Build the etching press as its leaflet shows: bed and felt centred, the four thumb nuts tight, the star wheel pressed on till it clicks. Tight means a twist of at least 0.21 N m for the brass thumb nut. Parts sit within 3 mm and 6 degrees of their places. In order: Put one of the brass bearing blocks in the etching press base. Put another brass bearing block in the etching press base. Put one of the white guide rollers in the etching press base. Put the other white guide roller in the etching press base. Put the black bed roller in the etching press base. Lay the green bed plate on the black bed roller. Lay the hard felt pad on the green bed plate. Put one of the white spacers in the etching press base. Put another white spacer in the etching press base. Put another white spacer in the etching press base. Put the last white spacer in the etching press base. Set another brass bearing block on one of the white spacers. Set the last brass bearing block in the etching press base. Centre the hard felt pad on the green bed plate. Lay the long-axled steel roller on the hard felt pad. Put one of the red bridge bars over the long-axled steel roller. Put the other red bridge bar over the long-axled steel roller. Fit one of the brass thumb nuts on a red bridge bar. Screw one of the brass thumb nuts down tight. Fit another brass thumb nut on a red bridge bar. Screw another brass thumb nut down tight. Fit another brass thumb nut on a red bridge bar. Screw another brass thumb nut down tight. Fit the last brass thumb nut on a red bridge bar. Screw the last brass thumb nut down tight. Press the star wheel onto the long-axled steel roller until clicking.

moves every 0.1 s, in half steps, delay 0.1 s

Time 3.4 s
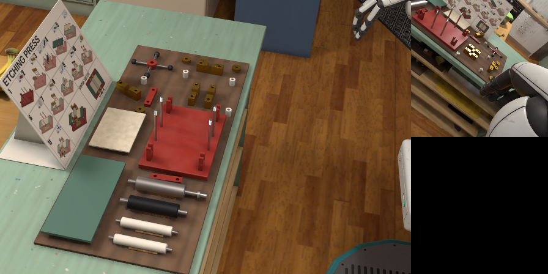C541 R641758656499600501401499516136t521485675i530648677m506649678r482650673l460647646e685685554

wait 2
R497500499
R495498498497500499500
R492498496
R489498493496500500500
R486496490495500498500
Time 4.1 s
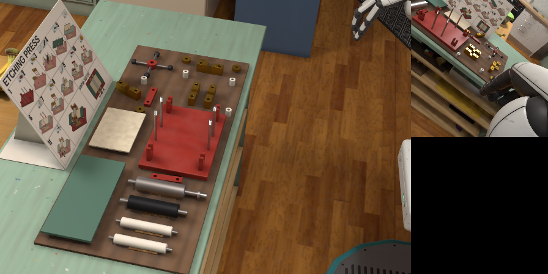C541 R640758655500600500401500516136t521485675i530648677m506649678r482650673l460647646e686685554

R481496490494500496500
R479496489492500496500
R476494488490500497500
R475492486492502495500
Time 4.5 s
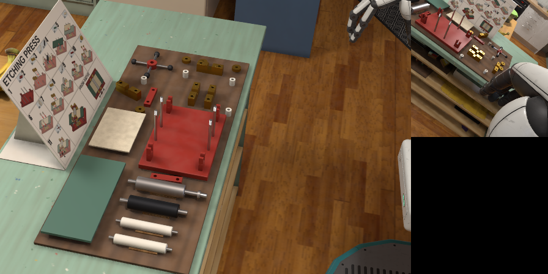C541 R636758653503600495401503516136t521485675i530648677m506649678r482650673l460647646e687685556

R472494483492502495500
R469494480490502495500
R467492480489502493500
R464490477489502493500
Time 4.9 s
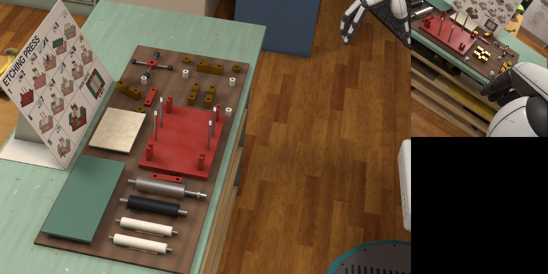C541 R631756649507599487402509517136t521484675i530648677m506649678r482650673l460647646e689684558

R462490473489502493500
R462490472490502491500
R459490470490504491500
R457488469490504491500
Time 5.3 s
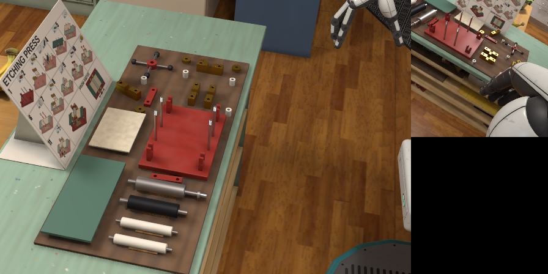C541 R623754643514597479403518517136t521484675i530648677m506649678r482650673l460647646e691683563

R455488466491504488500
R454488464493506488500
R456488461494508489500
R455488459494508489500
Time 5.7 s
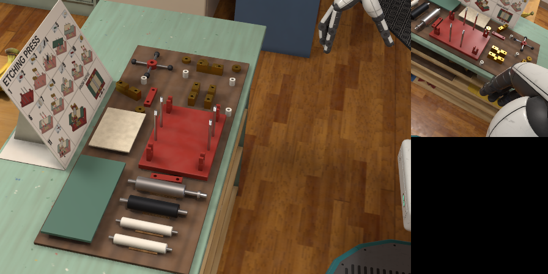C541 R614751635522593472406528519136t521484675i530648677m506649678r482650673l460647646e692682568

R453488455496506489500
R452488452496508489500
R451488450496510489500
R451486448498510490500
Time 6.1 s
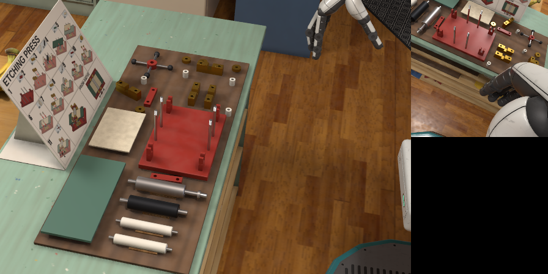C541 R604749625530590468411538524136t521484675i530648677m506649678r482650673l460647646e691682573

R452486445500510489500
R454486445501510491500
R452488441502510493500
R455488438504510492500
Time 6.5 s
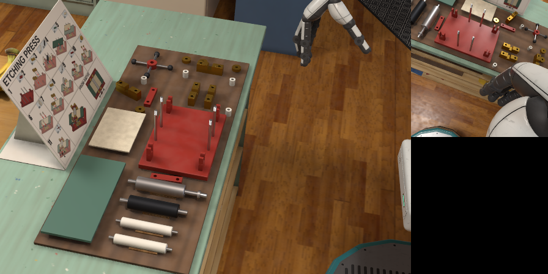C541 R593746613535587465417546530136t521484675i530648677m506649678r482650673l460647646e689681577

R457488437504512494500
R457488435504512494500
R460488434505512496500
R462486433506512498500
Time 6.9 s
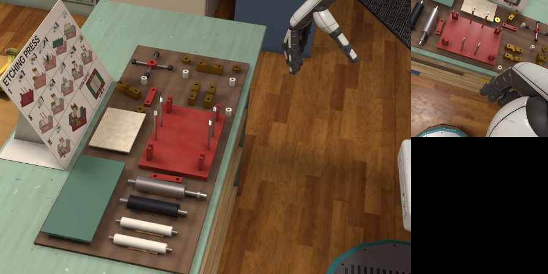C541 R584744599538586465423550539136t521484675i530648677m506649678r482650673l460647646e685681580

R466486432504512499500
R468488431504512500500
R470490430504510500500
R474488431505510502500
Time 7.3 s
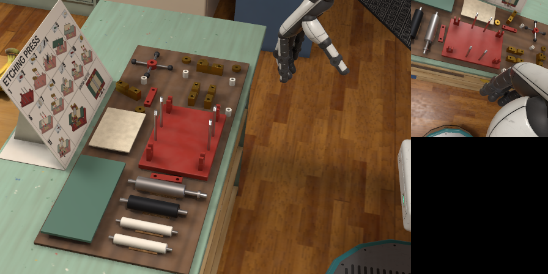C541 R576741584536587466428549549136t521484675i530648677m506649678r482650673l460647646e681681581

R475488433503510503500
R480488435503510503500
R483490436503510503500
R485488437502510506500
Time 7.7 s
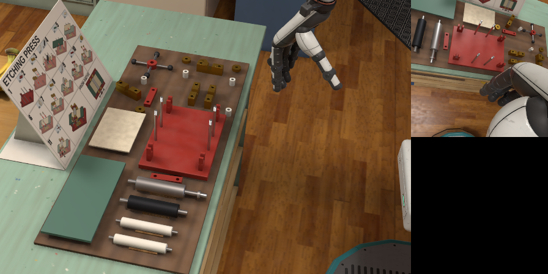C541 R570739569532589467431546556136t521484675i530648677m506649678r482650673l460647646e677681581

R486490439502510506500
R488488445502508506500
R491490448502508506500
R494490451500508506500
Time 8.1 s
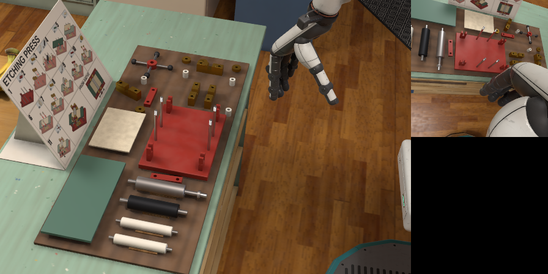C541 R566737555527591468434541563136t521484675i530648677m506649678r482650673l460647646e674681579

R496492455500506504500
R497490458500506504500
R497492463500506504500
R499492468500504504500
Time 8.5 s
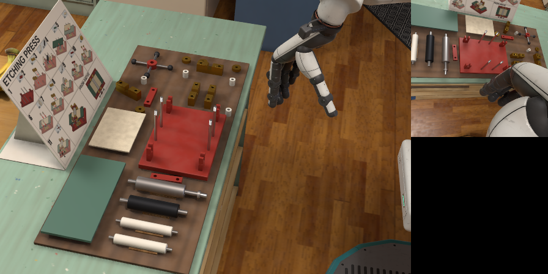C541 R564735545521592468436538567136t521484675i530648677m506649678r482650673l460647646e672681578

R501494474499504503500
R501494478499504503500
R501496485
R501496491
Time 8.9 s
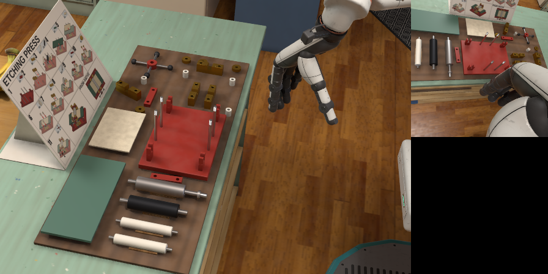C541 R564734538518593468438536569136t521484675i530648677m506649678r482650673l460647646e671682577

R500496496501500502500
R502498499
hold
hold
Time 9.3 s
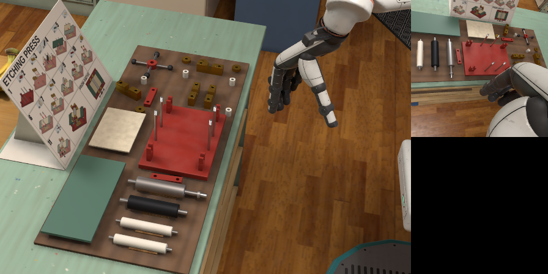C541 R563733537517593468438535570136t521484675i530648677m506649678r482650673l460647646e671682576

hold
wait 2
R503496503
hold
hold
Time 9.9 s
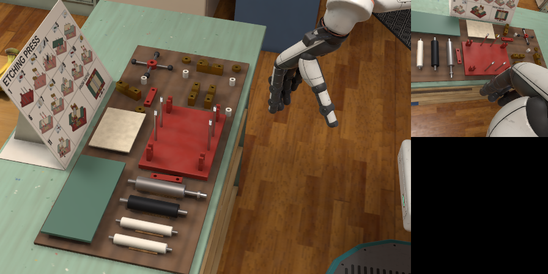C541 R564733537517593468438535570136t521484675i530648677m506649678r482650673l460647646e671682576

hold
B501500500
B507502499
B519505497
B534509494
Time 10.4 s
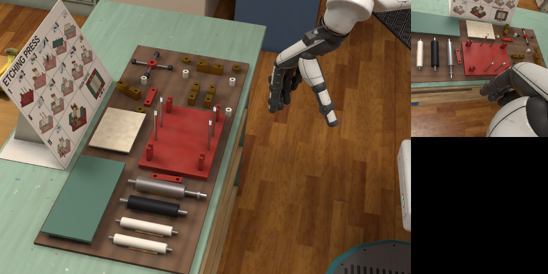C541 R563733537517593468438535570136t521484675i530648677m506649678r482650673l460647646e670682576

R494502502499500498500 B545512492
B553514491
B557514490
B557514490
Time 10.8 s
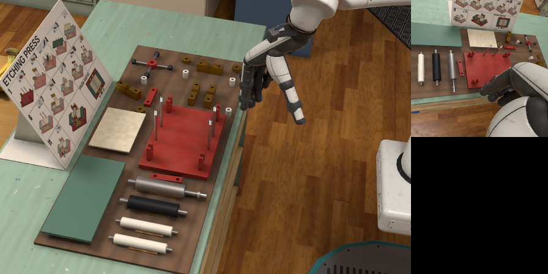C541 R543733538516593467439535571136t521484675i530648677m506649678r482650673l460647646e652682575

B554513491
B546512492
B536509493
B523506496
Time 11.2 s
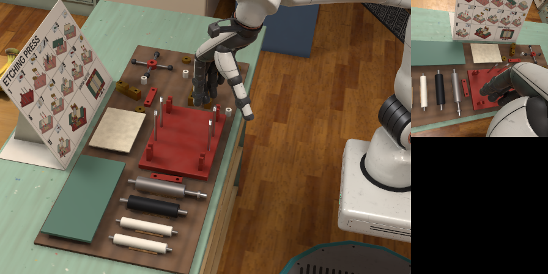C541 R518733540516593467441536573136t521484675i530648677m506649678r482650673l460647646e627682574

B510503499
hold
hold
hold
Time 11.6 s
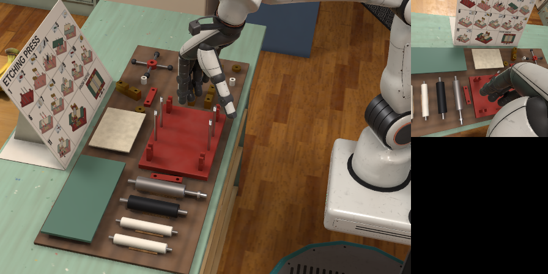C541 R512733541516593467442536573136t521484675i530648677m506649678r482650673l460647646e621682574

hold
hold
hold
R503500501
R503508501e500510500
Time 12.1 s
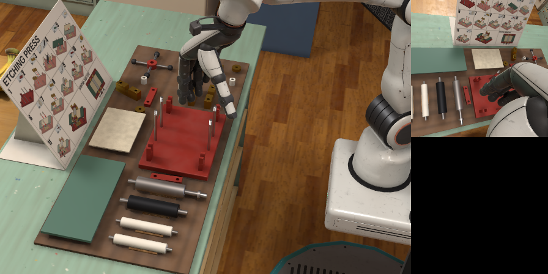C541 R512733541515593467442536573136t521484675i530648677m506649678r482650673l460647646e621682574

R503524501e500526500
R501540504e500538500
R501546502e500542500
R501546502e500542500
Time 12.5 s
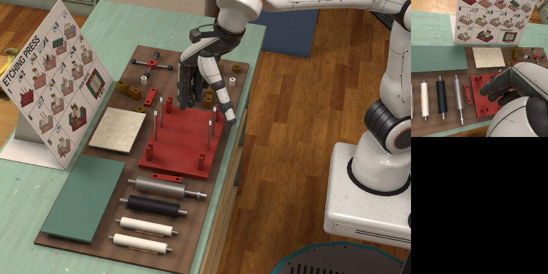C541 R512739541515593467442536573136t521484675i530648677m506649678r482650673l460647646e621686574

R503540501e500542500
R503524503e500538500
R503508503
hold
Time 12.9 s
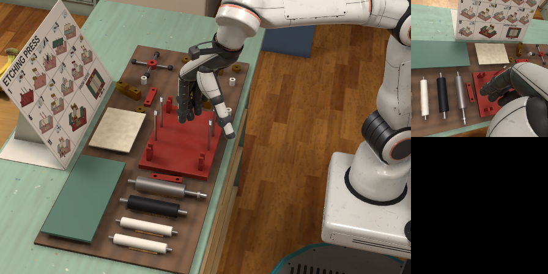C541 R512747541515593467442536573136t521484675i530648677m506649678r482650673l460647646e621695574

hold
hold
R501500502
hold
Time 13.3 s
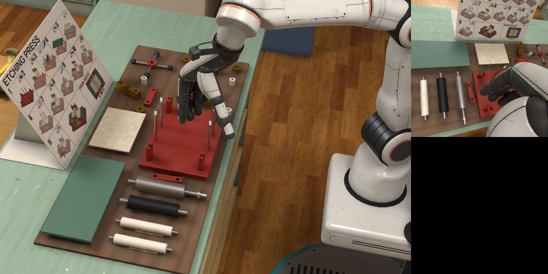C541 R512747541515593467442536573136t521484675i530648677m506649678r482650673l460647646e621696574

Ri501500500r500495501
Ri502500500m501500500r500467498l501482507
Ri503500500m502500500r502419471l506440504
Rm503500500r503417436l510412472
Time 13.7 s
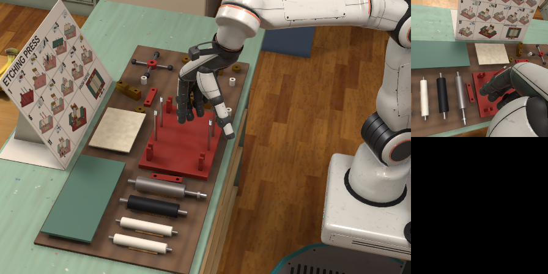C541 R512748541515593467442536573136t521485675i531648677m506649678r482627673l461636651e621696574

Rr503448427l508432436
Ri501500500r501486452l503470440
Rr501499482l501498467
Rr500501495l501500494
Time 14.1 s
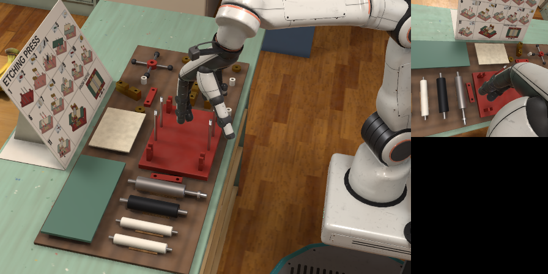C541 R512747541515593467442536573136t521484675i533648677m509649678r485557597l469554591e621696574

R503498509t500504501i500493501m500496500l501501496
R505498530t500509501i500488501m500491500
R509500559t500511501i500486500m500488500
R512500585498498501500t500513500i500489500m500488500
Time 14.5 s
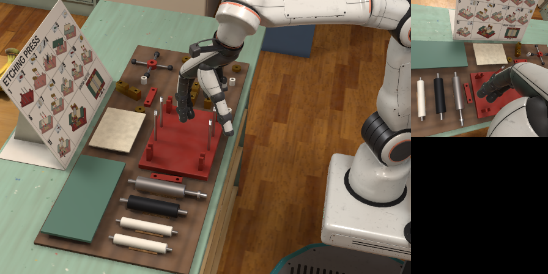C541 R512748545515593467442536573128t522491676i533638678m509643678r486557594l470556586e622696575

R516500605t500512500i500489500m500488500l500500499
R517500613500498500500t500513500i500488500m500488500
R515500610t500512500i500495500m500488500
R515500610502498499500t500506500i500495500m500495500
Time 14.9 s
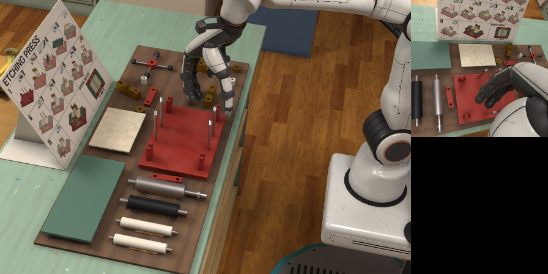C541 R515748567516592465440537571097t522507677i533623678m509627678r486557594l469556585e629695578

R516500611502498499500t500504500m500495500
R514500612t500504500i500496500m500498500r500500499l501500499
R514500612503498501500t499500500i500499500m500499500r500499500l501500500
R516500611t499500500m500499500
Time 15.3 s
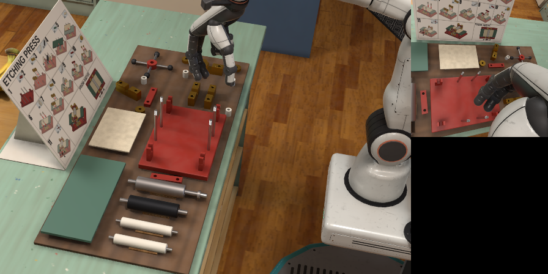C541 R518748591517592465439537570086t522513677i533620678m509621678r486557594l470556584e632695578

R515500610502498499500t500499500
R515502610
R515502608
R515502610503498501500
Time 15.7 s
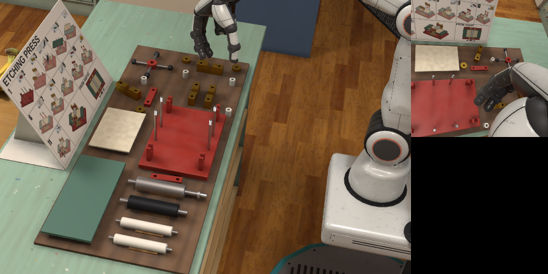C541 R521749615517592465438538569086t521512677i533620678m509621678r486557594l470556585e629695579

R513500610501498502500
R514502612500498500500
R515502608
R515502608502498499500
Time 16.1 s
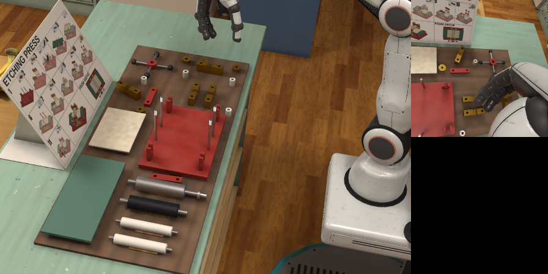C541 R524749639518592465437538568086t521512677i533620678m509621678r486557594l470556585e622696585

R515500610
R515502610
R515502608501498502500
R515502608
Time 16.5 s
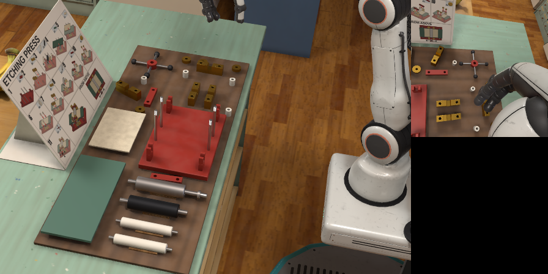C541 R527749663518592465436538567086t521512677i533620678m509621678r486557594l470556585e614699595

R514500601502498499500
R512500579
R508500555
R505500526
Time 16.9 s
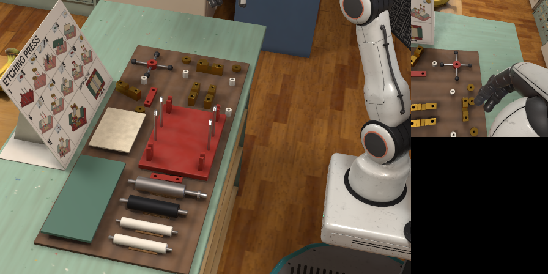C541 R529750684519592465435538566086t521512677i533620678m509621678r486557594l470556585e607705609

hold
hold
hold
hold
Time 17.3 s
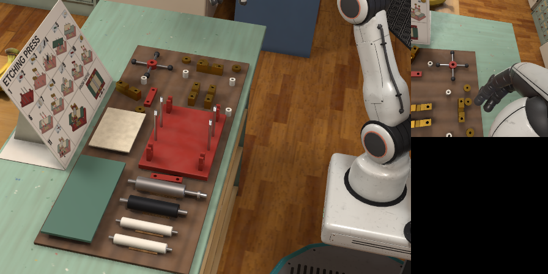C541 R529750686519592466435538566086t521512677i533620678m509621678r486557594l470556585e605706612

hold
R500498496
hold
hold
R501498497
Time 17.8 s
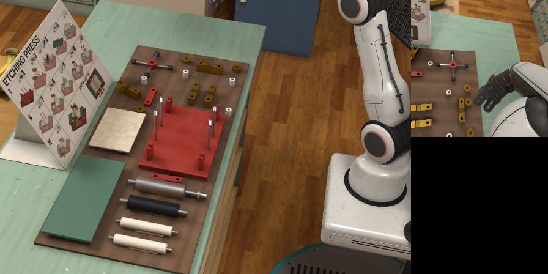C541 R529750685519592466435538566086t521512677i533620678m509621678r486557594l470556585e606706611

hold
Rt500501500i500499500m500499500
R500504496499498503500t500507500i500493500m500493500
R497512493500496504500t500512500i500488500m500488500
R494522489500494506500t500512500i500488500m500488500
R489530487501490508500t500511500i500488500m500488500
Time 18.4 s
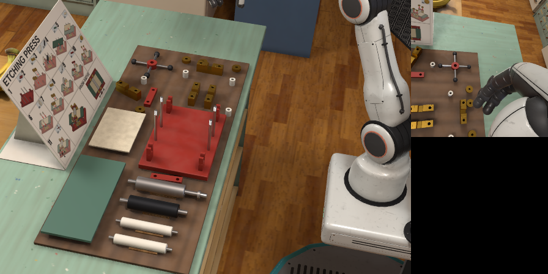C541 R528752684518592466433536565069t522521677i533611678m509612678r486557594l470556585e606706611

R486540484502488510500t500509500i500488500m500488500
R484546480500486513500t500509500i500488500m500488500
R483550478501486515500t500509500i500489500m500488500
R484550480501486515500t500510500i500494500m500495500
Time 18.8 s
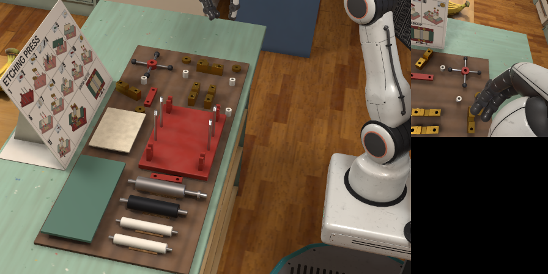C541 R525761681514594468424531557042t522532677i533596678m509597678r486557594l470556585e608704608

R484550480501486515500t499500500i500499500
R484550480501486515500t501511497i499493498m500493497r500501498l500500498
R482550479501486515500t500502500i500499500m500498500r500501500l501500500
R482550481500486513500t500506499i500497499m500497499r500500499l500500499
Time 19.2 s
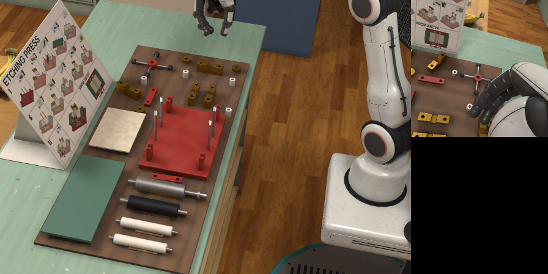C541 R520773677509595470416523549026t522541675i533589677m509589677r486557593l470556584e611702605

R484552480500484513500t499495501i501503501m500503501r500500501l500500501
R484552480501484515500t500499500i500501500m501500500
R482550481501486515500t501510498i499495499m500495499r500501498l501500498
R482550481501486515500t502521494i499490497m500490496r500500496l501501496
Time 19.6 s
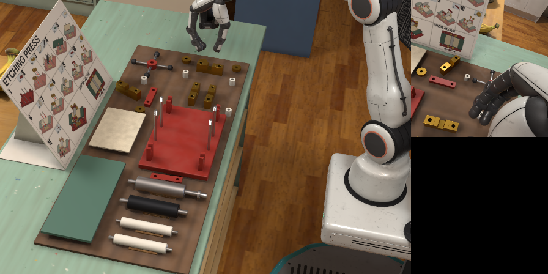C541 R516784674504596471409515538028t521540676i533590678m509590677r486557594l469556584e610702605

R484552480499486515500t500498501i500502501m500502501r500500499l501500500
R484552480499486515500t499491503r500500502l500500502
R485546482500488513500i501507502r500500503
R486540484500488511500
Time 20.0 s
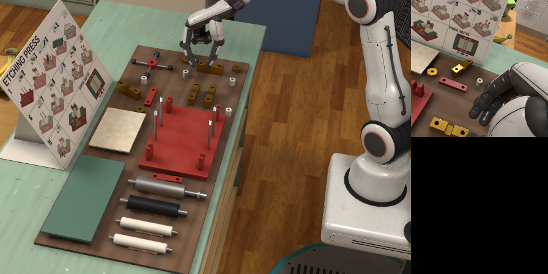C541 R511796670497596471404506528025t522544676i533590678m509590678r486557593l470556584e609703607

R489532487499490509500
R493522492501494508500
R498512494
R500504496
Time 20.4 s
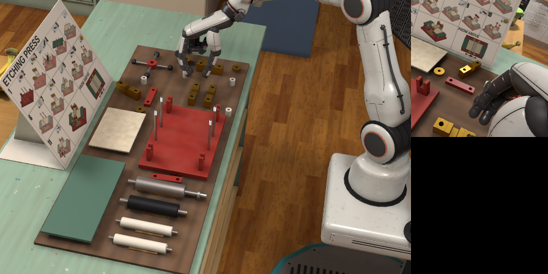C541 R509802668494596471402500521027t521542677i534591678m509591678r486557594l470556584e607705609

hold
hold
R498510484
R494526468
R493536464
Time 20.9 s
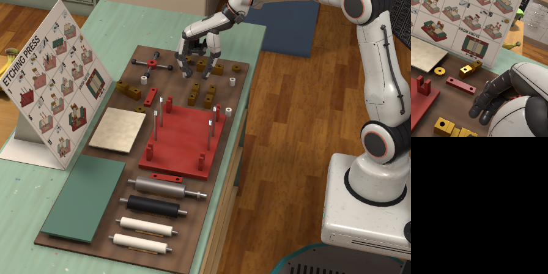C541 R508803666493596471402500522027t521542677i534591678m509591678r486557594l470556584e607705609

R496536472
R499536481501498502500
R500534489
R501522497
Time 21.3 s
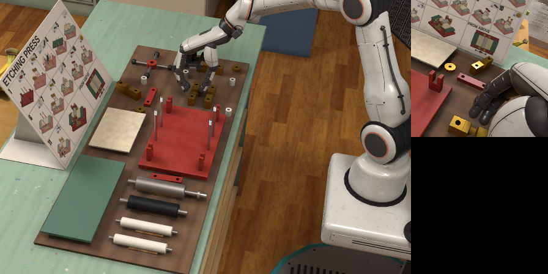C541 R507812660494596471402500521027t521542677i534591678m509591678r486557594l470556584e606705608

hold
hold
hold
hold
hold
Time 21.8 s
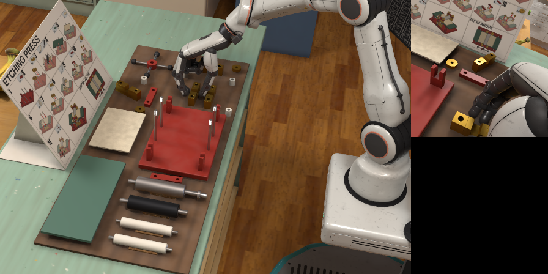C541 R507815660493596471402499521027t522542677i534591678m509591678r486557594l470556584e605705609

Rt500506500i500495500m500495500
hold
Rt500506500i500495500m500495500
Rt500505500i500495500m500495500
Rt500500499i500495500m500495500
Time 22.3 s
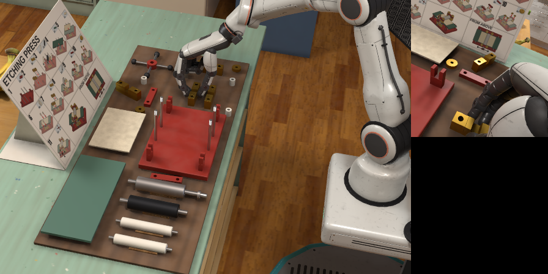C541 R507815660493596471402499521017t522547677i534586678m509586678r486557594l470556584e605705609

Rt500507498i499496499m500497499
Rt502523492i498490496m499490495r500500497l501500498
Rt504538485i497484493m499485491r500500496l501501496
Rt505542482i497481492m499482490r500500496
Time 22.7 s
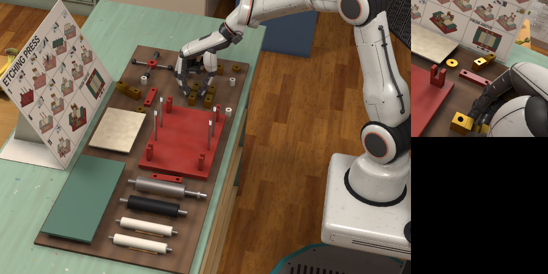C541 R507815660493596471402499521013t522549676i534583678m509583678r486557592l470556583e605705609

Rr500500496l501501496
Rr500500496l501501497
Rr500501496l500501497
Rr500501496l500501497
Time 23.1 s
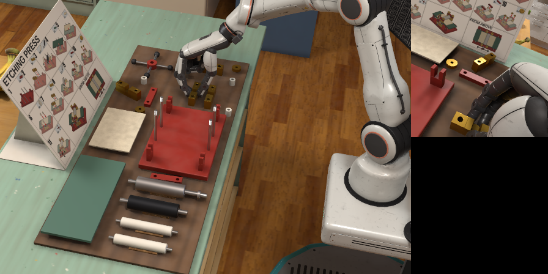C541 R507815660493596471402500521011t522550676i534582677m510583677r486557587l470557578e605705609

R499486498
R499464498r500501496l500501497
R498434494
R494410485500502500500r499501497l500501497
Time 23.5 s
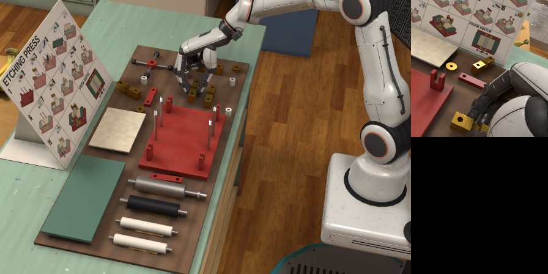C541 R507810660493596471402499521011t522550676i534582677m510583677r486558583l469559575e606705608

R486404467
R475416445r499502498
R464432426
R459442419
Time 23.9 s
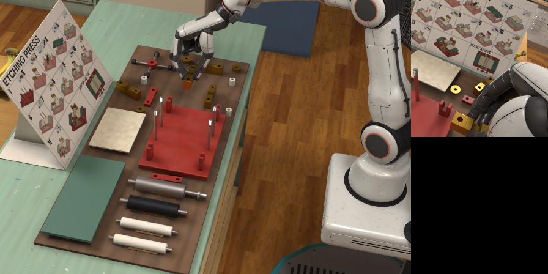C541 R502792651493596471402499522011t522550676i534582677m510583677r486560580l469559573e611701600

R459448413
R458454411
R459458413
R459460413
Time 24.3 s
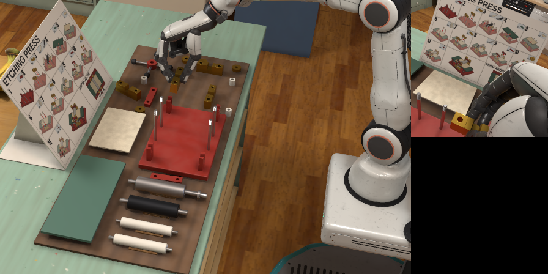C541 R493782632494596472402500522011t522550676i534582677m510583677r485560580l469559572e613698592

R460464415
R462472420
R471490438
R484512463
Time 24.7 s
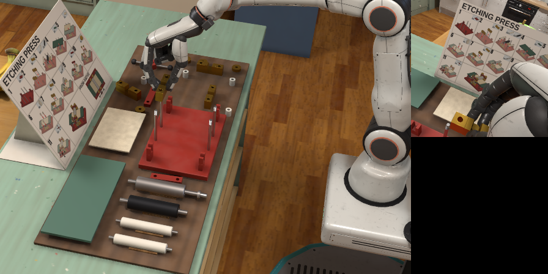C541 R484776614494596471402500522011t522550676i534582677m510583677r485560580l469559572e614698587

R494520485
R500512496
hold
hold
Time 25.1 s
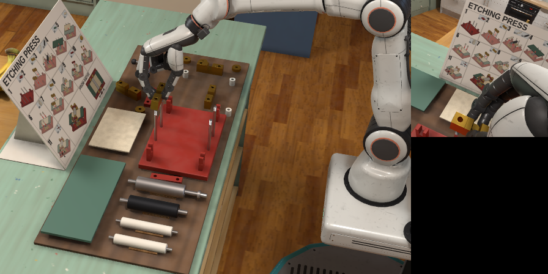C541 R482780611493595471402500522011t522550676i534582677m510583677r485560580l469559572e612698587

hold
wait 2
R503496503
Rt506540482r500501499
hold
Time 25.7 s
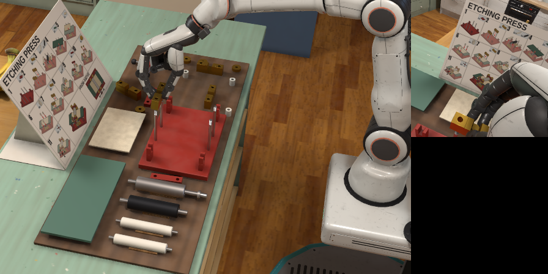C541 R482780611493595471402500522011t522550676i534582677m510583677r485560580l469559572e613698587

hold
R500498500499500498500
R499502503499500492500
R500506504498500488500
R501506504
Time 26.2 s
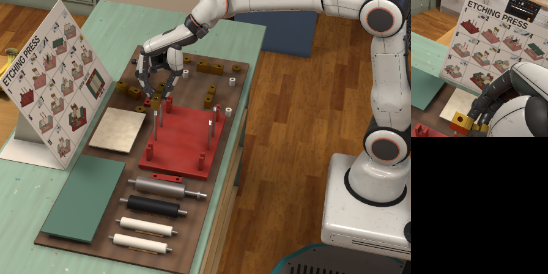C541 R482780611496595471402502522011t522550676i534582678m510583677r486561579l469559572e611698588

R503506501499500498500
R503506501
R503508501
R502508499
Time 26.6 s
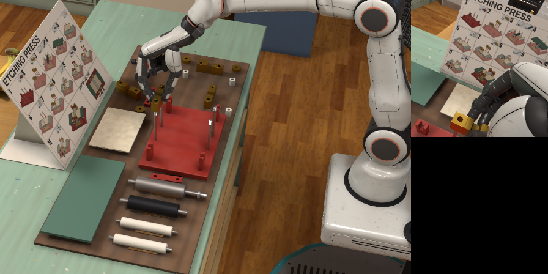C541 R482782612499595470403506522011t522550676i534582678m510583677r486561579l469559572e609699589

R502508499
R502506499
R503508501
R503508501
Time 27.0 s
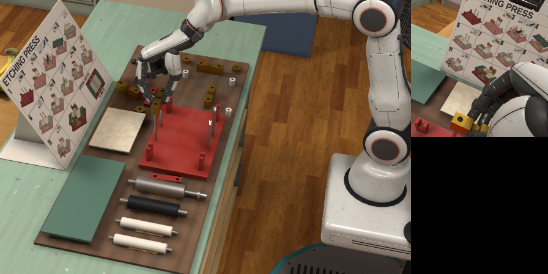C541 R482785612499595470403506522011t522550676i534582678m510583677r486561579l469559572e608699589

R503508501
R502506499
R504508499
R504508499
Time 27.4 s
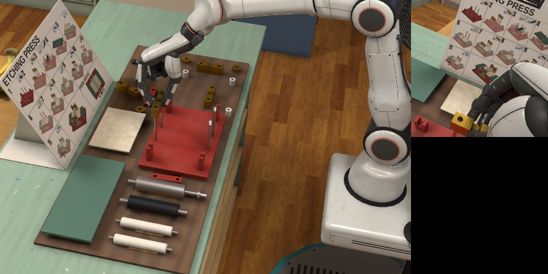C541 R482787612499595470403506522011t522550676i534582678m510583677r486561579l469559572e608699589

R502508499
R503508501
R503508501
R503508501
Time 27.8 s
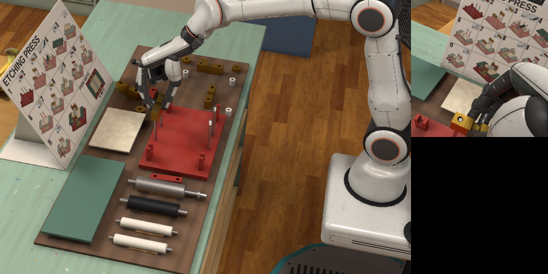C541 R482790612499595470403506522011t522550676i534583678m510583677r486561579l469559572e607700589

R502506499
R502506499
R502508499
R503508501
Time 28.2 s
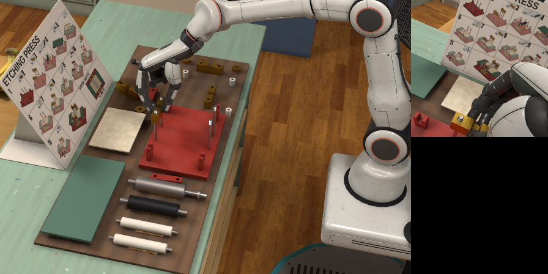C541 R482792612499595470403506522011t522550676i534583678m510583677r486561579l469559572e606700589

R503508501
R503506501t507540482i496481492m497482491
R502508499
R502508499
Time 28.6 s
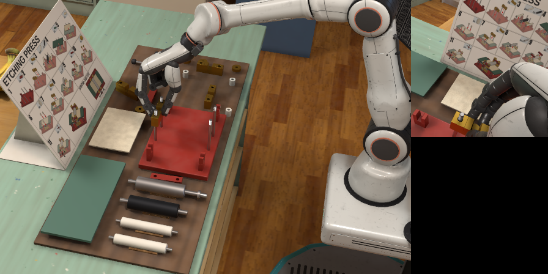C541 R482795612499595470403506522011t522550676i534583678m510583677r486561579l469559572e606700590

R504508499
R504506500
R503508501
R502510499
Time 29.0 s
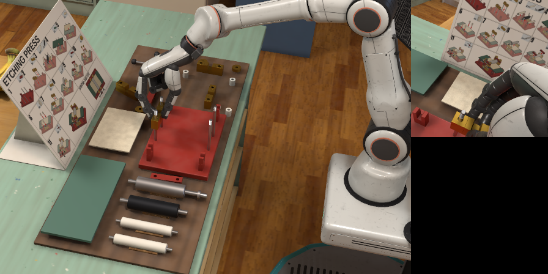C541 R482797612499595470403506522011t522550676i534583678m508583677r486561579l469559572e605700590

R502508499
R502506499
R503508501
R503508501
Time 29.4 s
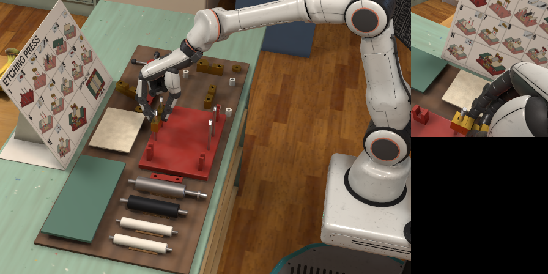C541 R482800612499595470403506522011t522550676i534583678m508583677r486561579l469559572e604701590

R503508501
R502506499
R502506499
R504508499
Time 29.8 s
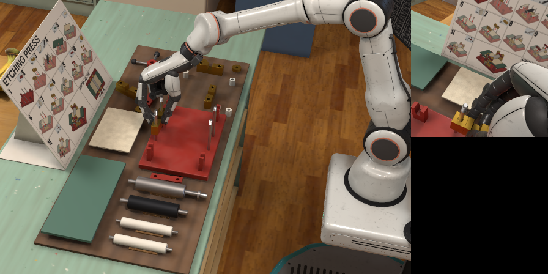C541 R482803612499595470403506522011t522550676i534583678m508583677r486561579l469559572e603701591

R503508501
R503508501
R503508501
R504508499
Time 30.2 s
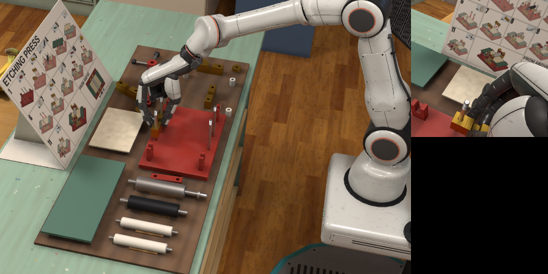C541 R482805612499595470403506522011t522550676i534583678m508583677r486561579l469559572e603701591

R504508499
R502508499
R503508501
R503508501
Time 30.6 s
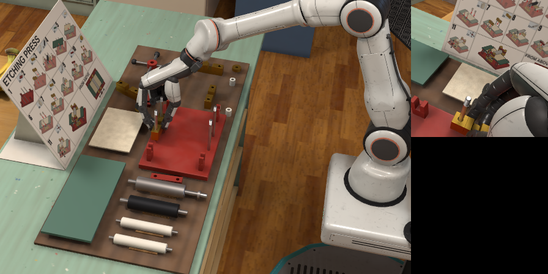C541 R482807612499595470403506522011t522550676i534583678m508583677r486561579l469559572e602702592

R502504499
hold
hold
Rt506537485m500483492
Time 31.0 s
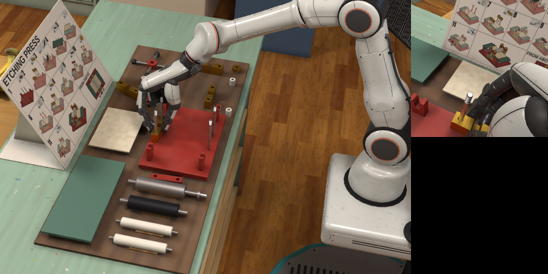C541 R482809612499595470403506522011t522550676i534583678m508583677r486561579l469559572e601702592

R503498501t503519494i498491497m500492497
Rt500500499i500501500m499500500
Rt500499500m499501500
Rt500499500i500502500m499501500
Rt500499500i500502500m500502499
Rt500498500i500503500m500503500
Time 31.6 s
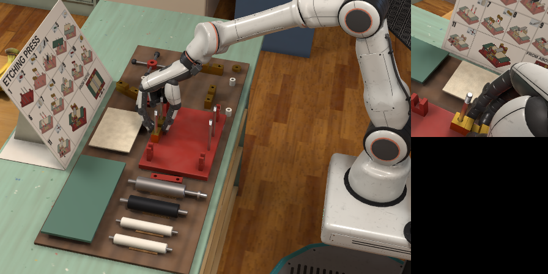C541 R482809612499595470403506522016t521547676i535585678m508585678r486561579l469559572e601702592

Rt500493500i500506500m501507500r500499502l500499502
Rm501505500r500497509l501497507
Rt500496500i499503500r500498506l501498505
Rr500499504l501498508
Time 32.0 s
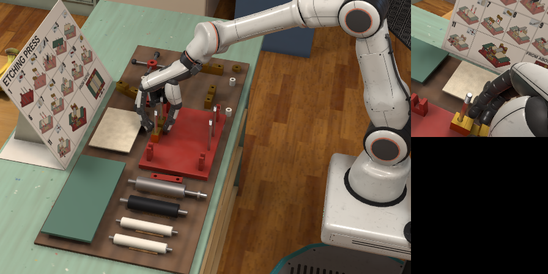C541 R482809612499595470403506522027t521542676i534590678m509591678r486559582l469558575e601702592

Rt500501500r500498505l501499506
Rr500497505l501499506
Rr500498504
Rr500500503
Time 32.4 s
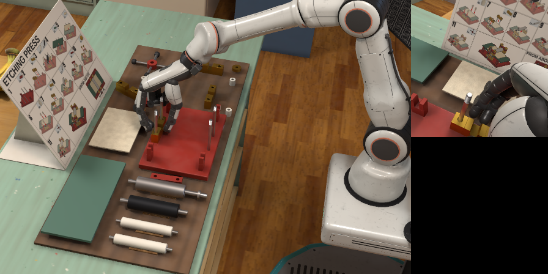C541 R482809612499595470403506522028t521541676i534591678m509591677r486556590l470556583e601702592

Rr500501502
R502482499r500501502
R502458499r500501501
R502428499501500502500
R503406501
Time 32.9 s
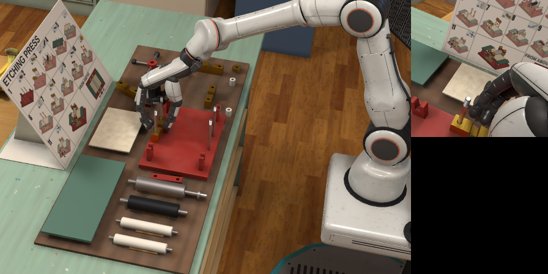C541 R482805612499595470403506522028t521542676i534591678m509591677r486557593l470556585e603701591

R511398511501500502500
R521400526t500499500i500501500m500501500
R538426550499500503500t500498500i500502500m500502500
R553462574
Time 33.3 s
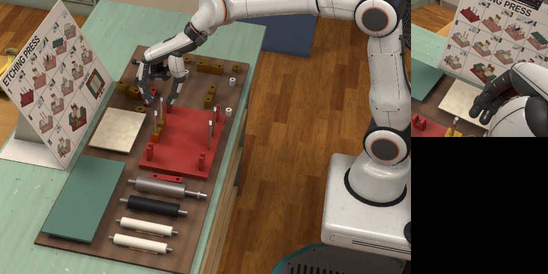C541 R484785614497595470403504522028t521542676i533591678m509592677r486557594l470556585e610699588

R564496587499498503500
R565518589
R564534585500500500500
R561542584500500500500
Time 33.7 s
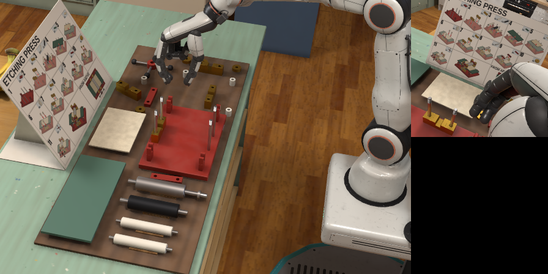C541 R496781631494595470402501522032t521540676i534593678m509593677r486557594l470556585e615698590

R562546581
R560550580500500500500
R559550578
R559552578503500501500
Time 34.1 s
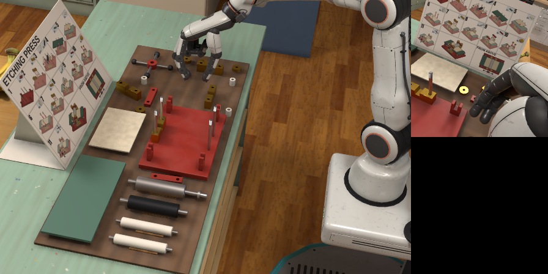C541 R509791649493595470402500522032t521540676i534593678m509593677r486557594l470556585e615699596

R551544568
R540534551500500500500
R524520530
R511508511
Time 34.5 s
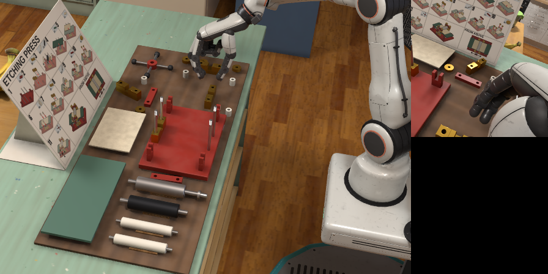C541 R520801664492595470402499522032t521540676i534593678m509593677r486557594l470556585e614701604

hold
hold
hold
hold
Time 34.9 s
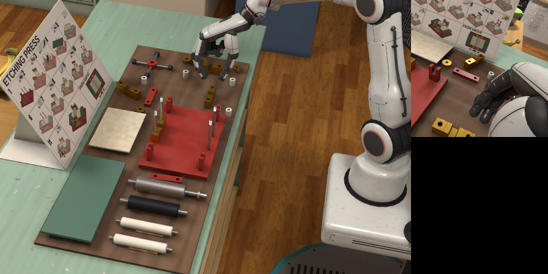C541 R521802666493595470402499522032t521540676i534593678m509593677r486557594l470556585e613702605

hold
R499498498
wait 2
R500500496
R499510481
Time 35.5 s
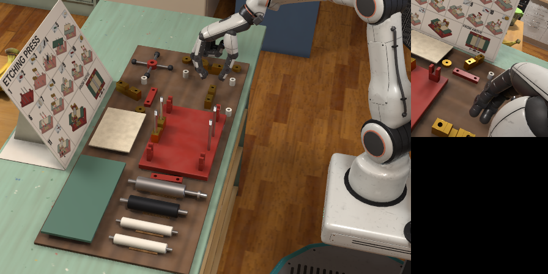C541 R521802666493595471402499522032t521540676i534593678m509593677r486557594l470556585e613702605

R496524467502500499500
R496534461
R496536467
R499536479
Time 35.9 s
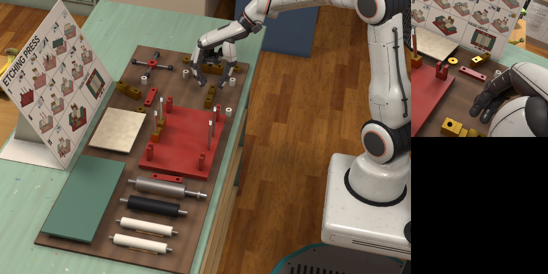C541 R520807660493596471402500522032t521540676i534593678m509593677r486557594l470556585e613701603

R501534491
R503522497
hold
hold
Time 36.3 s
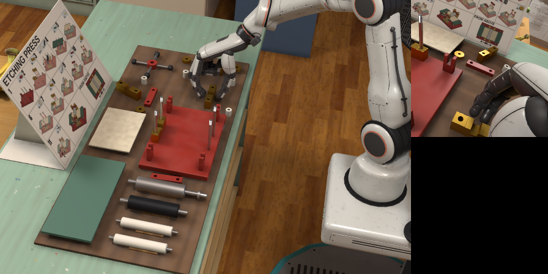C541 R519814658493596471402500522032t521540676i534593678m509593677r486557594l470556585e612702604

hold
Rt500503500i500498500m500498500
Rt500505500i500496500m500496500
Ri500496500
Rt500504500i500496500m500496500
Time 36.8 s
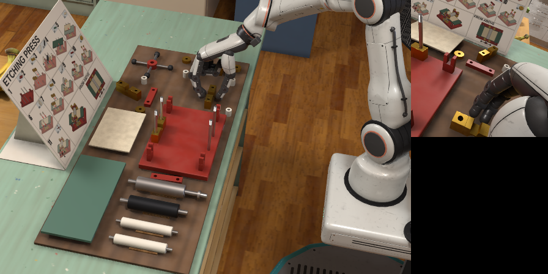C541 R520814658493596471402499522028t521542676i534591678m509592677r486557594l470556585e612702604

Rt500504500i500496500m500496500
Ri500496500m500496500
Rt500504500i500495500m500496500
Rt500504500i500501500m500501500
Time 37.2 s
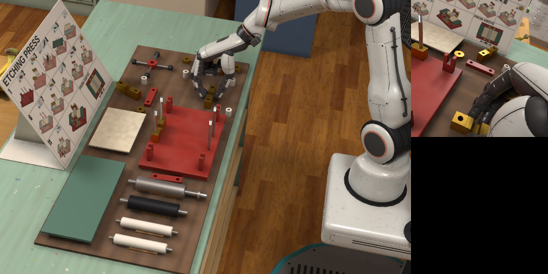C541 R519814658493596471402499522018t521547676i534587678m509587678r486557594l470556585e612701604

Rt500501500i500501500
Rt501513496i499493498m500493498r500500498l500500498
Rt503528489i498484495m499485494r500500496l500500496
Rt504539482i496479492m499480491r500500496l501500496
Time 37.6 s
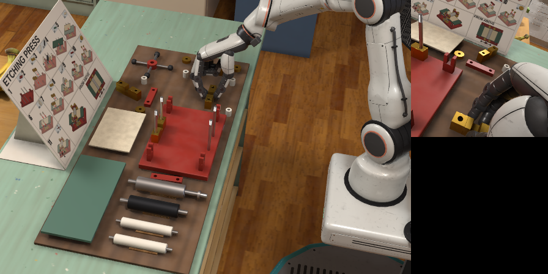C541 R520814658493596471402499522014t522550676i534585678m509585678r486557593l470556584e612701604

Rr500500496l501501496
Ri496479492m499481491r500500496l501501496
Rt504536484r500500496
Rr500501496l500501497
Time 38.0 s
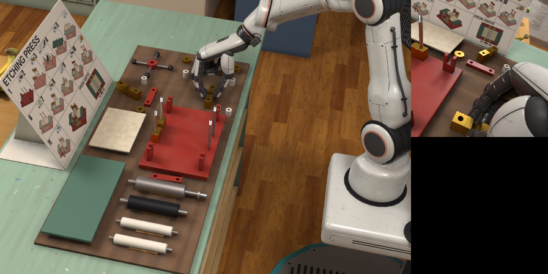C541 R520814658493596471402499522011t522552675i533584678m510584677r486557587l470557578e612702604

Rr500501496l500501497
R499494498
R499478498r499501497l500501497
R500454496
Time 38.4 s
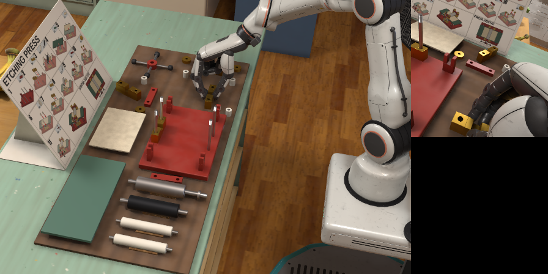C541 R519814657493596471402500522011t522552675i533584678m510584677r486558583l470558575e612701604

R501430480r499502498l500501498
R502416459
R500418438
R501428427r500502499
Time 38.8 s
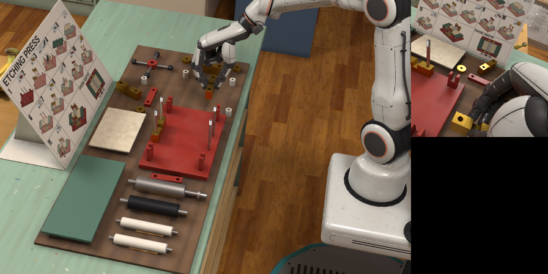C541 R519799652493596472402499522011t521552675i533584678m510584677r486559581l469559573e617698597

R502436418
R501438416
R500440415498500501500
R501440416
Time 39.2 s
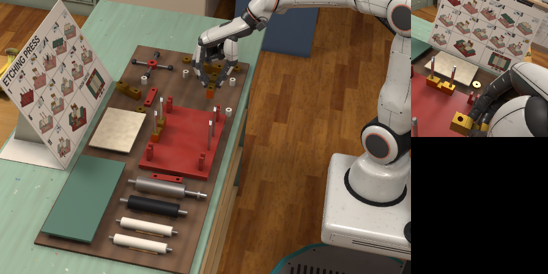C541 R519786634493596472402499522011t521552675i533584678m510584677r486561580l469559573e627695583

R501442416
R499444417
R499450417
R500462421
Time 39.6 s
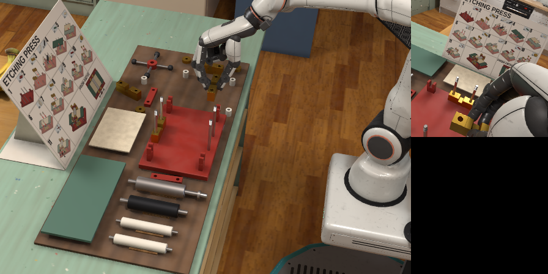C541 R519774616492596472403499522011t521552675i533584678m510584677r486561580l469559573e639695574

R500490438
R501518457
R501536478
R502538493
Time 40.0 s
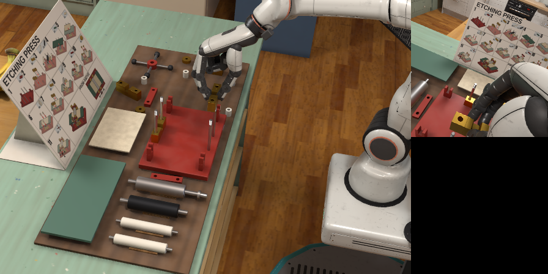C541 R519775603493596472402499522011t522552675i533584678m510584677r486561580l469559573e646696571

R500524500
R501506502500502500500
hold
hold
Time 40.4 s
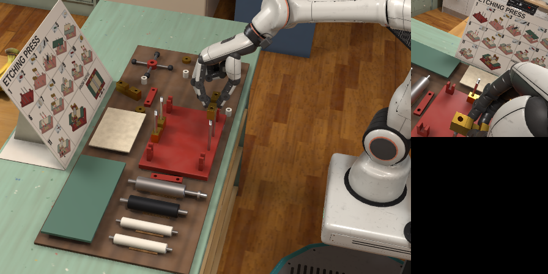C541 R519779603493595471403499523011t521552675i533584678m510584677r486561580l469559573e645696571

hold
hold
R501498502
hold
R501498502
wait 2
R501500502
R503504501501500502500
R503508501499502503500
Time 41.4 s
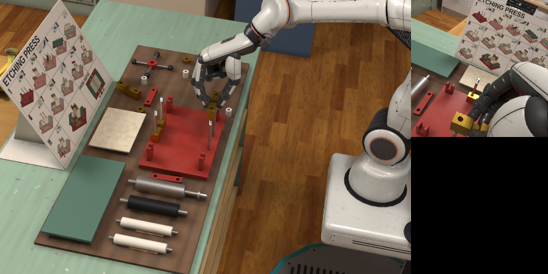C541 R519780603493595471403499523011t521552675i533584678m510584677r486561580l469559573e645696571

R502508499
R502508499
R502508499
R501508502
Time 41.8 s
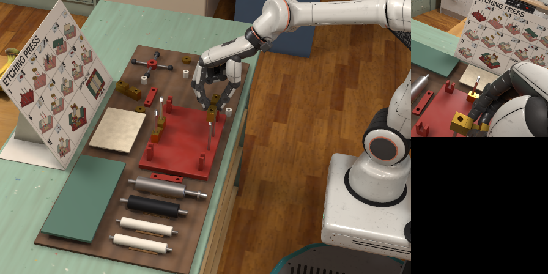C541 R519782603491595471403498524011t521552675i533584678m510584677r486561580l469559573e645696571

R501508502
R500508500i497480492m498480490
R502508499
R503508501
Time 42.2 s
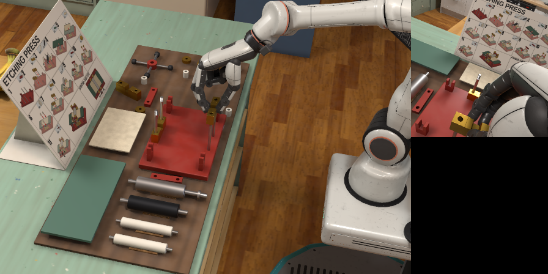C541 R519784603491595471403498524011t521552675i533584678m510584677r486561580l469559573e645696572

R503508501
R500510500
R500510500
R502508499
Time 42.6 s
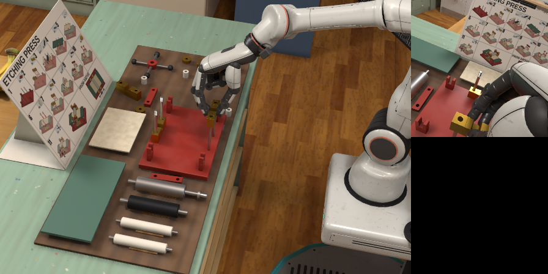C541 R519787603491595471403498524011t522552675i534584678m509584677r486561580l469559573e644696572

R503506501
R503508501
R500508500
R500508500
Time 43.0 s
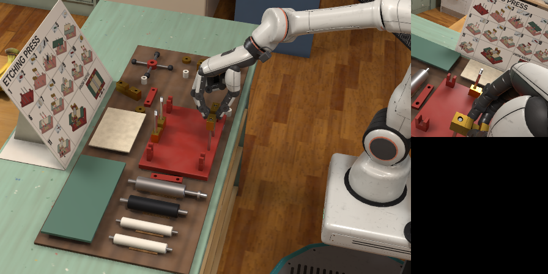C541 R519789603491595471403498524011t521552675i534584678m509584677r486561580l469559573e643696572

R502508499
R502510499
R500510500t505536485
R500508500
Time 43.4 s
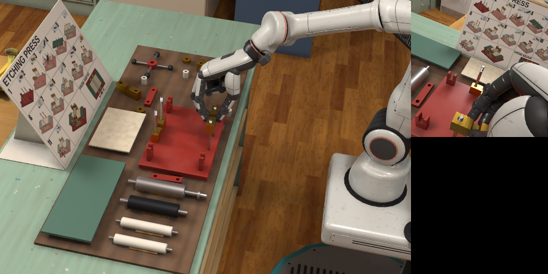C541 R519792603491595471403498524011t521552675i534584678m509584677r486561580l469559573e642696573

R503508501
R503508501
R502508499
R502508499
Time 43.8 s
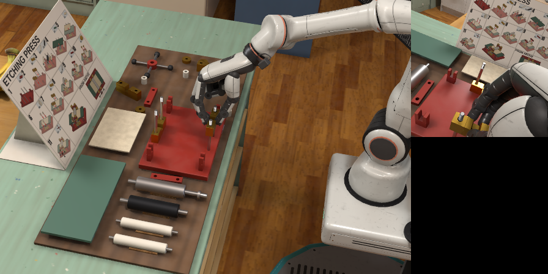C541 R519794603491595471403498524011t522552676i534584678m509584677r486561580l469559573e641696573

R502508499
R500510500
R500510500
R502508499
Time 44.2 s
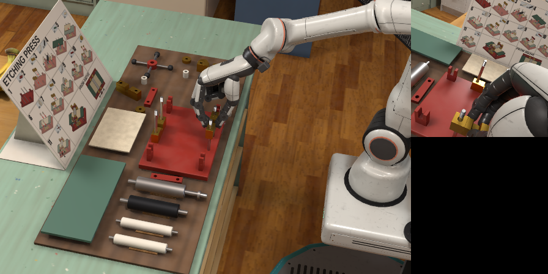C541 R519797603491595471403498524011t522552676i534584678m509584677r486561580l469559573e640695574

R503508501
R503508501
R500510500
R500508500
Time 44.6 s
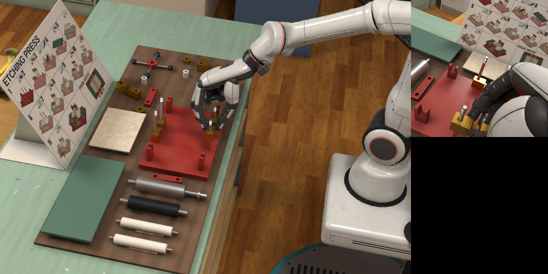C541 R519799603491595471403498524011t522552676i534584678m509584677r486561580l469559573e639695574

R502508499
R503508501
R502508499
R502510499
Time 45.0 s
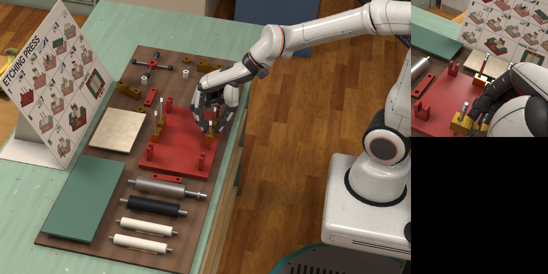C541 R519802603491595471403498524011t522552676i534584678m509584677r486561580l469559573e638695575

R502508499
R502510499
R500508500
R500508500
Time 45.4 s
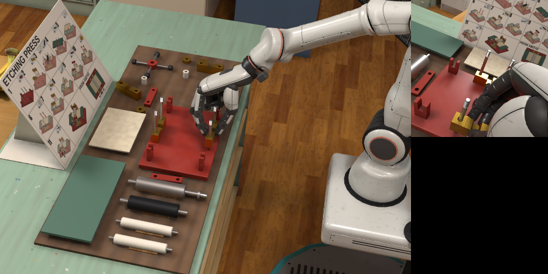C541 R519804603491595471403498524011t522552676i534584678m509584677r486561580l469559573e637695576

R503508501
R503508501
R502508499
R502510499
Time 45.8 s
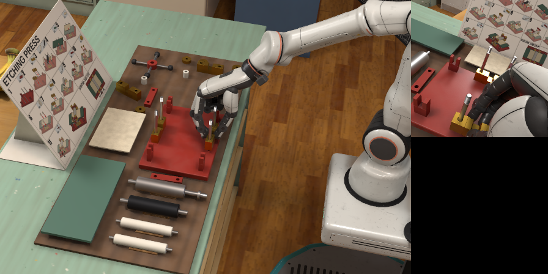C541 R519807603491595471403498524011t522552676i534584678m509584677r486561580l469559573e636695576

R502508499
R503506501
hold
hold
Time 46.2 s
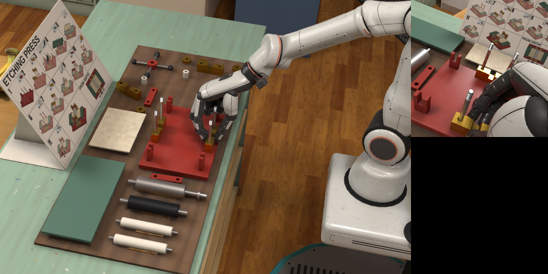C541 R519809603491595471403498524011t522552676i534584678m509584677r486561580l469559573e634695577

R500498500t504531488i497483494m498483492
Rt502513496i499493498m499493497
Rt500499500i500501500m501500500
Ri500501500m501501500
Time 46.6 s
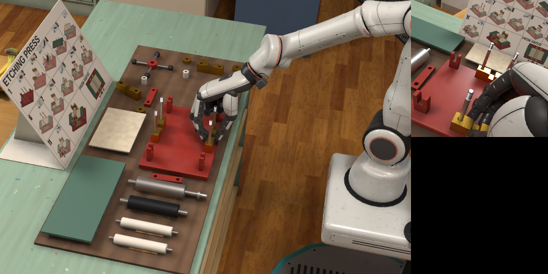C541 R519809603491595471403498524012t521551676i534584678m509584677r486561580l469559573e634695577

Rt500499500i500502500m500502500
Rt500499500i500502500m500502500
Rt500496500i500504500m500504500r500500501l500500501
Rt500492500i500505500m500506500r500498506l501498505
Rm500504500r500498505l500498504
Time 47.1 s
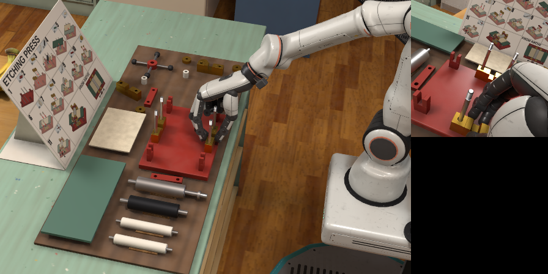C541 R519809603491595471403498524018t521548676i534588678m509588678r486561580l469559573e634695577

Rt500496500m500501500r500498509l501497508
hold
Rr500499507l501499506
Rr500500503
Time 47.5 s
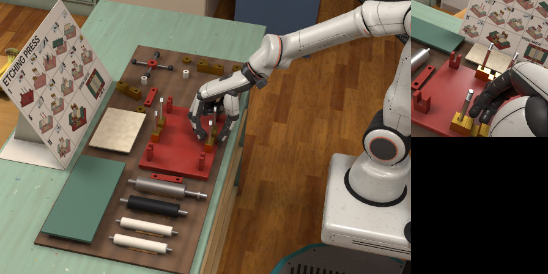C541 R519809603491595471403498524029t521541676i534591678m509591678r486558589l469555581e634695577

Rr500500502
Rr500500501l500500501
R502498499
R500480500503494501500
R500454500503486501500
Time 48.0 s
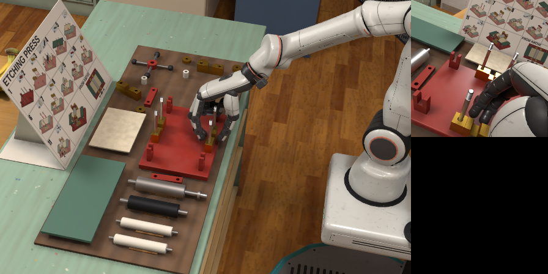C541 R519809603491595471403498524029t521541676i534592678m509591678r486558593l469555584e635695577

R500426500503478503500
R500406500505472502500
R495398493505466502500
R487408481505462502500
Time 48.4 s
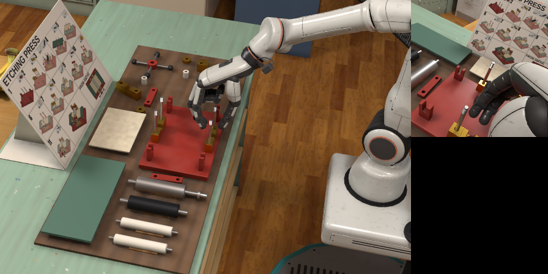C541 R519795603493596473401495509029t521541676i534592678m509591678r486558593l469555584e639695575

R479430467505462502500
R472452453505462502500t500499500i500501500m500501500
R465470440506462504500
R461482431506462504500
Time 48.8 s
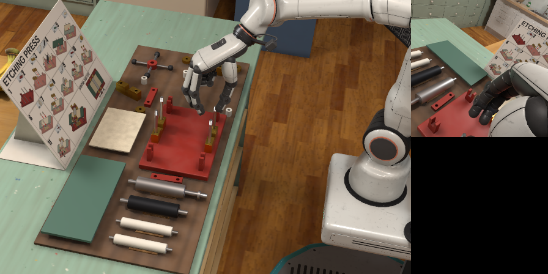C541 R515779597498597478402493481029t521541676i534592678m509591678r486558593l469555584e637695576

R459496424503464503500
R455506419504464505500
R450516412504464505500
R449520410504464505500
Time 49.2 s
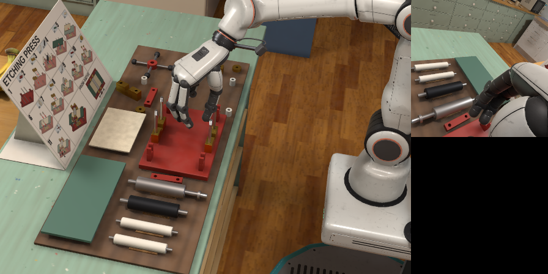C541 R506778581501599483411493454030t521540676i534592678m509592678r486558593l469555584e628695580

R448528406504464505500
R451532407504466505500
R451534407502466506500
R451534409503468507500
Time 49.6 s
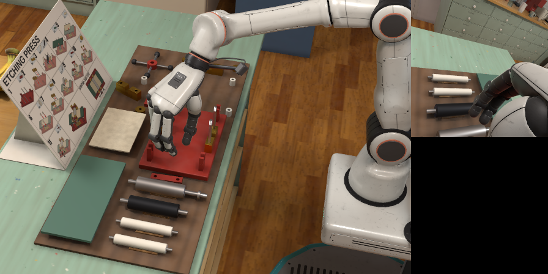C541 R495784561503599489427495431030t521540676i534593678m509592678r486558593l469555584e612697581

R451536407503468507500
R451534407504468505500
R451534409504468505500
R451534409502468506500
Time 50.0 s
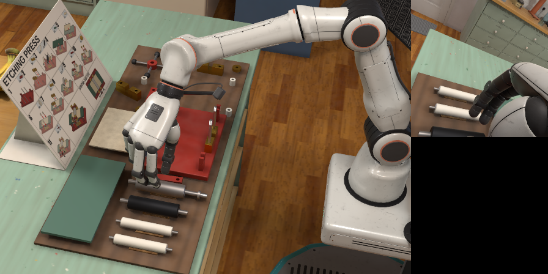C541 R484791541503600494447497415030t521540676i534593678m509592678r486558593l469555584e595703578

R451536409503468507500
R452534411503470507500
R461528423502474506500
R470522443501480504500
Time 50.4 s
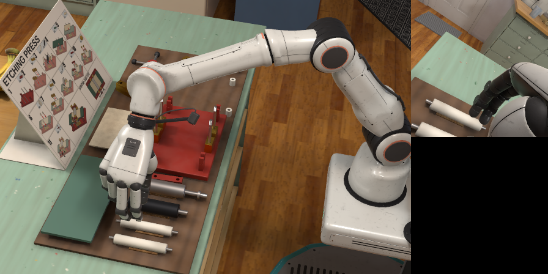C541 R473799522501600499469499405030t521540676i534593678m509592678r486558593l469555584e578714570

R484512468499488503500
R494504489499496503500
hold
hold
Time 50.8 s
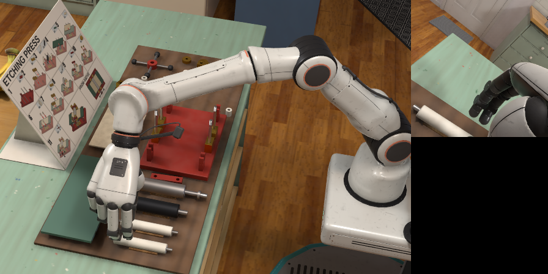C541 R468802514500600500479500402030t521540676i534593678m509592678r486558593l469555584e571721566

R518514497
R535530496498500501500
R540538494
R533538496
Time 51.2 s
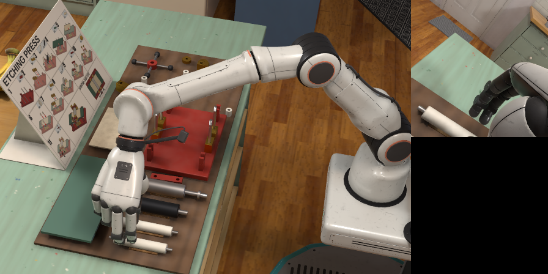C541 R471806513499600500478499402030t521540676i534593678m509592678r486558593l469555584e573719566

R521542499
R511538500
R504522500
R503504501
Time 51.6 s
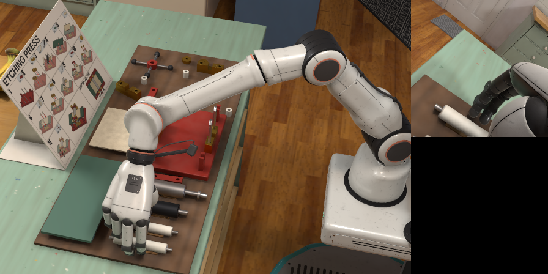C541 R476815512499600500478499402030t521540676i534593678m509592678r486558593l469555584e574718566

hold
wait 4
R503496503
hold
hold
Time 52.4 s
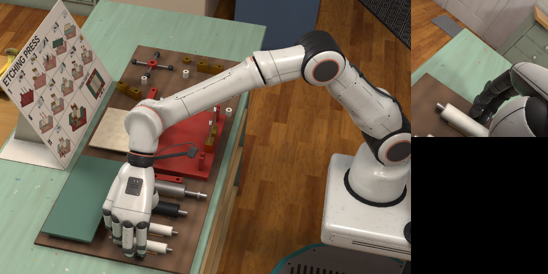C541 R476816512499600499478499402030t521540676i534593678m509592678r486558593l469555584e574718566

hold
Rt500502500i500497500m500498500
Rt500504500i500494500m500495500
hold
Rt500504500i500494500m500495500
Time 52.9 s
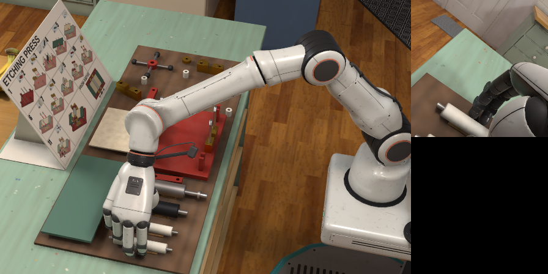C541 R476816512499600499478499402024t521543676i534589678m509589678r486558593l469555584e574718566

R503498501t500503500i500499499m499500500
R503498501t500503500i500500499
Rt501506498i499494498m499496498
Rt502521493i498486496m500488495r500500497l501501497
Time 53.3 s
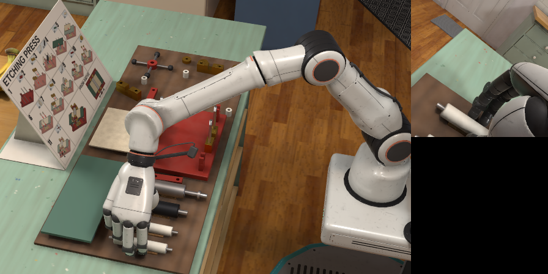C541 R476816512499600499478499402021t521545676i534588678m509588678r486558593l469555584e574718566

Rt504534486i496479493m499481492r500500496l501501496
Rt504538484i496479492m499481491r500500496
Rm499482492r500500496l501501496
Rr500500496
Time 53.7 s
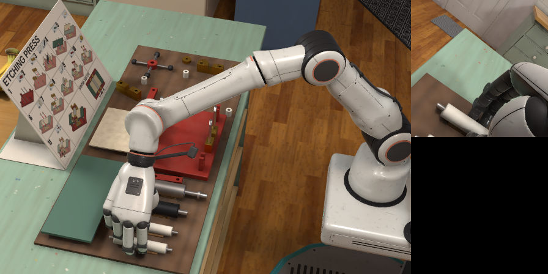C541 R476816512499600499478499402016t521547675i533585678m508585677r486558589l470556581e574718566

Rr500501496l501501497
Rr500501496l500501497
hold
R503494501r499501496l500501497
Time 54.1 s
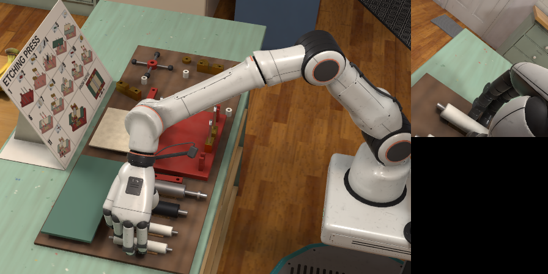C541 R476816512499600499478499402016t521548675i533585678m509585677r486558584l470558576e574718566

R503474501
R503452507r499501497l500501497
R511440534
R518444566r500502498
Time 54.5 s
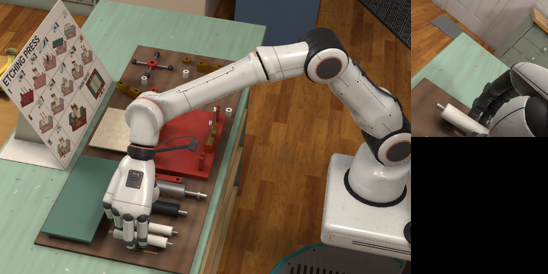C541 R476809513499600499478499402016t521548675i534585678m509585677r486559581l469559573e576717566

R527456588
R531474600499500498500
R530484604
R528488603
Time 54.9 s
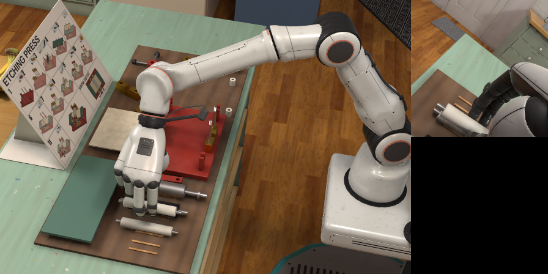C541 R482801532498600499478498402016t521548675i534585678m509585677r486561580l469559572e583710573

R530490602
R530492604
R530490604
R530492604
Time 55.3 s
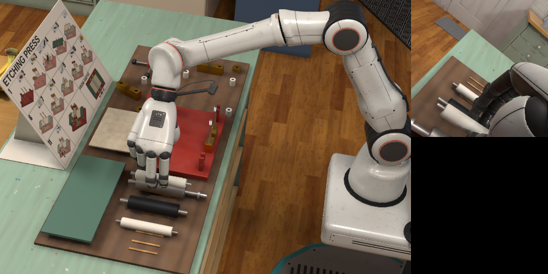C541 R487800555498600498478498402016t521548675i534585678m509585677r486561580l469559572e589707581

R530492602
R528492598
R524492581
R517494558
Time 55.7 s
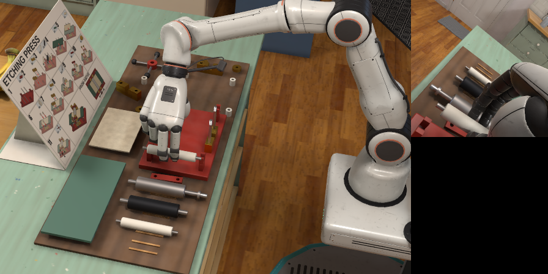C541 R493798576498600498478498402016t521548675i534585678m509585677r486561580l469559572e593705587

R510498533
hold
hold
hold
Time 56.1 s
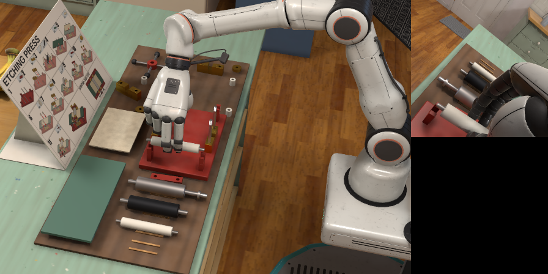C541 R495798582499600499478499402016t521548675i534585678m509585677r486561580l469559572e593705589

hold
R504498499
R505500496
R505504496
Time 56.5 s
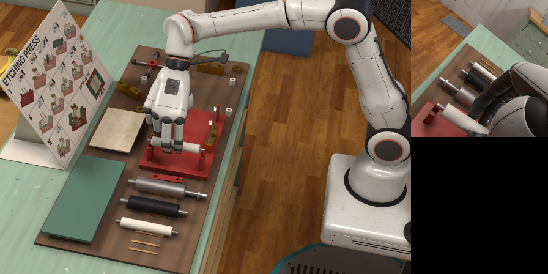C541 R495798581499600499478499402016t521548675i534585678m509585677r486561580l469559572e593705589

R504508499
R503510501
R503510501
R503508501
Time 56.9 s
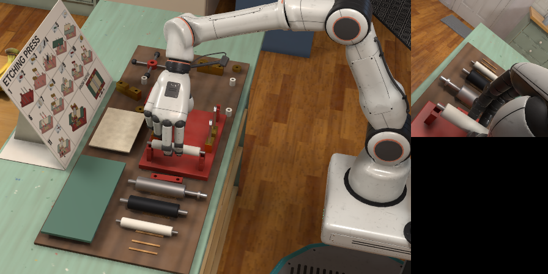C541 R495800581499600499478499402016t521548675i534585678m509585677r486561580l469559572e593705589

R503508501i497480493m499481491
R503510501
R502510499
R502508499
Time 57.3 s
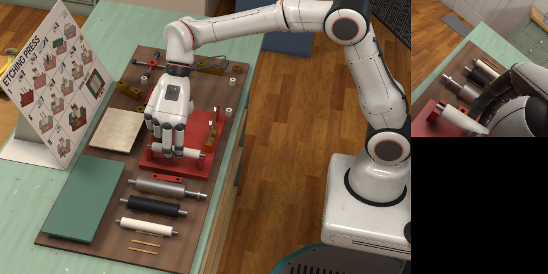C541 R495803581499600499478499402016t521548675i534585678m510585677r486561580l469559572e592706589

R503508501
R503510501
R503510501
R503510501
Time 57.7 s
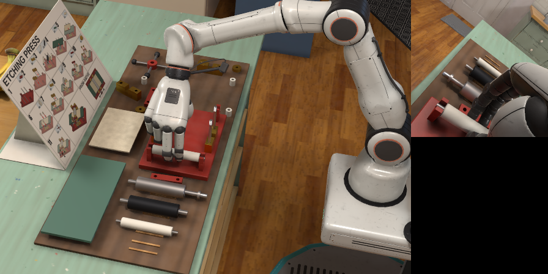C541 R495805581499600499478499402016t522548675i534585678m510585677r486561580l469559572e591706589

R503508501
R502506499
hold
hold
Rt502519494i498490497m499490496
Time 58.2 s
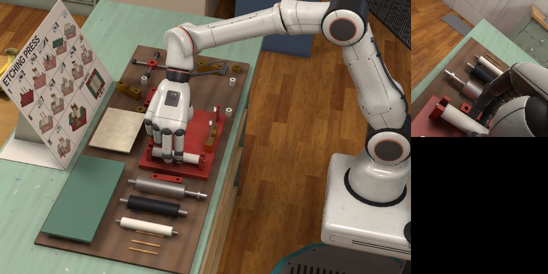C541 R495807581499600499478499402016t522547676i534585678m510585677r486561580l469559572e591706590

Rt500501500i500499500m500499500
R503502501t500499500i500501500m500501500
R503502501t500499500i500502500m500502500
Rt500499500i500502500m500502500
Rt500498500i500503500m500502500
Rt500493500i500508500m500507500r500500504l500498504
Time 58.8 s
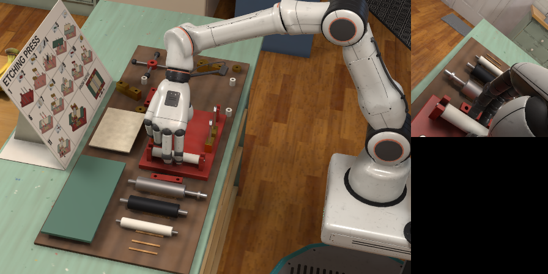C541 R495807581499600499478499402021t522545676i535588678m510588678r486561580l469559572e591706590

Rt500492500i499506500r500499506
Rt500496500r500495507l501498508
Rr500497508l501498506
Rm499500500r500501505l501500505
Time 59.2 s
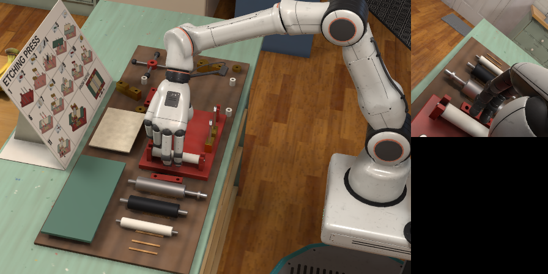C541 R495807581499600499478499402035t521538676i534594678m510595678r486559585l469557577e591706590

Rr500501505l500500502
Rt500500501r500500503l500500503
Rr500499502
Rr500499502
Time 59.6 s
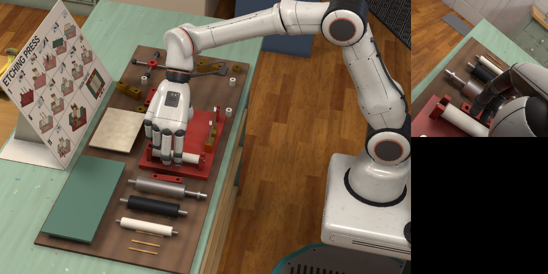C541 R495807581499600499478499402035t521538676i534594678m509595678r486558592l469556582e591706590

R503486501
R502464499
R494452483t500503500i500498500l501500500
R480452452t500507498i500496499m500497499r500501498l501500499
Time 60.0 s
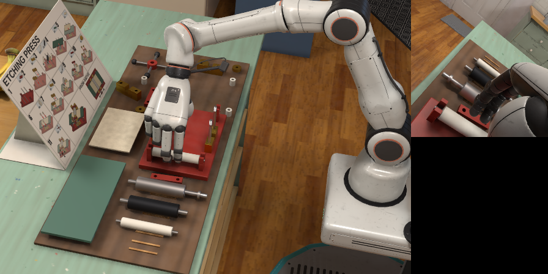C541 R495802581499600499478499402035t521538677i534594678m509595678r486557594l469556584e592706589

R469466424t500503500i500498500m500499500r500501500l501500500
R465486411t500499500m500498500
R463504407500502500500t500497501r500500501
R463512407
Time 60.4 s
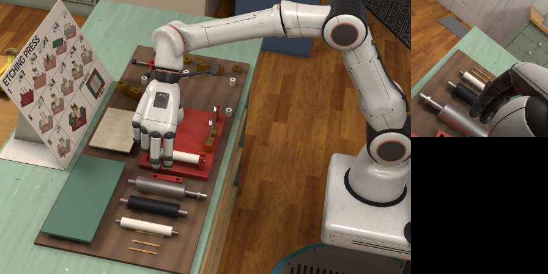C541 R488797564500600500478500402029t521541677i534592678m509593678r486558594l470556584e590706585

R463512407
R462512405
R463512407
R463512407
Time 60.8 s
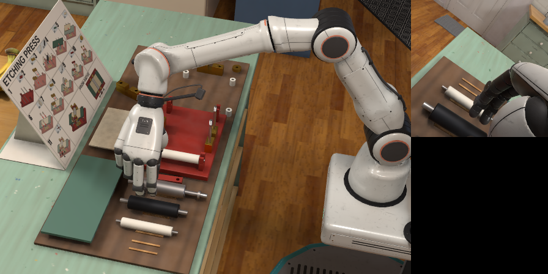C541 R479800543501600500478500403030t521540677i534592678m509592678r486557594l470556584e582711578

R467510418
R474508437
R483504461
R494502485
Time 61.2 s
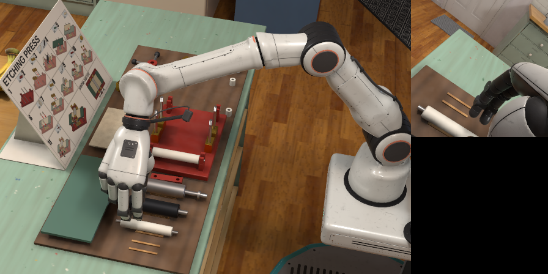C541 R473802527501600500478500403030t521540677i534592678m509592678r486557594l470556584e575716572

hold
hold
hold
R517514500
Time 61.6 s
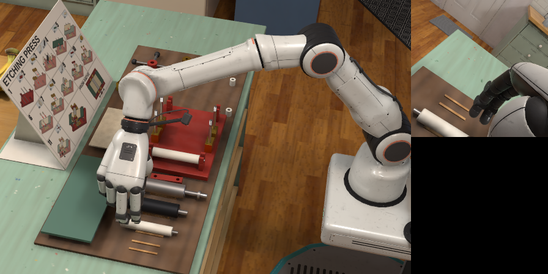C541 R472803526500600500478499403030t521540677i534592678m509592678r486557594l470556584e575717571

R532530501
R534540500501498502500
R528540500
R520540501
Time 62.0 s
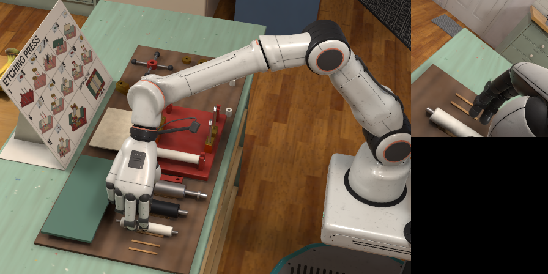C541 R477810526499600500478499402030t521540677i534592678m509592678r486557594l470556584e578714571

R511536500
R504522500
hold
hold
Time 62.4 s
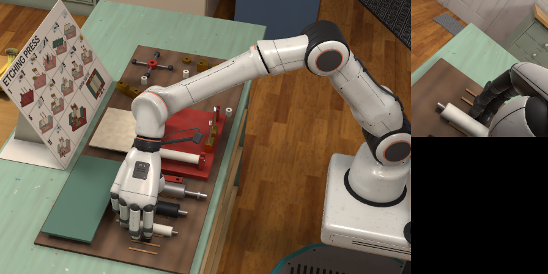C541 R479816526499600500478499402030t521540677i534592678m509592678r486557594l470556584e577715571

hold
Rt500504500i500496500m500498501
Rt500506500i500494500m500496501
Rt500506500i500494500m500495500
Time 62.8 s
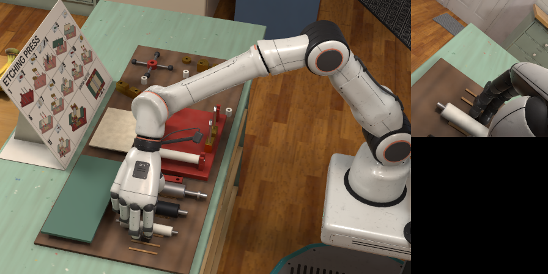C541 R479816526499600500478499402027t522542677i534590678m509591678r486557594l470556584e577715571

Rt500505500i500494500m500494500
Rt500500499i500499499m500494499
Rt500509497i499494498m500496498r500500499
Rt502525492i498487496m500490495r500500496l500500497
Rt504539485i497481493m499484492
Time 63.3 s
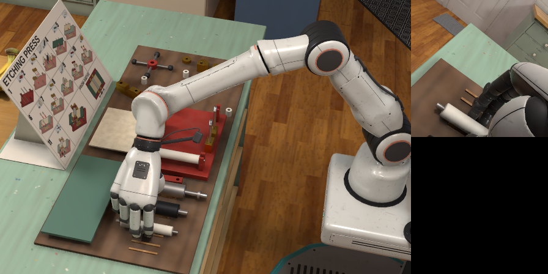C541 R479816526499600500478499402020t521545677i534586678m509586678r486557594l470556584e577715571

Rt505542483i496479492m499481491r500500496l501501496
Ri496478492r500500496l501501496
Rr499500496
Rr499500496l500501497
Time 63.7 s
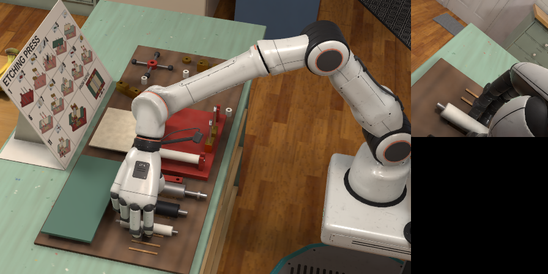C541 R479816526499600500478499402017t521548676i533586678m509586678r486557589l470557580e577715571

Rm499480491r500501496l500501497
R503494501
R503474501r500501496l500501497
R503448503
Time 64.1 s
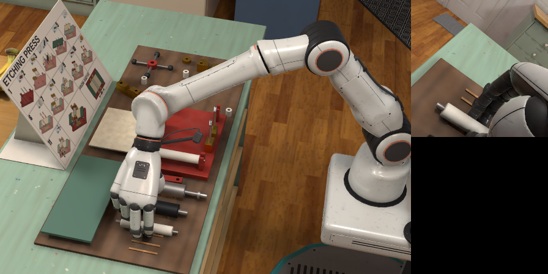C541 R479816526499600500478499402017t521548676i534586678m510586678r486558584l470558576e577715571

R506422515r499501497l500501497
R510412533
R516420560r500502498
R523438583
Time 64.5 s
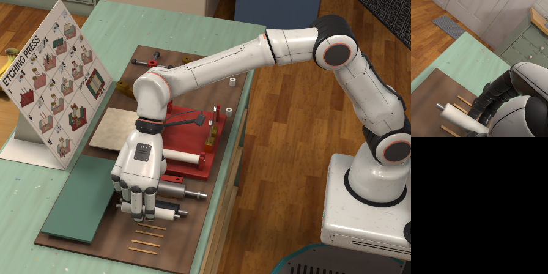C541 R480802529498600500478499402017t521547676i534585678m510586678r486559580l469559573e582711573

R525456595
R527464601
R528472605
R531478606501502497500
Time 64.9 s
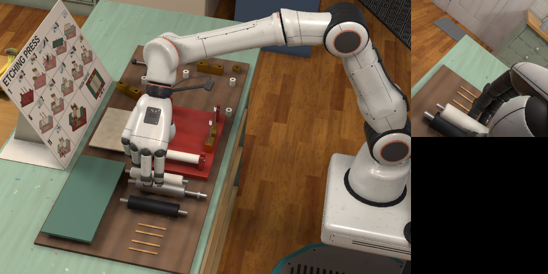C541 R485791548498600499478499402017t521547676i534585678m510586678r486560579l469559572e589706579

R531482606
R529480607
R528480605
R528482605
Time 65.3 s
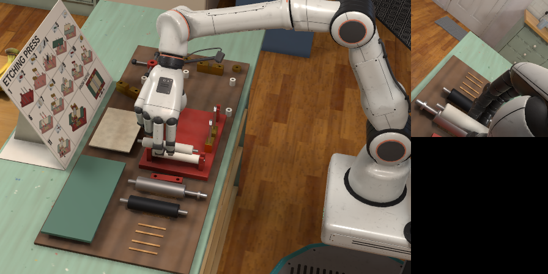C541 R491786570497600499477499403017t521547676i534585678m510586678r486560579l469559572e594704585

R528482605
R528480605t506541482m498480490r499501500
R528480605
R531482606
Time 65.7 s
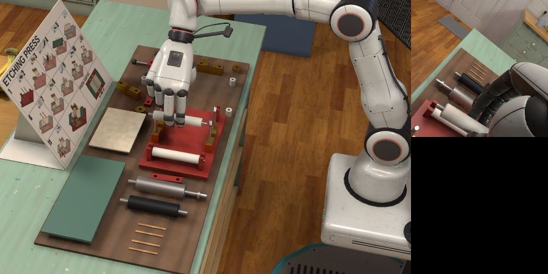C541 R496782593497600499477499403017t521547676i534585678m510586678r486560579l469559572e596704592

R530488604
R528492603501502497500
R525502595
R525512585
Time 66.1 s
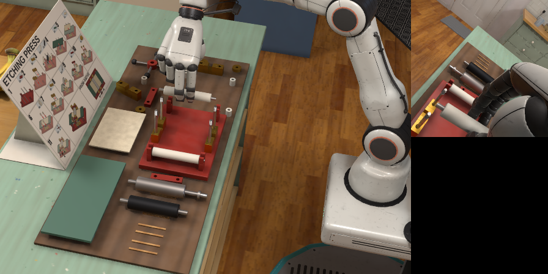C541 R502780615497600499477499403017t522548676i534586679m510586678r486561580l469559572e596706599

R521526567
R516538554
R509550531
R507558512
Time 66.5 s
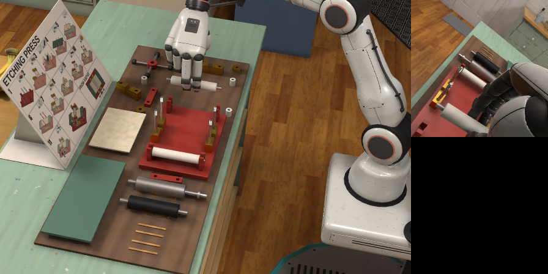C541 R506785631498600499477499403017t522548676i534586679m510586678r486561580l469559572e594709606

R503558503
R502548499
R502526499t507540483
R504506499
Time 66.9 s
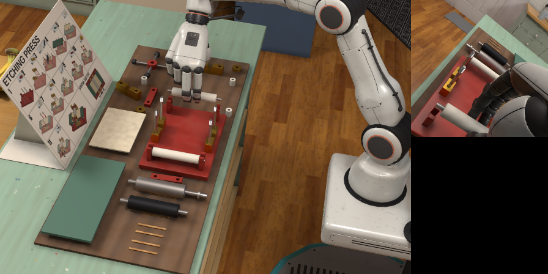C541 R506797633499600500476499403017t522548676i534586679m510586678r486561580l469559572e592711608

hold
hold
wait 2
R501500497
hold
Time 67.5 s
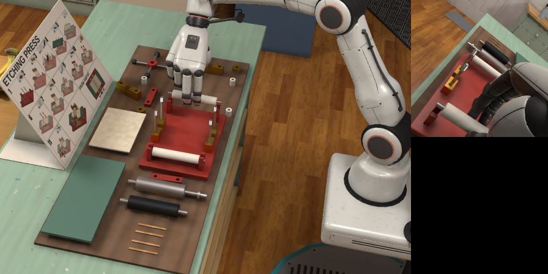C541 R507798633499600500476500403017t522548676i534586679m510586678r486561580l469559572e592711607

hold
hold
R500498500
R500500500500498500500
R499504498500496500500
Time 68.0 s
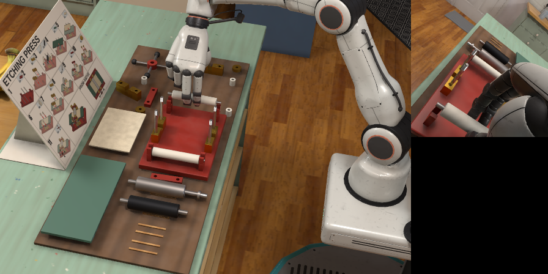C541 R506798632499600500476500403017t522548676i534586679m510586678r486561580l469559572e592711607

R499506498
R502508499
R502508499
R502508499
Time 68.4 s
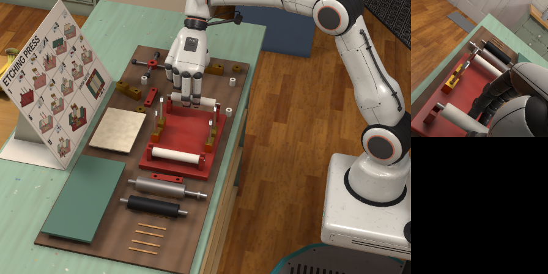C541 R506800632499600500478500402017t522548676i534586679m510586678r486561580l469559572e591711608

R502510499
R502510499
R502510499
R504510499
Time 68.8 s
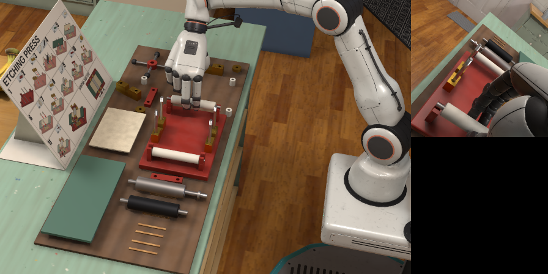C541 R506803632499600500478500402017t522548676i534586679m510586678r486561580l469559572e590712608

R504510499
R502508499
R500508500
R502510499
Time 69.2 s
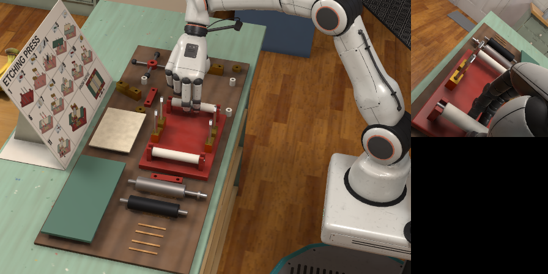C541 R506805632499600500478500402017t522548676i534586679m510586678r486561580l469559572e590712609

R502510499
R502508499
hold
R502498499
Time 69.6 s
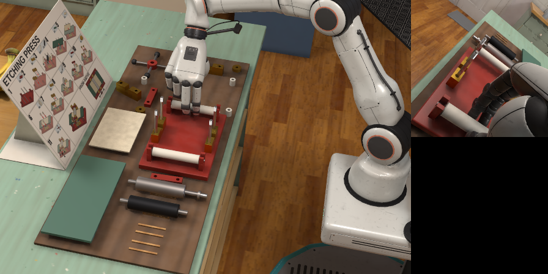C541 R506807632499600500478499402017t522548676i534586679m510586678r486561580l469559572e589713609

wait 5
Rt504527490i497485495m498487494
Rt501507498i499496499m500497499
Rt500499500i500501500m500501500
Rt500499500i500502500m501501500
Rt500499500i500502500m500502500
Rt500498500i500502500m500502500
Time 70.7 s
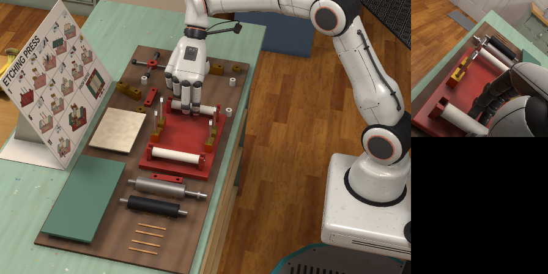C541 R506807632499600500478500402021t522545677i534588679m510588678r486561580l469559572e589713609

Rt500494500i500506500m500507500r500499502l500499502
Rt500492500i500506500m500507500r501496505l501496504
Rt500495500m499504500r500498508l501497507
Rt499499500i500502499r500499505l501499504
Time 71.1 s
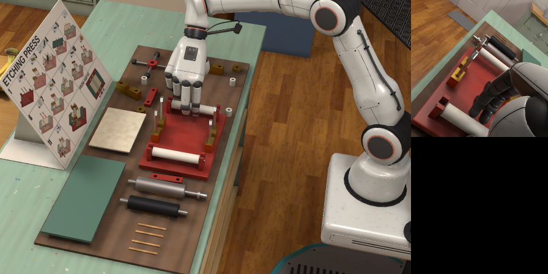C541 R506807632499600500478500402032t522540677i534593679m510594678r486559582l469558574e589713609

Ri500500499r500500503l501500503
Rr500500503l500500502
hold
Rr500500503l500500502
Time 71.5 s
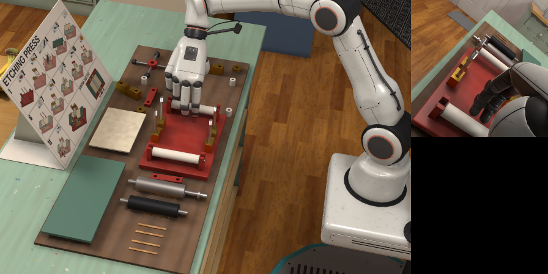C541 R506807632499600500478500402034t521538677i534594678m509594678r486558589l469556580e589713609

Rr500500503l501500502
R502492499r500500503l501500502
R502472499r500500503l501500503
R498452488501500502500t500496500i500504500m500504500
R488446457501500504500
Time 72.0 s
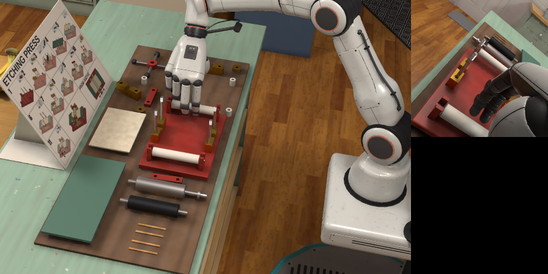C541 R506805632499600500478500402034t521538677i534594678m509594678r486558593l470556583e590712609

R477456427l500500501
R472476408501500502500
R470492402501500504500
R469500399
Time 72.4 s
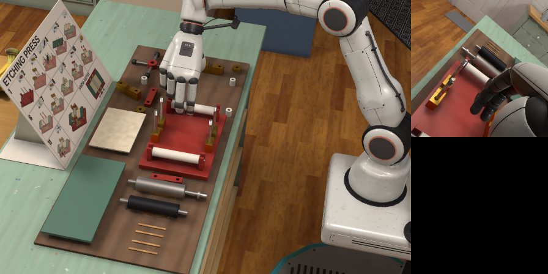C541 R502796619497600501478500402042t521535677i534598678m509598678r486558594l470556585e592708602

R469502399500500504500
R469506400
R470506402500500504500
R470504402
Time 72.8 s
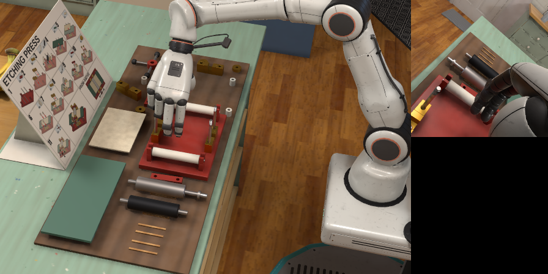C541 R494797597496600502478501402042t521535677i534598678m509598678r486558594l470556585e592706594

R469504400498500507500
R469506400
R469506400
R467506401500500504500
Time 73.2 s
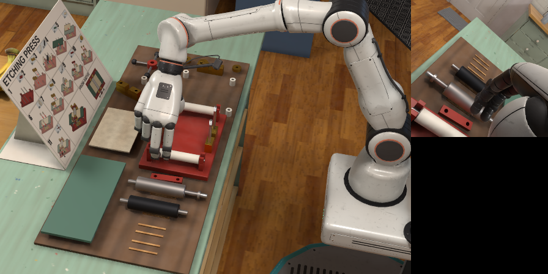C541 R487798576493600503478501402042t521535677i534598678m509598678r486558594l470556585e591706587

R467506401498500507500
R467504401498500507500
R470504409
R476504426498498505500
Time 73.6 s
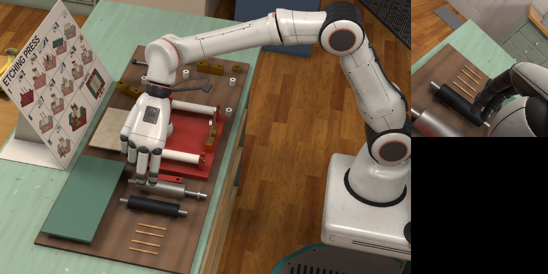C541 R479800554491600503478501402042t521535677i534598678m509598678r486558594l470556585e586708581

R486502450
R493500477500500504500
hold
hold
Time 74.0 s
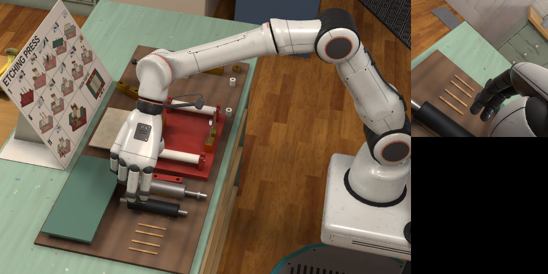C541 R475801542490599503479501402042t521535677i534598678m509598678r486558594l470556585e584710577

hold
R503498501498500501500
hold
R513510501
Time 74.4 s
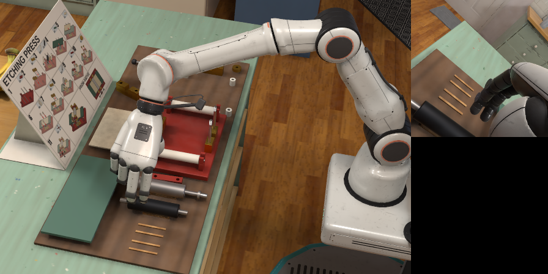C541 R475801542489599503478500402042t521535677i534598678m509598678r486558594l470556585e584710577

R527526498498500501500
R533540498
R532544499
R523542498
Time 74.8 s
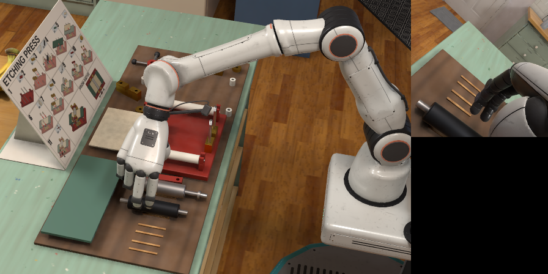C541 R480806542489599502478499402042t521535677i534598678m509598678r486558594l470556585e586708577

R513540500
R506526500
R504510500
R503498501498500501500
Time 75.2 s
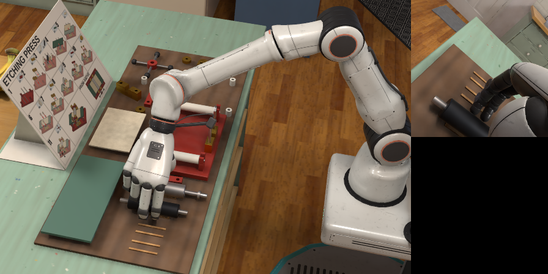C541 R482815541489599502478499402042t521535677i534598678m509598678r486558594l470556585e586709577

hold
Rt500502500i500499500m500498500
R503498501t500506500i500496500m500495500
Rm500495500
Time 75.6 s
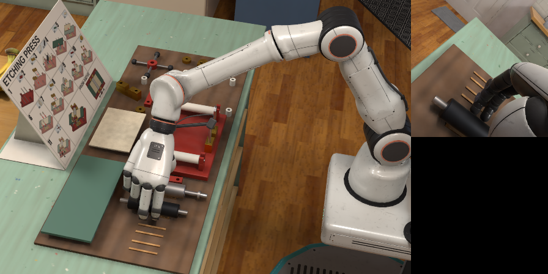C541 R482815541489599501478499402042t521535677i534598678m509598678r486558594l470556585e586709577

Rt500505500i500495500m500495500
Rt500500499i500495500m500495500
Rm500499500
Rt501512497i499496499m500495498r500500499l500500499
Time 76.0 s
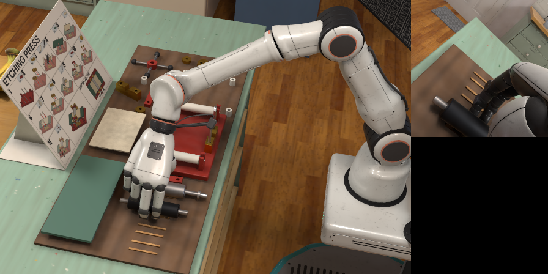C541 R482815541489599501478499402033t521539677i534593678m509593679r486558594l470556585e586709577

Rt503529493i498490497m499489495r500500496l501500496
Rt504542486i497483494m499482492
Rt505541484i497481493m499480491r500500496l501501496
Rt505541484i497480493m499479491r500500496l501501496
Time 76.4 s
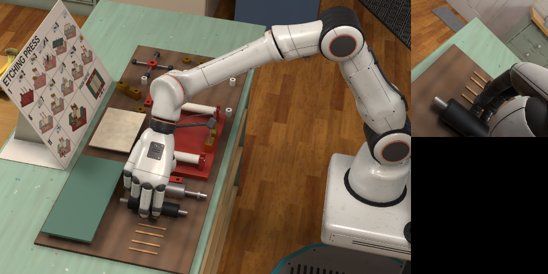C541 R482815541489599501478499402029t521541676i534592678m509592678r486557590l470556581e586708577

Rr500500496
Rr500501496l500501497
Rr499501496l500501497
R502484499
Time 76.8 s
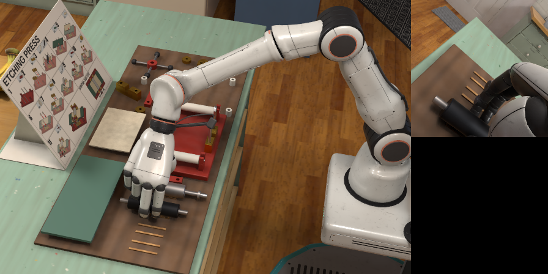C541 R482815541489599501478499402029t521542676i533592678m509592678r486558586l470557577e586709577

R502462499r499501496l500501497
R503430507
R506396521
R514398544500502500500t504541484r500502498l500501498
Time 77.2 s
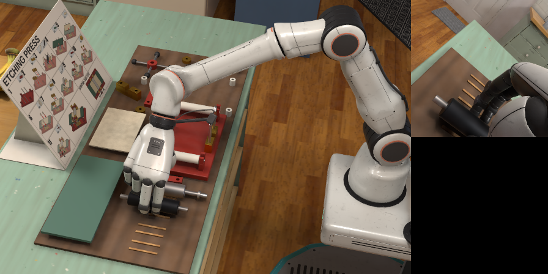C541 R482809541489599501479499402029t522542676i533592678m509592678r486559581l469558574e588707577

R519416568
R524440583
R525450591
R527458595
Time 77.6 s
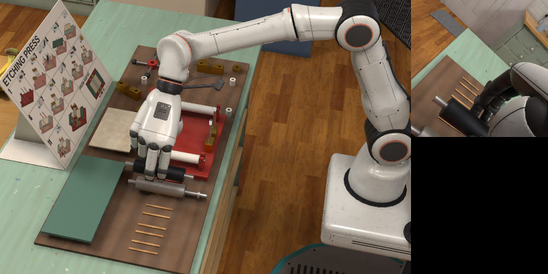C541 R486792554488599501478498402029t521542676i533592678m509592678r486560580l469559572e596703581

R528464598
R530468598
R531470600
R528474598
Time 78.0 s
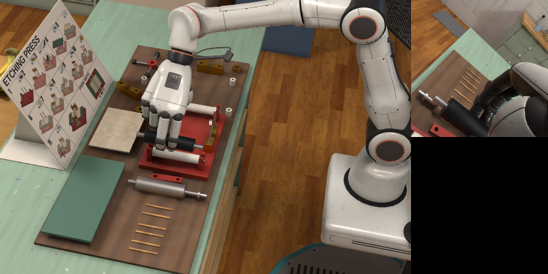C541 R492786575488599501478498403029t521542676i533592678m509591678r486560580l469559572e600701585

R528482598
R527490590
R526498580
R520514565
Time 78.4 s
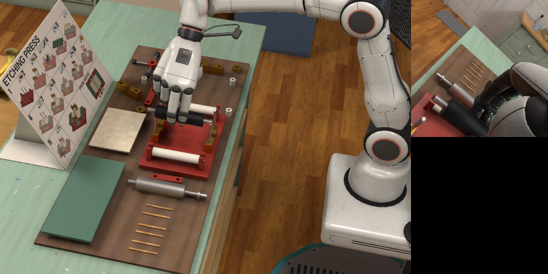C541 R497783595488599501478498403029t522542676i533592678m508591678r486560580l469559572e602701590

R514528550t503541484r500501499
R512540532
R507550514
R505550502
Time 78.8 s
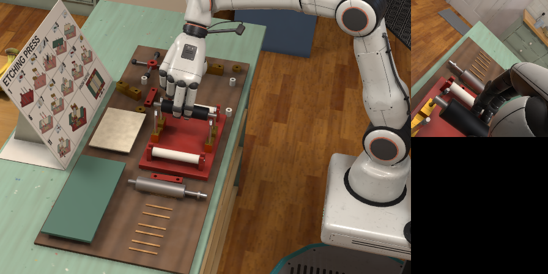C541 R500790607489599501478498403029t521542676i533592678m508591678r486561579l469559572e600703594

R502542499
R502524499
hold
R504492499
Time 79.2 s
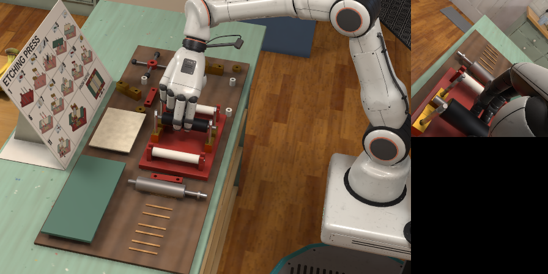C541 R501801607489599501478499403029t521542676i533592678m508591678r486561579l469559572e597704596

hold
hold
R502492499500498500500
R501492497501494502500
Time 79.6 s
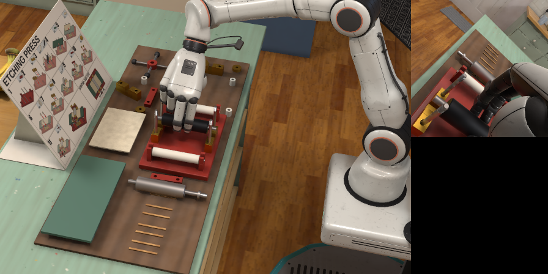C541 R501801607489599501478499403029t521542676i533592678m508591678r486561579l469559572e598704596

R501496497501494502500
R504500499
R504504499
R502504499t502541484
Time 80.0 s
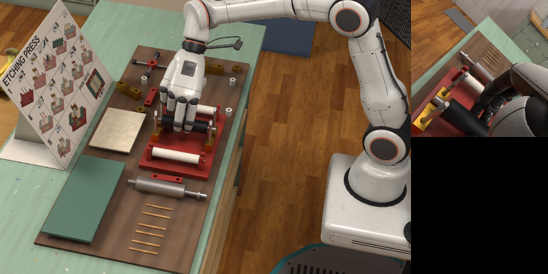C541 R501801607488599502481499402029t521542676i533592678m508591678r486561579l469559572e597704596

R502504499
R503504501
R503504501
R502504499
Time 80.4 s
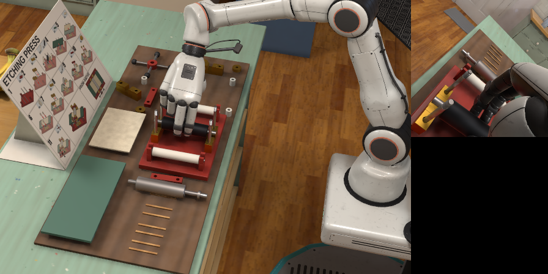C541 R501804607488599501481499402029t521542676i533592678m509592678r486561579l469559572e596705596

R502504499
R502502499
R503502501
R504504500
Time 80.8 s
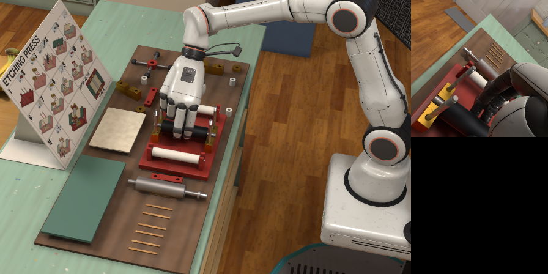C541 R500806607488599501481499402029t521542676i533592678m508592678r486561579l469559572e595705597

R504504499
R502502499
hold
R502492499
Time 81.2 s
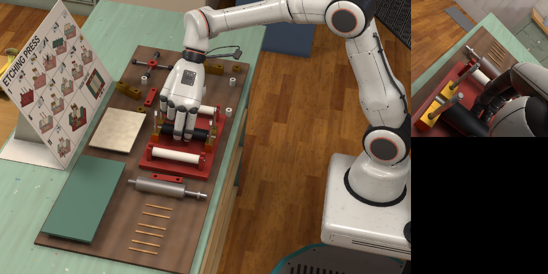C541 R501809607488599501480499402029t521542676i533592678m508591678r486561579l469559572e595706597

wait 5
R502498499t501533488i499484495m500483493
Rt500513497i500494499m500494498
Rt500499500i500501500m500501500
Ri499501500
Rt500499500i499502500m500502500
Rt500499500i500502500m500502500
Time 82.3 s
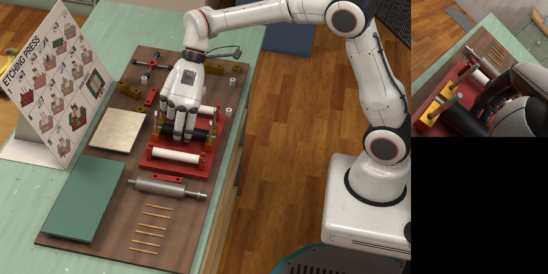C541 R501808607488599501481499402033t521539677i533594678m509593678r486561579l469559572e595706597

Rt500495500i500505500m500505500r500499501l500499501
Rt500492500i500507500m500506500r500498506l501498505
Rt500494500i500505500r500498505l502496506
Rt500498500i501501500r500498509l501498507
Rr500499506l500499504
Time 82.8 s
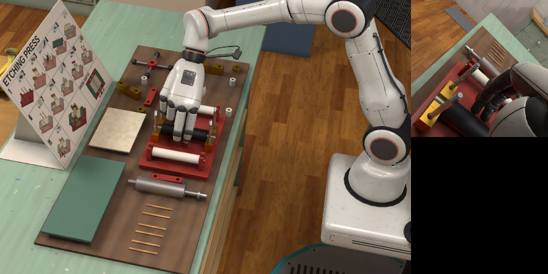C541 R500809607488599501481499402047t521532677i533601678m509599678r486559584l469557576e595706597

Rt500501500r500500505
Rr500500503l500500502
Rr500500503l501500502
Rl501500502
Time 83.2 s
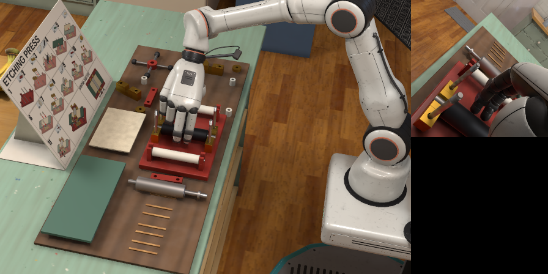C541 R501809607488599501481499402046t521532677i534600678m509600678r486558590l469556580e595706597

Rr500499502l501500503
R502492499500502500500
R502484499500506500500
R502474499500512500500
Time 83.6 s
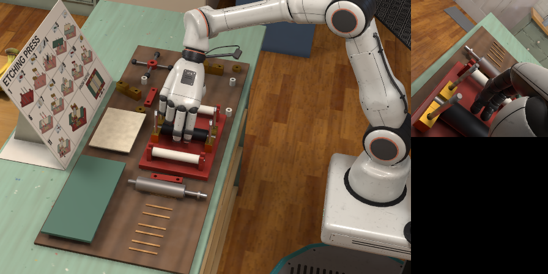C541 R500808607488599502480499402046t521533677i534600678m509600678r486557593l470556584e595706597

R502468499497516499500
R497466497497518499500
R491468493500520500500
R486474484500522500500
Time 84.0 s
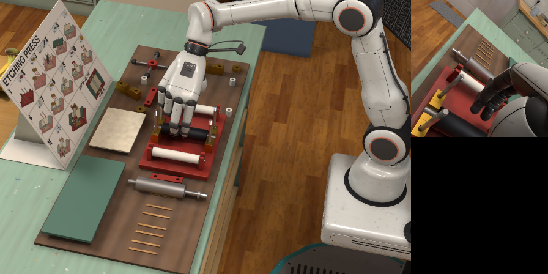C541 R500801606490599502468498405046t521533677i534600678m509600678r486557593l470556584e599704595

R482480481498522501500t500499500i500502500m500502500
R480484480498522501500t500493500i500508500m500507500
R479486478500520500500t500488500i500513500m500513500
R475488473498520501500t500483500i500516500m500516500
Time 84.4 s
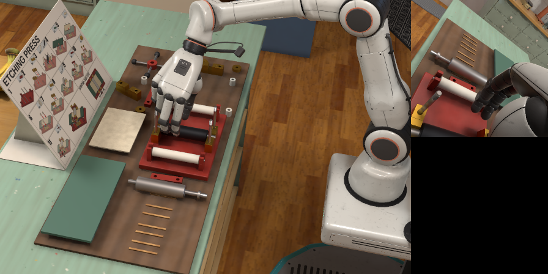C541 R495798602491600502452498412054t521529677i534605678m509604678r486557593l470556584e602702592

R473490474498520501500t500482500i500517500m500517499
R473492474498522501500t500482500i500517500m500517499
R471494473501522502500t500482500i500517500m500517500
R470496471501522502500t500482500i500515500m500517500
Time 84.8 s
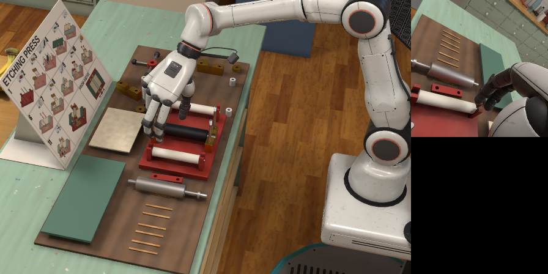C541 R489796596493600502438497421098t521507677i534626678m509626678r486557593l470556584e602701590

R470496471499520503500t500483499i500517500m500517500
R470496471499520503500t500488499i499509501m500513500
R470496471499522503500i499504500m500507500
R469496469499522503500i500502500
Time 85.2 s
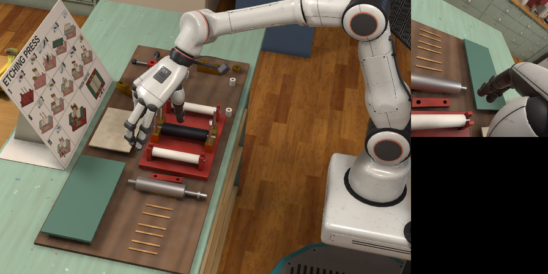C541 R482795590494600503427497432136t521487676i534644678m509646678r486557593l470556584e602701587

R469496469498520501500
R469496469498520501500
R470498471499522503500
R469496469501522502500
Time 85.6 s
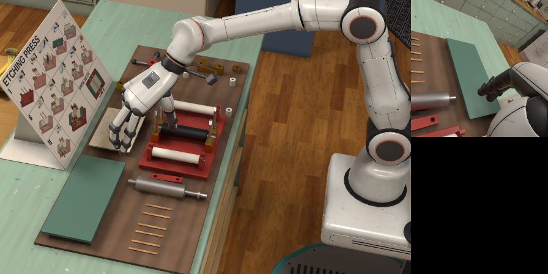C541 R475795583495600502416497445136t521486676i534646678m509647678r486557593l470556584e600702585

R467496470501522502500
R467496470499520503500
R470496471498520501500
R470496471500522500500
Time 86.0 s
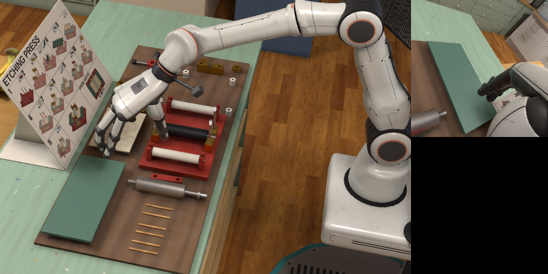C541 R468795576496600502409497460136t521486676i534646678m509647678r486557593l470556584e597702582

R470496471501522502500
R470496471499520503500
R467496470499520503500
R470498471500520500500
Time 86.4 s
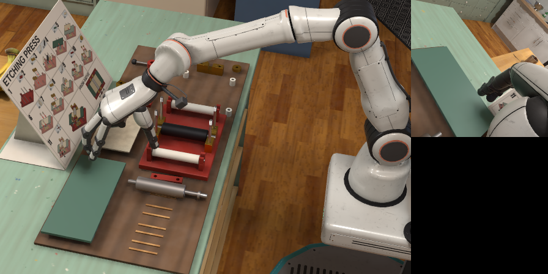C541 R461794570497600501403497476136t521486676i534646678m509647678r486557593l470556584e594704580

R470496471500522500500
R468496471498522501500
R468496471499520503500
R470496471501520502500
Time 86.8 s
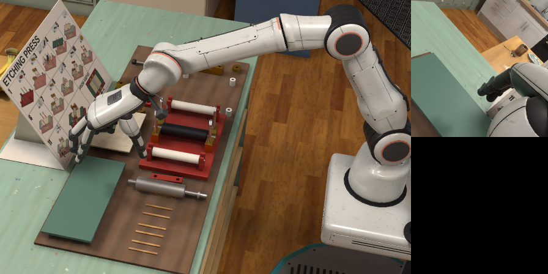C541 R453794563498600500400498492136t521486676i534646678m509647678r486557593l470556584e588707576

R470496471500522500500
R470496471500522500500
R470498471500522500500
R473496474498518501500
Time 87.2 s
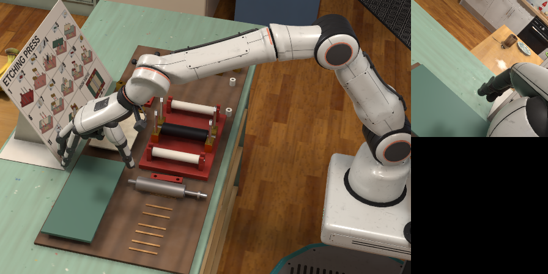C541 R446794557499600500400499508136t521486676i534646678m509647678r486557593l470556584e582711572

R476496477498516501500
R481496484501514502500
R487498488501510502500
R496498495
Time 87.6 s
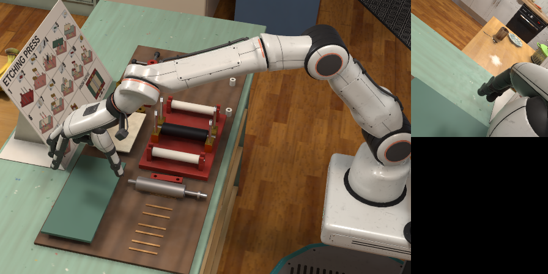C541 R441794552499600500402499520136t521486676i534646678m509647678r486557593l470556584e577716568

R500498500
hold
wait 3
R503496503
hold
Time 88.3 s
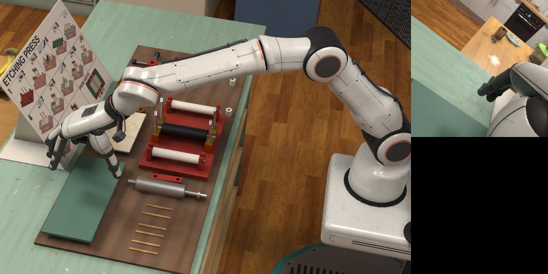C541 R440794551499600500402499521136t521486676i534646678m509647678r486557593l470556584e576717568

R503496503
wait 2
R501516497
R500536494
R500554489499500498500
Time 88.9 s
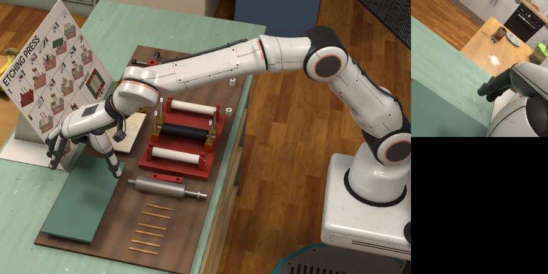C541 R440795551499600499402499521136t521486676i534646678m509647678r486557593l470556584e576717568

R500558489
R501556491
R502544495
R501536497
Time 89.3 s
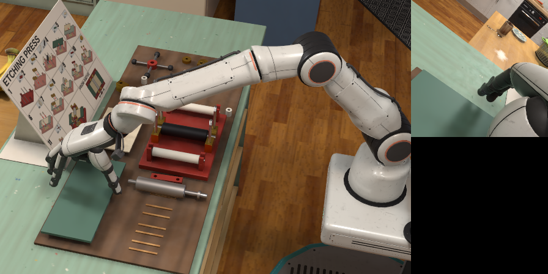C541 R440807549500600499402500521136t521486676i534646678m509647678r486557593l470556584e572720566

R502532499
R503518501
hold
hold
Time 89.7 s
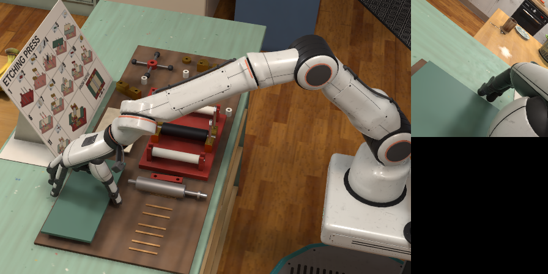C541 R440814548500600499402500521136t521486676i534646678m509647678r486557594l470556584e571721566

R503498501
hold
hold
Rt500508501i500495500m500495500
Ri500490500m500489500
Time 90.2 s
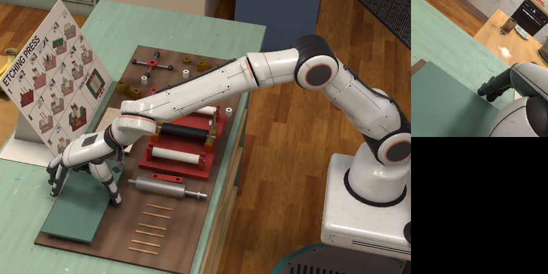C541 R440814548500600499402500521136t521486676i534646678m509647678r486557593l470556584e571721566

Rt500507501i500491500m500489500
Rt500505500i500506498m500495500
Rt500501500i500507499m500501500
Rt501517502i499495501m500493500r500500498l500500499
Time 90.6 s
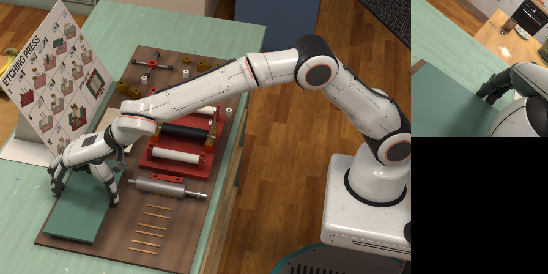C541 R440814548500600499402500521125t521493676i534642678m509638678r486557594l470556584e571721566

Rt501533503i499481503m500483500r500500496l500500496
Rt502546501i499476503m500476499r500500496l501501496
Rt501544500r500500496l501501496
Rt501544500i499480502m500475499r500500496l501501497
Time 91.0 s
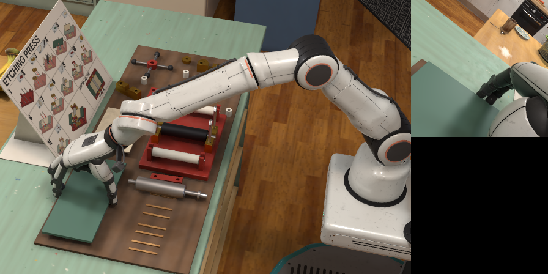C541 R440814548500600499402500521119t522497677i533638679m509638678r486557590l470556580e571721566

Rr500500496l501501497
Rr499501496l500501497
Rr499501496l500501497
R503484501
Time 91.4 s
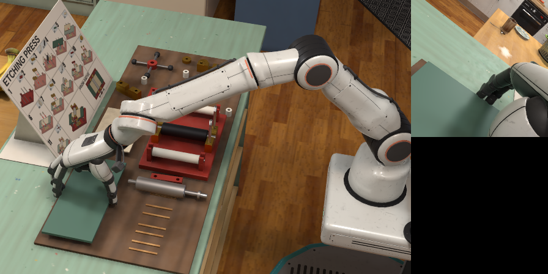C541 R440814548500600499402500521119t522497677i534637679m509637678r486557585l470558577e571721566

R503460501m499476498r500501496l500501497
R503426503
R505398507
R518392519r500502499l500501499
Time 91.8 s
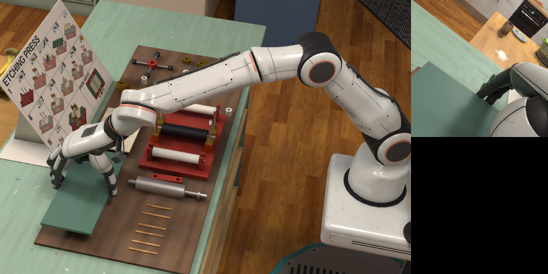C541 R440804549499600499402500521119t522497677i533637679m509637678r486558581l469559573e573719566

R537400537
R559422555
R569440566t500545500r499502499
R576456572
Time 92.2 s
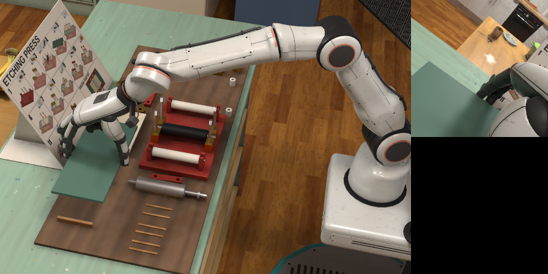C541 R449786557499600499402499521119t522497677i533637679m509637678r486560580l469560573e583711570

R579466575
R582474576
R582480578
R582484578
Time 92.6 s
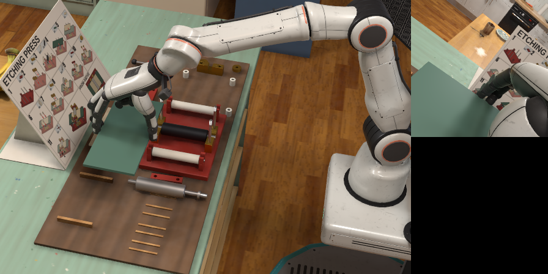C541 R466779573498600499402498521119t521496677i533637679m509637678r485561579l469560573e600701576

R583486580
R581488579
R581494579
R579500575
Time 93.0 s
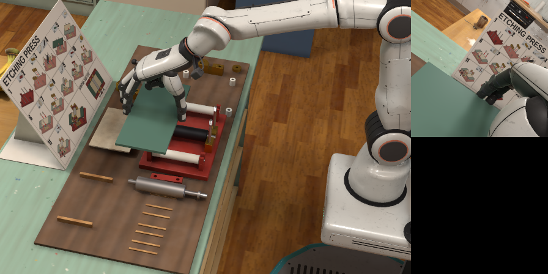C541 R483777590498600499402498521119t521496677i533637679m509637678r485561579l469560573e617696579

R572508567
R560520557
R547532545
R533544530
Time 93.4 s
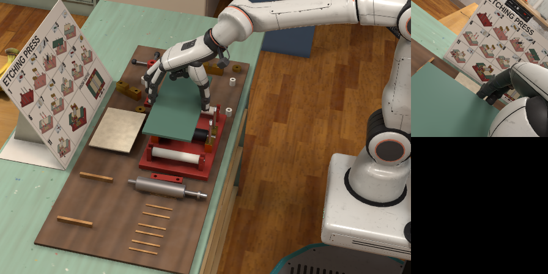C541 R497781603498600499402499521119t521496677i533637679m509637678r485561579l469560573e629695579

R520556518
R509560507
R505556502
R502538499
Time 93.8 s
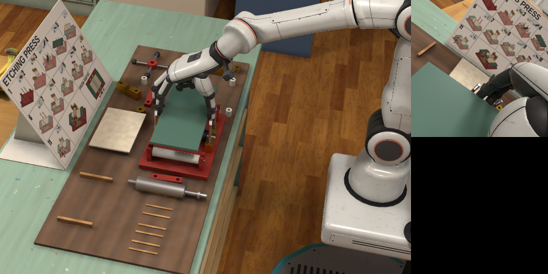C541 R501793607499600499402500521119t521496677i533637679m509637678r485561579l469560573e629695579

R502514499
hold
R503494501
hold
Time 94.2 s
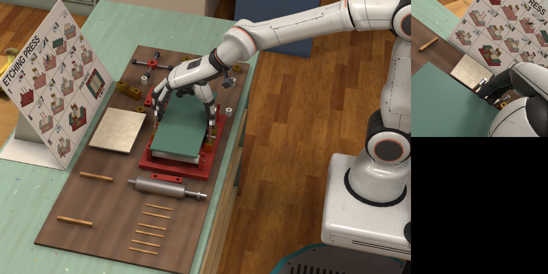C541 R501797607499600499402500521119t521496677i533637679m509637678r485561579l469560572e627695580

R503498501
R502500499499502498500
R502502499
R502504499
R503506501
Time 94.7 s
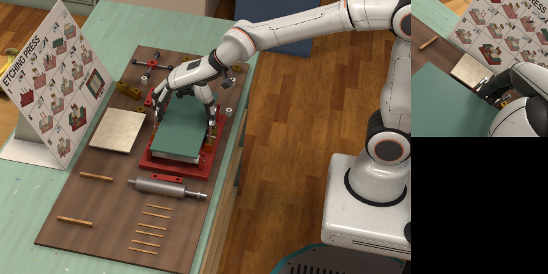C541 R501798607500600499402500522119t521496677i533637679m509637678r485561579l469560573e626695580

R503508501
R502508499
R502508499
R502508499
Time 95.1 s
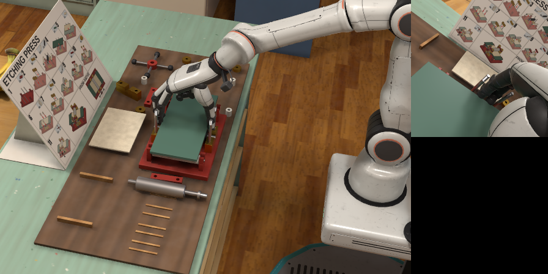C541 R501800607500600499402500522119t521496677i533637679m509637678r485561579l469560573e626695580

R503508501
hold
hold
hold
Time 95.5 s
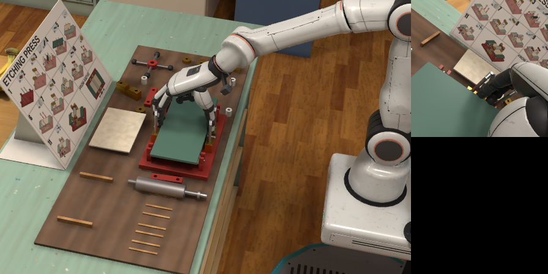C541 R501803607500600499402501522119t521496677i533637679m509637678r485561579l469560573e625695580

hold
hold
R500498500
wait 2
R502496499
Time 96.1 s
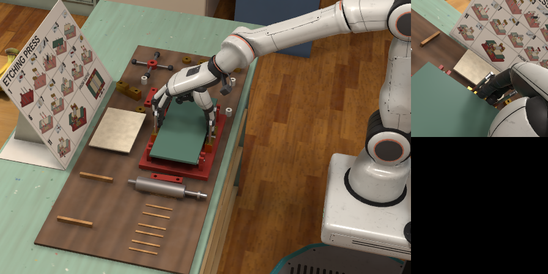C541 R501803606500600499403500522119t521496677i533637679m509637678r485561579l469560572e624695580

hold
Rt502544500m500476499
R502496499
R502498499t501535501i499485502m500481500
Rt500513502i500494501m500493500
Rt500499500i500501500m500501500
Rt500499500i500501500m500501500
Rt500499500i500502500m500502500
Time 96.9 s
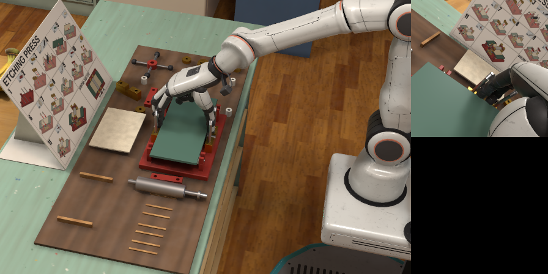C541 R500803606500600499403500522123t521494677i533638679m509638678r485561579l469560573e625695580

Rt500499500i500502500m500502500
Rt500496500i500503500m500506500r500499501l500499501
Rt501495499i500505499m500507500r500498506l501497504
Rm500505500r500498505l502495506
Rr500498509l501498505
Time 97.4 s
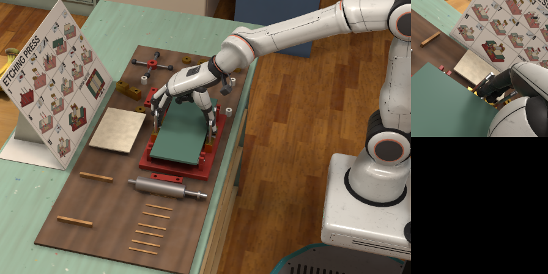C541 R501803606500600499402500522134t521489676i534643678m509645678r486559583l469558575e625695580

Rt500499500i500502500
Rr500499507l500500502
Rt500499500r500500503l501500502
Rr500500503l501500502
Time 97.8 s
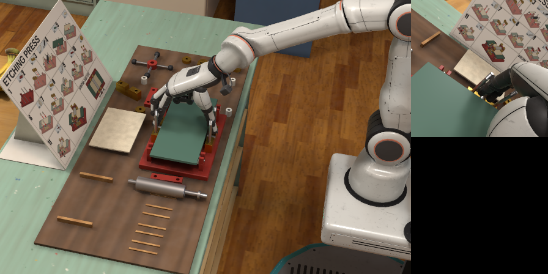C541 R501803606500600499403500522136t521487676i534646678m509646678r486557591l469556580e625695580

Rr500500502l501500502
R500498500l500500502
R496482501l500500503
R486466503t500504501i500498500m500498500l500499503
R456460512t500506501i500495500m500496500
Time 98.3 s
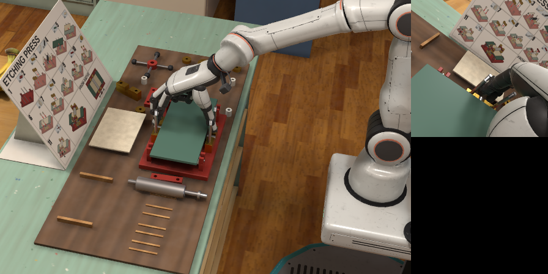C541 R500800606500600499403500522136t521487676i534646678m509646678r486557594l469556583e625695580

R424470520m500496500l501500501
R405480525t500501500i500499500m500501500
R403486526t500506501i500497501m500497500r500500499l501500499
R403488526t500500499i500499500m500499500r500499500l501500500
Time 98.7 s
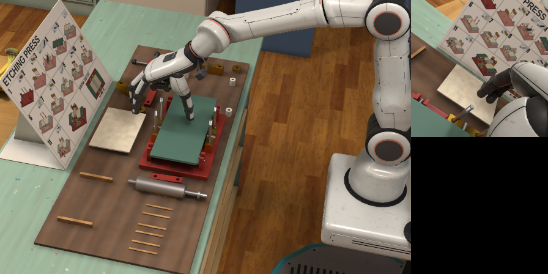C541 R483795611501600499402502522129t522492677i534642678m509643678r486557594l470556585e613697583

R403488526501498504500t500504501i500497500m500498500r500500499l500500499
R403492526t500512502i500494501m500494501r500501496l500501497
R407498524t500498500i500501500m500499500r500501500l500500501
R434516518r500500502l500500501
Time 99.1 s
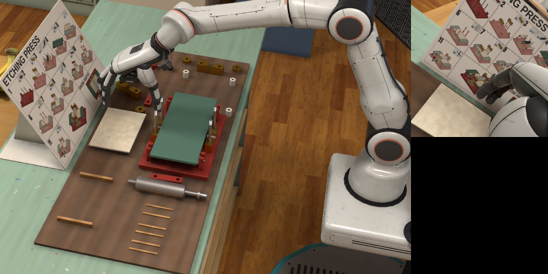C541 R461793616502600499402502521115t522501679i533636679m509638679r486558591l470556583e594705588

R469528509r500500502
R491520503r500500501
R498506501
hold
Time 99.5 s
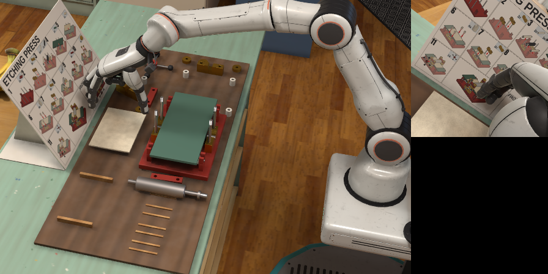C541 R454797618501600499402501521125t521493677i533640678m509640678r486557594l469556584e585710591

hold
R502514495
R500530489501502502500
R500544487
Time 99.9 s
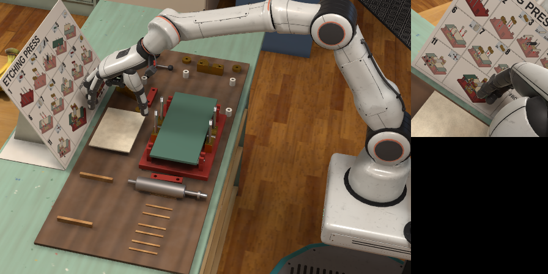C541 R454800617500600499402500521126t521493677i533640678m509640678r486557594l469556584e585710591

R501546487
R502546489
R501538491
R500532496
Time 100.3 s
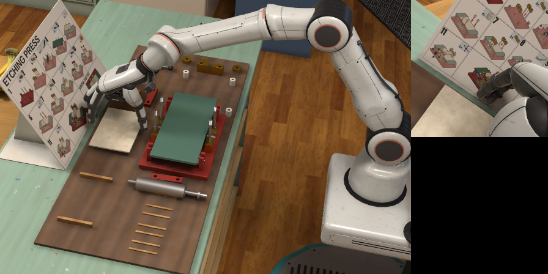C541 R454810615500600500402500522126t521493677i533640678m509640678r486557594l469556584e583711590

R502528499
R503518501
hold
hold
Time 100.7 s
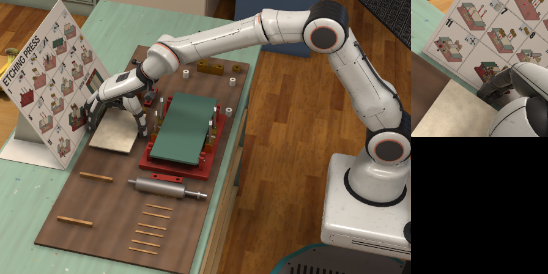C541 R454815614500600500402500522126t521493677i533640678m509640678r486557594l469556584e581713590

hold
Rt500501500i500498500m500498500
Rt500507500i500493500m500496500
Rt500509500i500491500m500496500
Rt500503500i500497500m500495500
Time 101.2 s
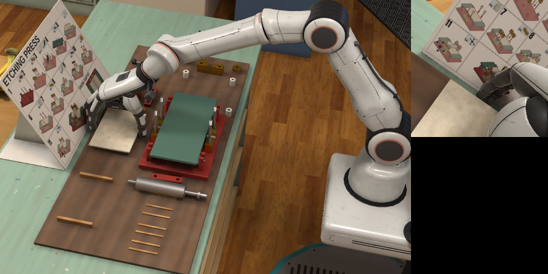C541 R454815614500600500402500522117t522497677i533635678m509638678r486557594l469556584e581713590

Rt500497500i500502500m500495500
Rt500497500m500495500
Rt500508501i500496500m500498500r500500499
Rt501527501i499487501m500491500r500500496l501500497
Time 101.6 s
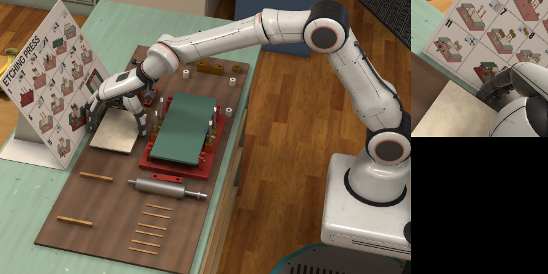C541 R454815614500600500402500522116t521496677i534636678m509632678r486557594l469556584e581713590

Rt501542499i499479501m500483499l501501496
Rt502544498i499478501m500478498r500500496
Rt502542498r500500496l501501496
Rt502540498r500500496
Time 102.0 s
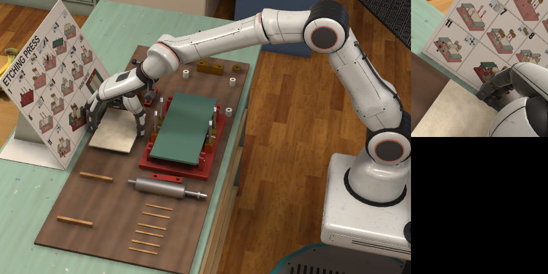C541 R454815614500600500402500522109t521502677i534633678m509633678r486557589l470557581e581713590

Rt501538498i499479501m499479498r500501496l501501497
Rm499480498r500501496l500501497
Rt501537499i499480501r499501496l500501497
R502496499t501534499i499482501m500482499r499501496l500501497
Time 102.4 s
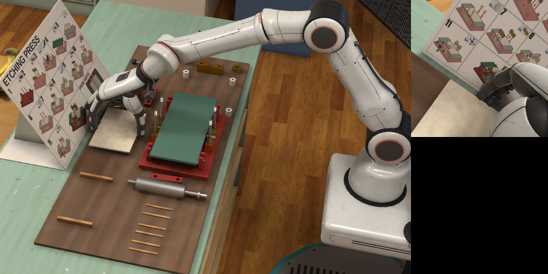C541 R454815614500600500402500522109t521501677i534632678m509632678r486558584l470558576e581713590

R502478499t501533500i499483501m500483499r499501497l500501497
R503454501t501532500r500501497
R503426501t501531500i499484501m499484499r500502498l500501498
R506408500
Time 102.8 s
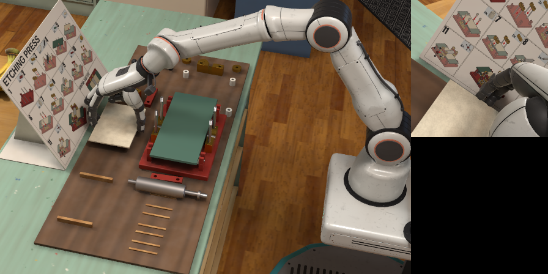C541 R454809614499600500402499522110t521501677i534632678m509632678r486559580l469559573e583711590

R518400497
R537406495500500500500
R559420491
R575434489t501530500r499501499
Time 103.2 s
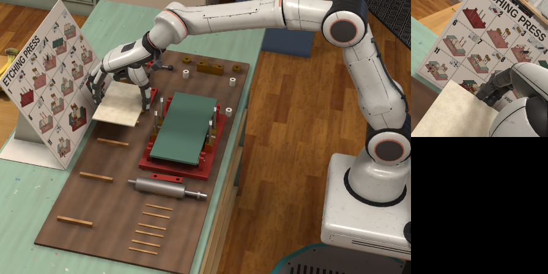C541 R459788613498600500403498522110t521501677i534632678m509633678r486560580l469560572e591706588

R587452487
R592466485
R599476484
R601486484
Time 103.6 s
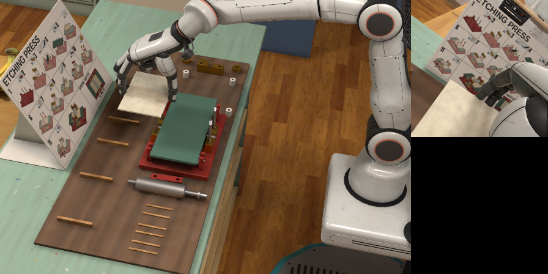C541 R478779610498600500403498522110t521501677i534632678m509632678r485561579l469560572e609698584

R592500485
R578514486
R562530490
R543544495
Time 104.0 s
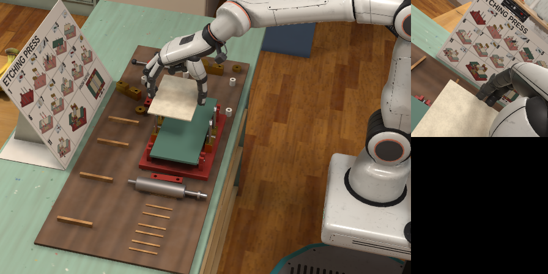C541 R496780607497600500403497522110t521501677i534632678m509632678r485561579l469560572e627695579

R525556497
R510560498
R504554499
R502544499499502498500
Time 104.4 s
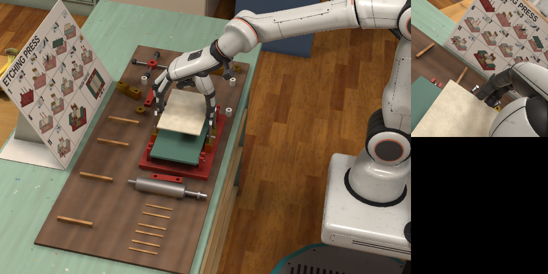C541 R501792607499600500402499522110t521501677i534632678m509632678r485561579l469560572e630695579

R503526501
hold
hold
hold
hold
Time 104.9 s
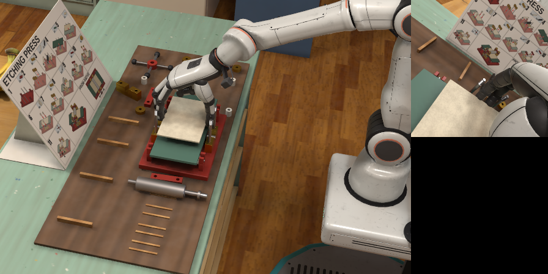C541 R501797607500600500403500523110t521501677i534632678m509632678r485561579l469560572e627695580

R500500500498498501500
R500502500
R500506500
R502508499
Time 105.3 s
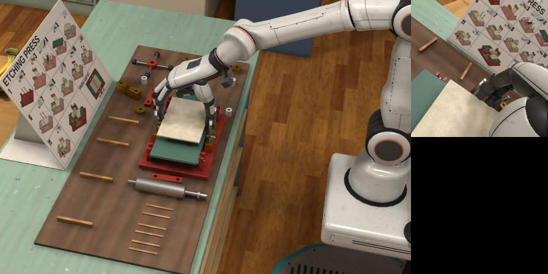C541 R500797606499600499402500522110t521501677i534632678m509632678r485561579l469560572e627695580

R503510501
R503508501
R503510501
R502508499
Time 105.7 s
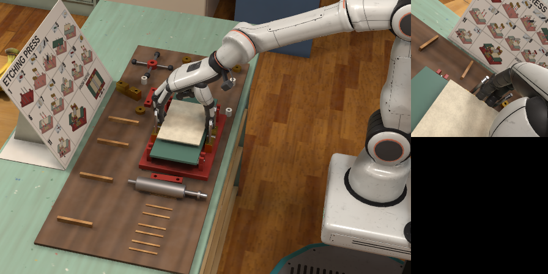C541 R501799607499600499402500522110t521501677i534632678m509632678r485561579l469560572e626695580

R500504500
hold
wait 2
R503500501
Rt501522501i499488501m500488500
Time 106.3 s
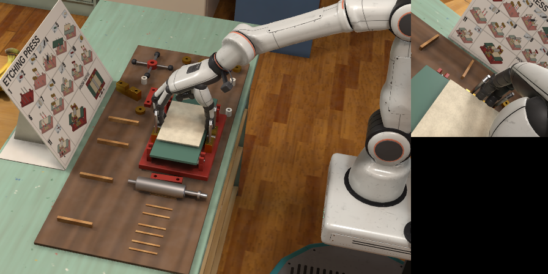C541 R500800606499600499402500522110t521501677i534632678m509632678r485561579l469560572e626695580

Rt500507500i500496500m500496500
Rt500499500i500501500m500501500
Rt500499500
Rt500499500i500502500m500502500
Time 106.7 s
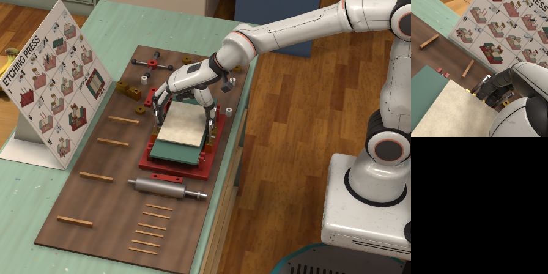C541 R501800607499600499402499522113t521499677i534633678m509633678r485561579l469560572e626695580

Rt500499500i500502500m500502500
Rt500495500i500506500m500507500r500499502l500499502
Rt500493500i500507500m500508500
Rt500495500i500504500m500505500r500497509l501497507
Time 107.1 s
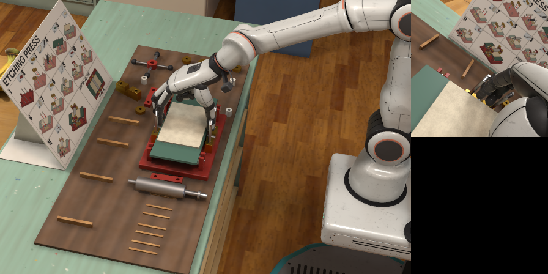C541 R501801607499600499402500522122t521495677i534639678m509639678r485560580l468559573e626695580

Rt500499500m500501500r500498506l502497509
Rr501496506
Rr501498505l500501504
Rl500500503
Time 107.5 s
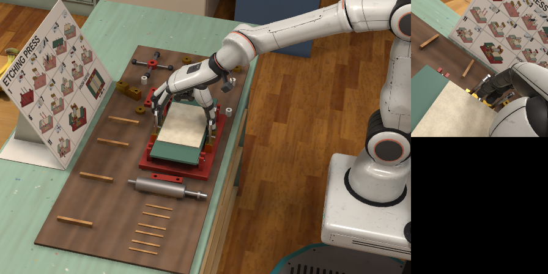C541 R501801607499600499402500522127t521492677i534641678m509642678r486556588l470556582e626695580

hold
Rr500501502
R503496501l501499501
R503482501r499501502
R502464499
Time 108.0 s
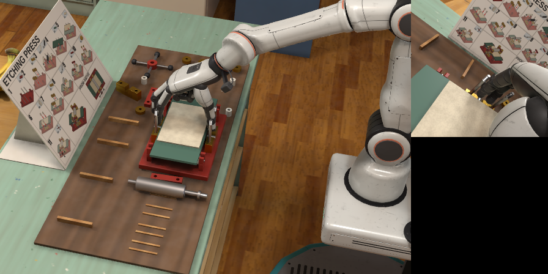C541 R501800607499600499402500522127t521492677i534641678m509641678r486556592l469556584e626695580

R502442499
R501430502
R501436502
R500454500
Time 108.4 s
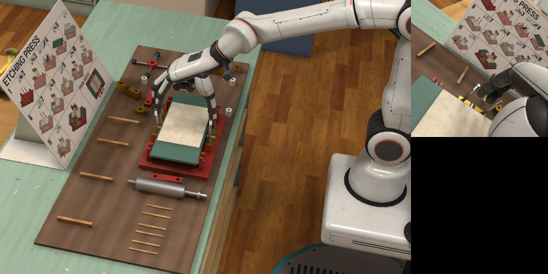C541 R501789607499600499402499522127t521492677i534641678m509641678r486557593l470555585e630695579

R500476500
hold
R503498501
hold
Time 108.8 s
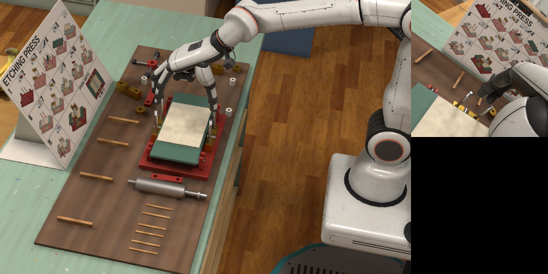C541 R501783607499600499402499522127t521492677i534641678m509641678r486557593l470555585e631695578

hold
Rt500499500i498501500m500491499
Rt500496499i494504499m498460490
Rt500494499i490506499m498430460
Rt500493498i490506498m500435439
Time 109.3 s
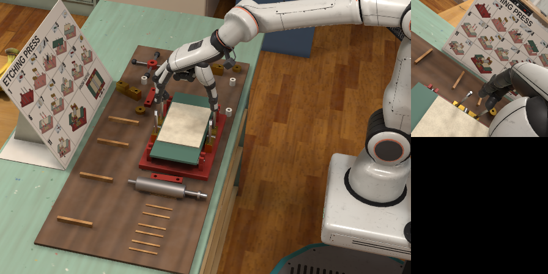C541 R501783607499600499402500522117t521490676i530643678m508614673r486557593l470555585e631695578

Ri497503499m499464445
Ri497502499m500489473
Rt500499500i498501500m501498488
Rm501500493
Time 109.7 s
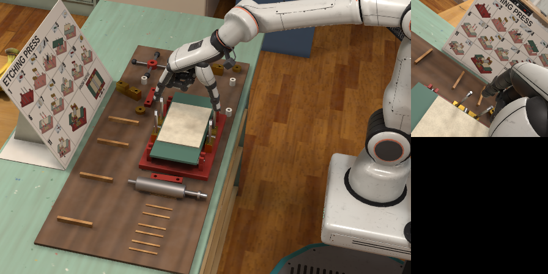C541 R501783607499600499402500522099t521484675i524648676m507562612r486557593l470555585e631695578

Rm501500494
hold
R500494500498500501500
R500490500
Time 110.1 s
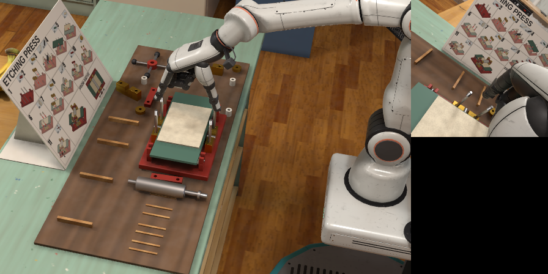C541 R501783606499600499402500522098t521484675i521646677m508562606r486557593l470555585e631695578

R503486501
R503484503
R507486508499500503500
R512490515497500503500t500503501i500497501
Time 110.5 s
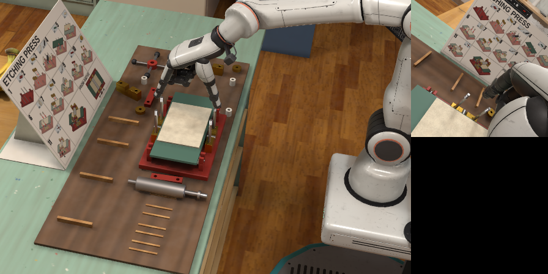C541 R501780607499600498402499522098t521484675i521646677m509562605r486557593l470555585e632695578

R518498521496500501500t500508501i500491501
R521504526496500501500t500511501i500488501
R521510526t500511501i500488500
R522512526498500501500t500512500i500489500
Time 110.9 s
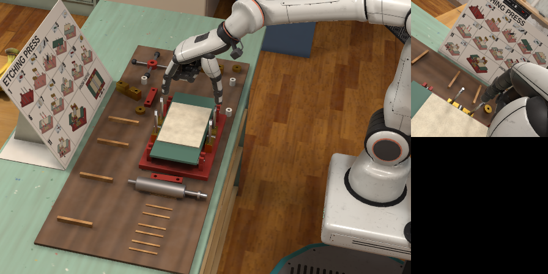C541 R504780612497600496402498522083t521494677i522635678m509562605r486557593l470555585e634695578

R522514526496500501500t500512500i500489500
R521512526t500511500i500489500
R521514526498500501500t500511500i500489500
R520514525498500501500t500511500i500489497
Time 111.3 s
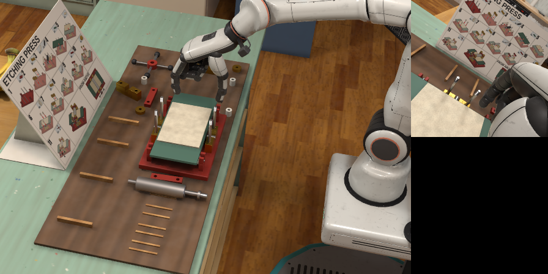C541 R509783617496600494402497522062t521508677i522621678m509562605r486557593l470555585e635695577

R522516524498500501500t500510500i500489490
R522516524498500501500t500508497i501488482
R521514526499500503500t500509491i502489482
R520514525499500503500t501510483i502490489
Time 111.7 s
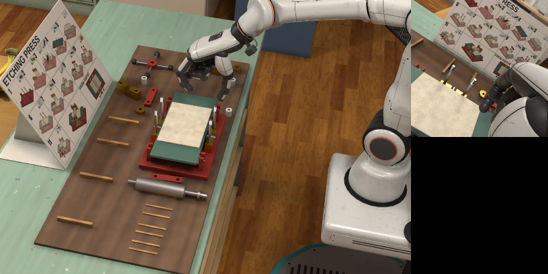C541 R513787622495600492402497522041t521521675i522604664m509562605r486557593l470555585e636695576

R522516524498500501500t501507485i501490496
R520514525i500497499
R521514526498500501500t501507493i500496499
R521516526498500501500t501511496i500498500
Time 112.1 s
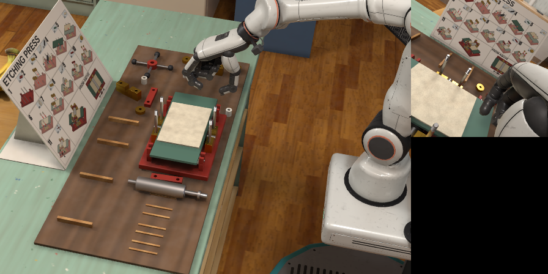C541 R517790628494599491402496522027t523530659i524595657m509562605r486557593l470555585e635695576

R520516525498500501500t500505501i501493498m500500499r500501499l500500498
R520514525498500501500t500497499i500499500m500500501r500501500l500500499
R520514525496500501500t500498499m500500501r500500501
R520514525t501500497r500500501l501500501
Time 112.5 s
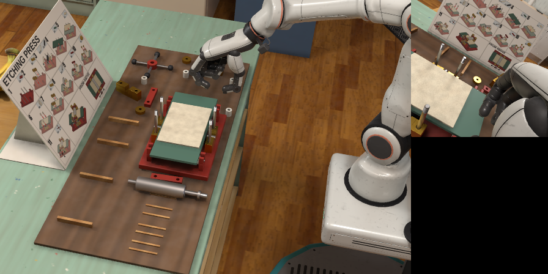C541 R521793633493599489402495521020t523535656i524592656m509561605r486557593l469555584e634695577

R520516525498500501500t501505499
R522516524t501507498i501495498m500500499r500500499l501500500
R522516524498502501500t501514496i502488495m500500496r500500496l500501497
R520514525498500501500t500501500i500499500m500501500r500500499l500501500
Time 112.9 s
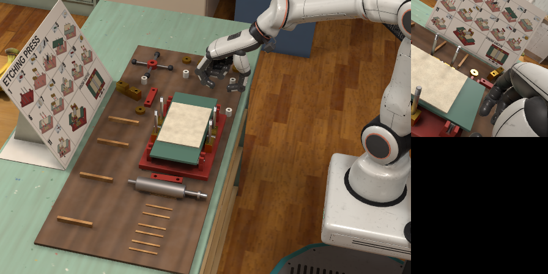C541 R525797638492599487403495522014t524540654i525591655m509561605r486557594l470555584e632695579

R520516525498500501500t500498501i499504502r500500501l500500501
R519516523498500501500
R519518523498500501500t500498501m500500501
R519518523499500503500i500501500
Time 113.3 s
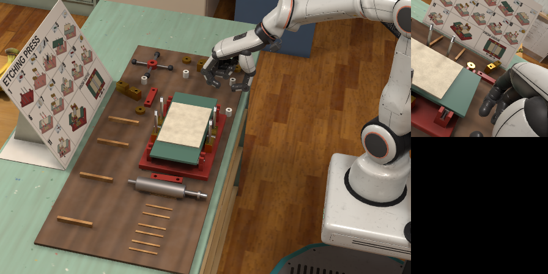C541 R529801644491598485403494522015t524541654i524592656m509562605r486557594l470556584e630695581

R517518522
R516520520498500501500
R514520516
R511520511
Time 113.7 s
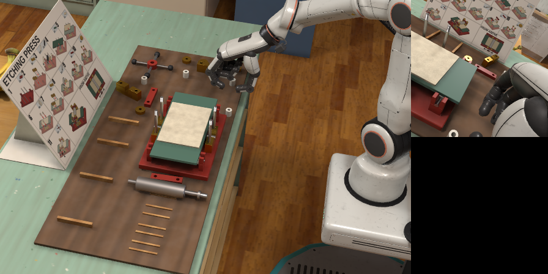C541 R533805648489598484403493522015t524540655i525592656m509562606r486557594l470555585e628695584

R506520504
R503516501500500500500
R500512500
R500510500
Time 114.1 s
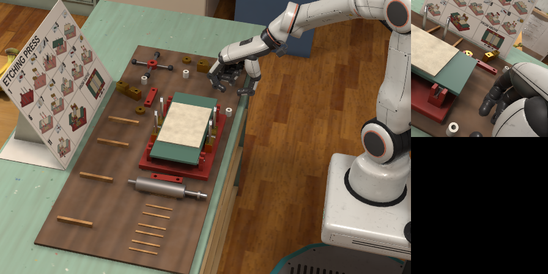C541 R534809650489598484403493522015t524540655i525592656m509562606r486557594l470555585e626696587

hold
R501500497
hold
hold
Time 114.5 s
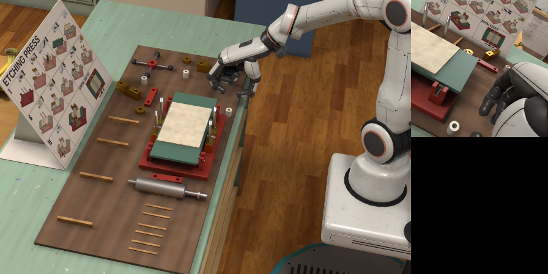C541 R534810649489598484403493522015t524540655i525592656m509562606r486557594l470555585e626696587

R498510484
R496522465
R495532459
R496534465
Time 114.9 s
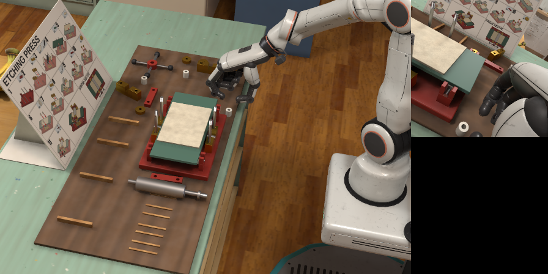C541 R533813645489598484403493522015t524540655i525592656m509562606r486557594l470555585e626696587

R499538479
R499534492
R501522497
hold
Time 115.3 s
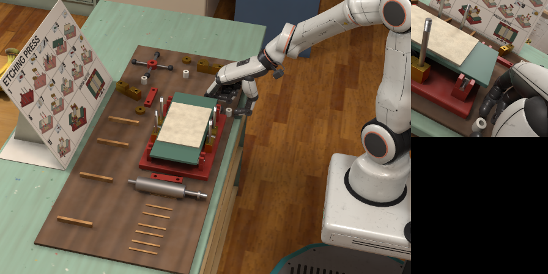C541 R532821641490598484403493522015t524540655i525592656m509562606r486557594l470555585e624696588

hold
hold
Rt500504500i500497500
Rt500506500i500495500
hold
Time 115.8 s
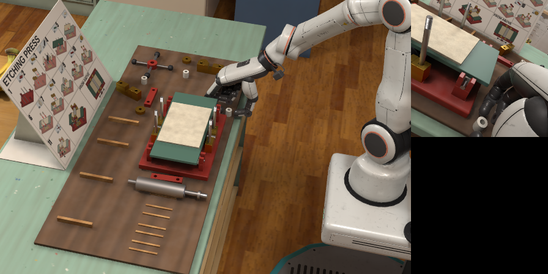C541 R532821641489598484403493522013t524542655i525591656m509562606r486557594l470555585e624696588

Ri500495500
Ri500495500
Rt500502500i500495500
Rt500503500i501495500
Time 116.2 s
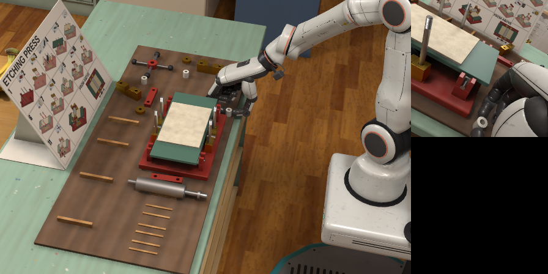C541 R532821641489598484403493522006t524546655i525586657m509562605r486557594l470555585e624696588

Rt500503500i501495500
Rt500500499i500498499
Rt501504498i501495497m500500497r500500497l501500497
Rt501508496i501492495m500499495r500500496l501501496
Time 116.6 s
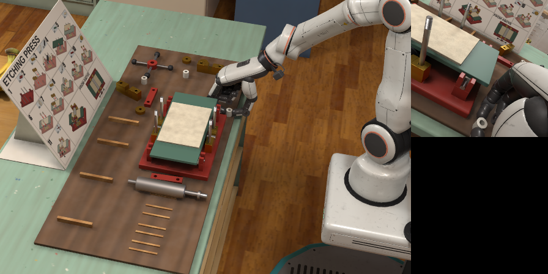C541 R532821641489598484403493522004t524547655i526583657m509562605r486557594l470555585e624696588

Rt501509496r500500496
Rt501510496i501491496m500500495r500500496l501501496
Rm500500495r500500496
Rr500501496l501501497
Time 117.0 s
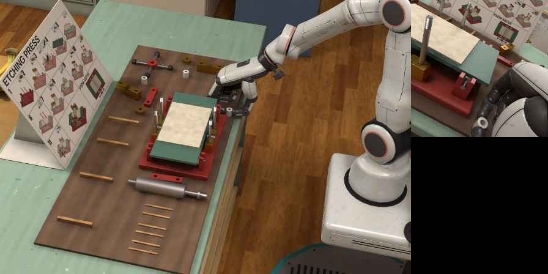C541 R532821641489598484403493522002t524548654i526582656m509561599r486557588l470557579e624696588

Rm500500496r500501496l500501497
Rm500500496r500501496l500501497
hold
Rm500501496r499501497l500501497
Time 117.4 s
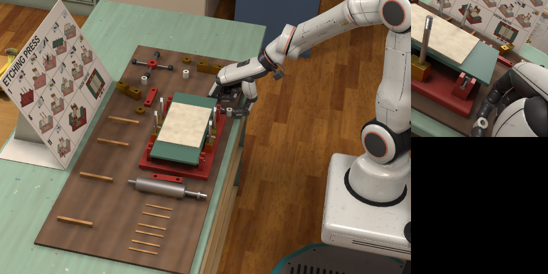C541 R532821641489598484403493522002t524548654i526582656m509561594r486558583l470558575e624696588

R500494500
R500474500500498500500m500501497r499502498l500501498
R500448500500492500500m500502498r500502498
R497418499502486499500
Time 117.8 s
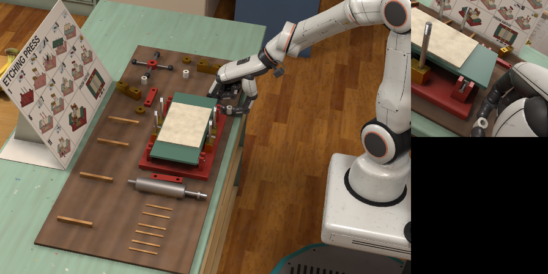C541 R532818641489598484402493520002t524548654i526582656m509563590r486559581l469559573e625696587

R489402493500482500500
R466402478500480500500
R446418463500478500500
R428440450498476501500
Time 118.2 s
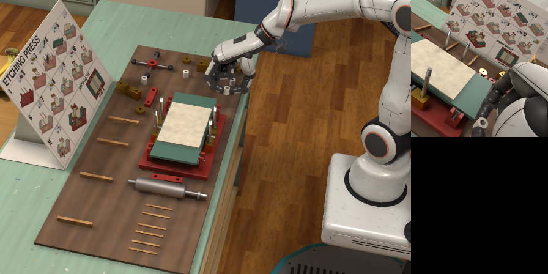C541 R528798638491598484401492507003t524548654i526582656m509564589r486560580l469559573e629695582

R416456442498476501500
R410470437498478501500
R409478434499480503500
R409486434499482503500
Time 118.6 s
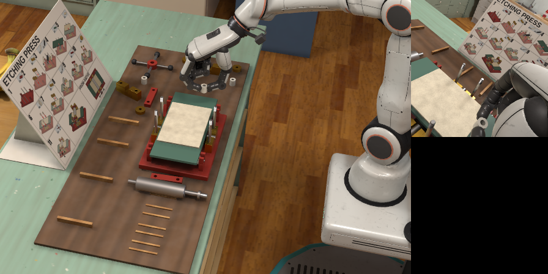C541 R510789625495598483401493490003t524548654i526582656m509564589r486560580l469559573e624696585

R407490434500482504500
R410492435500484504500
R412492437498484505500
R427494448498486505500
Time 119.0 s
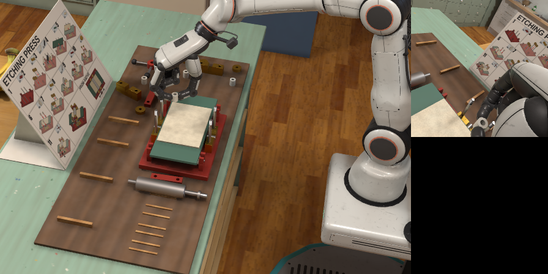C541 R490787611497598483403493476003t524548654i526582656m509564589r486560580l469559573e612698589

R447496462500490504500
R473496478
hold
hold
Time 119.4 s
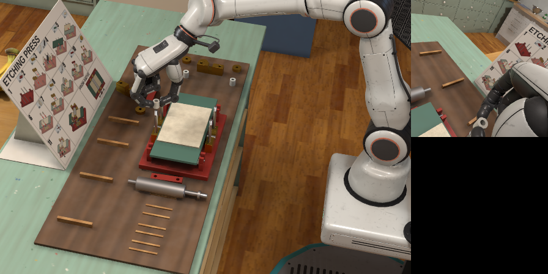C541 R480787604498598483405492470003t524548654i526582656m509564589r486560580l469559573e604701591

hold
R502500499498500501500
R502502499498500501500
R502504499
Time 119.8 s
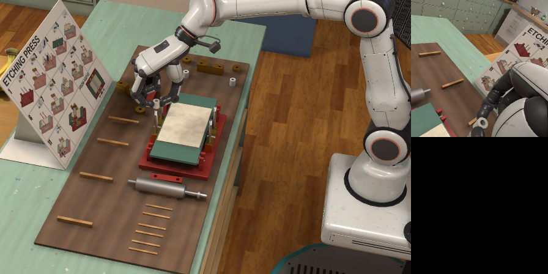C541 R480787604497598482405491470003t524548654i526582656m509564589r486560580l469559573e604701591

R502508499
R502510499
R502510499
R502510499
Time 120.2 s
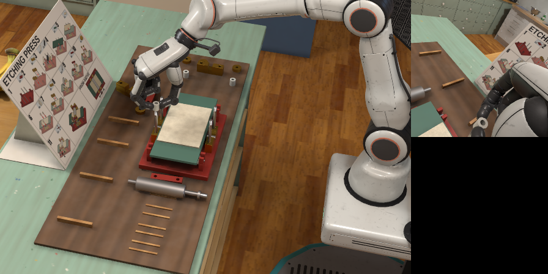C541 R480789603496598481405491470003t524548654i526582656m509564589r486560580l469559573e603701591

R504510499
R502510499
R502510499
R502510499
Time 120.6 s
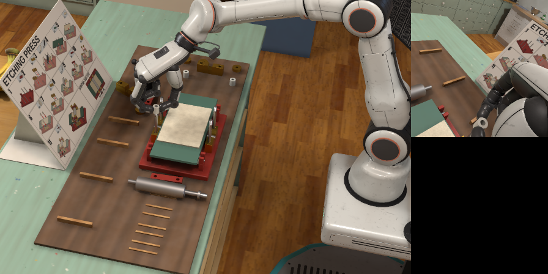C541 R480792603496598481405491471003t524548654i526582656m509564589r486560580l469559573e603701591

R503508501
R503508501
R502510499
R502512499
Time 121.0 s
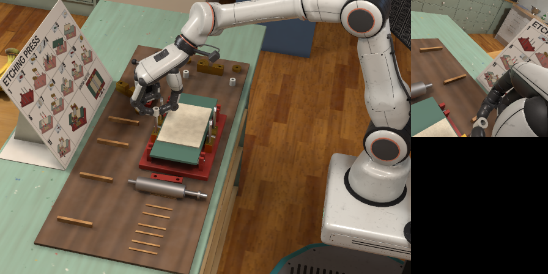C541 R480794603496598481405491471003t524548654i526582656m509564589r486560580l469559573e602701591

R502498499
hold
R502498499
hold
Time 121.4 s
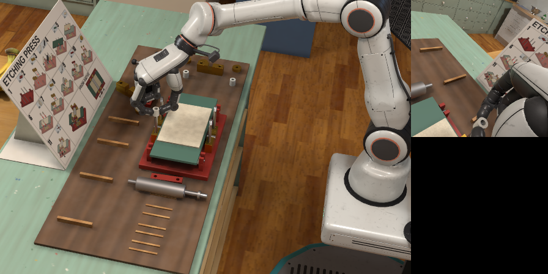C541 R480794603496598481405491471003t524548654i526582656m509564589r486560580l469559573e602702591

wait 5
R501500497
hold
R504500499
R504500500
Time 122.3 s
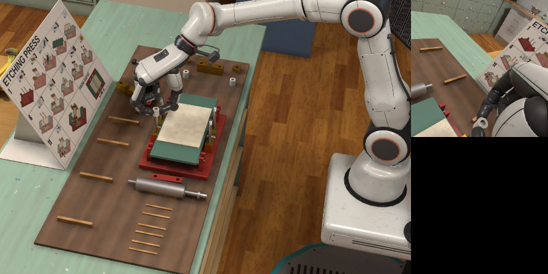C541 R480794603496598481405491471003t524548654i526582656m509564589r486560580l469559573e602701591

R505500502
R503498503
R501498502
Rt502509496r499501499
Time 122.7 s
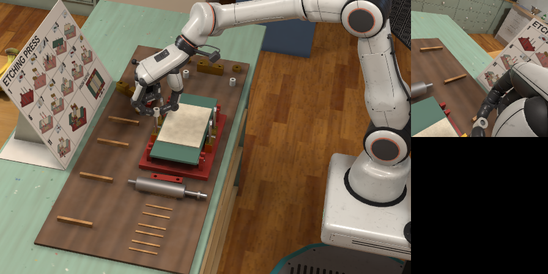C541 R480794603496598481405491471003t524548654i526582656m509564589r486560580l469559573e602701591

hold
R502498499
hold
hold
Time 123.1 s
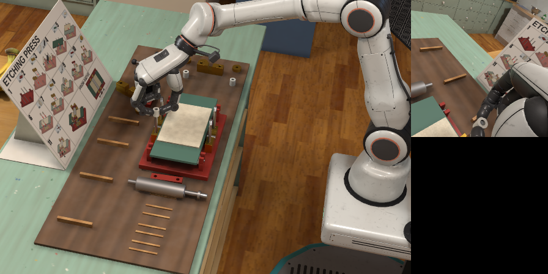C541 R480794603496598481405491471003t525548654i526582656m509564589r485561579l469559573e602702591

R502500499
R502506499
R502510499
R502510499
R504508499
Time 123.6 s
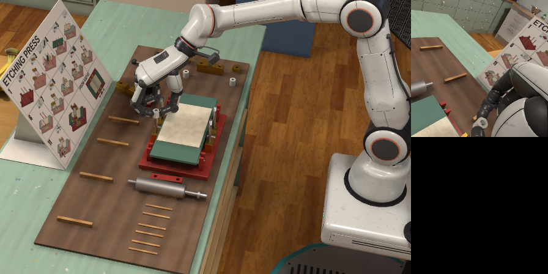C541 R480795603496598481405491471003t525548654i526582656m509564589r485561579l469559573e602702591

R504510499
R502510499
R502510499
R503508501
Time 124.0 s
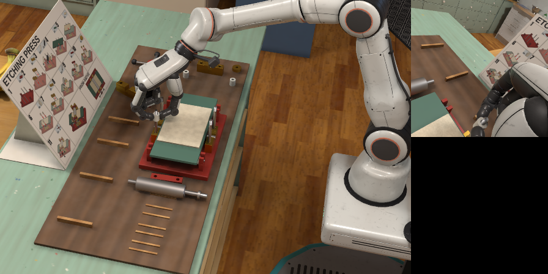C541 R480798603496598481405491471003t525548654i526582656m509564589r485561579l469559573e601702592

R503508501
R502510499
R502510499
R502510499
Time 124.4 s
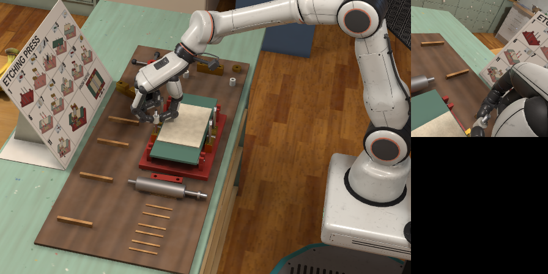C541 R480800603496598482405491471003t525548654i526582656m509564589r485561579l469559573e600702592

R502510499
R502510499
R502510499
R503506501
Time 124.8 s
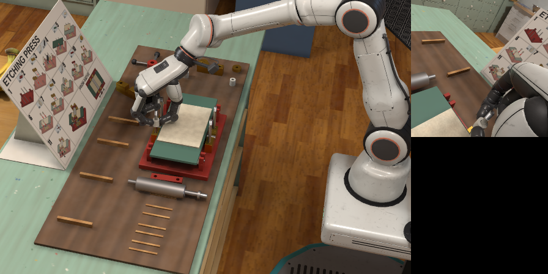C541 R480803603497598481405491471003t525548654i526582656m509564589r485561579l469559573e599703592

R503502501
hold
R502498499
hold
Rt501505498i501495498
Rt500501500i500499500
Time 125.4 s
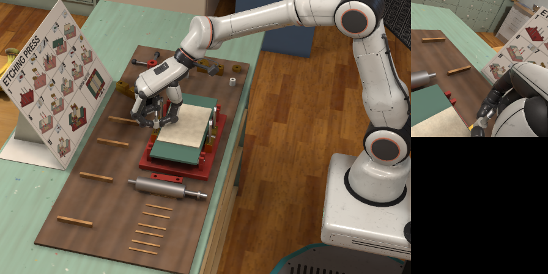C541 R480804603496598481405491471003t525548654i526582656m509564589r485561579l469559573e599703593

Rt500499500i500501500
Rt500498500i500501500
Rt500497500i500502499
Rt500497500i500502499
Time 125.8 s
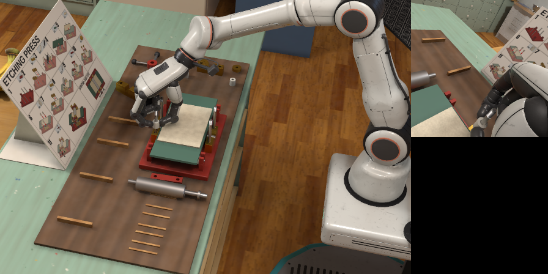C541 R480804603496598481405491471005t525547654i525584657m509564589r485561579l469559573e599703593

Rt500494500i499507499m500499505r500498503l500499502
Ri499506500m500499508r500497509l500499505
Rt499495501i499504501m500499508r500499507l501498505
Rt499496502m500500509r500499504l502496505
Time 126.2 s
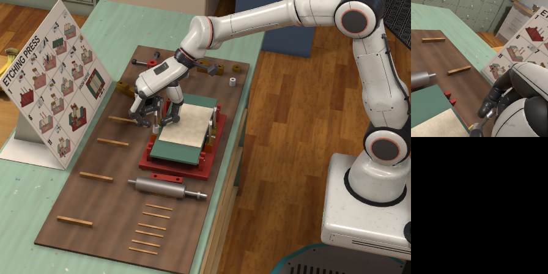C541 R480804603496598481405491471012t525543653i525590656m509563593r485558583l468558575e599703593

Rm500499508r500500503l501497505
Rt499498501m500498506l501498504
Rm500500503r500500503
Rm500500502r500500503l501500502
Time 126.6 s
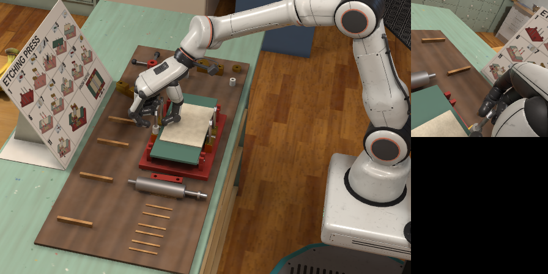C541 R480804603497598482405491471014t525540654i524591657m509562603r486558589l469555581e599703593

Rt499499501r500500503l501500502
R503490501r500500503l500501502
R503468501498502501500
R501442508t500501500
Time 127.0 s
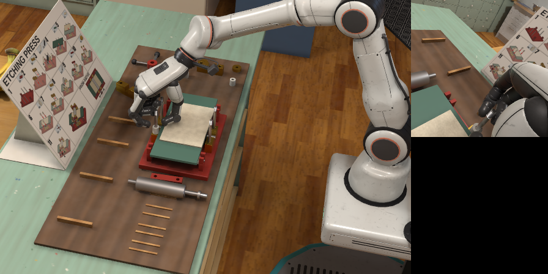C541 R480803603497598482405491471015t524540655i524591657m509562605r486558593l470555584e599703592

R498420524500504500500t500503500
R493426550500506500500t501501500i500502500
R487452580499508498500
R485480602499506498500
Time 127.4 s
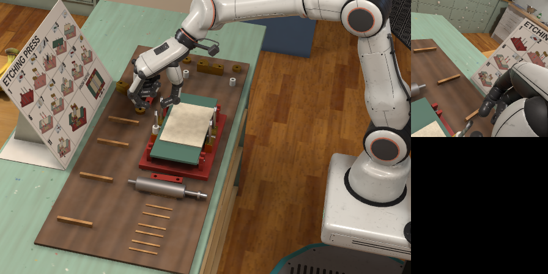C541 R479789609495598481404490474013t524542655i524591657m509562605r486558594l469555584e602702592

R484498606499506498500
R484508606500506500500
R483514604500506500500
R483516604500506500500
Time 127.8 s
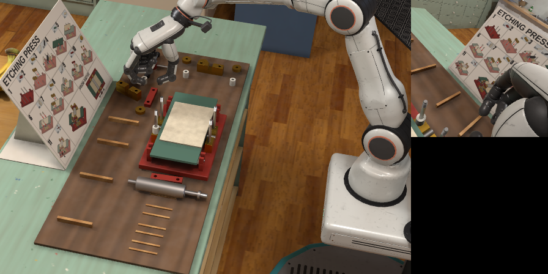C541 R475787631496598481403492478015t525541655i524593657m509562605r486558594l469555584e595707602

R485516604500506500500
R483516604502506499500
R483518604503506501500
R483520602501506502500
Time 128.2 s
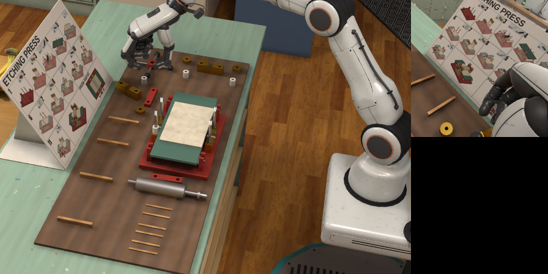C541 R472791654496598480402493482015t525541655i524593657m509562605r486558594l469555584e586717614

R485524602501506502500
R486534593500506500500
R486552582
R489564562503504501500
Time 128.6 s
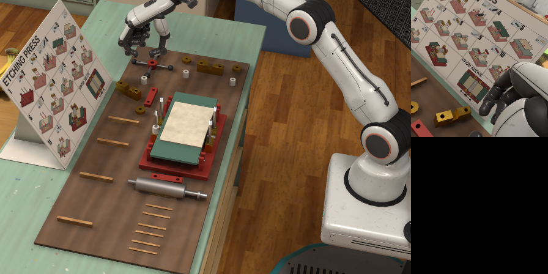C541 R468797676496598480401493486015t525541655i524593657m509562605r486558594l469555584e578734628

R495562527
R499542503
R500518496
hold
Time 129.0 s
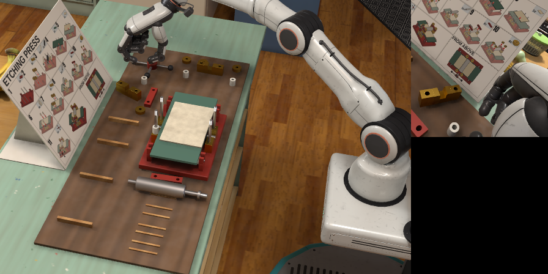C541 R466810684496598480401493487015t525541655i524593657m509562605r486558594l469555584e575745634

hold
hold
hold
R500498496
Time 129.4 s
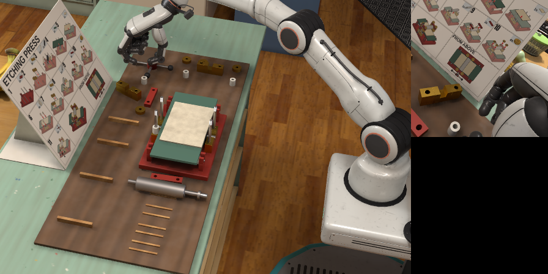C541 R466810684495598481401493487015t525541655i524593657m509562605r486558594l469555584e576744633

hold
hold
hold
R506508481
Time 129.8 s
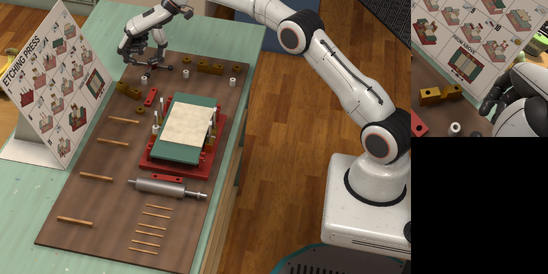C541 R466810684495598481401493487015t525541655i524593657m509562605r486558594l469555584e576744633

R509520467
R509528462
R509532467
R507534478
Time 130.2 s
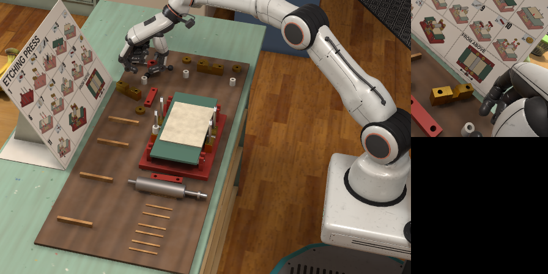C541 R467815678495598481401493487015t525541655i524593657m509562605r486558594l469555584e577738630

R505532490
R501520497
hold
hold
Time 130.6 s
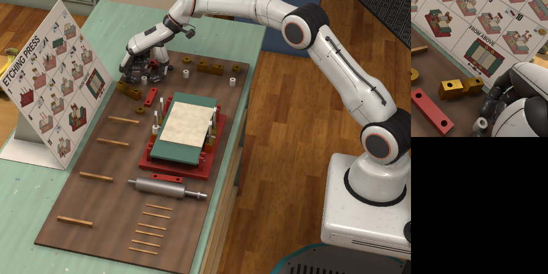C541 R468821676495598481401493487015t525541655i524593657m509562605r486558594l469555584e577737629

hold
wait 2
R504498499
R504498500
hold
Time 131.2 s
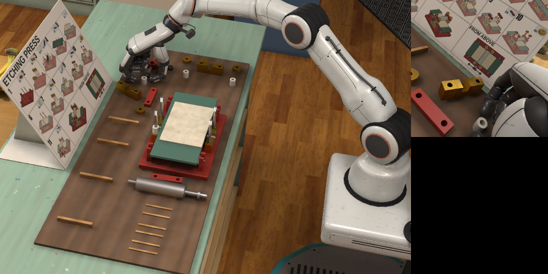C541 R468821676495598481401493487015t525541655i524593657m509562605r486558594l469555584e577737629

hold
hold
Rt500505500i501494500
hold
hold
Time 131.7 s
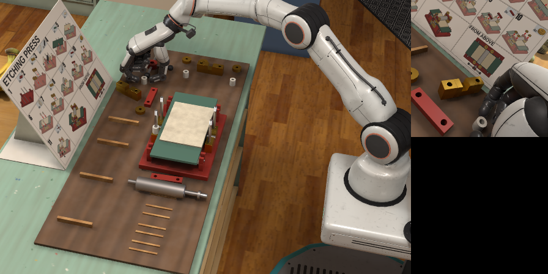C541 R468821676495598481401493487011t525543655i525590657m509562605r486558594l469555584e577737629

Rt499502500i500494500
Rt500502500
Rt500502500i500494500
Rt500503499i501494499
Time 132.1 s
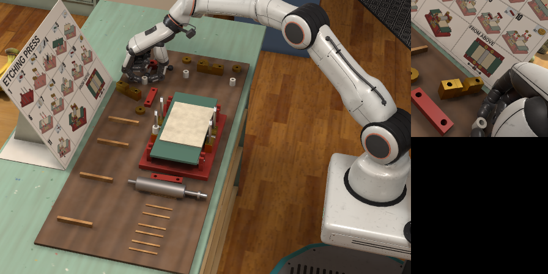C541 R468821676495598481401493487004t524547655i525584657m509562605r486558594l469555584e577737629

Rt500501498i500497498
Rt501505497i501495497m500500497r500500497l501501497
Rt501508496i501492495m500499495r500500496l501501496
Rt501509497r500500496
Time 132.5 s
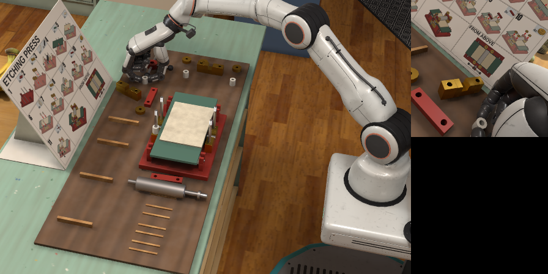C541 R468821676495598481401493487002t524547654i526581656m509562604r486558592l470556583e577737629

Rt501510497i502491496m500500495r500500496l501501496
Rm500500495r500500496
Rr500501496l501501497
Rm500500496r500501496l500501497
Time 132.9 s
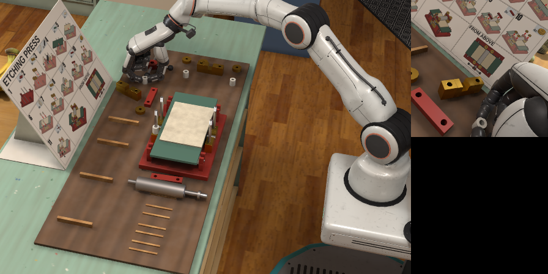C541 R468821676495598481401493487001t524548654i526581656m509561597r486558587l470557578e577737629

Rm500500496r500501496l500501497
hold
R504492488502498499500m500501496r500501496l500501497
R507480474
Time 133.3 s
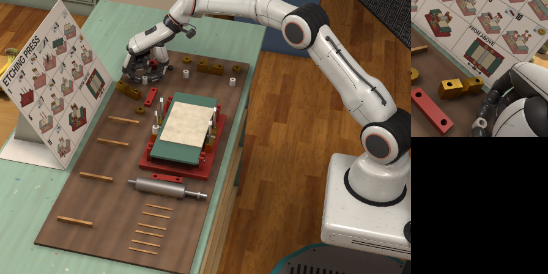C541 R468821676495598481401493487001t524548654i526581656m509561593r486559583l470558575e577737629

R512464453500496500500
R520450433500494500500t502509496m500502498r499502498
R522442421501492502500
R523440419500492500500
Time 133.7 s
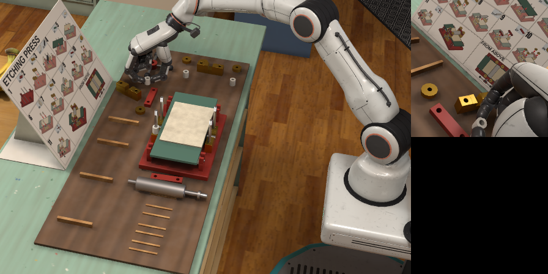C541 R471813665495598482402492484002t524548654i526581656m509563589r486560580l469559573e581728623

R523440419497492499500
R522440417498492501500
R522440417500492500500
R522440417499492498500
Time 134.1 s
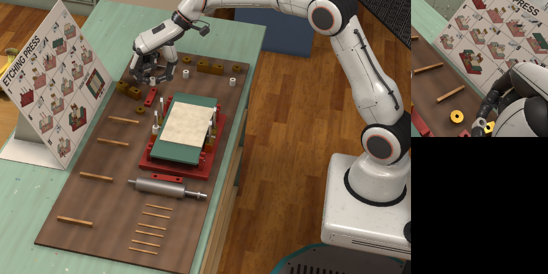C541 R476801647495598482403491479002t524548654i526581656m509564589r485561579l469559572e589715612

R524440416497492499500
R523442419497492499500
R523444419497492499500
R521454424497492499500
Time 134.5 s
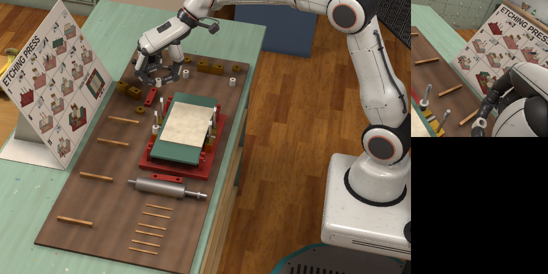C541 R481788630495598482404491474002t524548654i526581656m509564589r485561579l469559572e597706601

R518476440
R510506464500496500500
R506518483
hold
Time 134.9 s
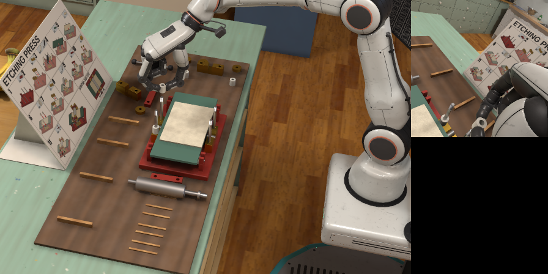C541 R484786618496598482405491470002t524548654i526581656m509564589r485561579l469559572e603702595

R502498499
hold
hold
R502502499
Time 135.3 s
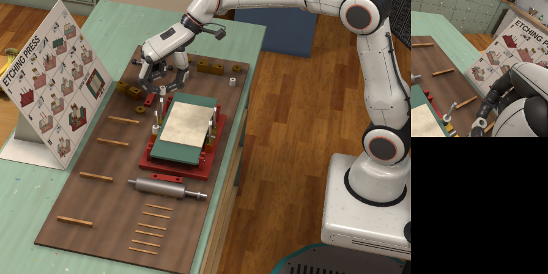C541 R484786618496598482405491470002t524548654i526581656m509564589r485561579l469559572e603702595

R500506500497500499500
R500508500
R501510502
R502510499
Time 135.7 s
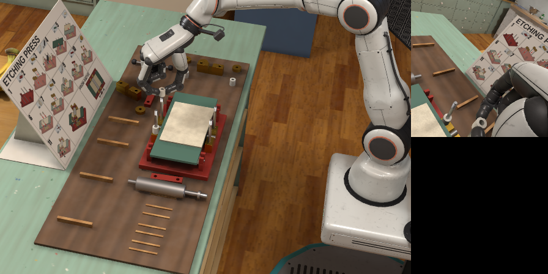C541 R483788618497598481405491470002t524548654i526581656m509564589r485561579l469559572e602702596

R504510499
R504508499
R502508499
R502510499
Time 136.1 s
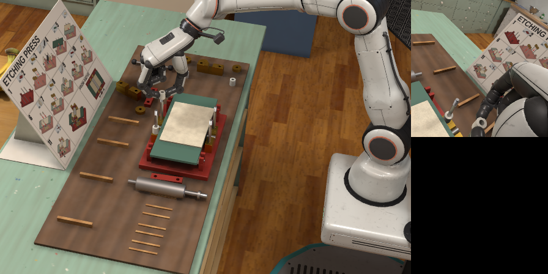C541 R483790618497598481405491470002t524548654i526581656m509564589r485561579l469559572e601703596

R502510499
R502510499
R502508499
R502508499
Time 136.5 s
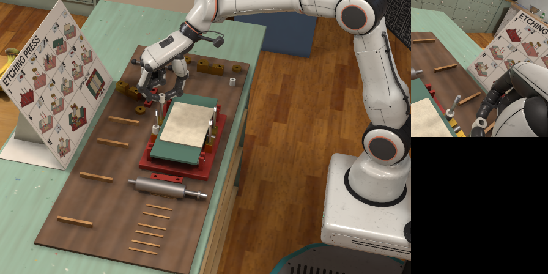C541 R483793618497598481405491470002t524548654i526581656m509564589r485561579l469559572e601703596

R504510499
R502498499
hold
Rt503510496
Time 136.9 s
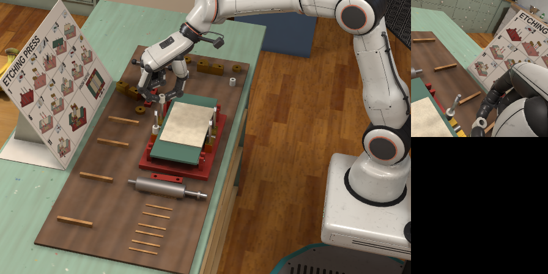C541 R483793618497598481405491470003t524548654i526581656m509564589r485561579l469559572e601703596

hold
hold
hold
hold
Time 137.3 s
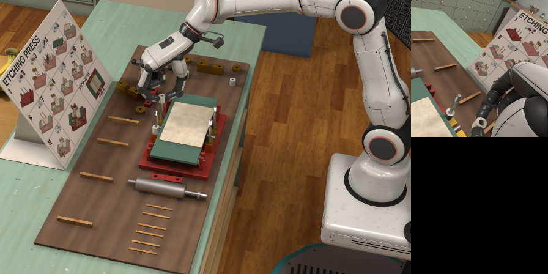C541 R483793618497598481405491470003t525548654i526581656m509564589r485561579l469559572e601703597

hold
R503500501
R502500499
hold
R504498499
R506500498
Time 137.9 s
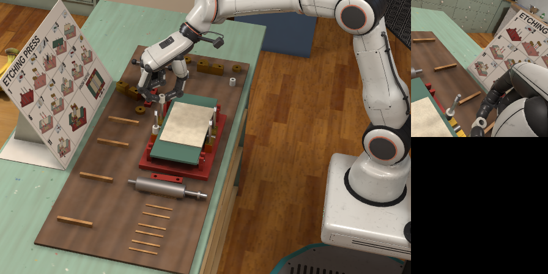C541 R483794618497598481405491470003t525548654i526581656m509564589r485561579l469559572e600703597

R504500500
hold
R503498501
R501498502
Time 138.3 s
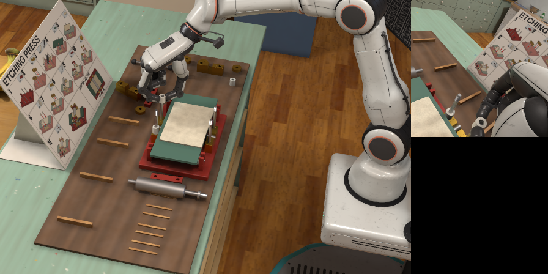C541 R483794618497598481405491470003t525548654i526581656m509564589r485561579l469559572e601703597

hold
R502500499
hold
hold
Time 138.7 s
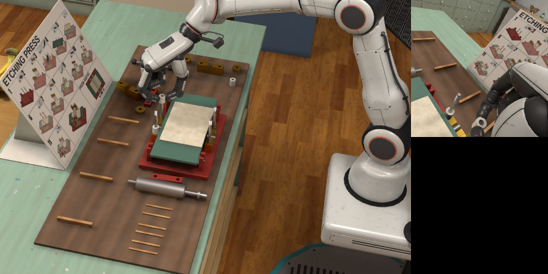C541 R483794619497598481405491470003t526548654i526581656m509564589r485561579l469559572e600703597

hold
R502502499
R502506499
R504510499
R504510499
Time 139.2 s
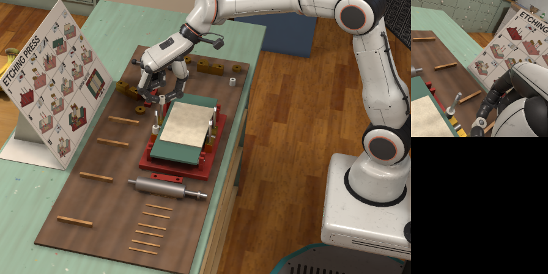C541 R483795618497598481405491470003t526548654i526581656m509564589r485561579l469559572e600703597

R502510499
R502510499
R502510499
R502508499
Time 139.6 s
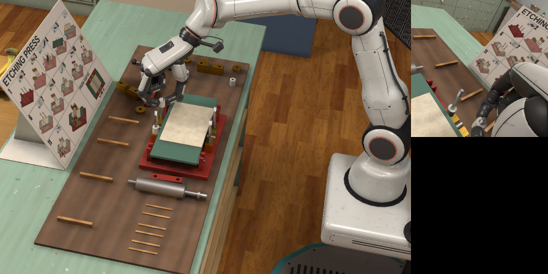C541 R483797618497598481405491470003t525548654i526581656m509564589r485561579l469559572e600704597

R502510499
R504510499
R504510499
R502508499
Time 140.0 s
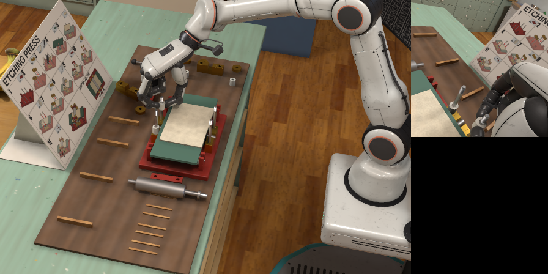C541 R483800618497598481405491470003t525548654i526581656m509564589r485561579l469559572e599704598

R502510499
R504510499
R504510499
R502510499
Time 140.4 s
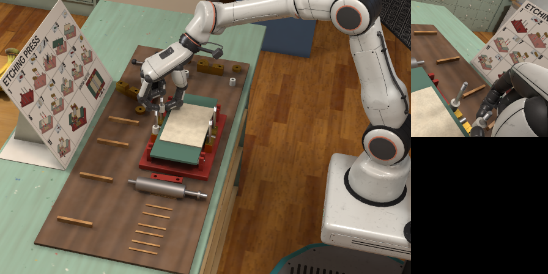C541 R483802618497598481405491470003t525548654i526581656m509564589r485561579l469559572e598704598

hold
R504502499
hold
hold
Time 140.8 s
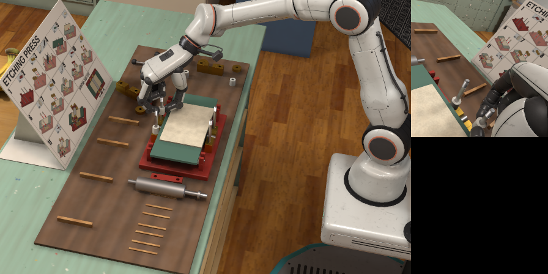C541 R483804618497598481405491470002t525548654i526581656m509564589r485561579l469559572e598705598

R502498499
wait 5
Rt501505498i500495498
Rt500501500i500499500
Rt500499500i500501500
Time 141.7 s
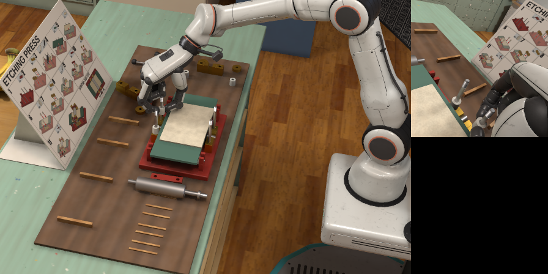C541 R483804618497598481405491470003t525548654i526581657m509564589r485561579l469559572e598705598

Rt500498500i500501500
Rt500498499i500502499
Rt500497499i500502499
Rt500495500i499508499m500499505r500498503l500499502
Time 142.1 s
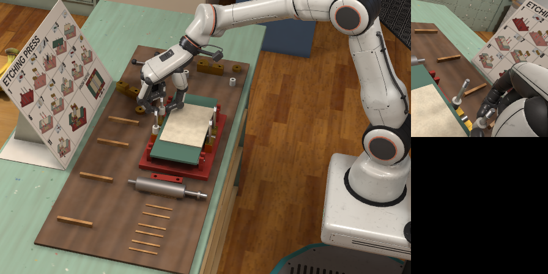C541 R483804618497598481405491470006t525546654i526583657m509564589r485561579l469559572e598705598

Rt500496501i499507500m500499508r500497509l500499505
Rt500499501m499499508r500499507l500498504
Ri500501500m499500509r500499504l501498507
Rm500499508r500500503
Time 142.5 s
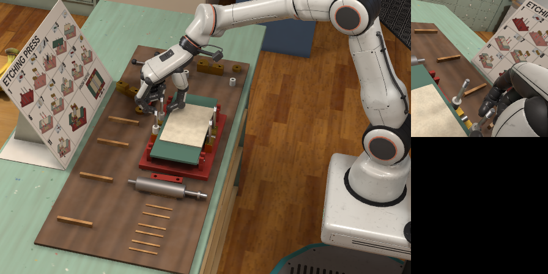C541 R483804618497598481405491470013t525542655i525591656m509563597r486558587l469557577e598705598

Rm500500503l500500504
Rm500500503r500500503l501500502
Rm500500503r500500503l501500502
Rm500500503r500500503
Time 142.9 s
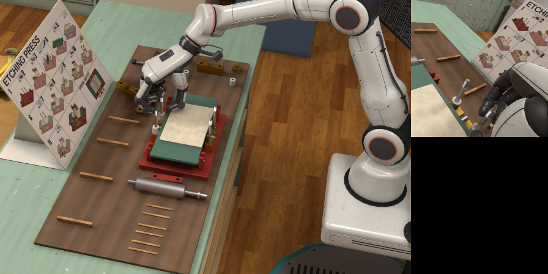C541 R483804618497598481405491470012t525543655i525591656m509562603r486558590l469556582e598705598

R503488501r500500503l501499502
R503468501r500499502
R507444506
R514426516
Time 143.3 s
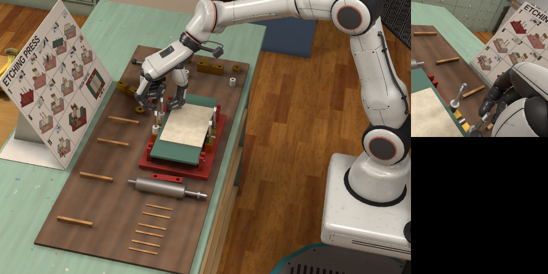C541 R483799619497598481405491470012t525543655i525591656m509562605r486557593l470555585e599704598

R528432536t499498500i499502500
R546462560
R558494576
R562512581499500498500t500499500
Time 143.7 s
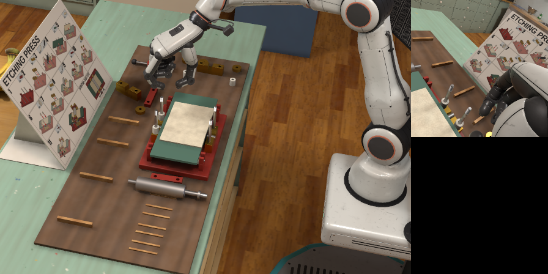C541 R491788628496598481405490470014t524541655i524592656m509562605r486557594l470555585e604702597

R562522581
R562530579
R562534579
R561532578500498496500
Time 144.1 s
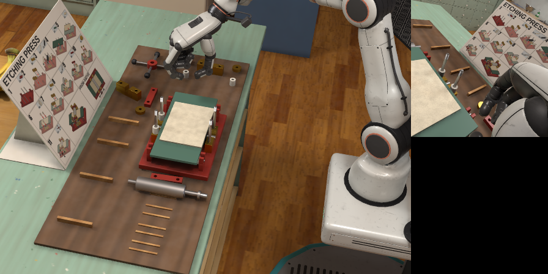C541 R504793646496598481405490470015t524541655i524592656m509562605r486557594l470555585e606703603

R561532578
R559532578
R559532578
R559532578
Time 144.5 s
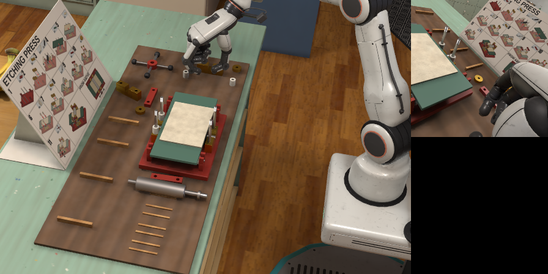C541 R516800663497598481405491470015t524541655i524592656m509562605r486557594l470555585e606706611

R560532576
R560532576
R554528570
R539520552
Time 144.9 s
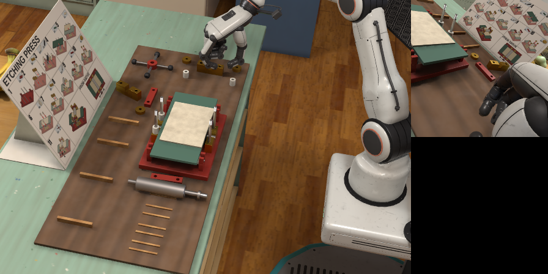C541 R529808680497598481405492470015t524541655i524592656m509562605r486557594l470555585e607711622

R525512533
R514506514
hold
R500498496
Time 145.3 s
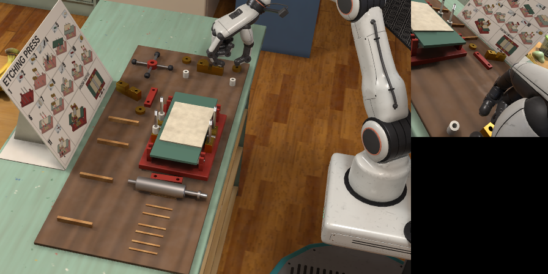C541 R534810687498598481405492470015t524541655i524592656m509562605r486557594l470555585e608714627

hold
hold
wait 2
R499498496
hold
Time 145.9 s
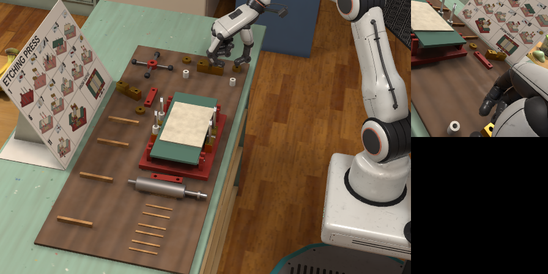C541 R534810686498598482405492470015t524541655i524592656m509562605r486557594l470555585e608714627

R501498497
hold
R503500497
R507508485
R512520470
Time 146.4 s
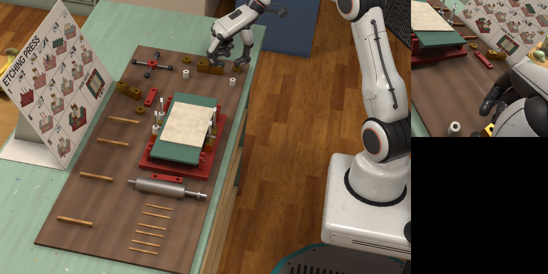C541 R534811686498598482405492470015t524541655i524592656m509562605r486557594l470555585e608714627

R515528465
R513532467
R509536478
R505534490
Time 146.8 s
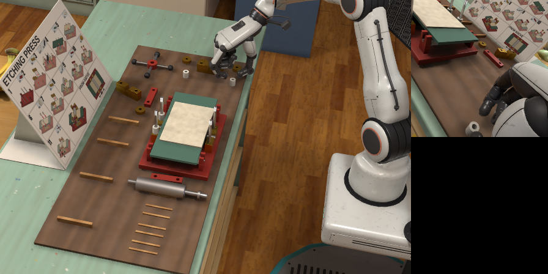C541 R536817679498598482405492470015t524541655i524592656m509562605r486557594l470555585e609711624

R503522497499500498500
hold
hold
hold
Rt500503500i500498500
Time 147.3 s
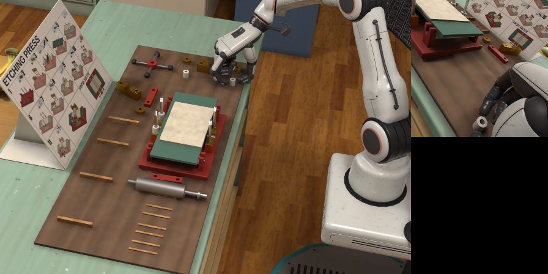C541 R537821679499598481405493470015t524541655i524592656m509562605r486557594l470555585e609712625

Rt500506500i500495500
Rt500505500
Ri501495500
Rt500502500i501495500
Ri501495500
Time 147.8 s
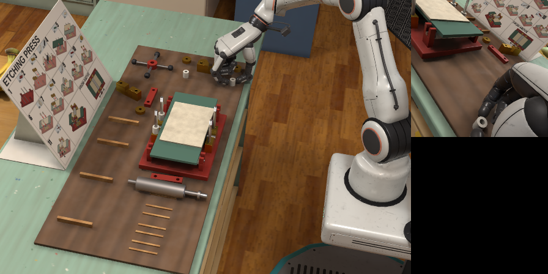C541 R537821679499598481405493470008t524546655i525588656m509562605r486557594l470555585e609712625

Rt500502500i500495500
Rt500503500i500495500
Rt500500499i500499499
Rt501503498i501496498m500500498r500500498l500501498
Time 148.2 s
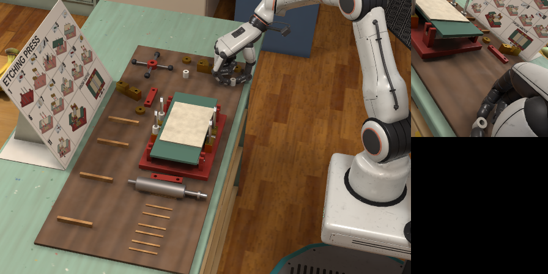C541 R537821679499598481405493470004t524548655i525583657m509562605r486557594l470555585e609712625

Rt501507496i501493496m500499495r500500496l501500496
Rt501509496i501492496r500500496l501501496
Rm500500495r500500496l501501496
Rt501510497i501492497m500500495r500500496l501501496
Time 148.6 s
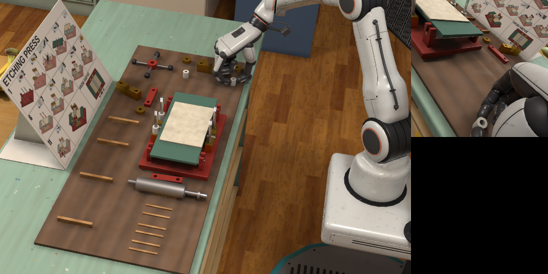C541 R537821679499598481405493470002t524548654i526581656m509562601r486557590l470556581e609712625

Rr500501496
Rm500500496r500501496l500501497
Ri502491496m500500496r500501496l500501497
hold
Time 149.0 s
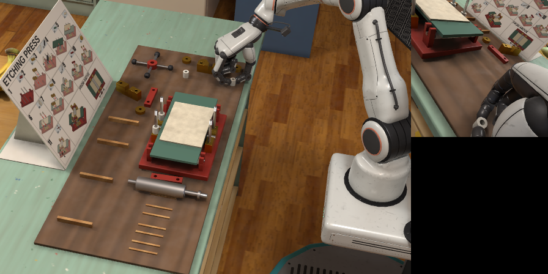C541 R537821679499598481405493470001t524549654i526582656m509562596r486557585l470557577e609712625

Rm500500496r500501496l500501497
R500496496
R497486480m500501497r499502498l500501498
R491474459
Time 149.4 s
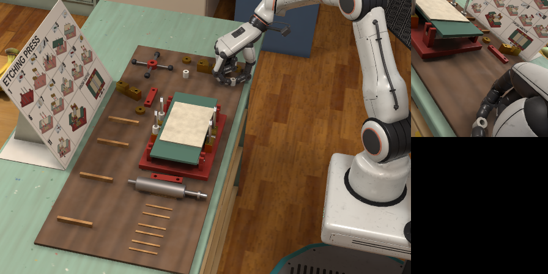C541 R537821678499598481405493470001t524549654i526581656m509562591r486558581l469559573e609712625

R486460433m500502499r499502499
R480450413503500501500
R479444403
R479442403
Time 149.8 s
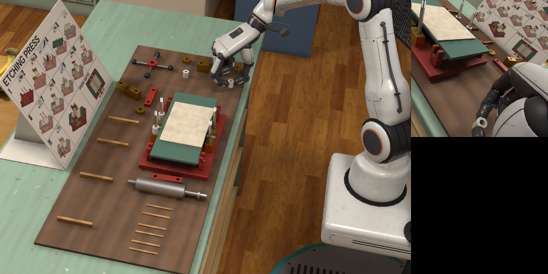C541 R533814665498598482405493470002t524549654i526581656m509564589r486560580l469559573e611705614

R479442403498500501500
R480444405
R478444406
R478444406
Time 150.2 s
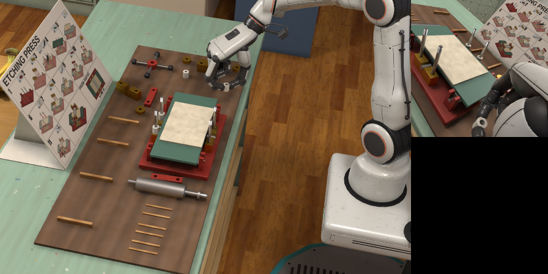C541 R529802644498599483405493470002t524549654i526581656m509564589r485560580l469559573e618698597

R480444405
R480446407499500503500
R478444406
R477444404
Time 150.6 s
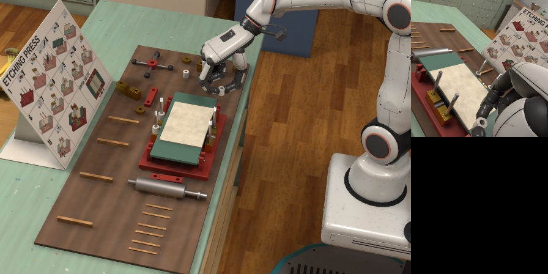C541 R524790624498599483405493470002t524549654i526581656m509564589r485560580l469559573e627695584

R478452408
R479460410
R482484423
R488512445
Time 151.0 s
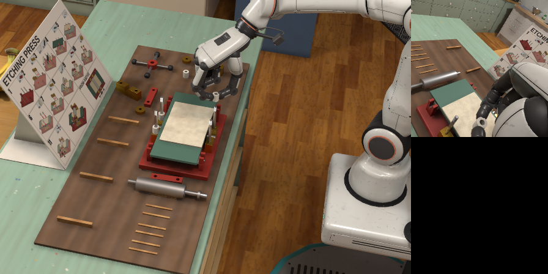C541 R519780603498599483405493470002t524549654i526581656m509564589r485560580l469559573e635695576

R493536470
R498546490t503509496r500501499
R502532499
R503510501499500503500
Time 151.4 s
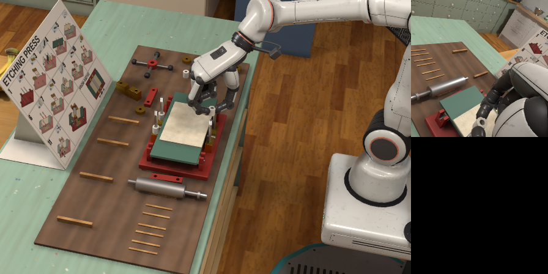C541 R517786595498598483405492470002t524549654i526581656m509564589r486560580l469559573e636695576

hold
R501500502
R501500502
hold
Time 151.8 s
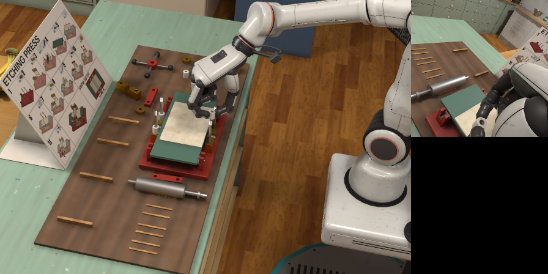C541 R517787595497598482405491470002t525549654i526581656m509564589r486561579l469559572e636695577

R501500502
R501500504
hold
hold
hold
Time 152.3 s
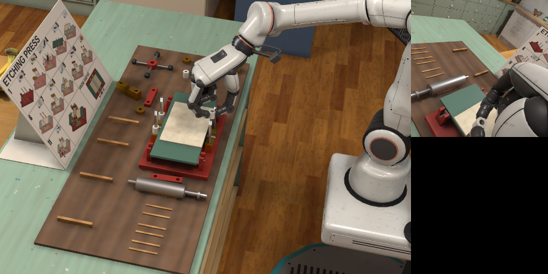C541 R517787596497598482405491470002t525549654i526581656m509564589r486561579l469559572e635695577

R501500502
R501502502
R500506500
R502510499
R502510499
R500510500
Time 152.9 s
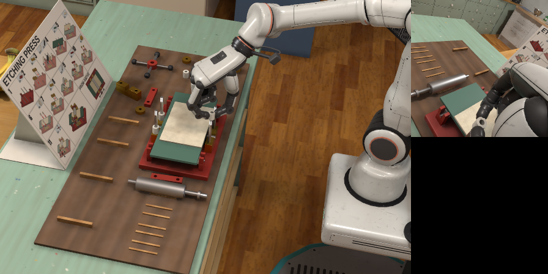C541 R517789596497598482405491470002t525549654i526581656m509564589r486561579l469559572e635695577

R500510500
R503510501
R503510501
R500510500
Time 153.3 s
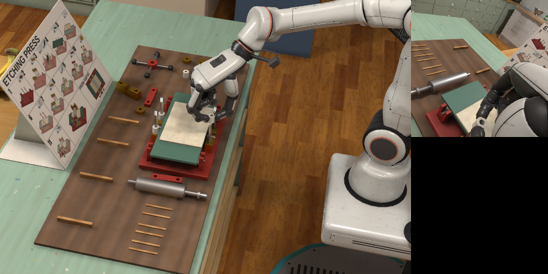C541 R517791596497598482405491470002t525549654i526581656m509564589r486561579l469559572e634695577

R500510500
R502510499
R503510501
R503510501
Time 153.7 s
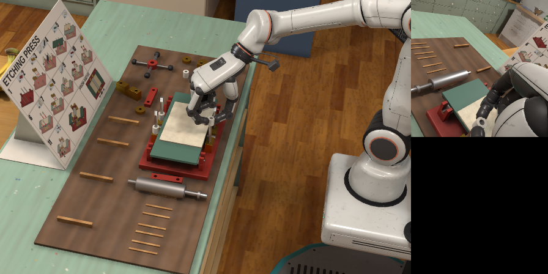C541 R517794596497598482405491470002t525549654i526581656m509564589r486561579l469559572e633695578

R502510499
R502512499
R501512502
R501510502
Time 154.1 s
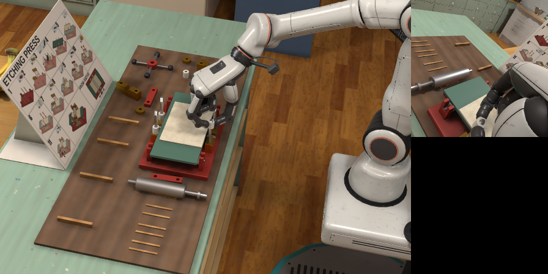C541 R517796596497598482405491470002t525549654i526581656m509564589r486561579l469559572e632695578

R502510499
R502510499
R502510499
R503510501
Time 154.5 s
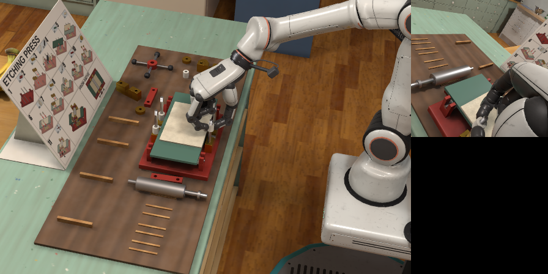C541 R517799596497598482405491470002t525549654i526581656m509564589r486561579l469559572e631695579

R503510501
R503510501
R503510501
R502512499
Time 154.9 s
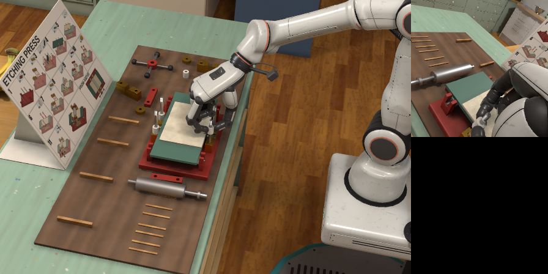C541 R517801596497598482405491470002t525549654i526582656m509564589r486561579l469559572e630695579

R502512499
R503510501
R503508501
hold
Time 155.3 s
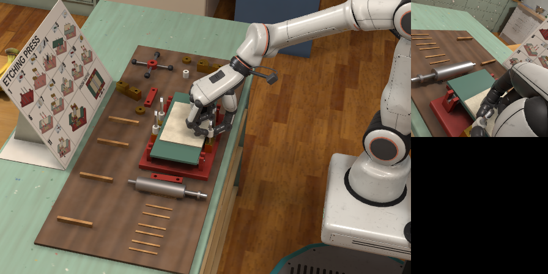C541 R517803596497598482405491470002t525549654i526582656m509564589r486561579l469559572e629695580

hold
hold
Rt501505498i500495498
Rt500501500i500499500
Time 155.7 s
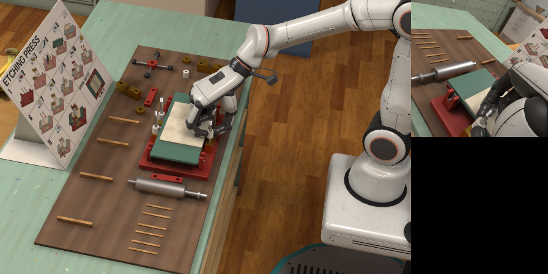C541 R517804596497598482405491470002t525549654i526582656m509564589r486561579l469559572e629695580

Rt500499500i500501500
Rt500498500i500501500
Rt500498499i500502499
Rt500497499i500502499
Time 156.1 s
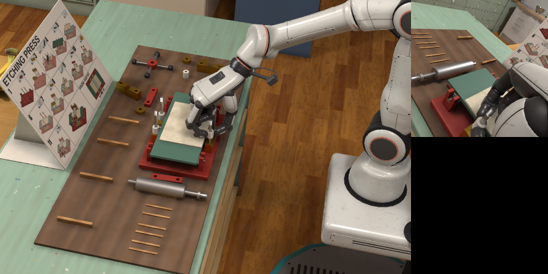C541 R517804596497598482405491470005t525547654i526584657m509564589r486561579l469559572e629695580

Rt500495500i499507499m500499505r500498503l500499502
Rt500497501i499506500m500498510r500497509l501497508
Ri499504500m500497511r500499507l500499506
Rm500500509r500499504l500499503
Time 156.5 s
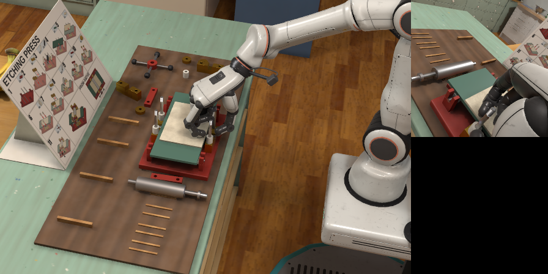C541 R517804596497598482405491470012t525543654i525590656m509562597r486558585l469557577e629695580

Rm500500506r500500503l501498504
hold
Rm499500502r500501504
Rr500500503l501500502
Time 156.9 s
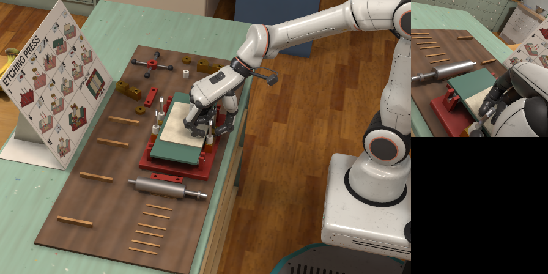C541 R517804596497598482405491470011t525543655i525591656m509561604r486558590l470555582e629695580

Rm500500501r500500503l500501502
R500488500r500499502
R500466500500502500500r500499502
R499442509500506500500
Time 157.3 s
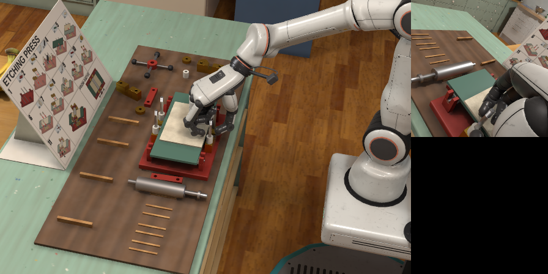C541 R517802596497598482405491470011t525543655i525591656m509561605r486558593l469555584e629695580

R498424529500510500500
R492428554500512500500t500497500i500502500
R488456581499512498500
R485486602499510498500
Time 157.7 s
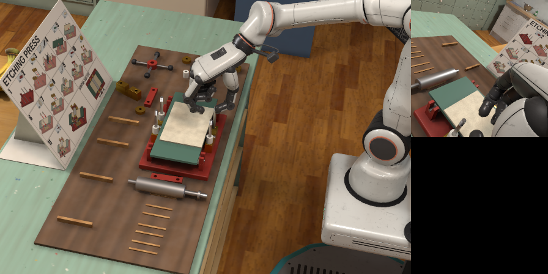C541 R516788604495598482403491478013t525542655i525592656m509561605r486557594l469556584e634695577

R483506609499510498500
R482516607499510498500
R483520609500510500500
R484522606500510500500
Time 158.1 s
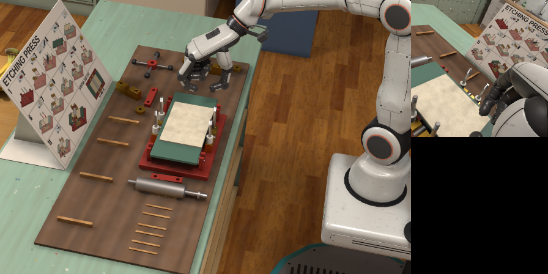C541 R512789627495598481401492485015t524541655i525593656m509561605r486557594l469556584e623696586

R485522604502508499500
R484522606502508499500
R484522606503510501500
R483522604503510501500
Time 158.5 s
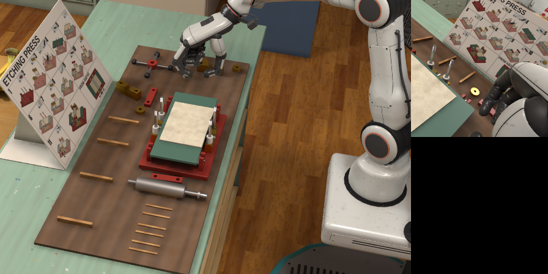C541 R508794650494598481401493491015t524540655i525593656m509561605r486557594l469556584e613700599

R483522604503510501500
R485522604502510499500
R485522604503510501500
R483524604503510501500
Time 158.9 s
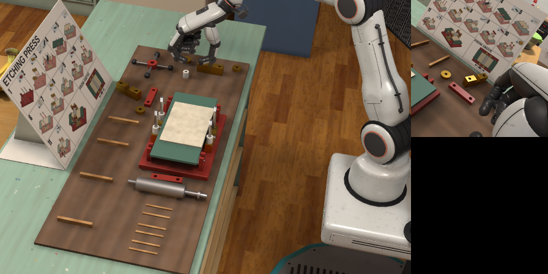C541 R504799673494598481400493498015t524540655i525593656m509561605r486557594l469556584e604707613

R485528604503510501500
R487534584503508501500
R493542550503506501500
R495538521
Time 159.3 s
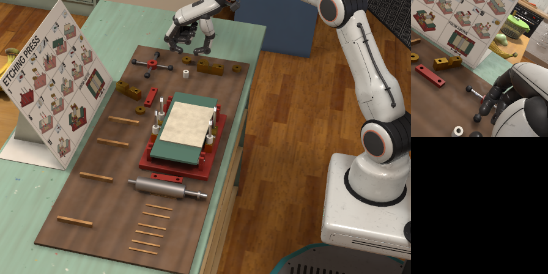C541 R501806694493598481400494504015t524540655i525593656m509561605r486557594l469556584e597719627

R500516504
hold
R501496497503502501500
hold
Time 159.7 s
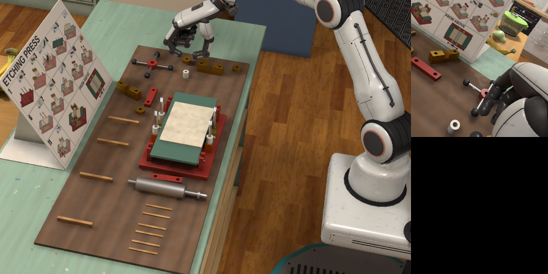C541 R501809695492598482400493505015t524540655i525593656m509561605r486557594l469556584e596721629

hold
hold
hold
R502498495
hold
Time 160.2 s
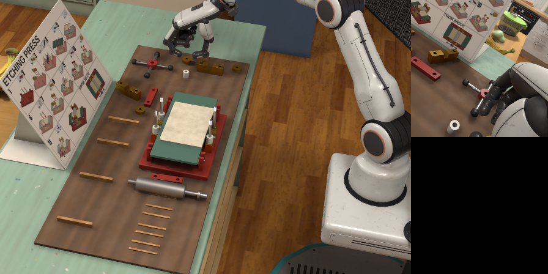C541 R501810695492598483400493505015t524540655i525593656m509561605r486557594l469556584e596721629

hold
R501496497
hold
R500498496
R500508483
R501520468
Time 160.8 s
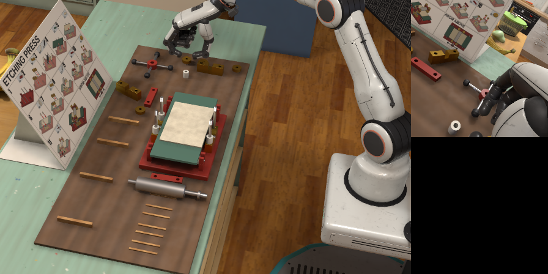C541 R501810695492598483400493505015t524540655i525593656m509561605r486557594l469556584e596720629

R501530461
R500534466
R500536477
R500532489
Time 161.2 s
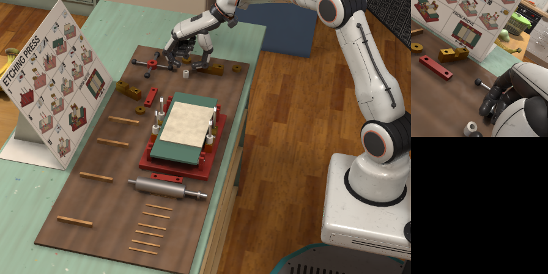C541 R500816688492598483400493505015t524540655i525593656m509561605r486557594l469556584e596718626

R502522495
hold
R502498499
hold
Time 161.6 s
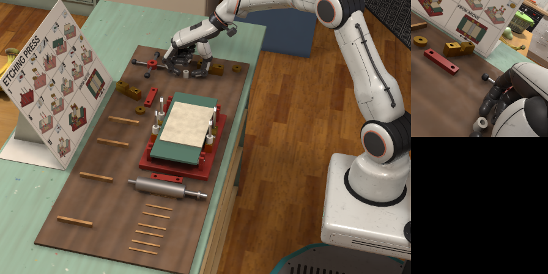C541 R500821687492598482400493505015t524540655i525593656m509561605r486557594l469556584e596719626

Rt500504500i500498500
Rt500507500i500495500
Rt500506500
Rt500503500i501495500
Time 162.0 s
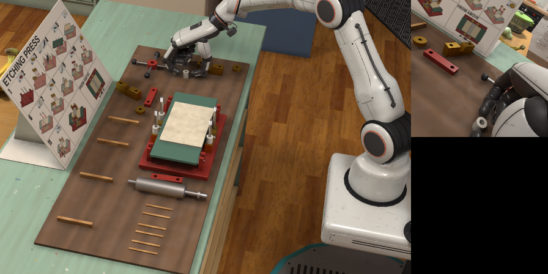C541 R500821687492598483400493505011t525544655i525591656m509561605r486557594l469556584e596719626

Rt500501500i501495500
Rt500501500i501495500
Rt500502500i500495500
Rt500503500i500495500
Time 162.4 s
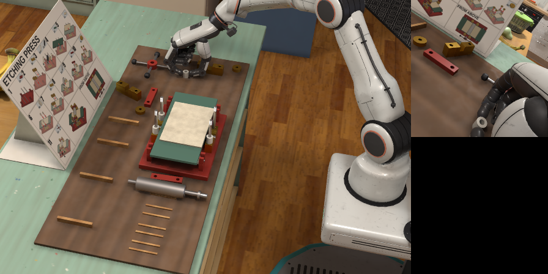C541 R500821687492598483400493505004t525547655i526585657m509561605r486557594l469556584e596719626

Rt500500499i500499499
Rt500504497i501496497m500500497r500500497l501500498
Rt501508496i502493496m500499495r500500496l501501496
Rt501509496i501492496r500500496
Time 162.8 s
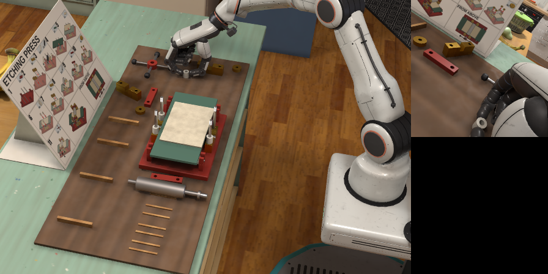C541 R500821687492598483400493505003t525548654i526583656m509561604r486557593l470556584e596719626

Rt501509497i501491497m500500495r500500496l501501496
Rm500500495r500500496l501501497
Rr500500496l501501497
Rm500500496r500501496l500501497
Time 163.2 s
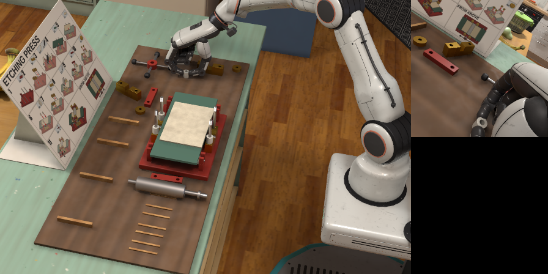C541 R500821687492598483400493505001t525549654i526582656m509561598r486557588l470557579e596719626

Ri502492496m500500496r500501496l500501497
hold
Rm500501497r499501496l500501497
R502496495
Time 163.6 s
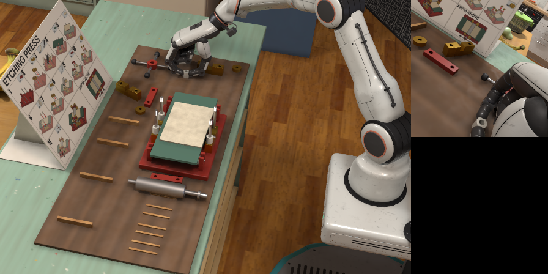C541 R500821687492598483400493505001t525549654i526581656m509561593r486558583l470558575e596719626

R507488478502496499500
R512476459503494501500m500502498r500502499l500501499
R517462436501492502500
R522454417500488500500
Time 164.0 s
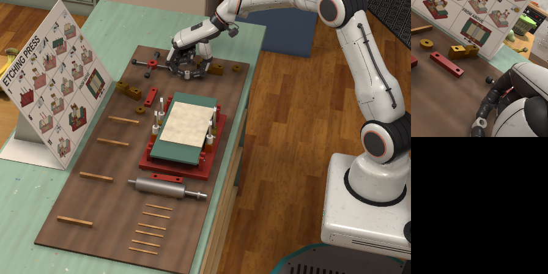C541 R501819683492598483400493503002t525549654i526581656m509562591r486559580l469559573e597716623

R523450408500488500500r499502499
R525448407500488500500
R526448405497486499500
R526448405497486499500
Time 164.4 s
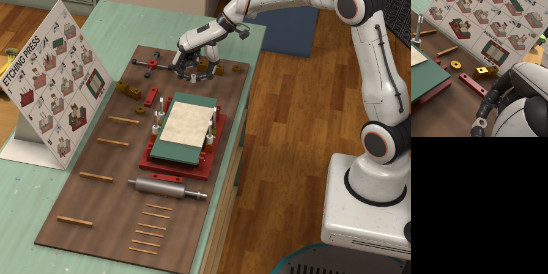C541 R506809664492598484400491495002t525549654i526581656m509564589r485561580l469560572e605706610

R525448405497486499500
R525448407497486499500
R525450407497486499500
R525450407497488499500
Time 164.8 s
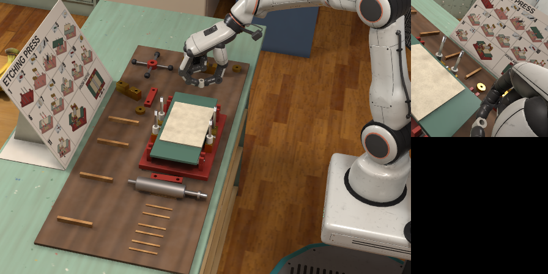C541 R511798644494598484401491486002t525549654i526581656m509564589r485561579l469560572e614699596

R525448405497488499500
R525450405497486499500
R525458412497486499500
R522468421497488499500
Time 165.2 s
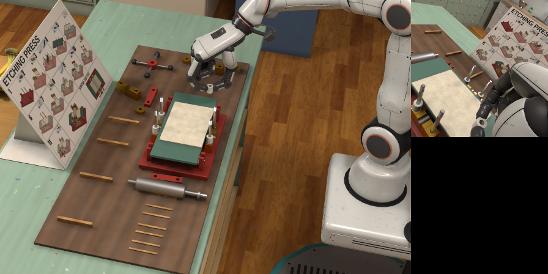C541 R517788623495598483403491477002t525549654i526581656m509564589r485561579l469560572e626695584

R515492443497492499500
R508516465
R503518486497498499500
hold
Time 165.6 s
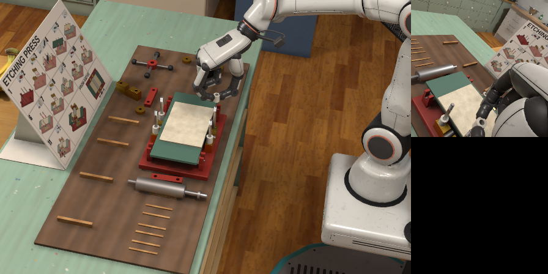C541 R520786610496598483405491471002t525549654i526581656m509564589r485561579l469560572e632695578

hold
hold
hold
hold
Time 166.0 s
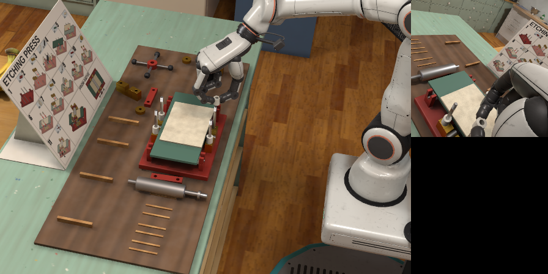C541 R520787610496598482405491471002t525549654i526581656m509564589r485561579l469560572e632695579

R501500502
hold
R501500502
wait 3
R500502500
R500506500
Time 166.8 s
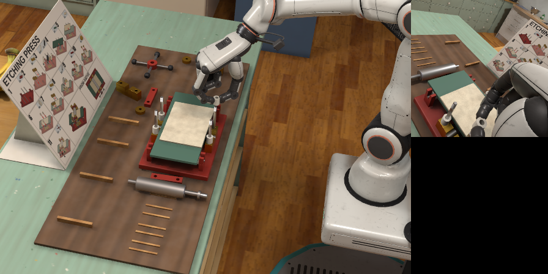C541 R520787610496598482405491471002t525549654i526581656m509564589r485561579l469560572e632695579

R500508500
R500510500
R502510499
R503510501
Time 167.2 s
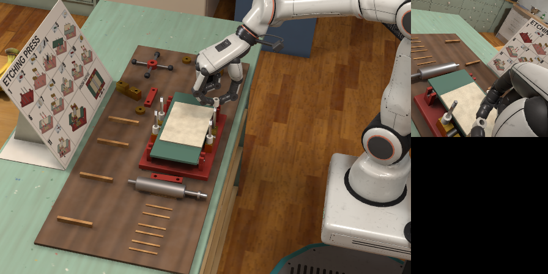C541 R520789610497598482405491471002t525549654i526581656m509564589r485561579l469560572e631695579

R503510501
R500512500
R500512500
R502510499
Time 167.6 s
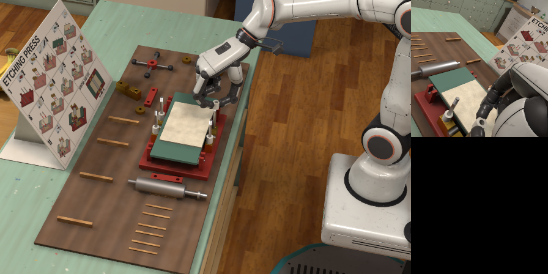C541 R520791610496598482405491471002t525549654i526581656m509564589r485561579l469560572e630695580

R502510499
R502510499
R500510500
R503510501
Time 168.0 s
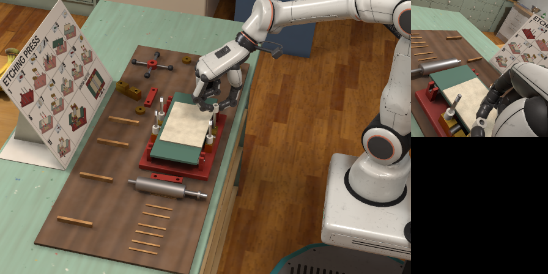C541 R520794610497598482405491471002t525549654i526581656m509564589r485561579l469560572e629695580

R502510499
R502510499
R502510499
R502510499
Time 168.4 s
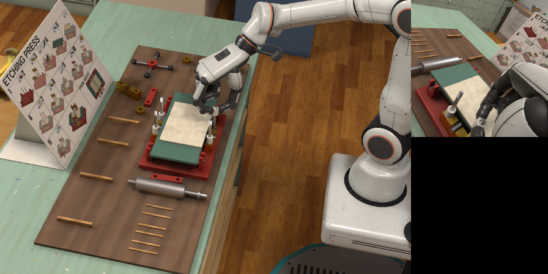C541 R520796610497598482405491471002t525549654i526581656m509564589r485561579l469560572e629695581

R500512500
R500512500
R502510499
R502508499
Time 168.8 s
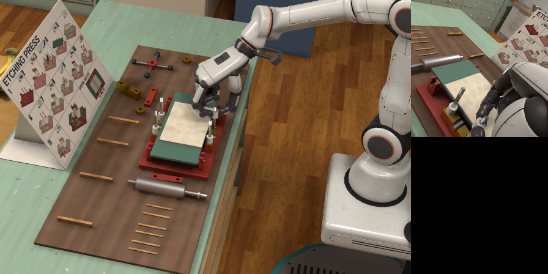C541 R520799610497598482405492471002t525549654i526581656m509564589r485561579l469560572e628695582

R502510499
R502512499
R502510499
R502510499
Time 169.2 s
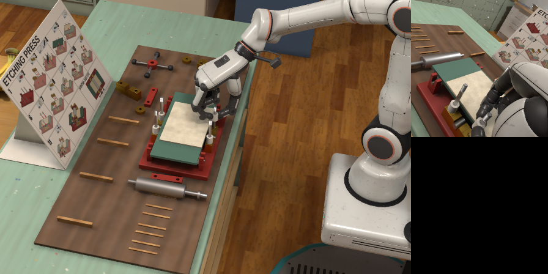C541 R520801610497598482405491471002t525549654i526582656m509564589r485561579l469560572e627695582

R502510499
R502510499
R502506499
hold
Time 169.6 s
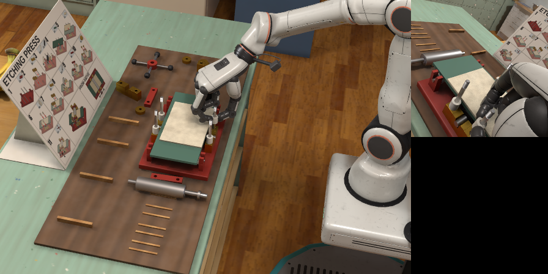C541 R520804610497598482405491471002t525549654i526582656m509564589r485561579l469560572e626695583

hold
Rt502507497i501493496
Rt500503499i500497499
Rt500499500i500501500
R502500499i500501500
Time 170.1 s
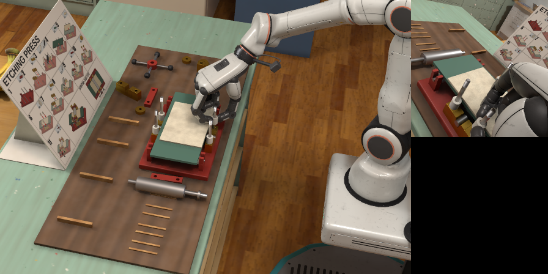C541 R520804610497598482405491471002t525549654i526582656m509564589r485561579l469560572e626695583

Rt500498500i500502500
Rt500498500i500502500
Rt500494500i499506499m500500502r500499501l500499501
Rt500495500m500499508r501496504l501497504
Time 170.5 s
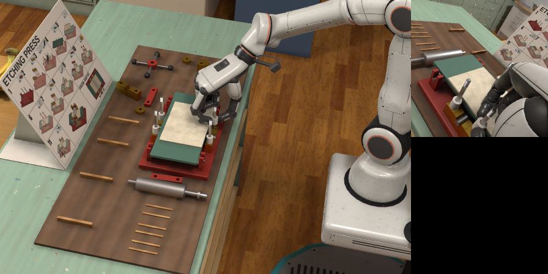C541 R520804610497598482405491471006t525547654i526584657m509564589r485561579l469560572e626695583

Rt500498500i499504500m500499508r501496506l502495506
Rm500500509r500498509l501498505
Rm499499508r500499506l500499503
Rm499499507l500500502
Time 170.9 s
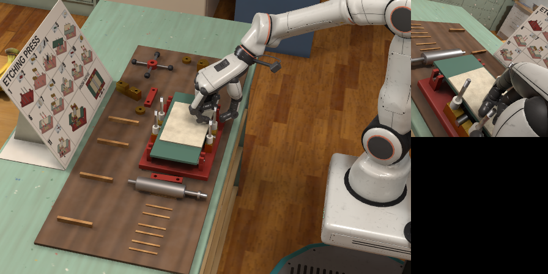C541 R520804610496598482405491471012t525543654i525590656m509563598r486557586l470556578e626695583

Rm500500503r500500503l501500502
Rm500500502r500500503l501500502
Rr500500503l501500502
R501496502r500500503l500500503
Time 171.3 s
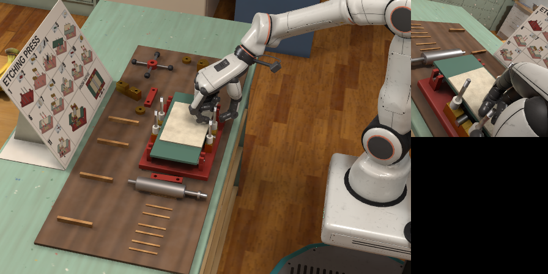C541 R520804610496598482405491471011t525543654i525590657m509562604r486557591l470556581e626695583

R501476502
R500454500l500500503
R502442499
R502446499
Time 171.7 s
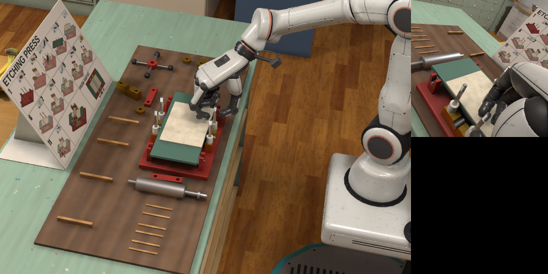C541 R520799610496598482405491471011t525543654i525590657m509562605r486557594l470556584e628695582

R500464500
hold
hold
hold
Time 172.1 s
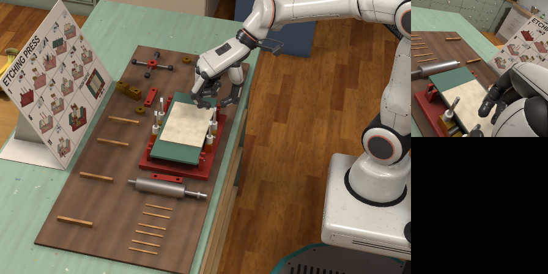C541 R520791610496598483405491471011t525543654i525590657m509562605r486557594l470556585e630695580

hold
Rt500497505i500503504m500500505
Rt500482517i497522518m499504526
Rt500466523i500541522m497531558
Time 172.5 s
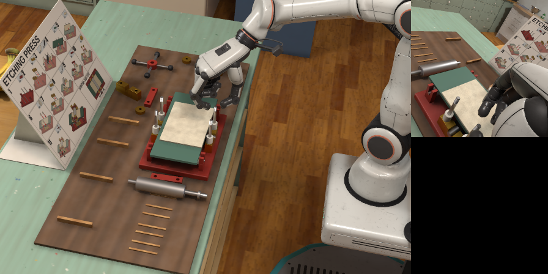C541 R520792610496598482405491471014t524541657i525592660m509561608r486557594l470556585e630695580

Rt498452516i507548514m499565565
Rt498459504i509534502m500573543
Rt497475497i508512499m503551513
Ri504506499m502530501
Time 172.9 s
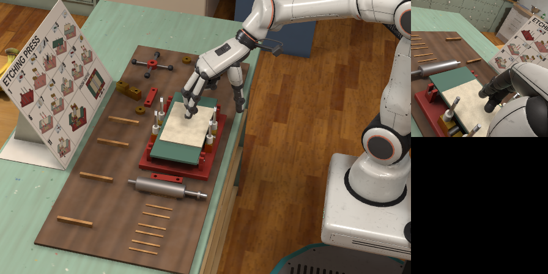C541 R520792610497598482405491471126t523490677i531645678m507629678r486557594l470556585e630695580

Rt499497499m501514500
hold
Rt500506502i500498501m500498500
R503500507500504500500t500512502i500493501m500492500
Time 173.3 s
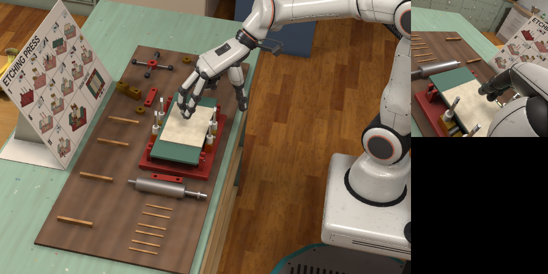C541 R520792610496598482405491471136t521484675i533648677m509649678r486557594l470556585e630695580

R504500518500512500500t500516501i500488501m500489500
R506502528500522500500i500488500m500489500
R507504536500528500500t500508499i500490499m500489499
R509504541499532498500t500510500i500490500m500489500
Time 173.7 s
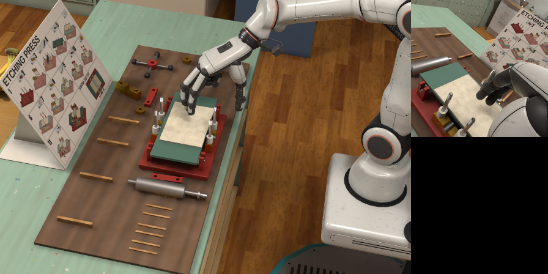C541 R521792615495598482402491482113t521501677i533634678m509636678r486557594l470556585e631695579

R510504543501532497500t500514500i500489500m500488500
R510504543501532497500t500513500i500487500m500488500
R510506543502532499500t500511500i500489500m500488500
R509504541502534499500t500509500i500488500m500488500
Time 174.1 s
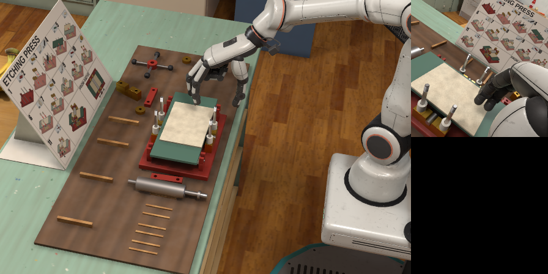C541 R522793624492598483400493506083t521516677i533619678m509621678r486557594l470556585e634695577

R509504541501534497500t500509500i500488500m500488500
R509504541501532497500t500509500i500488500m500488500
R508504544504532499500t500509500i500488500m500488500
R508504544504532499500t500509500i500488500m500488500
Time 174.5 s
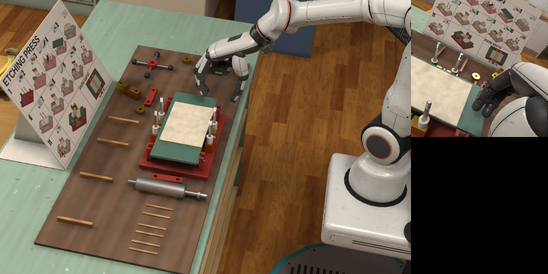C541 R524795633489598484405495531057t521527677i533605678m509606678r486557594l470556585e636695576

R507504542501532497500t500509500i500495500m500490500
R509504541501534497500t500509500i500494500m500495500
R509504541503534497500t500503500m500497500
R507504542503532497500t500503500
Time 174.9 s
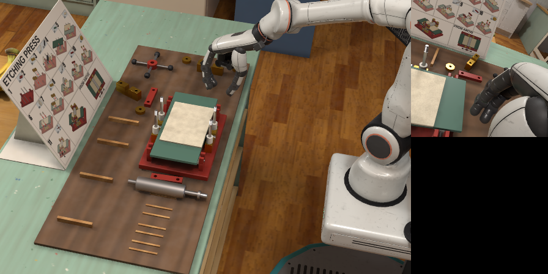C541 R526796643487598487416496554036t521537677i533595678m509595678r486557594l470556585e636695575

R507506542503532497500t500504499i500498499m500497499r500500499l500500499
R507504542501532497500t500501500i501500500m500499500l501500500
R507504542501534497500t500501500
R507504542503534497500i500501500
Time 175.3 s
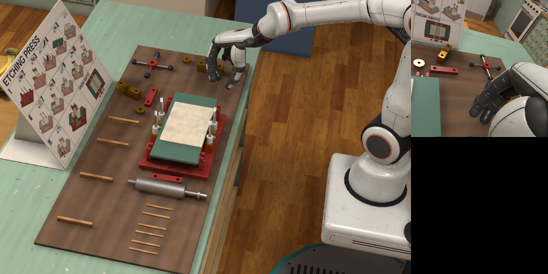C541 R527797652486598489431498573031t521540676i534593678m509593678r486557593l470556584e635695576

R507504542503532497500m500501500
R508504544503532497500
R508506544503532497500
R507504542503534497500
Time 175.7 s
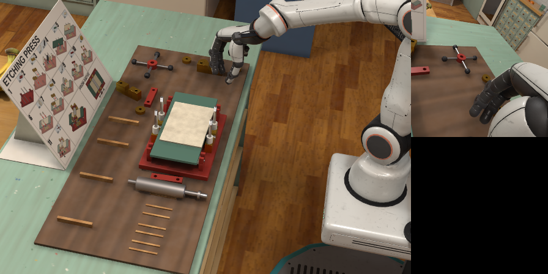C541 R529798662485599493451499587032t521540677i533593678m509594678r486557593l470556585e632695579

R507504542500534496500
R507504542500532496500
R508504544503532497500
R508504544503534497500
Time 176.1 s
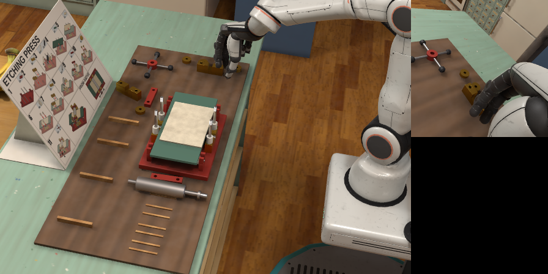C541 R530800671485599495474501597032t521540677i533593678m509594678r486557593l470556585e627695583

R508504544502534495500
R505504543502532495500
R505504543501534497500
R507504542501534497500
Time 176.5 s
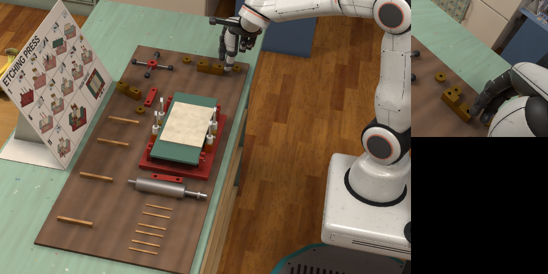C541 R532801681486599499499501600032t521540677i533593678m509594678r486557593l470556585e620696588

R508504540501532497500
R506504534503526497500
R505502526503518497500
R502500512501510497500
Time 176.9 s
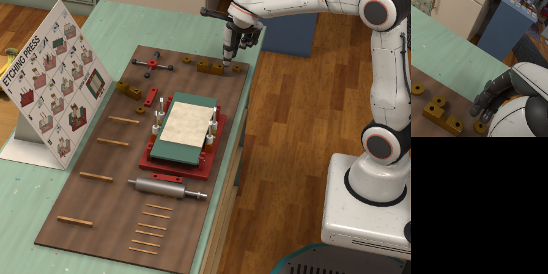C541 R533802689488599502521501598032t521540677i533593678m509594678r486557593l470556585e613699594

hold
R500498500
hold
hold
R488510502
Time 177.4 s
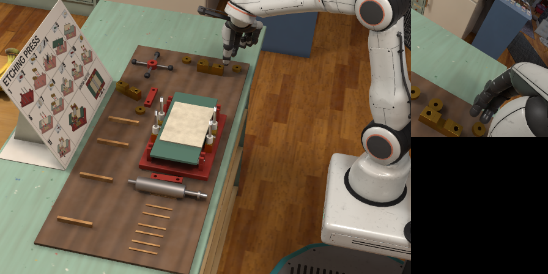C541 R533802690489599502524500597032t521540677i533593678m509594678r486557593l470556585e612699595

R472524506
R465534509
R467536508
R481538505
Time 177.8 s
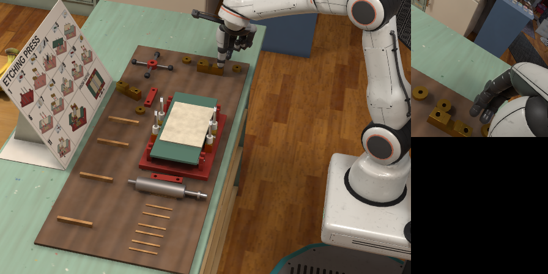C541 R528807691489599502524501597032t521540677i533593678m509594678r486557593l470556585e607701598

R492538501
R499524498
hold
R502498499
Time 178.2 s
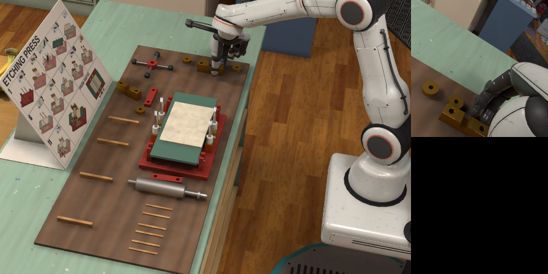C541 R525814692489599502524501597032t521540677i533593678m509594678r486557593l470556585e602704601

hold
Rt500502500m500499500
Rt500505500i500496500m500495500
hold
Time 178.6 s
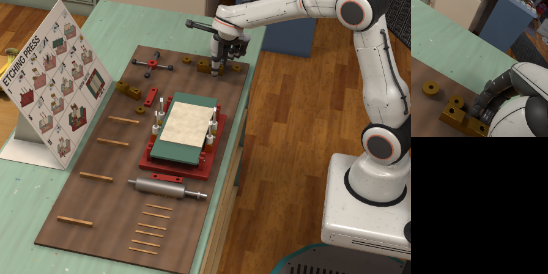C541 R525814692489599502524500597031t522541677i533593678m509593678r486557593l470556585e602704601

Rt500504500m500495500
Rt500504500i500496500m500495500
Rt500504500i500496500m500495500
Rt500504500i500496500m500499500
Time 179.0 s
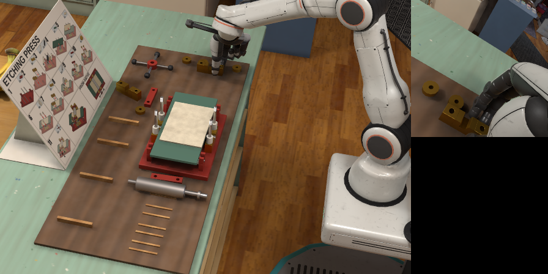C541 R525814692489599502524500597020t522546677i533588678m509587678r486557593l470556585e602704601

Rt500499500i500496500m500501500
Rt500504499i500499500m500497499
Rt501520493i498492497m500489496r500501497l500500497
Rt503535486i497485494m499482492r500500496l500500496
Rt504540483i497481493m499480491r500500496l501500496
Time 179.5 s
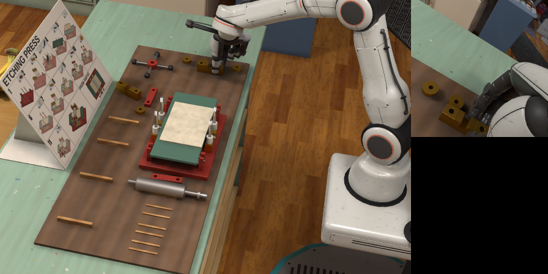C541 R525814692489599502524500597015t522549676i533585678m509585678r486557592l470556583e602704601

Rr500500496l501501496
Ri497481493r500500496l501501496
Rr499500496
Rr499501496l500501497
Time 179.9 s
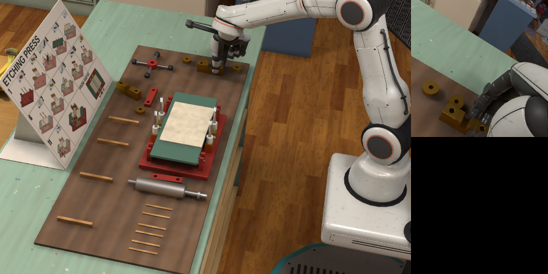C541 R525814692489599502524500597013t522550676i533585678m509585678r487557587l470557578e602704601

Rr500501496l500501497
hold
Rm499480490r500501497l500501497
hold
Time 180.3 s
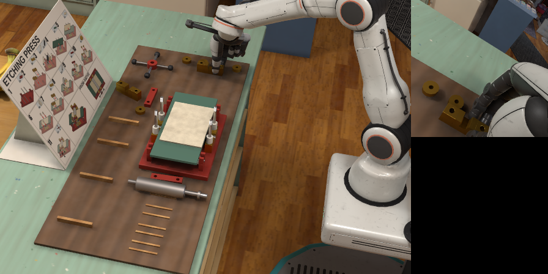C541 R525814692489599502524500597013t522550676i533585678m509585678r486558582l470558575e602704601

R502496499
Rr499502499l500501499
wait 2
R502478499500492500500r500502499
R501460497500484500500
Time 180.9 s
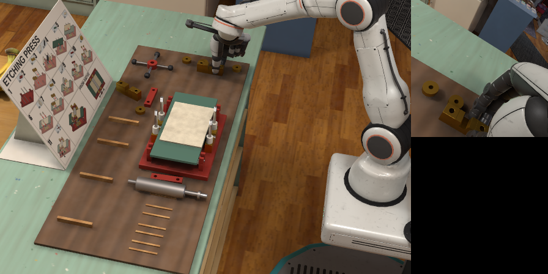C541 R525814692489599502524500597013t522550676i533585678m510585678r486560580l469559572e602704601

R495444487500474500500
R488440474500468500500
R481444460501464502500
R475454450499464503500
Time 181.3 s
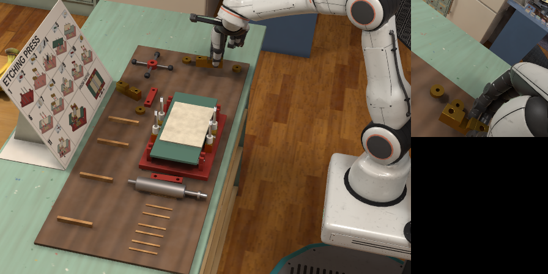C541 R524805690489599500506500600013t522550676i533585678m510585678r486561579l469560572e608701597

R469460441499462503500
R468464437501462502500
R467468433500464500500
R464470432498464501500
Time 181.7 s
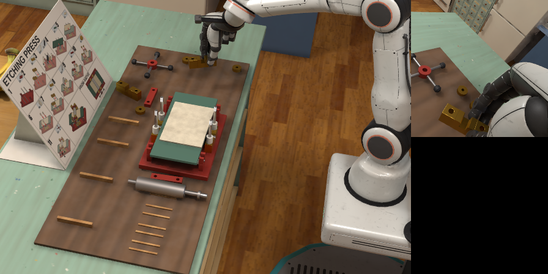C541 R517796677489599498478499597013t522550676i533585678m510585678r486561579l469560572e615698591

R464470432497464503500
R464470432497464503500
R463468430499462503500
R461470429498462501500
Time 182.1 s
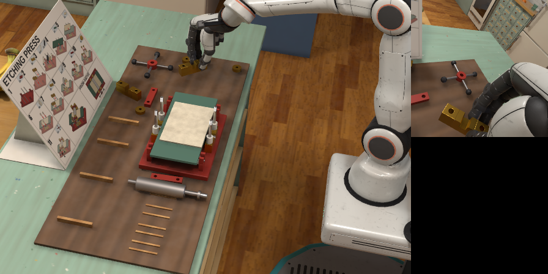C541 R509791663490599495452499588013t522550676i533585678m510585678r486561579l469560572e619696587

R461470431496464501500
R461470431497462503500
R464472432497462503500
R463470430496464501500
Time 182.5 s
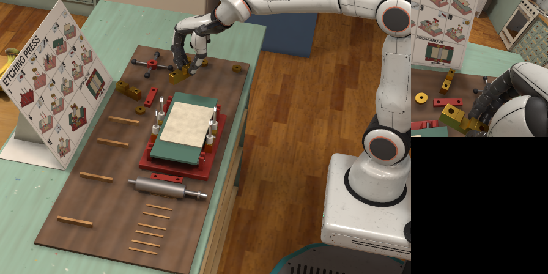C541 R501785647492599493429499571013t522550676i533585678m510584678r486561579l469560572e621696584

R463470430496464501500
R463472430496464501500
R461472431497464503500
R464474432496464501500
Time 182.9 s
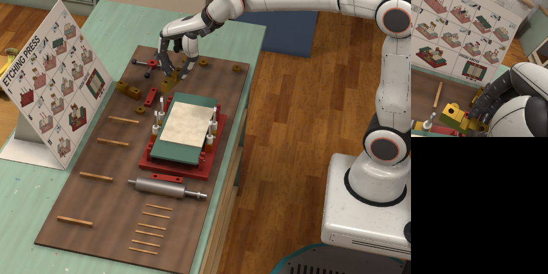C541 R493779632495600491413500549013t522550676i533585678m510584678r486561579l469560572e620696584

R468480437496466501500
R472488447496472501500
R480508465496482501500
R490524478496490501500
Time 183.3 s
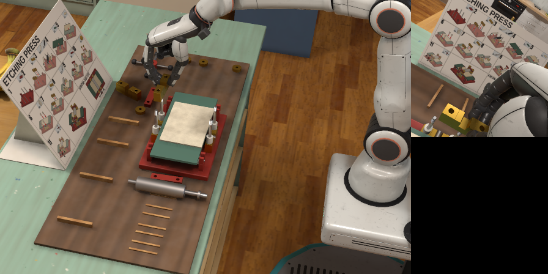C541 R485775619497600491403500525013t522550676i533585678m510584678r486561579l469560572e616697585

R497520491
hold
R504496500499500503500
R504496500
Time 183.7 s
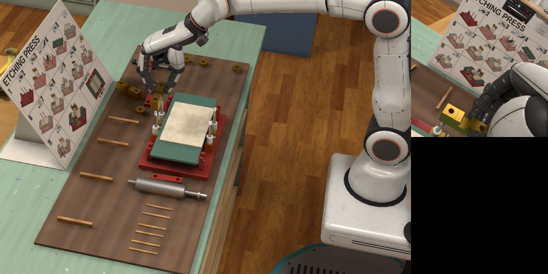C541 R483779616498599489402500521013t522550676i533585678m510584678r486561579l469560572e614697585

R502496499498500501500t505538484i498482493
hold
hold
R504500500497500503500
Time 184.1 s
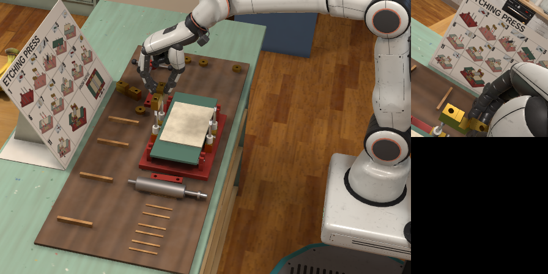C541 R484779616497599489402499521013t523550676i534585678m510584678r486561579l469560572e614697585

R505506502496500506500
R505508502496500506500
R502508499
R502508499
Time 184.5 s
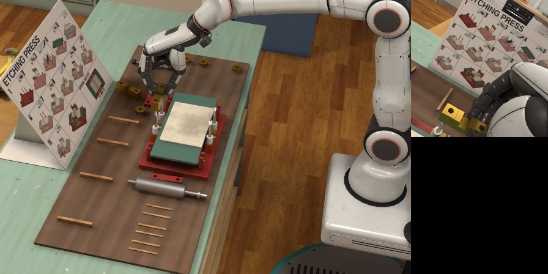C541 R484781616494599487402497521013t523550676i534585678m510584678r486561579l469560572e615697585

R502508499
R504508500
R504510499
R500492500
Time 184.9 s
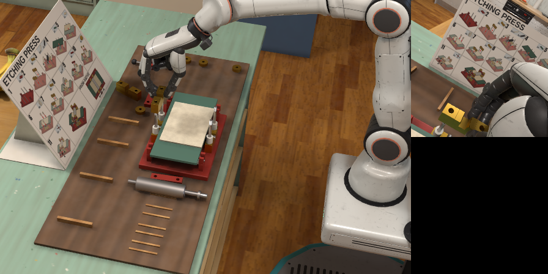C541 R484783616494599487402497521013t523550676i534585678m510584678r486561579l469560572e614697585

R500482500
hold
hold
hold
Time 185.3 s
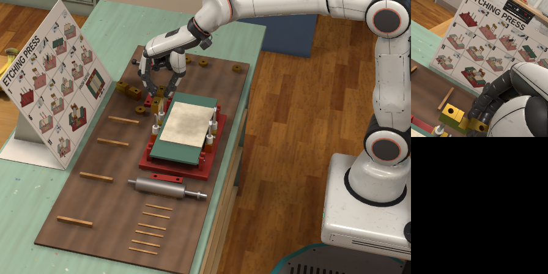C541 R484782616494599487402497521013t523550676i534585678m510584678r486561579l469560572e614697585

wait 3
R502498499
hold
R504498499
hold
R504498500
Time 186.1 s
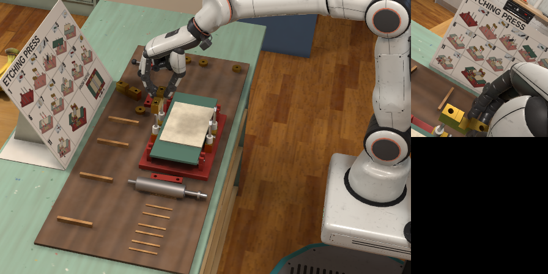C541 R484783616494599487402497521013t523550676i534585678m510584678r486561579l469560572e614697585

hold
R503498503
R501498502
hold
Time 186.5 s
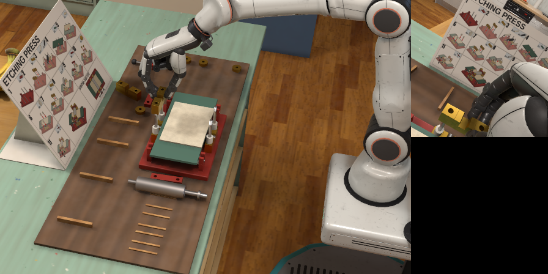C541 R484783616494599487402497521013t523550676i534585678m510584678r486561579l469560572e614697585

hold
R502496499
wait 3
R504500499
R504504499
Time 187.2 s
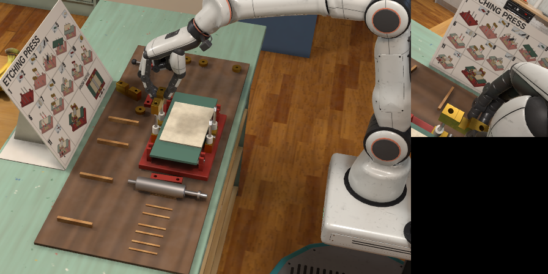C541 R484783616494599487402497521013t523550676i534585678m510584678r486561579l469560572e614697586

R503508501
R503508501
R502508499
R502506499
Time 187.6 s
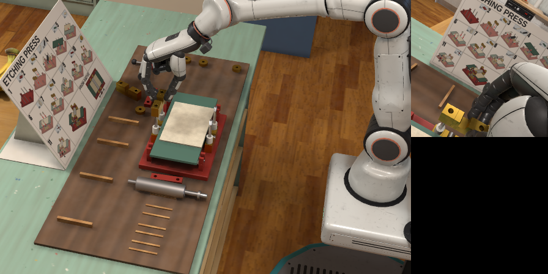C541 R484786616494599487402497521013t523550676i534585678m510584678r486561579l469560572e614697586

R502506499
R503508501
R502508499
R502508499
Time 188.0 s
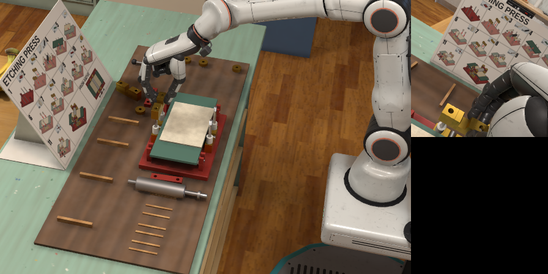C541 R484788616494599487402497521013t523550676i534585678m510584678r486561579l469560572e613698586

R502506499
R504508500
R504508500
R502508499
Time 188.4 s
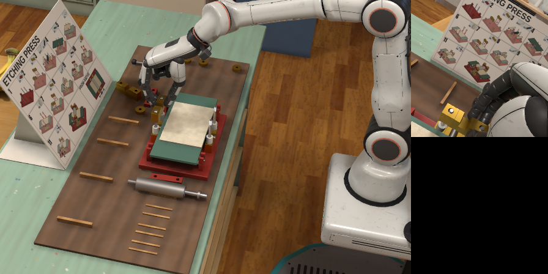C541 R484791616494599487402497521013t523550676i534585678m510584678r486561579l469560572e613698586

R502506499
R502508499
R502508499
R502508499
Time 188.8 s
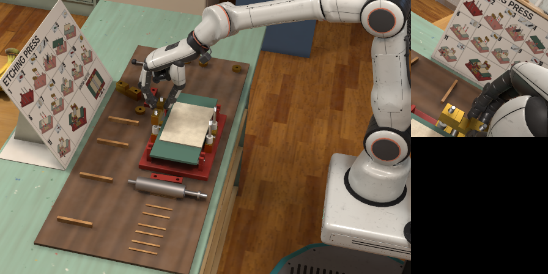C541 R484793616494599487402497521013t523550676i534585678m510584678r486561579l469560572e612698586

R502506499
R504508499
R504508499
R502504499
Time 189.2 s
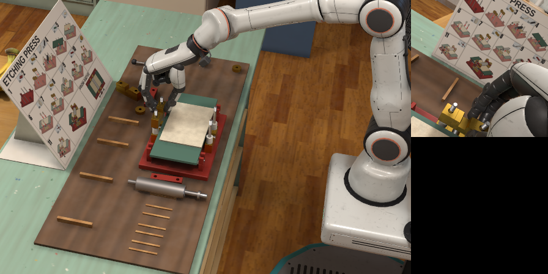C541 R484796616494599487402497521013t523550676i534585678m510584678r486561579l469560572e611698587

hold
hold
R503498501t504529489i497487495m498484493
Rt501510497i499495499m499495498
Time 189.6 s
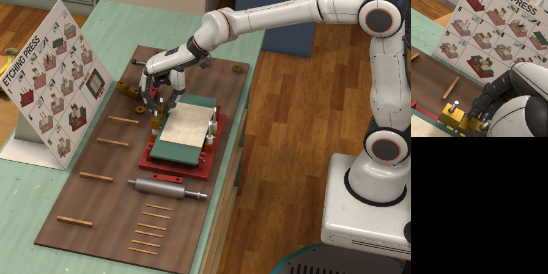C541 R484797616494599487402497521013t523550676i534585678m510584678r486561579l469560572e611698587

Rt500499500i500501500m500501500
R502498499t500499500
Rt500499500i500502500m500502500
Rt500498500i500502500m500502500
Rt500494500i500506500m500506500r500499502l500499502
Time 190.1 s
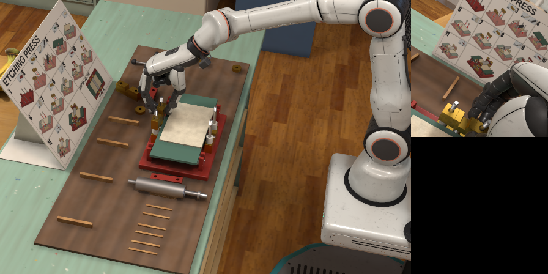C541 R484797616494599487402497521018t523547676i534587678m510586678r486561579l469560572e611698587

Rt499493500l500500504
Rt499495500i500503500m499503500r500497508l500498505
Rt499499500r500498506l501497508
hold
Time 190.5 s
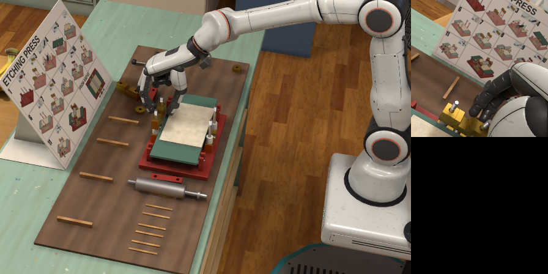C541 R484797616494599487402497521030t522541676i534593678m510592678r486559583l468559576e611698587

Rr500498505l501500504
Rl501500503
Rr500499504
Rr500500503
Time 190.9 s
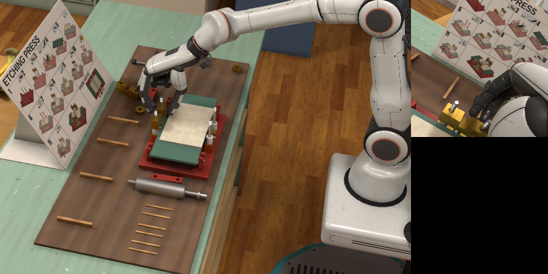C541 R484797616494599487402497521029t522541676i534592678m509592678r486556590l469557582e611698587

Rr500501502l500499501
R503488501501508502500r500501502
R503476501501518502500
R504464499499526503500
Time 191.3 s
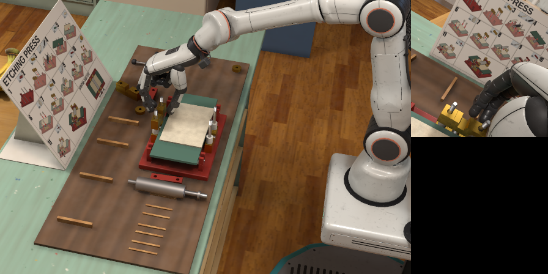C541 R484795616493599487403496525029t522541676i534592678m509592678r486557594l469555584e611698587

R504458499499534503500
R503456501499536503500l501500500
R501460502499536503500
R498466507499538503500
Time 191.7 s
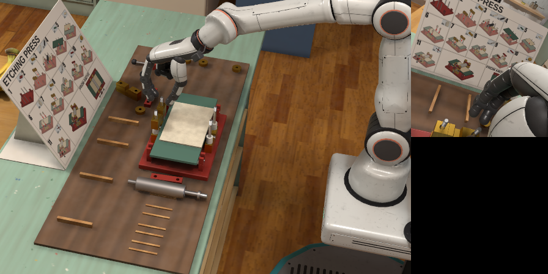C541 R484787616487598487413495548029t522541676i534592678m509592678r486557594l470555585e617697583

R496472512499538503500
R495482515501538502500
R492488518501538502500t500498500i499501500m500502500
R491492521499538503500
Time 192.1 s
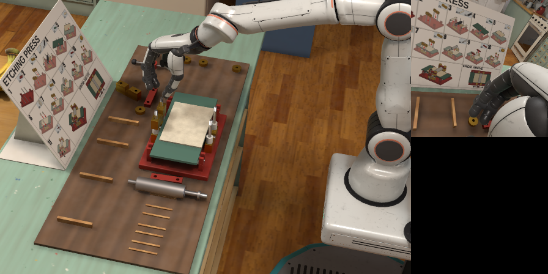C541 R482782619482598490430494572029t522541676i534592678m509592678r486557594l470555585e618696582

R490496525498538501500
R489502528501538502500
R487506528501538502500
R488508530499538503500
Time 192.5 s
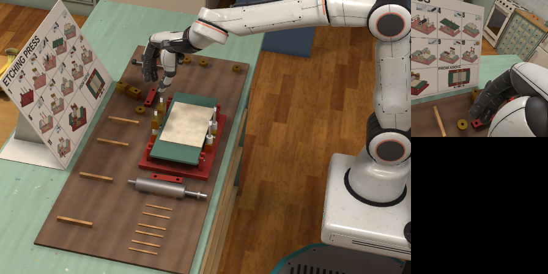C541 R480781625477597495453494588032t521539676i533593678m509594678r486557594l470555585e613697582

R486510531499538503500
R486512531499538503500
R485516533499538503500
R484518536499538503500
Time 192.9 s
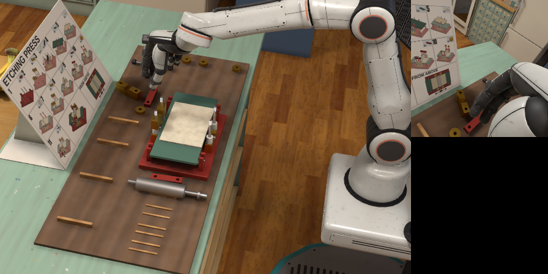C541 R476783632474597499481495598033t521539676i533593678m509594678r486557594l470555585e604700583

R484520536498538501500
R484518536499538503500
R484518536501538502500
R484520536499538503500
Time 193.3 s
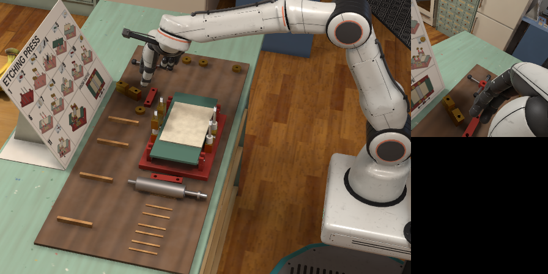C541 R472788640473596505510497599033t521539676i533593678m509594678r486557594l470555585e592705585

R484520536499538503500
R484520536499538503500
R482522537499538503500
R482528537499536503500
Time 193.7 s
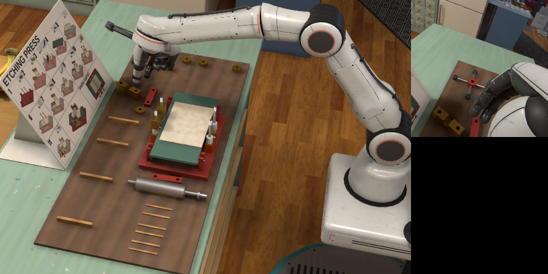C541 R468792648474596512538499592033t521539676i533593678m509594678r486557594l470555585e579714588

R483532534499534503500
R488536526499526503500
R495538515501514502500
R500524506501506502500
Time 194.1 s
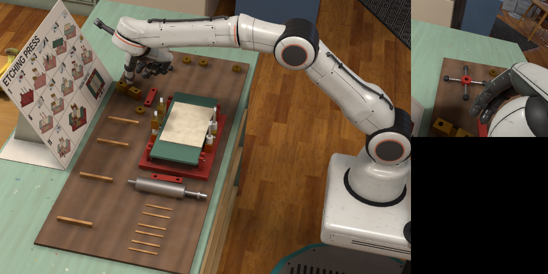C541 R464800655476596516558501582033t522539676i533593678m509594678r486557594l470555585e566727592

hold
R502496499
hold
R498500501
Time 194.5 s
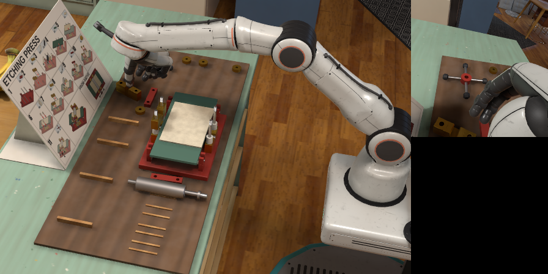C541 R464802655475595517559501581033t521539676i533593678m509594678r486557594l470555585e565729593

R488512509
R479528518
R476538522500502500500
R478538517
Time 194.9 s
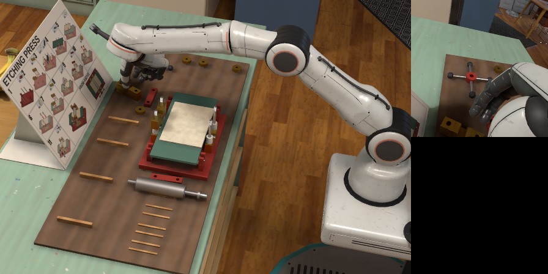C541 R461806658476596517559501580033t522539676i533593678m509594678r486557594l470555585e562733594

R486538509
R496536506
R501522502
hold
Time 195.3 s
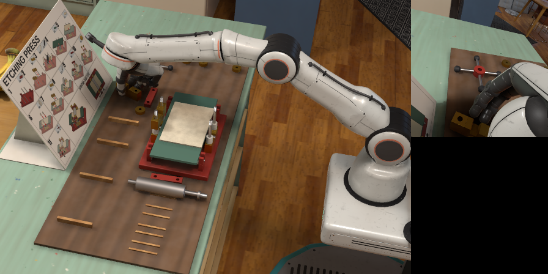C541 R458815660476596517560501580033t521539676i533593678m509594678r486557594l470555585e557740596

hold
hold
Rt500503500i500498500m500497500
Rt500505500i500495500m500495500
Rm500495500
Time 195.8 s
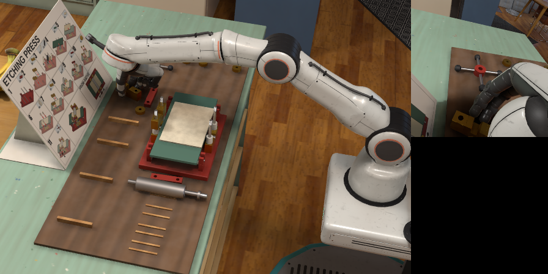C541 R458815660476595517560501580032t522540676i533593678m509593678r486557594l470555585e557740596

Rt500504500i500495500m500495500
Rt500504500i500495500m500495500
Ri500495500m500495500
Rt500504500i500501500m500500499
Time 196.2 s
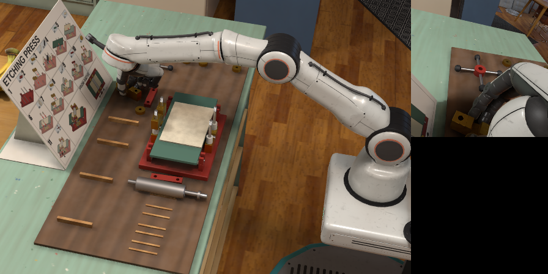C541 R458815660476595517560501580020t522546676i533587678m509587678r486557594l470555585e557740596

Rt499504500i500502500
Rt500506498i500495499m500495498r500500499
Rt502521492i498486496m499487495r500500496l500501497
Rt504534485i497480493m499480492l501500496
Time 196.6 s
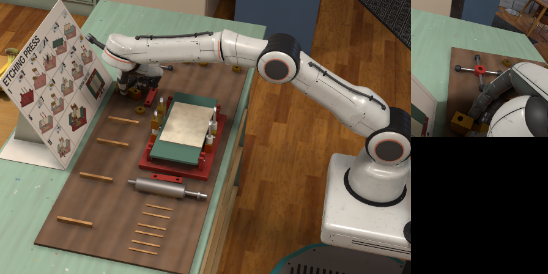C541 R458815659476595517560501580016t522549677i533586678m509586677r486557594l470555585e557740595

Rt504538483i497480492m498481491r500500496l501501496
Rr500500496l501501496
Rr500500496
Rr499500496l500501497
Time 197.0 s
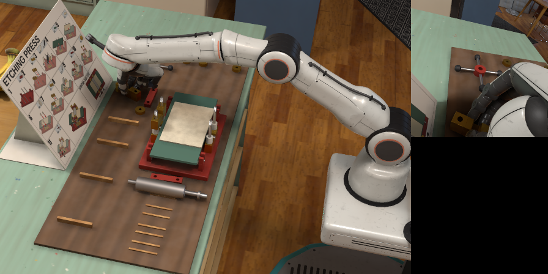C541 R458815660476595517560501580011t522551675i534583678m508583677r486557589l470556580e557740596

Rm500481491r499501496l500501497
hold
R502494499500498500500r500501496l500501497
R503480501500492500500
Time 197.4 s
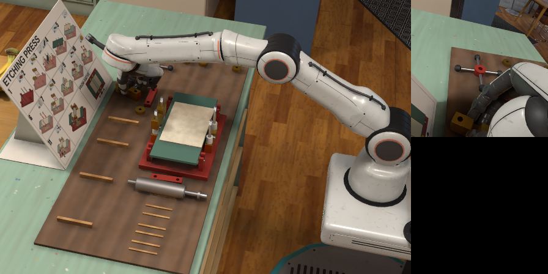C541 R458815660476595517560501580011t522551675i534583678m510584677r486558584l470558576e557740595

R503460501500482500500r500501497l500501497
R503436503500472500500
R505420502501464502500r500502498
R509420497501462502500
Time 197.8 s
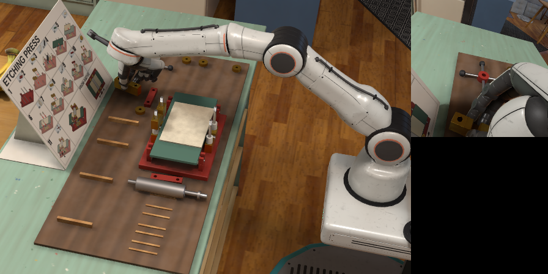C541 R458808660474596514549501587011t522551675i535583678m510584677r486558580l469559573e562733595

R515428490500462500500
R522442483500462500500t504536484r499502499
R528448479501462502500
R537454473501462502500
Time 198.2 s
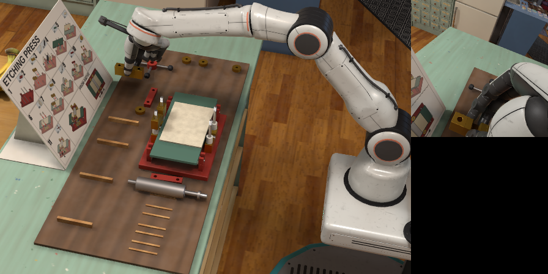C541 R460793657471596506522500598011t522551675i535583678m510584677r486560579l469559572e575718593

R540460470500462500500
R543466467500462500500
R545468462498462501500
R547472459498462501500
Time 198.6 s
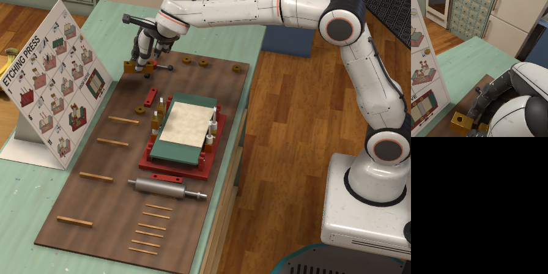C541 R468785651470595498493500600011t522551675i535583678m510584677r486561579l469559572e592706590

R550476458500462500500
R552478457500462500500
R554480456498462501500
R555482454497460499500
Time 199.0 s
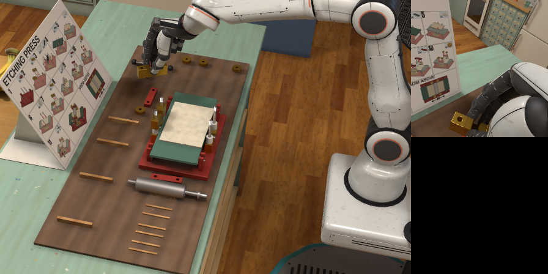C541 R478781641471595490464499593011t522551675i535583678m510584677r486561579l469559572e609699586

R556484451497460499500
R556486449497462499500
R556486451498462501500
R558486450498460501500
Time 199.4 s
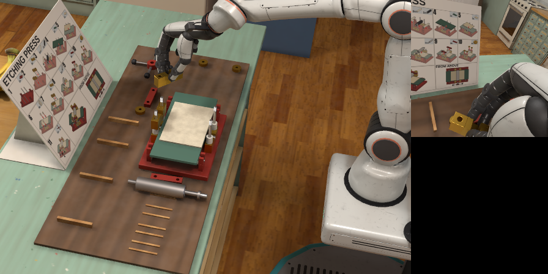C541 R490778630476595483439499579011t522551675i535583678m510584677r486561579l469559572e624696582

R558486449497460499500
R556488449497462499500
R555488447497462499500
R556488449497460499500
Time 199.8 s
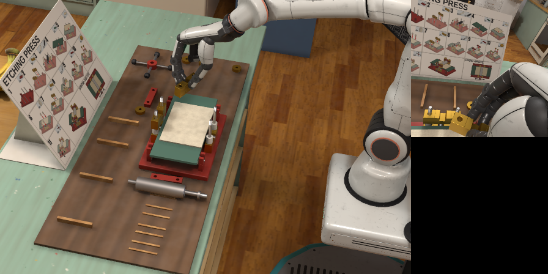C541 R503776619481596477418498558011t522551675i535583678m510584677r486561579l469559572e636695576

R555490447497460497500
R550494451497464497500t505536484m497480490
R541500461496470500500
R528516472496478500500
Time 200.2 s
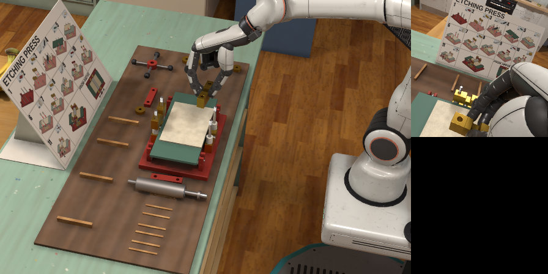C541 R515775608489596474406498533011t522551675i535583678m509584677r486561579l469559572e645696572

R517528483497486497500
R508522493
R504506499
hold
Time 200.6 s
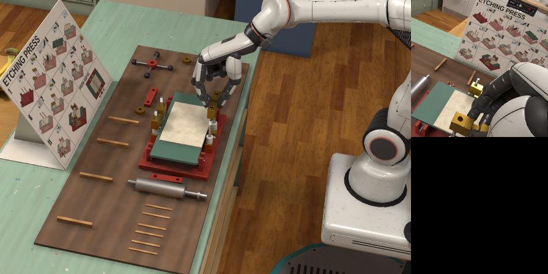C541 R519780603493596472402499522011t522551675i534583678m507583677r486561579l469559572e646696571

Rt505535485i495480492m500480490
hold
hold
R500498500
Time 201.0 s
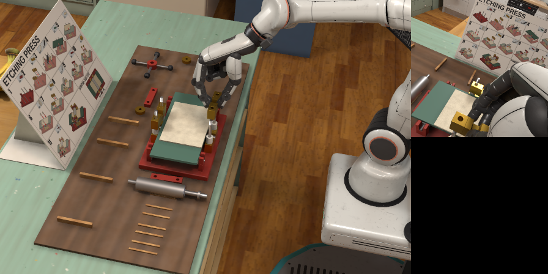C541 R519780603493596471402499522011t522551675i532583678m508583677r486561579l469559572e645696571

hold
hold
hold
R501500502498498501500
R500504500499494503500
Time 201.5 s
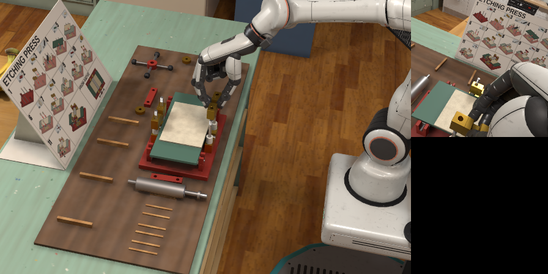C541 R519780603493596471402499522011t522551675i532583678m508583677r486561579l469559572e645696571

R498508501499492503500t503535485
R500508500
R501508502
R503508501
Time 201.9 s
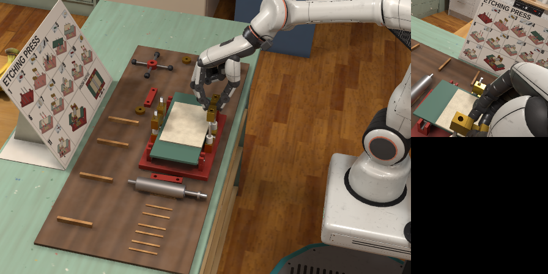C541 R519782603493595470402498518011t522551675i532583678m508583677r486561579l469559572e643696572

R503508501
R502508499
R502508499
R502510499
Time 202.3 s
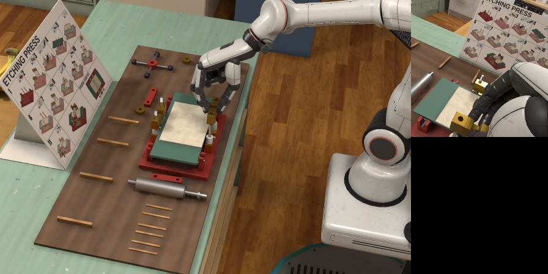C541 R519784603493595470402498518011t522551675i532583678m508583677r486561579l469559572e643696572

R501510502
R501508502
R501508502
R502508499
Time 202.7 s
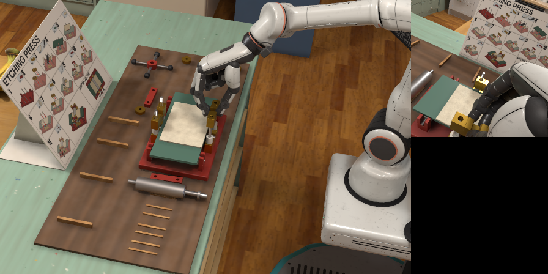C541 R519787603493595470402498518011t522551675i532583678m508583677r486561579l469559572e642696573

R502508499
R502508499
R503508501
R501508502
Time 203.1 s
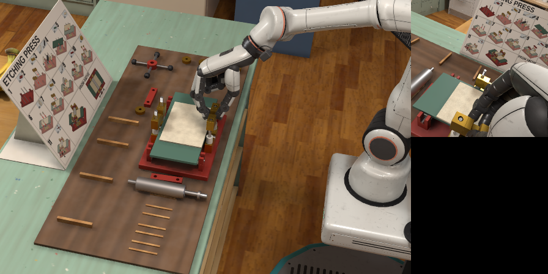C541 R519790603493595470402498518011t522551675i532583678m508583677r486561579l469559572e641696573

R501508502t502535485i498480492
R502508499
R502508499
R502508499
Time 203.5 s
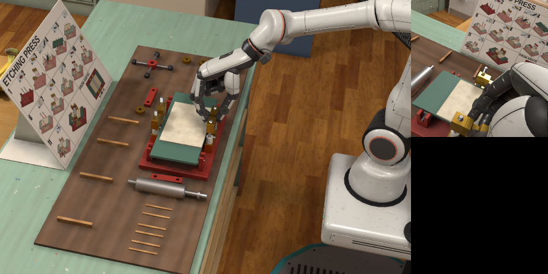C541 R519792603493595470402498518011t522551675i534583678m508583677r486561579l469559572e640696574

R503510501
R503510501
R502510499
R502508499
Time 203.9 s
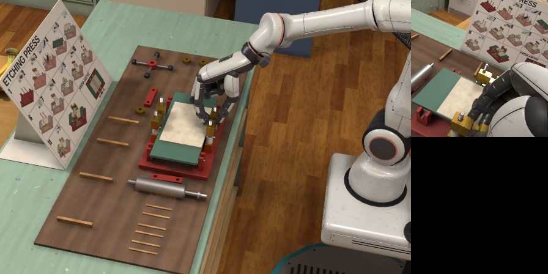C541 R519795603493595470402498518011t522551675i534583678m508583677r486561579l469559572e640695574

R502508499
R503508501
hold
hold
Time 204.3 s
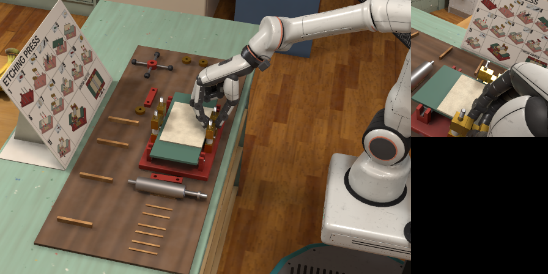C541 R519797603493595470402498518011t522551675i534583678m508583677r486561579l469559572e639695575

R502498499
R502500499t501529488i497483493m499483491
Rt500513496i499493498m500493497
Rt500499500i500501500m500501500
Rt500499500
Rt500499500i500502500m500501500
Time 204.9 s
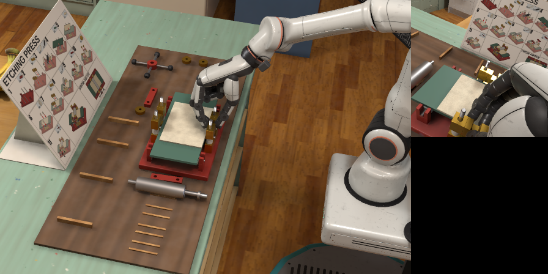C541 R519797603493595470402498518013t522550676i534584678m508584677r486561579l469559572e638695575

Rt500498500i500502500m500502500
Rt500496500i500504500m500504500r500500501l500500501
Rt500493500i500506500m500507500r500499502l500499502
Ri500504500m500505500r500497509l501497508
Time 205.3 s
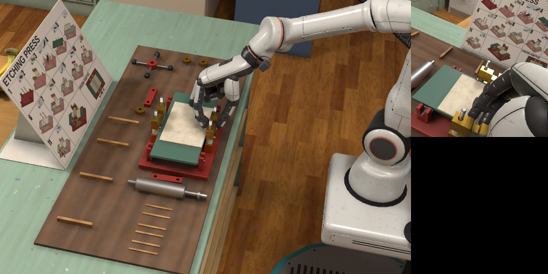C541 R519797603493595470402498518019t522547676i534587678m508587677r486561579l469559572e639695575

Rt499497501r500498506l501498505
Rr500498509l501498508
Rm501500500r500499507l501499506
hold
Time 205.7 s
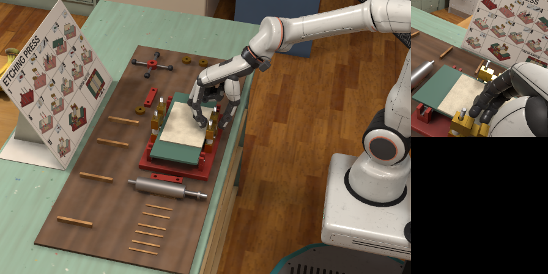C541 R519797603493595470402498518029t521541677i534591678m508592678r486558587l469556579e638695575

hold
R500494500r500500501
R500490500502500499500
R500486500
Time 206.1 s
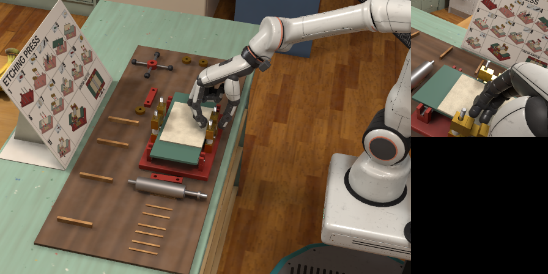C541 R519797603493595470402498518029t521541677i534591678m509592677r486557593l470555584e639695575

R500484500502500499500
R502480499504500499500
R502478499504500500500
R502474499504500500500
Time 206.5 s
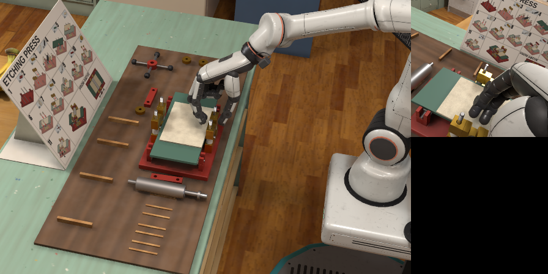C541 R519793603493596472402499518029t521541677i534591678m509592677r486557593l470555584e640696574

R500472500506500498500
R500468500506502498500
R498466501506502498500
R497466503508500499500
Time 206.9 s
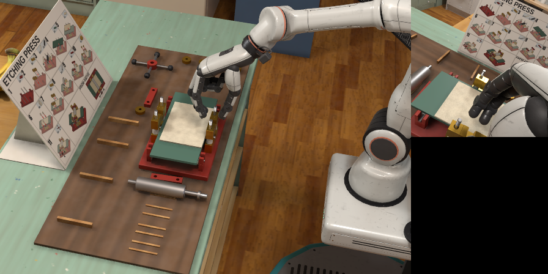C541 R519787603494597476402498519029t521541677i534591678m509592677r486557593l470555584e644696572

R493468509508500499500t500498500i500503500m500502501
R490474514508502499500t500492500i500508500m500508501
R488480519510502498500t500487500i500513500m500513500
R485490523510500498500t500483500i500516500m500517500
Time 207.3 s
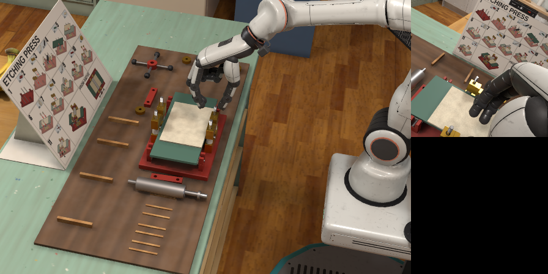C541 R517781605494598482402498520034t521539677i534594678m509594678r486557593l470555584e645696572

R483498523510500498500t500482500i500517500m500517500
R483504523507502497500t500482500i500518500m500518500
R484506525508502499500t500482500i500518500m500517500
R484510525508500499500t500487500m500513500
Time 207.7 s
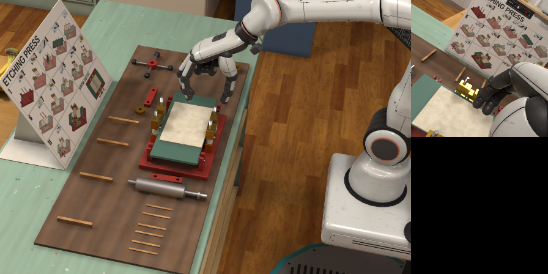C541 R514780611496599489402498521077t521518677i534616678m509616678r486557593l470555584e642696574

R486512525506500500500
R486512525506502500500i500502500
R487514522506502500500
R488514519506500500500
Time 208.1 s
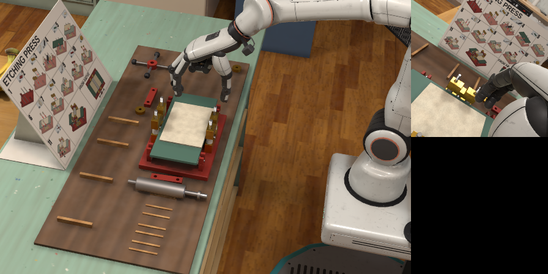C541 R510783616497600494402498521102t521505677i534628678m509628678r486557593l470555584e637695576

R488512519
R490512519504502500500
R491512516504502500500
R493512511504500500500
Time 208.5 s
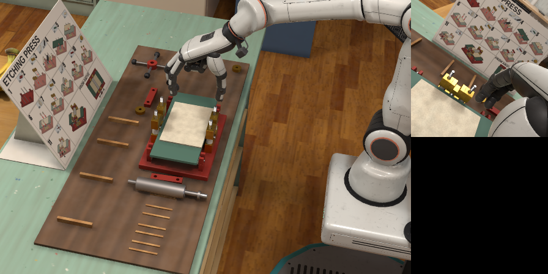C541 R508786621497600497402498522102t521504677i534628678m509628678r486557593l470555584e633695578

R493512511504500500500
R495514508
R496516508
R500516504
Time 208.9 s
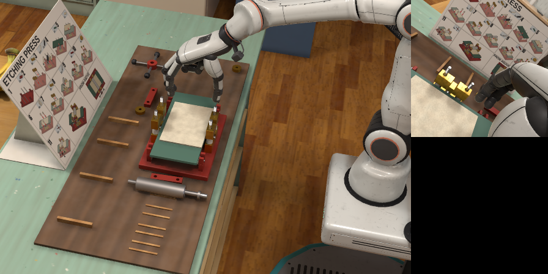C541 R506789623498600499402498522102t521504677i534628678m509628678r486557593l470555584e630695579

R503514501
R502512499
R502508499
hold
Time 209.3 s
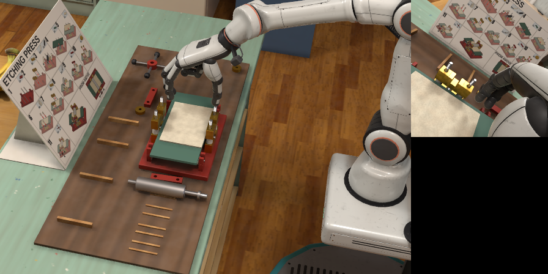C541 R506792624498600499402498522102t521504677i534628678m509628678r486557593l470555584e629695580

hold
hold
R502510499
R503522501
R504528500
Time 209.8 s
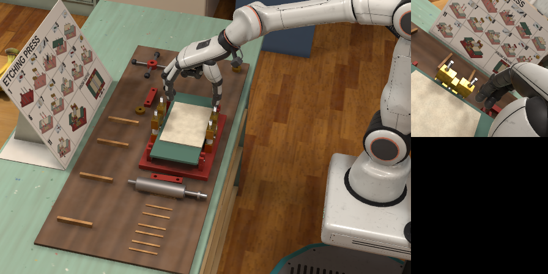C541 R506794624497600500403497522102t521504677i534628678m509628678r486557593l470555584e628695580

R504526500
R502514499
R502504499
hold
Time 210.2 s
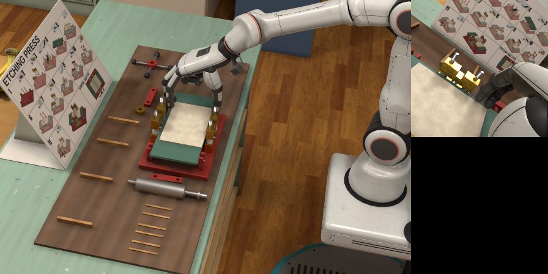C541 R506799624498600499402498522102t521504677i534628678m509628678r486557593l470555584e627695581

Rt501500500
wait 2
R502502499
Rt501500499
hold
R500502500t500502500i500499500m500498500
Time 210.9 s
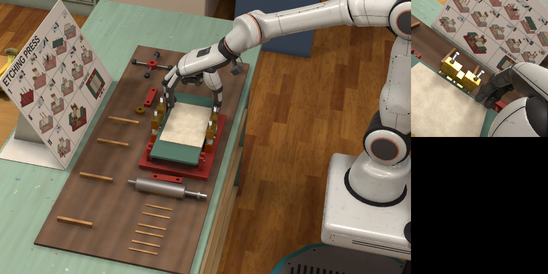C541 R506799624498600500402498522102t521505677i534628678m509629678r486557593l470555584e627695581

Rt500510501i499494500m499494499r500500498l501500498
Rt501524500i499487500m499487499r500500496l501500496
Rt502540497i499481499m499480497r500500496
Rt503544495i499481499m500478497r500500496l501501496
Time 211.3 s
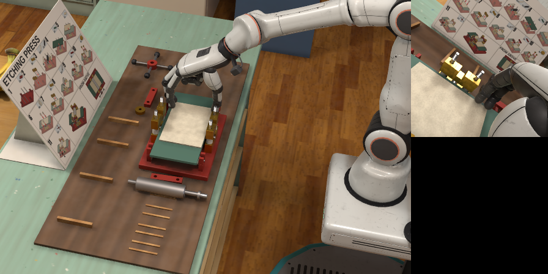C541 R506799624497600500402498522095t521508677i533623678m509626678r486557591l470555582e627695581

R503502501r500500496l501501496
Rr500501496
Rt503539494r500501496l500501497
R502500499r500501496l500501497
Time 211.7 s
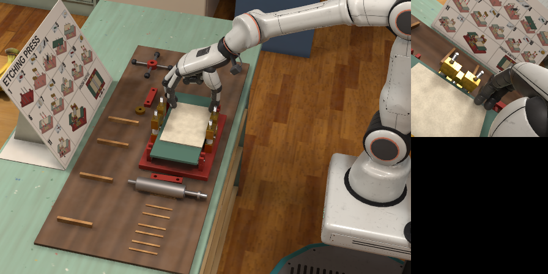C541 R506799624498600499403498522088t521513677i534621678m509625678r486557586l470556578e626695581

hold
Rr500501496l500501497
hold
hold
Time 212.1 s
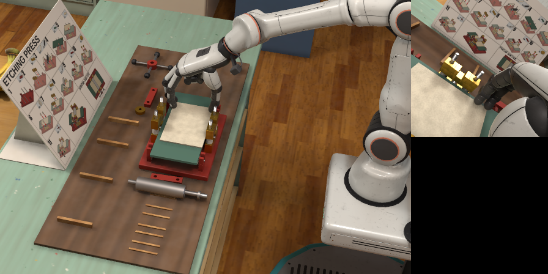C541 R506799624498600499403498522088t520513677i534621678m509625678r486558582l470558574e627695581

Rr499502499l500501499
R503502501
hold
hold
hold
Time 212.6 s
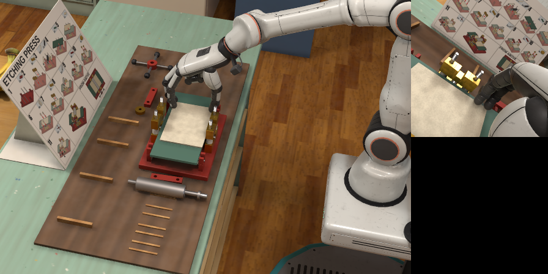C541 R506799624498600499403498522088t520513677i534621678m509625678r486560580l469559572e627695581

R502500499
R502498499
R500496500
R500494500
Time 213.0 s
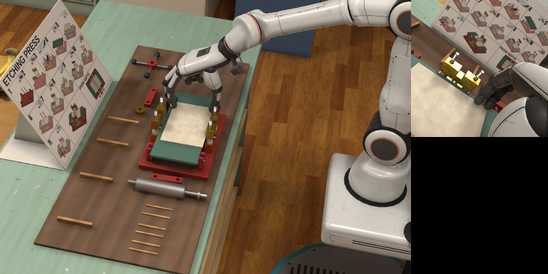C541 R506799624498600500403498522088t520513677i534621678m509625678r486560580l469559572e627695581

R497494499500500500500
R495496498
R492498496500502500500
R492498496
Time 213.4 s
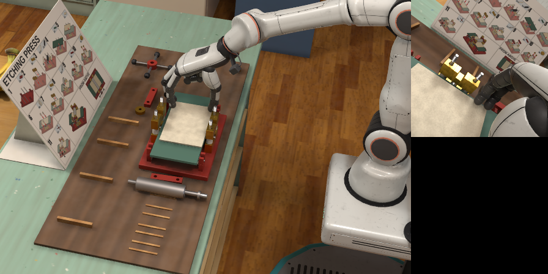C541 R505798624498600500403498523088t520513677i534621678m509625678r486560580l469559572e626695581

hold
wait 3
R502500499r500501499
Rt503528497i499488500m499484498r500500502l501499502
Rt502508500i499498500m500494500r500499505l501499505
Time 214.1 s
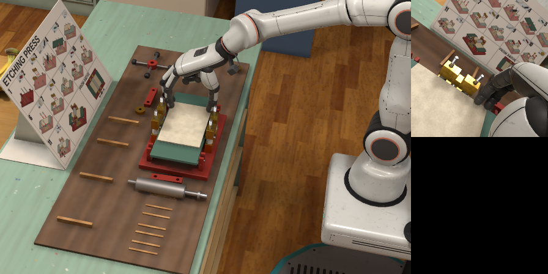C541 R504798623498600500403498523088t520513677i534621678m509625678r486560580l469559572e626695581

Rt502494500i500505500m500501500r500499509l502496509
Rt502492500i500507500m500502500r500498506l501497509
Rt501491499i500507499r500499503
R501500502t500495499i500503499r500500503
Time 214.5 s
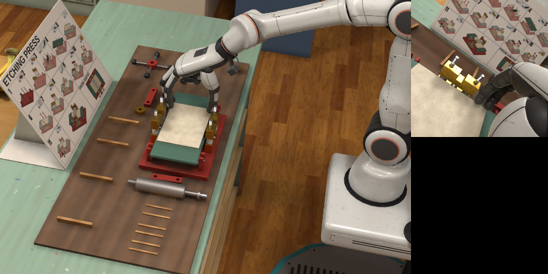C541 R504798623498600500403498523094t521510677i534625679m509626678r486559588l470555581e626695581

Rr500500503l500500502
Rt500501500i500499500
R502498499r500499502
Rr500499502
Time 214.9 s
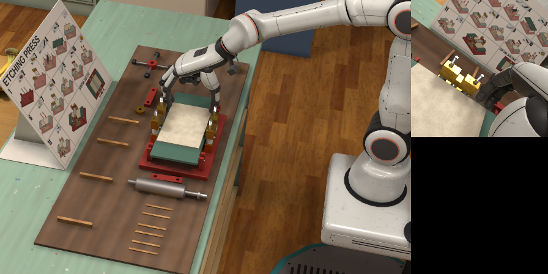C541 R504798623498600500403498523100t521505676i533627678m509627678r486558591l469555584e626695581

Rr500499502
hold
R502496499500498500500
R502486499502494499500
R501470502501488497500
R500450500503480497500
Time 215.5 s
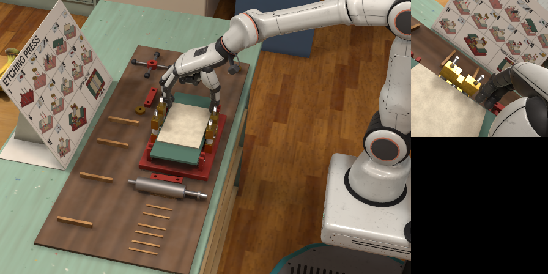C541 R504797623498600500402498521100t521506677i533627678m509627678r486557593l470555584e626695581

R499438498502474495500
R499434496502470495500
R497442493502470493500
R494452485504470492500
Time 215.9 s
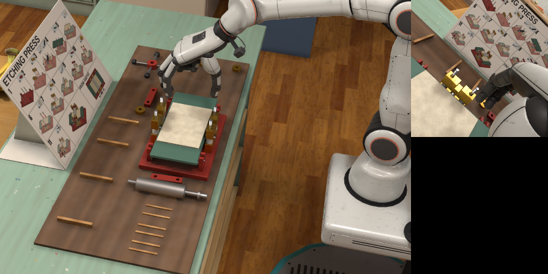C541 R504785623501600503400501503100t521506677i533627678m509627678r486557593l470555584e627695581

R492466478504470492500
R489478470502470493500
R489486466502470495500t500503500i500496500m500497500
R487492460502470495500t500509500i500490500m500492500
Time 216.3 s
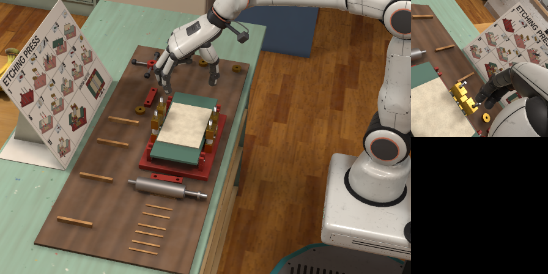C541 R502777618505600507402506480100t521506677i533627678m509627678r486557593l470555584e623696583

R486498456502470493500t500512500i500487500m500488500
R483504453502470493500t500512500i500487500m500488500
R484508452502470495500t500511500i500488500m500488500
R483510449502470495500t500510500i500488500m500488500
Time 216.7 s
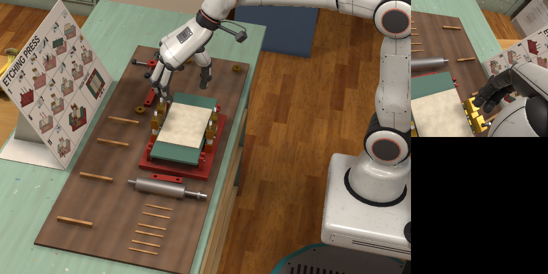C541 R499777609507599511410511458076t522517677i533614678m509616678r486557593l470555584e618697584

R482514447502470495500t500509500i500489500m500488500
R482520445502470495500t500509500i500496500m500495500
R482522445502470495500t500508500i500496500m500495500
R480524441502470495500t500502499m500497499
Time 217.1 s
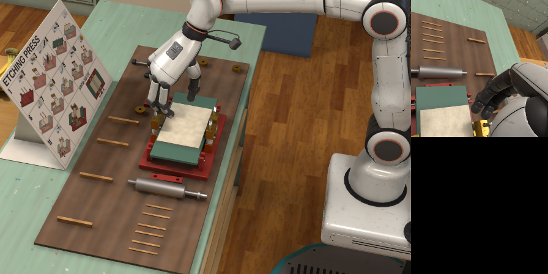C541 R495780598508598516423517439051t522529677i533601678m509602678r486557593l470555584e611698584

R481526439502470495500t501514497i499490498m500489497r500500497l501501497
R481526439502470495500t500502500i500499500m500498500r500500501l501500500
R480526441502470495500t500510498i500496499m500496499r500500499l501500499
R482528441502470495500t499495502i501504502m500504502r500500502l500500502
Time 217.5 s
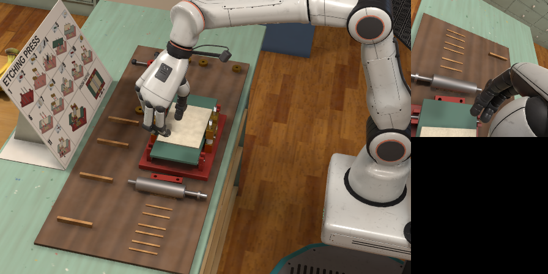C541 R490786585508597521440522423033t522540675i533594677m509594676r486557592l470556583e602701583

R481530439502470495500i500503501
R481528439502470495500i500503501m500503501
R480528439502470495500
R480528441502472495500
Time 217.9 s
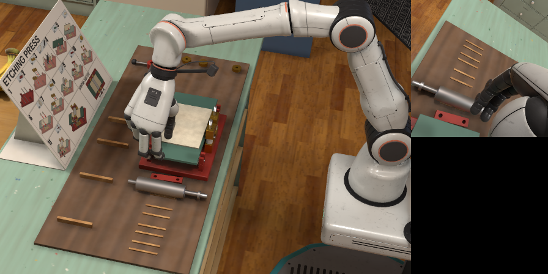C541 R486793572507596526460527412041t521535677i533598678m509598678r486557594l470556585e591705580

R483526444502474495500
R488520456501478497500
R491514471502484499500
R497506486500492500500
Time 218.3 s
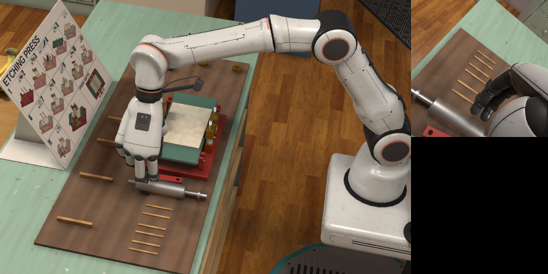C541 R481798560506595530479530407042t521535677i533598678m509598678r486557594l470556585e582711576

R500500496
hold
hold
hold
hold
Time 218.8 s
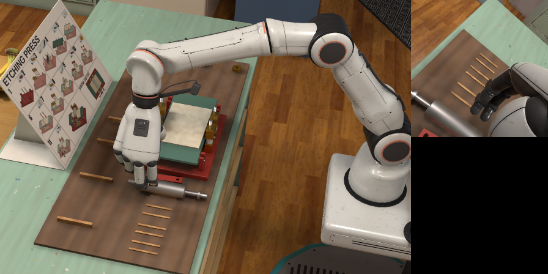C541 R481799557505595530483531406042t521535677i533598678m509598678r486557594l470556585e580712575

R503496503
hold
hold
hold
R510512498
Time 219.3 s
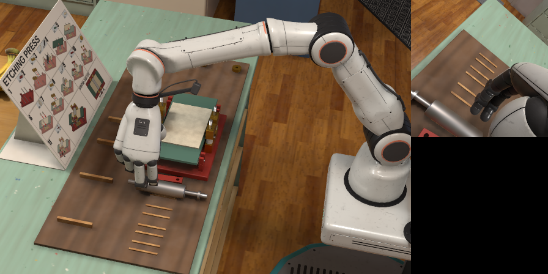C541 R481799558505595530483531406042t521535677i533598678m509598678r486557594l470556585e580712575

R517526494499502498500
R522536490499504498500
R522540490498504501500
R521538494
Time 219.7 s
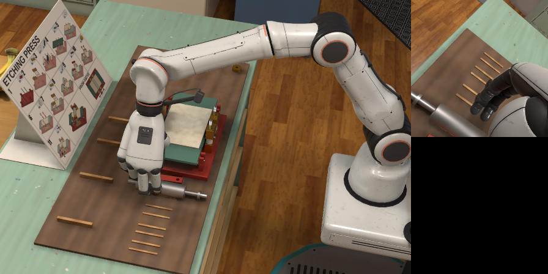C541 R484806556506595530481531407042t521535677i533598678m509598678r486557594l470556585e581712575

R516534503498502501500
R509530507
R506526511
R505514509
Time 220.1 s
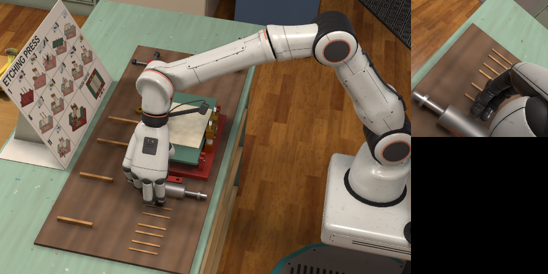C541 R486814556507595529480530407042t521535677i533598678m509598678r486557594l470556585e582711575

hold
hold
hold
Rt500507500i500495500m500495500
R502500506
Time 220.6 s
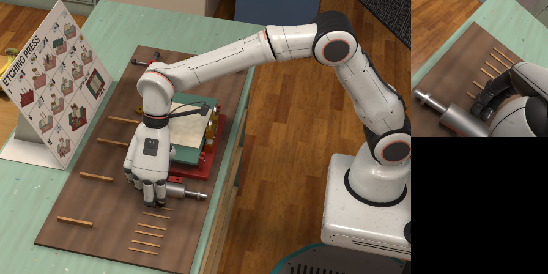C541 R487814557506596528480529406041t521535677i533597678m509598678r486557594l470556585e582711576

Ri500495500m500495500
Rt500500499i500495500m500495500
Rt500502499i500499500m500499500
Rt501518495i499493498m500493497r500500498l500500498
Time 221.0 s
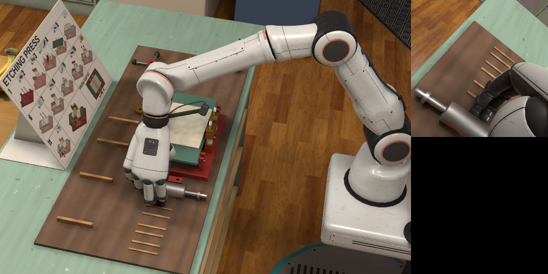C541 R486815557506596529480529407033t521538677i533592678m509593678r486557594l470556585e582711576

Rt503534489i498487495m499487494r500500496l501500496
Rt505543484i498480493m499481492r500500496
R502496499r500500496l501501496
R500482494r500500496l501501496
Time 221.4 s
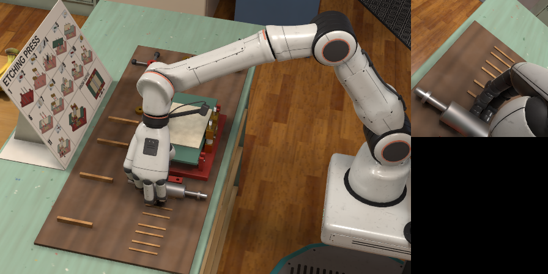C541 R487815557506596529480530407029t521542676i534592678m509592677r486557590l470556581e582711576

R501464491496500501500r500500496
R502436495491500503500r500501496l500501497
R505418513489500504500m498481491r499501496l500501497
R512414538488500502500
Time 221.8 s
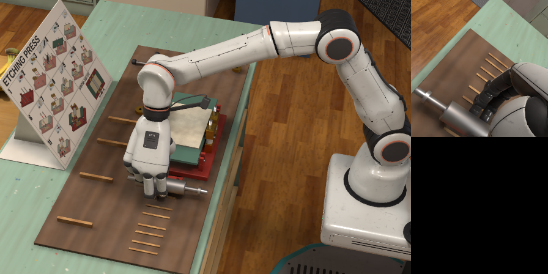C541 R487807556505597525480526406028t522543676i534592678m509593678r486557585l470557577e584710576

R518424559487500500500r499501496l500501497
R523438573488500502500
R523446579488502502500
R525450578489502500500i497479493r500502499l500501499
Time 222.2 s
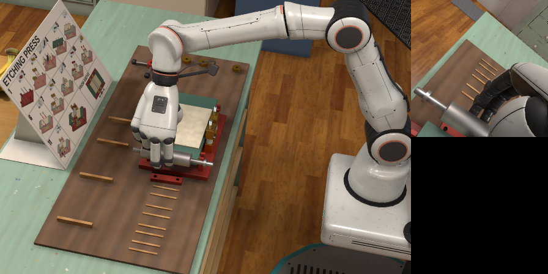C541 R490794569502599516479516404028t522542676i534592678m508592678r486558581l469559573e591706581

R524450581491500499500
R524452581491500499500
R524452581489500500500r500502499
R526454582490500502500
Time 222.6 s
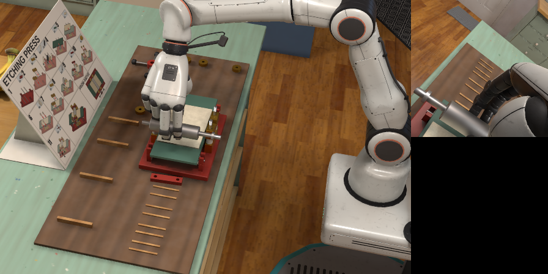C541 R495785585501600508479508403028t522542676i534592678m508592677r486560580l469560573e595704587

R526458582492500501500
R524468574491500499500
R519484563493500498500
R515508546496500500500
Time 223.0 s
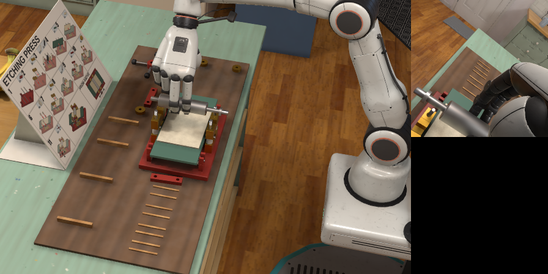C541 R500778602499600500479500402028t522542676i534592678m508592677r486561579l469560573e596704593

R510526528497500499500
R506534511
R503530503
R504514499
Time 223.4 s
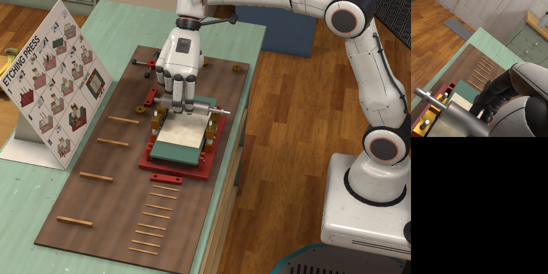C541 R501786607500600498479498402028t522542676i534592678m508592677r486561579l469560573e595706597

hold
R502490499
hold
hold
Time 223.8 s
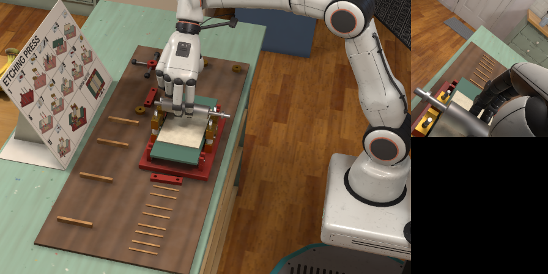C541 R501787607500600499479499402028t522542676i534592678m508592677r486561579l469560573e595706597

hold
hold
R503492497
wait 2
Rt504540485
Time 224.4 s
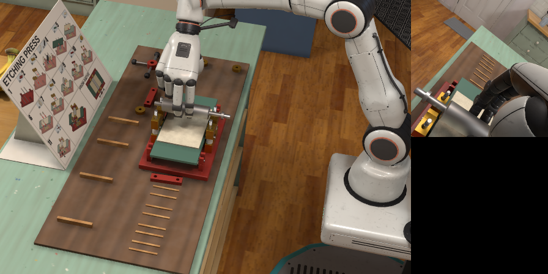C541 R501787607500600499479499402028t521542676i534592678m508592677r486561579l469560573e595706597

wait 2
R502494499498502501500
R502498499
R503502501
R503504501
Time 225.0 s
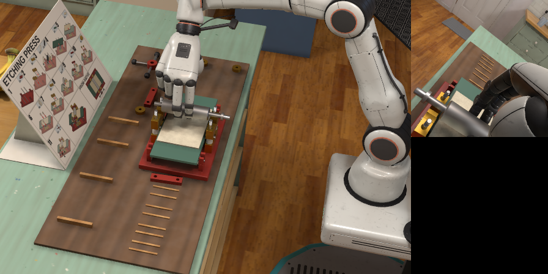C541 R501788607499600498478498402028t521542676i534592678m508592677r486561579l469560573e595706597

R502502499
R504502499
R504504499
R502504499
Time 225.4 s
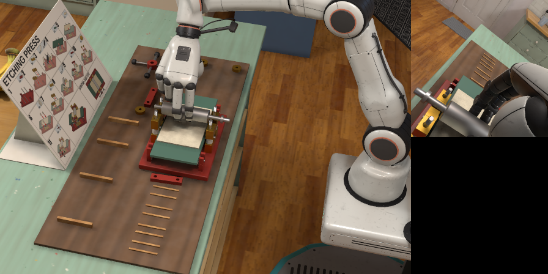C541 R501791607500600498478498402028t522542676i534592678m508592677r486561579l469560573e594706597

R502502499
R502502499
R503502501
R503504501
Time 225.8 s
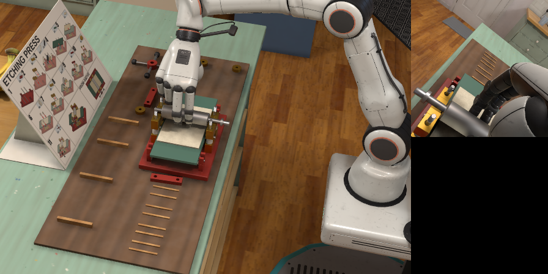C541 R501793607499600498478498402028t521542676i534592678m508592677r486561579l469560573e594706597

R502504499
R504504499
R504502499
R503498501
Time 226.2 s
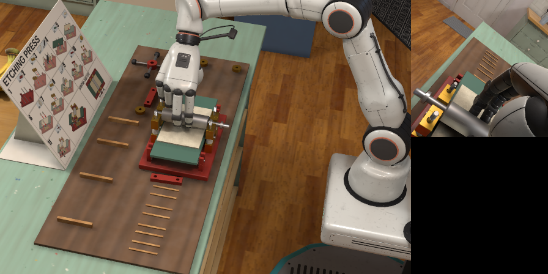C541 R501796606500600498478498402028t521542676i534592678m508592677r486561579l469560573e593707597

R502492499
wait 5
Ri496479493m500482492
R503498501t502527491i497486495m500488495
Rt500506499i500497499m500497499
Rt500499500i501501500m499501500
Rt500499500i501501500m499501500
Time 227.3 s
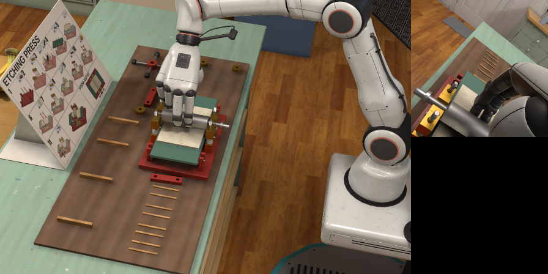C541 R501796606499600498478498402030t521541677i533593678m509593678r486561579l469560573e593707597

Rt500499500i500502500m500502500
Rt500498500i500502500m500502500
Rt500492500i500507500m500507500r500499502l500499502
Rm500507500r500500505l501497507
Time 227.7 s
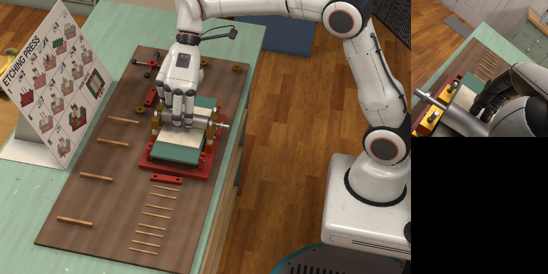C541 R501796607499600498478498402034t521539677i534595678m508595678r486561579l469560573e593707597

Rt500495500i500503500m501504500r500498505l501498505
Rm501500500r500497509l502497505
Rt501501500l501498504
Rr499501505l501498504
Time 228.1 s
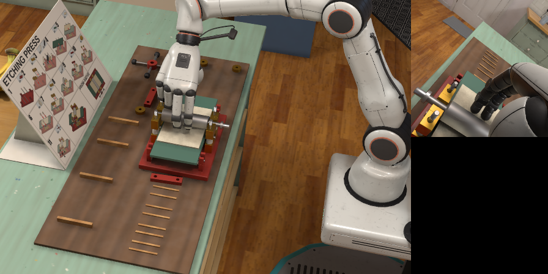C541 R501796607499600498478498402047t521532677i534600678m509601678r486559586l469557578e593707597

Rr500500503
R502498499r500500503l500500502
Rr500499502l500501502
R502496499r500499502
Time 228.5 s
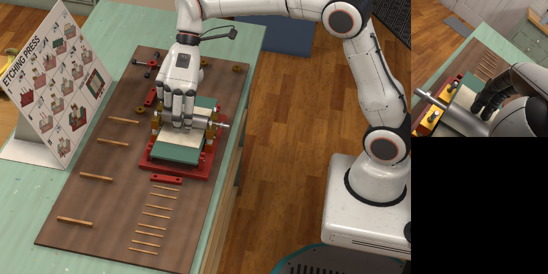C541 R501796607499600498478498402045t522533677i534600678m509600678r486558592l470555583e593707597

R502486499
R503478501
R503474501
R503480501
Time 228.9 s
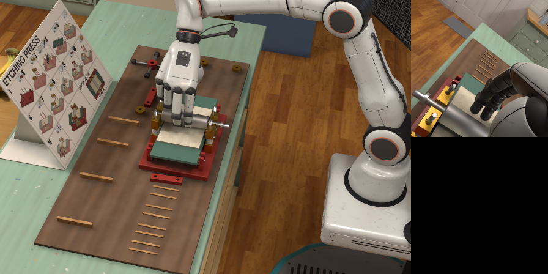C541 R501793606499600498478498402045t522533677i534600678m509600678r486557594l469556584e594706597

R502488499
hold
hold
hold
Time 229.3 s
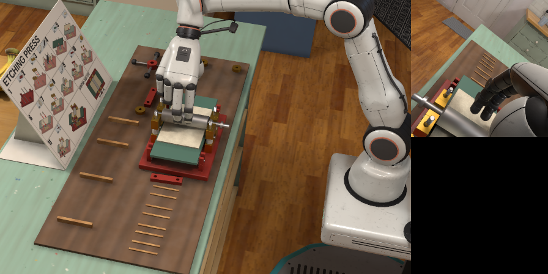C541 R501791607499600498478498402045t522533677i534600678m509600678r486557594l469556584e594706597

Rt500497500i499504501m500498499
Rt499485502i497518503m498482488
Rt499468502i493530503m498465463
Rt500462499i490539498m500467443
Rt501468497i492528496m501483451
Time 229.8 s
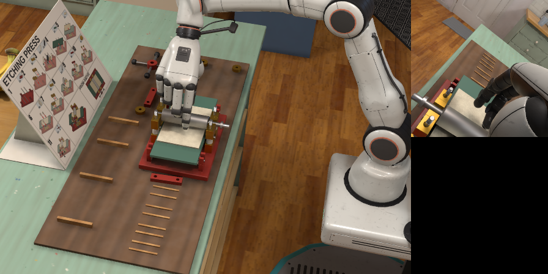C541 R501791607499600498478498402066t521510679i529624681m507572652r486557594l469556584e594706597

Rt501480496i494518495m502495470
Rm501497488
Rt500497499i499503499m500499492
Rm500501495
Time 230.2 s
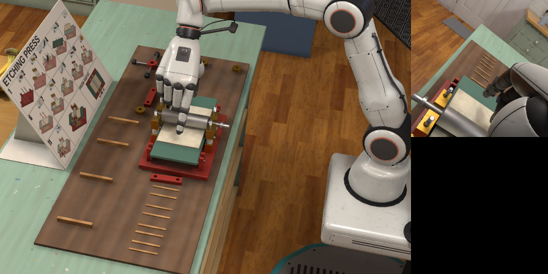C541 R501791607499600498478498402098t521485675i521648676m509560610r486557594l469556584e594706597

hold
hold
hold
R502492499500504500500
R502486499501508502500
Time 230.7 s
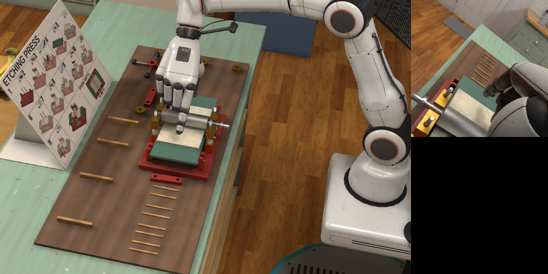C541 R501791607500600498478498403099t521485675i522649676m509562606r486557594l469556584e594706597

R503476501501512502500
R503470501500514500500
R501470504500518500500
R498474507501520502500
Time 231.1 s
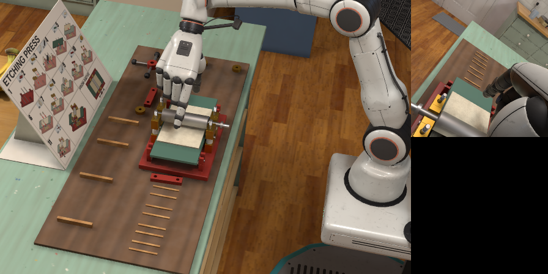C541 R501786607499600498469498405099t521485675i522649676m509562606r486557594l469556584e597704596

R498478511501522502500
R496486517500522500500t500508502i500497501
R494490519499520503500t500514502i500492502
R493494522499520503500t500516501i500489502
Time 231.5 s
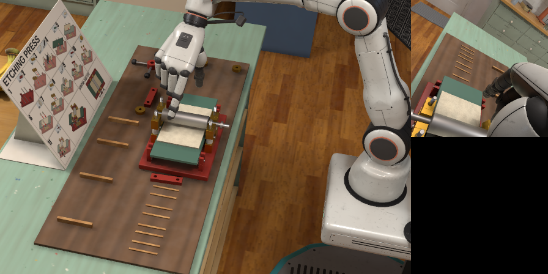C541 R500782610499600498453498412095t522488676i522647677m509562606r486557594l469556584e601703595

R492496524501522502500t500512500i500489501
R491500527501522502500t500510500i500489500
R491502527501520502500t500512500i500490500
R492502529501520502500t500513500i500490500
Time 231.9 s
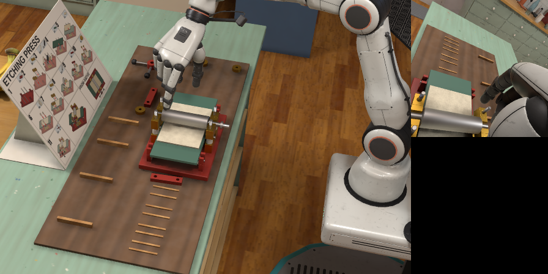C541 R497782615498600498440497420070t522505677i522631678m509562606r486557594l469556584e603702595

R489504528501522502500t500511500i500489500
R490504529501522502500t500509499i500490500
R490506529501522502500t500508494i500490499
R490506531501520502500t500509487i500489491
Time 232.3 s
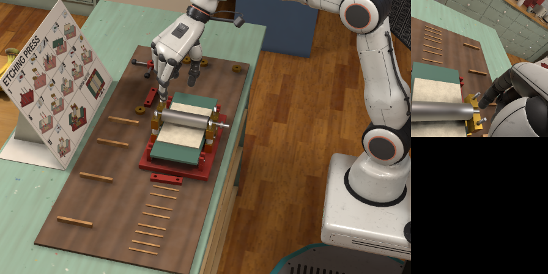C541 R495783622498600498427497431049t522519676i522618678m509562606r486557594l469556584e603702596

R488508532501520504500t500508485i500488485
R488508532501522504500t500503491i502488480
R488508532501522502500t502505490i502490487
R488508532501522502500t502509493i502490494
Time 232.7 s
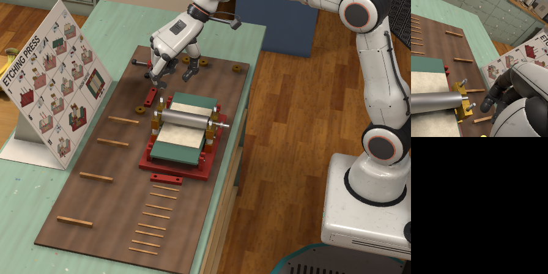C541 R492785629496600498417496444031t522529662i523601660m509562606r486557594l469556584e603702597

R488510532503520501500t500502497i499502500
R488510532503520501500t500507496i500496497m500500497r500500498l501500499
R488508530501522502500t499497499i500497499m500500499r499500500l501500500
R488506530501522502500t501503499r499500500
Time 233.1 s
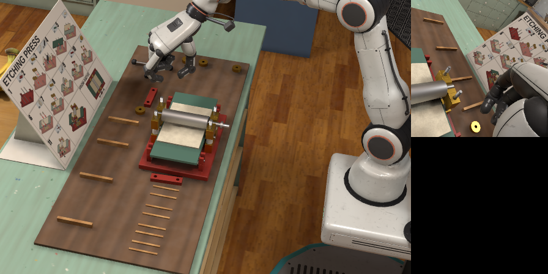C541 R488788636496600498409496458022t523536655i524596656m509562604r486557593l470556584e602703599

R488508532501522504500t501502500i500500501r500500501l500500501
R488508532501520504500t502514497i502491497m500500498r500501498l500500498
R488508532501520502500t500502500i500498500m500500501r501500500l500500501
R488508530503522501500t500501500m500500501l501500500
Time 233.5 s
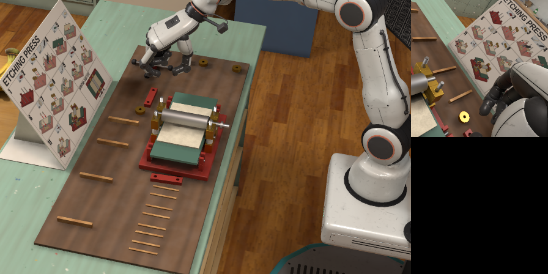C541 R485790643495600498404495473012t525543653i525590655m509562604r486557593l470556583e601704600

R488510532503522501500t501506498i501493498m500500498r500500498l501500499
R490510529501520502500t500499501i500501501m500500501r499500500l501500500
R488510532501522502500t500499501l500500501
R488510532501522502500r500500502
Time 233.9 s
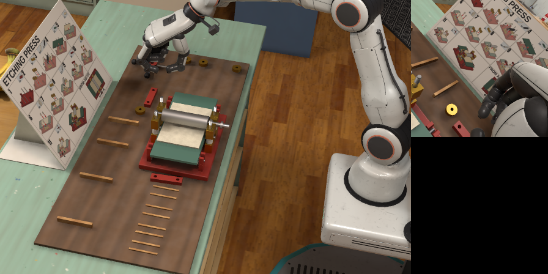C541 R482793651495600499401495489009t525544653i525588655m509561604r486557592l470555584e600705602

R488512530503520501500
R488514530503522501500
R488518530503522501500
R488522532501520502500
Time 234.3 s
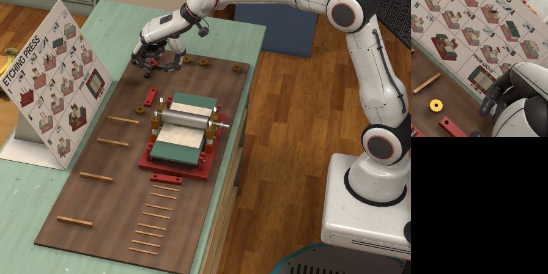C541 R479796658495600500400495506014t524541655i525592657m509562606r486557594l470555585e597706603

R488528530501520502500
R489536528503520501500
R494542517503514501500
R498544507
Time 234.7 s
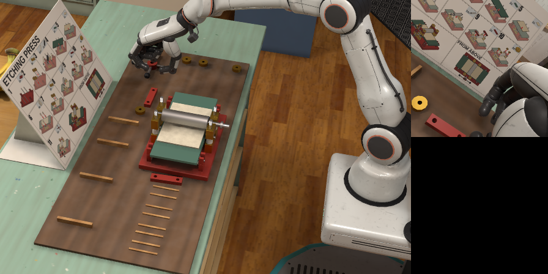C541 R476803664494600500402494521014t524541655i525592657m509562606r486557594l470555585e594709605

R503536501
R502524499
R502510499
R501502497
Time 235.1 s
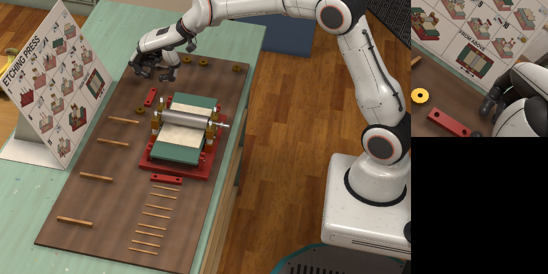C541 R476810665494600501403494522014t524541655i525592657m509562606r486557594l470555585e592710607

hold
hold
R498512484
R496526465
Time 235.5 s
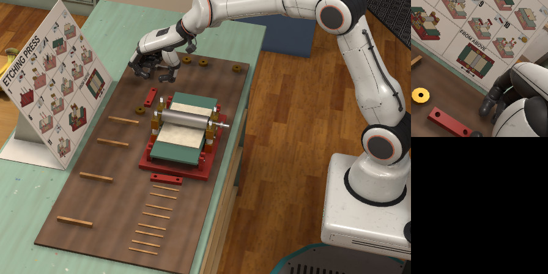C541 R476810665494600501403494522014t524541655i525592657m509562606r486557594l470555585e592710607

R496536461
R496536467
R497538480
R498534490
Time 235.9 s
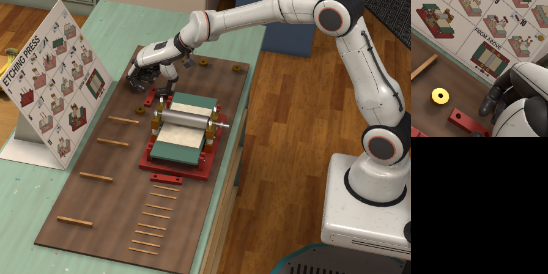C541 R475818658494600501403494522014t524541655i525592657m509562606r486557594l470555585e590711605

R501520497
R502504499
hold
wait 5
Rt500507501i500495500
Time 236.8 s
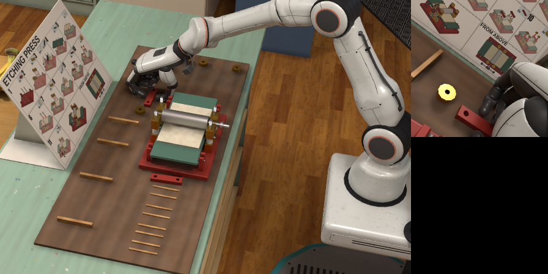C541 R474822657494600501403494522014t524541654i525592657m509562606r486557594l470555585e589712606

hold
Ri500495500
R502500499i501495500
R502498499t500497500i501495500
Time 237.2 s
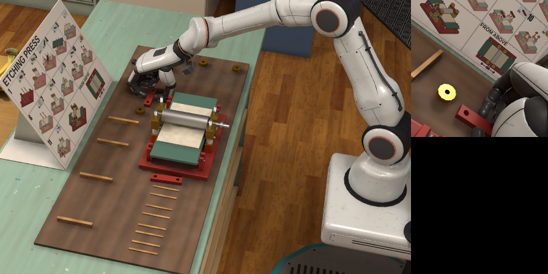C541 R474822657494600501403494522005t524547655i525587657m509561606r486557594l470555585e589712606

Rt500498499i500498499
R502500499t501502498i501496497m500500496r500501497l500500497
Rt501508496i501494496m500499495r500500496l501500496
Rt501509497i501493497r500500496l501501496
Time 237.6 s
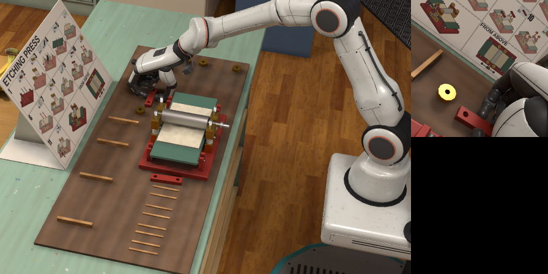C541 R474822657494600501403494522005t524546654i526584656m509562604r486557592l469556583e589712606

R502498499t501509497i501492497m500500495r500500496l501501496
R502498499m500500495r500500496l501501496
R502500499t501509497r500500496
Rm500500496r500501496l500501497
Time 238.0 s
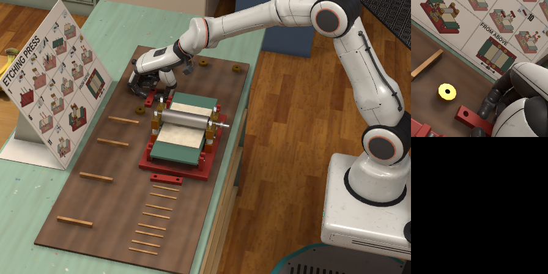C541 R474822657494600501403494522003t525548654i525584656m509561597r486557587l470557578e589712606

R502502499m500500496r500501496l500501497
hold
Rt501508497m500501496r499501496l500501497
hold
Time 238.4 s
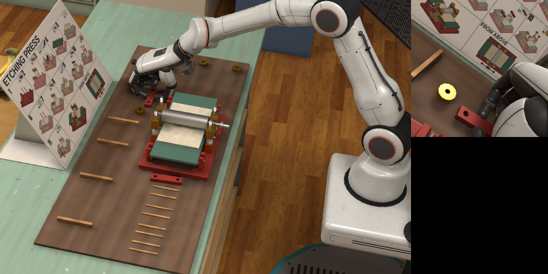C541 R474822657494600501403494522003t525548654i525584656m509561593r486558583l470558575e589712606

R502500499
Rm500502498r500502499l500501499
hold
hold
Rt501509497r499502499
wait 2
R502476499
R501448497
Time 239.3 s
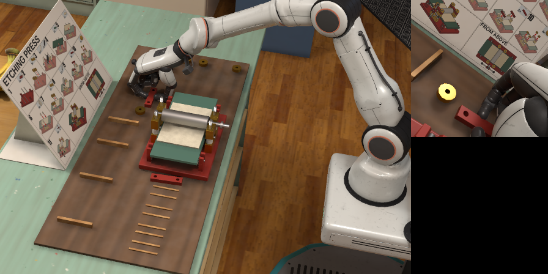C541 R474822657494600501403494522004t524548654i525584656m509564589r485561579l469560572e589712606

R502416489501502502500
R507406472500502500500
R511408449
R513420427
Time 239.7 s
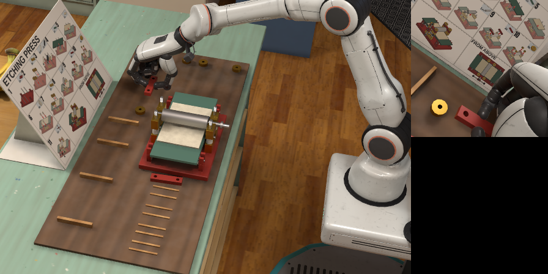C541 R475807654493600501403493523004t524548654i525584656m509564589r485561579l469560572e595707601

R516434411499502498500
R516446406
R518452399
R517456398499500498500
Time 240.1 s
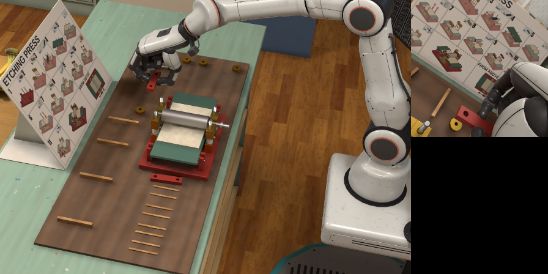C541 R478793637493600501403493524004t524548654i525584656m509564589r485561579l469560572e605700591

R517462402
R515474413499500498500
R511500438
R508522465
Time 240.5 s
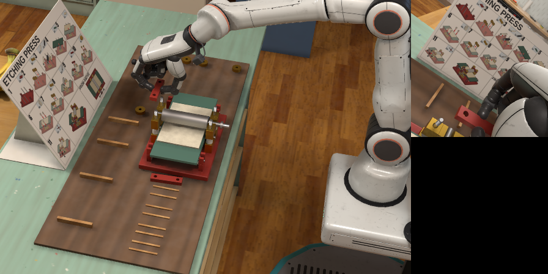C541 R481785616493600502403493525004t524548654i525584656m509564589r485561579l469560572e614697583

R505522485
hold
hold
hold
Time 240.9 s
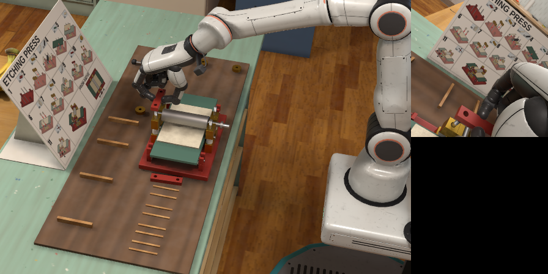C541 R482789611494600501403494525004t524548654i525584656m509564589r485561579l469560572e615697583

hold
R503498501498500501500
R505498502496498501500
R505502502
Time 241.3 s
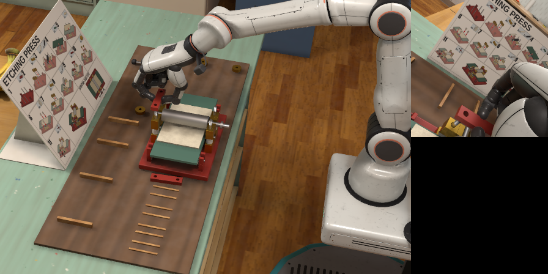C541 R482788611494600501403494524004t524548654i525584656m509564589r485561579l469560572e615697583

R503508501
R502510499
R502510499
R503510501
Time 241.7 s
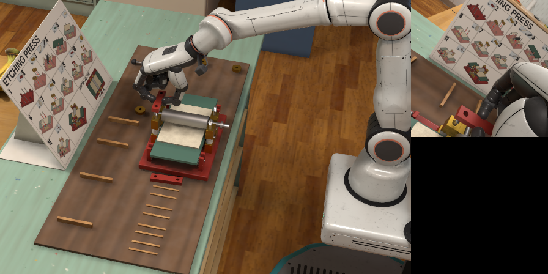C541 R482790611494600500403494524004t524548654i525584656m509564589r485561579l469560572e615697583

R503510501
R503510501
R502510499
R502510499
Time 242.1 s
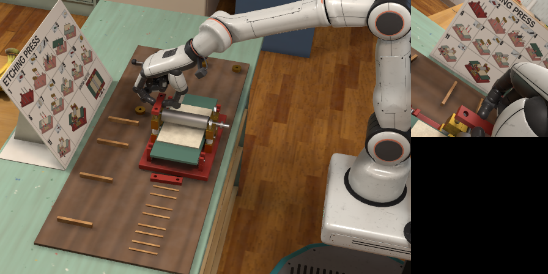C541 R482793611494600499403494524004t524548654i525584656m509564589r485561579l469560572e614697583

R502508499
R503506501
hold
hold
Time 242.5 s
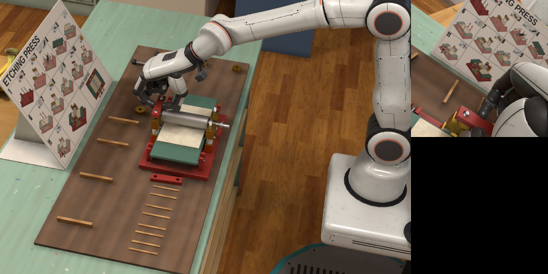C541 R482794611494600500403494524004t524548654i525584656m509564589r485561579l469560572e613697583

R500496500
hold
hold
hold
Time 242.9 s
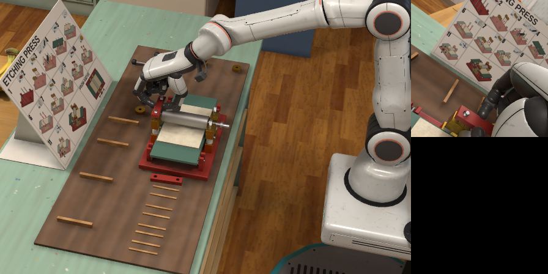C541 R482795611494600499403494524004t524548654i525584656m509564589r485561579l469560572e613697583

R503496501
hold
Rt501505498i501495498
Rt500501500i500499500
Rt500499500i500501500
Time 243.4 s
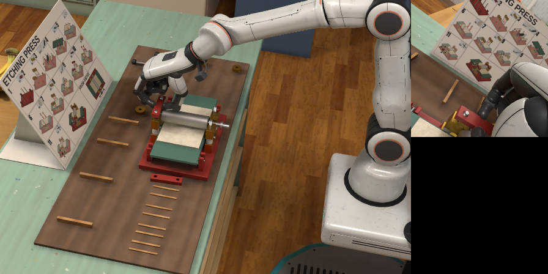C541 R482794611494600500403494524005t525548654i525584656m509564589r485561579l469560572e613697583

Rt500498500i500502500
Rt500498499i500502499
Rt500497499i500502499
Rt500496500i499505500m500499505r500499502l500499502
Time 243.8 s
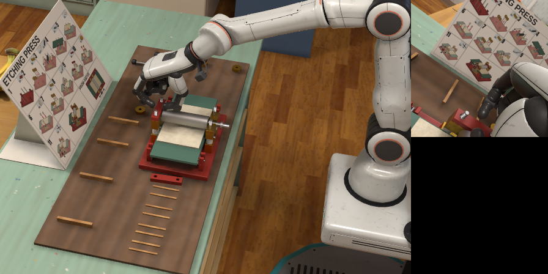C541 R482794611494600500403494524008t524545654i525586656m509564589r485561579l469560572e613697583

Rm500498510r500497508l501497507
Rm500498512r500498506l501498505
Rm500499510r500498509l501498507
Rm500500506r500499507l501499506
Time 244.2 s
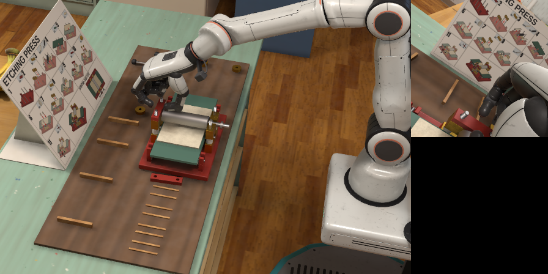C541 R482794611494600500403494524013t524542654i524591656m509561600r485559586l469557578e613697583

Rr500499506
Rm499500502
Rr500499502l501500502
hold
R502496499
R502492499m500501501
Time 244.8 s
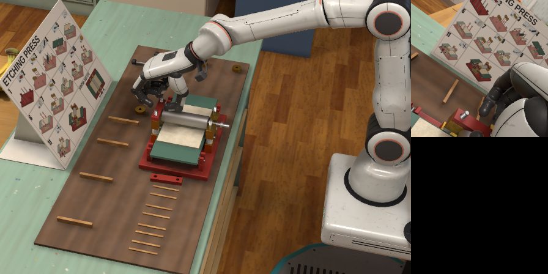C541 R482794611494600500403494524013t524542654i524591656m508561605r486557594l470556585e613697583

R502486499502500499500
R502480499
R502476499504498499500
R501472497
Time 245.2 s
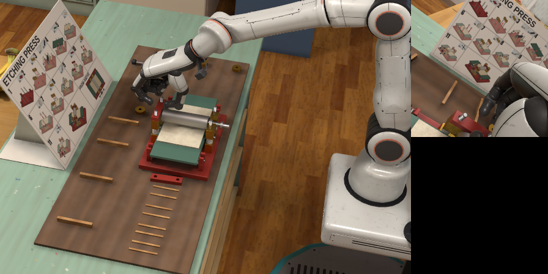C541 R482792611494600500403494524014t524542654i524592657m509562605r486557594l470556585e614697583

R502472489504498499500
R504476477507498497500
R508484465507498497500t499495501i499505500
R509494462507498497500t499489502i499510501
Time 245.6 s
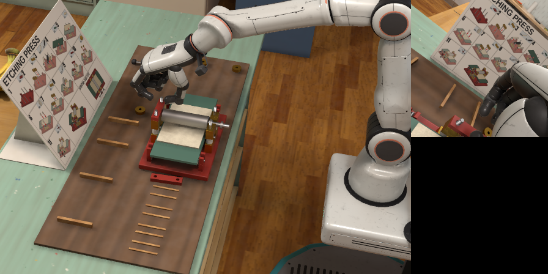C541 R483787609495600504403495522014t524542654i524592657m509562605r486557594l470556585e616697582

R509502462507498495500t496485511i497515511
R507506461506498498500t497486517i498517521
R507508461504498499500t501483519i498515518
R508510463504498499500t502483511i500510508
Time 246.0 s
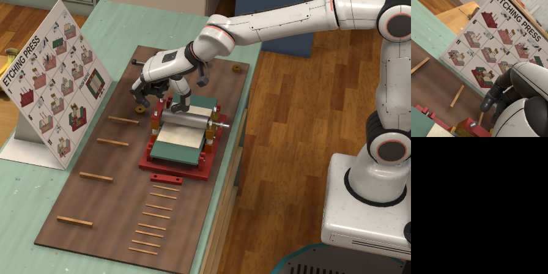C541 R484787601497600509402495520037t521527665i521609669m509562606r486557594l470556585e618696580

R508512463506498498500t500486505i500512502
R508512463506498498500t499493500
R508512463504498499500t501495500
R508514463503498497500t500498500
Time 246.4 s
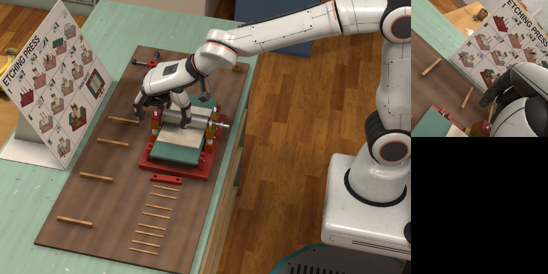C541 R485789593498599513402496519063t522509677i521625678m509562606r486557594l470556585e619696579

R508514463503498497500
R508512465504498499500
R508512465504498499500t499500500
R509512462506498498500
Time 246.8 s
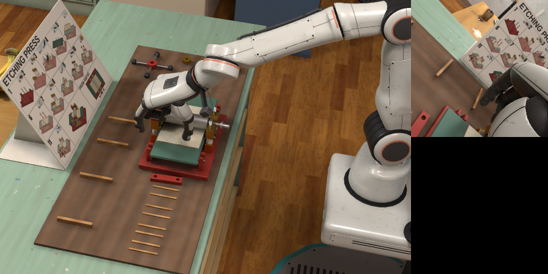C541 R487793585500599516402497518066t522507677i521626678m509562606r486557594l470556585e618696578

R508514465506498498500
R508512465504498499500
R508512465504498499500
R507512467
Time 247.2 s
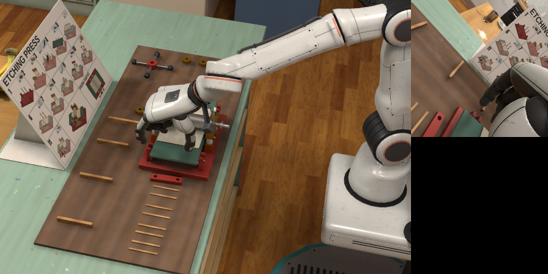C541 R488796577501598520401497516066t521507677i521626678m509562606r486557594l470556585e617696576

R505510473502498499500
R504508477501498497500
R506506483501500497500
R506504487502500499500
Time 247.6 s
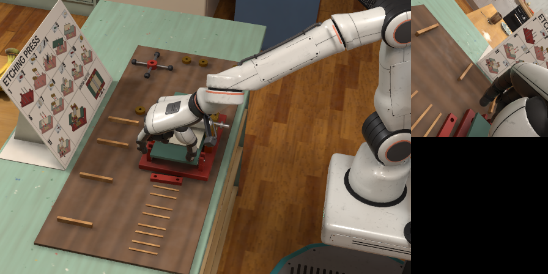C541 R489798570502597522401498515066t521507677i521626678m509562606r486557594l470556585e616697575

R504502492
hold
hold
hold
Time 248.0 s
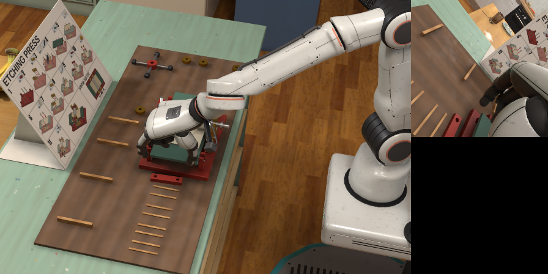C541 R490799568502597523401498515066t521507677i521626678m509562606r486557594l470556585e615697574

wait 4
R501522502
R502546499
R502558499
R502556499501500502500
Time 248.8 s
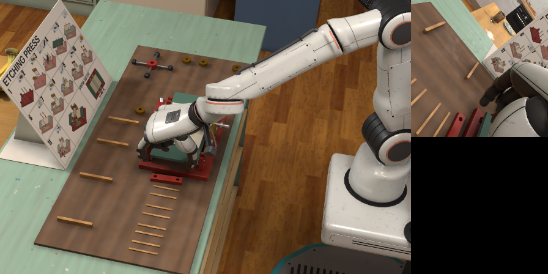C541 R490804568502597523401499515066t521507677i521626678m509562606r486557594l470556585e613697574

R502550499
R504540500
R503522501
hold
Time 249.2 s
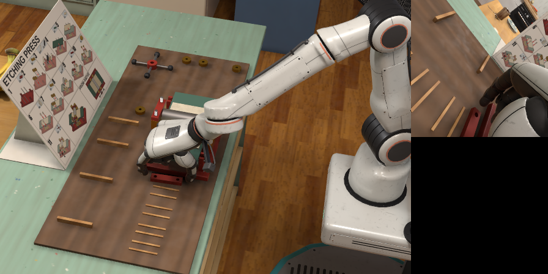C541 R489815568502597524401498515066t521507677i521626678m509562606r486557594l470556585e608699573

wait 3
Rr500501499
R503500501
hold
Rt500503500i500499500
R501500502t500508500i500494500
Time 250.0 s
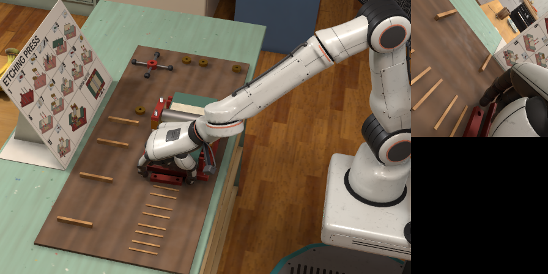C541 R490816568501597524401498515066t521507677i521626678m509562606r486558593l470556585e608699572

Rt500512500i500490500
Rt500511499i500490500
R503500501t500509494i500490494r500500501
Rt500505498i500498500
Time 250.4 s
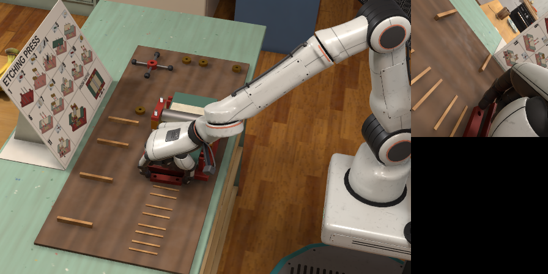C541 R489816568501597524401498515052t521517676i521618678m509562606r486557593l470556585e608699572

Rt500506501i501493501m500500496r500500497l500500497
Rt500507503i501492502m500499495r500500496
Rt500504502i501493500r500500496l501500496
Rm500500495r500500496l501501496
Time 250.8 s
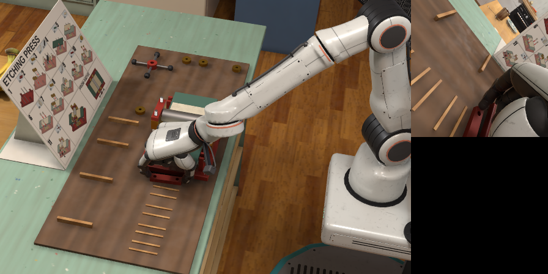C541 R489816568501597524401497515050t521517676i521617678m509562602r486557591l470556582e608699572

Rt500505500i501495500m501500496r500500496
R503500501m501500496r500501496l500501497
Rm500501497l500501498
hold
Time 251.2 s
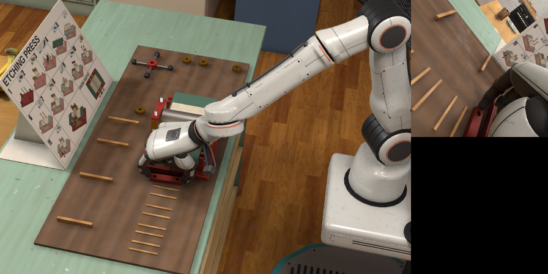C541 R489816568501597524401497515050t521517677i521617678m509561597r486558586l470557578e608699572

R503502501
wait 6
Rt500503500i500497500
Rt500499500i500499500
Ri500501500
Rt500498500i500502500
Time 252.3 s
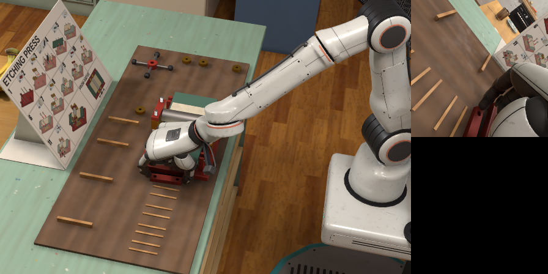C541 R489816568501597524401497515052t521517677i521617678m509563595r486558585l470558577e608699572

Rt500498500i500502500
Rt500497500i500503500
Rt500497500i500504500
Ri500502500
hold
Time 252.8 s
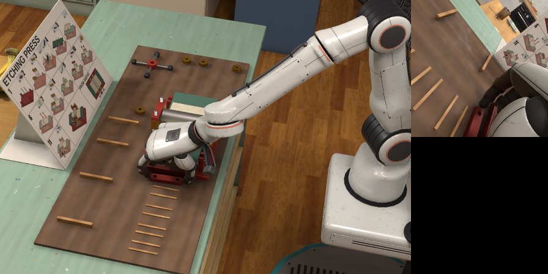C541 R490816568501597524401498515058t521513677i521622678m509563595r486558585l470558577e608699572

Rt500499500
R500500500504502499500
R499500498513502495500
R499500498515500494500
R499502498
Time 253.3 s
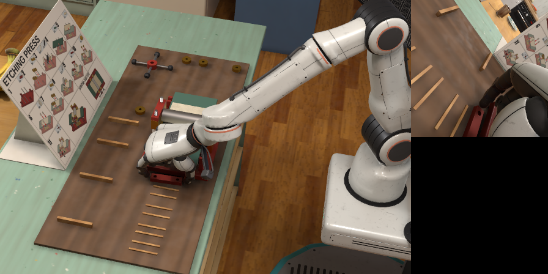C541 R489816568504596529401499516059t521512677i521622678m509563595r486558585l470558577e606699571

R500502500502500499500
hold
hold
Rt501505500i501493500m500499510r500499508l501498507
Rt501509499i501488495
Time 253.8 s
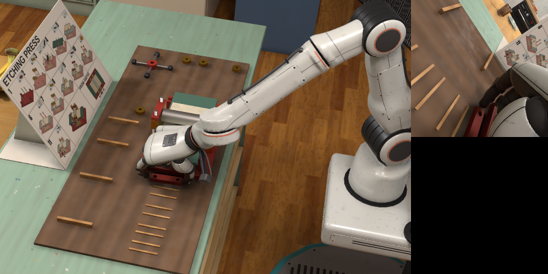C541 R489817568505595531401500516059t521512677i521622678m509563595r486558585l470558577e605700570

Rt501512493i501487490
Rt501509495i500494499l500500502
Rt500510501i501492505m500500498r500501498l500500498
Rt500513503i502483505m500500495r500500496l500500496
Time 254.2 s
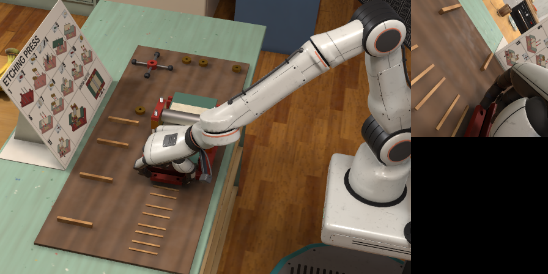C541 R489817568504595532401499516051t522516673i521617672m509562605r486557593l470556584e605700570

Rt500515502i502479500r500500496l501501496
Rt500517500i501481499m500500495r500500496l501501496
R503500503t501518499m500500496r500500496l501501496
Rm500500496r500501496
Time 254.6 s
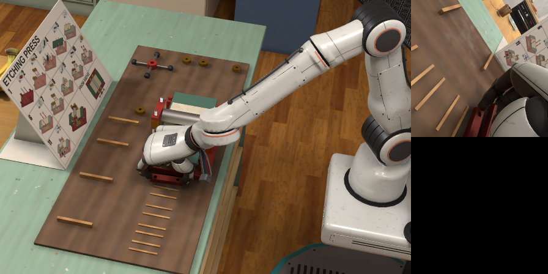C541 R489817568504595531401499516051t521515676i521615678m509562600r486557589l470556580e605700570

Rm500500496r500501496l500501497
Rm500500496r499501496l500501497
Rm500500496r499501496l500501497
R503488501m500500496l500501497
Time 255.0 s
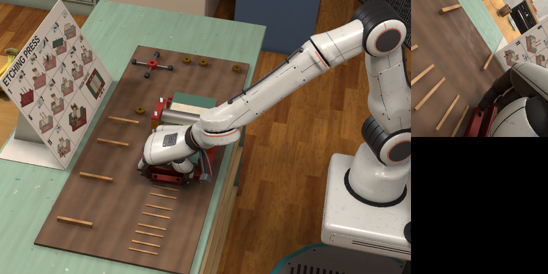C541 R489817568504595531401499516051t521515677i521615678m509562594r486558584l470558576e605700570

R503466501m500501497r500502498
R501434504
R501408504500498500500i502483498m500502498r500502499l500501499
R508400510500490500500
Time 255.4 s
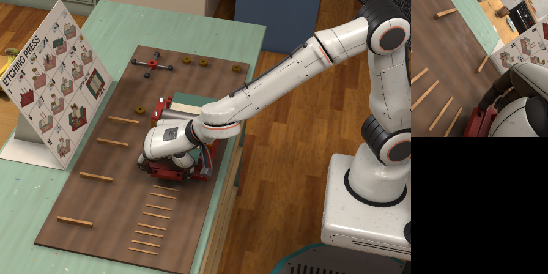C541 R489810568504595531401499516052t521515677i521615678m509563590r486559581l469559573e608699571

R520410520499476498500
R528428528499468498500
R530446529500464500500
R530462529500464500500
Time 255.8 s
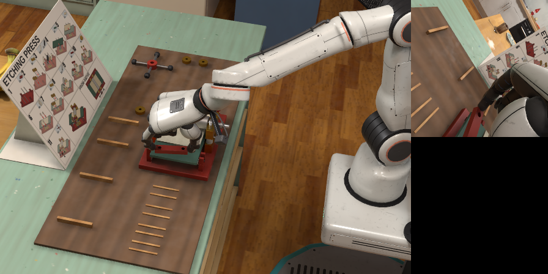C541 R492791571500595532400499500052t521515677i521614678m509564589r486560580l469560572e622696576

R531472531499464498500
R528478530497466499500
R526482529497468499500
R525486527499470498500
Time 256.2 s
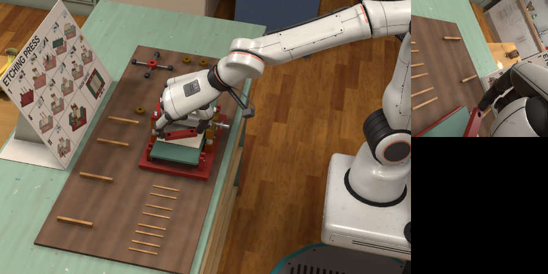C541 R498784577491595531404499473052t521515677i521614678m509564589r486560580l469560572e634695578

R525488527499470498500
R525490527498470501500
R526492529497470499500
R528492530499468498500
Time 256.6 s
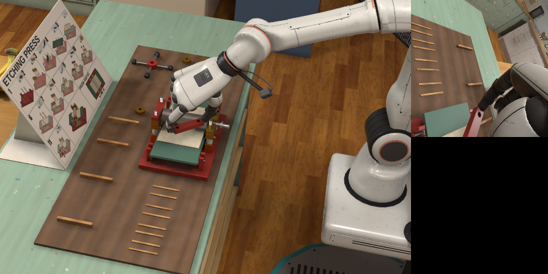C541 R503781583483594528413499451052t521515677i521614678m509564589r486560580l469560572e640695577

R528494530499464498500
R529494532499464498500
R527492533499464498500
R529492532499462496500
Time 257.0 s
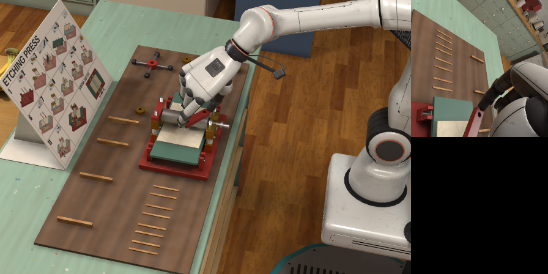C541 R508779589476594523428498430052t521515677i521614678m509564589r486560580l469560572e642696576

R529494532499464496500
R530496534499464496500
R527498533499466496500
R526500529499468496500
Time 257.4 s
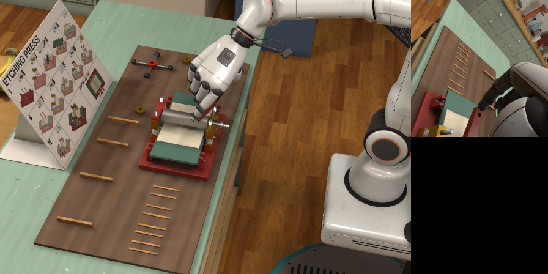C541 R514778595469594515451498413052t521515677i521614678m509564589r486560580l469560572e638695576

R522502526500470496500
R521506522500474496500
R517514517500480496500
R513528512500488496500
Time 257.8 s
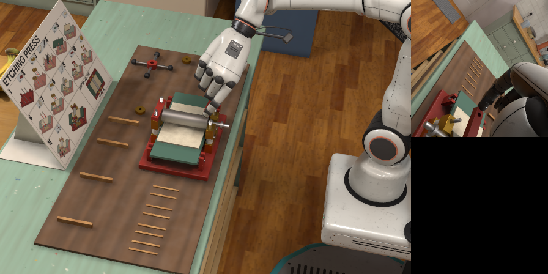C541 R518777600466594508472498404052t521515677i521614678m509564589r486560580l469560572e632695578

R507528508500494496500
hold
hold
hold
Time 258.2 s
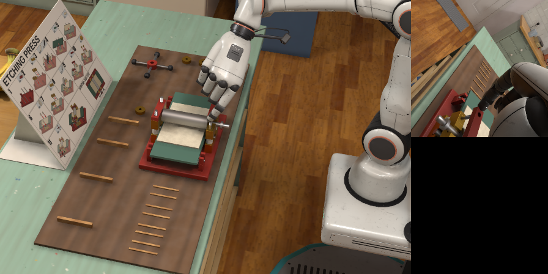C541 R520782602467594506478499402052t521515677i521614678m509564589r486560580l469560572e629695580

hold
hold
R502500499
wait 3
R499502498501500502500
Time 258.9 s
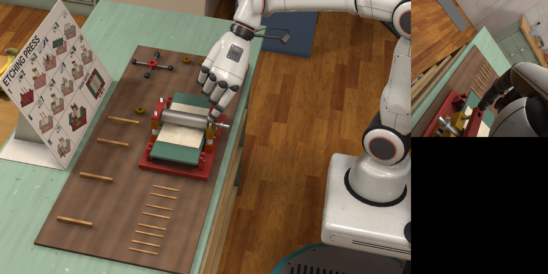C541 R520782602468594506478499402052t521515677i521614678m509564589r486560580l469560572e629695580

R499506498502502506500
R499508498503502507500
R500508500
R502510499
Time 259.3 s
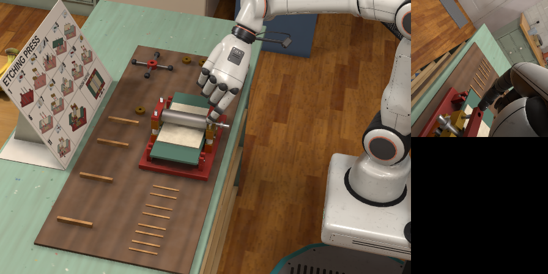C541 R520784602465593508477500403052t521515677i521614678m509564589r486560580l469560572e630695579

R502510499
R500498500
hold
R500500500
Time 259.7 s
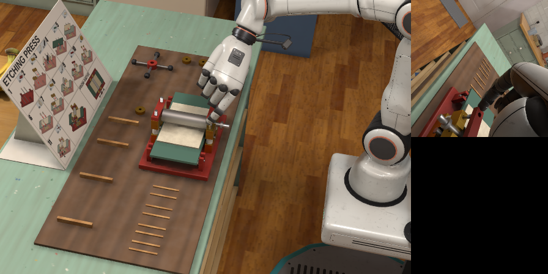C541 R519784602464593508477500403053t521515677i521614678m509564589r486560580l469560572e630695579

hold
hold
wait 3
R500500500
hold
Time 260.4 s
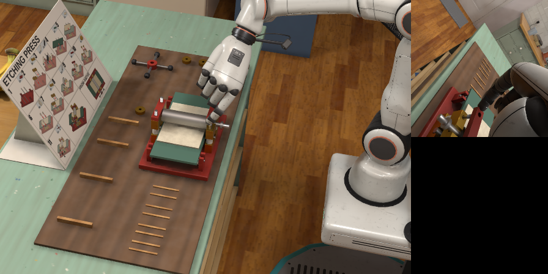C541 R519784602464593508477500403053t521515677i521614678m509564589r486560580l469560572e630695579

R501500497
hold
R504500500
hold
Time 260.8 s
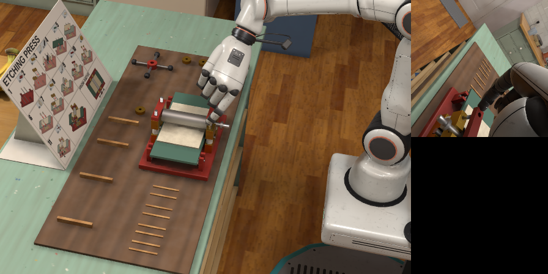C541 R519784601464593508477500403053t521515677i521614678m509564589r486560580l469560572e630695579

R501498504
hold
R499500503
R500500500
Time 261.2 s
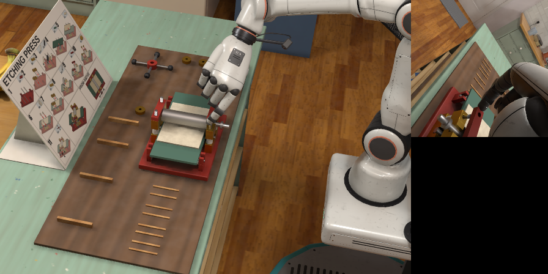C541 R520784602464593508477500403053t521515677i521614678m509564589r486560580l469560572e630695579

hold
R501500497
hold
hold
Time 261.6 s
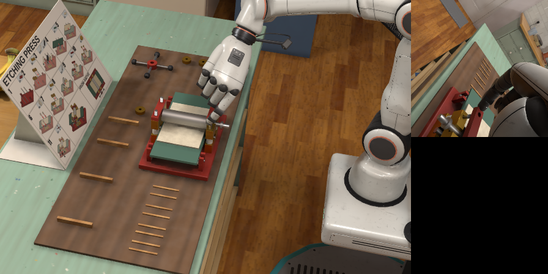C541 R520784602464593508477500403053t521515677i522614678m509564589r486560580l469560572e630695579

hold
R500504500
R500510500
R500498500
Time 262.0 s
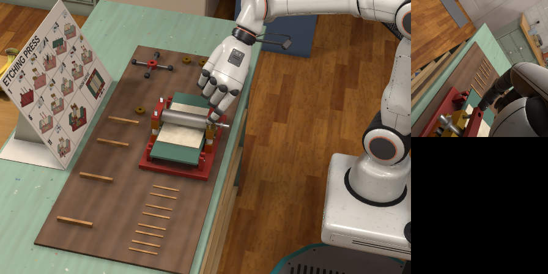C541 R520785602464593508477500403053t521515677i522614678m509564589r486560580l469560572e630695579

hold
hold
hold
hold
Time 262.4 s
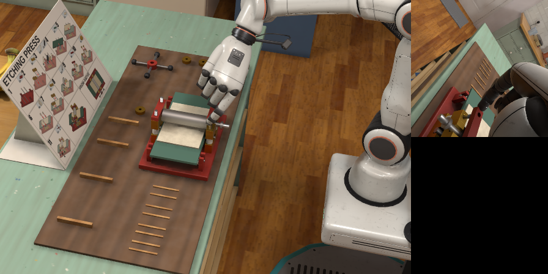C541 R519785602465593508477500403053t521515677i522614678m509564589r486560580l469560572e630695580

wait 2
R500500500
Rt502519499r499501499
R500502500
R501502497
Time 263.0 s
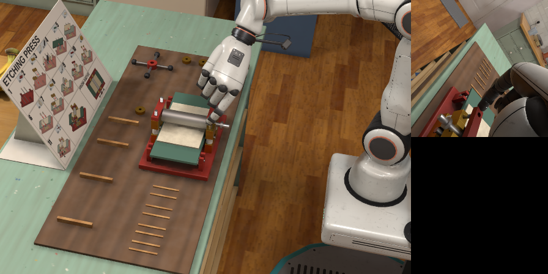C541 R519785602465593508477500403053t521515677i522614678m509564589r486561580l469560572e630695580

R503502497
R506500498
R504500500
R503500503498500501500
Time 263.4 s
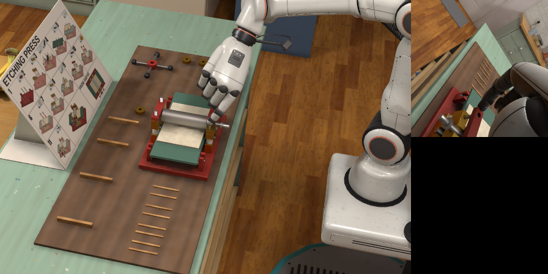C541 R520785602464593508477500403053t522514677i522614678m509564589r485561579l469560572e631695579

R501500504
R499500503
R498500501
hold
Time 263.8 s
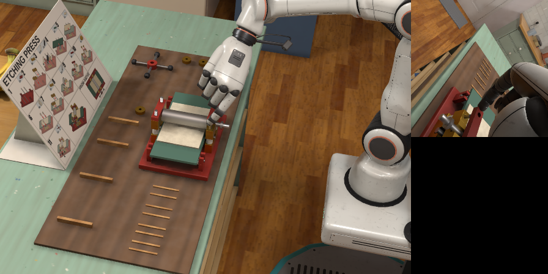C541 R520785602464593507477499403053t522515677i522614678m509564589r485561579l469560572e630695580

R502500499
hold
hold
hold
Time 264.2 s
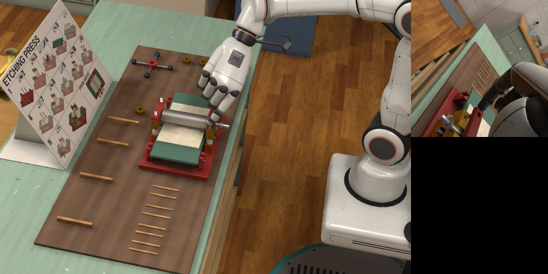C541 R520786602464593507477499403053t522515677i522614678m509564589r485561579l469560572e630695580

R502502499
R502506499
R500510500
R500510500
R502510499
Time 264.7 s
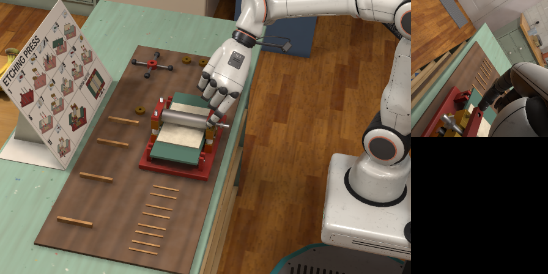C541 R520787602464593507477499403053t522515677i522614678m509564589r485561579l469560572e630695580

R502510499
R502510499
R500498500
R500496500
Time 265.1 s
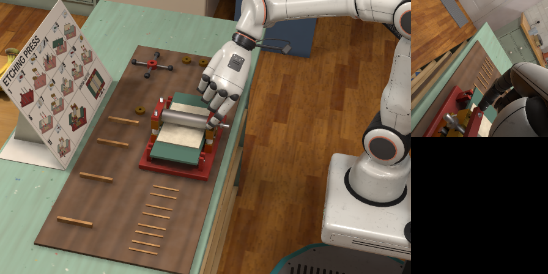C541 R520789602464593508477499403053t521515677i521614678m509564589r485561579l469560572e629695580

hold
hold
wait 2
R500500500
R498500501t500519498
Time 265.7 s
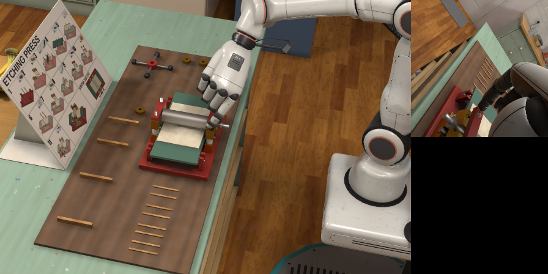C541 R520788602464593508477499403053t522515677i522614678m509564589r485561579l469560572e629695580

hold
R499500498
R503500497
R506500498
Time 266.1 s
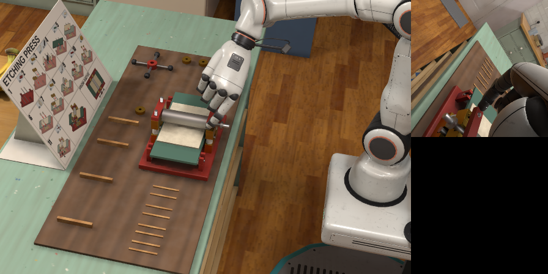C541 R519788602464593508477499403053t521515677i522614678m509564589r485561579l469560572e629695580

R506500500
R503498503
R500500504
R498500505
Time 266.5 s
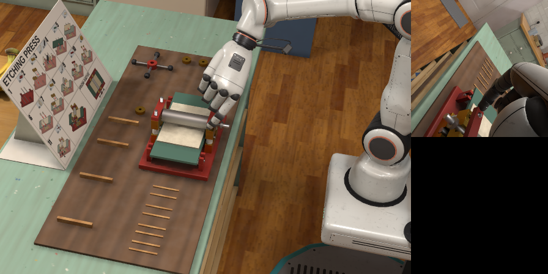C541 R520788602464593507477499403053t520515677i521614678m509564589r485561579l469560572e630695580

R497500503
R499500498
R501500497
hold
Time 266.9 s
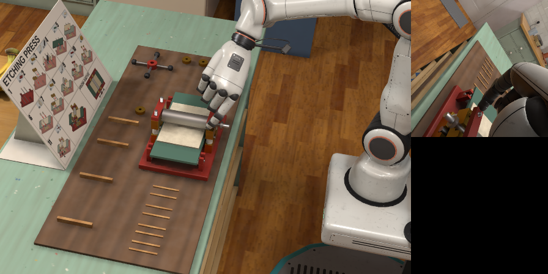C541 R520789602464593507477499403052t521515677i522614678m509564589r485561579l469560572e629695580

R502498499
hold
hold
R500502500
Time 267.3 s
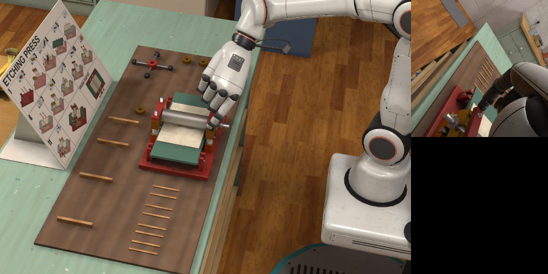C541 R520789602464593507477499403052t521515677i522614678m509564589r485561579l469560572e629695580

R500506500
R502510499
R502510499t502518499
R502506499
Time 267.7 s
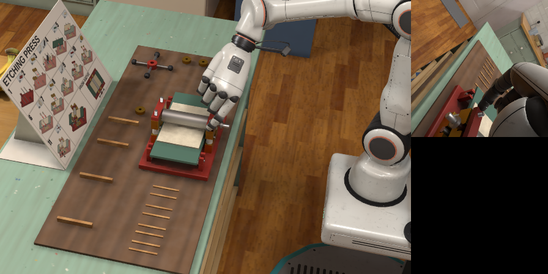C541 R520790602464593507477499403053t521515677i522614678m509564589r485561579l469560572e629695580

R502502499
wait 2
Rt500510500i500492500
Rt500500499i500499500
Rt500499500i500501500
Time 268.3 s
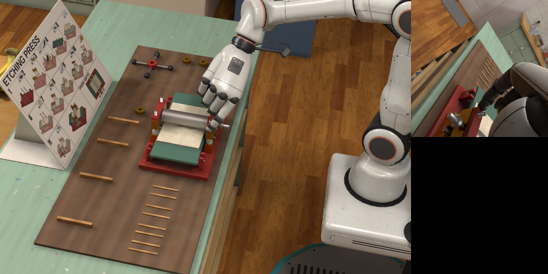C541 R520791602464593507477499403053t522515677i521614678m509564589r485561579l469560572e629695581

Rt500498500i500502500
Rt500498500i500502500
R501500502t500498500i500503500
Rt500493500i500509500m500498506r500498505l501497503
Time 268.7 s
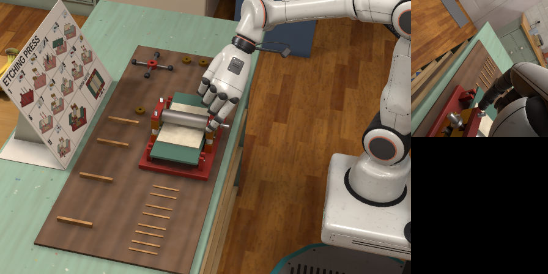C541 R520791602464593507477499403057t521512677i521617678m509564589r485561579l469560572e629695581

Rt500496500i500508500m500497510l500498504
Rt500498500m500498512r500497510l501497508
Ri500501500m500500509r500500506l501499505
Rm500501506r500500505
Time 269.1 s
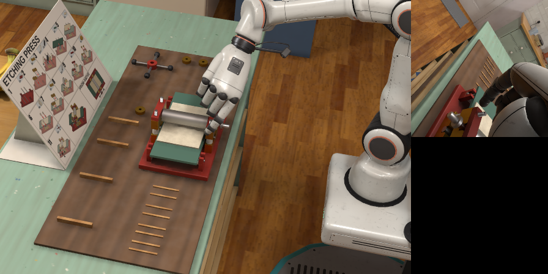C541 R520791602464593507477499403064t521507677i521625678m509561600r486558587l469556578e628695581

Rm500500504r500500503l501500502
Rm500500502r500500503l500500502
Rm500500501l500500502
Rr500499502l500500503
R502490499500502500500
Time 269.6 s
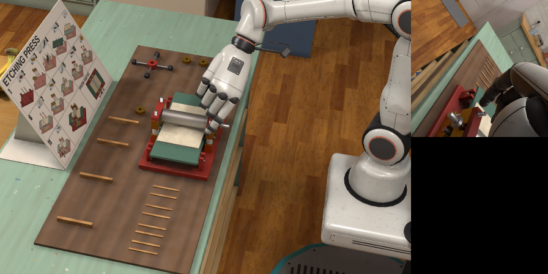C541 R520791602464593507477499403064t521508677i521625678m509562605r486558592l469556582e628695581

R500476500499506498500
R491460505498512494500r500500501l501499501
R478450515495518491500
R462458529492520490500t500506500i500495500
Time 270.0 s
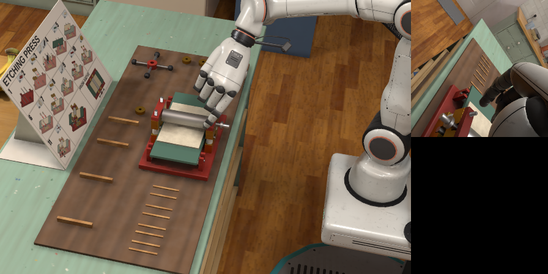C541 R518785603467594508471498404064t521508677i521625678m509562605r486557594l469556585e630695580

R445478542492522490500t500512500i500489500
R433494550495522491500t500512498i500488498
R432502553495520491500t500510495i500488491
R434506552495520493500t500509488i501488481
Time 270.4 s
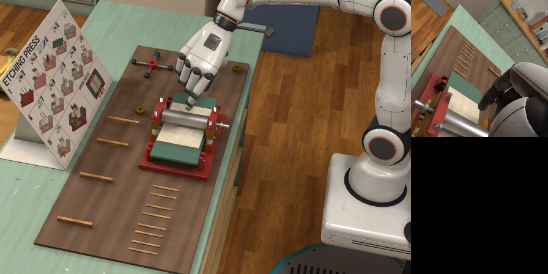C541 R507781612477597507456496410046t522520676i521613677m509562605r486557594l470555585e620696586

R432508553496520495500t501509484i502489482
R432508553496520495500t500504490i502491488
R432510553496520495500t501504490i501497496
R434512552498520494500t501507494i500498499
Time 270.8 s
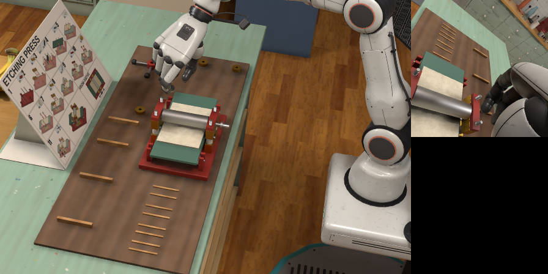C541 R492783623485599506443496418029t522529661i523598657m509562605r486557594l470555585e605701595

R434512552498520494500t501505495i500499500
R434514552496520495500
R436516552496518495500t500501499i500499500
R436522552496518495500
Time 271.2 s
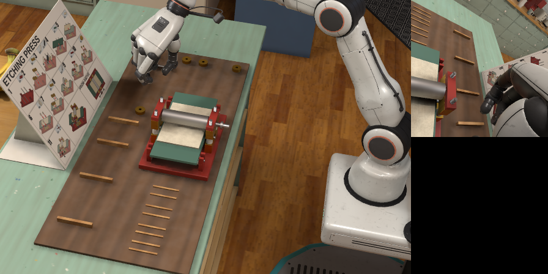C541 R478786634492600503431497428023t523535655i524597657m509562605r486557594l470555585e591710604

R437528549496518495500t501502500
R442540545499516496500
R451552540499514498500
R466564528499512498500
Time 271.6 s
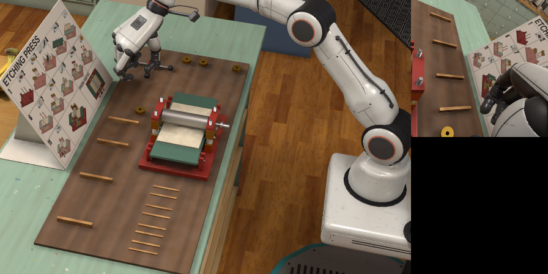C541 R465793644499600500423499437022t524536655i524597657m509562605r486557594l470555585e577724613

R484572514
R495566504
R500550500
R502530499
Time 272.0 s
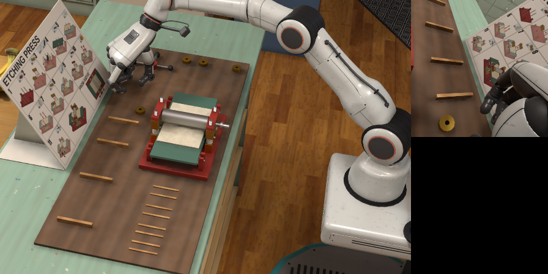C541 R461807647500600500420500440021t524536655i524597657m509562605r486557594l470555585e572732616

R502512499
R502500499
hold
hold
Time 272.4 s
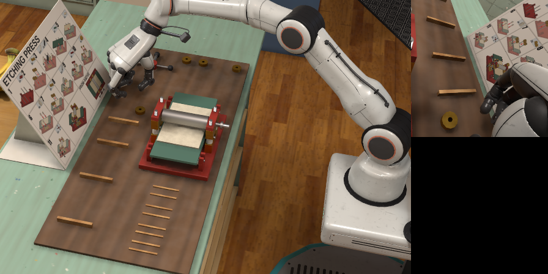C541 R461810647499600500420499440021t524536655i524597657m509562605r486557594l470555585e572732616

R513510484
R525524469
R529532464
R525534469
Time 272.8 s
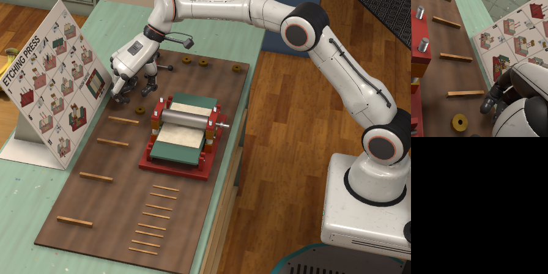C541 R464814643499600500420499440021t524536655i524597657m509562605r486557594l470555585e574728615

R516538481
R507536491
R503522497
R504506499498500501500
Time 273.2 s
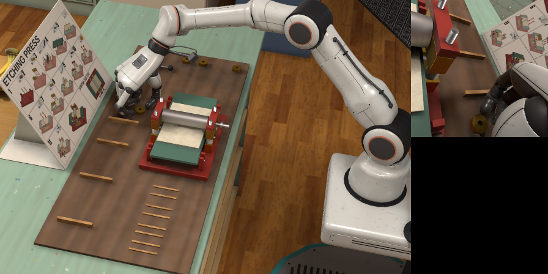C541 R467822639499600500420499440021t524536655i524597656m509562605r486557594l470555585e575725613

hold
R502498499
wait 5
Rt500504500i500495500
hold
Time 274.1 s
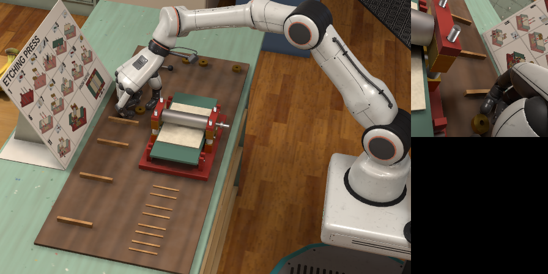C541 R467822639499600500420499440021t524537655i524597656m509562605r486557594l470555585e575726613

Rt500504500
Ri500495500
Rt500502500i500495500
Rt500502500i501495500
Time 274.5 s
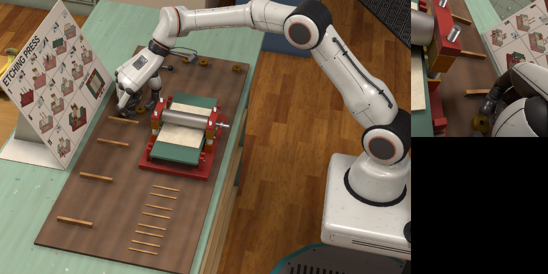C541 R467822639499600500420499440014t524541655i524591657m509562605r486557594l470555585e575726613

Rt500503500i501495500
R502498499t500500499i500498499
Rt501504498i501495498m500500497r500500497l500501497
Rt501508496i501492495m500500495r500500496l501501496
Rt501510496i502491495r500500496
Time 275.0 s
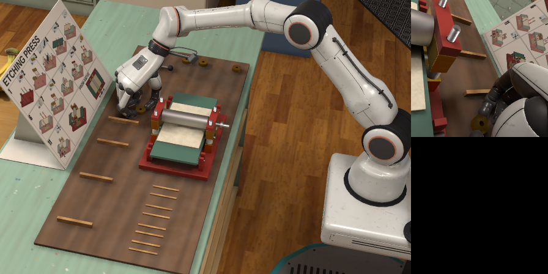C541 R467822639499600500420499440011t525542654i525588656m509562603r486557592l469556583e575726613

Rt501511497i502490496m500500495r500500496l501501496
Rm500500496r500500496
Rm500500496r500501496l501501497
Rm500500496r500501496l500501497
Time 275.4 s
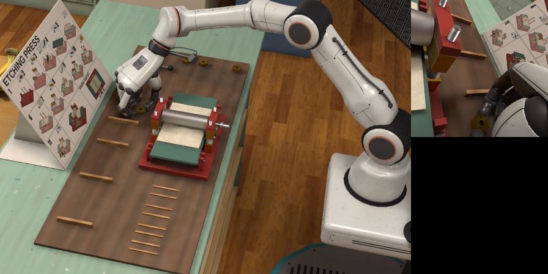C541 R467822639499600500420499440009t525544654i526587656m509562597r486557587l470557579e575726613

Rm500500496r500501496l500501497
Rm500500496r500501496l500501497
R501484497500502500500m500501496r500501496l500501497
R501460497500506500500
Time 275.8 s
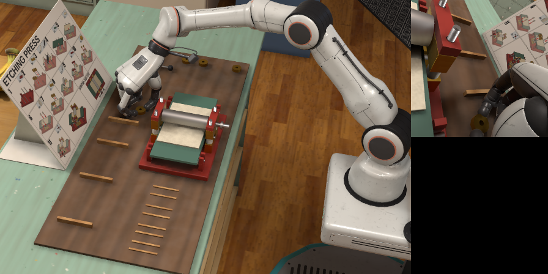C541 R467822639499600500420499440009t525544654i526587656m509562592r486558583l469558575e575726613

R506434487500514500500m500502498r499502498l500501498
R514416469500520500500
R522408449500522500500
R526408437502522499500m500500499r500501499
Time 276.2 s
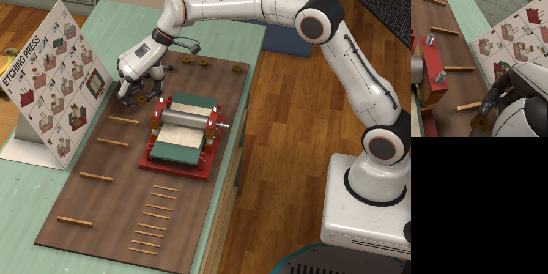C541 R469807635499600499413498450010t525544654i526587656m509564590r486560580l469560572e581718608

R528416432502520499500
R528420426500520500500
R530426425499520498500
R529428423499522498500
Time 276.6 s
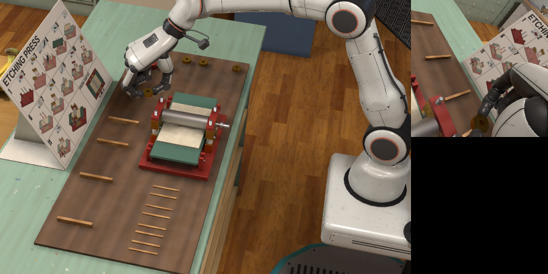C541 R475789619498600500406498465010t525544654i526587656m509564589r486561580l469560572e595705596

R527448430500520500500
R525480442500516500500
R518514461499510498500
R508536482
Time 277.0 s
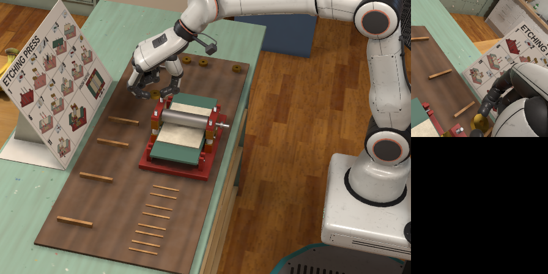C541 R480782605498600500402498478010t525544654i526587656m509564589r486561580l469560572e608699587

R503536497
R503518501
hold
R503496501
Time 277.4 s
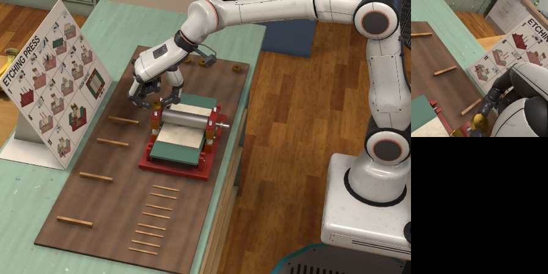C541 R480788604499600500402499479010t525544654i526587656m509564589r486561580l469560572e608699586

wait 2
R502498499
R500502500
R499508498
R499510498
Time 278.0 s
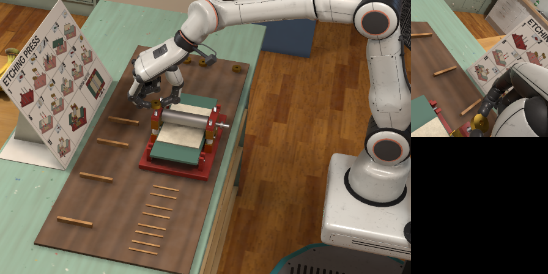C541 R480788604499600500402499479010t525544654i526587656m509564589r486561580l469560572e607699586

R502510499
R504508500
R504510500
R503498501
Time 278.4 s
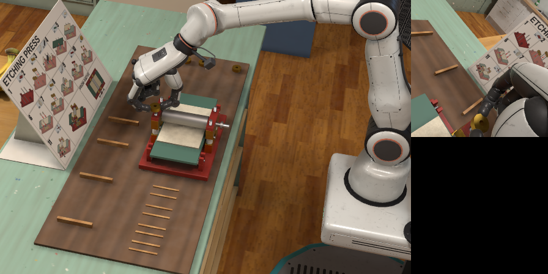C541 R480790604499600500402499479010t525544654i526587656m509564589r486561580l469560572e607699586

hold
hold
hold
hold
hold
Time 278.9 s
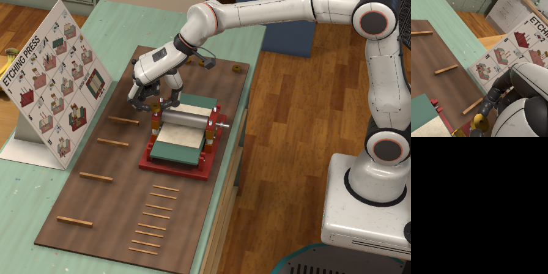C541 R480790604499600500402499479010t525544654i526587656m509564589r486561580l469560572e607699586

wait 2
R500498500
R500500500
R502500499
R504500499
R506500500
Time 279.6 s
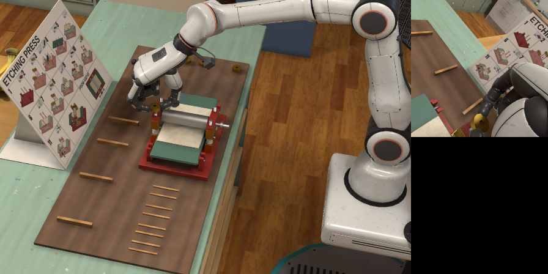C541 R480790604499600500402499479010t525544654i526587656m509564589r486561580l469560572e607699586

hold
R503498503
hold
R499498503
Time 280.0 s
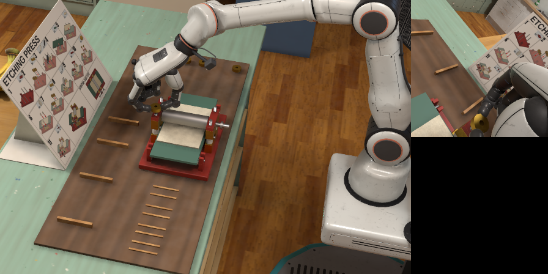C541 R480790604499600500402499479010t525544654i526587657m509564589r486561580l469560572e607699586

R500500500
hold
hold
R502500499
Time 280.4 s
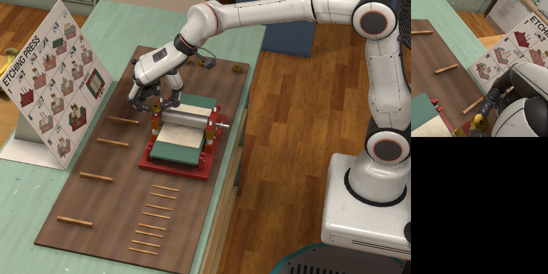C541 R480791604499600500402499479010t525544654i526587656m509564589r486561580l469560572e607699586

R502504499
R502508499
R502508499
R500510500
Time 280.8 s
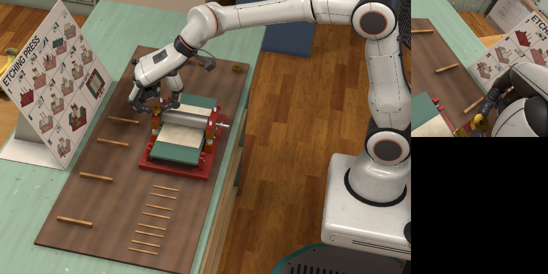C541 R480792604499600500402499479010t525544654i526587656m509564589r486561580l469560572e607699586

R500510500
hold
R502498499
hold
R500498500
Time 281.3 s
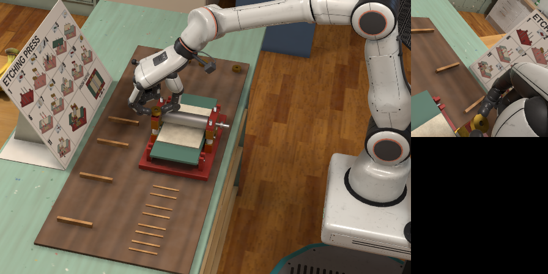C541 R480793604499600500402499479011t525543655i526586656m509564589r486561580l469560572e606699587

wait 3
Rt501507498i501494498m500500501r500500501l500500501
Rt500498500i500502500m500500503r500499502l500499502
Rt499495500i500505500m500499504r500499503l501499503
Rt495497500i504504500m500499504r500499503l501499503
Rt490500500i510501500m500500503r500500503
Rt486504500i514496500m500500503r500500503l500500502
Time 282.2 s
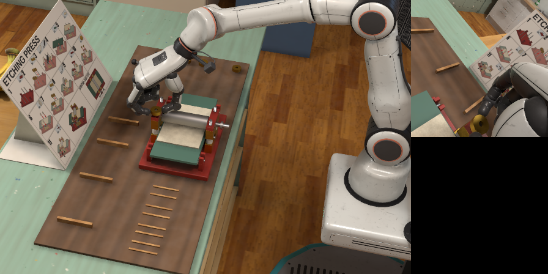C541 R480793604499600500402499479016t524539655i527590656m509563593r486559583l469558575e606700587

Rt487506500i512494500
Rt494507499i505493499m500500502l501500502
Rt501509499i498491498r500499501
Rt506511498i494490497m500500501r500499501
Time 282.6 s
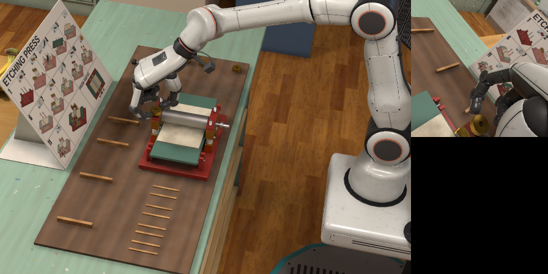C541 R480793604499600500402499479008t508545655i542585656m509563596r486559586l469558577e606700587

Rt508508498m500500501r500500501
Rt508507498i495494497r500500501l500500501
Rt509506498m500500501
Rt509506497i494494496r500500501
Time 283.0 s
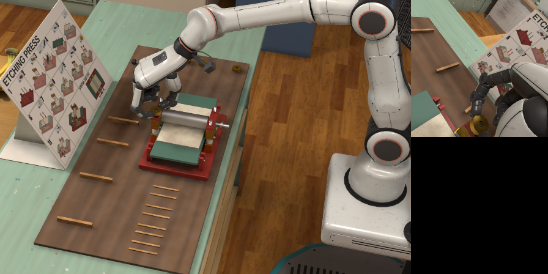C541 R480793604499600500402499479003t511547655i539581656m509563597r486559587l469558578e606700587

Rt510506497i493495496m500500501
Rt511507496i492495496
Rt511508496i493494496
Rt511509496i495493496
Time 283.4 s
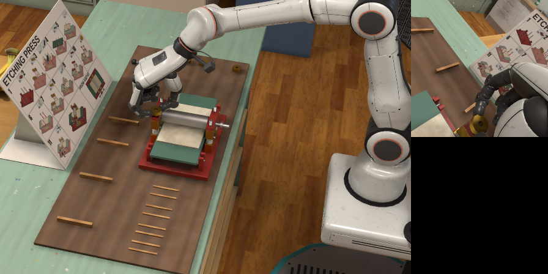C541 R480793604499600500402499479008t517544655i532584656m509563598r486559588l469558579e606700587

Rt509510496i497492496
Rt505500499i498501500
Rt503498499i499503500
Rt502496499i499505500r500500501
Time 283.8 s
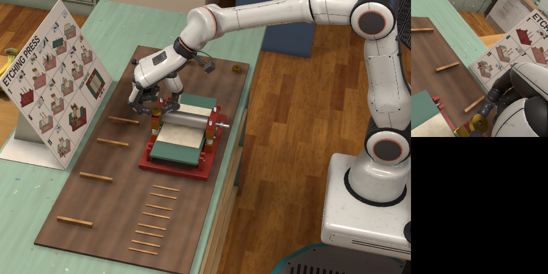C541 R480793605499600499402499479011t525542655i525586656m509563598r486559588l469558579e606700587

Rt498497500i501504500
Rt491499500i507502500
Rt485503500i513497500
Rt484507500i515494500
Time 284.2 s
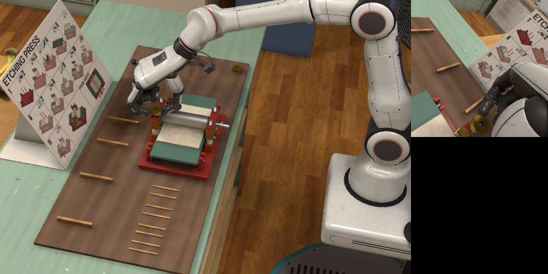C541 R480793604499600500402499479017t523538655i527591657m509563598r486559588l469558579e606700587

Rt490507500i509493500
Rt499509499i502492498
Rt505510498i496490497
Rt507511497i494490496
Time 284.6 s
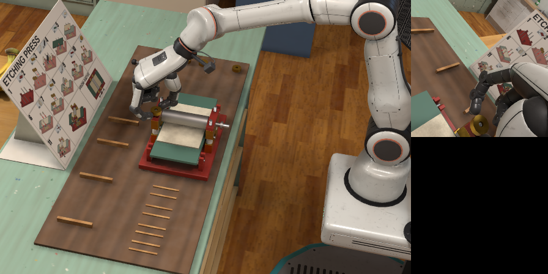C541 R480793604499600500402499479006t509546655i541583656m509563598r486559588l469558579e606700587

Rt508507498i495494497m500500501
Rt508506498i494494497
Rt509506498i494495497
Rt510506497i494495496
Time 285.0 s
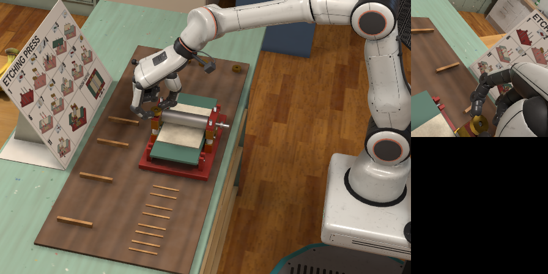C541 R480793604499600500402499479003t511547655i538581656m509563599r486559588l469558579e606700587

Rt511507496i493495496
Rt512507496i493494496
Rt511508496i493494496
Rt510509496
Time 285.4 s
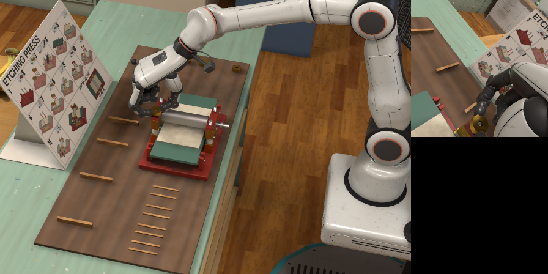C541 R480793604499600500402499479009t518543655i531585656m509563599r486559588l469558579e606700587

Rt508510496
Rt503499499i499502500
Rt502497499i499505500
Rt500497499
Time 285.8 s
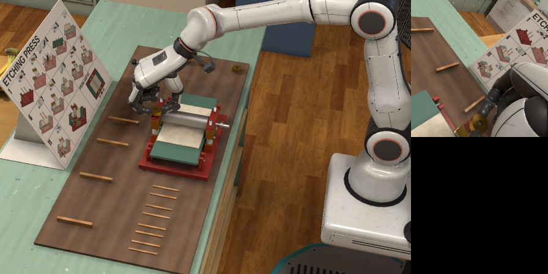C541 R480793604499600499402499479011t526542655i525586656m509563599r486559588l469558579e606700587

Rt495498500i505503500
Rt488501500i512499500
Rt484505500i516495500
Rt487507500i512493500
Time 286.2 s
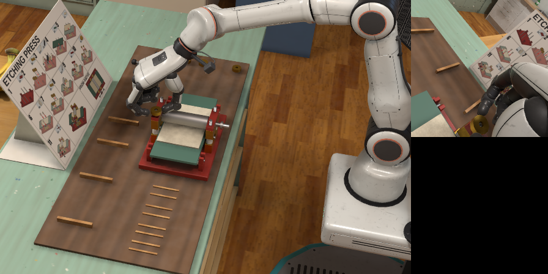C541 R480793604499600500402499479017t521539655i530591656m509563599r486559588l469558579e606700587

Rt494508500i504493499
Rt502509499i497491498
Rt507511498i494490497
Rt508508498
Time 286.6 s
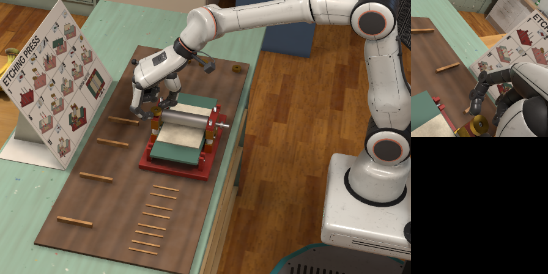C541 R480793604499600500402499479004t509547655i540582655m509563599r486559588l469558579e606700587

Rt508507498i495494497
R502500499t508506497i494495496
Rt509506497i493495496
Rt511506496i493495496
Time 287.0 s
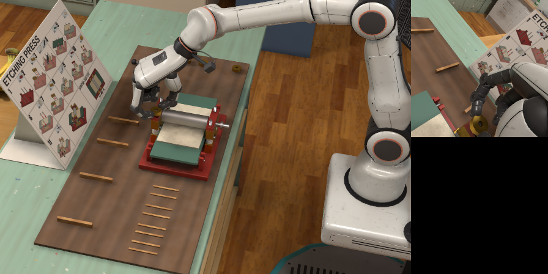C541 R480793604499600500402499479004t512547655i538582656m509563599r486559588l469558579e606700587

Rt512507497i493495497
Rt512508496i494494496
Rt511509496i495493496
Rt509510496i497492497
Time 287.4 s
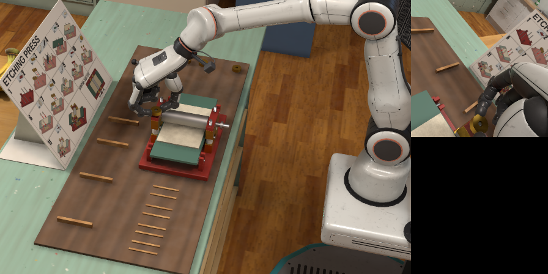C541 R480793604499600500402499479010t520543655i529585656m509563599r486559588l469558579e606700587

Rt505500499i498501500
Rt503498499i499504500
Rt501497500i499505500
Rt497498500i503503500
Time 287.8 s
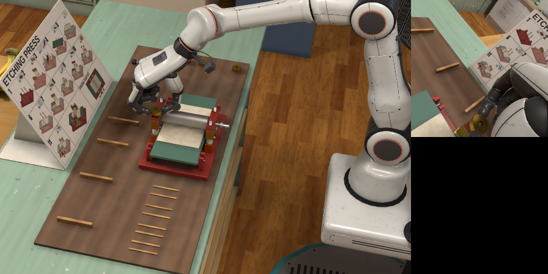C541 R480793604499600499402499479013t526541655i525588656m509563599r486559588l469558579e606700587

Rt490500500i509500500
Rt484503500i514496500
Rt485506500i514494500
Rt491507500i507494500
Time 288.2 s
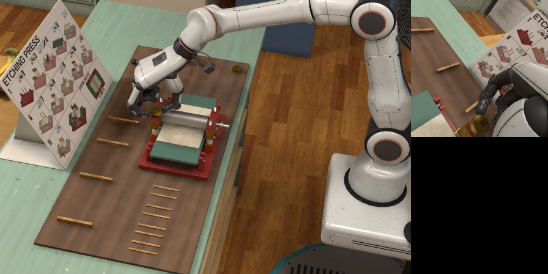C541 R480793604499600500402499479015t517540655i534589656m509563599r486559588l469558579e606700587

Rt500509499i500492498
Rt506511498i495490497
Rt507510497i494490496
Rt508507498i495494497
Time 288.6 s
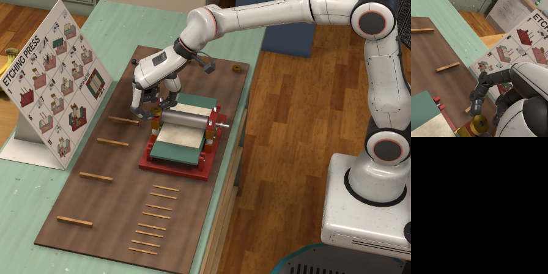C541 R480793604499600500402499479003t510548655i540581655m509563599r486559588l469558579e606700587

Rt508506498
Rt509506497i494495496
Rt510506497i493495497
Rt512506496i493495496
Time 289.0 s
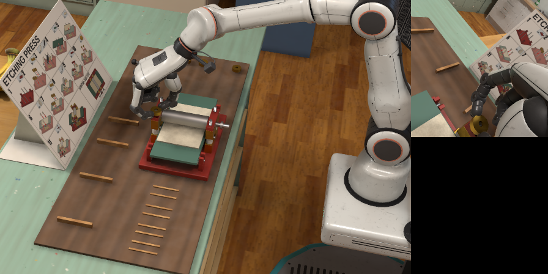C541 R480793604499600500402499479004t512547655i537582656m509563599r486559588l469558579e606700587

Rt512507496i493494496
Rt511509496i494493496
Rt510510496
Ri499492497
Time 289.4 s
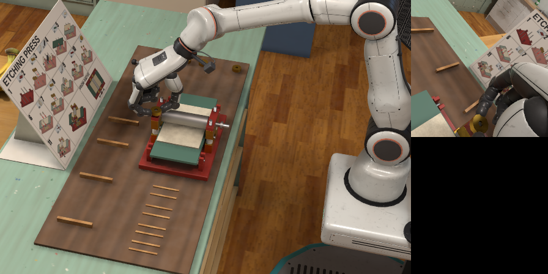C541 R480793604499600500402499479011t521542655i528586656m509563599r486559588l469558579e606700587

Rt504499499i499503500
Rt503497499i499505500
Rt500497500i500505500
Rt493499500i506502500
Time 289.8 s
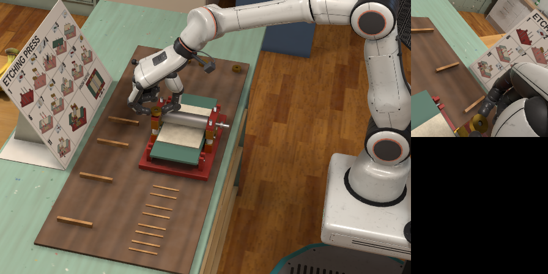C541 R480793604499600499402499479014t526540655i525588656m509563599r486559588l469558579e606700587

Rt486502500i513498500
Rt483506500i515494500
Rt488507500i510493500
Rt497508499i503493499
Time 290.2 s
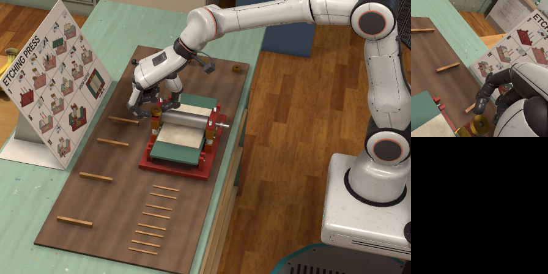C541 R480793604499600500402499479013t513541655i537588657m509563599r486559588l469558579e606700587

Rt504510498i496491497
Rt507511497i494490496
Rt508508498i495493497
Rt508507498i495494497
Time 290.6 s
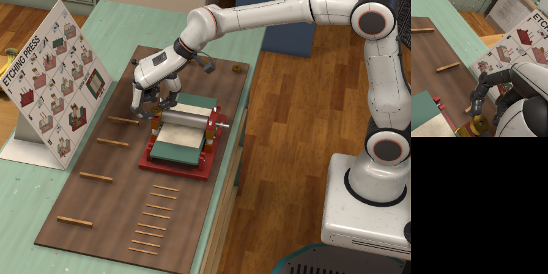C541 R480793604499600500402499479003t510548655i539581656m509563599r486559588l469558579e606700587

Rt509506498i494494497
Rt510506497i494495496
Rt511506496i493495496
Rt512507496i493494496
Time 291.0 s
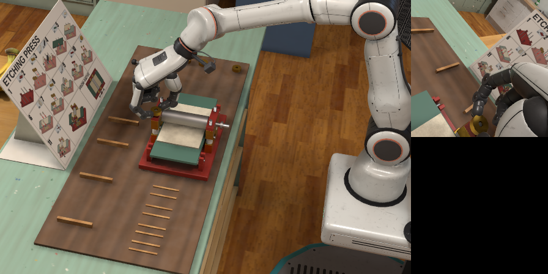C541 R480793604499600500402499479006t513546656i536583657m509563599r486559588l469558579e606700587

Rt512508496i494493496
Rt511509496i495493496
Rt509510496
Rt504501499i498501500
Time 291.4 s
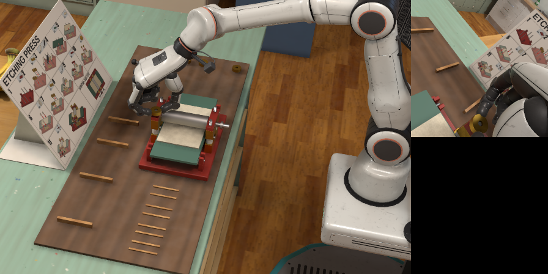C541 R480793604499600500402499479011t522542655i527586656m509563599r486559588l469558579e606700587

Rt503498499i500504500
Rt502497500i500505500
Rt497498500i504503500
Rt489501500i510500500
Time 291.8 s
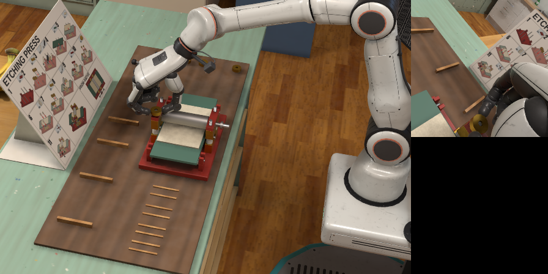C541 R480793604499600499402499479016t527539655i525590656m509563599r486559588l469558579e606700587

Rt484505500i515495500
Rt485507500i513494500
Rt493507499i506493499
Rt501509499i498492498
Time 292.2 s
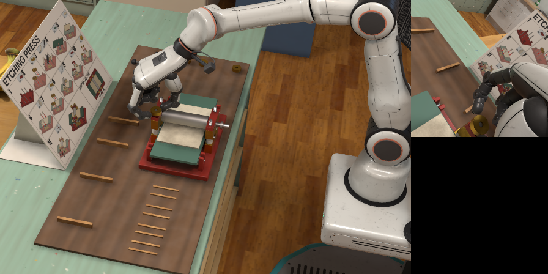C541 R480793604499600500402499479011t511543655i540587657m509563599r486559588l469558579e606700587

Rt506511498i494490497
Rt508509498i494492497
Rt508507498
Rt509506497i495494496
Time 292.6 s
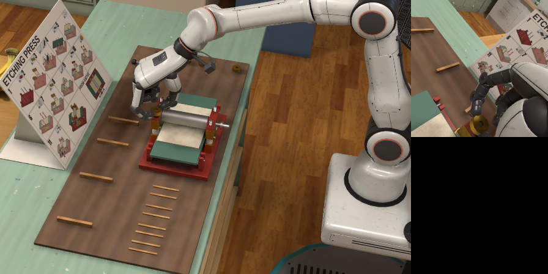C541 R480793604499600500402499479003t510548655i539581656m509563599r486559588l469558579e606700587

Rt510506497i495494496
Rt511506497i493494496
Rt512507496i493494496
Rt512508496i493494496
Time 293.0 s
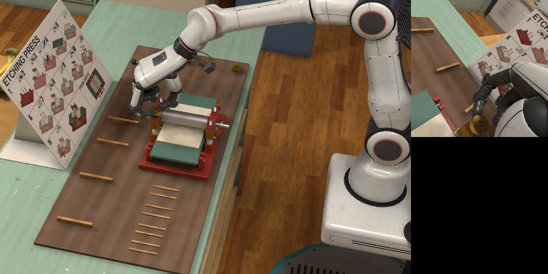C541 R480793604499600500402499479007t514545655i535583656m509563599r486559588l469558579e606700587

Rt511509496i494493496
Rt510510496
Rt505501499i497500500
Rt503499499i499503500
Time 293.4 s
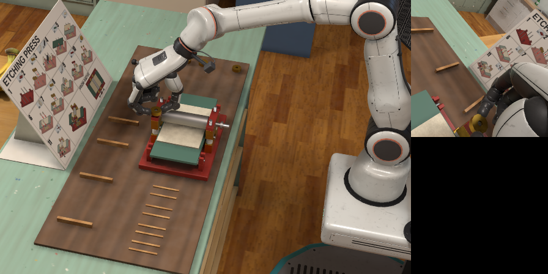C541 R480793605499600500402499479012t523542655i526586656m509563599r486559588l469558579e606700587

Rt502497499i499505500
Rt500498499i502503499
Rt493500500i508501500
Rt486503500i514497500
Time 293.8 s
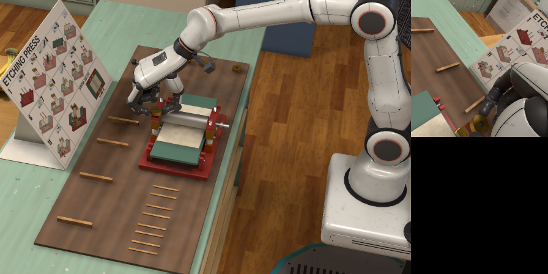C541 R480793604499600499402499479017t526538655i525591656m509563599r486559588l469558579e606700587

Rt484506500i515494500
Rt489507500i509493500
Rt498509499i501492498
Rt505510498i495491497
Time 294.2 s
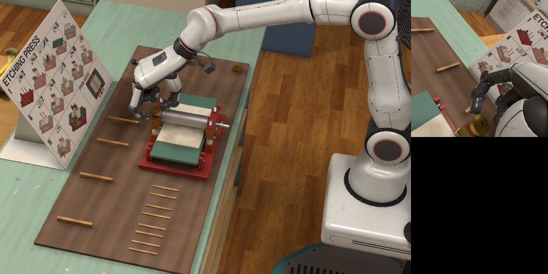C541 R480793604499600500402499479009t509544655i542585656m509563599r486559588l469558579e606700587

Rt507511497i494490496
Rt508508498i495493497
Rt508507498i494493497
Rt509507497i493494496
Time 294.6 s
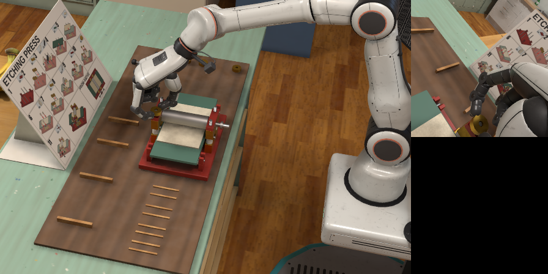C541 R480793604499600500402499479004t510547655i540582656m509563599r486559588l469558579e606700587

Rt511507497i493494496
Rt512507496i493494496
Rt512508496i493493496
Rt511509496i493492496
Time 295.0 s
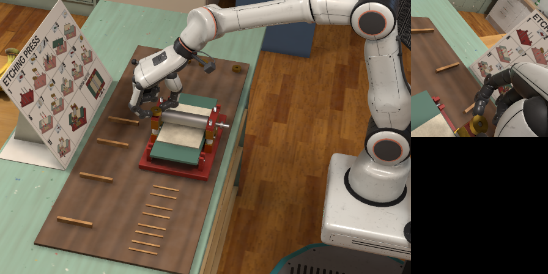C541 R480793604499600500402499479009t516543656i534585657m509563599r486559588l469558579e606700587

Rt509510496
Rt507511496i498492496
Rt503500499i499502500
Rt501497499i499505500
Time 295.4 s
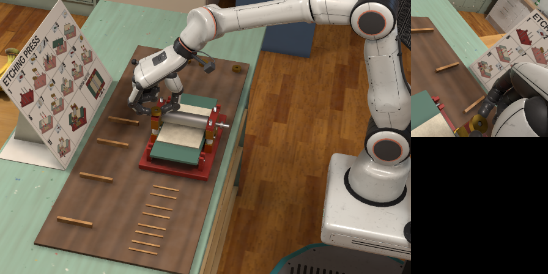C541 R480793604499600500402499479011t526542655i525586657m509563599r486559588l469558579e606700587

Rt500496499i500505499
Rt495498499i505503499
Rt488501500i512499500
Rt483505500i515495500
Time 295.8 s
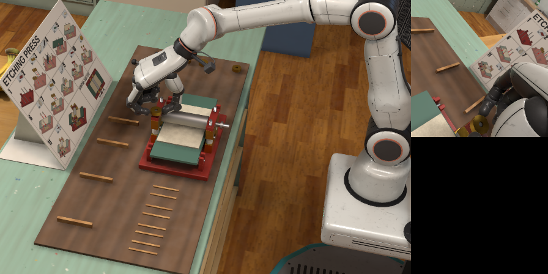C541 R480793604499600500402499479017t525538654i526591656m509563599r486559588l469558579e606700587

Rt487507500i512493500
Rt495508499i505492499
Rt503510499i498491498
Rt507511498i494490497
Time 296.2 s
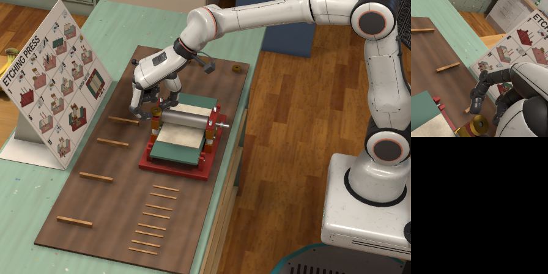C541 R480793604499600500402499479007t509545654i542584656m509563599r486559588l469558579e606700587

Rt508508499
Rt508507498i495494497
R502500499t509506497i494494496
Rt509506497i493495496
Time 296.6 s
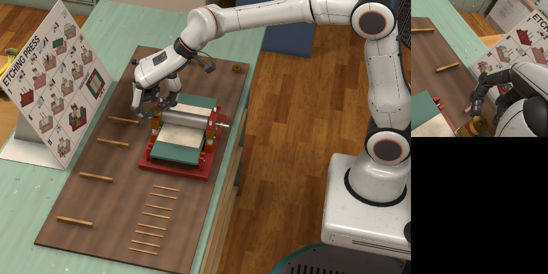C541 R480793604499600500402499479003t511547655i540581656m509563599r486559588l469558579e606700587

Rt510506496i492495496
Rt511507496i493494496
Rt511508496i493494496
Rt510509497i495493497
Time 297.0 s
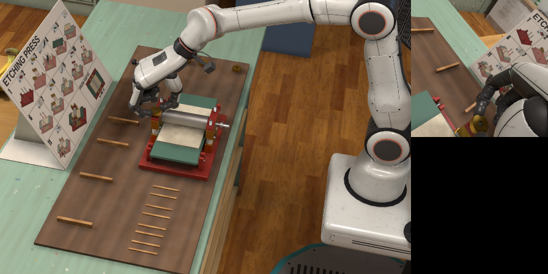C541 R480793604499600500402499479009t518544655i532585656m509563599r486559588l469558579e606700587

Rt509510497
Rt504500499i498501500
Rt502497499i499504500
Rt501496499i499505500
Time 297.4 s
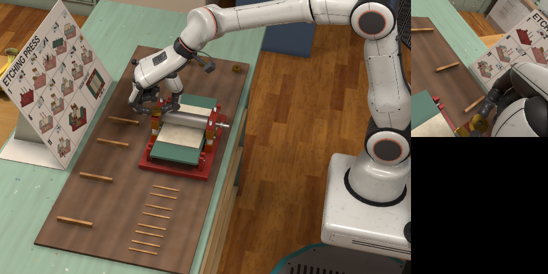C541 R480793604499600499402499479011t526542655i525586656m509563599r486559588l469558579e606700587

Rt497497500i502503500
Rt490500500i509500500
Rt485504500i515496500
Rt485507500i515494500
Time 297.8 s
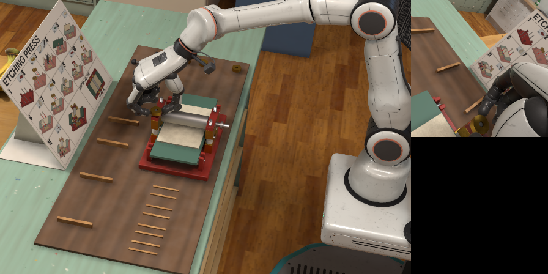C541 R480794604499600500402499479017t522538655i528591657m509563599r486559588l469558579e606700587

Rt492507500i508494499
Rt500509499i500492498
Rt505510498i494490497
Rt507510498i494490497
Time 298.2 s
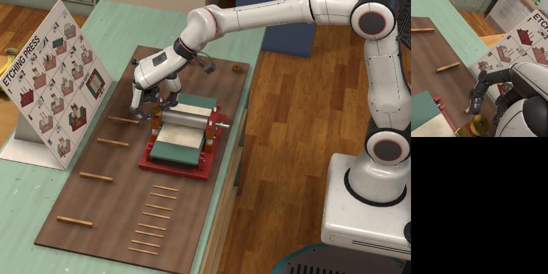C541 R480793604499600500402499479005t509546655i542583656m509563599r486559588l469558579e606700587

Rt508507498i495494497
Ri495494497
Rt510506497i494495496
Rt510506497i493495496
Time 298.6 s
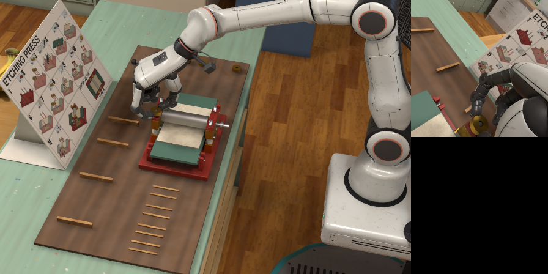C541 R480793604499600500402499479003t511547655i538581656m509563599r486559588l469558579e606700587

Rt512506496i493495496
Rt511507496i493494496
Rt511508496i494493496
Rt510509496
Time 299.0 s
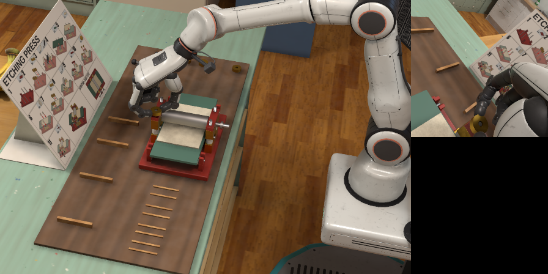C541 R480793604499600500402499479009t519543655i531585656m509563599r486559588l469558579e606700587

Ri498492497
Rt503499499i499503500
Rt502496499i499505500
Rt499497500i501505500
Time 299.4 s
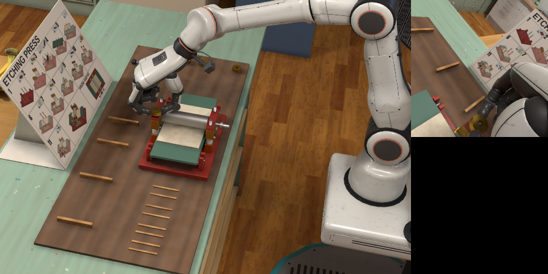C541 R480794604499600499402499479011t526542655i525586656m509563599r486559588l469558579e606700587

R502498499t493498500i506502500
Rt486502500i512498500
Rt484506500i515495500
Rt488507500i510494500
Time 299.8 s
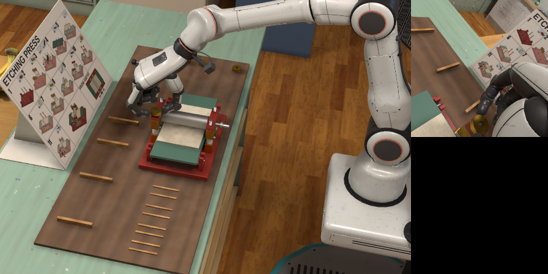C541 R480794604499600500402499479016t520539655i532590656m509563599r486559588l469558579e606700587

Rt496508500i503493499
Rt504510499i497491498
Rt507511498i494490497
Rt508507498
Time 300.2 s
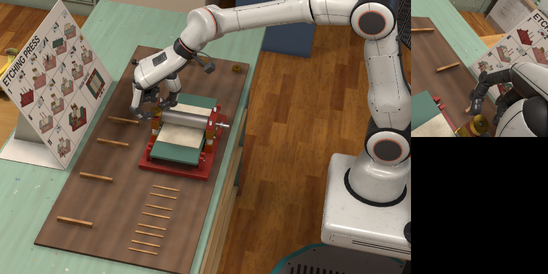C541 R480794604499600500402499479003t509547655i540582656m509563599r486559588l469558579e606700587

Ri495494497
Rt509506497i495494496
Rt510506497i494495496
Rt511506497i493495496
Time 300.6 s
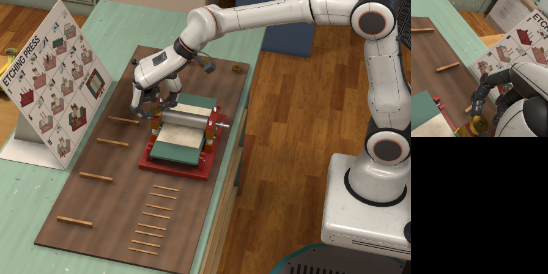C541 R480793604499600500402499479004t512547655i538582656m509563599r486559588l469558579e606700587

Rt512507496i493495496
Rt511508496i493494496
Rt511509496i495493496
Rt509510496
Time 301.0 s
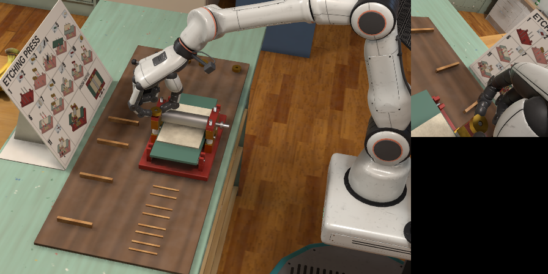C541 R480794604499600500402499479010t520543655i530586656m509563599r486559588l469558579e606700587

Rt505500499i498501500
Rt502497499i498504500
Rt501496499i499505500
Rt496498500i504503500
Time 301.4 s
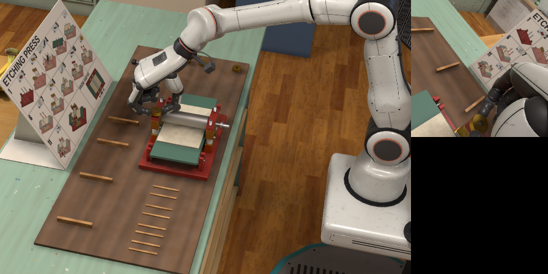C541 R480794604499600499402499479013t526541655i525588656m509563599r486559588l469558579e606700587

Rt489501500i511500500
Rt484505500i515496500
Rt485507500i513494500
Rt493507499i506493499
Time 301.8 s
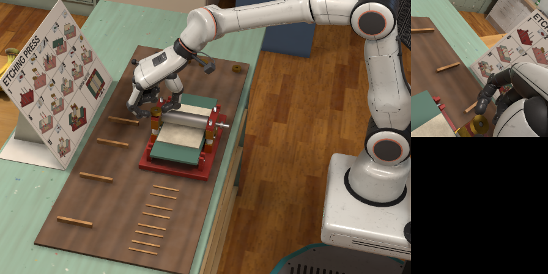C541 R480794604499600500402499479015t516540655i535590656m509563599r486559588l469558579e606700587

Rt501509499i498491498
Rt506510498i494490497
Rt508508499i494492497
Rt508507498
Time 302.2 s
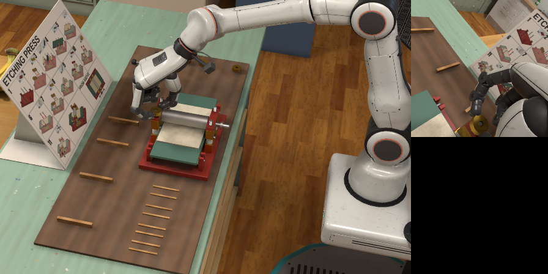C541 R480794604499600500402499479003t510548654i540581656m509563599r486559588l469558579e606700587

Rt508506498i495494497
Rt509506497i494494496
Rt511506497i493495496
Rt512506496i493495496
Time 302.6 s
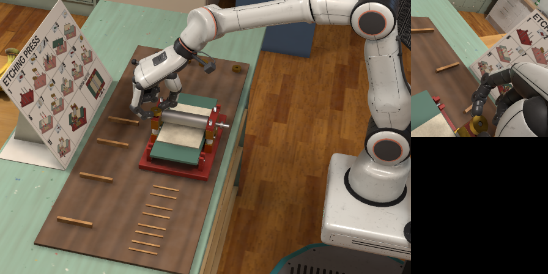C541 R480793604499600500402499479005t512546655i537582656m509563599r486559588l469558579e606700587

Rt512507496i493494496
Rt511509496i494493496
Rt509510496
Rt505501499i498501500
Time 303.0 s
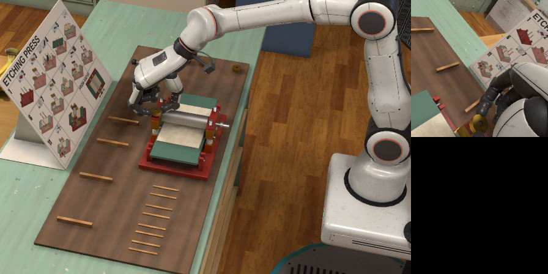C541 R480794604499600500402499479011t522542655i527586656m509563599r486559588l469558579e606700587

Rt503499499i499503500
Rt502497500i499505500
Rt499497500i502503500
Rt492499500i508501500
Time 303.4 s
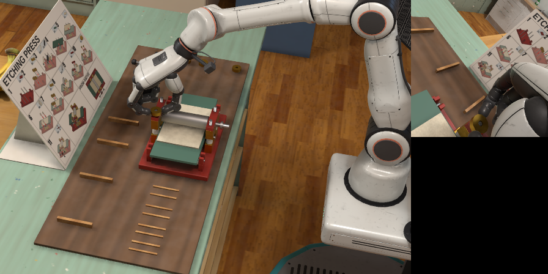C541 R480794604499600499402499479015t526540655i525589656m509563599r486559588l469558579e606700587

Rt485503500i513497500
Rt484506500i515494500
Rt490507500i509493500
Rt498508499i501492498
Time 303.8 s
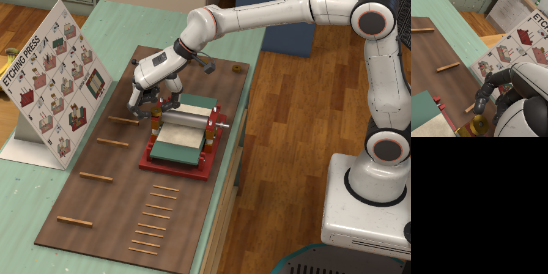C541 R480794604499600500402499479013t512541655i538588657m509563599r486559588l469558579e606700587

Rt505510498i495491497
Rt507511497i494490496
Rt507508498i495493497
Rt508507498i495494497
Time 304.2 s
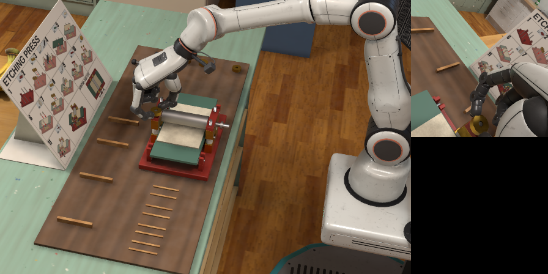C541 R480794604499600500402499479003t510548655i539581656m509563599r486559588l469558579e606700587

Rt509506497i494494496
Rt511506497i494495496
Rt511506496i493495496
Rt512507496i493494496
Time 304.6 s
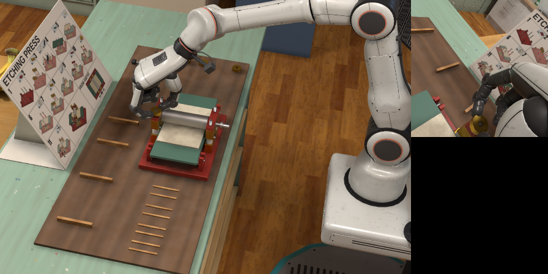C541 R480793604499600500402499479006t513546655i536583656m509563599r486559588l469558579e606700587

Rt511508496i493493496
Rt510510496
Rt509511496i498492497
Rt504500499i499502500
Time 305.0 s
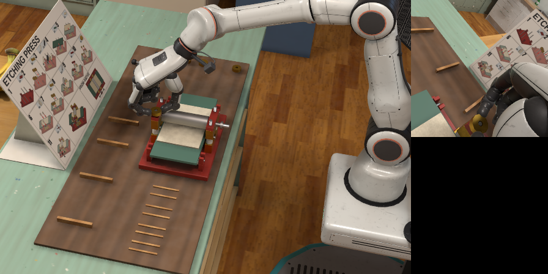C541 R480794604499600500402499479011t523542655i526586656m509563599r486559588l469558579e606700587

Rt503497499i499505500
Rt501497499
Rt495499500i505502500
Rt487502500i511499500
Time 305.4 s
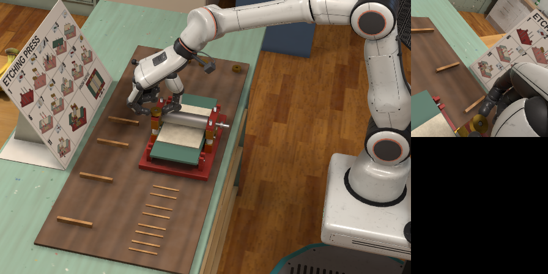C541 R480794604499600499402499479016t527539655i525590656m509563599r486559588l469558579e606700587

Rt483505500i515495500
Rt487507500i512493500
Rt495508499i505493499
Rt503509499i498491498
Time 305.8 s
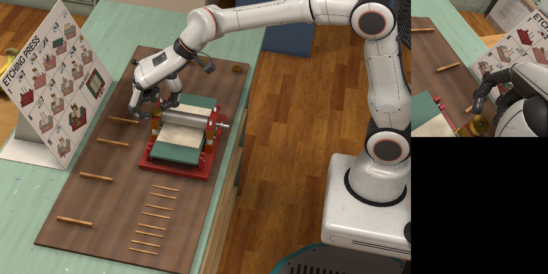C541 R480794604499600500402499479010t510543655i540586657m509563599r486559588l469558579e606700587

Rt507511498i494490497
Rt508508498
Rt508507498i495493497
Rt509506497i494494496
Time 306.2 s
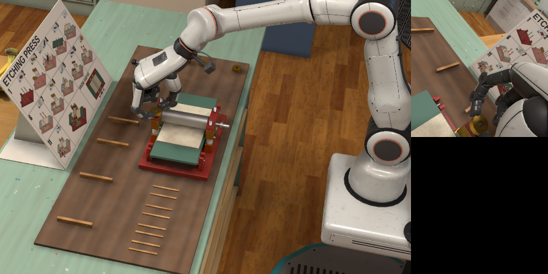C541 R480793604499600500402499479003t510548655i540581657m509563599r486559588l469558579e606700587

R502500499t510506497i493494496
Rt511506497i493495496
Rt512507497i493494496
Rt512508496i493494496
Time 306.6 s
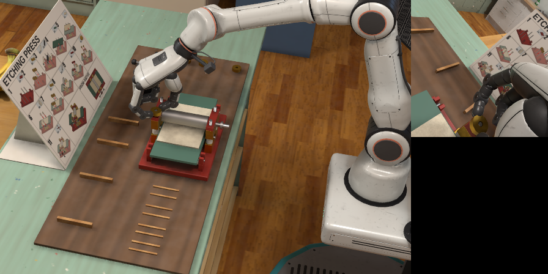C541 R480793604499600500402499479008t514544655i535584657m509563599r486559588l469558579e606700587

Rt511509496i494492496
Rt510510496i497492496
Rt505501499i498500499
Rt503498499i499503499
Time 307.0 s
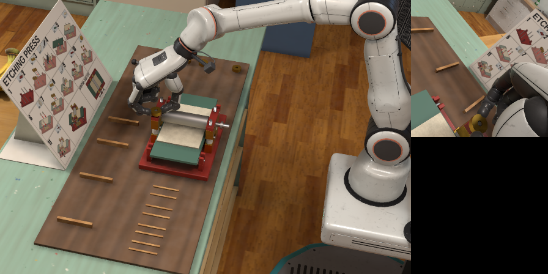C541 R480794605499600500402499479012t524542655i525586657m509563599r486559588l469558579e606700587

Rt501497499i499504499
Rt498498500i503503500
Rt490500500i509500500
Rt485504500i515496500
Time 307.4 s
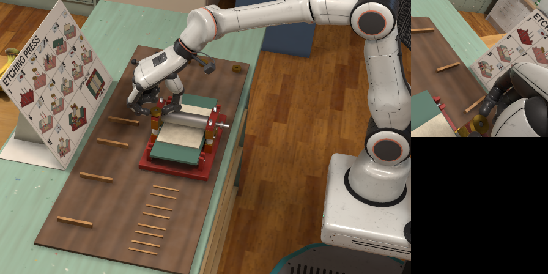C541 R480794604499600499402499479017t526539655i525590656m509563599r486559588l469558579e606700587

Rt484507500i514494500
Rt491507500i507493500
Rt500509499i500492499
Rt506510498i495490497
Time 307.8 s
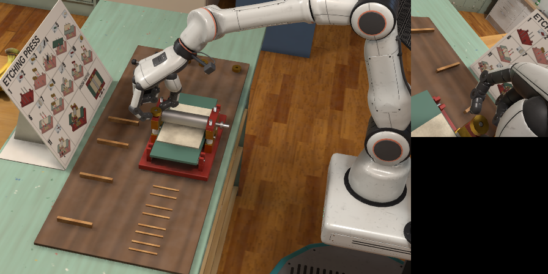C541 R480794604499600500402499479008t508544655i542585656m509563599r486559588l469558579e606700587

Rt507511497i494491496
Rt508508498i494493497
Rt509507497
Rt511506497i494494496
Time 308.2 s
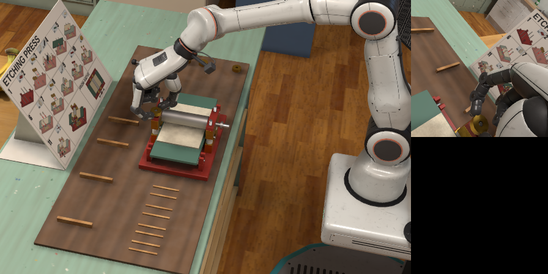C541 R480794604499600500402499479003t510547655i539582657m509563599r486559588l469558579e606700587

Rt511507496i493494495
Rt511507496i492494495
Rt511508496i493493496
Rt510509496i494492496
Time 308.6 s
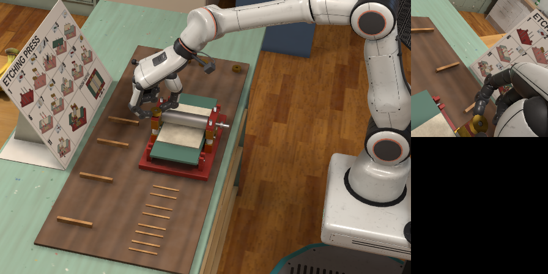C541 R480794604499600500402499479009t517544655i533585657m509563599r486559588l469558579e606700587

Rt509510496
Rt507510496
Rt503499499i499502500
Rt502496500i499505500
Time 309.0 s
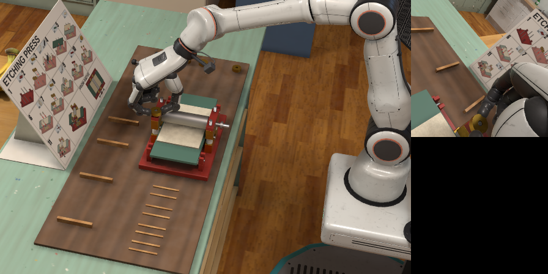C541 R480794605499600500402499479011t526542655i526586656m509563599r486559588l469558579e606700587

Rt499496500i500505500
Rt493498500i506502500
Rt486502500i512498500
Rt483506500i515494500
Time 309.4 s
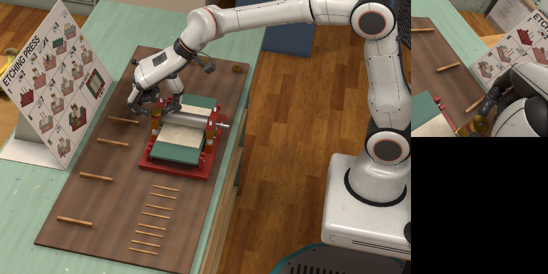C541 R480794604499600500402499479017t525538655i527591657m509563599r486559588l469558579e606700587

Rt488507499i510493499
Rt496508499i503493499
Rt504510498i496491497
Rt507511498i494490497
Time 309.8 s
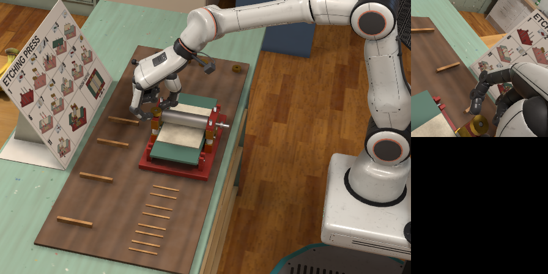C541 R480794604499600500402499479006t508546654i541584656m509563599r486559588l469558579e606700587

Rt508508498i495493497
Rt508506498
Rt510506497i495494496
Rt510506497i494495496
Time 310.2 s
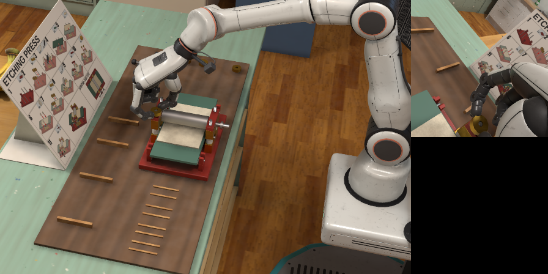C541 R480794604499600500402499479003t511547655i539581656m509563599r486559588l469558579e606700587

Rt511506497i493495496
Rt511507496i492494496
Rt511508496i493493496
Rt510509496i495493496
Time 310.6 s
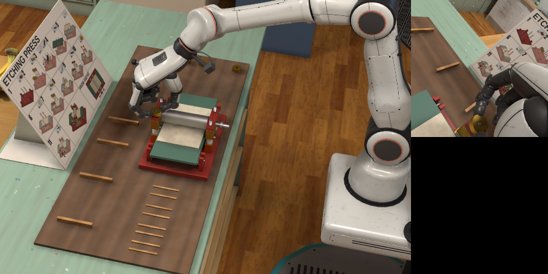C541 R480794604499600500402499479009t518544655i532585656m509563599r486559588l469558579e606700587

Rt508510496
Rt504500499i498501500
Rt503497500i499504500
Rt501496500i499505500
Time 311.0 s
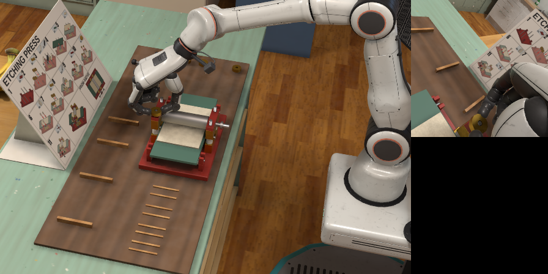C541 R480794605499600499402499479011t525542655i525586656m509563599r486559588l469558579e606700587

Rt496497500i504503500
Rt488500500i510500500
Rt484504500i515496500
Rt485507500i513494500
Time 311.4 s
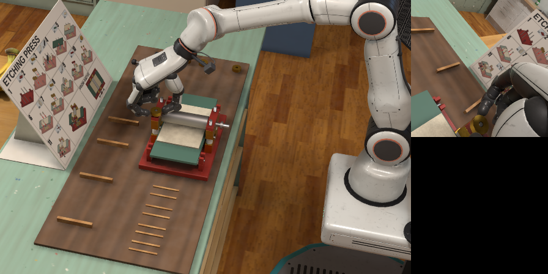C541 R480794604499600500402499479017t522539655i529591657m509563599r486559588l469558579e606700587

Rt493508499i506493499
Rt502509499i499491498
Rt507511498i494490497
Rt508508498i494492497
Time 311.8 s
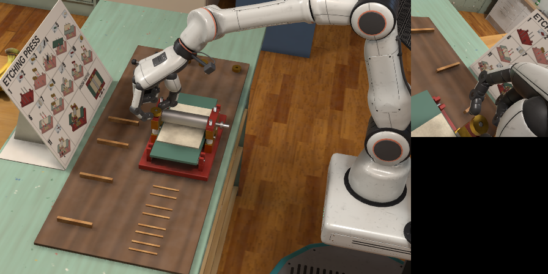C541 R480794604499600500402499479004t509547654i541582656m509563599r486559588l469558579e606700587

Rt508507498
Rt508506498i495494497
Rt509506497i494495496
R502500499t510506496i493495496
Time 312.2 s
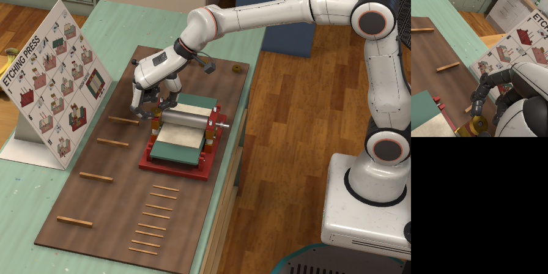C541 R480793604499600500402499479004t512547655i538582656m509563599r486559588l469558579e606700587

Rt511506496i493495496
Rt512507496i494494496
Rt511509496i495493496
Rt510510497i497493497
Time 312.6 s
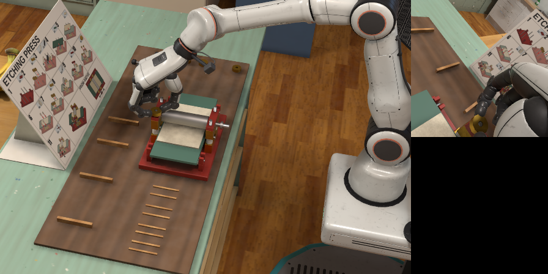C541 R480794604499600500402499479009t519543655i530585656m509563599r486559588l469558579e606700587

Rt505500499i497501500
Rt503498499i498503500
Rt502496499i499505500
Rt498497500i501504500
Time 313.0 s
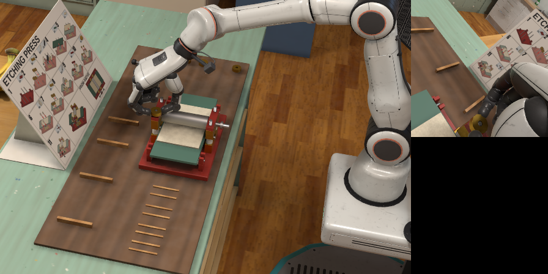C541 R480794604499600499402499479013t526541655i525587656m509563599r486559588l469558579e606700587

Rt492499500i508501500
Rt485503500i513497500
Rt484507500i515494500
Rt489507500i509494500
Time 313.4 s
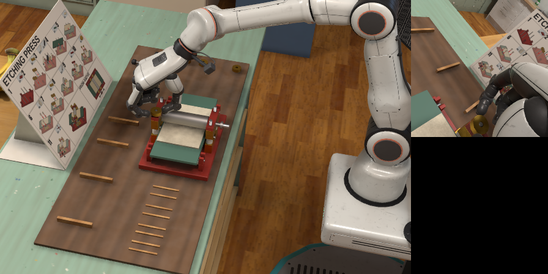C541 R480794604499600500402499479016t519539655i533590656m509563599r486559588l469558579e606700587

Rt498509499i502492498
Rt505510498i495490497
Rt508511498i494490497
Rt508507499i495493498
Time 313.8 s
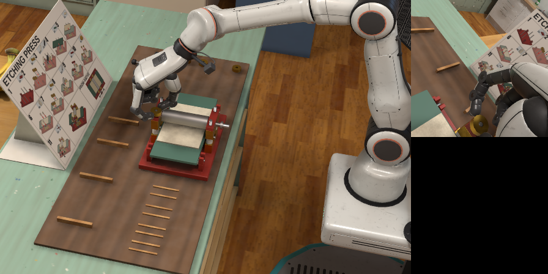C541 R480794604499600500402499479003t509548654i540581655m509563599r486559588l469558579e606700587

Rt508506498i495494497
Rt509506497i494495496
Rt510506497i493495496
Rt511506496i493495496
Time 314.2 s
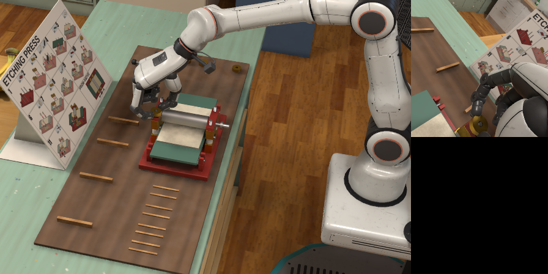C541 R480794604499600500402499479004t512547655i537582656m509563599r486559588l469558579e606700587

Rt512507496i493494496
Rt512508496i494493496
Rt511509496i496493496
Ri498492497
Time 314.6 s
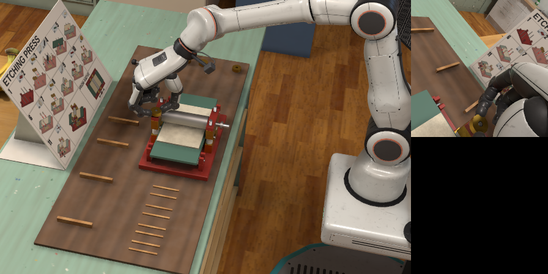C541 R480794604499600500402499479010t521542655i528585656m509563599r486559588l469558579e606700587

Rt503500499i498502500
Rt502497500i499505500
Rt500497500i500505500
Rt495498500i505503500
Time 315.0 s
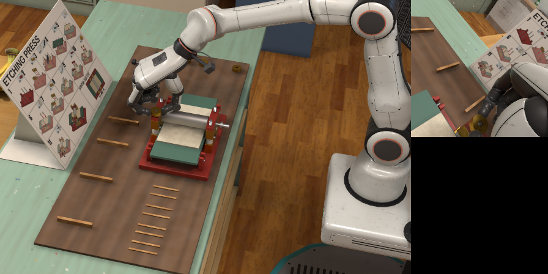C541 R480794604499600499402499479013t526541655i525588656m509563599r486559588l469558579e606700587

Rt487501500i511499500
Rt483505500i515495500
Rt487507500i512493500
Rt495508499i505493499
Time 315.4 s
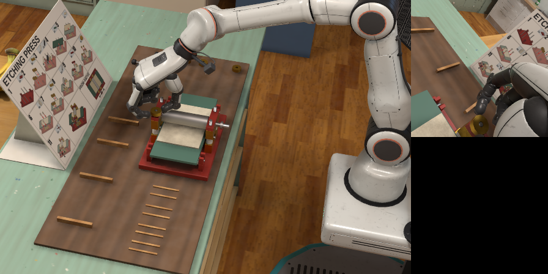C541 R480794604499600500402499479014t514540655i536589656m509563599r486559588l469558579e606700587

Rt503509498i498491497
Rt507511498i494490497
Rt508508498
Rt508507498i495494497
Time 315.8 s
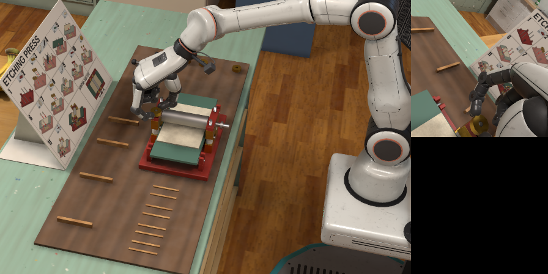C541 R480794604499600500402499479002t510548655i540581655m509563599r486559588l469558579e606700587

Rt508506497i494494496
Rt509506497i493495496
Rt511506497i493495496
Rt512507496i493495496
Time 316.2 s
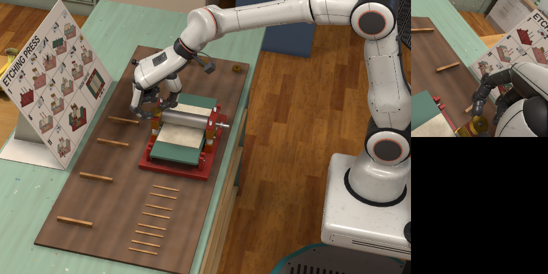C541 R480794604499600499402499479005t513546655i536582656m509563599r486559588l469558579e606700587

Rt512508496i494494496
Rt511509496i495493496
Rt509510496i497492497
Rt504500499i497501500
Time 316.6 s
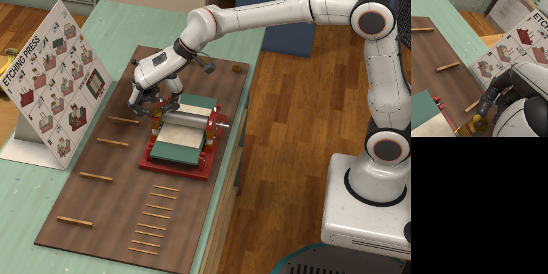C541 R480794604499600500402499479011t522542655i528586656m509563599r486559588l469558579e606700587

Rt503498499i499504500
Rt502497500i499505500
Rt498498500i503503500
Rt490500500i509500500
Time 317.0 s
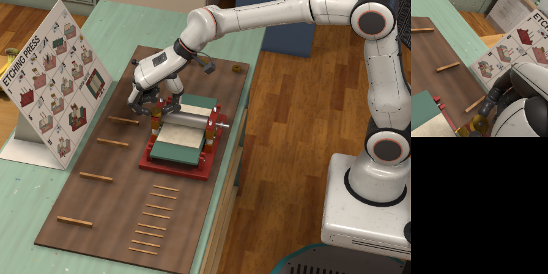C541 R480794604499600499402499479015t527540655i525589656m509563599r486559588l469558579e606700587

Rt484504500i514496500
Rt484506500i514494500
Rt491507499i507494499
Rt500508499i500492498
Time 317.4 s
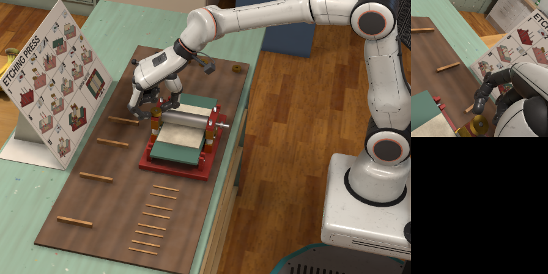C541 R480794604499600500402499479011t511542655i539587657m509563599r486559588l469558579e606700587

Rt506510498i495490497
Rt507510498i494490497
Rt508507498i495493497
Rt508506498i495494497
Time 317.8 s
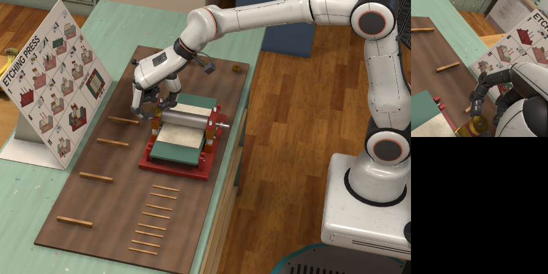C541 R480794604499600500402499479002t510548655i540581656m509563599r486559588l469558579e606700587

Rt509506497i494495496
Rt510506497i493495496
Rt512506496i493495496
Rt512507496i493494496
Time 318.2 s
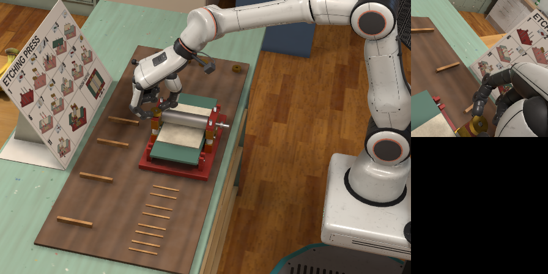C541 R480794604499600500402499479006t514545655i535583656m509563599r486559588l469558579e606700587

Rt512509496i494493496
Rt510510496
Ri499492497
Rt504499499i499503500
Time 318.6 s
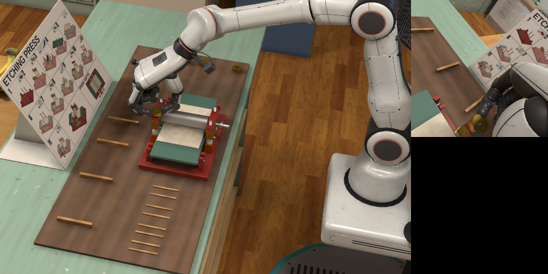C541 R480794604499600500402499479011t523542655i526586656m509563599r486559588l469558579e606700587

Rt503497499i499505500
Rt500497500i500505500
Rt493499500i506502500
Rt486502500i513498500
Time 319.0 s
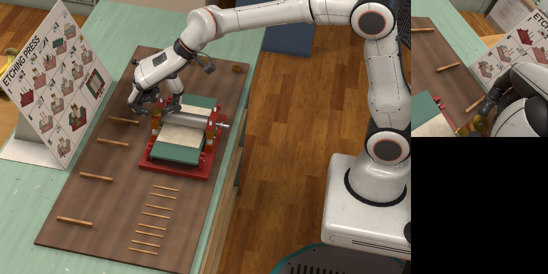C541 R480794604499600499402499479016t527539654i525590656m509563599r486559588l469558579e606700587

Rt483506500i515494500
Rt488507500i510493500
Rt496508500i502493499
Rt504510498i496491497
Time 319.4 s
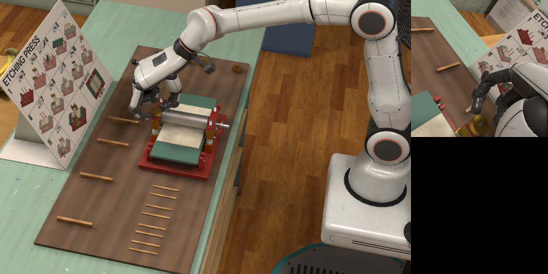C541 R480794604499600500402499479009t509544655i541586656m509563599r486559588l469558579e606700587

Rt507511497i494490496
Rt508508498i495493497
Rt508506498
Rt509506498i495494497
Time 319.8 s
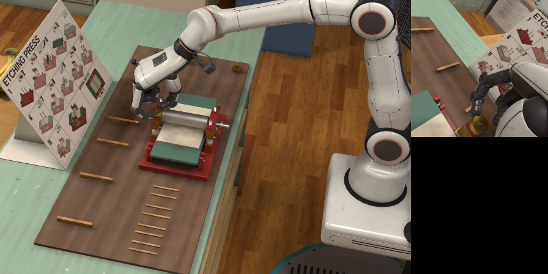C541 R480794604499600500402499479002t510548655i539581656m509563599r486559588l469558579e606700587

Rt510506497i494495496
R502500499t511506496i493495496
Rt512507496i492495496
Rt512508496i493494496
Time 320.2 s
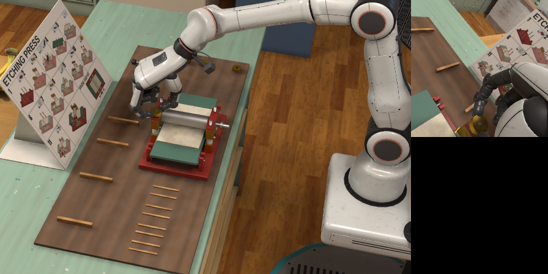C541 R480794604499600500402499479007t515545655i534584656m509563599r486559588l469558579e606700587

Rt511509496
Rt509510496i498492497
Rt504500499i498501500
Rt503497499i499504500
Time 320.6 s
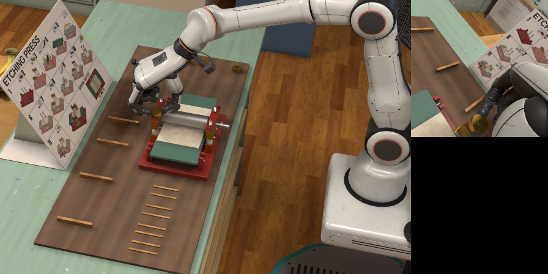C541 R480794605499600500402499479011t524542655i526586656m509563599r486559588l469558579e606700587

Ri499505500
Rt496498500i503503500
Rt488501500i510500500
Rt483504500i515496500
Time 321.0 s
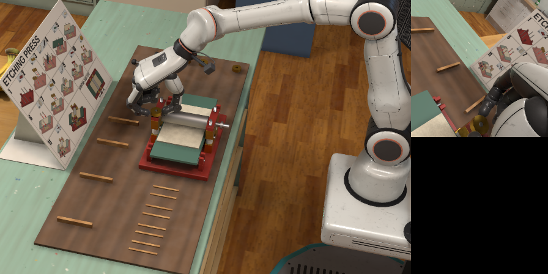C541 R480794604499600499402499479017t526539654i525591656m509563599r486559588l469558579e606700587

Rt485507500i513494500
Rt493508500i506493499
Rt502509499i499491498
Rt507511498i495490497
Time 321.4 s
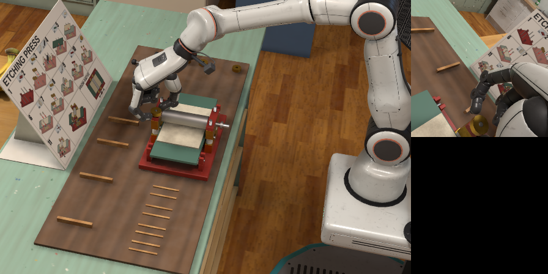C541 R480794604499600500402499479008t508545655i541585656m509563599r486559588l469558579e606700587

Rt509508498i495492497
Ri495493497
Rt508506498i494494497
Rt510506497i494494496
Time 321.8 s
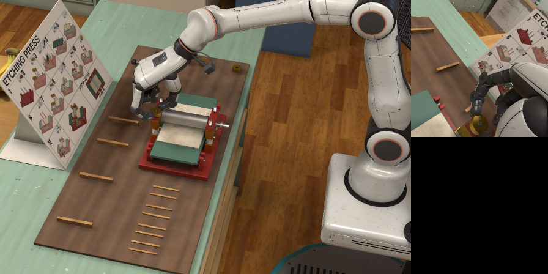C541 R480794604499600500402499479003t511548655i539581656m509563599r486559588l469558579e606700587

Rt511506496i493495496
Rt512507496i493495496
Rt512508496i493494496
Rt512509496i494493496
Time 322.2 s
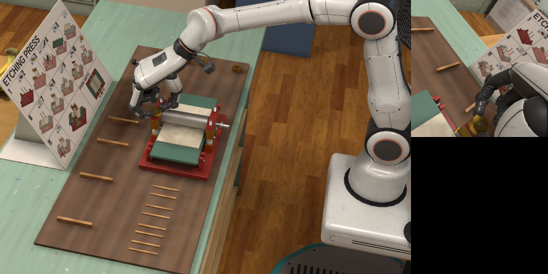C541 R480794604499600500402499479009t516544655i533585656m509563599r486559588l469558579e606700587

Rt510510496
Rt506501499i498500500
Rt503499499i499503500
Rt502497499i499505500
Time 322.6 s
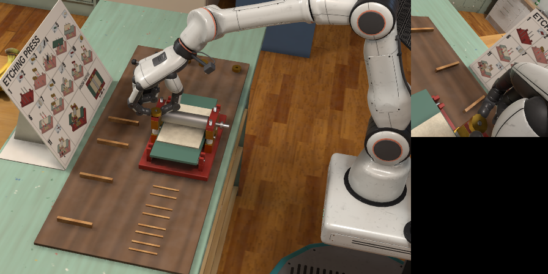C541 R480794605499600499402499479012t525541655i525586656m509563599r486559588l469558579e606700587

Rt499498500i501503500
Rt492500500i507501500
Rt486503500i514497500
Rt484506500i515494500
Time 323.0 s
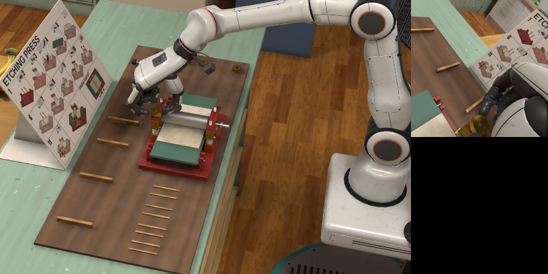C541 R480794604499600500402499479017t523538655i527591657m509563599r486559588l469558579e606700587

Rt490507500i509493500
Rt498509499i501492498
Rt505510498i495491497
Rt507511497i494490496
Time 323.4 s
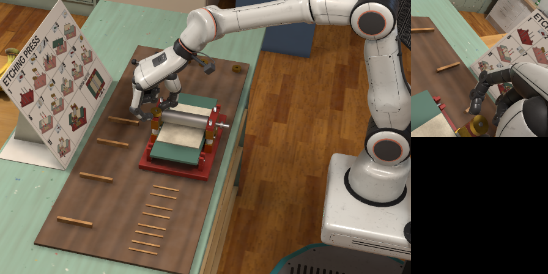C541 R480794604499600500402499479006t509546655i541583656m509563599r486559588l469558579e606700587

Rt508508498i495493497
Rt508507498i495493497
Rt509506497i494494496
Rt511506497i494494496
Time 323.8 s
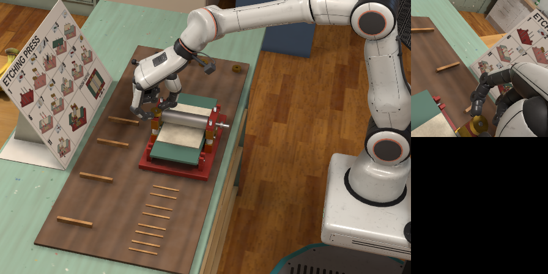C541 R480794604499600500402499479004t511547655i539582656m509563599r486559588l469558579e606700587

Rt512507496i493494496
Rt513508496i493494496
Rt512509496i493493496
Rt511510496i495492496
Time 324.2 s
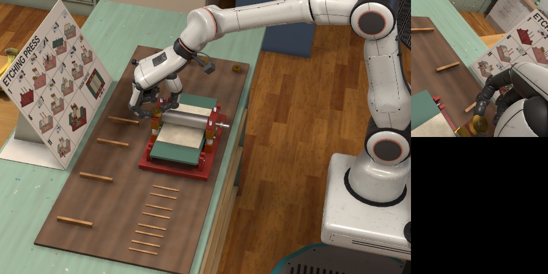C541 R480794604499600500402499479010t517543656i531585657m509563599r486559588l469558579e606700587

Rt509511496
Rt505500499i499502500
Rt503497499i499505500
Rt501497499i500505500
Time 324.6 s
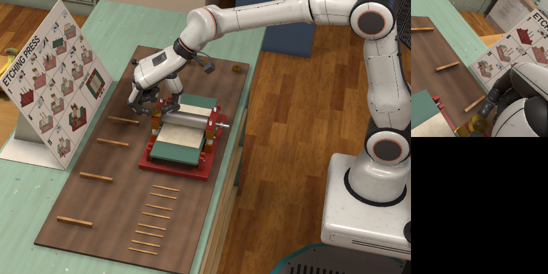C541 R480794605499600499402499479012t525541656i525587657m509563599r486559588l469558579e606700587

Rt495499499i505502499
Rt488502500i512498500
Rt484505500i515495500
Rt487507500i511494500
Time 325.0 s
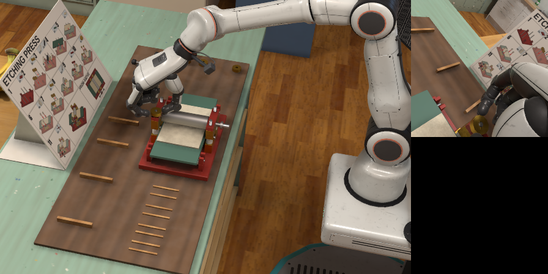C541 R480794604499600500402499479016t520539655i531591656m509563599r486559588l469558579e606700587

Rt495508499i505493499
Rt503510499i498491498
Rt507511498i494490497
Rt508508498
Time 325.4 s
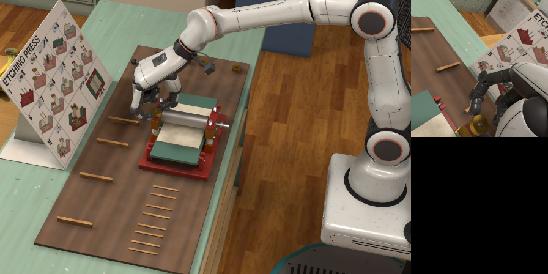C541 R480794604499600500402499479005t509546655i541582656m509563599r486559588l469558579e606700587

Rt508508498i494493497
Rt509507497i494493496
Rt510507497i494494496
Rt511507496i493494495
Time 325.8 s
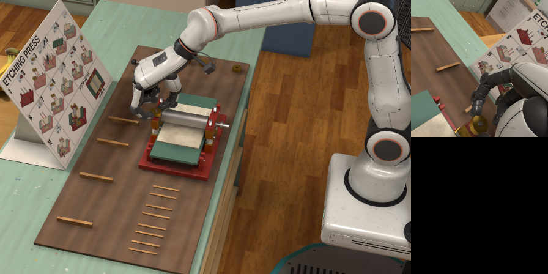C541 R480794604499600500402499479005t511546656i538583657m509563599r486559588l469558579e606700587

Rt513507496i493494496
Rt513508496i493494496
Rt513509496i495493496
hold
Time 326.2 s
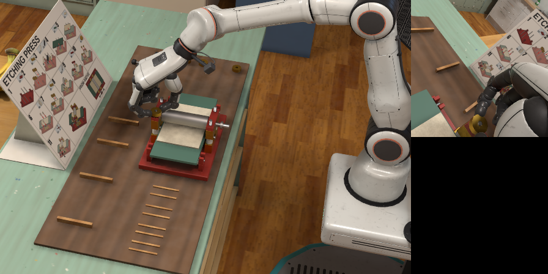C541 R480794604499600500402499479009t517543655i530585656m509563599r486559588l469558579e606700587

Rt508509497i499493497
Rt506504498i499498498
Rt506498499i499504500
Rt506496499i499505500
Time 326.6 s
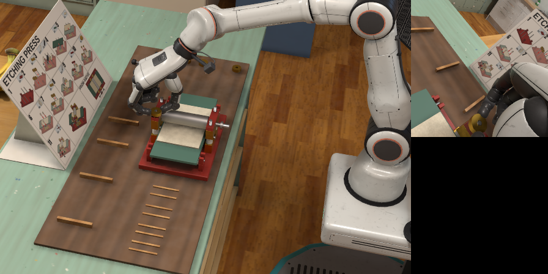C541 R480794605499600499402499478011t521542655i525586656m509563599r486559588l469558579e606700587

Rt502497500
Ri500502500
Rt498499500i501501500
hold
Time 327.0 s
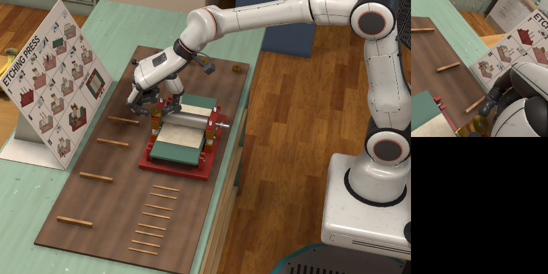C541 R480794604499600500402499479017t526538655i525591656m509563599r486559588l469558579e606700587

Rt500501500i500501500m500500501
Rt499502500i499502500m500499506r500500503l501498503
Rm500499506l501498504
Rt499503500i500498500m500499505r500498505l501498505
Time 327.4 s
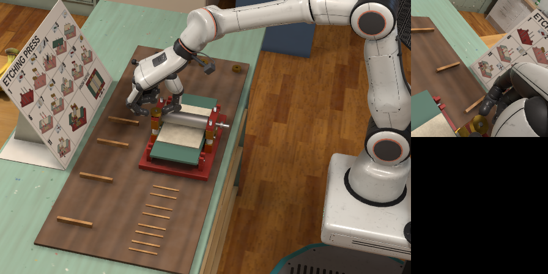C541 R480794604499600500402499479017t525539655i525593656m509562602r486559590l470557581e606700587

Rt500505500i500495500
Rt500501500
Rt500499500i500495500
Ri501495500
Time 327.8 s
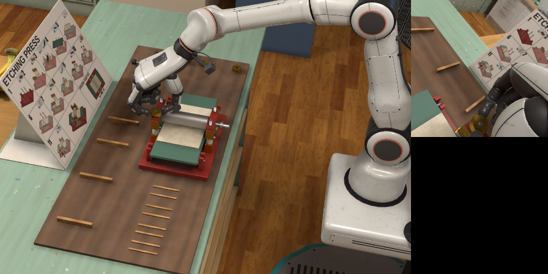C541 R480794604499600500402499479013t525541655i525589656m509561605r486557594l470556585e606700587

hold
Rt500505498i500497498r500500499
Rt501515495i502489494m500500496r500501497l500500497
Rt502523490i504481489m500499495r500500496
Rt502525489i504479488r500500496l501500496
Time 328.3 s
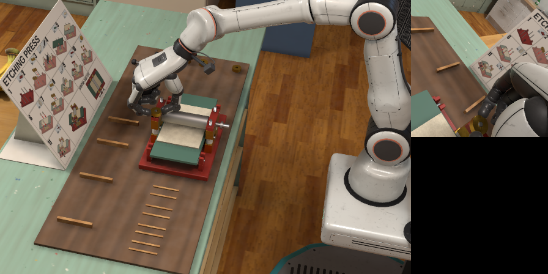C541 R480794604499600500402499479011t525541654i525586656m509562605r486557593l470556584e606700587

Rt503525489i504477488m500500495r499500496l501501496
Rm500500495r499500496
Rr500500496l501501497
Rm500500496r500501496l500501497
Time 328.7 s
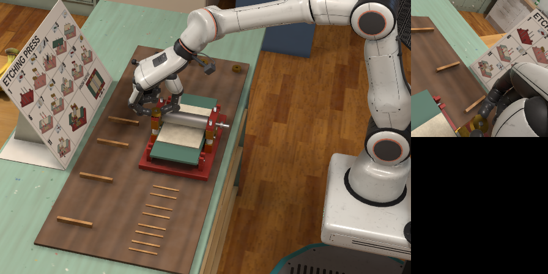C541 R480794604499600500402499479009t525543654i525585656m509561598r486557588l470557579e606700587

Rm500500496r500501496l500501497
R502498499500502500500
R503498501500510500500m500501497r500501497l500501497
R503498501500520500500
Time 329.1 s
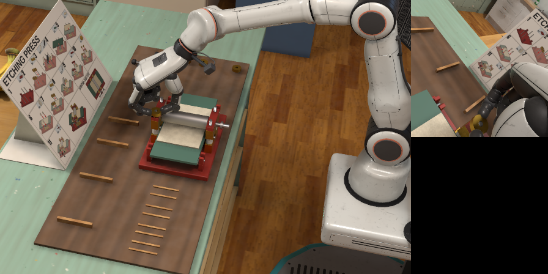C541 R480794604499600500402499480008t525543654i525585656m509561593r486558583l469558575e606700587

R503498501500526500500
R503498501500528500500m500502498r499502498l500501498
R503498503502528499500
R503498503502528499500
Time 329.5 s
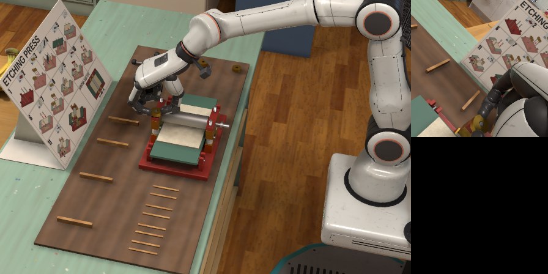C541 R480794604499600499400499497009t522543654i525585656m509562591r486559581l469559573e609699585

R503498503500528500500
R503498501500528500500
R503498501502528499500
R503498501502528499500
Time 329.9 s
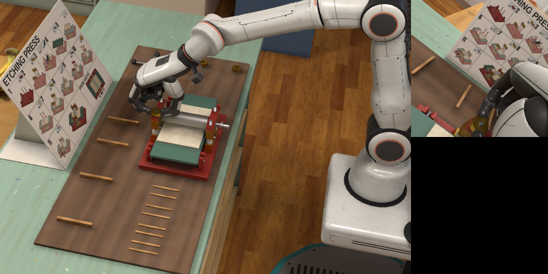C541 R480794604499600499402499518010t523543654i526585656m509564589r486560580l469560572e610698583

R503498503500528500500
R503498503500528500500
R503498503500528500500
R503498503502528499500
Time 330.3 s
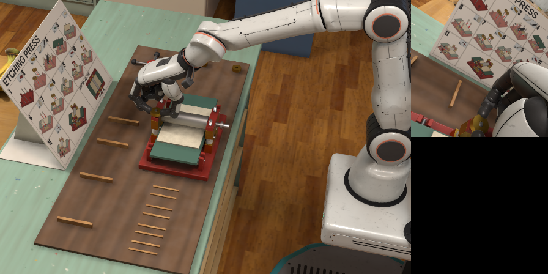C541 R481794604499600499408499538010t523543654i526585656m509564589r486560580l469560572e611698582

R503498503502528499500
R503496503500528500500
R503496503500528500500
R503496503500528500500t507525489r500502499
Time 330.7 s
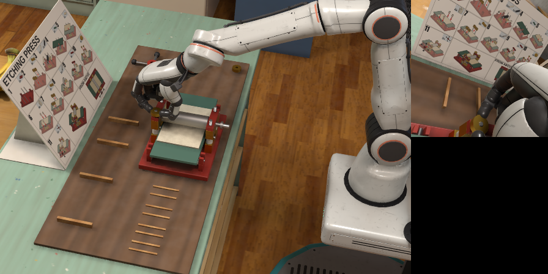C541 R481794604498600500417499556010t522543654i526585656m509564589r486560580l469560572e610698580

R503496503499530498500
R503496503499530498500
R503496501500528500500
R503496501500528500500
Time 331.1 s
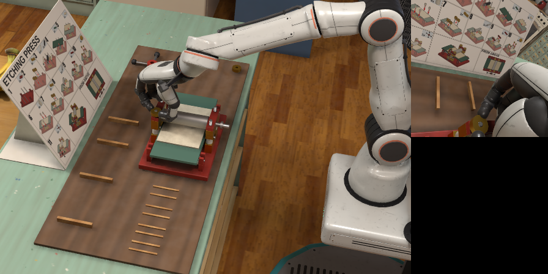C541 R481794604499600500431499572010t522543655i526585656m509564589r486561579l469560572e607699579

R503496501499530498500
R503496501499528498500
R503496503500522500500
R503496503500516500500t509526488i503479488
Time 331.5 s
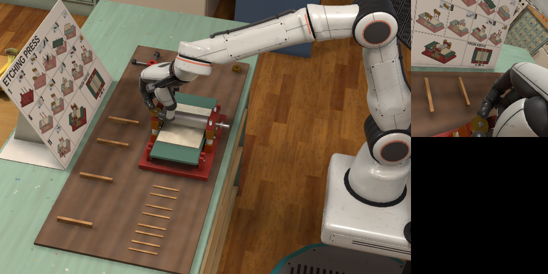C541 R481794604498600500447499585010t521543655i526585656m509564589r486561579l469560572e603700578

R503498503499512498500
R501496502497510499500
R497496499499510498500t508526488i489481487
R497496497500510500500
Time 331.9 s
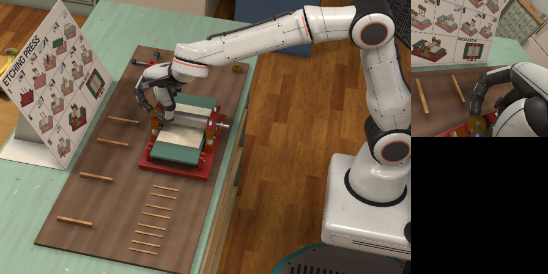C541 R482794605498600500456500590008t523543655i540581655m509564589r486561579l469560572e601701578

R497498499500514500500t510527487i492479486
R501498502497522499500t512526487i498478487
R503498501497528499500i501479488
R504498500499530498500i503481490
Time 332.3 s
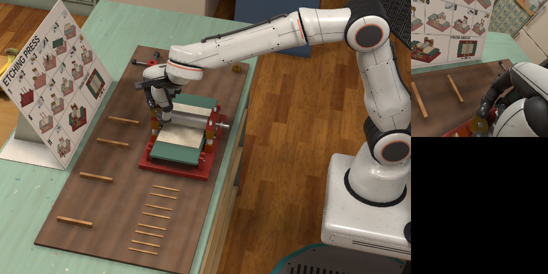C541 R481794604498600500466499594010t521542655i526584656m509564589r486561579l469560572e598702577

R501498502500490500500
hold
hold
R500498500
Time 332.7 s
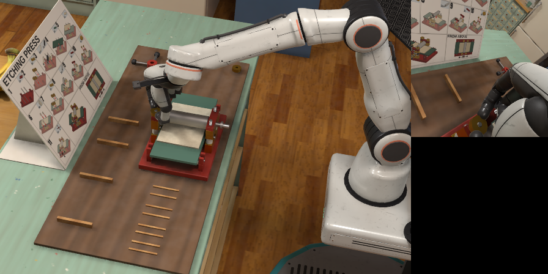C541 R482794604498600500466499594010t525542655i525584656m509564589r486562579l469560572e598702577

hold
R501498502500500500500
hold
hold
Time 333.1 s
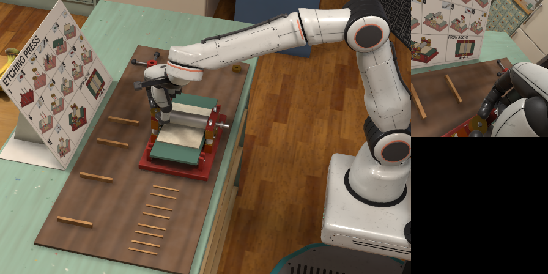C541 R482794605497600501465498594010t525542655i525584656m509564589r486562579l469560572e599702577

hold
Rt506520492i502486494
Rt502506498i501496498
Rt500499500i500501500
Rt500499500
Rt501499500i500502500
Rt501499500i500502500
Rt501495501i499509500m500499503r500499502l500499502
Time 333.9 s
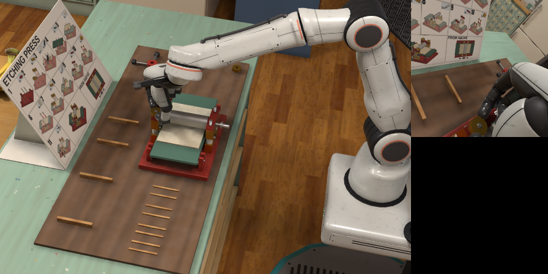C541 R481794605497600501466498594015t524538655i525585656m509564589r486562579l469560572e598702577

Rt499492499i498511500m500499508r500498506l500499504
Rm500499508r500495507l501497508
Rt499500499m500500509r500498508l501498505
Rt500504500m500500508l502496505
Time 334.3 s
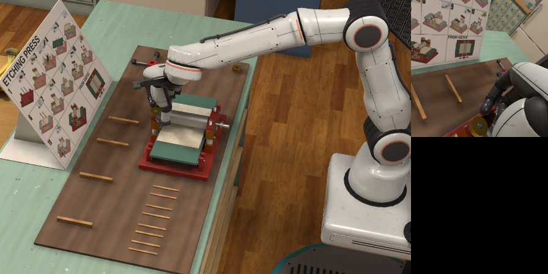C541 R481794605498600501466499594026t524531655i524596656m509563596r486559584l469558576e598702577

Rm500499507r500501505l501498504
Rr500499504
Rr500500503l501500502
Rr500499502l500501502
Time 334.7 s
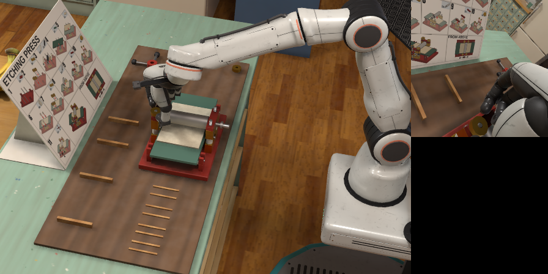C541 R481794605498600500466499594023t524535655i524597656m509562605r486558591l470555582e598702577

Rr500500502
hold
R504498500500502500500
hold
R503498501498502501500
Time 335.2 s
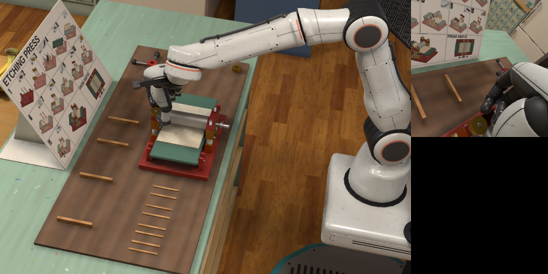C541 R482794605498600500467499594022t523535655i524597656m509561605r486557594l469555584e598702577

hold
hold
R503494501
R503474501500498500500
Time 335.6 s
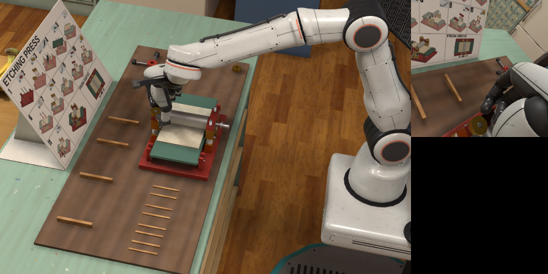C541 R482794605498600500467500595022t523535655i524597656m509561605r486557594l469555584e598702577

R503454509500496500500t500501500
R512454543500492500500i500499500
R521470580499490498500
R527494601499490498500
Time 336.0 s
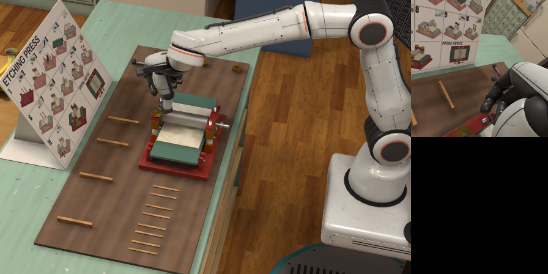C541 R483786611498600500463499593022t524536655i524597656m509561605r486557594l469555584e601701578

R528512605500492500500
R530524604501492502500
R530528604501492502500
R530528604500494500500
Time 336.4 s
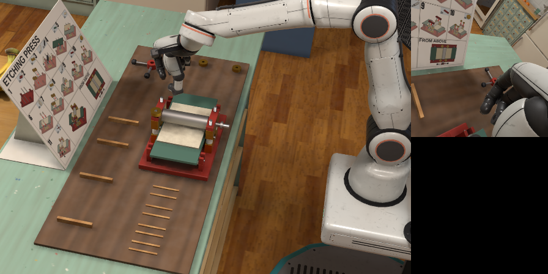C541 R489790633499600499457501590021t524536655i524596656m509561605r486557594l469555584e606699583

R530528602500494500500
R529528600503494501500
R530528604503492501500
R530528602501492502500
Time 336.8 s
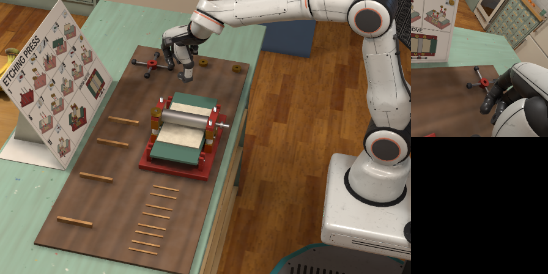C541 R494796655500600499452501588021t524536655i524596656m509561605r486557594l469555584e605700589

R528530605501494502500
R528528603503494501500
R530528602503494501500
R528528605503492501500
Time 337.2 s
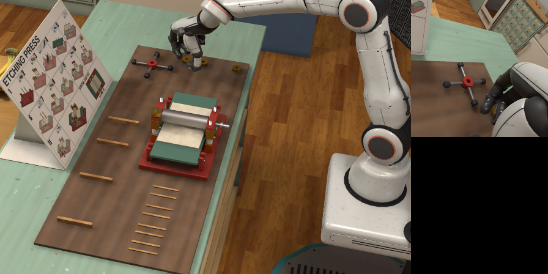C541 R500802678500600498447501585021t524536655i524596656m509561605r486557594l469555584e603702598

R528528605503492501500
R528528603503494501500
R528526598501494502500
R523522579501494502500
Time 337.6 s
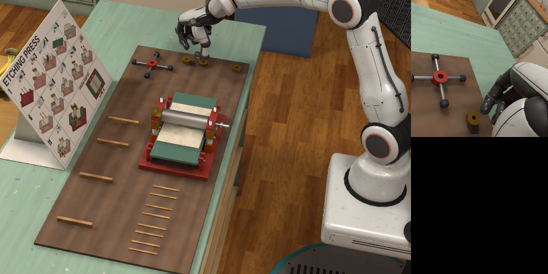C541 R506808701500600498442502581021t524536655i524596656m509561605r486557594l469555584e599707609

R518516559
R509508531
R503502507503500501500
R501498497
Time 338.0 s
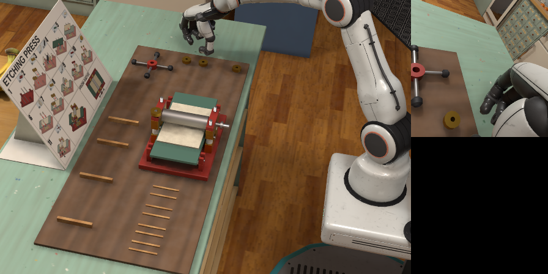C541 R509812712500600498440502580021t524536655i524596656m509561605r486557594l469555584e598712617

hold
hold
hold
R501498497
R500498496
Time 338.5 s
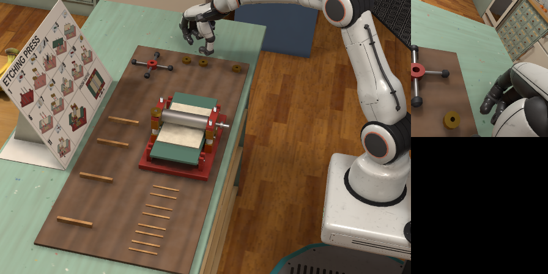C541 R509812712500600499440501580021t524536655i524596656m509561605r486557594l469555584e598712617

hold
hold
hold
R489506489501508502500
R477514479503516501500
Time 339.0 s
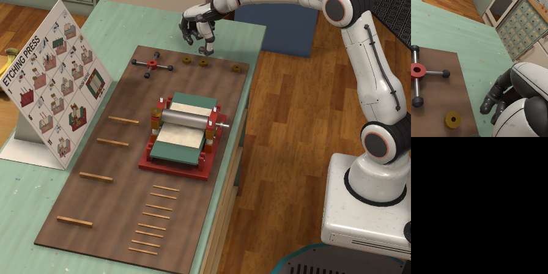C541 R508812711500600499440501580021t524536655i524596656m509561605r486557594l469555584e598712617

R471526473502520499500
R471530474502518499500
R481536484502512499500
R492534490
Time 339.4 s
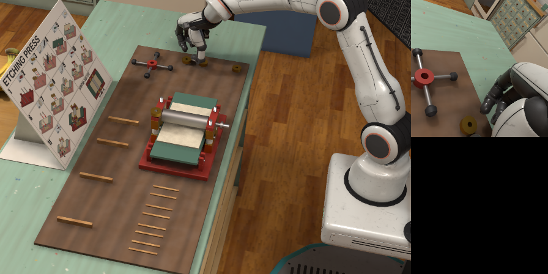C541 R503817707499600499451500587021t524536655i524596656m509561605r486557594l469555584e593713615

R499522496501502502500
hold
R504498499500500500500
hold
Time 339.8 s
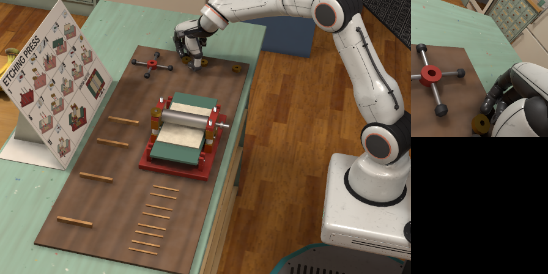C541 R501822706499600500453499588021t524536655i524596656m509561605r486557594l469555584e591715616

hold
Rt500502500i500498501
Rt501505500i501496501
Ri501495500
Ri501495500
Rt500502500i500495500
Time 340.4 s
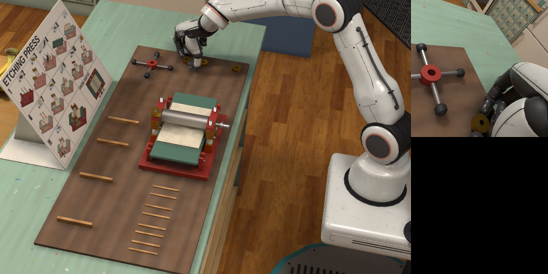C541 R502822706499600500453500588015t524541655i525592656m509561605r486557594l469555584e592715616

R501498497t500502500i500495500
Rt500498500i500499500
Rt500502498i500497498m500500499r500500498l501500499
Rt500506497i501493497m500500496r500500496l501501496
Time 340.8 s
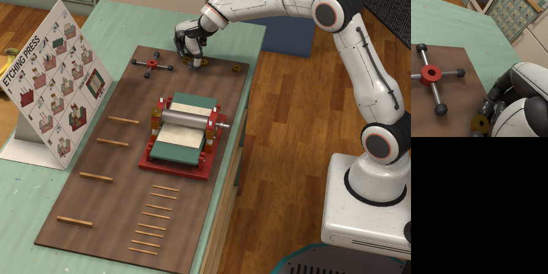C541 R501822706499600500453500588014t524540655i525590657m509561605r486557594l469555584e591715616

Rt501510496i502491496m500499495r500500496
Rm500500495r500500496l501501496
Rt502511497i502491497m500500495r500500496l501501497
Ri501491497m500500495r500500496l501501497
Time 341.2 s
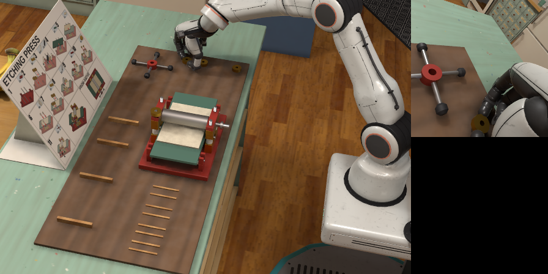C541 R501822706499600500453500588010t524543653i526587656m509561599r486557589l470557580e591715616

Rm500500496r500501496l500501497
Ri501490496m500500496r500501496l500501497
Rm500500496r499501496l500501497
hold
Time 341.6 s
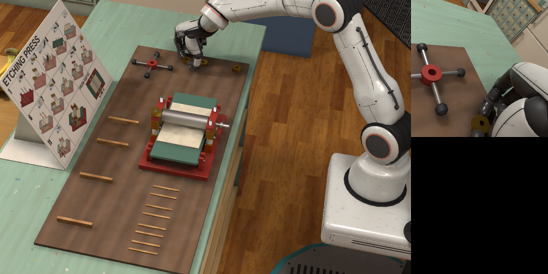C541 R501822706499600500453500588010t524543654i525587656m509561594r486558584l470558576e591715616

R501494497m500501497r499501497l500501497
R500478494500498500500
R498460484500492500500
R492452456500482500500m500502498r500502499
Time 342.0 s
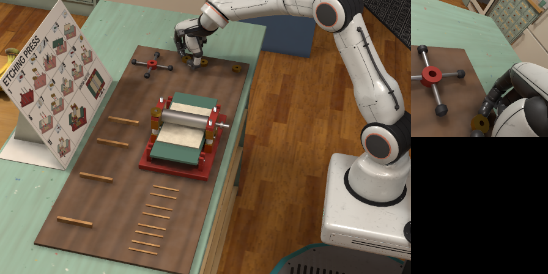C541 R501819705499600500452500588010t524543654i525587656m509562590r486559581l469559573e592714615

R487456430500470500500
R484462416500464500500
R486468416500464500500
R484472416498466501500
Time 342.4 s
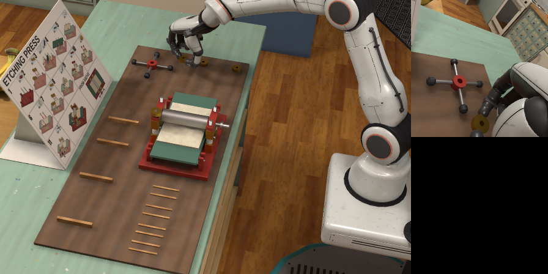C541 R498811690499600501434499575011t524543654i525587656m509564589r486560580l469559572e597708608

R483470415498464501500
R486472416498464501500
R485470414496464500500
R484472416496464500500
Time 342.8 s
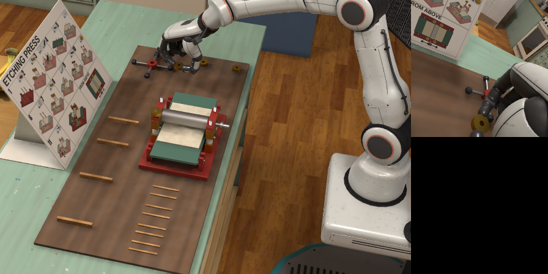C541 R495805672499600502416498555011t524543654i525587656m509564589r486560580l469559572e602703601

R484472416496464501500
R483472415496464501500
R484470416496464501500
R483472415497464499500
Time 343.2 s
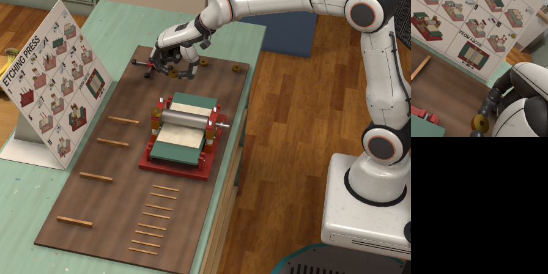C541 R491799654499600501405499530011t524543654i525587656m509564589r486560580l469559572e606701596

R486472416497464499500
R486472416496464500500
R484472416496464501500
R482470417498464501500
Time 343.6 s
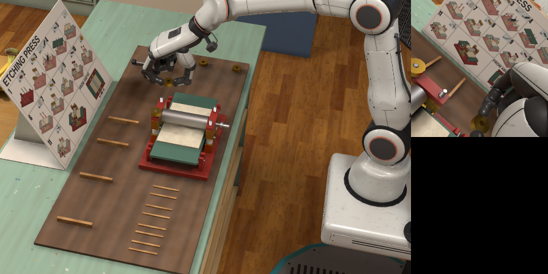C541 R487793636499600501400499504011t524543654i525587656m509564589r486560580l469559572e608700592

R485472420497464499500
R489478436496472500500
R491484454496480500500
R495490474
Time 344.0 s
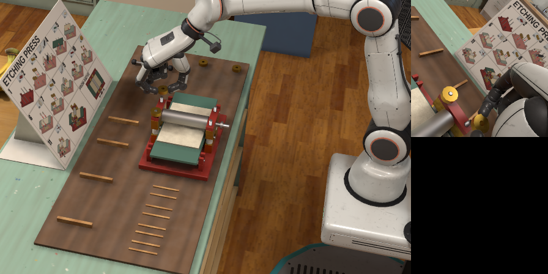C541 R484788620499600501402499481011t524543654i525587656m509564589r486560580l469559572e607700590

R501496491498496501500
hold
R503498501498500501500
hold
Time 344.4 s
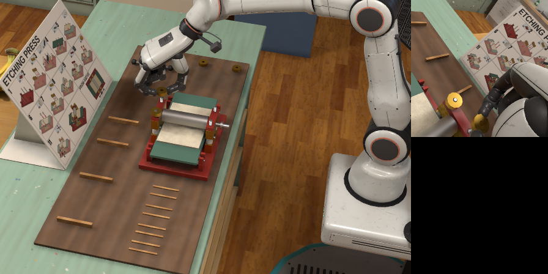C541 R483788618499600500403499477011t524543654i525587656m509564589r486560580l469559572e607700590

hold
R503498501
hold
R503498501
hold
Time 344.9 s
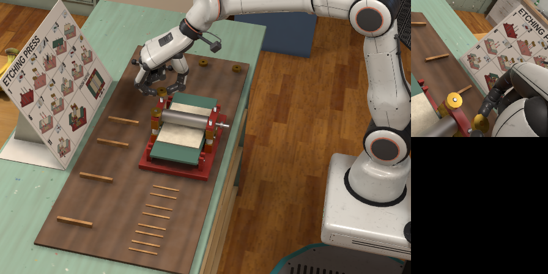C541 R483788618499600500403499477011t524543654i525587656m509564589r486560580l469559572e607700590

hold
R503498501
R503502503
R503506503
R503508501
R504508499
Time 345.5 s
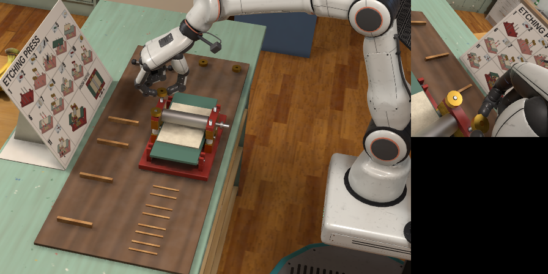C541 R483789619499600499403499478011t524543654i525587656m509564589r486560580l469559572e606700590

R504510499
R503510501
R503510501
R502508499
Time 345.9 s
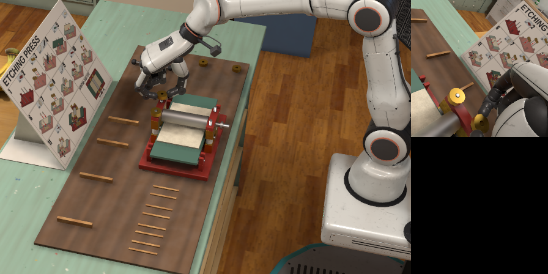C541 R484792619499600500403499477011t524543654i525587656m509564589r486560580l469559572e606700590

R502508499
R503506501
hold
hold
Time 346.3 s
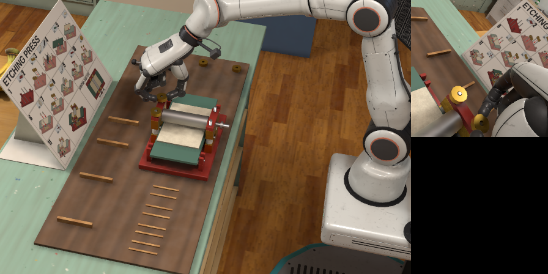C541 R483793619499600500403499477011t524543654i525587656m509564589r486560580l469559572e605700591

Rt501506498i501494497
Rt500501500i500499500
Rt500499500i500501500
Rt500498500i500501500
Rt500498500i500501500
Rt500497500i500502500
Rt500496500i500504500
Rt500498500
Ri499503500m500499504r500499502l500499502
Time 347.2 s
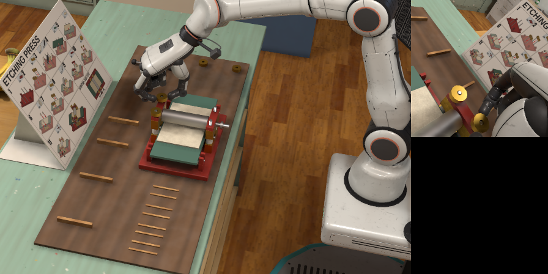C541 R484793619499600500403499478017t524539654i525591657m509564589r486560580l469559572e605700591

Rm500499508r500498506l501496504
Rm500499508r500499505l500497507
R502496499m500500509r500498509l500499504
Rm500500508l501500503
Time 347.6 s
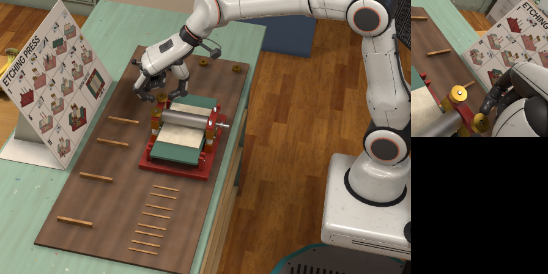C541 R484793619499600500403499478019t524538654i524594657m509563596r486558585l469556576e605700591

R502496499m500499507r500499507l501500502
Rr500500503l501500502
Rr500500502l500500502
Rm499500501r500500501l500500502
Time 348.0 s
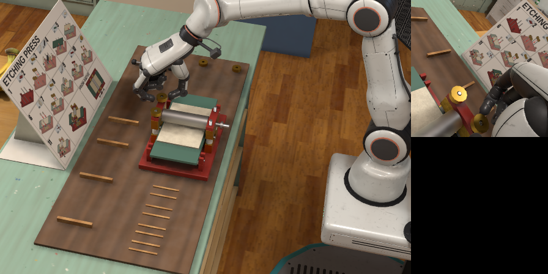C541 R484793619499600500403499478018t524538654i524594657m509562604r486557593l470556580e605700591

Rt500505500i500495500l501499504
Rm500500501
Ri501495500
Rt500498500i501494499
Rt500497500
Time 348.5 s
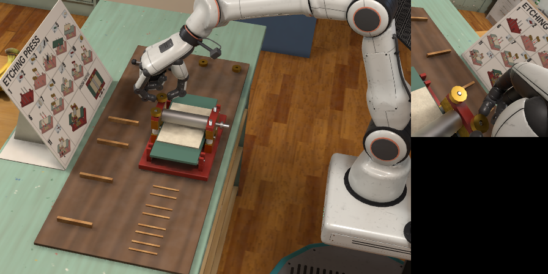C541 R484793619499600500403499477012t524542655i524590657m509561605r486557594l470555584e605700591

Rt500500499i500498499
Rt500504499i500496498m500500497r500500497l500501497
Rt501507498i501494497m500499495r500500496l501500496
Rt501504499i501496498r500500496l501501496
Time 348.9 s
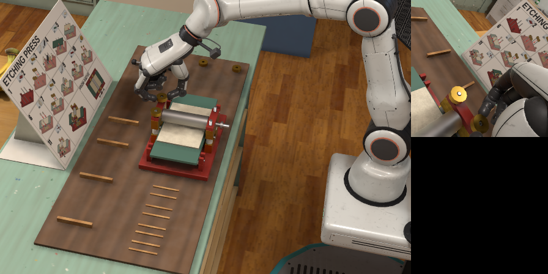C541 R483793619499600500403499478012t524541654i525588657m509562605r486557593l470555584e605700591

Rt501505499i501494498m500500495r500500496l501501496
Rm500500495r500500496l501501496
Rr500500496
Rm500500496r500501496l500501497
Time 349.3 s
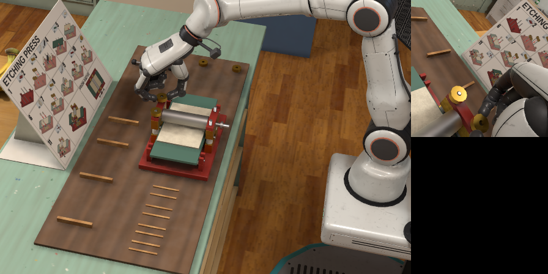C541 R484793619499600500403499478010t525543654i525588657m509561598r486557588l470557578e605700591

Rm500500496r499501496l500501497
Ri501493497m500500496r499501496l500501497
Rt500505498m500501496r499501497l500501497
Rr500502497
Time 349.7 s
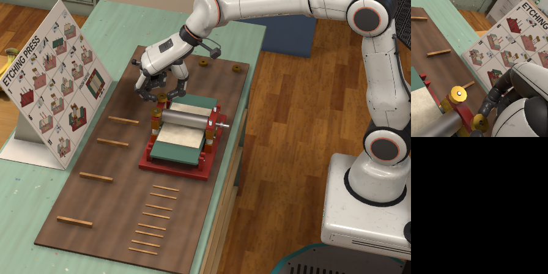C541 R484793619499600500403499478010t525543654i525588657m509561593r486558583l470558574e605700591

Rt500506498i501492497m500502498l500501499
Rm500502498r500502499
Rr499502499
hold
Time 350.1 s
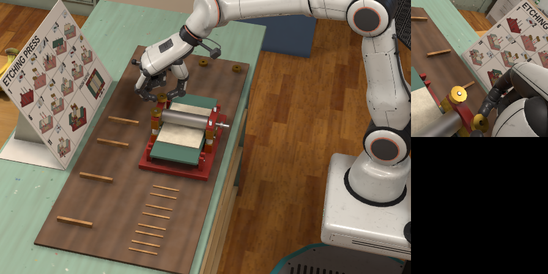C541 R484793619499600500403499478011t524543654i525588657m509563590r486559580l469559573e605700591

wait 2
Ri501495498m500500501r500500501l500500501
Rt500497500i500503500m500500503r500499502l500499502
Rt499495500i501505500m500499504r500499503l501499503
Rt494496500i505503500m500499504r500499503l501499503
Rt488500500i511499500m500500503r500500503l501500503
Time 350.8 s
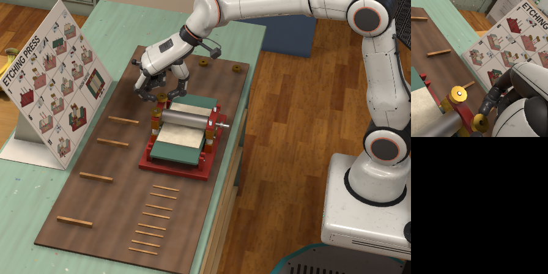C541 R484793619499600500403499478016t523540654i525591657m509563592r486559583l469558575e605700591

Rt485505500i514495500m500500503r500500503
Rt488507500i511494500l501500502
Rt495508499i504493499m500500502r500499502
Rt503509499i498491498
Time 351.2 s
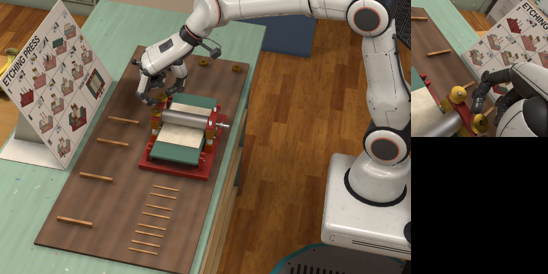C541 R484793619499600500403499477009t507544654i541587657m509563595r486559586l469558578e605700591

Rt507511498i495490497m500500502l500500501
Rt508507499i495492497r500500501
Ri495494497
Rt508505498i495494497
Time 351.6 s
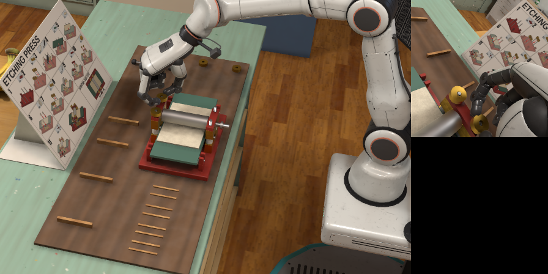C541 R484793619499600500403499478002t510549654i539582657m509563597r486559587l469558579e605700591

Rt509504497i494494496
Rt510504497i493495496r500500501l501500501
Rt511505497i493494496m500500501
Rt511506497i494494496
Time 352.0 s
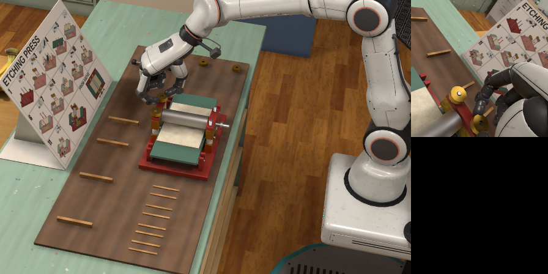C541 R483793619499600500403499477007t515546654i533585657m509563598r486559588l469558579e605700591

Rt510507497i495493497
Rt509508497
Rt504499500i497501500
Rt502497500i499504500
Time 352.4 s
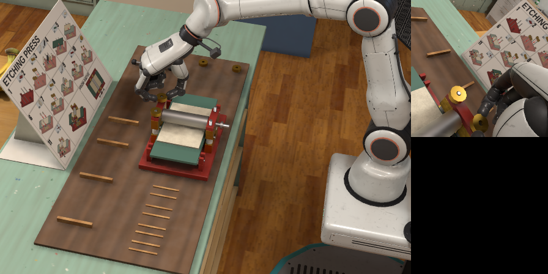C541 R483793619499600500403499477011t523543655i526588657m509563598r486559588l470558580e605700591

Rt501496499i500505499
Rt497497499i503503499
Rt491499500i509500500
Rt485504500i513496500
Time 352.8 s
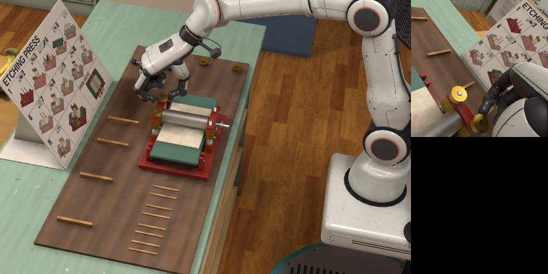C541 R484793619499600500403499477017t522539654i527592656m509563598r486559588l470558580e605700591

Rt485506500i513493500
Rt492507500i507493500
Rt501508499i500492498
Rt506510498i495490497
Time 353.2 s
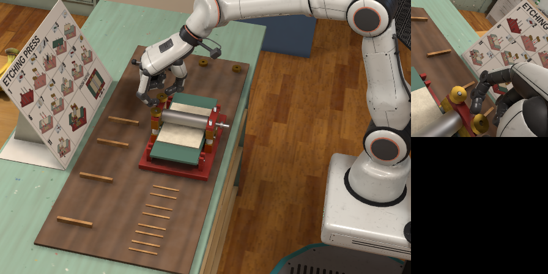C541 R484793619499600500403499477007t507545654i541585657m509563598r486559588l470558580e605700591

Rt507510498i494491497
Rt507506499
Rt508505498i495494497
Rt509505497i495494496
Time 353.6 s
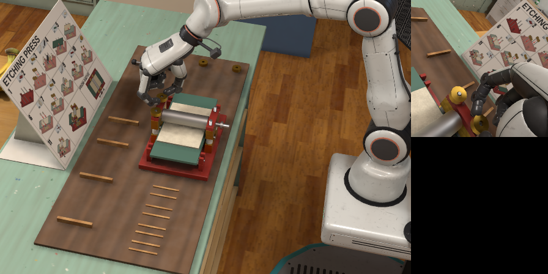C541 R484793619499600500403499478002t510549654i538583657m509563598r486559588l470558580e605700590

Rt510505497i494495496
Rt510505497i493495496
Rt511506497i493494496
Rt510507497i494493496
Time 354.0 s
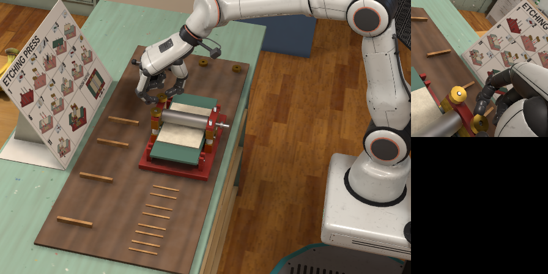C541 R484793619499600500403499477008t516545654i532586657m509563598r486559588l470558580e605700591

Rt509508496i496492496
Rt507509497
Rt503498500i499502500
Rt501495500i500505500
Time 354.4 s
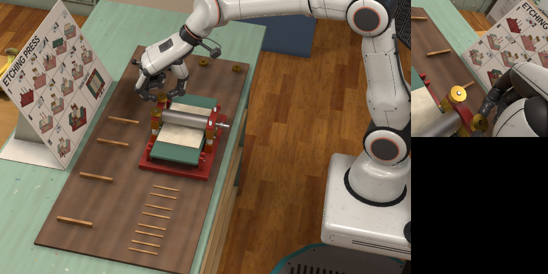C541 R483793619499600500403499477011t523543655i525588657m509563598r486559588l470558580e605700591

Rt499496500i502504500
Rt493498500i506501500
Rt488502500i512497500
Rt485506500i514494500
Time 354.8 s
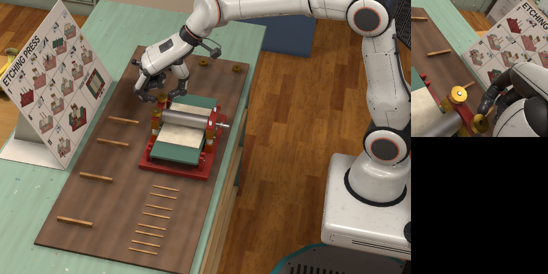C541 R484793619499600500403499477017t519539655i529592657m509563598r486559588l470558580e605700591

Rt489507499i510494499
Rt497508499i503493499
Rt504509498i496491497
Rt507510498i494490497
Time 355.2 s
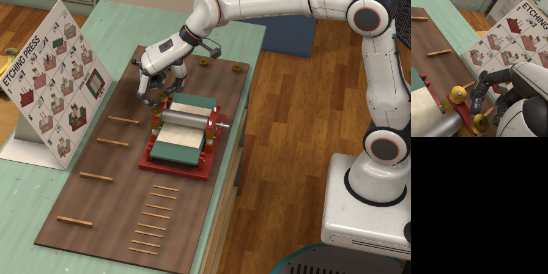C541 R484793619499600500403499477005t508547654i541584656m509563598r486559588l470558580e605700591

Rt508507499
Rt507506498i495494497
Rt508505498i494494497
Rt509504497
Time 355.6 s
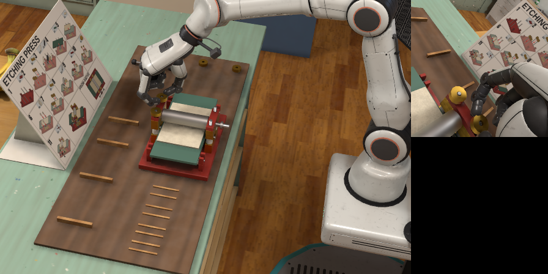C541 R484793619499600500403499478003t510549654i538583657m509563598r486559588l470558580e605700591

Rt511505497i494494496
Rt511506497i493494496
Rt511507497i493494496
Rt510508497i495493496
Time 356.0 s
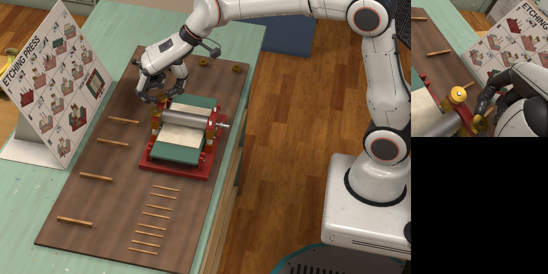C541 R483793619499600500403499477009t517544655i530587657m509563598r486559588l470558580e605700591

Rt509509496
Rt504499499i498501499
Rt502496500i499504500
Rt500495500i500504500
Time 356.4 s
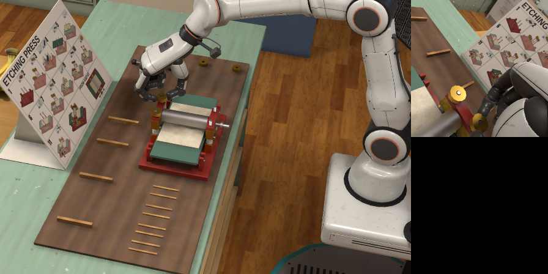C541 R483793619499600500403499477012t523542654i525589657m509563598r486559588l470558580e605700591

Rt496497500i505502500
Rt489501500i510499500
Rt485505500i514495500
Rt486506500i512494500
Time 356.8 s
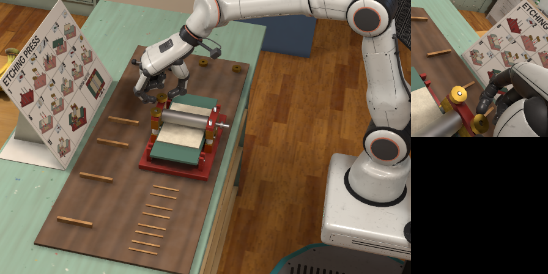C541 R484793619499600500403499477016t516540654i533591657m509563598r486559588l470558580e605700591

Rt494507499i505493499
Rt502509499i498492498
Rt507511498i494490497
Rt508508499
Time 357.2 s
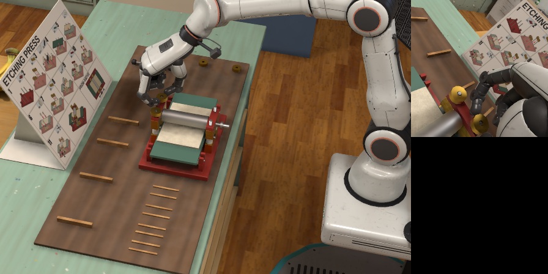C541 R484793619499600500403499477003t508548654i540583656m509563598r486559588l470558580e605700591

Rt507506498
Rt508505498i495493496
Rt509505497i494494496
Rt510505497i493494496
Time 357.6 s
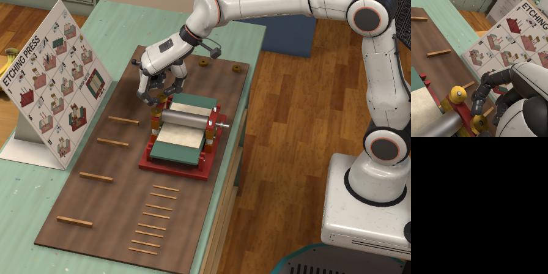C541 R484793619499600500403499478004t511548654i537583657m509563598r486559588l470558580e605700591

Rt511505497i493494496
Rt511506497i494493496
Rt511507497i495493496
Ri496492496
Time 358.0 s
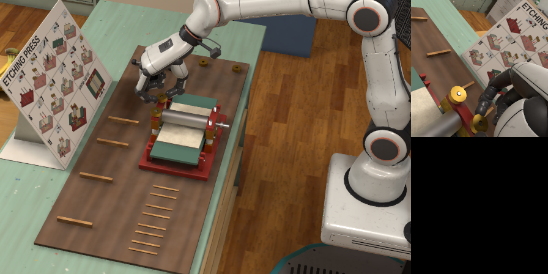C541 R483793619499600500403499477010t518544655i529587657m509563598r486559588l470558580e605700591

Rt505500499i497500499
Rt502497499i498502499
Rt501495499i500504499
Rt498497500i502503500
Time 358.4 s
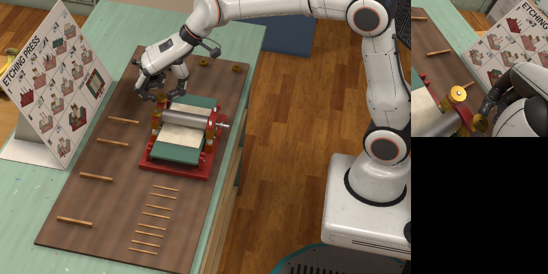C541 R484793619499600499403499477014t523541654i525590657m509563598r486559588l470558580e605700591

Rt492499500i508500500
Rt486503500i513497500
Rt485506500i514494500
Rt491507500i509494499
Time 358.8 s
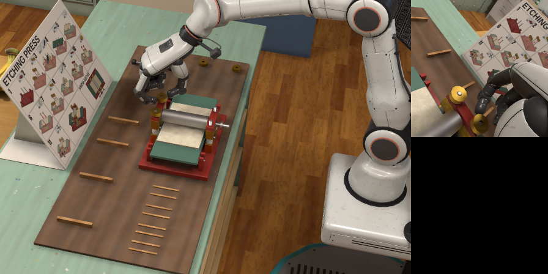C541 R484793619499600500403499477015t513540654i535590657m509563598r486559588l470558580e605700591

Rt499508500i501492499
Rt505510498i495490497
Rt507511498i494490497
Rt508507498i495492497
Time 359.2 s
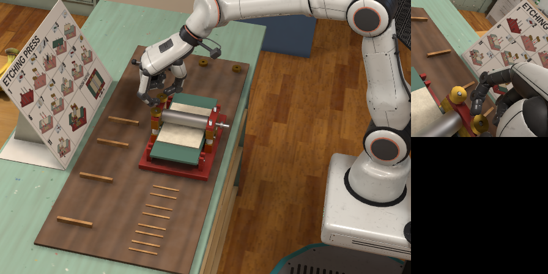C541 R484793619499600500403499478003t509548654i539583656m509563598r486559588l470558580e605700591

Rt508506498i495493497
Rt509505497i494494496
Rt510505497i494494496
Rt511505497i493494496
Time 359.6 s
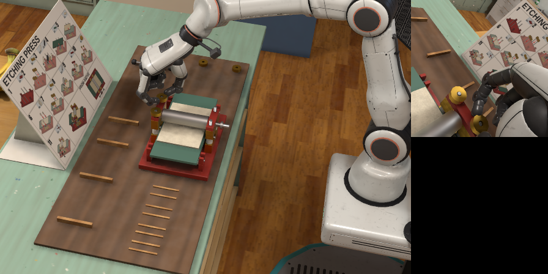C541 R483793619499600500403499478005t511547654i536584657m509563598r486559588l470558580e605700591

Rt511506497i493493496
Rt511507497i494493496
Rt510508496i496492496
hold
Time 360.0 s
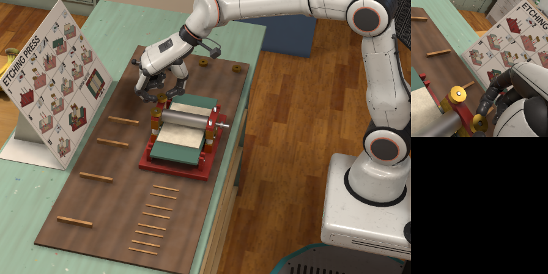C541 R483793619499600500403499477010t521543655i528588657m509563598r486559588l470558580e605700591

Rt502498499i498501499
Rt500495500i499504500
Rt499495500i501504500
Rt494497500i505502500
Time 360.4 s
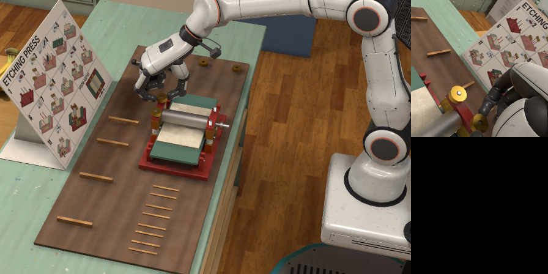C541 R484793619499600499403499477015t524540654i525591657m509563598r486559588l470558580e605700591

Rt488502500i511499500
Rt485505500i514495500
Rt488507500i511493500
Rt495507500i504493499
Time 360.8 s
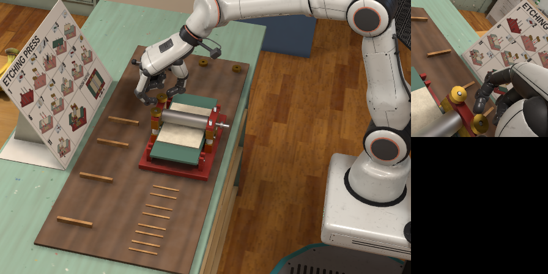C541 R484793619499600500403499477012t510542654i538589657m509563598r486559588l470558580e605700591

Rt503509499i498491498
Rt507511498i494490497
Rt508507498
hold
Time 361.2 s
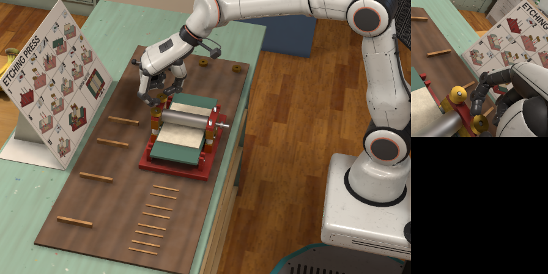C541 R484793619499600500403499477002t509549654i539582657m509563598r486559588l470558580e605700591

Rt508505498i495494496
Rt509505497i494494496
Rt510505497i493494496
Rt510506497i493494496
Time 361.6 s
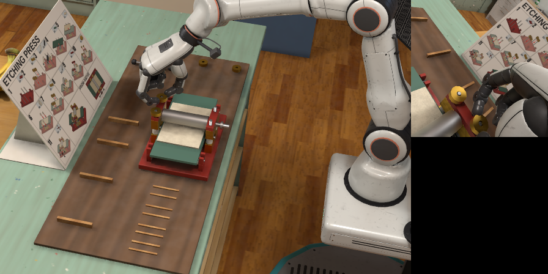C541 R483793619499600500403499477006t514546655i536585657m509563598r486559588l470558580e605700591

Rt510507497i494493496
Rt509508496i495493496
Rt508508496i497492496
Rt503499499i497501499
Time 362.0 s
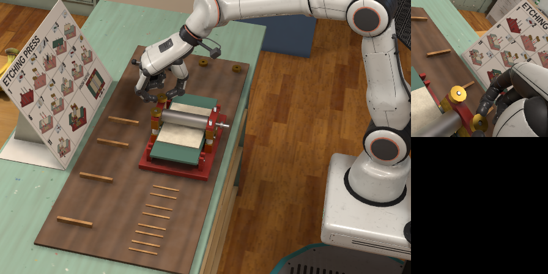C541 R483793619499600500403499477010t522544655i527587657m509563598r486559588l470558580e605700591

Rt501496500i499504500
Rt500495500i500505500
Rt496496500i503503500
Rt491499500i509500500
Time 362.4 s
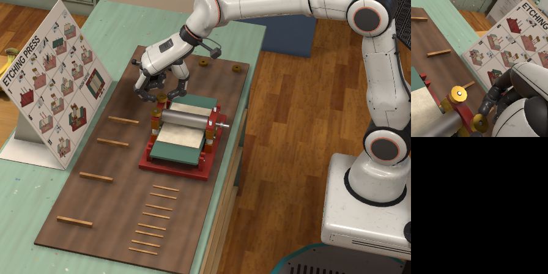C541 R484793619499600500403499477016t524540654i526592657m509563598r486559588l470558580e605700591

Rt485504500i513496500
Rt486506500i513494500
Rt492507500i507493499
Rt501508499i500492498
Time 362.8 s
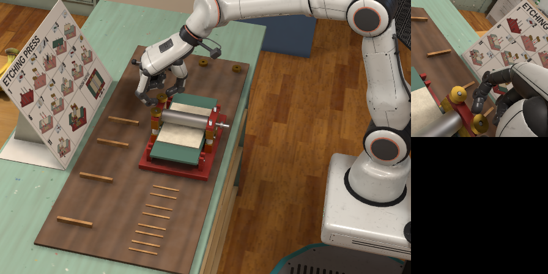C541 R484793619499600500403499477010t508543654i540588657m509563598r486559588l470558580e605700591

Rt506510498i495490497
Rt507510498i494490497
Rt507506498i495493497
Rt508505498i495494497
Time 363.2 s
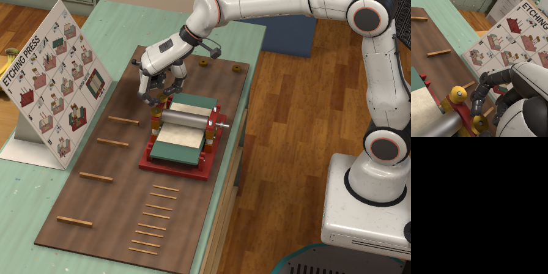C541 R484793619499600500403499477002t509549654i539582657m509563598r486559588l470558580e605700591

Rt509505497i494495496
Rt509505497i494495496
Rt510505497i494495496
Rt510506497i494494496
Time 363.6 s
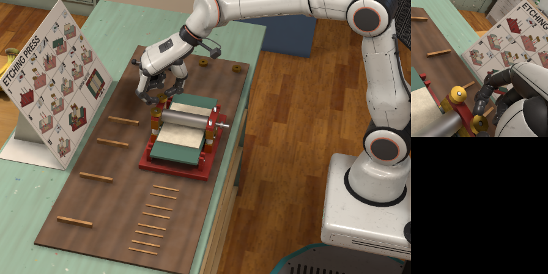C541 R483793619499600500403499477006t515546654i534585657m509563598r486559588l470558580e605700591

Rt510507497i494493497
Rt508508497i495493497
Rt507508497
Rt502497500i499503500
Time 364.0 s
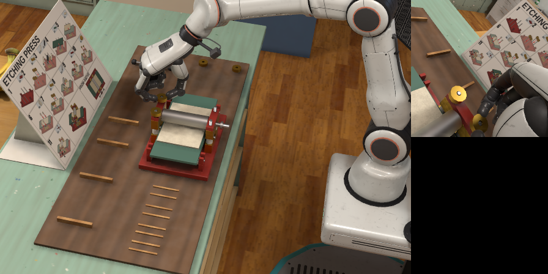C541 R483793619499600500403499477010t523544655i526587657m509563598r486559588l470558580e605700591

Rt501494500i500505500
Rt498495500i501505500
Rt493498500i507502500
Rt487502500i512498500
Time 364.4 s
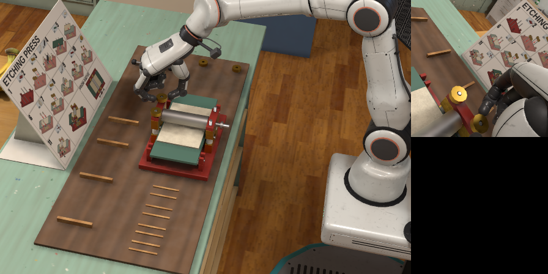C541 R484793619499600499403499477017t523539655i526592657m509563598r486559588l470558580e605700591

Rt485506499i514494499
Rt489507499i509493499
Rt497508499i502492499
Rt504510499i496491498
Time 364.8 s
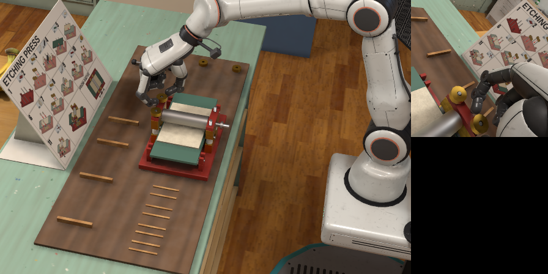C541 R484793619499600500403499477008t507545654i541586656m509563598r486559588l470558580e605700591

Rt507510498i494490497
Rt507506499
Rt508505498i496494497
Ri495494497
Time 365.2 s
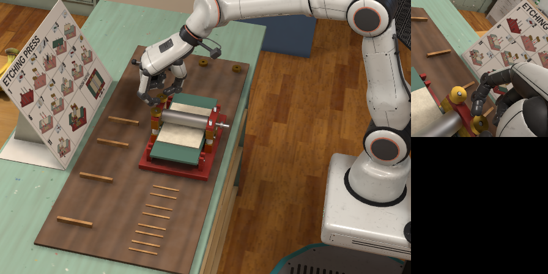C541 R484793619499600500403499477002t510549654i538582657m509563598r486559588l470558580e605700591

Rt509505497i494495496
Rt510505497i494495496
Rt511505497i494494496
Rt510506497i494494497
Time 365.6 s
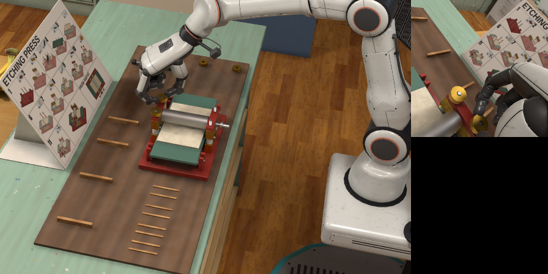C541 R483793619499600500403499477007t515546654i533586657m509563598r486559588l470558580e605700591

Rt509507497i494493497
Rt508508497
Rt503498500i497501500
R504500499t502495500i500504500
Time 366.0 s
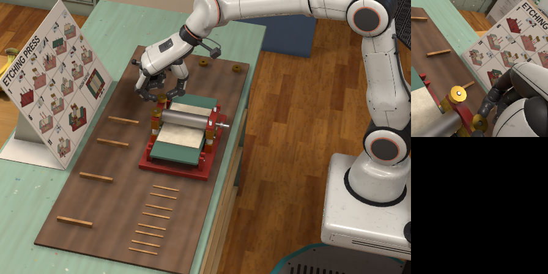C541 R483793619499600500403499477010t523543655i525587657m509563598r486559588l470558580e605700591

Rt500495499i500505499
Rt496497499i505503499
Rt489501500i510500500
Rt485505500i514496500
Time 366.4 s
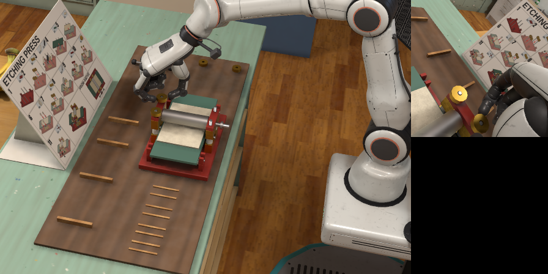C541 R484793619499600500403499477017t521539654i528592656m509563598r486559588l470558580e605700591

Rt486506500i512494500
Rt494507500i506493500
Rt502509499i499491498
Rt507511498i495490497
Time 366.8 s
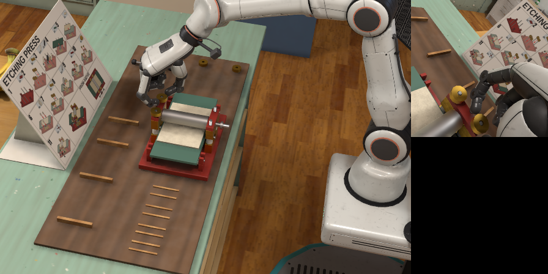C541 R484793619499600500403499477007t507546654i541585657m509563598r486559588l470558580e605700591

Rt508508499i494492497
Rt507505499
Rt508505498i495494497
Rt508504497i494494496
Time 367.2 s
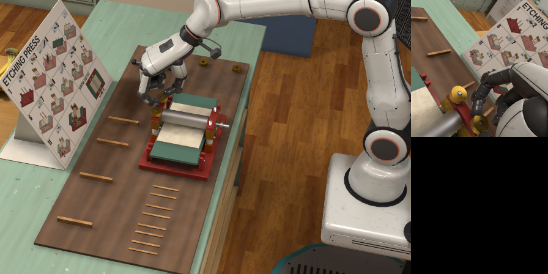C541 R484793619499600500403499477003t511549655i538583657m509563598r486559588l470558580e606700590

Rt509505497i493494496
Rt510505497i493494496
Rt510506497i494494496
Rt510507496i495493496
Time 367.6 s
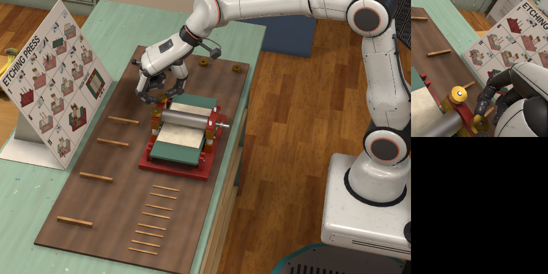C541 R484793619499600500403499477008t517545655i531586657m509563598r486559588l470558580e605700591

Rt509508496
Rt504499500i497500500
Rt502497500i499503500
Rt501495500i500505500
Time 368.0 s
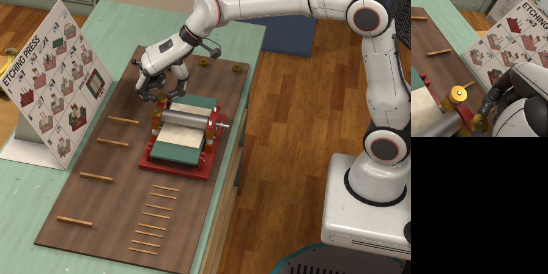C541 R484793619499600499403499477011t523543654i525588657m509563598r486559588l470558580e605700591

Rt498496500i503503500
Rt492499500i508501500
Rt486503500i512497500
Rt485506500i513494500
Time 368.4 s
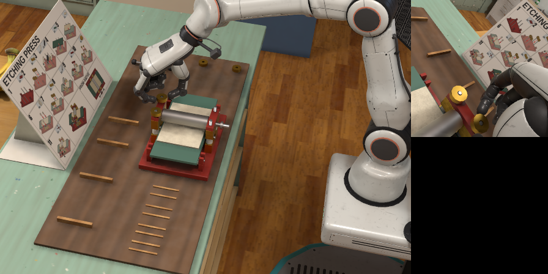C541 R484793619499600500403499477017t519539654i531592657m509563598r486559588l470558580e605700591

Rt490507499i508493499
Rt499508499i502492498
Rt505510498i496490497
Rt507510498i494490497
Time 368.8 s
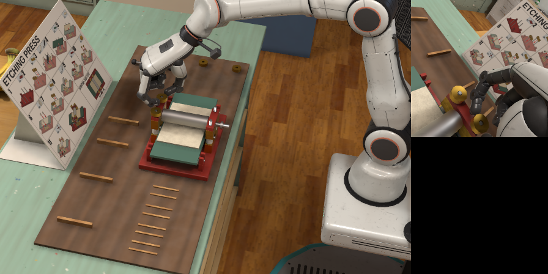C541 R484793619499600500403499477004t508548654i541583656m509563598r486559588l470558580e605700591

Rt507506499i495493498
Rt507505499i495494497
Rt509504498i495495497
Rt510504497i494495496
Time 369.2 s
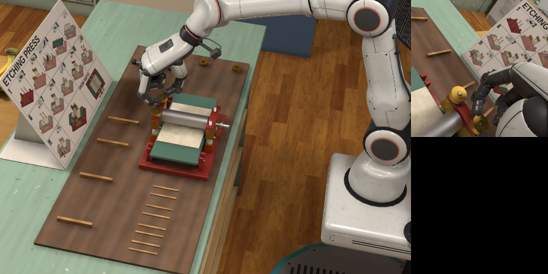C541 R484793619499600500403499477003t511549655i538583657m509563598r486559588l470558580e605700590

Rt510505497i493495496
Rt510505497i493494496
Rt510506497i494493496
Rt509507497i495492497
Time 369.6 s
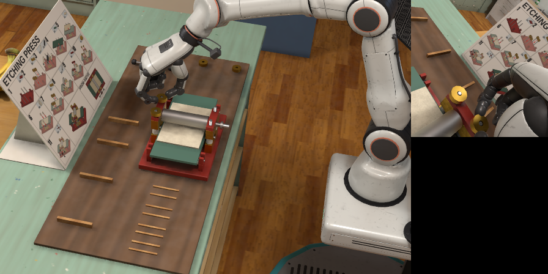C541 R484793619499600500403499477009t518545654i530587657m509563598r486559588l470558580e605700591

Rt508508497
Rt503498500i498502500
Rt501495500i500505500
Rt499495500i501505500
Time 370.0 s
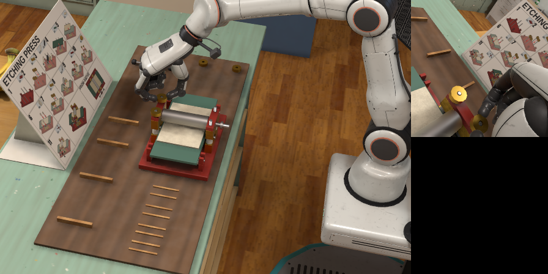C541 R484793619499600499403499477012t524542655i525589657m509563598r486559588l470558580e605700591

Rt494497500i505502500
Rt488502500i511498500
Rt485506500i514495500
Rt488507499i511493499
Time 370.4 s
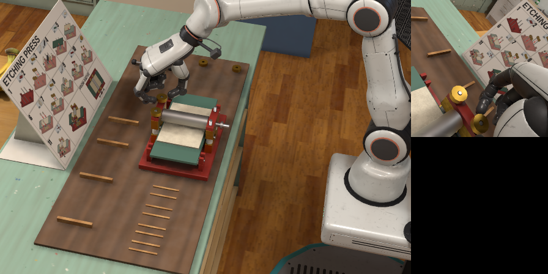C541 R484793619499600500403499477016t515540655i533591657m509563598r486559588l470558580e605700591

Rt496507499i505493498
Rt503509499i498491498
Rt507511498i494490497
Rt507507499
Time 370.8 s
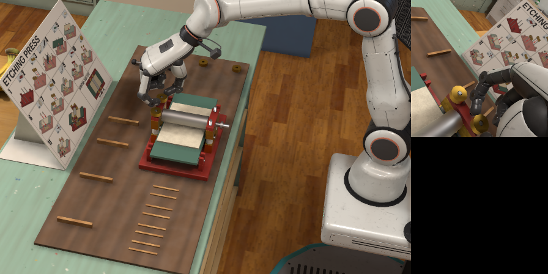C541 R484793619499600500403499477002t509549654i540582656m509563598r486559588l470558580e605700591

Rt507505498i495494497
Rt508505498i495494497
Rt509504497i494495496
Rt510505497i494495496
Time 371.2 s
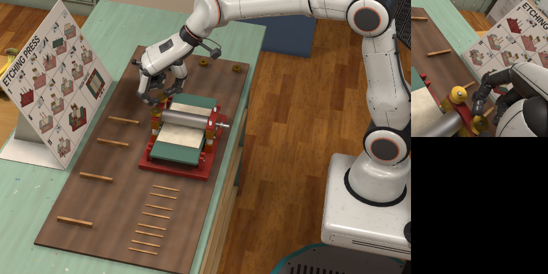C541 R484793619499600500403499477004t511548654i537583657m509563598r486559588l470558580e605700591

Rt510505497i493494496
Rt511506497i494494496
Rt510507497i495493497
Rt509508497i497492497
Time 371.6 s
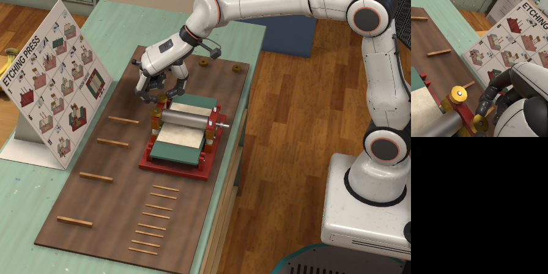C541 R484793619499600500403499477010t519544654i529587657m509563598r486559588l470558580e605700591

Rt503499500i497500500
Rt501496500i498503500
Rt500495500i499505500
Rt497497500i503503500
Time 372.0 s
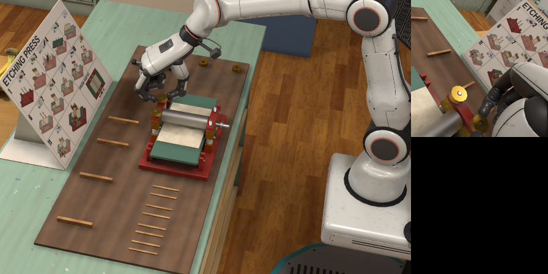C541 R484793619499600499403499477014t523541655i525590657m509563598r486559588l470558580e605700591

Rt491500500i509500500
Rt486504500i514496500
Rt486506499i514494499
Rt492507499i507493499
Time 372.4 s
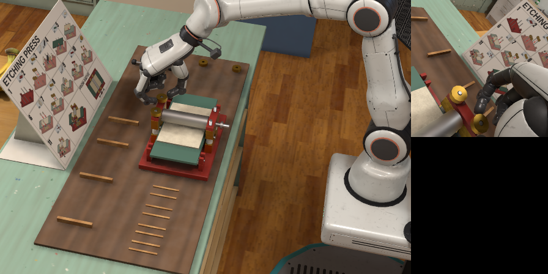C541 R484793619499600500403499477014t512541655i537590657m509563598r486559588l470558580e605700591

Rt500508499i500492498
Rt506510498i495490497
Rt507510498i494491497
Rt507506499i495493498
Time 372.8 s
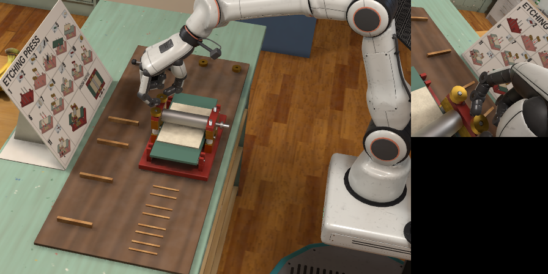C541 R484793619499600500403499478002t509549654i539582656m509563598r486559588l470558580e605700591

Rt507505498i495494497
Rt509504498i495494497
Rt510504497i494495496
Rt510505497i493495496
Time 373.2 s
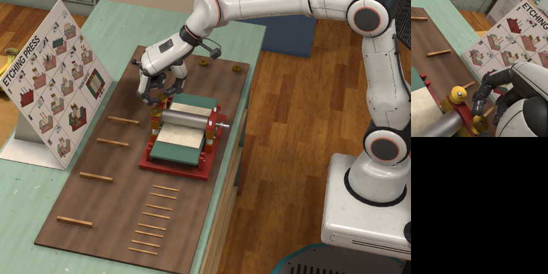C541 R484793619499600500403499477004t512547654i536584657m509563598r486559588l470558580e605700591

Rt511506497i493494496
Rt510507497i494493496
Rt509508497i496492497
Rt507508497
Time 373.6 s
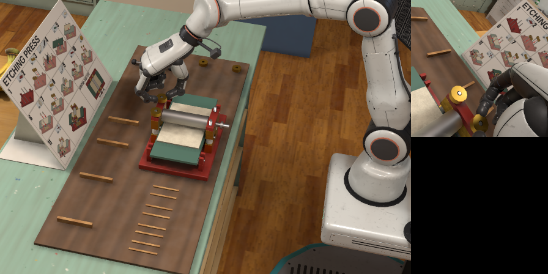C541 R484793619499600500403499477010t521544655i527587657m509563598r486559588l470558580e605700591

Rt502497500i498502500
Rt501495500i499505500
Rt499495500i502505500
Rt493498500i507502500
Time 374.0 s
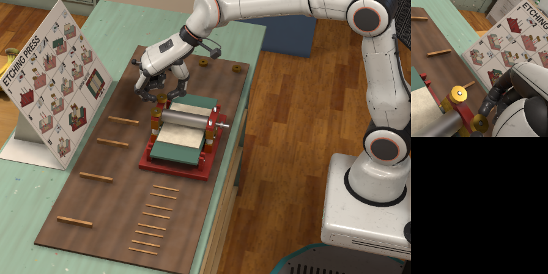C541 R484793619499600499403499477015t524540654i525591657m509563598r486559588l470558580e605700591

Rt487502500i512497500
Rt485506500i514494500
Rt490507499i510493499
Rt497508499i502493498
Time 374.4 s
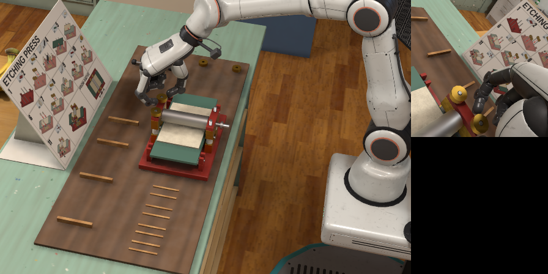C541 R484793619499600500403499477012t509542655i539588657m509563598r486559588l470558580e605700591

Rt504510498i496491497
Rt507511498i494490497
Rt507506499i495493498
Rt507505498
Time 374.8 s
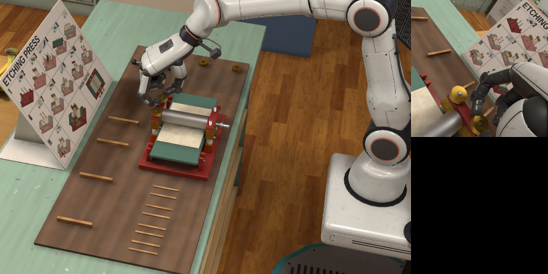C541 R484793619499600500403499478001t509550654i539582656m509563598r486559588l470558580e605700591

Rt508504498i495494497
Rt509504497i494494496
Rt510505497i493495496
Rt511505497i493494496
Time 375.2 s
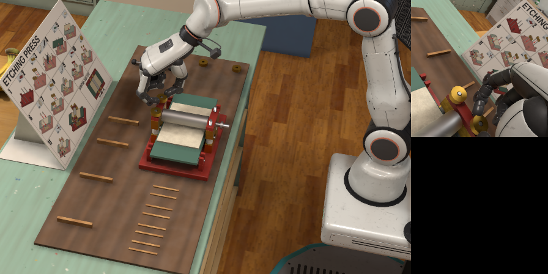C541 R484793619499600500403499477006t513547654i535584657m509563598r486559588l470558580e605700591

Rt511506497i494494496
Rt510507497i496493497
Ri497492497
Rt503499500i498501500
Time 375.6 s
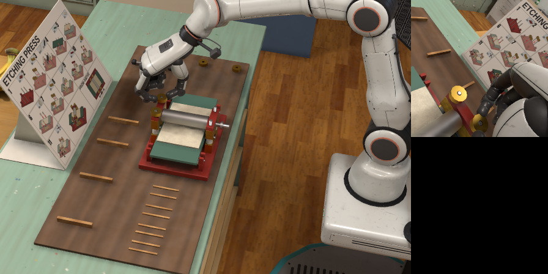C541 R484793619499600500403499477010t522543654i527587657m509563598r486559588l470558580e605700591

Rt501496500i499504500
Rt500495500i500505500
R502500499t495497500i504503500
Rt489500500i510499500
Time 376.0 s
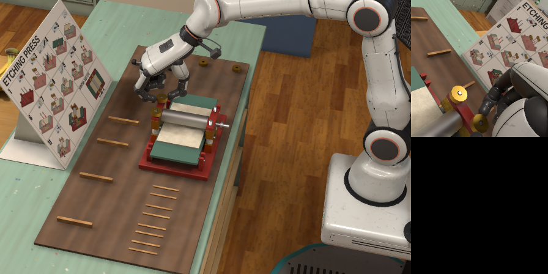C541 R484793619499600500403499478017t524539654i525592657m509563598r486559588l470558580e605700591

Rt485505500i514495500
Rt487506500i513493500
Rt494507499i506493499
Rt502509499i499492498
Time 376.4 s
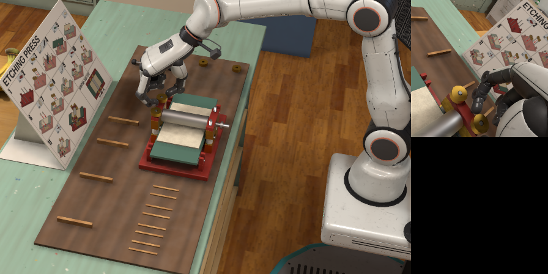C541 R484793619499600500403499477010t507544654i541587657m509563598r486559588l470558580e605700591

Rt507511498i494490497
Rt508508499i494492497
hold
Rt508505498i495494497
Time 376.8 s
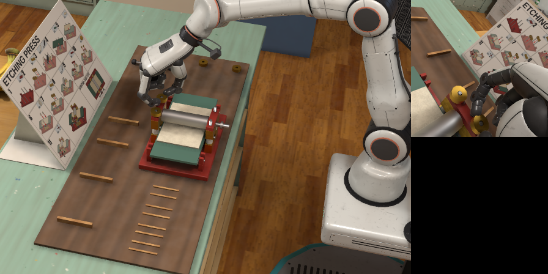C541 R484793619499600500403499478002t510549655i538582657m509563598r486559588l470558580e605700591

Rt509505497i495494496
Rt510504497i494495496
Rt510505497i493495496
Rt511506497i493494496
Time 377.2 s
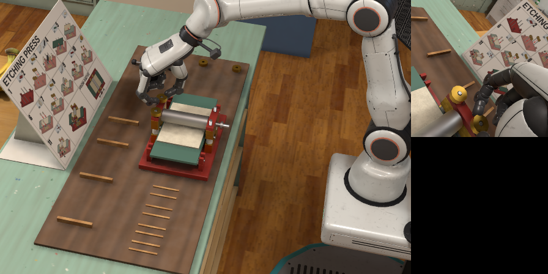C541 R484793619499600500403499477006t514546654i534585657m509563598r486559588l470558580e605700591

Rt510507496i494493496
Rt509508496i496492496
Rt504499500i497500500
Rt502497500i499503500
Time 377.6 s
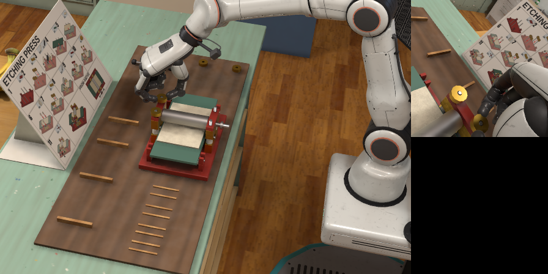C541 R484793619499600500403499477010t523543654i525587657m509563598r486559588l470558580e605700591

Rt501495500i500505500
Rt498496499i503503499
Rt492499500i508501500
Rt486503500i513497500
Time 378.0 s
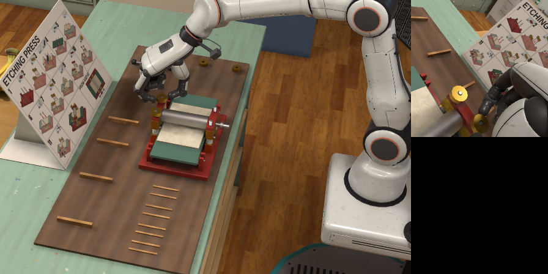C541 R484793619499600500403499477017t523538654i527592657m509563598r486559588l470558580e605700591

Rt485506500i513494500
Rt491507500i509493500
Rt499508499i501492498
Rt505510498i495491497
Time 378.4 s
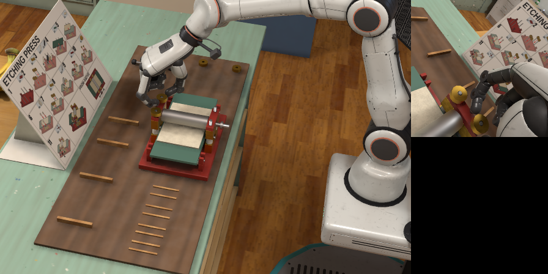C541 R484793619499600500403499477008t507545654i542585657m509563598r486559588l470558580e605700591

Rt507511498i494490497
Rt507506499i495493498
Rt508505498i496494497
Ri494495496
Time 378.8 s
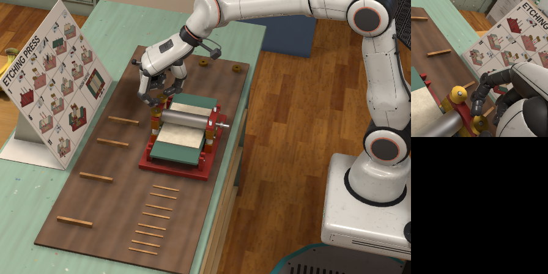C541 R484793619499600500403499478002t510549654i538582657m509563598r486559588l470558580e605700590

Rt509505497i494495496
Rt510505497i493495496
Rt511506497i494494496
Rt511507497i495493496
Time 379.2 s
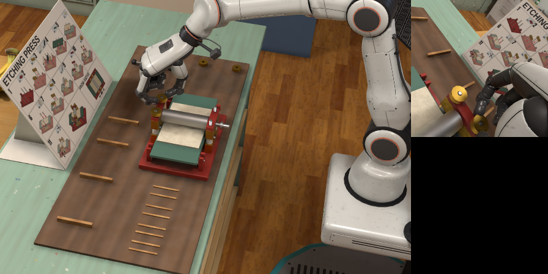C541 R484793619499600500403499477008t516545654i532586657m509563598r486559588l470558580e605700591

Rt510508497i496493497
hold
Rt503498500i498502500
Rt501495500i499505500
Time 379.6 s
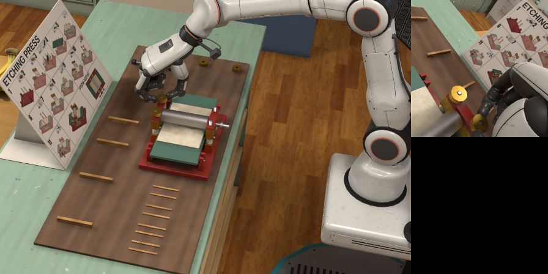C541 R484793619499600500403499477011t523543655i526588657m509563598r486559588l470558580e605700591

Rt499495500i500505500
Rt494497500i505502500
Rt488501500i511498500
Rt485505500i514494500
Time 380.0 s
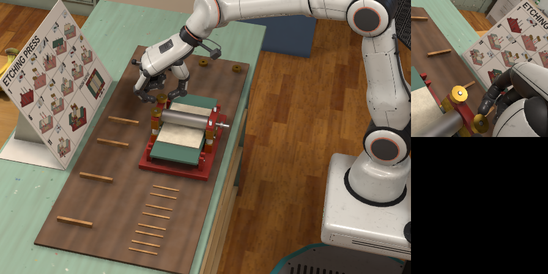C541 R484793619499600500403499477018t520539655i528592657m509563598r486559588l470558580e605700591

Rt488507499i511493499
Rt496508499i504493499
Rt503510499i497492498
Rt507511498i494490497
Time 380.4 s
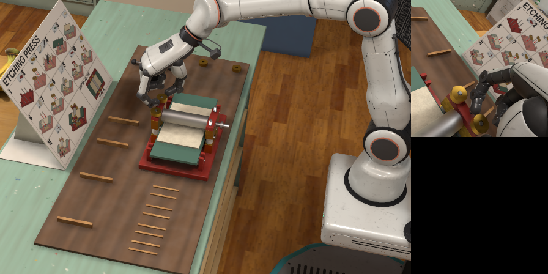C541 R484793619499600500403499477005t507547654i541584656m509563598r486559588l470558580e605700591

Rt507507499
Rt507505498i496494497
Rt508505498i495494497
Rt509504497i494495496
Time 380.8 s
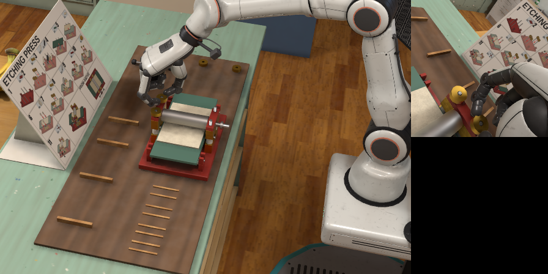C541 R484793619499600500403499478002t510549654i538583657m509563598r486559588l470558580e605700591

Rt510505497i494495496
Rt511505497i494494496
Rt511506497i494494497
Rt510507497i494493497
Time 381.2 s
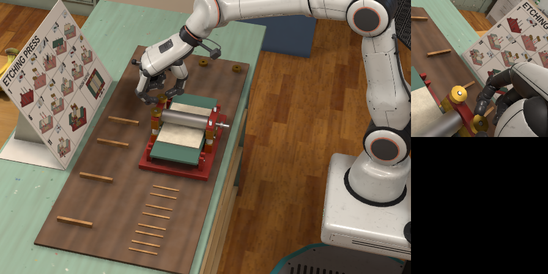C541 R483793619499600500403499477008t517545654i531586657m509563598r486559588l470558580e605700591

Rt509508497
Rt504499500i497501500
Rt502496500i499504500
Rt500495499i500505499
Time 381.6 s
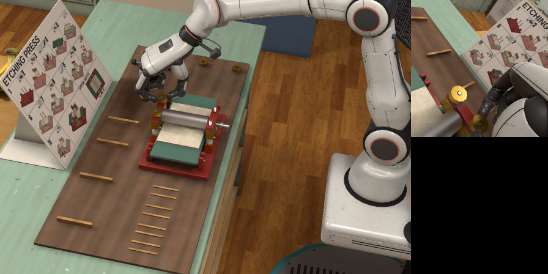C541 R484793619499600499403499477012t524542655i525588657m509563598r486559588l470558580e605700591

Rt496497499i503503499
Rt490500500i509500500
Rt486504500i514496500
Rt486506500i513494500
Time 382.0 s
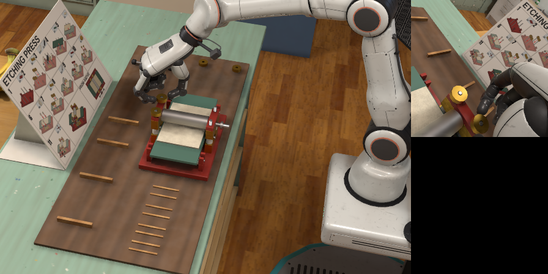C541 R484793619499600500403499477016t517539654i531592657m509563598r486559588l470558580e605700591

Rt492507500i507493500
Rt500509499i500492498
Rt506510498i495490497
Rt507510498i494491497
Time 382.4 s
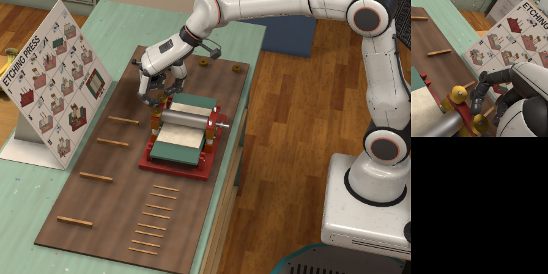C541 R484793619499600500403499477003t508548654i540583656m509563598r486559588l470558580e605700591

Rt507506499i495493498
Rt508505498i495494497
Rt509504498i495495497
Rt510504497i494495496
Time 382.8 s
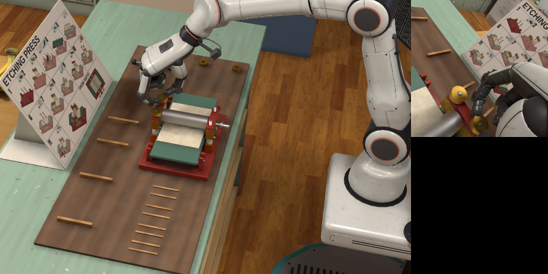C541 R484793619499600500403499477003t511548655i537583657m509563598r486559588l470558580e605700591

Rt510505497i493495496
Rt511506497i493494496
Rt510507497i494493497
Rt509508497i496493497
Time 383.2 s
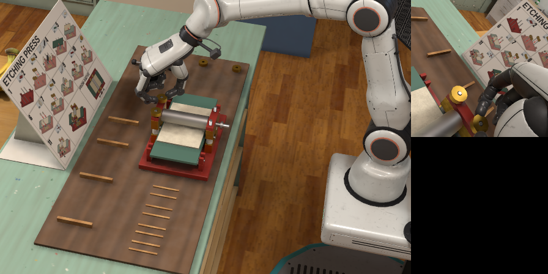C541 R484793619499600500403499477009t518544655i529587657m509563598r486559588l470558580e605700591

Rt507509497
Rt503497499i499502499
Rt501495499i499505499
Rt499495500i501505500
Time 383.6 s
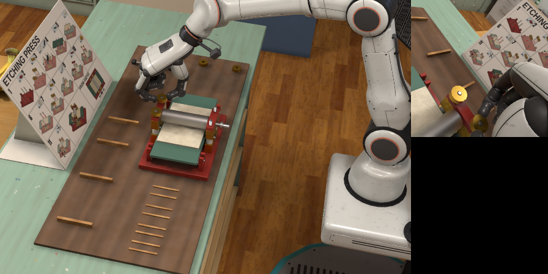C541 R484793619499600499403499477012t524542654i525589657m509563598r486559588l470558580e605700591

Rt493498500i506502500
Rt487502500i512498500
Rt485506500i514494500
Rt489507500i510493500
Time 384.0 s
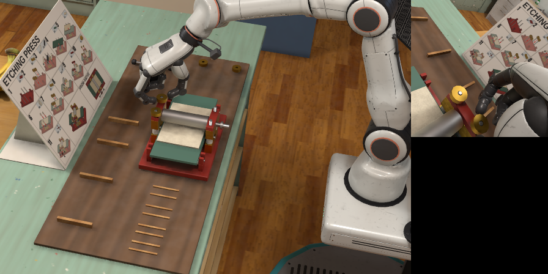C541 R484793619499600500403499477016t514540654i534591657m509563598r486559588l470558580e605700591

Rt497508499i503492499
Rt504510499i497491498
Rt507511498i494490497
Rt508506499i495493497
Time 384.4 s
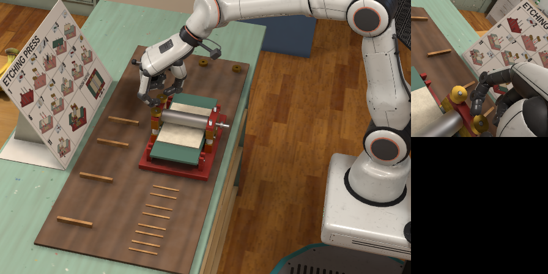C541 R484793619499600500403499477002t509549654i540582656m509563598r486559588l470558580e605700591

Ri495494497
Rt508504498i495494497
Rt509505497i494495496
Rt511505497i494495496
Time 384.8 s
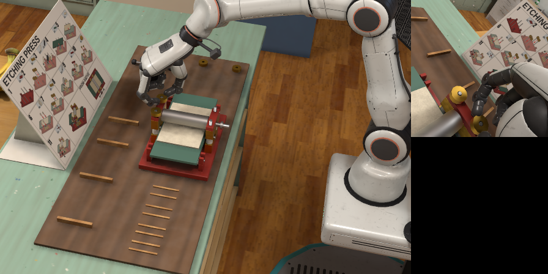C541 R484793619499600500403499477004t511548655i536583657m509563598r486559588l470558580e605700591

Rt511506497i493494496
Rt511506497i494494497
Rt510507496i495493496
hold
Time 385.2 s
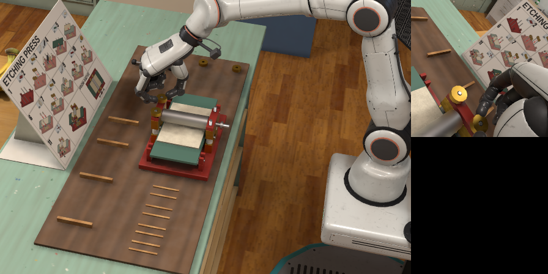C541 R484793619499600500403499477010t520544655i528587657m509563598r486559588l470558580e605700591

Rt503499500i498501500
Rt501496500i499504500
Rt500495500i500505500
Rt495497500i504503500
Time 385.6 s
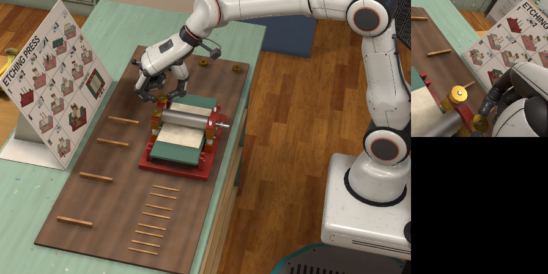C541 R484793619499600499403499477014t524541654i525590657m509563598r486559588l470558580e605700591

Rt489500500i510499500
Rt485505500i514495500
Rt487506500i513493500
Rt494507499i506493499
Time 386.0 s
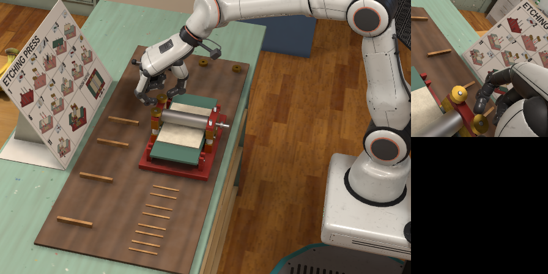C541 R484793619499600500403499477013t511542654i538589657m509563598r486559588l470558580e605700591

Rt502509499i498492498
Rt507511498i494490497
Rt508508499i494492497
hold
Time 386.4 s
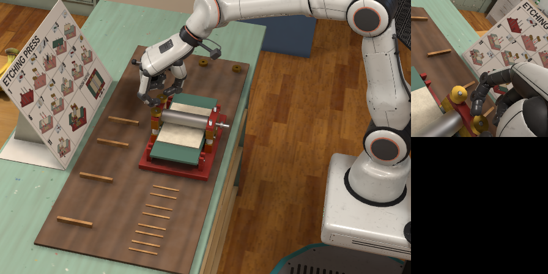C541 R484793619499600500403499478002t509549654i539582656m509563598r486559588l470558580e605700591

Rt507505498i495494497
Rt509505497i495494496
Rt510504497i494495496
Rt511505497i493495496
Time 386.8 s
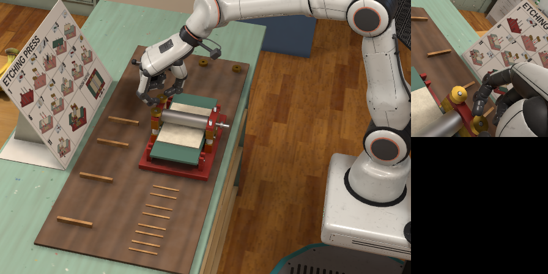C541 R484793619499600500403499477005t512547654i536584657m509563598r486559588l470558580e605700591

Rt511506497i493494496
Rt510507497i494493497
Rt509508497
Rt504499500i497500500
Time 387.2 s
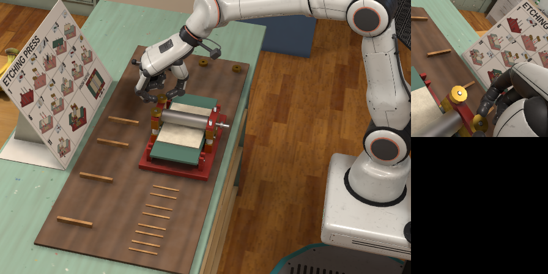C541 R484793619499600500403499477010t521544655i526587657m509563598r486559588l470558580e605700591

Rt502497500i499503500
Rt501495499i500505499
Rt498496499i503504499
Rt492499500i508501500
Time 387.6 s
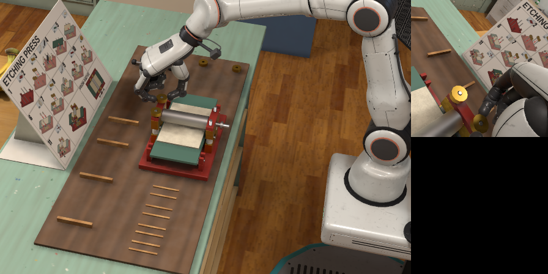C541 R484793619499600500403499477016t524540654i525591657m509563598r486559588l470558580e605700591

Rt486503500i513497500
Rt485506500i513494500
Rt491507500i509493500
Rt499508499i501492499
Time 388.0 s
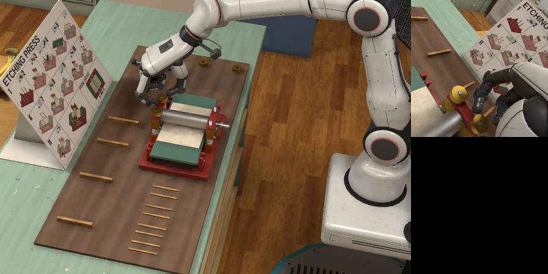C541 R484793619499600500403499477011t508543654i540588657m509563598r486559588l470558580e605700591

Rt505510498i495490497
Rt507511498i494490497
Rt507506499i495493497
Rt507505499i495494497
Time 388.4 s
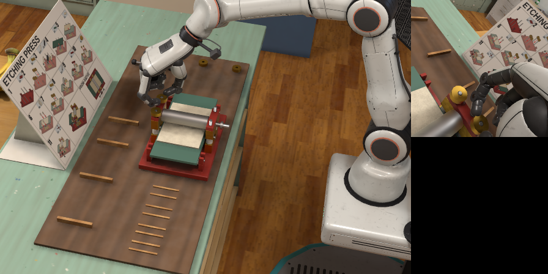C541 R484793619499600500403499478002t509549654i539582657m509563598r486559588l470558580e605700591

Rt508505498
Rt509505497i494495496
Rt511505497i494495496
Rt511505497i493494496
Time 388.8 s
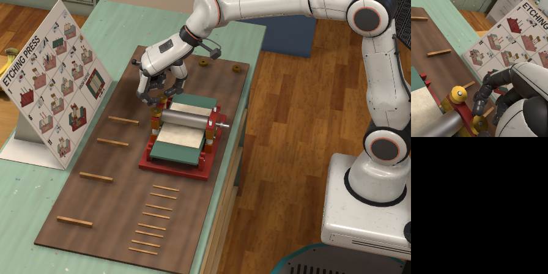C541 R484793619499600500403499477006t513547654i535585657m509563598r486559588l470558580e605700591

Rt511506497i494493496
Rt509508496i495493496
Rt508508497
Rt503498500i498502500
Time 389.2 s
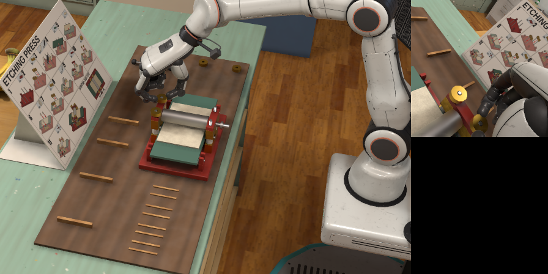C541 R484793619499600500403499477010t522543654i526587657m509563598r486559588l470558580e605700591

Rt501495500i499505500
Rt499495500i501505500
Rt494497500i506502500
Rt488502500i511498500
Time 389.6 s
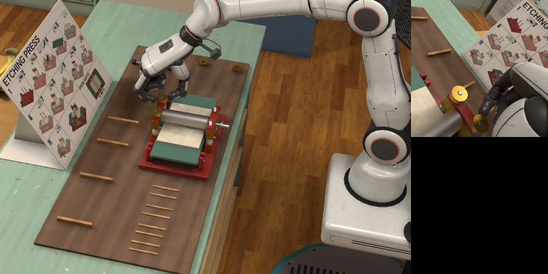C541 R484793619499600500403499477017t523539654i525592657m509563598r486559588l470558580e605700591

Rt485505500i514495500
Rt488507500i511493500
Rt495507499i504493499
Rt503509499i497491498
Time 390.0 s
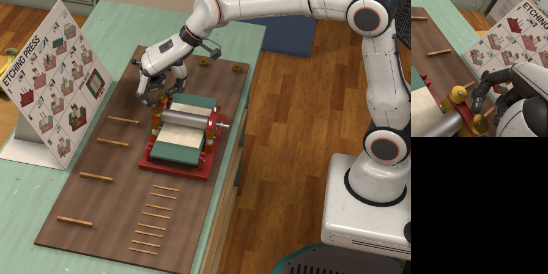C541 R484793619499600500403499477009t507544654i541586657m509563598r486559588l470558580e605700591

Rt507511498i494490497
Rt508507499
hold
Rt508505498i495494497
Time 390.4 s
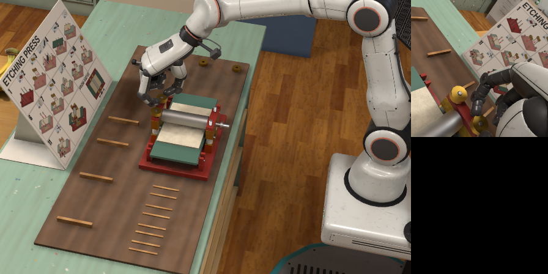C541 R484793619499600500403499478002t510549655i539582657m509563598r486559588l470558580e605700591

Rt509505497i494495496
Rt510504497i493495496
Rt511505497i493495496
Rt511506497i494494496
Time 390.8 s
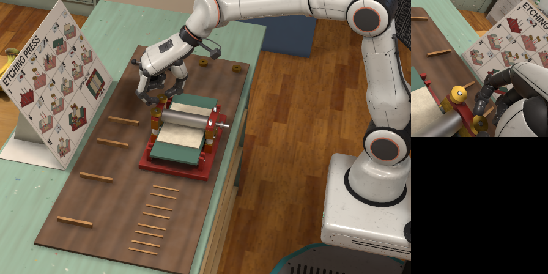C541 R484793619499600500403499477007t515546655i533585657m509563598r486559588l470558580e605700591

Rt510507496i495493496
Rt508508496i496492496
Rt504499500i497501500
Rt502496500i499504500
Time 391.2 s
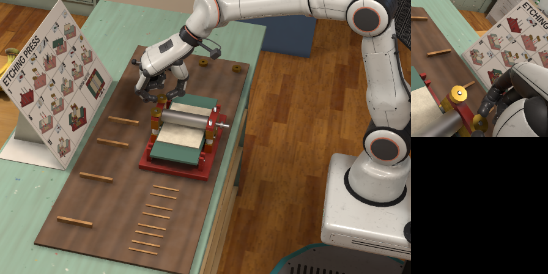C541 R484793619499600499403499477010t523543654i525587657m509563598r486559588l470558580e605700591

Rt500495500i500505500
R502500499t497497500i504503500
Rt491500500i509500500
Rt486504500i514496500
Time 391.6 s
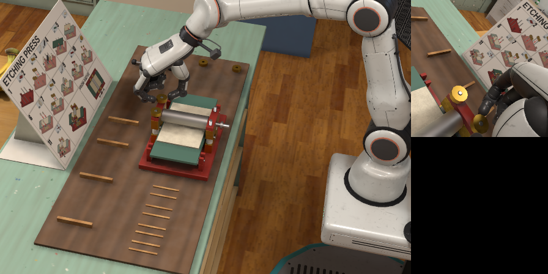C541 R484794619499600500403499477017t522539654i527592657m509563598r486559588l470558580e605700591

Rt486506500i513494500
Rt492507499i507493499
Rt500508499i500492498
Rt506510498i495490497
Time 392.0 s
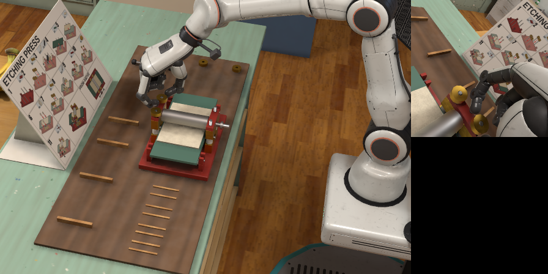C541 R484794619499600500403499477007t507545654i541585657m509563598r486559588l470558580e605700591

Rt507510498i494490497
Rt507506499i495494498
Rt507505498i495494497
Rt508505498i494495497
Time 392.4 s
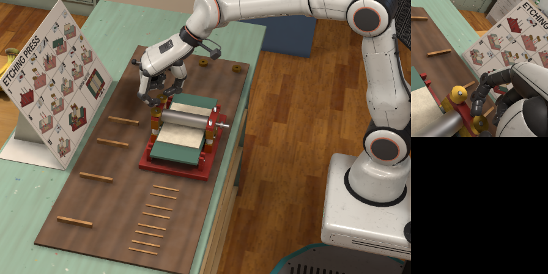C541 R484793619499600500403499478002t510549655i538582657m509563598r486559588l470558580e605700591

Rt510505497i494495496
Rt511505497i494495496
Rt511506496i494494496
Rt510507496i494493496
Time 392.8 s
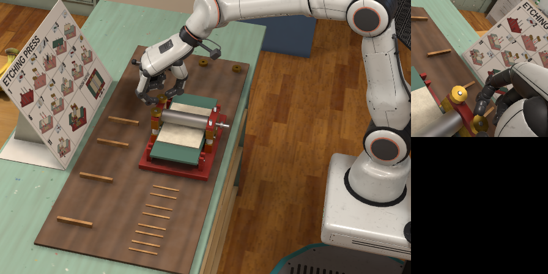C541 R483794619499600500403499477008t516545655i532586657m509563598r486559588l470558580e605700591

Rt509508497i495493497
hold
Rt503498500i499503500
Rt501495500i499505500
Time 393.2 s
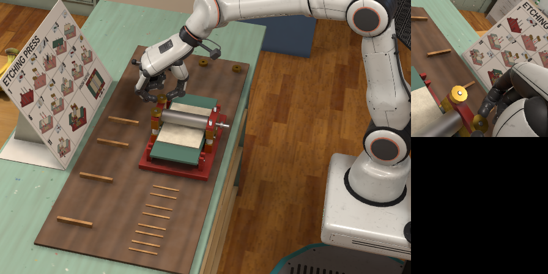C541 R483794619499600499403499477011t523543655i525587657m509563598r486559588l470558580e605700591

Rt499496500i501505500
Rt493498500i506502500
Rt487502500i512498500
Rt485506500i514494500
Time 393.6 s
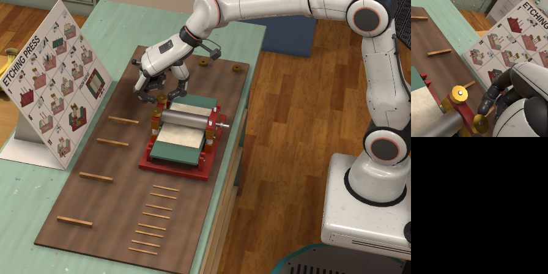C541 R484794619499600500403499477017t519539655i529592657m509563598r486559588l470558580e605700591

Rt489507499i510493499
Rt497508499i503492499
Rt504509498i497491497
Rt507510498i494490497
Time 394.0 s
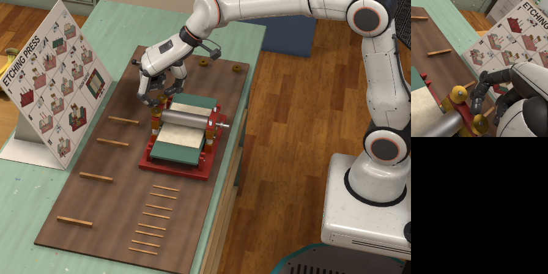C541 R484794619499600500403499477004t507547654i540583656m509563598r486559588l470558580e605700591

Rt508507499i495493498
Rt507505499
Rt508505498i495495497
Rt509505497i494495496
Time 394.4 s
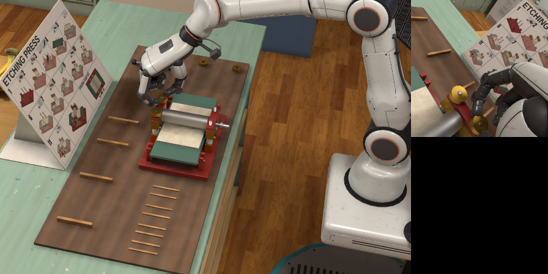C541 R484793619499600500403499477003t510549655i538582657m509563598r486559588l470558580e605700591

Rt510505497i493495496
Rt511505497i493494496
Rt511506496i494494496
Rt510507496i495493496
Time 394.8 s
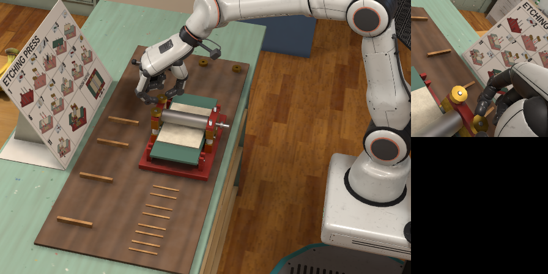C541 R483794619499600500403499477009t517544655i530586657m509563598r486559588l470558580e605700591

Rt509509497
Rt503499500i498501500
Rt502496500i500504500
Rt500495500i500505500
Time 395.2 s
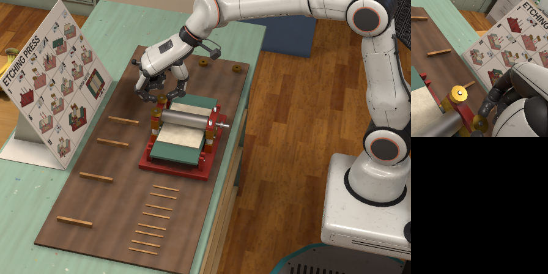C541 R483794619499600499403499477012t523542655i525588657m509563598r486559588l470558580e605700591

Rt496497500i505503500
Rt489501500i510500500
Rt485505500i514495500
Rt486507500i512494500
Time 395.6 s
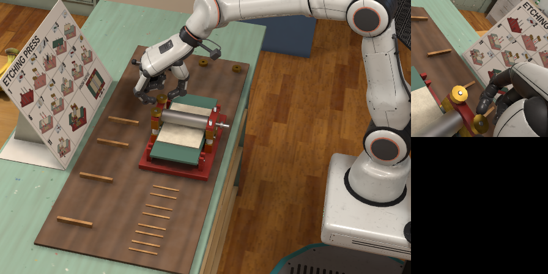C541 R484794619499600500403499477016t516539655i533592657m509563598r486559588l470558580e605700591

Rt494507499i506493499
Rt502509499i499492498
Rt507510498i494490497
Rt508508499
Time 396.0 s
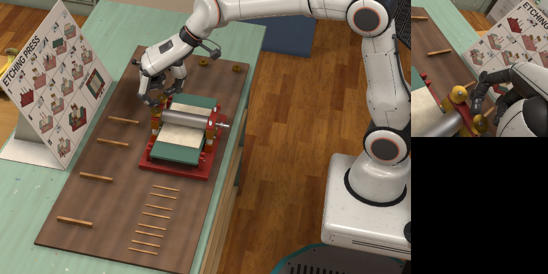C541 R484794619499600500403499477003t509549654i540582656m509563598r486559588l470558580e605700591

Rt507506498i495494497
Rt507505498i495494497
Rt509505497i495494496
Rt510505497i494495496
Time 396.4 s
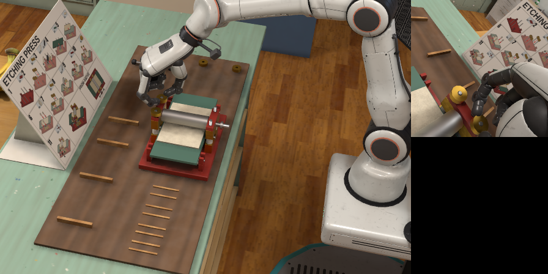C541 R484794619499600500403499477004t511548655i537583657m509563598r486559588l470558580e605700591

Rt511505497i494495497
Rt511506497i493494497
Rt510507497i494493497
Rt509508496
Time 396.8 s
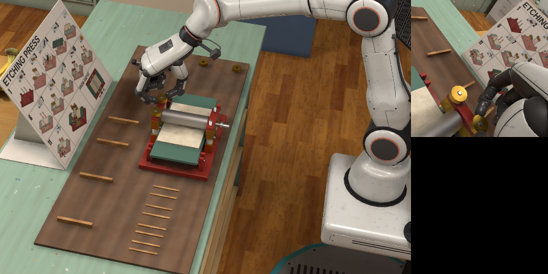C541 R483794619499600500403499477009t519544655i529586657m509563598r486559588l470558580e605700591

Rt504499500i497501500
Rt503497500i499503500
Rt501495500i499505500
Rt498497499i502504499
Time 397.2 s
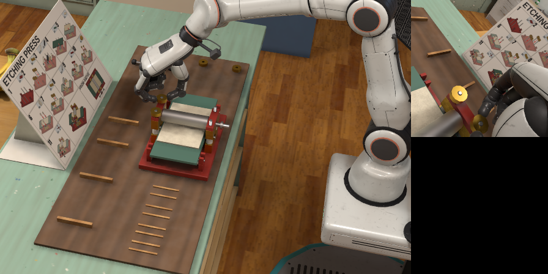C541 R484794619499600499403499477014t524541655i525589657m509563598r486559588l470558580e605700591

Rt492499500i508501500
Rt486503500i513497500
Rt485506500i514494500
Rt491507499i509493499
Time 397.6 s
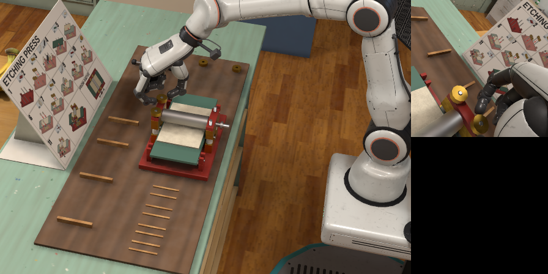C541 R484794619499600500403499477015t513540655i536590657m509563598r486559588l470558580e605700591

Rt499508499i501492499
Rt505510498i495490497
Rt507510498i494490497
Rt507506499i495493497
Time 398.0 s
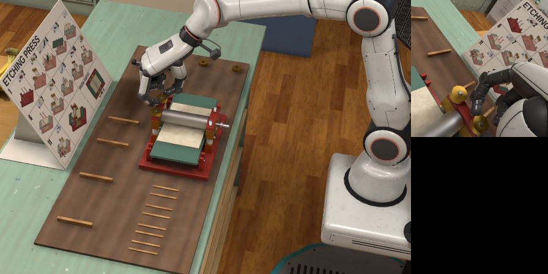C541 R484794619499600500403499477002t509549654i539582656m509563598r486559588l470558580e605700591

Rt507505498i495494497
Rt508505498i494495497
Rt509505497i494495496
Rt511505497i494495496
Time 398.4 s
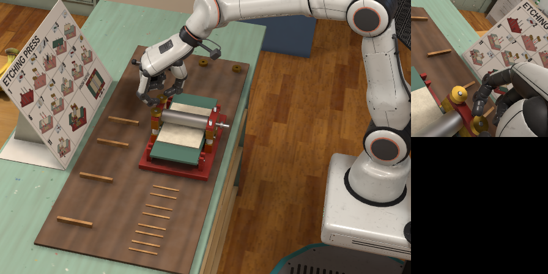C541 R484794619499600500403499477004t511547654i536583657m509563598r486559588l470558580e605700591

Rt511506497i494494496
Rt511506497i494494497
Rt510508497
Ri498493497
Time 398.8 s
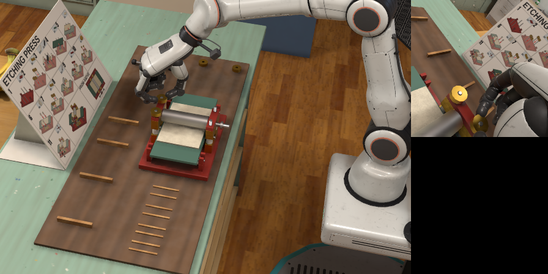C541 R483794619499600500403499477009t519544654i528587657m509563598r486559588l470558580e605700591

Rt504506497i499494497
Rt502500499i499500499
Rt502495500i500505500
Ri500505500
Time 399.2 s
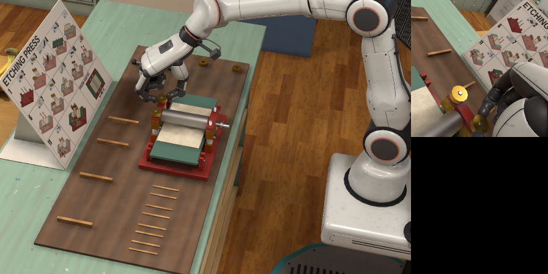C541 R483794619499600500403499477011t523542654i525588657m509563598r486559588l470558580e605700591

hold
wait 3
Ri499501500m500499503r500499501l500500501
Rt500501500i499502500m500499507r500500503l500500502
Rr500500503
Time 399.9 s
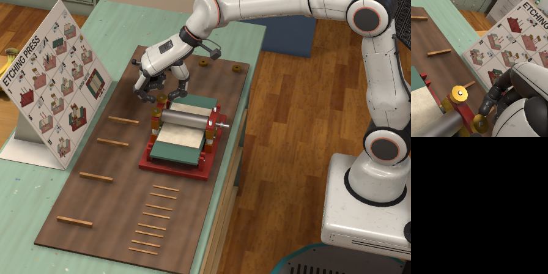C541 R484794619499600500403499478018t524538654i525592657m509563599r486559589l469558580e605700591

Rt500506500i500495500r500499504l501498504
hold
Ri501495500
Rt500498500i501495500
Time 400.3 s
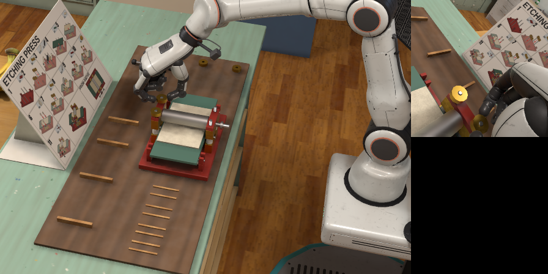C541 R484794619499600500403499478012t524542654i525590657m509562605r486557593l470556584e605700591

Rt500500499i500497498
Rt501510495i502488494m500500497r500500497l500500497
Rt502520491i503481489m500499495r500500496l501500496
Rt503523490i505478488r500500496
Ri504479489m500500495r500500496l501501496
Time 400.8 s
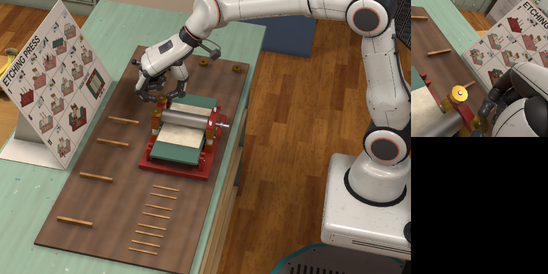C541 R483794619499600500403499478009t524544653i525587656m509562602r486557591l470556582e605700591

Rt503523490i504477488m500500495r500500496
Rr500501496l501501497
Rm500500496r500501496l500501497
Rt504523490m500500496r500501496l500501497
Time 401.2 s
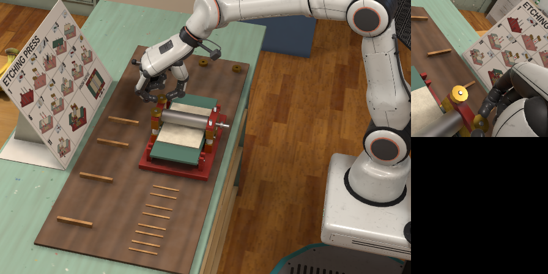C541 R484794619499600500403499477008t524545653i525586656m509561596r486557586l470557578e605700591

hold
Rm500501496r499501496l500501497
R503496501
hold
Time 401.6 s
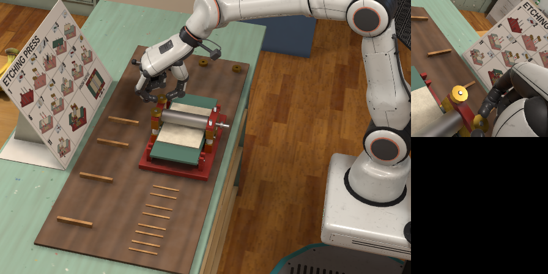C541 R484794619499600500403499477008t524545654i525586656m509562592r486558582l470558575e605700591

Rm500502498r500502499l500501499
hold
hold
R503496501500512500500r499502499
R503496501500524500500
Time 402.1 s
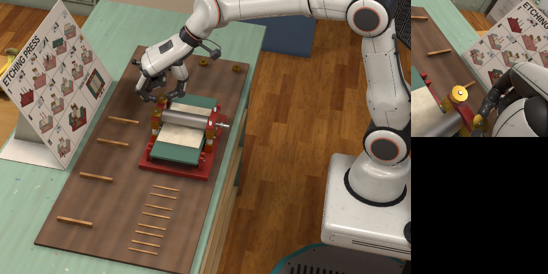C541 R484794619499600500402499479009t524545654i525586656m509564589r486560580l469560573e605700591

R503496501501528502500
R503494501501528502500
R503496501500528500500
R503496501500528500500
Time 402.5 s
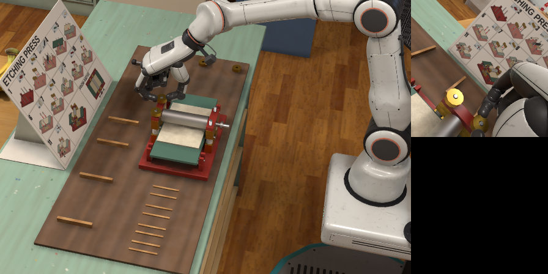C541 R484794619499600499400499499009t523544654i526586656m509564589r485561579l469560572e608699588

R503496501502526499500
R503496501502528499500
R503496503502528499500
R505496502500528500500
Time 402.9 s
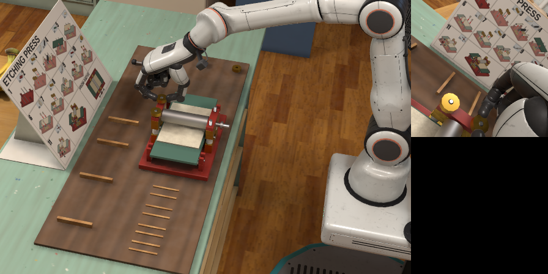C541 R484794619499600499402500520009t523544654i526586656m509564589r485561579l469560572e611698586

R503496503500528500500t506524489i504478488
R503496503502528499500
R503496501502528499500
R503496501500528500500
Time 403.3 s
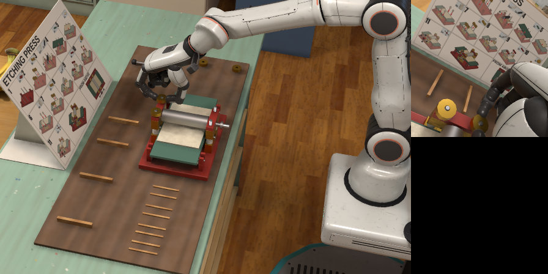C541 R484794619499600500408500539009t522545654i527586656m509564589r485561579l469560572e612698584

R503496501500530500500
R503496501500530500500
R503494503500528500500
R503494503502528499500
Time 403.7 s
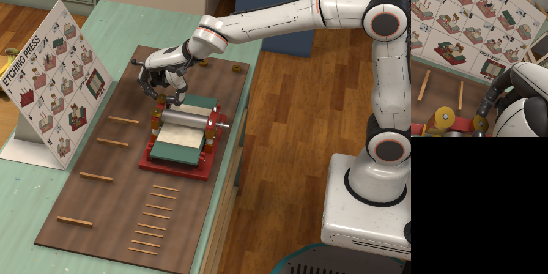C541 R484794619499600499418499558009t521545654i528586656m509564589r485561579l469560572e611698583

R503494503502522499500t509524489
R503496503500514500500
R503496503500512500500
R503498501500500500500
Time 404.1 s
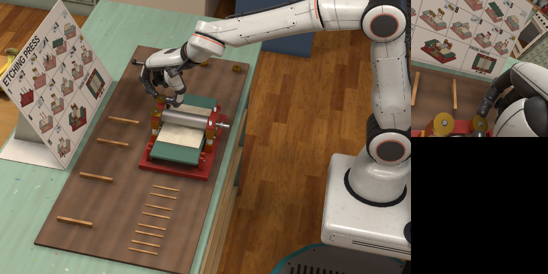C541 R484794619498600500427499568009t521544654i528586656m509564589r485561579l469560572e610698582

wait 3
Rt509524488
Rt509523489
Rt504511495i500489495
Rt499500500i500499500
Rt500499500i500501500
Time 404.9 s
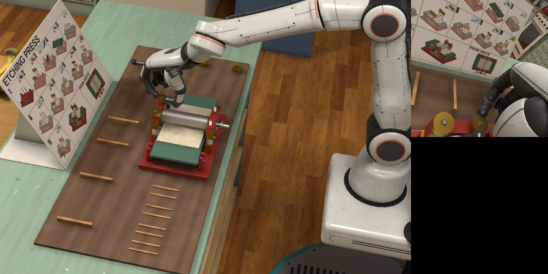C541 R484794619498600500425498567010t522544654i527586656m509564589r485561579l469560572e610698582

Rt501499500i501502500
Rt501499500i500502500
Rt501498500i500503500
Rt500492501i498510500m500498507r500500504l500500503
Rt501490501i497509499m500499508r500499506l501497507
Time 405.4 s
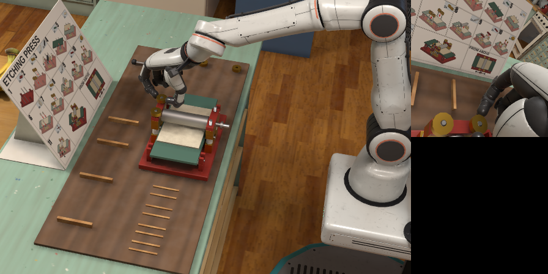C541 R484794619498600500426499567015t522540654i527590657m509564589r485561579l469560572e610698582

Rt501495500i497506500m500499508r500497510l502495507
Rt501500500i498501500m499500509r500498506l501497507
Rt501503499m499499508l500501504
Rm500499506r500500503l500501504
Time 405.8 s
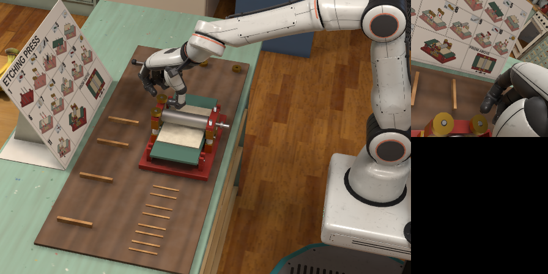C541 R484794619498600500426499567025t523534655i524598656m509562601r486559589l469555581e610698582

Rm500500503r500500503
hold
Rm500500501r500499502l501499501
R504488505500496500500
R506472515500490500500i500499500r500499502
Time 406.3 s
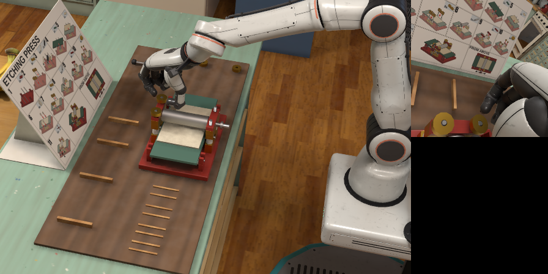C541 R484794619499600500426499567023t523536654i524598656m509562605r486558592l469556584e610698582

R515474541500482500500t500501500
R527494573498476501500
R532512593498476501500
R534518596498476501500
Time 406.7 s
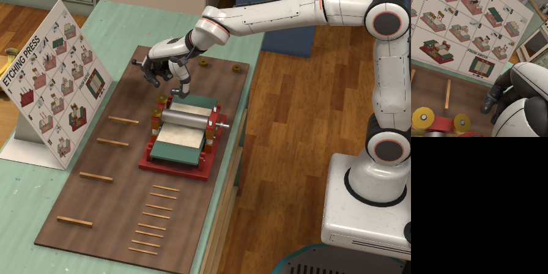C541 R487790627499600500418499557022t524536654i524597656m509562605r486557594l470555585e613697584

R532522593500476500500
R531522593501478502500
R533524594501478502500
R534524596500478500500
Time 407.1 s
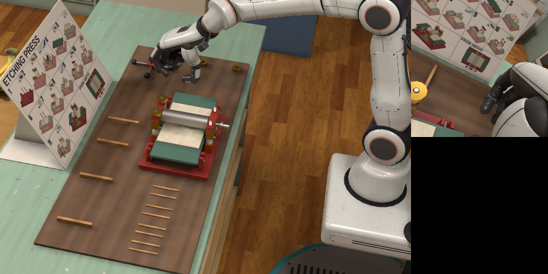C541 R494795648499600499409499541021t524536654i524597656m509562605r486557594l470555585e611699590

R534522596500476500500
R533524594501476502500
R534524596501476502500
R534524596500476500500
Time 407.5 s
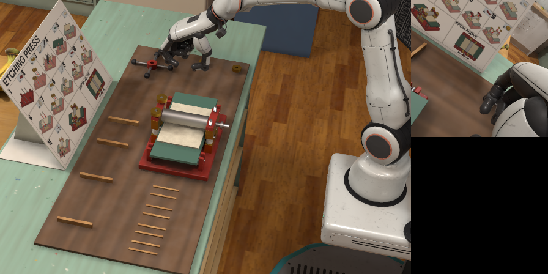C541 R500800669499600499403499524021t524536654i524597656m509562605r486557594l470555585e607702601

R534524596500476500500
R533524594500478500500
R533524594500478500500
R533524594500476500500
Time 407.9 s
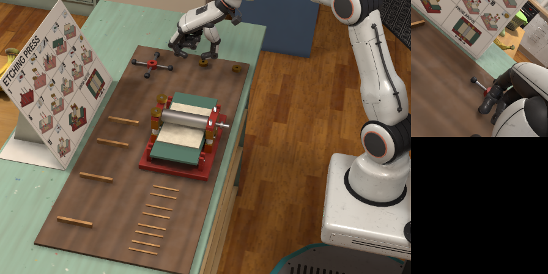C541 R507806690499600499400499506021t524536654i524597656m509562605r486557594l470555585e602710617

R530522585500478500500
R523516566500484500500
R515510541503490501500
R508502516
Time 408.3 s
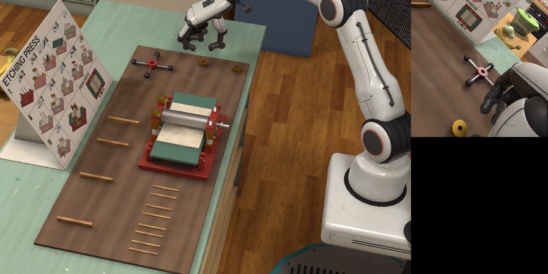C541 R513811709500600498401499490021t524536654i524597656m509562605r486557594l470555585e599723633

hold
hold
hold
hold
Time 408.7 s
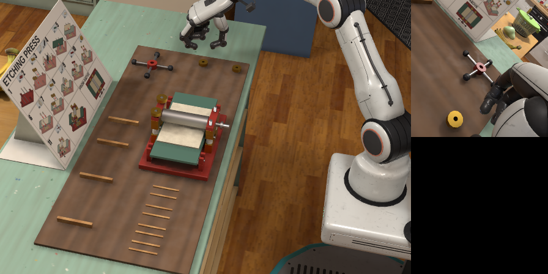C541 R514811711499600499401499488021t524536654i524597656m509562605r486557594l470555585e599724635

hold
R498496494
hold
hold
hold
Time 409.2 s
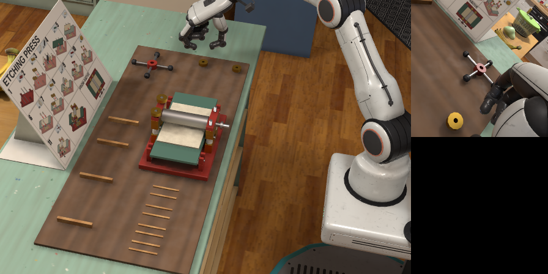C541 R514811711499600499401499488021t524536654i524597656m509562605r486557594l470555585e599724634

R504508482
R505520466
R503528463
R503532469
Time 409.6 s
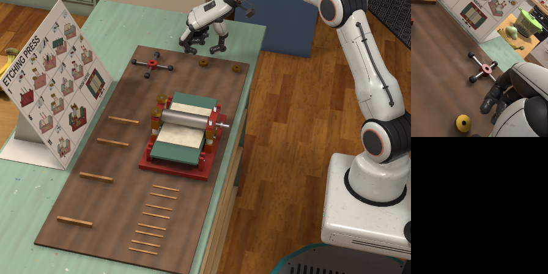C541 R514814707499600500401499488021t524536654i524597656m509562605r486557594l470555585e599722632

R503534480500498500500
R502532489
R500520496
R501506497
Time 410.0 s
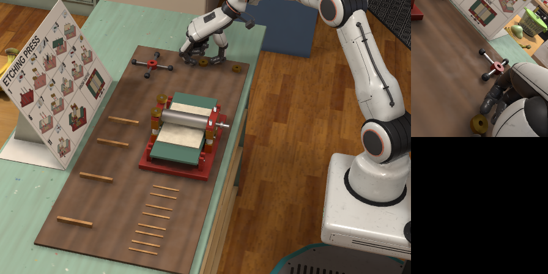C541 R514822703499600499401499487021t524536654i524597656m509562605r486557594l470555585e599721631

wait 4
R502500499
hold
hold
Rt501502500i500498500
Rt501504500i500496500
hold
Rt500503500i500496500
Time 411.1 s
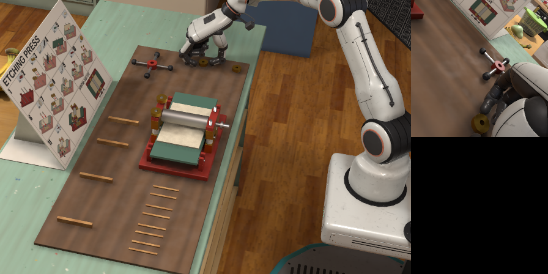C541 R514822703499600499401499487019t524538654i524595656m509562605r486557594l470555585e599722632

Rt500502500i500496500
Ri500496501
Rt500502501i500496501
Rt500503500i501496500
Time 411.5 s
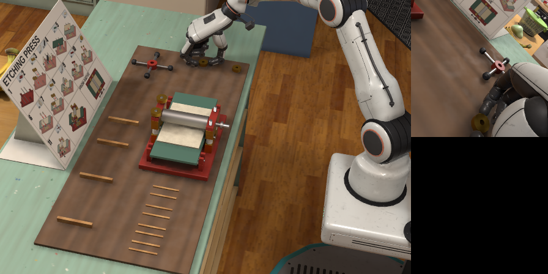C541 R514822703499600499401499487013t524542654i525591656m509562605r486557594l470555585e599722632

Rt500503500i501495500
R504500499t500499500i500499500
Rt500503498i500496498m500500498r500500498l500500498
Rt501507497i501493497m500499495r500500496l501500496
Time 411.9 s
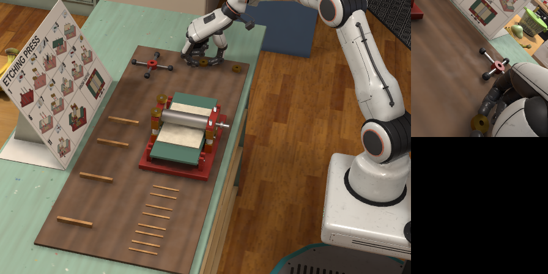C541 R514822703499600499401499487012t524542655i525589657m509562605r486557594l470555585e599722632

Rt501510496i502491496r500500496l501501496
Rm500500495r500500496l502501496
R501498497t501510497i501490497m500500495r500500496l501501496
Rr500501496
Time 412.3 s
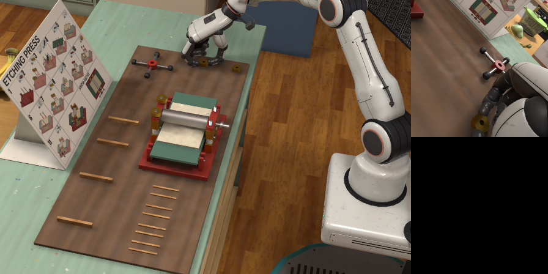C541 R514822703499600499401499487009t525544654i526587656m509561599r486557589l470556580e599722632

Rm500500496r500501496l500501497
Ri502491496m500500496r500501496l500501497
hold
R502498495t501510496m500501496r500501496l500501497
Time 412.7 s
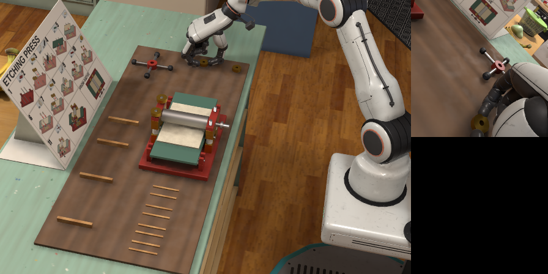C541 R514822703499600499401499487009t525544654i525587656m509561594r486558584l470557576e599722632

R502490476
R503480450
R502466425502498499500m500502498r499502498l500501498
R505458404
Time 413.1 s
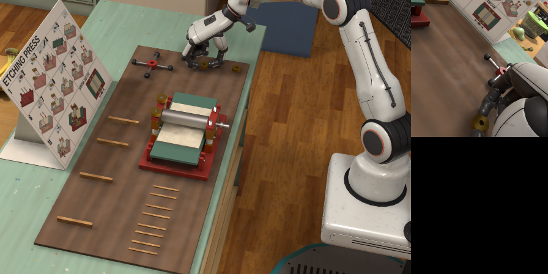C541 R514820696499600499401499487009t525544654i526587656m509562590r486559581l469558573e600718628

R504456396500498500500
R504458396498496501500
R504458396497496499500
R504458396
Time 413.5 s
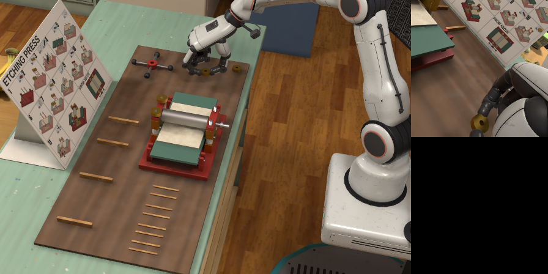C541 R515811674498600500401498485010t525544654i526587656m509564589r486560579l469559572e606707613

R505458398497498499500
R504458396497496499500
R502458397497496499500
R502458397497496499500
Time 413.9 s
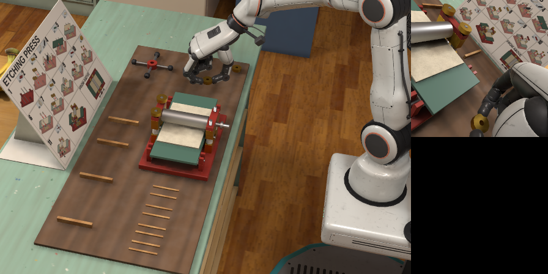C541 R516803652499600500401499484010t525544654i526587656m509564589r486560579l469559572e614699597

R504458396
R505460398497498499500
R502458397497496499500
R502458397
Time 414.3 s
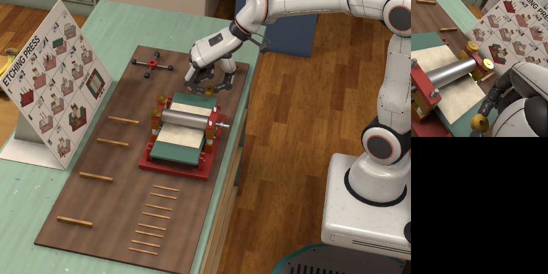C541 R516794629499600500402499482010t525544654i526587656m509564589r486560579l469559572e625696584

R502458397
R503460401496496501500
R504466407
R502476414
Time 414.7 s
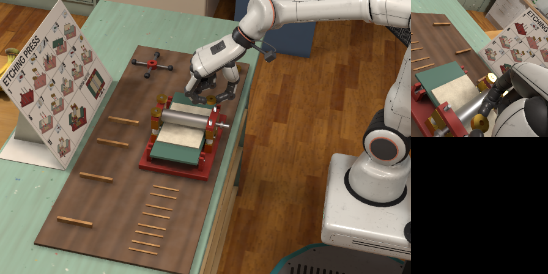C541 R517786607499600500402499480010t525544654i526587656m509564589r486560579l469559572e637695576

R501500440497498499500
R501522468
R501520487
R501506497
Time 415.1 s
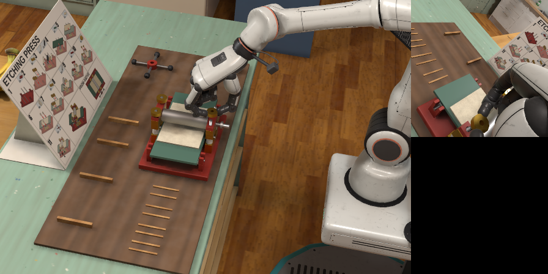C541 R517787596500600499402500479010t525544654i526587656m509564589r486560579l469559572e642696575

hold
hold
hold
hold
hold
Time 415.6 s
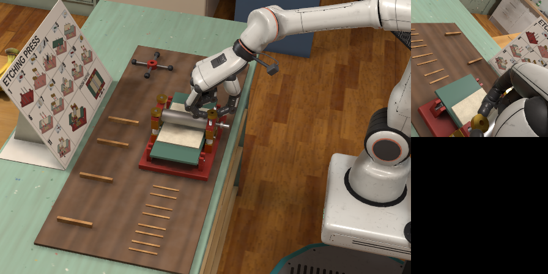C541 R517788596499600498402499479010t525544654i526587656m509564589r486560579l469559572e642696575

R499500503
hold
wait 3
R501500502
R501504502
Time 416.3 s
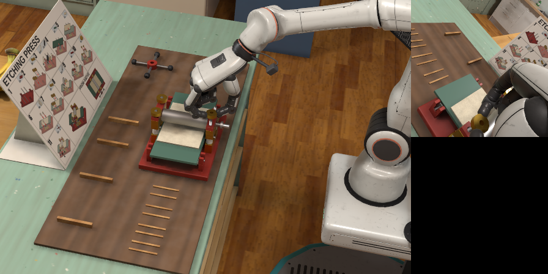C541 R517788596499600498402499479010t525544654i526587656m509564589r486560579l469559572e642696575

R500508500
R500510500
R502510499
R503510501
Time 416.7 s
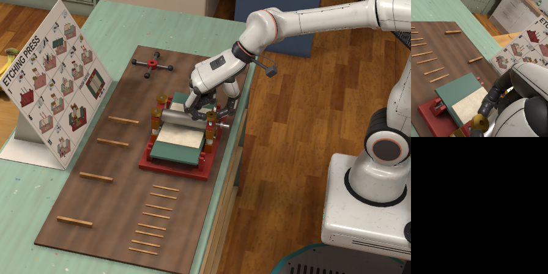C541 R517790596500600498402499479010t525544654i526587656m509564589r486560579l469559572e641695575

R501510502
R500510500
R502510499
R502508499
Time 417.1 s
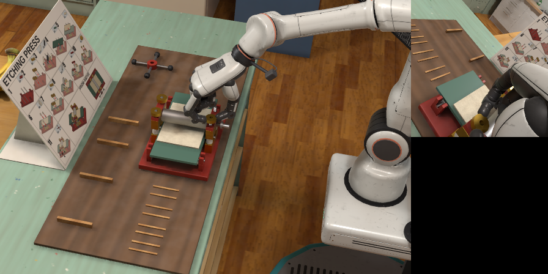C541 R517792596499600498402499479010t525544654i526587656m509564589r486560579l469559572e640695575

hold
hold
hold
Rt501505498i501495498m500500501r500500501l500500501
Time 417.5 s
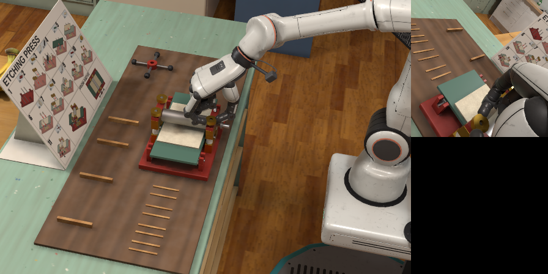C541 R517793596499600498402499479010t525544654i526587656m509564589r486560579l469559572e640695575

Rt500497500i500503500m500500503r500499503l500499502
R501500502t499495500i501505500m500499504l501499503
Rt494497500i505503500m500499504r500499503l501499503
Rt489501500i511499500m500500503r500500503
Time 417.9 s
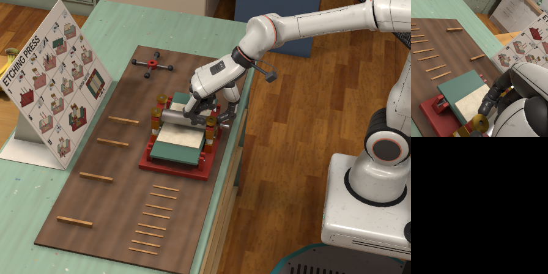C541 R517793596499600498402499479015t524540654i526591656m509563592r486559582l469558574e640695575

Rt486505500i514495500m500500503l501500502
Rt489507500i511494500r500500502
Rt495507499i504493499m500500502r500499502l501500502
Rt502509499i497491498
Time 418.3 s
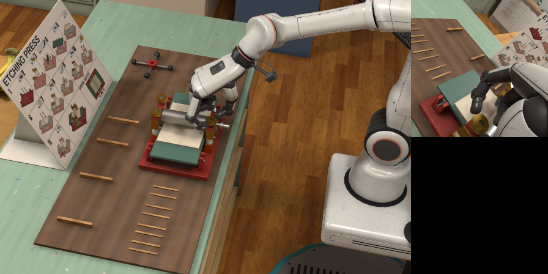C541 R517793596499600498402499479008t509545654i541586656m509563596r486559585l469558577e640695575

Rt506510498i494490497m500500502
Rt508507499r500500501
Rt508506498i495493497
Rt509505497i494494496r500500501l500500501
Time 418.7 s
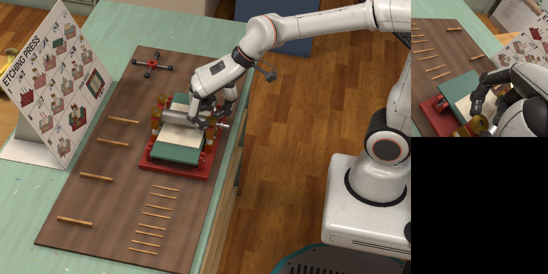C541 R517793596499600498402499479002t511549655i539582657m509563598r486558587l469558578e640695575

Rt509505497i493494496
Rt510506497i493494496
Rt511507497i493494496m500500501
Rt511507496i493493495
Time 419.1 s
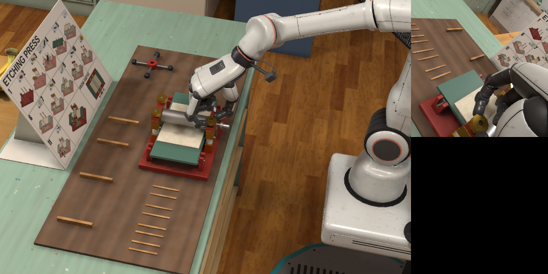C541 R517793596499600498402499479007t516546655i533585657m509563598r486558587l469558579e640695576

Rt510508496i494492496r500500501
Rt508509496
Rt504500500i499500500
Rt502497500i499504500
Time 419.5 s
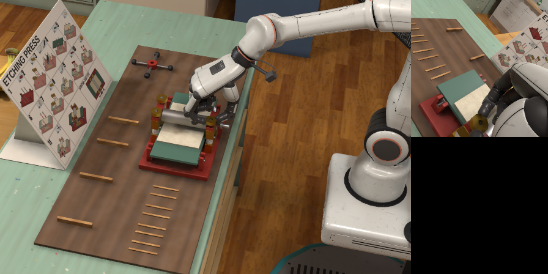C541 R517793596499600498402499479010t525543655i525587657m509563599r486558588l469558579e640695576

Rt501496499i499505499
Rt497497499i502503499
Rt490500500i509500500
Rt485504500i515496500
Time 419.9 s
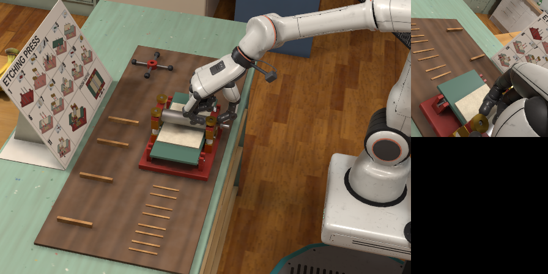C541 R517793596499600498402499479016t524539654i526592656m509563599r486558588l469558579e640695575

Rt485506500i515494500
Rt492507500i508493500
Rt500508499i500492498
Rt505510498i494490497
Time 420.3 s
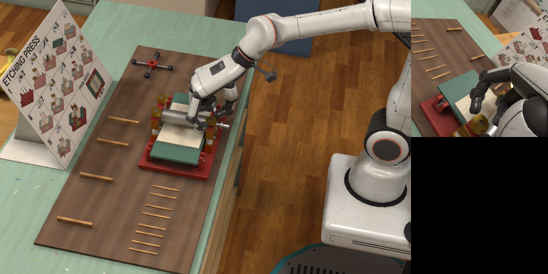C541 R517793596499600498402499479006t509546654i542585656m509563599r486558588l469558579e640695575

Rt507510498i494491497
Rt507507498i495493497
Rt508506498i495494497
Rt509505497i494494496
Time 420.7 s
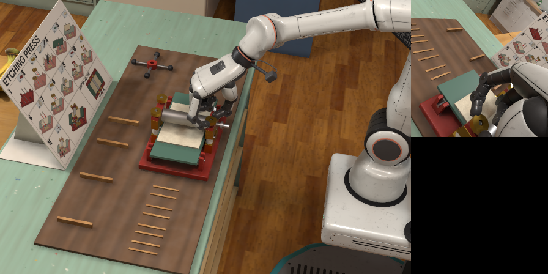C541 R517793596499600498402499479002t511549655i539582656m509563599r486558588l469558579e640695575

Rt510505497i493494496
Rt511506497i493494496
Rt512507496i493494496
Rt511508496i494493496
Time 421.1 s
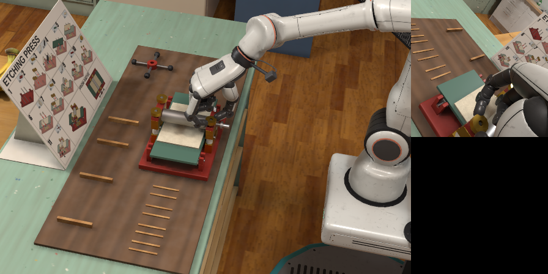C541 R517793596499600498402499479008t517545655i532586657m509563599r486558588l469558579e640695575

Rt510509496i496492496
hold
Rt503499500i498502500
Rt502496500i499505500
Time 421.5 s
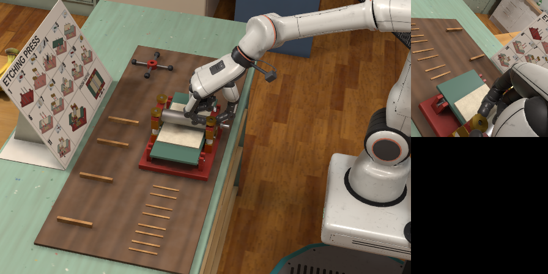C541 R517793596499600498402499479011t526543655i526587656m509563599r486558588l469558579e640695576

Rt499496499
Rt493498499i506502499
Rt486502500i512498500
Rt483506500i515494500
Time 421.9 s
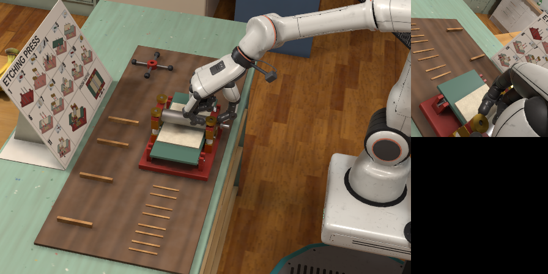C541 R517793596499600498402499479016t522539654i528592656m509563599r486558588l469558579e640695575

Rt488507500i511493500
Rt496508499i503492499
Rt504510498i496491497
Rt507511498i494490497
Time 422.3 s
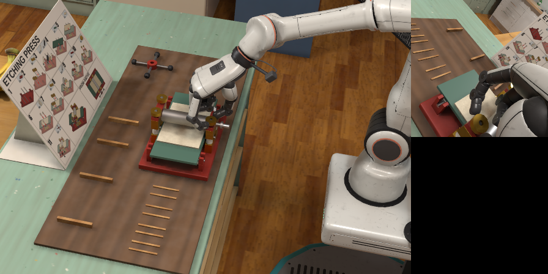C541 R517793596499600498402499479004t508548654i541583656m509563599r486558588l469558579e640695575

Rt508507499i495493497
Rt508506498i495493497
Rt509505497i494494496
Rt510505497i494494496
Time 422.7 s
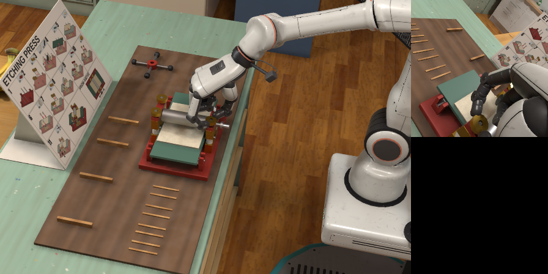C541 R517793596499600498402499479003t511549655i538583657m509563599r486558588l469558579e640695575

Rt511506497i493494496
Rt511507497i493494496
Rt511508496i493493496
Rt510509496
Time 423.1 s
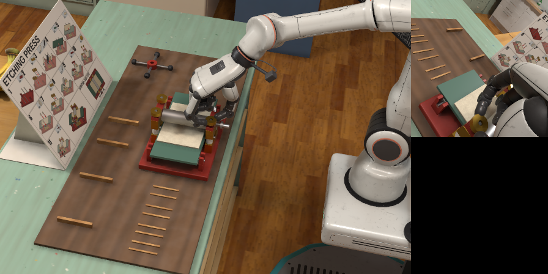C541 R517793596499600498402499479009t518544655i530587657m509563599r486558588l469558579e640695575

Rt509509496i498491496
Rt505500499i499500499
Rt503497499i499504499
Rt501497499
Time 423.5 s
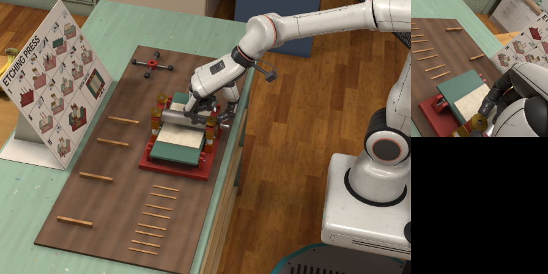C541 R517793596499600498402499479012t525542655i525588657m509563599r486558588l469558579e640695576

Rt496498500i503503500
Rt489500500i510499500
Rt484504500i515496500
Rt486506500i514494500
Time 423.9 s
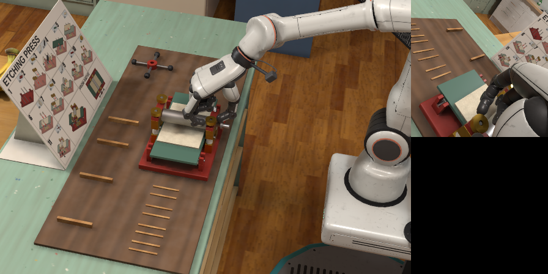C541 R517793596499600498402499479016t519540654i532591656m509563599r486558588l469558579e640695575

Rt493508500i506493500
Rt501509499i498491498
Rt506511498i494490497
Rt508508498i494492497
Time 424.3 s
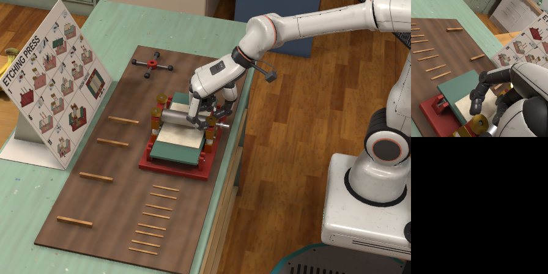C541 R517793596499600498402499479003t509548654i540583656m509563599r486558588l469558579e640695575

hold
Rt509506497i495493496
Rt509505497i494494496
Rt511505497i493494496
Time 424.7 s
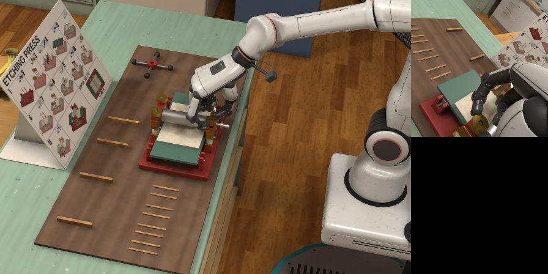C541 R517793596499600498402499479004t512548655i538583657m509563599r486558588l469558579e640695575

Rt512506497i493494496
Rt512507496i494493496
Rt511509496i494492496
Rt509510496
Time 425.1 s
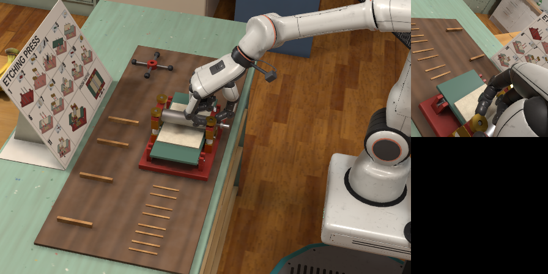C541 R517793596499600498402499479010t520543655i529587657m509563599r486558588l469558579e640695576

Rt505501499i497500499
Rt503499499i499502499
Rt502497499i499504499
Rt499497500i501503500
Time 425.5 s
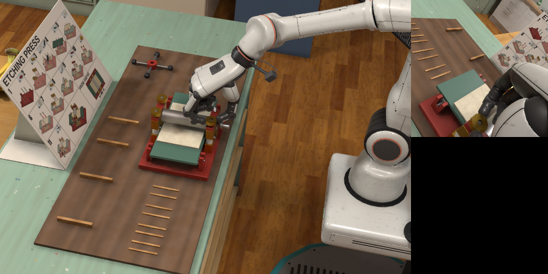C541 R517793596499600498402499479014t525541655i525590656m509563599r486558588l469558579e640695576

Rt492499500i507501500
Rt486503500i514497500
Rt484506500i515494500
Rt490507500i510493500
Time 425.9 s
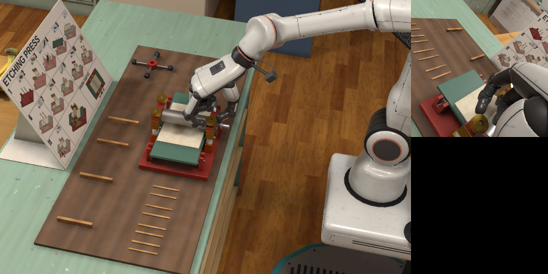C541 R517793596499600498402499479014t515541655i535590656m509563599r486558588l469558579e640695575

Rt498508499i501492499
Rt505510498i496490497
Rt507511497i494490496
Rt508508498i495492497
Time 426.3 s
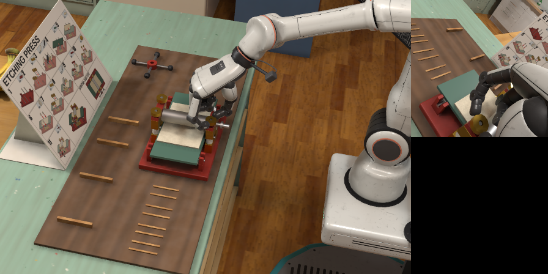C541 R517793596499600498402499479003t510548654i540583656m509563599r486558588l469558579e640695575

Rt508506498i494493497
Rt509506497i493494496
Rt510505497i492494496
Rt512506496i493494495
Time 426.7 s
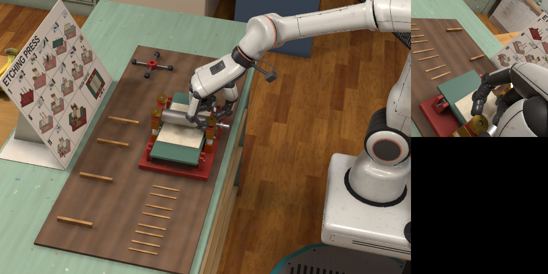C541 R517793596499600498402499479005t512547655i536584657m509563599r486558588l469558579e640695575

Rt512507496i493493495
Rt512509496i494492496
Rt510510496
Rt508510496
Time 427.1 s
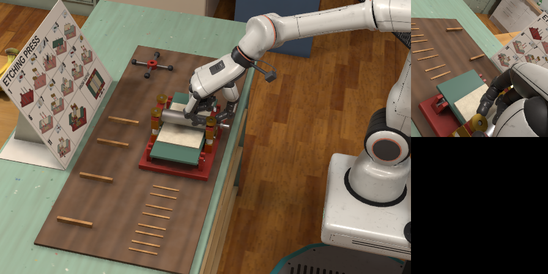C541 R517793596499600498402499479011t522543655i527588657m509563599r486558588l469558579e640695576

Rt503499499i499501499
Rt502496499i499504499
Rt500496499
Rt495498500i505502500
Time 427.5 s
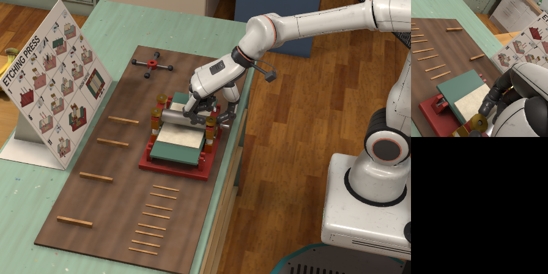C541 R517793596499600498402499479015t526540654i525590656m509563599r486558588l469558579e640695576

Rt487502500i511498500
Rt483505500i515495500
Rt487507500i512493500
Rt495508499i505493499
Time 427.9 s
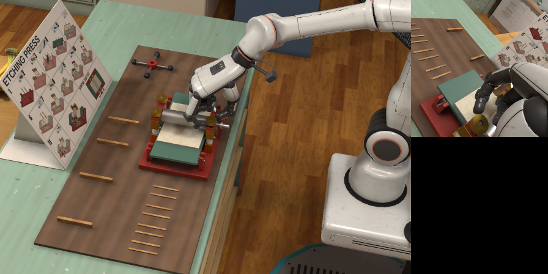C541 R517793596499600498402499479012t512542654i538588656m509563599r486558588l469558579e640695575

Rt503510499i498491498
Rt507511498i494490497
Rt508508498i494492497
Rt508507498i494493497
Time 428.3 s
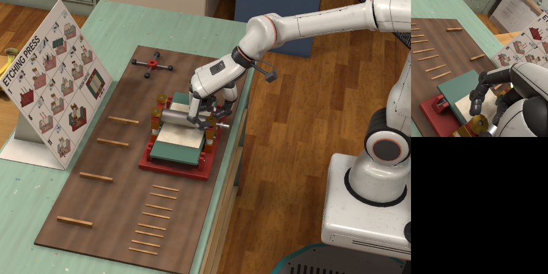C541 R517793596499600498402499479002t510549655i540582656m509563599r486558588l469558579e640695575

Rt509506497i494493496
Rt509506497i493493496
Rt510506497i493494496
Rt511507496i493493495
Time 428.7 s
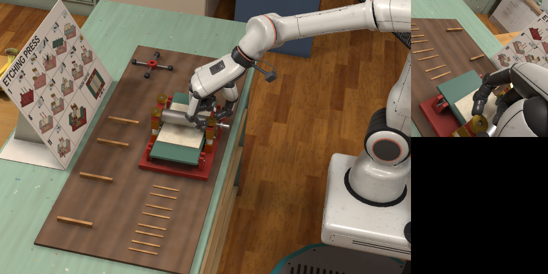C541 R517793596499600498402499479007t515546655i535585657m509563599r486558588l469558579e640695575

Rt510508496i493493496
R502500499t510509496
Ri497492496
Rt503500499i498500499
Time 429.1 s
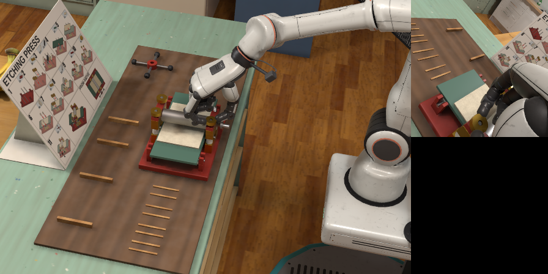C541 R517793596499600498402499479010t524544655i526587657m509563599r486558588l469558579e640695576

Rt502497499i499503500
Rt501496499i499505500
Rt497497500i502503500
Rt490500500i509500500
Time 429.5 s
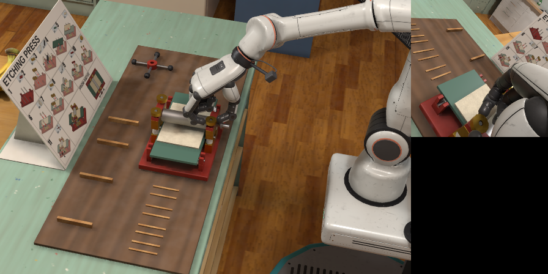C541 R517793596499600498402499479015t526540654i525591656m509563599r486558588l469558579e640695576

Rt484504500i514496500
Rt485506500i514494500
Rt492507500i508493499
Rt500508499i500492498
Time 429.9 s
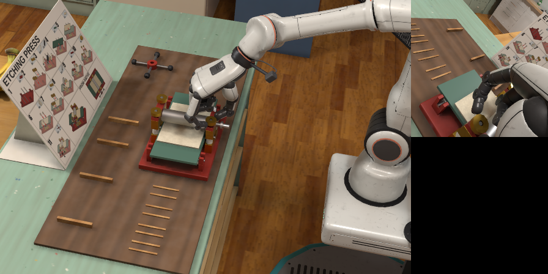C541 R517793596499600498402499479009t509544654i540587657m509563599r486558588l469558579e640695575

Rt506510498i495490497
Rt507510498i494491497
Rt508507498i495493497
Rt508506498i495494497
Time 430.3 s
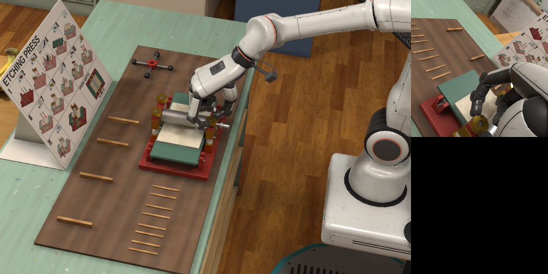C541 R517793596499600498402499479002t510549655i539582656m509563599r486558588l469558579e640695575

Rt509505497i494494496
Rt510506497i493494496
Rt511506496i493494496
Rt511507496i493494496
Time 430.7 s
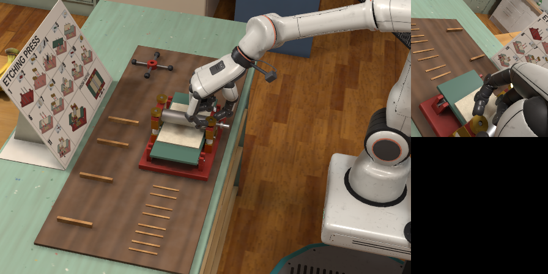C541 R517793596499600498402499479007t515546655i534585657m509563599r486558588l469558579e640695575

Rt510508496i494493496
Rt509509496
R502500499t507510496
Rt503498499i499502500
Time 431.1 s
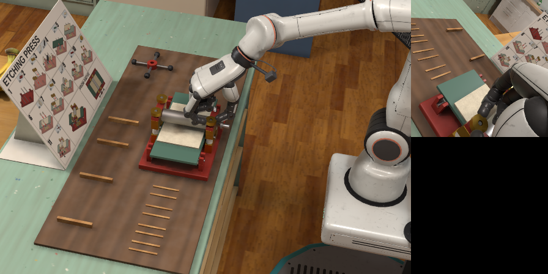C541 R517793596499600498402499479010t524543655i525587656m509563599r486558588l469558579e640695576

Rt502496500i499505500
Rt499496500i500505500
Rt493498500i506502500
Rt486502500i512498500
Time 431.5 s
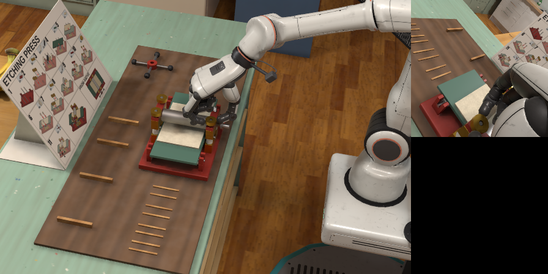C541 R517793596499600498402499479016t526540655i525591656m509563599r486558588l469558579e640695576

Rt484506500i515494500
Rt489507500i511493500
Rt496508499i503493499
Rt504510498i497491497
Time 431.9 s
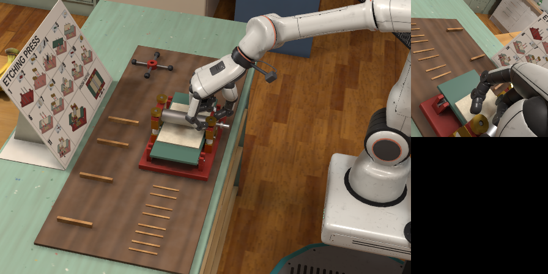C541 R517793596499600498402499479007t509546655i541585657m509563599r486558588l469558579e640695575

Rt507511497i494490496
Rt508507498
Ri495494497
Rt509505498i494494497
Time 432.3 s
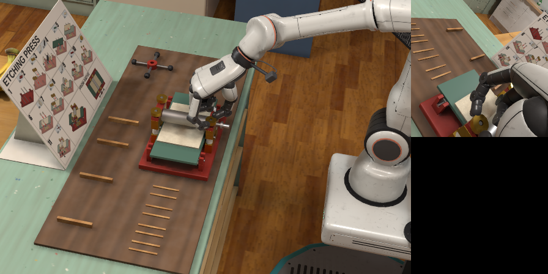C541 R517793596499600498402499479002t511549654i539582656m509563599r486558588l469558579e640695575

Rt510505497i493495496
Rt511505497i493494496
Rt511507496i493494496
Rt511508496i494493496
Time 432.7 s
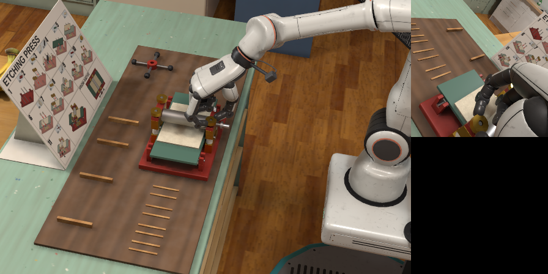C541 R517793596499600498402499479008t517545655i533585657m509563599r486558588l469558579e640695576

Rt510509496i495492496
Rt508510496
Rt504500500i498501500
Rt503497499i499504500
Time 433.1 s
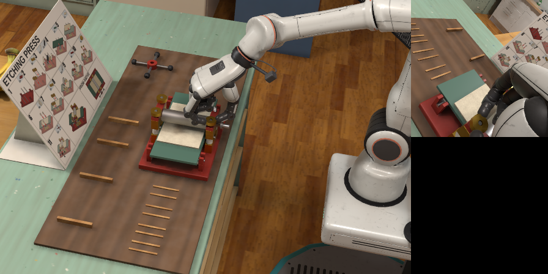C541 R517793596499600498402499479010t525543655i525587656m509563599r486558588l469558579e640695576

Rt501496499i499505500
Rt496497499i503503499
Rt489500500i510500500
Rt484505500i515495500
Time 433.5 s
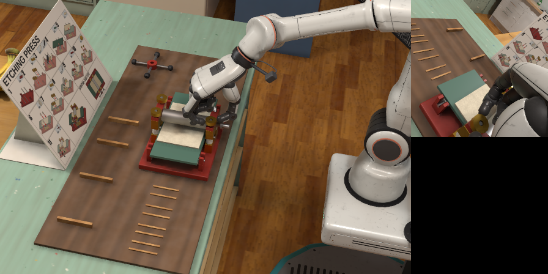C541 R517793596499600498402499479017t524539654i527592656m509563599r486558588l469558579e640695575

Rt486507500i514494500
Rt493508500i506493499
Rt501509499i498492498
Rt506510498i494490497
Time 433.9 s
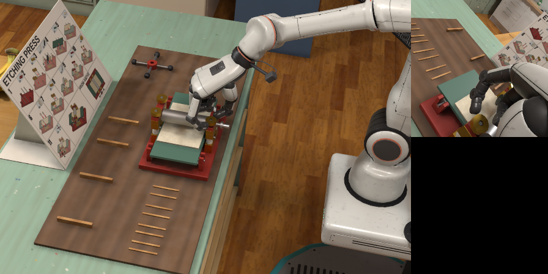C541 R517793596499600498402499479005t509547654i541585656m509563599r486558588l469558579e640695575

Rt508508498i495492497
Rt508506498
Rt508506498i495494497
Rt509505497i494494496
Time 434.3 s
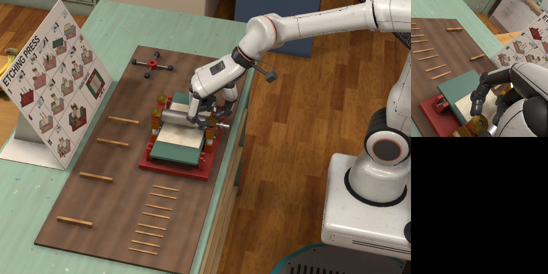C541 R517793596499600498402499479002t511549655i539582656m509563599r486558588l469558579e640695575

Rt510505497i492494496
Rt511506496i492494496
Rt512507496i493494496
Rt511509496i495493496
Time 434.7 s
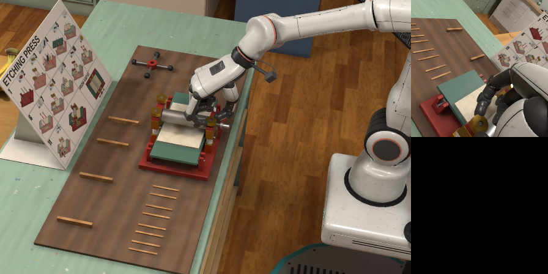C541 R517793596499600498402499479009t518544655i530586656m509563599r486558588l469558579e640695576

Rt509510496i497492497
Rt505501499i498500500
Rt503498499i499503500
Rt502496500i500505500
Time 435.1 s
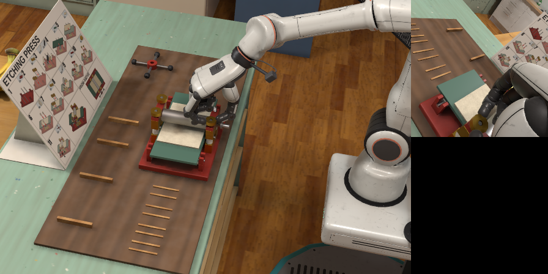C541 R517793596499600498402499479012t526542655i525588657m509563599r486558588l469558579e640695576

Rt498497500i501503500
Rt491499500i507501500
Rt485503500i513497500
Rt484506500i515494500
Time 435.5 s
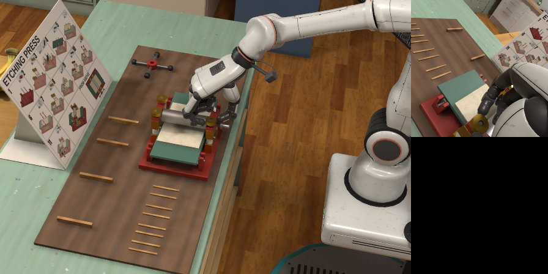C541 R517793596499600498402499479016t521540654i529591657m509563599r486558588l469558579e640695575

Rt490507500i510493500
Rt498508499i501492498
Rt505510498i495490497
Rt507511497i494490496
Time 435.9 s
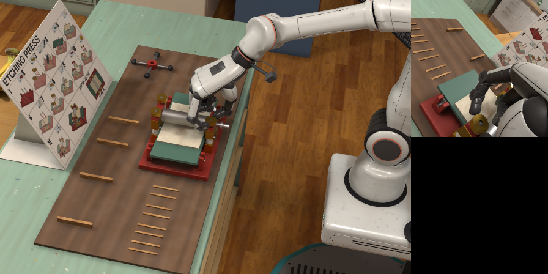C541 R517793596499600498402499479004t509548654i540583656m509563599r486558588l469558579e640695575

Rt507507498i495493497
Rt508506498
Rt509505497i494494496
Rt510505497i493494496
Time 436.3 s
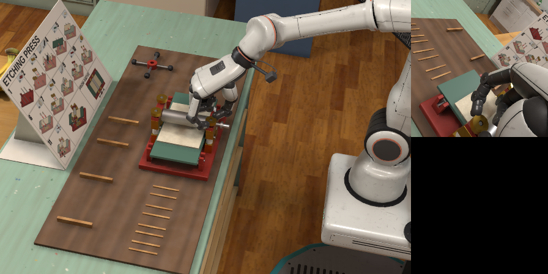C541 R517793596499600498402499479003t511548655i538583656m509563599r486558588l469558579e640695575

Rt511506497i492494496
Rt512507497i493494496
Rt511508496i494493496
Rt510509496
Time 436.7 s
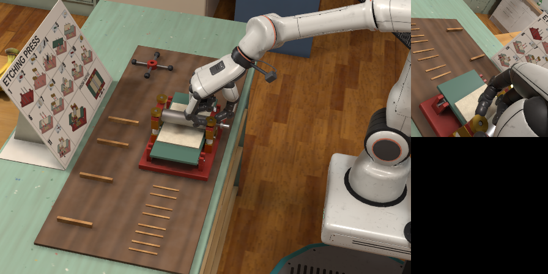C541 R517793596499600498402499479009t519544655i529587657m509563599r486558588l469558579e640695576

Rt508510496
Rt504499500i499501500
Rt502497500i499504500
hold
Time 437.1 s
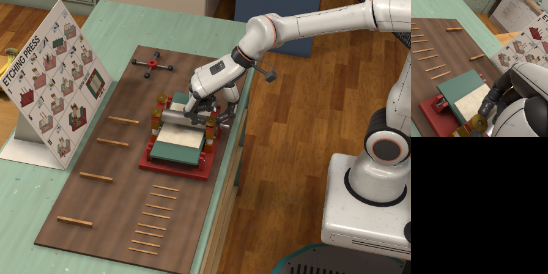C541 R517793596499600498402499479012t526542655i525588657m509563599r486558588l469558579e640695576

Rt495498499i505502499
Rt487501499i511499499
Rt483505500i515495500
Rt487507500i512494500
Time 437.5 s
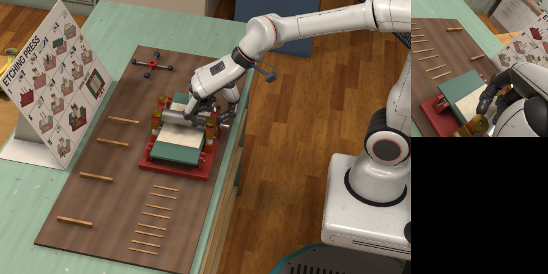C541 R517793596499600498402499479015t517540654i533590656m509563599r486558588l469558579e640695575

Rt495508500i505493500
Rt503509499i498491498
Rt507510498i494490497
Rt508507498
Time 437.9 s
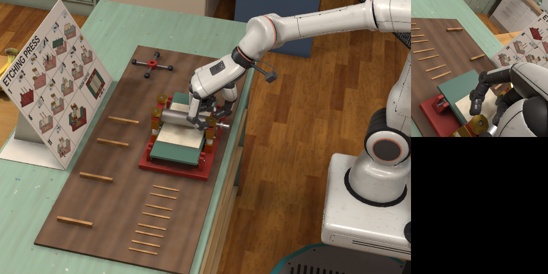C541 R517793596499600498402499479002t510549655i540582656m509563599r486558588l469558579e640695575

Ri495493497
Rt508506497i494494496
Rt509506497i493494496
Rt511506497i493494496
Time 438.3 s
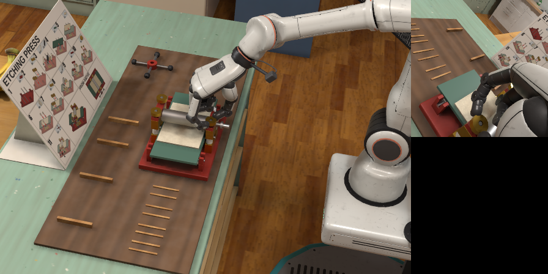C541 R517793596499600498402499479004t512548655i537583657m509563599r486558588l469558579e640695575

Rt512506496i493494496
Rt512508496i493493496
Rt511509496i494492496
Rt509510496
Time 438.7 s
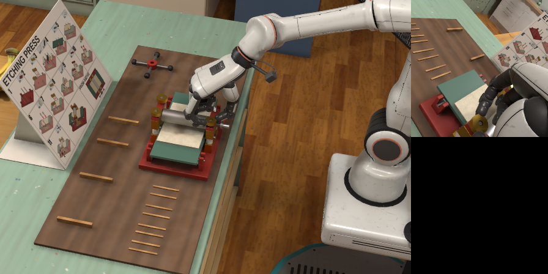C541 R517793596499600498402499479010t521543655i528587657m509563599r486558588l469558579e640695576

R502500499t505501499i499500499
Rt503498499i500503500
Rt502497499i500504499
Rt497498499i502503499
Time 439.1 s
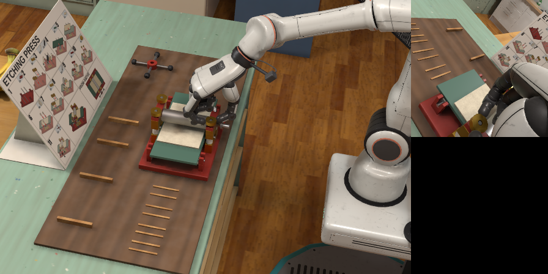C541 R517793596499600498402499479014t526541655i525590657m509563599r486558588l469558579e640695576

Rt490500500i508500500
Rt485504500i514496500
Rt485506500i514494500
Rt491507499i508493499
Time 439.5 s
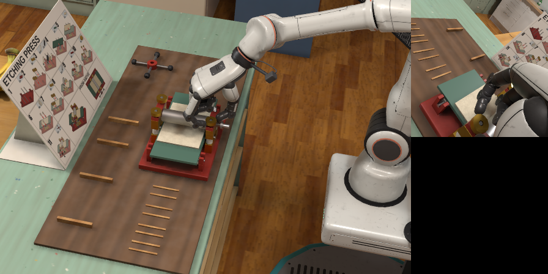C541 R517794596499600498402499479013t514542654i536589656m509563599r486558588l469558579e640695575

Rt499508499i500492499
Rt506510498i495490497
Rt507510498i494490497
Rt508507499i495493497
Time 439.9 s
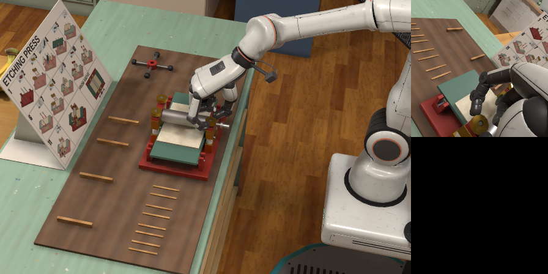C541 R517793596499600498402499479003t510549654i540582656m509563599r486558588l469558579e640695575

Rt508506498i494493497
Rt510506497i494494496
Rt511506497i493494496
Rt512506496i493494495
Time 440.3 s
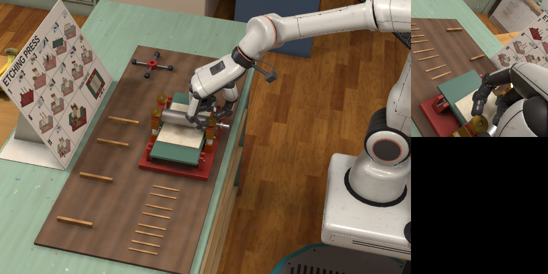C541 R517793596499600498402499479005t512547655i536584657m509563599r486558588l469558579e640695575

Rt512507496i493493495
Rt512508496i494492496
Rt510510496
Rt508510496
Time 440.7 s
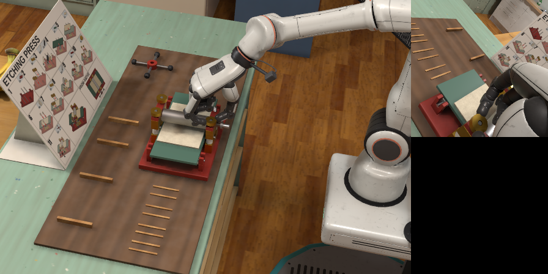C541 R517793596499600498402499479011t522543655i527588657m509563599r486558588l469558579e640695576

Rt503499500i499501500
Rt502496500i499504500
Rt499497499i500504499
Rt494499499i506502499
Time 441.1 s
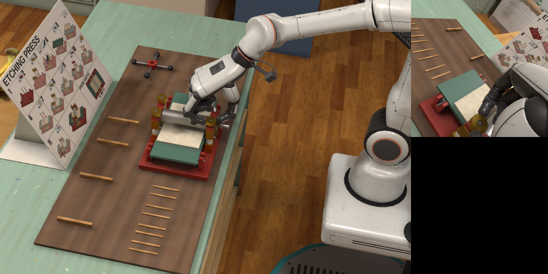C541 R517794596499600498402499479015t526540655i525590657m509563599r486558588l469558579e640695576

Rt486502500i512498500
Rt484505500i515494500
Rt488507500i511493500
Rt496508499i503492499
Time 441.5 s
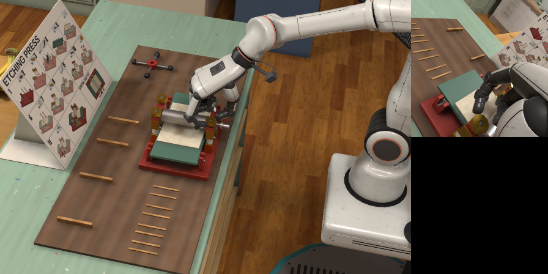C541 R517794596499600498402499479011t511543654i539588656m509563599r486558588l469558579e640695575

Rt504510499i497491498
Rt507511498i494490497
Rt508508498
Rt508507497i494493496
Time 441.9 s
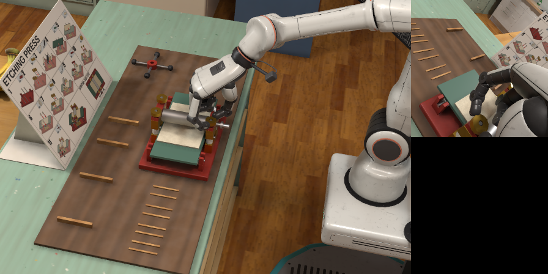C541 R517793596499600498402499479003t509549655i540582657m509563599r486558588l469558579e640695575

Rt509506497i493493496
Rt510506497i492494496
Rt511507496i493494495
Rt511507496i493493495
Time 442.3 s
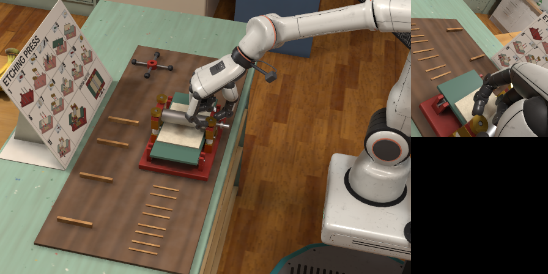C541 R517793596499600498402499479007t515545655i534585657m509563599r486558588l469558579e640695575

Rt510508496i494492496
Rt509509496i495492496
Rt507510496
Rt503500499i498501499
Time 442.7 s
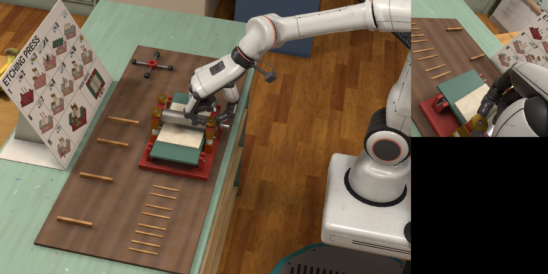C541 R517794596499600498402499479010t524543655i526587657m509563599r486558588l469558579e640695576

Rt502497500i500504500
Rt501496500i500504500
Rt496497500i504502500
Rt489500500i510499500
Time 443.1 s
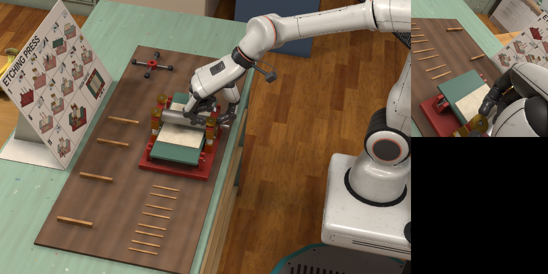C541 R517794596499600498402499479015t527540655i525591657m509563599r486558588l469558579e640695576

Rt483504500i514496500
Rt485506500i513494500
Rt493507499i506493499
Rt502509499i499492498
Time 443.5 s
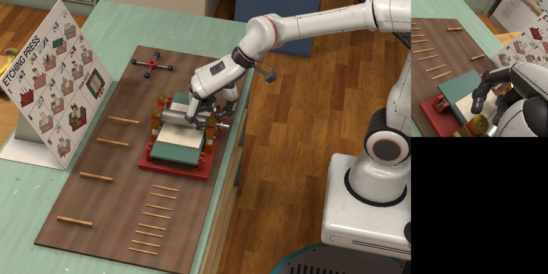C541 R517794596499600498402499479009t509544655i541586657m509563599r486558588l469558579e640695575

Rt506511498i494490497
Rt508508498i494492497
hold
Rt509506497i495494496
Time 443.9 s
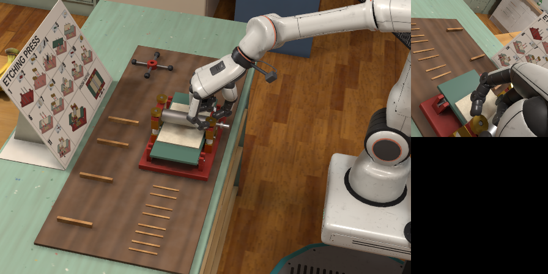C541 R517793596499600498402499479002t511549655i539582656m509563599r486558588l469558579e640695575

Rt509506497i494494496
Rt510506497i493494496
Rt511506497i493494496
Rt511507496i494493496
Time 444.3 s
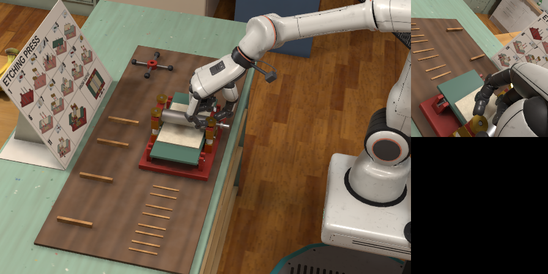C541 R517793596499600498402499479007t516546655i533585657m509563599r486558588l469558579e640695576

Rt510508496i494492496
R502500499t509509496
Rt504500500i497500500
Rt502498499i500503500
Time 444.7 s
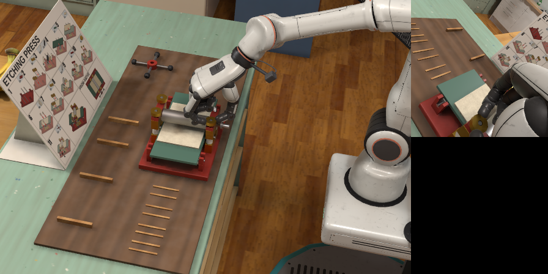C541 R517794596499600498402499479010t525543655i525587656m509563599r486558588l469558579e640695576

Rt501496499i499505499
Rt498497499i501504499
Rt491499500i507501500
Rt485503500i513497500
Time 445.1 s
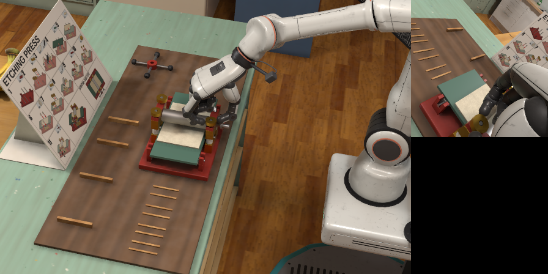C541 R517794596499600498402499479016t525540654i525592656m509563599r486558588l469558579e640695576

Rt484506500i515494500
Rt491507500i510493500
Rt499508499i502492499
Rt505510498i496490497
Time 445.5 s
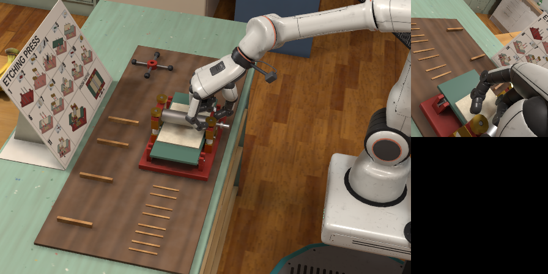C541 R517794596499600498402499479007t508546654i542585656m509563599r486558588l469558579e640695576

Rt507510498i494490497
Rt507507498i495493497
Rt508506498i495494497
Rt509505497i494494496
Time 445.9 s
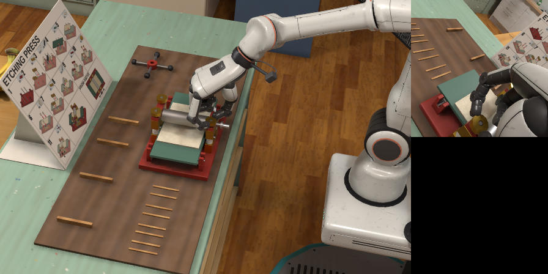C541 R517793596499600498402499479002t511549654i539582656m509563599r486558588l469558579e640695575

Rt510505497i493495496
Rt511506497i493495496
Rt511507497i493494496
Rt511508496i494493496
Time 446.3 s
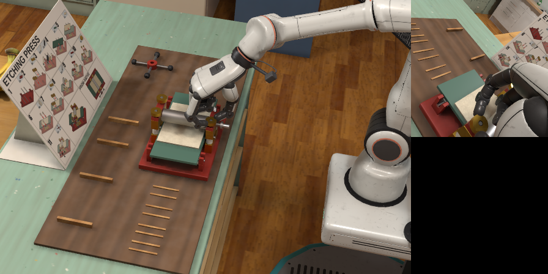C541 R517794596499600498402499479008t517545655i533586657m509563599r486558588l469558579e640695576

Rt510509496i495492496
hold
Rt503499500i498501500
Rt502496500i499504500
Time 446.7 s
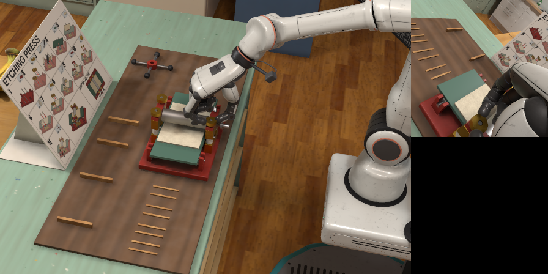C541 R517794596499600498402499479010t525543655i525587656m509563599r486558588l469558579e640695576

Rt500496500
Rt495498499i505502499
Rt487501500i511499500
Rt483505500i515496500
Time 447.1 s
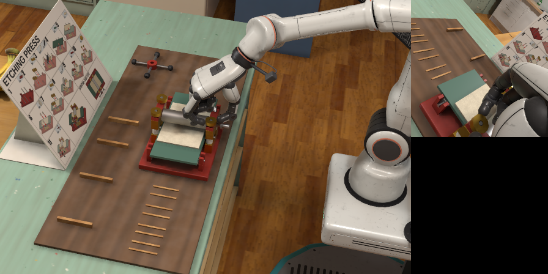C541 R517794596499600498402499479016t523540654i528591656m509563599r486558588l469558579e640695576

Rt487507500i512494500
Rt495508499i505493499
Rt503509498i498491498
Rt507510498i494490497
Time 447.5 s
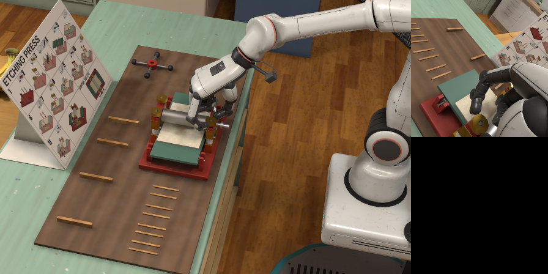C541 R517794596499600498402499479005t509547654i541584656m509563599r486558588l469558579e640695576

Rt508507498
Ri495493497
Rt508506498i494494497
Rt509505497i493494496
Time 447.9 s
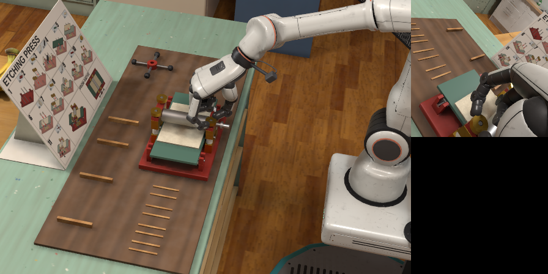C541 R517793596499600498402499479003t511549654i538582656m509563599r486558588l469558579e640695575

Rt511506497i493494496
Rt512506497i494494496
Rt512508496i494493496
Rt511509496i495492496
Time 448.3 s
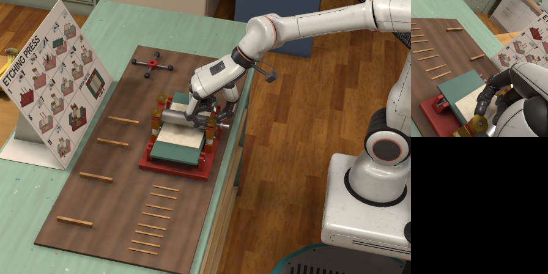C541 R517793596499600498402499479009t518544655i531586657m509563599r486558588l469558579e640695576

hold
Rt504500499i498500499
Rt502497500i499503500
Rt502496500i499504500
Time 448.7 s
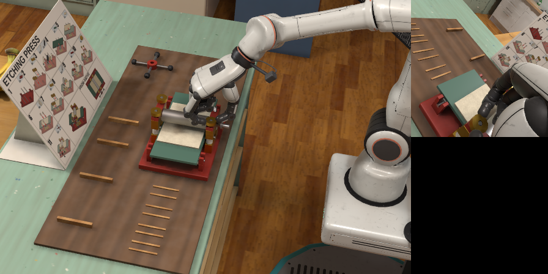C541 R517794596499600498402499479012t525542655i525588657m509563599r486558588l469558579e640695576

Rt497497500i502503500
Rt490500500i508500500
Rt484504500i514497500
Rt485507499i515494499
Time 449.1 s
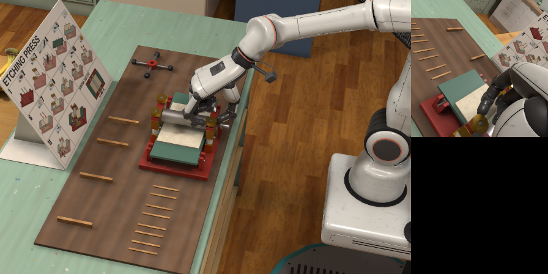C541 R517794596499600498402499479016t520540655i530591657m509563599r486558588l469558579e640695576

Rt491507499i508493499
Rt500508499i500492498
Rt506510498i495490497
Rt507510498i494491497
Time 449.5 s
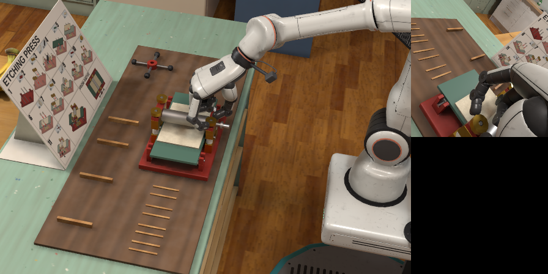C541 R517794596499600498402499479003t509548654i540583655m509563599r486558588l469558579e640695576

Rt508507498i495493497
Rt508506498i494494497
Rt509505497i494494496
Rt510505497i493494496
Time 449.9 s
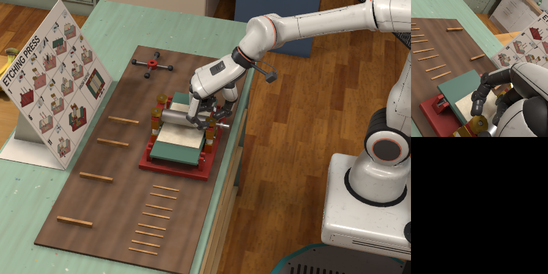C541 R517793596499600498402499479003t512548655i537583656m509563599r486558588l469558579e640695575

Rt511506497i493494496
Rt512507496i493493496
Rt511508496i494493496
Rt510509496
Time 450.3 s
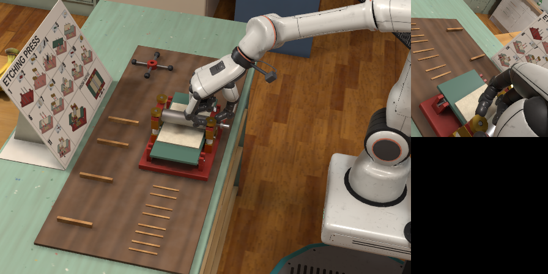C541 R517793596499600498402499479010t520544655i529587657m509563599r486558588l469558579e640695576

hold
R502500499t503499500i499502500
Rt502497500i499505500
Rt500497500i500504500
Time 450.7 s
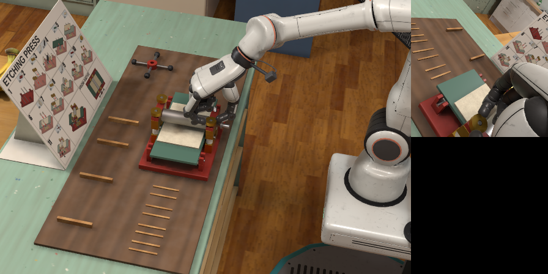C541 R517794596499600498402499479013t525542655i525589656m509563599r486558588l469558579e640695576

Rt493498500i506502500
Rt487502500i513498500
Rt484505500i516494500
Rt489507499i511493499
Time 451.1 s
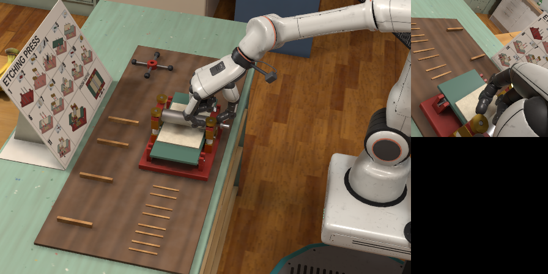C541 R517794596499600498402499479015t516541655i534591657m509563599r486558588l469558579e640695576

Rt497508499i503492499
Rt504510498i496491497
Rt507511498i494490497
Rt507507498i494492497
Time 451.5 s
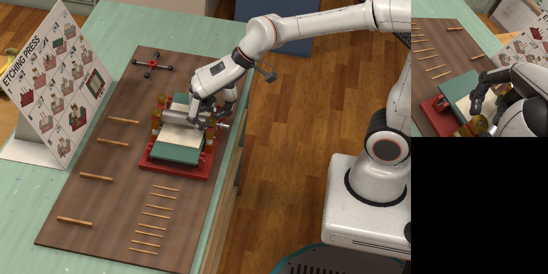C541 R517794596499600498402499479003t510549654i540582656m509563599r486558588l469558579e640695576

Rt507506498i494493497
Rt509506497i494494496
Rt510506497i494494496
Rt511506497i493494496
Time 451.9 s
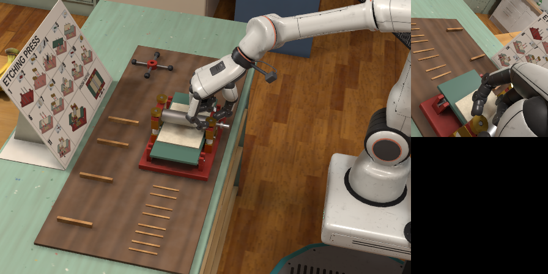C541 R517794596499600498402499479005t512547655i537584657m509563599r486558588l469558579e640695575

Rt512507496i493493496
Rt511508496i493493496
Rt510509496i495492496
Rt509510496
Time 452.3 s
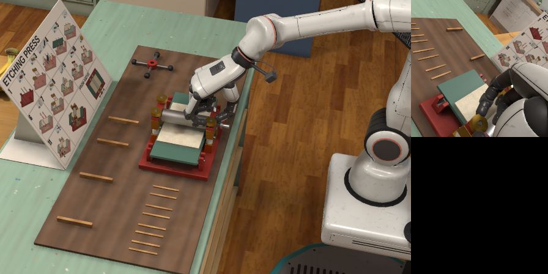C541 R517794596499600498402499479011t521543655i527587657m509563599r486558588l469558579e640695576

Rt504500499i499500499
Rt503497499i500503499
Rt501497499i500504499
Rt496498500i503502500
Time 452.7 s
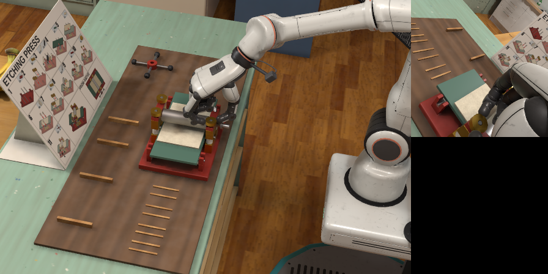C541 R517794596499600498402499479014t526541654i525590656m509563599r486558588l469558579e640695576

Rt489501500i510499500
Rt484504500i515496500
Rt485506500i513494500
Rt493507500i506493500
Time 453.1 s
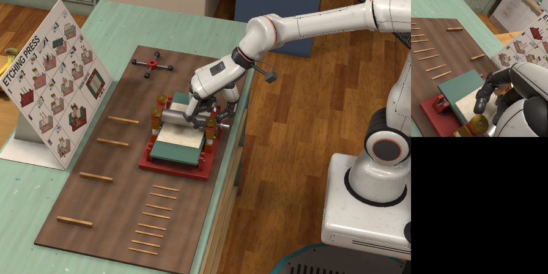C541 R517794596499600498402499479012t513542654i538589656m509563599r486558588l469558579e640695576

Rt501509499i498491498
Rt507511498i495490497
Rt508508498i494491497
Rt508507498i495492497
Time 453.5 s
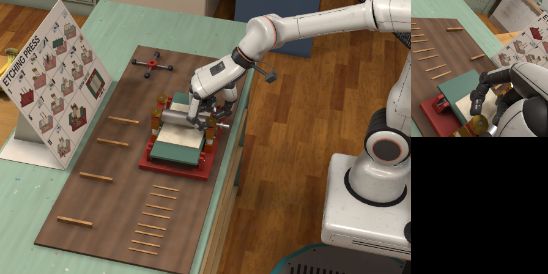C541 R517794596499600498402499479003t510549655i540583656m509563599r486558588l469558579e640695576

Rt508506497i494493496
Rt510506497i494494496
Rt511506497i493494496
Rt512507496i493494495
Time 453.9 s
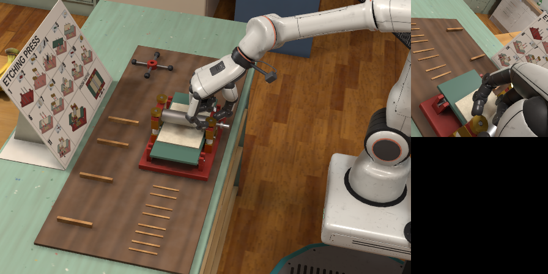C541 R517794596499600498402499479006t513546655i536585657m509563599r486558588l469558579e640695576

Rt512508496i493493495
Rt511509496i494492496
R502500499t509510496
Rt505500499i498499500
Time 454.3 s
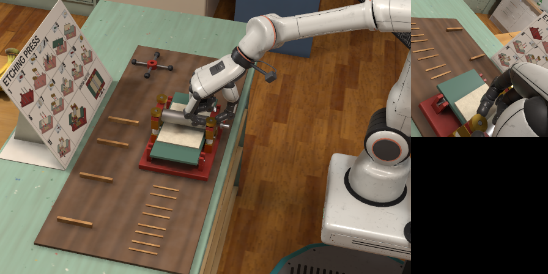C541 R517794596499600498402499479011t523543655i526588657m509563599r486558588l469558579e640695576

Rt503498499i499502499
Rt502496499i499504499
Rt499497499i501503499
Rt491499500i507500500
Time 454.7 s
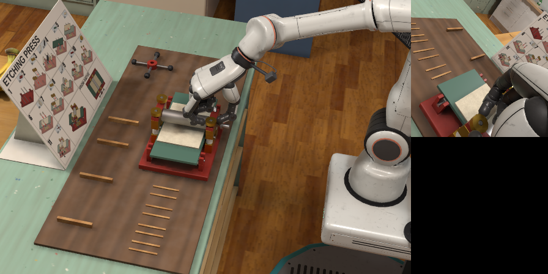C541 R517794596499600498402499479016t527540654i525591656m509563599r486558588l469558579e639695576

Rt485503500i513497500
Rt484506500i515494500
Rt490507500i510493500
Rt498509499i502492499
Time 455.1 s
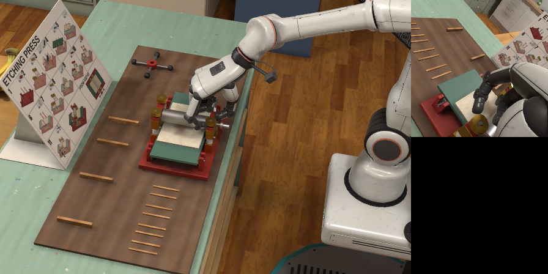C541 R517794596499600498402499479010t510543654i540587656m509563599r486558588l469558579e640695576

Rt505510498i495490497
Rt507511498i493490497
Rt508507499i494492497
Rt508506498i494493496
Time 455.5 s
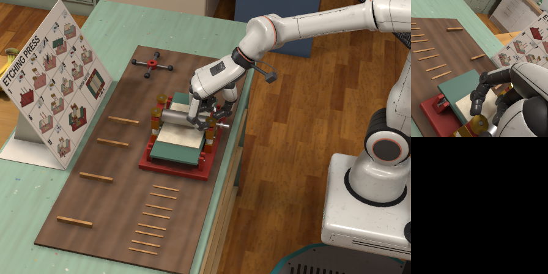C541 R517794596499600498402499479003t510549655i539583657m509563599r486558588l469558579e640695576

Rt509506497
Rt510507496i493493495
Rt511507496i493493495
Rt511507496i493493495
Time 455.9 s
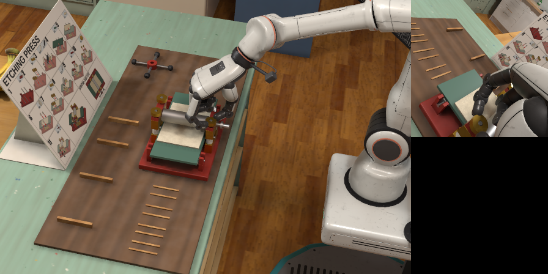C541 R517794596499600498402499479007t515546655i535585657m509563599r486558588l469558579e640695576

Rt510508496i494492496
Rt509509496i496492496
hold
Rt502499500i498501500
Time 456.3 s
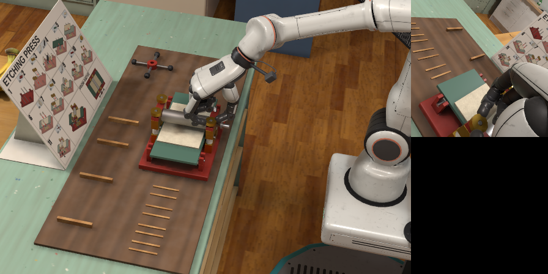C541 R517794596499600498402499479010t525544655i526587657m509563599r486558588l469558579e639695576

Rt501496500i499504500
Rt500496500i499504500
Rt495498499i505502499
Rt487501500i511499500
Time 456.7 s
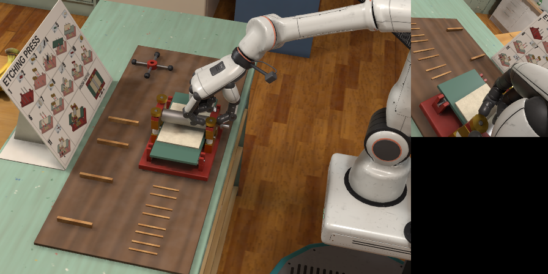C541 R517794596499600498402499479016t526540655i525591657m509563599r486558588l469558579e640695576

Rt483505500i515495500
Rt487507500i512494500
Rt495508499i505493499
Rt503509499i498491498
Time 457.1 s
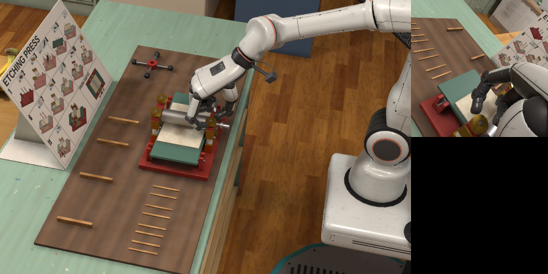C541 R517794596499600498402499479008t508545654i541586656m509563599r486558588l469558579e640695576

Rt507510498i494490497
Rt508507498
Rt508506498i495493497
Rt508505497i494494496
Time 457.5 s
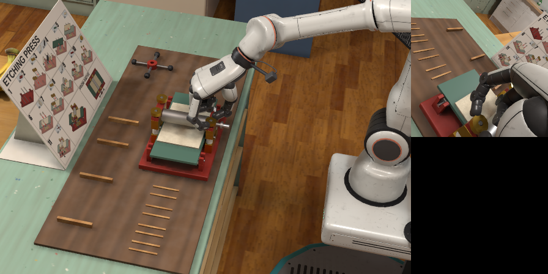C541 R517794596499600498402499479002t511549655i539582657m509563599r486558588l469558579e640695576

Rt509505497i493494496
Rt510506497i492494496
Rt511507497i493494496
Rt511508496i494493496
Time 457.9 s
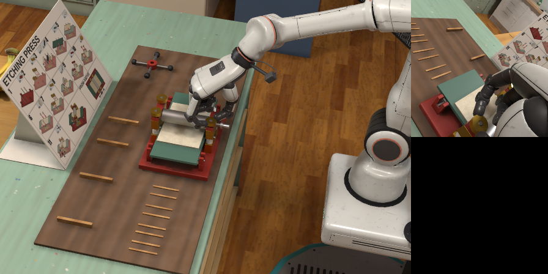C541 R517794596499600498402499479007t516545655i532585657m509563599r486558588l469558579e640695576

Rt510508496i495492496
Rt508509496
Rt504500499i498500499
Rt502497500i500503500
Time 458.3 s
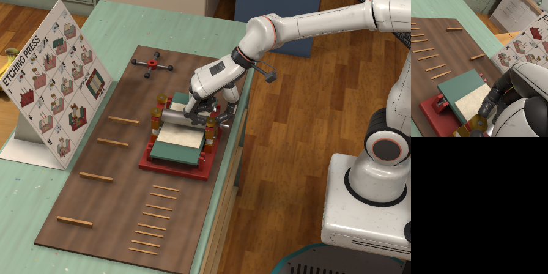C541 R517794596499600498402499479010t525543655i525587657m509563599r486558588l469558579e639695576

Rt501496500i499505500
Rt497497500i502503500
Rt490499500i509500500
Rt485503500i515496500
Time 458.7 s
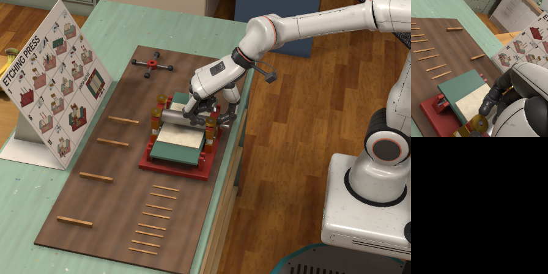C541 R517794596499600498402499479016t524540655i526592657m509563599r486558588l469558579e640695576

Rt485506499i515494499
Rt492507499i508493499
Rt500509499i500492498
Rt505511498i494490497
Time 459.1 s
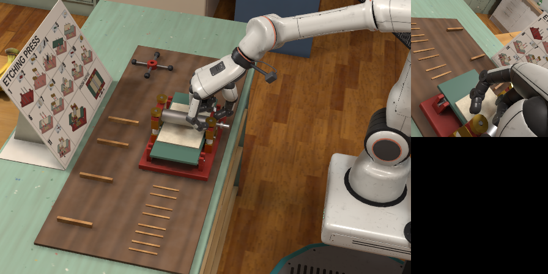C541 R517794596499600498402499479006t509546654i542585656m509563599r486558588l469558579e640695576

Rt507510498i494491497
Rt507506498
Rt508506498i495494497
Rt509505497i493494496
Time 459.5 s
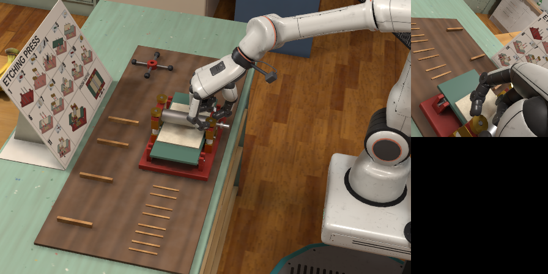C541 R517794596499600498402499479002t511549654i539582656m509563599r486558588l469558579e640695575

Rt510505497i492495496
Rt511506497i492494496
Rt511507496i493493496
Rt511508496i495493496
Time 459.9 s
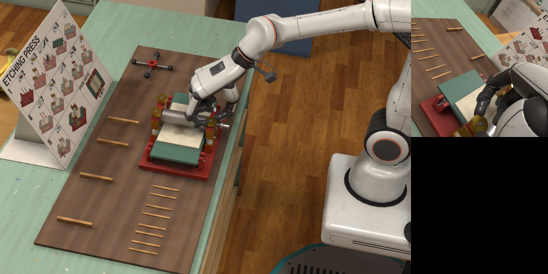C541 R517794596499600498402499479008t518545655i531586657m509563599r486558588l469558579e640695576

Rt510509496i497492496
hold
R502500499t503498500i498502500
Rt502496500i499505500
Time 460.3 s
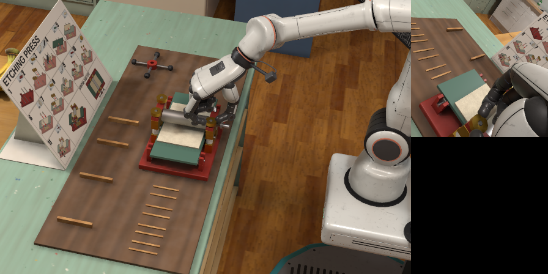C541 R517794596499600498402499479010t525543655i525587656m509563599r486558588l469558579e639695576

Rt499496500i500505500
Rt493498500i506502500
Rt486502500i512498500
Rt484506500i515494500
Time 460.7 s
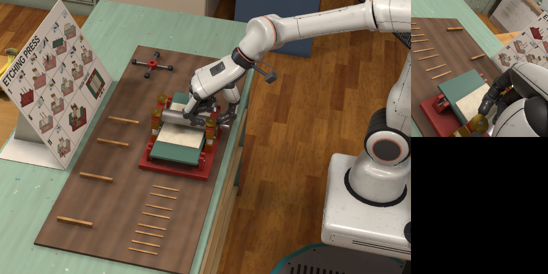C541 R517794596499600498402499479016t522539655i528592656m509563599r486558588l469558579e640695576

Rt489507500i511493500
Rt497508499i504492499
Rt504510498i497491497
Rt507510497i494490496
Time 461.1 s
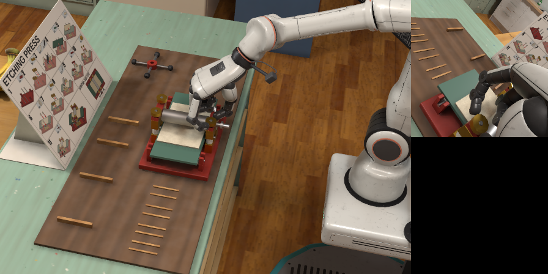C541 R517794596499600498402499479004t509548654i541583656m509563599r486558588l469558579e640695576

Rt507507498i494493497
Rt507506498
Rt508505498i494494497
Rt510505497i494494496
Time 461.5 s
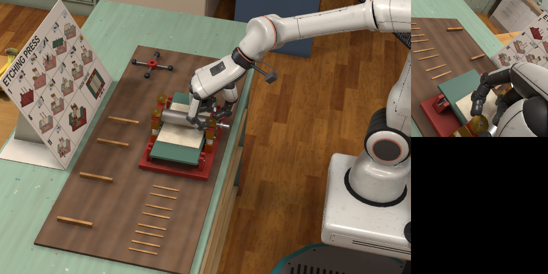C541 R517794596499600498402499479003t511549654i538583656m509563599r486558588l469558579e640695576

Rt512505497i493494496
Rt512506497i493494496
Rt512507496i493493496
Rt511508496i495493496
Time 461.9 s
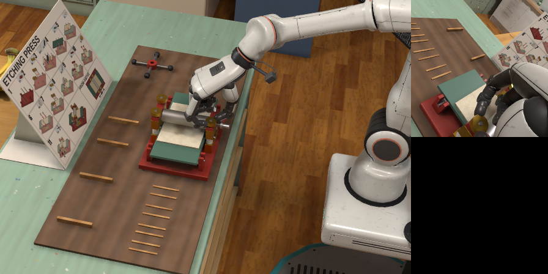C541 R517794596499600498402499479008t518545655i530586657m509563599r486558588l469558579e640695576

Rt510509496
Rt506508497i500493497
Rt504502499i500499499
Rt503497500i499504500
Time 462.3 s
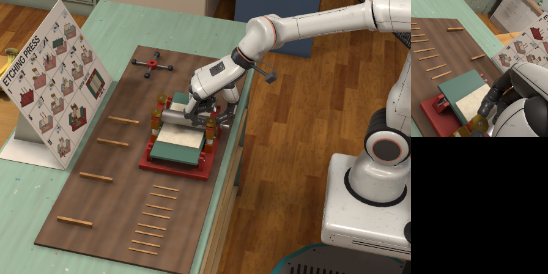C541 R517794596499600498402499479010t524543654i526587656m509563599r486558588l469558579e639695576

Rt503496500i498505500
hold
Rt499498500i500502500
hold
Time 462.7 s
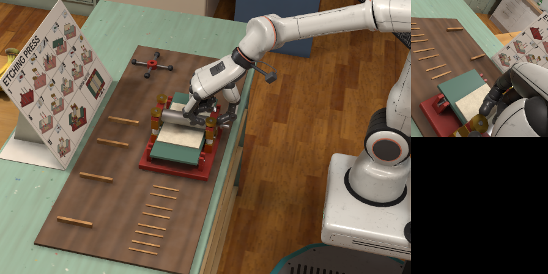C541 R517794596499600498402499479017t526539654i525592657m509563599r486558588l469558579e640695576

Rt499500500
Rm500500502r500500501
Rt499501500i499501500m500499506r500499504l501498504
Rm500499506r500498505
Rt499504500i500497500r500499504l501498505
Rt500505500i501495500m500500502
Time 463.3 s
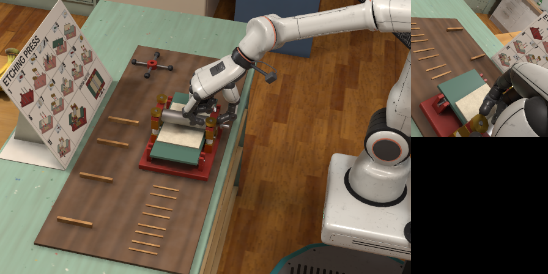C541 R517794596499600498402499479016t525540654i524593657m509562604r486557592l470556582e640695576

hold
Rt500498500i501495500
Rt500503498i500495498m500500499l500500499
Rt501513494i502487493m500500496r500501496l500501497
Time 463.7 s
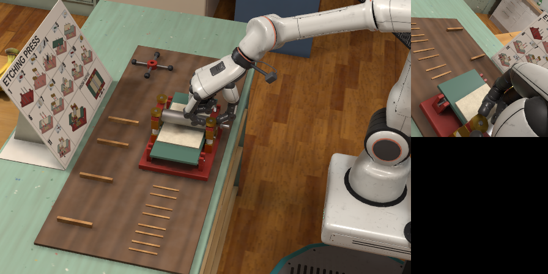C541 R517794596499600498402499479012t524542655i525589657m509562605r486557594l470555585e640695576

Rt502521491i503481489m500499495r500500496l501500496
Rt502516494i503485493m500500495r500500496l501501496
Rt502517494i503484493m500500495r500500496l501501496
Rm500500496r500500496
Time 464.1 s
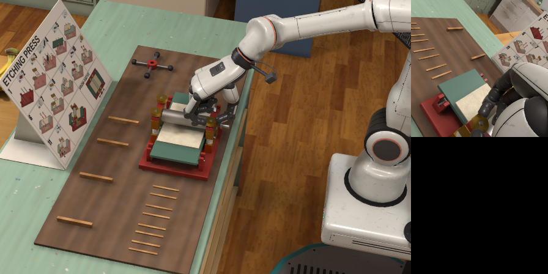C541 R517794596499600498402499479009t524544653i525587656m509562600r486557589l470556580e640695576

Rm500500496r500501496l500501497
Rm500500496r500501496l500501497
hold
R500498500500502500500t502518492i503483491m500500496r499501496l500501497
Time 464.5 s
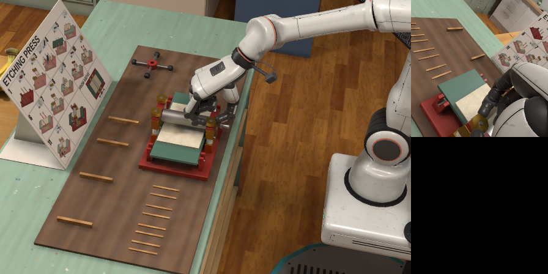C541 R517794596499600498402499479009t524544654i525587656m509562594r486558584l470558576e640695576

R501498502500512500500i503482491m500501496l500501497
R501498502500524500500t503519492r499501497
R501498502500528500500t504520491i504480490m500502498r500502498l500501498
R501498502500528500500t504522490i504480489
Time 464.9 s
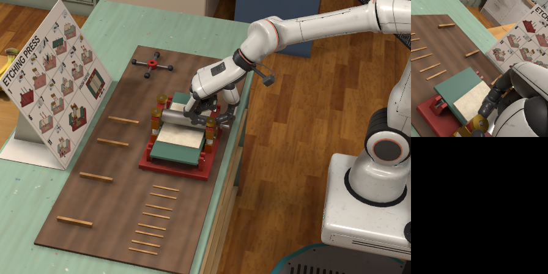C541 R517794596499600498400499490009t523544654i525587656m509563590r486559580l469559573e641696575

R501498502502528499500t505524489i505478488m500501499r500502499
R501498502502528499500i504478488
R500498500500528500500
R502498499502528499500
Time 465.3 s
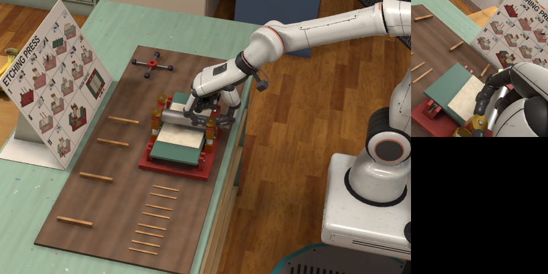C541 R517794596499600498401500511009t522545654i530586656m509564589r486561579l469560572e645696575

R501498504502528499500
R501498504500528500500
R501498504500528500500
R501498504502528499500
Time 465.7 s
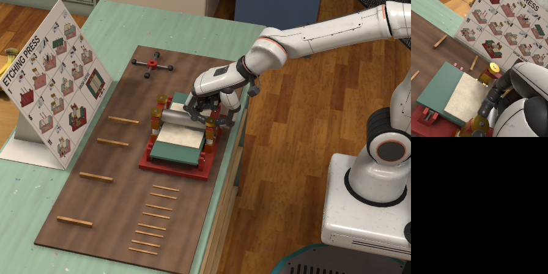C541 R517794596499600498405500531009t521544654i526586656m509564589r486561579l469560572e647696576

R501498504502522499500t509524489
R501498504500514500500
R501498504500510500500
R501500502500500500500
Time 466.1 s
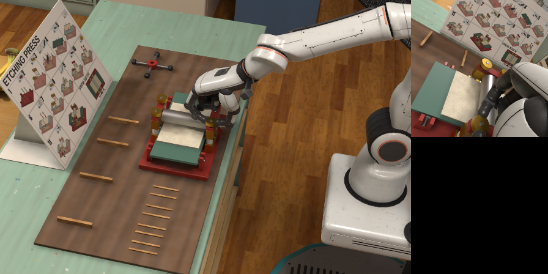C541 R517794596498600498410499543009t521544654i526586656m509564589r486561579l469560572e647696576

hold
hold
hold
hold
Rt508522490i503481490
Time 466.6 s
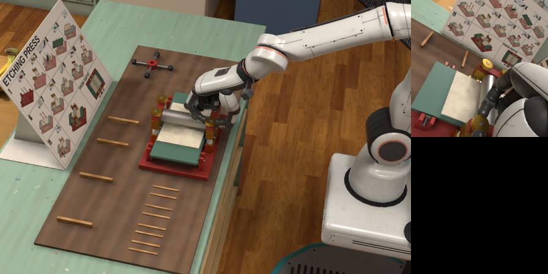C541 R517794596498600498409499542010t521544654i526586656m509564589r486561579l469560572e647696576

Rt504510496i501491496
Rt500499500i500499500
Rt500499500i500501500
Rt500499500i500502500
Rt501499500i500502500
Rt501497500i500503500
Rt501492500i498510500m500498507r500500504l501498505
Rt502492501i498510500m500499508r500498505l500498504
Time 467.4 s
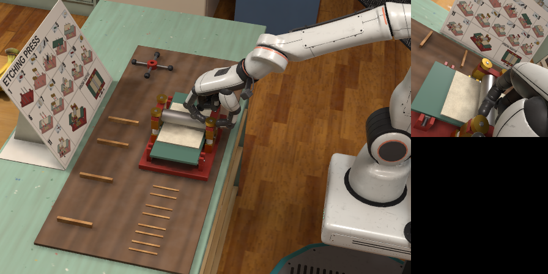C541 R517794596499600498409499543015t521540654i526589656m509564589r486561579l469560572e647696576

Rt502497500i499506500m500499508r500497510l501497508
Rm500500509r500499506l500499505
Rt501502500i500499500m500499508r500500505l500500504
Rr500500503l500500502
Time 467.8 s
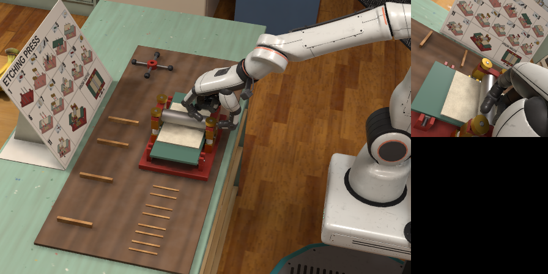C541 R517794596499600498410499543024t523535654i524598656m509562599r486558589l469556580e647696576

Rr500500503l501500502
Rm500500501r500500503l501500502
Rr500499502l501500502
R503486507500496500500
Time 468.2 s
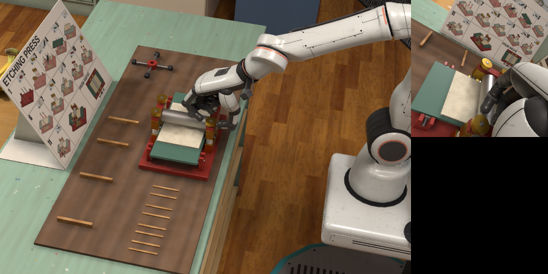C541 R517794596499600498410499543022t524536655i524598656m509562605r486558592l469557583e647696576

R504470518500492500500t500501500i500499500r500499501l501499502
R510474545500490500500
R519494578500488500500
R521512597500486500500
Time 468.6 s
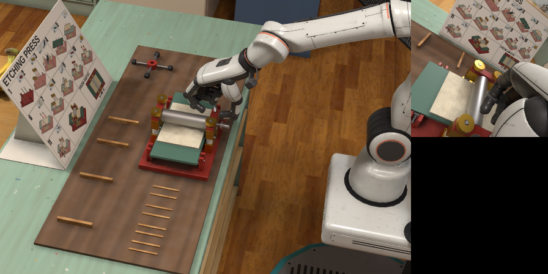C541 R519790603499600499407499537021t524536655i524597656m509562605r486557594l470556585e649697575

R523518600500486500500
R523520600500486500500
R523520602502486499500
R524522604503486501500
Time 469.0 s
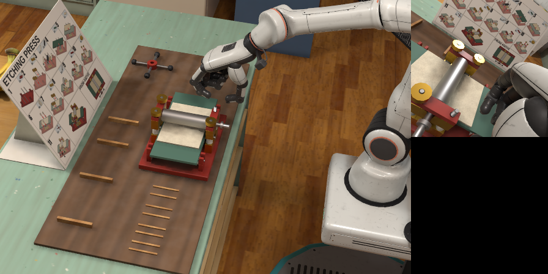C541 R523794624499600498404500526021t524536655i524597656m509562605r486557594l470556585e643696573

R524522604502486499500
R524522604502486499500
R523522602502486499500
R523522602503486501500
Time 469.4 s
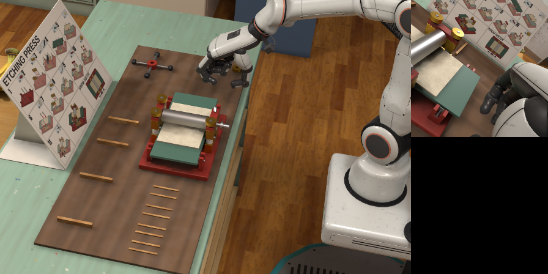C541 R528799647499600498401499516021t524536655i524597656m509562605r486557594l470556585e631695580

R523522602503486501500
R523522602502488499500
R523522602502488499500
R523522600502486499500
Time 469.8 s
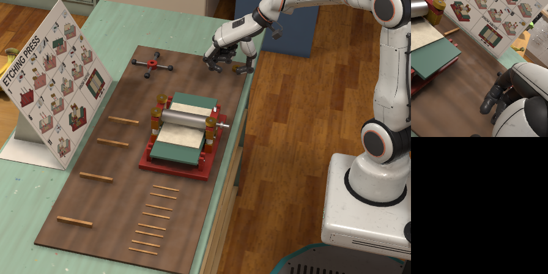C541 R533804670499600498400499505021t524536655i524597656m509562605r486557594l470556585e621697595

R524522600502486499500
R523522600502488499500
R523520602502488499500
R520518589502488499500
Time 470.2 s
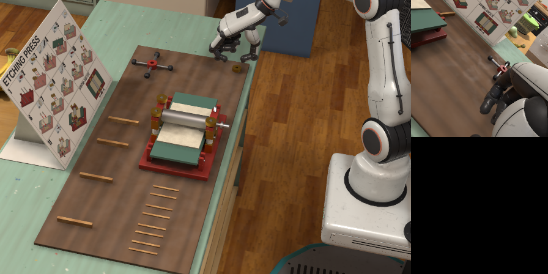C541 R538809693499600498400499494021t524536655i524597656m509562605r486557594l470556585e615704613

R518514570503490501500
R512508543
R506502515502498499500
R500498500
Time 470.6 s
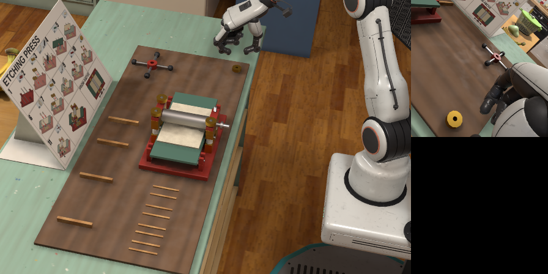C541 R541811706499600499401499488021t524536655i524597656m509562605r486557594l470556585e612712626

hold
hold
hold
hold
R500496496
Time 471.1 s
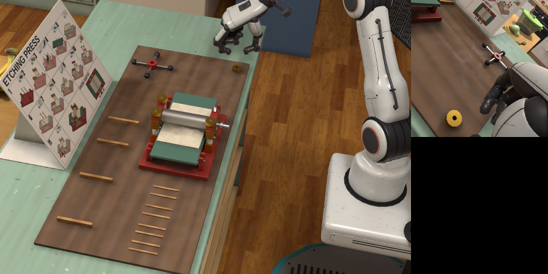C541 R541811706499600499401499488021t524536655i524597656m509562605r486557594l470556585e612712627

R500496494
hold
hold
hold
R502510482
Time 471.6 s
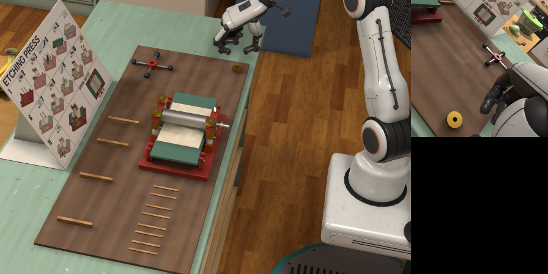C541 R541811705499600499401499488021t524536655i524597656m509562605r486557594l470556585e612712626

R502522465
R502530459503500501500
R500532466
R501536478
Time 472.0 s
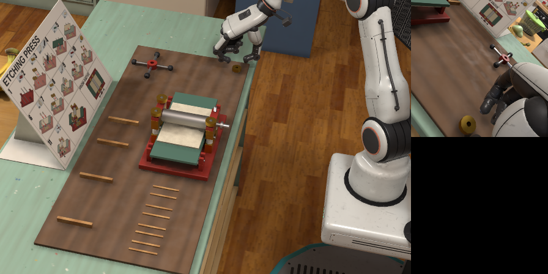C541 R541816699499600500401499488021t524536655i524597656m509562605r486557594l470556585e612710623

R501534491
R501520497
hold
hold
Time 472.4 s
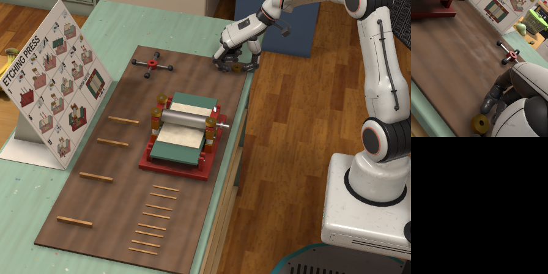C541 R541822698499600500401499488021t524536655i524596656m509562605r486557594l470556585e612710624

hold
hold
Ri500500501
R504500499
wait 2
R501502497
hold
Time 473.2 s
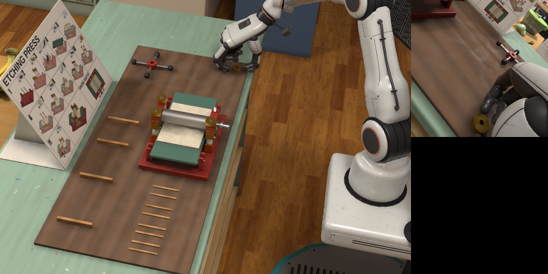C541 R541822698499600500401499488021t524537655i524597656m509562605r486557594l470556585e612710624

Rt500505500i500495500
hold
Rt501504500i501495500
Rt501502500i501495500
hold
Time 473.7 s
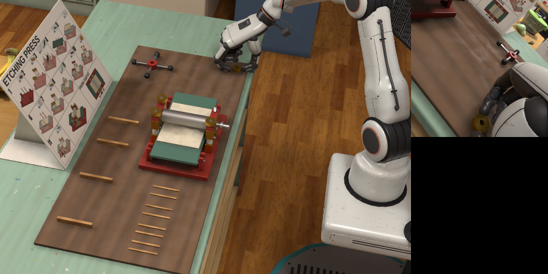C541 R541822698499600500401499488014t524541655i525592656m509562605r486557594l470556585e612710624

Rt500502500i500496501
Rt500503500i500501501
Rt500501499i500498499m500500499r500500499l500500499
Rt500505497i501494497m500500496r500500496l500500496
Rt501508496i502490496m500499495l501500496
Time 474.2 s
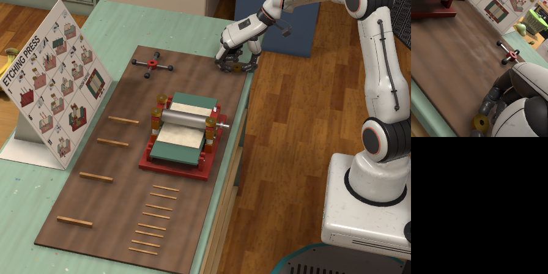C541 R541822698499600500401499488011t525543655i525589656m509562605r486557593l470556584e612710624

Ri501491497m500500495r500500496l501501496
Rt501509497i501491497m500500495r500500496l501501496
Ri501491497m500500496r500500496
Rm500500496r500501496l500501497
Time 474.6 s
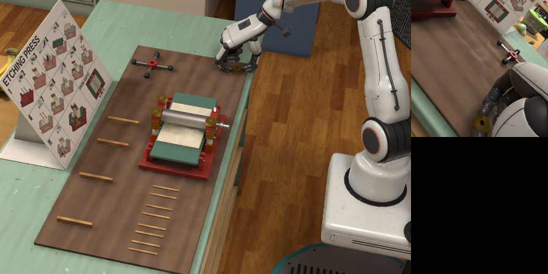C541 R541823697499600500401499488009t525544654i525587655m509562598r486557588l470557579e612710624

Rm500500496r500501496l500501497
hold
Rm500500496r499501496l500501497
R500488494500498500500
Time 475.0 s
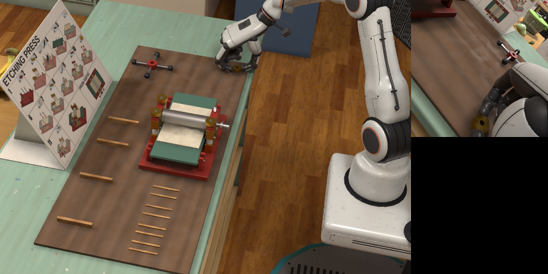C541 R541822697499600500401499488009t525544654i525587656m509561593r486558583l470558575e612710624

R497466486m500501497r499501497l500501498
R490452463
R484448429500498500500m500502498r500502499l500501499
R479454403500496500500
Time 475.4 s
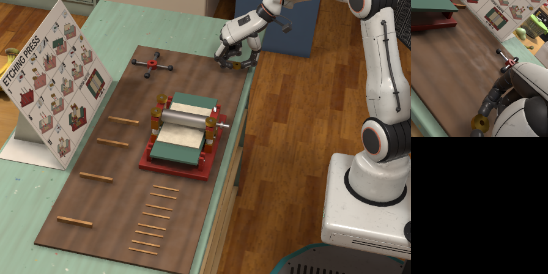C541 R539816692499600500401499487010t525544654i525587656m509562590r486559580l469559573e613708619

R476460396
R475464394499496498500r499502499
R476464396
R476464396498498501500
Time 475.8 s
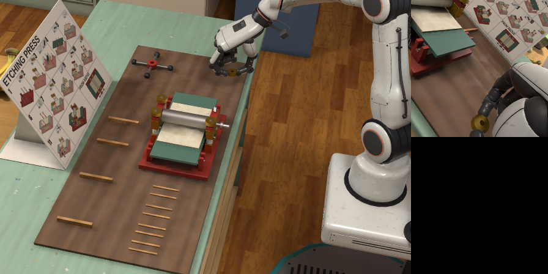C541 R534807669499600501401499484010t525544654i525587656m509564589r486561580l469560573e617700603

R476464396496496501500
R477466398
R476464396498496501500
R476464396
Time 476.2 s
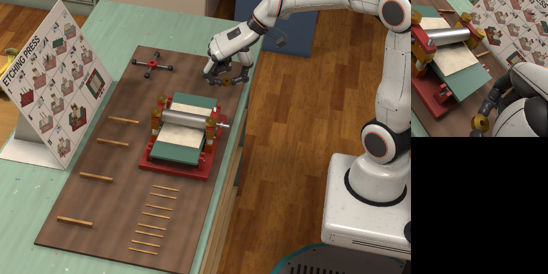C541 R529800647499600500402499483010t525544654i525587656m509564589r485561580l469560572e624696589

R474466396498496501500
R474466396
R477464398
R479468410498498501500
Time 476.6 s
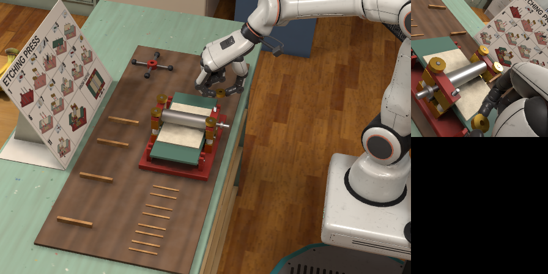C541 R523793624499600501402499481010t525544654i525587656m509564589r485561580l469560572e632695578

R484476429498496501500
R490484455
R495492481
hold
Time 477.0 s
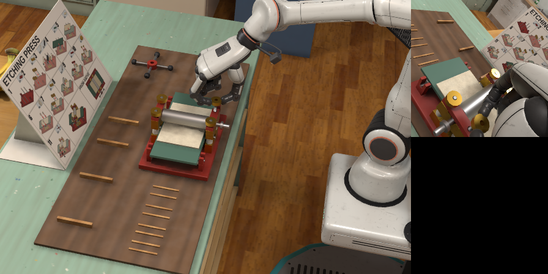C541 R520788610499600501402499479010t525544654i525587656m509564589r485561580l469560572e639695575

hold
hold
hold
R501498502
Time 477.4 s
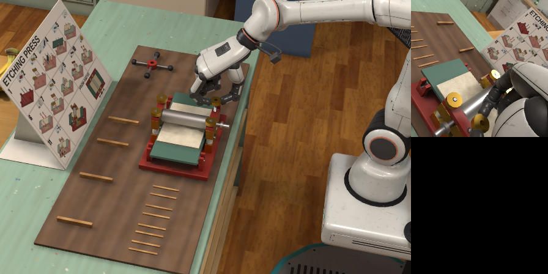C541 R520788610499600500402499479010t525544654i525587656m509564589r485561580l469560572e639695575

hold
R501500502
R501500502
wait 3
R503502501
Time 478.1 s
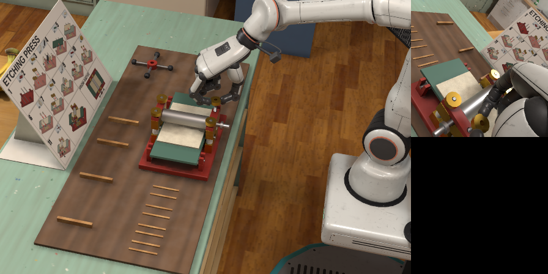C541 R520788611499600500402499479010t525544654i525587656m509564589r485561580l469560572e638695575

R503506501
R501510502
R501510502
R502510499i502490495
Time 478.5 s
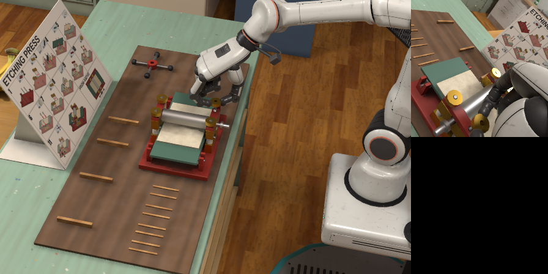C541 R520790611499600500402499479010t525544654i525587656m509564589r485561580l469560572e638695575

R502510499
R502510499
R500510500
R501510502
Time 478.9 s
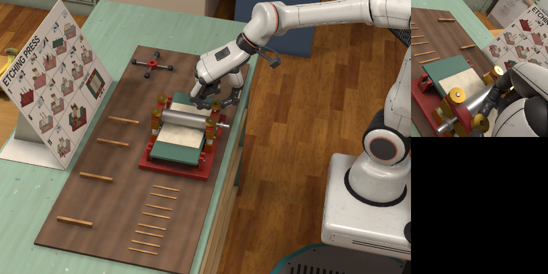C541 R520792611499600500402499479010t525544654i525587655m509564589r485561580l469560572e637695576

R503506501
hold
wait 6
Rt501504498i501496498m500500502r500500501l500500501
Rt500496500i500504500m500500503r500499503l500499502
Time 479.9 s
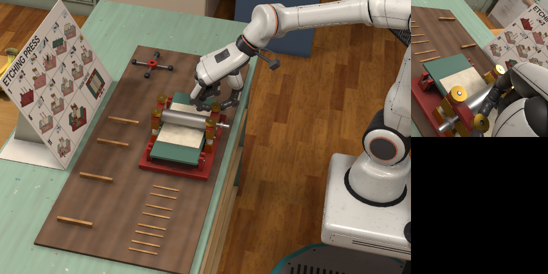C541 R520794611499600500402499479010t525544654i525587655m509564589r485561580l469560572e637695576

Rt498495500i501505500m500499504l501499503
R500498500t494497500i506503500m500499504r500499503l501499503
R500498500t488501500i511499500r500500503
Rt486505500i514495500m500500503l501500502
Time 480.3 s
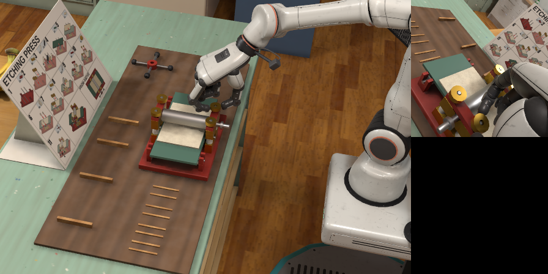C541 R520794611499600500402499479016t521540654i529591655m509563594r485560583l469559576e637695576

Rt489507500i510493500r500500502l501500502
Rt496508499i503493499m500500502
Rt503509499i497491498r500499502
Rt506510498i494490497m500500501l500500501
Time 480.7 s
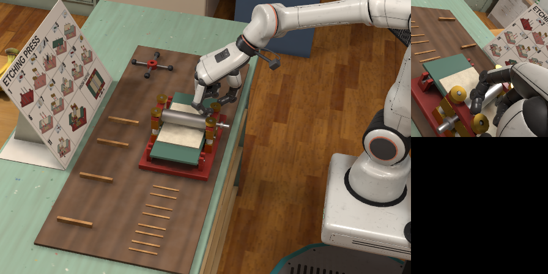C541 R520794611499600500402499479004t509548654i541584655m509563596r486560586l469558578e637695576

Rt508507499i495492497m500500501
hold
Rt509505497i495494496m500500501l501500501
Rt509505497i493494496
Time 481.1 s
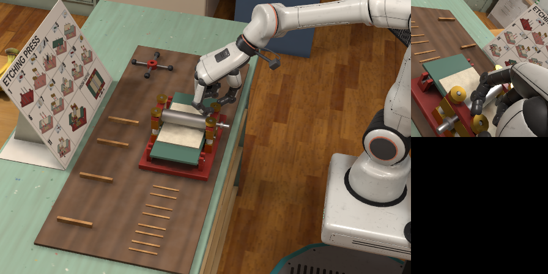C541 R520793611499600500402499479003t511548655i539582656m509563597r486559587l469558579e637695576

Rt510505497i492495496r500500501
Rt510506497i493494496
Rt510507497i494493496
Rt509508496m500500501
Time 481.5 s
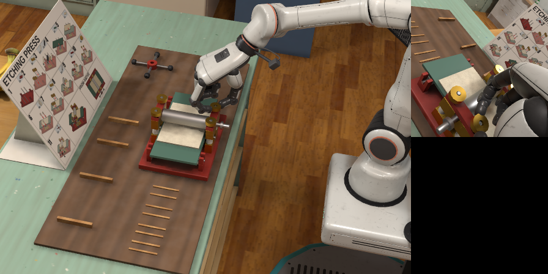C541 R520793611499600500402499479008t518545655i531586656m509563598r486559588l469558579e637695576

Rt508509496i497492496
Rt504499499i498501499
Rt502496500i499504500
Rt500496500i500504500
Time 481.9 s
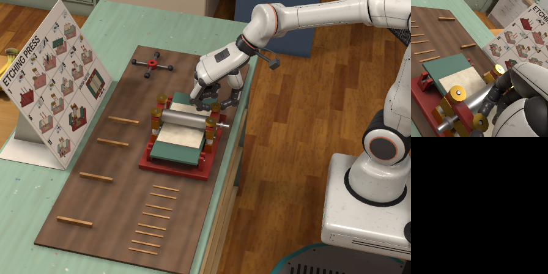C541 R520794611499600500402499479011t524542654i525588656m509563599r486559588l469558579e637695576

Rt496497500i503503500
Rt490500500i509500500
Rt486504500i514496500
Rt487506500i513494500
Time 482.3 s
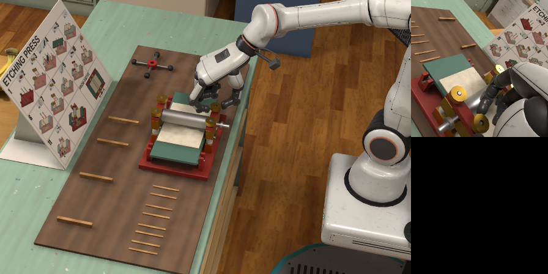C541 R520794611499600500402499479016t518540654i532591656m509563599r486559588l469558579e637695576

Rt493507499i506493499
Rt501509499i499492498
Rt506511498i494490497
Rt508508499i494492497
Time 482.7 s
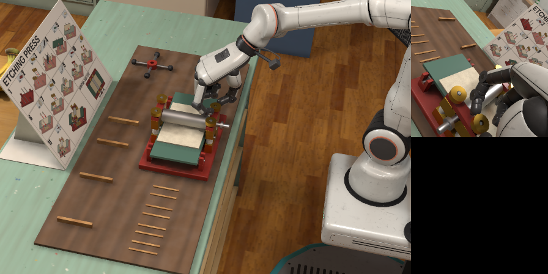C541 R520794611499600500402499479003t509548654i540582655m509563599r486559588l469558579e637695576

hold
Rt508506498
Rt509505497i495494496
Rt510505497i494494496
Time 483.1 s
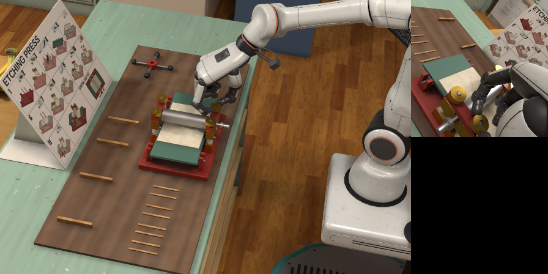C541 R520793611499600500402499479003t512548655i538583656m509563599r486559588l469558579e637695576

Rt511506497i493494496
Rt510507497i493494496
Rt510508496i494493496
Rt509509496i496492496
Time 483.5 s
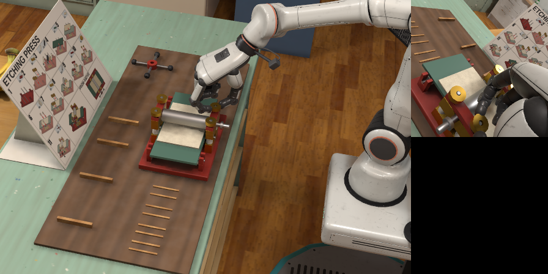C541 R520793611499600500402499479009t519544655i530586656m509563599r486559588l469558579e637695576

Rt505500499i497500499
Rt502498499i498502499
Rt501496499i499504499
Rt499497500i502503500
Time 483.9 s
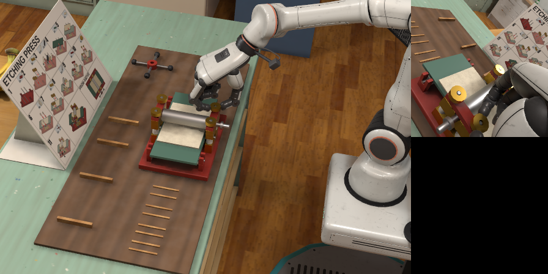C541 R520794611499600500402499479012t524542654i525589655m509563599r486559588l469558579e637695576

Rt493499500i507501500
Rt487502500i512498500
Rt485506500i513495500
Rt490506500i509494500
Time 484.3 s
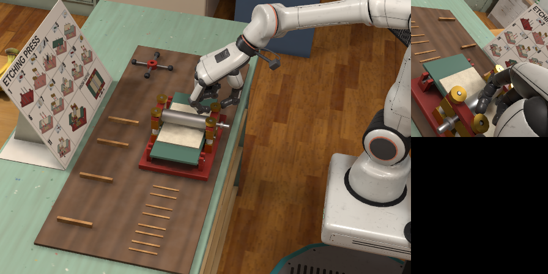C541 R520794611499600500402499479014t515541654i535590655m509563599r486559588l469558579e637695576

Rt498508499i502492499
Rt505510498i497491497
Rt507511498i494490497
Rt508507499i495493497
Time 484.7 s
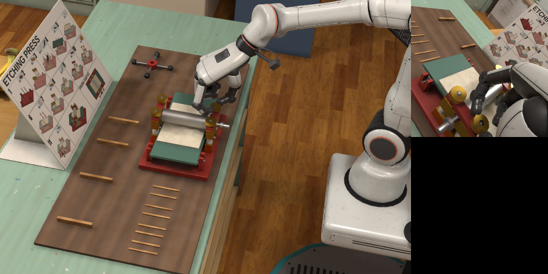C541 R520794611499600500402499479002t510549654i540582655m509563599r486559588l469558579e637695576

Rt508506498i495494497
Rt509505497i495494496
Rt509505497i494494496
Rt510506497i493494496
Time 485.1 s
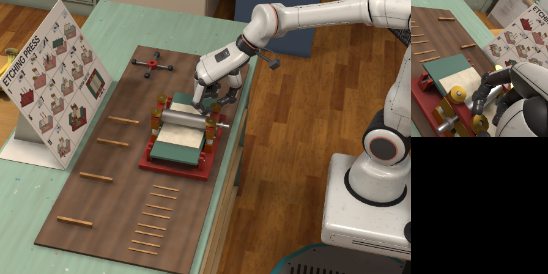C541 R520793611499600500402499479004t513547654i537583656m509563599r486559588l469558579e637695576

Rt510506497i493494496
Rt511507496i494493496
Rt510508496i496492496
R502500499i497492496
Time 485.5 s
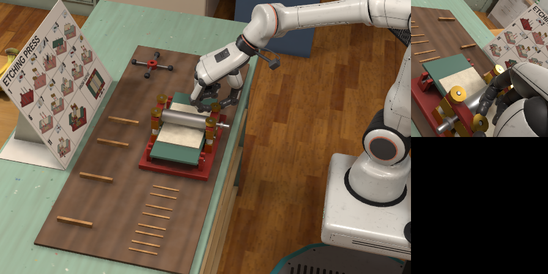C541 R520794611499600500402499479009t521544654i528587656m509563599r486559588l469558579e637695576

Rt503499500i498501500
Rt501496500i499504500
Ri501505500
Rt495498500i505502500
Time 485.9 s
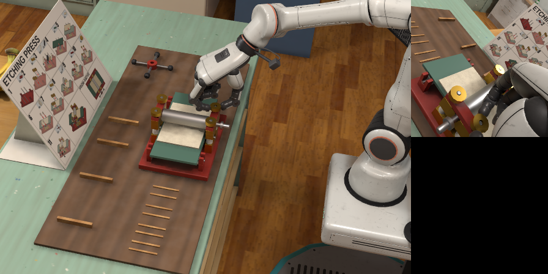C541 R520794611499600500402499479014t525541654i525590656m509563599r486559588l469558579e637695576

Rt489501500i510499500
Rt485505500i513495500
Rt488506500i512494500
Rt495507499i505493499
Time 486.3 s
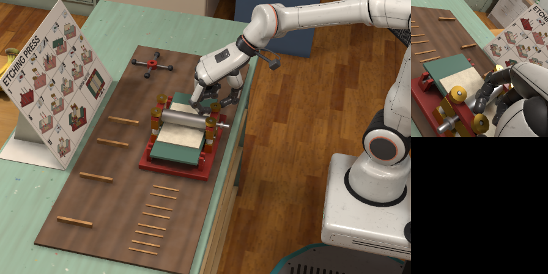C541 R520794611499600500402499479011t512542654i538588656m509563599r486559588l469558579e637695576

Rt502509499i498492498
Rt507511498i494490497
Rt508508499i495492497
Ri495493497
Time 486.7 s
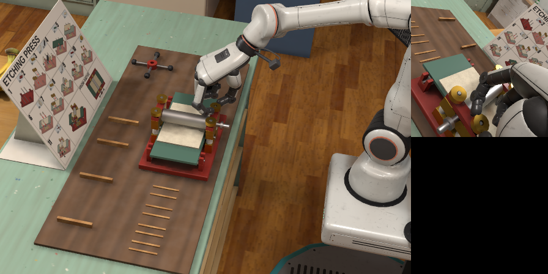C541 R520794611499600500402499479002t510549654i539582656m509563599r486559588l469558579e637695576

Rt508506497i495494496
Rt509505497i494494496
Rt510505497i493494496
Rt511506497i493494496
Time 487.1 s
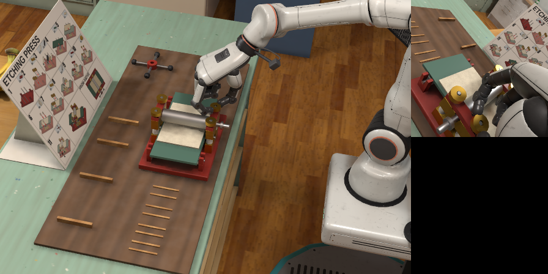C541 R520793611499600500402499479005t514547655i536584656m509563599r486559588l469558579e637695576

Rt511507496i494493495
Rt510508496i495493496
Rt509509496
Rt504500499i497500499
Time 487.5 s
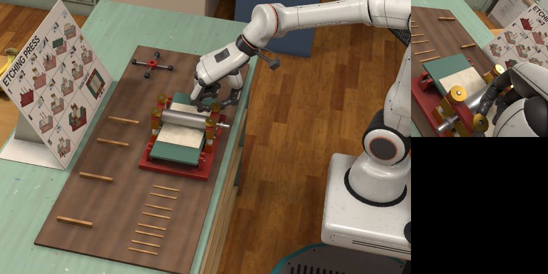C541 R520794611499600500402499479010t522543655i527587656m509563599r486559588l469558579e637695576

Rt502497499i499503499
Rt501496499i500504499
Rt498497500i503503500
Rt491500500i508500500
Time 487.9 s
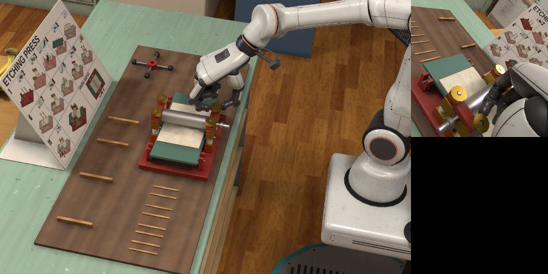C541 R520794611499600500402499479015t525540654i526590655m509563599r486559588l469558579e637695576

Rt486503500i512497500
Rt486506500i513494500
Rt492507500i508494500
Rt500508500i501492499
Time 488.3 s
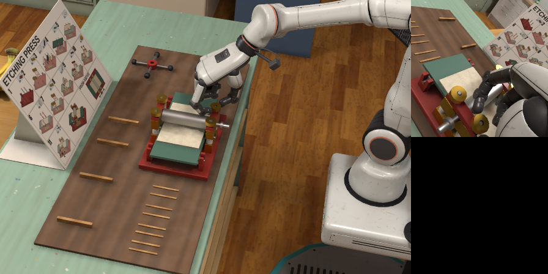C541 R520794611499600500402499479010t510543654i540587655m509563599r486559588l469558579e637695576

Rt505510498i495491497
Rt507510498i494490497
Rt507507498i495493497
Rt508506498i495494497
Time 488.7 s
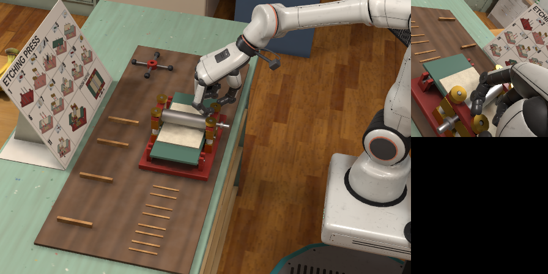C541 R520794611499600500402499479002t510549654i539582655m509563599r486559588l469558579e637695576

Rt509505497i494494496
Rt510505497i494494496
Rt510506497i493494496
Rt510507497i493494496
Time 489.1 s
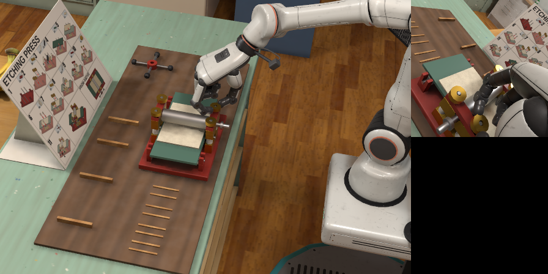C541 R520794611499600500402499479006t515546655i535584656m509563599r486559588l469558579e637695576

Rt510508496i494493496
Rt510509496i496492496
Ri498492496
Rt503499499i498502499
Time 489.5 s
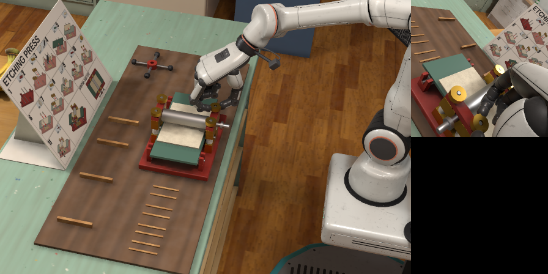C541 R520794611499600500402499479010t523543655i526587656m509563599r486559588l469558579e637695576

Rt501496499i500504499
Rt499496500i501504500
Rt494498500i506502500
Rt488502500i511498500
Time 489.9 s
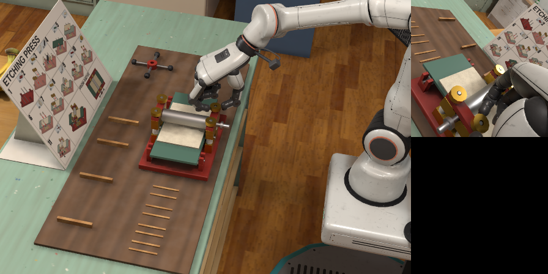C541 R520794611499600500402499479016t524540654i526591655m509563599r486559588l469558579e637695576

Rt485505500i514495500
Rt489507500i510494500
Rt496507499i503493499
Rt504509499i497491498
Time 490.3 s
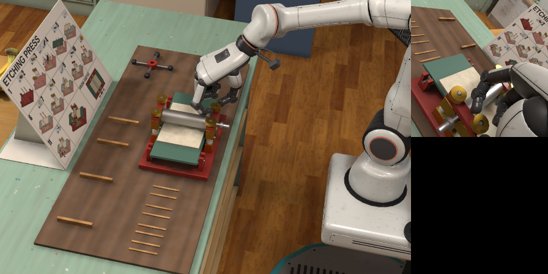C541 R520794611499600500402499479008t508545654i541586655m509563599r486559588l469558579e637695576

Rt507511498i494490497
Rt508507498
hold
Rt508506497i495494496
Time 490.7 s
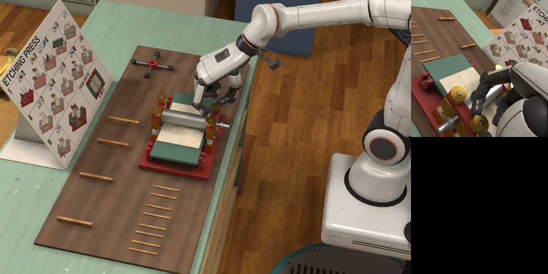C541 R520793611499600500402499479002t511549654i539582656m509563599r486559588l469558579e637695576

Rt509505497i494494496
Rt510505497i493495496
Rt511506497i493494496
Rt511507497i494494496
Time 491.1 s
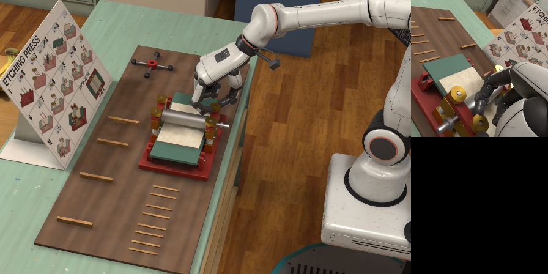C541 R520794611499600500402499479007t516545654i534585656m509563599r486559588l469558579e637695576

R502500499t510508496i495493496
Rt508509496i496492496
Rt504500500i497500500
Rt502497500i499503500
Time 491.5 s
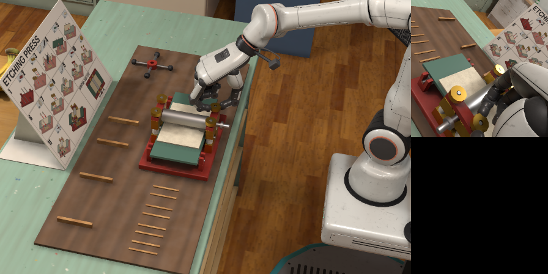C541 R520794611499600500402499479010t524543654i526587655m509563599r486559588l469558579e637695576

Rt501496500i501504500
Rt497497499i504503499
Rt490500500i509500500
Rt485504500i513496500
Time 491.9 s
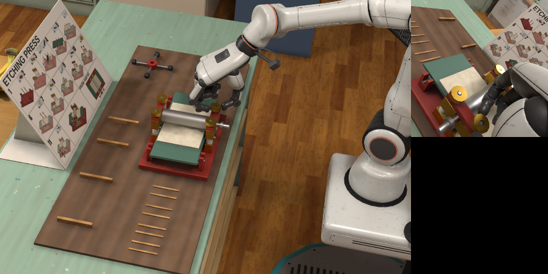C541 R520794611499600500402499479016t523539654i528591655m509563599r486559588l469558579e637695576

Rt486506500i512494500
Rt493507499i506493499
Rt501509499i499492498
Rt507511498i495490497
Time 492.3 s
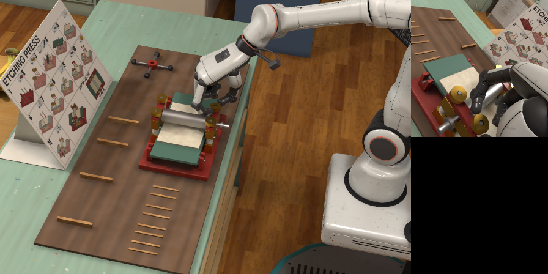C541 R520794611499600500402499479006t508546654i541584655m509563599r486559588l469558579e637695576

Rt508508499i494492498
Rt508506498i495493497
Rt508506498i495494497
Rt509506497i495494496
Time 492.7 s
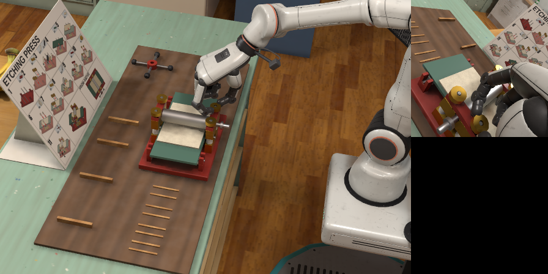C541 R520793611499600500402499479003t511548655i538582656m509563599r486559588l469558579e637695576

Rt510506497i494494496
Rt510506497i493494496
Rt511507496i493494496
Rt510508496i494493496
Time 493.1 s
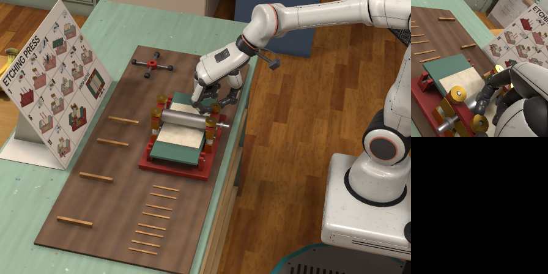C541 R520794611499600500402499479008t517545655i532586656m509563599r486559588l469558579e637695576

Rt509509496i496492496
Rt504500499i497500499
Rt503498500i499502500
Rt502496500i500504500
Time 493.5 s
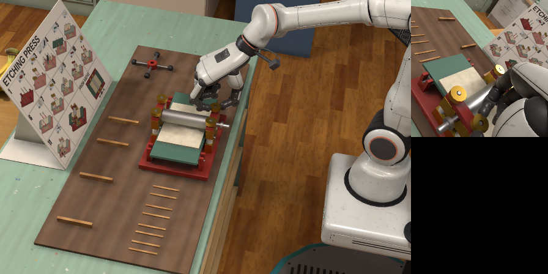C541 R520794611499600500402499479011t524542654i525588656m509563599r486559588l469558579e637695576

Rt499497500i502503500
Rt493499500i507501500
Rt487503500i512498500
Rt486506500i514495500
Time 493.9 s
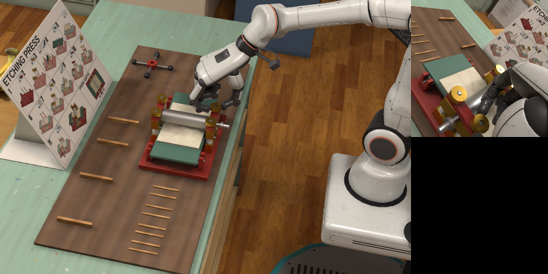C541 R520794611499600500402499479016t520539655i530591656m509563599r486559588l469558579e637695576

Rt490507499i509494499
Rt498508499i502492499
Rt504509498i496491497
Rt507510498i494490497
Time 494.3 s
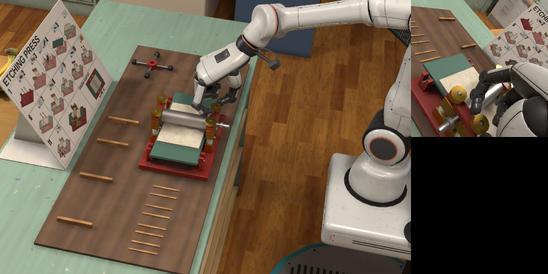C541 R520794611499600500402499479003t509548654i541583655m509563599r486559588l469558579e637695576

Rt508507498i495493497
Ri495494497
Rt508505497i494494496
Rt509505497i494494496
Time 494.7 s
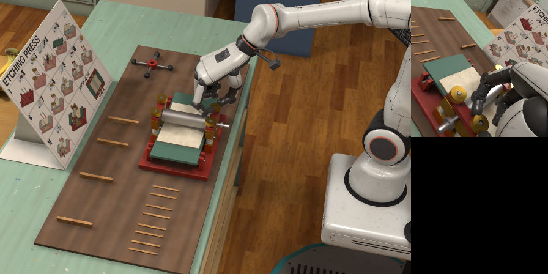C541 R520794611499600500402499479003t512548654i538583656m509563599r486559588l469558579e637695576

Rt510506497i493494496
Rt511507497i494494496
Rt511508496i494493496
Rt510508496i496492496
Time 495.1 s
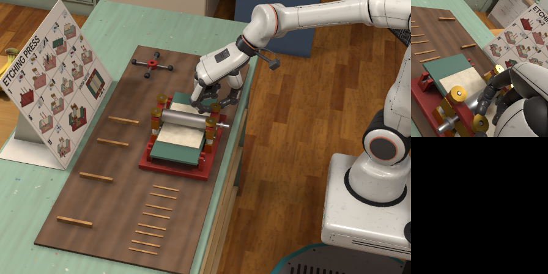C541 R520794611499600500402499479009t518544655i530586656m509563599r486559588l469558579e637695576

Rt508509496i497492496
R502500499t503499499i498501499
Rt501496500i499504500
Ri501504500
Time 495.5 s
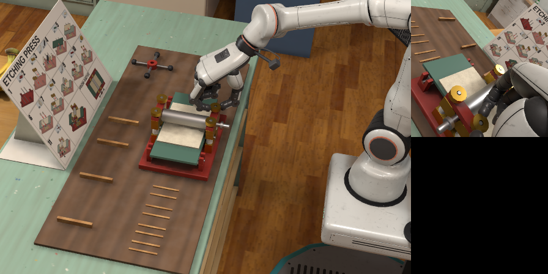C541 R520794611499600500402499479012t524542654i525588655m509563599r486559588l469558579e637695576

Rt495498500i505502500
Rt489501500i510499500
Rt485505500i513496500
Rt488506500i512494500
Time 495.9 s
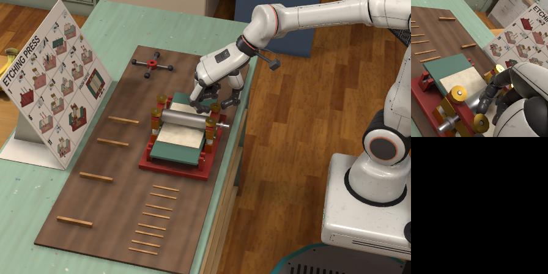C541 R520794611499600500402499479015t517540654i533590656m509563599r486559588l469558579e637695576

Rt495507499i505493499
Rt502509499i498491498
Rt506511498i494490497
Rt508508499
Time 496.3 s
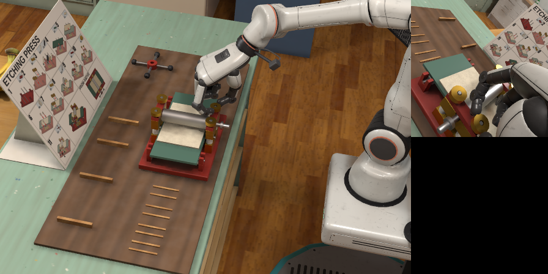C541 R520794611499600500402499479002t510549654i540582655m509563599r486559588l469558579e637695576

Rt508506498i495493497
Rt508506497i495494496
Rt509505497i494494496
Rt510506497i494494496
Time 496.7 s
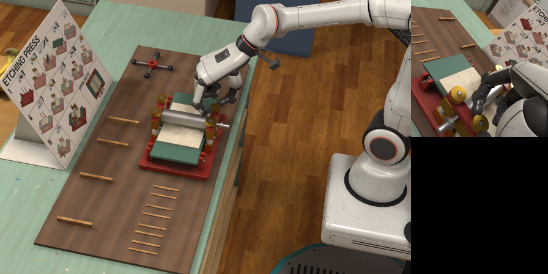C541 R520794611499600500402499479004t512548654i537583656m509563599r486559588l469558579e637695576

Rt511506497i493494496
Rt511507497i494493496
Rt510508496i494493496
Rt509509496
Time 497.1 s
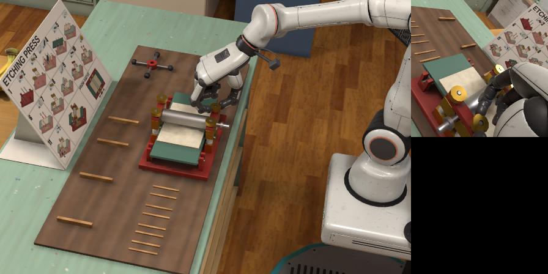C541 R520794611499600500402499479009t520544655i530587656m509563599r486559588l469558579e637695576

Rt504500499i497500499
Rt502497499i499503499
Rt501496499i500504499
Rt498497500i503503500
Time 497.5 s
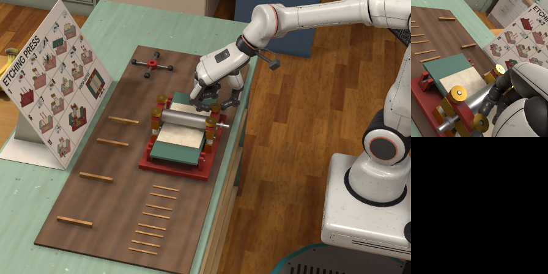C541 R520794611499600500402499479013t524541654i525589655m509563599r486559588l469558579e637695576

Rt492500500i508500500
Rt486503500i513497500
Rt486506500i513494500
Rt492507500i508494500
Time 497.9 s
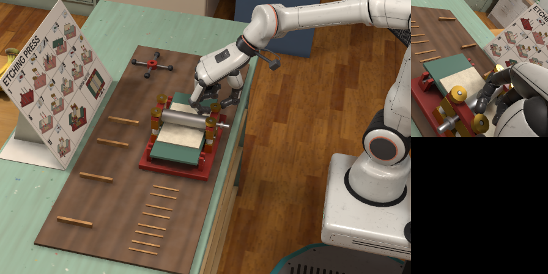C541 R520794611499600500402499479013t514541654i536589655m509563599r486559588l469558579e637695576

Rt499508499i500492498
Rt505510498i495490497
Rt507510498i494490497
Rt507507499i495493498
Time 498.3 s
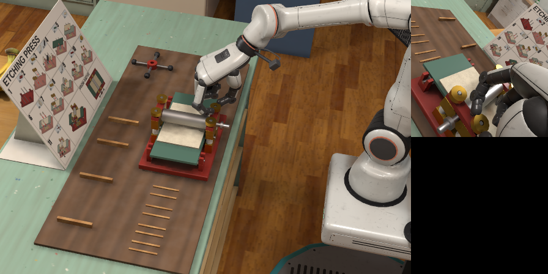C541 R520794611499600500402499479002t510549654i540582655m509563599r486559588l469558579e637695576

Rt508506498i495494497
Rt509505497i494494496
Rt510505497i494494496
Rt510506497i493494496
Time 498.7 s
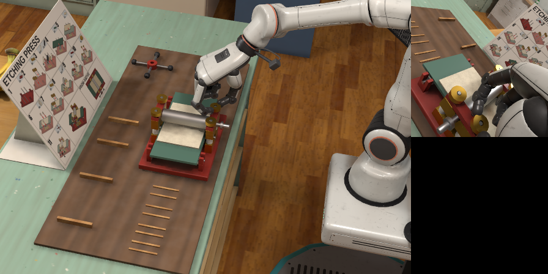C541 R520794611499600500402499479005t513547655i536584656m509563599r486559588l469558579e637695576

Rt510507497i493494496
Rt510508496i494493496
Rt510509496i496492496
Rt508509496
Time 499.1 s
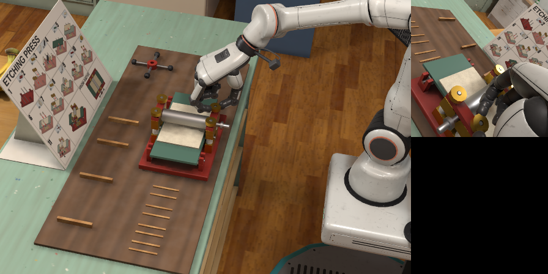C541 R520794611499600500402499479010t521544655i528587656m509563599r486559588l469558579e637695576

Rt503498499i498501499
Rt501496499i499504499
Rt499496500i501504500
Rt494498500i506502500
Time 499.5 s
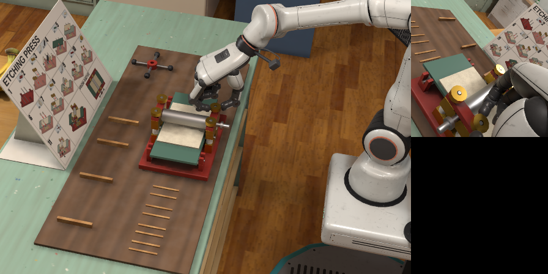C541 R520794611499600500402499479014t525541654i525590655m509563599r486559588l469558579e637695576

Rt488502500i512498500
Rt485505500i514495500
Rt489507500i510494500
Rt496508499i503493499
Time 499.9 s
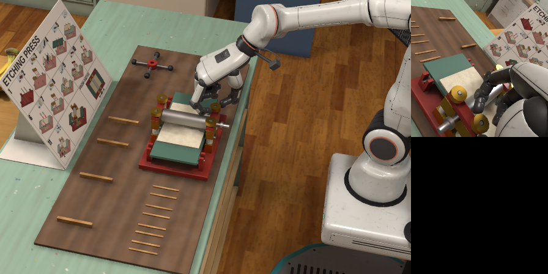C541 R520794611499600500402499479011t511543654i539588655m509563599r486559588l469558579e637695576

Rt504510499i497491498
Rt507510498i494490497
Rt508507499
Ri495493497
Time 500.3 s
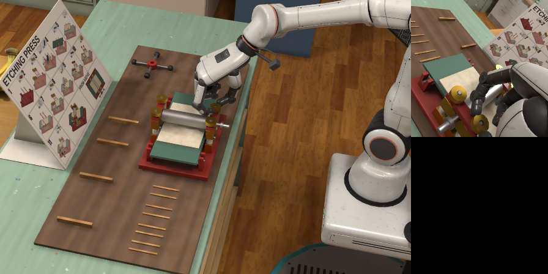C541 R520794611499600500402499479002t510549654i539582656m509563599r486559588l469558579e637695576

Rt508505497i494494496
Rt509505497
Rt510505497i493494496
Rt511506497i494494496
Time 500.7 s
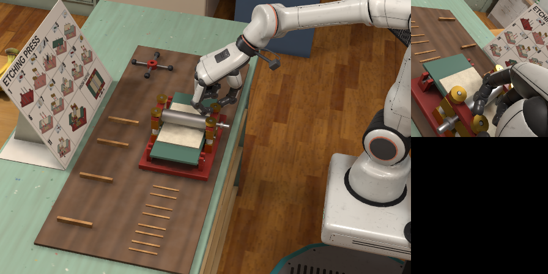C541 R520794611499600500402499479005t514546654i536584656m509563599r486559588l469558579e637695576

Rt511507497i493494496
Rt510508496i495493496
Rt509509496
Rt504500499i498500499
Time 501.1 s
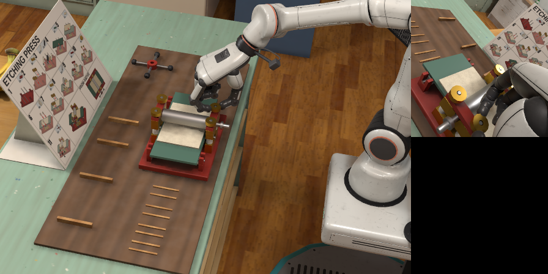C541 R520794611499600500402499479010t522543655i527587656m509563599r486559588l469558579e637695576

Rt502497499i499503499
Rt500496500i499504500
Rt496497500i503503500
Rt490500500i509500500
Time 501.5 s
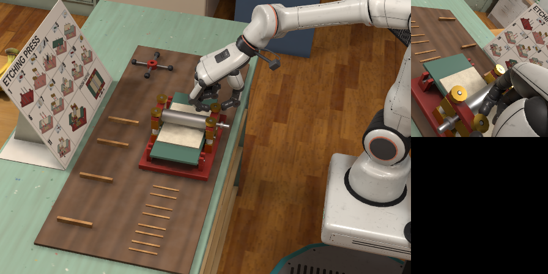C541 R520794611499600500402499479015t525540654i525591655m509563599r486559588l469558579e637695576

Rt486504500i514496500
Rt487506500i513494500
Rt493507500i506493499
Rt501509499i499492498
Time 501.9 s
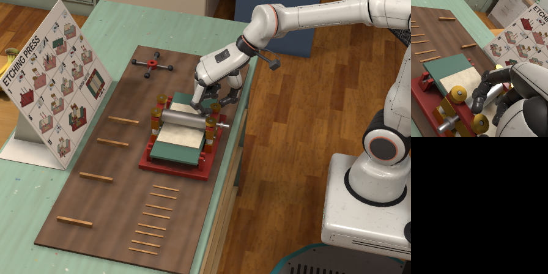C541 R520794611499600500402499479009t509544654i541587656m509563599r486559588l469558579e637695576

Rt506511498i495490497
Rt508508498i494492497
hold
Rt508506498
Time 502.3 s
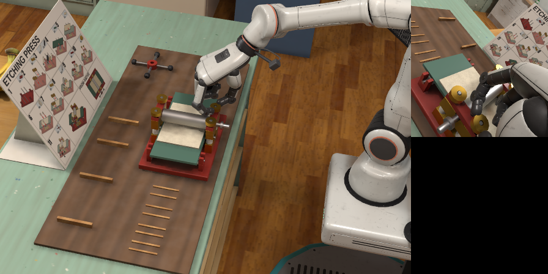C541 R520794611499600500402499479002t511549654i538582655m509563599r486559588l469558579e637695576

Rt509505497i495494496
Rt510505497i494494496
Rt511506496i493494496
Rt511507496i494494496
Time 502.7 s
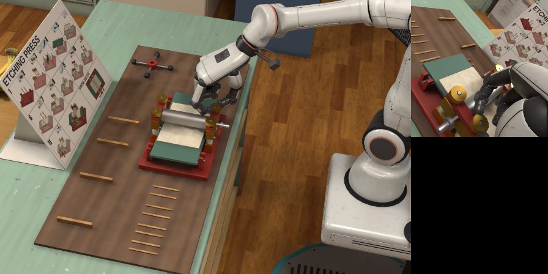C541 R520794611499600500402499479007t515546655i534585656m509563599r486559588l469558579e637695576

Rt510508496i494493496
R502500499t509509496
Rt504500500i496500500
Rt503498500i499502500
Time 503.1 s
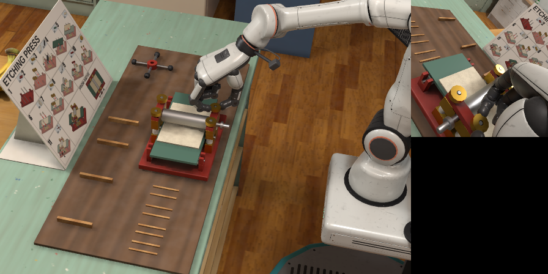C541 R520794611499600500402499479010t523543654i526587655m509563599r486559588l469558579e637695576

Rt501496500i499504500
Rt499497499i502503499
Rt493499500i507501500
Rt487503500i512498500
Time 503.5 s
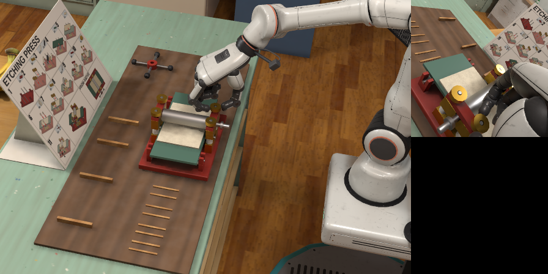C541 R520794611499600500402499479016t524539654i526591655m509563599r486559588l469558579e637695576

Rt485506500i514495500
Rt490507500i509494500
Rt498508499i502492499
Rt505509498i496491497
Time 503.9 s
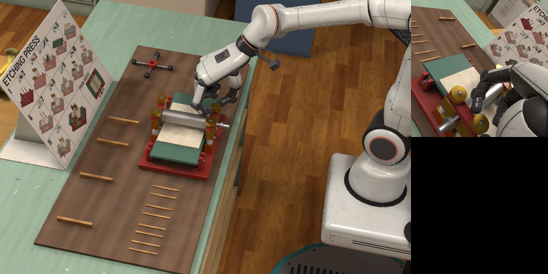C541 R520794611499600500402499479007t508546654i541586655m509563599r486559588l469558579e637695576

Rt507510497i494490496
Rt508507498i495493497
hold
Rt508505498i494494497
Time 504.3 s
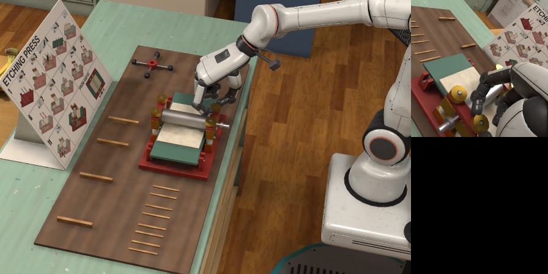C541 R520794611499600500402499479002t511549654i539582655m509563599r486559588l469558579e637695576

Rt509505497
Rt510505497i493494496
Rt511506497i493494496
Rt511507497i494494496
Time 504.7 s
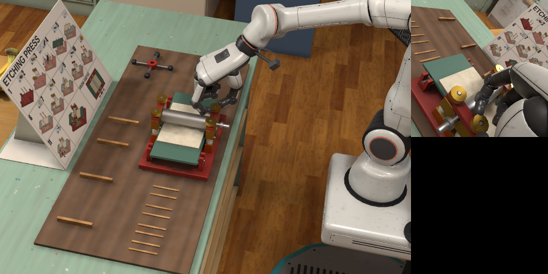C541 R520794611499600500402499479007t516545655i533585656m509563599r486559588l469558579e637695576

Rt510509496i495493496
Rt508509496
Rt503499499i497501499
Rt502496499i500504499
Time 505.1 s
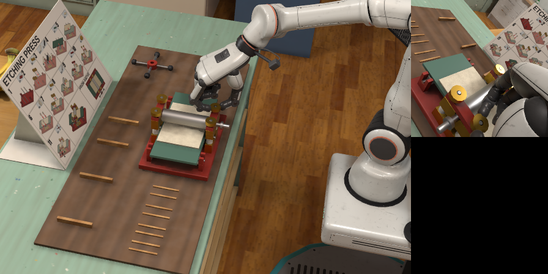C541 R520794611499600500402499479010t524543655i526587656m509563599r486559588l469558579e637695576

Rt500496500i501504500
Rt495498500i505502500
Rt489501500i510499500
Rt485505500i513496500
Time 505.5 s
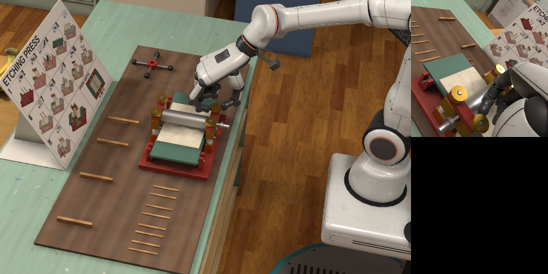C541 R520794611499600500402499479016t522539654i528591655m509563599r486559588l469558579e637695576

Rt488506500i512494500
Rt495507499i505493499
Rt502509499i498491498
Rt507511498i494490497
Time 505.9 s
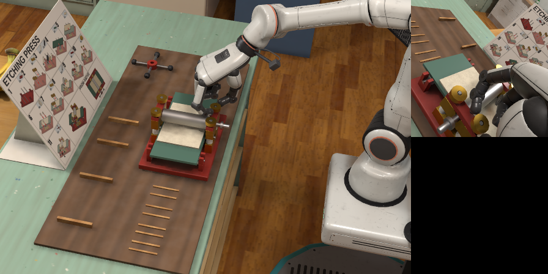C541 R520794611499600500402499479005t509546654i541584655m509563599r486559588l469558579e637695576

Rt508508499
Ri495493497
Rt508506498i495494497
Rt509505497i494494496
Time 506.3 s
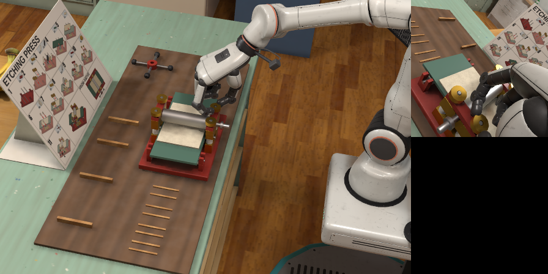C541 R520794611499600500402499479002t511549655i539582656m509563599r486559588l469558579e637695576

Rt510505497i493494496
Rt511506496i493494496
Rt511507496i494494496
Rt510508496i495493496
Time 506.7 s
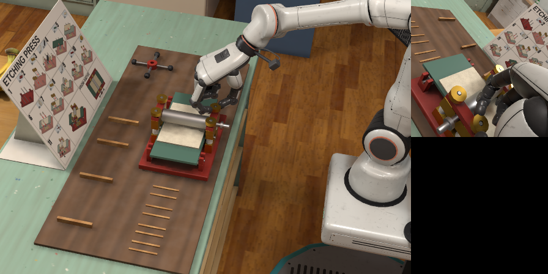C541 R520794611499600500402499479008t518544655i532586656m509563599r486559588l469558579e637695576

Rt509509496i496492496
R502500499t504500500i496500500
Rt502497500i498503500
Rt501496500i500504500
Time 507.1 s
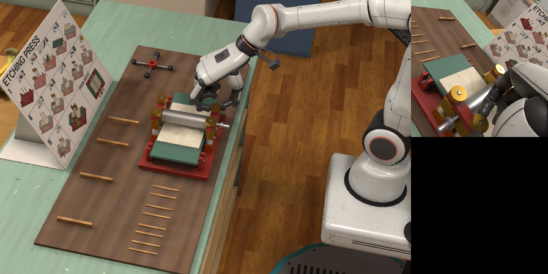C541 R520794611499600500402499479011t524542655i525588656m509563599r486559588l469558579e637695576

Rt498497499i503503499
Rt492500500i509500500
Rt486504500i513497500
Rt485506500i513494500
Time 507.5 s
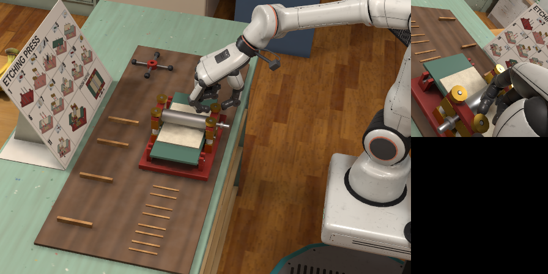C541 R520794611499600500402499479015t519540654i531591656m509563599r486559588l469558579e637695576

Rt491507499i507494499
Rt500508499i501492499
Rt506510498i495491497
Rt507510498i494490497
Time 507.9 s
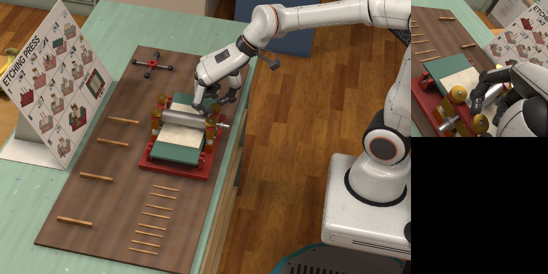C541 R520794611499600500402499479003t509548654i540583655m509563599r486559588l469558579e637695576

Rt508506499i495493497
Rt508506498i495494497
Rt509505497i494494496
Rt510505497i494494496
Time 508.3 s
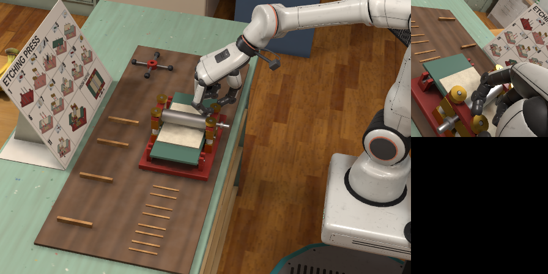C541 R520794611499600500402499479003t512548655i538583656m509563599r486559588l469558579e637695576

Rt510506497i493494496
Rt511507497i494494496
Rt510508497i494493496
Rt510509496i496492496
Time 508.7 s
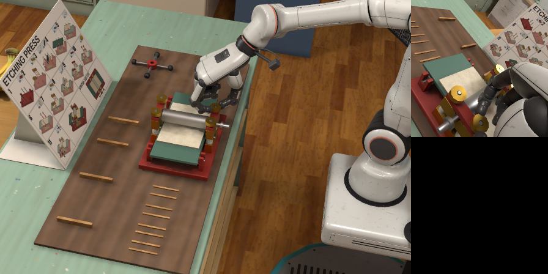C541 R520794611499600500402499479009t519544655i530587656m509563599r486559588l469558579e637695576

hold
Rt503498499i498501499
Rt501496499i499504499
Rt499496500i501504500
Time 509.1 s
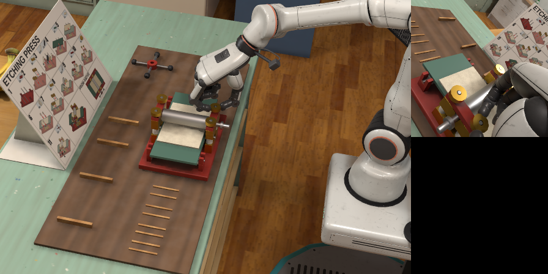C541 R520794611499600500402499479012t524542654i525588656m509563599r486559588l469558579e637695576

Rt494498500i506502500
Rt488502500i512498500
Rt485505500i514495500
Rt489507500i510494500
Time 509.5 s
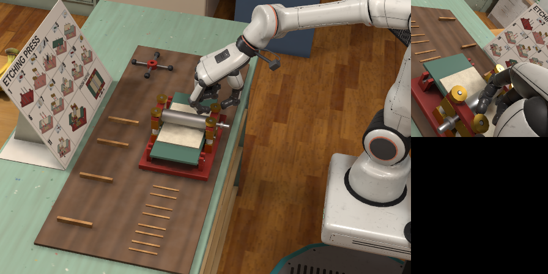C541 R520794611499600500402499479014t516540654i534590655m509563599r486559588l469558579e637695576

Rt496508499i503493499
Rt504509499i497491498
Rt507510498i494490497
Rt508507499
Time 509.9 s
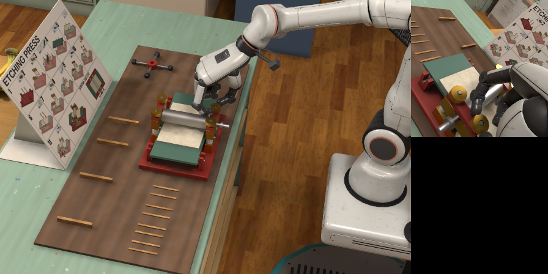C541 R520794611499600500402499479002t510549654i540582655m509563599r486559588l469558579e637695576

Ri495493497
Rt509505497i495494496
Rt509505497i494494496
Rt510505497i493494496
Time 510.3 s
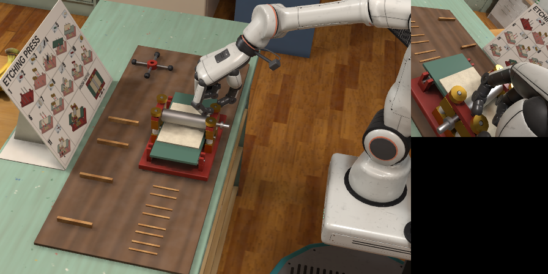C541 R520794611499600500402499479004t512547655i537583656m509563599r486559588l469558579e637695576

Rt511506497i493494496
Rt511507497i494493496
Rt510508496i495493496
Rt509509496
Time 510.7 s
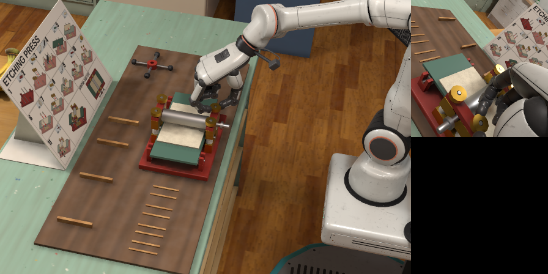C541 R520794611499600500402499479009t520544655i529587656m509563599r486559588l469558579e637695576

Rt504500499i498500499
Rt502497499i499503499
Rt500496500i500504500
Rt496497500i503503500
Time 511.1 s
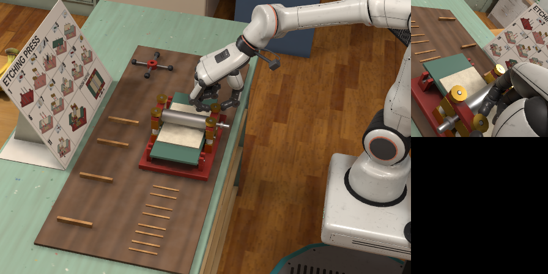C541 R520794611499600500402499479013t525541654i525589655m509563599r486559588l469558579e637695576

Rt490500500i509500500
Rt486504500i514496500
Rt487506500i513494500
Rt493507499i506493499
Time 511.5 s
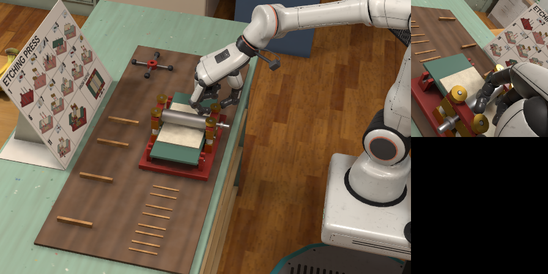C541 R520794611499600500402499479013t513542654i537589656m509563599r486559588l469558579e637695576

Rt501509499i499492498
Rt506511498i494490497
Rt508508499
Ri495493497
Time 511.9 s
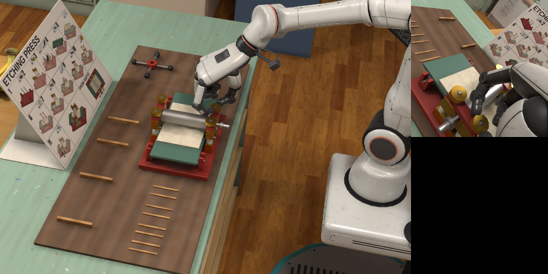C541 R520794611499600500402499479002t510549654i539582655m509563599r486559588l469558579e637695576

Rt508506498
Rt509505497i494494496
Rt510505497i493494496
Rt511506497i493494496
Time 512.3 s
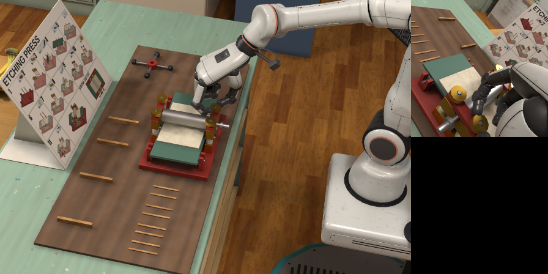C541 R520794611499600500402499479005t513547654i536584656m509563599r486559588l469558579e637695576

Rt511507497i494494496
Rt510508496i494493496
Rt509509496
Rt504500499i496500499
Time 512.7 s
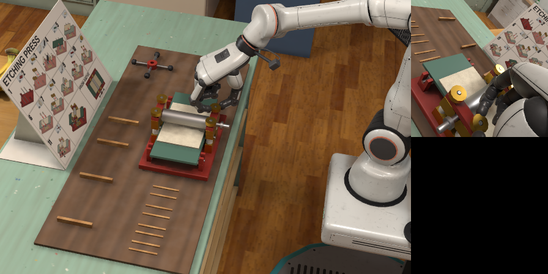C541 R520794611499600500402499479010t522544655i527587656m509563599r486559588l469558579e637695576

Rt503498499i499502499
Rt501496499i500504499
Rt499497500i502503500
Rt493499500i507501500
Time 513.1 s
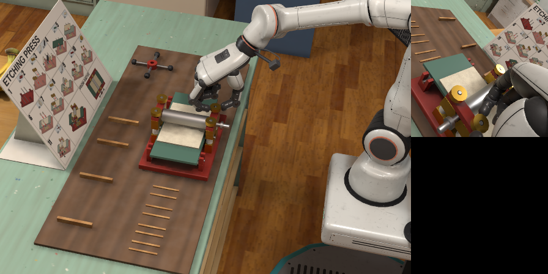C541 R520794611499600500402499479015t525540654i526590655m509563599r486559588l469558579e637695576

Rt487503500i512497500
Rt485506500i513494500
Rt490506500i509494500
Rt498507499i502493499
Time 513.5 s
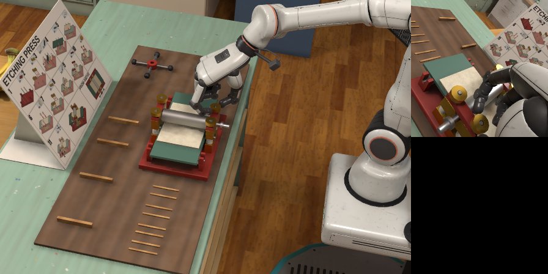C541 R520794611499600500402499479010t510544654i539587655m509563599r486559588l469558579e637695576

Rt504510498i496491497
Rt507511498i494490497
Rt507507499i495493497
Rt508506498
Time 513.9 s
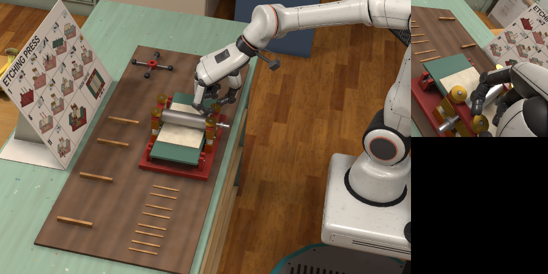C541 R520794611499600500402499479002t510549654i539582655m509563599r486559588l469558579e637695576

Rt509505497i495494496
Rt510505497i494494496
Rt510506497i493494496
Rt511506497i493494496
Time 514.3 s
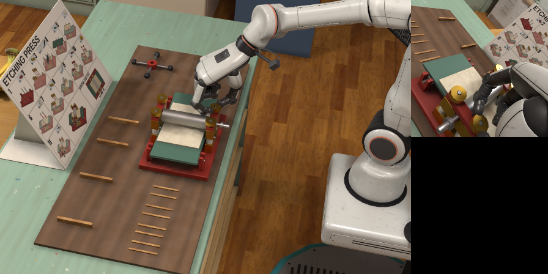C541 R520794611499600500402499479006t514546654i535584656m509563599r486559588l469558579e637695576

Rt511507497i494493496
Rt510508496i495492496
Ri497492496
Rt503499499i498501499
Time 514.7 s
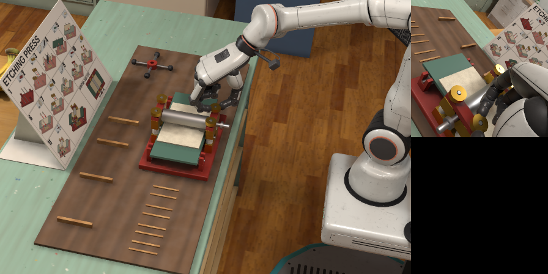C541 R520794611499600500402499479010t523543654i527587656m509563599r486559588l469558579e637695576

R502500499t501496500i499504500
Rt500496500i500504500
Rt496498500i505502500
Rt489501500i510499500
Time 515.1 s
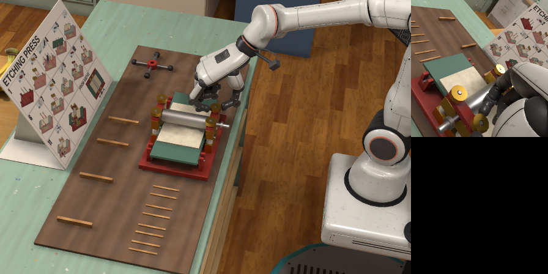C541 R520794611499600500402499479016t524540654i526591656m509563599r486559588l469558579e637695576

Rt485505500i514496500
Rt487506500i512494500
Rt495507499i505493499
Rt503509499i498491498
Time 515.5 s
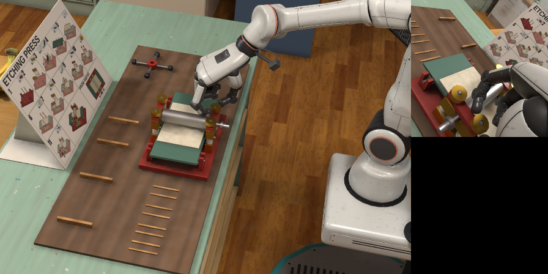C541 R520794611499600500402499479009t508544654i541586656m509563599r486559588l469558579e637695576

Rt507511498i494490497
Rt507508499i494492497
Rt507506498
Rt508505497i495494496
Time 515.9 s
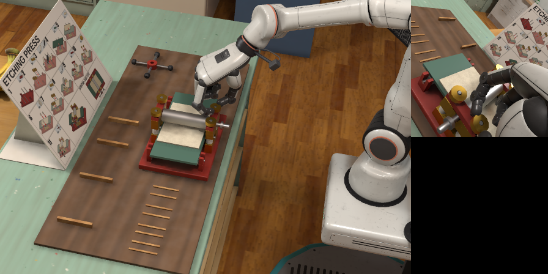C541 R520794611499600500402499479002t511549654i539582656m509563599r486559588l469558579e637695576

Rt509505497i494494496
Rt510505497i493494496
Rt510506497i493494496
Rt511507497i494493496
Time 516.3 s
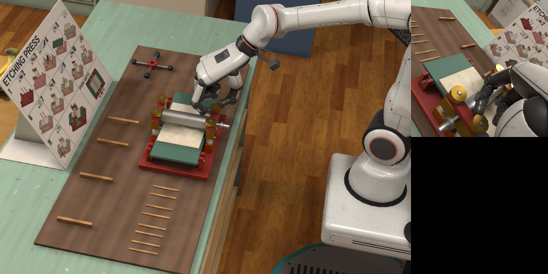C541 R520794611499600500402499479007t516545654i533585656m509563599r486559588l469558579e637695576

Rt510508497i495493496
Rt509509496
Rt504500499i497500499
Rt502497499i499503499
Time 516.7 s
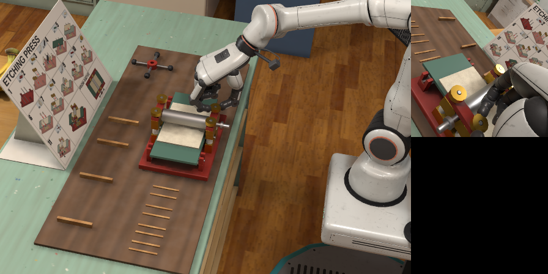C541 R520794611499600500402499479010t524543654i526587656m509563599r486559588l469558579e637695576

Rt501496500i500504500
Rt498497500i503503500
Rt491500500i508500500
Rt486503500i512497500
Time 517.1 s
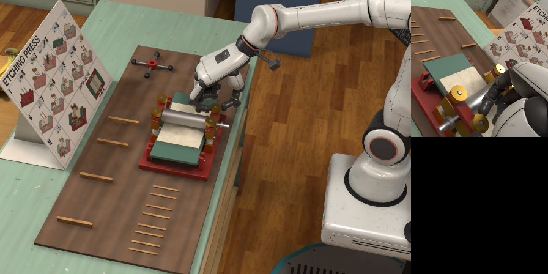C541 R520794611499600500402499479016t524539654i527591656m509563599r486559588l469558579e637695576

Rt486506500i513494500
Rt492507500i508494500
Rt500508499i501492498
Rt505510498i495490497
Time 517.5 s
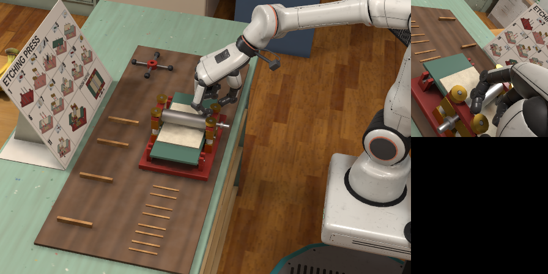C541 R520794611499600500402499479007t509546654i542585656m509563599r486559588l469558579e637695576

Rt507510498i494490497
Rt507507498i495493497
Rt508506498i495494497
Rt509505497i494494496
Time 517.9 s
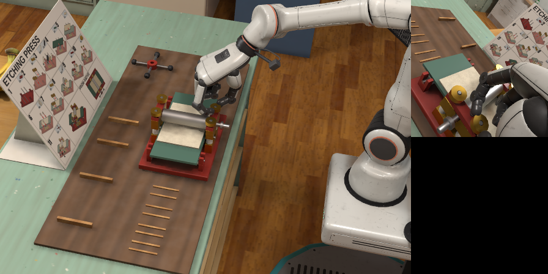C541 R520794611499600500402499479002t511549654i539582656m509563599r486559588l469558579e637695576

Rt509505497i493494496
Rt510506497i493494496
Rt510507497i493494496
Rt510508497i494493496
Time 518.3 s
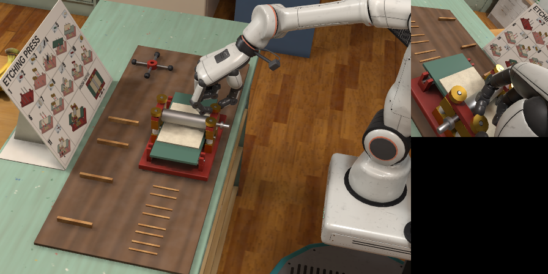C541 R520794611499600500402499479008t517545655i532585656m509563599r486559588l469558579e637695576

Rt510509496i496492496
Rt508509496i498492496
Rt503498499i498501499
Rt501496499i499504499
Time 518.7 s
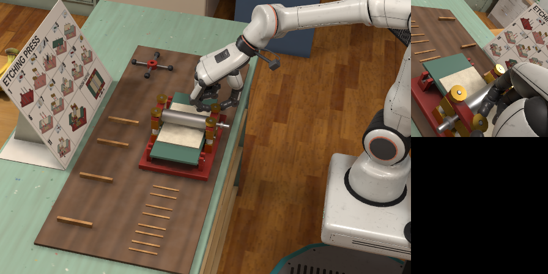C541 R520794611499600500402499479010t524543655i526587656m509563599r486559588l469558579e637695576

Rt499496499i501504499
Rt494498500i506502500
R500500500t488502500i511498500
Rt485505500i514495500
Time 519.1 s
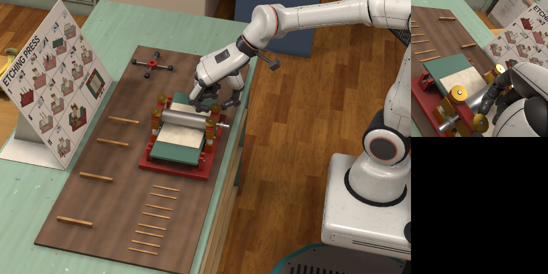C541 R520794611499600500402499479016t521539654i529591655m509563599r486559588l469558579e637695576

Rt489507500i510494500
Rt497508499i504493499
Rt504510499i497491498
Rt507510498i494490497
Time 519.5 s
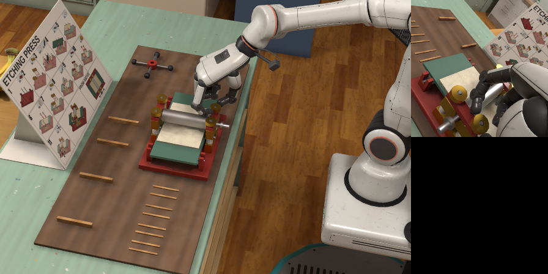C541 R520794611499600500402499479004t509547654i541583655m509563599r486559588l469558579e637695576

Rt508507499
Ri495494497
Rt508506497i495494496
Rt509506497i494494496
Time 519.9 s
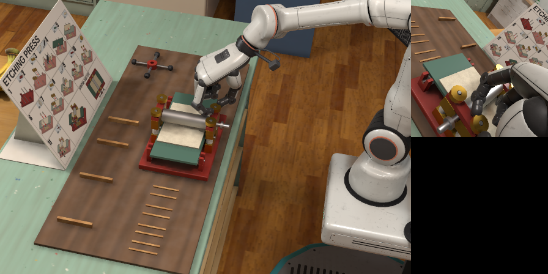C541 R520794611499600500402499479003t511548655i538583656m509563599r486559588l469558579e637695576

Rt510506497i493494496
Rt511506497i493494496
Rt511507496i494493496
Rt510508496i495493496
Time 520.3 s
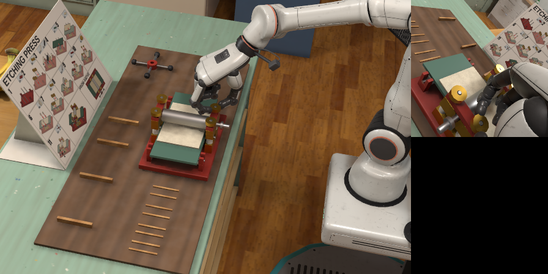C541 R520794611499600500402499479009t518544655i531586656m509563599r486559588l469558579e637695576

Rt509509496
Rt504500499i498501499
Rt502497500i500504500
Rt500496500i500504500
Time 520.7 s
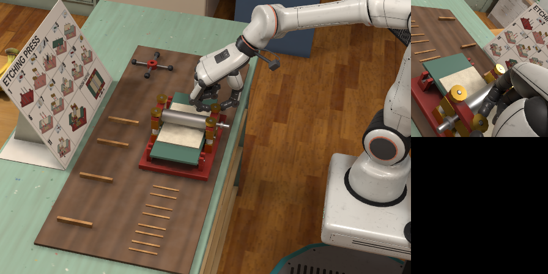C541 R520794611499600500402499479012t524542654i525588655m509563599r486559588l469558579e636695576

Rt496498500i503503500
Rt490501500i509500500
Rt486504500i514496500
Rt487506500i513494500
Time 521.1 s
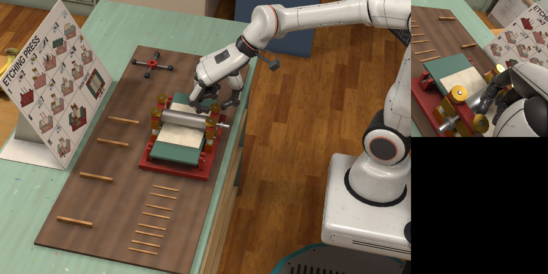C541 R520794611499600500402499479015t518540654i532591656m509563599r486559588l469558579e637695576

Rt493507499i506493499
Rt501509499i499492498
Rt506511498i494490497
Rt508508498
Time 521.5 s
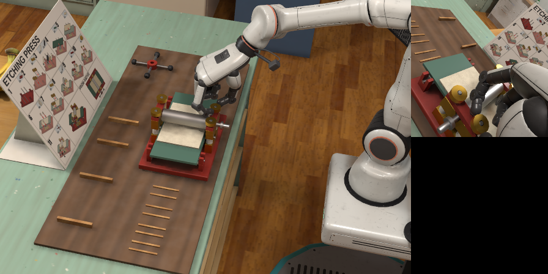C541 R520794611499600500402499479003t509548654i540582655m509563599r486559588l469558579e637695576

Rt508506498i495493497
Rt508506498i495494497
Rt509506497i494494496
Rt510506497i494494496
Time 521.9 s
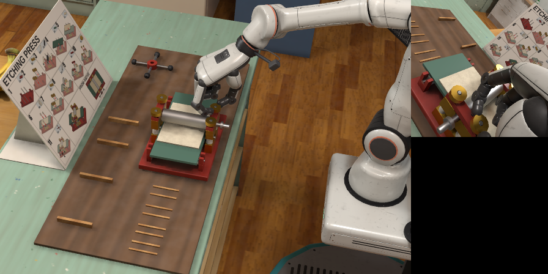C541 R520794611499600500402499479004t512548655i537583656m509563599r486559588l469558579e637695576

Rt511506496i494494496
Rt511507496i494494496
Rt510508496i494493496
Rt509509496
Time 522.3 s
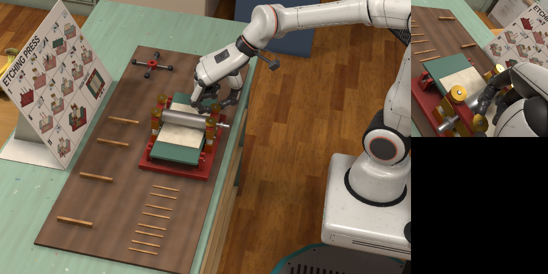C541 R520794611499600500402499479009t519544655i530586656m509563599r486559588l469558579e636695576

Rt505500500i497500500
Rt503498500i499502500
Rt502497500i499504500
Rt499498499i502503499
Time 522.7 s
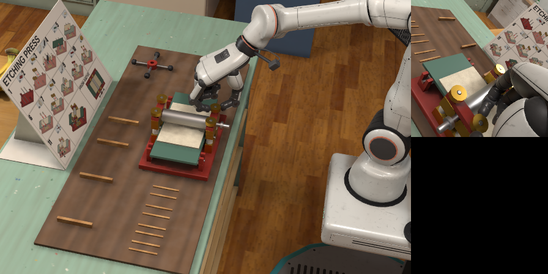C541 R520794611499600500402499479013t524541655i526589656m509563599r486559588l469558579e636695576

Rt493499499i507501499
Rt487502500i512498500
Rt485505500i513495500
Rt490507500i509494500
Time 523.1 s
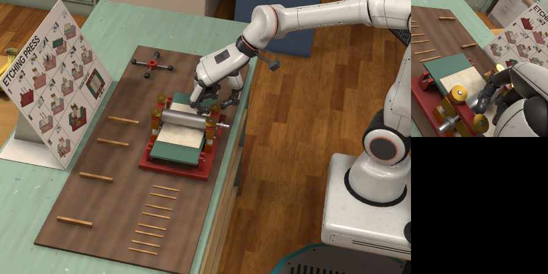C541 R520794611499600500402499479014t515541654i535590655m509563599r486559588l469558579e637695576

Rt498508499i502493499
Rt505510498i496491497
Rt507510498i494490497
Rt507507498i495493497
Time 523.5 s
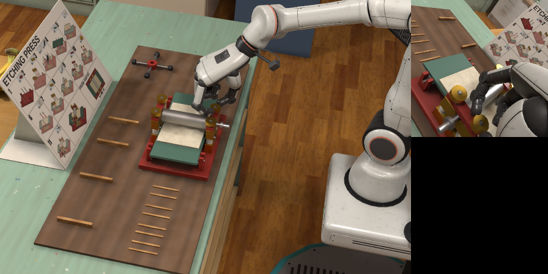C541 R520794611499600500402499479002t510549654i539582654m509563599r486559588l469558579e637695576

Rt508506498
Rt509506498i495494497
Rt510505497i494494496
Rt510506497i493495496
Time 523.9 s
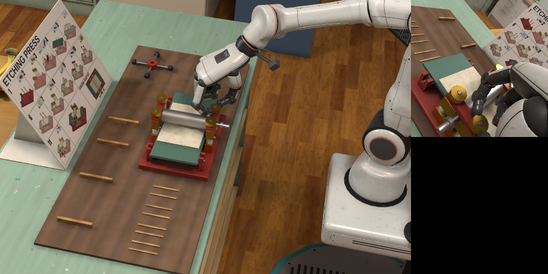C541 R520794611499600500402499479004t513547655i537583656m509563599r486559588l469558579e637695576

Rt511507496i493494496
Rt511508496i494493496
Rt510509496i495493496
Rt508509496
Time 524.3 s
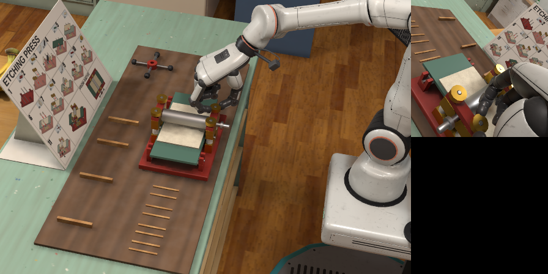C541 R520794611499600500402499479010t520543655i529586656m509563599r486559588l469558579e636695576

Rt504499500i498501500
Rt502497500i500504500
Rt500497500
Rt495498499i504502499
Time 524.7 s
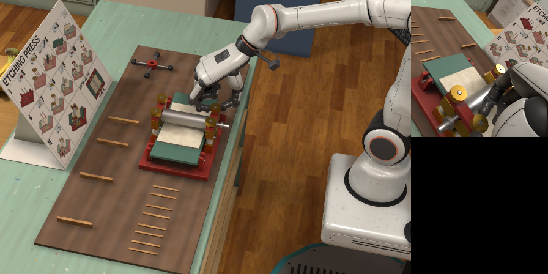C541 R520794611499600500402499479014t525541655i526590656m509563599r486559588l469558579e636695576

Rt489501500i510499500
Rt486504500i514496500
Rt488506500i512495500
Rt495507499i505493499
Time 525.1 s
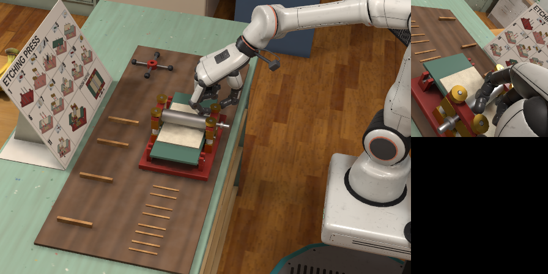C541 R520794611499600500402499479012t512542654i538588655m509563599r486559588l469558579e637695576

Rt502509498i498491498
Rt506511498i494490497
Rt508508499
Ri495494497
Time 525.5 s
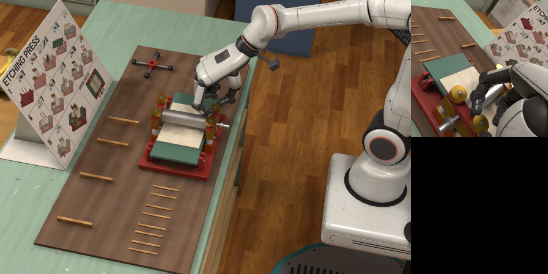C541 R520794611499600500402499479002t510549654i539582655m509563599r486559588l469558579e637695576

Rt508506498i495494497
Rt509506497i494494496
Rt510506496i493494496
Rt511506496i493494496
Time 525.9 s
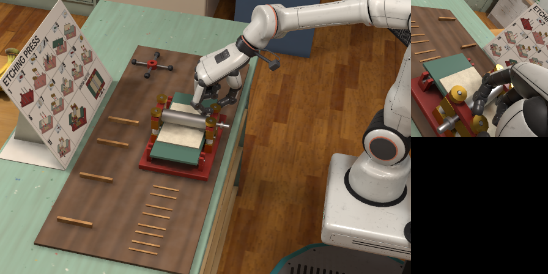C541 R520794611499600500402499479005t513547655i536584656m509563599r486559588l469558579e637695576

Rt511507496i494494496
Rt510508496i495493496
Rt509509496
Rt504500500i497500500
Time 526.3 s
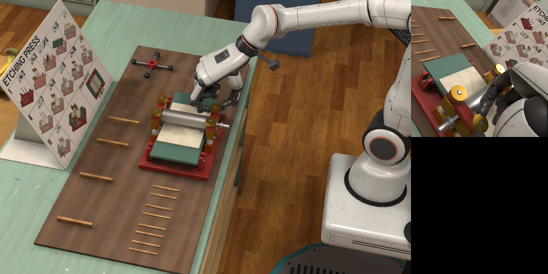C541 R520794611499600500402499479010t522543654i527587655m509563599r486559588l469558579e636695576

Rt502498500i499503500
Rt501497500i499504500
Rt498498499i503503499
Rt492500500i508500500
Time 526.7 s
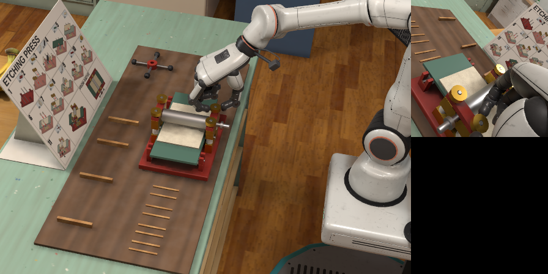C541 R520794611499600500402499479015t524540654i525590655m509563599r486559588l469558579e636695576

Rt487503500i513497500
Rt486506500i513494500
Rt492507499i508494499
Rt499508499i500492499
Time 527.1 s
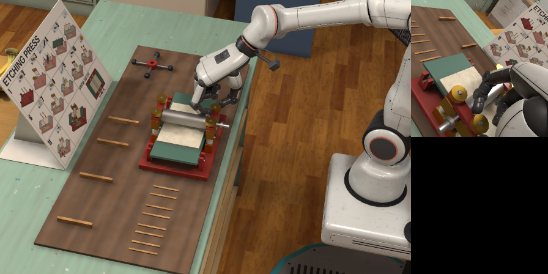C541 R520794611499600500402499479009t510544654i540587655m509563599r486559588l469558579e637695576

Rt505510498i495491497
Rt507510498i494491497
Rt508507498
Rt508506498i495494497
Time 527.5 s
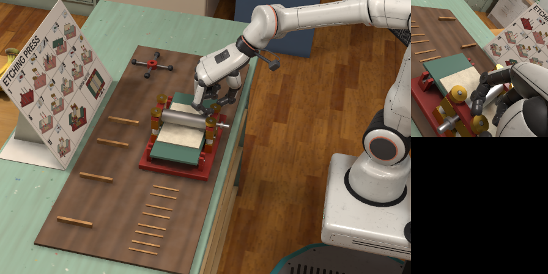C541 R520794611499600500402499479002t510549654i539582655m509563599r486559588l469558579e637695576

Rt509505497
Rt510506497i494494496
Rt511506497i494494496
Rt511507497i493494496
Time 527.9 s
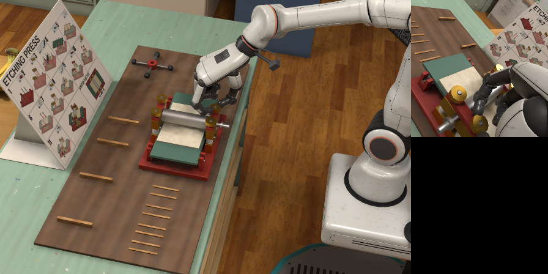C541 R520794611499600500402499479006t514546654i535584656m509563599r486559588l469558579e637695576

Rt511508496i494493496
Rt510509496i495492496
R502500499i497492496
Rt503499500i498502500
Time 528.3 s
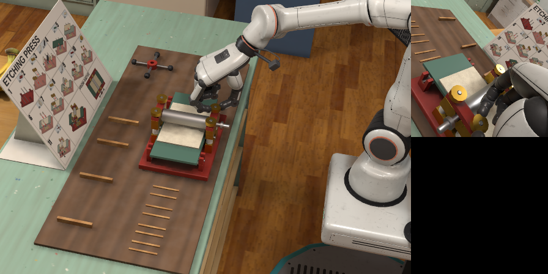C541 R520794611499600500402499479010t523543654i526587656m509563599r486559588l469558579e636695576

Rt502496500i500505500
Rt500496500i501505500
Rt495498500i506502500
Rt488502500i511498500
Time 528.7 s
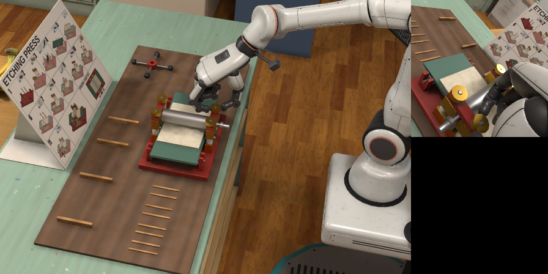C541 R520794611499600500402499479016t524540654i526591656m509563599r486559588l469558579e637695576

Rt485505500i514495500
Rt489507499i510494499
Rt496507499i503493499
Rt504509499i497491498
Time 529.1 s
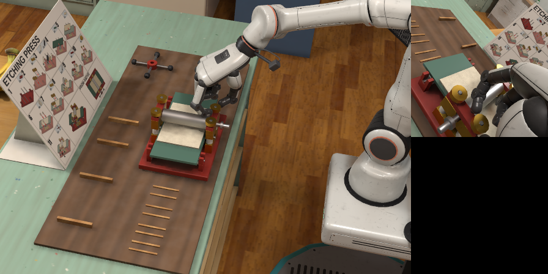C541 R520794611499600500402499479008t509545654i541586655m509563599r486559588l469558579e637695576

Rt507510498i494490497
Rt508507498
hold
Rt508506498i495494497
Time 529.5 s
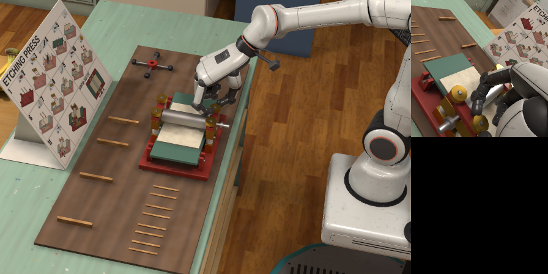C541 R520794611499600500402499479002t511549654i539582655m509563599r486559588l469558579e637695576

Rt509505497i494494496
Rt511505497i493495496
Rt511506497i493494496
Rt512507497i494494496
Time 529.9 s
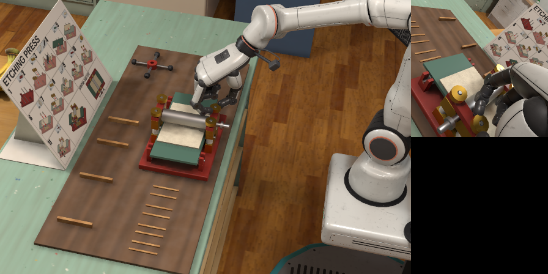C541 R520794611499600500402499479006t515546654i533585656m509563599r486559588l469558579e637695576

Rt511508496i495493496
Rt510508496i497492496
Rt505508497i498493497
Rt503502498i499498498
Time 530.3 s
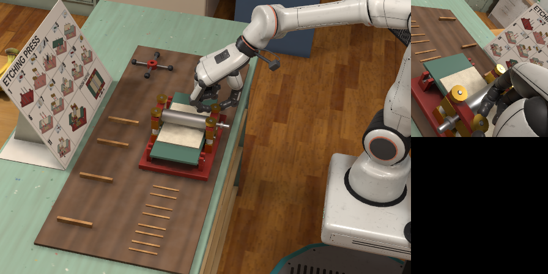C541 R520794611499600500402499479009t522544654i526587655m509563599r486559588l469558579e636695576

Rt503497500i500504500
Rt503496500i500505500
hold
hold
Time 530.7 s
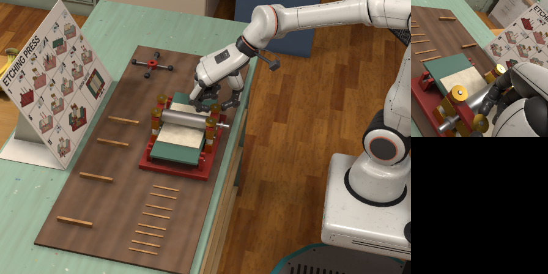C541 R520794611499600500402499479015t525540654i526591655m509563599r486559588l469558579e637695576

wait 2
Rm500500501
Rt500501500i499501501m500499506r500500503l500499502
Rm499499507
Rt499504501i499499501r500498505l501497505
Rt499505500i500495500
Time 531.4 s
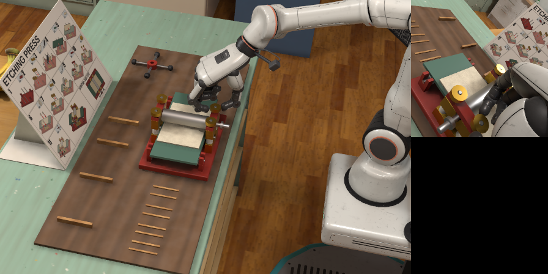C541 R520794611499600500402499479015t525540654i525593656m509562605r486559591l469557581e637695576

hold
Rt500499500i500495500
Ri500499500
Rt501508497i501491496m500500498r500500498l500501498
Rt502519492i503483491m501500495r500500496l501500496
Rt503525488i505478487r500500496l501501496
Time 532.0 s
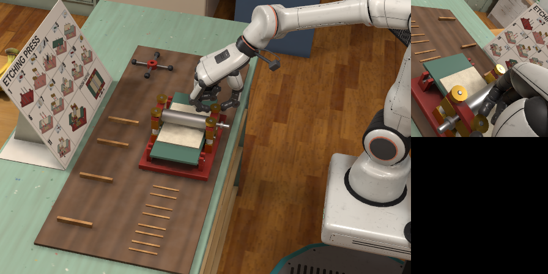C541 R520794611499600500402499479011t524542655i525588657m508561605r486557593l470555584e637695576

Rt503523489i504479488m500500495r500500496l501501496
Rt503524489i503478488m500500495r500500496l501501496
Ri502478489r500501496
Rm500500496r500501496l500501497
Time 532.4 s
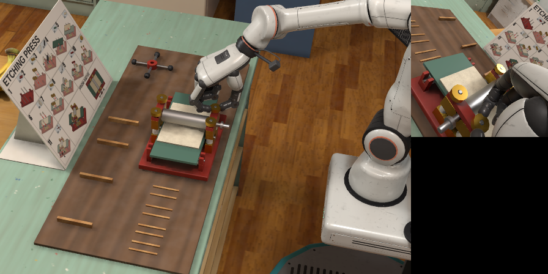C541 R520795611499600500402499479008t524545654i525587655m509561598r486557588l470556579e637695576

Rm500500496r500501496l500501497
R500498500500502500500
R501498502500512500500m500501496r500501496l500501497
R501498502500522500500
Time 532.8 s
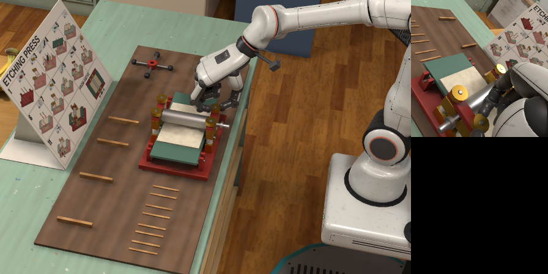C541 R520794611499600500402499479008t524545654i525587656m509561593r486558583l470558575e637695576

R501498502500528500500
R501498502500530500500t505524489m500502498r499502499l500501499
R501498502500528500500
R503498501500528500500
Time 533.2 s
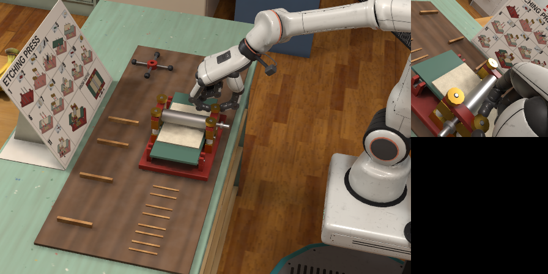C541 R520794611499600499400499498009t523545654i525587656m509563590r486559580l469559573e641696574

R501498502502528499500r500502499
R501498502502528499500
R501498502500528500500
R501498502500528500500
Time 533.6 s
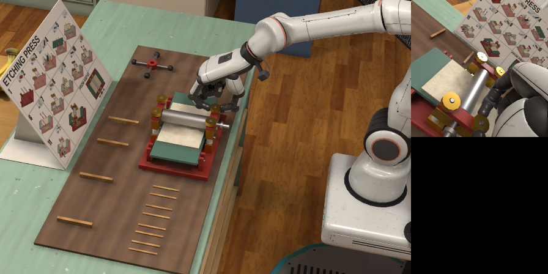C541 R520794611499600499402499518009t522545654i525587656m509564589r486561580l469559572e645696573

R501498502500528500500
R501498502500530500500
R501498502502530499500
R501498504502528499500t508524489
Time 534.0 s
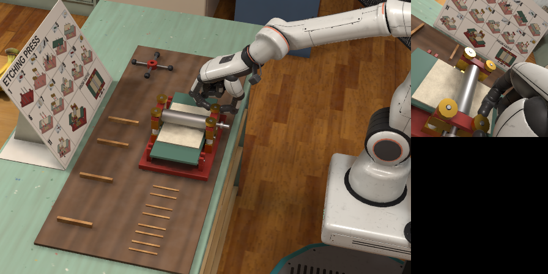C541 R521794610498600499408499538009t521545654i526587656m509564589r486561579l469559572e647696574

R501498504500528500500
R501498504499528498500
R501498504501522497500
R501498504502516499500
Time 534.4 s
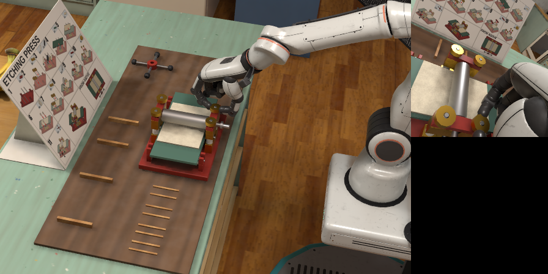C541 R521794610498600499417499556009t520545654i526587656m509564589r486561579l469559572e647696575

R501500502500500500500
hold
Rt510524489
hold
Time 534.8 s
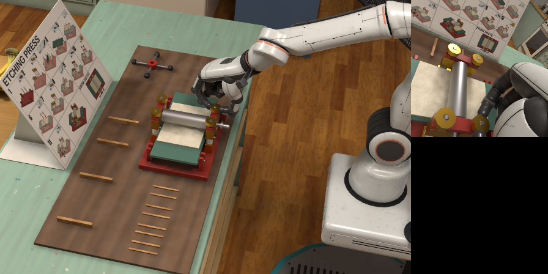C541 R521795610498600500418498558009t521545654i526587656m509564589r486561579l469559572e647696575

hold
Rt508522490i503481490
Rt504510496i501491496
Rt500499500i500499500
Ri500501500
Rt500499500i500502500
R503500501t501499500i500502500
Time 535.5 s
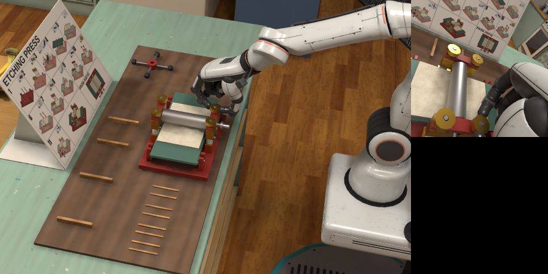C541 R521794611498600499418499558013t520542654i526587656m509564589r486561579l469559572e647696575

Rt501497500i500503500
Rt501491502i498510500m500498507r500497504l501497504
Rt502492500m500497510r500498504l501496505
Rt502497500i498506500m500498512r500497509l501497508
Rt502501499i500501500m500500509r500499506
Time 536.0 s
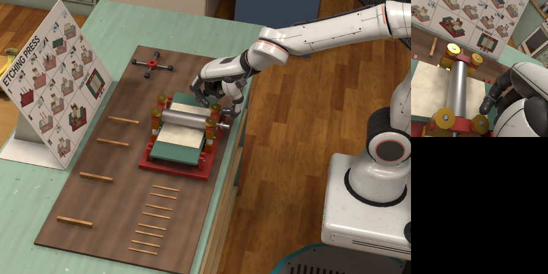C541 R521795611498600499419499558024t521534655i524597656m509562595r486559583l469556576e647696575

Ri500499500m500501506l501499504
Rr500500503l501500503
Rm500500502r500500503
Rr500500503l500500502
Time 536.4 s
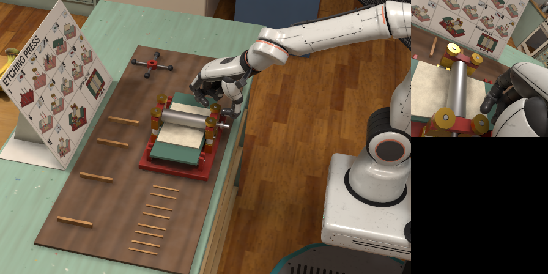C541 R521795611498600499419499558023t523535654i524598656m509562604r486558589l470555582e647696575

Rr500500503l500500502
R500486500r500499502
R500470500
R500448500
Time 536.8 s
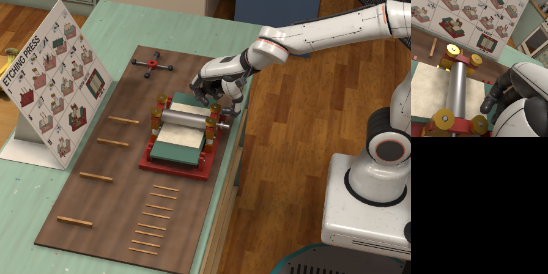C541 R521793611498600499419499558023t523535654i524598656m509562605r486557593l470555585e647696575

R501432502
R501434502
R500448500
R500470500
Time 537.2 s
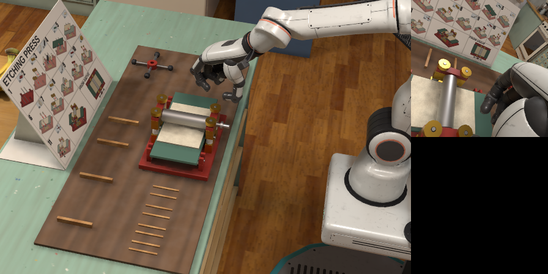C541 R521780611498600499419498558023t523535654i524598656m509562605r486557593l470555585e651697574

R500488500
hold
R501500502
hold
B500496500
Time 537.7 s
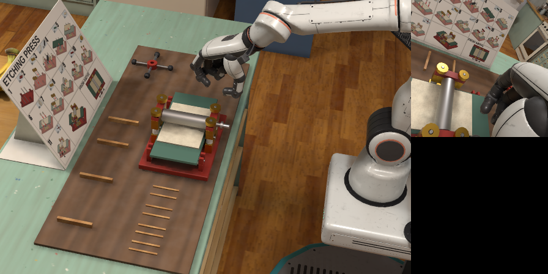C541 R521777611498600499419499558023t523535654i524598656m509562605r486557593l470555585e651697574

B500487500
B500475500
B499463500
B499453500
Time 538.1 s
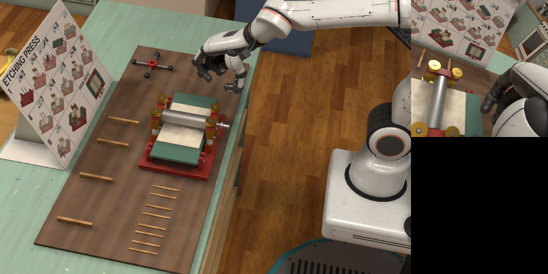C541 R522777618498600500419499558023t523535654i524598656m509562605r486557593l470555585e652697579

B499445500
B499439500
B499437500
B499436500
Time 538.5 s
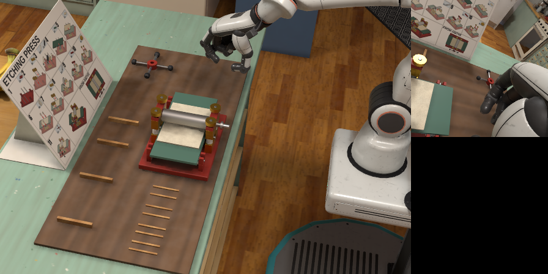C541 R528777642498600500419499558023t523535654i524598656m509562605r486557593l470555585e658697602

B500437500
B500440500
B499444500
B499452500
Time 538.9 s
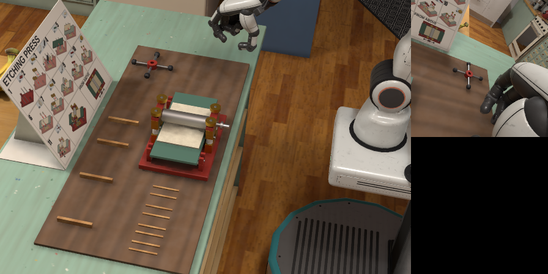C541 R534777668498600499419499558023t523535654i524598656m509562605r486557593l470555585e664697628

B499462500
B500474500
B500485500
hold
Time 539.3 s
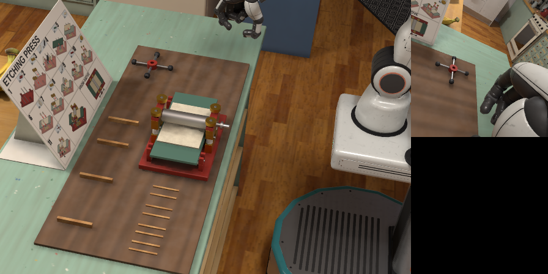C541 R538777683498600499419499558023t523535654i524598656m509562605r486557593l470555585e668697645

hold
hold
hold
hold
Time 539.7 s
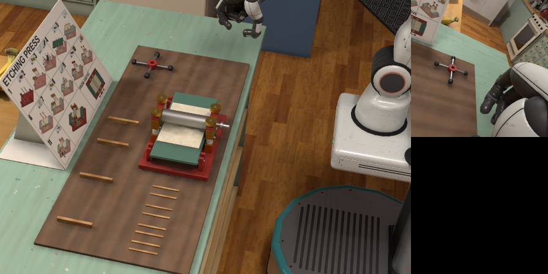C541 R538777683498600499419499558023t523535654i524598656m509562605r486557593l470555585e668697646

R485506506500492500500t500499500i500501500
R468514512500484500500
R451524516500476500500
R439528520499470503500
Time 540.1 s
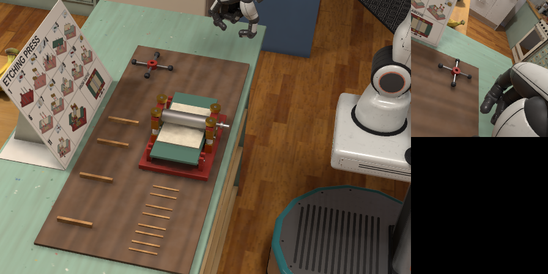C541 R533779684499600499414499551024t523535655i524598656m509562605r486557593l470555585e664696647

R430530524500466504500
R429532527500466504500
R429532527500466504500
R431530526500466506500
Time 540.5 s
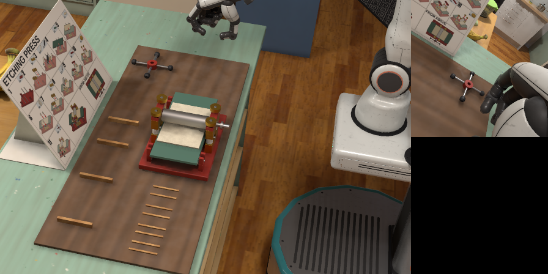C541 R518786689499600499404499528024t523534655i524599656m509562605r486557593l470555585e648695651

R430530524500466506500
R428532525500466504500
R428532525500464504500
R430530524500466506500
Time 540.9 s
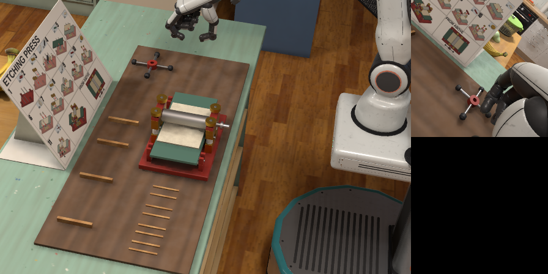C541 R502793694498600499400498502024t523534655i524599656m509562605r486557593l470555585e629698659

R430530524500466506500
R428532525500466504500
R430532524498466505500
R430530524498466505500
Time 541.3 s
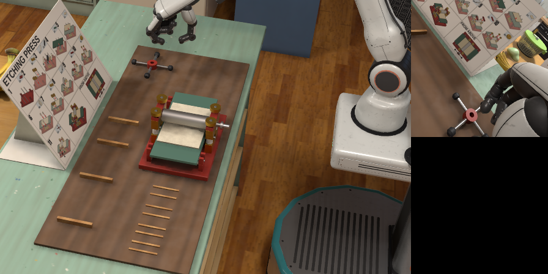C541 R486800699497600499403497475024t523534655i524599656m509562605r486557593l470555585e610706669

R430528524500466504500
R432528523500468504500
R447524518500474504500
R463518514500482504500
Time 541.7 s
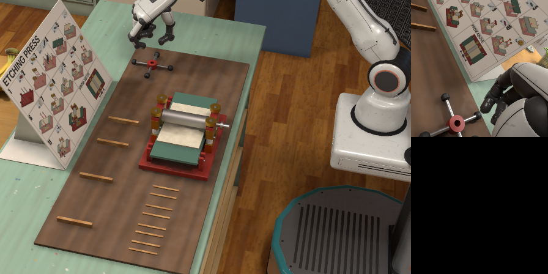C541 R471807704496600498412496452024t523534655i524599656m509562605r486557593l470555585e592722679

R479506508499490503500
R494500502
hold
hold
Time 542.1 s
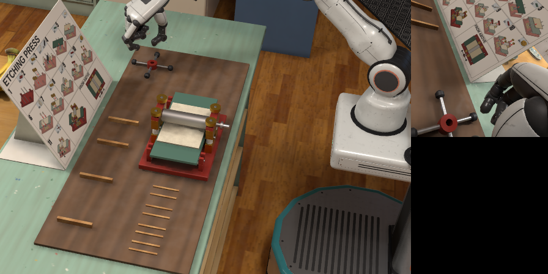C541 R467809705496600497416495446024t523534655i524599656m509562605r486557593l470555585e586731683

hold
hold
R513514484
R523530470
R525540465
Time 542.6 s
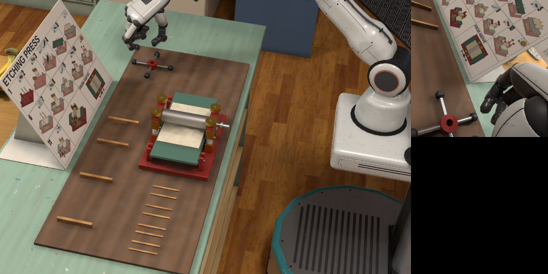C541 R468810704496600497416495446024t523534655i524599656m509562605r486557593l470555585e587729682

R522540473
R517542483
R510536492
R503522497
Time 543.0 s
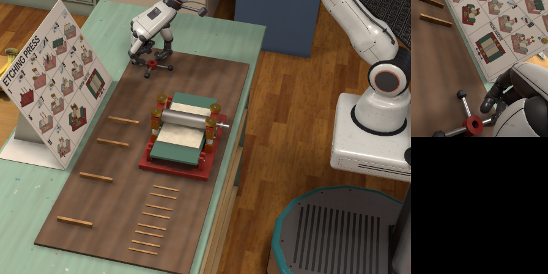C541 R472819698495600497416495446024t523534655i524599656m509562605r486557593l470555585e589726679

hold
hold
hold
Rt501506500i501495500
hold
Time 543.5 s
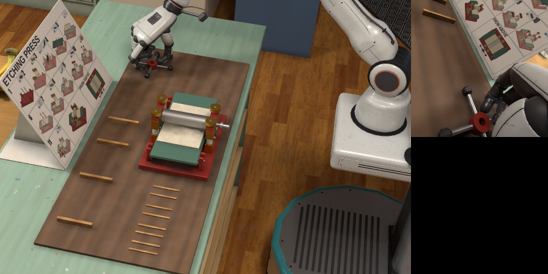C541 R472822698496600497416495446024t523534654i524599656m509562605r486557593l470555585e589726680

Ri500495500
Rt500502500i500495500
Ri500495500
Rt500498500i501495500
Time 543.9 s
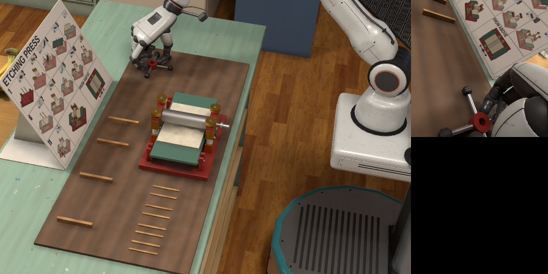C541 R472822698496600497416495446015t524540654i524592657m509562605r486557593l470555585e589726680

Rt500500499i501498499
Rt500507498i501493497m500500496r500501497l501501497
Rt501513495i502489494m500499495r500500496l501501496
Rt501514495i502488494r500500496
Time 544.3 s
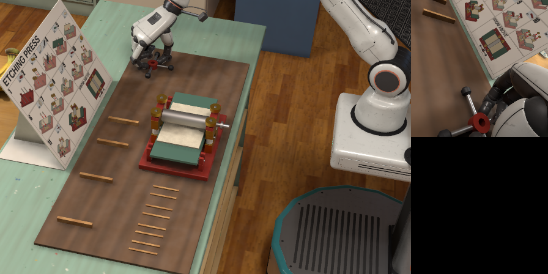C541 R472822698496600497416495446013t524541654i525589656m509562603r486558592l470556583e589726680

Rt502515495i503486494m500500495r500500496l501501496
Ri502486495m500500495r500500496
Rr500500496l501501497
Rm500500496r499501496l500501497
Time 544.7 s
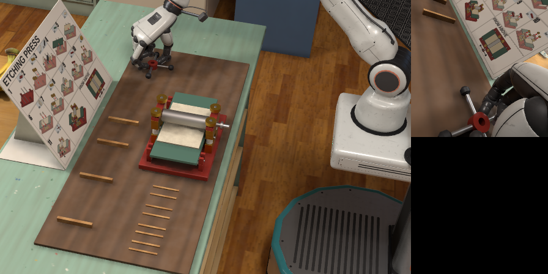C541 R472822698495600497416495446012t524542654i525588656m509561597r486557587l470557578e589726680

Rt502510497i502490496m500500496r499501496l500501497
Rt501506498i501494498m500500496r500501496l500501497
Rm500501496r500501496l500501497
hold
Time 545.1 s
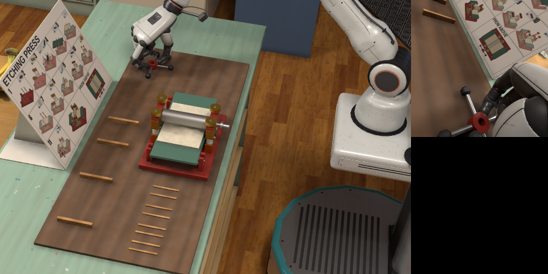C541 R472822698495600497416495446012t525541654i525589657m509561592r486558582l470558574e589726680

Rm500502498r499502498l500501498
hold
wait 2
R502474499504496499500
R502446499507492497500
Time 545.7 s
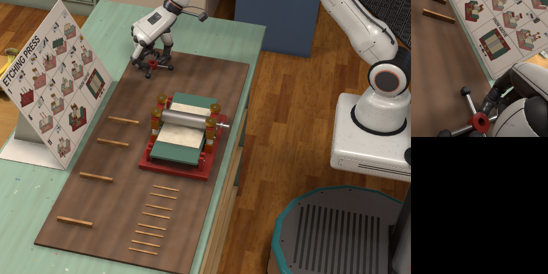C541 R472822698495600497416495446013t524541654i525589657m509563589r486560580l469559572e589726680

R499414496509486495500t501507498i501493497r500501499
R500400494512482491500t501509497i501492496
R503392490514480491500t501510496i502490495
R508392482515478490500t501512496i502489495
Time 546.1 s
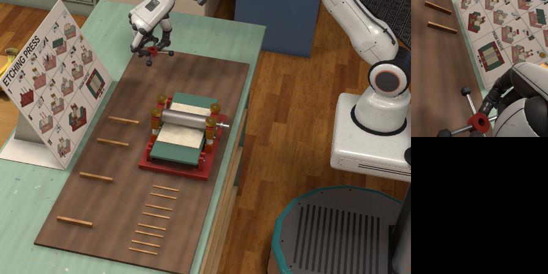C541 R472806698499600504421501438013t525541654i525589657m509563589r486561579l469559572e589725678

R519406461519474489500t501513495i502488494
R532428437519472487500t502515495i503487494
R544466417517474487500
R551502408517476487500
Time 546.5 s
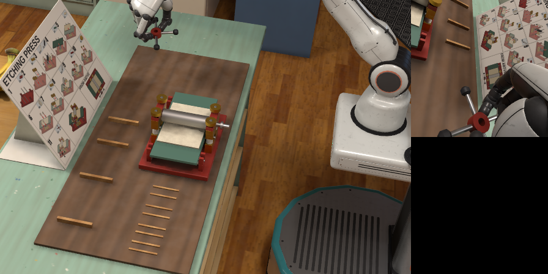C541 R476787690503598517435515426013t524542654i525588656m509563589r486561579l469559572e589722672

R558520404517476489500
R559520406517476489500
R558516416517474489500
R556514428517470489500
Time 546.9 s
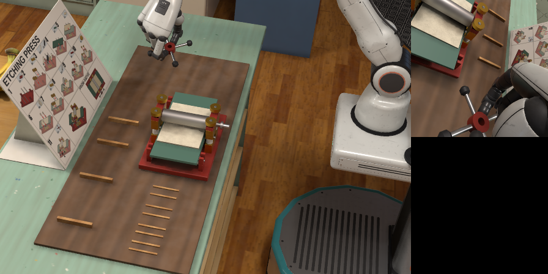C541 R488789672506595531450530419012t525542654i526589656m509563589r486561579l469559572e597713661

R552508440519470489500
R551506447519470489500
R547504455519470489500
R545500460520470490500
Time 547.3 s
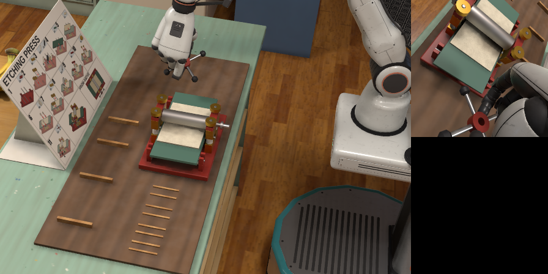C541 R499792658503588547471546416012t525542654i526589656m509563589r486561579l469559572e604708653

R544498462520470490500
R546498464520470490500
R545498466520470490500
R542494469521470492500
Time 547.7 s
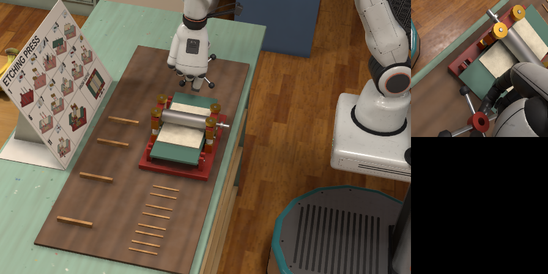C541 R508792651496580560494560420012t525542654i526589656m509563589r486561579l469559572e609705647

R540494470521470492500
R539492473521472492500
R540490475521472492500
R539488479521470494500
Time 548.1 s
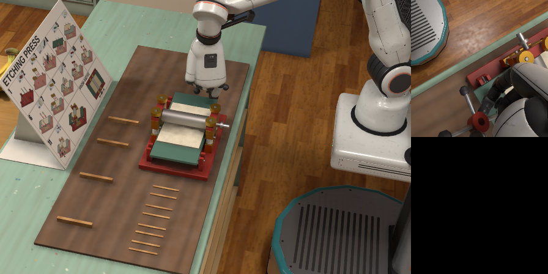C541 R516790645485570570514572432012t525542654i526589656m509563589r486561579l469559572e615702643

R537488480521470494500
R535486480521472494500
R535484480521472494500
R532486482521474494500
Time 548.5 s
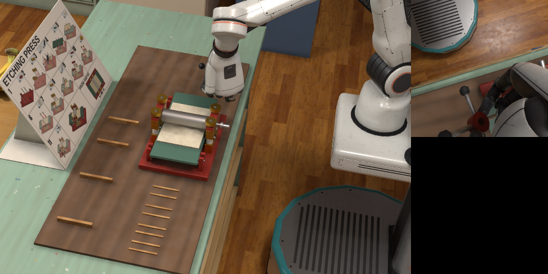C541 R523788640470559575531581449012t525542654i526589656m509563589r486561579l469559572e622700640

R520490490514484497500
hold
hold
R501498502
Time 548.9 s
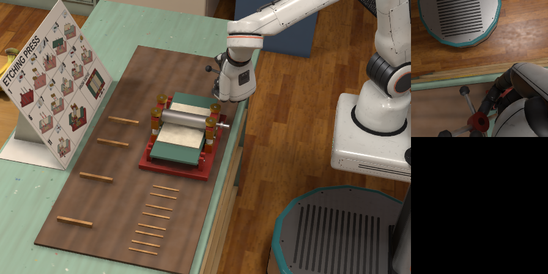C541 R526785638461551576538585463012t525542654i526589656m509563589r486561579l469559572e625699639

R504496499502498499500
R514492493508488499500
R525486486516476498500
R530480482521470499500t503514495
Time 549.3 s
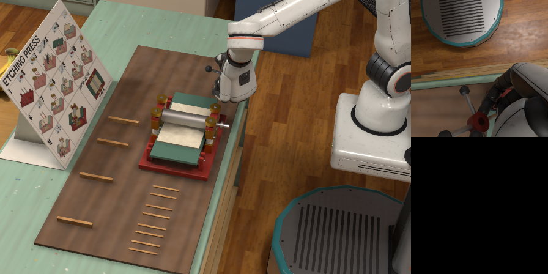C541 R527785637459550576540585466012t525542654i526589656m509563589r486561579l469559572e626699639

R530478482523470498500
R526478484523472498500
R523478483523472500500
R523478483523472500500
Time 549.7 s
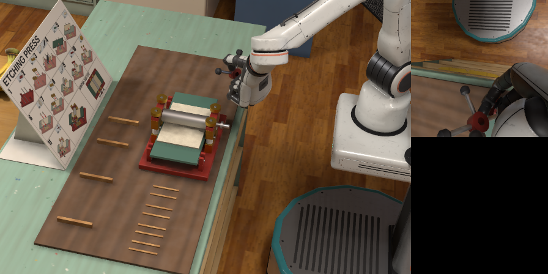C541 R532780633442538572546588491012t525542654i526589656m509563589r486561579l469559572e633697640

R523476481522472501500
R523476481522472501500
R523476481522474502500
R522476479522474502500
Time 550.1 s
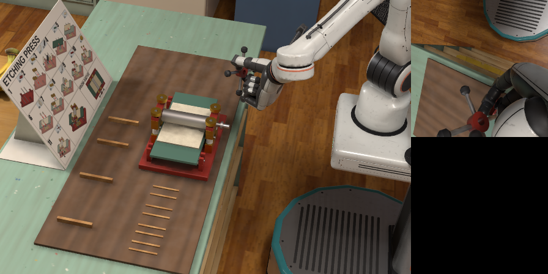C541 R536774628426526563545588516012t526542654i526589656m509563589r486561579l469559572e639696642

R519474478522472502500
R519476478523472504500
R519476476523474504500
R515482473523474504500
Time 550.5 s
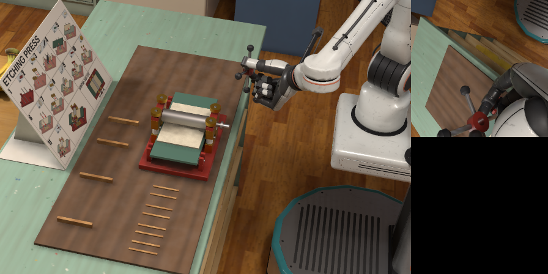C541 R540769622414514549536584540012t526542654i526589656m509563589r486561579l469559572e645695645

R513492472521474505500
R508508469518476504500
R503524467516480503500
R494542468513486501500
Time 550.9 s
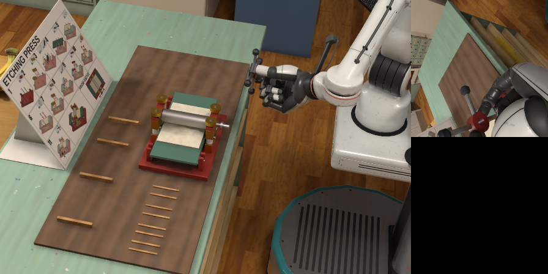C541 R542767614405505532524577559012t526542654i526589656m509563589r486561579l469559572e646695646

R491552471509492501500
R488558474
R487558477500496500500
R486558480
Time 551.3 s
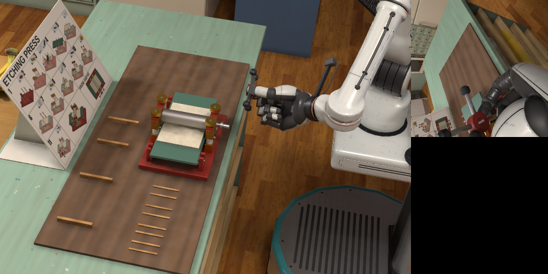C541 R540777607404502526519573566012t526542654i526589656m509563589r486561579l469559572e640697636

R486558480
R486558480
R486558480
R487552483
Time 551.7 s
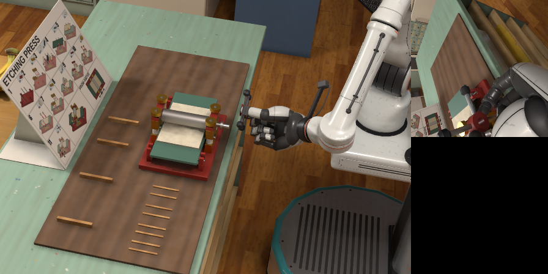C541 R537791602403501525518573566012t525542654i526589656m509563589r486561579l469559572e633700625

R488544485
R495524493
hold
R501498502
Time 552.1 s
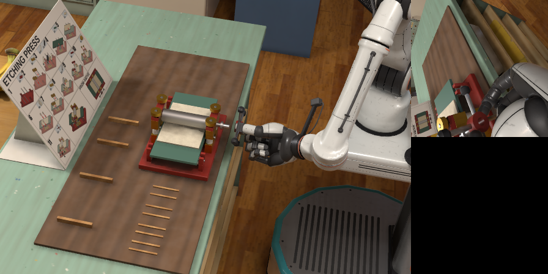C541 R534800598403501525518573566012t526542654i526589656m509563589r486561579l469559572e628704617

hold
R501498502499500498500
R496498501499500496500
R493500503496500495500
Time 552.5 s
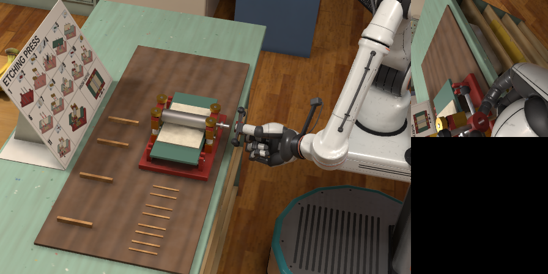C541 R534800598403502525518573566012t526542654i526589656m509563589r486561579l469559572e628704617

R491502503496502495500
R490502502496502495500
R490502502
R491500503497500499500
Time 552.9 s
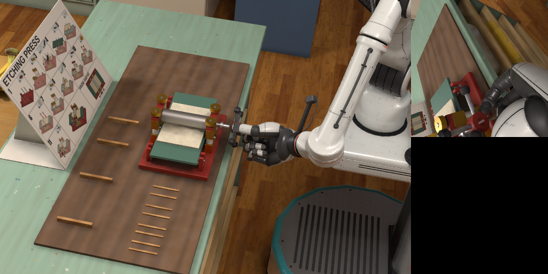C541 R532801598404506526522574564012t526542654i526589656m509563589r486561579l469559572e628704618

R491498505
R489498506
R489498504
R503498501
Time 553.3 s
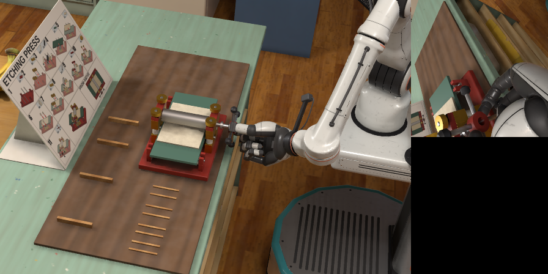C541 R530801599404507526522575563012t526542654i526589656m509563589r486561579l469559572e627704619

hold
hold
hold
hold
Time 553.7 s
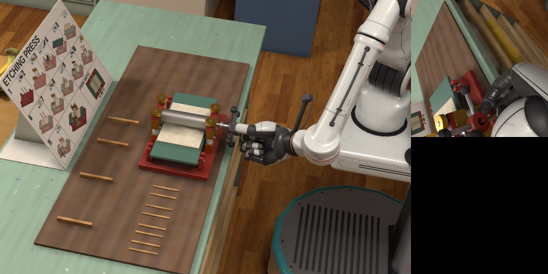C541 R530801599404507525522575563012t526542654i526589656m509563589r486561579l469559572e627704619

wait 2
R500498500
R499498498
R500498500t503514494i501487494
R500496504
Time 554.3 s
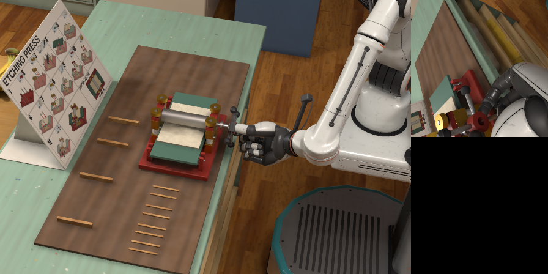C541 R530801599404507526522575563012t526542654i526589656m509563589r486561579l469559572e627704618

hold
R500498504
R500502504
hold
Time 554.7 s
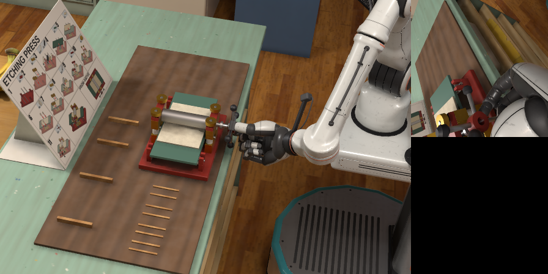C541 R530801599404507525522575563012t527542654i525589656m509563589r486561579l469559572e627704619

R501502502
R500502500
R498500501
hold
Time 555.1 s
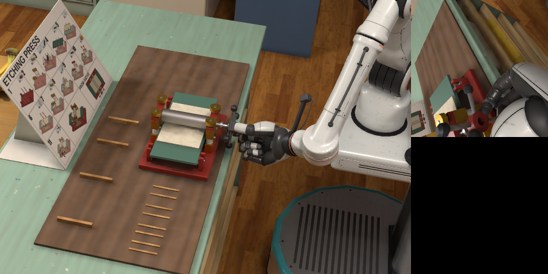C541 R529801599404507525522575563012t528542654i525588656m509563589r486561579l469559572e627704618

R499498503
Rt499514495
hold
hold
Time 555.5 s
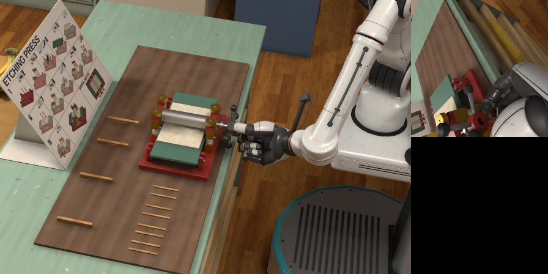C541 R529801599404507526522575563012t528542654i525588656m509563589r486561579l469559572e627704618

R499498503
R495498504
R493498505
hold
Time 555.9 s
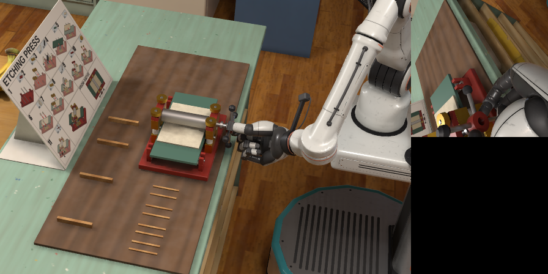C541 R528801599404507525522575563012t527542654i525589656m509563589r486561579l469559572e626704619

hold
R501500502
hold
hold
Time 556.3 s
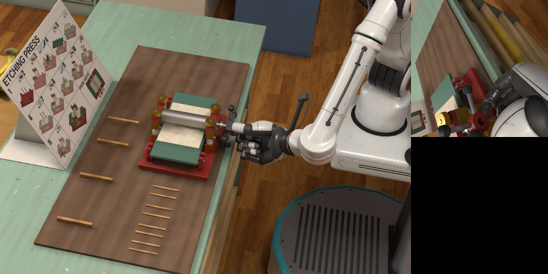C541 R528801599404507525522575563012t527542654i525589656m509563589r486561579l469559572e626704619

R501500504
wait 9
R497500503
R495500504
R493500505
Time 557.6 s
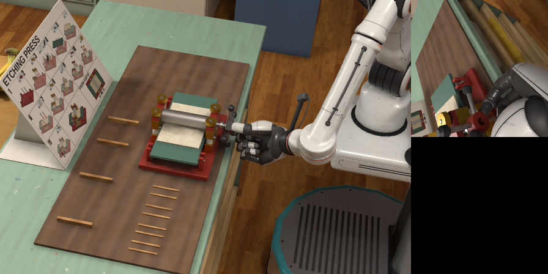C541 R527801600404507525522575563012t527542654i525588656m509563589r486561579l469559572e626704619

R493500505t499514495
R493500505
R495500504
R493500505
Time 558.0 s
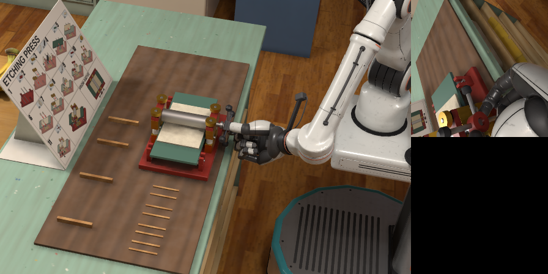C541 R526801600404507526522575563012t525542654i525588656m509563589r486561579l469559572e625704619

R493502505
R493502505
R493502503
R493502503
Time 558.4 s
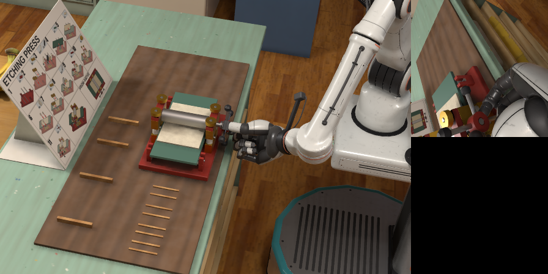C541 R525801600404506525522575563012t525542654i525588656m509563589r486561579l469559572e625705619

R499500503
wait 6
R499502503
R501502502
hold
R503502501
hold
R503502503
R505502502
hold
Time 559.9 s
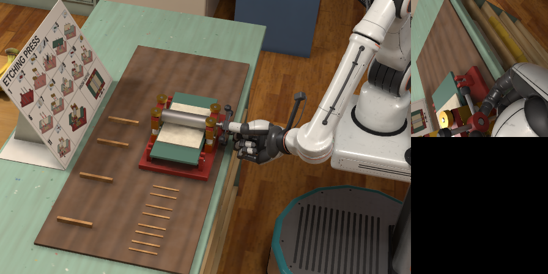C541 R526801600403507525522575563012t525542654i525588656m509563589r486561579l469559572e625704619

hold
hold
R507502502
hold
R501498502
R501500502
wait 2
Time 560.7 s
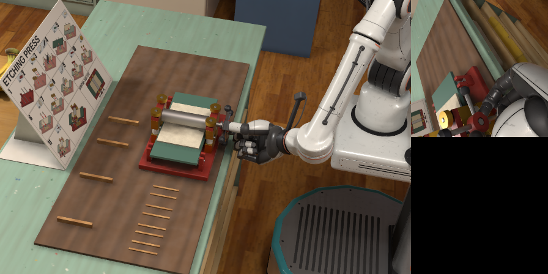C541 R526801600403507525522575563012t525542654i525588656m509563589r486561579l469559572e625704619

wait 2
R511502500
R520502497
R526500497
R531500497500502500500t502516494i503485493
R537500495
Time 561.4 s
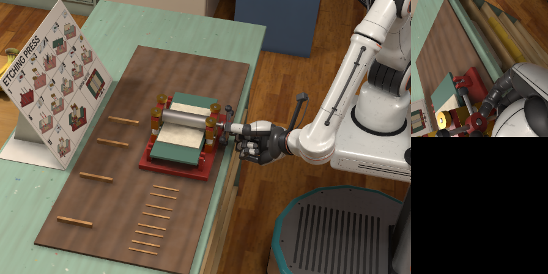C541 R527801600403507525522575563012t524542655i525588657m509563589r486561579l469559572e626704619

R537498495
R516498498
hold
hold
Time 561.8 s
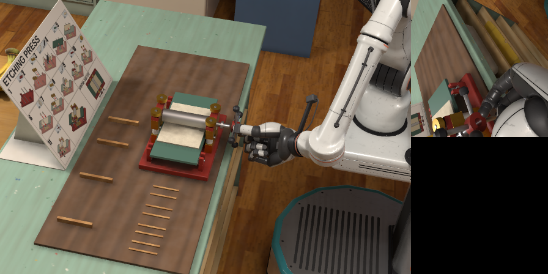C541 R533801598404507526522574563011t524543655i525587657m509563589r486561579l469559572e628704619

R501498502
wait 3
R501496502
hold
Rt501516494i503484493
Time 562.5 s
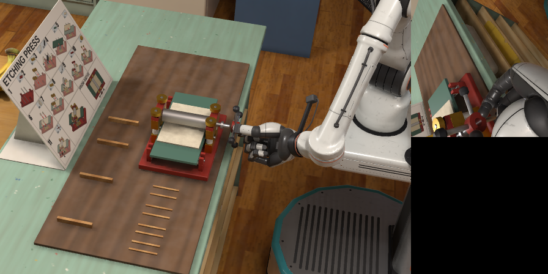C541 R533801598404507526522575563011t524543655i525587657m509563589r486561579l469559572e628704619

hold
hold
hold
R496500501
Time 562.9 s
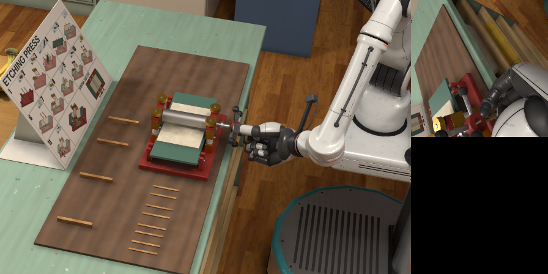C541 R533801598404507526522575563011t524543655i526587657m509563589r486561579l469559572e628704619

R494500502
R491498503
R491496503
R489498504
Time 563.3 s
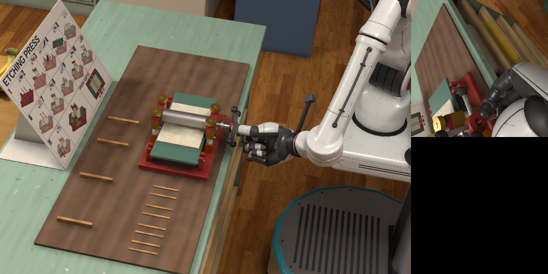C541 R532801599404507526522574563011t524543655i526587657m509563589r486561579l469559572e628704618

R489498504
R491498503
hold
hold
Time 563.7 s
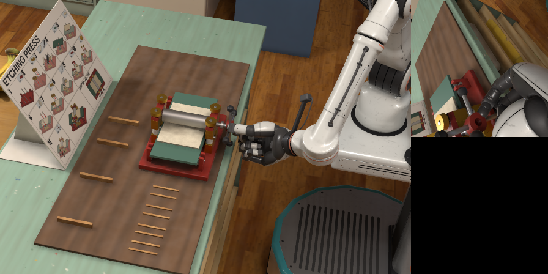C541 R529801599404507526522575563011t523543655i526587657m509563589r486561579l469559572e627704618

hold
R501498502
R497498503
R494498502t503516493
R494498502
R495498504
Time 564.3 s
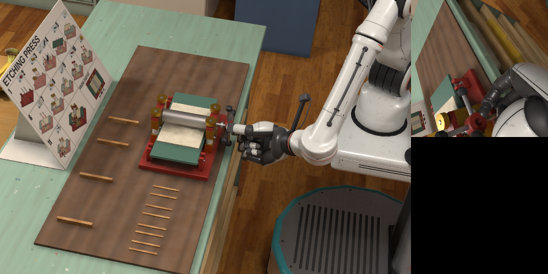C541 R528801599404507526522575563011t523543655i526587657m509563589r486561579l469559572e626704618

R495498504
R493498505
R493498505
R493498505
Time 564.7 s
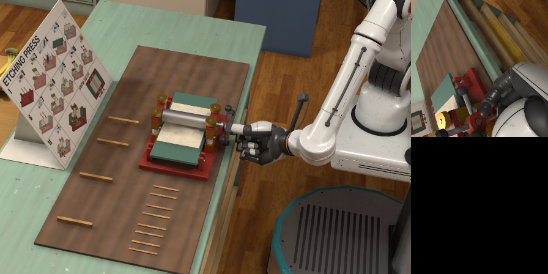C541 R527801599404507526522575563011t524543655i526587657m509563589r486561579l469559572e626705618

R493498505
R493498505
hold
hold
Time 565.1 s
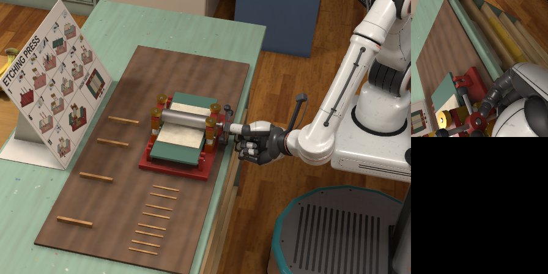C541 R527801600404506526522575563011t524543654i526588657m509563589r486561579l469559572e625705618

R495498504
R497498503
R499498503
R501498502
R503498503
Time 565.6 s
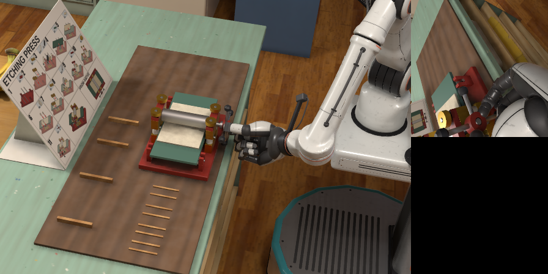C541 R527801599404506526521575563011t524543654i526588658m509563589r486561579l469559572e625705618

hold
R503498503
R505498502
hold
hold
R507498502
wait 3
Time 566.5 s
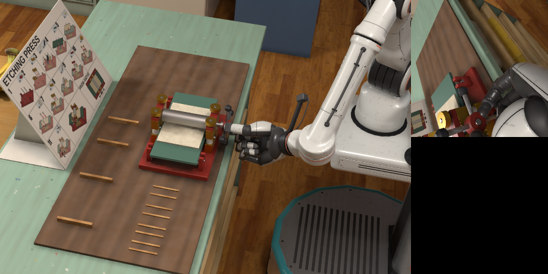C541 R527801599404506526522575563011t524543655i526588658m509563589r486561579l469559572e626705618

R501498502500500500500
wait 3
R503498501t502511496i502488494
Rt500503499i500496499
Rt500499500i500501500
Rt500498500i500501500
Rt500498500i500502500
Rt500498500i500502500
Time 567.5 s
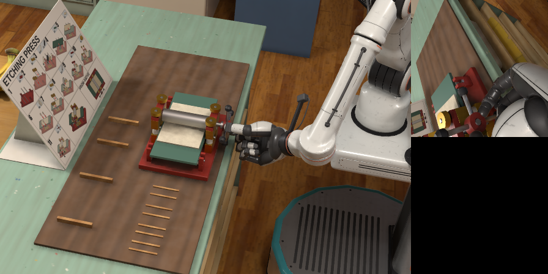C541 R527801599404506526522575563014t524541655i525590658m509563589r486561579l469559572e626705618

Rt500494500i499507499m500499503r500499502l500499502
Rt499491500i498512498m500499508r500499505l500498505
Rt499494500i498508498m500498510r501498510l501496506
Rm500499510r500498508l501498507
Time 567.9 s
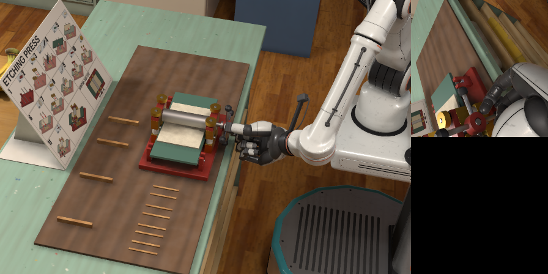C541 R527801599404506526522575563025t523534655i524599657m509562595r486559583l469558575e626705618

Ri500499500m500500508r500499503
Rr499500503l500500504
R504498500r500500503
R519498499499500498500l501500503
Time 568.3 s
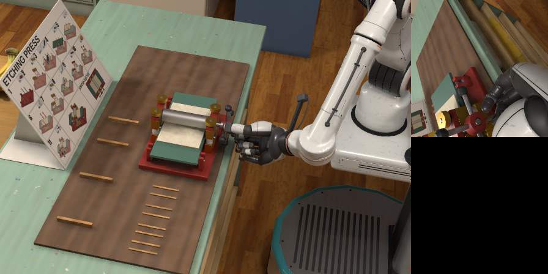C541 R527801599404506526522575563026t523533655i524600657m509562604r486558590l469556582e626705618

R535498496m499500501r500500503l501500502
R544496492r500499502l501500502
R549492488m500500501r500499502
R552482489
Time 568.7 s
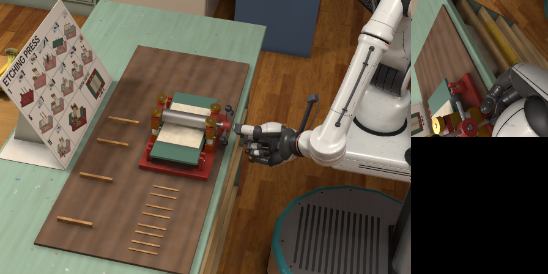C541 R535801598404507525522574563026t523533655i524600657m508562605r486557593l470556584e629703619

R550474490
R540472494
R528476496
R515486499
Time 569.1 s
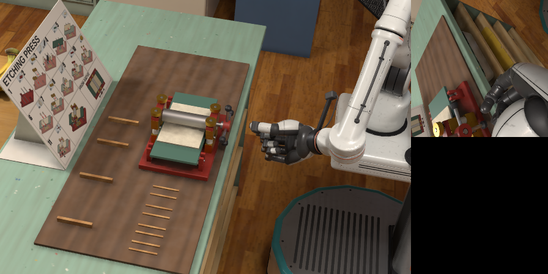C541 R545796595403508525522574563026t523533655i524600657m509562606r486557594l470556585e634701622

hold
hold
hold
hold
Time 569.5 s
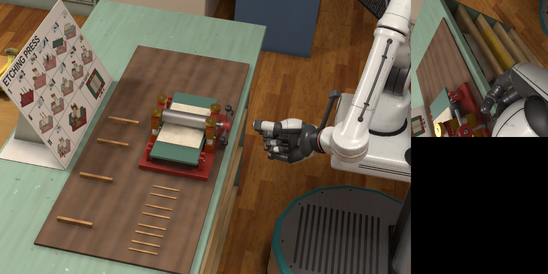C541 R546795595404507526522574563026t523533655i524600657m509562606r486557594l470556585e635701623

hold
hold
hold
hold
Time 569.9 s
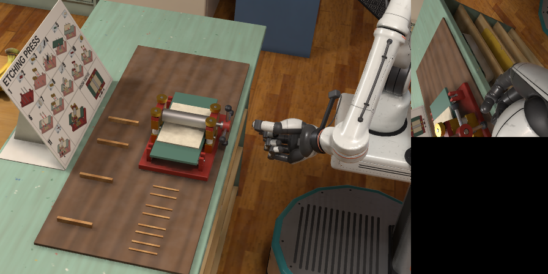C541 R546795595404507526522574563026t523533655i524600657m509562606r486557594l470556585e635701623

hold
hold
hold
hold
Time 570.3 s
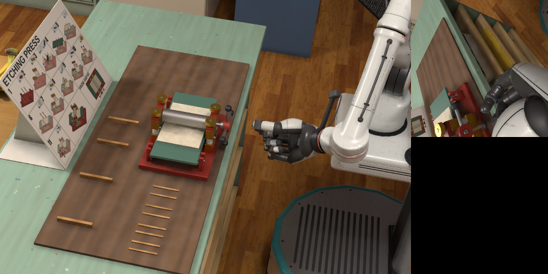C541 R546795595404507526522574563026t523533655i524600657m509562606r486557594l470556585e635701623

done
